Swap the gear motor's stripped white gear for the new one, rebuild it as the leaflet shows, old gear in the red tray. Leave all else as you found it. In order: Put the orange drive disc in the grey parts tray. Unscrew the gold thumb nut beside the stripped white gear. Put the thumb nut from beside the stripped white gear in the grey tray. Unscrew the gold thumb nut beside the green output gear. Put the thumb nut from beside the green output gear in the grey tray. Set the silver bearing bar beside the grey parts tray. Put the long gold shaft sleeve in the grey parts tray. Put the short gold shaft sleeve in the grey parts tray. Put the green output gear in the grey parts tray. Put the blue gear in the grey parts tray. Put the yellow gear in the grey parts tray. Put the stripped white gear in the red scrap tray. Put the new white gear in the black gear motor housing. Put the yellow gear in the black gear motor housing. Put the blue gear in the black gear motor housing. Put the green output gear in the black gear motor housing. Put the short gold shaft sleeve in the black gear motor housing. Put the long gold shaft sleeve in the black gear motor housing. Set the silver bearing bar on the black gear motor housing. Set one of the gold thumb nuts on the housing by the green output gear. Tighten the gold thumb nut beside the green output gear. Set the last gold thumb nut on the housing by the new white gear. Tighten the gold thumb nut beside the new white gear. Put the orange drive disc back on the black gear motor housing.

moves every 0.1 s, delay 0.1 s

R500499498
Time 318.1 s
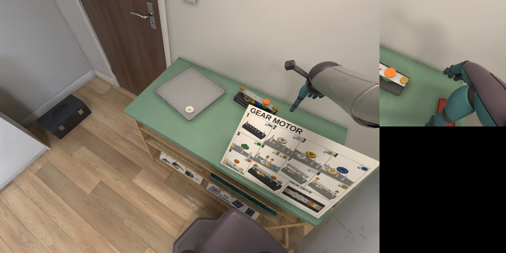C558 R609637363500600500573500568096t515488623i521606624m504606625r487607622l472604602e568542268 E547558

hold
Ri501500500r500489501l500498501
Ri502500500m501500500r500458494l502476507
R500499499m502500500r502436467l506446496
Rr503448447l507438468
Ri501500500r502475456l504461454
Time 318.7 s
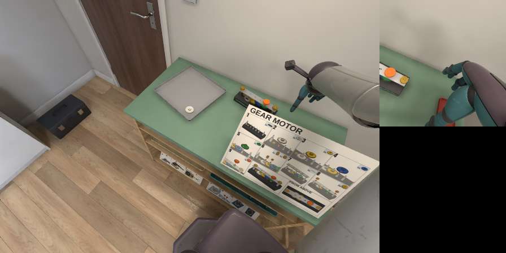C558 R609637363500600500573500568096t515488623i523605624m505606625r488551604l476564606e568542268 E547558

Rl502488462
hold
Rr500501495l501500494
Rr500500498l500500498 B500503502
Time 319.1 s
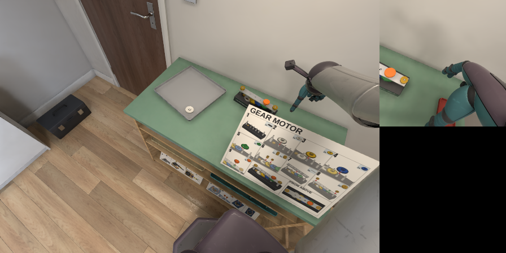C558 R609637363500600500573500568096t515488623i524605624m506606625r490539571l479539561e568542268 E547558

Rr500500498 B499512506
Rr500500498 B498524511
Rr500500498 B497536517
B496546522
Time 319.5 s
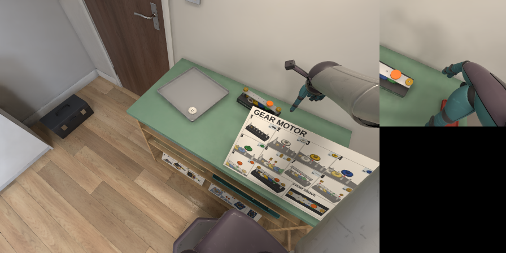C558 R609637364500600500573500568096t515488623i524605624m506606625r490540567l478539560e565542271 E547558

Rr500501499 B495553526
B494559528
B493562530
B493562530
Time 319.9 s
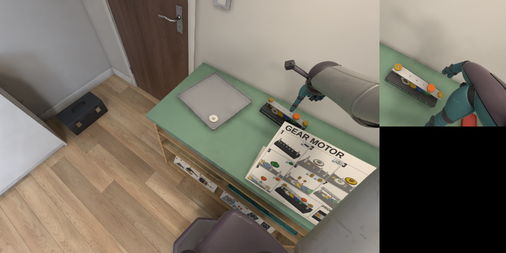C558 R609637363500600500573500568096t515488623i524605624m506606625r490540566l478539560e565542271 E547558

B494560529
B494556527
B495550524
B496542520
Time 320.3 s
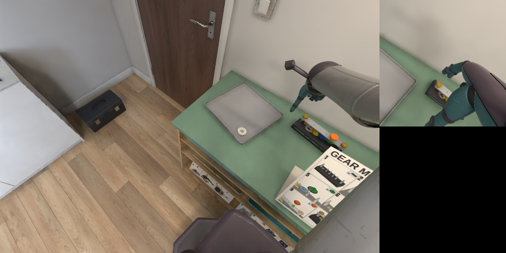C558 R609637363500600499573500568096t515488623i524605624m506606625r490540566l478539560e566542269 E547558

B497531515
B498520510
hold
hold
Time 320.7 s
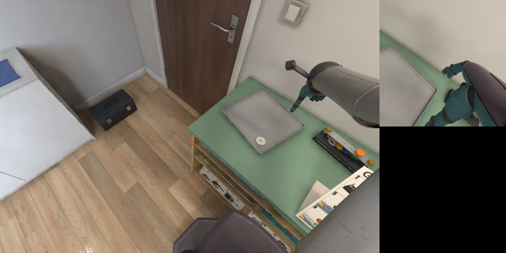C558 R610637363500600500573500568096t515488623i524605624m506606625r490540566l478539560e569542267 E547558

hold
R505500496t500511501i500485501m500488500 B500501500
R512501492500501500500
R528503483500503500500t500513501i500487500m500488500
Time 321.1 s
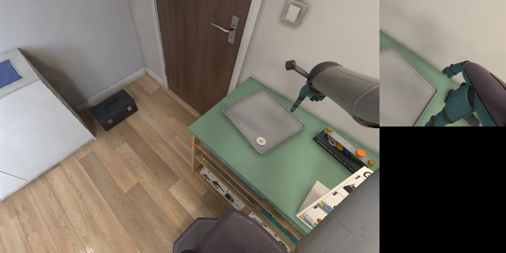C558 R610637363500600500573500568090t515493624i524597626m506600625r490540566l478539560e569542268 E547558

R544504473501505500500t500512500i500490500m500488500
R557506466501508500500t500513500i500488500m500488500
R564508462500510500500t500512500m500488500
R567508460500512500500t500504500i500496500m500495500
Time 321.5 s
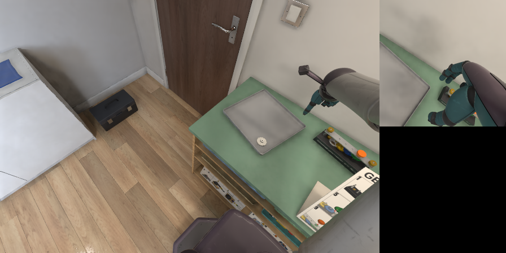C558 R624639355500600500577500564059t515509624i524582626m506585625r490540566l478539560e574542265 E547558

R569508459500512500500t500504500i500498500m500495500
R569508458500512500500t500503500
R569508458500513500500t500511499i500494499m500494499r500500499l501500499
R570509458500513500500t500502500i500499500m501499500r500499500l501500500
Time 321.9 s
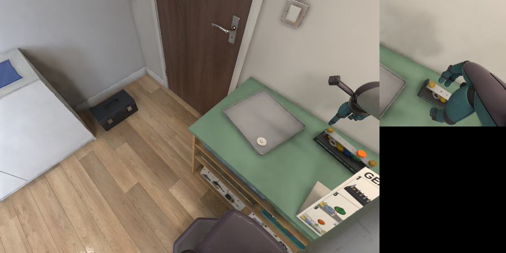C558 R646642343499600500585501553049t515514624i524578626m506579625r490540566l478539560e582544263 E547558

R569508459501513499500i500501500e532513492
R566508460500511499500r500500501e533515491
R560507463500509499500m500501500e531515491
R547505471500506500500
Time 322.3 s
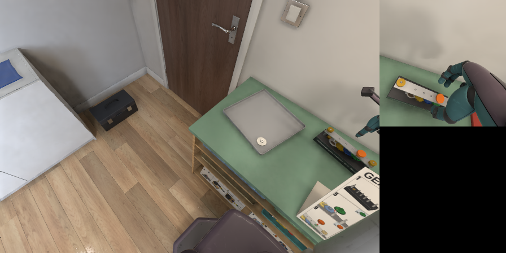C558 R668645330500600500591500541047t515516624i524578625m507578625r490540566l479539560e592549260 E547558

R533504479
R519501488
hold
hold
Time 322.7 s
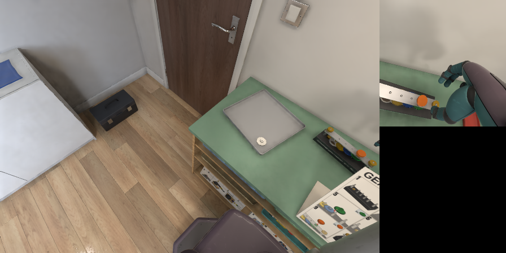C558 R679646324499600500593501537048t515516624i524578625m507578625r490540566l479539560e597551258 E547558

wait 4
R499499499
hold
hold
E492499
E470494
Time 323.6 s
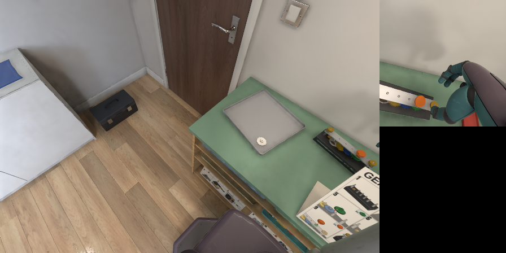C558 R679646324500600500593500537048t515516624i524578625m507578625r490540566l479539560e597551259 E547558

E438488
E404482
E378477
E365475
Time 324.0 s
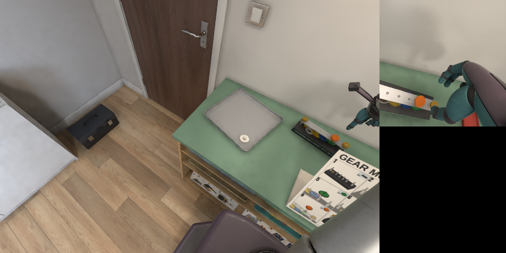C555 R647647368500600500579500561048t515516624i524578625m507578625r490540566l479539560e586552283 E531555

R500499498 E367475
E384478
E414484
R500499499
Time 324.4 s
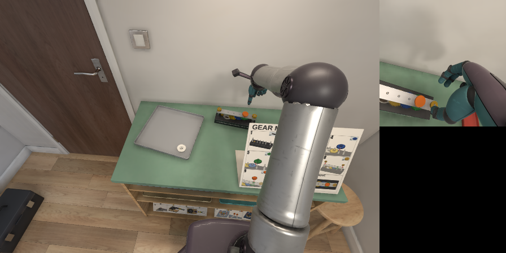C549 R554649423500600500536500593048t515516624i524578625m507578625r490540566l479539560e547554318 E500549

hold
hold
hold
hold
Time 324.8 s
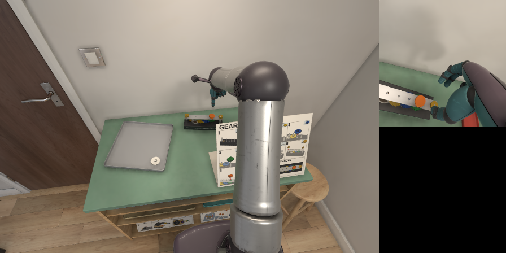C548 R531649428500600500524500597048t515516624i524578625m507578625r490540566l479539560e536554323 E493548

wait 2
R501507499500491500500
R500516499500480500500
R501525498500464500500
R501528499500452500500
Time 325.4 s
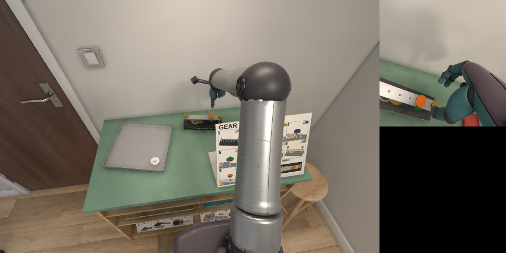C548 R531652428500600499512501599048t515516624i524578625m507578625r490540566l479539560e543557325 E493548

R501529499500444501500
R502527500501439502500
R503526501502438503500
R504524501502446503500
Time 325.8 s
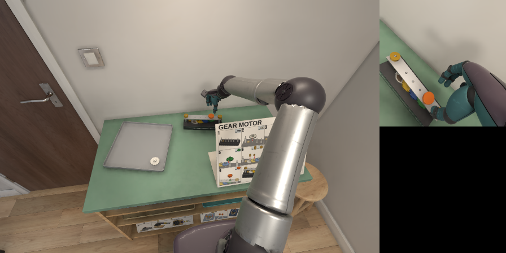C548 R530663427502600498453503588048t515516624i524578625m507578625r490540566l479539560e573577330 E493548

R503523500502457502500
R502517499501473502500
hold
R500503498
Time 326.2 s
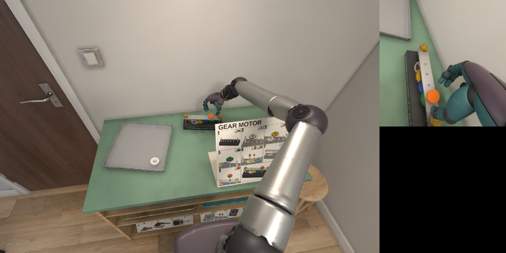C548 R531670428500600500419500558048t515516624i524578625m507578625r490540566l479539560e580594333 E493548

hold
hold
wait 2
R500503500
R499507500
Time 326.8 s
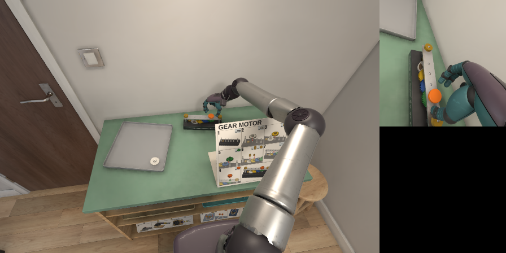C548 R531671428499600500417500556048t515516624i524578625m507578625r490540566l479539560e581594334 E493548

R499513500
R499515499
R499514499
R499509499
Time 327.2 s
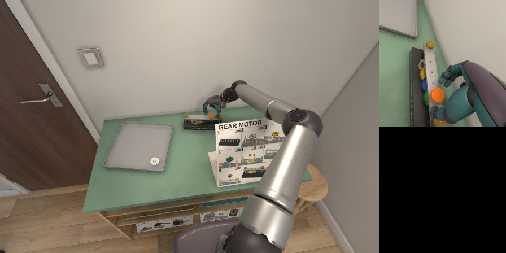C548 R530675428499600500417500556048t515516624i524578625m507578625r490540566l479539560e581597335 E493548

R499505499
hold
R500500499
hold
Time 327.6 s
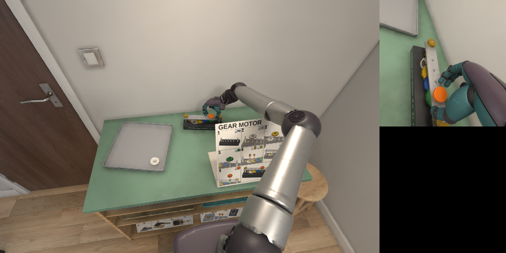C548 R530676428499600500417500556048t515516624i524578625m507578625r490540566l479539560e580598335 E493548

hold
Rt500512500i500488500m500488500
hold
Rt500512500i500488500m500488500
Rt500502499i500498499m500498499
Rt501513496i499494498m499494497r500500498l500500498
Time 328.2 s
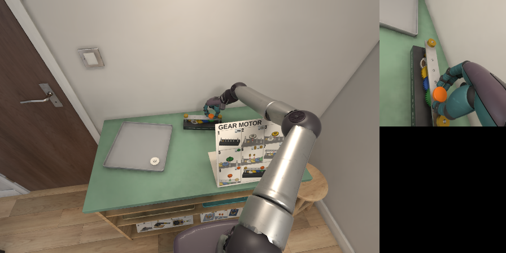C548 R530676428499600500417500556027t515525625i524567626m507567626r490540566l479539560e580598335 E493548

Rt502524491i498489496m499489495r500500497l500500497
Rt503530489i498486496m499487495
Rt503527490m500487495r500500497l501500497
Ri498484496m500486495r500500497
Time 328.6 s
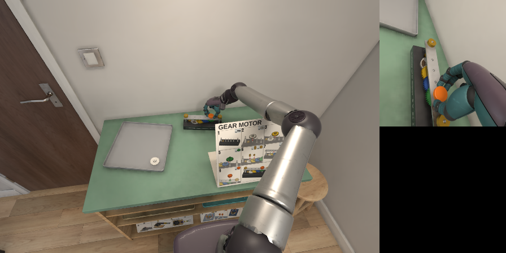C548 R530676428499600500417500556024t515528623i524567625m506567625r490540563l479539557e580598335 E493548

Rt503527490l501501498
R500498499r500500497l500500498
R500496499e501502500
R500494499500500499500i498485495r500501497l500500498e500500500
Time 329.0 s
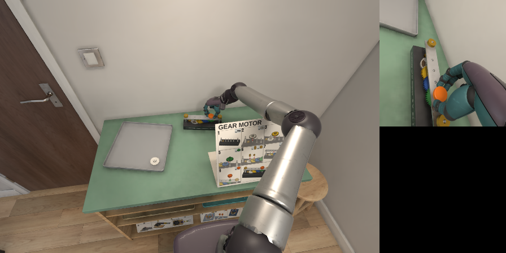C548 R530676428499600500417500556024t515528624i524567625m506567625r490540560l479539554e581598335 E493548

R500492499
R500490499
R500486499r500501498l500501498
R498482497
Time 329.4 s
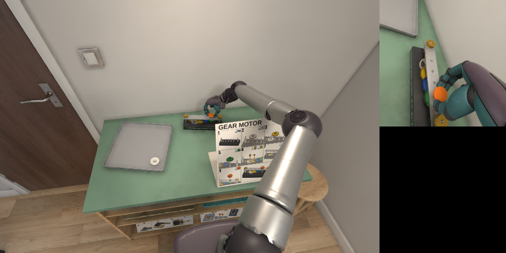C548 R530674428500600500417500556023t515528624i524566625m506566625r490541558l479540552e581596334 E493548

R493479496500501500500
R483479491501505500500t502528490r499501499l500501499
R471484485501510500500
R459493478500515500500
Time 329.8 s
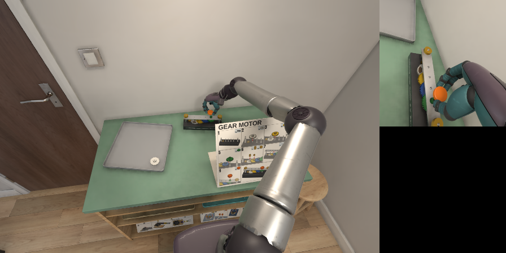C548 R526668426500600500420500560023t515528624i524566625m506567625r490542556l478541551e580590333 E493548

R450501473500519500500
R444506470500522500500
R442509469500524500500
R443510469500525500500
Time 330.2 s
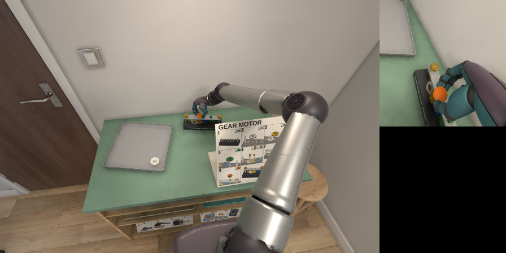C548 R509669417501600500436501577023t514528624i524566625m506567625r490542556l478541551e567574331 E493548

R444511470500525500500
R447510471501525500500
R450509473501523500500
R452508475501522500500
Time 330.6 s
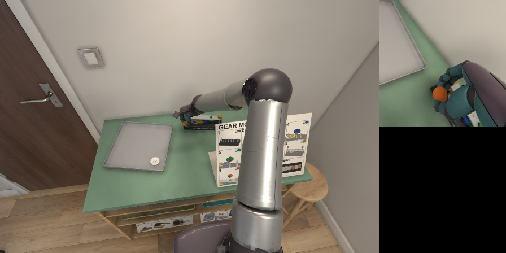C548 R492674408501600499459501591023t514528624i524566625m506567625r490542556l478542551e534559328 E493548

R454509476501522500500
R453510476501522500500
R452512475501522500500
R452515476501520500500
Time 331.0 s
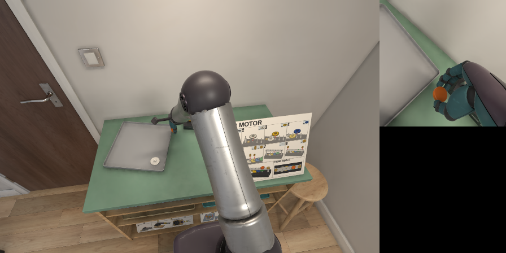C548 R476677400500600499482501598023t514528624i524566625m506567625r490542556l478542551e501559318 E493548

R455520477501518499500
R467527482501513499500t504528490r500501500
R479531488500508499500
R491531494500504500500
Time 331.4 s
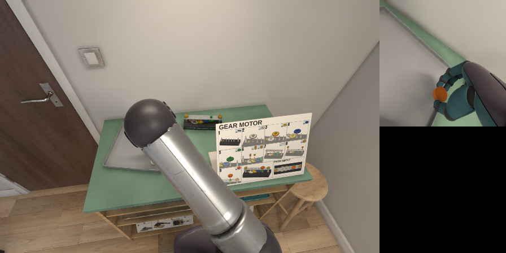C548 R465685394500600500498500600023t514528624i524566625m506566625r490543556l478542551e479568308 E493548

R497527498
R500519498
R501512498
R501506499
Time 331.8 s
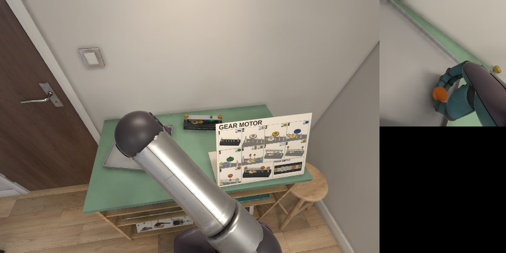C548 R464692394500600500500500600023t514528624i524566625m506566625r490543556l478541551e475574308 E493548

hold
hold
hold
hold
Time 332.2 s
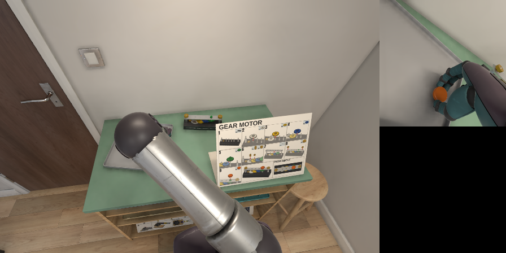C548 R464693394500600500500500600023t514528624i524566625m506566625r490543556l478541551e475575309 E493548

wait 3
Rt503520494i498489497m500490497
R501498499t501506499i500497499m500497499
R501496499t500499500i500501500m500501500
R501493499t500497500i500504500m500504500
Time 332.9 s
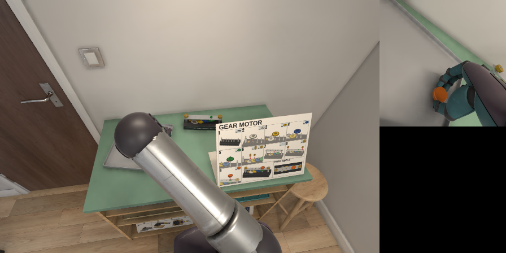C548 R464693394500600500500500600026t515526624i524567625m506567625r490543556l478541551e475574309 E493548

R501484499t500495500i500505500m500506500
R503474501500502500500t500488500i500512500m500513500r500498504l500499501
R511463509500512500500t500490500i500509500m500509500r500499504l501498505e508482492
R521458520500524500500t500494500m500505500r500498507l500499504e503489492
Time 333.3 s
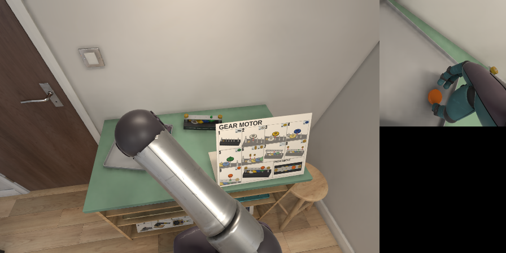C548 R464686394500600500503500600046t514517624i524577625m506578625r490541559l478540552e477570307 E493548

R533458535500539500500i500501500l501499506e497503499
R543462546500550500500t501500500r500499505e493519511
R549465553500557500500r500500502l501499504e495533526
R552468555500559499500r500500502l500500502e502542539
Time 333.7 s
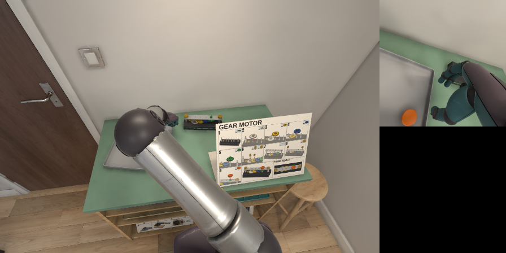C548 R476674408500600499550501587049t515515624i524578625m506579625r490540565l479539558e476573309 E493548

R550470553500557499500
R547473549500553499500l500500501
R539486539500542500500
R530501529500530500500
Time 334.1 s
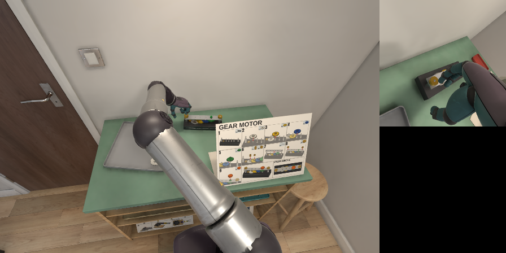C548 R491665425500600500590500543048t515515624i524578625m506579625r490540566l478539560e481589326 E493548

R519513516500517500500
R511518508
R505515502500503500500
hold
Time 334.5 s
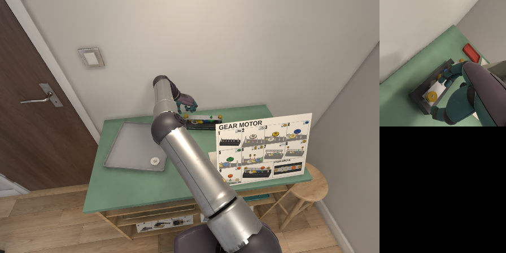C548 R496670429500600500596500529048t515515624i524578625m506579625r490540566l478539560e486598333 E493548

hold
hold
hold
R502503499t500501500
R502506500t500506500i500497500m500497500l500500499
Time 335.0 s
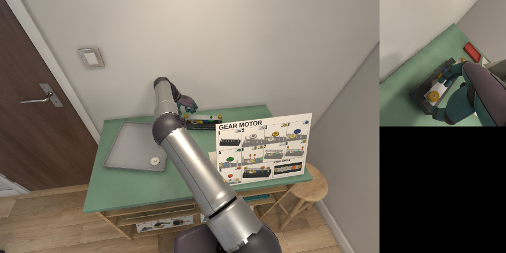C548 R496671429500600500596500529048t515515624i524578625m506579625r490540566l478539560e487599333 E493548

R502511500t500505500i500495500m500495500l501500500
R502513500t500505500i500497500m500498500
R501512499t500510499i499494499m500495499r500500497l501501498
R501509499t500502500i500498500m500498500r501500500l500501500
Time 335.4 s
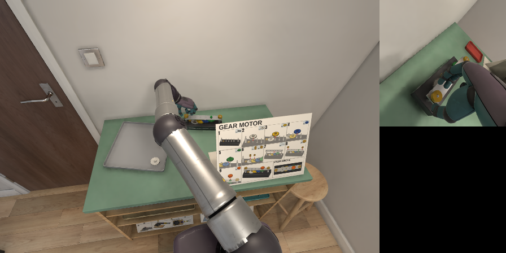C548 R496675429500600499596500529037t515522624i524574625m506575625r490540565l479539559e487601334 E493548

Rt500507499i499495499m500495499r500500498l500500499
Rt500495501i500502501m500501501r500500502l500499501
Ri500502500
Rl500500501
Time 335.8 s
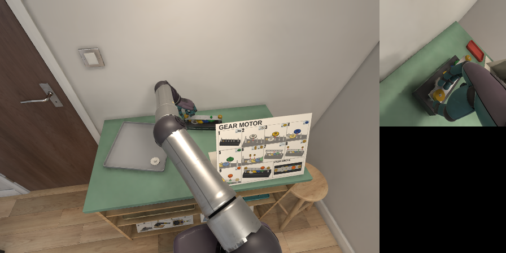C548 R496677429500600500596500529035t515522624i523573625m506573625r490540566l479539559e487602334 E493548

Rm500501500
hold
Rt500506500i500496501m500494500
Ri500496500m500495500
Rt500506500i500495500m500494500
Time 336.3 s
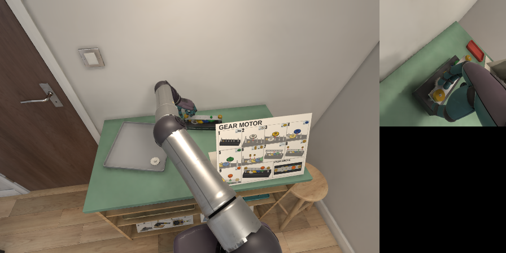C548 R496677429500600500596500529031t515524625i523571626m506570626r490540566l479539560e487602334 E493548

Rt500505500i500494500m500494500
Rt500505500m500494500
Rt500505500i500495500m500494500
Rt500500499i500494500m500494500
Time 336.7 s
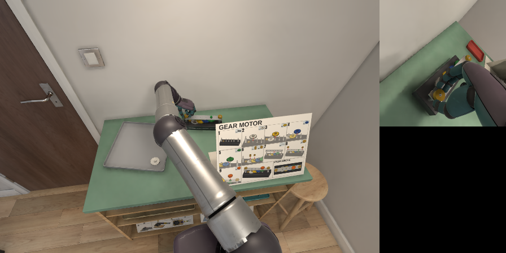C548 R496677429500600500596500529021t515528625i523565626m506563626r490540566l479539560e487602334 E493548

Ri500494500m500497500
R502499498501495500500i500494499m500500499
R501499498501486500500t500508499i500498499m500497498r500500499
R501499499501470500500t501514497i499498498m500495498r500500497l500500498
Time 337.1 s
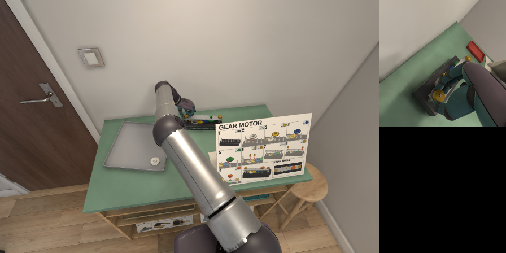C548 R496677429500600500594500534019t515527624i524561626m506561625r490540566l479539560e485600333 E493548

R501499499500450500500t501515497i499497499l501500497
R502499499500435500500t500512497r500500497
R502499499500427500500t500513497m500495498r500500497l501501497
R502500498501428500500t500514496i499496498m500494497r500500497
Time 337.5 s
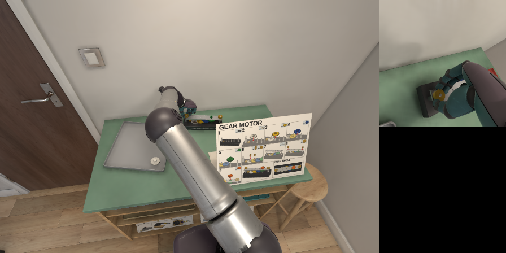C548 R496677430500600499557501582017t516529624i524561625m506561625r490540562l479539556e488583328 E493548

R501500498501435500500t499516496i499495498r500500497l500500498
R501500498501441500500i499494498m500494498r500500497l500500498
R501500499501446501500l500500498
R501499499501448501500r500501497l500501498
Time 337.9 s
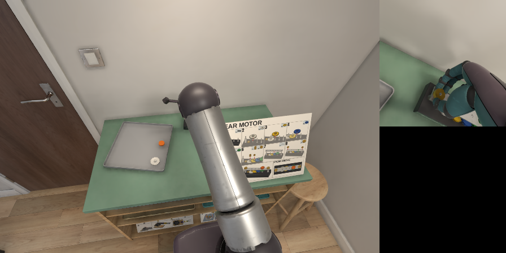C548 R496677429501600499491502600016t517531624i524562625m506561625r490540559l479540554e515571334 E493548

R501499500501449502500t498513496i499492498m500492497l500501498
R501499500500447502500
R501499500500441502500
R502498500500437502500t501514496i499494498r499501499l500501499
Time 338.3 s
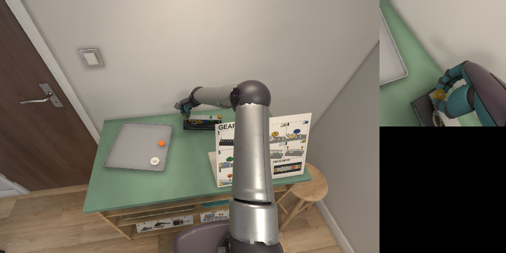C548 R495677429502600499436502577016t514530624i524560625m506561625r490541557l478541552e547580341 E493548

R503498500500437502500
R503499500500440503500
R503499499499450502500i498496499m500494498r500502499
R503499498499468502500
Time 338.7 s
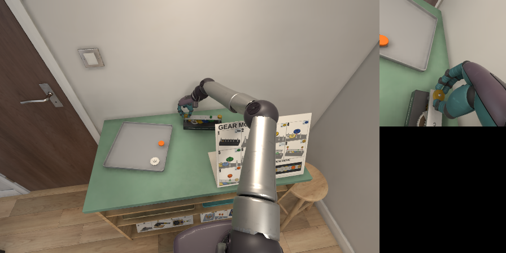C548 R495677429501600501402501521016t516529625i524560625m506560625r490542556l478542551e553602347 E493548

hold
hold
Rt499513496i499495498m500495498
Rt498511497m500495498
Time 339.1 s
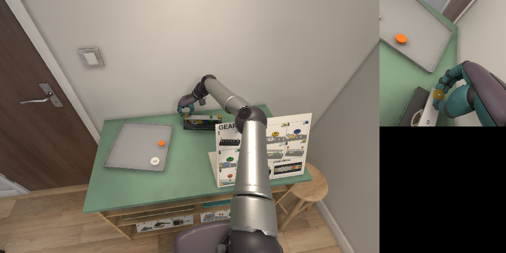C548 R495676429500600500400500507016t516530624i524562626m506561626r490543556l478542551e550606348 E493548

Rt499508498i500496499m500496499
R501500499500505500500t500503499i500498499m500498499
R501500499500513500500t501499500i500501500m500501500
R501499499500530500500t501497500i499503500m500503500
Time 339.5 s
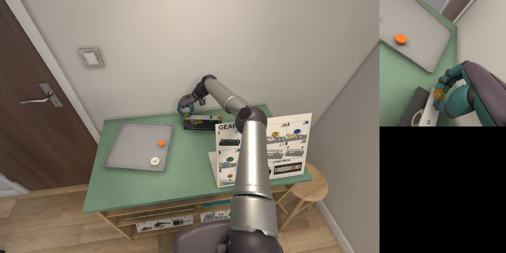C548 R495677429500600500401500512018t516529624i524562625m506562626r490543556l478542551e551605348 E493548

R501499499500547500500t501495500i499505500m500505500
R501499499500559500500t500492500i499509500m500509500r500499502l500499501
R501500497500564500500t499495500i500507500r500498506l501498505
R502500498501563501500i500504500m500504500r500498504l500498504
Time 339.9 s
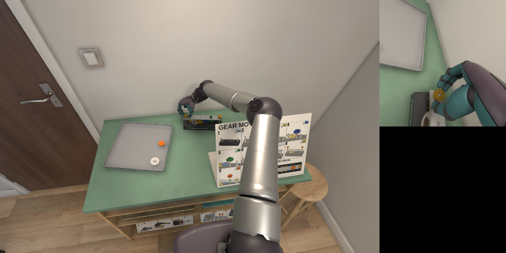C548 R495677429501600498423502564033t516522625i523571625m506570626r490542558l478541552e553587343 E493548

R502499498502558501500t499500500r500498507l501498506
R503497500502554500500m500500499
R503496501502552500500r500499505l501500504
R502494502502552499500r500500502l500500502
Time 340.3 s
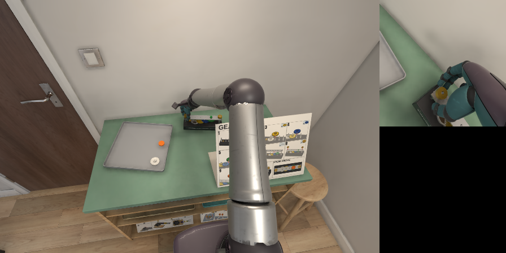C548 R496678429499600498475502597034t515522625i523572625m506571625r490540565l479539558e527572337 E493548

R502494501501555499500i500499500
R500493501502559499500r500500501
R499492501502564499500
R498494501502567498500
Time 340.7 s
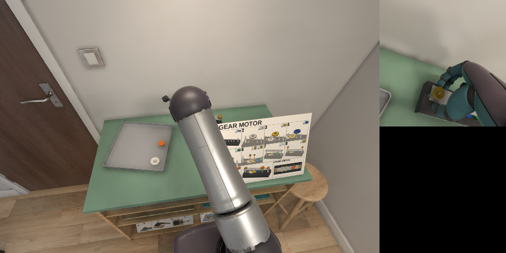C548 R497678429498600498538502593034t515522625i523571625m506572625r490540566l478539559e494577329 E493548

R497495500501567498500
R497497498501564498500m500499500
R497498497500556498500
R498500496500538498500
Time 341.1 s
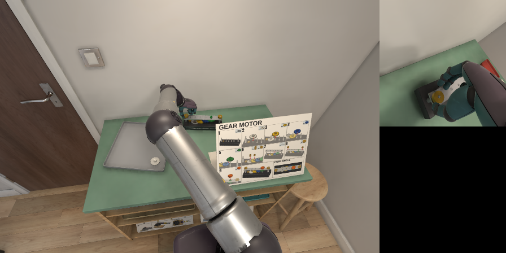C548 R497676430499600501589501545034t515522625i523571625m507571625r490540566l478539559e484596331 E493548

hold
hold
hold
R501499499499501500500
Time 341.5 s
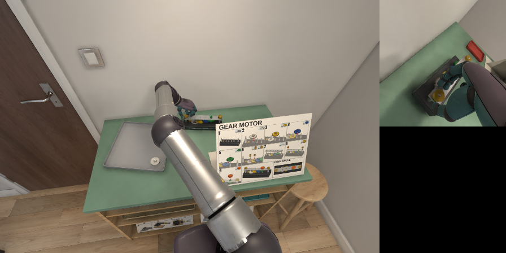C548 R496677429500600501596500529034t515522625i523571625m507571625r490540566l478539559e486602333 E493548

R501499499
hold
hold
Rt500503500i500498500m500498500
Rt500506500i500495500m500495500
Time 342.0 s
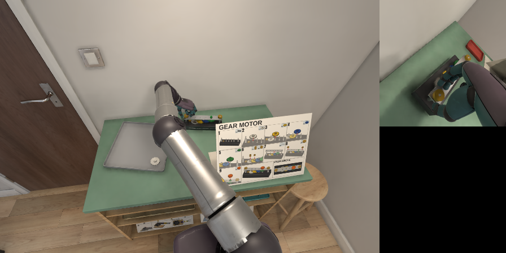C548 R496677429500600500596500529033t515523625i523570625m507571625r490540566l478539559e486602334 E493548

hold
Rt500505500i500495500m500495500
Rt500500499i500495500m500495500
Rt500499500i500495500m500495500
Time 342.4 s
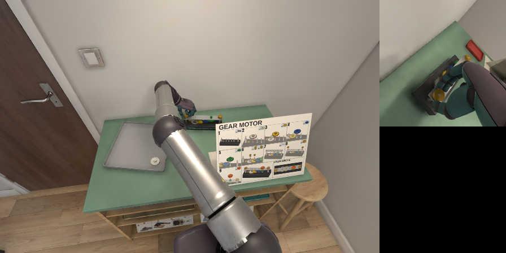C548 R496677429500600500596500529022t515527625i524564625m506564625r490540566l478539559e486602334 E493548

Rt500499500i500495500m500495500
Ri500494500m500495500
Ri500499500m500495500
R500499499500493500500t500505499i500498499m500499499
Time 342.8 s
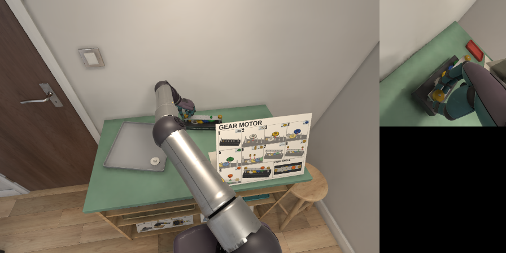C548 R496676429500600500596500529020t515525625i524560626m507560626r490540566l478539559e486602334 E493548

R500499499500483501500t501511497i499496498m499497498r500501498l501501498
R500499499500465501500t501514497i499494498m499496498r500500497
R501499500501446501500t501511497m500496498l501500497
R501499499501433500500m500496498r500500497l500500497
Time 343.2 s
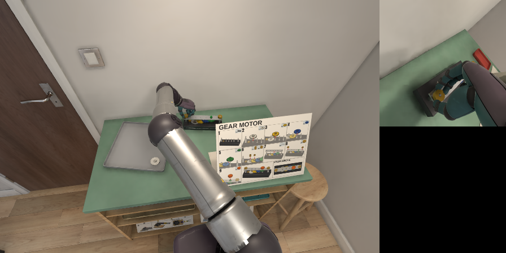C548 R496677430499600499582501557017t515528624i524560625m506559625r490540564l479540557e484593329 E493548

R501500498501426500500t501512497i499493498m500496498r500500497
R500500498501429500500t501514497m500495499r500500497l500500498
R500500498501436500500t500515496i499492497m500495498r500500497l501501498
R500500498501442500500i498491497l501501498
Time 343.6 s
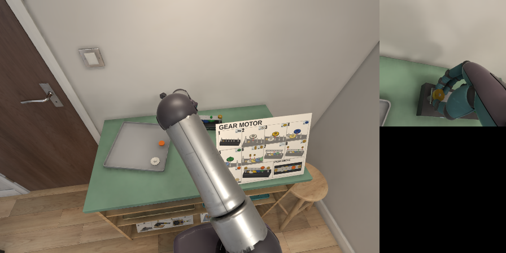C548 R496677430500600498518502598016t516529624i524561626m506559625r490540560l479540554e500574330 E493548

R500500498501446501500t499513497r500501497l500501498
R500500498501447501500i498490497l500500498
R500499498500448501500
R500499498500444501500r499501498l500501499
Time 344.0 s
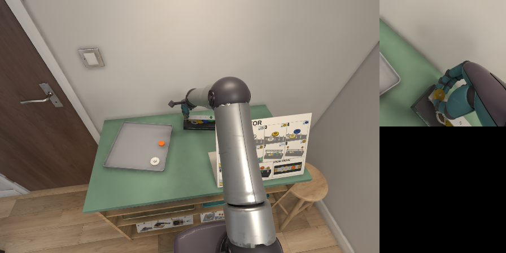C548 R495677429502600499460501591016t514529624i524561626m506560625r490541558l479540552e533573338 E493548

R501499499500439502500
R502499499500436503500
R503499499499438503500t504514496i499492497r500502499
R503500499499441502500
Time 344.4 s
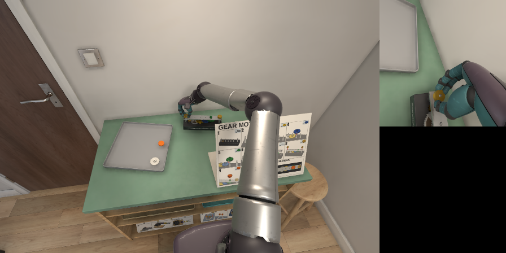C548 R494676429502600500411502545016t513528625i524559625m506559625r490542556l478542551e554593345 E493548

R503500498499455502500
hold
hold
Rt501511497i498493498m500497499l500500499
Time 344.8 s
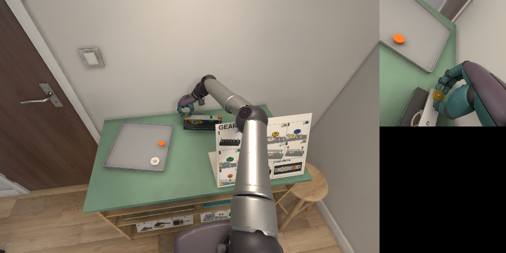C548 R495676429500600500400500508016t515529624i525560625m506559625r490543556l478542551e550606348 E493548

Rt501510498
Rt501511497m500495498
R502500498500502500500t501507498i499494498m500497498
R502500498500507500500t500502500i500499500m500499500
R502500499500517500500t500499500i500502500m500502500l500500501
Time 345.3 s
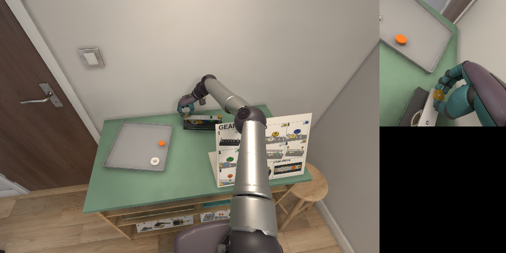C548 R495676429500600500400500508017t515528624i524561626m506560625r490543556l478542550e550605348 E493548

R502500499500535500500t500497500i500504500m500504500e525468488
R502500499500551500500t501494500i500509500m500509500r500499501
R502500498500562500500t501492500i500509500m500510500r500498504l501499504
R501499497500565500500t501496500i500506500m500507500r500499503l500499504
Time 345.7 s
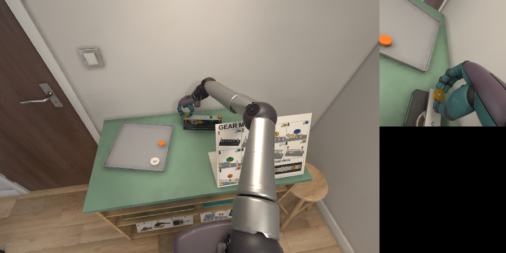C548 R495677429501600499411501545028t515524624i524567626m506566625r490543556l478542551e555592344 E493548

R502500498501562501500t501500500r500498506l500499504
R503499499501558501500t500502500r500499504l500500503
R504497501502555501500r500500504
R504495501502553500500r500500503
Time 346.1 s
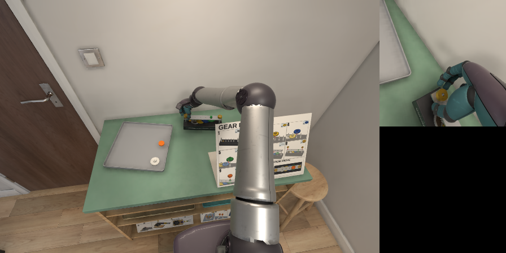C548 R495678428500600498458502591034t515522624i524571626m506571625r490541562l478540556e533573338 E493548

R504493502502553499500l500500501
R504493502502557499500r500500502
R503493502502562499500r500500502l500500501
R500492502503566499500
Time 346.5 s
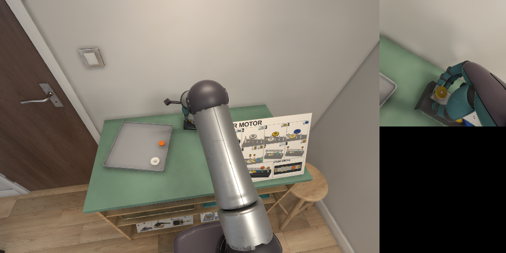C548 R496678429499600497516503599034t515522624i524571626m506572625r490541565l478541557e499575330 E493548

R499493501502568498500l501499502
R499495500502567498500
R499497498501564498500m499496500l501499501
R499498498501552498500
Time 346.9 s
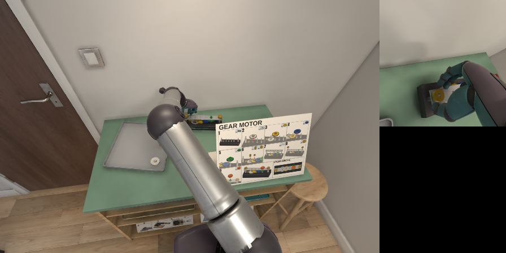C548 R497677430499600499579501562034t515522624i524571626m506572625r490541567l478540559e484592329 E493548

R500499498500533499500
hold
hold
R501499498m500501500
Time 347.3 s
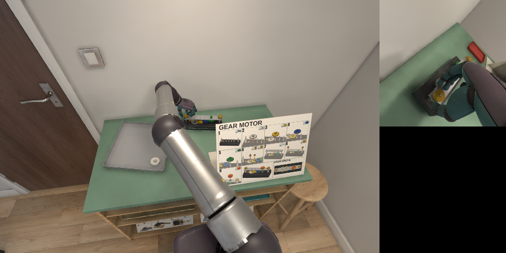C548 R496677429500600500596500530033t515522624i524571626m506570626r490541567l479539559e486601334 E493548

hold
Rt500505500i500494500m500494500
hold
Rt500505500i500494500
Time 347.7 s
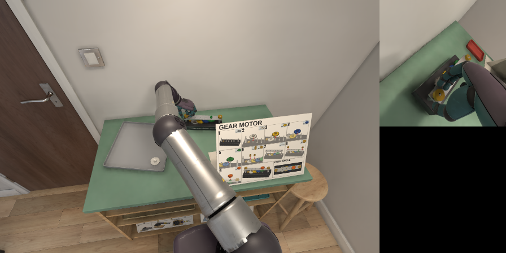C548 R496677429500600500596500529026t515526624i524567626m506567626r490541567l479539559e486602334 E493548

Rt500504500i500494500m500494500
Rt500504500i500494500m500494500
Rt500499500i500494500m500494500
Rt500502499i499498499m500498499
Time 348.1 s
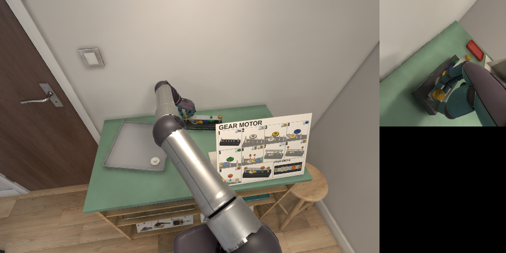C548 R496677429500600500596500529019t515528625i524561626m506561626r490541567l479539559e486602334 E493548

Rt500508498i499497499m500497498r500500498
Rt501514496i499495498m500495497r500500497l500500497
Rt501516496i499493498m500493497
R501499499501499500500r500500497l501500497
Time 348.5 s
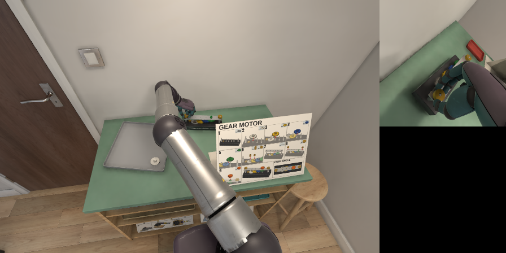C548 R496677429500600500596500529017t515529624i524561626m506561626r490540564l479539557e486602334 E493548

R501499499501491500500i498492497r500500497l501501498
R501499499500479500500m500493497l501501498
R501499500500459500500r500500497l500500498
R501499500500442500500i499493498l500500498
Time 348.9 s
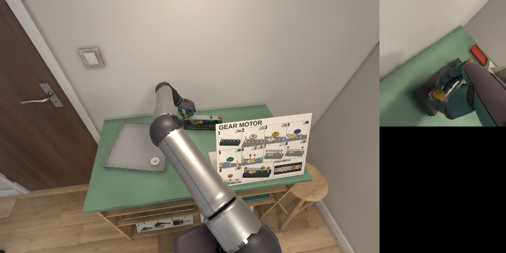C548 R496677429499600500588501547016t515529624i524560625m506560625r490540561l479540555e484596330 E493548

R501499499500430500500
R501500498501426500500t502515496r500501497l500501498
R501500498501431500500
R501500498502438500500
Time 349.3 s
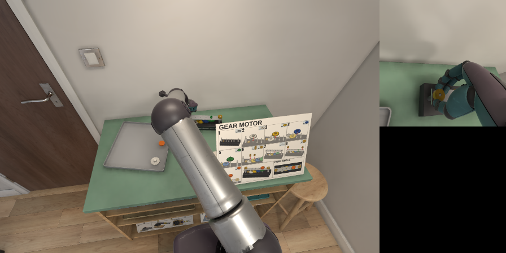C548 R496677430500600498530502595016t516529624i524561625m506560625r490541558l479541552e496576329 E493548

R500500498502444500500t500515496r499501498l500501499
R500500498501447501500
R500499499500449501500
R500499499500449501500
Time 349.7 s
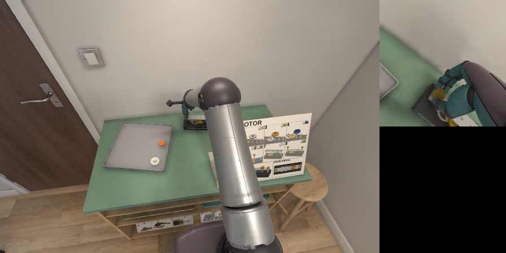C548 R495677429501600499470501595016t515531624i525561626m506561625r490542556l478542551e527571337 E493548

R500499499500444502500
R501499500500438502500
R502498500500436503500
R503499499500438503500
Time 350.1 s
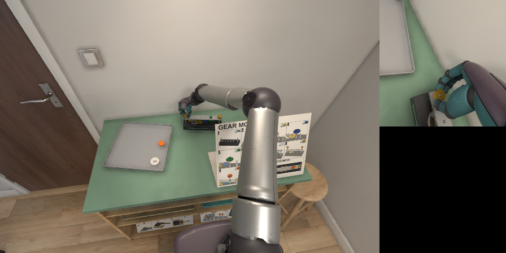C548 R494677429502600500418502557016t514529624i524560625m506560625r490542556l478542551e553589343 E493548

R503499499499443502500
R503500498499459502500
hold
hold
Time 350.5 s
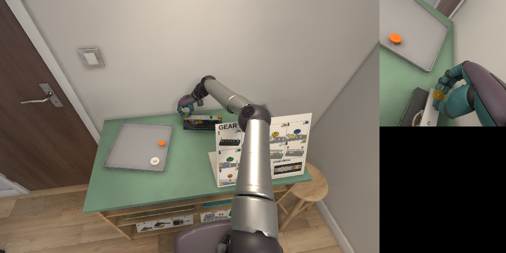C548 R495676429501600501401500510016t516529625i524560626m506560625r490542556l478542551e551605348 E493548

R502500498499497501500
hold
hold
hold
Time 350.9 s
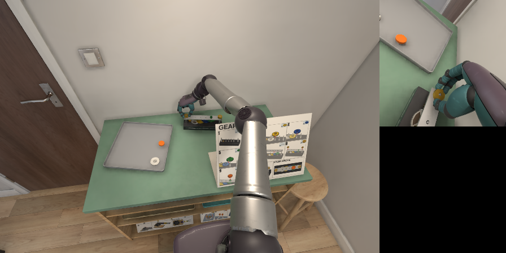C548 R495677429500600500400500508016t515530624i524561626m506560625r490542556l478542551e550606349 E493548

R501500498500506500500t501508498i499496499m500496499r500501500
R501499498500514500500t500501500i500499500m500499500r500500499
R501499499500531500500t500498500i500502500m500502500r500499500
R501499499500548500500t500496500i500504500m500504500r500499500
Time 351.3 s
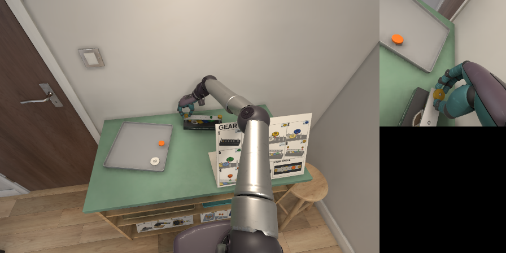C548 R495676429500600500402500521018t515529625i525562626m506562626r490542556l478542551e553602347 E493548

R501500499500561500500t501491499i500510499m500510499r500499502l500499501
R501500497500565500500i499510500l501498503
R501500497501562500500t500497500i499506500m500506500r500499506l501497504
R502498499501558500500i499501500r500499504l501499505
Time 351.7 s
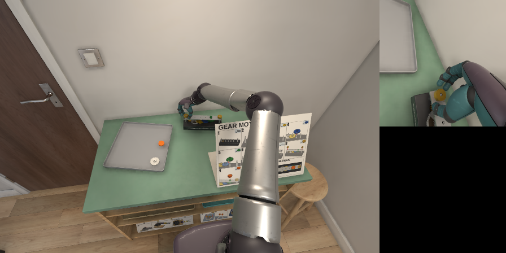C548 R495678429501600498437502577036t515521624i524572626m506571625r490540559l479540554e548581341 E493548

R503497500502554500500
R503495501502552500500r500500502l500499503
R502494501502551500500r500500502l500500502
R502494501502555499500r500500502l500500502
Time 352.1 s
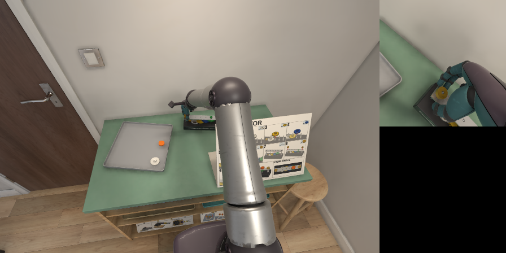C548 R496678429499600498490502600034t515522624i524572626m506571626r490540563l478539558e517571335 E493548

R500493502502560499500r500500502e398530473
R498492502502565498500r500500502
R497493501502567498500
R497495500501566498500
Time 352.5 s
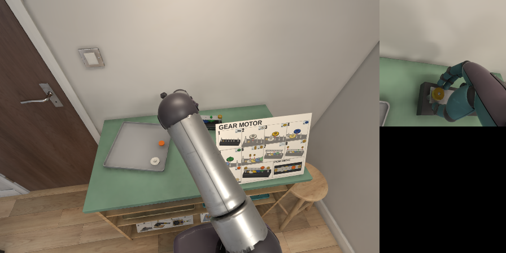C548 R497677430498600499556502583035t515522624i524571625m506573626r490540565l478539559e489581328 E493548

R497497498501564498500
R497499497500555498500
R498500496500537498500
hold
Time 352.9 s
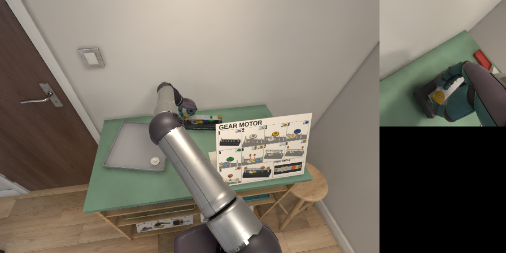C548 R497676430500600501594500534034t515522624i524571625m506572626r490540565l478539559e486599333 E493548

hold
hold
hold
Rt500504500i500496500m500496500
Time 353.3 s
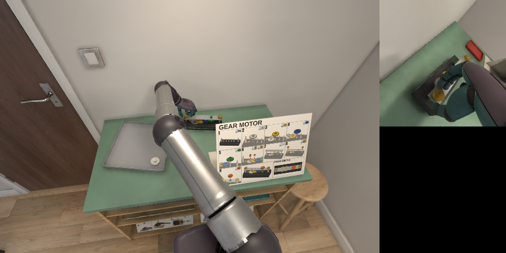C548 R496676429500600500596499528034t515522624i524571625m506572626r490540565l478539559e487601334 E493548

Rt500505500i500495500m500494500
Rt500505500i500495500
Rt500504500i500495500m500494500
Rt500504500i500495500m500494500
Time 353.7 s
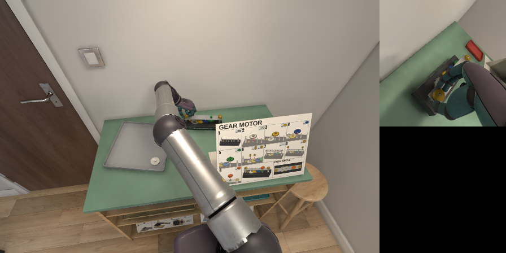C548 R496676429500600500596500529024t515527625i524566625m506565626r490540565l478539559e487601334 E493548

Rt500499500i500495500m500494500
Ri500495500m500494500
Rt500502499i500499499m500499499
Rt501510498i499498499m500498498
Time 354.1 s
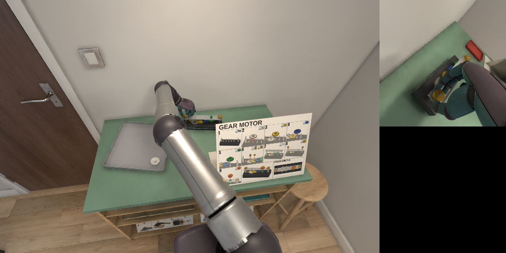C548 R496676429500600500596499529019t515526625i524561626m506560626r490540565l478539559e487601334 E493548

Rt501515496i499496498m500496497r500500497l501500497
R501499499500499501500t501517496i499494498m500494497
R501499499500492501500t502515496i499493498m500493497r500500497
R501498500500482500500r500500497l501500498
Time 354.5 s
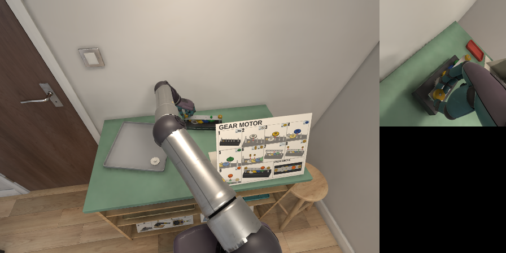C548 R496677429500600500595500531017t515529624i524562625m507560625r490540563l479539556e486600333 E493548

R501498500500463500500l501500498
R501499500500445500500r500500497l500500498
R501499500500432500500m499494498r500501497l500500498
R501500499500426500500
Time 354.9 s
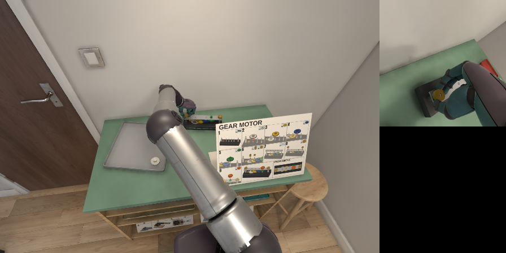C548 R496677430500600499568501573016t515529624i523561625m506559625r490540559l479539554e486586328 E493548

R500500498501429500500r500501498l500501498
R500500498501436500500
R500500498501443501500
R499500498501447501500t498514496m500496498r500501499l500501499
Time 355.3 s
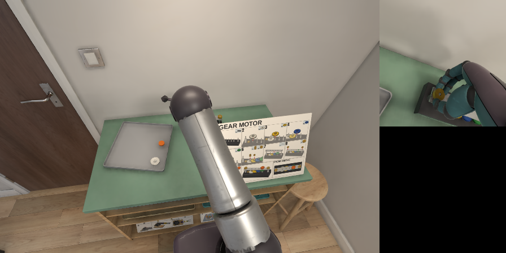C548 R496677429501600498501502600016t517530624i524562625m506559625r490541557l479540552e509571333 E493548

R499500498501448501500
R500500499501447501500
R500499499500443502500t500512497i499492498m500494498r499501499l500501499
R501499500499438502500
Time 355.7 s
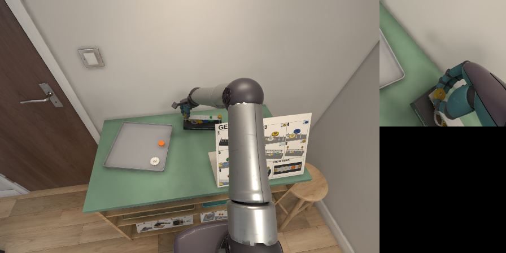C548 R495677429503600499445502583016t513530624i524562625m506561625r490542557l478541551e542577340 E493548

R502498500499436503500
R503499499500438503500t503514496r500501500
R503499498499442503500
R503500498499457502500
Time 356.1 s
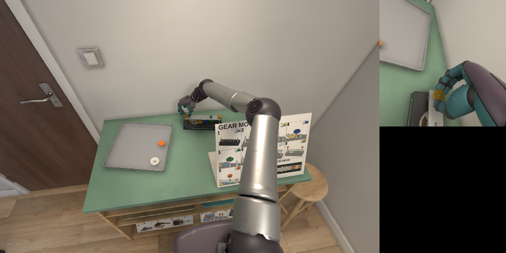C548 R495676430502600501404501529016t515529624i524561625m506559625r490543556l478542551e554599346 E493548

R502500497499475502500
R502500497
hold
hold
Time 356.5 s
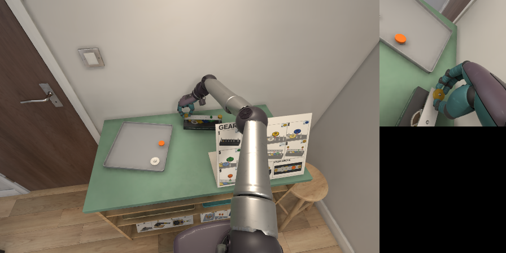C548 R495676429500600501400500508016t515530624i524562626m506560625r490543556l478542551e550606348 E493548

hold
R501500498499506500500t501508498i499495499m500497499
R501500498499514500500t500501500i500499500m500499500
R501500498500532500500t500498500i500502500m500502500
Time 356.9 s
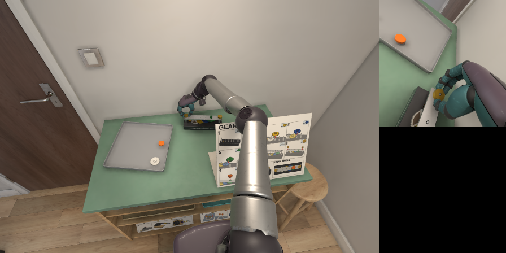C548 R495676429500600500401500513017t515529624i524562626m506560625r490543556l478542551e552605348 E493548

R501500499500548500500t500496500i500504500m500503500
R501500498500561500500t501493500i500509500m500510500r500499501l500499501
R501500497500565500500t501493500m500511500r500499504
R502500497501563501500t501497500m500507500l501498505
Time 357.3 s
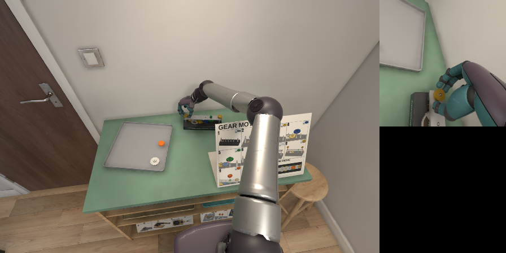C548 R495677429501600499424502565032t515522624i524570626m506569625r490542557l478541552e553587343 E493548

R503499499501558501500r500499507l501499503
R504497500501555501500r500499505l501499506
R503496501501553500500t500501500r500499505
R502494502502552499500r500500502l500499504
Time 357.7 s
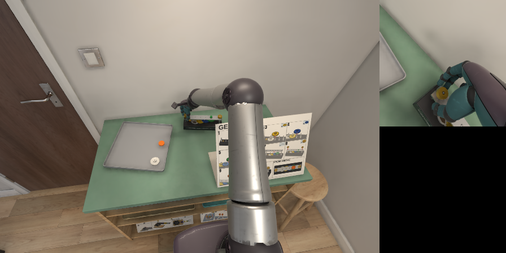C548 R495678428500600497476503597034t515522624i524572626m506571625r490541564l479540558e526571337 E493548

R503494502502555499500i499499499r500500502
R502493502502560499500
R500492502502565499500e414544479
R498493501502568498500m501499500e437554490
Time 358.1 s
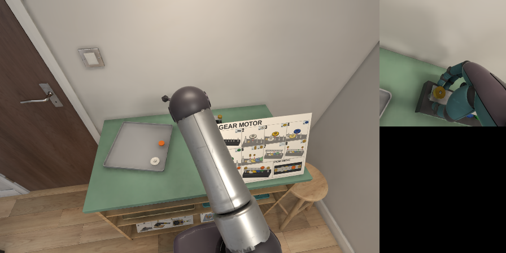C548 R497677429498600498539503592034t515522624i523571625m506572625r490540566l478539559e494577329 E493548

R498495500502567498500e461560503
R499497498501565498500m500497499
R499498497501556498500
R498499497500537499500
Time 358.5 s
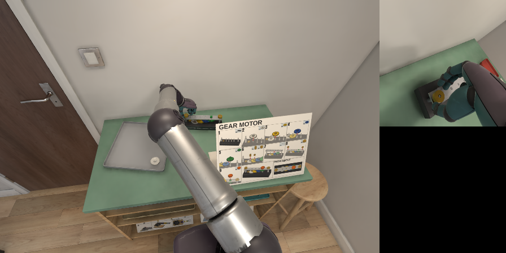C548 R497676430499600500590501544033t515522624i523571625m507571625r490540566l478539559e486595331 E493548

R499500497500519499500
hold
hold
hold
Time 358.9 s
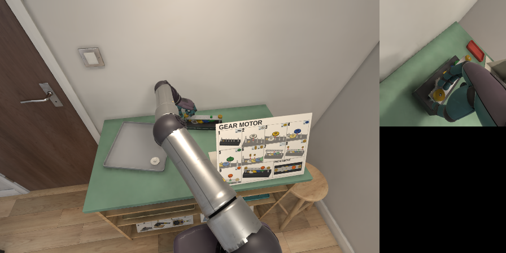C548 R496676429500600500596500529033t515522624i523571625m506570625r490540566l478539559e487601334 E493548

Rt500503500i500498500m500497500
Rt500505500i500496500m500495500
hold
Rt500504500i500497500m500495500
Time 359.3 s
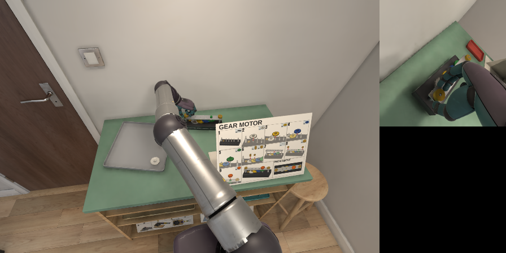C548 R496676429500600500596500529025t515526624i523568625m506566625r490541566l478539559e487601334 E493548

Rt500504500i500497500m500495500
Ri500497500m500495500
Rt499499500i500497500m500495500
Ri500496501m500500499
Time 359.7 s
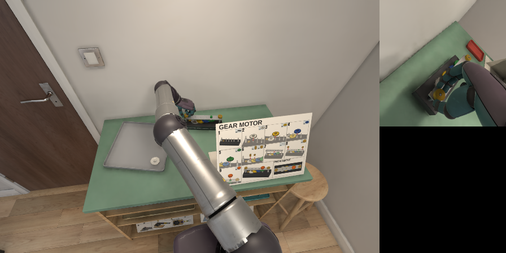C548 R496676429500600500596500529020t515528625i523564625m506562626r490540566l478539559e487601334 E493548

hold
R501499499500492500500i500496500m500501500
R501499499500482500500i500495499
R501499499500463500500t501506499i500497499m500498500r500500499
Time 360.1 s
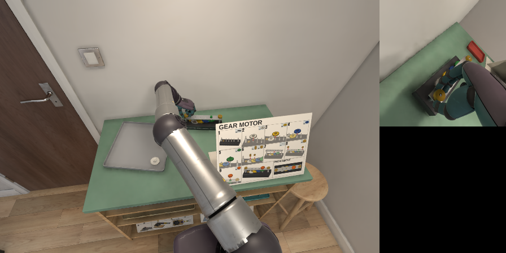C548 R496676429500600500593500536021t515526625i523561626m507563626r490541566l478539559e486599333 E493548

R501499499500445500500t501510498i500495498m500496498r500500497l501501497
R501499498500432500500t501512497m500495498
R502500497500426500500t500513497i499495498r500500497
R502500497501429500500t500513496i499494498r500500497l501500498
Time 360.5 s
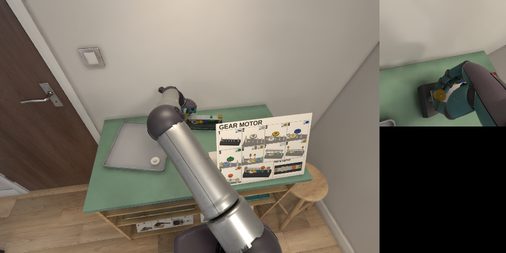C548 R496677430499600498552502585017t516528624i524560625m507561625r490541563l479540557e490581328 E493548

R502499498501436500500t499514496i498493498m499495498l500500498
R501499498501443500500r500500497l500500498
R501499498501446500500i498492498r500500497l500500498
R502499498501447501500l500501498
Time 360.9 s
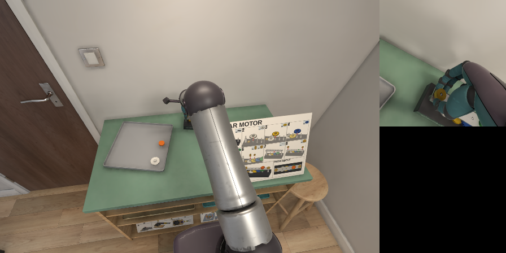C548 R495677429501600498487502599017t516530624i524561625m506562625r490540560l479540554e517571335 E493548

R502499499501447501500t499512497i499491497r500501497l500501498
R502499500501443502500
R503498500501438502500
R504497501500436502500i499494498r500501499l500501499
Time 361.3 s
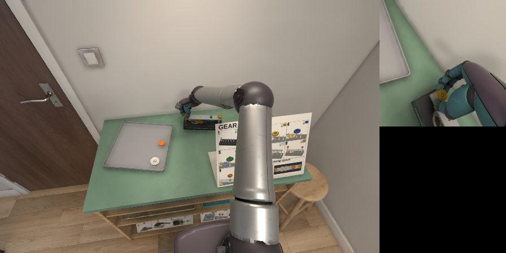C548 R494677429502600499431502573016t514529624i524559625m506562625r490541557l478541552e549582342 E493548

R505498501500438503500
R504498501500442503500
R504499500500457502500t501514496r499501499l500500499
R503499499500474502500
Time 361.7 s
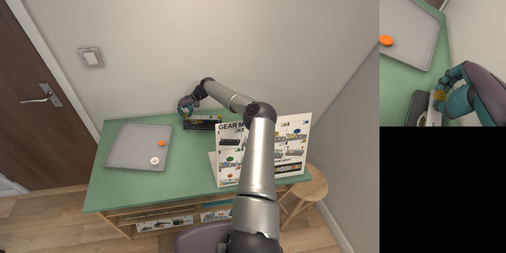C548 R495676429501600500402501517017t516529624i524559625m506561625r490542557l478542551e552603348 E493548

R503499499
hold
Rt498513496i498493498
hold
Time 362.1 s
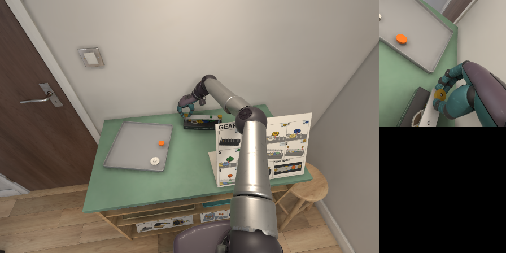C548 R495676429500600500400500507016t516530624i524560625m506562625r490543556l478542551e550607349 E493548

R502499499500503500500t499508498i499495499m500497499
R502499499500508500500t500501500i500499500m500499500
R502499500500519500500t501498500i501502500m500501500
R502499500500536499500t501496500i500504500m500503500
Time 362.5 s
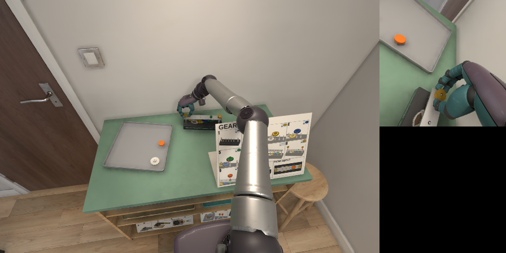C548 R495676429500600500401500515019t516528624i524561626m506563625r490543556l478542551e552604348 E493548

R501499500500552499500t500493500i500509500m500508500r500499501l500499501
R501499498500562500500i499510499m500508500r501497503
R501500497501565501500t499497500r500498506l501498505
R501500497501561501500i500502500m500502500r500499504l501499504
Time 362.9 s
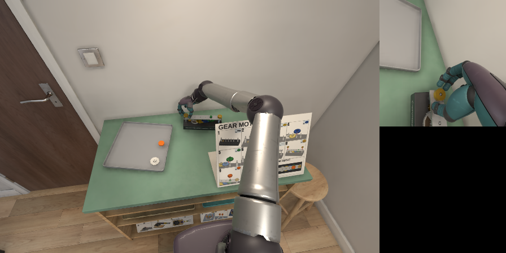C548 R495677429501600498428502569034t516522624i524571625m506571625r490540559l478540552e552585342 E493548

R502499498502557500500r500500503l501498504
R503497500502553500500r500500502l501499504
R503495501502552500500r500500502l501500504
R502493502502552500500r500500502
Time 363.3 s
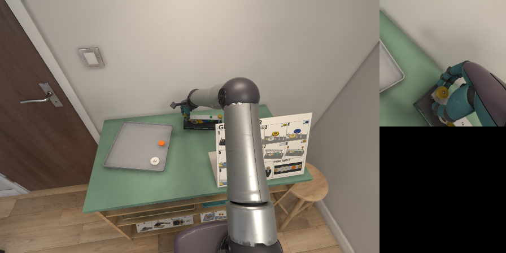C548 R496678429500600498481502598034t515522624i524572626m506571625r490540563l479539558e523571336 E493548

R502494501501556499500r500500502
R500494501501561499500r500500502l500500501e402534475
R498493501502566498500r500500502e420547483
R498495500502567498500e444555494
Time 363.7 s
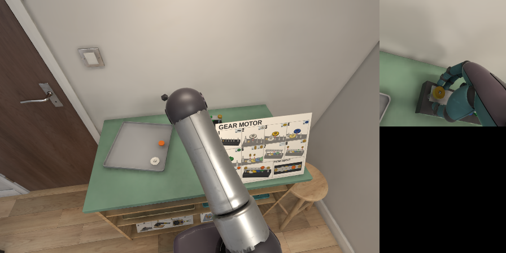C548 R497677429498600498544502590034t515522624i524571626m506572626r490540565l479539560e493578328 E493548

R498497499501565498500
R498499498500562498500
R498500497500550498500
R499500496499532499500
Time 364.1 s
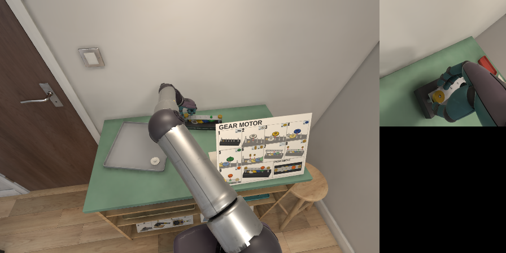C548 R497676430499600501591500541034t515522624i524571626m506571625r490540566l479539560e486596332 E493548

hold
hold
R501500497
hold
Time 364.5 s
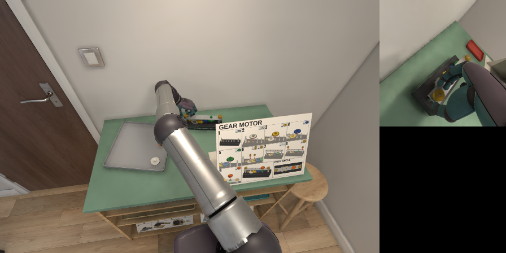C548 R496676429500600500596500528034t515522624i524571626m506571625r490540566l479539560e487601334 E493548

Rt500504500i500494500m500495500
hold
Rt500504500i500494500m500495500
Rt500504500i500494500m500495500
Ri500494500m500495500
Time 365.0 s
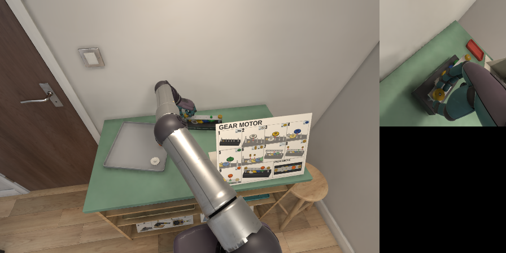C548 R496676429500600500596500528024t515526624i524565626m506566625r490540566l479539560e487601334 E493548

Rt499503500i500494500m500495500
R501499499500498500500t500499500i499499499m500495500
R500499499500490500500i499500499m500495500
R500499500500478500500t500499500m500495500
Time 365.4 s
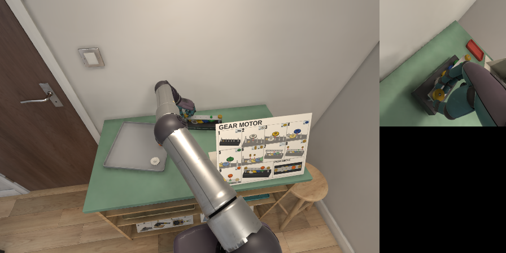C548 R496676429500600500596500530019t515527624i524562626m506560626r490540566l479539560e487600334 E493548

R500499500500459500500t500503499i500497499m500499499
R500499500500442500500t500509498i499494499m500497498r500500499l500500499
R500499499501430500500t501514497i499492498m500495497r500500497l500500497
R500500498501426500500t501515496m500494497l501500497
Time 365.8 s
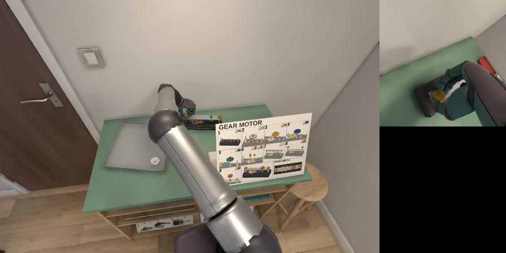C548 R496677430500600498572501569017t515528624i524561625m506559625r490540565l479539559e487585328 E493548

R500500498501431501500r500500497
R500500498501438501500i499492498r500500497l501501497
R499500498501444501500
R499500498501447501500t500512497i498491497r500500497
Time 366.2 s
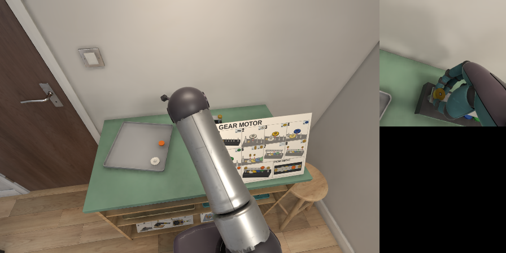C548 R496677430500600498506502600015t516530624i524562626m506559625r490540561l479540556e511571333 E493548

R499499498501449501500r500501497l500500498
R500499498500449501500
R500499498500444501500m500494498r500501497l500500498
R501499499500438502500
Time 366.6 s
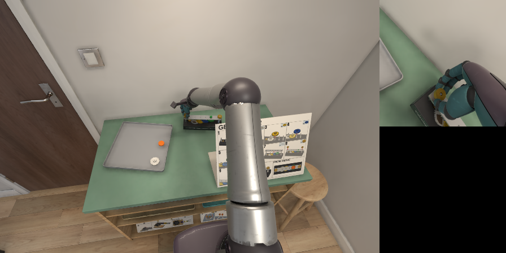C548 R495677429502600499450502587016t514530624i524561625m506560625r490541558l479540553e544578340 E493548

R502498499500436503500
R503499499499439503500t504513497i499493498m500492497r499501499l500501499
R503499498499444503500
R502500497499459502500t502514496m500494498r500501499
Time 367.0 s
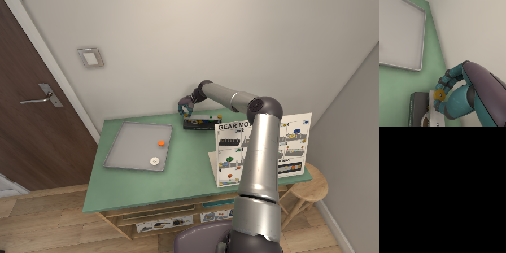C548 R495676430502600501406501535016t516528624i524560625m505558625r490541557l478541552e554600346 E493548

R502500497
R502500497499490501500
Rt499509498i498494498m501497499r500501499l500501499
Rt500510497i498493498m501496498
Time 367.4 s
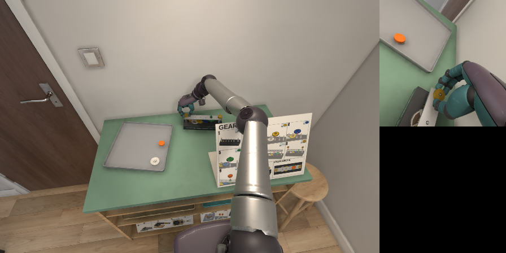C548 R495676429500600501400500508015t516529624i524561625m505558625r490542556l478541551e550607348 E493548

Rt500511497
R502500498499503500500t500507499i499496499m500497499
R502500498499508500500t500501500i500499500m499499500l500499501
R502500498499521500500t500498500i500502500m499502500
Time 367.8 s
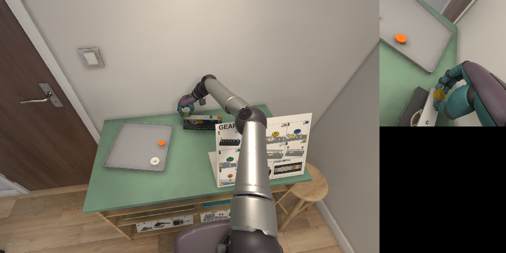C548 R495676429500600500400500508017t515529624i524561626m506559625r490543555l478542551e551606348 E493548

R502500498500539500500t501496500i500504500m500504500
R502500498500554500500t501492500i500510500m500512500r500499502l501500501
R501500498500564500500i500509500m501511500r500498506l500500501
R502500498500565500500t500498500i500505500m501507500r500499504l501498505
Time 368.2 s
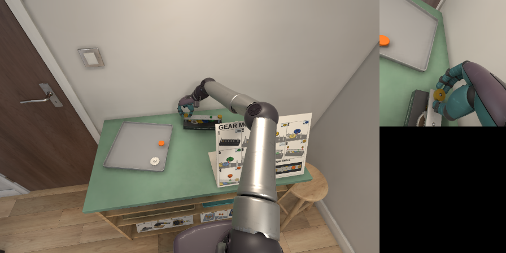C548 R495677429501600500412501548030t516523624i524568626m505567626r490542556l478541552e555591344 E493548

R502500498501561501500r500497504l500499504
R504498499502557501500t499502500r500499505
R504497500502554500500l500500502
R504495502502553500500
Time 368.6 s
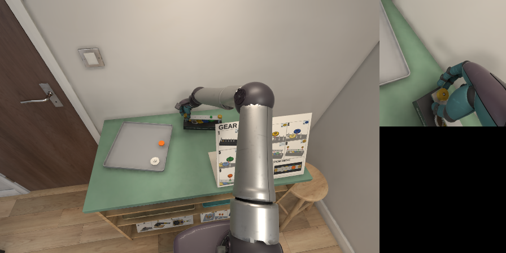C548 R495678428500600498461502592034t515522624i524571626m506571626r490539563l478540556e531573338 E493548

R503493502502553499500r500500502l500500502
R504493503502557499500r500500502
R502493502502562499500i499498499l501500502e406535476
R499493501502566499500l501499502
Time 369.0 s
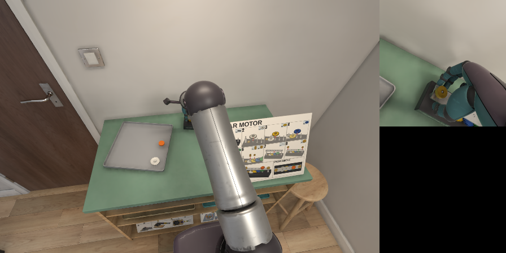C548 R496678429499600498520502598034t515523624i524571626m507571626r490540566l478540558e498575330 E493548

R499494500502568498500
R499496499501565498500i500501500
R499499498500562498500m499497498
R499499498500548499500m500499499
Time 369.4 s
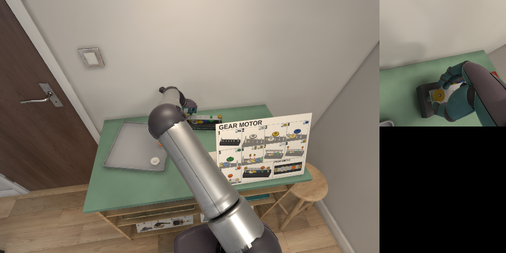C548 R497676430499600500580501559033t515523624i523571625m507571626r490540566l479539560e485592330 E493548

R500500497500530499500
hold
hold
R501500498
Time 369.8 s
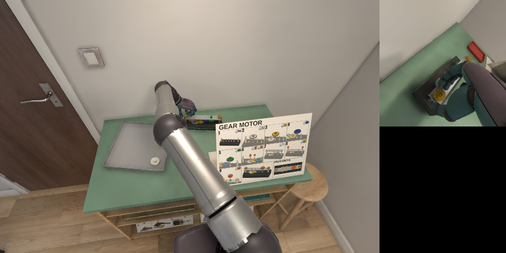C548 R496676429500600500596500529033t515523624i523571625m507571625r490540566l479539560e487601334 E493548

hold
Rt500505500i500496500m500496500
hold
Rt500505500i500496500
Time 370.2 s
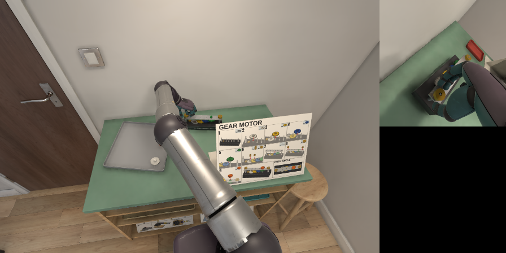C548 R496677429500600500596500529029t515525624i523569625m507569625r490540566l479539560e487601334 E493548

Rt500504500i500496500m500496500
Rt500504500i500496500m500496501
Rt500499500i500496500m500496501
Ri500496500m500495500
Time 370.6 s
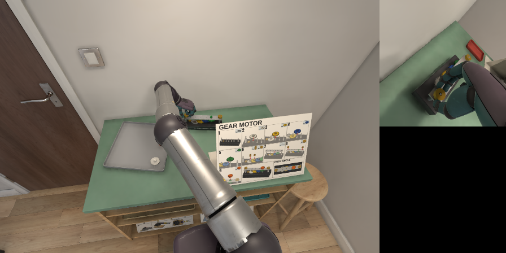C548 R496677429500600500596500529021t515528625i523564625m507564625r490540566l479539560e487601334 E493548

Ri500495500m500494500
R501499499500498500500i501500500m500494500
R501499499500489500500t501506499i500499499m500498499r500500499
R500499499500477500500t501512497i499497498m499497497r500500498l500500498
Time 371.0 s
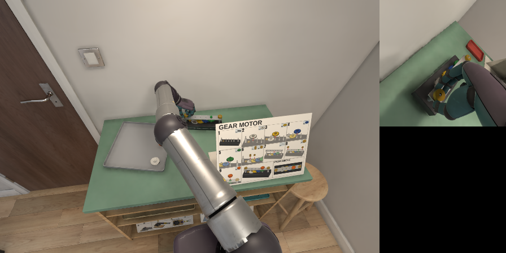C548 R496677429500600500595500530020t515526625i524562625m507560626r490540566l479539560e487600334 E493548

R500499500500457500500t501515496i499495498m499496496r500500497l501500497
R501499500500441501500t500510497i499496499m500496498r500500497
R501499499500429501500r500500497l501501497
R501499499501426500500t501511498i499495499m500496499r500500497
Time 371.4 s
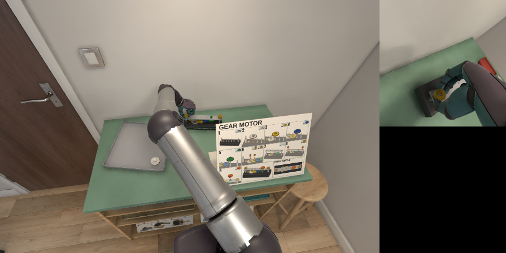C548 R496677430500600499571501570017t515529624i523562625m506560625r490540563l479539557e487584328 E493548

R500499498501432500500t501513497m500495498r500500497l500500498
R500499498502439500500t500514496i499494498r500500497l500500498
R500500498501444501500i499493498r500500497l500500498
R500500499501447501500i499492498l500501498
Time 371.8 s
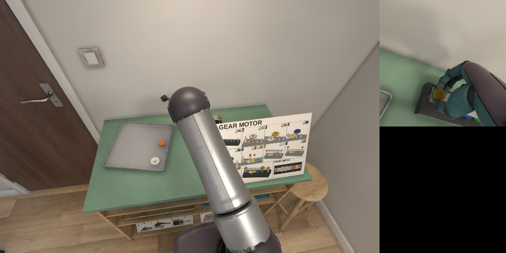C548 R496677429501600498504501600016t516530624i523563625m506560625r491540560l479540554e512571333 E493548

R500499499501448501500t499511497m499494498r499501498l500501498
R500499499500447501500
R500498499500442502500
R501498500500437502500m500493497r500501499l500501499
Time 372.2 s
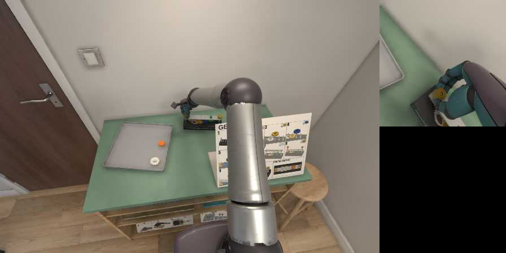C548 R495677429503600499448502585016t513530624i523562625m505561625r490540558l479541552e545579341 E493548

R502498500500436503500
R503498499499439503500t503513497i499494498r500501499
R503499499499446503500t503514496m500495498r500502499
R503499498499462502500
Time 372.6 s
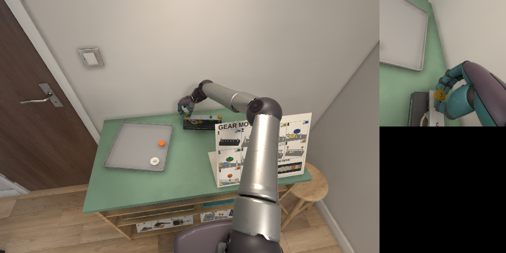C548 R495677430502600501405502532016t514529624i523561625m506559624r490541557l478542551e554601347 E493548

hold
Rt499514496m500497499
hold
hold
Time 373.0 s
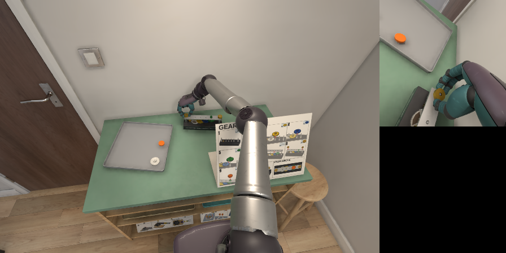C548 R495677429500600501400500507016t515530624i523562625m506560625r490543556l478542551e550607348 E493548

R501499498499501500500t500512497m500495498
R501499498500506500500t500506499i500496499m500497499
R501499498500514500500t500499500i500501500m500499500
R501499499500531500500t501498500i500503500m500502500
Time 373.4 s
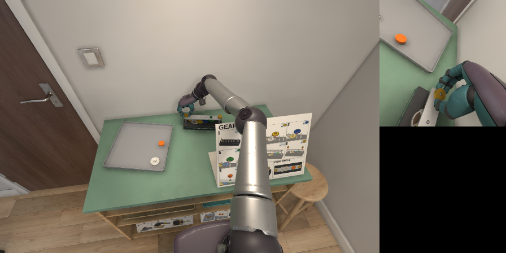C548 R495677429500600500401500510017t514529624i524562625m506560625r490543556l478542551e552605348 E493548

R501499499500548500500t501496500i500505500m500504500
R501500498500561500500t501493500i500508500m500510500r500499502l500499502
R501500497500565500500t501493500i500506500m500510500r500499504l501497503
R501500497501563501500t501497500m500506500r500497505l501498505
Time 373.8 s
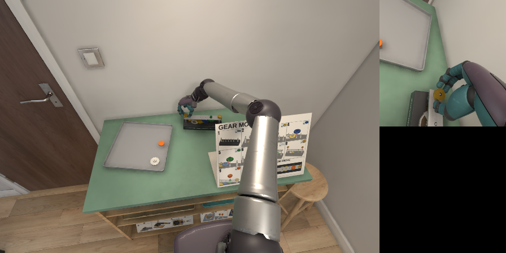C548 R495677429502600499418502558029t514524624i524569625m506567625r490542557l478541552e553587343 E493548

R502499499502558501500r500499506l500500504
R503497500502554500500m501500500l500500503
R503496501502552500500t500501500r500501503
R503494501502552500500r500500502l500500502
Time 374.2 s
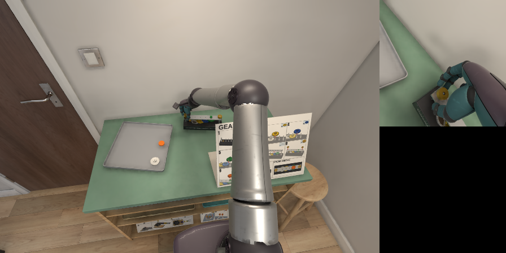C548 R495678429500600498469502595034t515522624i524571625m506571625r490541563l478540557e526572337 E493548

R503494502502555499500r500500502l500500502
R502493502502561499500e400528474
R499493502502565498500
R498494501502568498500
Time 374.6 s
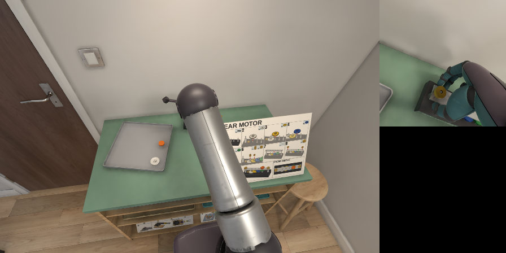C548 R497678429499600498530503595034t515523624i524571625m507571625r490541566l478539559e495577329 E493548

R498495499502566498500
R499497498501563498500
R499498497501555499500
R499500497500537499500
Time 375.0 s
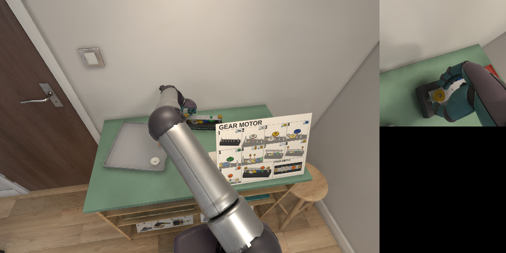C548 R496676430499600500586501551034t515523624i524571625m507572625r490541566l478539559e486595332 E493548

R500500497500520499500
hold
hold
hold
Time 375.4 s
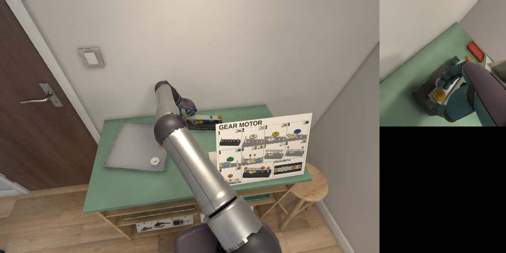C548 R496676429500600500596500529034t515523624i524571625m507572625r490541566l478539559e488601334 E493548

Rt500502500i500498500m500497500
Rt500504500i500495500m500495500
Rt500504500m500495500
Rt500504500i500495500m500495500
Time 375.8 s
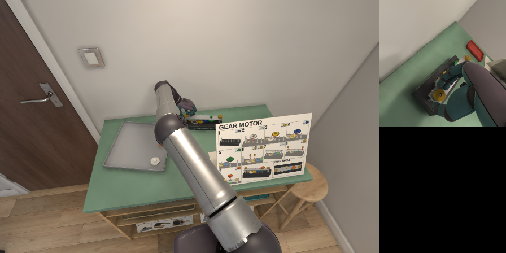C548 R496676429500600500596500529028t515525624i524568625m507568625r490541566l478539559e488601335 E493548

Rt500504500i500495500m500495500
Ri500495500m500495500
Rt500499500i500495500m500495500
Ri500495500m500494500
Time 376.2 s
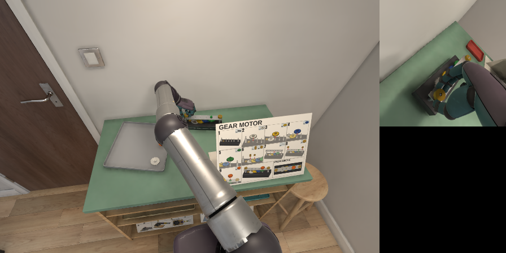C548 R496676429500600500596500529020t515528624i524562626m507563626r490541566l478539559e488601335 E493548

Rt500504499i500498499m500498499
Rt501511498i499497499m499497498r500500498l501500499
Rt501517496i499496498m499496497r500500497l501500497
R500499498500493500500i499495498m499494497
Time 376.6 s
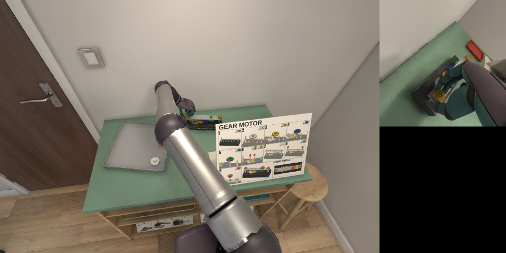C548 R496676429500600500596500529018t515528624i524561625m506561625r490541565l479539559e488601334 E493548

R501499499500483500500t501515496i499493498m500493497r500500497
R501499499500465500500r500500497l500500498
R502499500500447501500l500500498
R501499499500433500500r500500497l500501498
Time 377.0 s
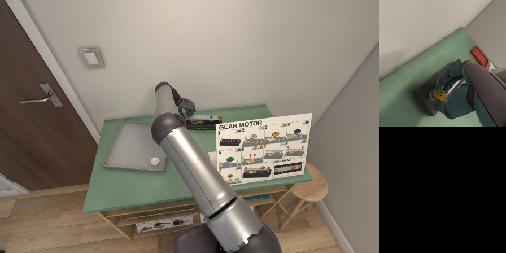C548 R496677430500600499587500550017t516529624i524561625m506561625r490541561l479540555e485591330 E493548

R502500499500426500500
R501500498501429500500t500515496r500501497l500501498
R501500498501436500500
R500500498501443501500
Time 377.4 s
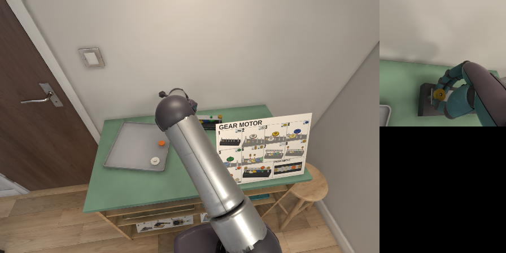C548 R496677430500600498526502596016t517529624i524561625m506561625r491541558l479541553e502574331 E493548

R500500498501446501500t499514496r499501498l500501498
R500500498501448501500
R501499499501448501500
R501499499500445501500
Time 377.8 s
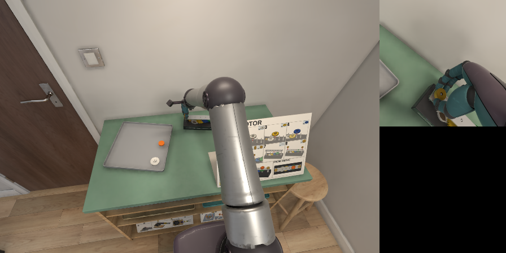C548 R495677429502600499467502594016t515531624i524561625m506562625r490542556l478542551e534573338 E493548

R502498500500440502500
R503498500500437503500
R504498500500439503500
R504499500499442503500
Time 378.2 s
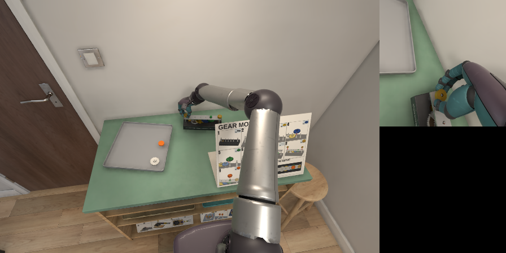C548 R494677429503600500416502554016t515529624i524559625m506561625r490542556l478542551e555594345 E493548

R503499499499454502500
R503499499499471502500
hold
hold
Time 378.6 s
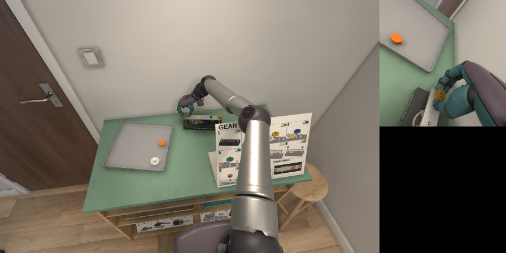C548 R495676429501600501400501509016t516529624i524560625m506561625r490542556l478542551e551606348 E493548

hold
hold
R502499499500506500500t499510497i499495498m500495498r500501500
R502499499500515500500t500503499i500499499m500498499r500501500
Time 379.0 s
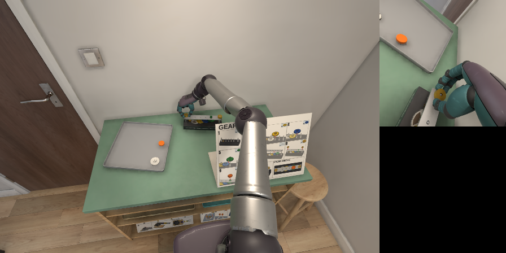C548 R495676429500600500400500507016t516530624i524560625m506561625r490542556l478542551e551607348 E493548

R501499500500532500500t500498500i500501500m500501500r500499500
R501499500500549500500t500496500i500503500m500503500r500499500
R501499499500560500500t500495500i500506500m500506500
R501500497500565500500t500492500i500510500m500509500r500499502l500499501
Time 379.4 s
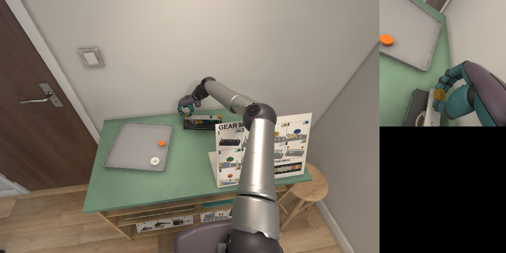C548 R495676430501600500410501543022t516527624i524563625m507564625r490542556l478542551e556593344 E493548

R501500497501562501500t499496500i499508500m500506500r500499506l501498505
R502500498501558501500t499499500i499504500r500499505l500498504
R503498499502554500500
R503496500502552500500r500500505l501498503
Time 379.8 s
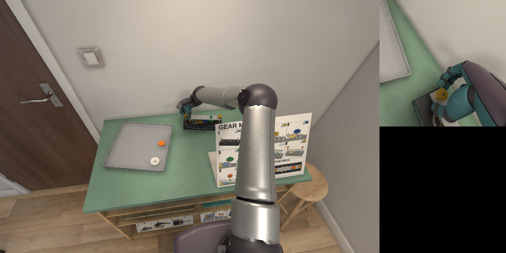C548 R495678429500600498456502590034t515522624i523571625m507571625r490540561l478540555e535574339 E493548

R502494501502551499500
R502494501501554499500i500499500r500501503
R500494501501560499500r500500502l500500501e401528475
R498494501502564498500l500501501e416543481
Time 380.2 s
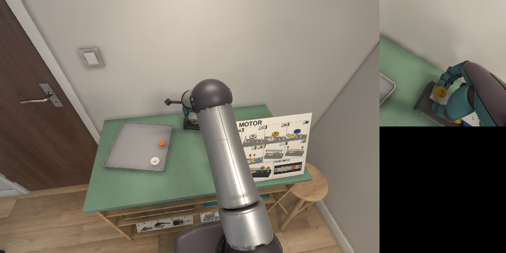C548 R497678429499600498514502599033t515523624i523571625m507571625r490541565l479538558e502573331 E493548

R497495500502567498500
R497496499501566498500l500501501
R498498498501563498500
R498499497500555498500
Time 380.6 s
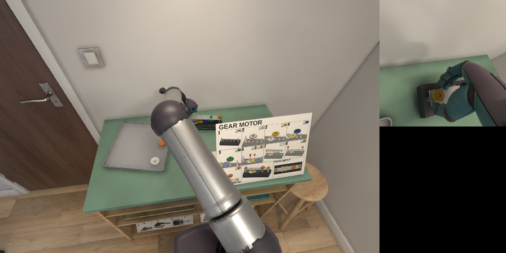C548 R497676430498600500576501565033t515523624i523571625m507571625r490540566l479539559e487589330 E493548

R498500496499537498500l500500501
hold
R499500496
hold
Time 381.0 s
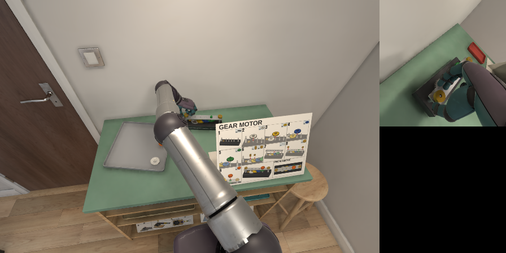C548 R496676429500600500596500530033t515523624i523571625m507571625r490540566l479539560e488600334 E493548

hold
Rt500502500i500498500m500497500
Rt500505500i500495500m500495500
Rm500495500
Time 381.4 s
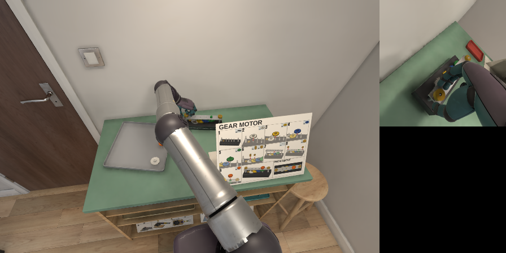C548 R496676429500600500596500529031t515524624i523570625m507570625r490540566l479539560e488601335 E493548

Rt500504500i500495500m500495500
Rt500504500i500495500m500495500
Rt500504500i500495500m500495500
Rt500499500i500495500m500494500
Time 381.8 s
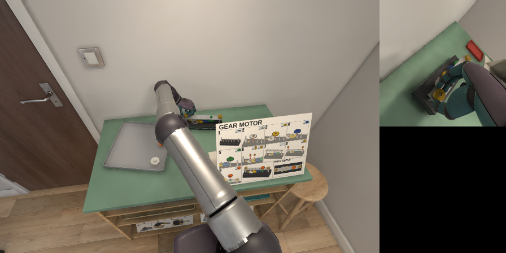C548 R496676429500600499596500529020t515528624i524564626m507563626r490540566l479539560e488601335 E493548

Ri500500499m500494500
Rt500505499i500497499m500498499
Rt501512498i499496499m499498498r500500498l500501498
Rt501512497i499495499r500500497l501500497
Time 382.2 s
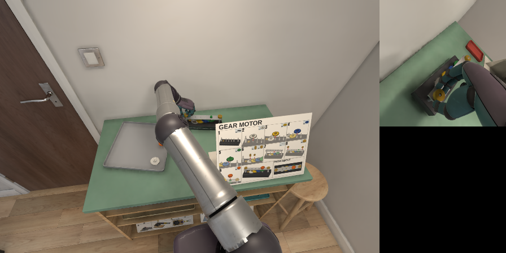C548 R496676429500600499596500529019t515528624i524562625m507560626r490540566l479539560e488601335 E493548

R501499499500493501500m500497498l501501497
R501499499500483501500i499494498m500495498r500500497l501501497
R501499500500465501500t501510497r500500497
R501499500501447500500i499494498r500500497l500500498
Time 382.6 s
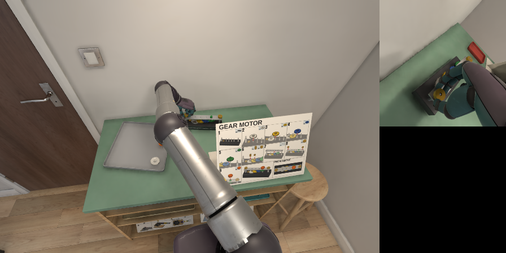C548 R496676429500600499592501539017t515530624i524562625m506560625r490540563l479540556e486595332 E493548

R501499499501433500500t501511497r500500497l500500498
R501500498501426500500t501513497l500500498
R501500498501429500500t501515496i499494498m500496498r500501497l500501498
R500500498501436500500i499493498l500501498
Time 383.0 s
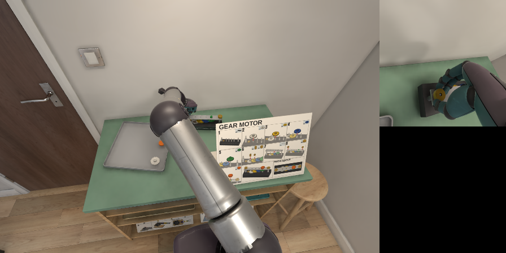C548 R496676430500600498544502590016t516529624i524562625m506560625r490540559l479540553e496576329 E493548

R500500498501443500500t499514496i499492498r500501498
R500500499501446501500m500495498l500501498
R500500499501448501500r499501499
R500499499500448502500
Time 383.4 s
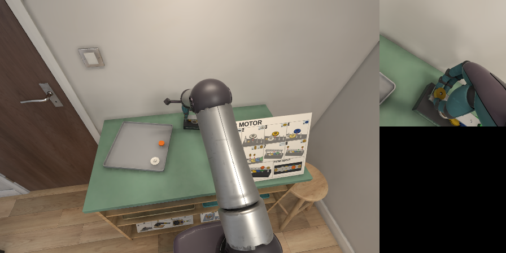C548 R496677429502600499480501598016t516531624i524563625m506561625r490541557l478542551e526571337 E493548

R500499499500445502500
R501498500500440502500t501512497r500501499
R502498500500438502500
R502498500500439503500
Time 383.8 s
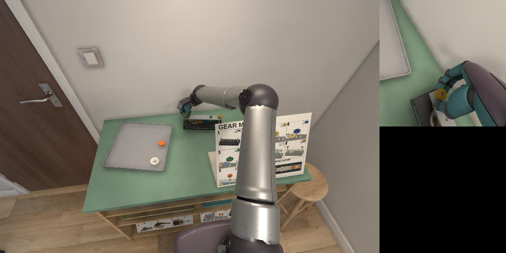C548 R494676429503600500427502568016t513530624i524561625m506561625r490542556l478542551e554588343 E493548

R502499499499441502500
R502499498499454502500
R502500498499471502500t501515496r500501500
hold
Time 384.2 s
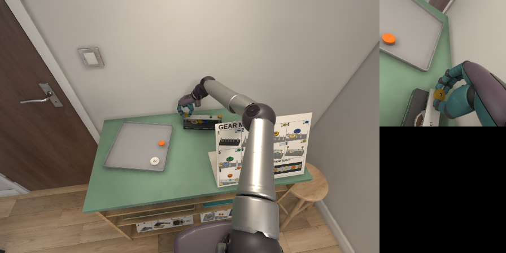C548 R495676429502600501401501514016t515529624i524561625m506560625r490542556l478542550e552605348 E493548

hold
hold
hold
R501500498499506500500t500510497i499495498m500497499
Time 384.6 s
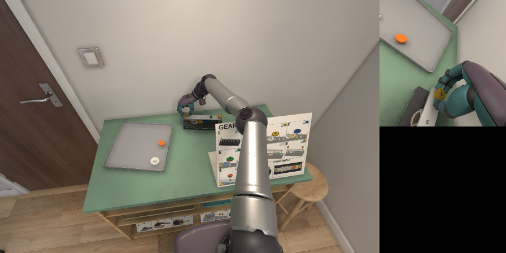C548 R495676429500600501400500507016t515530624i524561625m506560625r490543556l478542551e550607348 E493548

R501499498499515500500t500503500i500498500m500499500
R501499499500532500500t500499500i500501500m500501500
R501499499500548500500t501496500i500503500m500503500
R501500498500559500500t501495500i500506500m500506500
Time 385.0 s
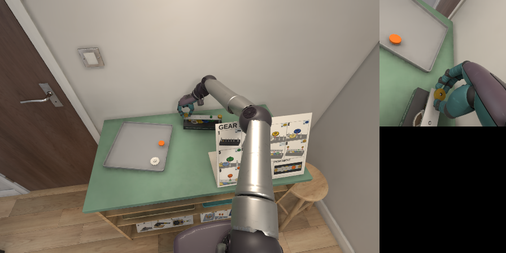C548 R495676429501600500404501528019t514528625i525563626m506562625r490543556l478542551e556599346 E493548

R501500497501563500500t501492500i499509500m500509500r500500503l500499501
R501500498501561501500t500495500i499507500r500498506l501498505
R502499499502557501500t500498500i499503500r500499504l501497505
R503497500502554500500r500498506l501498506
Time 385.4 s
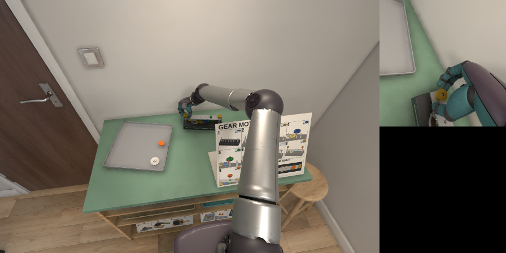C548 R495677429501600498442502581034t515522625i524571626m506570625r490542560l479540553e544577340 E493548

R503496501502552500500t500501500
R502494502502552500500r500498503l500500503
R503493502502555499500r500500502
R502493501501560499500l500500501e400525475
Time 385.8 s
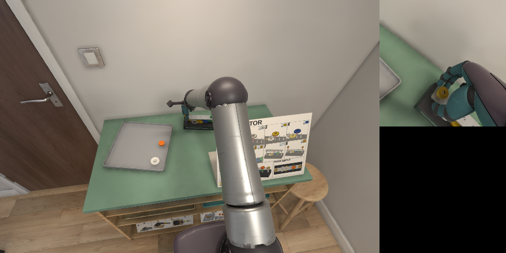C548 R496678429499600498496502600034t515522625i524571626m506571625r490540565l479539558e511571333 E493548

R499493501502564498500r500500501l500500501e415539480
R498494501502567498500e436551491
R498496500502566498500
R498497499501563498500
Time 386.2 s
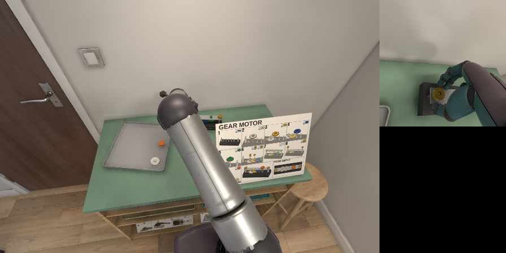C548 R497676430499600499562502578034t515522625i523571626m506571625r490540566l478539559e488584329 E493548

R498499497500556499500
R498500497499539499500
R499500496
hold
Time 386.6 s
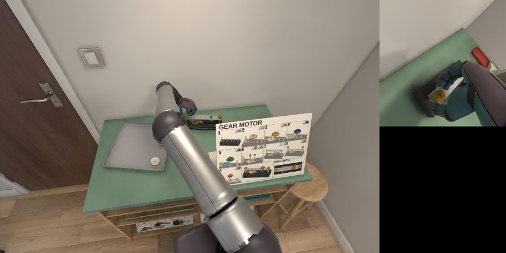C548 R496676430500600500595500532034t515522625i523571626m506571625r490540566l478539559e488599334 E493548

hold
hold
R501500499500500500500t500502500i500498500m500499500
Rt500506500i500494500m500489500
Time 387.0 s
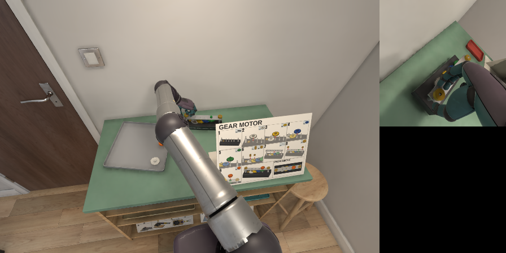C548 R496676429500600500596500529034t515522625i523571626m506571625r490540566l478539559e488600335 E493548

Ri500494500
Rt500505500i500494500m500495500
Rt500505500i500494500m500497500
Rt500503499i500498499m500498499
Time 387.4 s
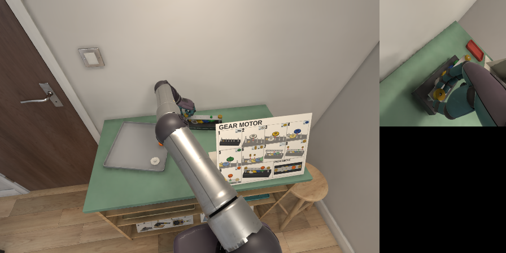C548 R496676429500600500596500529021t515527625i524564626m506563625r490540566l478539559e488600335 E493548

Rt500507498i500497499m500496499r500500498l500501498
R501499499500498500500t501508497i499497498m500496498r500500497l501500497
R501498499500495500500t501510497l501501497
R501497499500489500500r500500497l501501497
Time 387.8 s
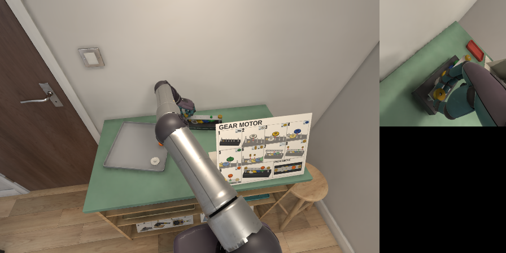C548 R496676429500600500595500531018t515529624i523563625m506561625r490540563l479539557e488600334 E493548

R501497500500481500500t501510498i500496499m500495499r500500497
R502497500501466500500i500495499l500500498
R502497500501448501500t500511497m500495498r500500497l500500498
R501497500500435501500t501513497i499495499m500495498l500500498
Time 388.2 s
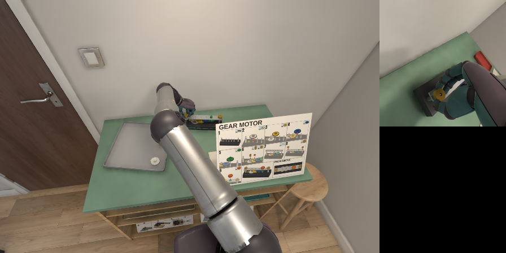C548 R496676429500600499580501559017t515528624i524562625m506560625r490540560l479540554e486589330 E493548

R501498499500428500500t501515496i499495499r500501497l500501498
R501499499501429500500m500495498l500501498
R500499498502435500500t500515496
R500499498502442501500t499514496i499494498r499501499l500501499
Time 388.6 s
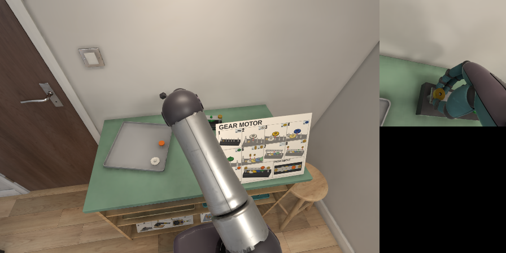C548 R496676430501600498516502599016t517530624i524563625m506559625r490541557l478541552e504573331 E493548

R499499499501446501500
R499498499501448501500
R499498499500448501500t499511496i499492497m500493497r500501499
R500497500500445502500
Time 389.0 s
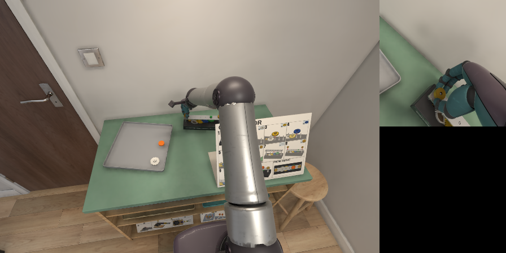C548 R495676429502600499458502591016t515531624i524563625m506561625r490542557l478542551e536574338 E493548

R501497500500440502500
R502496499500437503500
R503496499500438503500t504514496i499495499r500501499
R502497499499442503500
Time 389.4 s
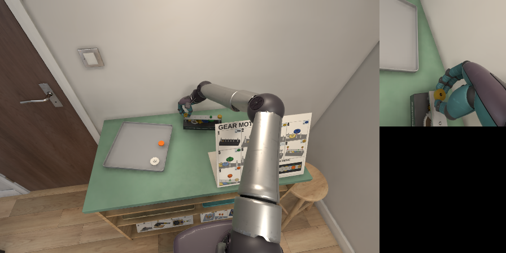C548 R495676429502600500410502545016t514529624i524561624m506560625r490542556l478542551e556595344 E493548

R502499498499457502500
R502500498500474501500
hold
Rt501512497m499495498
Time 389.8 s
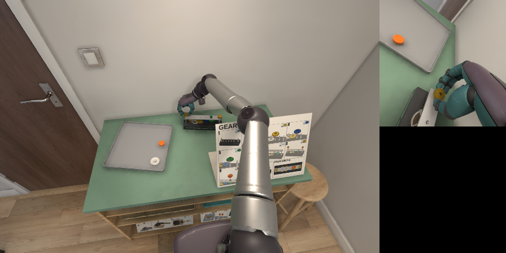C548 R495675429500600501400500508016t515530624i524562625m507560625r490543556l478542551e551606348 E493548

Rt501510498i499495499m499496498
Rt501511498m500495498
R501498498t501513497i499493498m500494498
R501493498t501511497i499494498
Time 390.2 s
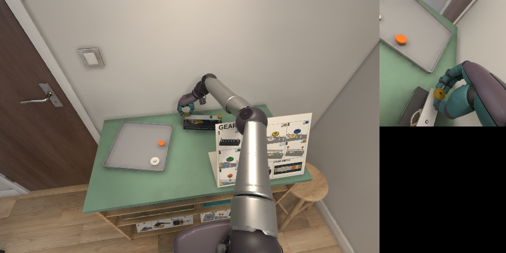C548 R495675429500600500400500507016t515530624i524563626m506560625r490543556l478542551e551607348 E493548

R499487498499501500500t501513496i499493497
R496479497500504500500i499493498m500493497
R488477494500509500500t502511497i499494498m500494497
R476485490500519500500t501508498i499495499m500496498
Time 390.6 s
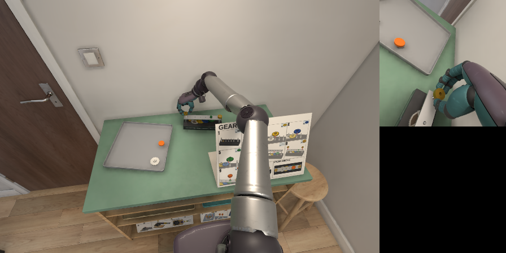C548 R494670429500600500401500511016t515530624i524563625m506560625r490543556l478542551e551602348 E493548

R465495486500529500500
R458504483500535500500
R456508481500539500500t500510497i499494498m500495498
R455511481501540501500t500512497
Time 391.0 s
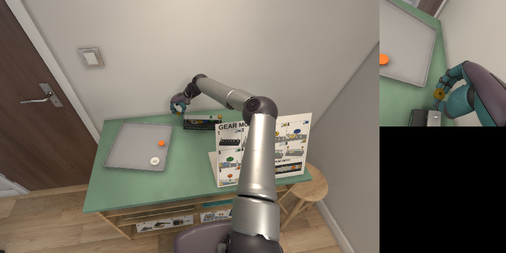C548 R482670424501600499410502544017t516530624i523563625m506560625r490543556l478542551e551589344 E493548

R455512481501540501500t500513496i499493497m500494497
R456512482501540501500i499493498
R457511483501539500500
R457510483501539500500
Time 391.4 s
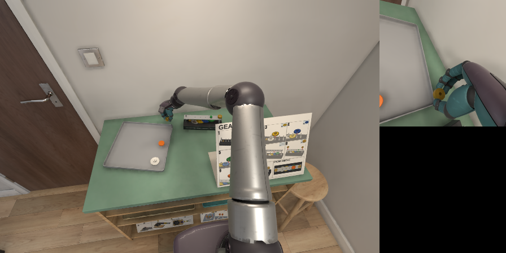C548 R467675418501600498438502578016t515530624i524563625m506560624r490543556l478542551e529575339 E493548

R457510484501540500500
R454511483502542500500e382504451
R454513484502542500500e390521450
R461520487503534499500
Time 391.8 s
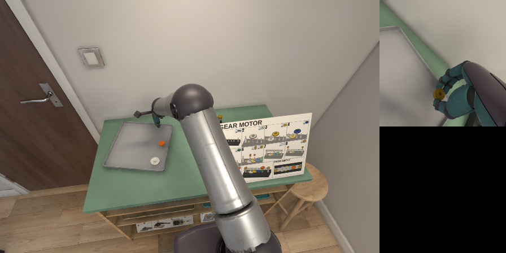C548 R454680413500600498479502598016t515530624i524563625m506560624r490543556l478542551e494573326 E493548

R472528491502524499500
R484531495502513499500
R493530497t500510497i499494498m500495498
R498522498t500508498i499495499m500496499
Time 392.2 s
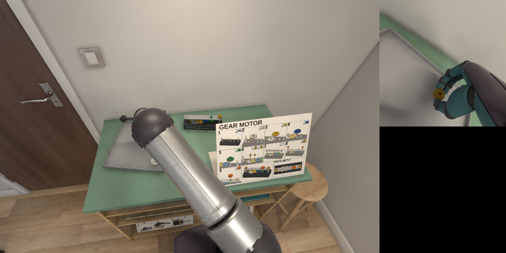C548 R447690411500600500500500600016t515530624i524563625m506560624r490543556l478542551e478583319 E493548

R500514498
R501507499
hold
R501500499
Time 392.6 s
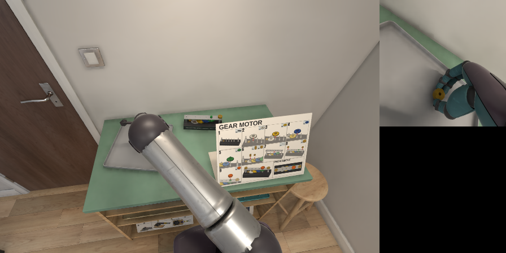C548 R446693411500600500500500600017t515530624i523562626m506560625r490543556l478542551e476586319 E493548

hold
hold
Rt500506499i500497499m500497499
R500498499t500502500i500499500m500499500
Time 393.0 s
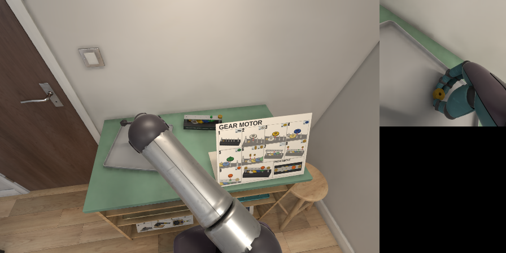C548 R446693411500600500500500600017t515529624i523562625m506560625r490543556l478542551e476586319 E493548

R500496499t500499500i500501500m500501500
R500493499t500497500i500504500m500504500
R501485499t500495500i500506500m500507500r500500501
R503477499500501500500t500490500i500511500m500513500r500499502l500500503
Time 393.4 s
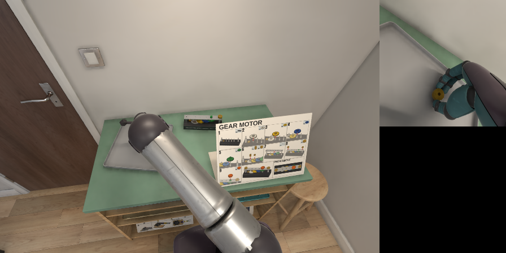C548 R446692411500600500500500600024t515526624i524566626m507564625r490543556l478542551e477585319 E493548

R512467501500504500500t500494500i500508500m500510500r500498506l501498505
R524462503500508500500r500499504l500499503
R542463507500518500500r500498506l501498505
R559469509500528500500r500499505
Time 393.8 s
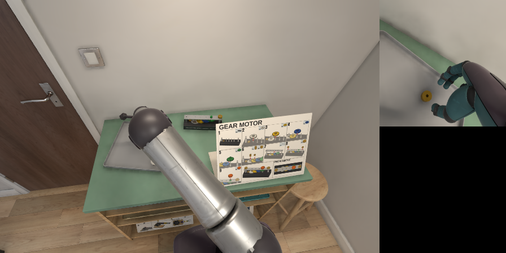C548 R452681412500600500508500600039t515520624i524574626m507574625r490541561l478540556e479578317 E493548

R571474511500536500500
R576477511500540500500l500500502
R578478512500542500500r500500501
R579480512500543500500
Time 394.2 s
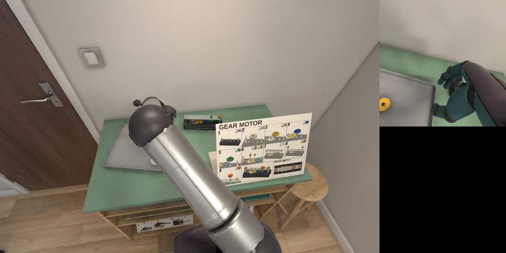C548 R475673416500600500548500588039t515520624i524574626m507574625r490540565l479539559e480575316 E493548

R580482512500543500500
R581484512500544500500
R580486512500543500500
R580487512500543499500
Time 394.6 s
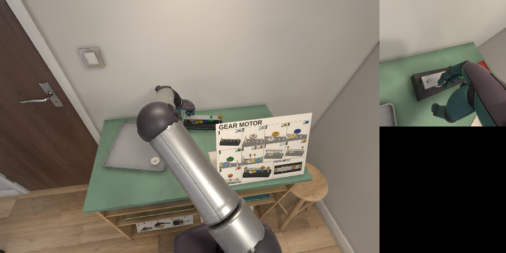C548 R501668420499600500583501555039t515520624i524574626m507574625r490540566l479539559e485578322 E493548

R580488512499543499500
R580488512499543500500
R579489511500540500500
R574492510500535500500
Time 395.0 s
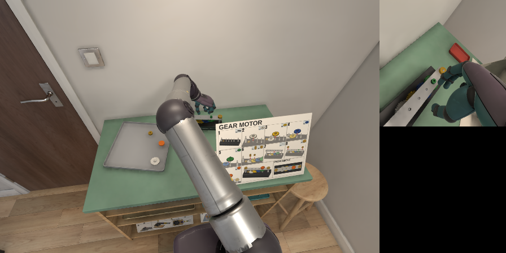C548 R526664425500600500599500511039t515520624i524574626m507574625r490540566l479539559e495586334 E493548

R560503508500526500500
R544515506500517500500
R526521503
R513521501
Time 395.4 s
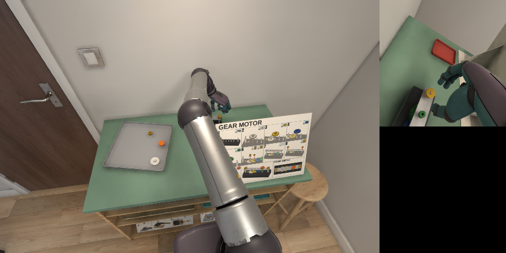C548 R542667427500600500599500487039t515520624i524574626m507574625r490540566l479539559e506594342 E493548

R505514499
hold
hold
hold
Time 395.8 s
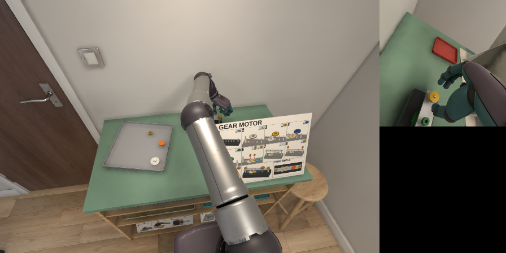C548 R543671427500600500599500486039t515520624i524574626m507574625r490540566l479539559e506596343 E493548

hold
R501503500
R501507500
R501511500
R501513499
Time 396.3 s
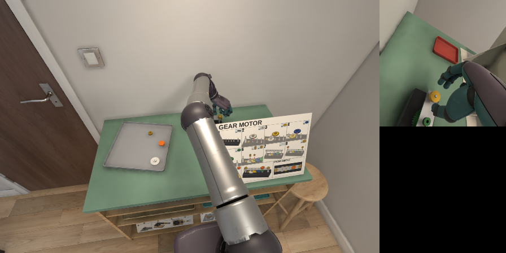C548 R543673427500600500599500486039t515520624i524574626m507574625r490540566l479539559e506597343 E493548

R501512499
R501509499
hold
hold
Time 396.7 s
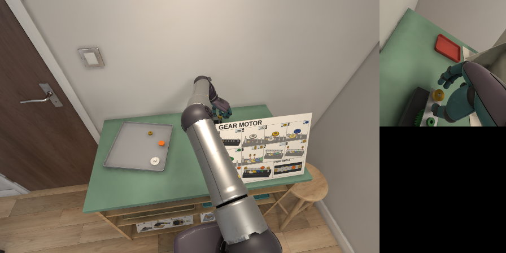C548 R543676427500600500599500486039t515520624i524574626m507574625r490540566l479539559e507599344 E493548

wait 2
Rt500505500i500494500m500495500
hold
Rt500505500i500494500m500495500
Rt500504500i500494500m500495500
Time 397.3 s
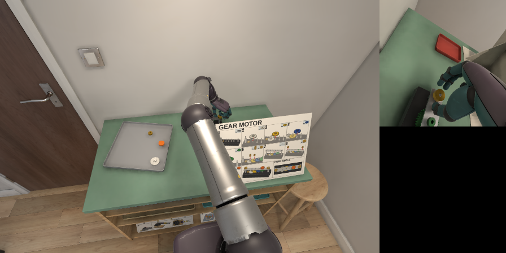C548 R543677427500600500599500486030t515524624i524569626m507570625r490540566l479539559e507599344 E493548

Rt500504500i500494500m500495500
Rt500504500i500494500m500495500
Rt500505500i500494500m500495500
Rt500499500i500494500m500495500
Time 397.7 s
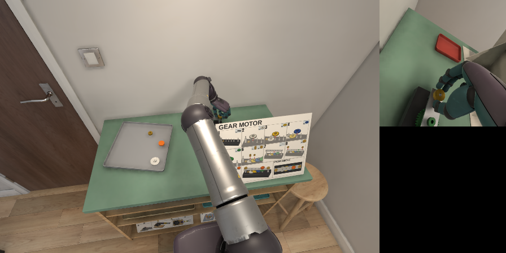C548 R543677427500600500599500486021t515528625i524562626m506564625r490540566l479539559e507599344 E493548

Ri500499500m500495500
Rt500505499i499497499m500499499
R500500499t501513497i499495498m500498498r500500498l500500498
Rt501517496i499493498m499496498r500500497
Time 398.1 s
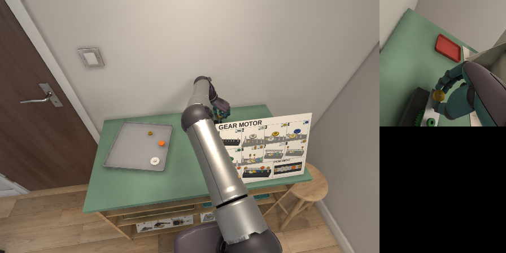C548 R543677427500600500599500486019t515527625i524560626m507561626r490540566l479539559e506599344 E493548

R501500499500495500500t501512497i499494498m499496498l501500497
R501499499500485500500t500512497i499493498m500495498r500500497
R501499499500470500500m500495498r500500497l501501498
R501499499500452500500l501501498
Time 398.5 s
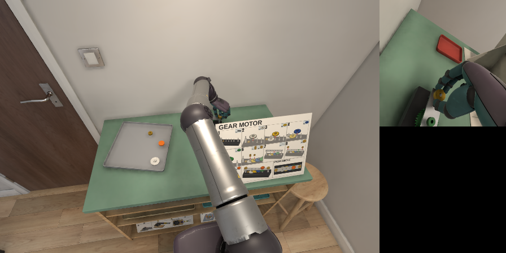C548 R543677428500600500600500495017t516529625i524560626m506561625r490540562l479539556e504595342 E493548

R501499499500438500500t501513497r500500497l500500498
R501499498500430500500t501514496l500500498
R501500498501429500500t501515496i498493498m500494498r500501497l500500498
R501500498501433500500t501516495l500501498
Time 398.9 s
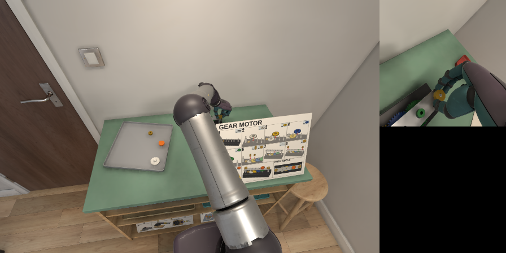C548 R543677428499600499582501558017t515529625i524560626m506561625r490540559l479540554e507577335 E493548

R501501498501437500500i498492497l500501498
R501501498501441500500r499501498
R501500498501444500500l500501499
R501500499501446501500e620507494
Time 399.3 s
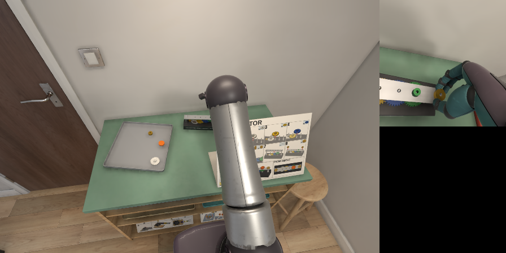C548 R543677428500600498525502597016t516530624i524561626m506562625r490541557l478541552e536567334 E493548

R501500499501446501500t499514496r500502499
R501499499501446502500
R502499499501442502500
R503498500500436502500e574575499
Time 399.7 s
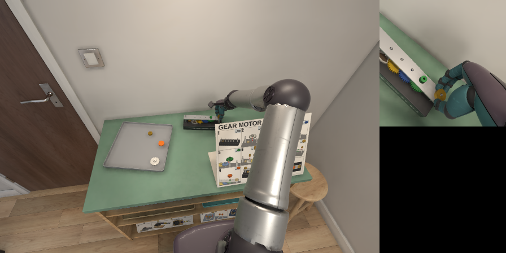C548 R542677428502600499466502594016t514530624i524560625m506562625r490543556l478542551e570577332 E493548

R504498500500433502500
R504499500500433503500t503515496i499493498
R503499499500440503500
R503500499500458503500
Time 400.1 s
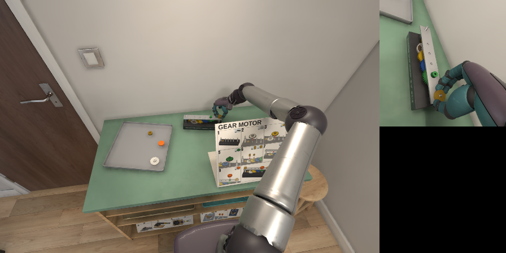C548 R542676428502600500412502547016t516528625i524559625m506560625r490543556l478542551e579599337 E493548

hold
Rt498516495m500496498
hold
hold
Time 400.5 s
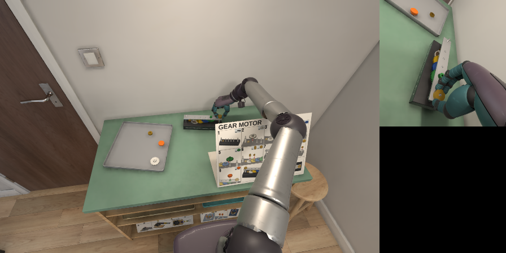C548 R542676428500600501402500521016t517529624i524560626m507561625r490543556l478542551e575605340 E493548

R502500499499501500500t498514496
R502500499500506500500t499507499i499496499m500497499
R502500499500515500500t501500500i500501500m499500500
R502499499500533500500t501498500i500503500m500502500
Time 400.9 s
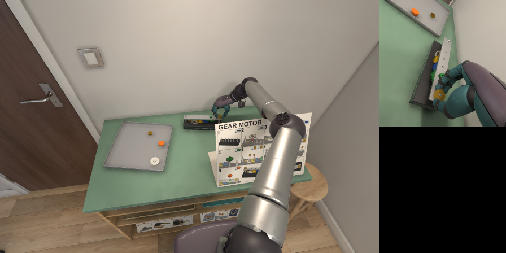C548 R542677428500600501403500523017t516529625i524560626m507561625r490543556l478542551e577604339 E493548

R502499499499551500500t501496500i500505500m500504500
R501499498499564500500t500492500i500511500m500509500r500498502l500499502
R500500497500570501500t499494500i499511499r500499504l501498503
R501500497501567501500t498498500i499506499r500498507l501498506
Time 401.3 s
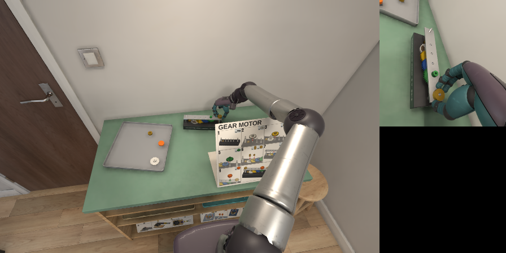C548 R542677428501600499428502570030t517523625i524568626m506568625r490542557l478541552e578586332 E493548

R502500498502561501500l500500504
R504499499502556500500i500499500r500500504l500500503
R504497500501554500500r500500502l500500502e389467508
R503495501501553499500r500500502e383484507
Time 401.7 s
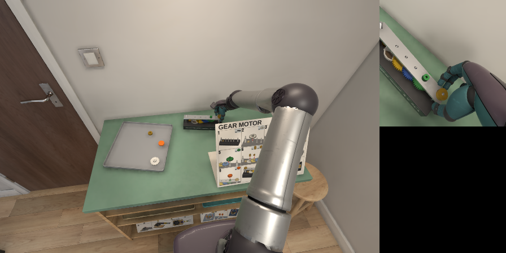C548 R542678427500600498488502599034t515522625i524572625m506571625r490541563l478540557e551568333 E493548

R503493501501554499500
R502494501501559498500r500500502l500500501
R501493502501565498500m500498500r500499501
R498493502502570497500m500499500r500499501
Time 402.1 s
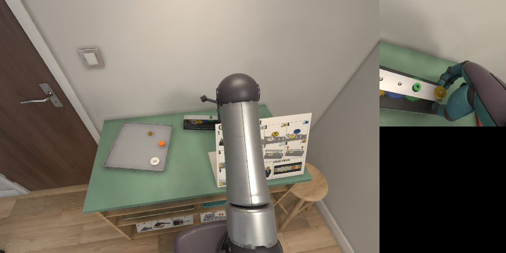C548 R544678427498600498547503588034t515522625i524571625m506572625r490541565l478540559e516572335 E493548

R497493502502574497500l501499501
R496496501501573498500
R497498500500571498500
R497500498499557499500
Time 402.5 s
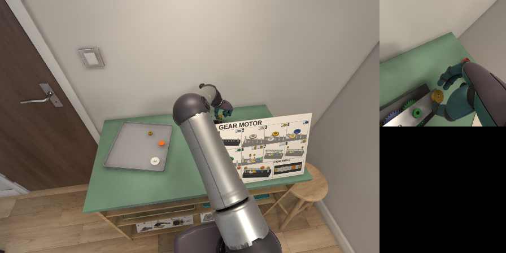C548 R544677428499600500596501527033t515522625i524571625m506571625r490540566l479539560e501591339 E493548

R497500496499537499500
hold
hold
hold
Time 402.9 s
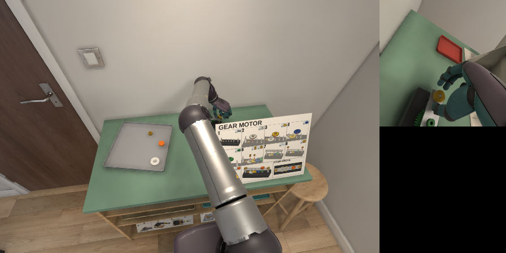C548 R543677427500600500599500487033t515522625i524571625m506571625r490540566l479539560e505600343 E493548

hold
Rt500506500i500496501m500495500
hold
Rt500506500i500495500m500495500
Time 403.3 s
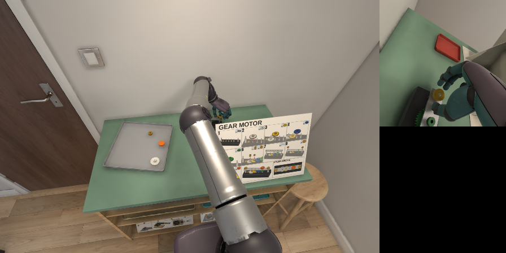C548 R543677427500600500599500486029t515525625i524569626m506569625r490540566l479539560e505600343 E493548

Rt500505500i500493500m500495500
Rt500500499i500493500m500495500
Ri500494500m500495500
Ri500498500m500494500
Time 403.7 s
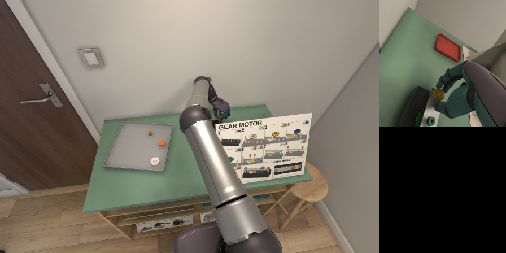C548 R543677427500600500599500486020t515528625i524563626m506562626r490540566l479539560e505600343 E493548

Ri500499499m500497500
Rt500506499i499495499m500498499l500500499
Rt501512498i499493498m500497498r500500497l500500497
R500500500500498500500m500496497l501500497
R501500500500490500500i499493498m500495498r500500497
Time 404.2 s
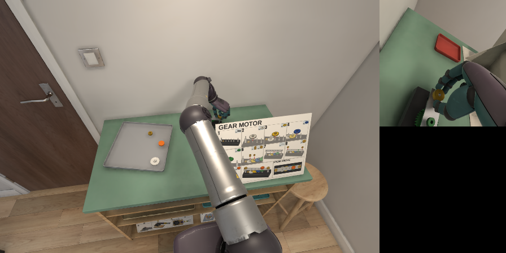C548 R543677427500600500599500486018t515528624i524561626m506560626r490540564l479539558e505600343 E493548

R501499500500479500500r500500497l501501497
R501499500500460500500t502511497i499493498r500500497
R501499500500444500500r500500497e489448477
R501499500500433500500t502512497i499493498r500500497l500500498
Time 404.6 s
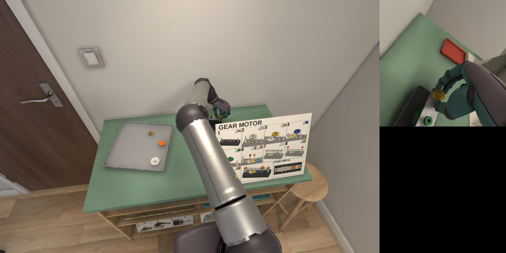C548 R543677428500600499599500513017t514528624i524560626m506560625r490540561l479540555e501591339 E493548

R500500499501429500500t502514497i498493498m499495498l500500498
R500500499501431500500t502516496i498492498r500501497l500500498
R500500499501435500500l500501498
R500501498501439500500i499491497m500496498
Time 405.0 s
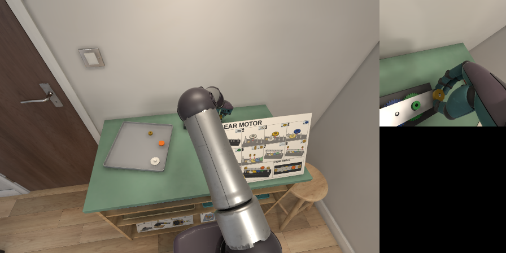C548 R544677428500600498562501578016t516529624i524561626m506559625r491540558l479540552e514572335 E493548

R499501499501442500500t500514496r499501499
R499500499501443501500e622498495
R499500499501444501500i498489496m500495498r499502499l500501499
R500499499501445502500e615535491
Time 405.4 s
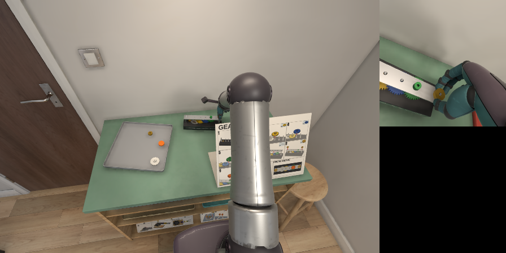C548 R543677428501600498502502600016t515530624i525561626m506560625r490541557l479541551e549568334 E493548

R500499499501444502500
R501499499500438502500
R501499499500433502500
R502499498500433503500
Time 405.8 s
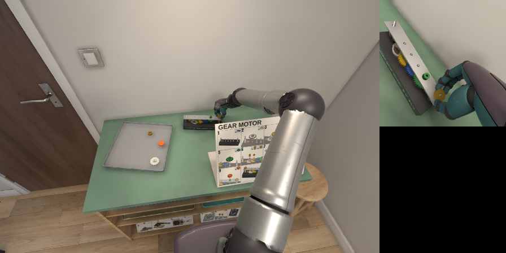C548 R542677428503600499441502581016t513529624i524560625m506559625r490542556l478542551e577585332 E493548

R502499498500435503500
R502499497500450503500
R502500497499470502500t502516496i498492498r500501500
hold
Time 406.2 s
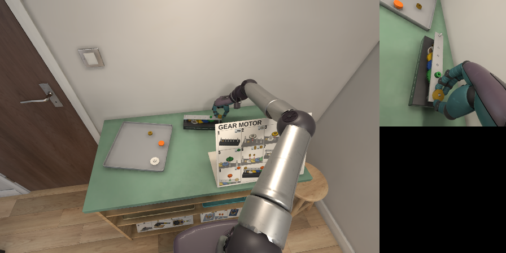C548 R542676428501600501404500527016t515528624i525560626m506558625r490542556l478542551e576603339 E493548

Rt502514496i498491497m500497499
Rt501509497i498491497m500498499
Rm500497499
R501500498500502500500t500507498i499494498m500498499
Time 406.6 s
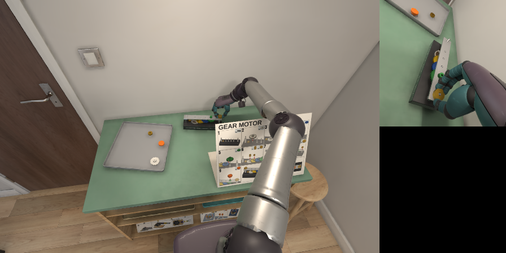C548 R542676428500600500402500521016t516529624i524561626m506560625r490543556l478542551e575605340 E493548

R501500498500507500500t500502500i500499500m500499500
R502500498500517500500t500499500i500502500m500502500
R501499498500536500500t500497500i500504500m500504500
R501500498500554500500t500494500i500509500m500508500r500499501l500500501
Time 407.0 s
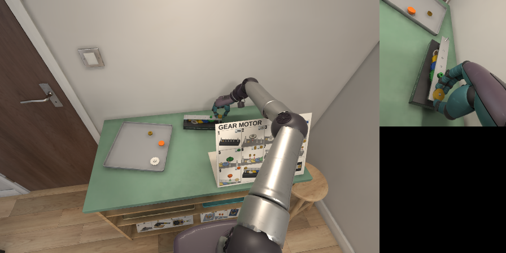C548 R543677428500600500405500531019t515528624i524563626m506561625r490543556l478542551e578600337 E493548

R500499498500567500500t500491500i499511499m500511500r500498503l500499504
R500500497500572500500t500496500i499506499m500507500r500497505l501497504
R500500497501567501500t500499500r500499506l500499504
R502499498502561501500t500502500i500499500
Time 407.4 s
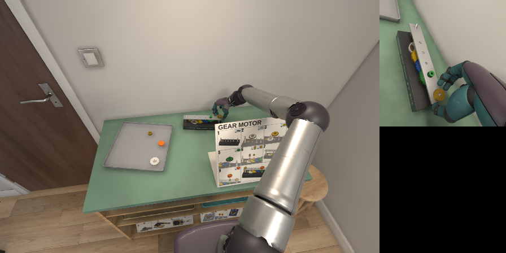C548 R542677428501600498447502585036t515521624i524572625m506571625r490540560l478540554e571578332 E493548

R504498499502556500500i500499500r500500504l500500502
R503496500502554500500r500500502e386474507
R503494501502553499500r500500502l501500502e382491505
R502493501502554499500i500499500r500500502
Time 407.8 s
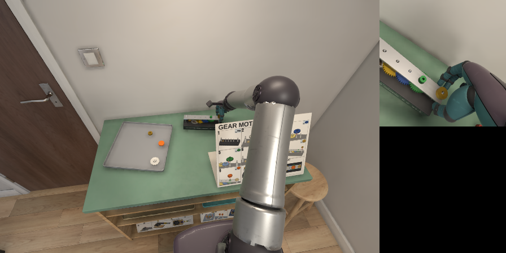C548 R543678427499600498507502600034t515523624i524571625m506571625r490541564l478540557e539567334 E493548

R502493501501559498500l500500502
R500493502501565498500
R498493502501570498500
R497494502502573498500
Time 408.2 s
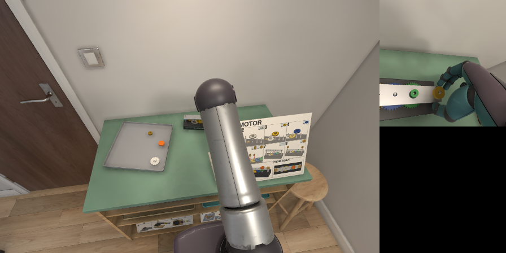C548 R544678427498600498567503575033t515523624i524571625m506571625r490540566l478540559e506578335 E493548

R497496500501572498500l501500501
R497498499500570498500
R498499498500553498500
R498500497499532499500
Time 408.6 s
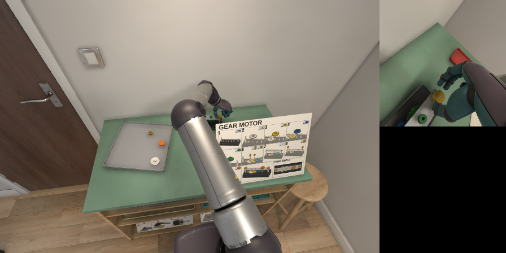C548 R544676428499600500600501506033t515523624i524571625m506571625r490540566l479540560e503597342 E493548

hold
hold
R500500498500502500500
hold
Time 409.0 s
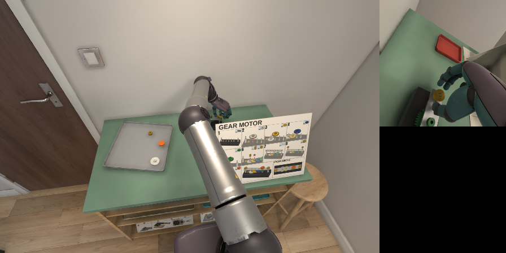C548 R543676427500600500599500487033t515523624i524571625m506571625r490540566l479540560e505601343 E493548

hold
hold
Rt500504500i500495500m500495500
hold
Rt500504500i500495500m501495500
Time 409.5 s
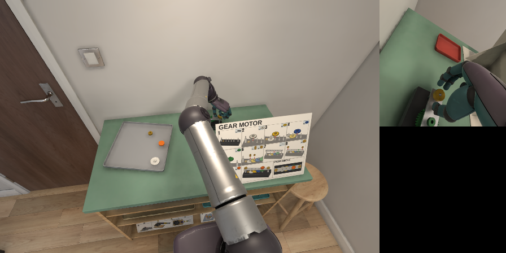C548 R543676427500600500599500486029t515524624i524569625m506569625r490540566l479540560e505601343 E493548

Rt500503500i500495500m501495500
Rt500503500i500495500m500495500
Rt500503500i500495500m500495500
Rt500499500m500495500
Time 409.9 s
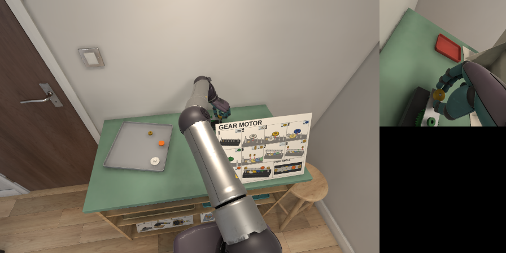C548 R543676427500600500599500486020t515528624i524563626m506563625r490540566l479540560e505601343 E493548

Ri500500499m500495500
Rt500505499i500497499m500499499
Rt501511498i499495499m499497498r500500497l500500498
Ri499495499
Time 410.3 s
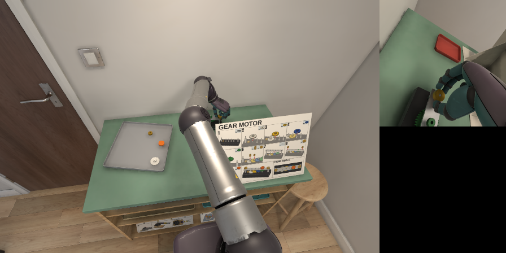C548 R543676427500600500599500486019t515527624i524562625m507561626r490540566l479540560e504601343 E493548

Rr500500497l501500497
R501499499500497500500t501509498i499494498m500496498r500500497
R501499499500488500500t501510497r500500497l501501498
R501499500500475500500r500500497l500500498
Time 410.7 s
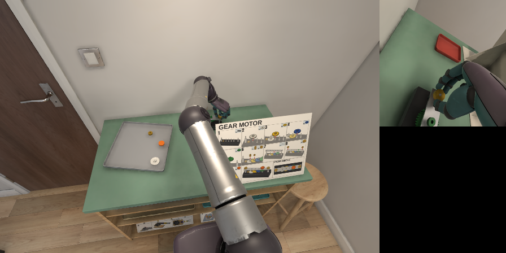C548 R543676427500600500599500487017t515529624i524562625m506560625r490540562l479540556e504600343 E493548

R501499500500457500500r500500497l500500498
R501499500500442500500i499494498l500500498
R501499500500432500500t501511497r500501497l500501498
R501500499501429500500t502513496i499494498m500495498l500501498
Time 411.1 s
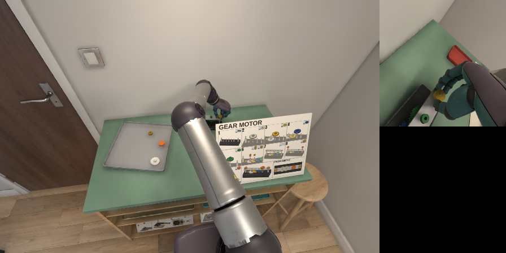C548 R544677428499600499594501534017t515529624i524561625m506560625r490540559l479540554e500586337 E493548

R501500499501432500500t502514496i499493498r500501498l500501498
R500500498501437500500t501515496r500501498l500501498
R500500499501441500500t499514496m500497499
R500500499501443500500r499501499
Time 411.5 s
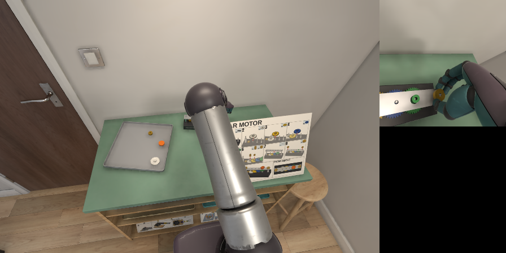C548 R543677428500600498546502589016t517530624i524561625m506559624r490542557l478542551e522569335 E493548

R500500499502444500500e622497495
R500499499501445501500
R501499500501445502500e612534492
R501499500501443502500t499511497m500494498r500501500
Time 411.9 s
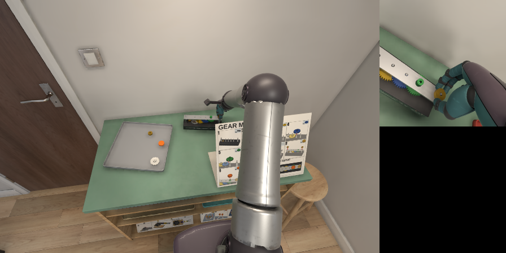C548 R542677428502600498485502599016t515531623i524561625m506561625r490542556l478542551e558570333 E493548

R501498500501438502500
R502498500501434502500
R503499500500433503500
R503499499500436503500
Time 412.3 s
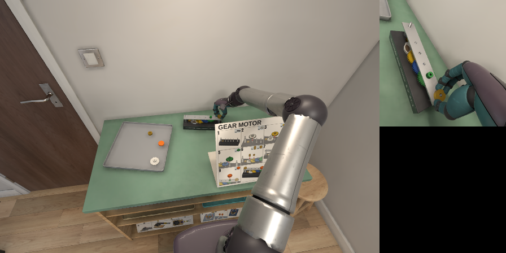C548 R542677428502600500425502567016t515529624i524560625m506559624r490543556l478542551e578590334 E493548

R503499499500452502500t500514496m501497499
R502500498500472502500
R502499498499488501500
hold
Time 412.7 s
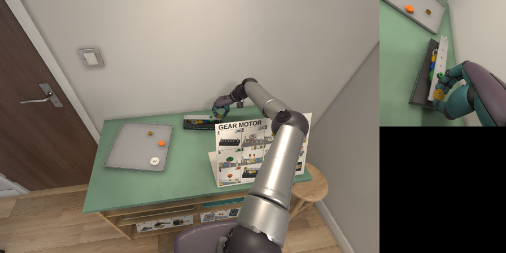C548 R542677428501600501403500522016t516529624i524561625m506560625r490543556l478542551e574603340 E493548

hold
hold
hold
R501500498500506500500t499507498i499495498m500497498
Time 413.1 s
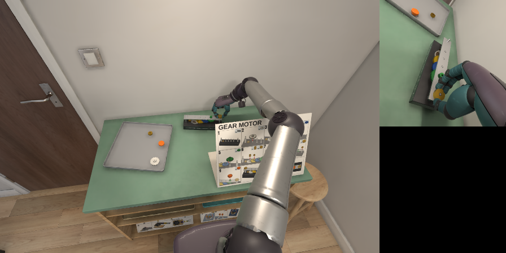C548 R542677428500600500402500521016t516530624i524561626m506561625r490543556l478542551e574604340 E493548

R501500499500515500500t500501500i500499500m500499500
R501499499500533500500t500498500i500502500m500502500
R501499499500551500500t500496500i500504500m500503500
R500499498500565500500t500492500i500509500m500509500r500499501l500499501
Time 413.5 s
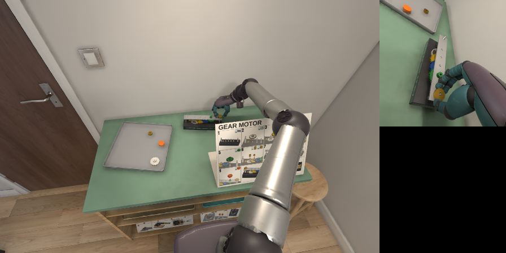C548 R543677428501600500409501541020t516528624i525564626m507562625r490543556l478542551e578595335 E493548

R499500497500571500500i499509499m500509500r500498504
R500500497501567500500t500497500i499505499m500506500r500499504l501498505
R501499498502560500500i499501500r500499507l501499503
R503498499502554500500l501499506
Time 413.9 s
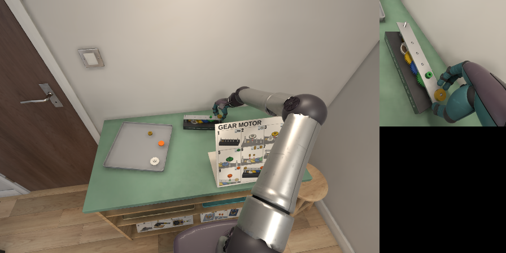C548 R542678428501600498460502592034t515522624i524572625m507571625r490541560l478540554e565574333 E493548

R503496500502552500500r500499505
R502495500502552499500r500500502l500499504e384489505
R501494501501553499500t499500501r500500502l500500502
R500494501501557498500
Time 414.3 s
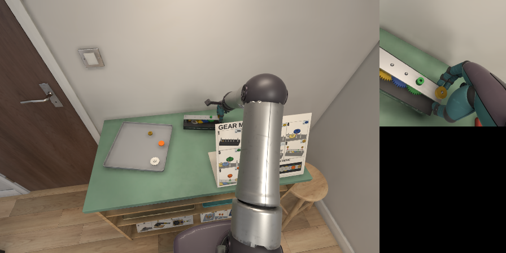C548 R543678427499600498517502598033t516523624i524571626m507571625r490540565l479539559e531568334 E493548

R500494501501563498500
R498493502501568498500
R497493502501572497500
R496495501501572497500
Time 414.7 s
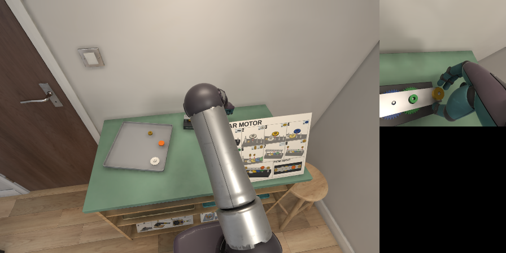C548 R545677428498600499577502564034t515522625i524571626m507571625r490540566l478539560e502582336 E493548

R496498499500570498500
R496500497500559498500
R498501496499539499500
hold
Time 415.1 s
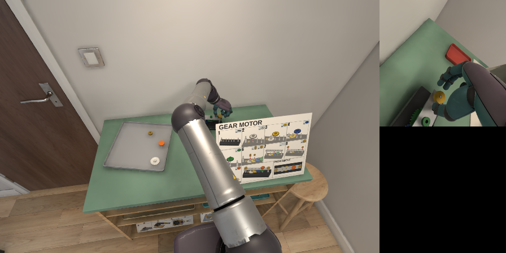C548 R544676428500600501600500497034t515522625i524571626m507571625r490540566l478539560e503600342 E493548

hold
hold
hold
Rt500506500i500495500m500496501
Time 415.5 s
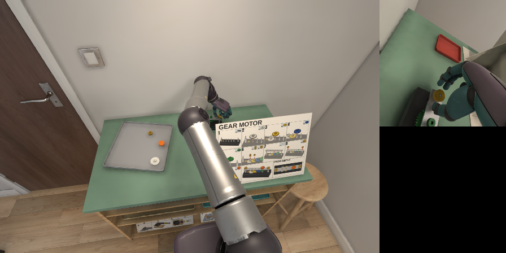C548 R543676428500600500599500486034t515522625i524571626m507571625r490540566l478539560e504602343 E493548

Rt500507500i500494500
Ri500494500m500495500
Rt500506500i500494500m500494500
Rt500500499i500494500m500494500
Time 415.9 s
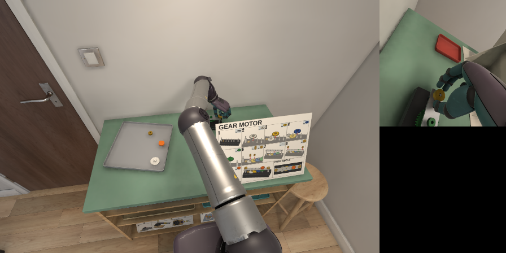C548 R543676428500600500599500486023t515528625i524565626m507566626r490540566l478539560e504602343 E493548

Ri500494500m500494500
R501499499500499500500i500499499
R500499499500491500500t501509499i499498499m500498499r500500499
R500499500500480500500t502516497i499496499m500497498r500500497l501500497
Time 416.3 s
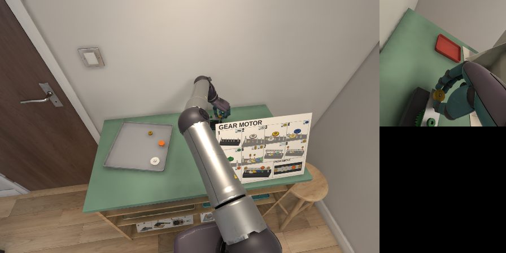C548 R543676428500600500599500487020t515526624i524561626m507561626r490540566l478539560e503602343 E493548

R500498500500462500500t501515497i499495499
R501499500500446500500t500512497m499495497r500500497
R501499500501434500500t500512497m499494497r500500497l501500498
R501499499501429500500t501514496i499494498m500493497l501500498
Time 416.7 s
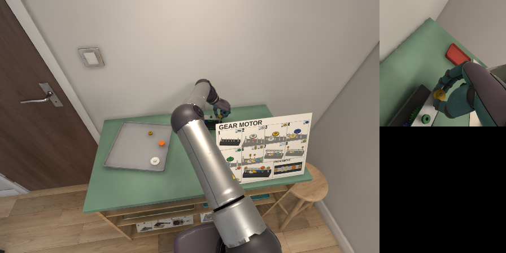C548 R543676428499600499596501529017t515529625i524561626m506562625r490540563l479539557e498589337 E493548

R501499498501431500500t501516496r500500497l500500498
R501500498501436500500t501517495i499494498r500500497l500500498
R501500499501440500500t500516495l500500498
R500500499502444500500r500501497l500501498
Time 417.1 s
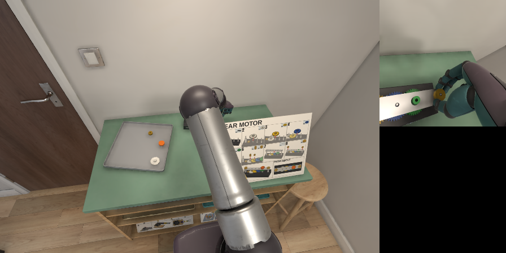C548 R543677428500600498550502587016t516530625i524561626m507562625r490540560l479539554e518570335 E493548

R500499499502445500500l500501498e618489497
R501499500501446501500e618507494
R501499500501445501500
R501498500501443502500t499514496i499492497m499492497r500501499l500501499
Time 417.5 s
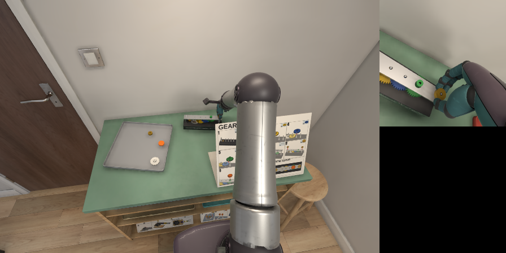C548 R542677428502600498491502600016t515531624i524561626m507563625r490541557l479540552e553569333 E493548

R501498500501438502500
R502498501501434503500
R503498501500433503500t502515496i499495499r499501499
R503498500500434503500
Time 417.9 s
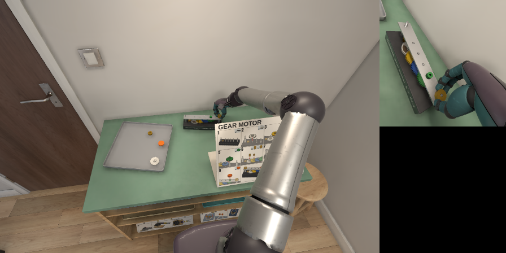C548 R541677428502600499429502571016t514529625i524559624m506561625r490542557l478541551e576588334 E493548

R503499500500447502500
R502499498500466502500t498516495m500495498
R502499498
hold
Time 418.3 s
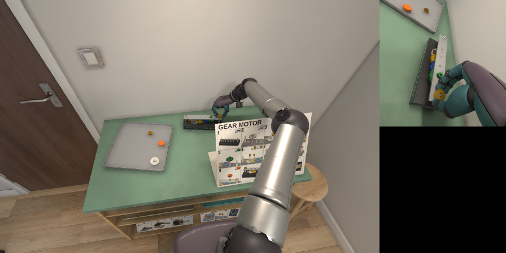C548 R542676428501600501403501523016t517530625i524560626m506561625r490542556l478541551e574602340 E493548

hold
hold
R501499499499506501500t498512497i499495498m500495498
R501499499499515501500t499504499i500498499m500498499
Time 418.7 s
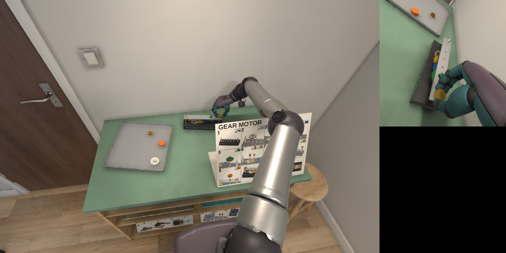C548 R542676428500600501402500520016t516530624i524560626m506562625r490542556l478541551e573603340 E493548

R501499499500534500500t500499500i500501500m500501500
R501499500500551500500t501497500i500504500m500503500
R501499499500565500500t501496500i500506500m500505500
R501500498500571500500t500492500i500511500m500508500r500500503l500500503
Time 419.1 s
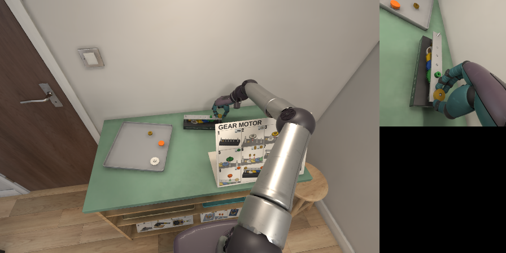C548 R542676428501600500417501555021t516527625i524563625m506564625r490542556l478541551e577589334 E493548

R501500497501568500500t499494500i499508500r500499504l500499503
R502499498502562500500t499498500i499504500r500498507l501498506
R503498499502556500500r500499504l501499503
R503496500502553500500r500500504l500500503
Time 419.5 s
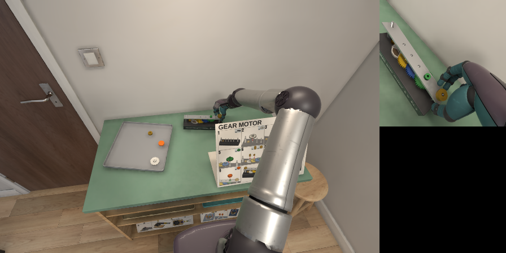C548 R542678428500600498475502597035t515521625i524571625m506571625r490541562l478540556e556570333 E493548

R503495501501553499500r500500502l500500502e382492505
R502494501501554499500r500500502
R501494501501557498500r500500502
R500494502502561498500l501500501
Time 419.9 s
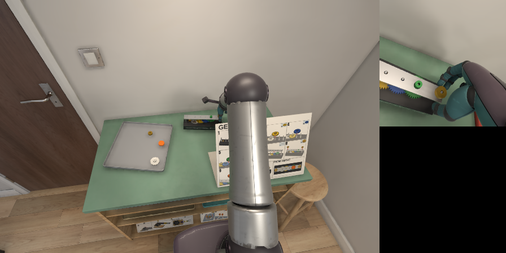C548 R544678427498600498534503594034t515522625i523571625m506571625r490541564l478540558e520570335 E493548

R498493503502566498500r500499501
R497494502501571498500
R496496501500572498500l500499501
R496498500499570498500
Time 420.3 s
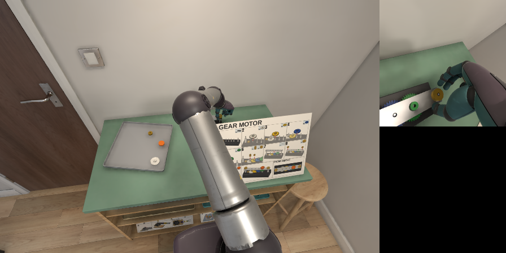C548 R545676428498600500588502547034t515522625i523571625m506571625r490540566l479540559e498589337 E493548

R496500498499559498500
R497501496499538498500
hold
hold
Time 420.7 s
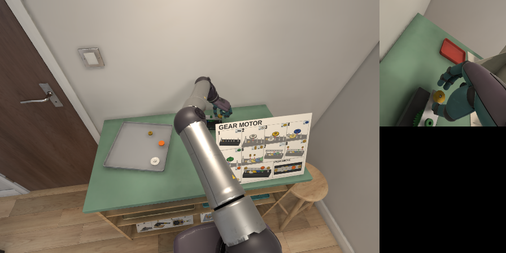C548 R544676428500600501599500489034t515522625i523571625m506571625r490540566l478539560e502602343 E493548

R499500498499502500500
hold
hold
hold
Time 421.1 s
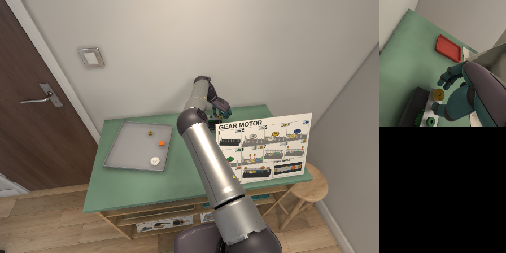C548 R543676428500600500599500486034t515522625i523571625m506571625r490540566l478539560e503603343 E493548

Rt500506500i500495500m500495500
hold
Rt500506500i500495500m500495500
R501499499t500506500i500495500m500495500
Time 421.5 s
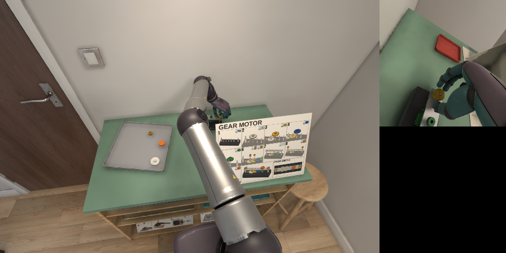C548 R543676428500600500599500486024t515527625i523566625m506566625r490540566l478539560e503603343 E493548

Rt500501500i500495500m500495500
Ri500495500m500495500
Ri500499500m500495500
Rm500495500
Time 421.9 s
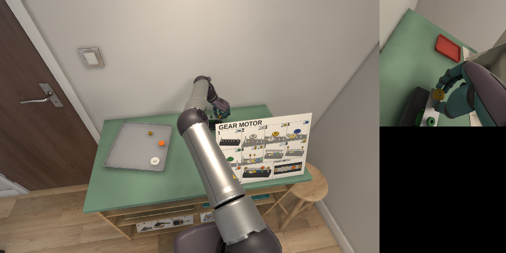C548 R543676428500600500599500486020t515527625i524563626m506561626r490540566l478539560e503603343 E493548

Rt500507498i500497499m500499499
Rt501513497i499494499m500497498r500501498l501501498
R500500499500499500500t501512497r500500497
R501499500500491500500t501512497i499495498m500496498l501501497
R501499500500480500500i499494498m500495498r500500497l501500497
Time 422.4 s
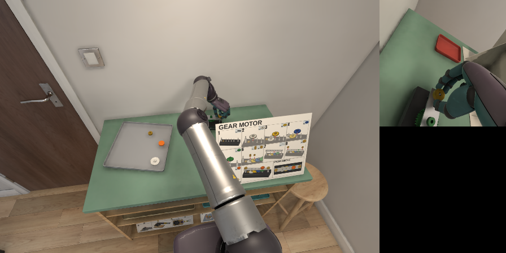C548 R543676428500600500599500488018t515529625i524562626m506561625r490540563l479540558e503603343 E493548

R502499501500462501500r500500497
R501499501500446501500m500496498l500500498
R501499500501434500500r500500497l500500498
R501500499501429500500t502514496l500500498
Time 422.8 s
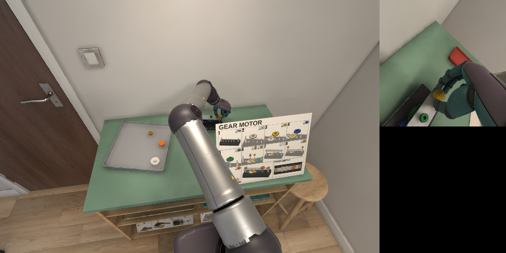C548 R544676428499600499592502538017t514528625i523561625m506560625r490540560l479540555e498590337 E493548

R500500499501431500500t502516496i499494498m500496498r500501497l500501498
R500500499501436499500t502517495i499493498m500495498l500501498
R500500499501440500500r500501498l500501498
R499500499502443500500r500501498
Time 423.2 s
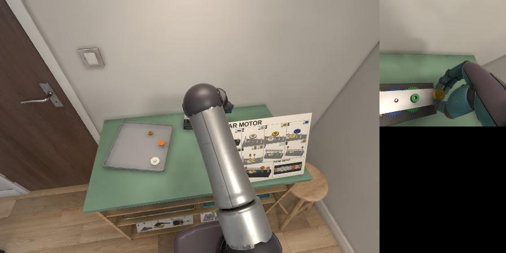C548 R543677428500600498543502590016t516530624i524562626m506560624r490541558l478541552e517571335 E493548

R499499499502445501500t500515496i499491497l500501499e618486497
R499499500501446501500
R499499500501445501500t500513496r500502499e611523494
R499499500501443501500
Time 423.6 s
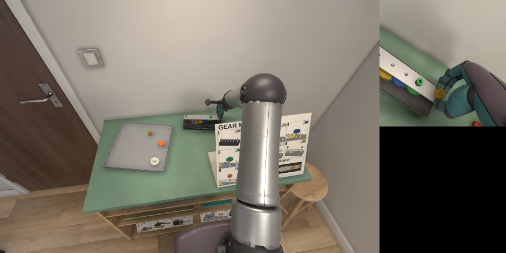C548 R543677428502600498483502599016t514530624i524562625m506561624r490542556l478542551e552569334 E493548

R500499500501438502500
R501498499500433502500
R501499499500433503500t503516496i499493498
R502499498500436503500
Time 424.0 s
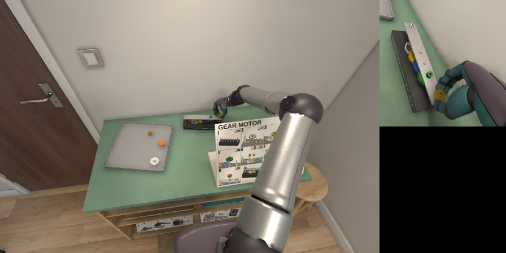C548 R542677429502600500423502564016t514529624i524561625m506559624r490543556l478542551e574587335 E493548

R502499498500447502500
R501500497499465502500
hold
hold
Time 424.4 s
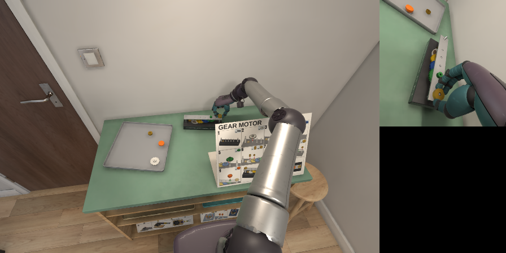C548 R542676429500600501402500522016t516530625i524562626m506559624r490543556l478542551e572601340 E493548

Rt501513496m500497499
Rt501510497i498493498m500498499
R500500498500501500500t501509498i499494498
R500500498500506500500t500504499i500498499m500499499
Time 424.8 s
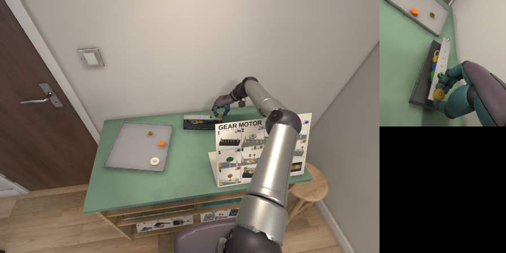C548 R542677428500600500402500521017t515530624i524562626m506560625r490543556l478542551e572602341 E493548

R501500498500513500500t500499500i500501500m500501500
R501499498500530500500t500497500i500503500m500503500
R500499499500549500500t501495500i500505500m500505500
R500499498500564500500t501492500i500509500m500510500r500499502l500500502
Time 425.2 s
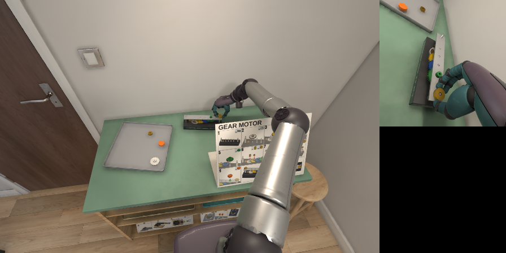C548 R542677429501600500411501546023t515526625i524565625m506563625r490543556l478542551e576594336 E493548

R500500498500571500500t500494500i500507500m500508501r500498506l500499503
R501500497501569500500t500498500i499504500r500498505l501497504
R502499498501562500500r500497505l501498505
R503497499502557500500r500498504l500500503
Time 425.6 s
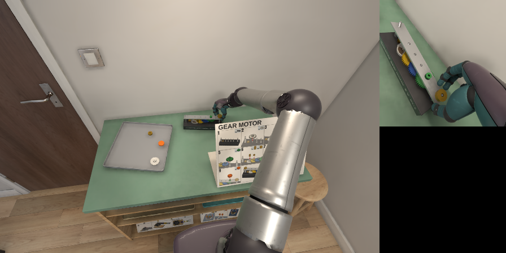C548 R542678428500600498466502594035t515522625i524571625m506571625r490540561l479539555e563573333 E493548

R504496500502554499500t500501500l500500503
R503495501502553499500i500499500r500500502e383492504
R502494501502553499500l501499502e381510502
R502493501502556499500r500501501e382530500
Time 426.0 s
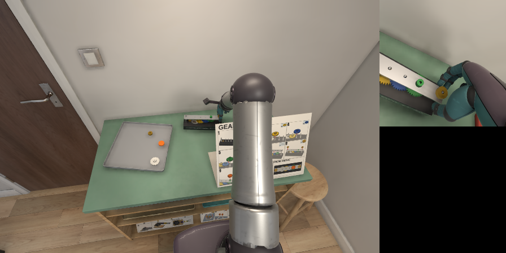C548 R543678428499600498524502597034t515522625i523571625m506572626r490539564l479539558e529568335 E493548

R500493502501560498500r500501501e391547499
R499492503501564498500r500501501l500500501e409561500
R497493502501569497500e436569506
R497495501501571497500e467571514
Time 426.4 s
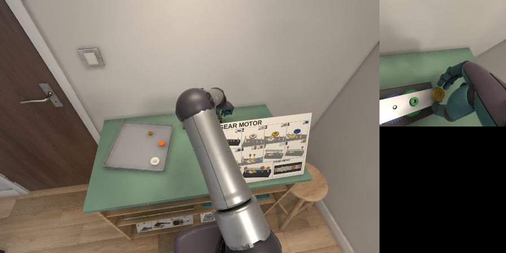C548 R544677428498600499580503559034t515522625i523571625m506571626r490540566l479539560e499584335 E493548

R497497500501569497500
R498499498500562498500
R499500497500543499500
R499500497499524499500
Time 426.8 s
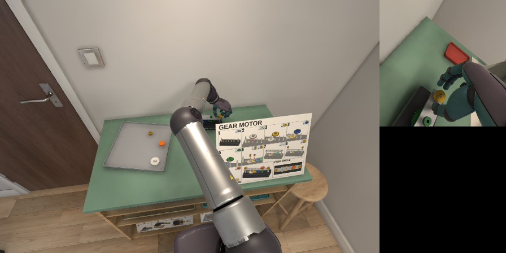C548 R544676428500600501600500494034t515522625i523571625m506571626r490540566l479539560e501602342 E493548

hold
hold
hold
hold
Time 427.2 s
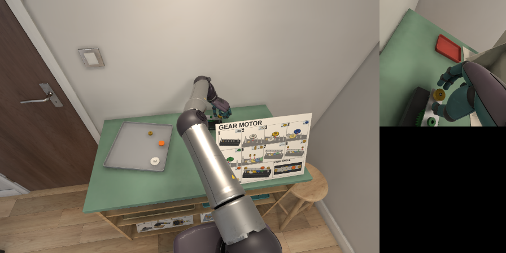C548 R543677428500600500599500486034t515522625i523571625m506571626r490540566l479539560e503605343 E493548

Rt500502500i500499500m500498500
Rt500505500i500495500m500494500
Rt500505500i500495500
Rt499505500i500495500m500494500
Rt499505500i500495500m500494500
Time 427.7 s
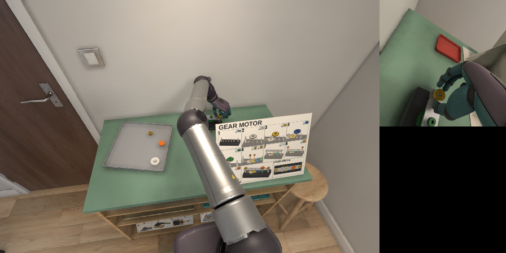C548 R543677428500600500599500486024t516527625i523566626m506566626r490540566l479539560e503605343 E493548

Rt500505500i500495500m500494500
Rt500499500i500494500m500494500
Rt500504499i500498499m500498499
Rt501510497i499496498m500496497r500500499l500500498
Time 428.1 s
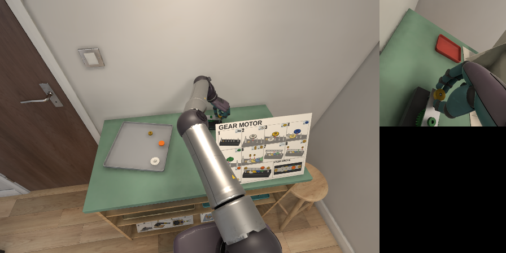C548 R543676428500600500599500486019t515527625i524562626m506561626r490540566l479539560e503605344 E493548

Rt501517496i499495498m500495497r500500497l501500497
Rt501517495i499494498m500494497
R501499499500494500500i499493498r500500497l501501497
R502499499501484500500r500500497
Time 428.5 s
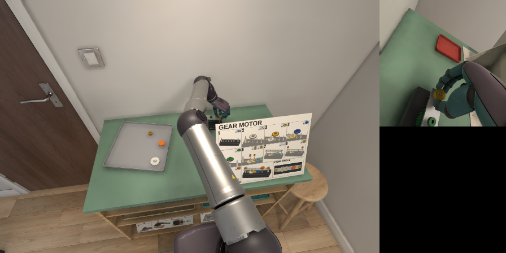C548 R543677428500600499599500486017t515530624i524562625m507561625r491540563l479539557e503605343 E493548

R502499500501468501500t502514496l500500498
R502499500500450501500r499500497l500500498
R501499500500437500500
R501499499500430500500r500501497l500501498
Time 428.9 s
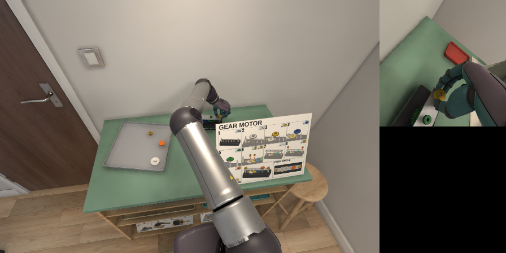C548 R544677428499600499597501524017t515529624i524562625m506561625r490540560l479540554e496592337 E493548

R501499499501431499500
R501500499501435499500
R500500499502440500500r499501498l500501498
R500500499502444500500t500516495
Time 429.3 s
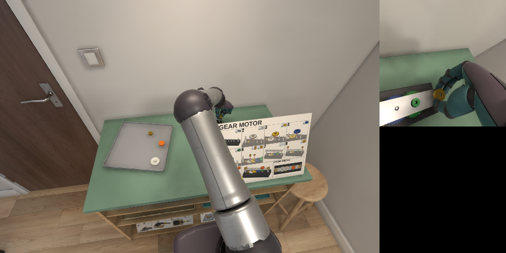C548 R544677428500600498555502584016t517529625i524562625m506560624r491541558l479540553e513573335 E493548

R500499499501446500500e615479498
R500499499501446500500t499515496i499492498r500502499e618497496
R500499500501445501500
R500499500501444502500
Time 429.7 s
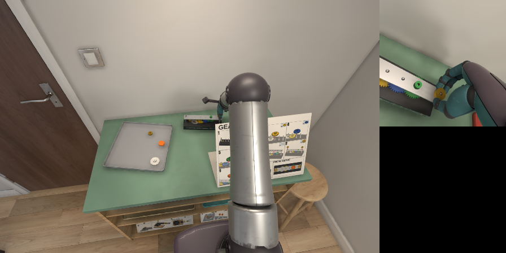C548 R543677428502600498497502600016t516531624i524563626m506561625r490542556l478541551e548568334 E493548

R500499500501440502500e595549496
R501498500501435502500
R501498500500433503500
R502499499500434503500
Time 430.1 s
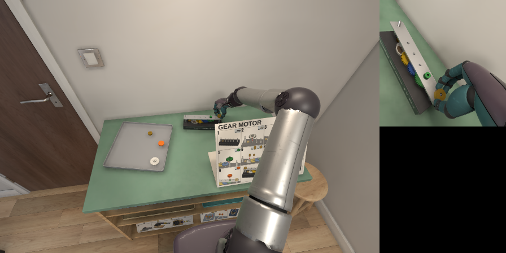C548 R542676429503600499435502576016t515529625i524561625m506560625r490543556l478541551e573584334 E493548

R502499499500440503500
R502500498500458502500m500496499
hold
R501500498499491501500
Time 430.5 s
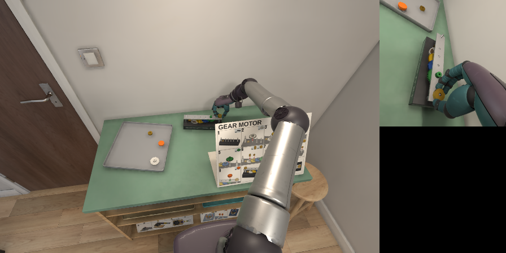C548 R542676429501600501403501525016t516530625i524562626m507560625r490543556l478541551e572600340 E493548

R501500498
Rt498513496i498493498m500496499
Rt498510497i498494498m500497499
hold
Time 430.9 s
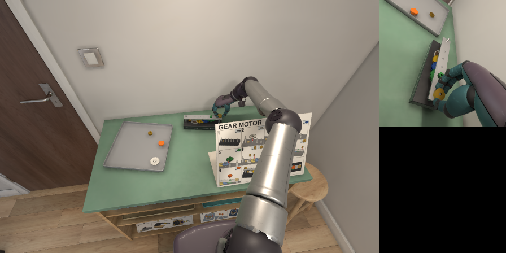C548 R543676428500600500402500521016t516530625i524563626m507561625r490543556l478541551e571602341 E493548

hold
R500500499500506500500t499508498i499495498m500497499
R500500499500514500500t500503500i500498500m500499500
R500499499500533500500t500499500i500501500m500501500
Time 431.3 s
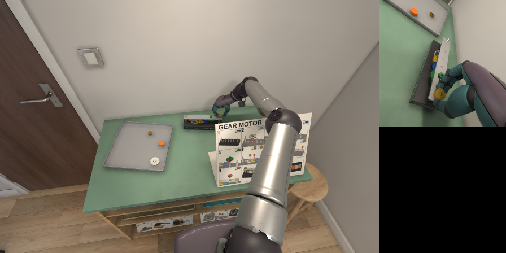C548 R543676428500600500403500524017t515530624i524563626m507561625r490543556l478541551e573600340 E493548

R500499499500550500500t500497500i500503500m500503500
R500499498500564500500t500495500i500506500m500505500
R500500497500571500500t501492500i500508500m500510500r500498504l500500503
R501499497501568500500i500506500m500508500r500499503l500499503
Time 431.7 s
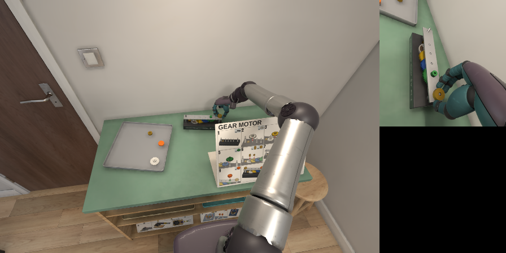C548 R542677429501600499429501570026t515525625i524567626m507565626r490543556l478541551e572582333 E493548

R501499498501562500500t500498500i500503500m500505500r500498507l501498506
R502498499502556499500r500500504l500499504
R502496500502553499500r500500504l500500503
R502495500502551499500r500500502l500500502
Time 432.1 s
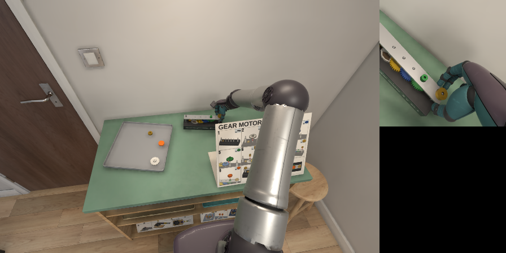C548 R543678428499600498490502599035t515522625i524572626m507571626r490541562l478540557e545568334 E493548

R501493501502551499500i500499500r500500502
R501494501501555499500m500499500e382532500
R499493502501558498500r500500502l501500501
R498493502501563498500r500499501
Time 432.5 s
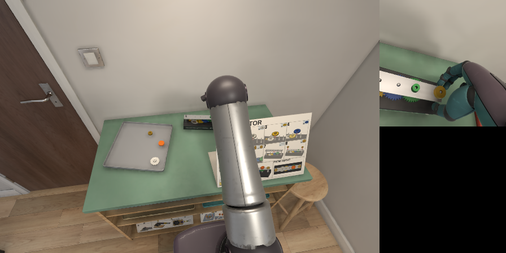C548 R544678427498600498547503588034t515522625i524571626m507571626r490541564l478540558e510574335 E493548

R497494502501568497500r500499501
R496495501501571497500
R496497500500569498500
R496499498499562498500
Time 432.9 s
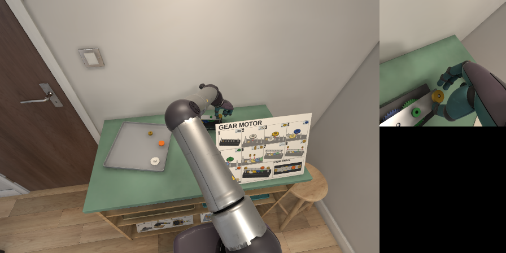C548 R544676429498600500594501533034t515522625i524571626m507571626r490540566l479540559e495596338 E493548

R498500496499543499500
R498501496499524499500
hold
hold
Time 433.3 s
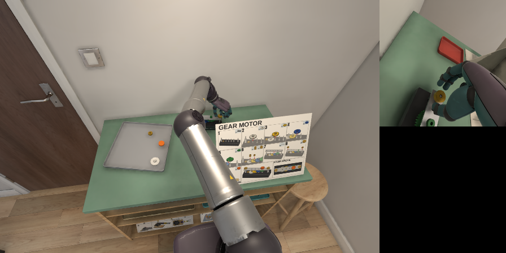C548 R543676428500600501599500487034t515522625i524571626m507571626r490540566l479540559e501605343 E493548

hold
Rt500503500i500497500m500498500
Rt500507500i500494500m500494500
Ri500494500
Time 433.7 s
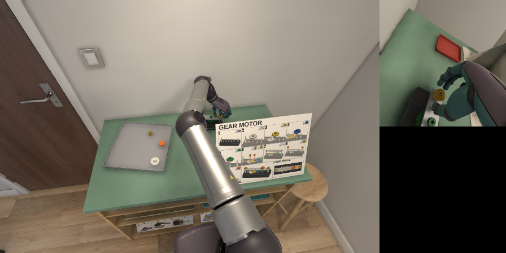C548 R543676428500600500599500486031t515523625i524569626m507570626r490540566l479540559e502606343 E493548

Rt500506500i500493500m500494500
Rt500506500i500493500m500494500
Rt500501500i500493500m500494500
Rt500503499i500497499m500498499
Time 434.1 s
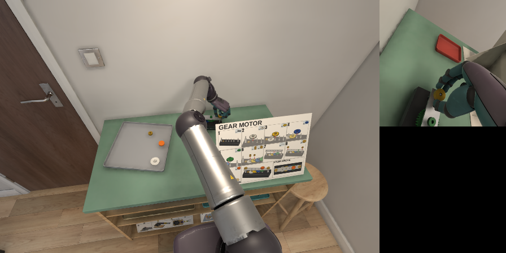C548 R543676428500600500599500486019t515529625i524562626m507563626r490540566l479540559e502606343 E493548

Rt501509497i499496498m499497498
Rt501516495i498494497m499495497r500500497l500500498
Rt502518495i498492497m499494497
Rm500494497r500500497l501500497
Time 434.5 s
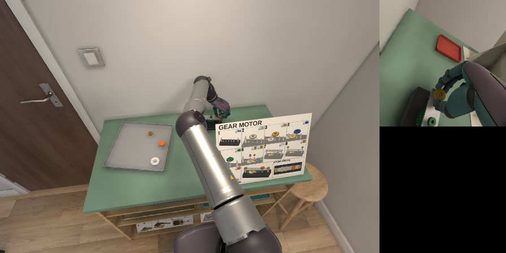C548 R543677428500600500599500486016t515530624i524562626m506562625r490540564l479540557e502606343 E493548

R502499499500494500500r500500497
R502499499500484500500l501501498
R502498499500468500500m500494498r500500497l500500498
R502498499500450500500
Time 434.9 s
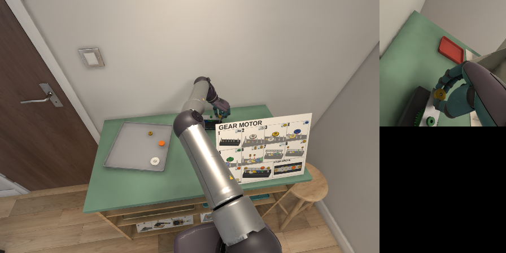C548 R543677428500600500600500501016t515530625i524561625m506561625r490540561l479540555e498602341 E493548

R501498499500437500500t501516495r500500497l500500498
R502499499500430500500
R501500499501431499500
R501500498501435499500m500495498r500501498l500501498
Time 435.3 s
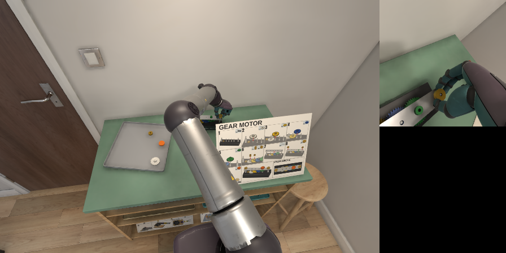C548 R544677428499600498575502567016t516530625i524561625m506561625r490540558l479540553e499583335 E493548

R501500498501440499500
R501500499501444500500
R501499499501447501500t499515495r499501499l500501499e614476499
R500499499501448501500
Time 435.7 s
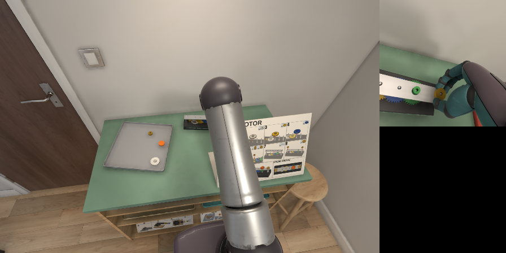C548 R543677428501600498520502598015t517531624i524562625m506561625r490541557l478541551e529568335 E493548

R500499500501446501500
R500499500501443501500t498514496i498490497m500494498r500502499
R501498500501439502500e596545497
R502498500501434503500
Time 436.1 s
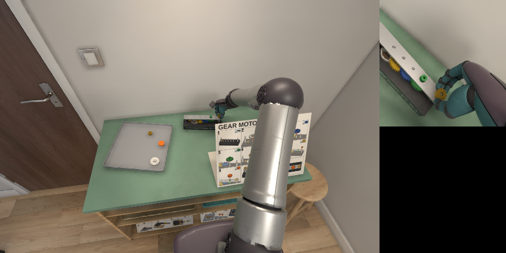C548 R542677428503600498459502591016t513531624i524560625m506562625r490543556l478542551e562573334 E493548

R503498500501432503500t503515496i499493498
R503498500500432503500
R503499499500440502500
R502499499500459502500
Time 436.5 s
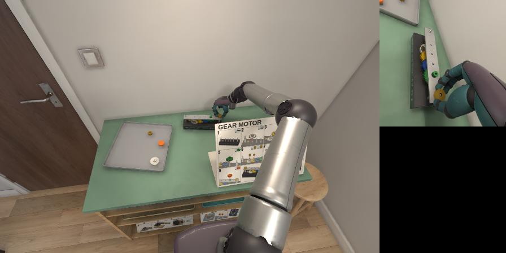C548 R542676429502600500408501539016t516529625i524560625m506560625r490543555l478542551e572594338 E493548

R502499498500478502500
Rt498516495m500497499
hold
hold
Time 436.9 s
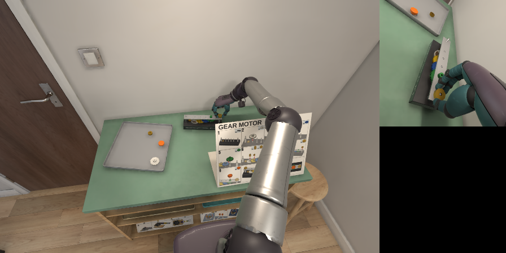C548 R543676428500600501402500521016t515531624i525561626m506561625r490543555l478542551e570600341 E493548

R501499499499506500500t500514496m500495498
R500499499499515500500t500506498i499497499m500498499
R500499500499533500500t500499500i500501500m500501500
R500499500500551500500t501497500i500503500m500503500
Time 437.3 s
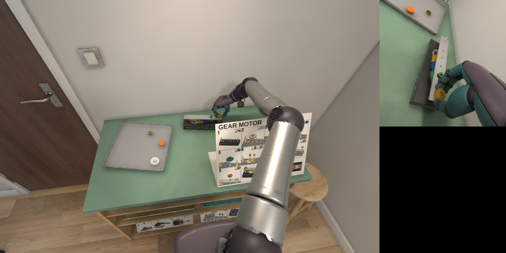C548 R542676428500600500406500534017t515529624i525561626m506562625r490543555l478542551e572596339 E493548

R501499499500565500500t501496500i500505500m500505500
R501500497500571500500t501493500i500510500m500508500r500499502l500499501
R501500497501568500500t501493500i499508500m500507500r500498506l501498505
R502499498501563500500t500496500i499505500r500498504l500498504
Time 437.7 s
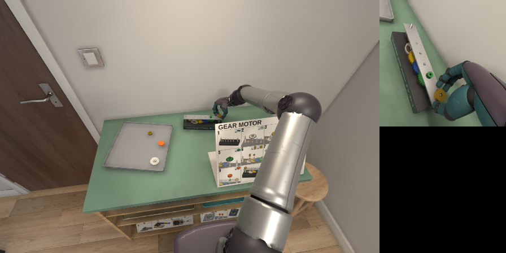C548 R542677428500600498452502588033t516522625i525571626m506569625r490542558l478541552e566576333 E493548

R503498499502557500500t499500500i499500500r500497504l501498504
R503497500502554499500r500498504l500499504
R502496500501552499500
R501494501501552499500t500501500l500501503
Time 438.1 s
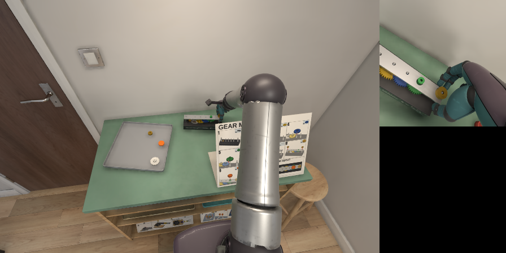C548 R543678428499600498512502599034t515522625i524571626m506571625r490539563l478539558e534568335 E493548

R501493501501554498500r500500502l501500502e381537499
R499493502501557498500e393553497
R498493502501562498500e412567499
R497494502501568498500r500501501e440575506
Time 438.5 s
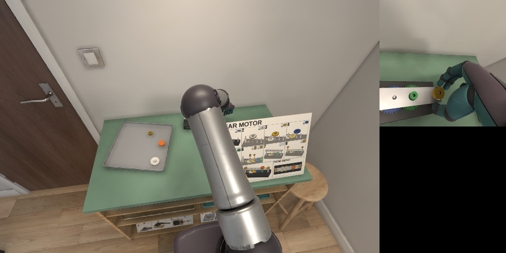C548 R544677428498600498568503573033t515522625i524571626m506571625r490539565l479539560e501581335 E493548

R496496501500570497500
R496498499500569497500
R497500497499562498500
R499501496499543498500
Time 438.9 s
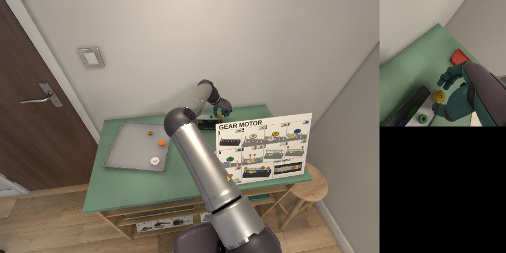C548 R544676429499600501600501507033t515522625i524571626m506571625r490540566l479539560e497601340 E493548

R500501496499524499500
hold
R500500497499503500500
R500500498
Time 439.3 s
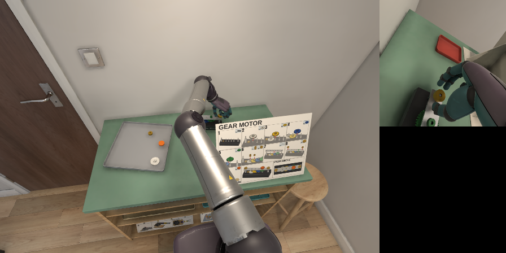C548 R544676428500600500599500486033t515522625i524571626m506571625r490540566l479539560e501606343 E493548

hold
Rt500502500i500498500m500499500
Rt500506500i500494500m500495500
Ri500494500
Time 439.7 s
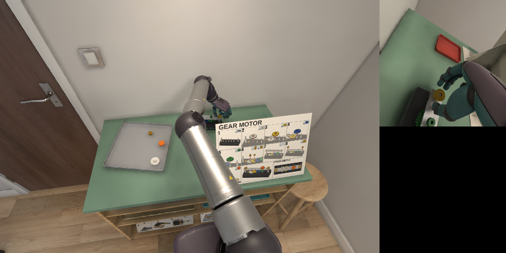C548 R543676428500600500599500486030t515524625i524569626m506570625r490540566l479539560e501607343 E493548

Rt500505500i500494500m500495500
Rt500500499i500494500m500495500
Ri500494500m500495500
R501499499i500493500m500495500
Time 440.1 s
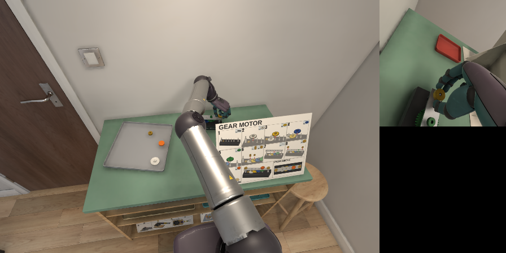C548 R543676428500600500599500486021t515527624i524562626m506563625r490540566l479539560e501607343 E493548

Rt500499500i500499499m500495500
Rm500495500
R500499500500494500500t500501500i499495498m500499499
R500499500500484500500t501507499i499492499m500498498r500500499l500500499
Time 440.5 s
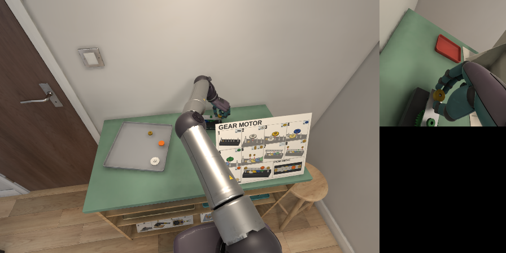C548 R543676428500600499599500487020t515525624i524560625m506560626r490540566l479539560e501607343 E493548

R499499501500468500500t501511498i499491498m500496497r500500497l500500497
R500499500500450501500t501512498i499491498m500494498l501500497
R500499499500436500500t501512497i498491497m500494498r500500497
R500499498501429500500t502513496r500500497l501501497
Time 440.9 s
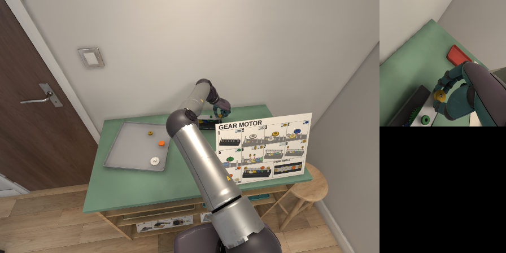C548 R544676429499600499595502532016t515527624i524557626m506560625r490540563l479539557e494596337 E493548

R500500498501430499500
R500500497501436499500r500500497
R500501497501442499500t500513497r500500497l500500498
R500500497501445500500
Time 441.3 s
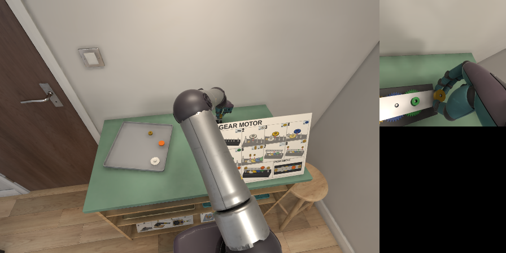C548 R543676429500600498549502587016t516528624i524558626m506559625r491540560l479540554e509575335 E493548

R500500497501447500500i498490497r500501498l500500498e612471500
R500500498501447501500e614489498
R500500498501445501500
R501499498501442501500t499511497r499501499l500501499
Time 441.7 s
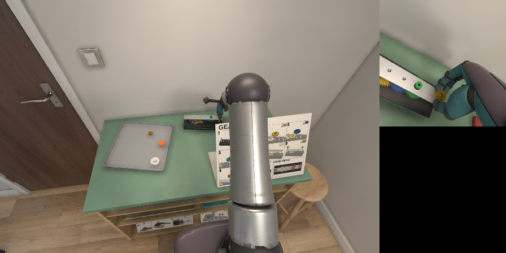C548 R542677429501600498492502600016t515528624i524558626m506560625r491541558l479540552e543568334 E493548

R501499498501437501500
R502499499501432502500
R503499499501431502500t502512497r500501499l500501499
R504499499501432502500
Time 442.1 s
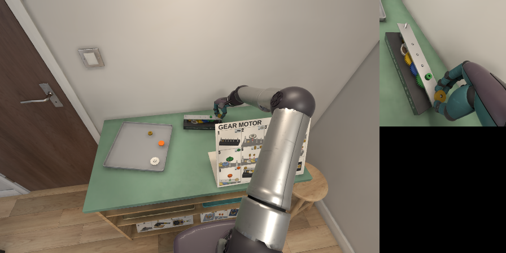C548 R541676429502600499428502570016t514526624i524556626m506559625r490542557l478541551e569582335 E493548

R504499499501439502500
R504500498500458501500i498492497m500497499r500501499
R504500498500477501500t498514496
hold
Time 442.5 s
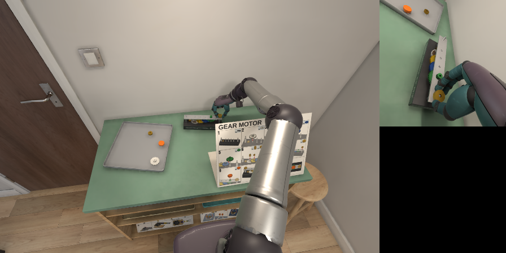C548 R542676429501600500403500523016t517527624i525558626m506559625r490543556l478542551e569598341 E493548

hold
hold
R500499499
hold
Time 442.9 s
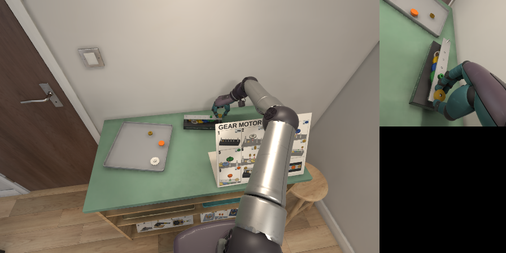C548 R542676428500600500402500521016t516528624i524558626m506560625r490543556l478542551e569599342 E493548

hold
hold
hold
R500499499
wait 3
R501499500500506500500t500508498i498493497m500497499
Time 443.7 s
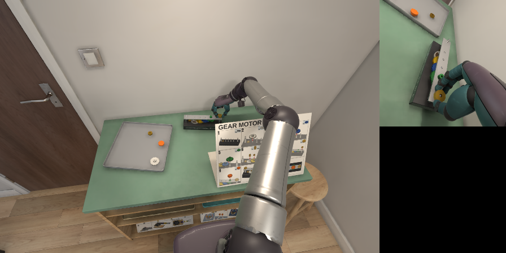C548 R542676428500600500402500521016t515528624i524558626m506560625r490543556l478542551e569599342 E493548

R502500500500514500500t500502500i500498500m500499500
R503500501500532500500t500499500i500502500m500502500
R503500500500549499500t500497500i500504500m500504500
R502499499500563500500t500494500i500509500m500509500r500500501l500500501
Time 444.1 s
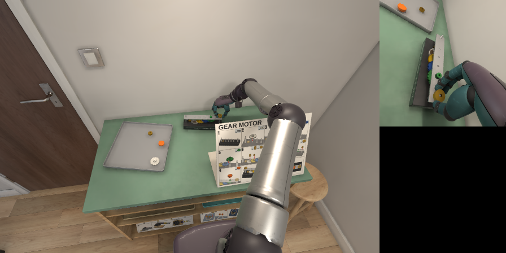C548 R542676429500600499412501547021t515526624i525561626m506562625r490543556l478542551e571591338 E493548

R501499498501570500500t500491500i500514499m500510500r500499504l500499504
R501499497501568500500t500496500i499511499m500507500r500497505l501497504
R501499497501562499500t500501500i499505499r500498506l500499504
R502499498501557499500i499499500r500500504
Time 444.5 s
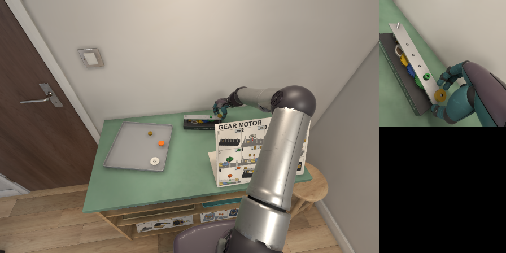C548 R542677428500600498467502594037t515520624i524573625m506571625r490540561l479539555e559572334 E493548

R502498499501553499500r500500504l500500502
R502496500502551499500r500500502
R501495501502550499500r500500502l500500502
R500494501501552499500r500500502l500500502
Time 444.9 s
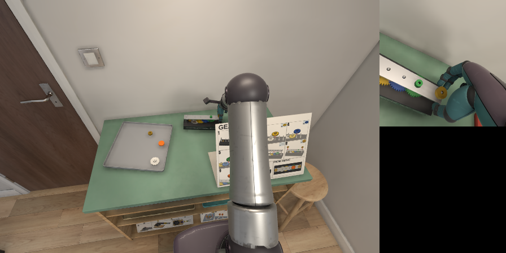C548 R543678428499600498524502597034t515522624i524571626m506571625r490540564l478540557e525569335 E493548

R499494501501555498500
R497493502501558498500
R496494502501564498500l501500501
R496495501500569498500
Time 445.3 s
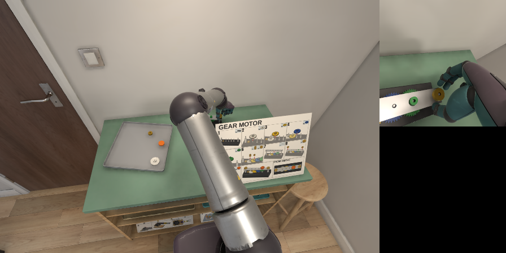C548 R544676428498600499577502564034t515522624i524571626m506571625r490540566l478540559e495587334 E493548

R496498499500569498500
R497500497499566498500
R498501496499549498500
R500501495498529498500
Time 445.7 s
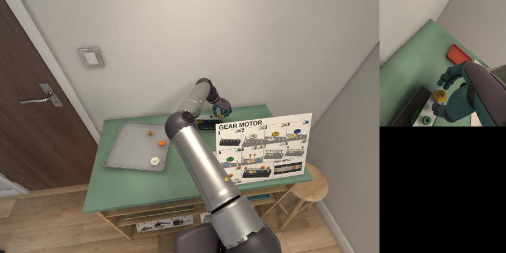C548 R544676429499600501600501497034t515522624i524571626m506571625r490540566l479540559e497606341 E493548

hold
hold
hold
hold
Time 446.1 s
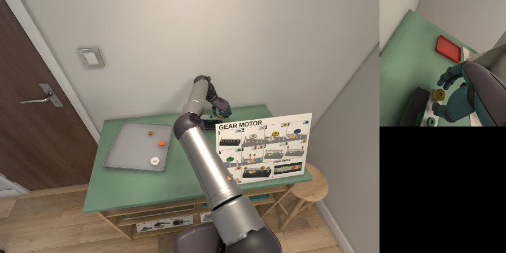C548 R543676428500600500599500486034t515522624i524571626m506571625r490540566l479540559e500608343 E493548

R500500499t500509501i500494500m500490500
Rt500511501m500489500
Rt500510500i500494500m500495500
Rt500501500i500494500m500497500
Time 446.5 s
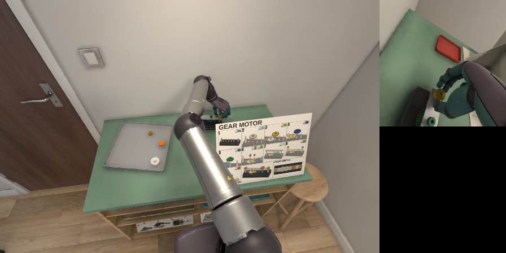C548 R543676428500600499599500486020t515529625i524565626m506563626r490540566l479540559e501609343 E493548

Rt500505498i500497499m500497498
Rt501510496i499496498m500494497r500500497l500500498
Rt501514496i499496498m500494497
Rt501513496l501500497
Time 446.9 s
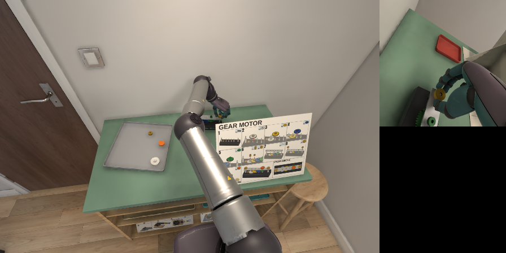C548 R543676428500600499599500486018t515530624i523563625m507562625r490540564l479540558e501609343 E493548

Rt501512497r500500497
R502498499500497500500t501510497i500497499l501500498
R502497499500491501500r500500497l500500498
R502497499500483501500r500500497l500500498
R502497500501471501500m499495499l500500498e475481485
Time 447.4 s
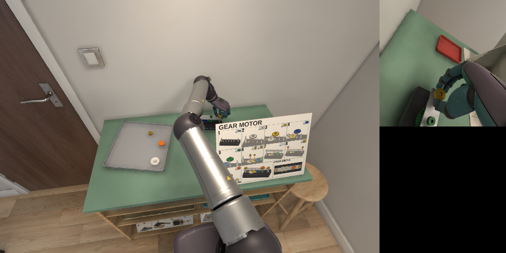C548 R543676428500600499600500492018t516529624i524563625m507562625r491540561l479540555e498607342 E493548

R501497500501455500500t500512497r500501497l500501498
R501497500501441500500t500514496i499496499m500495498l500501498
R501498499501433499500t500515496m500494498
R502499499501433499500m500494497r499501498l500501499
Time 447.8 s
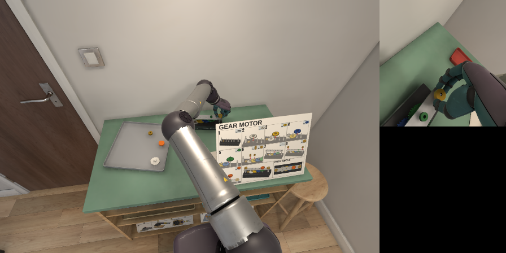C548 R543676428498600499591502540017t515529624i523562625m506561625r491541558l479541552e492593335 E493548

R502499499501437499500l500501499
R501499499501442499500r499501499
R500499500501446500500
R500498500502448500500i499495499m500497499r500502499
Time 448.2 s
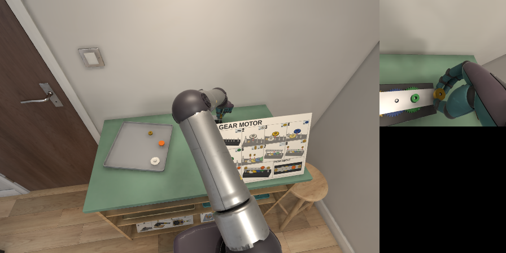C548 R543676428500600498544502590016t516530624i523563625m506560624r490542556l478542551e513572335 E493548

R500498500502449501500e615480499
R499498500501446501500
R499498501501442501500
R499497501501436502500
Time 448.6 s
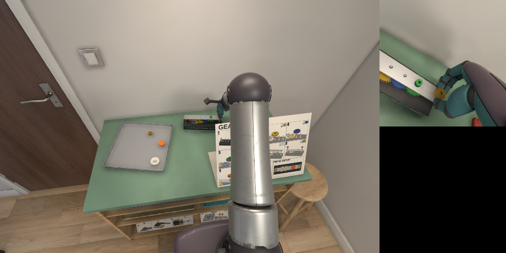C548 R543676428502600498488502599016t515531624i523564625m506561625r490543556l478542551e548568334 E493548

R500497501501432502500t500512496i500493498m500494498
R501497501501430503500
R501497500501432503500
R502497499500437502500t502515496i499497499m500496499
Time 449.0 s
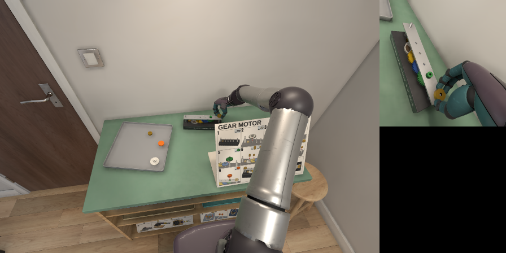C548 R542676429502600500423502564016t513529624i524561625m506560624r490543556l478542551e568585337 E493548

R502498498500455502500m500497499
Rt502516496
Rt501515496i499495499
hold
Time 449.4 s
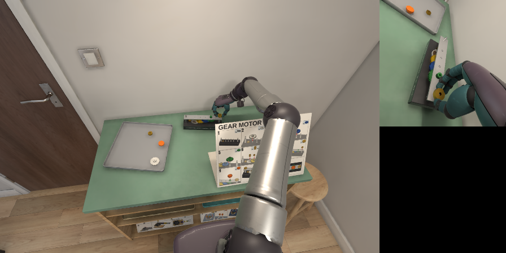C548 R542676429501600501402500522016t515531624i524563625m506561625r490543556l478542551e567597342 E493548

hold
R500499498499500500500
hold
hold
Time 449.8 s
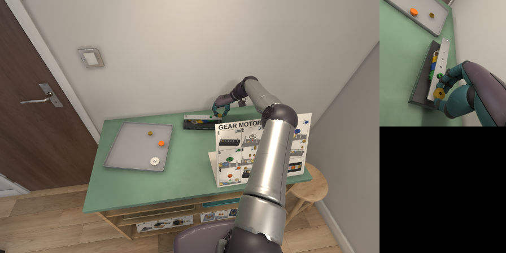C548 R543676429500600500402500521016t515531624i524564625m506561625r490543556l478542551e567598342 E493548

R500495499
R499489499
R496481498500501500500t501512496i499493497m500494497
R490476495500503500500
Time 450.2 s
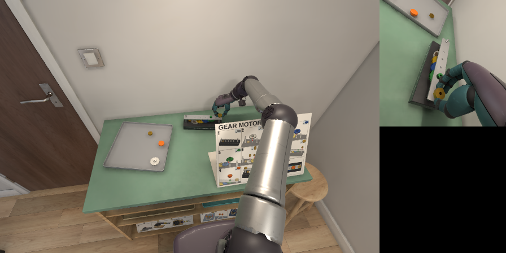C548 R543674428500600500402500521016t515531624i524564626m506561625r490543556l478542551e567596342 E493548

R476479491500508500500
R462485486500514500500
R448493480500522500500
R439499476500528500500
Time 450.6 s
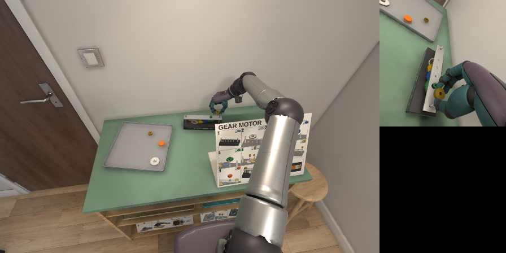C548 R534668426500600500405501530016t515531624i524563625m506561624r490543556l478542551e566584337 E493548

R437503475501531500500
R439505475501531500500
R443505477501530500500
R448505479500528500500
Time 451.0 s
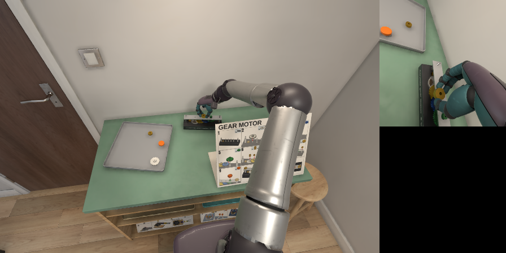C548 R514669419501600500420501560016t515531624i524563625m506561624r490543556l478542551e557569332 E493548

R454504482500525500500
R459504484501522500500
R462505485501521500500
R462506485501520500500
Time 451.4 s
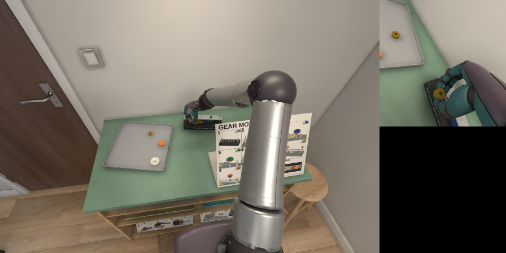C548 R500671413501600499440501580016t515531624i524563625m506561624r490543556l478542551e541561330 E493548

R459507484500522500500
R455507483500523500500
R452508482500525500500
R450508481501527499500
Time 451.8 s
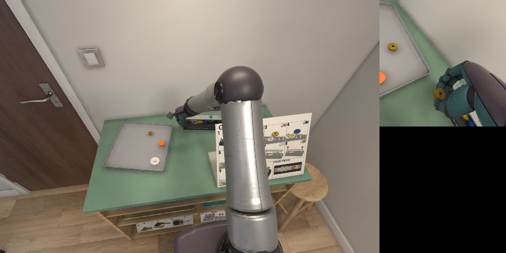C548 R486674408500600499461501592016t515531624i524563625m506561624r490543556l478542551e515559324 E493548

R447509481501528499500e386522453
R444509480501529499500e390534445
R443511480501528500500
R443515480501527499500
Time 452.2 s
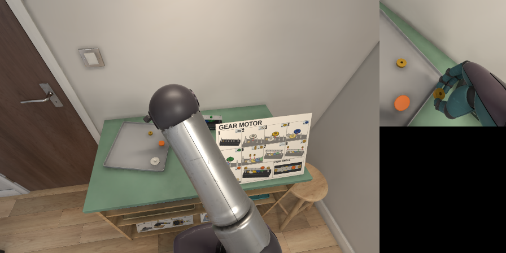C548 R470678402500600498491502600016t515531624i524563625m506561624r490543556l478542551e481567309 E493548

R452521483501521499500
R465529487501514499500
R481532492
R492531496
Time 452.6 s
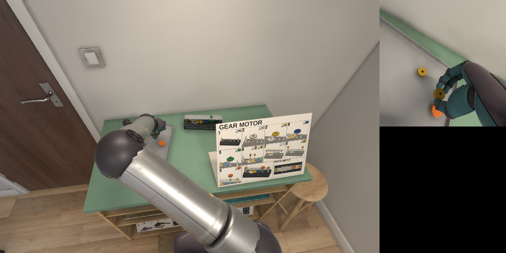C548 R455685397500600499514501599016t515531624i524563625m506561624r490543556l478542551e464583298 E493548

R498524498501501500500
R500516498
R501509498
hold
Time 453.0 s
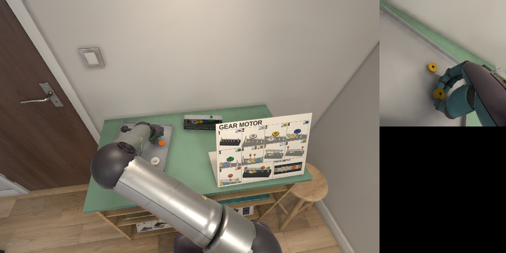C548 R454693397500600500515500599016t515531624i524563625m506561624r490543556l478542551e461588298 E493548

hold
hold
Rt502513497m500496499
hold
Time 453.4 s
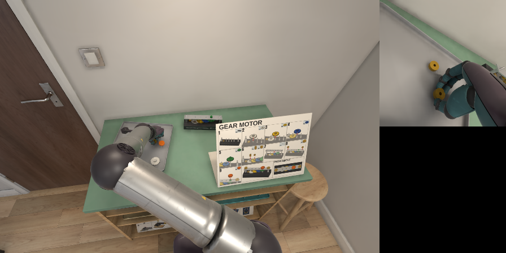C548 R454694396500600500515500599016t515531624i524563625m506561624r490543556l478542551e461588298 E493548

hold
R502499500
hold
hold
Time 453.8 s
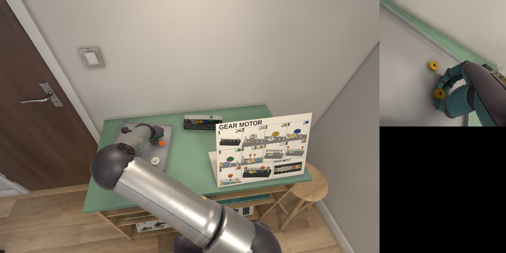C548 R454693397500600500515500599016t515531624i524563625m506561625r490543556l478542551e461588299 E493548

hold
Rt501511496
R501498499t500505498i499497499m500498499
R501496499t500499500i500501500m500501500
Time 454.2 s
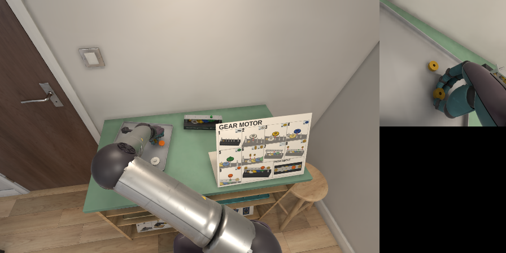C548 R454693397500600500515500599016t515531624i524563625m506561625r490543556l478542551e461588299 E493548

R501493499t500498500i500503500m500503500
R501484499t500496500i500505500m500505500
R502475500t500487500i500514500m500515500r500499502l500499501
R511466505t500487500i500511500r500498506l500498505
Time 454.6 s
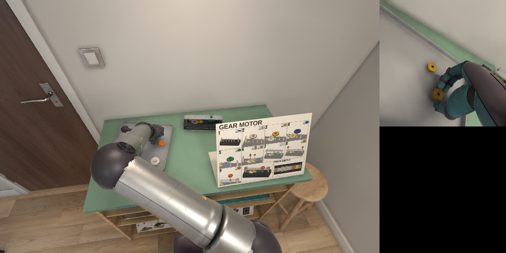C548 R454690397500600500515500599028t515526624i524570625m506568625r490543556l478542551e462586298 E493548

R523462511500499500500t500491500r500498504l500499504
R542465520500498500500i500501500m500503500r500497504l500499503
R557470526499497500500r500498504l501498503
R567475532500496500500
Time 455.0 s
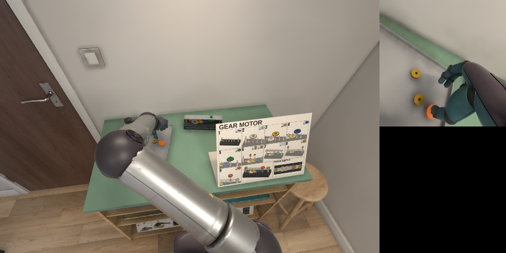C548 R464679402500600500514500599045t515517624i524577625m506577625r490540562l478539556e470575303 E493548

R571477533500495500500l501499503
R572477534500495500500r500500502
R573477534500495500500
R573478534500496500500r500501501l500501501
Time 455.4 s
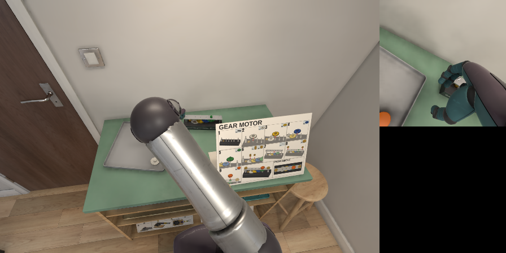C548 R487672413501600499508501600046t515516624i524577625m506577625r490539565l479538559e489566315 E493548

R573478535501496501500r500501501
R571479534501496501500
R567482531500496500500
R555494525500497500500
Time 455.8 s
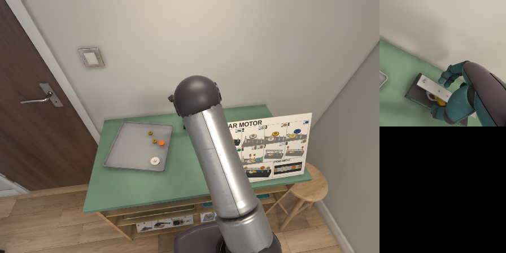C548 R509666424500600499504501600045t515516624i524577625m506577625r490540566l479539559e510562325 E493548

R541508518
R524518510
R512520505
R505514501
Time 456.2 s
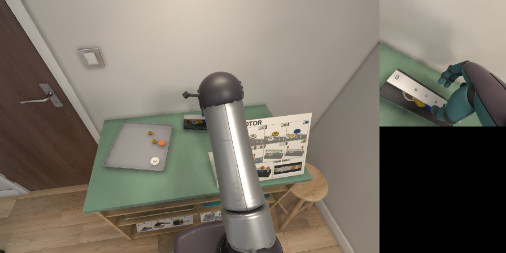C548 R519669429500600499502501600045t515517624i524577625m506577625r490540566l479539559e518565330 E493548

hold
hold
hold
hold
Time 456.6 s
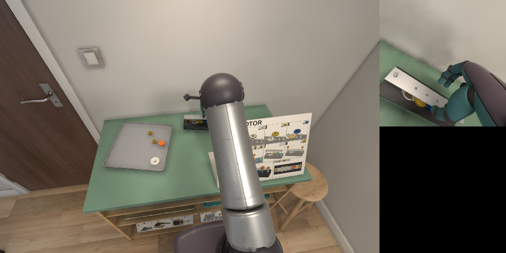C548 R519671429500600499502501600045t515516624i524577625m506577625r490540566l479539559e519566331 E493548

R500505499
R500511499
R500519499
R501522499
R501520499
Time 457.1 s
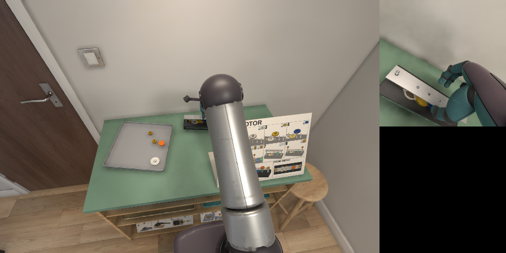C548 R519675429500600499502501600045t515517624i524577625m506577625r490540566l479539559e519568333 E493548

R501514499
R501507499
hold
hold
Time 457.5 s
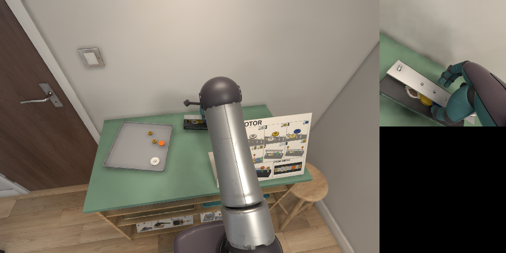C548 R519680429500600499502501600045t515516624i524577625m506577625r490540566l479539559e519570335 E493548

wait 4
R500499499
hold
hold
R500499499
R500498499501500500500
hold
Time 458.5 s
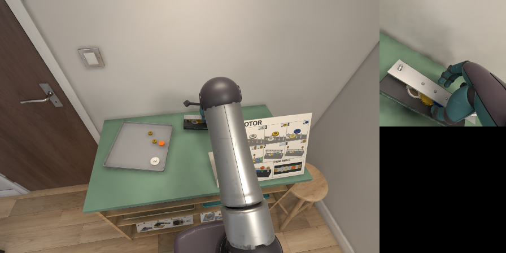C548 R519680429500600499502501600045t515516624i524577625m506577625r490540566l479539559e519570334 E493548

hold
hold
Rt500506500i500495500m500495500
Rt500512500i500489500m500488500
Ri500489500
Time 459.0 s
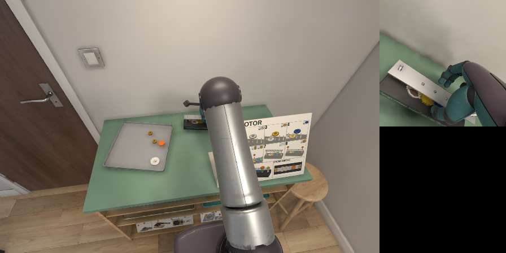C548 R519680429500600500502500600040t515519624i524574625m506575625r490540566l479539559e519570334 E493548

Rt500510500i500490500m500490500
Rt500502499i500502500m500501499
R501500499t501509497i499500499m500499498r500500497l500500498
Rt502516495i499497498m500496497l501500497
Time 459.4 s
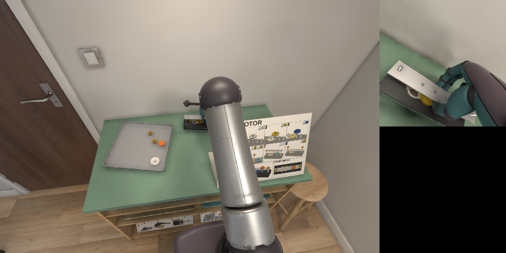C548 R519680429500600500502500600029t515524625i524569625m506569625r490540566l479539559e519570334 E493548

Rt501514496i499494498r500500497
Rt501514497i499491499m500491498r500500497l501501497
Rr500500497
Rl500500498
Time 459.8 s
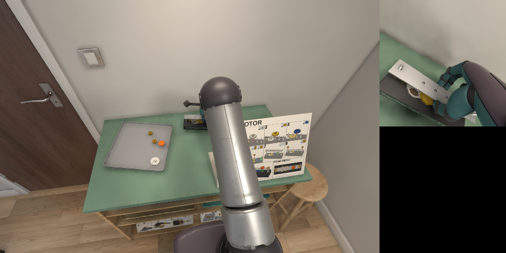C548 R519680429500600500502500600027t515526624i524569625m507569625r490540562l479540556e519570334 E493548

Rt501515496i499493498r500500497l500500498
hold
Rr500501497l500501498
hold
R501499499
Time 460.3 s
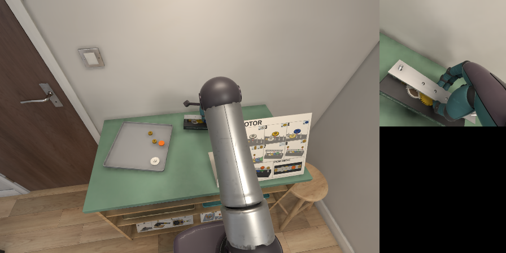C548 R519680429500600500502500600027t515526624i523568625m507568625r490541557l479541552e519570334 E493548

R501498499500501501500m499493497r499501499l500501499
R501496499
R501495499
R501493499500500500500r500501499
R501492499
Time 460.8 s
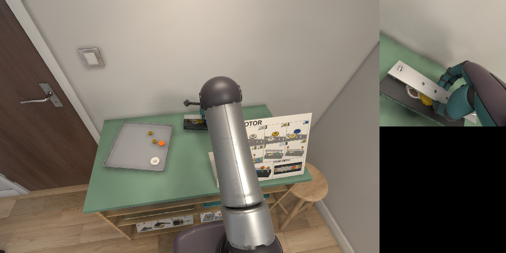C548 R519679429500600500503500600027t515526624i523568625m506568625r490542557l478542552e519569334 E493548

R501492499
R501492499
R501492499
R501492500
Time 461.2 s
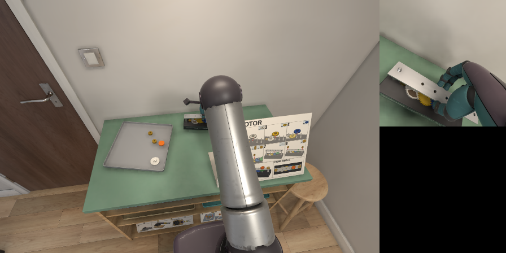C548 R519677429500600500503500600027t515526624i523568625m506568625r490542556l478542551e519568333 E493548

R501492500
R501492500
R501493499
hold
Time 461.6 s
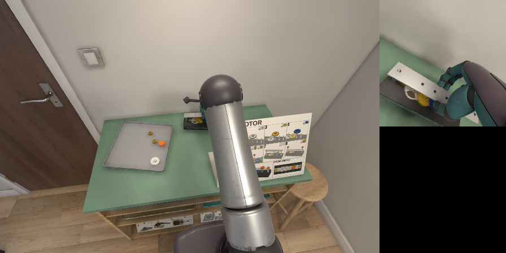C548 R519675429500600500503500600027t515526624i523568625m506568625r490542556l478542551e519567332 E493548

hold
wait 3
R500498499
hold
R500498499
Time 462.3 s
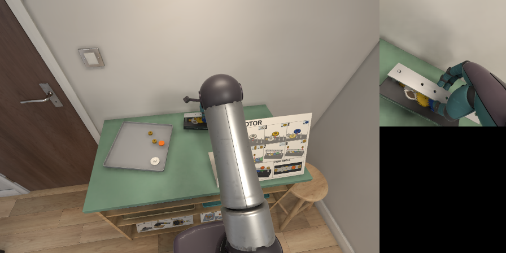C548 R519674429500600500503500600027t515526624i523568625m506568625r490542556l478542551e519567332 E493548

R500498499
hold
hold
R500497499
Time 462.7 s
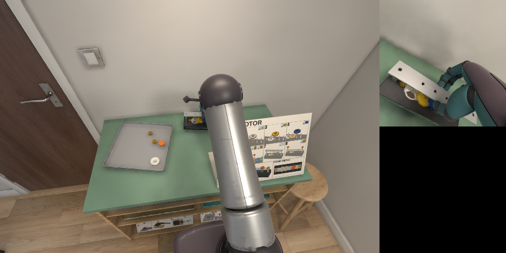C548 R519674429500600500503500600027t515526624i523568625m506568625r490542556l478542551e518567332 E493548

R500496499
R500494499
R501495499
R501496499
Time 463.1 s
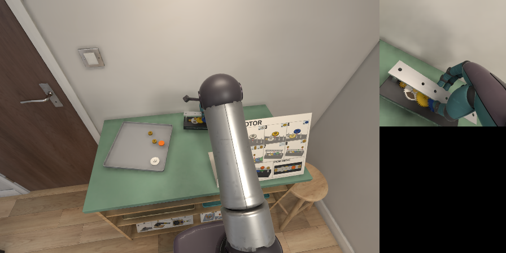C548 R519672429500600500503500600027t515526624i523568625m506568625r490542556l478542551e518566331 E493548

hold
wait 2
R501495499
R500491499
R499484499
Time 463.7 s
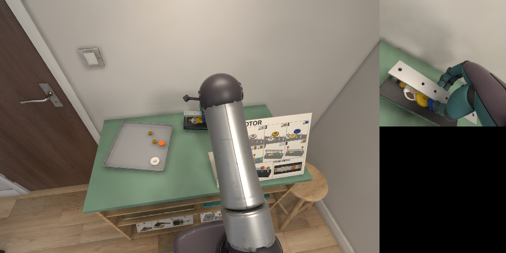C548 R519672429500600500503500600027t515526624i523568625m506568625r490542556l478542551e518565331 E493548

R496480498500501500500
R489480496500504500500
R481484494500506500500t500515496i500493498m500494498r500501500l500500499
R473491491500509500500
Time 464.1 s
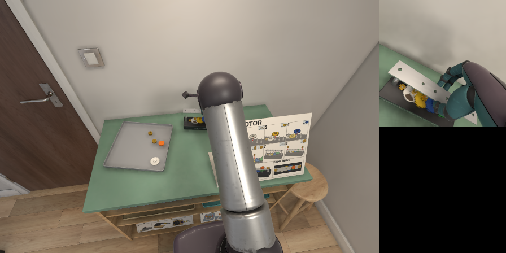C548 R517666428500600500505500600027t515526624i523568625m506568625r490542556l478542551e514563328 E493548

R467496490500512500500
R463501489500515500500
R460503488500516500500
R456504488500518500500
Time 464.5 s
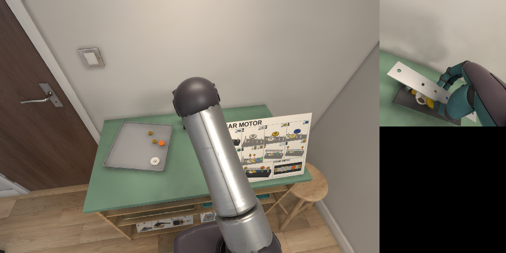C548 R506665425500600500519501598027t514526624i524568625m506569625r490543556l478542551e497566323 E493548

R453504487500519500500e435534476
R450504486501520499500e437539474
R448505485501521499500
R447506485501522499500
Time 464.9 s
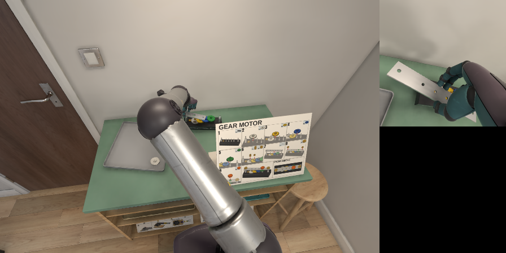C548 R491667421500600500539500592027t514526624i524568625m506569625r490543556l478542551e478577314 E493548

R448507485500522500500
R449510485500522500500t502515496m499493498
R451515485500522500500
R455522487500521500500
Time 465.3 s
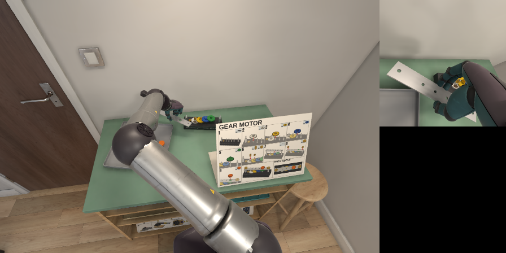C548 R474670417500600500560500580027t514526624i524568625m506569625r490543556l478542551e467590309 E493548

R461528488500519500500
R472532491500514500500
R482532493500510500500
R491527496
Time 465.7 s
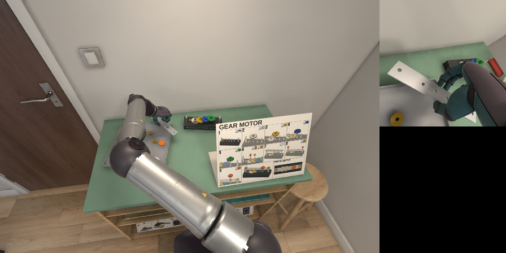C548 R462679414500600500575500566027t514526624i524568625m506569625r490543556l478542551e464602310 E493548

R496520498
hold
R501505499500500501500
Rt503515496
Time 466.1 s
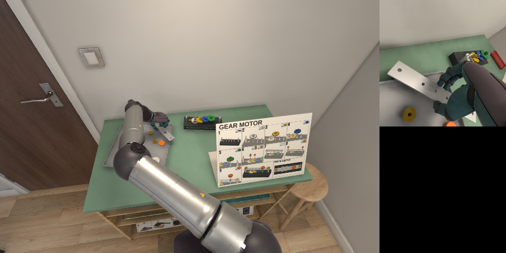C548 R460685413500600500577500564027t514526624i524568625m506569625r490543556l478542551e464606311 E493548

hold
hold
R501502499
R501506499
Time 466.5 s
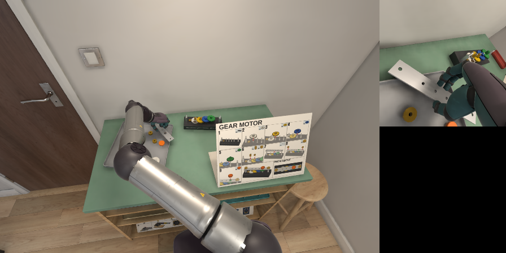C548 R460686413500600500577500564027t515526624i524568625m506568625r490543556l478542551e464606312 E493548

R501511499
R501512500
R501510500
R501507500
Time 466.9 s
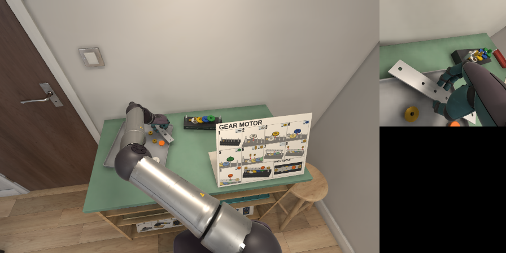C548 R460689413500600500577500564027t515526624i524568625m506568625r490543556l478542551e464609312 E493548

hold
R501501499
hold
hold
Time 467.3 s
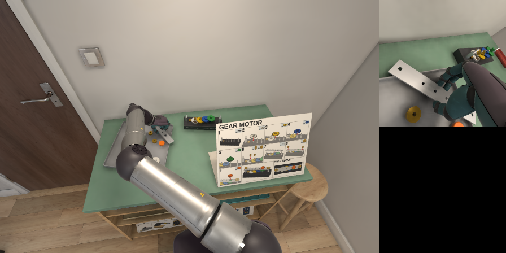C548 R460691413500600500577500564027t515526624i524568625m506568625r490543556l478542551e464609312 E493548

Rt500507498i499496499m500497499
R501497499t499500500i500499500m500499500
R501495499t500498500i500502500m500502500
R501492499t500496500i500505500m500504500
R502483499500499500500t501493500i500509500m500508500r500499502l500499501
R506474501500497500500t500493500i500507500m500507500r500500504l501498505
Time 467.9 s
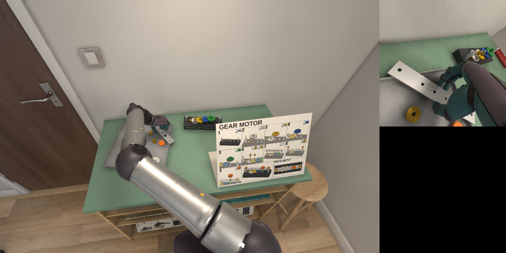C548 R460690413500600500577500564034t515523624i524572625m506571625r490543556l478542551e464608312 E493548

R520465506500490500500r500499505l501499504
R537460511500481500500r500499503l501498504e507457495
R555460517500473500500r500497504l500499504e516447500
R567462520500467500500r500498504e531437510
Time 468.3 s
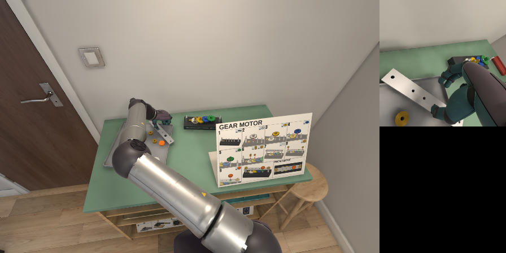C548 R467679416500600500568500573045t515517624i524577625m506577625r490542561l479539555e466595311 E493548

R573466522501464500500l500501503
R575469523501462500500m501500500r500500502l501500502
R574473522501463500500r500500502
R570476521501465500500
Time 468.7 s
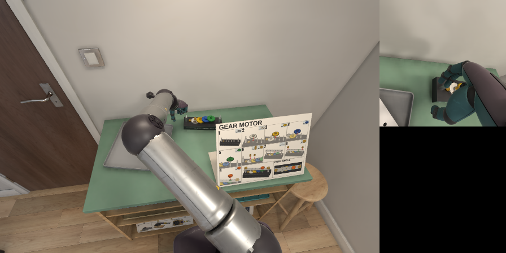C548 R490669423499600499534501594046t515516624i524577625m506577625r490540565l479539559e485574319 E493548

R558488517501473500500
R543501513501481500500
R525513508501489500500
R512517504
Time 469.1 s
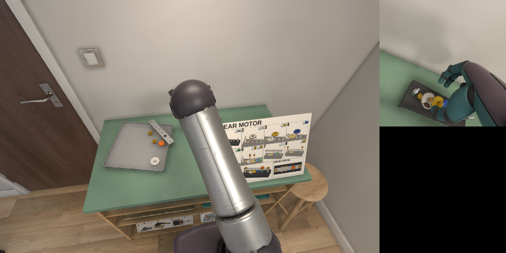C548 R507666429500600499506501600046t515516624i524577625m507577625r490540566l479539560e508566328 E493548

R505514501
hold
hold
hold
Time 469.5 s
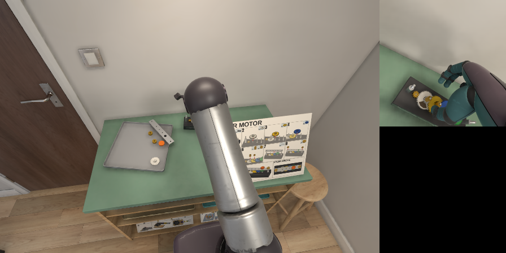C548 R509671430500600500503500600046t515516624i524577625m507577625r490540566l479539560e510567330 E493548

hold
hold
Rt500497501i499504501m499496498
Rt500488502i497514502m498480488
Rt500479500i494522500m499472472
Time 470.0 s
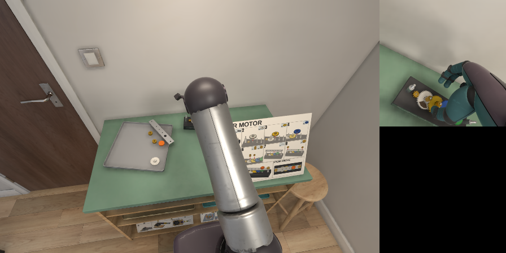C548 R509671430500600500503500600049t515513625i523582626m506571622r490540566l479539560e510567330 E493548

Rt500476498i494523498m500472458
Rt500482497i494515497m502486463
Rm501495478
hold
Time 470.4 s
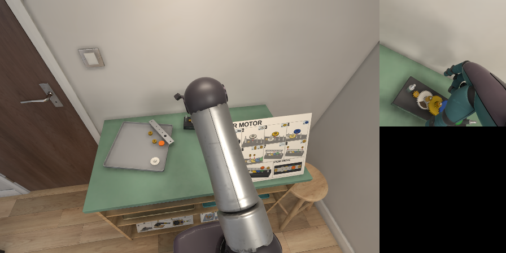C548 R509671430500600500503500600071t515489623i516606624m506544577r490540566l479539560e510567330 E493548

Rm500500497
hold
R501500499t500511502i500495502m500500499
R501505499t500516501i500489502
R501512499t500516498i500489502
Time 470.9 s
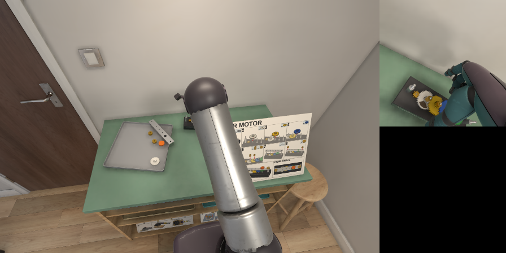C548 R509671430500600500503500600061t515496624i515601625m506544574r490540566l479539560e510568330 E493548

R501521499t500512493i500488497
R501528499t501512485i500490492
R502531499t501510485i500489486
R502530499t501511489i501489485
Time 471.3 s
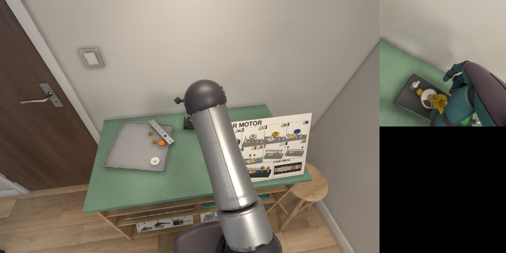C548 R509679430500600500503500600035t516514611i515584618m506544574r490540566l479539560e510572333 E493548

R501523498t501514495i501489490
R500515498i501490495
R500507499t501510500i501491499
R501503499t500499500i500499499
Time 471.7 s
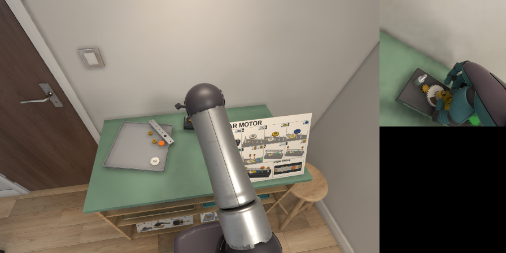C548 R509685429500600500503500600015t517527607i517571608m506544574r490540566l479539560e510575335 E493548

Rt500497499i501497499m500500499r500500499l500501499
Rt500498500i501495500m500500501r500501500l500501500
Rt500501500i500495501m500500501
Rt500503500i500496500m500500501l500500501
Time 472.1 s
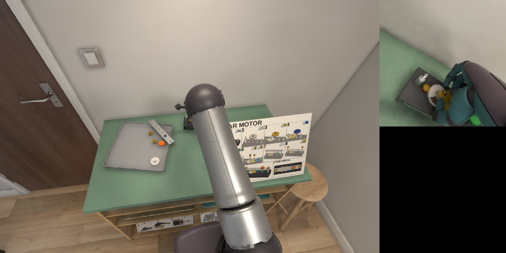C548 R509686429500600500503500600014t517526607i518566608m506544575r490541566l479540559e510575335 E493548

Rt500501500i500499500
Rt501504498i501496498m500500498r500500498l500500499
Rt501503500i501495500m500500499r500499500l501500500
Rt500504500
Rt500503501i500496501m500500501
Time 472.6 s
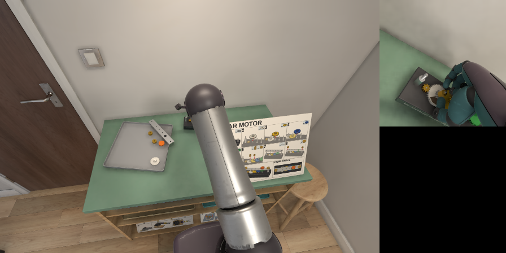C548 R509686429500600500503500600008t518530606i518562607m506544573r490540565l479539559e510575335 E493548

Rt500503500i500495500
Rt500503500i500495500
Rt500503500i501495500
Rt500499499i500499499
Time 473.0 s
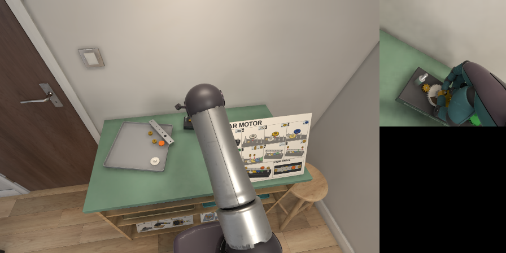C548 R509686429500600500503500600002t518533607i518557608m506543574r490540566l479539560e510575335 E493548

Rt501502498i501497498m500500499r500501498l500500499
Rt501506497i501494496m500500497r500500497l500500497
Rt501507497
R501498499t500507497i501492496m500500497r500500497
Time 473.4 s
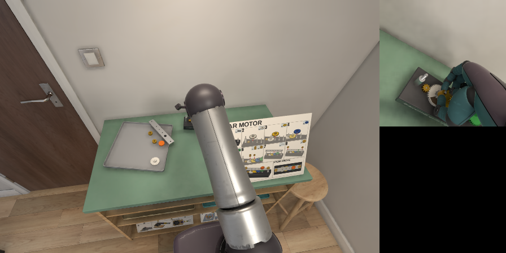C548 R509686429500600500503500600001t518534606i519557608m506543572r490540564l479539558e510575335 E493548

R501496499t500507497m500500497r500500497l501500498
R501490499m500500497l501500498
R501484499m500500497r500500497l500500498
R501479499m500500497r500500497l500500498
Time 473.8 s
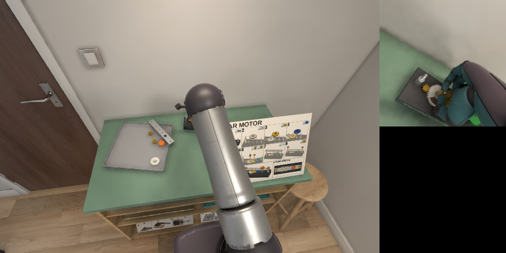C548 R509684429500600500503500600001t518534606i518557608m506544569r491540561l479539555e510574334 E493548

R500475499
R493473495m500500497r500501498l500501498
R484472490500499500500
R467479480
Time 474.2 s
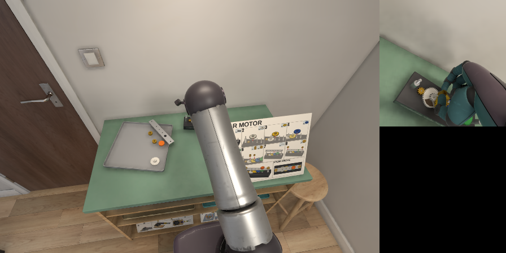C548 R508677429500600500503500600001t518534606i518557608m507544565r491540558l479540553e508569331 E493548

R451490471m500501498r499501499l500501498
R438501464500499500500
R432507461500498500500
R430510459r500501499
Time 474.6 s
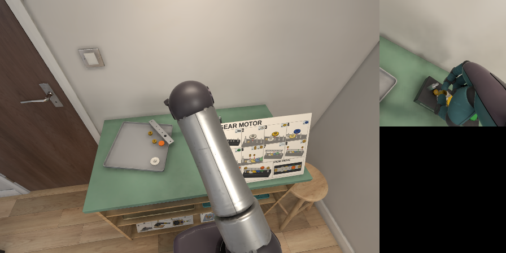C548 R492674420500600500502500600001t518534606i518557608m507545563r490541557l478541551e495567322 E493548

R430513458500498500500
R430515458
R430517459500498500500
R432518460
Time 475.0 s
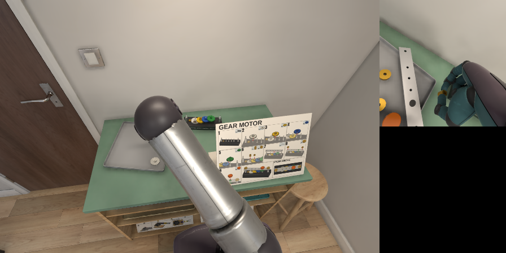C548 R469678407500600500500500600001t518534606i518557608m507545563r490542556l478541551e478571310 E493548

R435519462
R449525469500499500500
R465532478
R482535488
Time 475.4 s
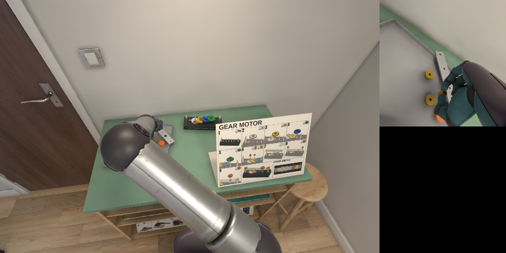C548 R450685396500600500498500600001t518534606i518557608m507545563r490542556l478541551e466580300 E493548

R492533494
R497525498
R500517498
hold
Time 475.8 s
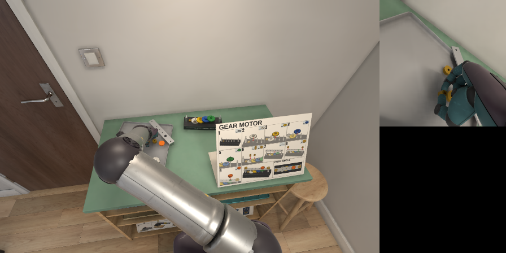C548 R446696394500600500498500600001t518534606i518557608m507545563r490542556l478541551e463586301 E493548

R501503499
hold
hold
Rt500505498r500501499
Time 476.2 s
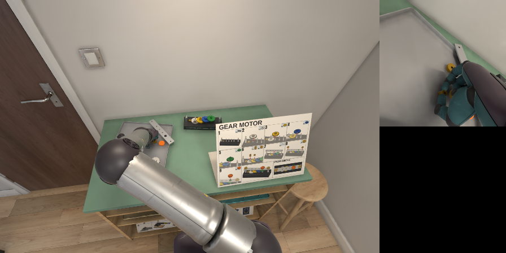C548 R446697394500600500498500600001t518534606i518557608m507545563r490542556l478541551e463587301 E493548

R501498499t500502499i500497498
R501496499t500499500i500501500r500499500
R501492499t500497500i500503500r500499500
R501483500t500494502i499505500
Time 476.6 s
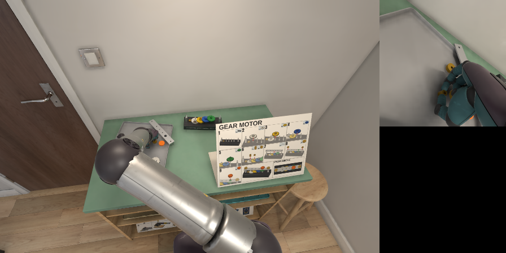C548 R446697394500600500498500600002t518534606i518558608m507545563r490542556l478541551e463587301 E493548

R503473501t500494500i499507499m500499504r500499502l500499501
R514464506t500498500i499505500m500499507r500499506l500498505
R528462512t500501499m500498507r500499505l500499504
R547466522500501500500t500502500m500500506l500499503
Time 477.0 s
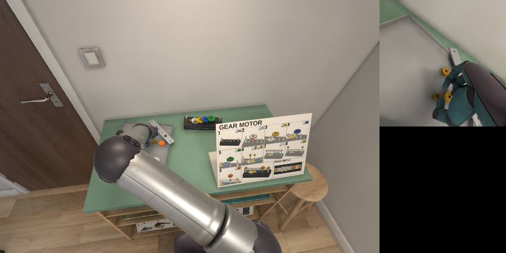C548 R448688395500600500498500600010t518528606i518564608m507543568r490540560l478540554e467579301 E493548

R561472529m500500505r500501504l500501503
R570477534500501500500
R574479536500501500500l500501503
R575480536500502500500r500500502
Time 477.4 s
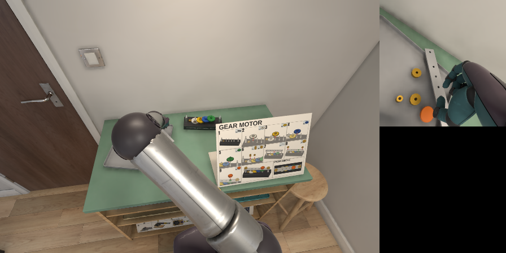C548 R467680404500600500499500600009t518530606i517564608m507543574r490541564l478540557e481570311 E493548

R576480536
R576481536r500499501l501499501e555488531
R576481537501501500500e555492529
R575482536501502500500l501499501e554496527
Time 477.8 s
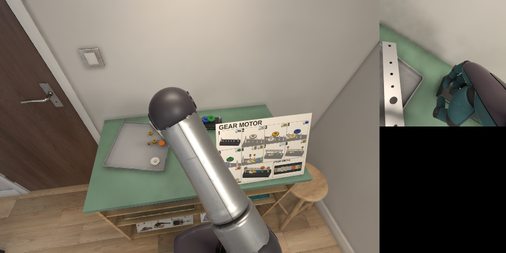C548 R491674416500600500501500600009t518530606i517564608m507543574r490541566l478540559e498565322 E493548

R571484534e553499525
R559496528
R545509520
R527519512
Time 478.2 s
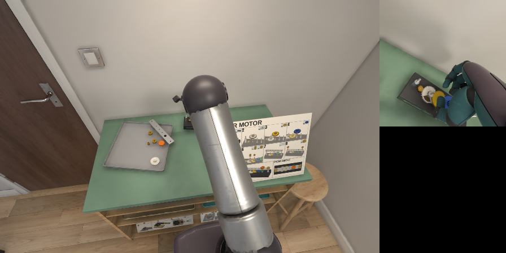C548 R512670427500600500502500600009t518530606i517564608m507543574r490540566l479539559e513565330 E493548

R514520505
R505514501
hold
R501503499
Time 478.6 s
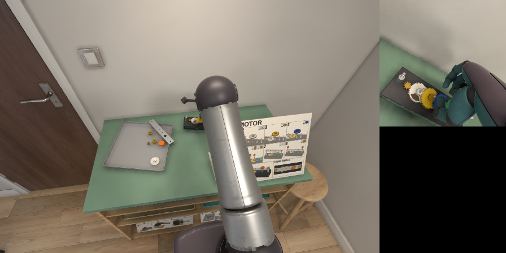C548 R516676429500600500502500600009t518530606i517564608m507543574r490540566l479539559e516568333 E493548

hold
hold
hold
R500504499
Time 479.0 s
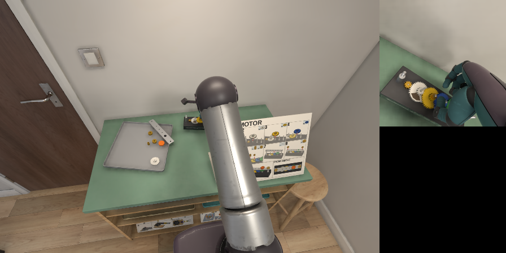C548 R517677429500600500502500600009t518530606i517564608m507543574r490540566l479539559e516569333 E493548

R500510499
R500517499
R501521499
R501519499
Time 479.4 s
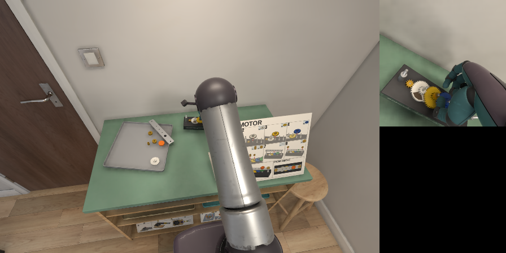C548 R516681429500600500502500600009t518530606i517564608m507543574r490540566l479539559e516571335 E493548

R501514499
hold
R501503499
hold
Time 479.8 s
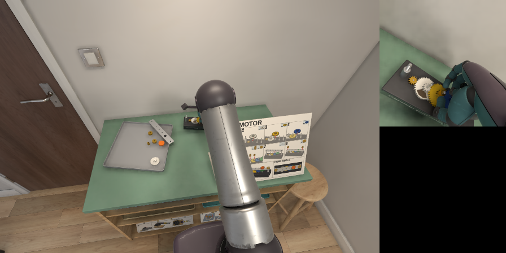C548 R516685429500600500502500600009t518530606i517564608m507543574r490540566l479539559e517573336 E493548

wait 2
Rt500505500i501495500
hold
Ri501495500
Rt500499500i501495500
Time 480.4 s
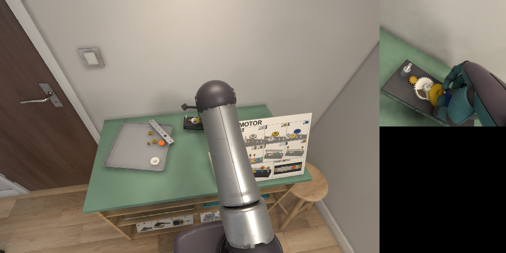C548 R516685429500600500502500600003t518534607i518560608m507543574r490540566l479539559e517573336 E493548

Rt500497500i500495500
Ri500499500
Rt500502498i500498498l500500499
Rt501506497i501496496m500500497r500500497l500500497
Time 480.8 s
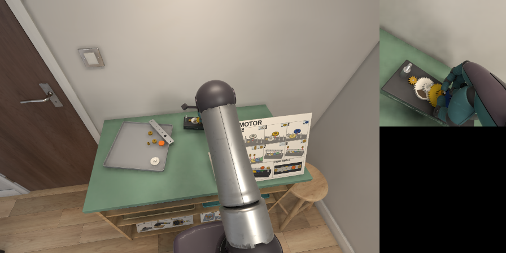C548 R516685429500600500502500600004t518531607i518557609m507543574r490540566l479539559e517573336 E493548

Rt501508497i501493496
Ri501494497m500500497
Rt500506498i501493497m500500497r500500497l501501498
R501497499500501500500t500507497m500500497l501501498
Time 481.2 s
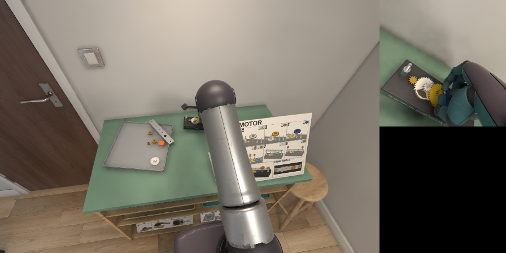C548 R516685429500600500502500600001t518534606i519557607m507543571r491540563l479539557e517573336 E493548

R500492499i501492496m500500497r500500497l501501498
R500486499m500500497r499500497l500500498
R499480499
R497475498i502492496m500500497r500501497l500500498
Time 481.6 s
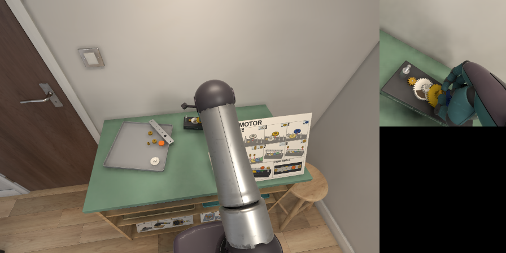C548 R516682429500600501503499600000t518535606i518557608m507543567r490540560l479540554e516572335 E493548

R489474497
R476477495
R462484492499499500500m500501498r499501499l500501499
R451490490
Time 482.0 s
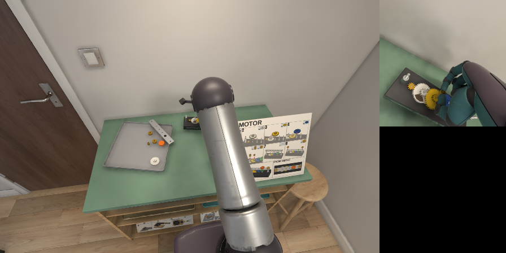C548 R512675428500600500503500600000t518535606i520556608m507543565r491541557l479540552e510568331 E493548

R444496489
R440500488500499500500m500501499r500501499l500501499
R436504487
R433506486500498500500
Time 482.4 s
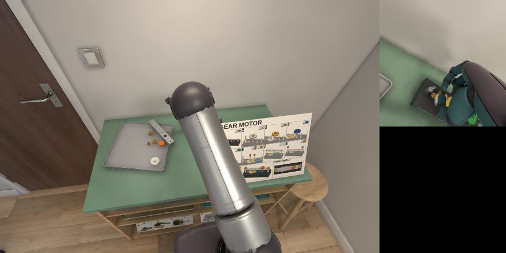C548 R494674425500600500502500600001t518535606i520556608m507545563r490542556l478542551e497570325 E493548

R429509485
R426512485500498500500
R424515485
R423517485501498500500
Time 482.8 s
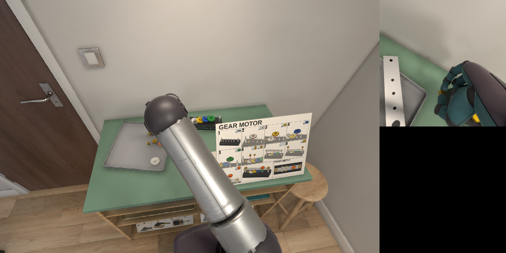C548 R471677421500600499500501600001t518535606i520556608m507545562r490542556l478542551e482577319 E493548

R425519485
R429520485
R441525487500499501500
R458531490
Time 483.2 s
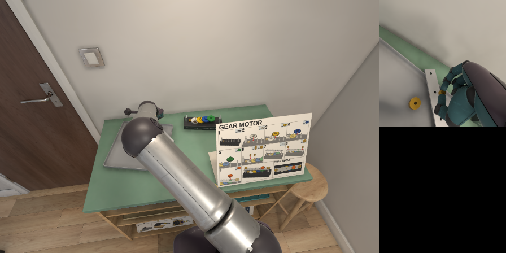C548 R447683417500600500499500600001t518535606i520556608m507545562r490542556l478542551e470590314 E493548

R476534494
R489533497e490533501
R496526498e494524501
R499518499
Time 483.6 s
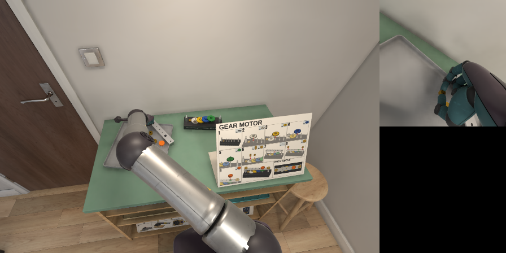C548 R438694415500600500499500600001t518535606i520556608m507545562r490542556l478542551e467600314 E493548

R501510499
R502505499
hold
hold
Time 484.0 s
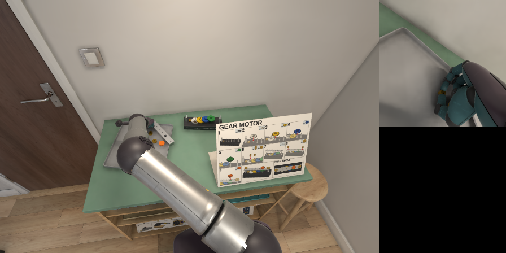C548 R438698415500600500498500600001t518535606i520556608m507545562r490542556l478542551e466602314 E493548

hold
Rt500503499i500496498
R501498499t500499500i500499500
R501496499t500498500i500502500
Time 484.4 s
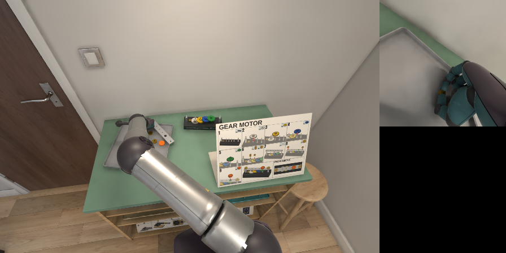C548 R438698415500600500498500600001t518535606i519556608m507545562r490542556l478542551e466602314 E493548

R501493499t500495501i500505500
R501486499t500494501i499508499m500499503r500499502l500499501
R502477499t500495500m500499506r500497503l501498505
R507467500t500499500i499504500m500500507r500498506l500498503
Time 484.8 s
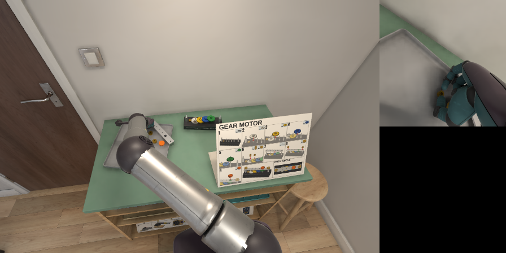C548 R438696415500600500498500600010t518529607i519563608m507544564r490542557l478542551e467599314 E493548

R515460502i499501500m500500506l501498506
R534462505t500502500m500500505r500500503
R552469507500501500500m499499504r500500502l501499504
R567476509r500500502
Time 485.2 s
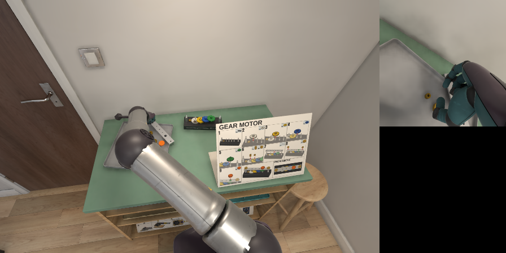C548 R444684416500600500498500600010t518529607i518565608m507544572r490540562l479539558e471588314 E493548

R574479510500501500500m500500502r500500502
R578480511500501500500m500500501r500500502l500500501
R579481511r500500502
R579483510500501500500
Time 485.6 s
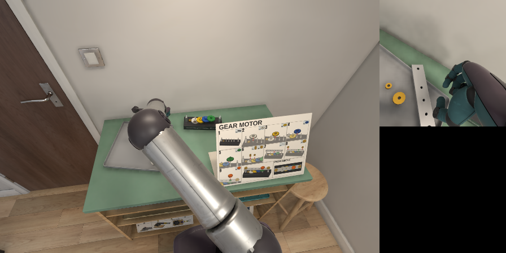C548 R467678419500600500500500600009t518530606i518565608m506544574r490540565l479539559e484575319 E493548

R579484510
R579485510500502500500
R580486511
R580487511
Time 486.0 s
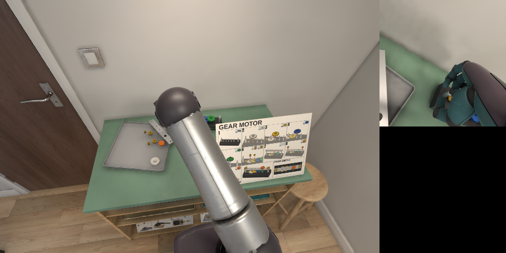C548 R492673423500600500501500600009t518530606i518565608m506543574r490540566l479539560e501567325 E493548

R580488511500501500500
R578489511500501500500
R573492510500501500500
R559503508500501500500
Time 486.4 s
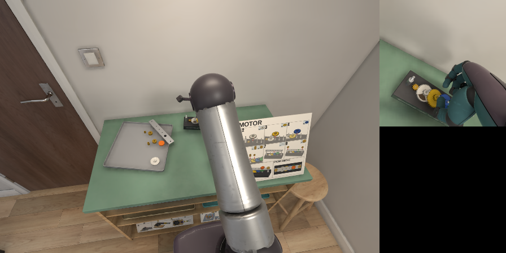C548 R517670427500600500502500600009t518530606i518565608m506543574r490540566l479539560e520563330 E493548

R543514505
R525521502
R512521500
R505514500
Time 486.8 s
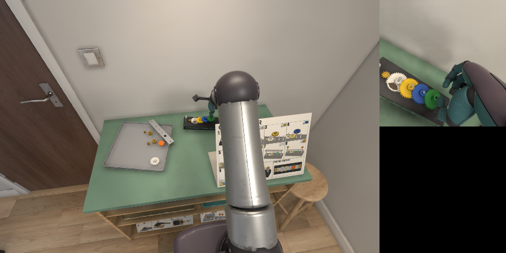C548 R531674429500600500503500600009t518530606i518565608m506543574r490540566l479539560e529566333 E493548

hold
hold
hold
hold
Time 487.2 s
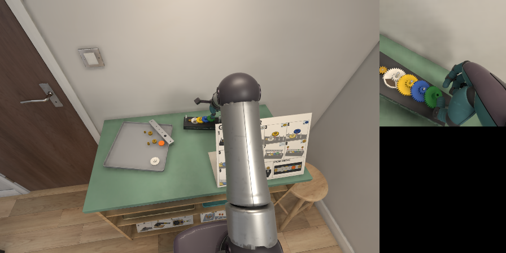C548 R531677429500600500503500600009t518530606i518565608m506543574r490540566l479539560e529567334 E493548

R500504499
R500508499
R500514499
R501517499
R501515499
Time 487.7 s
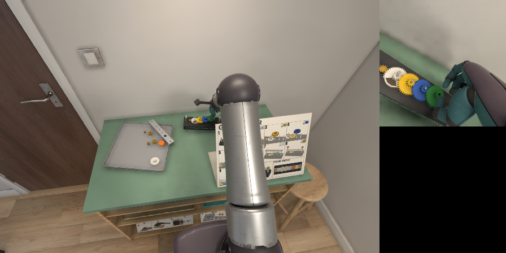C548 R531680429500600500503500600009t518530606i518565608m506543574r490540566l479539560e529569336 E493548

R501510499
hold
R501502499
hold
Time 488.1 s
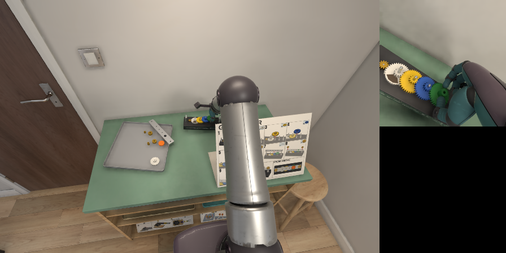C548 R531683429500600500503500600009t518530606i518565608m506543574r490540566l479539560e530571337 E493548

hold
hold
Rt500505500i500495500
hold
hold
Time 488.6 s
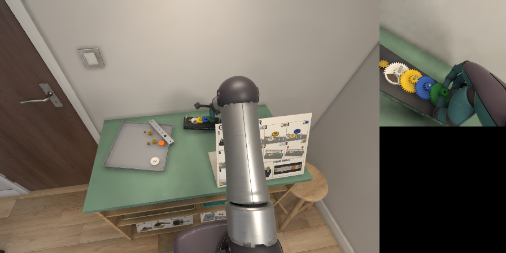C548 R532683429500600500503500600006t518532606i518563608m506543574r490540566l479539560e530571337 E493548

Rt500497500i501495500
R500499500i501495500
Ri500497500
Rt500503498i500499498
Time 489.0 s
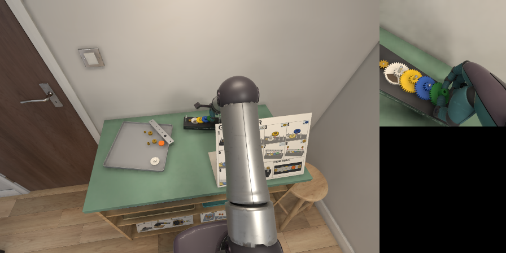C548 R531683429500600500503500600005t518530607i519558608m506543574r490540566l479539560e530571337 E493548

Rt500506498i500497497m500500497r500500497l501500498
Rt500508497i501494496
R500498499t501506498m500500497r500500497l501500497
R500495499t501507497i501493497m500500497r500500497l501500497
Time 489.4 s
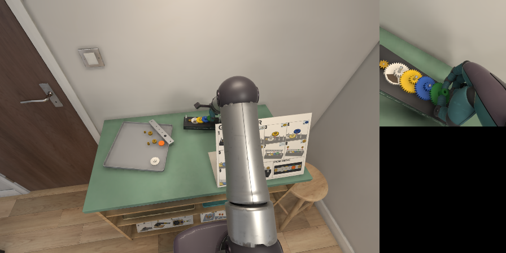C548 R531683429500600500503500600002t517533606i519557607m506543571r490540563l479539558e530571337 E493548

R501490499m500500497r500500497
R500484499m500500497r500500497l500500498
R499478499i501492496m500500497r500500497l500500498
R496474498
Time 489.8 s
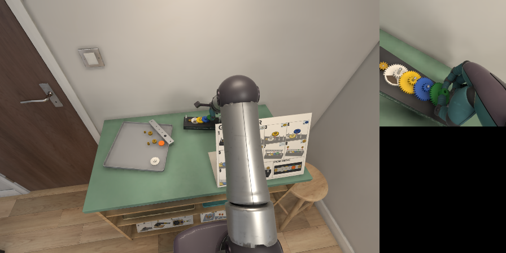C548 R531680429500600500503500600002t517534606i518558607m506544568r490540560l479539555e529569335 E493548

R484474494m500500497r500501498l500501498
R469478489500499500500
R451486484m500500497r500501498l500501498
R437494480
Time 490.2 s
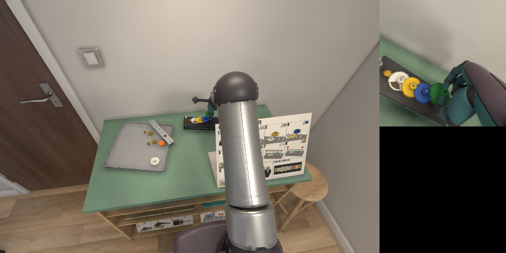C548 R525673427500600500503500600002t517534606i518557608m506544565r490540558l479540553e523564331 E493548

R429499478500499500500
R425502477500498500500m500502499r499502499l500501499
R424504476e436508477
R424506476500498500500
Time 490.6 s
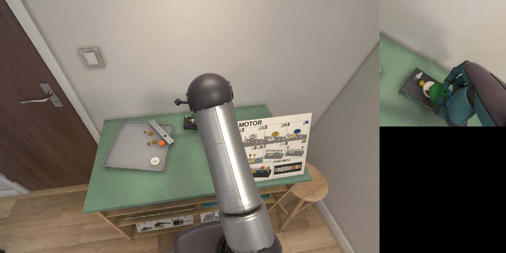C548 R503672421500600500501500600002t517534606i518557608m506545563r490541556l478541551e504564324 E493548

R424508476
R425510476500498499500
R425512477
R425513477500498500500
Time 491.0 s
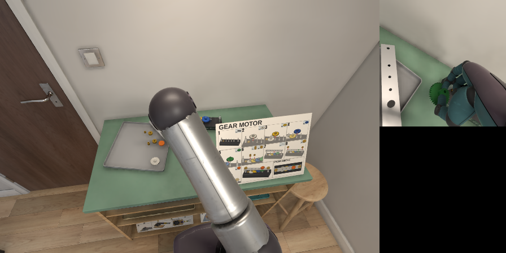C548 R478675413500600500499500600002t517534606i518557608m506545562r490542556l478541551e485569315 E493548

R425514477
R426514476500498500500
R430516477
R436519479
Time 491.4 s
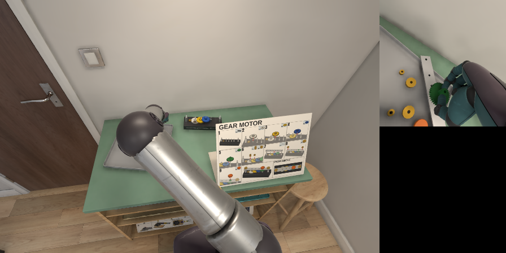C548 R454680406500600499497501600002t517534606i518557608m506546562r490542556l478541551e470579306 E493548

R453527484501499500500
R471533490
R487533495
R495529498500500501500
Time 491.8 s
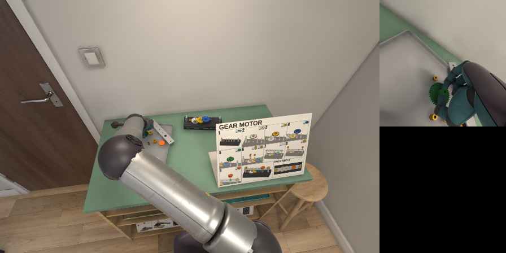C548 R439689402501600500497500600002t517534606i518557608m506546562r490542556l478541551e463589303 E493548

R499521499
R501514499
hold
hold
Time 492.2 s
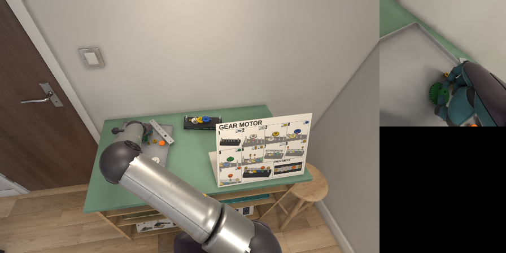C548 R439696401500600500497500600002t517534606i518557608m506546562r490542556l478541551e462593304 E493548

hold
R501499499t501505498i501494497r500501500
R501498499t500502499i500498499
R501496499t500499500i500501500r500499500
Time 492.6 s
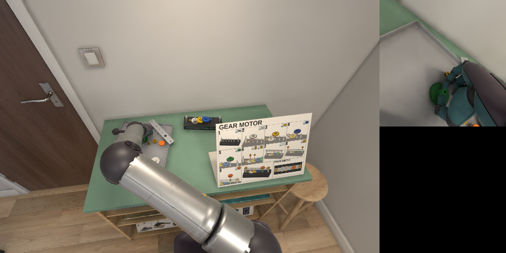C548 R438696401500600500497500600003t518534606i518557608m506546562r490543556l478541551e462593304 E493548

R501493499t500496500i500503500r500499500
R501484499t500494500i500505500
R504474500t500494500i499507499m500499505r500499504l500500503
R514466504t500498500i499505500m500499506l500499503
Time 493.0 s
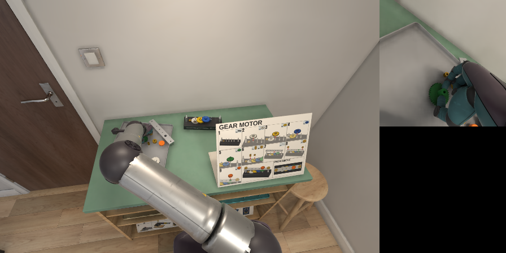C548 R438694401500600500497500600009t517529606i518562608m506545563r490542556l478541551e463591303 E493548

R529463509i499502500m500500506r500499507l501498506
R548468515500501500500m500500506l500499503
R563474519t500501500m500499505r500500504l500500503
R573479522500502500500m500499504r500500502l500500502
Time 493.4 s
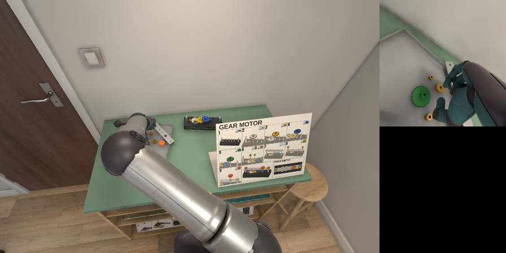C548 R448683405500600500497500600012t518528606i517565608m506545571r490540563l478539556e470580307 E493548

R577481524m500500502r500500502l501499503
R578482524500502500500m500500502
R579482524m500500501r500500501
R579483524500502500500
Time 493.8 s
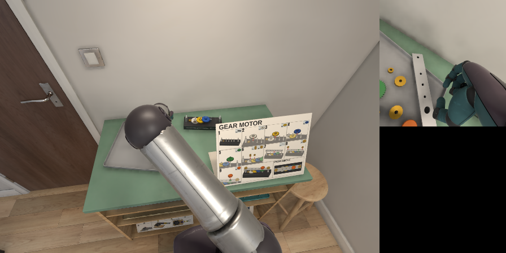C548 R472677412500600500499500600011t517529606i517565608m506544574r490540566l479539559e486570317 E493548

R579483524
R579484524500502500500
R579485524
R578486524500502500500
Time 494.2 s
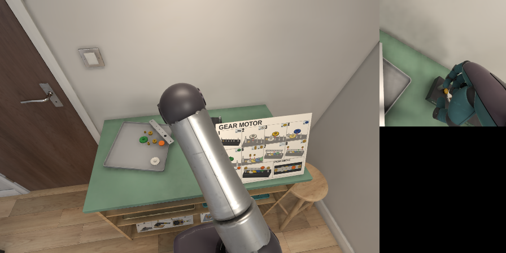C548 R497672420500600500501500600010t517529606i517565608m506544574r490540566l479539559e504564325 E493548

R574488523e551498518
R561499519
R545512513
R526520507
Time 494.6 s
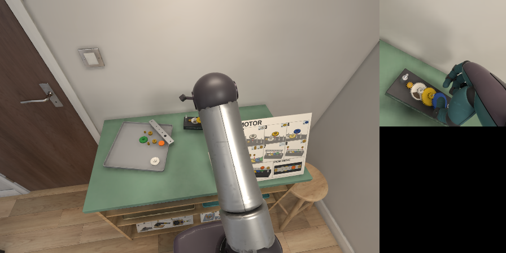C548 R519670428500600500502500600010t517529606i517565608m506544574r490540566l479539559e519565331 E493548

R513521503
R505514501
R502507500
hold
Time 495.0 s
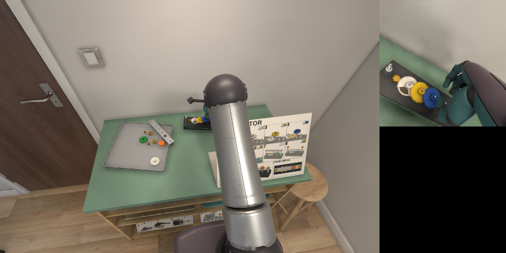C548 R524676429500600500502500600010t517529606i517565608m506544574r490540566l479539559e522568334 E493548

hold
hold
R500505498500501500500
R501511498
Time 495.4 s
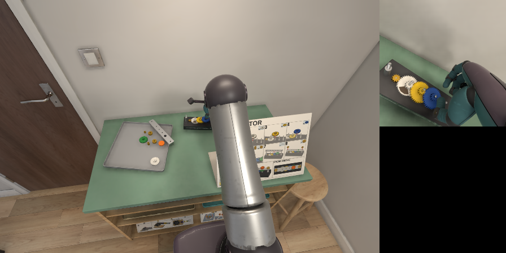C548 R524677429500600500502500600010t517529606i517565608m506544574r490540566l479539559e522568334 E493548

R501519498
R501523499
R501521499
R500515499
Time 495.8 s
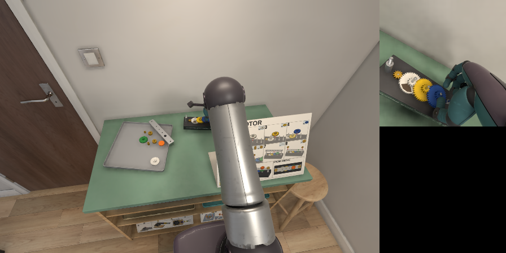C548 R524684429500600500503500600010t517529606i517565608m506544574r490540566l479539559e522572336 E493548

hold
R501503499
hold
hold
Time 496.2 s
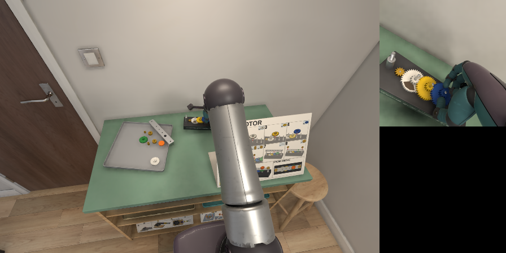C548 R524685429500600500503500600010t517529606i517565608m506544574r490540566l479539559e522573337 E493548

hold
Rt500505500i501495500
hold
hold
Rt500497500i500495500
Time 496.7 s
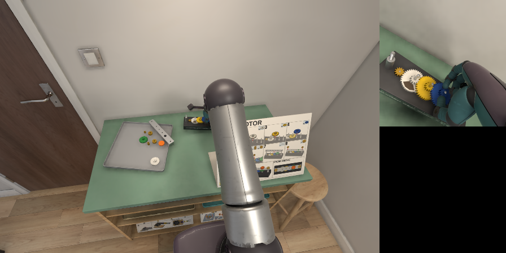C548 R524686429500600500503500600005t517532606i518561607m506544574r490540566l479539559e522573337 E493548

hold
Ri500495500
Rt500501499i500500499
Rt500505498i500498498m500500497r500500497l500501498
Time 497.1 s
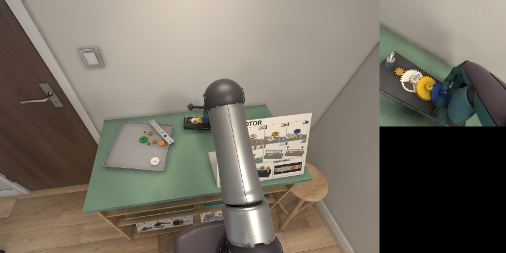C548 R524685429500600500503500600006t517529606i518557608m506544574r490540566l479539559e522573337 E493548

Rl501500497
Rt501504499i501496499m500500497r500500497l501501497
Rm500500497r500500497l501501497
R500498499t500505498i501493497m500500497r500500497
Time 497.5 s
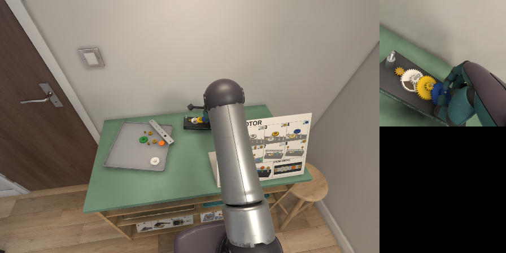C548 R524686429500600500503500600003t518533605i519558607m506544571r490540563l479539556e522573337 E493548

R500497499t500508497i501490495m500500497l500500498
R500493499i502490495m500500497r500500497l500500498
R501487499t500509496i502489494m500500497l500500498
R501482499t501509496m500500497r500501497l500501498
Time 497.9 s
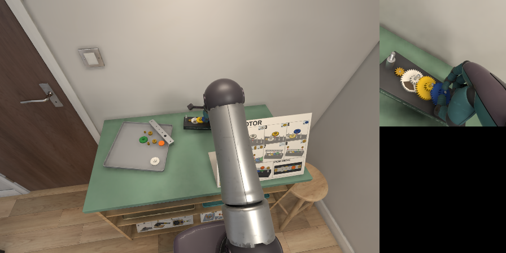C548 R524685429500600500503500600002t518534606i519558608m506544567r490540559l479540554e522572336 E493548

R501478499m500500497l500501498
R497474497
R490471494m500501498r500501499l500501499
R480474488
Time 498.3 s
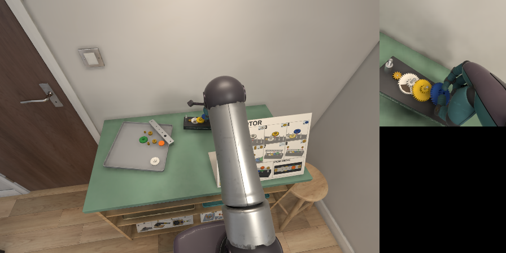C548 R523678429500600500503500600002t518534606i518558608m506544564r490541557l478541551e520568333 E493548

R469483482500499500500
R461492478r499501499
R458499476
R458501476500499500500
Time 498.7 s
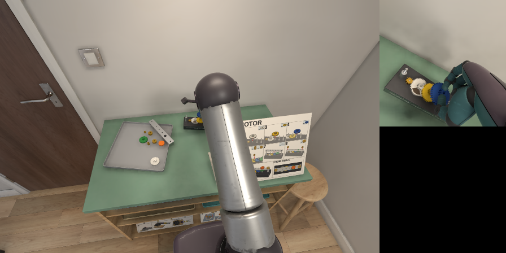C548 R513672423500600500502500600003t518534606i518558608m506545563r490542556l478542551e512563327 E493548

R460503476500498500500
R462503477
R463503478
R463504478500499501500
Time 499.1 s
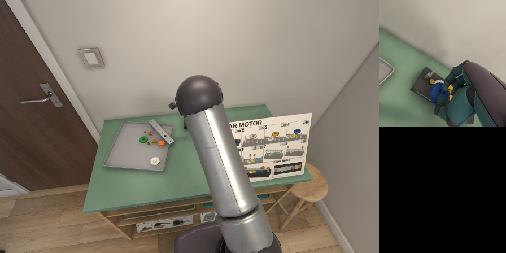C548 R500674416500600500501500600003t518534606i518558608m506545563r490542556l478542551e502562322 E493548

R461505477
R460505476500499500500
R457506475500498500500
R454507473
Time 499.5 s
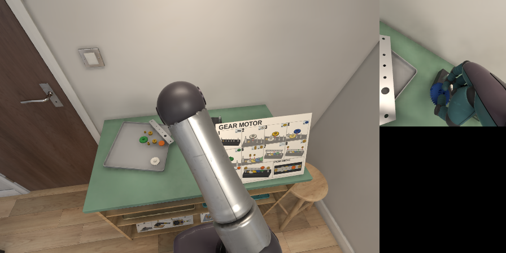C548 R487675409500600500500500600003t518534606i518558608m506545563r490542556l478542551e492563316 E493548

R451508472500498500500
R447509469
R444509467500498500500
R442510466
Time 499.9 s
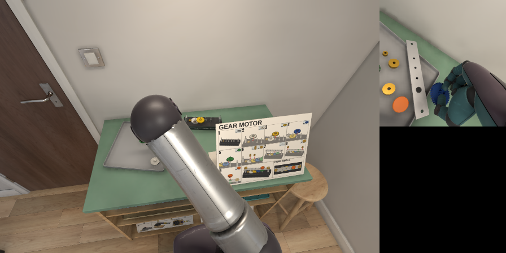C548 R471678400500600500498500600003t518534606i518558608m506545563r490542556l478542551e479567307 E493548

R441510466500498500500
R442511466
R443513467500498500500
R452519472
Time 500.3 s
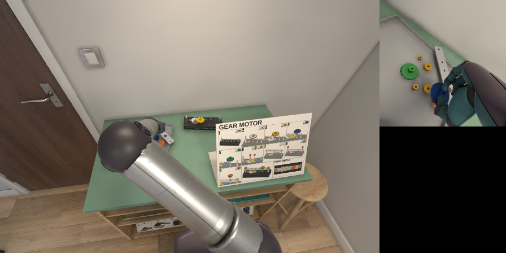C548 R452682389500600500496500600003t518534606i518558608m506545563r490542556l478542551e467573294 E493548

R466528480
R481532488
R492532494
R498526497
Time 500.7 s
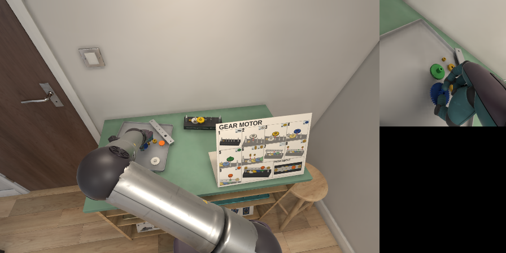C548 R441691383500600500495500600003t518534606i518558608m506545563r490542556l478542551e460583290 E493548

R501518499
R501510499
hold
hold
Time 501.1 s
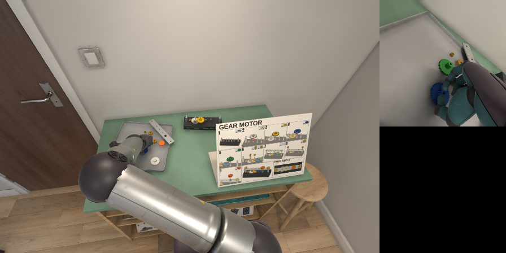C548 R441697383500600500495500600003t518534606i518558608m506545563r490542556l478542551e459586291 E493548

hold
hold
R501499500t500505498i501494497
R501498500t499500500i500499500
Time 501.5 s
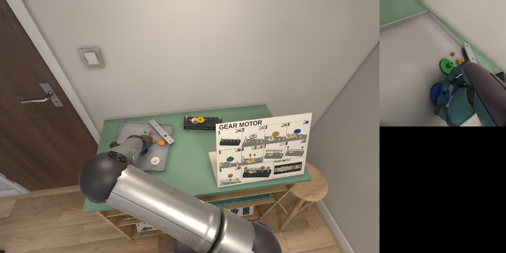C548 R441697383500600500495500600003t518534606i518558608m506545563r490542556l478542551e459586291 E493548

R501496499t500498500i500502500
R501493499t500496500i499504500
R501484499t500494501i499507499m500499503r500499502l500499501
R503475501t500495500m500499506r501497503l500499503
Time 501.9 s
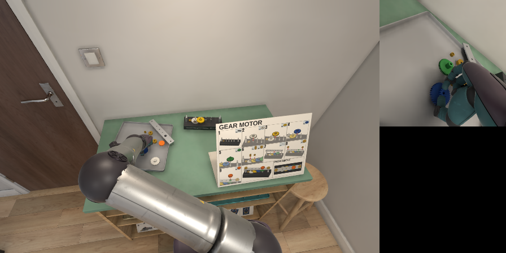C548 R441695383500600500495500600009t517530607i518562608m506545563r490542556l478541551e460584291 E493548

R512467506t500499500r500498506l500499503
R524463513i500501500m500500506r500499504l501498506
R542468524500501500500m500500506r500500503l501499504
R555475533500502500500r500500502l500500503
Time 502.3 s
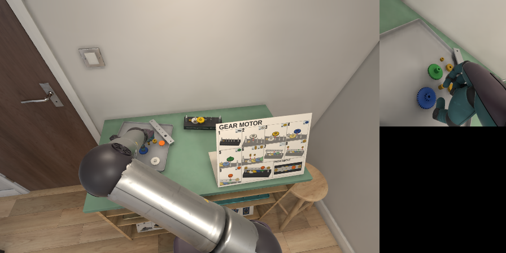C548 R447684387500600500495500600011t517528607i517566607m506544571r490540562l479539557e465576293 E493548

R565480539r500500502l500500502
R569482541500502500500r500500502
R571483541500502500500r500500502
R571483541501503500500r500500502l501500501
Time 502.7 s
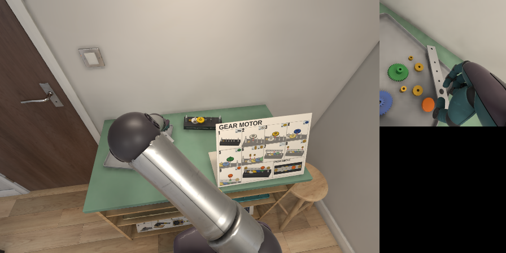C548 R468679400500600500497500600011t517529607i518566608m506544574r490540564l478539559e479568307 E493548

R571483541
R571483541500502501500
R571483541500502501500e552494534
R571483542500503500500e550498531
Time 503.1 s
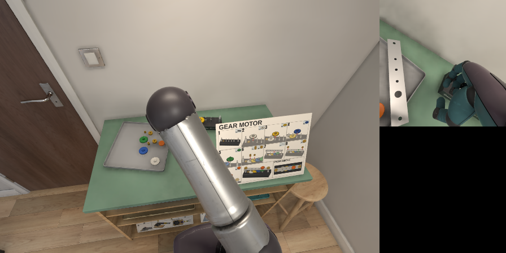C548 R490674413500600500500500600011t517529607i518566608m506544574r490540566l479539559e496563319 E493548

R569484540e547502528
R565487538500502500500
R554498531
R540511523
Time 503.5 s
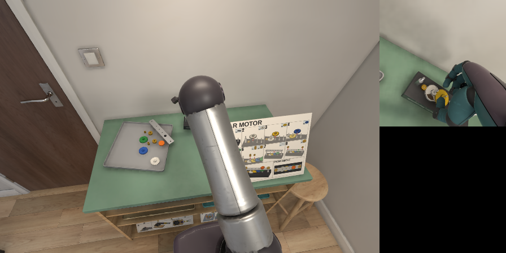C548 R510670426500600500502500600011t517529607i518566608m506544574r490540566l479539559e510564328 E493548

R524519513501501500500
R512520506
R504514501
hold
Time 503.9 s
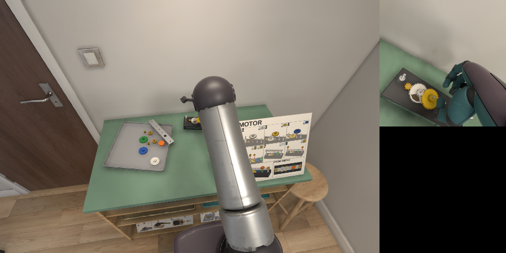C548 R516676429500600500503500600011t517529607i518566608m506544574r490540566l479539559e515569332 E493548

hold
R501500499
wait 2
R501503499
R501508499
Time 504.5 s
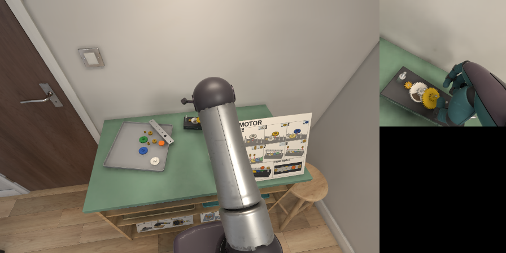C548 R516677429500600500503500600011t517529607i518566608m506544574r490540566l479539559e515569333 E493548

R501515499
R500521499
R500523499
R500521499
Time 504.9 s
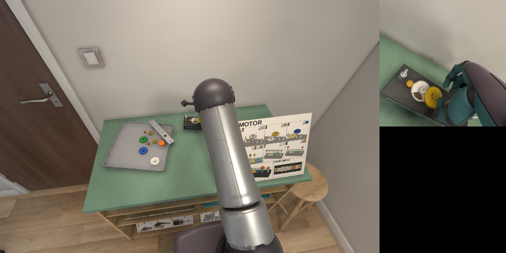C548 R516682429500600500503500600011t517529607i518566608m506544574r490540566l479539559e515572335 E493548

R501515499
R501510499
hold
hold
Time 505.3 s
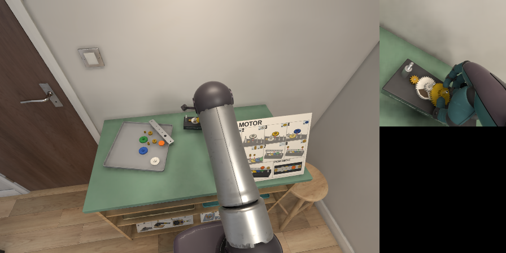C548 R516687429500600500503500600011t517529607i518566608m506544574r490540566l479539559e515575337 E493548

hold
Ri500499500
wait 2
Rt500505500i500495501
hold
R501500499
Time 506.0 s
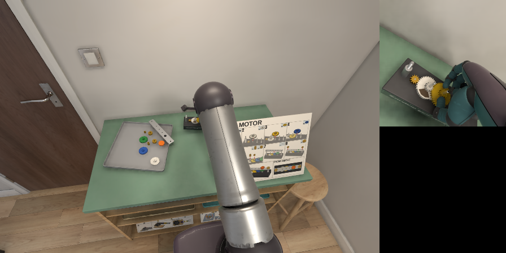C548 R516687429500600500503500600006t517532607i518562608m507544574r490540566l479539559e515575337 E493548

Rt500499500i501495500
Rt500497500i501495500
Ri501495500
Rt500502499i500499499
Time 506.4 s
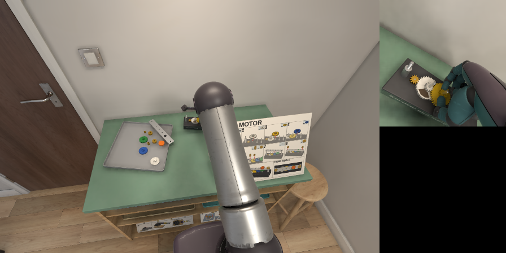C548 R516687429500600501503499600005t517530607i519557608m507544574r490540566l479539559e516575337 E493548

Rt500505498i500497497m500500498r500501498l500500498
Rm500500497r500500497
Rt501504498i501495498m500500497l501500497
Rt500504499i501494498m500500497r500500497
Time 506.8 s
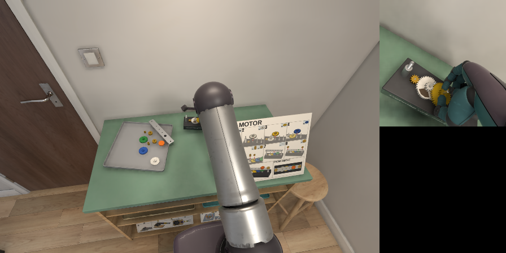C548 R516687429500600500503500600003t518533606i518558607m507544571r490540563l479539557e516575337 E493548

R501498499t501507497i502491496m500500497r500500497l501500498
R501495499t501508496i502490495m500500497l500500498
R501490499t501509495i502489494m500500497r500500497l500500498
R500484499t501509496m500500497l500500498
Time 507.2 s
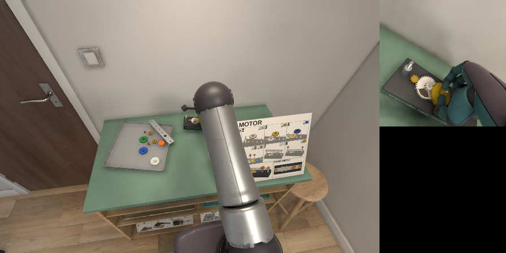C548 R516686429500600500503500600002t518534606i519558608m507544568r490540560l479539555e516574336 E493548

R500479499m500500497r500501497l500501498
R500476499
R498473499m500501498l500501498
R494471498
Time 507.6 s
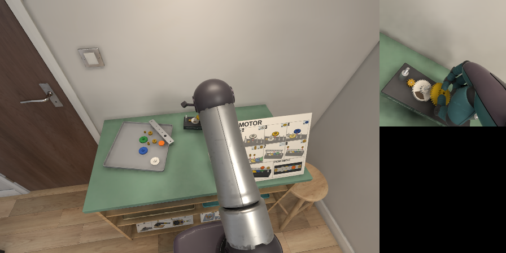C548 R516679429500600500503500600002t518534606i519558608m507544564r490541558l479540553e515570334 E493548

R483475496m500501498r499501499l500501499
R471481493
R460489492499501500500
R453494491r500501499l500501499
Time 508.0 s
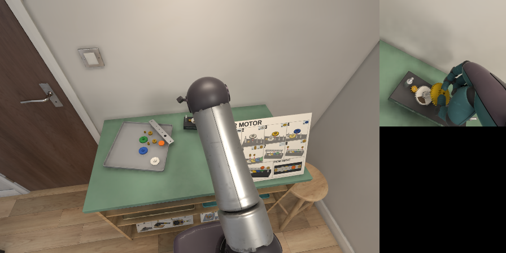C548 R508673428500600500503500600003t518534606i519558608m507545563r490542557l478541552e508567329 E493548

R450498490
R448501489500502500500
R445503488
R441504488
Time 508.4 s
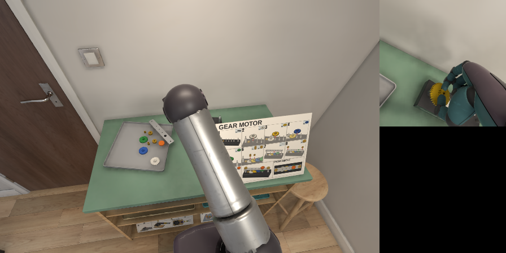C548 R492673425500600500505500600003t518534606i519558608m507545563r490542556l478542551e495570324 E493548

R438506487500502500500
R436507487
R434509486500502500500
R433510486501502500500e456533478
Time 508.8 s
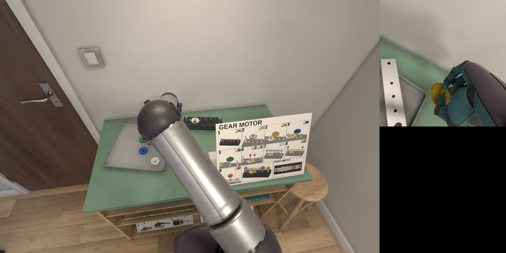C548 R471675421500600499507501600003t518534606i519558608m507545563r490542556l478542551e481577318 E493548

R433510487501502500500e459536478
R432511486501502500500e463538480
R432511486500502501500e469539483
R433512486500502501500
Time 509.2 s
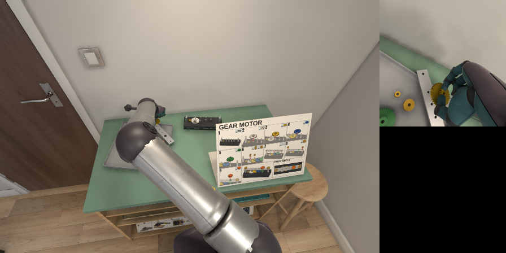C548 R449679417500600500509500600003t518533606i519558608m507545563r490542556l478542551e468589311 E493548

R435514486500502501500
R440517487500502500500
R454525490
R470531493
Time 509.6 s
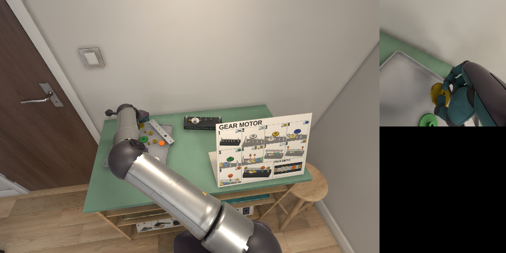C548 R430685413500600500512500599003t518533606i519558608m507545563r490542556l478542551e463602309 E493548

R486533496
R495530498
R499522499
R501514499
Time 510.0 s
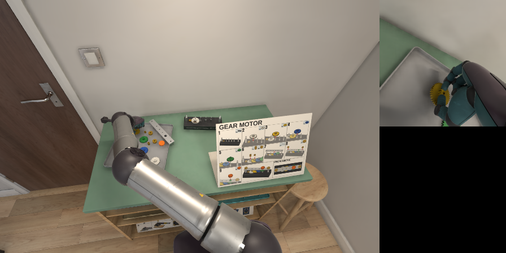C548 R426695412500600500512500599003t518533606i519558608m507545563r490542556l478542551e462611310 E493548

R500506499
hold
hold
hold
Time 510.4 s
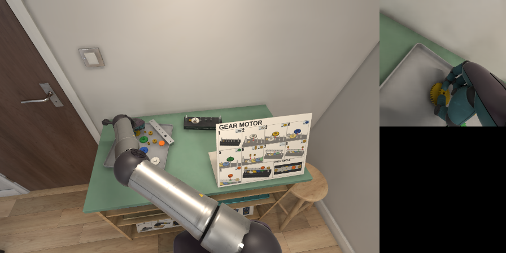C548 R426697412500600500512500599003t518533606i519558608m507545563r490542556l478542551e462612310 E493548

Rt500505498i501494497
R501498499t500501500i500499500
R501497499t500498500i500502500
R501493499t500495500i500504500
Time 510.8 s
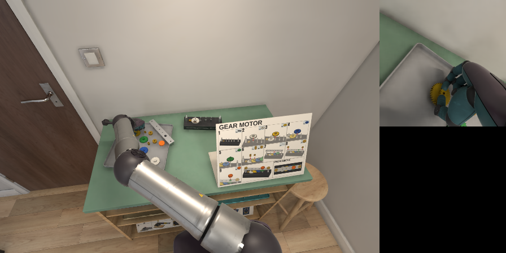C548 R426697412500600500512500599004t518533607i519558609m507545563r490542556l478542551e462612310 E493548

R502485499t500494499i499507499m500499503r500499502l500499501
R503476499t500495500m500499507r500497503l501497503
R511468501500498500500t500499500m500499508r500499506l501498506
R523463504500496500500t500501500m500499507r500499504l501499504
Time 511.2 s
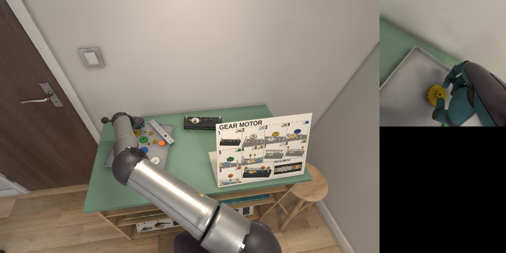C548 R426691412500600500511500599013t518527606i518565608m507544569r490540559l478540554e462607309 E493548

R543466508500491500500t500502500m500500505r500500503l500500502
R560473512500487500500r500500502l500500502
R572479514500483500500r500500502
R577482514500481500500r500500502
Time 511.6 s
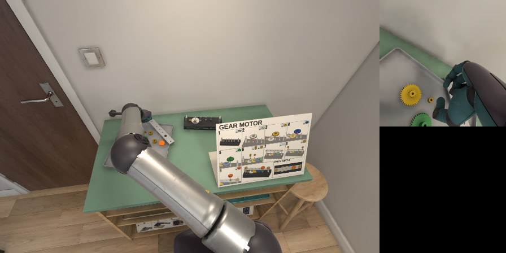C548 R442681416500600500499500600011t518529606i518565608m507544573r490540563l478540557e469590313 E493548

R578483514500480500500m500500501r500500502l500500502
R578483514500479500500r500500502
R578482515500479500500r500500502
R578481515501479500500
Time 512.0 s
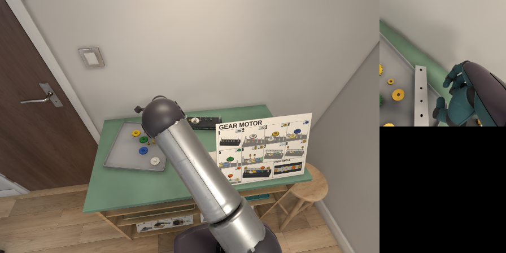C548 R467677421500600499477501597011t518529606i518565608m507544574r490540565l478540559e493573325 E493548

R578481515501479501500l501499501
R578481515501479501500e599489523
R577482515500481501500e590498517
R572486514500483500500
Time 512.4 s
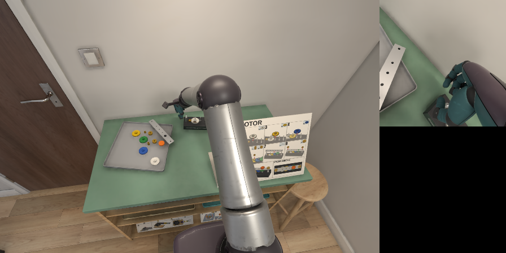C548 R491671426500600500456500590011t518529606i518565608m507544574r490540566l479539560e525567333 E493548

R558498511500487500500
R543511508500491500500
R525520504
R513520502
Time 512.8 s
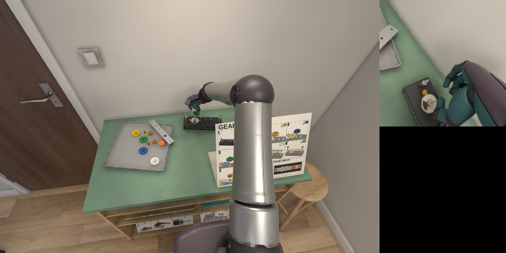C548 R507673429500600500445500584011t518529606i518565608m507544574r490540566l479539560e540571337 E493548

R505514500
R502507499
hold
hold
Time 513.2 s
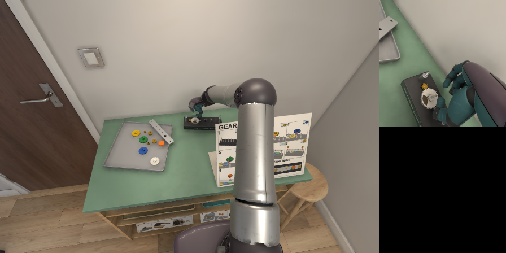C548 R508676430500600500445500583011t518529606i518565608m507544574r490540566l479539560e542573338 E493548

hold
R500504499
R500510499
R500518499
R500524499
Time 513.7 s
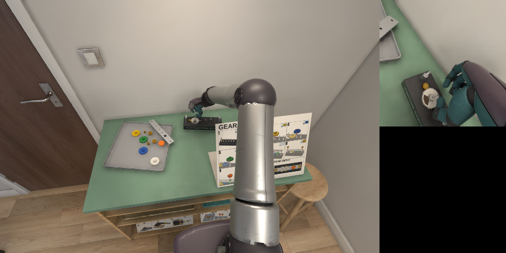C548 R508678430500600500445500583011t518529606i518565608m507544574r490540566l479539560e542575339 E493548

R500526499
R501524499
R501518499
R501512499
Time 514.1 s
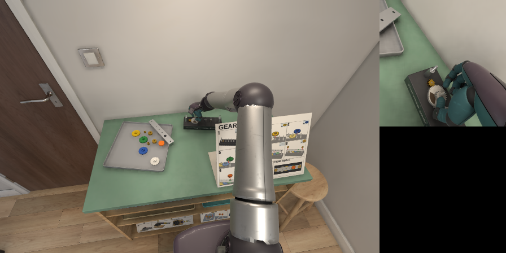C548 R508686429500600499445501583011t518529606i518565608m507544574r490540566l479539560e543580341 E493548

hold
R500503499
hold
hold
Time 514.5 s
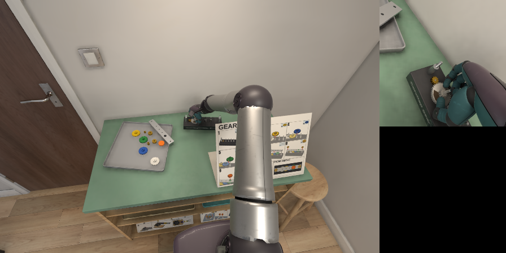C548 R508689429500600500445500583010t518529606i518565607m507544574r490540566l479539560e544581342 E493548

hold
Ri500500501
Rt500505500i500496501
hold
Ri501495500
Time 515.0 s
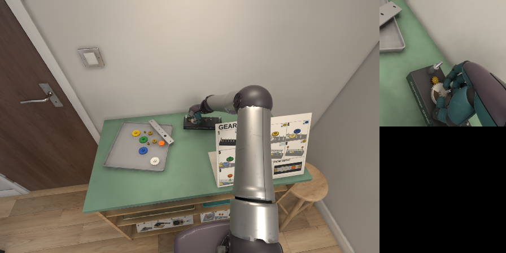C548 R508689430500600500445500583008t518531606i518563608m507544574r490540566l479539560e544581342 E493548

Rt500501500i501495500
Rt500497500i501495500
Ri500495500
Rt500500499i500499499l500500499
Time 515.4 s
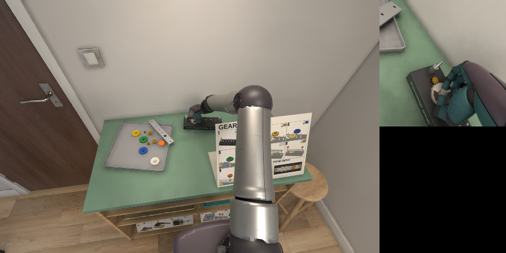C548 R508689430500600500445500583004t518532606i519558608m507544574r490540566l479539560e543581342 E493548

Rt500504498i500498498m500500497r500501498l500500498
Rt500505498r500500497l501500497
Rt501504499i501496499m500500497
Rt501504499i501495498m500500497r500500497l501501497
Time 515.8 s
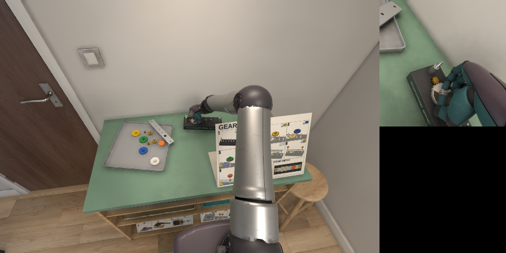C548 R508689429500600500445500583002t518533605i518558607m507544571r490540564l479539557e544581342 E493548

R501498499t501507497i502492496m500500497r500500497
R500496499t501508496i502491495m500500497l500500498
R500491499t501509496i502490495m500500497r500500497l500500498
R500485499t501509496m500500497l500500498
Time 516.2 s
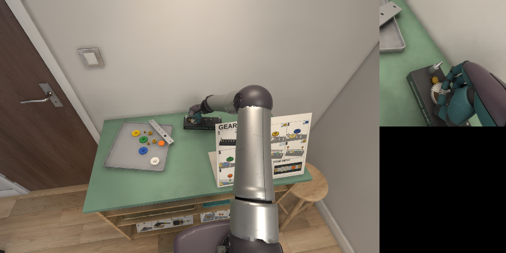C548 R508688429500600500445500583002t518534606i520558607m507544568r490540560l479539555e543581342 E493548

R500480499m500500497r500501497l500501498
R500477499m500500497l500501498
R501475499
R502474499500501501500i500490494m500501498r500501498l500501499
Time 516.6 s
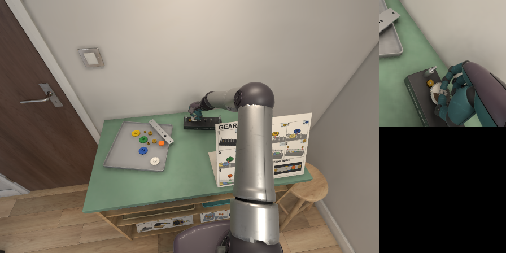C548 R508682429500600500445500583001t517534606i521557608m507544564r490541558l479540552e543576340 E493548

R509474498499504501500
R518474497498509500500
R529479496497514500500r499501499l500501499
R537484495496518500500
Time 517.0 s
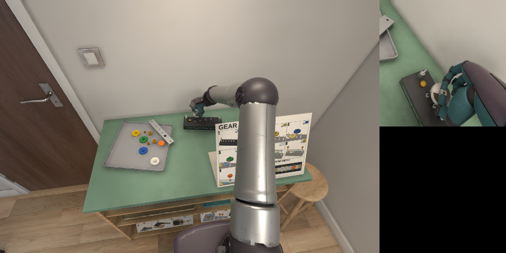C548 R513674429500600498451501587002t517534606i520557608m507545563r490542556l478541551e542570336 E493548

R545490494495521500500
R550495494495523499500
R552497493495523499500
R551499493495522498500
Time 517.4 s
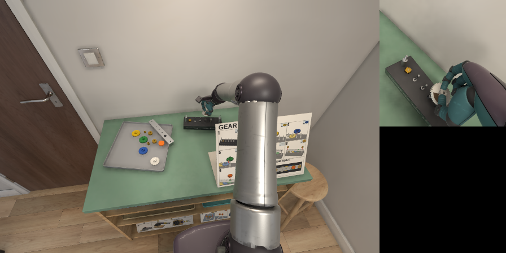C548 R528672427499600493474507596002t517534606i520557608m507545563r490542556l478542551e540566333 E493548

R544499494496517499500
R534499495497511499500
R521499497
R511499498
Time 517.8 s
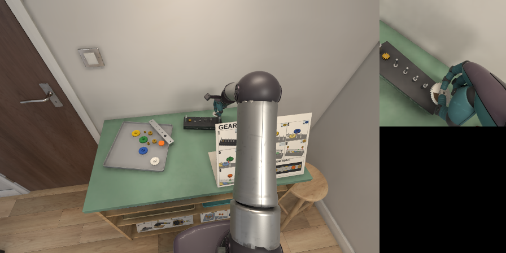C548 R540672426498599489489511599002t517534606i520557608m507545563r490542556l478542551e540565333 E493548

Rt503509496r500501500
hold
hold
hold
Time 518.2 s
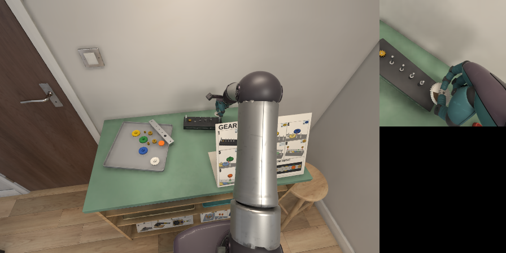C548 R541672425498599489490511599002t518534606i520557608m507545563r490543556l478542551e540565333 E493548

R500498499
R500492499e497494501
R500484499e497485501
R500474499e497476500
R500467499e498471499
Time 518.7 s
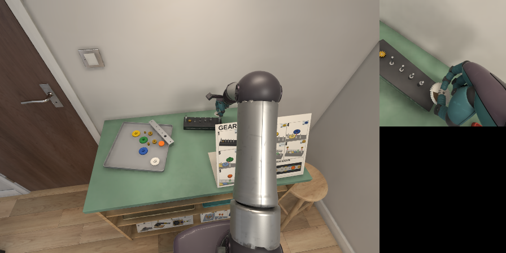C548 R541671425499599489489511599002t518534606i520557608m507545563r490543556l478542551e540564333 E493548

R500466499e499470499
R500467499e499470499
R500470499e499472500
R501471499e499473501
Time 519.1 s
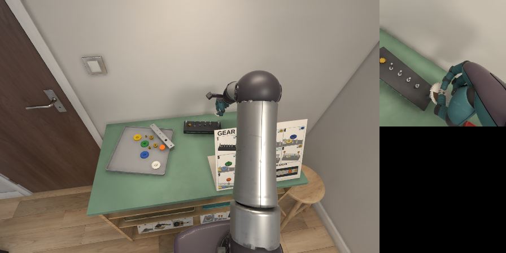C548 R540670425498599489490511599002t518534606i520557608m507545563r490543556l478542551e539563332 E493548

R501473499e500474501
R501477499e501476503
R500485499e501483503
hold
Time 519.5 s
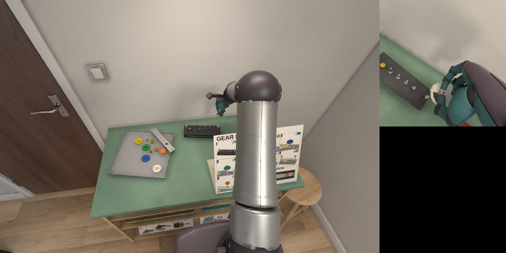C548 R541671425498599489490511599002t518534606i520557608m507545563r490543556l478542551e539564333 E493548

hold
hold
hold
R507501498500501500500
R515506497500502499500
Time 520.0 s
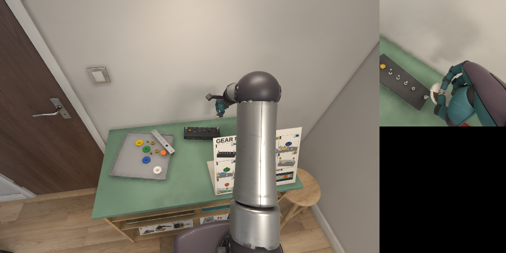C548 R540672425498599489490511599002t518534606i520557608m507545563r490543556l478542551e540565333 E493548

R528512496499507499500
R539517494498512498500
R546520494496517498500
R548521493496519498500
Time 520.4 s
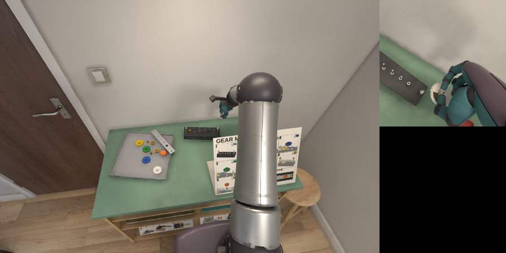C548 R549676424499599487498513599002t518534606i520557608m507545563r490543556l478542551e541568335 E493548

R548522493495521497500
R548522493495522497500
R549523493494523496500
R550523494494523495500
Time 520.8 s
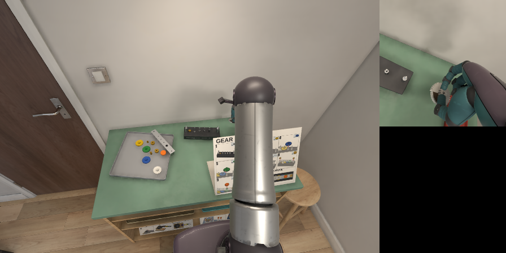C548 R565683422498598482521518596002t518534606i520557608m507545563r490543556l478542551e539574339 E493548

R554524493494524494500
R556525493494525494500
R558527492494526494500
R558529492494526493500t503509495
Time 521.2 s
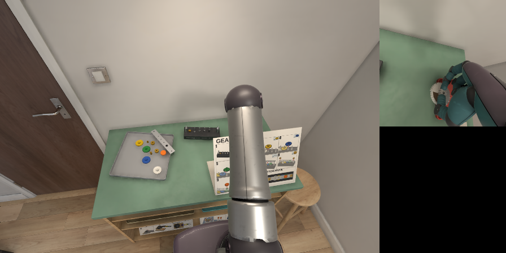C548 R582692420497597476547523585002t518534606i520557608m507545563r490543556l478542551e537586345 E493548

R552533492494523493500
R542536494495519494500
R528534495497513496500
R515528497
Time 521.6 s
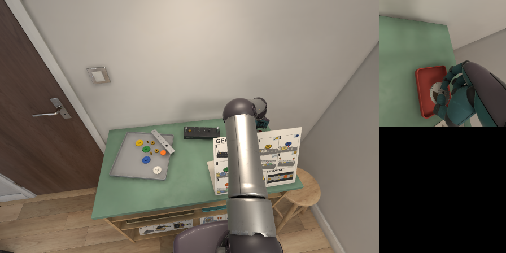C548 R598702418497595470569524569002t519534606i520557608m507545563r490543556l478542551e540603349 E493548

R506518498
hold
hold
hold
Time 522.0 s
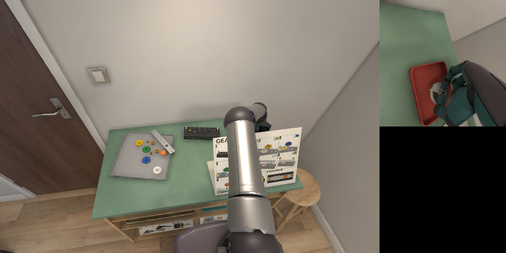C548 R601709417497595470572523566002t519534606i520557608m507545563r490543556l478542551e541607350 E493548

hold
R499503500
R499507501
R499513502
R500518501
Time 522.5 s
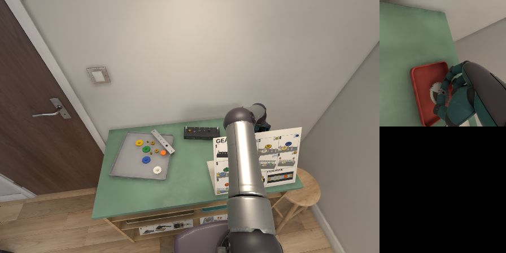C548 R601711418497595470572523566002t519534606i520557608m507545563r490543556l478542551e541609350 E493548

R500519500
R500516500500500500500
R500512499
R500508499
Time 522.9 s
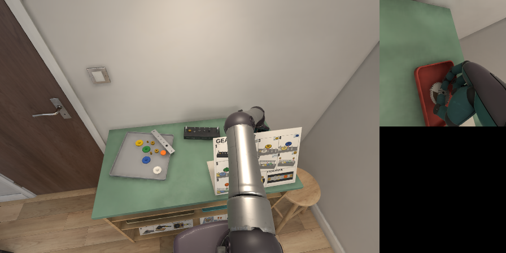C548 R601716418497595469572523566002t519534606i520557608m507545563r490543556l478542551e543614350 E493548

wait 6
R499499499
hold
hold
R499498499t501505498i500495497
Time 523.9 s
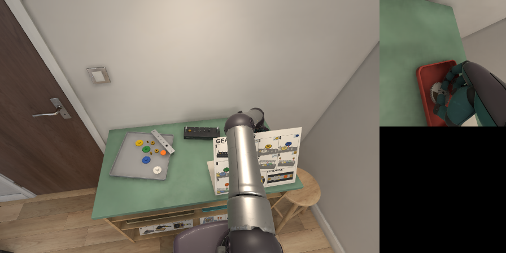C548 R600718418497595469572523566002t519534606i520557608m507545563r490543556l478542551e543615350 E493548

R500497499t499500500i500499500
R500495499t500498500i500502500
R500492499t500495500i500504500
R499484499t500494500i499507500m500499503r500499502l500499501
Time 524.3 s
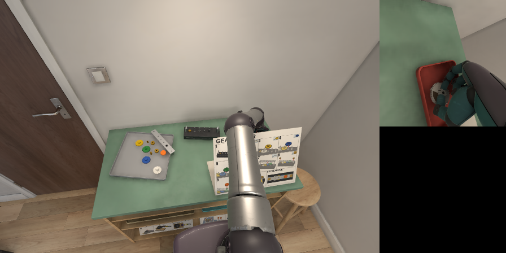C548 R600716418497595470572523566005t519532606i520559608m507545563r490543556l478542551e542614350 E493548

R497474498t499495500i498506500m500500506r500497503l501497503
R487468495t499499500m500500506r500499505l500499504
R473467491t499501500m499500506r500499503l500499503
R452475485502501499500i499500500m499499505r500500502l501499506e452465495
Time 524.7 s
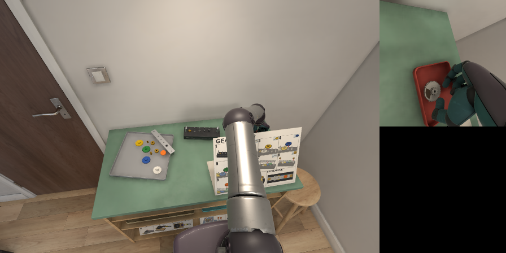C548 R597708417497595470571523566012t518528606i518565608m507544570r490541560l478540554e538606350 E493548

R436484480503502499500m500499504r500501504e438468491
R425491476504503499500m500500503r500501504
R420494474504504498500
R419495474505504498500r500500502
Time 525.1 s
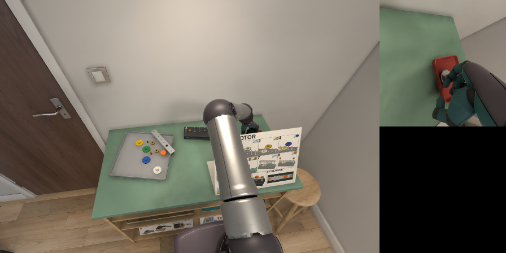C548 R575704411497596474574520565011t518529606i518565608m506544574r490542564l479539559e518596346 E493548

R419495474505504498500r500499501
R419495474505504499500
R419495474505504499500r500499501
R419496474505504499500
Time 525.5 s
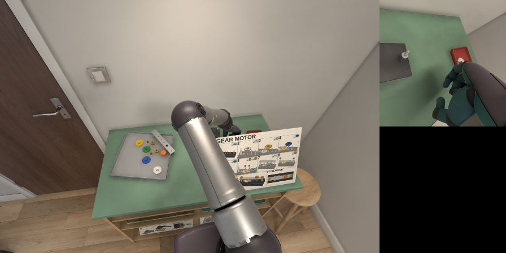C548 R549703403498598480577514562011t518529606i518565608m506544574r490541565l479539559e495591336 E493548

R420496474505504499500
R420495473505504499500
R421495473505504499500
R420495471505503499500
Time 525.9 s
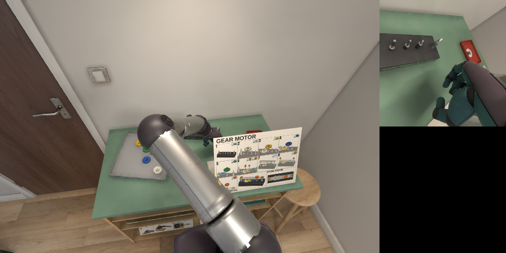C548 R523701395499599486580509560011t518529606i518565608m506544574r490540566l479539559e475592321 E493548

R421496469505503499500e451513441
R422496467506504499500e455515437
R423496465506504499500e461516437
R424495463505504499500e468515439
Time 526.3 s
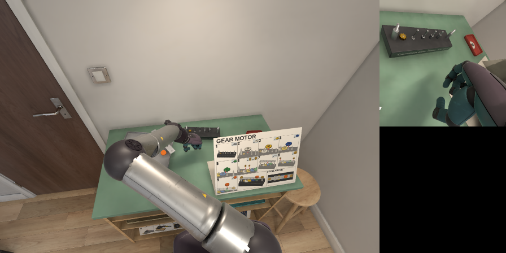C548 R498700386500600492582505557011t518529606i518565608m506544574r490540566l479539559e460596301 E493548

R425495462505504500500e474513441
R425495462505503500500e479513443
R427497463505503500500e483516447
R436504467
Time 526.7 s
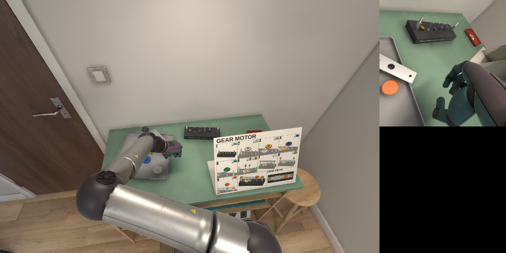C548 R473699374500600498584501554011t518529606i518565608m506544574r490540566l479539559e452600282 E493548

R448512473502502500500
R467519482
R483521490
R494516495
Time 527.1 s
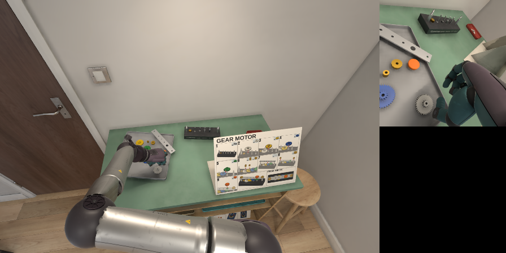C548 R460704368501600500585499552011t518529606i518565608m506544574r490540566l479539559e450606276 E493548

hold
hold
hold
hold
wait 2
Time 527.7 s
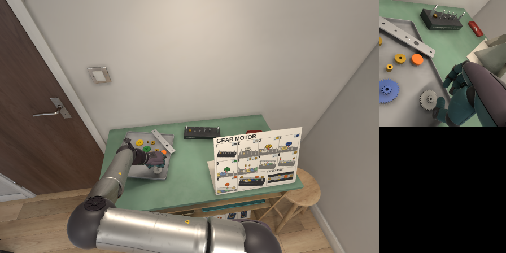C548 R459706367500600500585500552011t518529606i518565608m506544574r490540566l479539559e450608276 E493548

R502499500
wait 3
Re500502499
R502498499e500503498
Re501504497
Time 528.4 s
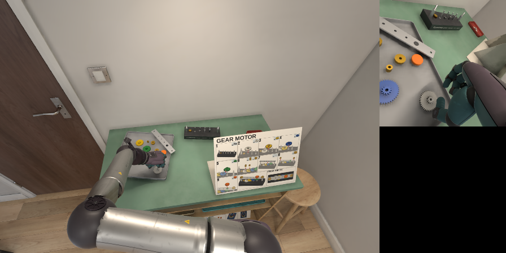C548 R459705367500600500585500552011t518529606i518565608m506544574r490540566l479539559e450608276 E493548

Re501506496
Re502507496
Re502509496
Re502510495
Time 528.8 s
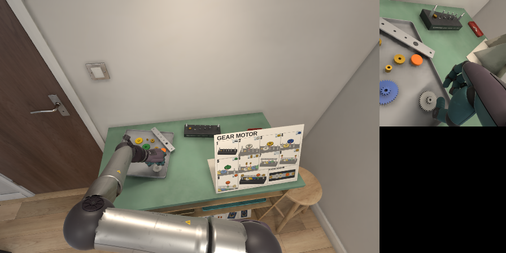C548 R459699367500600500585500552011t518529606i518565608m506544574r490540566l479539559e450603274 E493548

Re502510495
Re503510496
R501499500e503511496
Re503511496
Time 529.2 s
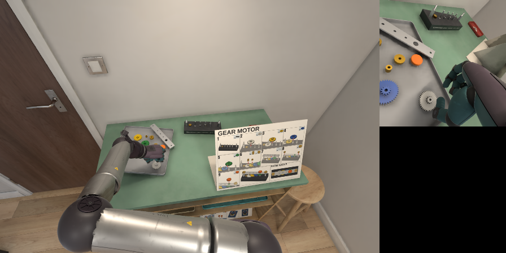C548 R459691367500600500585500552011t518529606i518565608m506544574r490540566l479539559e451598273 E493548

Re503510496
R501500499e502508497
Re502506498
hold
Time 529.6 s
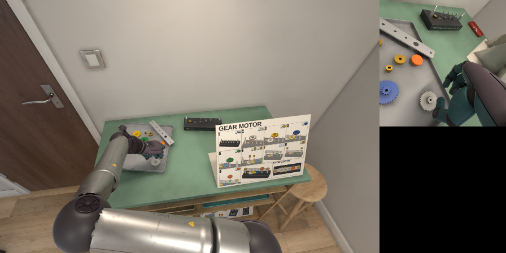C548 R459684368500600500585500552011t518529606i518565608m506544574r490540566l479539559e452594272 E493548

hold
hold
hold
R500505498500504500500
R500511498500508500500
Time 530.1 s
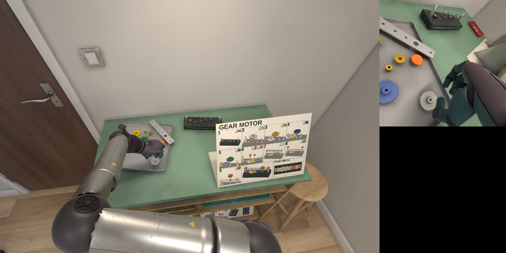C548 R459683367500600500585500552011t518529606i518565608m506544574r490540566l479539559e452594272 E493548

R499520497500512500500
R499526497500514500500
R500529497500511500500
R501527498
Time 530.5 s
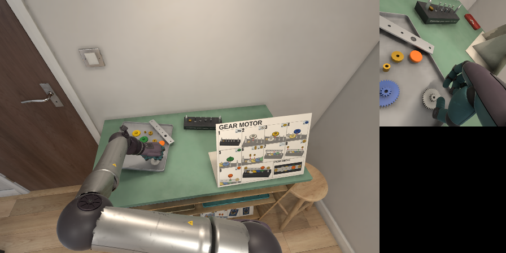C548 R459690367500600500591500541011t518529606i518565608m506544574r490540566l479539559e451600275 E493548

R501521499
R501514499
hold
hold
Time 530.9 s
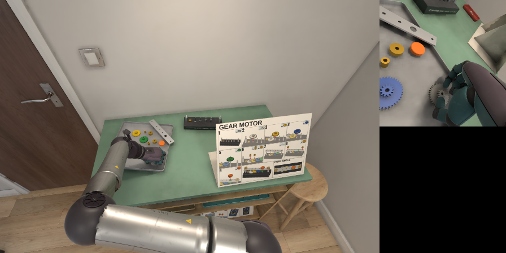C548 R459697366501600500593500537011t518529606i518565608m506544574r490540566l479539559e450604277 E493548

hold
hold
Rt500505500i501495500
hold
R501501499i500495500
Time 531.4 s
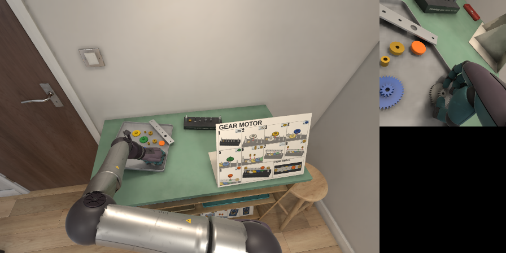C548 R459697367501600500593500537006t518531607i518562608m506544574r490540566l479539559e450604277 E493548

Rt500498500i500495500
hold
Ri501496501
Ri501496501
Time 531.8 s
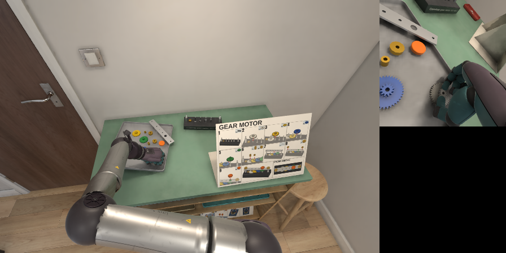C548 R459697367501600500593500537005t518530606i519557607m506544574r490540566l479539559e450604277 E493548

Ri500496501
Rt500502499i500500499
Rt500505498i500499498m500500498r500500498l500501498
Rt500506498i500498498m500500497r500500497l501500497
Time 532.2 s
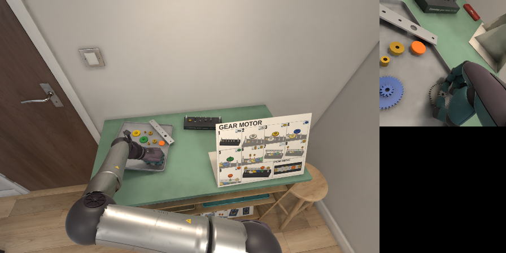C548 R459697367501600500593500538004t518531606i519556607m506544574r490540566l479539559e450604277 E493548

hold
Rm500500497r500500497l501500497
R501499500t500505497i501492497m500500497r500500497
R501497500t500508496i502490495m500500497l500500498
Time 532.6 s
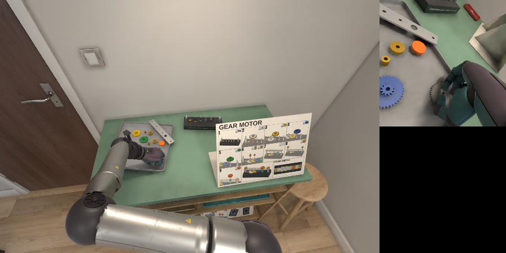C548 R459697367501600500593499538002t518533606i519557607m506544570r490540562l479539555e450604277 E493548

R501492500500500501500m500500497r500500497l500500498
R501485499m500500497l500500498
R503476501500499501500m500500497r500501497l500501498
R506468506500497500500
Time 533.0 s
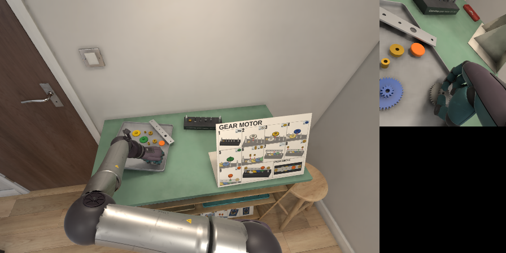C548 R459693367500600500593500538002t518533607i519557608m506544566r490540559l479539553e451601276 E493548

R513467514500491500500i502489494m500500497r500501498l500501499
R521472523501484500500e506479504
R526479529501478500500e507480507
R527485531501475500500m500501499r499501499l500501499e508480511
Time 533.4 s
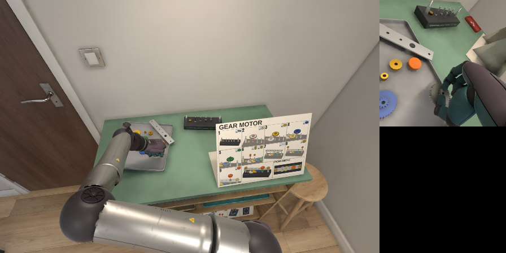C548 R464684373500600500586500551002t518533607i519557608m506544563r490541557l479540552e453594277 E493548

R526489530501474500500e510478514
R524491528501475500500e511478517
R522492526502477500500
R521493524502479500500
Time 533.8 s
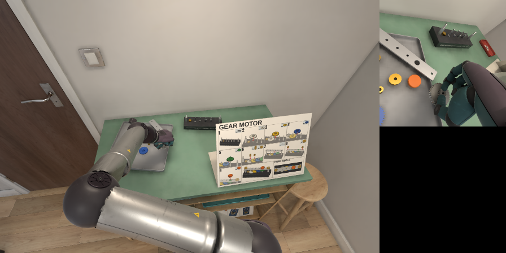C548 R471681383499600500569500573002t518533607i519557608m506545563r490542556l478541551e456587283 E493548

R519493522501481500500
R518493520501482501500
R517494518501483501500
R516494517501484501500
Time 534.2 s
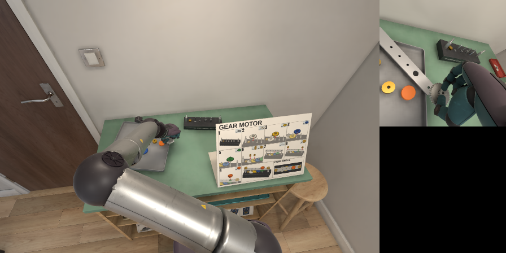C548 R477680390499600501552500585002t518533607i519557608m506545563r490542556l478541551e462579290 E493548

R515495517501485500500
R514494517501485500500
R514494516501486500500
R514495515501486500500
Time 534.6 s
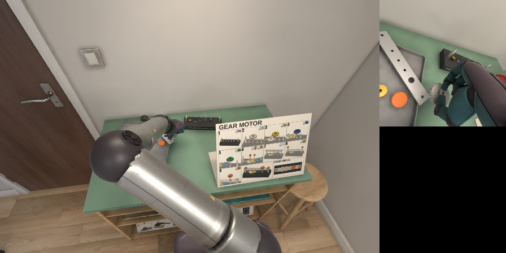C548 R481678395499600501537499593002t518533607i519557608m506545563r490542556l478541551e469572298 E493548

R514495514501487500500
R514495515501487500500
R514495515501486500500
R515495516501485501500
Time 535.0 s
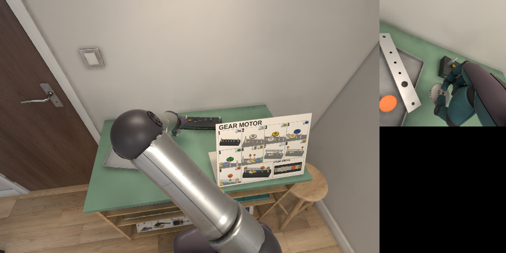C548 R485677400499600502523498597002t518533607i519557608m506545563r490542556l478541551e479567306 E493548

R515494517501485501500
R516494518501484500500
R517493520501483500500
R518494521501481500500
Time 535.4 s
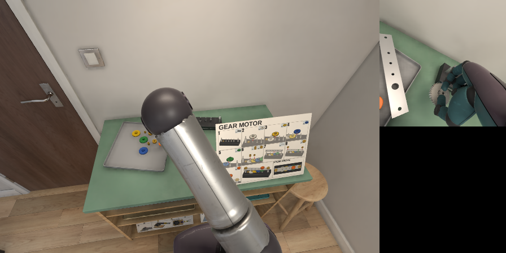C548 R490676406499600502505498600002t518533607i519557608m506545563r490542556l478541551e494561316 E493548

R520493524501479501500
R522493525501477501500
R524492529501475501500
R527491531501473500500
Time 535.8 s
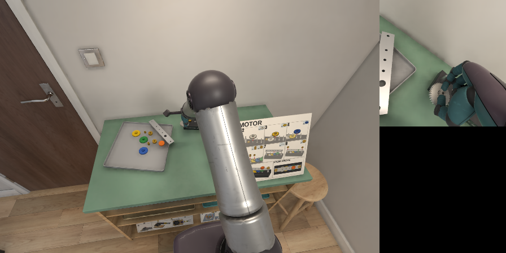C548 R496675414498600502480498598002t518533607i519557608m506545563r490542556l478541551e519560327 E493548

R530492535502472500500
R532494538502472501500
R531502535502477501500
R525513527502484501500
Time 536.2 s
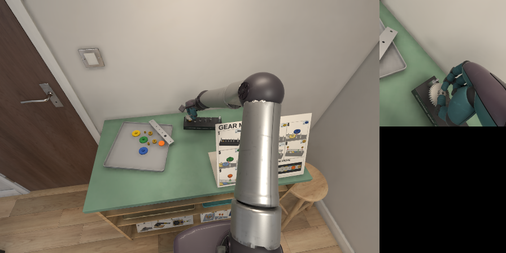C548 R504673426498600503452497588002t518533607i519557608m506545563r490542556l478541551e549570335 E493548

R516519516501491501500
R507518507
R502512502
hold
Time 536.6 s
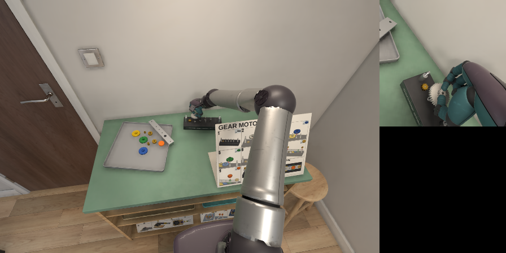C548 R508679430497600504445496583002t518533607i519557608m506545563r490542556l478541551e556579339 E493548

hold
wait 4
R500500498
hold
hold
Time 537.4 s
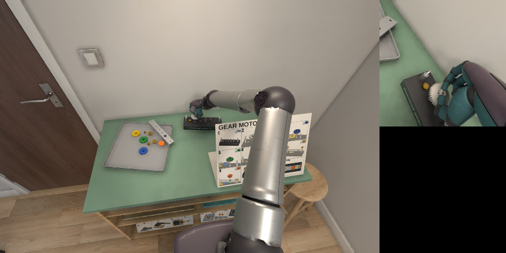C548 R508680430497600504445495583002t518533607i519557608m506545563r490542556l478541551e557580339 E493548

hold
R500500499
R501501500
R501502500
R501502500
R501503500
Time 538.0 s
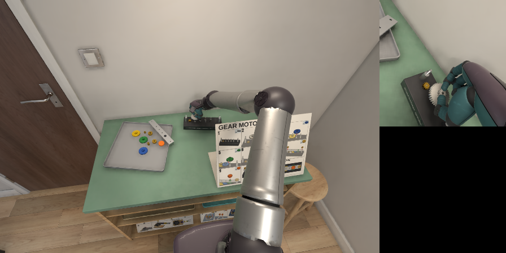C548 R508680430497600504445496583002t518533607i519557608m506545563r490542556l478541551e557580339 E493548

R500503499
hold
hold
hold
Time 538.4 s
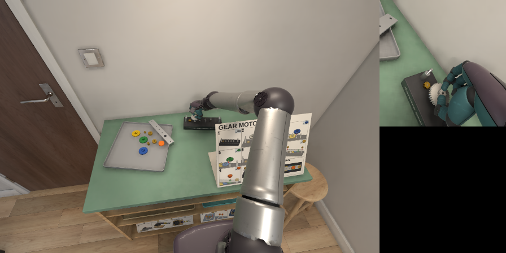C548 R508681430497600504445496583002t518533607i519557608m506545563r490542556l478541551e557581339 E493548

R501503499
R501507499
R501511499
R501513499
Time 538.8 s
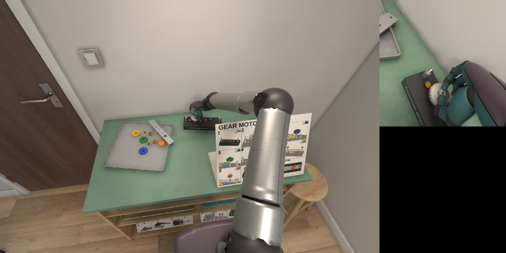C548 R508683430497600504445496583002t518533607i519557608m506545563r490542556l478541551e557582340 E493548

R501515499
R501515499
R500512499
R500508499
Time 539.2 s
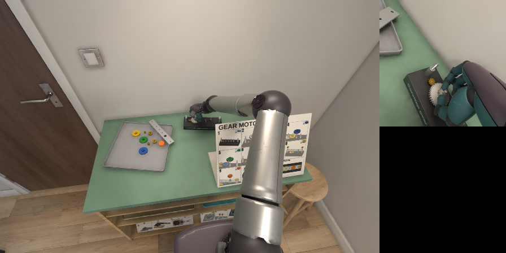C548 R509688430497600504445496583002t518533607i519557608m506545563r490542556l478541551e557585341 E493548

R500504499
Rt501507496i502489492r500501499
hold
hold
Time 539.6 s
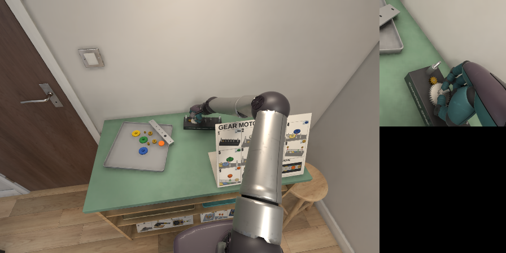C548 R508689430497600504445495583002t518533607i519557608m506545563r490543556l478541551e557586342 E493548

Rt500504498i501494497
R501499499t499500500i500500501r500499500
R501497499t500498500i500502500
R500493499t500495500i500504500
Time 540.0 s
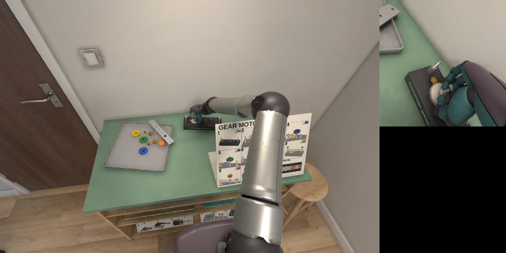C548 R509689430497600504445496583004t518533607i519558609m506545563r490542556l478541551e557586342 E493548

R500485499t500493500i499508499m500499503r500499502l500499501
R500475499t500495500m500499507r500499504l501497503
R498465498t499500500m500498507l501498505
R493459498500501500500t500502500i499501500m500499507r500499506
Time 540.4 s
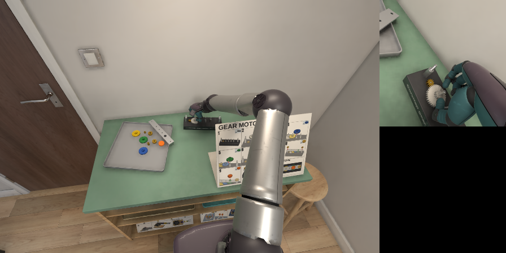C548 R508683430497600504445495583013t518527607i518565608m506543569r490541559l479539554e557582340 E493548

R477465495500504500500m500500505
R459476490499507500500r500500504l500501503
R441489486499512500500r500500502
R429496484499517500500r500500502l500500502
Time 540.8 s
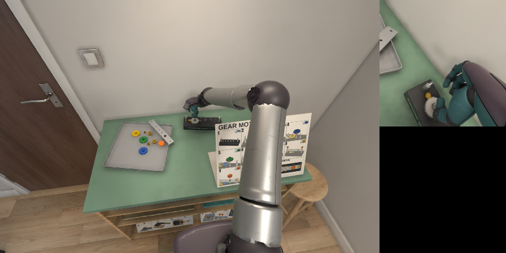C548 R498674428497600503451496587011t518529607i517566608m506543573r490540564l479540558e545573337 E493548

R422500483499520499500m500500501r500500502l500500502
R420500482499521499500
R419499482499521499500
R419499482500521500500
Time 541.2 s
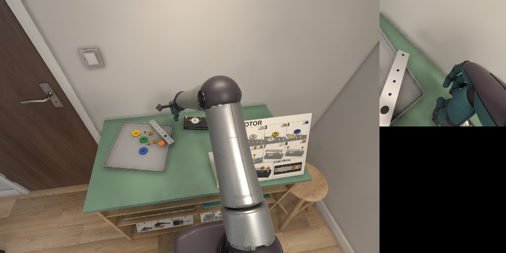C548 R473675422498600501471499596011t518529607i517566608m506543574r490540566l478540560e510569331 E493548

R418499483500521499500
R417500482500521499500
R417501482500521499500
R419503481500521499500
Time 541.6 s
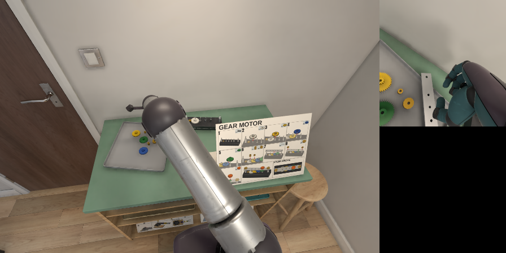C548 R447675417499600500495500600011t518529607i517566608m506543574r490540566l478540560e480578318 E493548

R430509483500517499500
R444517486500512499500
R465522490500507500500
R482523494
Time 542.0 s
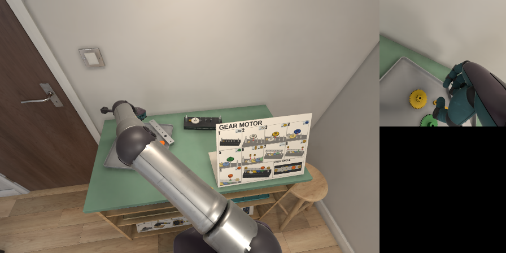C548 R427680413500600500511500599011t518529607i517566608m506543574r490540566l478540560e468594313 E493548

R493516497
hold
hold
hold
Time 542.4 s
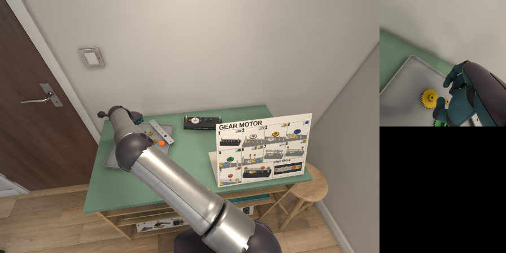C548 R425684412500600500512500599011t518529607i517566608m506543574r490540566l478540560e467597313 E493548

hold
hold
hold
R502499499
R503499500
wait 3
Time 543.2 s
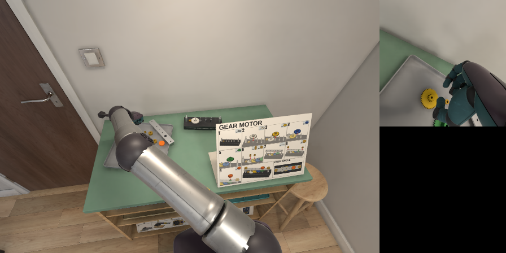C548 R426684412500600500512500599011t518529607i517566608m506543574r490540566l478540560e467597314 E493548

hold
R501503499
R501509499
R501519499
R502525499
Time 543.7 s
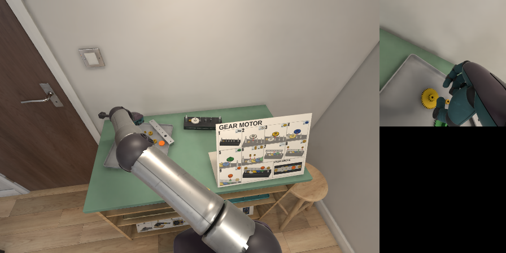C548 R426687412500600500512500599011t518529607i517566608m506543574r490540566l478540560e467599314 E493548

R502527499
R501526499
R501519499
R501513499
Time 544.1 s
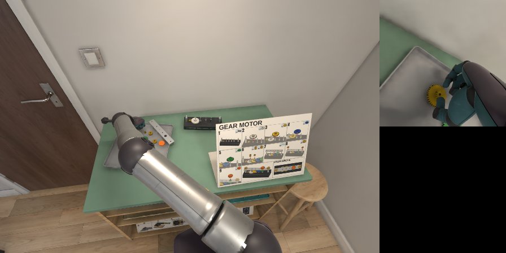C548 R426696412500600500512500599011t518529607i517566608m506543574r490540566l478540560e466605315 E493548

R501506499
hold
hold
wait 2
Rt500505500i501495500
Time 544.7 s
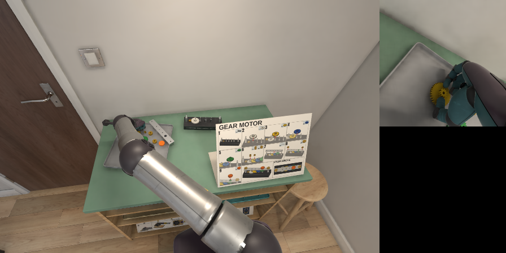C548 R426697412500600500512500599010t518529607i517565607m506543574r490540566l478540560e466606315 E493548

hold
hold
Rt500501500i500496501
Rt500496500i500496501
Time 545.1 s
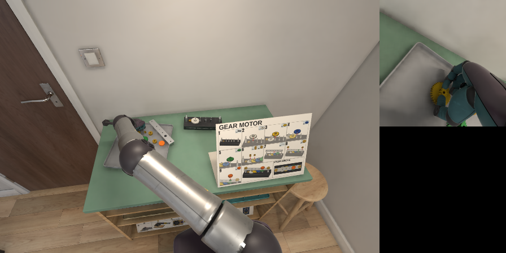C548 R426697412500600500512500599004t518533607i518560607m506543574r490540566l478540560e466606315 E493548

Rt500497500i499500500
Rt500501499i500499499m500500499r500500499l501500499
Rt500505498i500498498m500500497r500500497l501500497
hold
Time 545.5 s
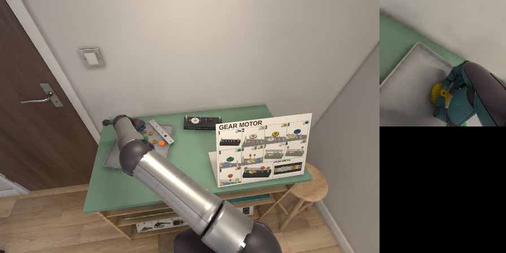C548 R426697412500600500512500599004t517532606i518559607m506543573r490540565l479540559e466606315 E493548

Rt501505499i501496499m500500497r500500497
Rm500500497r500500497l500500498
R501498499t501506497i501494497m500500497l500500498
R501497499500501499500t501509496i502491496m500500497r500500497l500500498
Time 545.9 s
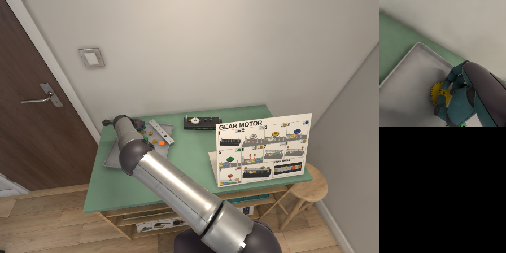C548 R426697412500600500512500599003t518533606i519558607m506543569r490540562l479540556e466606315 E493548

R501492499m500500497r500500497l501501498
R501485499t500510495i501490495m500500497l501501498
R504477500m500500497r500501497l500501498
R509470501t501509496i501491495m500500497l500500498
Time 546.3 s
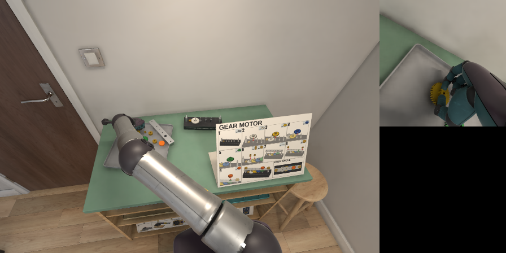C548 R426694412501600500512500599002t517534606i518558608m506543565r490540559l479541553e466604315 E493548

R519468503500499500500m500501498l500501498
R532470505
R546475507501499500500m500501499r500501499l500501499
R555480509501498500500
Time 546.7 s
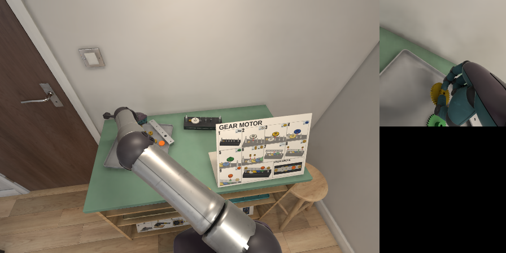C548 R434684414501600500512500599002t517534606i519558608m506544563r490541557l479542551e469593314 E493548

R560483510
R562485510501498500500r499502499
R562485510501498500500
R561486509501498500500
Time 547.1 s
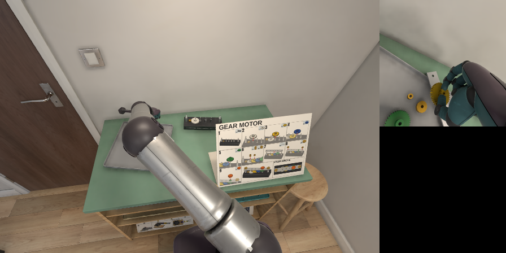C548 R453680417501600501509499600002t517534606i519558608m506545563r490543556l478542551e476582316 E493548

R560487509501498500500
R558488509
R555488509501498500500
R554489509
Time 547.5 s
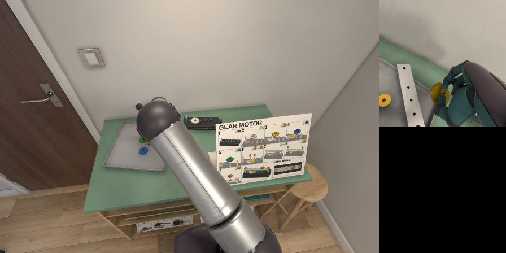C548 R472676421501600502507498600002t517534606i519558608m506545563r490543556l478542551e486574320 E493548

R552491509501498500500
R551492509
R551493509501498500500
R551493508
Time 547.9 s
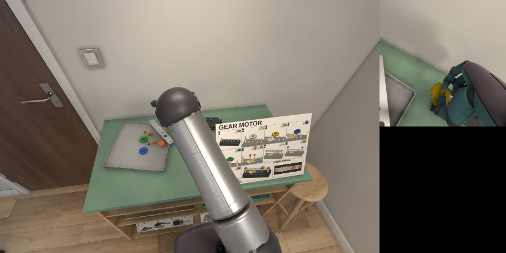C548 R488673424501600503505497600002t517534606i519558608m506545563r490543556l478542551e497569325 E493548

R552494508
R553495508501499500500
R553498509501498501500
R551501508
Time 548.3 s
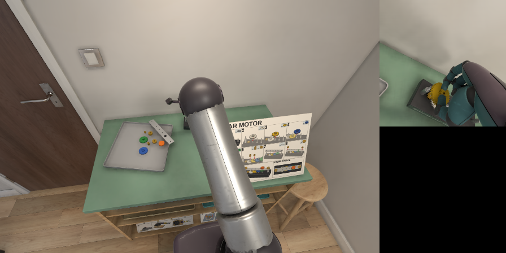C548 R504672427501600504504496600002t517534606i519558608m506545563r490543556l478542551e511565329 E493548

R544508507
R532516505501499500500
R519520502
R509517501
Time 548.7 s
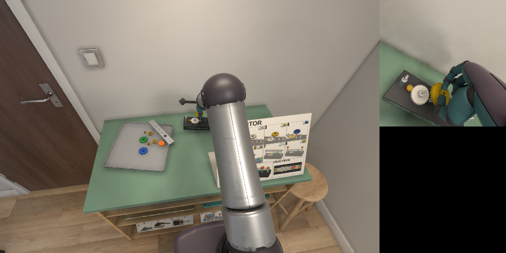C548 R516676429500600505502495600002t517534606i519558608m506545563r490543556l478542551e521567333 E493548

R504511500
hold
hold
Rt503509496
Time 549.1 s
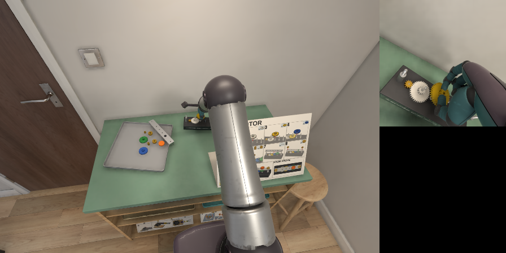C548 R517679429500600505502495600002t517534606i519558608m506545563r490543556l478542551e521569334 E493548

hold
hold
Rt501507497i500492496
Rt500504498i500495497
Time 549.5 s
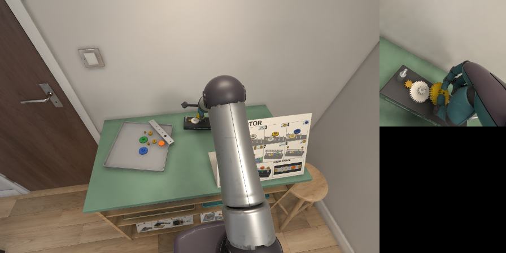C548 R517679429500600505502495600003t519533607i519558608m506545563r490543556l478542551e521569334 E493548

R500499499
hold
hold
R500500499
R500501499
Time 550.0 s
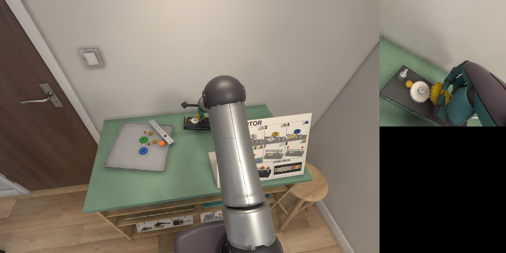C548 R516679429500600505502495600003t519533606i518558608m506545563r490543556l478542551e521569334 E493548

R500502499
R500503499
R500503499
R500503499
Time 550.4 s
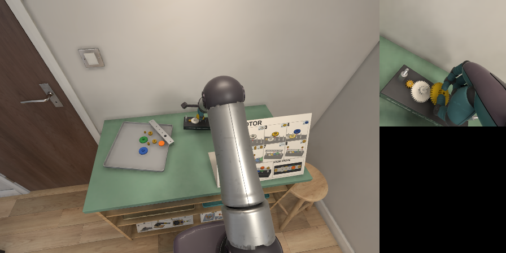C548 R516680429500600505502495600003t519533606i518558608m506545563r490543556l478542551e521569334 E493548

hold
hold
hold
hold
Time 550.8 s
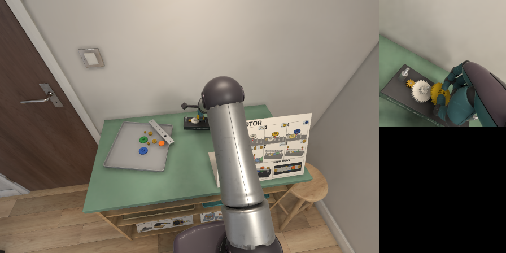C548 R516681429500600505502495600003t519533606i518558608m506545563r490543556l478542551e520570335 E493548

R501503499
R501506499
R501509499
R500511499
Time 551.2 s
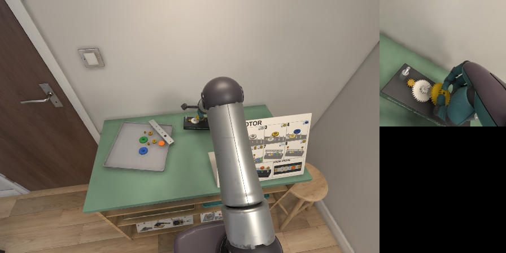C548 R516683429500600505502495600003t519533606i518558608m506545563r490543556l478542551e520571335 E493548

R500511499
R500511499
R500509499
R500506499
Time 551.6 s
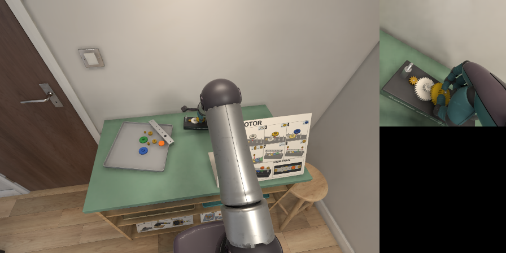C548 R516686429500600505502495600003t519533606i518558608m506545563r490543556l478542551e520573337 E493548

R500503499
hold
Rt499504499i501494497
hold
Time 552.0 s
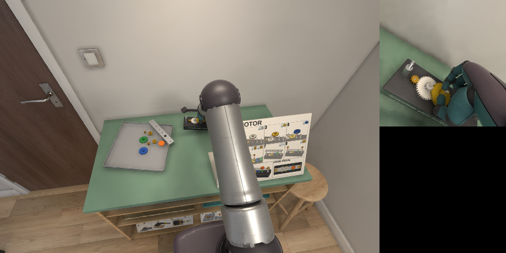C548 R516687429500600505502495600003t519533606i518558608m506545563r490543556l478542551e519574337 E493548

hold
R501499499t500502499i500497498
R501498499t501500500i500499500
R501496499t501498500i500502500
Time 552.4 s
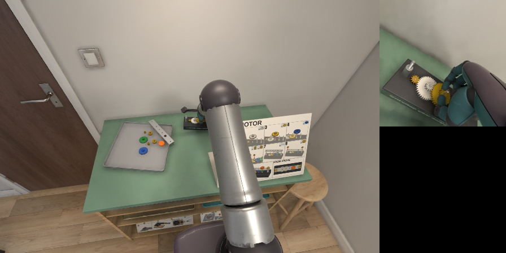C548 R516687429500600505502495600003t518533607i518558608m506545563r490543556l478542551e520574337 E493548

R501493499t501495500i500504500
R501484499t500494499i499507499m500499503r500499502l500499501
R500475498t499497500m500500506r501496503l501497503
R496466496i499503500m500500506r500499505l500499504
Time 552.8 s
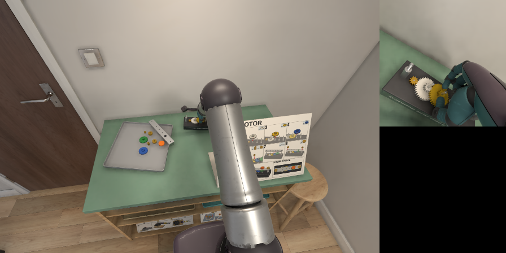C548 R516683429500600505502495600011t518528606i518564607m506544566r490542557l478541552e520571335 E493548

R490462492t499501500m500500506r500499504l500499503
R474470483m500500505r500501505l500501504
R458482473499499500500m500499504r500499505l501499504
R443493464m500500503l501499504
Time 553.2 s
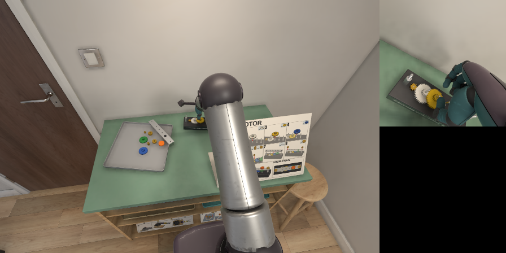C548 R509674425500600505502495600011t517528606i517565608m506544572r490541563l478540557e515564329 E493548

R435498460498498500500r500500502
R431501457498498500500r500500501
R431502456498498500500
R430502455499498500500
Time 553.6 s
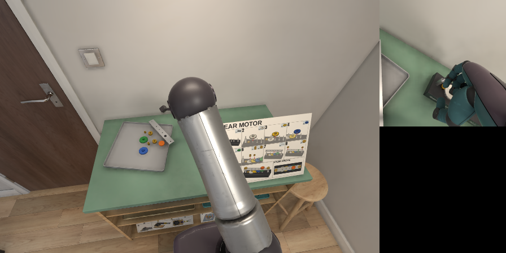C548 R488674412500600503500497600011t517529606i517565608m506544574r490540566l479539559e497562319 E493548

R430502456499498500500
R430502455499497500500
R430502456498497500500
R430503456
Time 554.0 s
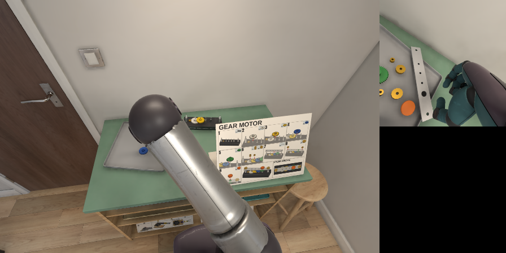C548 R465675398500600502497498600011t517529606i517565608m506544574r490540566l479539559e481564305 E493548

R432504457498498500500
R440510462499498500500
R452516469
R470522479
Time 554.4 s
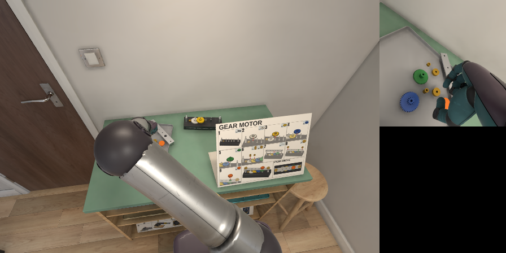C548 R445678386500600500495500600011t517529606i517565608m506544574r490540566l479539559e470569294 E493548

R484522489
R495517495
hold
hold
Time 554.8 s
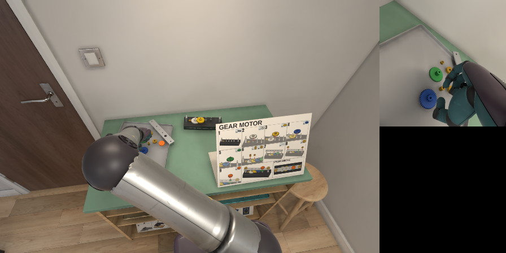C548 R441684383500600500495500600011t517529606i517565608m506544574r490540566l479539559e466574292 E493548

hold
hold
R501504499
R501510499
R501519499
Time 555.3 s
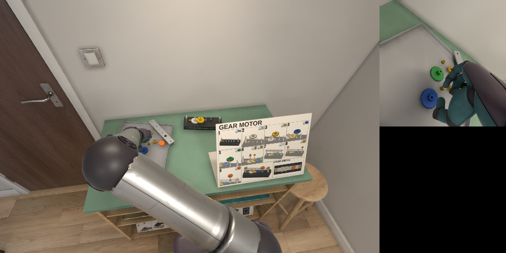C548 R441685383500600500495500600011t517529606i517565608m506544574r490540566l479539559e465575292 E493548

R501525500
R501528500
R501526500
R502520499
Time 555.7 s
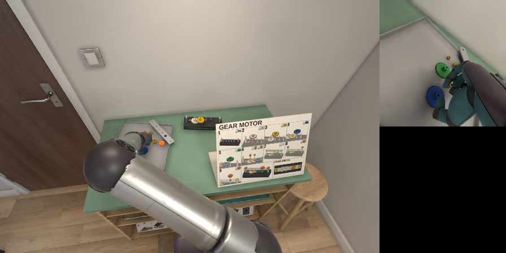C548 R441694383500600500495500600011t517529606i517565608m506544574r490540566l479539559e463581294 E493548

R502513499
hold
hold
hold
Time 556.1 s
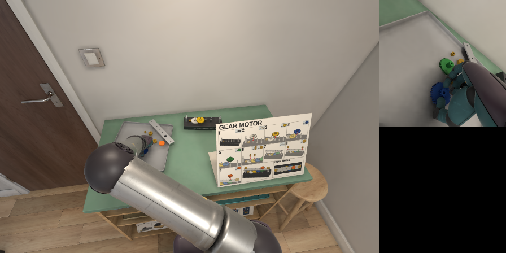C548 R441697383500600500495500600011t517529606i517565608m506544574r490540566l479539559e462583295 E493548

Rt500505500i500495500
hold
R501500499
Rt500498500i500495500
hold
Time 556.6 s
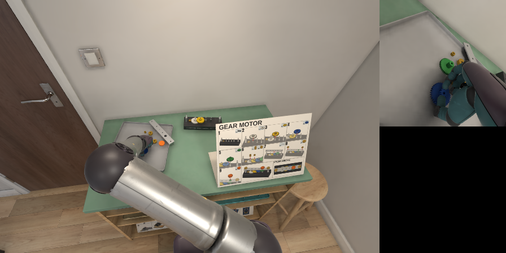C548 R441697383500600500495500600005t517532606i518561608m506544574r490540566l479539559e462583295 E493548

Rt500497500i500495500
Ri500495500
Ri500500501
Rt500503499i500499499m500500499
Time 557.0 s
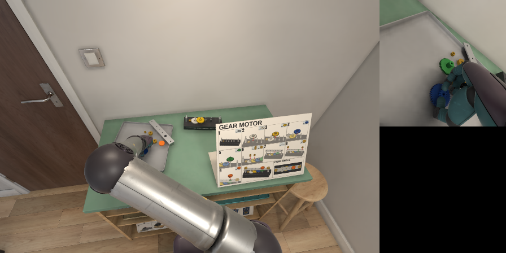C548 R441697383500600500495500600006t517529607i519555608m507544574r490540566l479539559e462583295 E493548

Rt501506498i501498498m500500497r500500497l500500498
Rl501500497
Ri501496498m500500497r500500497
Rm500500497r500500497l501501497
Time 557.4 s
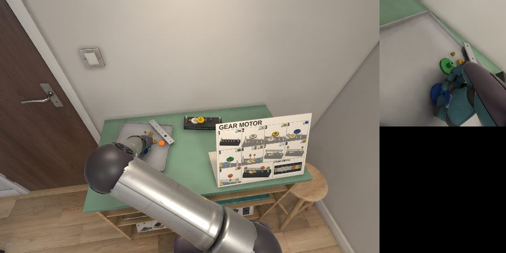C548 R441697383500600500495500600003t518532606i519557607m507544571r490540563l479539557e462583295 E493548

R501499500t500505497i501492496m500500497r500500497
R501497500t500508496i502490495m500500497l500500498
R501492500i502489495m500500497r500500497l500500498
R501484499i501489494m500500497l500500498
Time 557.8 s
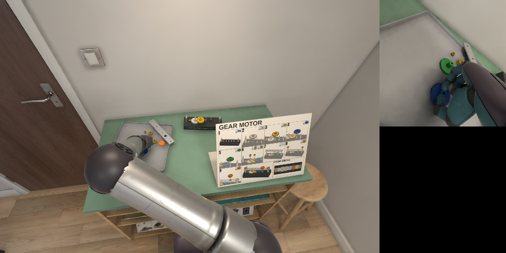C548 R441697383500600500495500600002t519533606i520557608m507544568r490540560l479540554e462583295 E493548

R504476501m500500497r500501497l500501498
R508470503t500506496i500491494m500500497
R516469508
R525473513i502490494m500501498r499501499l500501499
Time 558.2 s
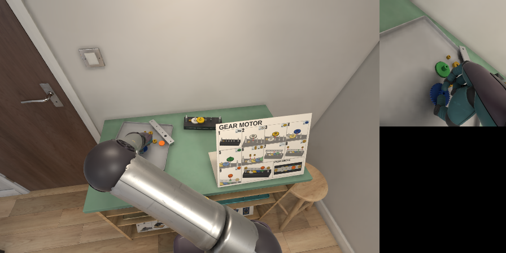C548 R442690384500600500495500600002t518533606i518557608m507544564r490541557l479540552e465576294 E493548

R533479517
R538485520500501500500
R540488521t499507496i502489493r500501499l500501499
R541489521501501500500
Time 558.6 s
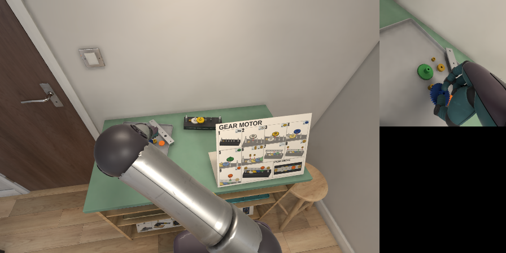C548 R452683389500600500495500600003t518533606i518557608m507545562r490542557l478541551e472570300 E493548

R541490521501501500500
R542490522501501500500
R544490523501502500500
R547490524
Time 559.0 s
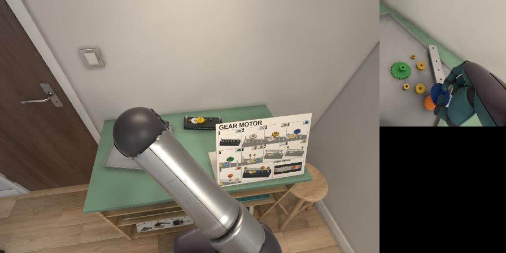C548 R465680396500600501497499600003t518533606i518557608m507545562r490542556l478542551e481566308 E493548

R549489525501502500500
R552489527
R554488528501502500500
R557488530
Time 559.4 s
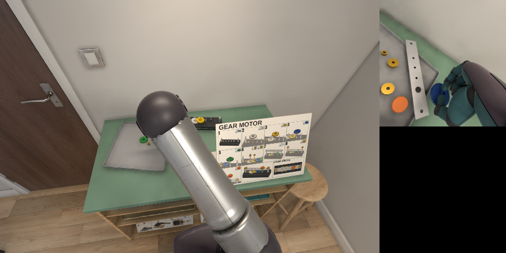C548 R480677405500600502498498600003t518533606i518557608m507545562r490542556l478542551e493563316 E493548

R559488531502502500500
R560489532
R561490532502502501500
R561492531
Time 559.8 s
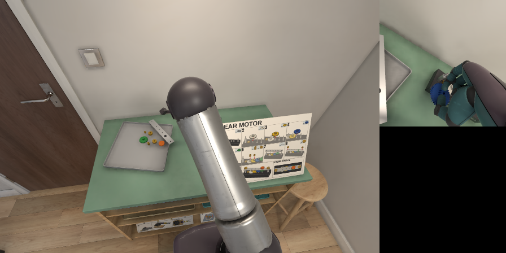C548 R499674415501600503500497600003t518533606i518557608m507545562r490542556l478542551e508561324 E493548

R560494531
R557497529501501500500
R548505525
R534515517501501500500
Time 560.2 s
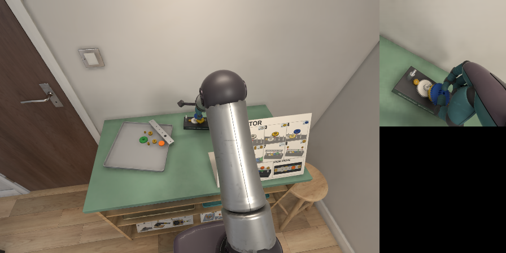C548 R517673425500600504502496600003t518533606i518557608m507545562r490542556l478542551e524563330 E493548

R520520510
R510518504
R504512501
hold
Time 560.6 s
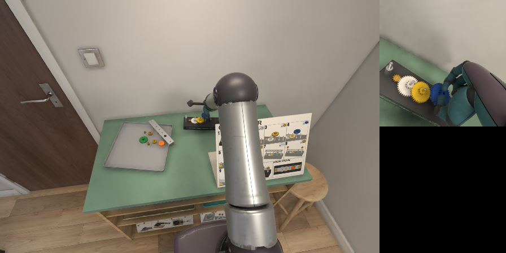C548 R524678429500600504502496600003t518533606i518557608m507545562r490542556l478542551e528568334 E493548

hold
hold
hold
R500500499
R500501500
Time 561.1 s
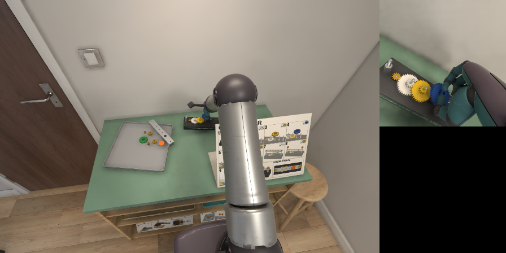C548 R524679429500600505502495600003t518533606i518557608m507545562r490542556l478542551e528568335 E493548

R500502500
R500503500
R500503499
R500503499
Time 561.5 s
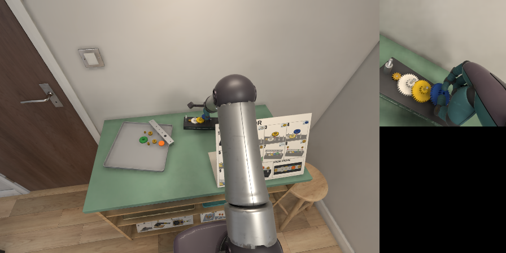C548 R524681429500600504502496600003t518533606i518557608m507545562r490542556l478542551e527569335 E493548

hold
hold
Ri503488492r500501500
hold
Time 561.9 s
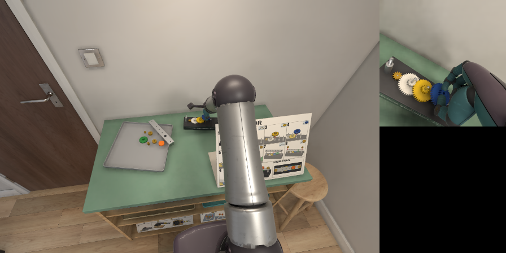C548 R524681429500600505502495600003t518533606i518557608m507545562r490542556l478542551e527569335 E493548

hold
R501503499
R501506499
R501509499
R501510499
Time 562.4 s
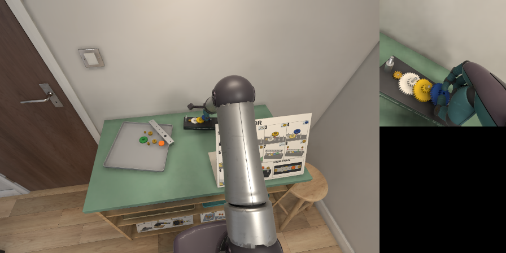C548 R524683429500600505502495600003t518533606i518557608m507545562r490543556l478542551e527570336 E493548

R500509499
R501507499
hold
hold
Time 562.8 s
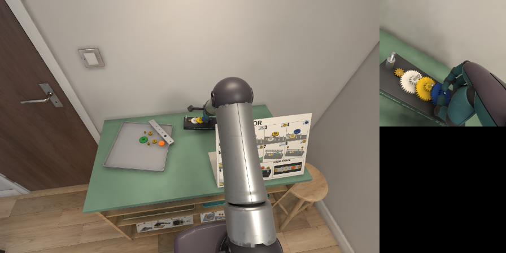C548 R524685429500600505502495600003t518533606i518557608m507545562r490543556l478542551e527572337 E493548

hold
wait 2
Rt499503498i501494496
R500499499t500500501i500499500
R500497499t500498500i500502500
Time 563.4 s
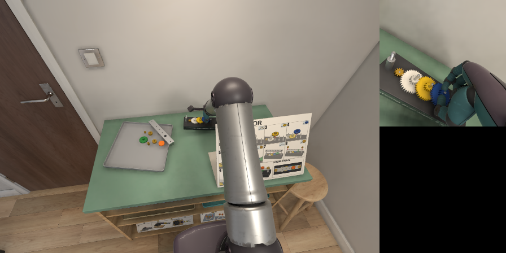C548 R524685429500600505502495600003t518533606i518557608m507545562r490543556l478542551e527572337 E493548

R501493499t500495500i500504500
R501485499t500493499i499508499m500499503r500499502l500499501
R499476499t500495499m500499507r500500504l501497503
R492468497t499500500i499504500m500499509r500499504l500499504
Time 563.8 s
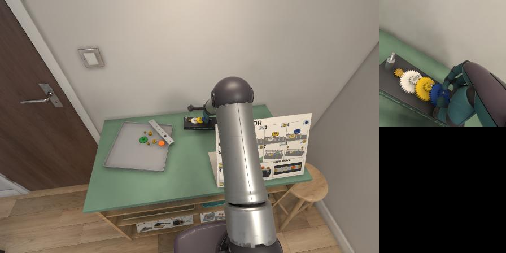C548 R524683429500600505502495600011t518527606i518563608m507544564r490542557l478542551e527570335 E493548

R482466493t500502500m500499507r500498506l501498504
R464474488m500500505r500498505l501499506
R447486481499499500500r500499504
R433496477l500500503
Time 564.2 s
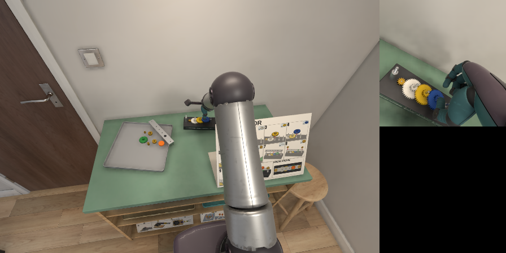C548 R517674427500600505502495600011t517528606i517566608m507543573r490540564l479539557e519564330 E493548

R426500475499498500500r500500502
R423501474499498500500l500500501
R423502474499498500500
R422502474498498500500e446510475
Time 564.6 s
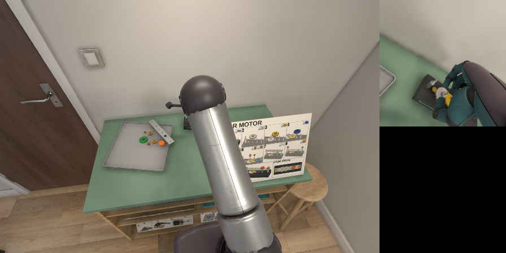C548 R493674419500600503500497600011t518529606i517566608m507544574r490540566l479539559e501564323 E493548

R422502474e450512474
R422502474499498500500m500500501
R423503473499498500500
R423502473499498500500
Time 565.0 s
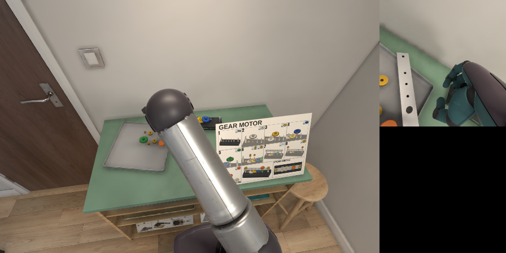C548 R468675411500600502498498600011t518529606i517566608m507543574r490540566l479539560e485568314 E493548

R425503474
R434509477499499500500
R447517481
R467522488
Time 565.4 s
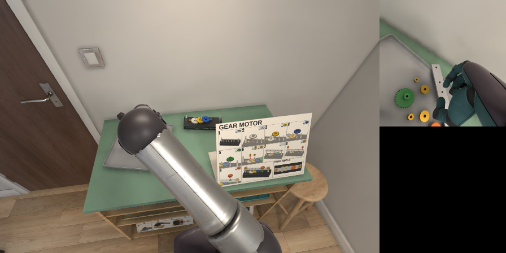C548 R445676404500600501497499600011t518529606i517566608m507543574r490540566l479539560e473575307 E493548

R483522493
R494516497
hold
hold
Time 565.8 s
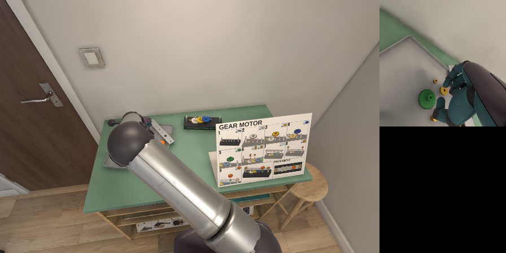C548 R438683401500600500497500600011t518529606i517566608m507543574r490540566l479539560e470580307 E493548

hold
hold
R501504499i500499499
R501509499t500501500
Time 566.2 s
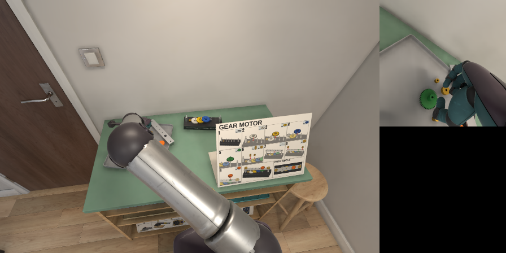C548 R438684401500600500497500600011t518529606i517566608m507543574r490540566l479539560e470580307 E493548

R501518499
R501524499i500499500
R501527499
R501525499
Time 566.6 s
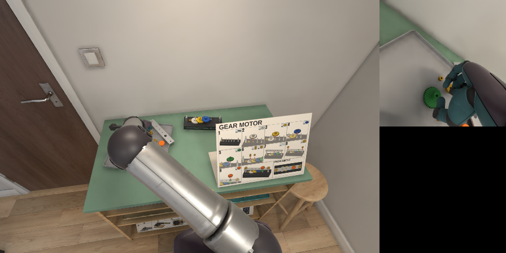C548 R438691401500600500497500600010t518529606i518565608m507543574r490540566l479539560e468585308 E493548

R501519499
R501512499
R501506499
hold
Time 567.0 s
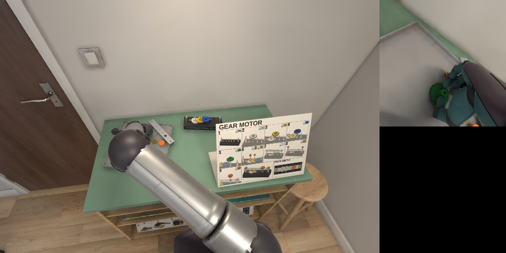C548 R438696401500600500497500600009t518530606i518564608m507543574r490540566l479539560e467589309 E493548

hold
hold
Rt500504500i501495500
hold
Rt500504500
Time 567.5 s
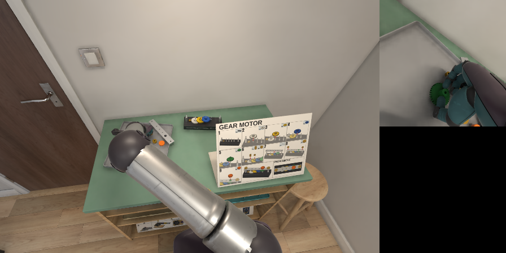C548 R438696401500600500497500600005t518532606i518561608m507543574r490540566l479539560e467589309 E493548

Ri500495500
Rt500502500i500495500
Rt500499499i500499499
Rt501502497i501497497m500500497r500500498l500501498
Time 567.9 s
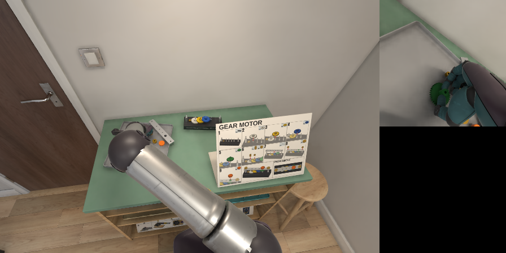C548 R438696401500600500497500600003t517533607i518558608m507543574r490540566l479539560e467589309 E493548

Rt501506496i501495496r500500497l501500497
Rm500500497
R501497500500499500500t500507498i501493498m500500497r500500497l501501497
R501493500i501493497m500500497r500500497l501500497
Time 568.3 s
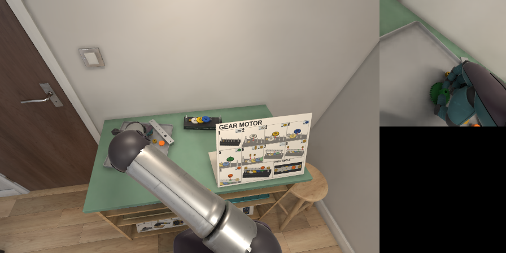C548 R438696401500600500497500600002t518534605i518558607m507544571r490540563l479539557e467589309 E493548

R501486500i501492497m500500497
R503478499t501507497m500500497r500500497l500500498
R509469501
R520463504m500500497r500501497l500500498
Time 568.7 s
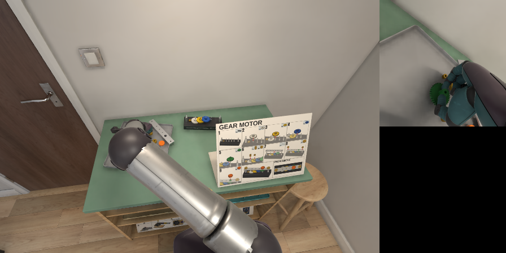C548 R439691401500600500496500600002t518534606i518557608m507544567r490540559l479540554e469585308 E493548

R539465511500501500500
R557471516m500500497l500501498
R570477520501502500500m500501498r499501498
R576480521
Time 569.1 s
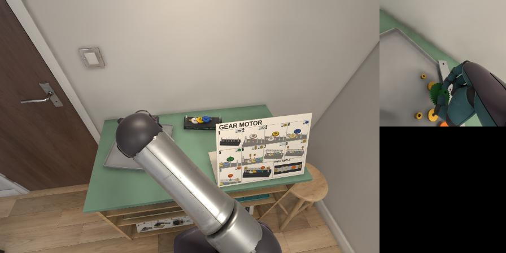C548 R454681406500600500497500600002t518534606i518557608m507544564r490541557l479540552e478574312 E493548

R578481521
R579482522501502500500m500501499r500502499l500501499
R580483522
R580485522502502500500
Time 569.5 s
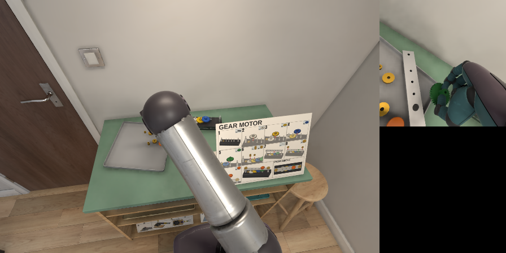C548 R478676413500600502499498600003t518534606i518557608m507545563r490543556l478541551e493566319 E493548

R581487522
R581490522502502500500
R581492523
R580494523501502501500
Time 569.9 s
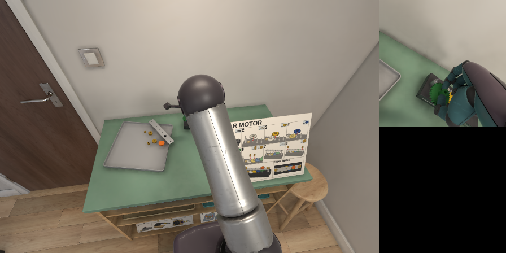C548 R504672421501600503501497600003t518534606i518557608m507545563r490543556l478542550e512562326 E493548

R578496522
R572500519501501501500
R555510514
R537519509501501500500
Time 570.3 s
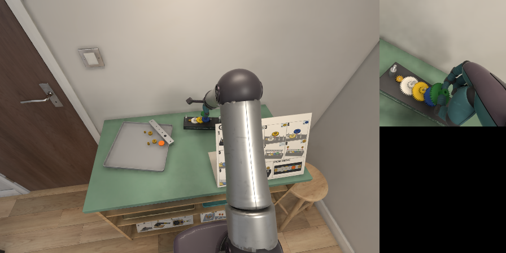C548 R527672428500600504502496600003t518534606i518557608m507545563r490543556l478542550e532563331 E493548

R519521505
R509517502
R503510500501500500500
R501504499
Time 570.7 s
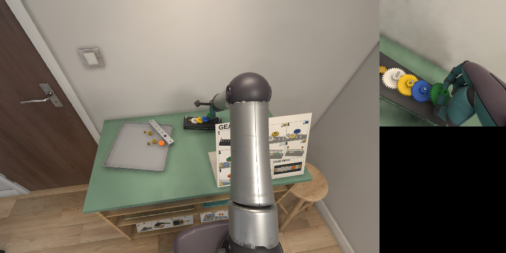C548 R532678429500600504502496600003t518534606i518557608m507545563r490543556l478542550e535567334 E493548

hold
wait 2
R500500499
R500501499
R500502499
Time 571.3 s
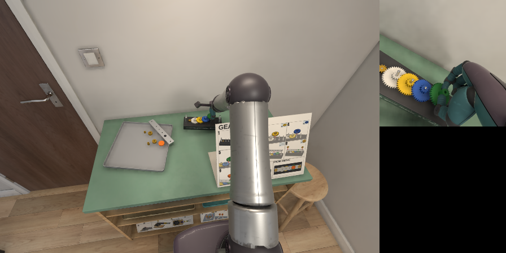C548 R531679429500600505502495600003t518534606i518557608m507545563r490543556l478542550e535568335 E493548

R500503499
R500503499
R500503499
R501502499
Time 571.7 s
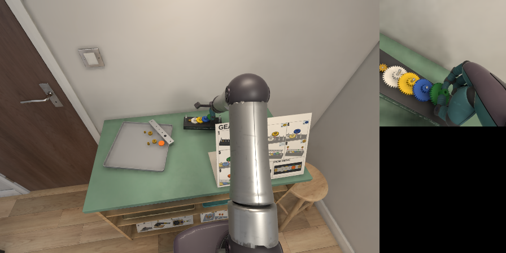C548 R531680429500600505502495600003t518534606i518557608m507545563r490543556l478542550e535568335 E493548

hold
R501500499
hold
hold
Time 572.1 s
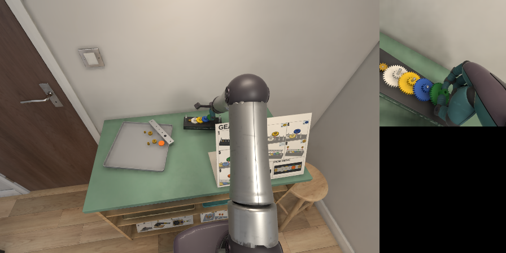C548 R531681429500600505502495600003t518534606i518557608m507545563r490543556l478542550e535569335 E493548

R500502499t500507497i502492495
R500506499
R500507499
R500506499
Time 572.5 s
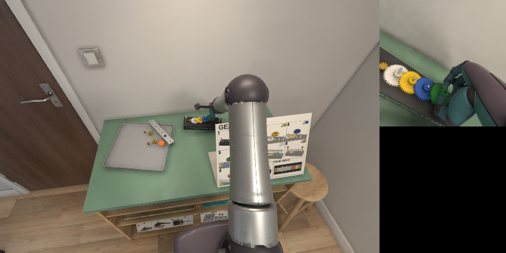C548 R531682429500600505502495600002t517534606i519557608m507545563r490543556l478542550e535570336 E493548

R501504499
hold
hold
hold
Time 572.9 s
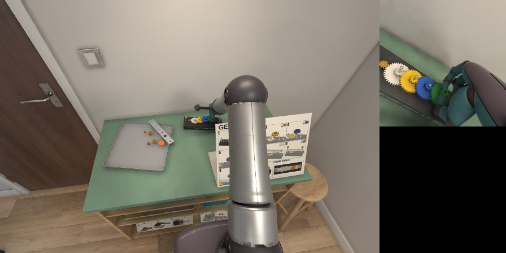C548 R531683429500600505502495600002t517534606i519557608m507545563r490543556l478542550e535570336 E493548

hold
R500499499t500505498i500494497
R500498499t500502499i500498499
R500496499t500499500i500501500
R501493499t500496500i500503500
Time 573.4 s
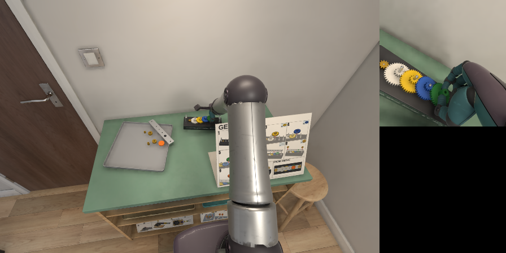C548 R531683429500600505502495600003t517534606i519558608m507545563r490543556l478542550e534570336 E493548

R500484499t500494502i500505500
R498476499t500495501
R486471497t500499500i500504500m500499504r500499502l500500502
R471473495i499502500m500499506r500498506l500499503
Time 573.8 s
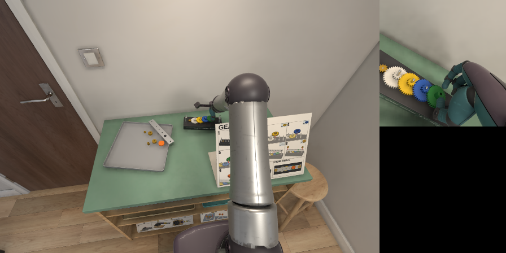C548 R530677429500600505502495600011t517528607i519563608m507545563r490543556l478542551e534566334 E493548

R451481492r500498504l501498506
R435491490499499500500m499500506r500498507l500499503
R424497488m499500505l501498503
R420501487498499500500m500499505r500499505l501499503
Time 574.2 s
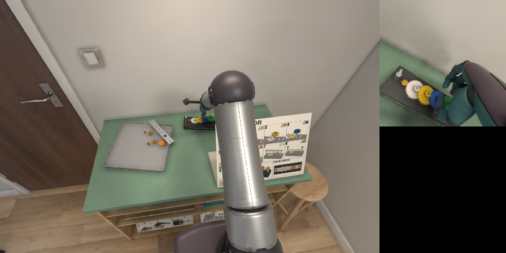C548 R512673426500600504502496600010t517529607i518564608m506544571r490540563l478540556e519564330 E493548

R418502487r500500502
R418502487499499500500
R418502486499498500500m500500501l500500501
R419502486l500500501
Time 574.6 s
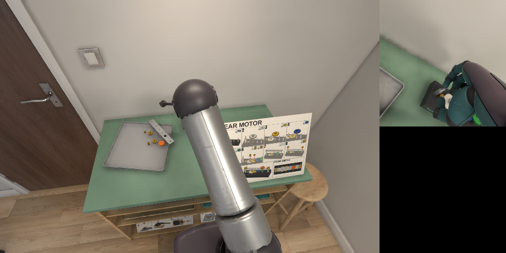C548 R486674422500600502501498600009t517529607i518564608m507543574r490540566l479539558e499567325 E493548

R419502486499498500500l500500501e454520484
R419502487e457523485
R419502487499499500500
R421503487499499500500
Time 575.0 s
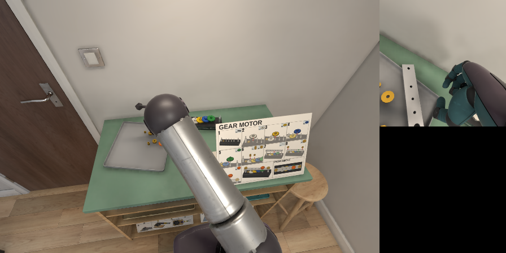C548 R460675418500600501499499600010t517529607i518564608m506543574r490540566l479539559e485574319 E493548

R431510488499499500500
R444517490499499500500
R465522493
R482522496
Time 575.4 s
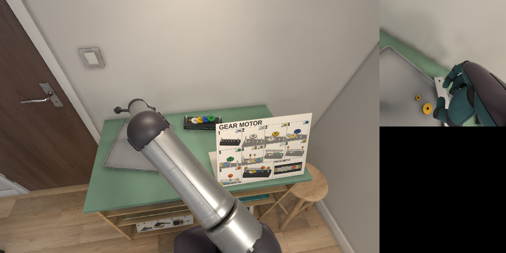C548 R440679415500600500498500600010t517529607i518564608m506543574r490540566l479539559e476584317 E493548

R494516497
hold
hold
R501500499
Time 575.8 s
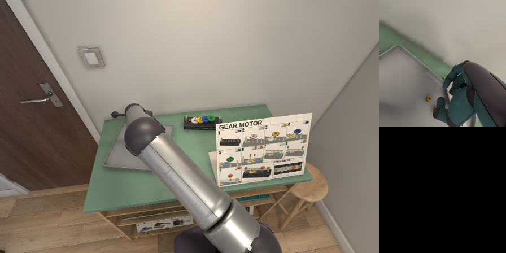C548 R438683415500600500498500600010t517529607i518564608m506543574r490540566l479539559e474587317 E493548

hold
hold
R501505499t500501500
R501511499
R501521498
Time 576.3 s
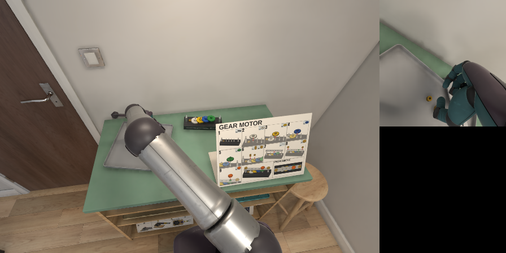C548 R438685415500600500498500600009t517530607i518564608m506543574r490540566l479539559e474588318 E493548

R501527498
R501530498
R501529499
R501522499
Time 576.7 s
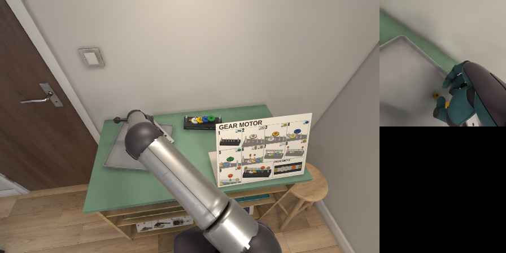C548 R438694414500600500498500600009t517530607i518564608m506543574r490540566l479539559e472594319 E493548

R501514499
R502507499
hold
hold
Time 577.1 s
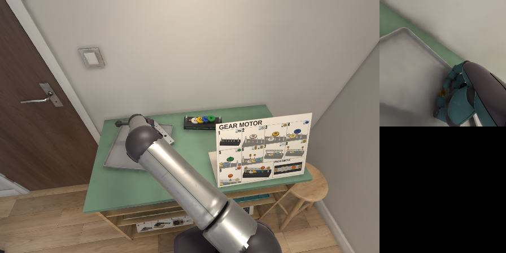C548 R438698414500600500498500600009t517530607i518564608m506543574r490540566l479539559e472597319 E493548

hold
Rt500504500i500495500
hold
Rt500504500i500495500
Ri501495500
Rt500502500i501495500
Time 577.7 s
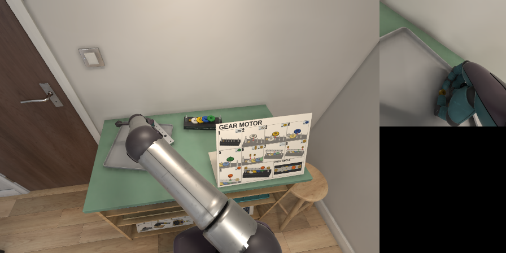C548 R438698414500600500498500600002t517534607i518559608m506543574r490540566l479539559e472597319 E493548

Rt500498500i500499500
Rt500501498i500498498m500500499
Rt501504496i501496496m500500497r500500497l500501498
Rt501507496i501494496l501500497
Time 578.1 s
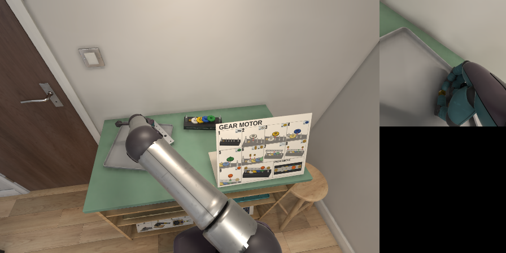C548 R438698414500600500498500600001t517534606i519557607m507543573r490540565l479539559e472597319 E493548

Rm500500497r500500497
Rt501506498i501493498m500500497r500500497l501501498
Rm500500497r500500497l500500498
Rt500507497i501493497m500500497l500500498
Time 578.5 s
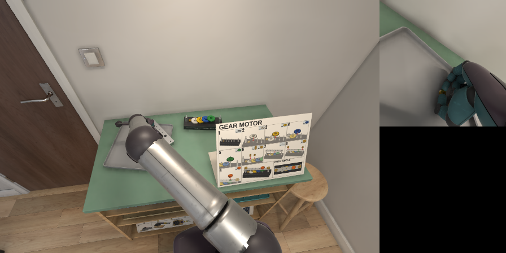C548 R438698414500600500498500600000t518535606i519556608m507543569r490540561l479540555e472597319 E493548

Ri501493496m500500497r500500497l500500498
hold
R501497499t501508497m500500497r500501497l500501498
R501492499
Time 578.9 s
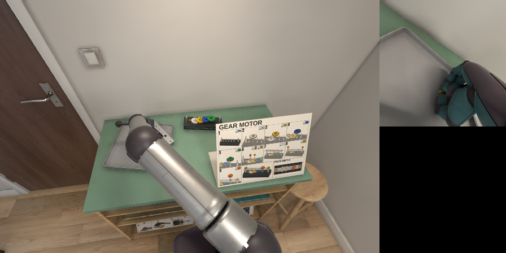C548 R438698414500600500498500600000t517535606i519556608m507543566r490540558l479540553e472597319 E493548

R500485499
R503476500m500501498r499501499l500501499
R509469501
R521466503
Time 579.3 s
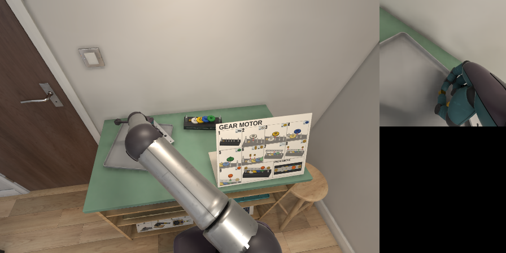C548 R439692414500600500498500600000t518535606i519556608m507544563r490541557l478541552e473592319 E493548

R536467506501501500500i502492496m500501499r500502499l500501499
R550472508
R560476510501501500500
R565479511501501500500
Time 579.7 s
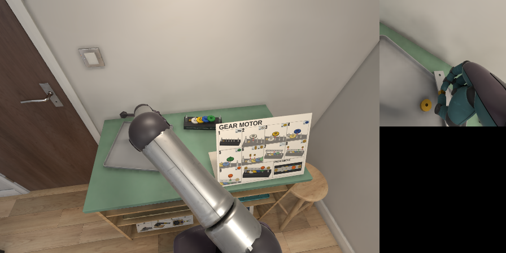C548 R452683417500600501499499600001t518535606i520556608m507545563r490543556l478542551e480581320 E493548

R566480512501501500500
R564482511501501500500
R562484510501501500500
R560486510501501500500
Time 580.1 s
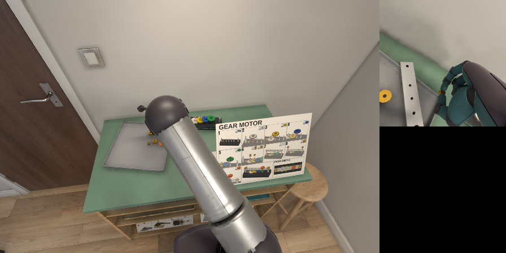C548 R472677421500600502500498600001t518535606i520556608m507545563r490543556l478542551e491572323 E493548

R558488510501501500500
R557490510501501500500
R557492509501501500500
R556494509501501500500
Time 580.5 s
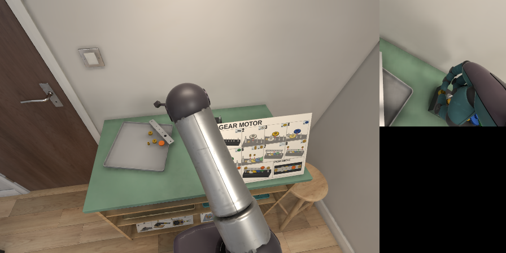C548 R491674425500600503501497600001t518535606i520556608m507545563r490543556l478542551e503568327 E493548

R556496509501501500500
R555499509501501500500
R553502509501501501500
R545508507501501501500
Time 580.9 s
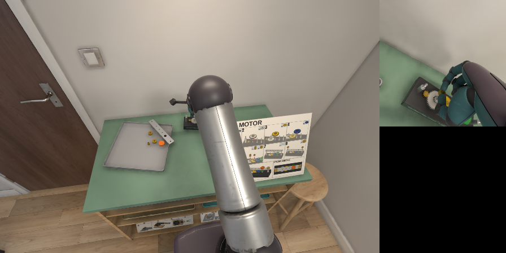C548 R508674428500600504502496600001t518535606i520556608m507545563r490543556l478542551e515566331 E493548

R533517505
R520520503
R510518501
R505511500
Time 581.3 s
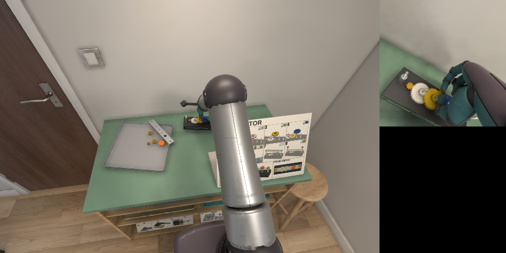C548 R516679429500600505502495600001t518535606i520556608m507545563r490543556l478542551e522569334 E493548

hold
R501502499
hold
R500500499
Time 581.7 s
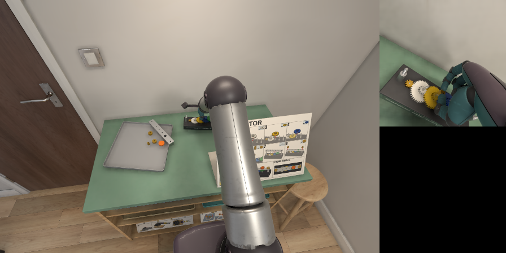C548 R517681429500600505502495600001t518535606i520556608m507545563r490543556l478542551e522570335 E493548

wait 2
R501500499
R501500498t502507497
R501502498
R501502498
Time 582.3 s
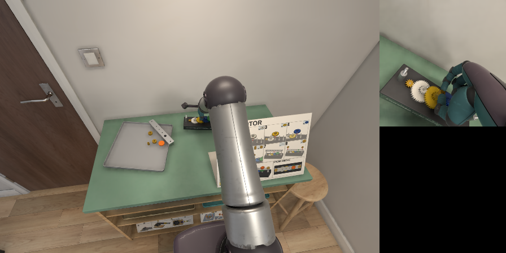C548 R517681429500600505503495600001t518535606i520556608m507545563r490543556l478542551e522570335 E493548

R501503499
R501503499
hold
hold
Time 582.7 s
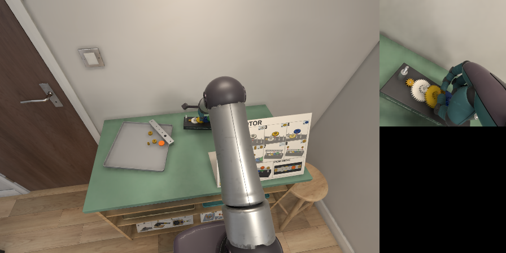C548 R517682429500600505503495600001t519535606i520556608m507545563r490543556l478542551e522570335 E493548

hold
hold
R500503499
R500506499
R500507499
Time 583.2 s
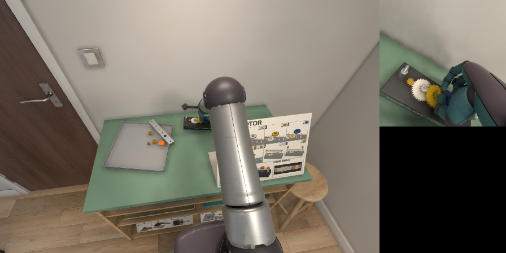C548 R517683429500600505503495600001t519535606i520556608m507545563r490543556l478542551e521571336 E493548

R500506499
hold
R501502499
hold
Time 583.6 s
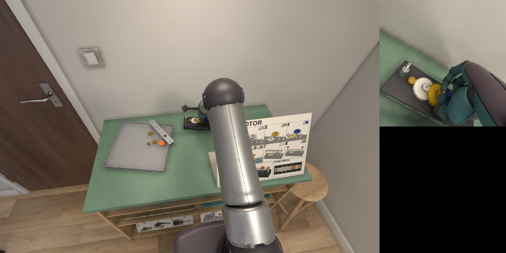C548 R517685429500600505503495600001t519535606i520556608m507545563r490543556l478542551e521572336 E493548

hold
hold
R500499499t501505498i501494496
R500498499t500502500i500498499
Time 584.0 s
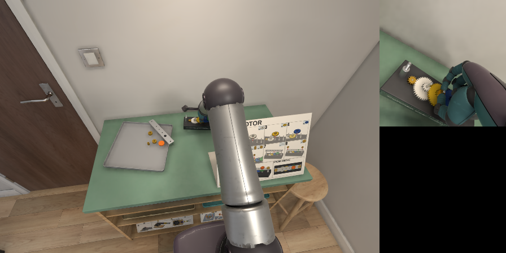C548 R517685429500600505503495600001t519535606i520556608m507545563r490543556l478542551e521572336 E493548

R500496499t500499500i500501500
R501492499t500497500i499503500
R501484499t500495500i500505500
R500475499t500493501i499508499m500499505r500498503l500498504
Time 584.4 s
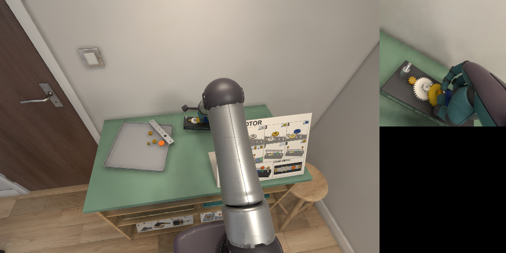C548 R517684429500600505503495600004t519533606i520558608m507545563r490543556l478542551e521571336 E493548

R492468495t499497500i498505500m500498507r500497504l500499503
R481467490t499500500m500499508r500499505l501498506
R463476481i499500500m500500506r500499503
R447488473499499499500m500500505l500500503
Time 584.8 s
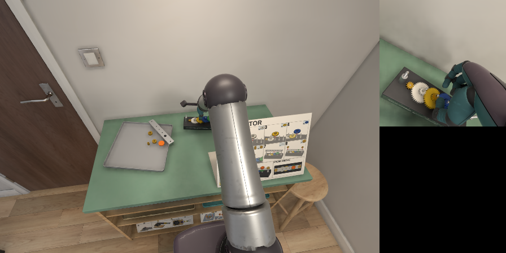C548 R513675428500600505503495600010t518529607i518564608m507544570r490541560l478540555e518565330 E493548

R435497466r500500502l500500502
R429501463498499499500r500500502l500500502
R428502462498499500500l501499502
R427502462498498500500r500500502
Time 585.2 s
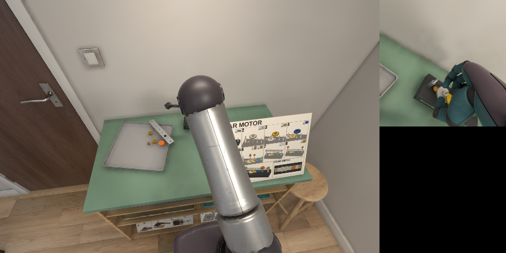C548 R493673417500600503501497600009t518530607i518564608m507543574r490541563l478540558e499563321 E493548

R427503462r500500502
R427503462499498500500r500500502
R427503462498498500500
R428504463
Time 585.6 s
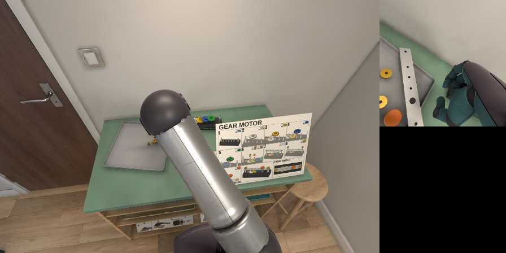C548 R469675405500600502500498600009t518530607i518564608m507543574r490540565l479539559e483566310 E493548

R437510467
R449517473
R468522482
R484522490
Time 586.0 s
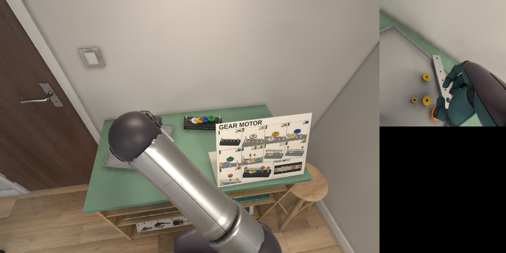C548 R449678396500600500499500600009t518530607i518564608m507543574r490540566l479539559e472572302 E493548

R494516496
hold
hold
hold
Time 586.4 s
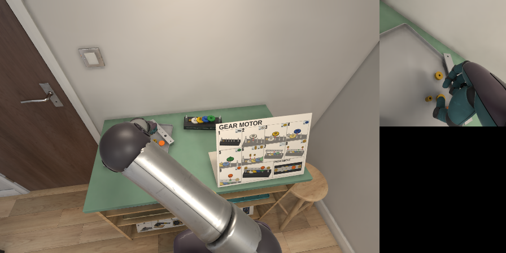C548 R446683394500600500499500600009t518530607i518564608m507543574r490540566l479539559e470575301 E493548

hold
R501505499
R501511498499499500500
R501519498
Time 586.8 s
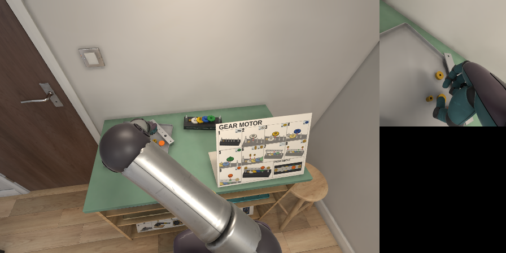C548 R446685394500600500498500600009t518530607i518564608m507543574r490540566l479539559e469576302 E493548

R501525498
R501527498
R501526498
R501520499
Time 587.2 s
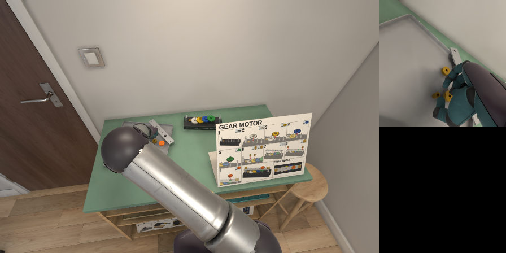C548 R447693393500600499498501600009t518530607i518564608m507543574r490540566l479539559e467581304 E493548

R501513499
R501507499
hold
hold
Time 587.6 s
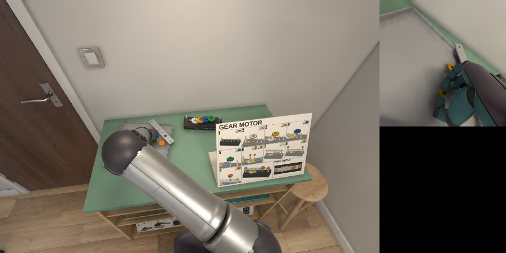C548 R446697393500600499498501600009t518530607i518564608m507543574r490540566l479539559e466584304 E493548

hold
Rt500505500i501495500
hold
Ri500495500
Ri500495500
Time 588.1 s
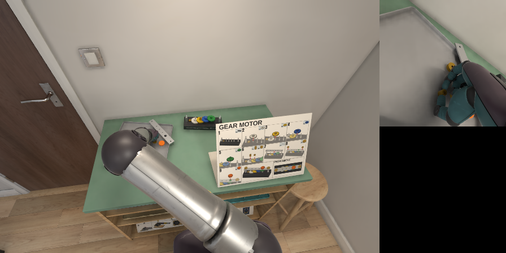C548 R446697393500600500498500600003t518534607i519560608m507543574r490540566l479539559e466584304 E493548

Ri500495500
Rt500498499i500499499
Rt500501498i500498498m500500499r500500499l500500499
R501499500t501505496i501495496m500500497r500500497l500500497
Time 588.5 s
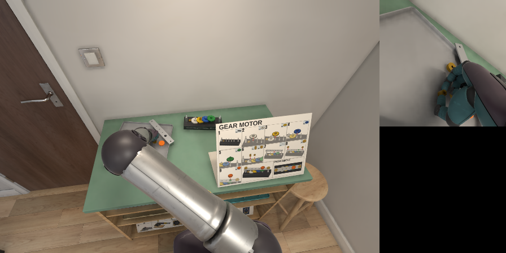C548 R446697393500600500498501600003t518533606i518557608m507543574r490540565l479539559e466584304 E493548

Rt501507497l501500497
R501497500i501493497m500500497r500500497
R501493499t500507497m500500497r500500497l501501498
R501485499m500500497l501500498
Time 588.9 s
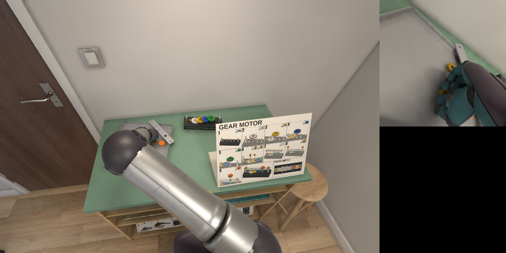C548 R446697394500600499498501600000t518535606i519556607m507544570r490540562l479539556e467583304 E493548

R502477500i501493497m500500497r500500497l500500498
R509468504501501500500m500500497l500500498
R519463510m500500497r500501497l500500498
R537465520
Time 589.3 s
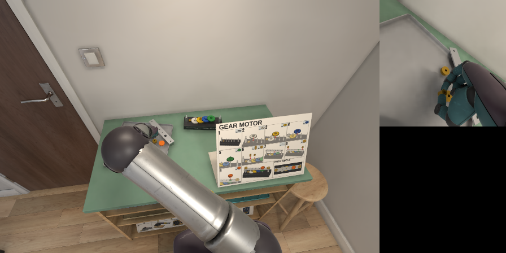C548 R449688395500600500498500600000t518535606i518556608m507544566r490540559l479540553e470577304 E493548

R553470529501501500500m500500497l500501498
R566476536
R570478538502501501500t501507497i502492496m500501498r499501499
R572479539502502501500
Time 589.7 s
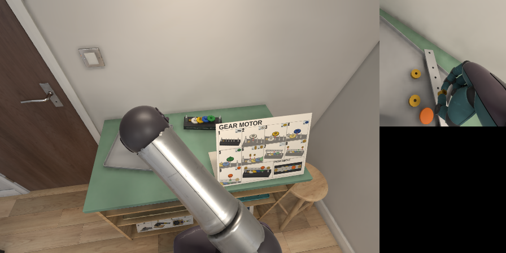C548 R467680405500600501499499600000t518535606i519556608m507544563r490541557l479540552e482569312 E493548

R573479540
R573482540502502500500r500501499l500501499
R573484541
R571489538502502500500
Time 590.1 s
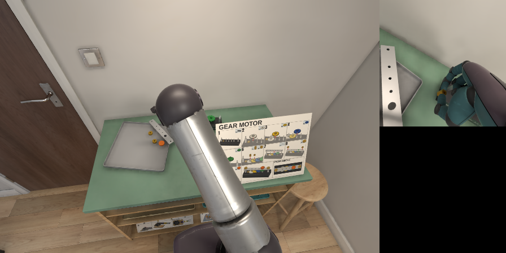C548 R489674418500600503501497600001t518535606i520556608m507545563r490542556l478541551e500565323 E493548

R566494536
R552506527502501500500
R535517518
R519521509
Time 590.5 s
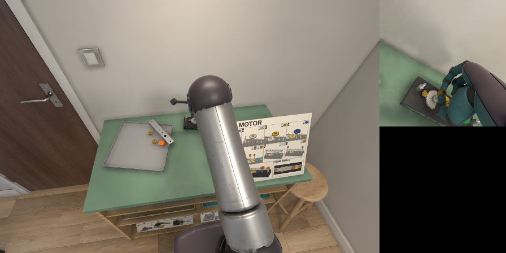C548 R507675428500600504502496600001t518535606i520556608m507545563r490543556l478541551e514567331 E493548

R508517504
R503510501
hold
R501501499
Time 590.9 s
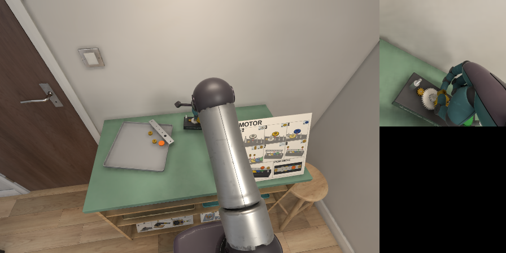C548 R509679430500600505502495600001t518535606i520556608m507545563r490543556l478541551e515570333 E493548

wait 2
R501500498
R501501498
R501502498
R501502499
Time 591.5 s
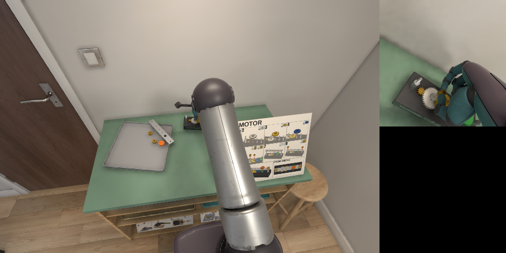C548 R509680429500600505502495600001t518535606i520556608m507545563r490543556l478541551e515570333 E493548

R501503499
R501503499
hold
hold
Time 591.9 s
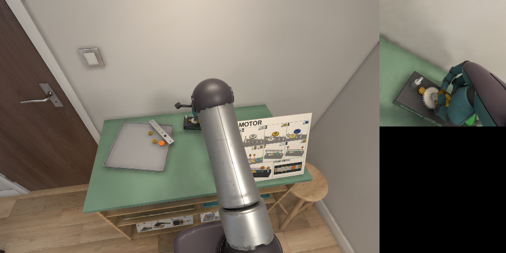C548 R509681430500600505502495600001t518535606i520556608m507545563r490543556l478541551e514571334 E493548

hold
R501502500
R501502501
hold
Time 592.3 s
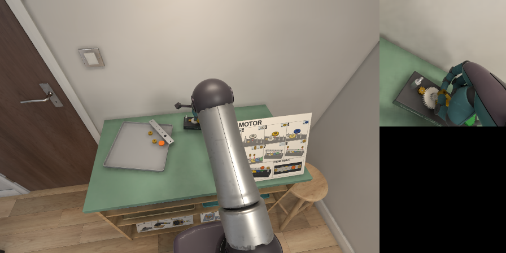C548 R509681430500600505503495600001t518535606i520556608m507545563r490543556l478541551e514571334 E493548

R499500499
R499498498
R499498497
R500498496
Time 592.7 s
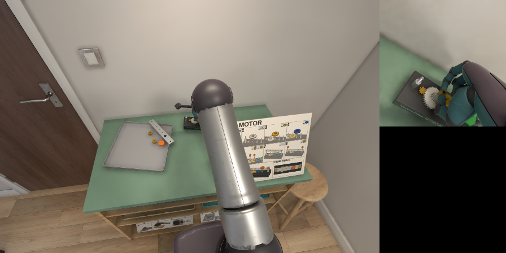C548 R509681430500600505502495600001t518535606i520556608m507545563r490543556l478541551e514571334 E493548

R502499496t502507497i501492494
R503499497
R503499498
R503499499
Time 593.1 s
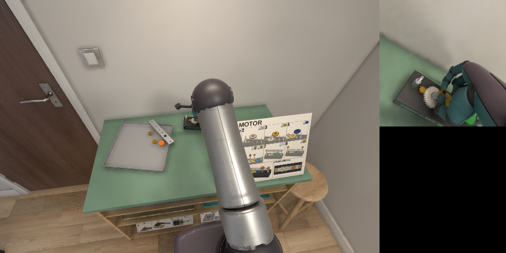C548 R509681429500600505502495600000t519535606i520557608m507545563r490543556l478541551e514571334 E493548

R503499500
R501499501
R500500501
R499499500
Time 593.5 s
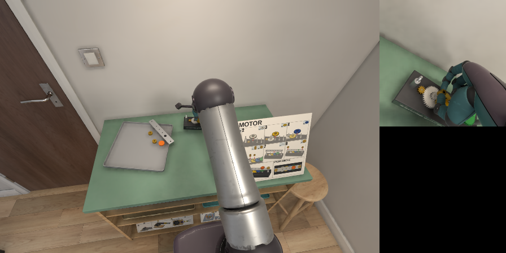C548 R509681430500600505503495600001t519535606i520556608m507545563r490543556l478541551e515571334 E493548

R500499498
R500499498
hold
hold
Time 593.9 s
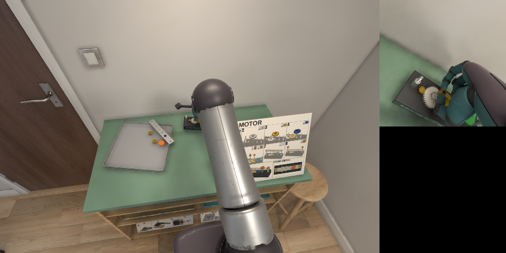C548 R509681429500600505503495600001t519535606i520556608m507545563r490543556l478541551e514571334 E493548

R501502499
R501506499
R501509499
R501510499
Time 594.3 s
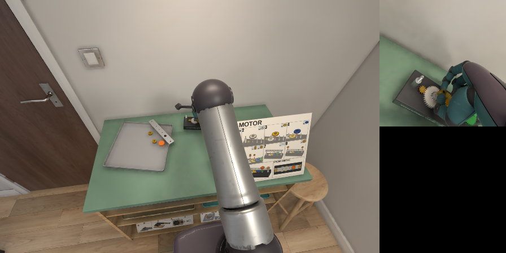C548 R509683429500600505502495600001t519535606i520556608m507545563r490543556l478541551e514572335 E493548

R501509499
R501507499
hold
hold
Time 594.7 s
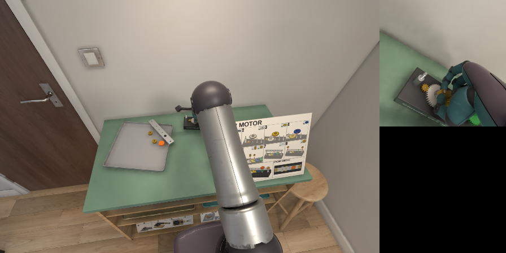C548 R509686429500600505502495600001t519535606i520556608m507545563r490543556l478541551e514574336 E493548

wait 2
Rt500503499i500495497
R501498499t499500500i500499500
R501496499t500498500i500502500
R501492499t500496500i500505500
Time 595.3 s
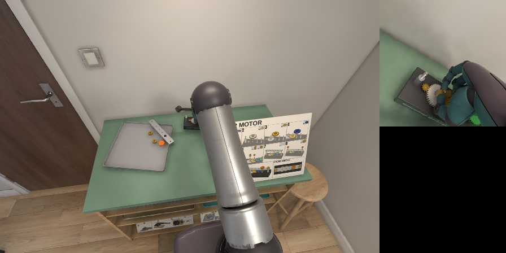C548 R509686429500600505502495600002t519534606i520557608m507545563r490543556l478541551e514574335 E493548

R501484499t500494500i499507500m500499503r500499502l500499501
R499475499500501500500t499496500i498506500m500499506r500497503l501498505
R493467496500504501500t499499500i498503500m500498507r500498506l500499504
R482466493499508501500m499500506r500499504l500499503e476484480
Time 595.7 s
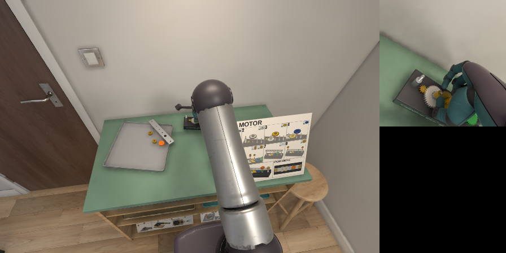C548 R509681429500600505503495600010t518529606i519564608m507543567r490541558l478540553e514570333 E493548

R463475487498518501500m499500505r500500503l500499504e447496474
R446488481498527501500m500501504r500500502l501499504e420512468
R431497477498535501500r500500502l501500504e406529463
R424500475499539500500r500500502e410541462
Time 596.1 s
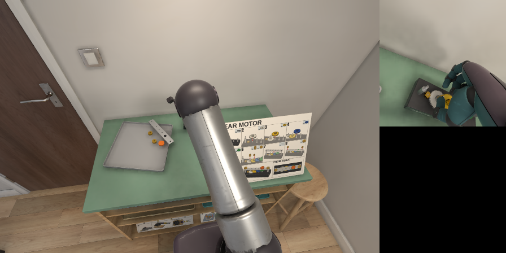C548 R497674425499600503523498597009t518530606i518564608m506543573r490540563l478539558e493571324 E493548

R420502474499541500500r500500502
R422505474499540500500r500500502
R431512476499535500500r500500502
R444520479499528500500
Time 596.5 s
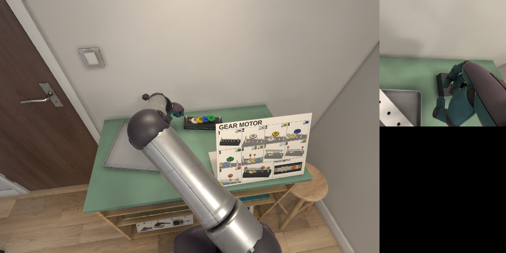C548 R473674418499600501563499578009t518530606i518564608m507544574r490540565l479539560e473586315 E493548

R464525485499519500500
R481524492
R493517496499504500500
hold
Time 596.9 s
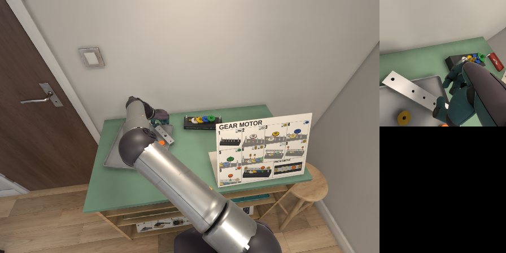C548 R461682413500600501578500563009t518530606i518564608m507544574r490540566l479539560e469597316 E493548

hold
hold
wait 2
Rt500498504i499504506m499500504
Rt500487514i499517515m498505523
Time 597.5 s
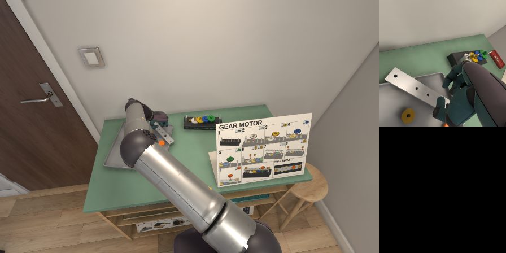C548 R461683413500600500578500563009t518530606i518564608m507544574r490540566l479539560e469597316 E493548

Rt500473518i501532517m498523542
Rt498464513i505534510m501555545
Rt499470504i503519502m503554529
Rt497484498i503510498m501540509
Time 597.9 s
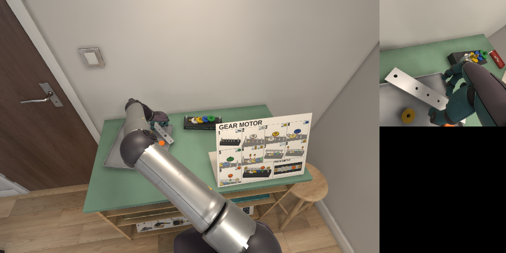C548 R461684413500600500578500563076t517498625i520600626m506578623r490540566l479539560e469597316 E493548

Rt498494498i503504499m500518500
hold
hold
hold
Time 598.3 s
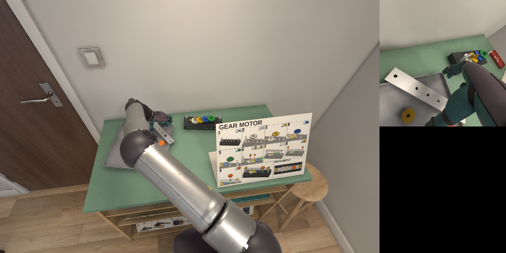C548 R461683413500600500578500563096t515488623i524606624m506606625r490540566l479539560e469597316 E493548

R501500499t500502501i500499501m500499500
R501504499t500517501i500488501m500488500
R500509498500499500500i500487501
R500516498t500513500i500487500m500488500
R500519498t500511500i500488500m500488500
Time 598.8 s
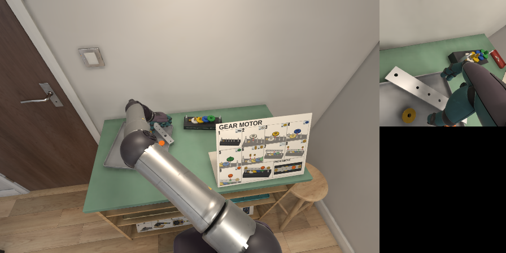C548 R460686413500600500577500563074t515504624i524592625m506594625r490540566l479539560e469599316 E493548

R501517499i500488500m500488500
R502512499t500508500i500488500m500488500
Rt500505500i500495500m500495500
R501502499i500496500m500495500
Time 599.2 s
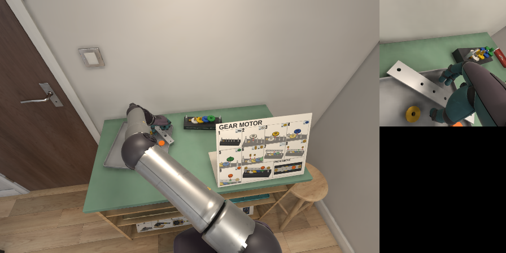C548 R460691413500600500577500564052t515513624i524579625m506581625r490540566l479539560e468602317 E493548

Rt500503500m500496500
Ri500498500m500498500
Rt501508499i500495499m500496499r500500498l500500498
Rt500502500i500498500m500498500r500500499l500499500
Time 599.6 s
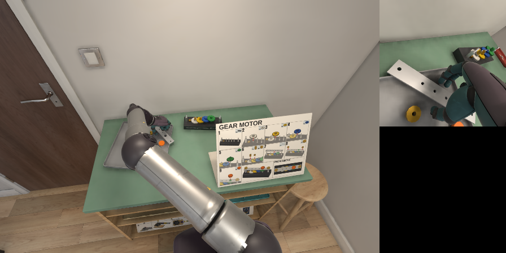C548 R460691413500600500577500564045t515517624i524576625m506578625r490540566l479539559e468602317 E493548

Rt500503500i500496500m500495500r500500501l500500501
Rt500510500i500489500m500489500r500500501l500500501
Rt500511500m500488500
Rt500511500i500490500m500490500
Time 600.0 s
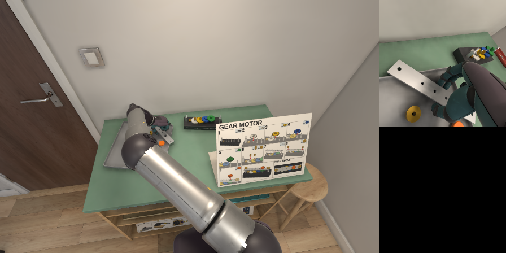C548 R460691413500600500577500564029t515524625i524568625m506568625r490540566l478539560e468602317 E493548

Rt500503499i499500499m500500499
Rt501510497i499498499m500498498r500500497l501500497
Rt501516495i499495498m500496497
Rm500494497r500500497
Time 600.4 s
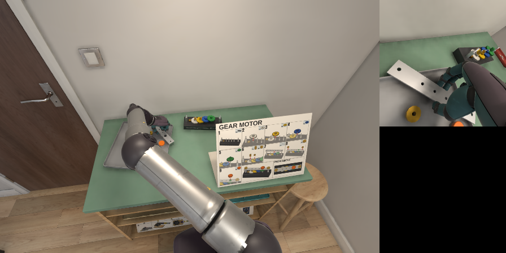C548 R460691413500600500577500564028t515526624i524568625m506569625r490540564l479539558e468602317 E493548

Rt501516496i499490498m500491497r500500497l501500497
Rt501515496r500500497
Rr500500497
R501498499r500500497l500500498
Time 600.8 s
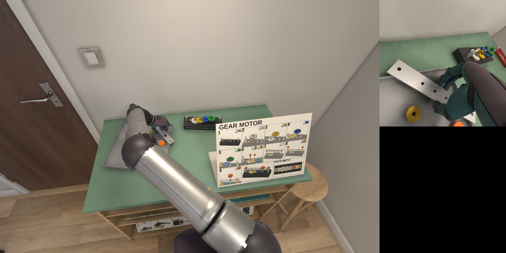C548 R460691413500600500577500564027t515526624i524568625m506568625r490540560l479539555e468602317 E493548

R501495499
R501492499r500501497l500501498
R501487499
R502484499
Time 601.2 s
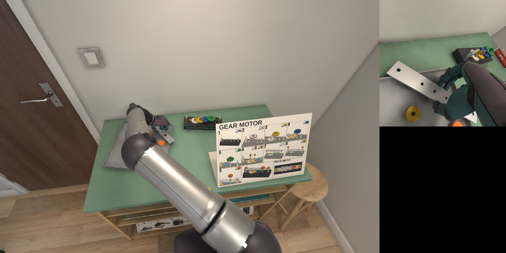C548 R460690413500600500577500564027t515526624i524567625m506568625r491540558l479540552e468601317 E493548

R504478500500499500500r499501499l500501499
R507472501500496500500
R513466503500493500500
R522463504500488500500t502516496r500502499l500501499
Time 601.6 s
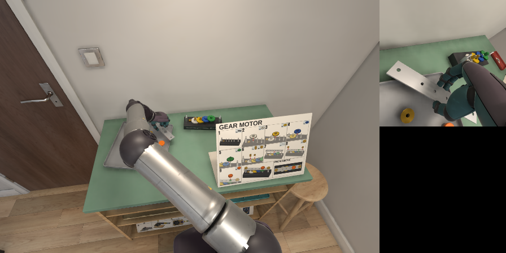C548 R462682413500600500575500566027t515526624i524567625m506568625r490541557l479541552e469595315 E493548

R531464507500484500500
R539467509500481500500
R546474511500480500500
R550481512500479500500
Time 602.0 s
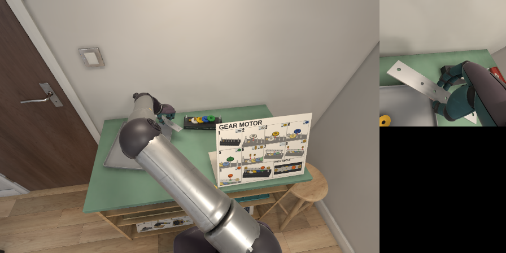C548 R473671417500600500561500579027t516526624i524567625m506568625r490543556l478542551e475581314 E493548

R552487512501479500500
R553491513501479500500
R552493512501480500500
R551494512500480500500
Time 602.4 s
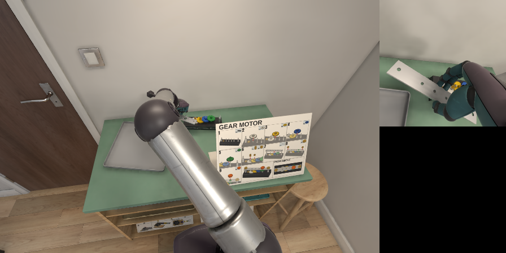C548 R489668421500600500541500591027t516526624i524567625m506568625r490543556l478542551e487571319 E493548

R549494512500481500500
R548494512500481500500
R547495511500482500500
R547495511501482500500
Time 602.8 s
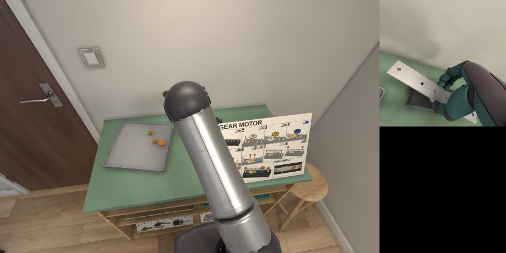C548 R504667425500600499521501598027t516525624i524567625m506568625r490543556l478542551e505564325 E493548

R544498511501484501500
R539503509501487501500
R530509507500491501500
R519515504
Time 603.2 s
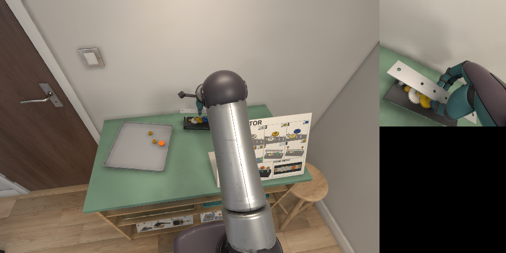C548 R517668428500600500505500600027t516525624i524567625m506568625r490543556l478542551e523563330 E493548

R510517502500497500500
R504515500
R502509499
R502504499
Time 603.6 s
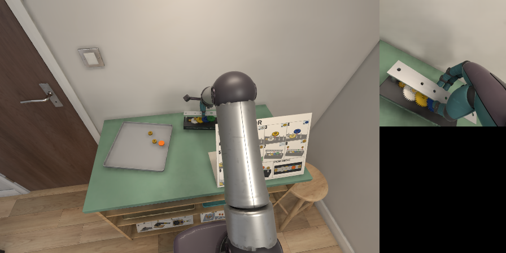C548 R519673429500600500502500600027t516525624i524567625m506568625r490543556l478542551e526565332 E493548

hold
hold
hold
R501501499500500502500
R501501499500500504500
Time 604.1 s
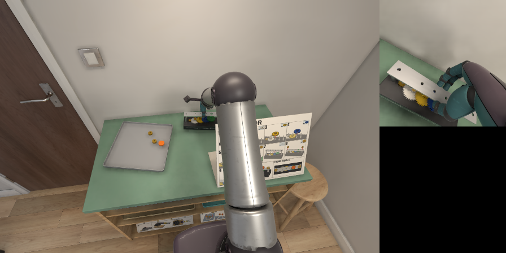C548 R519673429500600500502500600027t516525624i524567625m506568625r490543556l478542551e526566333 E493548

hold
R501500499
hold
hold
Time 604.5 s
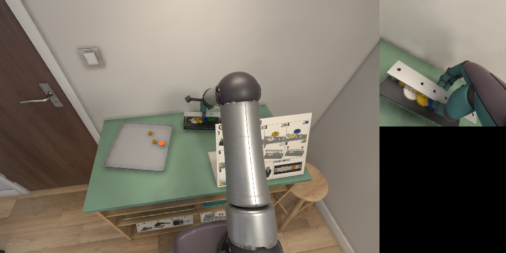C548 R520674429497600500502500600027t516525624i524567625m506568625r490543556l478542551e529566333 E493548

R500499499
hold
R500499499
R500500499
R500501499501500501500
hold
R501502499
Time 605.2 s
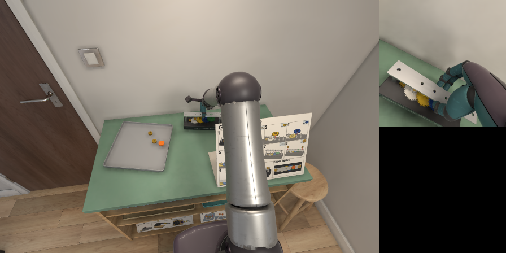C548 R519675429496600500502500600027t516525624i524567625m506568625r490543556l478542551e529566333 E493548

R501502499500500500500
R501502499
R501501499
R500501499
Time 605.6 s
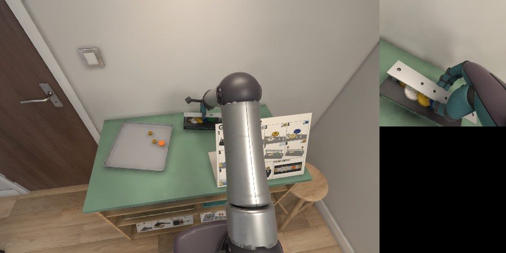C548 R519675429496600500502500600027t516525624i524567625m506568625r490543556l478542551e529567334 E493548

hold
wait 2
R501500499
R501502499t500516496m499493498
R501504499
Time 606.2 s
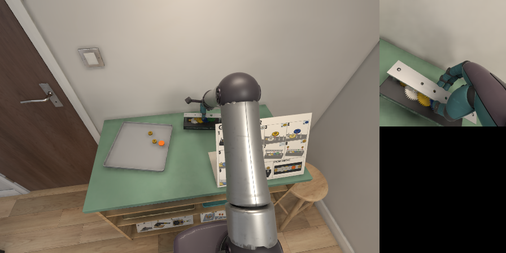C548 R519676429496600500502500600027t516525624i524567625m506568625r490543556l478542551e529567334 E493548

R501504499
R501504499
R500505499
R500505499
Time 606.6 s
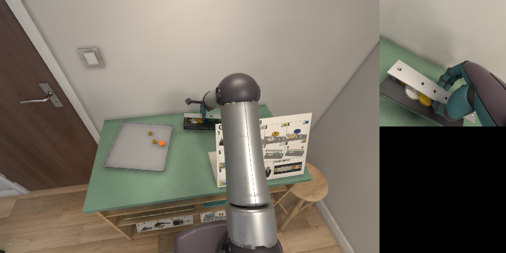C548 R519678429496600500502500600027t515526624i524567625m506568625r490543556l478542551e529568334 E493548

R500505499
R501503499
R501502499
R501501499
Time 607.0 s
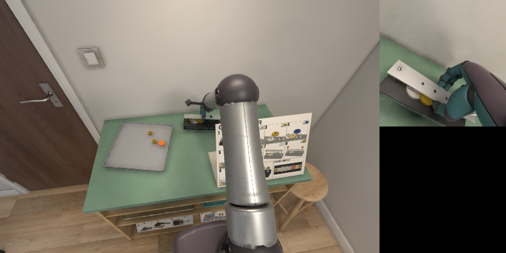C548 R519679429496600500502500600027t515526624i524567625m506568625r490543556l478542551e529569335 E493548

hold
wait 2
Rt501512497i499493498m500494498
R500498499t500504499i500498499m500498499
R500496499t500499500i500501500m500501500
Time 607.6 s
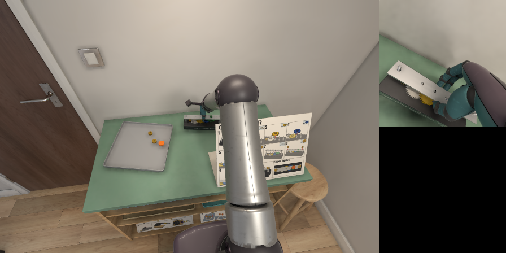C548 R519680429496600500502500600027t515525624i524568625m506568625r490543556l478542551e529569335 E493548

R500493499t500497500i500503500m500503500
R501485499t500495500i500505500m500505500
R500477499t500491500i500509500m500509500r500500503l500498504
R495469497t500494500i500507500m500507500r500499504l500499503
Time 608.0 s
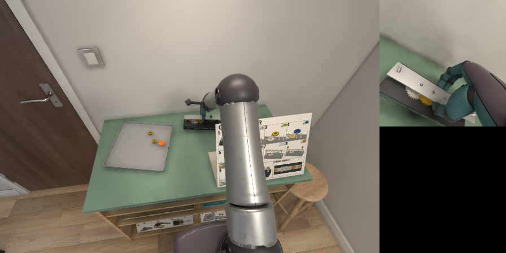C548 R519677429496600500502500600035t515521624i524572625m506572625r490543556l478542551e529567334 E493548

R487466493r500498507l501498506
R471475485500501500500r500499504l500500503
R455488477500502499500r500501503l500500503
R441500470500503499500r500500502l500500502
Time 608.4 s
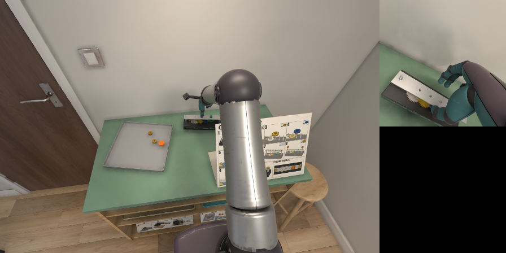C548 R514668426496600500503500600046t515516624i524577625m506578625r490541562l478540556e522561328 E493548

R433506466500504499500
R429508465500505499500
R428508464500505498500r500500502l501500501
R428509464500505498500r500500502
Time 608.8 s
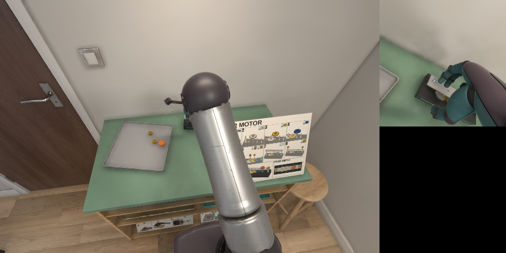C548 R493670416497600500507500600046t515516624i524577625m506578625r490541564l478540558e500561319 E493548

R428509464500504498500r500499501
R429510464500504499500r500499501l500499501
R430511465500504499500
R439516469500504499500
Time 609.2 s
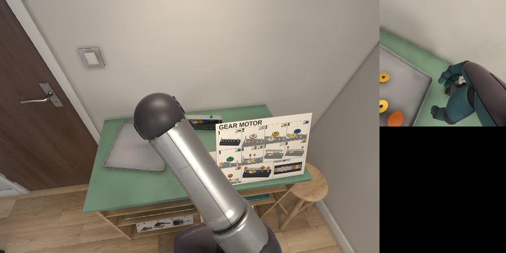C548 R470673405499600500512500599046t515516624i524577625m506578625r490540566l479539559e480567307 E493548

R451522475
R470525483
R485524491
R495517496
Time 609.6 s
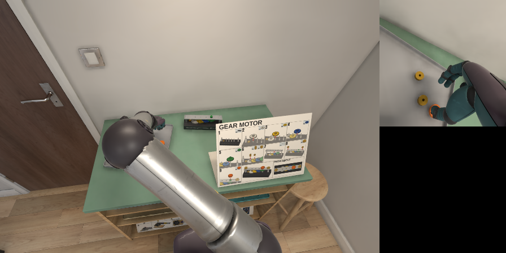C548 R455680397500600500515500599046t515516624i524577625m506578625r490540566l479539560e470575301 E493548

hold
hold
hold
hold
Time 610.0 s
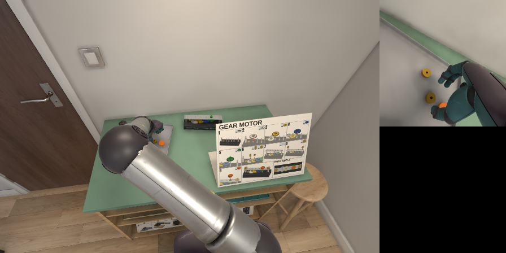C548 R453684397500600500515500599046t515516624i524577625m506578625r490540566l479539560e469577302 E493548

R501505499t500502500i500499500m500499500
R500512499t501508499i500496499m500496499r500500498l500500499
R500521499t500502500i500499500m500499500r500500499l501500500
R500525499t501508499i500496499m500496499r500500498l500501499
R501522499t500500501i500499500m500499500r500500501l501500500
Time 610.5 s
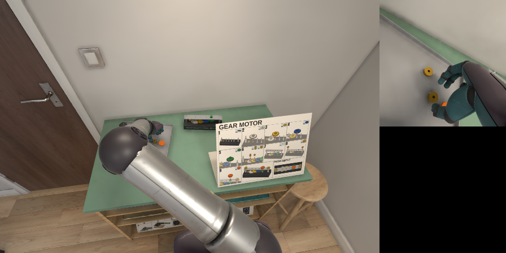C548 R453688397500600500515500599040t515521624i524575625m506575625r490540565l479539559e467580303 E493548

R501516499t500507499i499496499m500496499r500500499l500500499
Rt499500500i500500501m500500501r500500501l500500501
Rt499497501
R501500499t500495501
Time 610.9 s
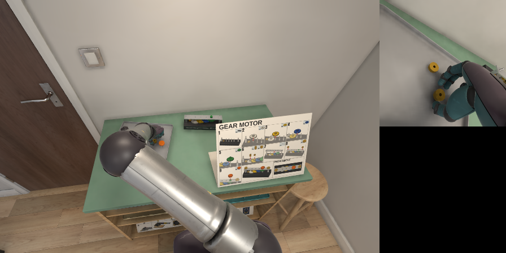C548 R453693397500600500515500599033t515525623i523573625m506573625r490540565l479539559e466583303 E493548

hold
hold
Rt500512500i500488500m501488500
Ri500487500
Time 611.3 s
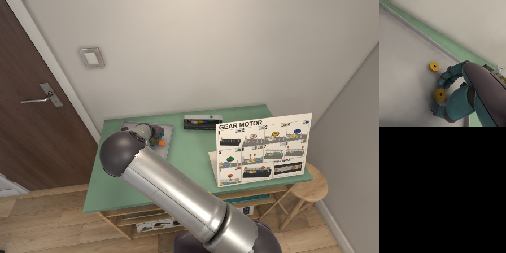C548 R453693397500600500515500599035t515522625i524572626m506572626r490540566l479539560e466584303 E493548

Rt500509500i500491500m500491500
Rt500506499i499497499m500497499l500500499
Rt501511497i499495498m499496498r500500498l500500497
Rt502517494i499492497m499493496r500500497l501500497
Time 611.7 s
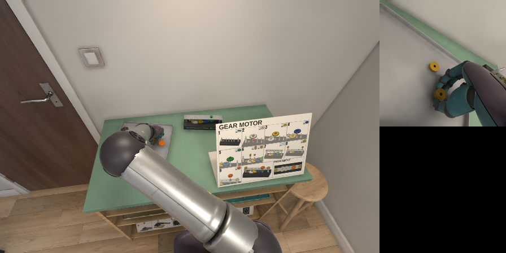C548 R453693397500600500515500599018t515530625i524564626m506564625r490540565l478539559e466584303 E493548

hold
Rt501516495i499490497m500492497r500500497l501501498
Ri498490497r500500497l501500498
R501496499500501500500l500500498
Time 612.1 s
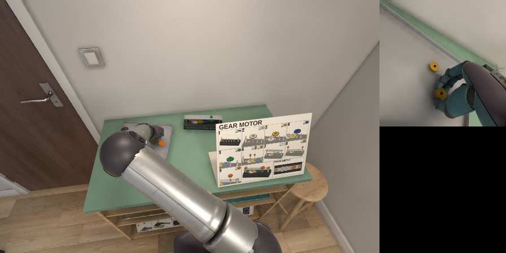C548 R453693397500600500515500599016t515532624i524563625m506563625r490540562l479540556e466584303 E493548

R501491499r500500497l500500498
R501484500
R504478500500499500500r500501497l500501498
R508473502500498500500
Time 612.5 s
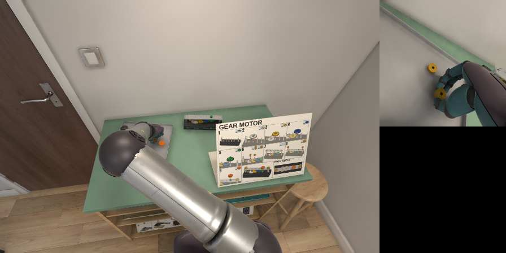C548 R453690397500600500516500599016t515531624i524563625m506563625r491540559l479540553e467581303 E493548

R514472504500495500500
R519473506500493500500r499501499l500501498
R525477508500490500500
R530482509500487500500
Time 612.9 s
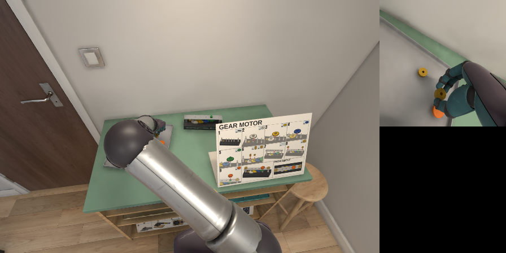C548 R458681399500600500509500600016t515531624i524563625m506563625r490541557l478541551e473572305 E493548

R535487511500485500500r500501499
R538489512500483501500
R540489513500481501500
R542488513500479501500
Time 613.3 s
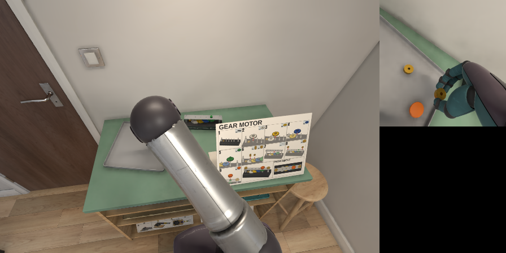C548 R470678403500600500491500600016t515531624i524563625m506563625r490542556l478541551e490564314 E493548

R544487514500477500500
R547487515500475500500
R549486517500474501500e608498532
R551485518500473501500
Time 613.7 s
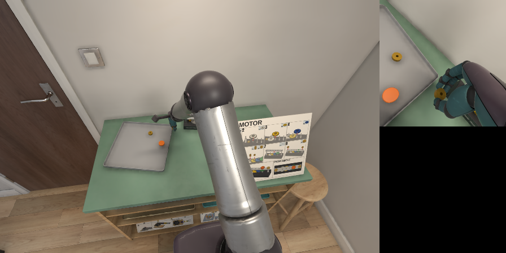C548 R484675407501600499465501594016t515531624i524563625m506563625r490542556l478541551e519559326 E493548

R554485519500472501500
R559485521500469501500e613531514
R566484523501466502500e609543509
R572484525501464502500t500516495m500493498r500501499e597553506
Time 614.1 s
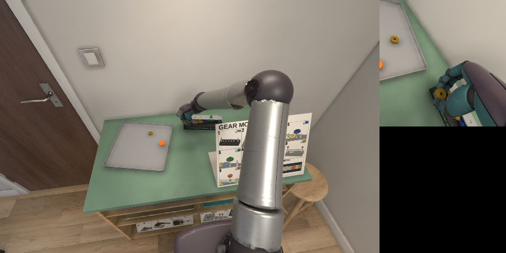C548 R501671414502600499436502577016t515531624i524563625m506563625r490542556l478541551e554567331 E493548

R575485525500462502500
R575487525500463502500
R573490524499464501500
R568494521500468501500
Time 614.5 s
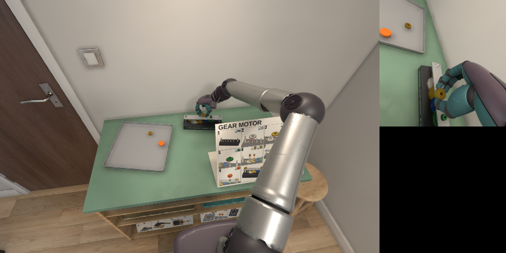C548 R524666422500600500411500545016t514532624i524563625m506563625r490543556l478541551e575585334 E493548

R560499518500474501500
R545509513500482501500
R530517508499489500500
R515520503
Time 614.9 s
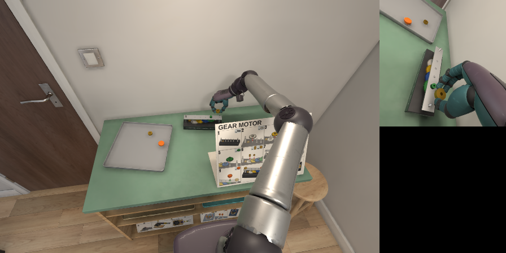C548 R541668428499600500402499522016t514532624i524563625m506563625r490543556l478541551e574599339 E493548

R507516501
R502509499
R500504499
hold
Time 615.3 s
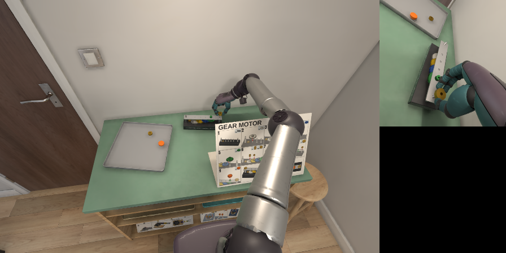C548 R543672428500600499402500520016t514532624i524563625m506563625r490543556l478541551e573603340 E493548

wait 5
R499499499
hold
Rt503516495m500492496
hold
hold
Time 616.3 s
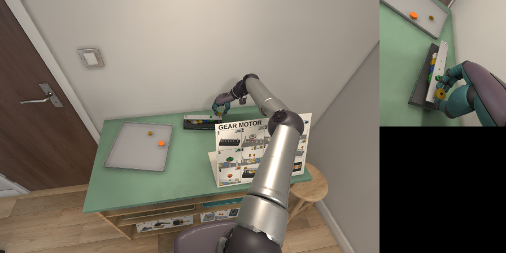C548 R542673428500600499402500520016t515532624i524563625m506563625r490543556l478541551e573603340 E493548

R500499497501499500500
hold
R501500497
hold
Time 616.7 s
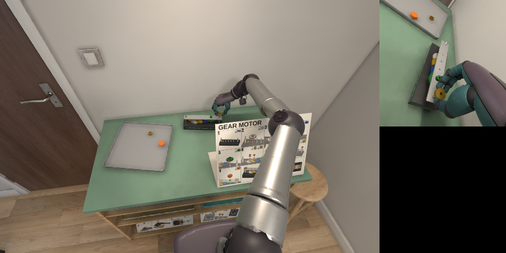C548 R543673428500600500402500520016t515531624i524563625m506562625r490543556l478541551e574602340 E493548

R500501498
R500502498
R500503498t500516495i498490497m500494498
R500503499
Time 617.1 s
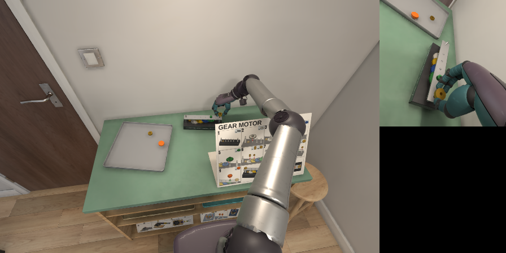C548 R543673428500600500402500520016t515531624i524563625m506562625r490543556l478541551e574603340 E493548

hold
hold
hold
hold
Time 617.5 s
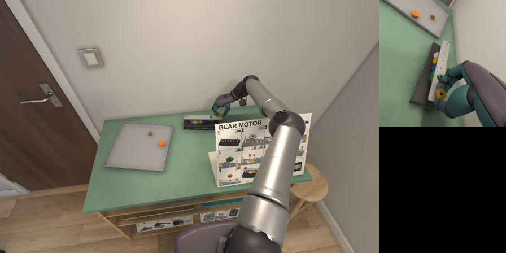C548 R543674428500600500402500520016t514532624i524563625m506563625r490543556l478541551e574603340 E493548

R499501498500501500500
R499503498
R499505498
R500505499500501500500
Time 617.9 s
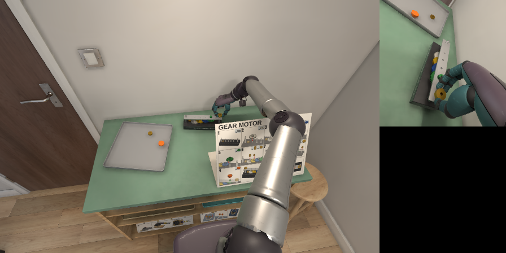C548 R543675428500600500402500520016t514532624i524563625m506563625r490543556l478541551e574603340 E493548

R500504499
hold
hold
R499499499500510500500
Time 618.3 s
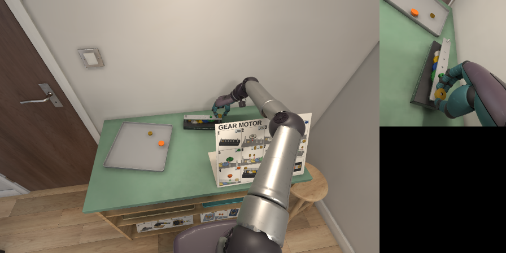C548 R543676428500600500402500521016t513531624i524563625m506563625r490543556l478541551e574604340 E493548

R498499500500522500500t503515495i499491497
R498499500500540500500
R499499500500556500500t504515496i499492498
R499500500501566500500i498493498m500495498
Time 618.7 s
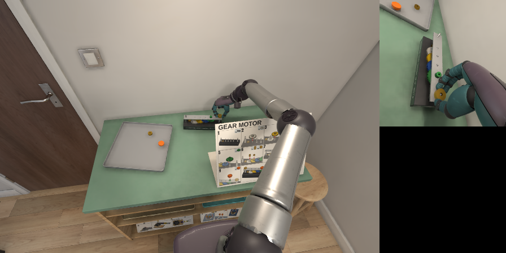C548 R542676428500600499416501554016t514530624i524562625m506562625r490543556l478541551e579594335 E493548

R499501499501570500500
R500501498501566500500
R500500498501560500500
R501500498501555500500e393462507
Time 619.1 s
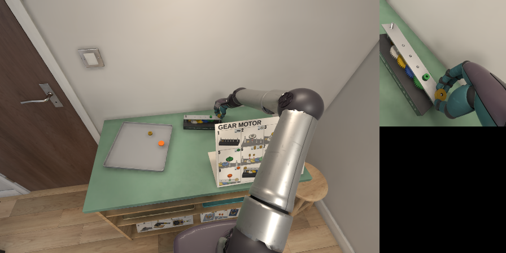C548 R542677428500600499474501597016t513530624i523562625m506562625r490543556l478541551e561572333 E493548

R501500499501553499500e386480507
R501500499501553499500e385497505
R501500499501555498500
R501500499500562498500
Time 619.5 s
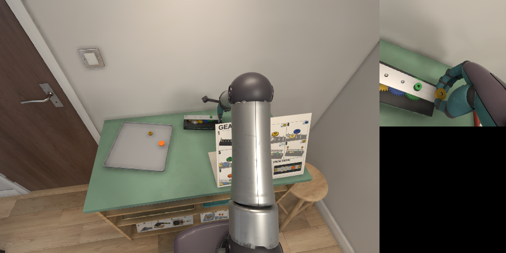C548 R543677428498600499533501594016t514531624i523563625m507563625r490543556l478541551e527568335 E493548

R500499499500568498500e402550504
R499498500500572498500
R499498500500573497500
R499498499500570497500
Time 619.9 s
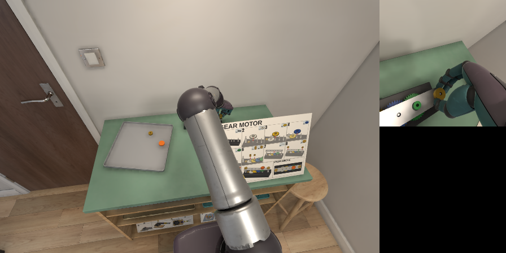C548 R544677428498600500589502545016t515530625i523562625m507561624r490543556l478541551e502584337 E493548

R499499499500565498500
R499499498499548498500t504516495m500497499
R500499498499528499500
hold
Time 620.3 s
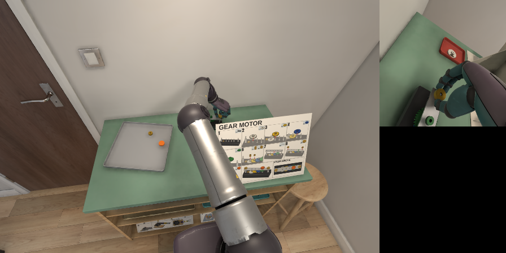C548 R543677428500600501599500488016t513530624i523562625m507562625r490543556l478541551e505600343 E493548

R500499498499504500500
hold
hold
hold
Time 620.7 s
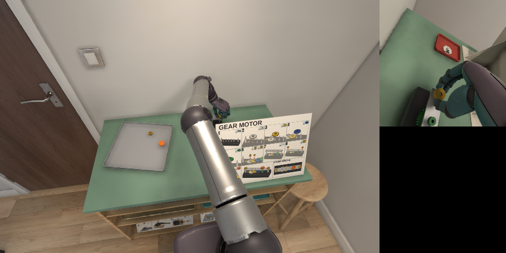C548 R543677428500600501599500484016t514531624i523562625m507562625r490543556l478541551e506601344 E493548

R500499498499494500500t503509498i499495499m500498499
R500499498499486500500t500502500i500499500m500499500
R501498499499468500500t500498500i500502500m500502500
R501498499500451500500t499496500i500504500m500504500
R500498499500436500500t500493500i500508500m500509500r500499501l500499501
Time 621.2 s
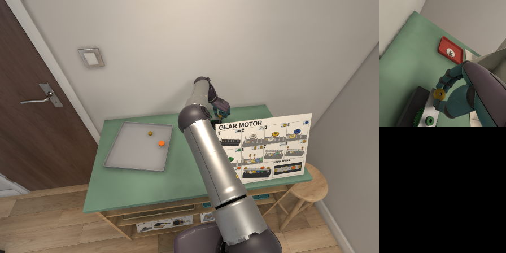C548 R543676428500600500600500504020t515528625i523564626m507563625r490543556l478541551e502593340 E493548

R499499498500429500500t500494499m500508500r500499502l501497503
R499499498500428499500m500505500r500498506l500499504
R499500498501430499500t501499500i500501500r500499504l500499503
R499499498501435500500l500501504
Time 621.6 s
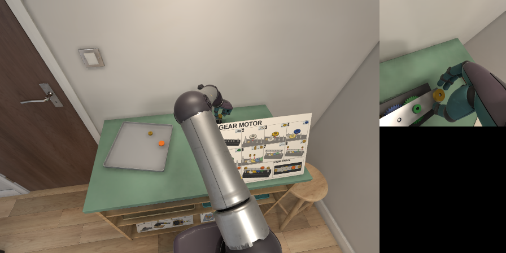C548 R544677428499600499570501571034t514522624i523571626m507571625r490541560l478540554e510574335 E493548

R498498499502440500500r500498503l501499504
R498496500502444501500r500498503
R498495501502447501500r500499503l501499502e619503493
R497494502502448501500r500500502l500500502e616521491
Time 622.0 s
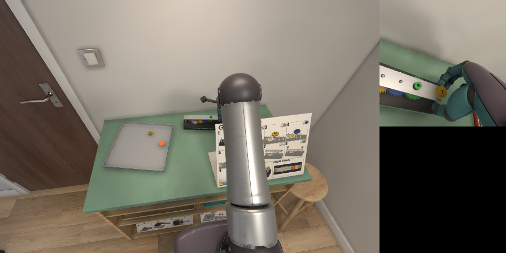C548 R543678427501600498511502599034t515522625i523571626m506571625r490539563l479539558e544567334 E493548

R495493503502448502500e605538491
R499494502502445501500r500501501
R503494501501438502500r500501501
R505495501501433502500
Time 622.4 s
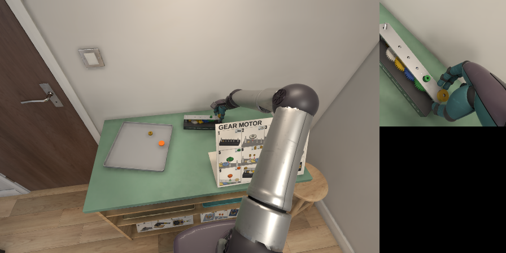C548 R541677428502600499454502589034t515522625i523571626m507571625r490540565l479539560e574581332 E493548

R505497500500432502500
R505499498500436502500
R502501496500454502500
R501501496499474502500
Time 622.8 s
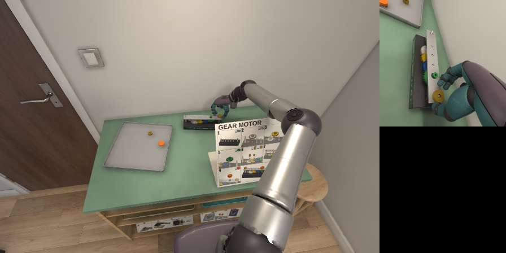C548 R542676429501600501406501535034t515522625i523571626m507571625r490540566l479539560e577602338 E493548

R501501496
hold
hold
hold
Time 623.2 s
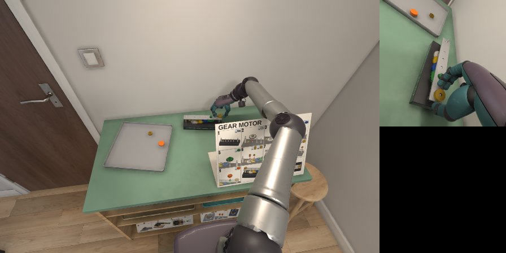C548 R542676428500600500402500521034t515522625i523571626m507571625r490540566l479539560e575605340 E493548

Rt500506500i500494500m500496501
hold
Rt500506500i500494500m500495500
Rt500505500i500494500m500494500
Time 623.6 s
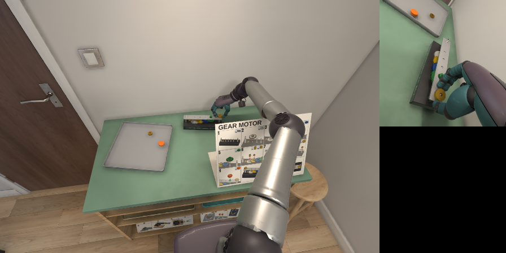C548 R542676428500600500402500521024t515527625i523565626m507567626r490540566l479539560e575605340 E493548

Rt500505500i500494500m500494500
Rt500500499i500494500m500494500
Rt500504499i500497499m500498499
Rt500510497i499495498m499497498r500500499l500500499
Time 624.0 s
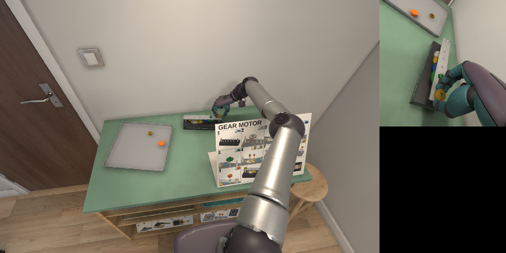C548 R542676428500600500402500521019t515528625i524561626m507562626r490540565l479539560e575605340 E493548

Rt501516496i499494497m499495497r500500497l501500497
Rt501517495i499493497m499494497
R500499499500505500500r500500497
R499499500500515500500i499492498r500500497l501500497
R499498500500531500500t501515496
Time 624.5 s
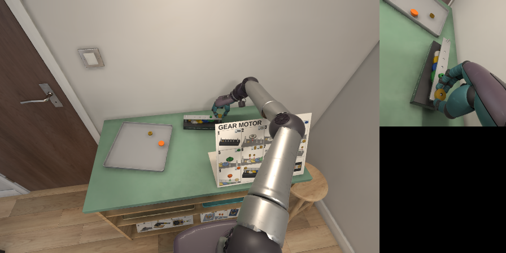C548 R542676428500600500403500524017t515530624i524561625m506562625r490540562l479539557e576604339 E493548

R499498500501549499500r500500497
R499499500501562500500t501511497i499495498m500496498r500500497l500500498
R499500499501568500500t501512497m500496499l500500498
R500500499501568500500t501515496i498495498m500495498r499501498
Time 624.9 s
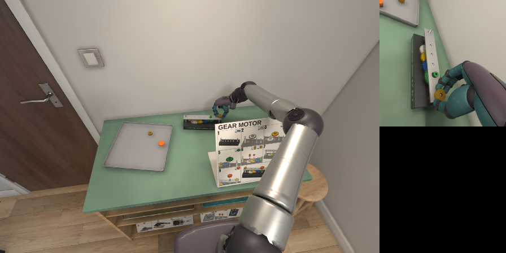C548 R542676428501600499428501569017t515529624i524560625m506562625r491540559l479539554e578586332 E493548

R501500499501563500500t502516495i498494498l500501499
R502499499502557500500m500494498l500501499
R502499499502554500500t504515496r500501499e390468507
R502498499501553499500m500493498l500501499
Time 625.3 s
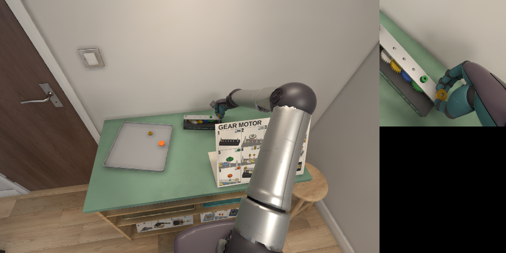C548 R542677428500600499489501599016t513531624i523560625m506563625r490541557l479540552e550568334 E493548

R502498499501554499500
R502498499500558499500r500501499l500501499e384523503
R502498499500565498500
R501498499500570498500
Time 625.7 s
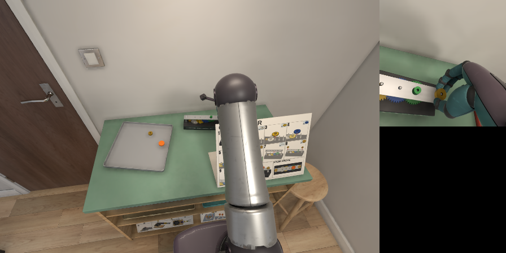C548 R543677428498600499548502588016t516531624i524561625m506563625r490542556l478541551e515572335 E493548

R501498499500573497500
R500498498500572497500
R500499498499569498500t499515495m500495498r499501500l500501500
R499499497499558499500
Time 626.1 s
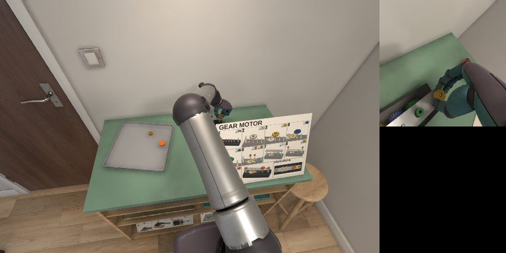C548 R544676428499600501596501527016t517530625i523560625m506561625r490542556l478541551e502591339 E493548

R499499497499538499500
R499499496
hold
hold
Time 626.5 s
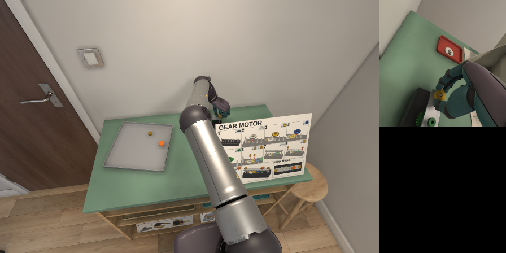C548 R543676428500600501599500485016t515530624i523560625m506562625r489543556l478542551e506601343 E493548

hold
R500499497499494500500t501513497i499495499m500495498
R500499497499486500500t500505498i500498499m500498499
R500499498499468500500t500499500i500501500m500501500
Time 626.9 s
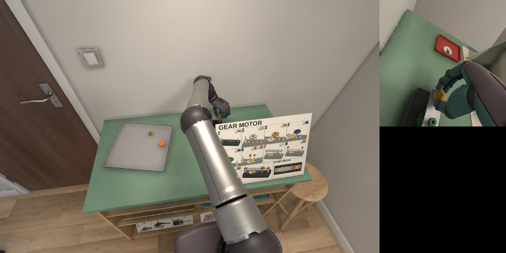C548 R543676428500600501599500487017t515530624i523560625m506562625r489543556l478542551e505599343 E493548

R500499498499451500500t499497500i500503500m500503500
R500499498499436500500t499496500i500505500m500505500e494443476
R499500498499428500500t499494500i500509500m500508500r500499502l501498502
R499501498499427499500t499495499r500498506l500499503
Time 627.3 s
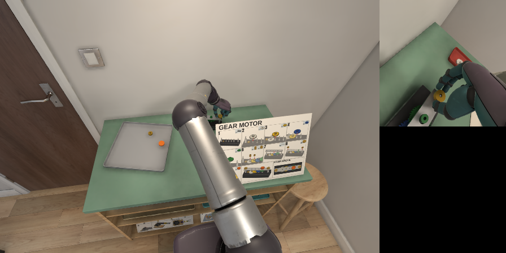C548 R544676428499600500593501538025t515525625i524564625m506566625r489543556l478542551e502583336 E493548

R498501498500430499500t500497500r500499505l501498505
R497501498501434499500t501500500l500499503
R496499499501439500500t500501500r500500502l500500502
R497497500502442500500r500500502l500500502
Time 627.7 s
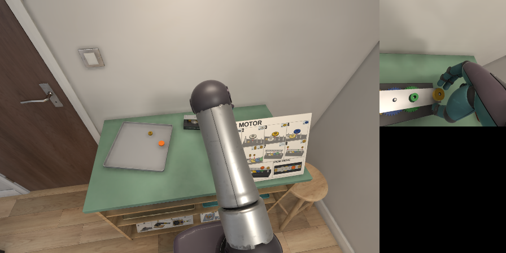C548 R544677428500600498541502591034t515522624i524571625m506571625r490541561l478540556e526568335 E493548

R497495501502444501500e622505493
R499494501502446501500r500500502
R499493502502447501500r500500502l501500501
R500493502502443502500l501500501
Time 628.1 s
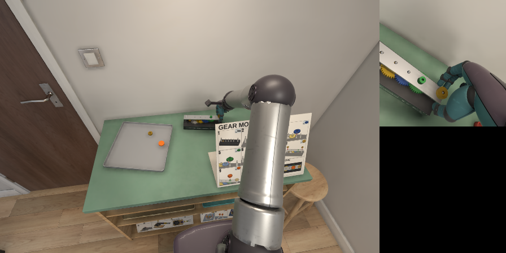C548 R542678427501600498482502598034t515522624i524571625m506571625r490541564l478540558e561572333 E493548

R501494502502436502500
R503495501501431502500r500499501l500499501
R504495501501431502500
R504497499501437502500
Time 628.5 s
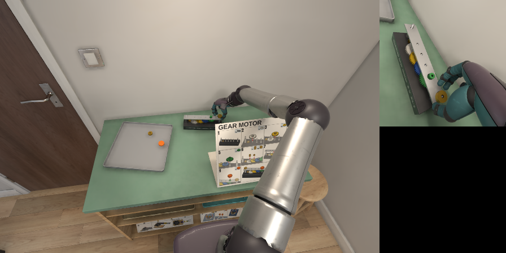C548 R541676428502600499423502564034t515522624i524571625m506571625r490541565l478539559e580594334 E493548

R502499497501456503500
R501500497500476502500
R501500497
hold
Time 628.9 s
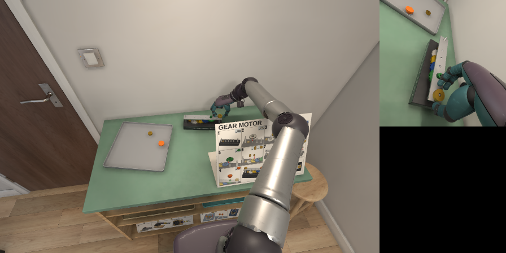C548 R542676428500600500403500523034t515522624i524571625m506571625r490540566l478539559e576605339 E493548

hold
Rm500499500
Rt500504500i500496500m500495500
hold
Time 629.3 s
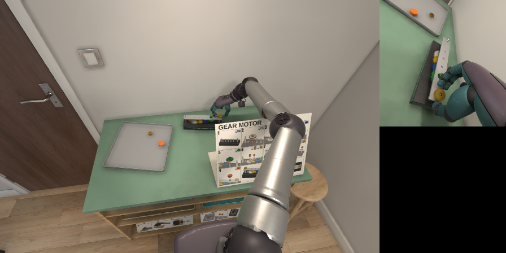C548 R542676428500600500402500522032t515523624i524570625m506570625r490540566l478539559e575605340 E493548

Rt500504500i500496500m500495500
Rt500504500i500495500m500495500
Rm500495500
Rt500504500i500495500m500495500
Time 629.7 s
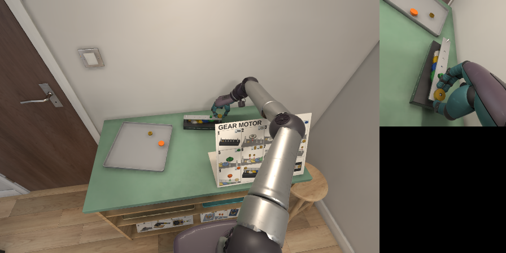C548 R542676428500600500402500522021t515528624i524564625m506564625r490540566l478539559e575605340 E493548

Rt500501500i500495500m500499500
Rt500499500i500495500
R500499499500505500500t500502499i500499499m500498499
R500499499500515500500t501508498i499498499m500495498r500500499l501500499
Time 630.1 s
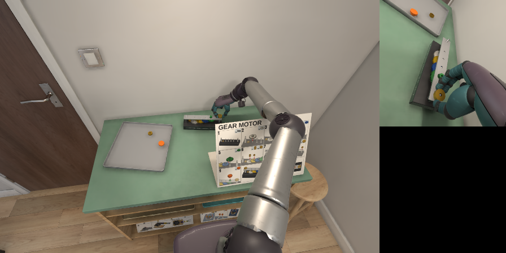C548 R542676428500600500403500523020t515527624i524561626m506563625r490540566l478539559e576605340 E493548

R501499499500532500500t501512497i499497498m500494498r500500497l501501497
R500499499501550500500t501509498i499497499m500495498
R500499499501563500500t501510498i499496499r500500497
R499500498501569500500r500500497l501501498
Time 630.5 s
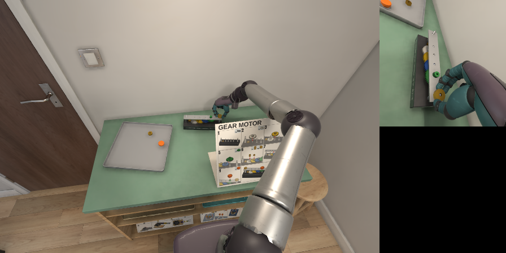C548 R542676428501600499423501563018t515529624i524561625m507562625r490540563l479540556e580592333 E493548

R500500498501567500500t501512497i499496499m499495498l501501498
R500500498501562500500t502513497i499495499m499494498r500500497l500500498
R501499498501557500500t503514496r500501497l500500498
R501499498501554500500i499495498m500493497l500500498e387469508
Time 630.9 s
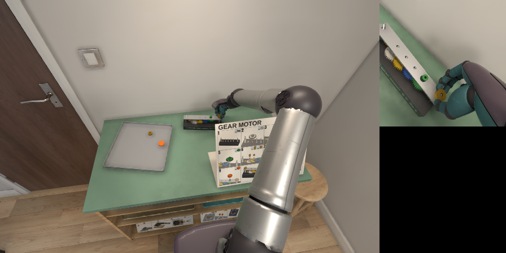C548 R542677428500600498483501598016t513530624i523561625m506562625r490540559l479540554e558570333 E493548

R501499499501553500500i499494498r500501497l500501498
R501499499501554499500m500492497l500501498
R501498499500559498500e384525503
R500498499500565498500t502511497i499492498r500501499
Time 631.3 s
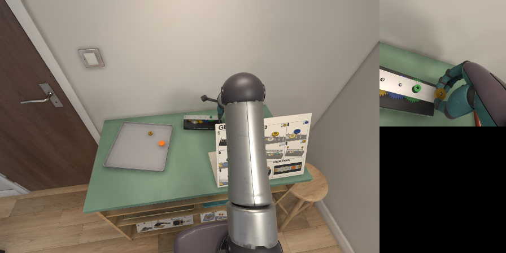C548 R543677428498600499542502591016t515531624i524562625m506562625r490541557l478541551e523569335 E493548

R500498500500571498500
R499498500500573497500i498492497m500494498r500502499
R498498499500571497500
R498499499500568498500t500514496i498494498m500497499
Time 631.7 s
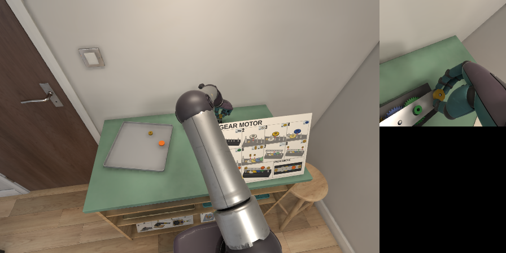C548 R544676428498600500594501534016t515529624i524560625m506560625r490543556l478541551e502586337 E493548

R498499498499556498500
R499499497499536499500
R499499497t504514496i499495498m500495498
hold
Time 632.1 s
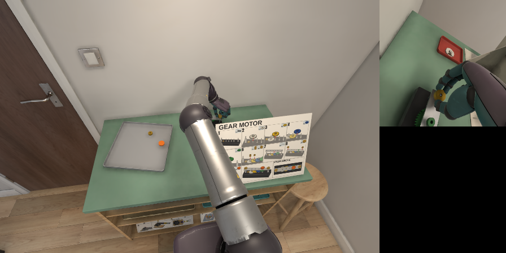C548 R543676428500600501599500486016t513529624i523561625m506561625r490543556l478541551e506600343 E493548

R499499498499502500500
hold
hold
hold
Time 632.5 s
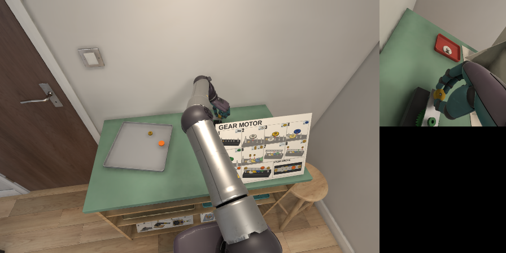C548 R543676428500600500599500484016t515530624i524562625m505561625r490543556l478541551e506601344 E493548

R500499498500494500500t502510497m500496498
R500499498500485500500t501504499i500498499m500498499
R501499499500467500500t500499500i500501500m500501500
R501498500500449500500t499497500i500503500m500503500
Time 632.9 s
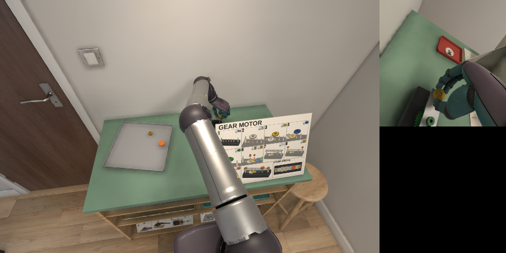C548 R543676428500600500600500498018t516529624i524562625m505561625r490543556l478541551e503596342 E493548

R501499499500435500500t499495500i500505500m500505500
R500499498500428500500t499493500i500508500m500510500r500499502l501498502
R500500497500429500500t500493500m501508500r500498506l501498506
R500500498501431500500t500497500m501505500r500498504
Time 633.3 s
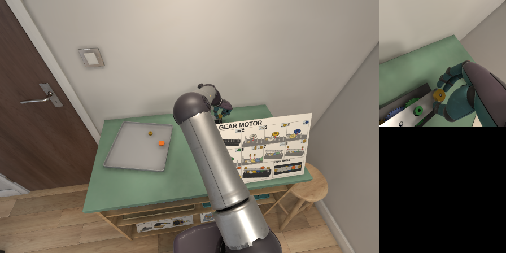C548 R543677428499600498575501566033t515522624i524570625m505570625r490542558l479540553e506578335 E493548

R499499498501436500500t501500500r500497504l500499503
R499498499502441500500r500498503l500500502
R499495500502445501500r500499503l500500502
R500495501502448501500r500500502e619506493
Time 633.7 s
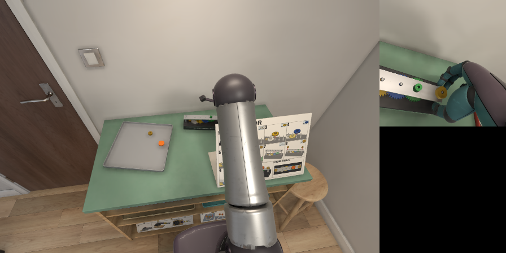C548 R542678427501600498516502599034t515522624i524571625m506572625r490539563l479539558e536567334 E493548

R501494502502449502500m500499500r500500502l500500502e616524491
R502494502502449502500r500500502e606540490
R502494502501445502500e596558492
R503494502501437502500r500501501e576573498
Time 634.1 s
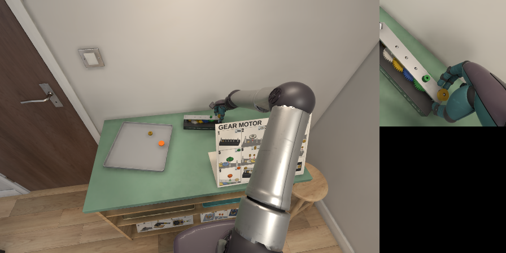C548 R541677428502600498459502591034t515522624i524572625m506571625r490539565l478539559e569576332 E493548

R505495501501432502500i500499500e548580508
R506496500501432503500
R505498498500438503500
R503500496500457502500
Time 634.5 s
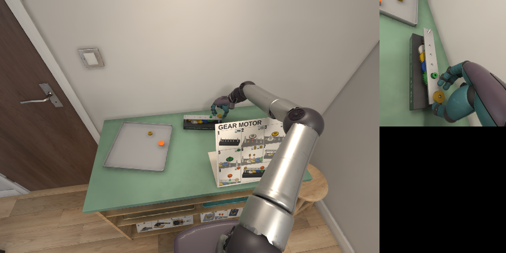C548 R541676429501600501409501540034t515522624i524571625m506571625r490540566l478539559e579599336 E493548

hold
R502500496499491501500
hold
hold
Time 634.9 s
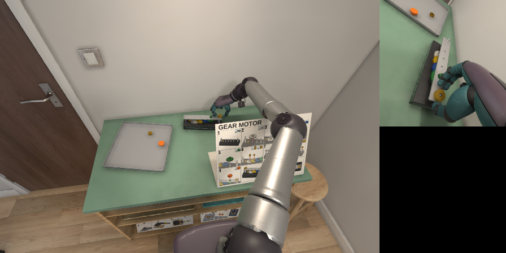C548 R542676428500600500402500521034t515522624i524571625m506571625r490540566l478539559e575605340 E493548

hold
Rm500499500
Rt500504500i500496500m500495500
hold
Ri500496500m500495500
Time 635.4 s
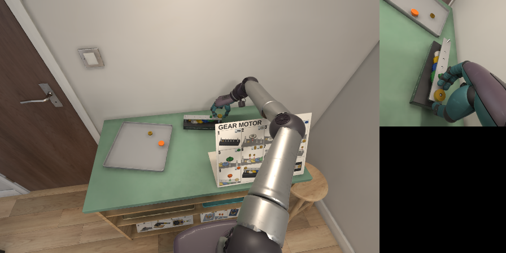C548 R542676428500600500402500521030t515524624i524569625m506568625r490540566l478539559e575605340 E493548

Rt500503500i500496500m500495500
Rt500503500i500496500m500495500
R500499499i500496500m500495500
Rt499503500i500496500m500499500
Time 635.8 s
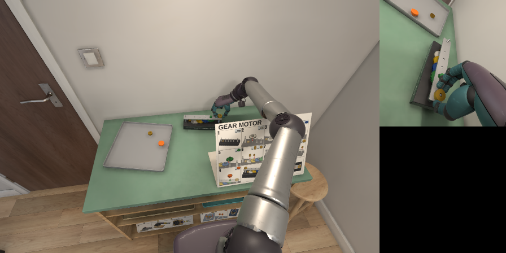C548 R542676428500600500402500521021t516527624i524564625m506563625r490540566l478539559e575605340 E493548

Rt499498500i500496500
R500499499500506500500i500495500m500501499
R500499499500516500500t500504500i500499500m500497499
R501499500500533500500t501510498i499497498m500494498r500500498l501500498
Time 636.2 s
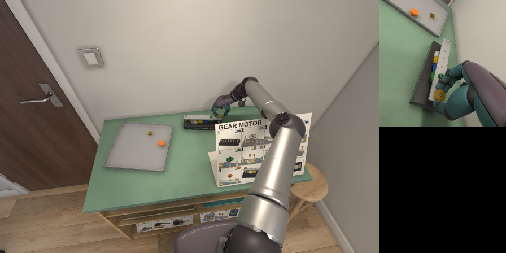C548 R542676428500600500403500524021t515526624i524561626m506563625r490540566l478539559e577604339 E493548

R501499500500550500500t501512497i499496498m500494498r500500497
R500500499500562500500t501509498l501501497
R499500498501567500500t501509498r500500497
R500500497501566500500t501510498r500500497l501500498
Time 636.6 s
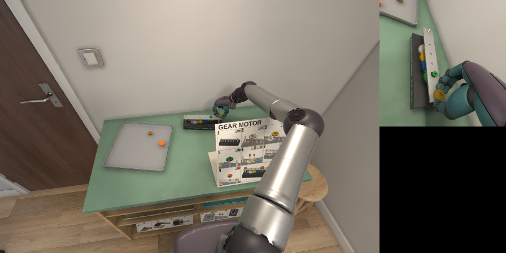C548 R542676428501600499429502570017t514528624i524561625m507560625r490540563l479540557e578586332 E493548

R500500497501561500500t502512497i499495499m499495499l500500498
R501500497501557500500t503513496m499494498r500500497l500500498
R501499498501554500500i499494498l500500498e388467508
R501499498501553499500t504512497m500492497r500501497l500501498e383485507
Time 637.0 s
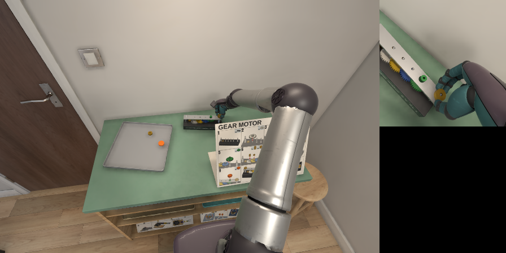C548 R542677428499600498489502599016t513530623i524562625m506561625r491540560l479540554e551568333 E493548

R500499499501553499500l500501498
R500499499500558498500
R500498499500565498500t502510497i498492497r499501498l500501498
R499498500500570498500
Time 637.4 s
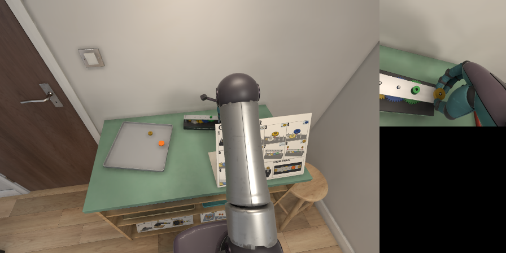C548 R544677428498600499548502588016t516530624i524562625m506560625r491541558l479541552e516571335 E493548

R498498500500573497500e442562511
R498498499500572497500t500513497i499494498m500496498r500502499
R498498499500568498500
R498499498500558498500
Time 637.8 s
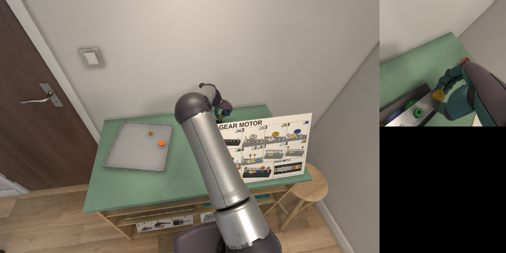C548 R544676428499600500596501527017t514528624i524560624m506559624r490542556l478542551e503590340 E493548

R498499498499538499500
Rt504515496i499496499
R499499498499507500500
hold
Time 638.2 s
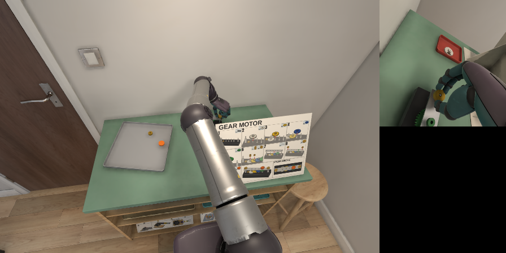C548 R543676428500600501599500485017t513529624i524560625m506560625r490543556l478542551e507600344 E493548

hold
R499499499499494500500t503511497
R499499499499485500500t501505499i500498499m500498499
R500499500500467500500t500499500i500501500m500501500
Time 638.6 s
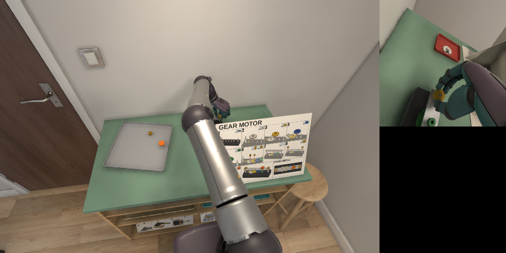C548 R543676428500600500599500487017t514529624i524561625m506560625r490543556l478542551e506599343 E493548

R500499500500449500500t499497500i500503500m500503500
R500499499500435500500t499495500i500504500m500505500
R500499498500428500500t500493500i500508500m500510500r500498504l500499503
R500500497500428500500t501496500m500509500
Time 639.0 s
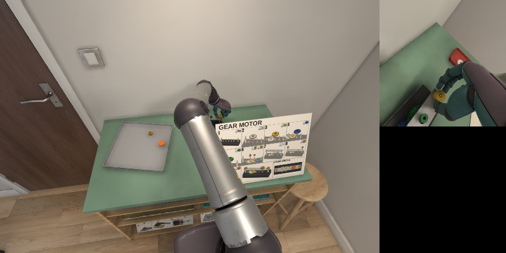C548 R544676428499600500591501540025t513525624i524565625m506564625r490543556l478542551e503582336 E493548

R500500497501431500500t501499500m500505500r500498507l501498506
R499500498501435500500t501501500
R498498499502440500500r500500503l500500503
R498496500502444500500r500500502l500500502e617490495
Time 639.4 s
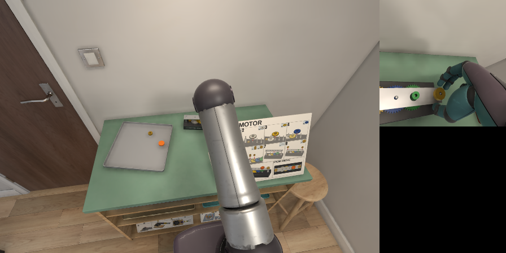C548 R543678427500600498538502592033t514522624i524570625m506571625r490541563l479539557e528568335 E493548

R499495501502446501500r500500502l500500502e620508492
R500494501502448501500
R502494502502448502500r500500502
R502494502501444502500
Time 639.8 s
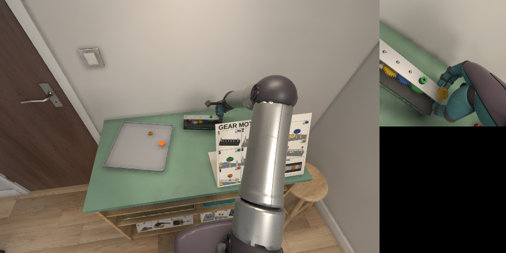C548 R542678427502600498480502598033t515523624i524571625m506571625r490541565l479539559e563572332 E493548

R503494502501436502500i500501501
R504495500501432502500
R505496499501432503500i500499500
R505498498500440503500
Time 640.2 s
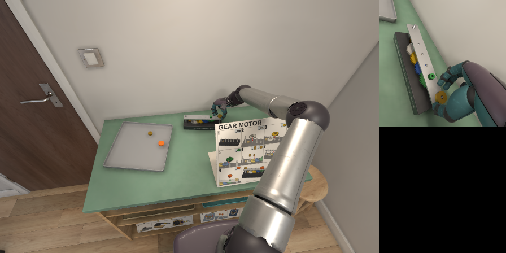C548 R541676428502600500422502562034t515523624i524572626m506571625r490541566l479540559e580595334 E493548

R503500497499459503500
R502501496499478502500
hold
hold
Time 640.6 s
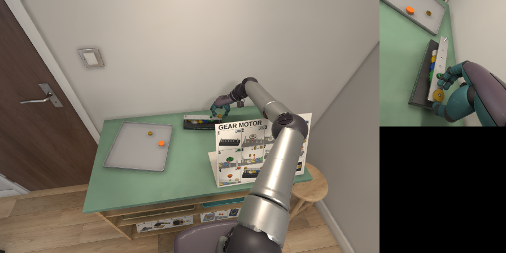C548 R542676428500600500403500522033t515523624i524571625m506571625r490541566l479540559e576606339 E493548

hold
Rt500501500i500498500m500498500
R500499499t500504500i500496500m500496500
Ri500496500
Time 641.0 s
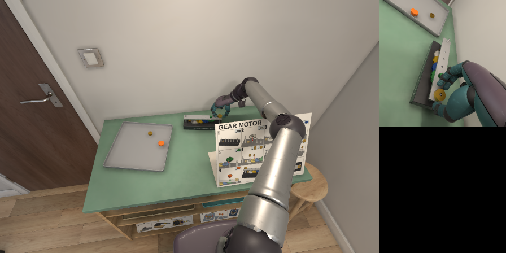C548 R542676428500600500402500521030t515524624i524569625m506569625r490541566l479540559e576606340 E493548

Rt500504500i500496500m500496500
Rt500503500i500496500m500496500
Rt500503500i500496500m500496500
Rt500503500i500496500m500496500
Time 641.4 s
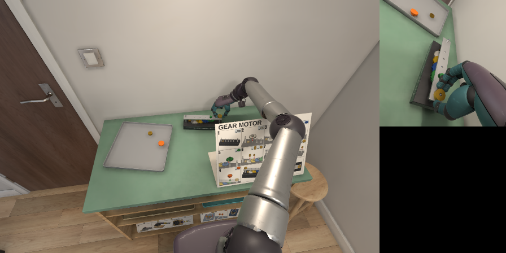C548 R542676428500600500402500521022t515528624i524564625m506564625r490541566l479540559e576606340 E493548

Rt500499500i500495500m500496500
Ri500495500m500498500
R500499499500507500500t500502500i500499500m500499500
R501500499500517500500t501509498i499499499m500498499r500500499l500500499
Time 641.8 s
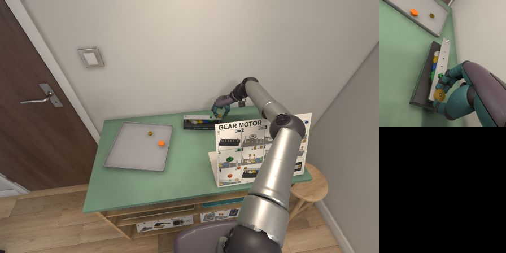C548 R542676428500600500403500523020t515526624i524561626m506562625r490541566l479540559e576606339 E493548

R501499499500534499500t502515496i499497498m500496498r500500497l500500497
R500499499500551499500t501511497m500496498l501500497
R499499499500563500500i499495499m500495498r500500497
R499500499501568500500t500509498r500500497l501501498
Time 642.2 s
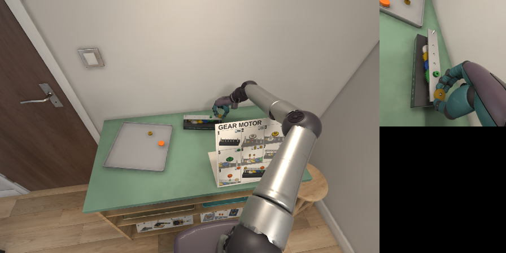C548 R542677428501600499424502565017t515529624i524561625m506562625r490541563l479540556e581592333 E493548

R500500498501566500500t501511498i499495499l500500498
R501500498502560500500t502513497m499494498r500500497l500500498
R502500498502556500500t503514496i499495498r500500497l500500498
R502499498501554500500m499492497l500501498e388468508
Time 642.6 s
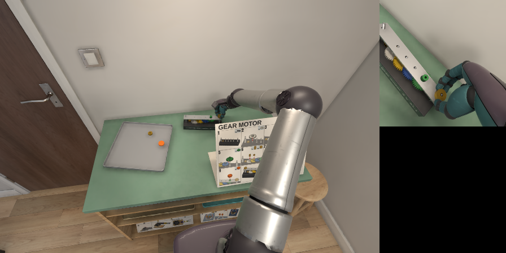C548 R542677428500600499483501599016t514530624i524561625m506563625r490540559l479540554e559571333 E493548

R502499499501553500500i499494498r500501497l500501498
R502499499501554499500t502512497l500501498
R501499499500559498500e385523503
R501498499500565498500r499501499l500501499
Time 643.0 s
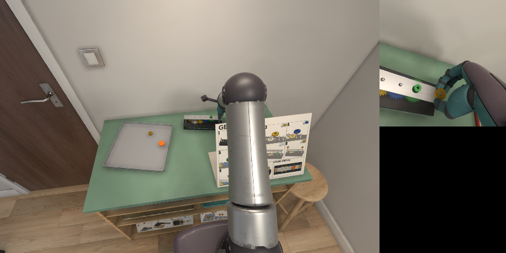C548 R543677428498600499542502591016t516531624i524562625m506562625r490541557l478541551e524569335 E493548

R500498499500571498500
R500498499500574497500
R500498499500572497500m500495498r500501499
R499499499499569498500
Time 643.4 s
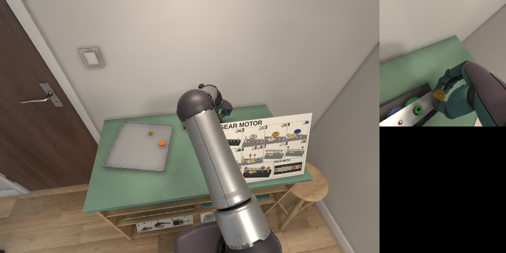C548 R544676428498600501594501534016t515529625i524560625m505560624r490542556l478542551e503585338 E493548

R499499498499556499500
R499500497499536499500
Rt504515496i499496499
hold
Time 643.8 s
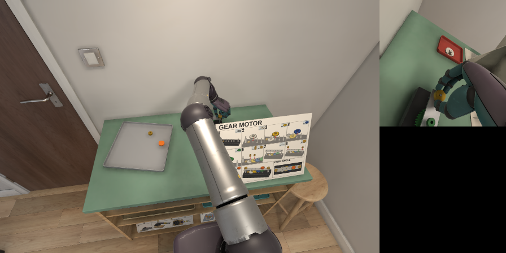C548 R543676428500600501599500485016t513529624i524560625m505561625r490543556l478542551e507599344 E493548

hold
hold
R500499498499494500500t502511497i499496499m500497499
R500499498499485500500t501504499i500499499m500499499
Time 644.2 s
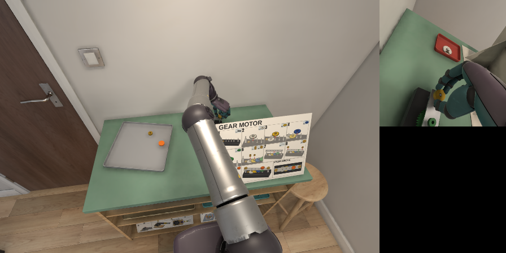C548 R543676428500600501599500485016t514529624i524560625m505561625r490543556l478542551e507600344 E493548

R500499499499466500500t500499500i500501500m500501500
R500499499499448500500t500497500i500503500m500503500
R500499498499434500500t499496500i500505500m500505500
R499500497499428500500t499494499i500509500m500508500r500500503l500498504
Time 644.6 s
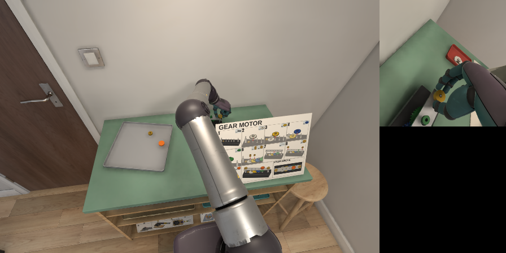C548 R544676428499600500595501531024t515525625i524563625m505564625r490543556l478542551e503587338 E493548

R498501497500428500500t500495499i500508500r500499503l500499503
R498501498501430500500t500498500m501504501r500498507l501498506
R497500498501435500500t501501500r500499503
R497498499502439500500l500500503
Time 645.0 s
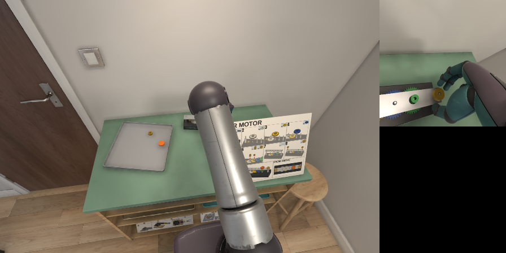C548 R544677427499600498547502588034t515521624i524571625m506570625r490541562l479540556e520570335 E493548

R497496501502443500500m500501500r500500502l500500502e617491495
R498495502502445500500e620509492
R497494502502447501500l501499502e616527490
R498494502502448502500r500500502e607544490
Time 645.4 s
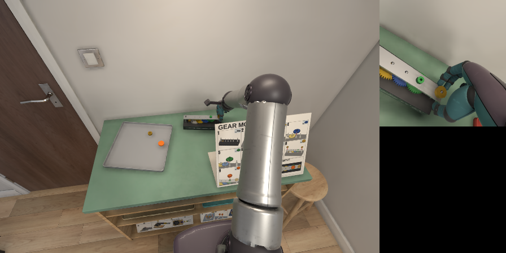C548 R542678427501600498487502599034t515523624i524571625m506571625r490541563l478539558e555570333 E493548

R502494502501444502500r500500502
R503495501501436502500
R504496500501432502500r500499501
R505497499501432502500
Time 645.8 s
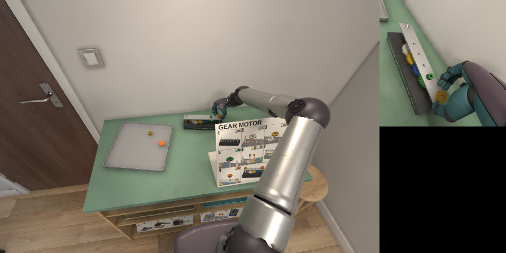C548 R541676428502600499428502569034t515523624i524571625m506571625r490541565l479539559e580590332 E493548

R504499498500440503500
R502501497499459502500
R500502496499478502500
R500501496499491501500
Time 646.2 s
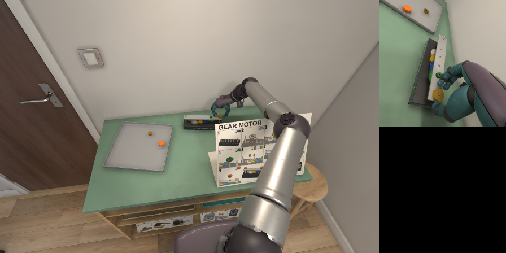C548 R543676428500600500403500524034t515523624i524571625m506571625r490540566l479539559e577605339 E493548

hold
hold
hold
Rt500501500i500498500m500498500
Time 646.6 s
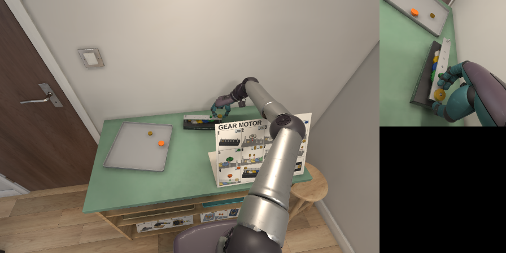C548 R542676428500600500402500521034t515523624i524571625m506571625r490540566l479539559e576606340 E493548

Rt500504500i500496500m500495500
Ri500496500
Rt500504500i500496500m500495500
Rt500503500i500496500m500495500
Rt500503500i500496500m500495500
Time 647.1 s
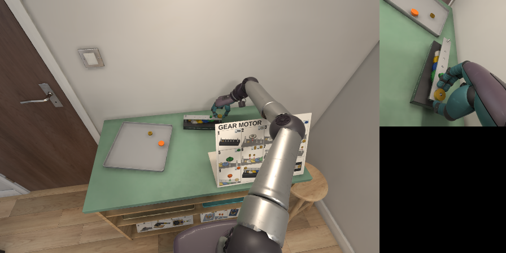C548 R543676428500600500402500521024t515527624i524566625m506566625r490540566l479539559e576606340 E493548

Rt500503500i500496500m500495500
Rt500503500i500496500m500500499
Rt500499500i500496500m500501499
R500499499500507500500t499500500i500499500m500498499
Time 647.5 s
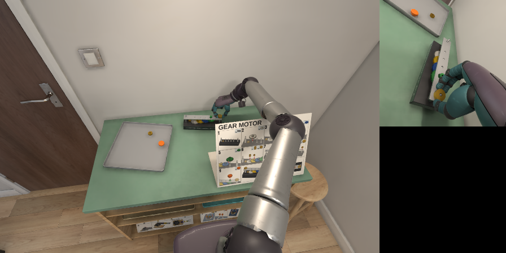C548 R542676428500600500402500521019t515529624i524562626m506564625r490540566l479539559e576606340 E493548

R500499500500517500500t500505499i499498499m500494499
R500499500501534499500t501509498i499497499m500493499r500500497l500500497
R500499500501552499500t501509498i499496499l501500497
R500499499501563499500t501510497m500496498r500500497
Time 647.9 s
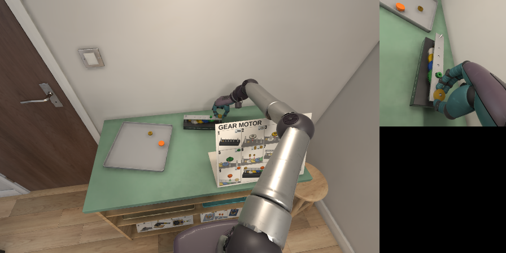C548 R542676428501600499413501550017t516529624i524562625m506561625r490540563l479539557e581598335 E493548

R500500498501568500500i499495498r500500497l501501497
R500501498501566501500t500512497i499495498m500495498
R500500498501561501500t501513497i499495498m500494498r500500497
R501500498501556501500r500500497l500500498
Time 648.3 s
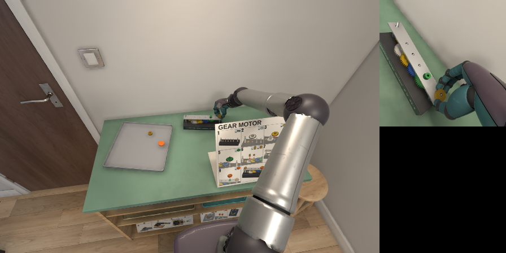C548 R542677428500600498468502595016t513530624i524561625m506562625r490540560l479540554e567575332 E493548

R501500498501554500500t504513497l500500498e388468508
R501500499501553499500i499494498m500493497r500501498l500500498
R501499499501554499500l500501498
R501499499500559499500
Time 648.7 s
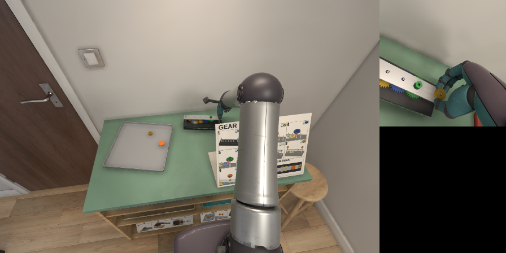C548 R543677428498600499527501596016t516531624i524562625m506562625r490540558l479540552e533567334 E493548

R500499499500565498500t501511497i498492498r499501499e398540504
R500499500500570498500
R499499499500573497500t499512496r500501499l500501500
R499499499500572498500
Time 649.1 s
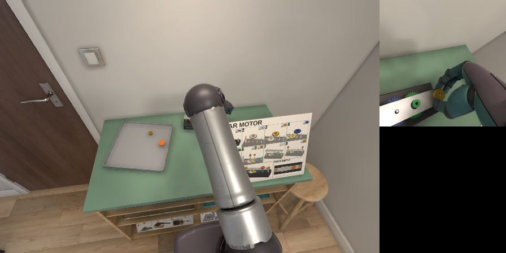C548 R544676428498600500585502552016t516529624i524560625m506560624r490541557l479541551e506580336 E493548

R498500498499568498500i499495499m500496499r500501499
R498500498499556498500
R498500497499536499500t503515496i499497499r499501499
hold
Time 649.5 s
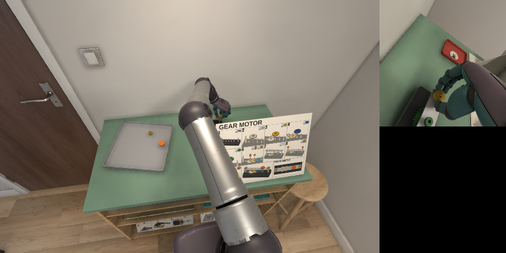C548 R544676428500600501599500489016t513529624i524560625m506561625r490542556l478542551e506598343 E493548

hold
hold
hold
R500500498499494500500t502509498i499496499m499496498
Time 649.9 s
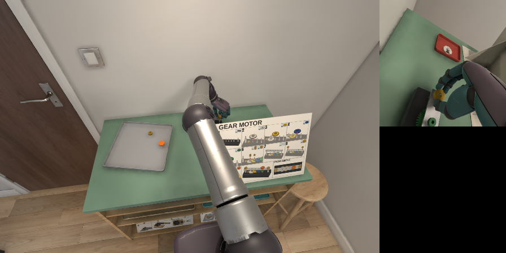C548 R543676428500600501599500484017t515530624i524561625m507561625r490543556l478542551e507600344 E493548

R500500498499486500500t500503499i500498499m500498499
R500500499499467500500t500499500i500501500m500501500
R501500499500449500500t499497500i500503500m501503500
R500499499500435500500t499495500i500505500m500505500
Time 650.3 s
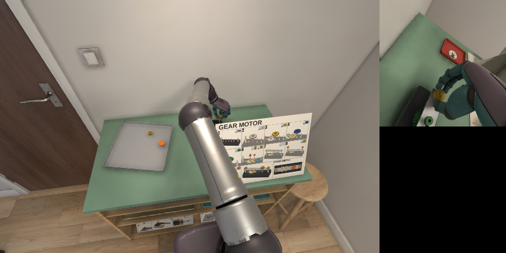C548 R543677428500600500599500513020t515527624i524563625m506563625r490543556l478542551e503591340 E493548

R500499498500428500500t499493500i500509500m500510500r500498503l500500502
R500499498500427500500t500493500i500507500m500508500r500498506l500499503
R500500498501429500500t500498500m500505500r501498506l501497504
R499499499502435500500r500500503l501498505
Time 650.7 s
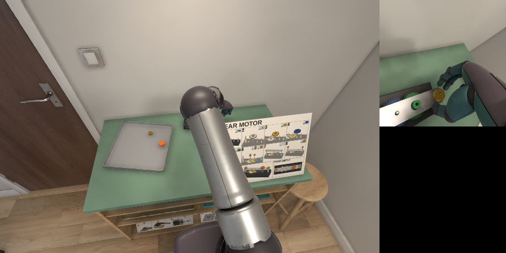C548 R544677428500600498561502580036t515520624i524571625m506571625r490540561l478540554e513573335 E493548

R498498499502440500500t500502500r500500502l500500503
R499496501502445501500r500500502l500500503
R500494501502447501500r500500502e621509492
R500494502502448502500m500499500r500500502e617528490
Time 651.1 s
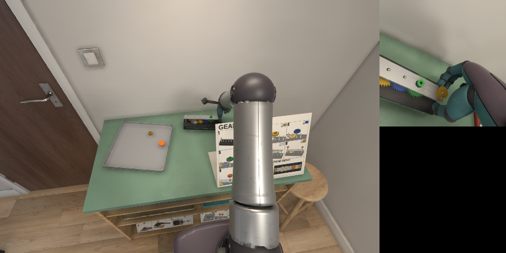C548 R542678427501600498501502600034t515522624i524571625m506572625r490540564l478539558e547568334 E493548

R501493502502447502500r500500502l501500501
R502494502501442502500r500500502
R504494501501435502500
R505495500501432502500i500498500l500500501
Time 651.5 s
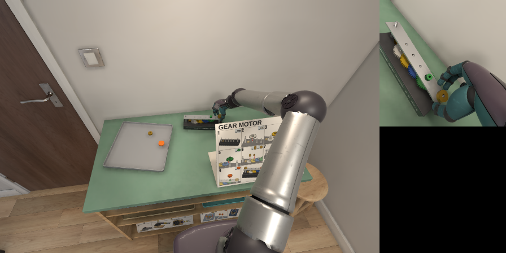C548 R541677428502600499441502581035t515522624i524575626m506571625r490540566l479539559e577584332 E493548

R505497498500432503500i500495500
R504498497500441503500
R503500497500461503500i500499500
R502501497499480502500i500501500
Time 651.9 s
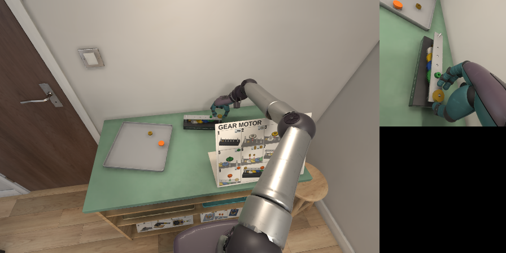C548 R542676428501600501404501528033t515522624i524570626m506571625r490540566l479539560e577604338 E493548

R502500497
hold
R500500498500499500500
R500499499
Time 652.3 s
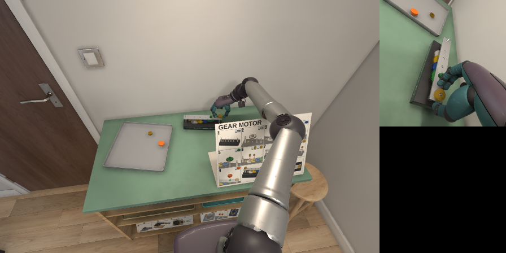C548 R542677428500600500402500521034t515522624i524571626m506571625r490540566l479539560e576607340 E493548

hold
Rt500503500i500495500m500497500
Rt500505500i500494500m500495500
Ri500494500m500495500
Rt500504500i500494500m500495500
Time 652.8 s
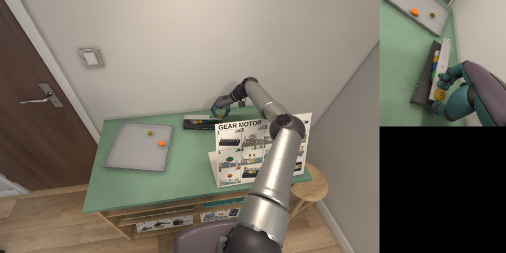C548 R542677428500600500402500521026t515526624i524566626m506568625r490540566l479539560e576607340 E493548

Rt500504500i500494500m500495500
Rt500504500i500494500m500495500
R500499499500501500500t500499500i500499499m500495500
R500500499500508500500t500501500i500497499m500499500
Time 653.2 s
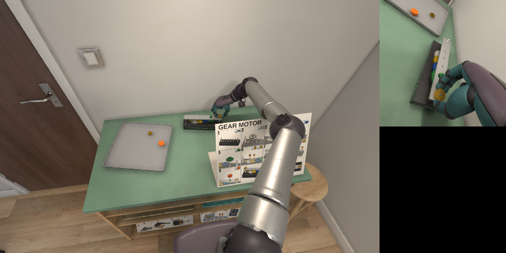C548 R542676428500600500402500521019t515528625i524562626m506562626r490540566l479539560e576607340 E493548

R500500499500518500500t501506499i499495499m500498499r500500499l500500499
R501499499500536500500t501512497i499493498m500497498r500500497l500500497
R500499499500553500500t501512497i498493498m500496498l501500497
R500499499500564500500t502513497i498492498m500495498r500500497
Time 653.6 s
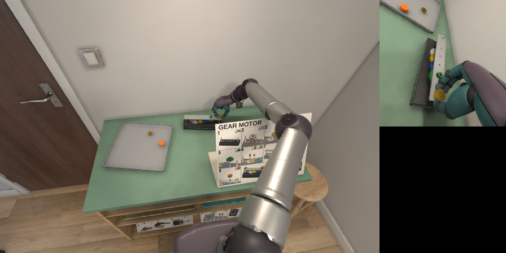C548 R542677428500600499410501544017t514529624i524561626m506561625r490540564l478539558e581598334 E493548

R499500498501568500500r500500497l501501497
R500500498501565500500t503514496i499491497
R500500497501560500500t504516495m499495498r500500497
R501500498501556500500m499494498r500500497l500500498
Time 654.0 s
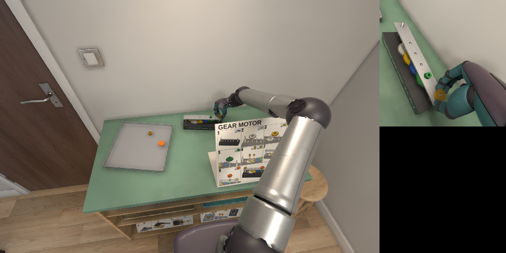C548 R542677428500600498462502593017t513529624i524560626m507561625r490540561l479540555e567575332 E493548

R501499498501554499500t505515496l500500498e386469509
R501499498501553499500i498491497r500501497l500500498
R500499499501554499500
R500498499500559499500t505514496i497489497l500501498
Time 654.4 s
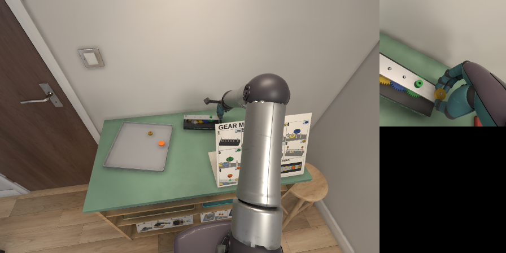C548 R543677428499600499521502598016t514530624i525561626m506561625r490541558l479540553e532567334 E493548

R500498499500566498500
R499498500500571498500t503514496r499501499
R498498500500573497500e449561514
R498498499500572497500
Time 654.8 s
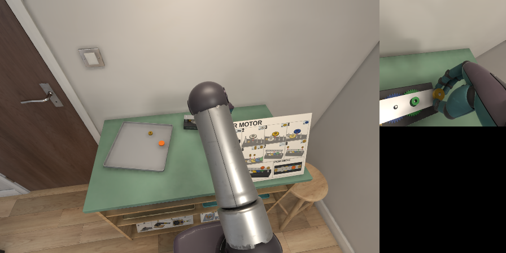C548 R544677428498600500581502559016t516528624i524560626m506559624r490542557l478541551e506580337 E493548

R498499499499569498500t502516496i498491497m500498499r500501499l500501500
R498499498499554499500
R498499498499533499500
hold
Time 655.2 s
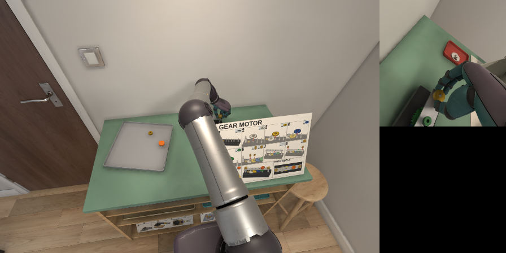C548 R544676428499600501600501492016t513528624i523559626m506560625r490543556l478542551e507597343 E493548

hold
hold
Rt504514496i499492497r500501500
R500499499499499501500t503509498i499495498m500498499
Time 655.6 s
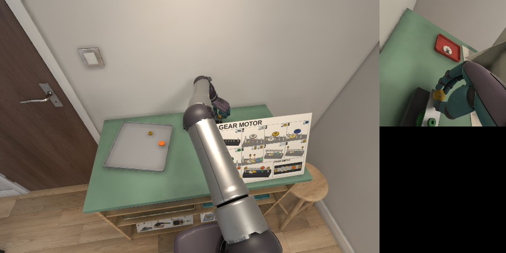C548 R543676428500600500599500484016t514529624i524560626m506560625r490543556l478542551e508599344 E493548

R500499499500494500500t501502500i500498500m500499500r500500499
R500499499500484500500t500498500i499501500m500501500r500499500
R500499499500466500500t500497500i500503500m500503500
R500499499500448500500t500495500i499506500m500506500
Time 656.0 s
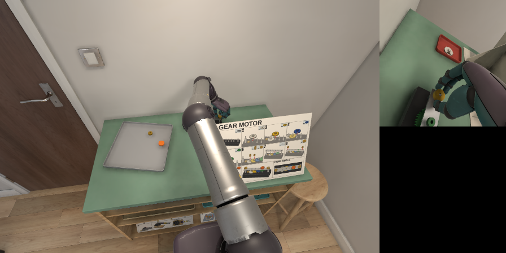C548 R543676428500600500600500494020t514527625i524562626m506561625r490542556l478542551e505595342 E493548

R500499499500434500500t500493500i500511499m500511500r500498503l500500503
R500499498500427500500t501496500i500508499m500508500r500499506l501498505
R500500497500427500500t501499499i500504499r500499505l501497506
R499500497501429500500t501501500m501501500l500498503
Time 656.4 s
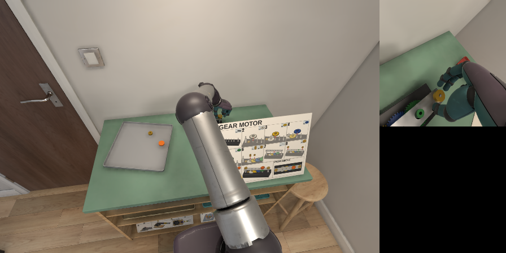C548 R544677428499600499580501560035t514521625i524572625m506571625r490541560l478541554e509576335 E493548

R499499498501435500500r500500502l500500502
R498498499502441500500r500500502l500500502
R499496500502445501500
R499495501502447501500r500500502e618512492
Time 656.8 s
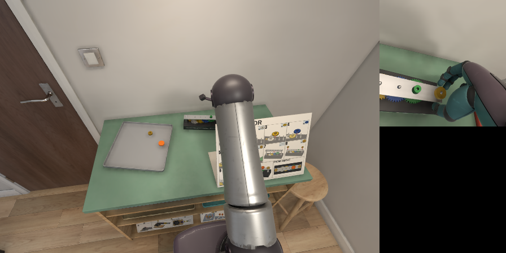C548 R543678427501600498522502598034t515522625i523571625m506571625r490541563l478540558e539567334 E493548

R501494502502448501500r500500502l501500501e615529490
R501494502502448502500r500500502e604546490
R502494502501443502500
R503495501501436502500i501499500
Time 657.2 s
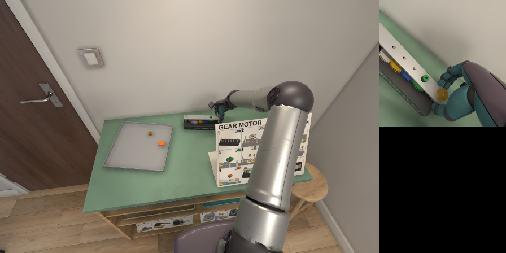C548 R542678428502600498464502593034t515522625i523572625m507571625r490541565l479539559e572578332 E493548

R504495500501432502500
R504497498501432503500i501496500
R504498498500441503500i500499500
R503501497500461502500
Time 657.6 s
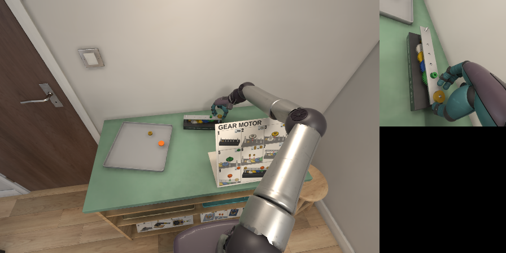C548 R542676429502600500411502545034t515522625i524570625m507571625r490541566l479540559e579602337 E493548

R501501496
R501500496499492501500
hold
hold
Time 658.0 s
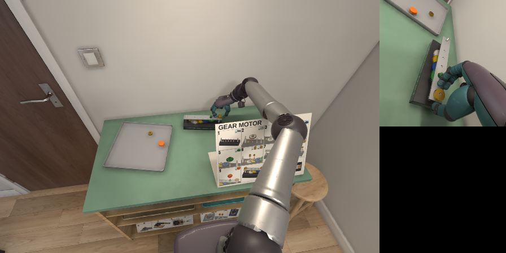C548 R543676428500600500402500521034t515522625i524570625m507571625r490541566l479540559e576607339 E493548

R500500499500500500500
R500499499
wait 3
Rt500506500i500495500m500495500
hold
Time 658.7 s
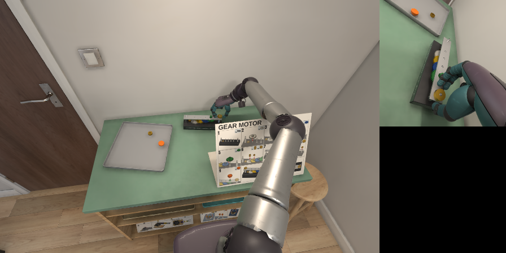C548 R542677428500600500402500521033t515522625i524570625m507571625r490541566l479540559e576607340 E493548

Rt500506500
Rt500505500i500495500m500495500
Rt500505500i500495500m500495500
Rt500500499i500495500
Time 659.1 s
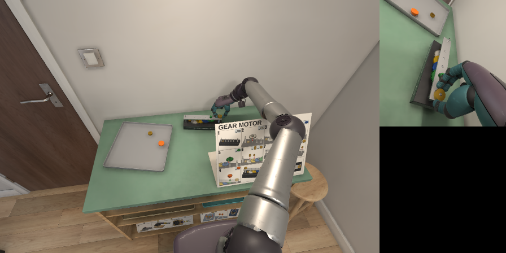C548 R543677428500600500402500521021t515529625i524564625m507565625r490541566l479540559e576607340 E493548

Ri499500500
Rt500507498i499498499
Rt501514497i499496499m500497499r500500498l500500498
Rt501518496i499493498m499495498r500500497
R499499499500504500500m499494497l500500497
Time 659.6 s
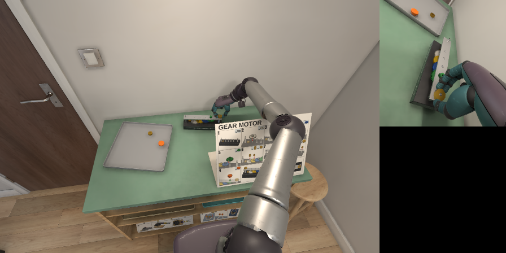C548 R543677428500600500402500521018t515530624i524562625m507563625r490541565l479540558e576607339 E493548

R499499500500513500500r500500497
R499499500500527500500r500500497l501501498
R499499500501545500500l501501498
R499499500501559500500r500500497l500501498
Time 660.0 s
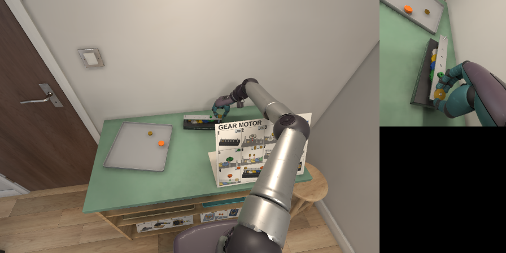C548 R542677428500600499407501538017t515530625i524562625m506563625r490541561l479540555e581600336 E493548

R499499500501566500500
R499500499501567500500r500501497l500500498
R500500499501563500500
R501499499502557500500l500501498
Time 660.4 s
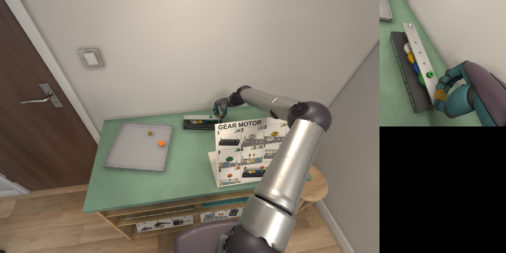C548 R542677428501600498454502589016t514530625i524560625m506562624r490541558l479541553e570577332 E493548

R502499499502554500500e395460508
R502499499501553500500r499501499
R502498499501553499500
R503498499501556499500e386512504
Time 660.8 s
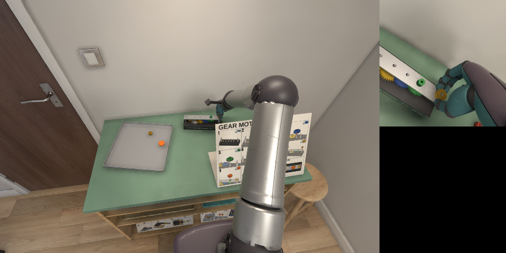C548 R542677428499600498512502599016t514531624i524561625m506563624r490542557l478542552e537567334 E493548

R502498500501562498500
R502498500501569498500
R502497499500573498500
R501498499500573498500
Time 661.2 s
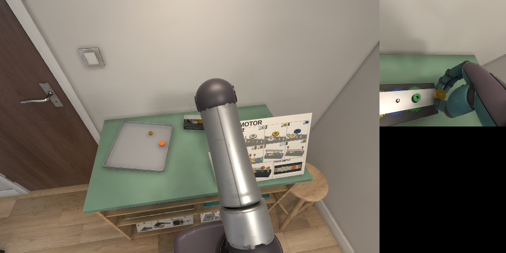C548 R543677428498600499573502569016t515531625i524561625m506563624r490542556l478542552e508577336 E493548

R501498498500570498500
R501498498500565498500
R501498497499547498500
R501499497499527499500
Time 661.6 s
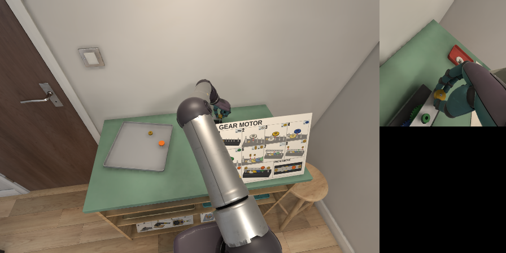C548 R543676428499600501600501499016t514530625i524560625m506563625r490542556l478542552e507596343 E493548

hold
hold
hold
R501499497
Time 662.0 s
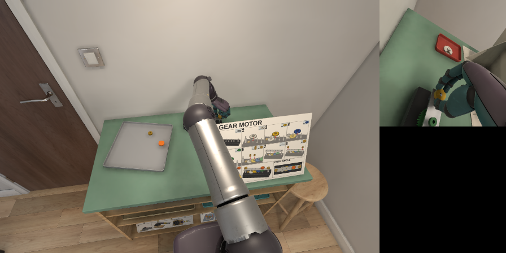C548 R543676428500600501599500484016t515530625i524561625m506563625r490542556l478542552e508600344 E493548

R501499497499498500500t501509498i499497499m500497499
R501499497499492500500t500501500i500499500m500499500
R501498498499479500500t500498500i500502500m500502500
R501498498500460500500t500496500i500504500m500504500
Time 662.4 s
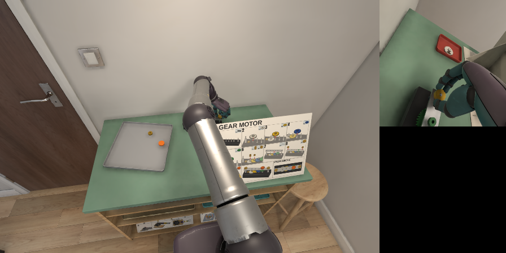C548 R543676428500600500600500492019t515528625i524562625m506563625r490542556l478542552e507597343 E493548

R500499498500442500500t499492499i500509500m500509500r500499502l500499501e488445476
R500499498500431500500t499493499m500506500l500500503
R499499497500426499500r500499506l501498505
R499500497500427499500t500499500r500499504l500499503
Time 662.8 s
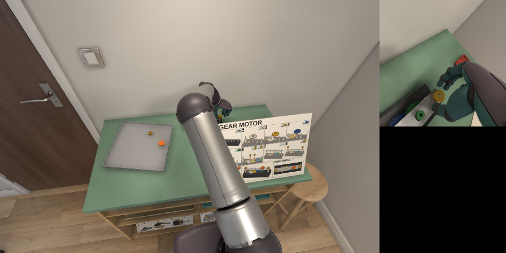C548 R544677428499600499583501556034t515521624i524570625m506570625r490541559l478541554e507579336 E493548

R498500497501430500500t500502500l501498504
R498499498501436500500r500500502
R498497500502441500500l501499503
R498495501502445500500m501501501r500500502e616500493
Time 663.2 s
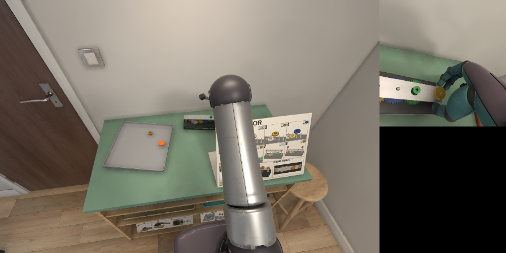C548 R543678427500600497525503597033t515522624i524570625m506570625r490540563l479539558e533567335 E493548

R499494501502447501500r500500502e617517491
R499494502502448501500r500500502
R501494502502447502500r500500502
R502494501502442502500
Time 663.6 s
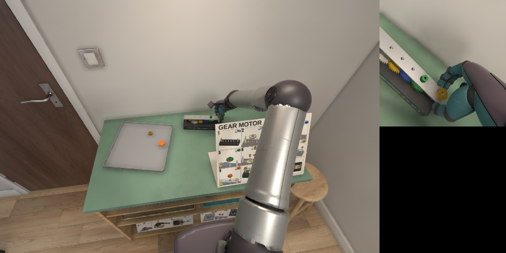C548 R542678428502600498467502594034t515523624i524571625m507571626r490540565l479539559e567575332 E493548

R503494501501436502500
R503496500501433502500
R503497498501432502500
R503499497501444502500
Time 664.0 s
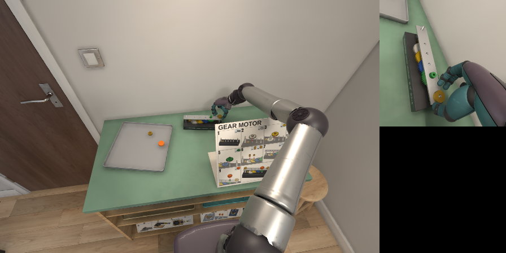C548 R542676429502600500414502550033t515523624i524571625m507571626r490540566l479539559e581598335 E493548

R501500497500464502500
hold
hold
R500499498
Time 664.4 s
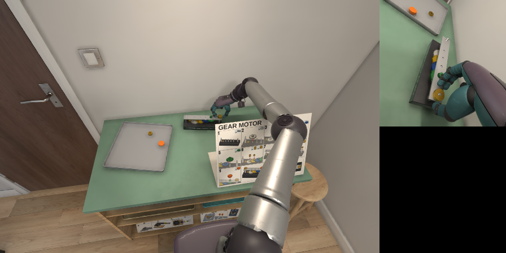C548 R542677428500600500402500522033t515523624i524571625m507571626r490540566l479539559e576607339 E493548

hold
Rt500505500i500495500m500494500
hold
Ri500495500m500494499
Rt500504500i500495500m500494499
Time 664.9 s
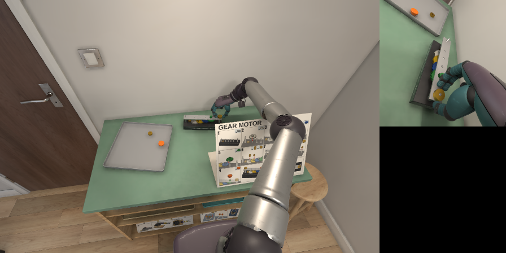C548 R542677428500600500402500521025t515527624i524566625m507566626r490540566l479539559e576607339 E493548

Rt500504500i500495500m500494500
Rt500504500i500495500
R500499499500502500500t500499500i500495500m500501500
R500500499500510500500t500504499i500498499m499497498
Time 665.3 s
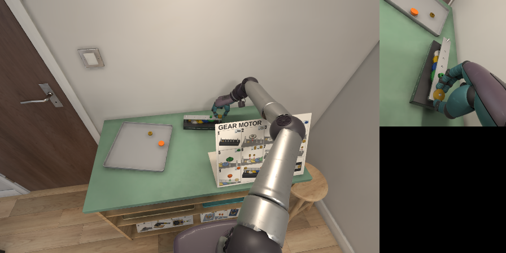C548 R542676428500600500402500521019t515528625i524562626m507563626r490540566l479539559e576607339 E493548

R500500499500521500500t501510497i499497498m499495497r500500498l500501498
R500499499500539500500t501512497i499497498m499494498r500500497l501500497
R500499499500555500500i499496499
R499499499501565500500r500500497l501501497
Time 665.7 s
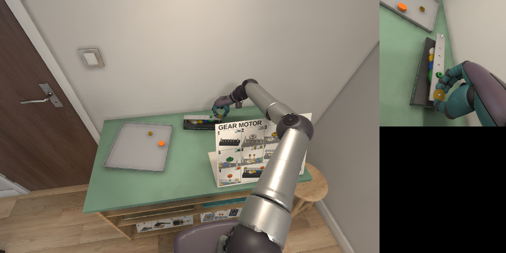C548 R542677428501600499412501547017t515530624i524562625m506561625r490540564l479539557e582598334 E493548

R499500498501568500500t501511497i499495499r500500497l501500497
R500500498501564500500t502512497
R500500498501558501500t503514496i499495498m500495498r500500497l500500498
R501500498502554500500t504514496m500494498l500500498
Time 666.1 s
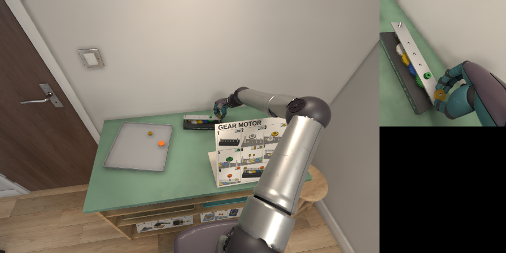C548 R542677428501600498465502594016t513530624i524560625m506562625r490540561l479539554e566574332 E493548

R501499498501552500500r500501497e388472508
R501499499501552499500i498494499l500501498e385489507
R501499499500554499500t504512497i498493498r500501498
R501499500500560498500
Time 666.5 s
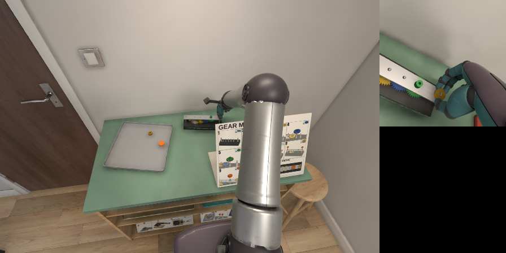C548 R543677428499600499522502597016t515531624i524562625m505562625r490541558l479540552e532567334 E493548

R500498500500567498500
R499498500500572498500t500512496i498491497r500501499l500501499
R499498499500573497500e453560515
R499499499500571497500
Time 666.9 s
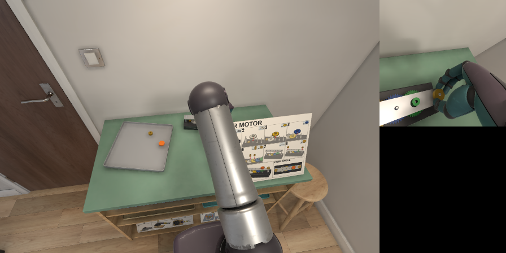C548 R544677428498600500582502557016t515529624i524561625m505560625r490541557l478541551e506581337 E493548

R499499498500567498500t502515496i499494499m501496499r499502499
R499499497499552499500
R499499497499532499500
hold
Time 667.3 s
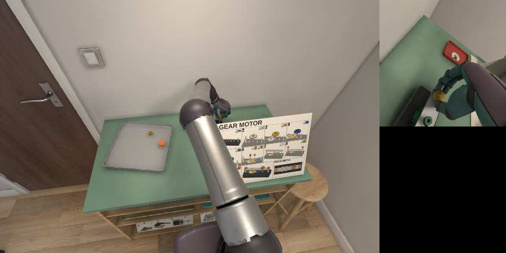C548 R544676428500600501600501492016t512529624i524560625m506561626r490543556l478542550e508597343 E493548

Rt507515496i498495498m500495497
hold
hold
R500499498t504510497i499495498m499496498
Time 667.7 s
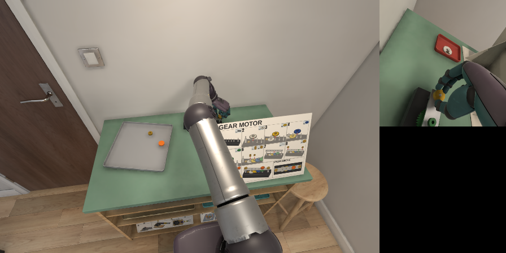C548 R543676428500600501599500484016t513530624i524561625m507561625r490543556l478542550e509599344 E493548

R500498498t501503500i500498500m500499500
R500496498t499499500i500501500m500501500
R500492498t499496500i500503500m501504500
R499483499t500495500i500506500m500507500
R495475498500499500500t501489500i500513499m500512500r500499502l500499503
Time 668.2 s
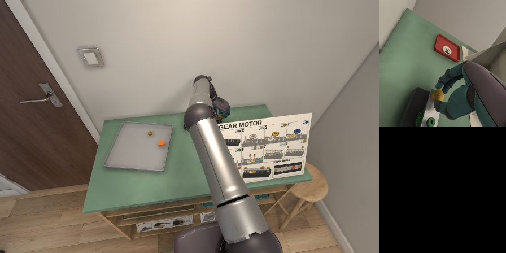C548 R543675428500600500599500484021t512527624i524564626m507564625r490543556l478542550e508598344 E493548

R482474496500494500500t502493500i500510500m500509500r500498506l501497504
R466478493500488500500t502496500i499505500m500505500r500498504l501498506
R446488490500477500500r500498506l500499503
R431496487500467500500r500499505l500500502
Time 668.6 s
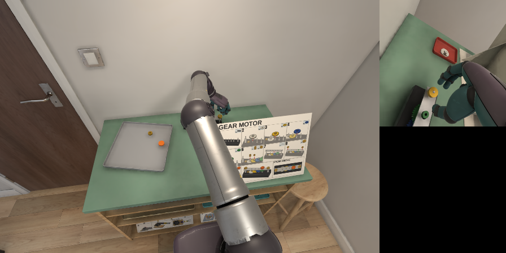C548 R536668427500600500600500492039t514519624i524574626m507574625r490541560l479539555e502590339 E493548

R422502485500459500500r500499505l500500502
R419504484500456500500r500500502l501499502
R418504484500454500500r500500501l501500502
R418505484500454500500l501500502
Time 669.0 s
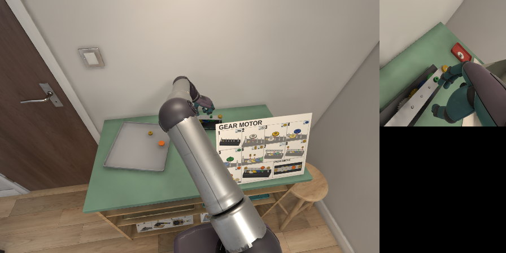C548 R512668423500600500594500535039t514519624i523573626m507574625r490540565l478538558e489580327 E493548

R418506484500454500500
R418507484500454500500
R418508484500454501500
R417509484500454501500
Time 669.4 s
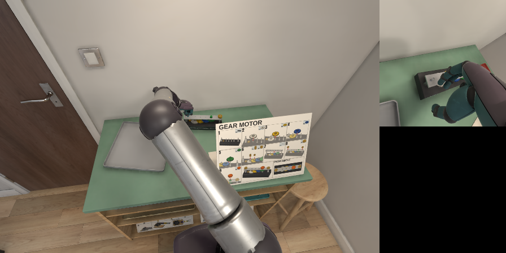C548 R485670418501600500564500577039t514519624i523573626m507574625r490540566l479539559e483574318 E493548

R418510484500454501500
R420511485500456500500
R429516487501464501500
R443522489501474501500
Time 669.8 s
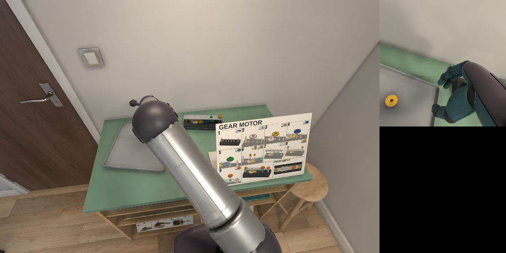C548 R459674413501600499518500598039t514519624i523573626m507574625r490540566l479539559e482574317 E493548

R463525492500484501500
R481524496
R493517498
hold
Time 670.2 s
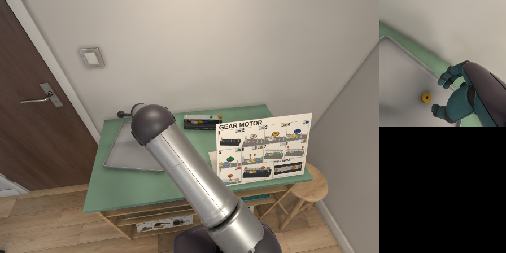C548 R446682411501600499500501600039t514519624i523573626m507574625r490540566l479539559e480579318 E493548

hold
hold
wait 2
R502499500
R503499500
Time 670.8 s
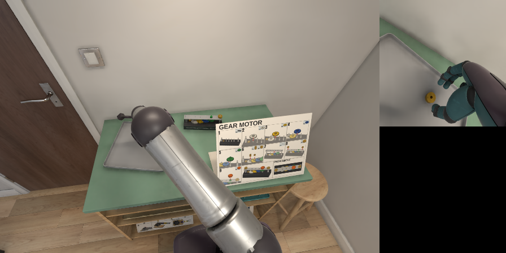C548 R446684411500600499500501600039t514519624i523573626m507574625r490540566l479539559e480579319 E493548

hold
hold
hold
R500505499
R499512499
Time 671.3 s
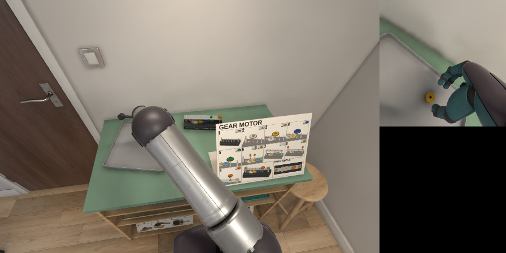C548 R446684411500600499500501600039t514519624i523573626m507574625r490540566l479539559e480579319 E493548

R499521499
R500525499
R500522499501500500500
R501516499
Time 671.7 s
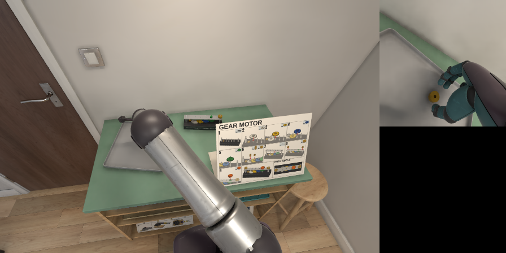C548 R446690411500600499500501600039t514519624i523573626m507574625r490540566l479539559e478585320 E493548

R500508499
hold
hold
hold
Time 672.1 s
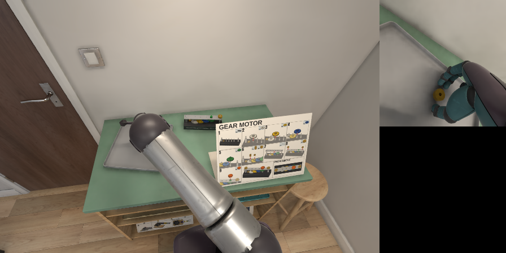C548 R446693411500600500500500600039t514519624i523573626m507574625r490540566l479539559e477586320 E493548

Rt501506500i500493500m500494500
Rt501512500i500487500m500488500
Rt500512500m500488500
Rt500506500m499494500
Rt500499500m499499500
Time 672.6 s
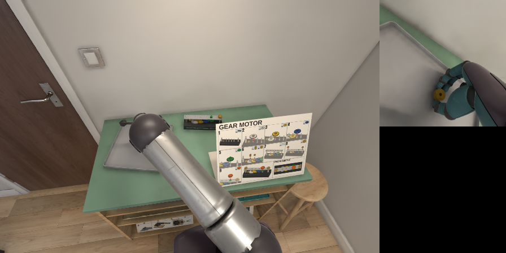C548 R446693411500600500500500600019t515529625i524563626m507563626r490540566l479539559e477586320 E493548

Rt501506498i499495498m499498498r500500499l500500499
Rt502513496i499493497m500494497r500500497l500500498
Rt502518495i499491497m500493497l501500497
Rt502516495r500500497
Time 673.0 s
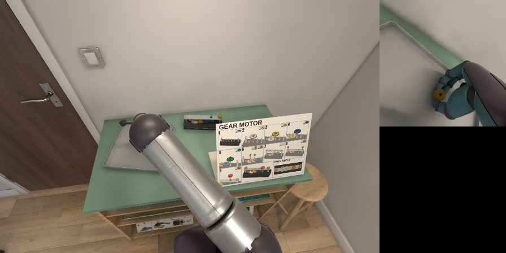C548 R446693411500600500500500600017t515530624i524562625m506561624r490540564l479539558e477586320 E493548

Rt502516495i498490497m500494498r500500497l501501497
hold
R501497499r500500497l500500498
R501494499r500501497l500500498
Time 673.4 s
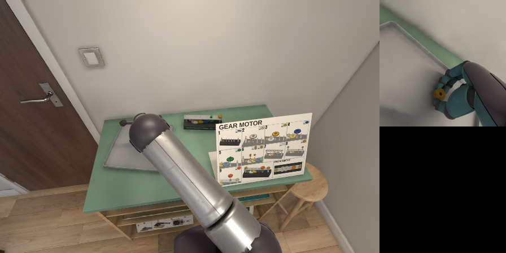C548 R446693411500600500500500600016t515530624i523562626m506561625r490540561l479540555e477586320 E493548

R501487499
R502480499
R505474501500496500500i499489497r500501498l500501498
R510472502500492500500
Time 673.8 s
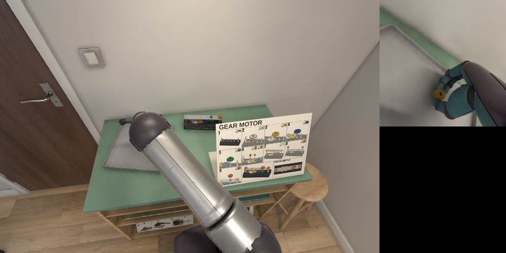C548 R446689411500600500500500600016t515530624i523562626m506561625r490541558l479540553e478583319 E493548

R515472504500488500500
R519475506499485500500r500501499l500501499
R522480507499482500500
R525484508500479501500
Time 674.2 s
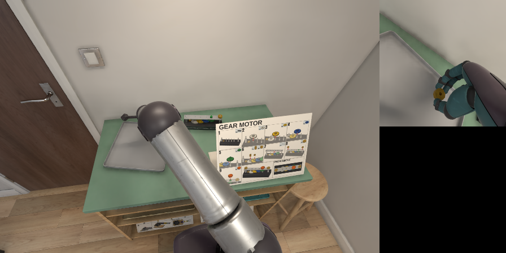C548 R450681413501600500486500599016t515530624i524562626m506561625r490542557l478541551e489574323 E493548

R527487508500477501500
R528487509500476501500
R532487510500472500500
R537485513500468501500
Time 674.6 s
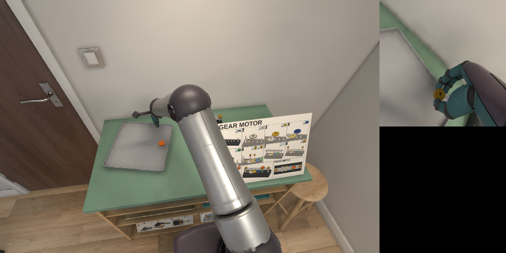C548 R458678415501600499462501592016t515530624i524562626m506561625r490542556l478541551e510571332 E493548

R543483515500463501500
R548479518500459501500
R555476521500453501500
R560475523500449502500
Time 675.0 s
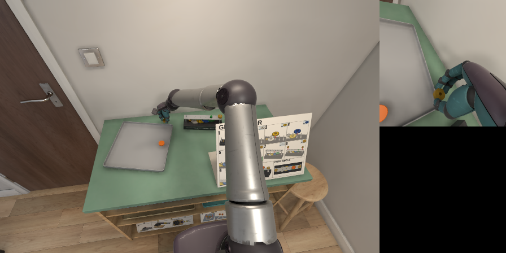C548 R471673420502600499428502569016t515530624i524562626m506561625r490542556l478541551e543581342 E493548

R563478523500449502500
R560485520500453503500
R547499514499464502500
R532513507499476502500
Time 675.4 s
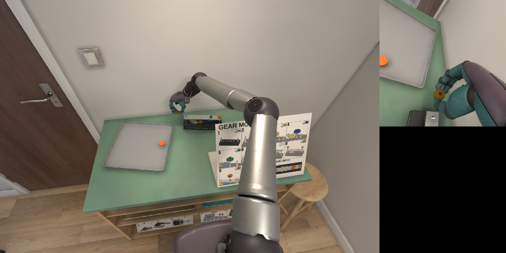C548 R489666428501600501402501522016t515530624i524562626m506561625r490542556l478541551e554600347 E493548

R517518502t503515495r499501499l500501500
R508516500499494500500
R503510499
hold
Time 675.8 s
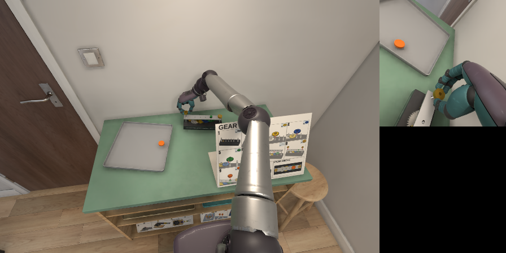C548 R495671429500600500400500507016t516530624i524562626m506561625r490543556l478542551e551607348 E493548

hold
hold
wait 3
R499499498
hold
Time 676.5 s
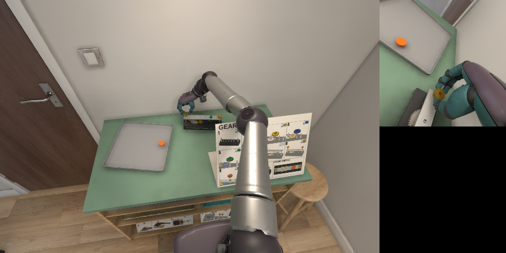C548 R495672429500600500400500506016t516530624i524562626m506561625r490543556l478542551e551607348 E493548

hold
hold
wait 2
R501500498t502515496i497488496
R501502498
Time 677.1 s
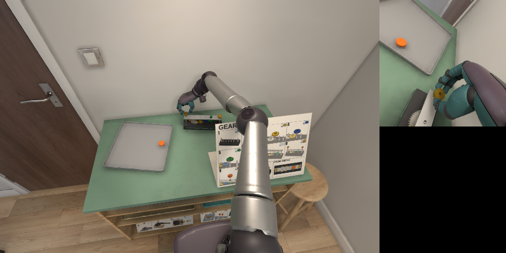C548 R495672429500600500400500506016t516530624i524562626m506560624r489543556l478542551e551607348 E493548

R501503499
R501503499
R501503499
hold
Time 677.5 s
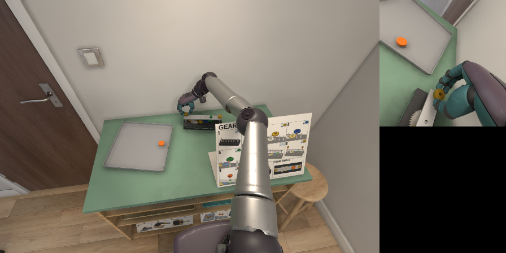C548 R495673429500600500400500506016t516530624i523562626m506560624r489543556l478542551e551607349 E493548

hold
hold
R500502500
R500502501
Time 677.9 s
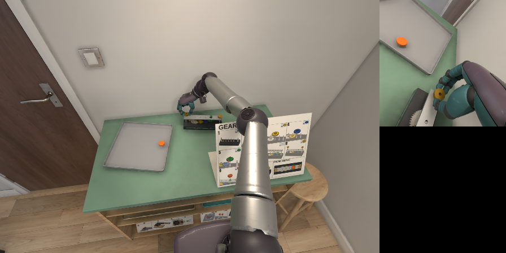C548 R495673429500600500400500506016t516530624i523562626m506560624r490543556l478542551e551607349 E493548

R499501501
R498501500
R498501498
R498500496
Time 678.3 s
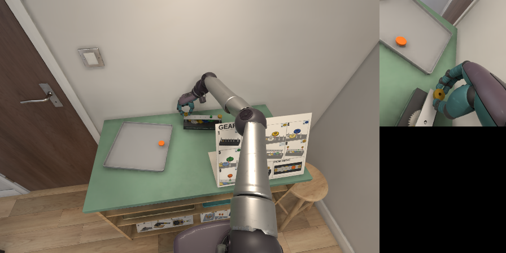C548 R495674429500600500400500506016t516529624i523561626m506559624r489543556l478542551e550608349 E493548

R499499495
R500499495i499490496m500497499
R501499495
R502499495
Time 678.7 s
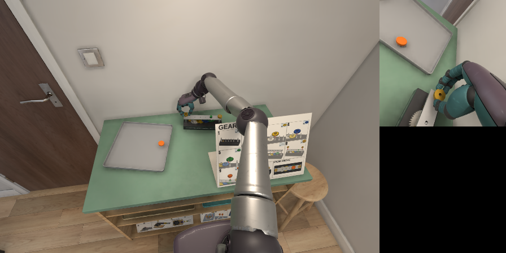C548 R495674429500600500400500506016t514529624i523561625m506560624r489543556l478542551e551607348 E493548

R502499496
R503499497500500500500
R503499498
R503499499t505516495m499494498
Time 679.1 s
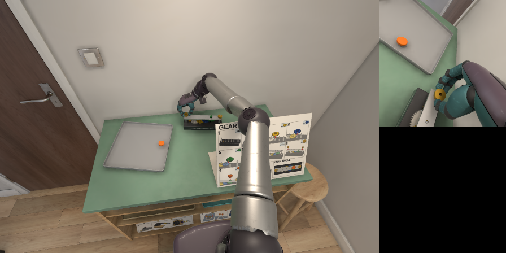C548 R495674428500600500400500506016t514530624i524561625m506561625r489543556l478542551e553607348 E493548

R503499500
R502499501
R500499501
R499499501
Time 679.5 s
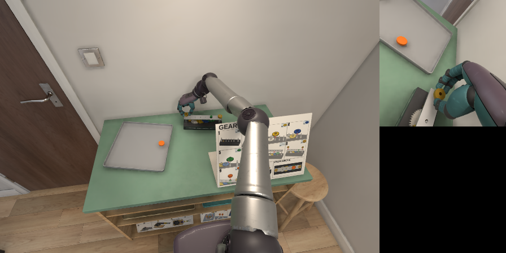C548 R496674429500600500400500506016t516530624i524562625m505560625r489543556l478542551e552607348 E493548

R499499499
R499499497
hold
hold
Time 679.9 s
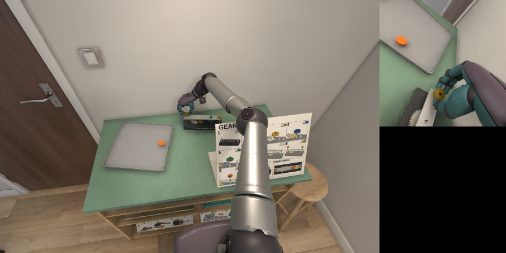C548 R495674429500600500400500506016t516530624i524562625m505560624r489543556l478542551e551607348 E493548

hold
hold
R501501498t501515495i498488496m501496498
R501503498500501500500
R501505498
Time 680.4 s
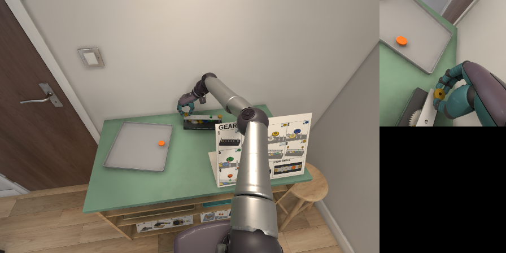C548 R495674429500600500400500507016t515530624i524562625m506560624r489543556l478542551e552607348 E493548

R500505498
R500504498500501500500
hold
hold
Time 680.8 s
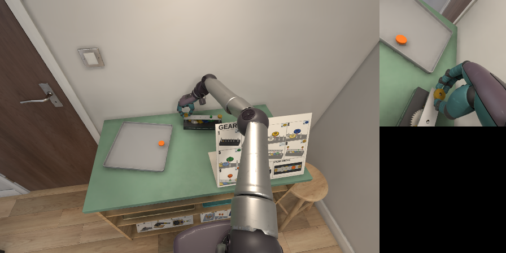C548 R495676429500600500400500508016t514530624i524562625m506561625r489543556l478542551e552608348 E493548

hold
Rt505515496m499494498
hold
R501499498500505500500
R500499498500514500500t505514496i498490497m500495498e516492495
R501499498500530500500
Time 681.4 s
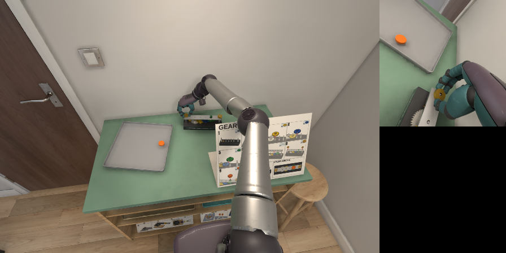C548 R495676429500600500401500511016t514530624i524561625m506560625r489543556l478542551e554606348 E493548

R500499498500547500500
R500499498500558500500t504514496m500496499
R500500497501561501500
R500501497501560501500
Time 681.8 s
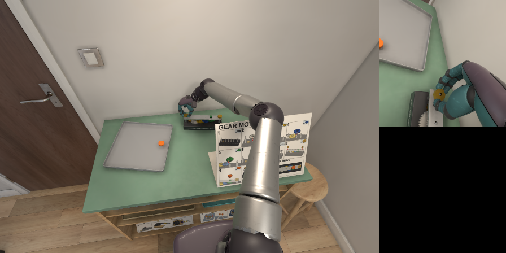C548 R495676429501600499418502557016t515530624i523561625m506560625r489543556l478542551e557590343 E493548

R500501497501557501500
R501501497501554501500
R501500498501552500500
R501500498501553500500
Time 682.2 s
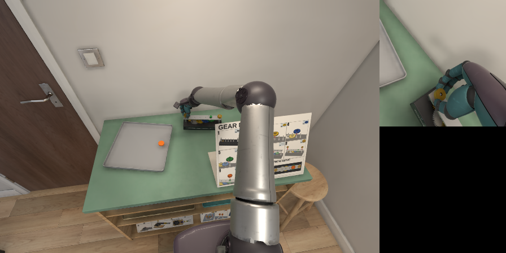C548 R495676429500600499467501594016t514530624i523562625m506561625r489543556l478542551e531572337 E493548

R501499498500557499500t505512497m500495498
R500499499501561499500
R500499499501567499500
R500498499501571498500e434550493
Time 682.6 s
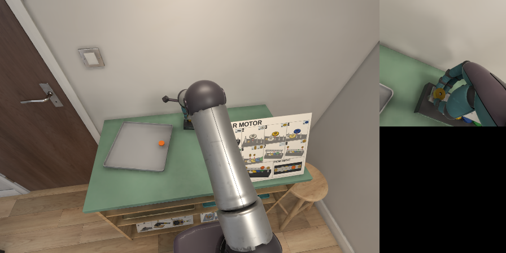C548 R496676429499600498528502596016t516530624i524562626m506560625r489543556l478542551e499575330 E493548

R499499498501570498500
R499499498501565498500
R499499498501556498500t502514496i499491497m500498499
R499499498501538499500
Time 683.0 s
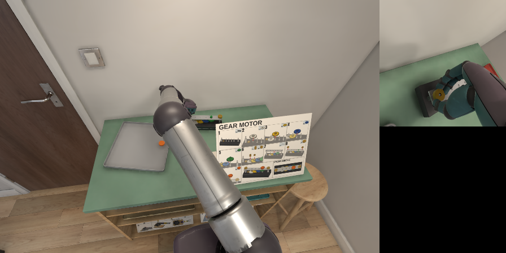C548 R496676429499600500586501550016t516529624i523561625m506559624r489543556l478542551e489593333 E493548

R500499498500521499500
hold
hold
hold
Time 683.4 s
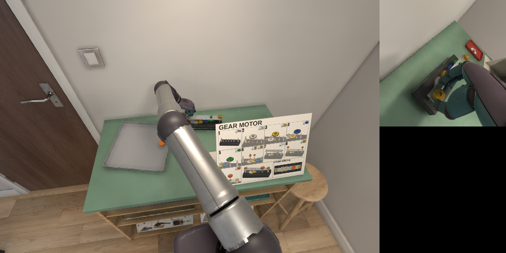C548 R496676429500600500596500527016t515529624i524561625m506560625r489543556l478542551e490599336 E493548

R500500499500499501500
R500500499500494501500t502506499i499496499m500498500
R500499499500486500500t500499500i500501500m500501500
R501499499500469500500t500497500i500502500m500502500
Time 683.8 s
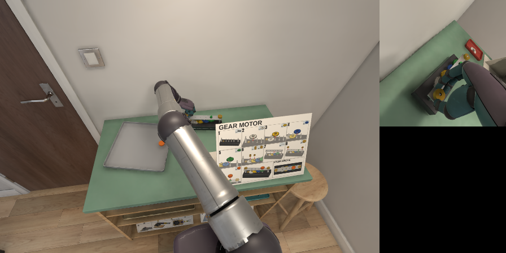C548 R496676429500600500595500530017t515529624i524562626m506561625r489543556l478542551e489597335 E493548

R501499500500452500500t500496500i500504500m500505500
R501498499500440500500t500493500i500509500m500509500r500498502l501499502
R501498498501434500500t500495500i500508500m500510500r500499504l500499503
R501499497501432500500t500497500i500505500m500506500r501497505l500498504
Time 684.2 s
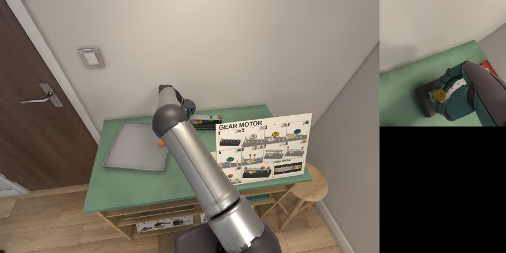C548 R496676429500600499569501573029t515524624i524569626m506568625r490542557l478542552e491581329 E493548

R501499497501432501500m500502500r500499506l501498506
R500498498501436501500r500500504l501499503
R500497499501441501500t500501500r500500504l500500503
R499495500502445501500l500500502
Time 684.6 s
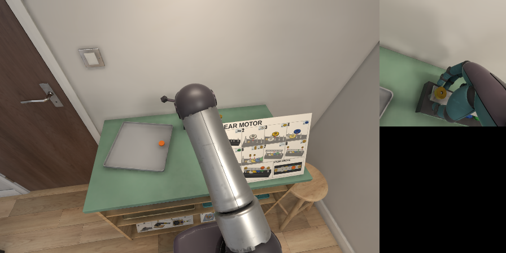C548 R496678428501600498502502600034t515522624i524571626m506572625r490541563l478540557e517570334 E493548

R500494501502448501500r500500502
R501493502502449502500r500500502
R503493503501446502500r500500501l501500501
R505493503501442502500
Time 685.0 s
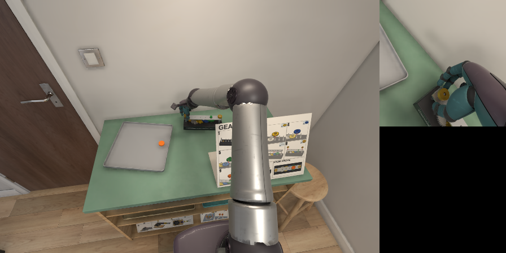C548 R494677428502600499446502584034t515523624i524571626m506572625r490540566l478539559e549580341 E493548

R506495503500439503500
R506496501500440503500
R505499500499445503500
R504500498500461502500
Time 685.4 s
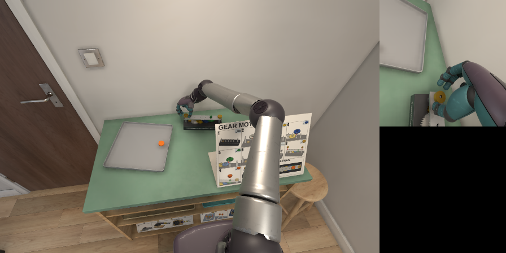C548 R494676429502600500406501533034t515523624i524571626m506572625r490540566l479539559e556603347 E493548

hold
hold
hold
hold
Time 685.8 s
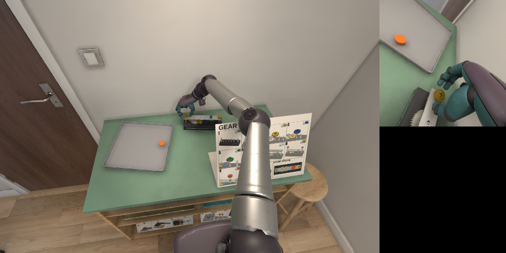C548 R495676429500600501400500508034t515523624i524571626m506572625r490540566l479540559e553608348 E493548

Ri500497499
Rt500504500i500494499m500496500
Ri500494500
Rt500504500m500496500
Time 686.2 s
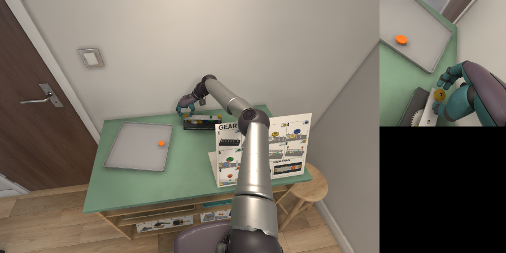C548 R495676429500600500400500508027t515526624i524567625m506569625r490540566l479540559e553608348 E493548

Rt500503500i500496500m501496500
Rt500503500i500495500m501496500
Rt500503500i500495500m500496500
Rt500504500i500495500m500495500
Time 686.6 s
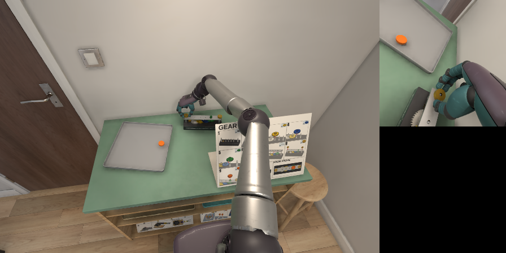C548 R495676429500600500400500508020t515528624i524562626m507564625r490540566l479540559e553608348 E493548

Rt500499500i499500500m500498500
R500499499500506500500t500504499i499498499m500499499
R501500499499515500500t501509497i499496498m500497498r500500497l500500498
R501499499499532500500t501513497i499494498m499496498e525476490
R501499500500548500500m499495498r500500497l501500497
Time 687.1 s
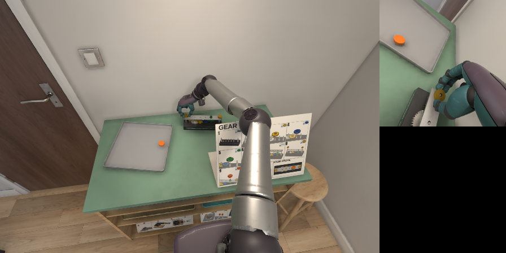C548 R495676429500600500401500517018t515530624i524561625m507563625r490540565l479540558e556605347 E493548

R500499499501559500500t501512497i499493498m499494498r500500497
R500500498501561500500r500500497l501501498
R500500498501559501500t502513496r500500497l500500498
R501500498501556501500r500500497l500500498
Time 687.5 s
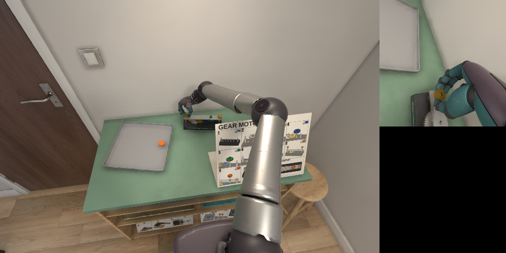C548 R495676429501600499430502571016t513530624i524560625m505562625r490540561l479540556e553584342 E493548

R501500499501554501500i498494498l500500498
R502500499501552500500r500501497l500501498
R502499499501553500500
R502499499501557499500
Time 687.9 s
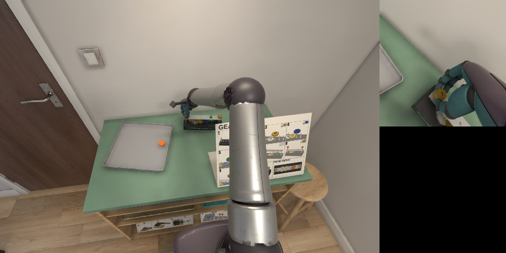C548 R495676429499600499482501598015t514532623i524561625m505563625r490541558l479541553e522570335 E493548

R501499500501561499500t503511497i498491497r499501499l500501498
R501499500501567499500
R501499499501571498500
R500499498500570498500i498492498r500501499e461558507
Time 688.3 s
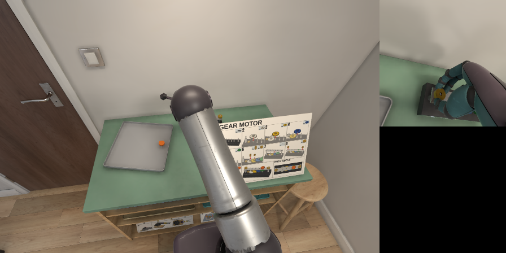C548 R496676429498600499548501588016t516530624i524561625m505561624r490542557l478542551e494578329 E493548

R500499498500566498500
R500500497500555499500
R500500497499536499500
hold
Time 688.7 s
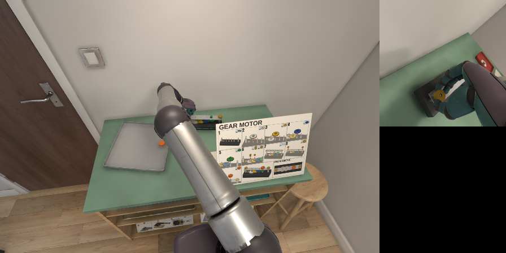C548 R496676429499600501593500536016t514529624i524559625m505561624r490542556l478542551e490596335 E493548

Rt503515496i499494498m501497499r500501500
hold
hold
R501500497499494500500t502512497i499495498
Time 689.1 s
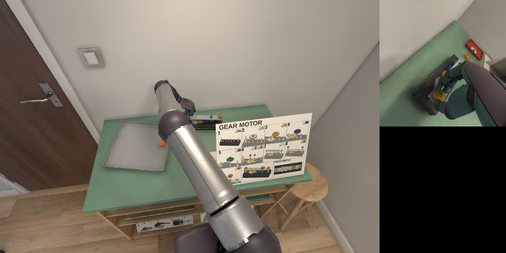C548 R496676429500600501596500527016t514530624i524560625m506562625r490543556l478542551e491598336 E493548

R501500497500486500500t501505499i499497499m500498499
R501500498500469500500t500499500i499500500m500501500
R501499499500452500500t499497500i500502500m500503500
R500499498500439500500t499495500i500504500m500505500
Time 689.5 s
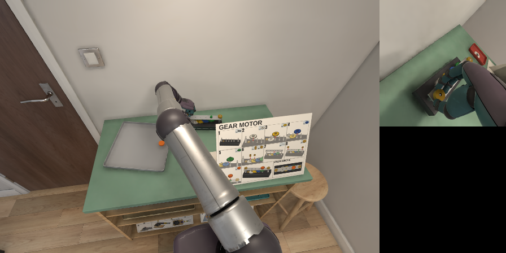C548 R496676429500600500589500545019t516528624i524561625m506563625r490543556l478542551e489589332 E493548

R500499497500433500500t499493500i500511500m500508500r500498503l500499503
R500500497500431500500t499494500i500509500r500499503
R499500497501431500500t500498500r500498507l501498506
R498499498501436500500
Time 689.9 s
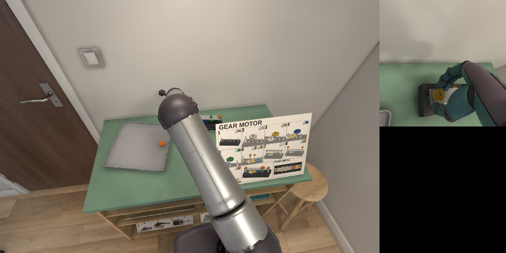C548 R496677429500600498537502593034t514521624i524570625m506570625r490542559l478541553e502573331 E493548

R498498499502441501500t501502500r500500504l500500503
R498496500502445501500r500500502l500500502
R499494501502447502500r500500502l500500502
R500493502501448502500
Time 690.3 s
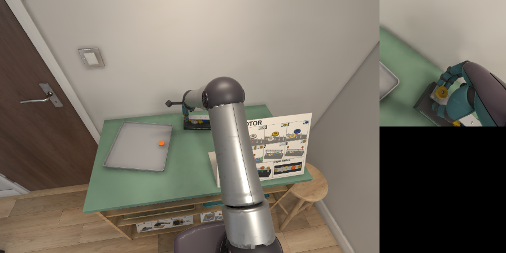C548 R495678428502600498472502596034t515522624i524572625m506571625r490541564l478540558e534573338 E493548

R501493503501446502500
R503493503501442502500r500499501
R504494502501439503500
R504496501500439503500
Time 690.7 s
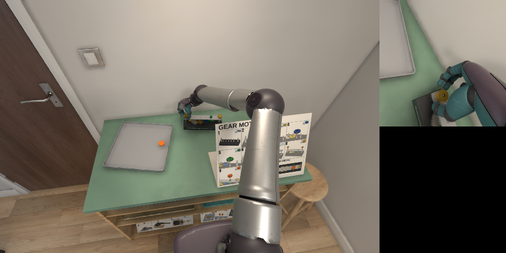C548 R494677428503600499422503563033t515523624i524571625m506571625r490540566l478540559e558593344 E493548

R504498500500444503500
R502500498500461502500
hold
R501500497499492501500
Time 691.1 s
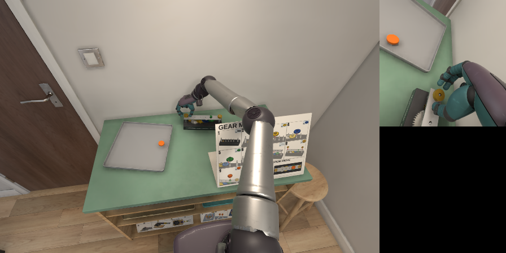C548 R495676429501600500401501512033t515523624i524571625m506571625r490540566l478540559e553608348 E493548

hold
hold
hold
R500499499t500501500i500499500
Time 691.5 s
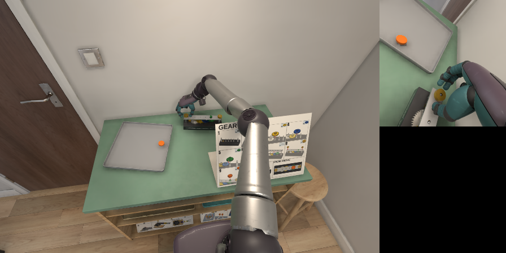C548 R495676429500600499400500508033t515523624i524571625m506571625r490540566l478540559e552609348 E493548

Rt500505500i500495500m500496500
hold
Rt500505500i500495500m500496500
Rt500504500i500495500m500496500
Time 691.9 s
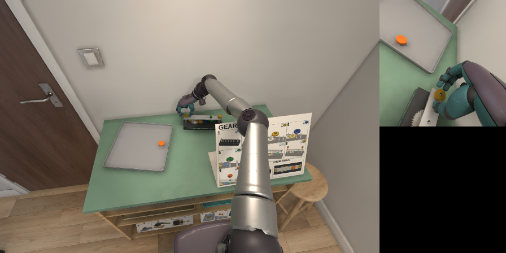C548 R495676429500600499400500508025t515527624i524566625m506567625r490540566l478540559e552609348 E493548

Rt500501500i500495500m500496500
Rt500499500i500495500m500496500
Ri500495500m500496500
Ri500499500m500496500
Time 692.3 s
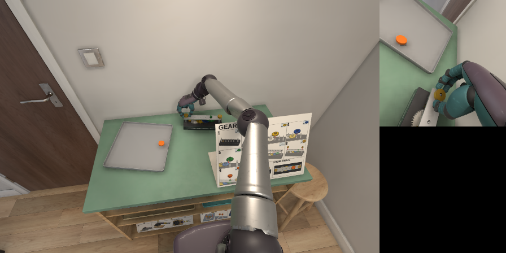C548 R495676429500600499400500508020t515527625i524561626m506563625r490540566l478540559e552609348 E493548

R501499499501506500500m500495500
R501499499501515500500t500506499i499497499m500499499
R501499500501531500500t501512497i499494498m500498498r500501498l500500498e527475490
R501499500500548500500t501515496i499493498m500496497r500500497
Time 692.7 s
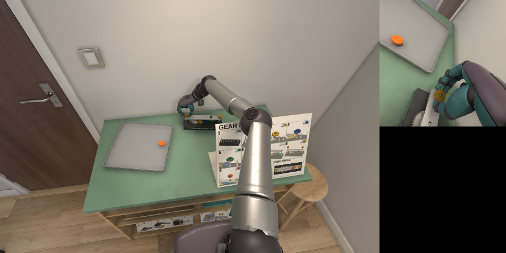C548 R495676429501600500402501522018t515528624i524560625m506562625r490540566l478540559e556605347 E493548

R501499499500559500500t501512497i499494498l501500497
R501499498501561501500t501510498i499495499m500496499r500500497l501501498
R501500498501559501500t502511497m499495498r500500497l501501498
R501500498501556501500t503512497i499494498r500500497l500501498
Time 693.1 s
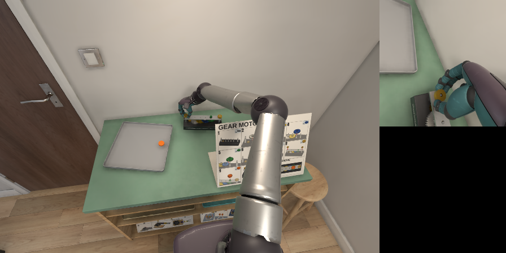C548 R495677429501600499436501576017t514529624i524559625m506562625r490540562l479540556e554584342 E493548

R502500498501554500500t504513496m499493497r500500497l500500498
R502499499501552500500i498494498l500500498
R502499499501554500500t503512497r500501497l500501498
R502498499501558499500t502511497i498492497l500501498
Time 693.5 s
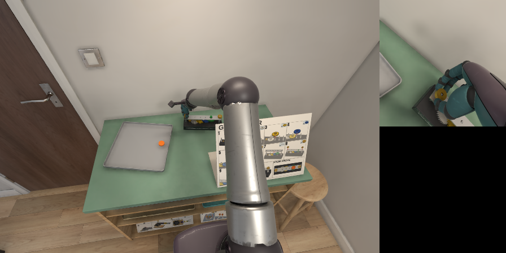C548 R495677429499600499489501599016t516531623i524561626m506563624r490540559l479541553e522570335 E493548

R502498499501563499500
R501498499500569498500r500501499l500500499e416539485
R501498499501572498500
R500498498500569498500
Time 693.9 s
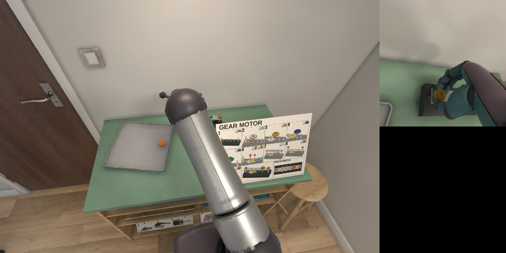C548 R496677429499600499558502581016t517529624i524560625m506561624r490541557l478541552e494579330 E493548

R500498497501564498500t499513497i498493498r499501499
R500498497500553499500m500495498
R500499496500534499500
hold
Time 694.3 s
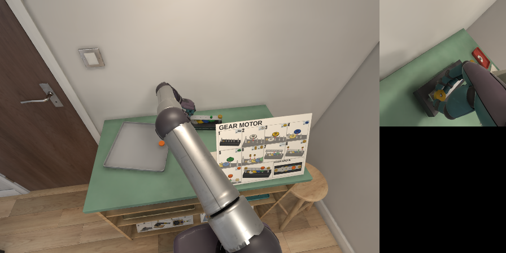C548 R496677429500600501595500532016t516529624i523559625m506561624r490542556l478541551e490597335 E493548

R500499496499506500500
R500499497
hold
hold
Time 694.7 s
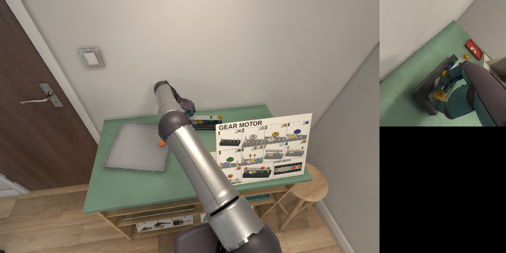C548 R496677429500600500596500527016t516529624i523559625m506561624r490542556l478541551e491599336 E493548

R500499497500494500500t499511497i499494498m500495498r500501499
R500499498500485500500t500505499i500498499m500498499
R500499498500468500500t500499500i500501500m500501500r500499500
R501499499499451500500t500497500i500503500m500503500r500499500
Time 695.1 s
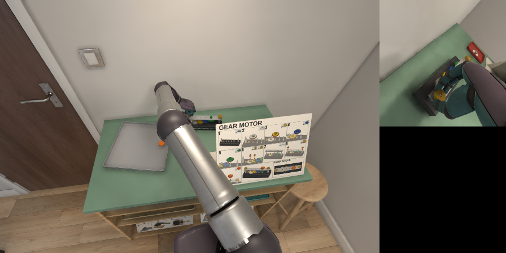C548 R496677429500600501592499539018t516528625i524560625m506562625r490543556l478541551e489594333 E493548

R500499498499438500500t499496500i500505500m500505500
R500499497499432500500t498493499i500510500m500508500r500499502l500499501
R499500497500430501500r500499506l501498505
R498500497500431501500t499498500m500504501r500499505
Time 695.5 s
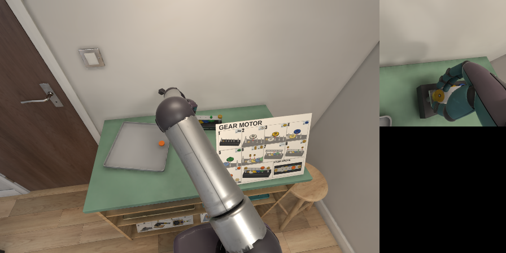C548 R497677429500600499546501589033t515521624i524569625m506569624r490541558l478540553e496577330 E493548

R497499498501435501500
R496497499502440501500t500502500r500500502l500500502
R496496499502444501500m501501500r500500502l500500502
R497494501502447502500t500501500r500500502e617530522
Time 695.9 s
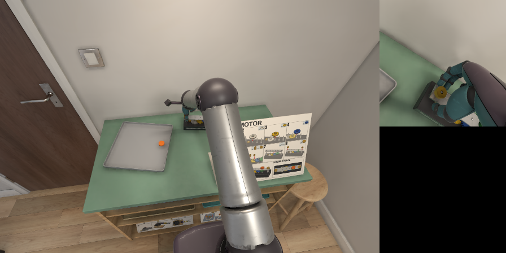C548 R496678428502600498480503598034t515522624i524572625m506571625r490540563l478539557e526571337 E493548

R498493501502447502500r500500502l500500502e610548519
R500492502502445502500r500500502
R502490503502441503500r500500502
R503492503501439503500l501500501
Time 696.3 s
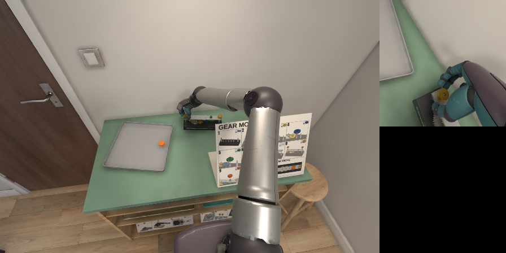C548 R494677428503600498428503569034t515523624i524571625m507572625r490540565l478539559e556588343 E493548

R503494502501439503500
R502497500501444503500
R501498499500460503500
R501499498500478502500
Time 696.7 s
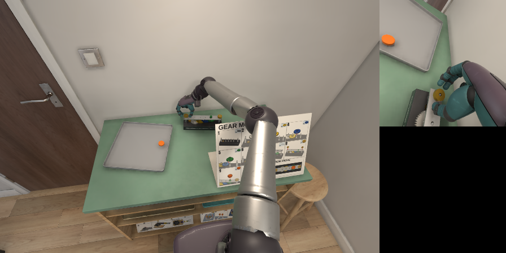C548 R495676429501600500401501515034t515523624i524571625m507572625r490540566l479539559e555607348 E493548

hold
hold
hold
Rt500501500i500499500m500499500
Rt500505500i500495500m500495500
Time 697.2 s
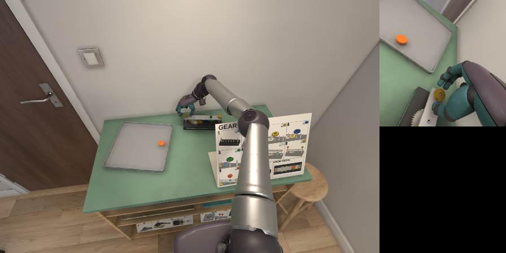C548 R495676429500600500400500508033t515523624i524571625m507571625r490540566l479539559e553609348 E493548

hold
Rt500504500i500495500m500495500
Rt500504500i500495500m500495500
Rt500504500i500495500m500495500
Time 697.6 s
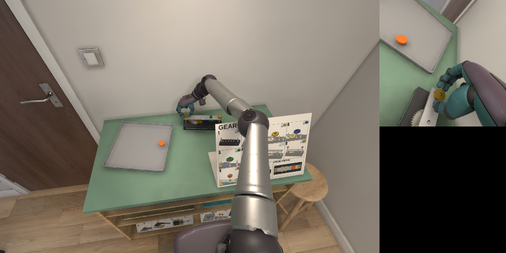C548 R495676429500600500400500508022t515528624i524565625m507565625r490540566l479539559e553609348 E493548

Rt500504500i500495500m500495500
Rt500499500i500499500m500495500
Rt500503499i500498499m500498499
Rt500510497i499496498m499497498r500500498l500500498
Rt501515496i499494498m499496497r500500497
R501499499500506500500t501511497i499495499l501500497
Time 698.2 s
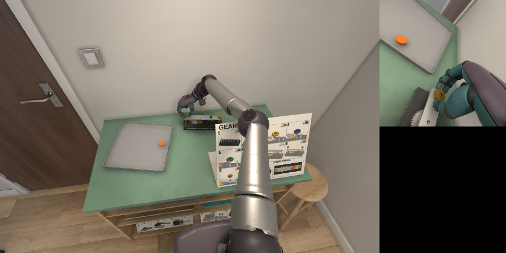C548 R495676429500600500400500508018t515529624i524562625m506562625r490541565l479539559e553609348 E493548

R500499499500515500500r500500497
R500499499500531500500m500496499r500500497l501501498
R500499499501547500500i499494498l500500498
R500499498501557500500t502511497r500500497l500500498
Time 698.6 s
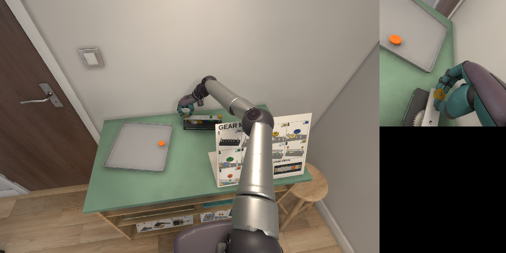C548 R495676429501600499404501528017t515529624i524562625m506561625r490540561l479540556e559602346 E493548

R500499498501559501500
R500500498501557501500t502513497r500501497l500501498
R500500498501555501500t503514496i499494498m500496498l500501498
R500500498501553500500t504515496m500495498r500501498l500501498
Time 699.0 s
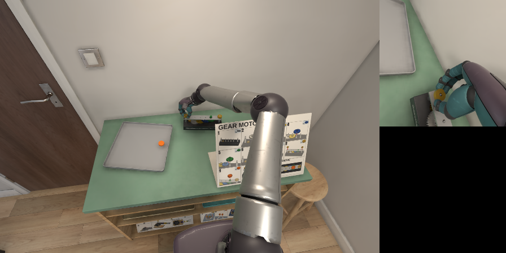C548 R495677429501600499440501580017t513530624i524561625m506561625r490541558l479540553e548580341 E493548

R501499498501552500500r500501498l500501498
R501499499501553500500i499493498
R501499499501557500500e390501475
R500498499501561499500t504512497r499502499
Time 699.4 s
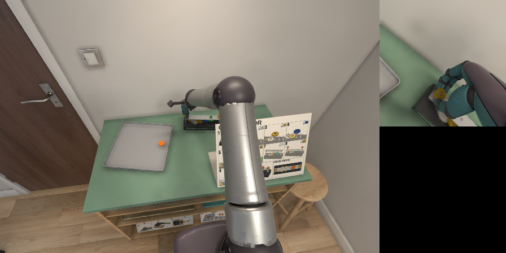C548 R496677429499600499494501600016t514531624i524563625m506562625r490542556l478541551e515570334 E493548

R500498500501567498500
R499498500501572498500
R499498499501570498500
R498499499500566498500
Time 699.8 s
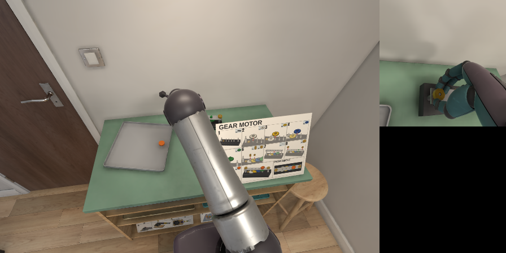C548 R496676429499600500563501577016t516529624i524561625m506560624r490543556l478541551e492582330 E493548

R498499498500556498500
R499499498499538499500
R499499497
Rt504515495m500497498
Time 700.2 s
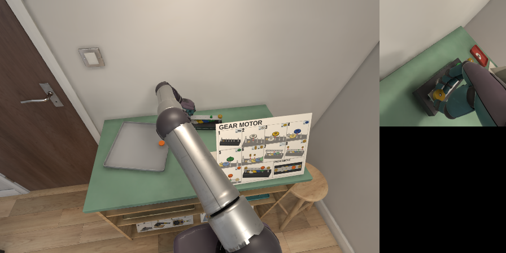C548 R496676429500600501595500530016t514529624i524561625m506560625r490543556l478541551e491597335 E493548

hold
hold
R500499498500494500500t503513497m500496499
R501499498500486500500t501506499i499497499m500498499
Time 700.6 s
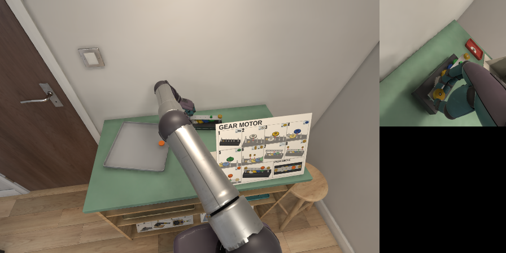C548 R496676429500600500596500527016t515530624i524562625m506561624r490543556l478541551e491598336 E493548

R501499499500468500500t500499500i500501500m500501500
R501499500500452500500t499497500i500502500m500503500
R501499499500439500500t499495500i500504500m500505500e514444483
R500499498500434500500t499493500i500507500m500509500r500499502l500499502
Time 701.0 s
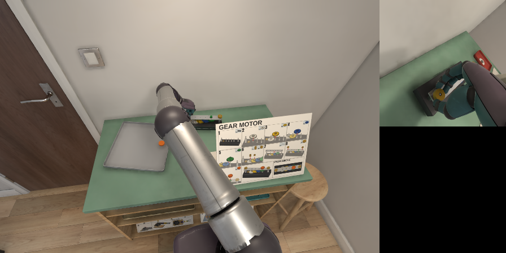C548 R496676429500600500580500560021t515527624i524564625m506563625r490543556l478541551e491584330 E493548

R500499497500431500500t500494500r500498506l501498505
R499500497501432501500t500498500m500505501r500498504l500499504
R499499498501436501500r501497504
R499498499502442501500r500498504l500500502
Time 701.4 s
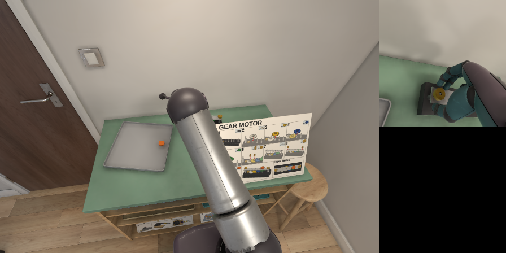C548 R496677429500600498518502598034t515522624i524570625m506571625r490541560l478540555e510571333 E493548

R499496500502446501500
R500495501502448502500r500500502l500500503
R501494501501449502500r500500502l500500502
R502493503501446502500
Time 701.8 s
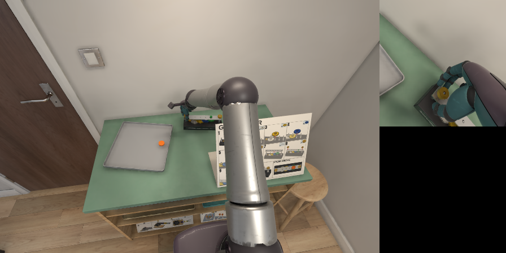C548 R494678428502600499458502591034t515522624i524571625m506571626r490539564l478540558e543577340 E493548

R504493502501442502500r500501502l501500501
R505495502500439502500
R506496501500440503500
R504499500499445503500l500499501
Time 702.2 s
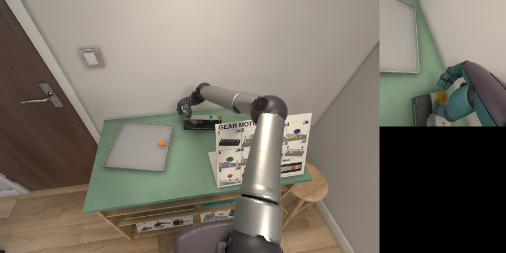C548 R494676429502600500412502548033t515522624i524571625m506571626r490540566l479540559e559599345 E493548

R503500498499461502500
hold
hold
hold
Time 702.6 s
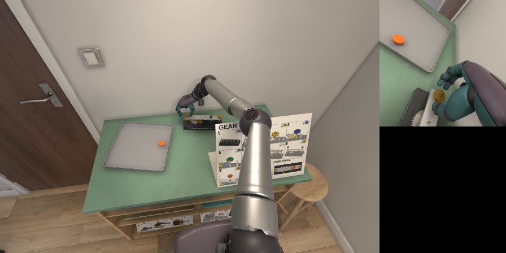C548 R495676429500600500400500509033t515522624i524571625m506571626r490540566l478539560e553609348 E493548

hold
Rt500501500i500499500m500498500
Rt500505500i500495500m500495500
Rm500495500
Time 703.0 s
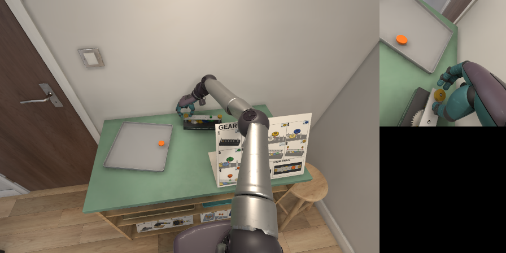C548 R495676429500600500400500508031t515524624i524569625m506569626r490540566l478539560e553609348 E493548

Rt500505500i500495500m500494500
Rt500504500i500495500m500494500
Rt500504500i500495500m500494500
Rt500502500i500495500m500499500
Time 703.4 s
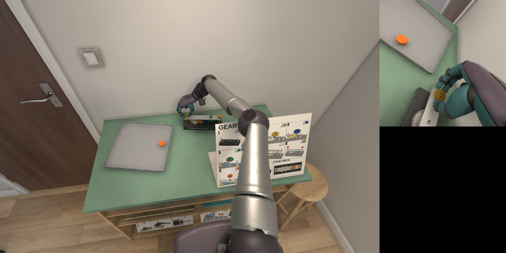C548 R495676429500600500400500508020t515528625i524563625m506563626r490540566l478539560e553609348 E493548

R500499499500506501500t500499500i500495500m500500499
R501500500500515501500i500495500
R501500500500531500500t500505499i499499499m500497499e527478490
R501500500500547500500t501511498i499498499m500494499r500500498l501500498
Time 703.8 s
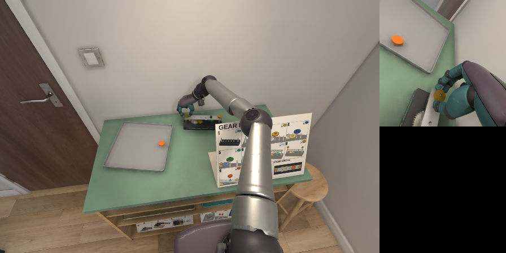C548 R495676429500600499402500522019t515527625i525559626m506563625r490540566l478539560e557606347 E493548

R501499499501557500500t501510498m500495499r500500497
R500499498501559500500t501510498i499496499l501500497
R500500498501557501500t501511497i499495498m500495498r500500497l501500497
R501501498501555501500t501512497m500494498r500500497
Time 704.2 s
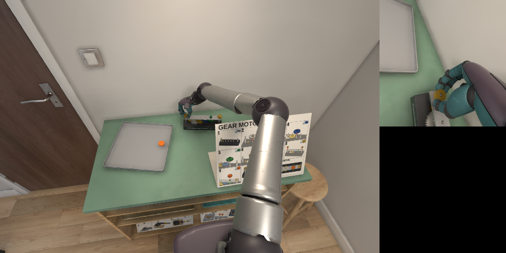C548 R495677429501600499434501575017t514529625i524560625m506562626r490540563l479539557e555586342 E493548

R501500498501553501500t503513496i499495498m500493497r500500497l501500498
R502500499501552500500t504514496i498494498m500492497r500500497l500500498
R502499499500553500500i498493498l500500498
R502499499500557499500m499491497r500501497l500500498
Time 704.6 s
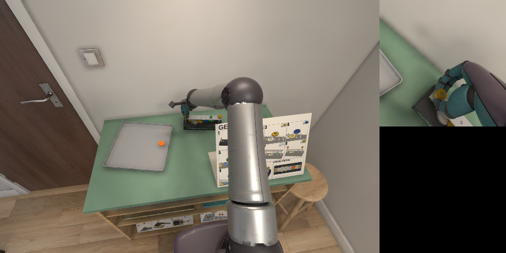C548 R495677429499600499486501599016t515531624i524561625m507563625r490540560l479539554e525571336 E493548

R501498499501561499500l500501498
R501499499501568498500i498491497
R500498499501572498500t500513496m500493497r499501498
R500499498501571498500
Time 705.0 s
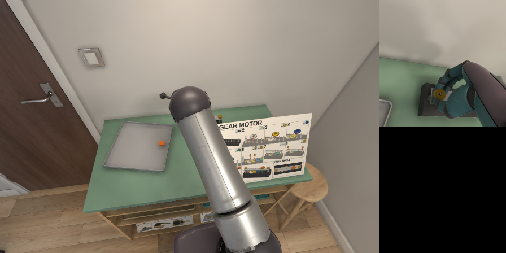C548 R496677429499600499555501584016t517530624i524560625m506560625r490541557l479540552e496578330 E493548

R499499498500567498500l500501499
R499499497500557498500
R499499496499537499500i499494498m500495498r500502499l500501499
R499499496499519499500
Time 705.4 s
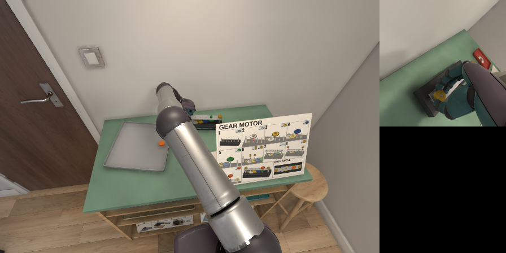C548 R496677429500600501594500533016t514529624i524559625m506561625r490542556l478541551e491596335 E493548

R500499496499507500500
hold
hold
R500500497499494500500t501513497i498495499m500495498
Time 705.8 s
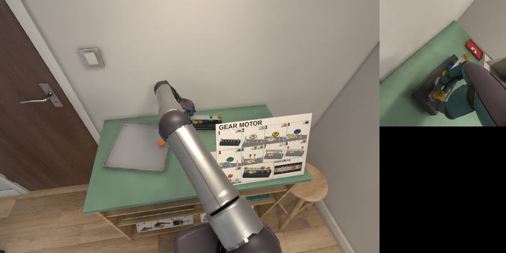C548 R496676429500600501596500527016t515529624i524560625m506561625r490543556l478541551e491598336 E493548

R500500497499486500500t500505499i499498499m500498499
R500499498499468500500t500499500i500501500m500501500
R500499498500451500500t499497500i500502500m500503500e503449482
R500499498500439500500t499495500i500504500m500505500
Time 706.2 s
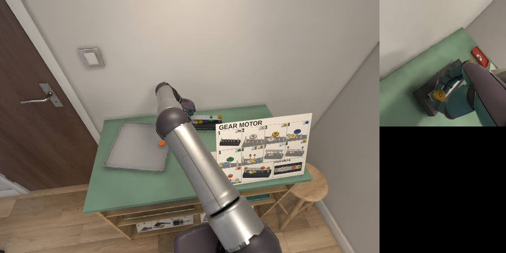C548 R496676429500600500585500552020t516527625i524561625m506562625r490543556l478541551e490589332 E493548

R499500497500433500500t499493500i500510500m500509500r500498504l500500502
R499501497500431500500t499494499r500499504l500499503
R498501497500431500500t500498500r500498507l501498506
R497500497501435500500t500501500l500499503
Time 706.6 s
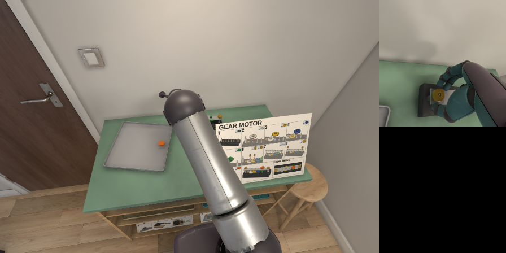C548 R496677429500600499528501596035t515520624i524570625m506571625r490541560l478540554e503573331 E493548

R497498498501440501500m501500500r500500504l500500502
R497496499501445501500r500500502l500500502
R498494501501447502500t500501500r500500502
R499494501502448502500
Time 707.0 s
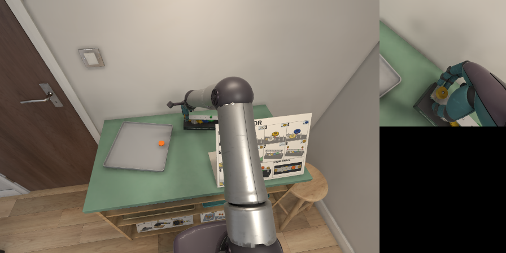C548 R495678428502600498465502594034t515522624i524572625m507571625r490541564l478540557e536574339 E493548

R501493502501446502500r500500501l501500502
R502493502501441502500r500499501
R503494502501439502500
R504496501500439503500
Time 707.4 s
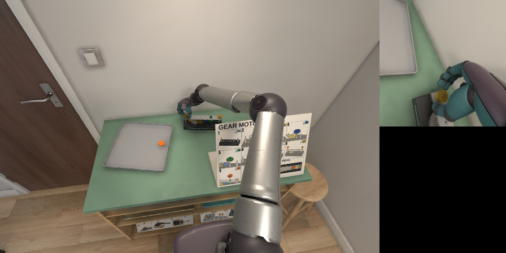C548 R494677429502600499417502556033t515523624i524571625m507571625r490540566l479540559e559594344 E493548

R504498500500444503500
R502500498500460503500
hold
hold
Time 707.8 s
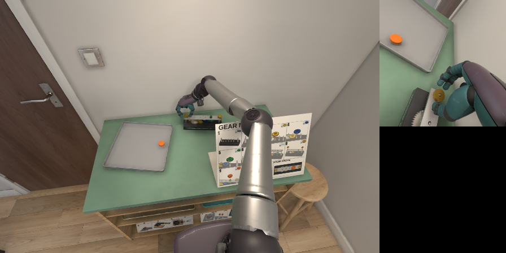C548 R495677429500600501400500510033t515523624i524571625m507571625r490540566l479540559e554609348 E493548

hold
hold
Rt500501500i500499500m500499500
Rt500505500i500495500m500495500
hold
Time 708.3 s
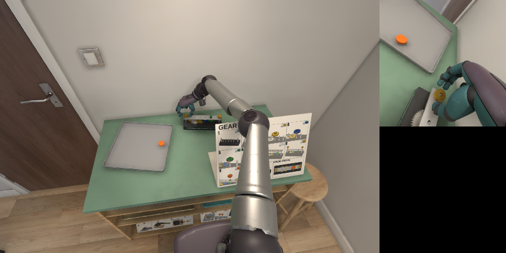C548 R495677429500600500400500508032t515523624i524571625m507570625r490540566l479540559e553610348 E493548

Rt500505500i500495500m500495500
Rt500505500i500495500m500495500
Rt500500499i500495500m500495500
Rt500499500i500495500m500495500
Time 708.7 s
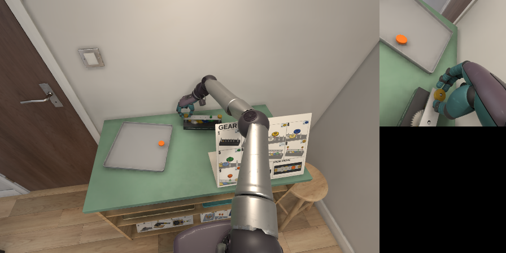C548 R495677429500600500400500508021t515528625i524564625m507564625r490540566l479540559e553610348 E493548

Ri500495500m500499500
Ri500495500
R501499499500506500500t500501500i499498500m500499500
R501499499500515500500t500507499i499497499m499496499
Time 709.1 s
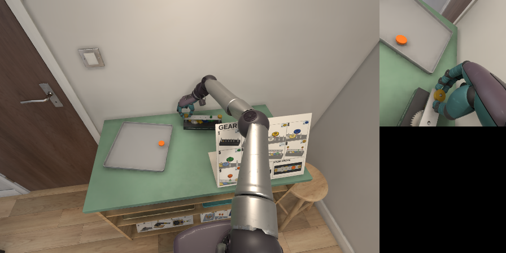C548 R495677429499600500400499508020t515526625i525560626m507562626r490540566l479540559e553610348 E493548

R501499500500531500500t501512497i499496498m499494498r500500497l500500497e526476490
R501499500500547500500t501507498i499497498m500496498
R501499499500557500500t501508498i499496499m500495498r500500497
R501499498500560500500t500509498i499495499r500500497l501501498
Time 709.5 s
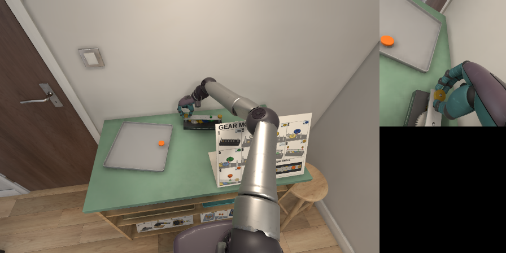C548 R495676429501600499409501542018t515528624i524560625m506561625r490540563l479540557e560598344 E493548

R501500498500559501500t500511497i499495498m499494497r500500497l501501498
R501500498501556501500t501512497i499494498m500493497l501501498
R502500498501554501500t503513497m500492497r500500497l500500498
R502499498501552500500l500500498
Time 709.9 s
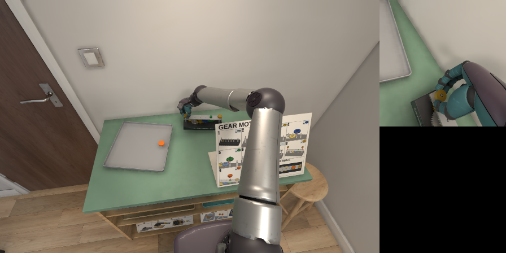C548 R495677429500600499453501588016t513529624i524559625m506562625r490540560l479541554e541576339 E493548

R502499498500553499500m499491497r500501497l500500498
R502499499500558499500i498493497m499490496l500501498e390500476
R502498499501562499500
R501498499501569498500
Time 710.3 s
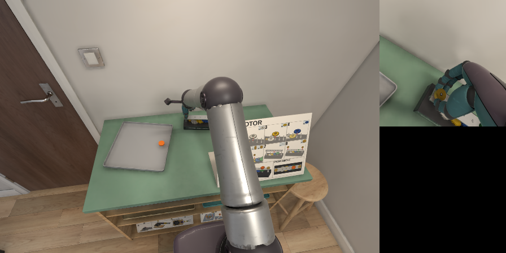C548 R496677429498600498512502599016t516530624i524560625m506562625r490541557l479541552e508572332 E493548

R501498498501572498500m500492497r500501499
R500498497501571498500
R500499497501567498500t498513496i499493498r499501499
R499499497500554499500
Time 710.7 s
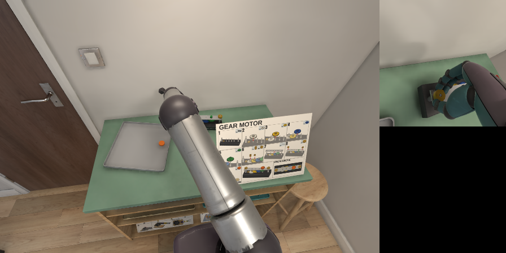C548 R496677429499600500578501562016t517528624i524559625m507560625r490541557l478542551e491587332 E493548

R499499497500535499500
Ri499495498r500502499l500500499
Rt501511497i499496499m499494498
R500499497t501512497i499495499m499493497
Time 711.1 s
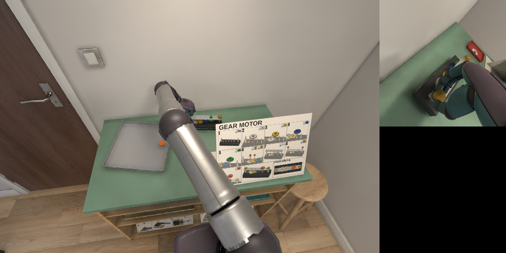C548 R496677429501600501596499528016t514529624i524559625m507561625r490542556l478542551e491598336 E493548

Rt501513496i498494498m499492496
R500499497499499501500t500510497i499495498m500493497
R500499497499494501500t500504499i499498499m500498499
R500499498499487501500t500499500i500501500m500501500
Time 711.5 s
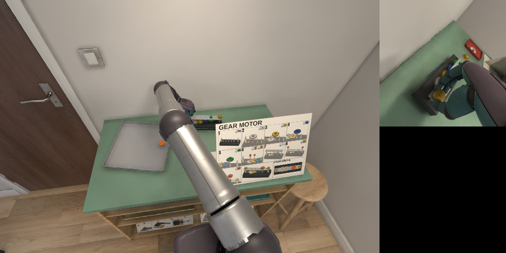C548 R496677429501600501596499527017t515529624i524560625m506561625r490543555l478542550e491598336 E493548

R500499498500470500500t499497500i500503500m500503500
R501499499500453500500t499495500i500504500m500505500e503450482
R500499499500439500500t499492500i500510500m500510500r500499502l500500503
R500499498500433500500m500507500r500498506l500499503
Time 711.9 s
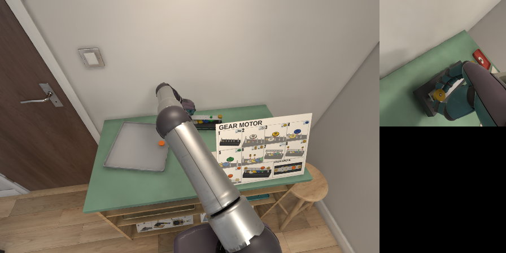C548 R496677429500600500582500557025t515525624i524564625m506565625r490543556l478542551e492585331 E493548

R499500497500430501500t500499500i500506500r500498504l501498506
R498500497500430501500r500498507l500499503
R497499497501434501500l501498503
R497498498502440501500r500499505l501499503
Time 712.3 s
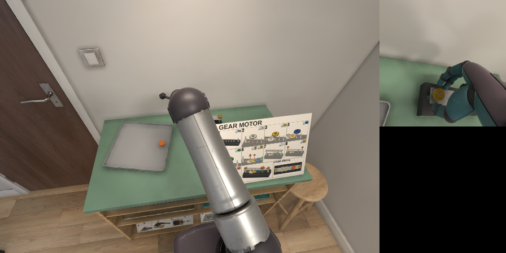C548 R497678429500600498521502598034t515522624i524571625m506571625r490540562l478540556e511572333 E493548

R497496499502444501500r500500502
R497494501502446502500r500500501
R498493501502447502500i499498500l500500501
R500492502502446502500i499497500
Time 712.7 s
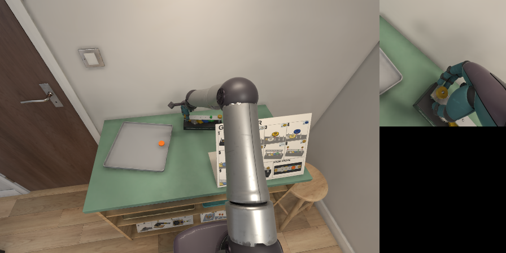C548 R495679428502600497461503592034t515523624i524572625m506572625r490540566l479539558e543578340 E493548

R501491502502443503500l500500501
R502493502501440503500m500499500
R503495502501440503500
R502496501501442503500i500501500
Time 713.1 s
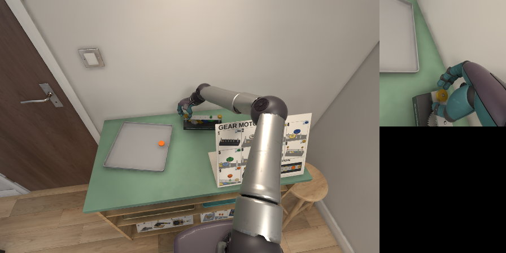C548 R495677429502600499414503551033t515523624i523570626m506571625r490540566l479539559e559600345 E493548

R501498499501457503500
R500499498500475502500
hold
hold
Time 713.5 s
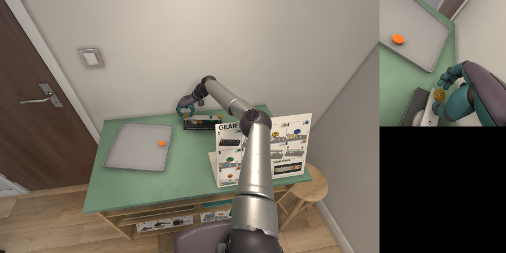C548 R495677429500600500400500509033t515523624i523571626m506571625r490540566l479539559e553610348 E493548

hold
hold
Rt500504500i500494500m500495500
hold
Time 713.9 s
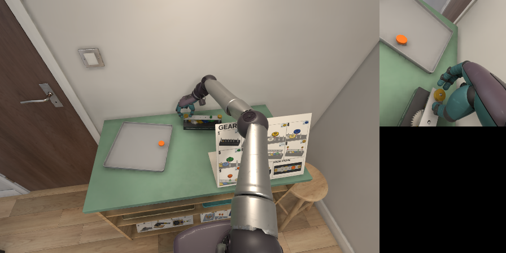C548 R495677429500600499400500508032t515523624i523570626m506570626r490540566l479539559e552610349 E493548

Rt500504500i500494500m500495500
Rt500504500i500494500m500494500
Ri500494500m500495500
Rt500504500i500494500m500494500
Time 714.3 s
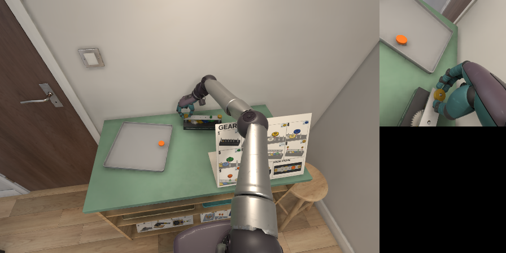C548 R495677429500600499400500508020t515528624i524563626m506563626r490540566l479539559e552610349 E493548

Rt499500500i500498499m500499499
Rt500506498i500497498m500497498l500500499
Rt501512497i499494498m500495498r500500497l500500498
Rt502515496i499493498m499493498l501500497
R501499498500504500500r500500497l501501497
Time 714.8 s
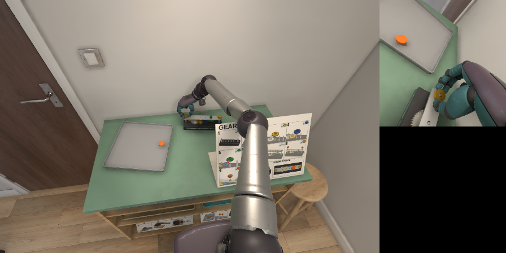C548 R495677429500600499400500508017t515529624i524561625m507561625r490540564l479539558e552610349 E493548

R501499499500513500500t501514496i498492497m499493497r500500497
R501499499501527500500m500493497r500500497l501501498e528479490
R501498499501544500500r500500497l500500498
R501498499501556500500i499492498r500500497l500500498
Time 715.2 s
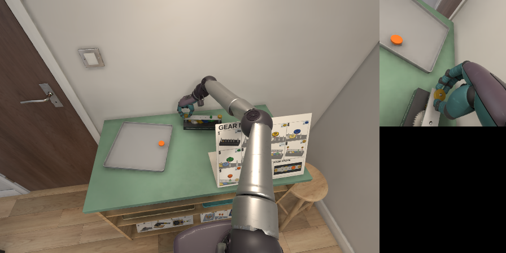C548 R495677429501600499403501525016t515529624i524561625m506561625r490540561l479540555e559604346 E493548

R500499499501559501500
R500500498501558501500r500501498l500501498
R501500498501555501500
R501500498501553501500
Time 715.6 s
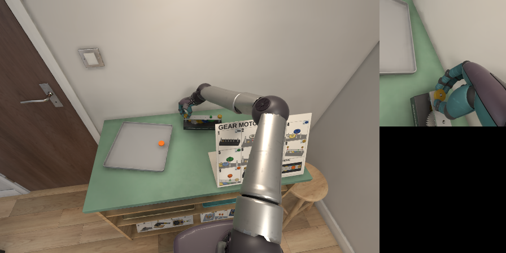C548 R495677429501600499437501578016t514529624i524560625m506561625r490540558l479540553e551582341 E493548

R501500498500552501500t504514496r500501499l500501499
R502499498500552500500
R502499499500556499500
R501498499501561499500t503512497i498491497r499501499l500501499e396511477
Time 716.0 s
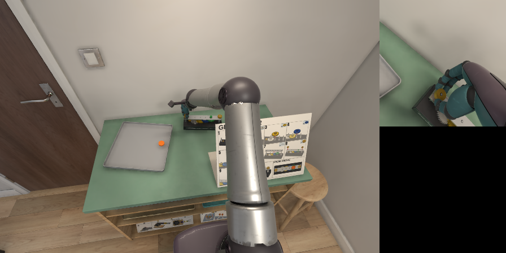C548 R495677429499600499490501600016t515531624i525561626m506561625r490541557l478541552e519570335 E493548

R500498499501567498500
R500498499501572498500
R500499498501572498500
R499499498501568498500
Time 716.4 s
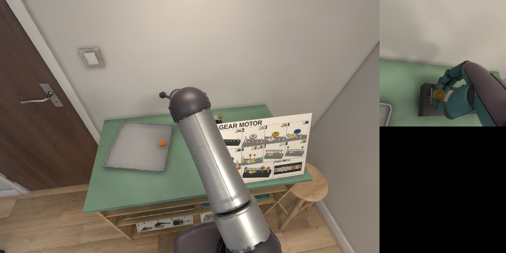C548 R496677429499600499560501580016t517529624i524560625m506559625r490542556l478542551e495581331 E493548

R499499497500559499500t500515496m500496499r500501499
R499499497500541499500
R499499497
hold
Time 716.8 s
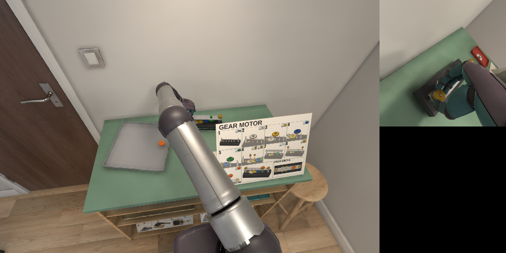C548 R496677429500600501595500531016t515529624i524560625m506560625r490543556l478542551e492597336 E493548

hold
hold
R500500498499499500500t502514496m500494497
R500500498499494500500t501506499i499496499m500497499
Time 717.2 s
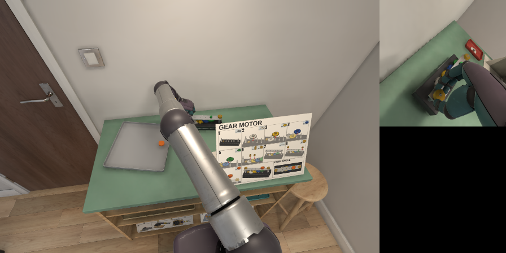C548 R496677429500600501596499527016t515530624i524561625m506560626r490543556l478542551e492598336 E493548

R500499498500486500500t500499500i499500500m500501500
R501499498500469501500t500497500i500502500m500502500
R501499499500452501500t499495500i500504500m500504500
R501499499500439500500t499492500i500510500m500511500r500498502l500499502
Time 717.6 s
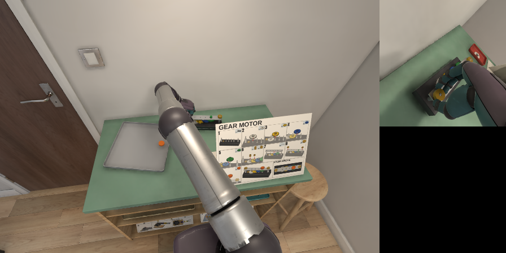C548 R496677429500600500589500546020t516527624i524563626m506562626r490543556l478542551e491588333 E493548

R500499498500433500500i500509500m500511500r500499503l500499503e532447490
R500499498500431500500t500498500i500505500m500506500r500498507l500498504
R499499498500432501500l501498505
R499498498501436501500l501499503
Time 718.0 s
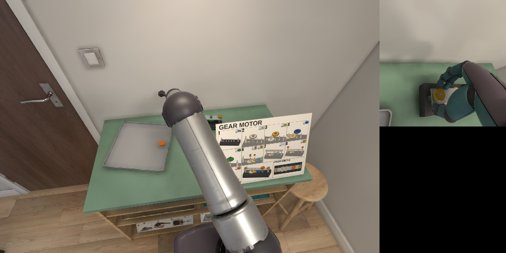C548 R496677429500600498536502593035t515521624i524571626m506572626r490541560l478541554e505573332 E493548

R499497499502442501500i499500500r500500502l500500503
R500496500502446502500r500500502l500500502
R500495501502448502500r500500502
R502494502501449502500i500499499r500500502l501500501
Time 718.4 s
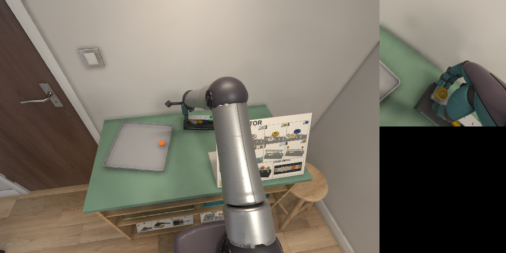C548 R495678428501600498472502596034t515522624i524572626m506572626r490540564l478540558e537574339 E493548

R503493503501447502500r500500502l501500501
R504493503501443502500
R505495502501441503500l500499501
R505496501500441503500
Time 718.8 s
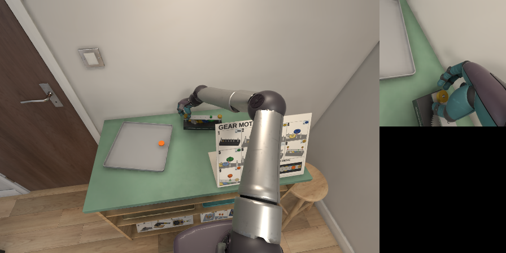C548 R494677429502600499422502563034t515522624i524571625m506572626r490540566l479540559e559595344 E493548

R504498500500444502500
R503500498500459502500
hold
R502500497499491501500
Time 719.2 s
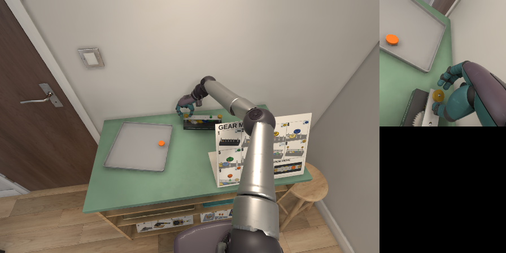C548 R495676429500600501401500512034t515522624i524571625m506572626r490540566l478539560e554610348 E493548

hold
hold
hold
hold
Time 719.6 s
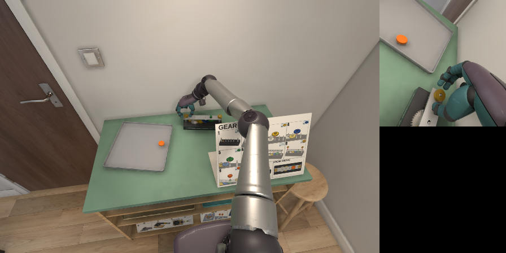C548 R495677429500600500400500507034t515522624i524571625m506572626r490540566l478539560e553610348 E493548

Rt500505500i500496501m500494500
hold
Rt500505500i500496500m500494499
Rt500504500i500494500m500494500
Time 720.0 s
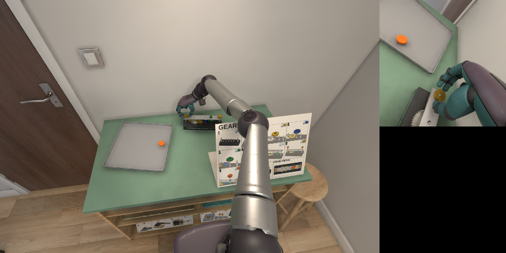C548 R495677429500600500400500508025t515527624i524567626m506566626r490540566l478539560e553610348 E493548

Rt500504500i500494500m500494500
Rt500499500i500495500
Rt500499500i500493500m500499500
Ri500494500m500500499
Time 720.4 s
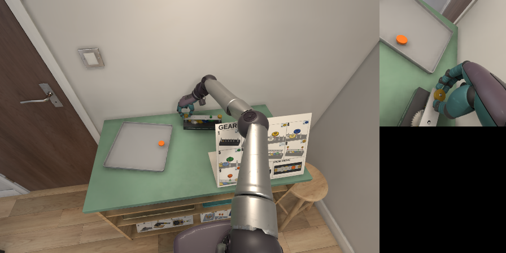C548 R495676429500600500400500508020t515527625i524561626m506562626r490540566l478539560e553610348 E493548

R501499499500505500500t500502500i500498500m500498499
R501499499500515500500t500508498i499498498m500495498r500500499e518493495
R502499500500529500500t501514497i499495498m500493498r500500497l501500497
R501499500501545500500t502516495i498493497m500492497
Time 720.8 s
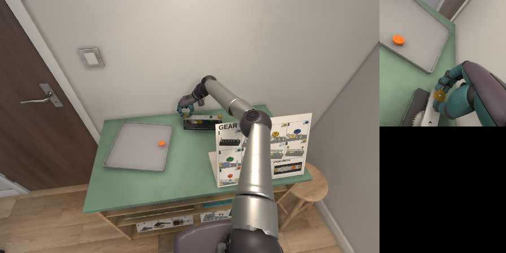C548 R495677429500600499402501521017t515528624i524560626m506561625r490540565l479539559e557608347 E493548

R501499500501556500500t502513497i499494498r500500497
R501500499501559500500t501513496i499493497r500500497l501501497
R501500498501558501500t500514496
R501500498501555501500r500500497
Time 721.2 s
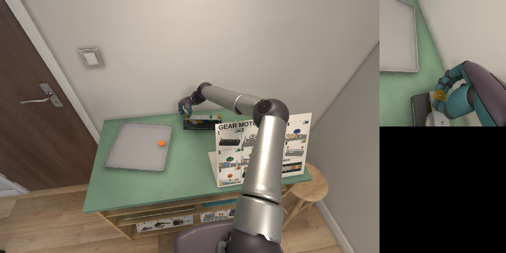C548 R495677429501600499433501574016t515529624i524559625m506561625r490540561l479540555e557588342 E493548

R502500498501553501500t502514496i498494498r500500497l500500498
R502499498501552501500m499491496l500500498
R502499498500553500500r500501497l500500498
R502499499500558499500
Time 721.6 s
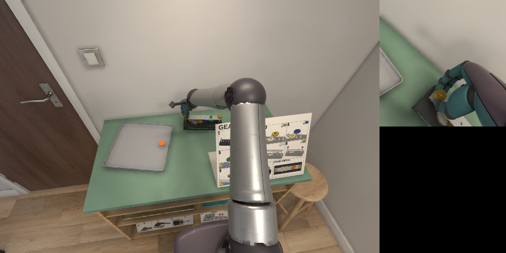C548 R495677429499600499484501599016t515530624i524560625m506562625r490540558l479540553e527571337 E493548

R502498499500563499500
R502498499501569498500t501512497r500501499l500501499
R501498498501574498500e433546495
R500499498501572498500
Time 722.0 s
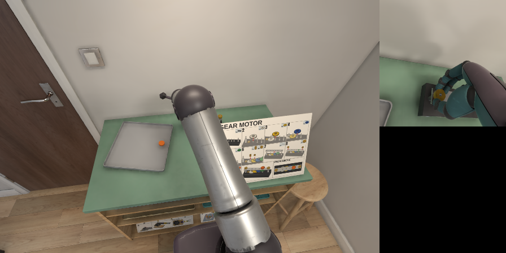C548 R496677429499600499555501584016t517529624i524560625m506560625r490541557l479541552e498577331 E493548

R500499497501568498500t499514496m500493498r499501499l500501499
R499499497500556499500
R499499496500537499500
hold
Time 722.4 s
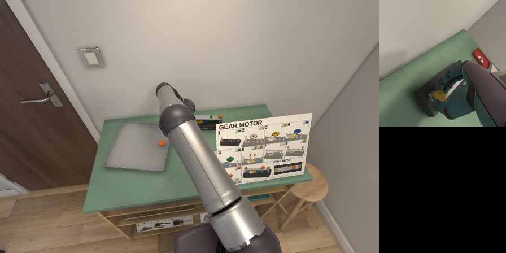C548 R496677429500600501595500533016t515529624i523559625m506561626r490542556l478542551e493595336 E493548

hold
hold
hold
hold
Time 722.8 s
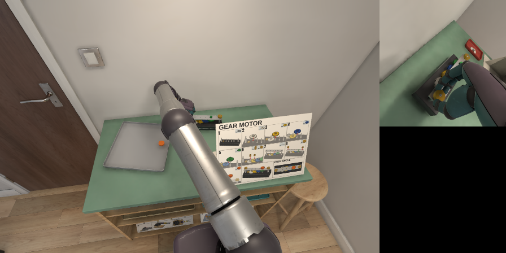C548 R496676429501600501596499527016t516529624i524560625m506561626r490542556l478542551e493598337 E493548

R501499499500500500500
hold
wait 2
R501499499500500500500
hold
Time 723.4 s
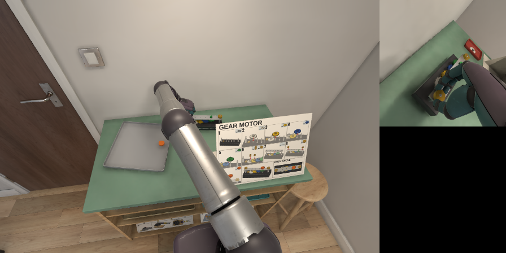C548 R496676429501600501597499526016t516529624i524559625m506561626r490542556l478542551e493598337 E493548

Rt499514496i499494498m500492496r500501500
hold
hold
R501499498500493501500t500508498i499497499m500495498
R500499497499485501500t500501500i500499500m500499500r500499500
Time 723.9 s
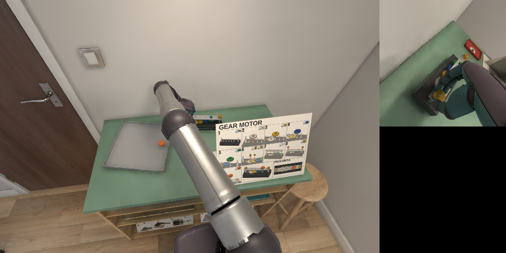C548 R496677429501600501596499526016t515529624i524559625m506561625r490543556l478542551e493598337 E493548

R500499498499467501500t500498500i500502500m500502500
R500499498500451501500t499496500i500504500m500504500
R501499498500439501500t499492500i500510500m500511500r500500502l500499501
R501499498500433500500t499492500i500510500r500499504l500499503
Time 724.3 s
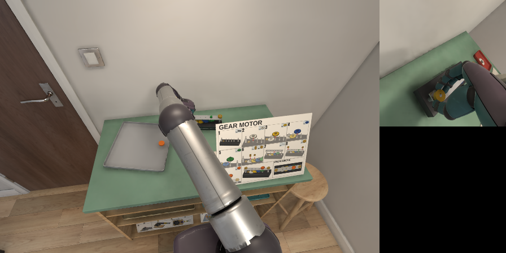C548 R496677429500600500580500559023t516525624i524563625m506564625r490542556l478542551e493583332 E493548

R500499498500431500500t500497500i500507500m500506500l501498506
R499500498501432500500t500501500r500499506
R499499498501436501500t500503500l500499502
R499498498501441501500r500499505l500500502
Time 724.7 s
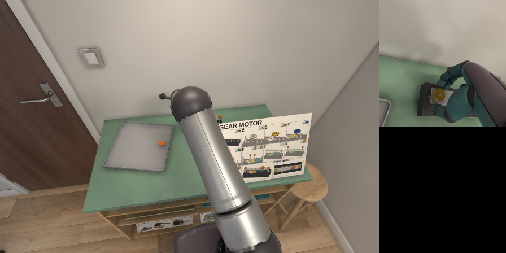C548 R496678429501600498519502598035t515521624i524571625m506572626r490541562l479539556e512571333 E493548

R499496499501445502500r500500502
R499494501502447502500r500500502l501499502
R500494501502448502500i500498500l501500502e608552518
R502493503502447502500
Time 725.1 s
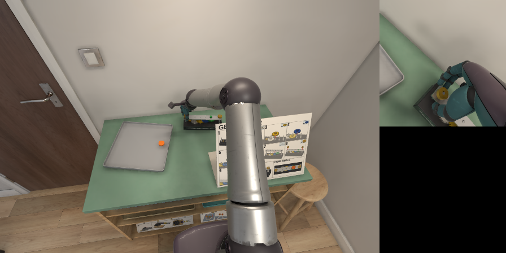C548 R495678428502600498458503591034t515523625i524572625m506572626r490540565l479539558e545578340 E493548

R504493503501444503500m500499500
R505494503501441503500
R505496501500440503500
R504498500500444502500
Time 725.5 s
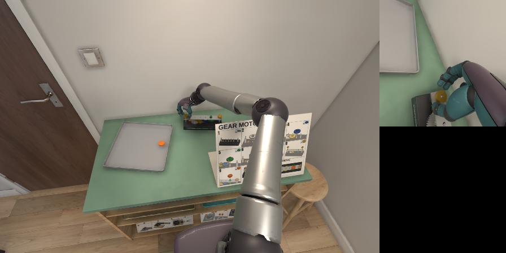C548 R494677429502600500413502550033t515523625i524571626m506571626r490540566l479539559e560601345 E493548

R502500498500459502500
hold
hold
hold
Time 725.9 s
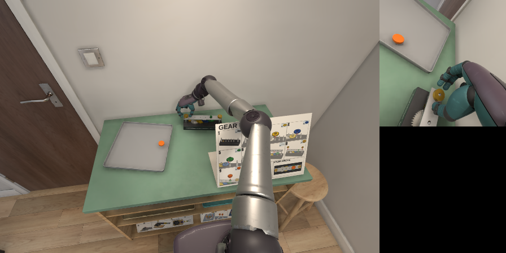C548 R495677429500600500400500509033t515523625i524571626m506571626r490540566l479539559e554611348 E493548

R501499499
hold
Rt500505500i500494500m500494500
hold
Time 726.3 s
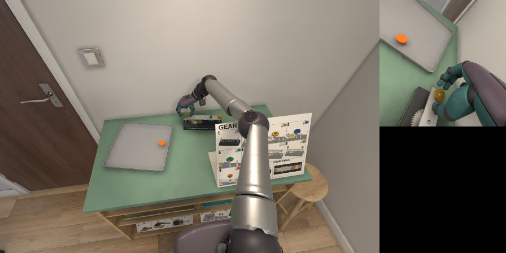C548 R495677429500600500400500508031t515523625i524570626m506570626r490540566l479539559e553611348 E493548

Rt500505500i500494500m500494500
Rt500505500i500494500m500494500
Rt500505500i500494500m500494500
Rt500502500i500496500m500494500
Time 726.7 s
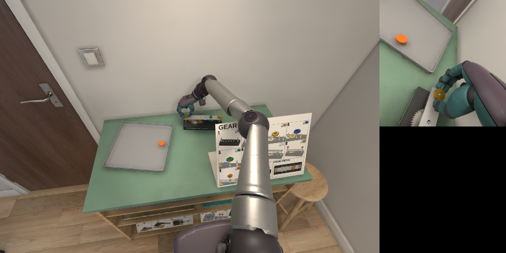C548 R495677429500600500400500508019t515529625i524563626m506562626r490540566l479539559e553611348 E493548

R500499499500505500500t500503499i499497499m500498499
R501499498500514500500t501509497i499495498m500496497r500500498l500500499
R501499499500529500500t501515495i499493497m500495496r500500497l500500497
R501499499500545500500t502516495m499494497
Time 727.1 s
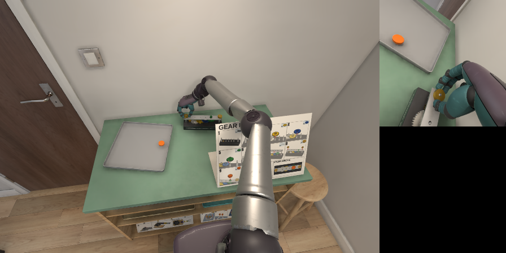C548 R495677429500600500402501521017t514529624i524562626m507561625r490540564l479539558e557608347 E493548

R500498499500557500500i499492498m499493498r500500497
R500499498501559501500r500500497l501501498
R500499498501558501500m500494498l501501498
R500500497501555501500r500500497l501501498
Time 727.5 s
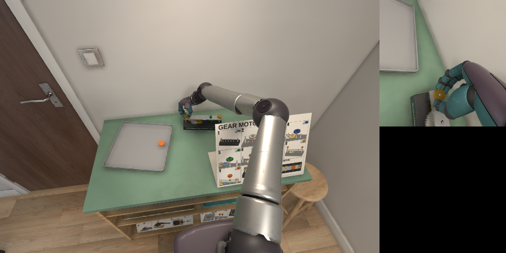C548 R495677429501600499433501574016t514530624i524561626m506560625r490540561l479540555e556587342 E493548

R501500498501553501500t504515496l500500498
R501499498501552500500r500501497l500500498e397458481
R501499498500553500500
R501499499500557499500i498492497r500501498l500501498
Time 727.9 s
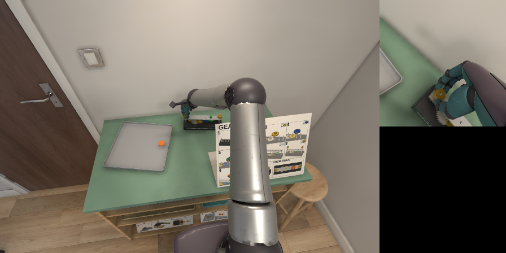C548 R496677429499600499485501599016t514531624i525562626m506561625r490541558l479540553e528571337 E493548

R500498499501563499500
R500498499501569498500t504513496i497490496r500501498
R499498499501573498500
R499498499501572498500
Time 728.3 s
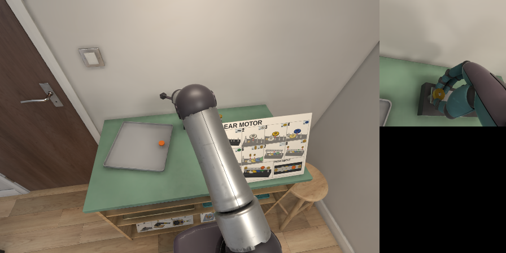C548 R496677429498600499555501584016t516529624i524561625m506559625r490542556l478541551e499577331 E493548

R499498499500567498500t502515496i499492498m500496498r499501499l500501500
R498498498500556498500
R498498497500537499500
hold
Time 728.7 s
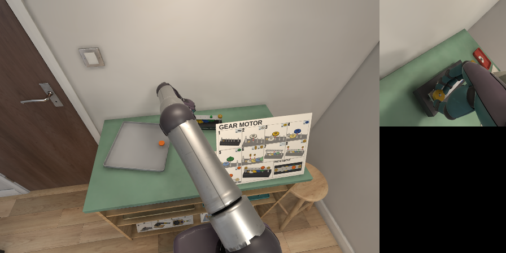C548 R496677429500600501594500533016t514529624i524560625m506559625r490543556l478542551e493594336 E493548

hold
hold
hold
R500499498499495500500t502513497i498493498
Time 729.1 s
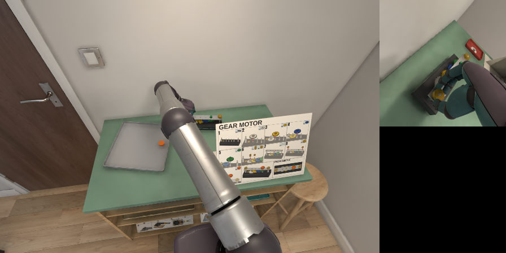C548 R496677429500600501596500527016t515530624i524562626m506560625r490543556l478542551e493597337 E493548

R500499499499486500500t501505499i499497499m500498499
R501498499500468500500t500499500i500501500m500501500
R501498499500451500500t500497500i500502500m500503500e506448482
R501498499500439500500t500495500i500504500m500505500
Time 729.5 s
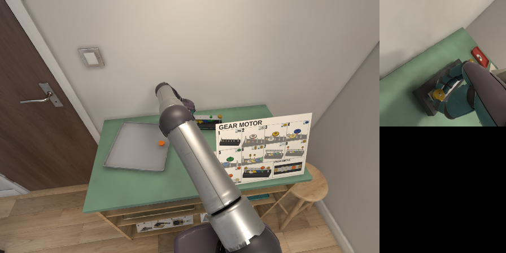C548 R496676429500600500585500553020t516527625i524563626m506561625r490543556l478542551e493587333 E493548

R500499498500434500500t499492500i500509500m500510500r500499504l501498502
R500500497500432500500t499494500i500507500m500509500r500499503l500499503
R499501497500432501500t500498500m500506500r500498507l501498505
R500500498501436501500t500501500r500499504l500499503
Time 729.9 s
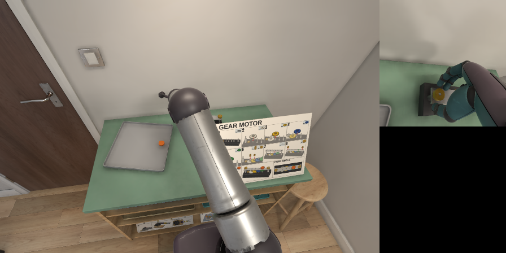C548 R496677429500600498527502596035t515521624i524571626m506571625r490541560l478541554e506573332 E493548

R500498499501442501500
R500496500502446501500r500500502l500500502
R500495501501448501500
R502495501501449502500i500499499r500500502
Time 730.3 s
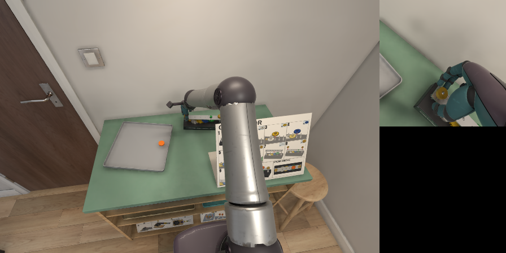C548 R494678428502600498465502594034t515522625i524571626m506572625r490541563l478540557e537574339 E493548

R503494502501447502500m500499500r500500502l501500502
R505494502501444503500r500500502
R505495502500441503500
R505497501500441503500l500499501
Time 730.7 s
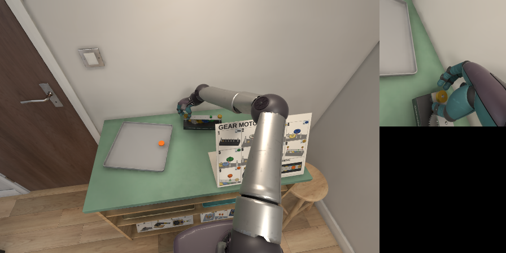C548 R494676429502600500418502557033t515522625i524571625m506571625r490541566l479540559e560595344 E493548

R504499500499444502500
R503501498499460502500
R502501497499477501500
hold
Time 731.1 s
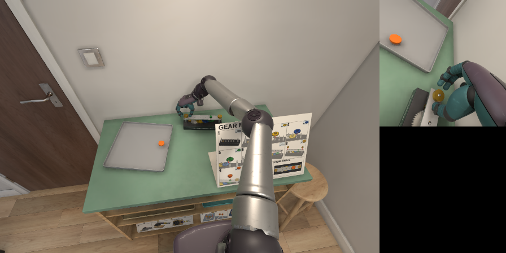C548 R495676429500600500401500510033t515522625i524571625m506571625r490541566l478539560e554610348 E493548

hold
hold
hold
Rt500505500i500497500m500496500
hold
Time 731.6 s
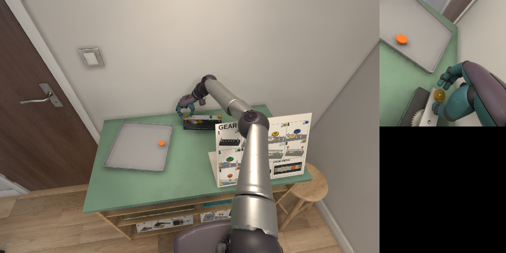C548 R495676429500600500400500508033t515522625i524571625m506571625r490541566l478539560e553611348 E493548

Rt500505500i500497500m500495500
Rt500505500i500497500m500495500
Rt500505500i500497500
Ri500497500m500495500
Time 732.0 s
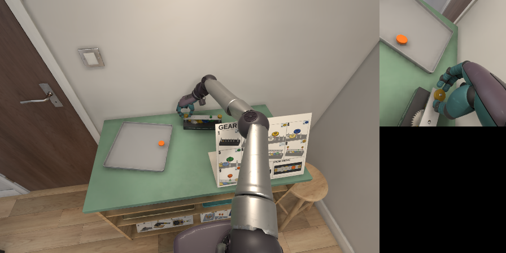C548 R495676429500600500400500508022t515529625i524567625m506565625r490541566l478539560e553611348 E493548

Rt500499500i500497501m500501500
Ri500497501m500501500
R500500499500505501500i500496500
R501500500500514501500i500493500e516493495
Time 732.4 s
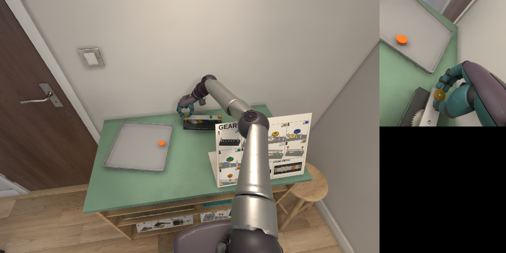C548 R495676429500600500400500508021t515528625i524563626m506565626r490541566l478539560e553611348 E493548

R501499500500529500500i500494500
R501498500500544500500t500503499i500499499m500499499
R501499499501555500500t500508498i499498498m500497499r500500499l501500499e517445484
R501500499501558500500t501513497i498495498m500494498r500500497l501500497
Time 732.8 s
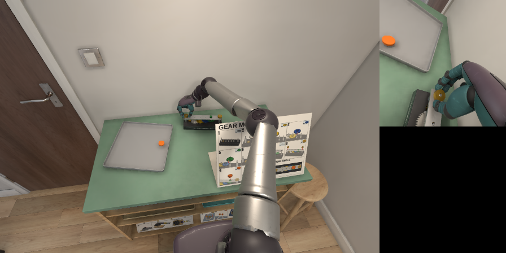C548 R495676429501600499408501540019t515528625i525560626m506564625r490541566l478539560e561600345 E493548

R501500498501557501500t501515496i498492498m500493498
R500500499501555501500i498492497r500500497
R501500499501553501500t502514496r500500497l501501497
R502499499501552501500t503514496
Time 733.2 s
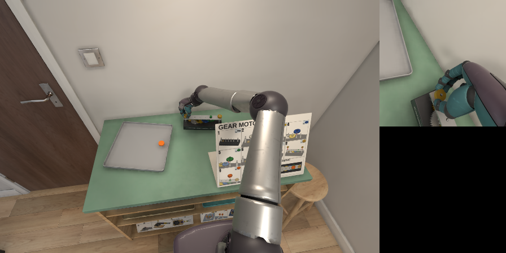C548 R495677429500600499450501586016t513530624i524560625m506563625r490540562l479539557e545578340 E493548

R502499499501553500500r500500497
R502499499501557500500t504513497r500501497l500500498
R502498500501563499500e398510479
R502498500501569499500i498491498r500501497l500500498
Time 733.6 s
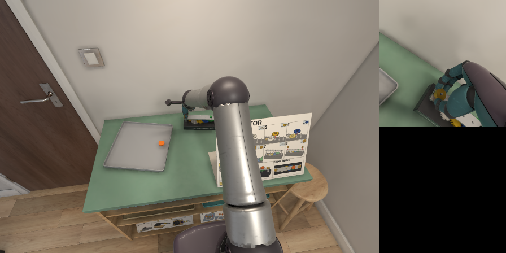C548 R495677429499600499507501600016t515531624i524561625m506563625r490541559l479540554e512571333 E493548

R502499499501573498500
R501499498500572498500
R501499498500567498500r500501499l500501499
R501500497500558499500
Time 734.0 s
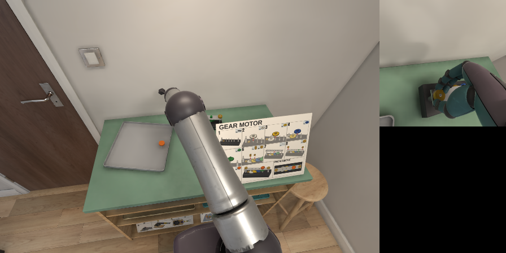C548 R496676430499600500576501566016t514529625i524559625m506562625r490541557l479540552e495585333 E493548

R501500496499540499500t504516495i499494498
hold
Rt508517495r499501499l500501499
R501500497499503500500
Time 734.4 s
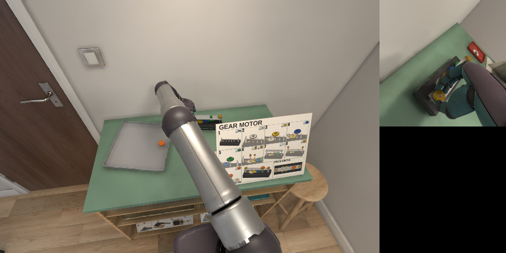C548 R496676429500600501596500528016t511529624i524559625m507561625r490542556l478541551e494597337 E493548

Rt509516496
hold
R501500498t509515496m499496498
Rt504507499i499497499m500498499
R501499498t499500500i499500500m500501500
R501498498t499497500i500502500m500502500
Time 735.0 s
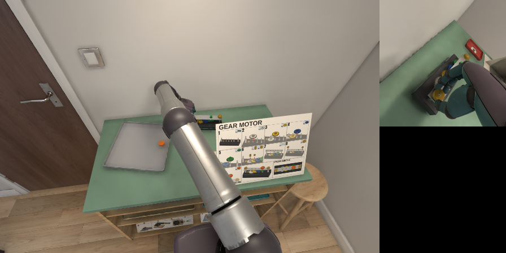C548 R496677429500600500596500527017t512529624i525561626m506562624r489543556l478542551e494597337 E493548

R500496499t500496500i500504500m500505500
R500490499t502489499i500514499m500511500r500498502l500499502
R500483499t503487500i499518499m500514501r500499504l500499503
R497477494500495500500t503490500i499513500r501497505l501498506
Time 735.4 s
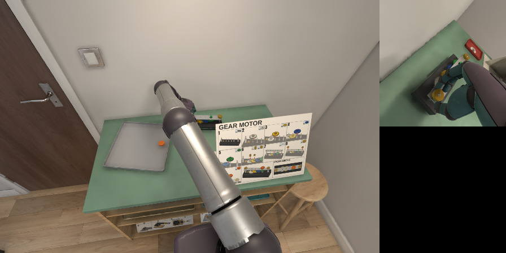C548 R496675429500600500596500527032t512522624i525569625m506569625r490542557l478541551e494596337 E493548

R490475486500489500500t502496500r500499506l501499503
R479482475500477500500m500502500r500500504
R468493464500464500500i500499500m500501500r500500504l500500502
R460504454500453500500r500500502
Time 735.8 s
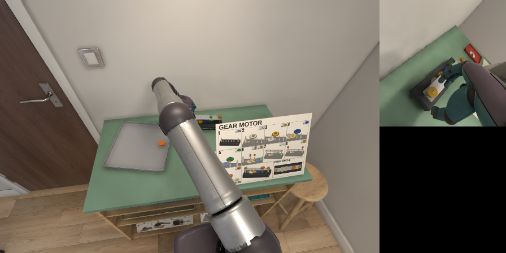C548 R492668425500600500591500541048t514516624i524579626m506578625r490540563l478540555e490582329 E493548

R454511447500445500500r500500502e492445454
R451513443500442500500r500500502l500500502e497452457
R449515441500440500500e501461464
R453518445500444500500l501500501
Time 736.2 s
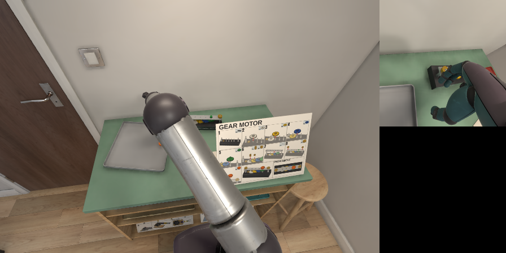C548 R477672409501600500552499585048t515515624i524578626m506578625r490540566l478540558e488565315 E493548

R461524454500453501500l501500501
R472528467500466501500
R484527481
R494521491500491501500
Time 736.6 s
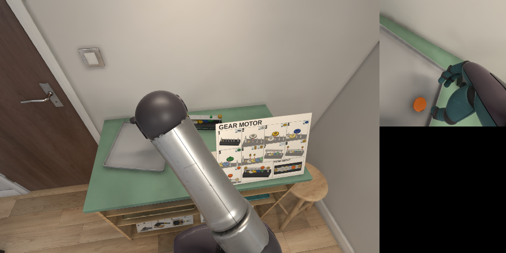C548 R464679395500600501504499600048t515515624i524578626m506578625r490540566l479540559e486563310 E493548

hold
hold
hold
hold
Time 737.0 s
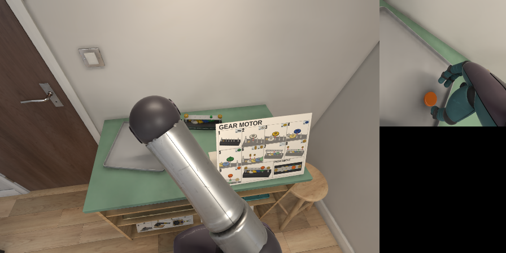C548 R463684394500600500499500600048t515515624i524578626m506578625r490540566l479540559e484565310 E493548

hold
hold
hold
R501499500
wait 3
R501505498
R501512497
R500520496
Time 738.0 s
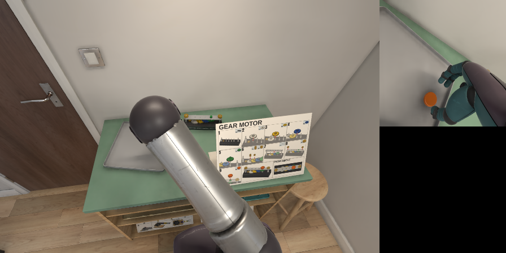C548 R463684394500600500500500600048t515515624i524578626m506578625r490540566l479540559e483566311 E493548

R500524497
R500522498500500500500
R501516499
hold
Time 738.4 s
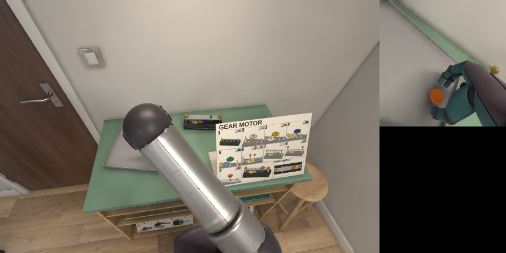C548 R463692393500600500500500600048t515515624i524578626m506578625r490540566l479540559e478572311 E493548

hold
hold
hold
Rt500506500i500494500m500494500
Rt500512500i500488500m500488500
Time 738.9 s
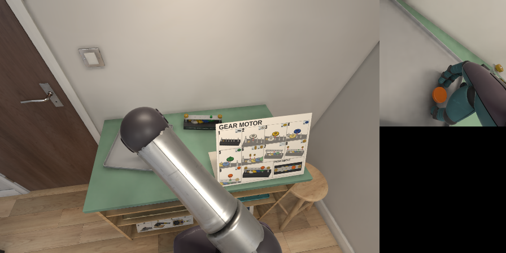C548 R463693393500600500500500600047t515515624i524578626m506578625r490540566l479540559e478573311 E493548

Ri500488500m500488500
Rt500510500i500492500m500489500
Rt500499500i500494500m500494500
Rt501503499i499497499m500498499r500500499
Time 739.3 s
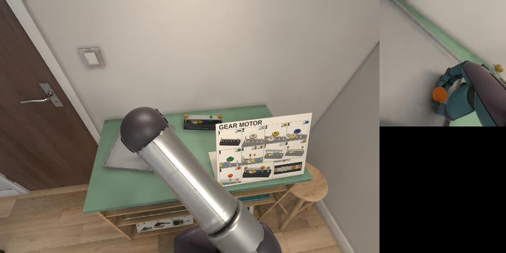C548 R463693393500600500500500600026t514525625i524567626m506566626r490540566l479540559e478573311 E493548

R501500499t501510497i499495498m500497497r500500497l500500498
Rt502519495i499494498m500495497
Ri499493498r500500497l501500497
Ri499492498m499492498r500500497
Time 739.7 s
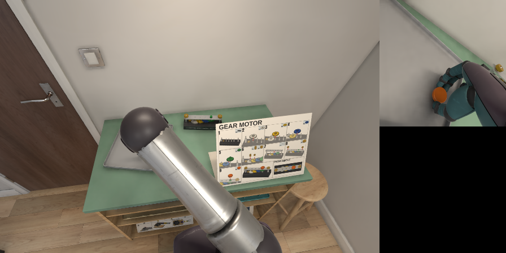C548 R463693393500600500500500600025t515526624i524566625m507566625r490540564l479540558e478573311 E493548

Ri499491497m499492497r500500497l501501498
R501497499r500500497l500500498
R501494499r500500497l500500498
R501487499
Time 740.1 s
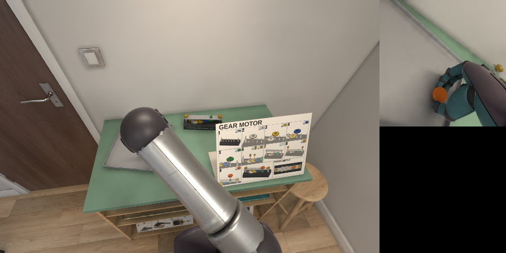C548 R463693393500600500500500600024t515526624i524565625m506565625r490540561l479540555e478572311 E493548

R502480500i498492498r500501497l500501498
R506471502
R513464506499500500500
R530465515498500500500r500501499l500501498
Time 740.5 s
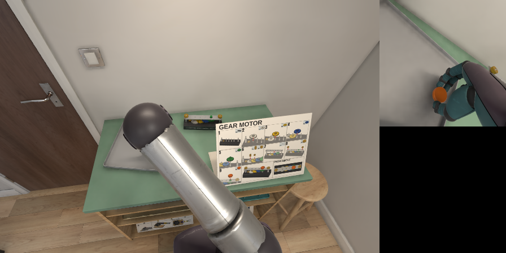C548 R464687394500600500500500600024t515526624i524566625m506565625r490541558l479541553e483566311 E493548

R546469524497501500500
R560474531496501500500
R565477534496501500500t501516496r499501499
R568478536496500500500
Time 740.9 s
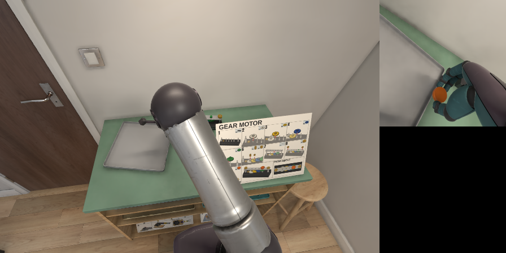C548 R478677401500600497501503600024t515526624i523566625m506565625r490541557l478542551e503559319 E493548

R569479536496500500500
R570480537496501501500e578503524
R571482536496501501500
R571484536496501501500
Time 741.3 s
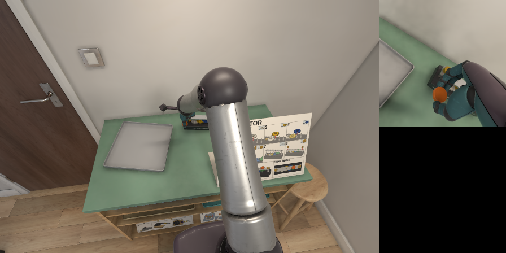C548 R499671413500600492501508600024t515526624i523566625m506565625r490542556l478542551e527559327 E493548

R571486536496501501500
R567490534496501500500
R560496531
R544508522498500500500
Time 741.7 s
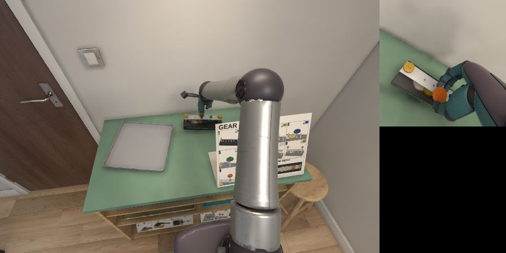C548 R521667425500599487502513599024t515526624i523566625m506565625r490542556l478542551e545565332 E493548

R528518514
R514520506
R506515502
R502509500
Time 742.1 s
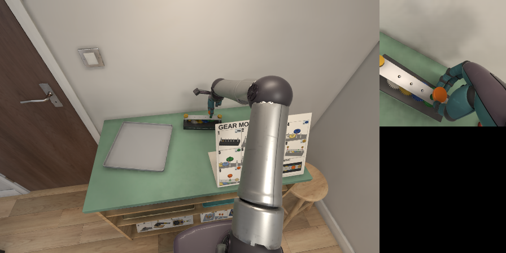C548 R530672429500599486502514599024t515526624i523566625m506565625r490542556l478542551e549571335 E493548

R501504499
hold
Rt500516496m500493498r500501499
hold
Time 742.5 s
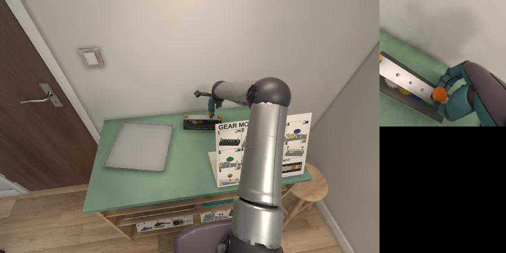C548 R531674429500599486502514599024t515526624i523566625m506565625r490542556l478542551e549571336 E493548

hold
hold
hold
R499499499
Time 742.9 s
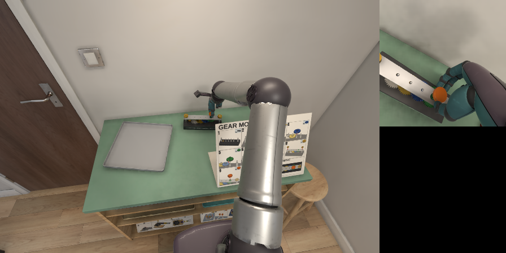C548 R531674429500599486502514599024t513526624i523566625m506566625r490543556l478542551e549571336 E493548

hold
hold
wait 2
R500501498
R499502498
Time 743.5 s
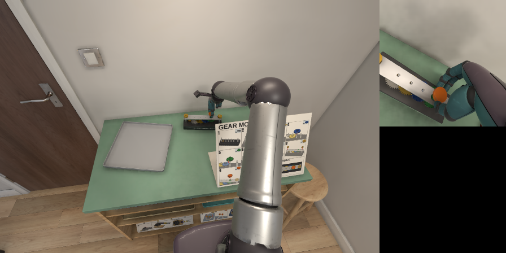C548 R531674429500599486502514599024t513526624i523566625m506566625r490543556l478542551e549571336 E493548

R499504498
R500504499
R501503498
R501501497
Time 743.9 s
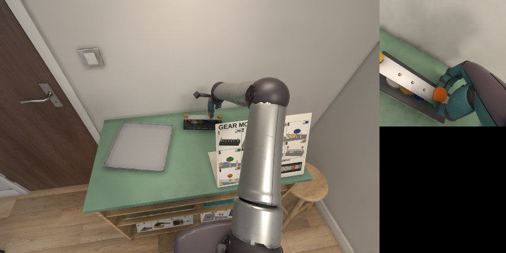C548 R530675429500599486502514599024t513526624i523566625m506566625r490543556l478542551e548572336 E493548

R500500495
R500500495501500499500t503516496m500492497
R499500495506500495500
R498500495511500491500
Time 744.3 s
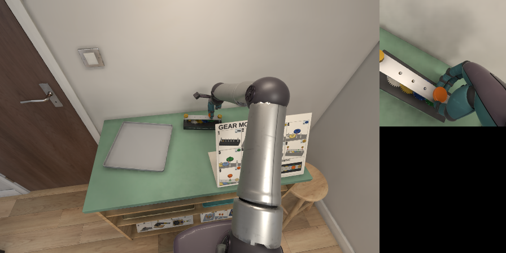C548 R530675428501599488502512599024t514526624i524566625m506566625r490543556l478542551e547570335 E493548

R498500494516499494500
R499500494518499500500
R502500496512499509500
R504500498503500513500
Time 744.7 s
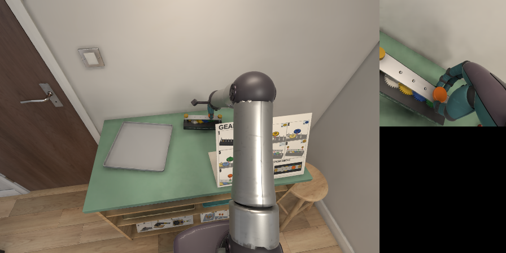C548 R530676428504600505502495600024t514527624i524566625m506566625r490543556l478542551e537565333 E493548

R503499501497500508500e543508502
R501499501495500500500
R499498501496500496500
hold
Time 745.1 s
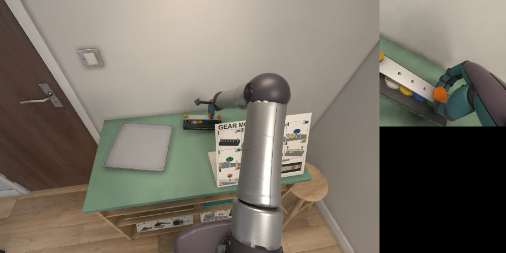C548 R530676428499600501502499600024t515526624i524566625m506566625r490543556l478542551e545567333 E493548

hold
hold
hold
hold
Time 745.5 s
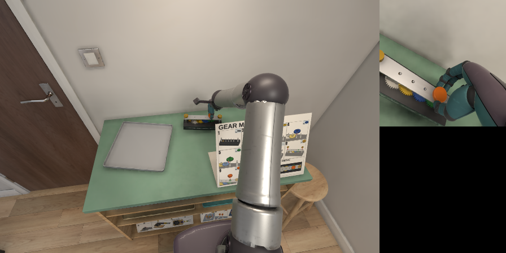C548 R530676428500600500502500600024t515526624i524566625m506566625r490543556l478542551e545567334 E493548

R500502499t501519495i499489497m500491496
R500504499t501523492i499487496m500488495
R500506499t502524492i498487496
R500506499t502525492i498487496m500488495
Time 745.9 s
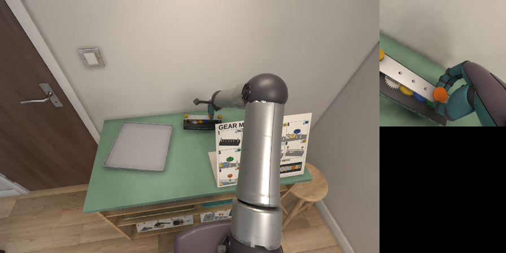C548 R530677428500600500502500600024t514527624i524565625m506565625r490543556l478542551e545568334 E493548

R500507499
R500508499
hold
hold
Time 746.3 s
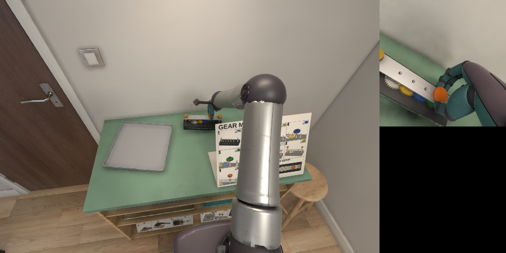C548 R530677429500600501502499600023t513526624i524564625m506565625r490543556l478542551e544568335 E493548

hold
R500504498
R500501498t504525492
R500499498
R500497498
R500495498
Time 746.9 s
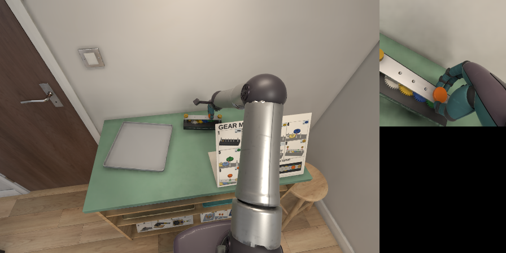C548 R530677429500600500502500600024t513526624i524565625m506565625r490543556l478542551e545568334 E493548

R500495498
R500495498
Rt505526492m499488496
R500497499
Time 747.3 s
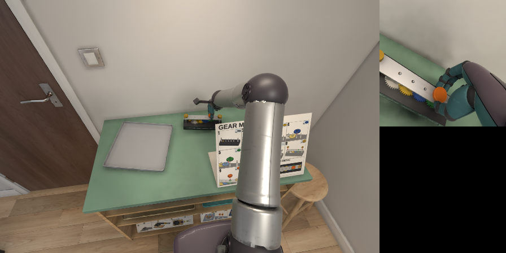C548 R530676428500600500502500600024t514527624i524565625m506565625r490543556l478542551e545567333 E493548

hold
hold
R500500499
R500501499
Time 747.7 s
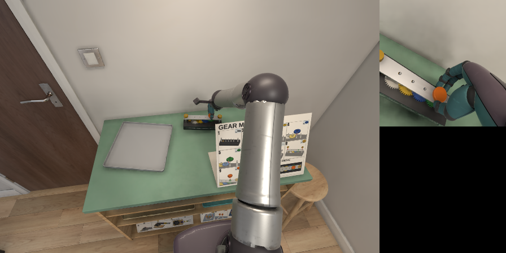C548 R530676428500600500502500600023t514527624i524565625m506565625r490543556l478542551e545567333 E493548

R500502499
R500503499
hold
hold
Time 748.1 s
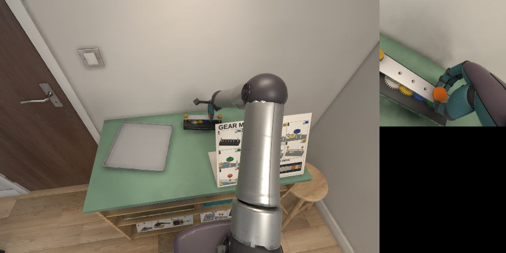C548 R530677428500600500502500600023t515527624i524565625m506565625r490543556l478542551e545568334 E493548

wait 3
Rt501513497i499493498m500494498
R500499499t500499500i500499500m500499500
R500497499t500498500i500502500m500502500
R500494499t500496500i500504500m500504500
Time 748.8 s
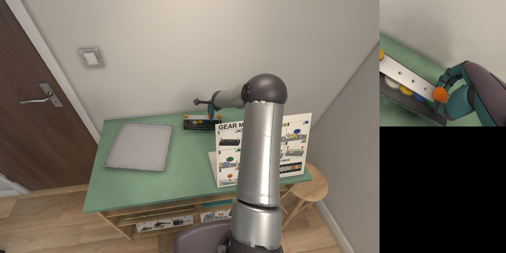C548 R530677428500600500502500600027t515524624i525566626m506566626r490543556l478542551e545568334 E493548

R500486498t500491500i500511500m500511500r500499502l500499501
R501476496t500489500i499512500m500513500r500497503l501497503
R501464487t500493500i499508500m500509500r500498506l501498505
R502455476r500499504
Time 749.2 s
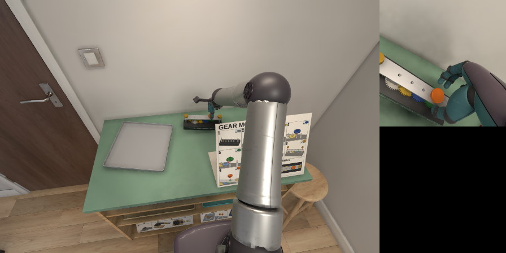C548 R530671427500600500502500600049t515515624i524578626m506579626r490540559l479539554e546564331 E493548

R501452463m501500500r500500503l500500502
R501456456r500500502l500500503
R501466460t500501500r500500502
R501476469r500500502l500500503
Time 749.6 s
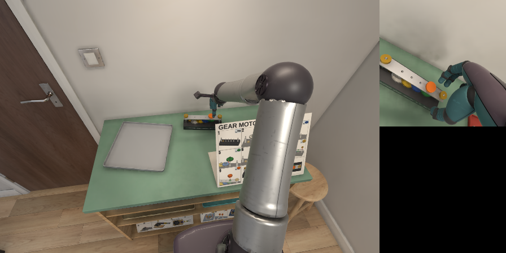C548 R531656415500600501502499600049t515515624i524578626m507579626r490540563l478539557e546551318 E493548

R501487482r500500502
R501494491r500500502
Rr500500502l501500501
hold
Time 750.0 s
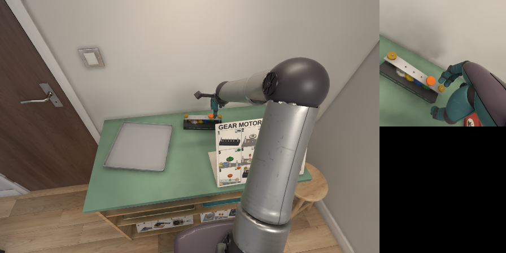C548 R531653411500600500502500600048t515515624i524578626m507579626r490540565l478539559e546548314 E493548

hold
hold
hold
hold
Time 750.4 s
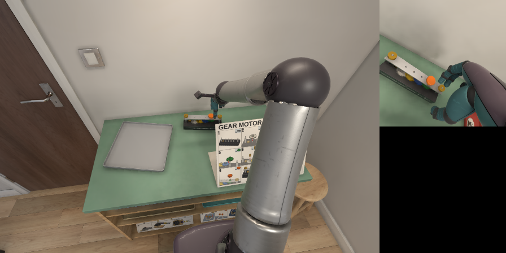C548 R531653411500600500502500600048t515515624i524578626m507579626r490540566l479539560e547548314 E493548

hold
hold
hold
hold
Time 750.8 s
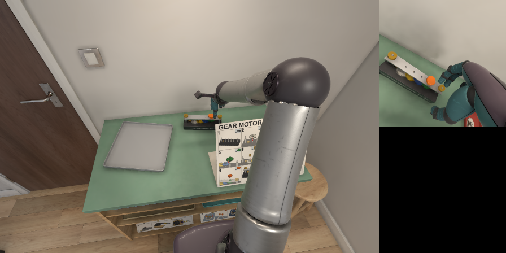C548 R531653411500600500502500600048t515515624i524578626m507579626r490540566l479539560e547548314 E493548

done
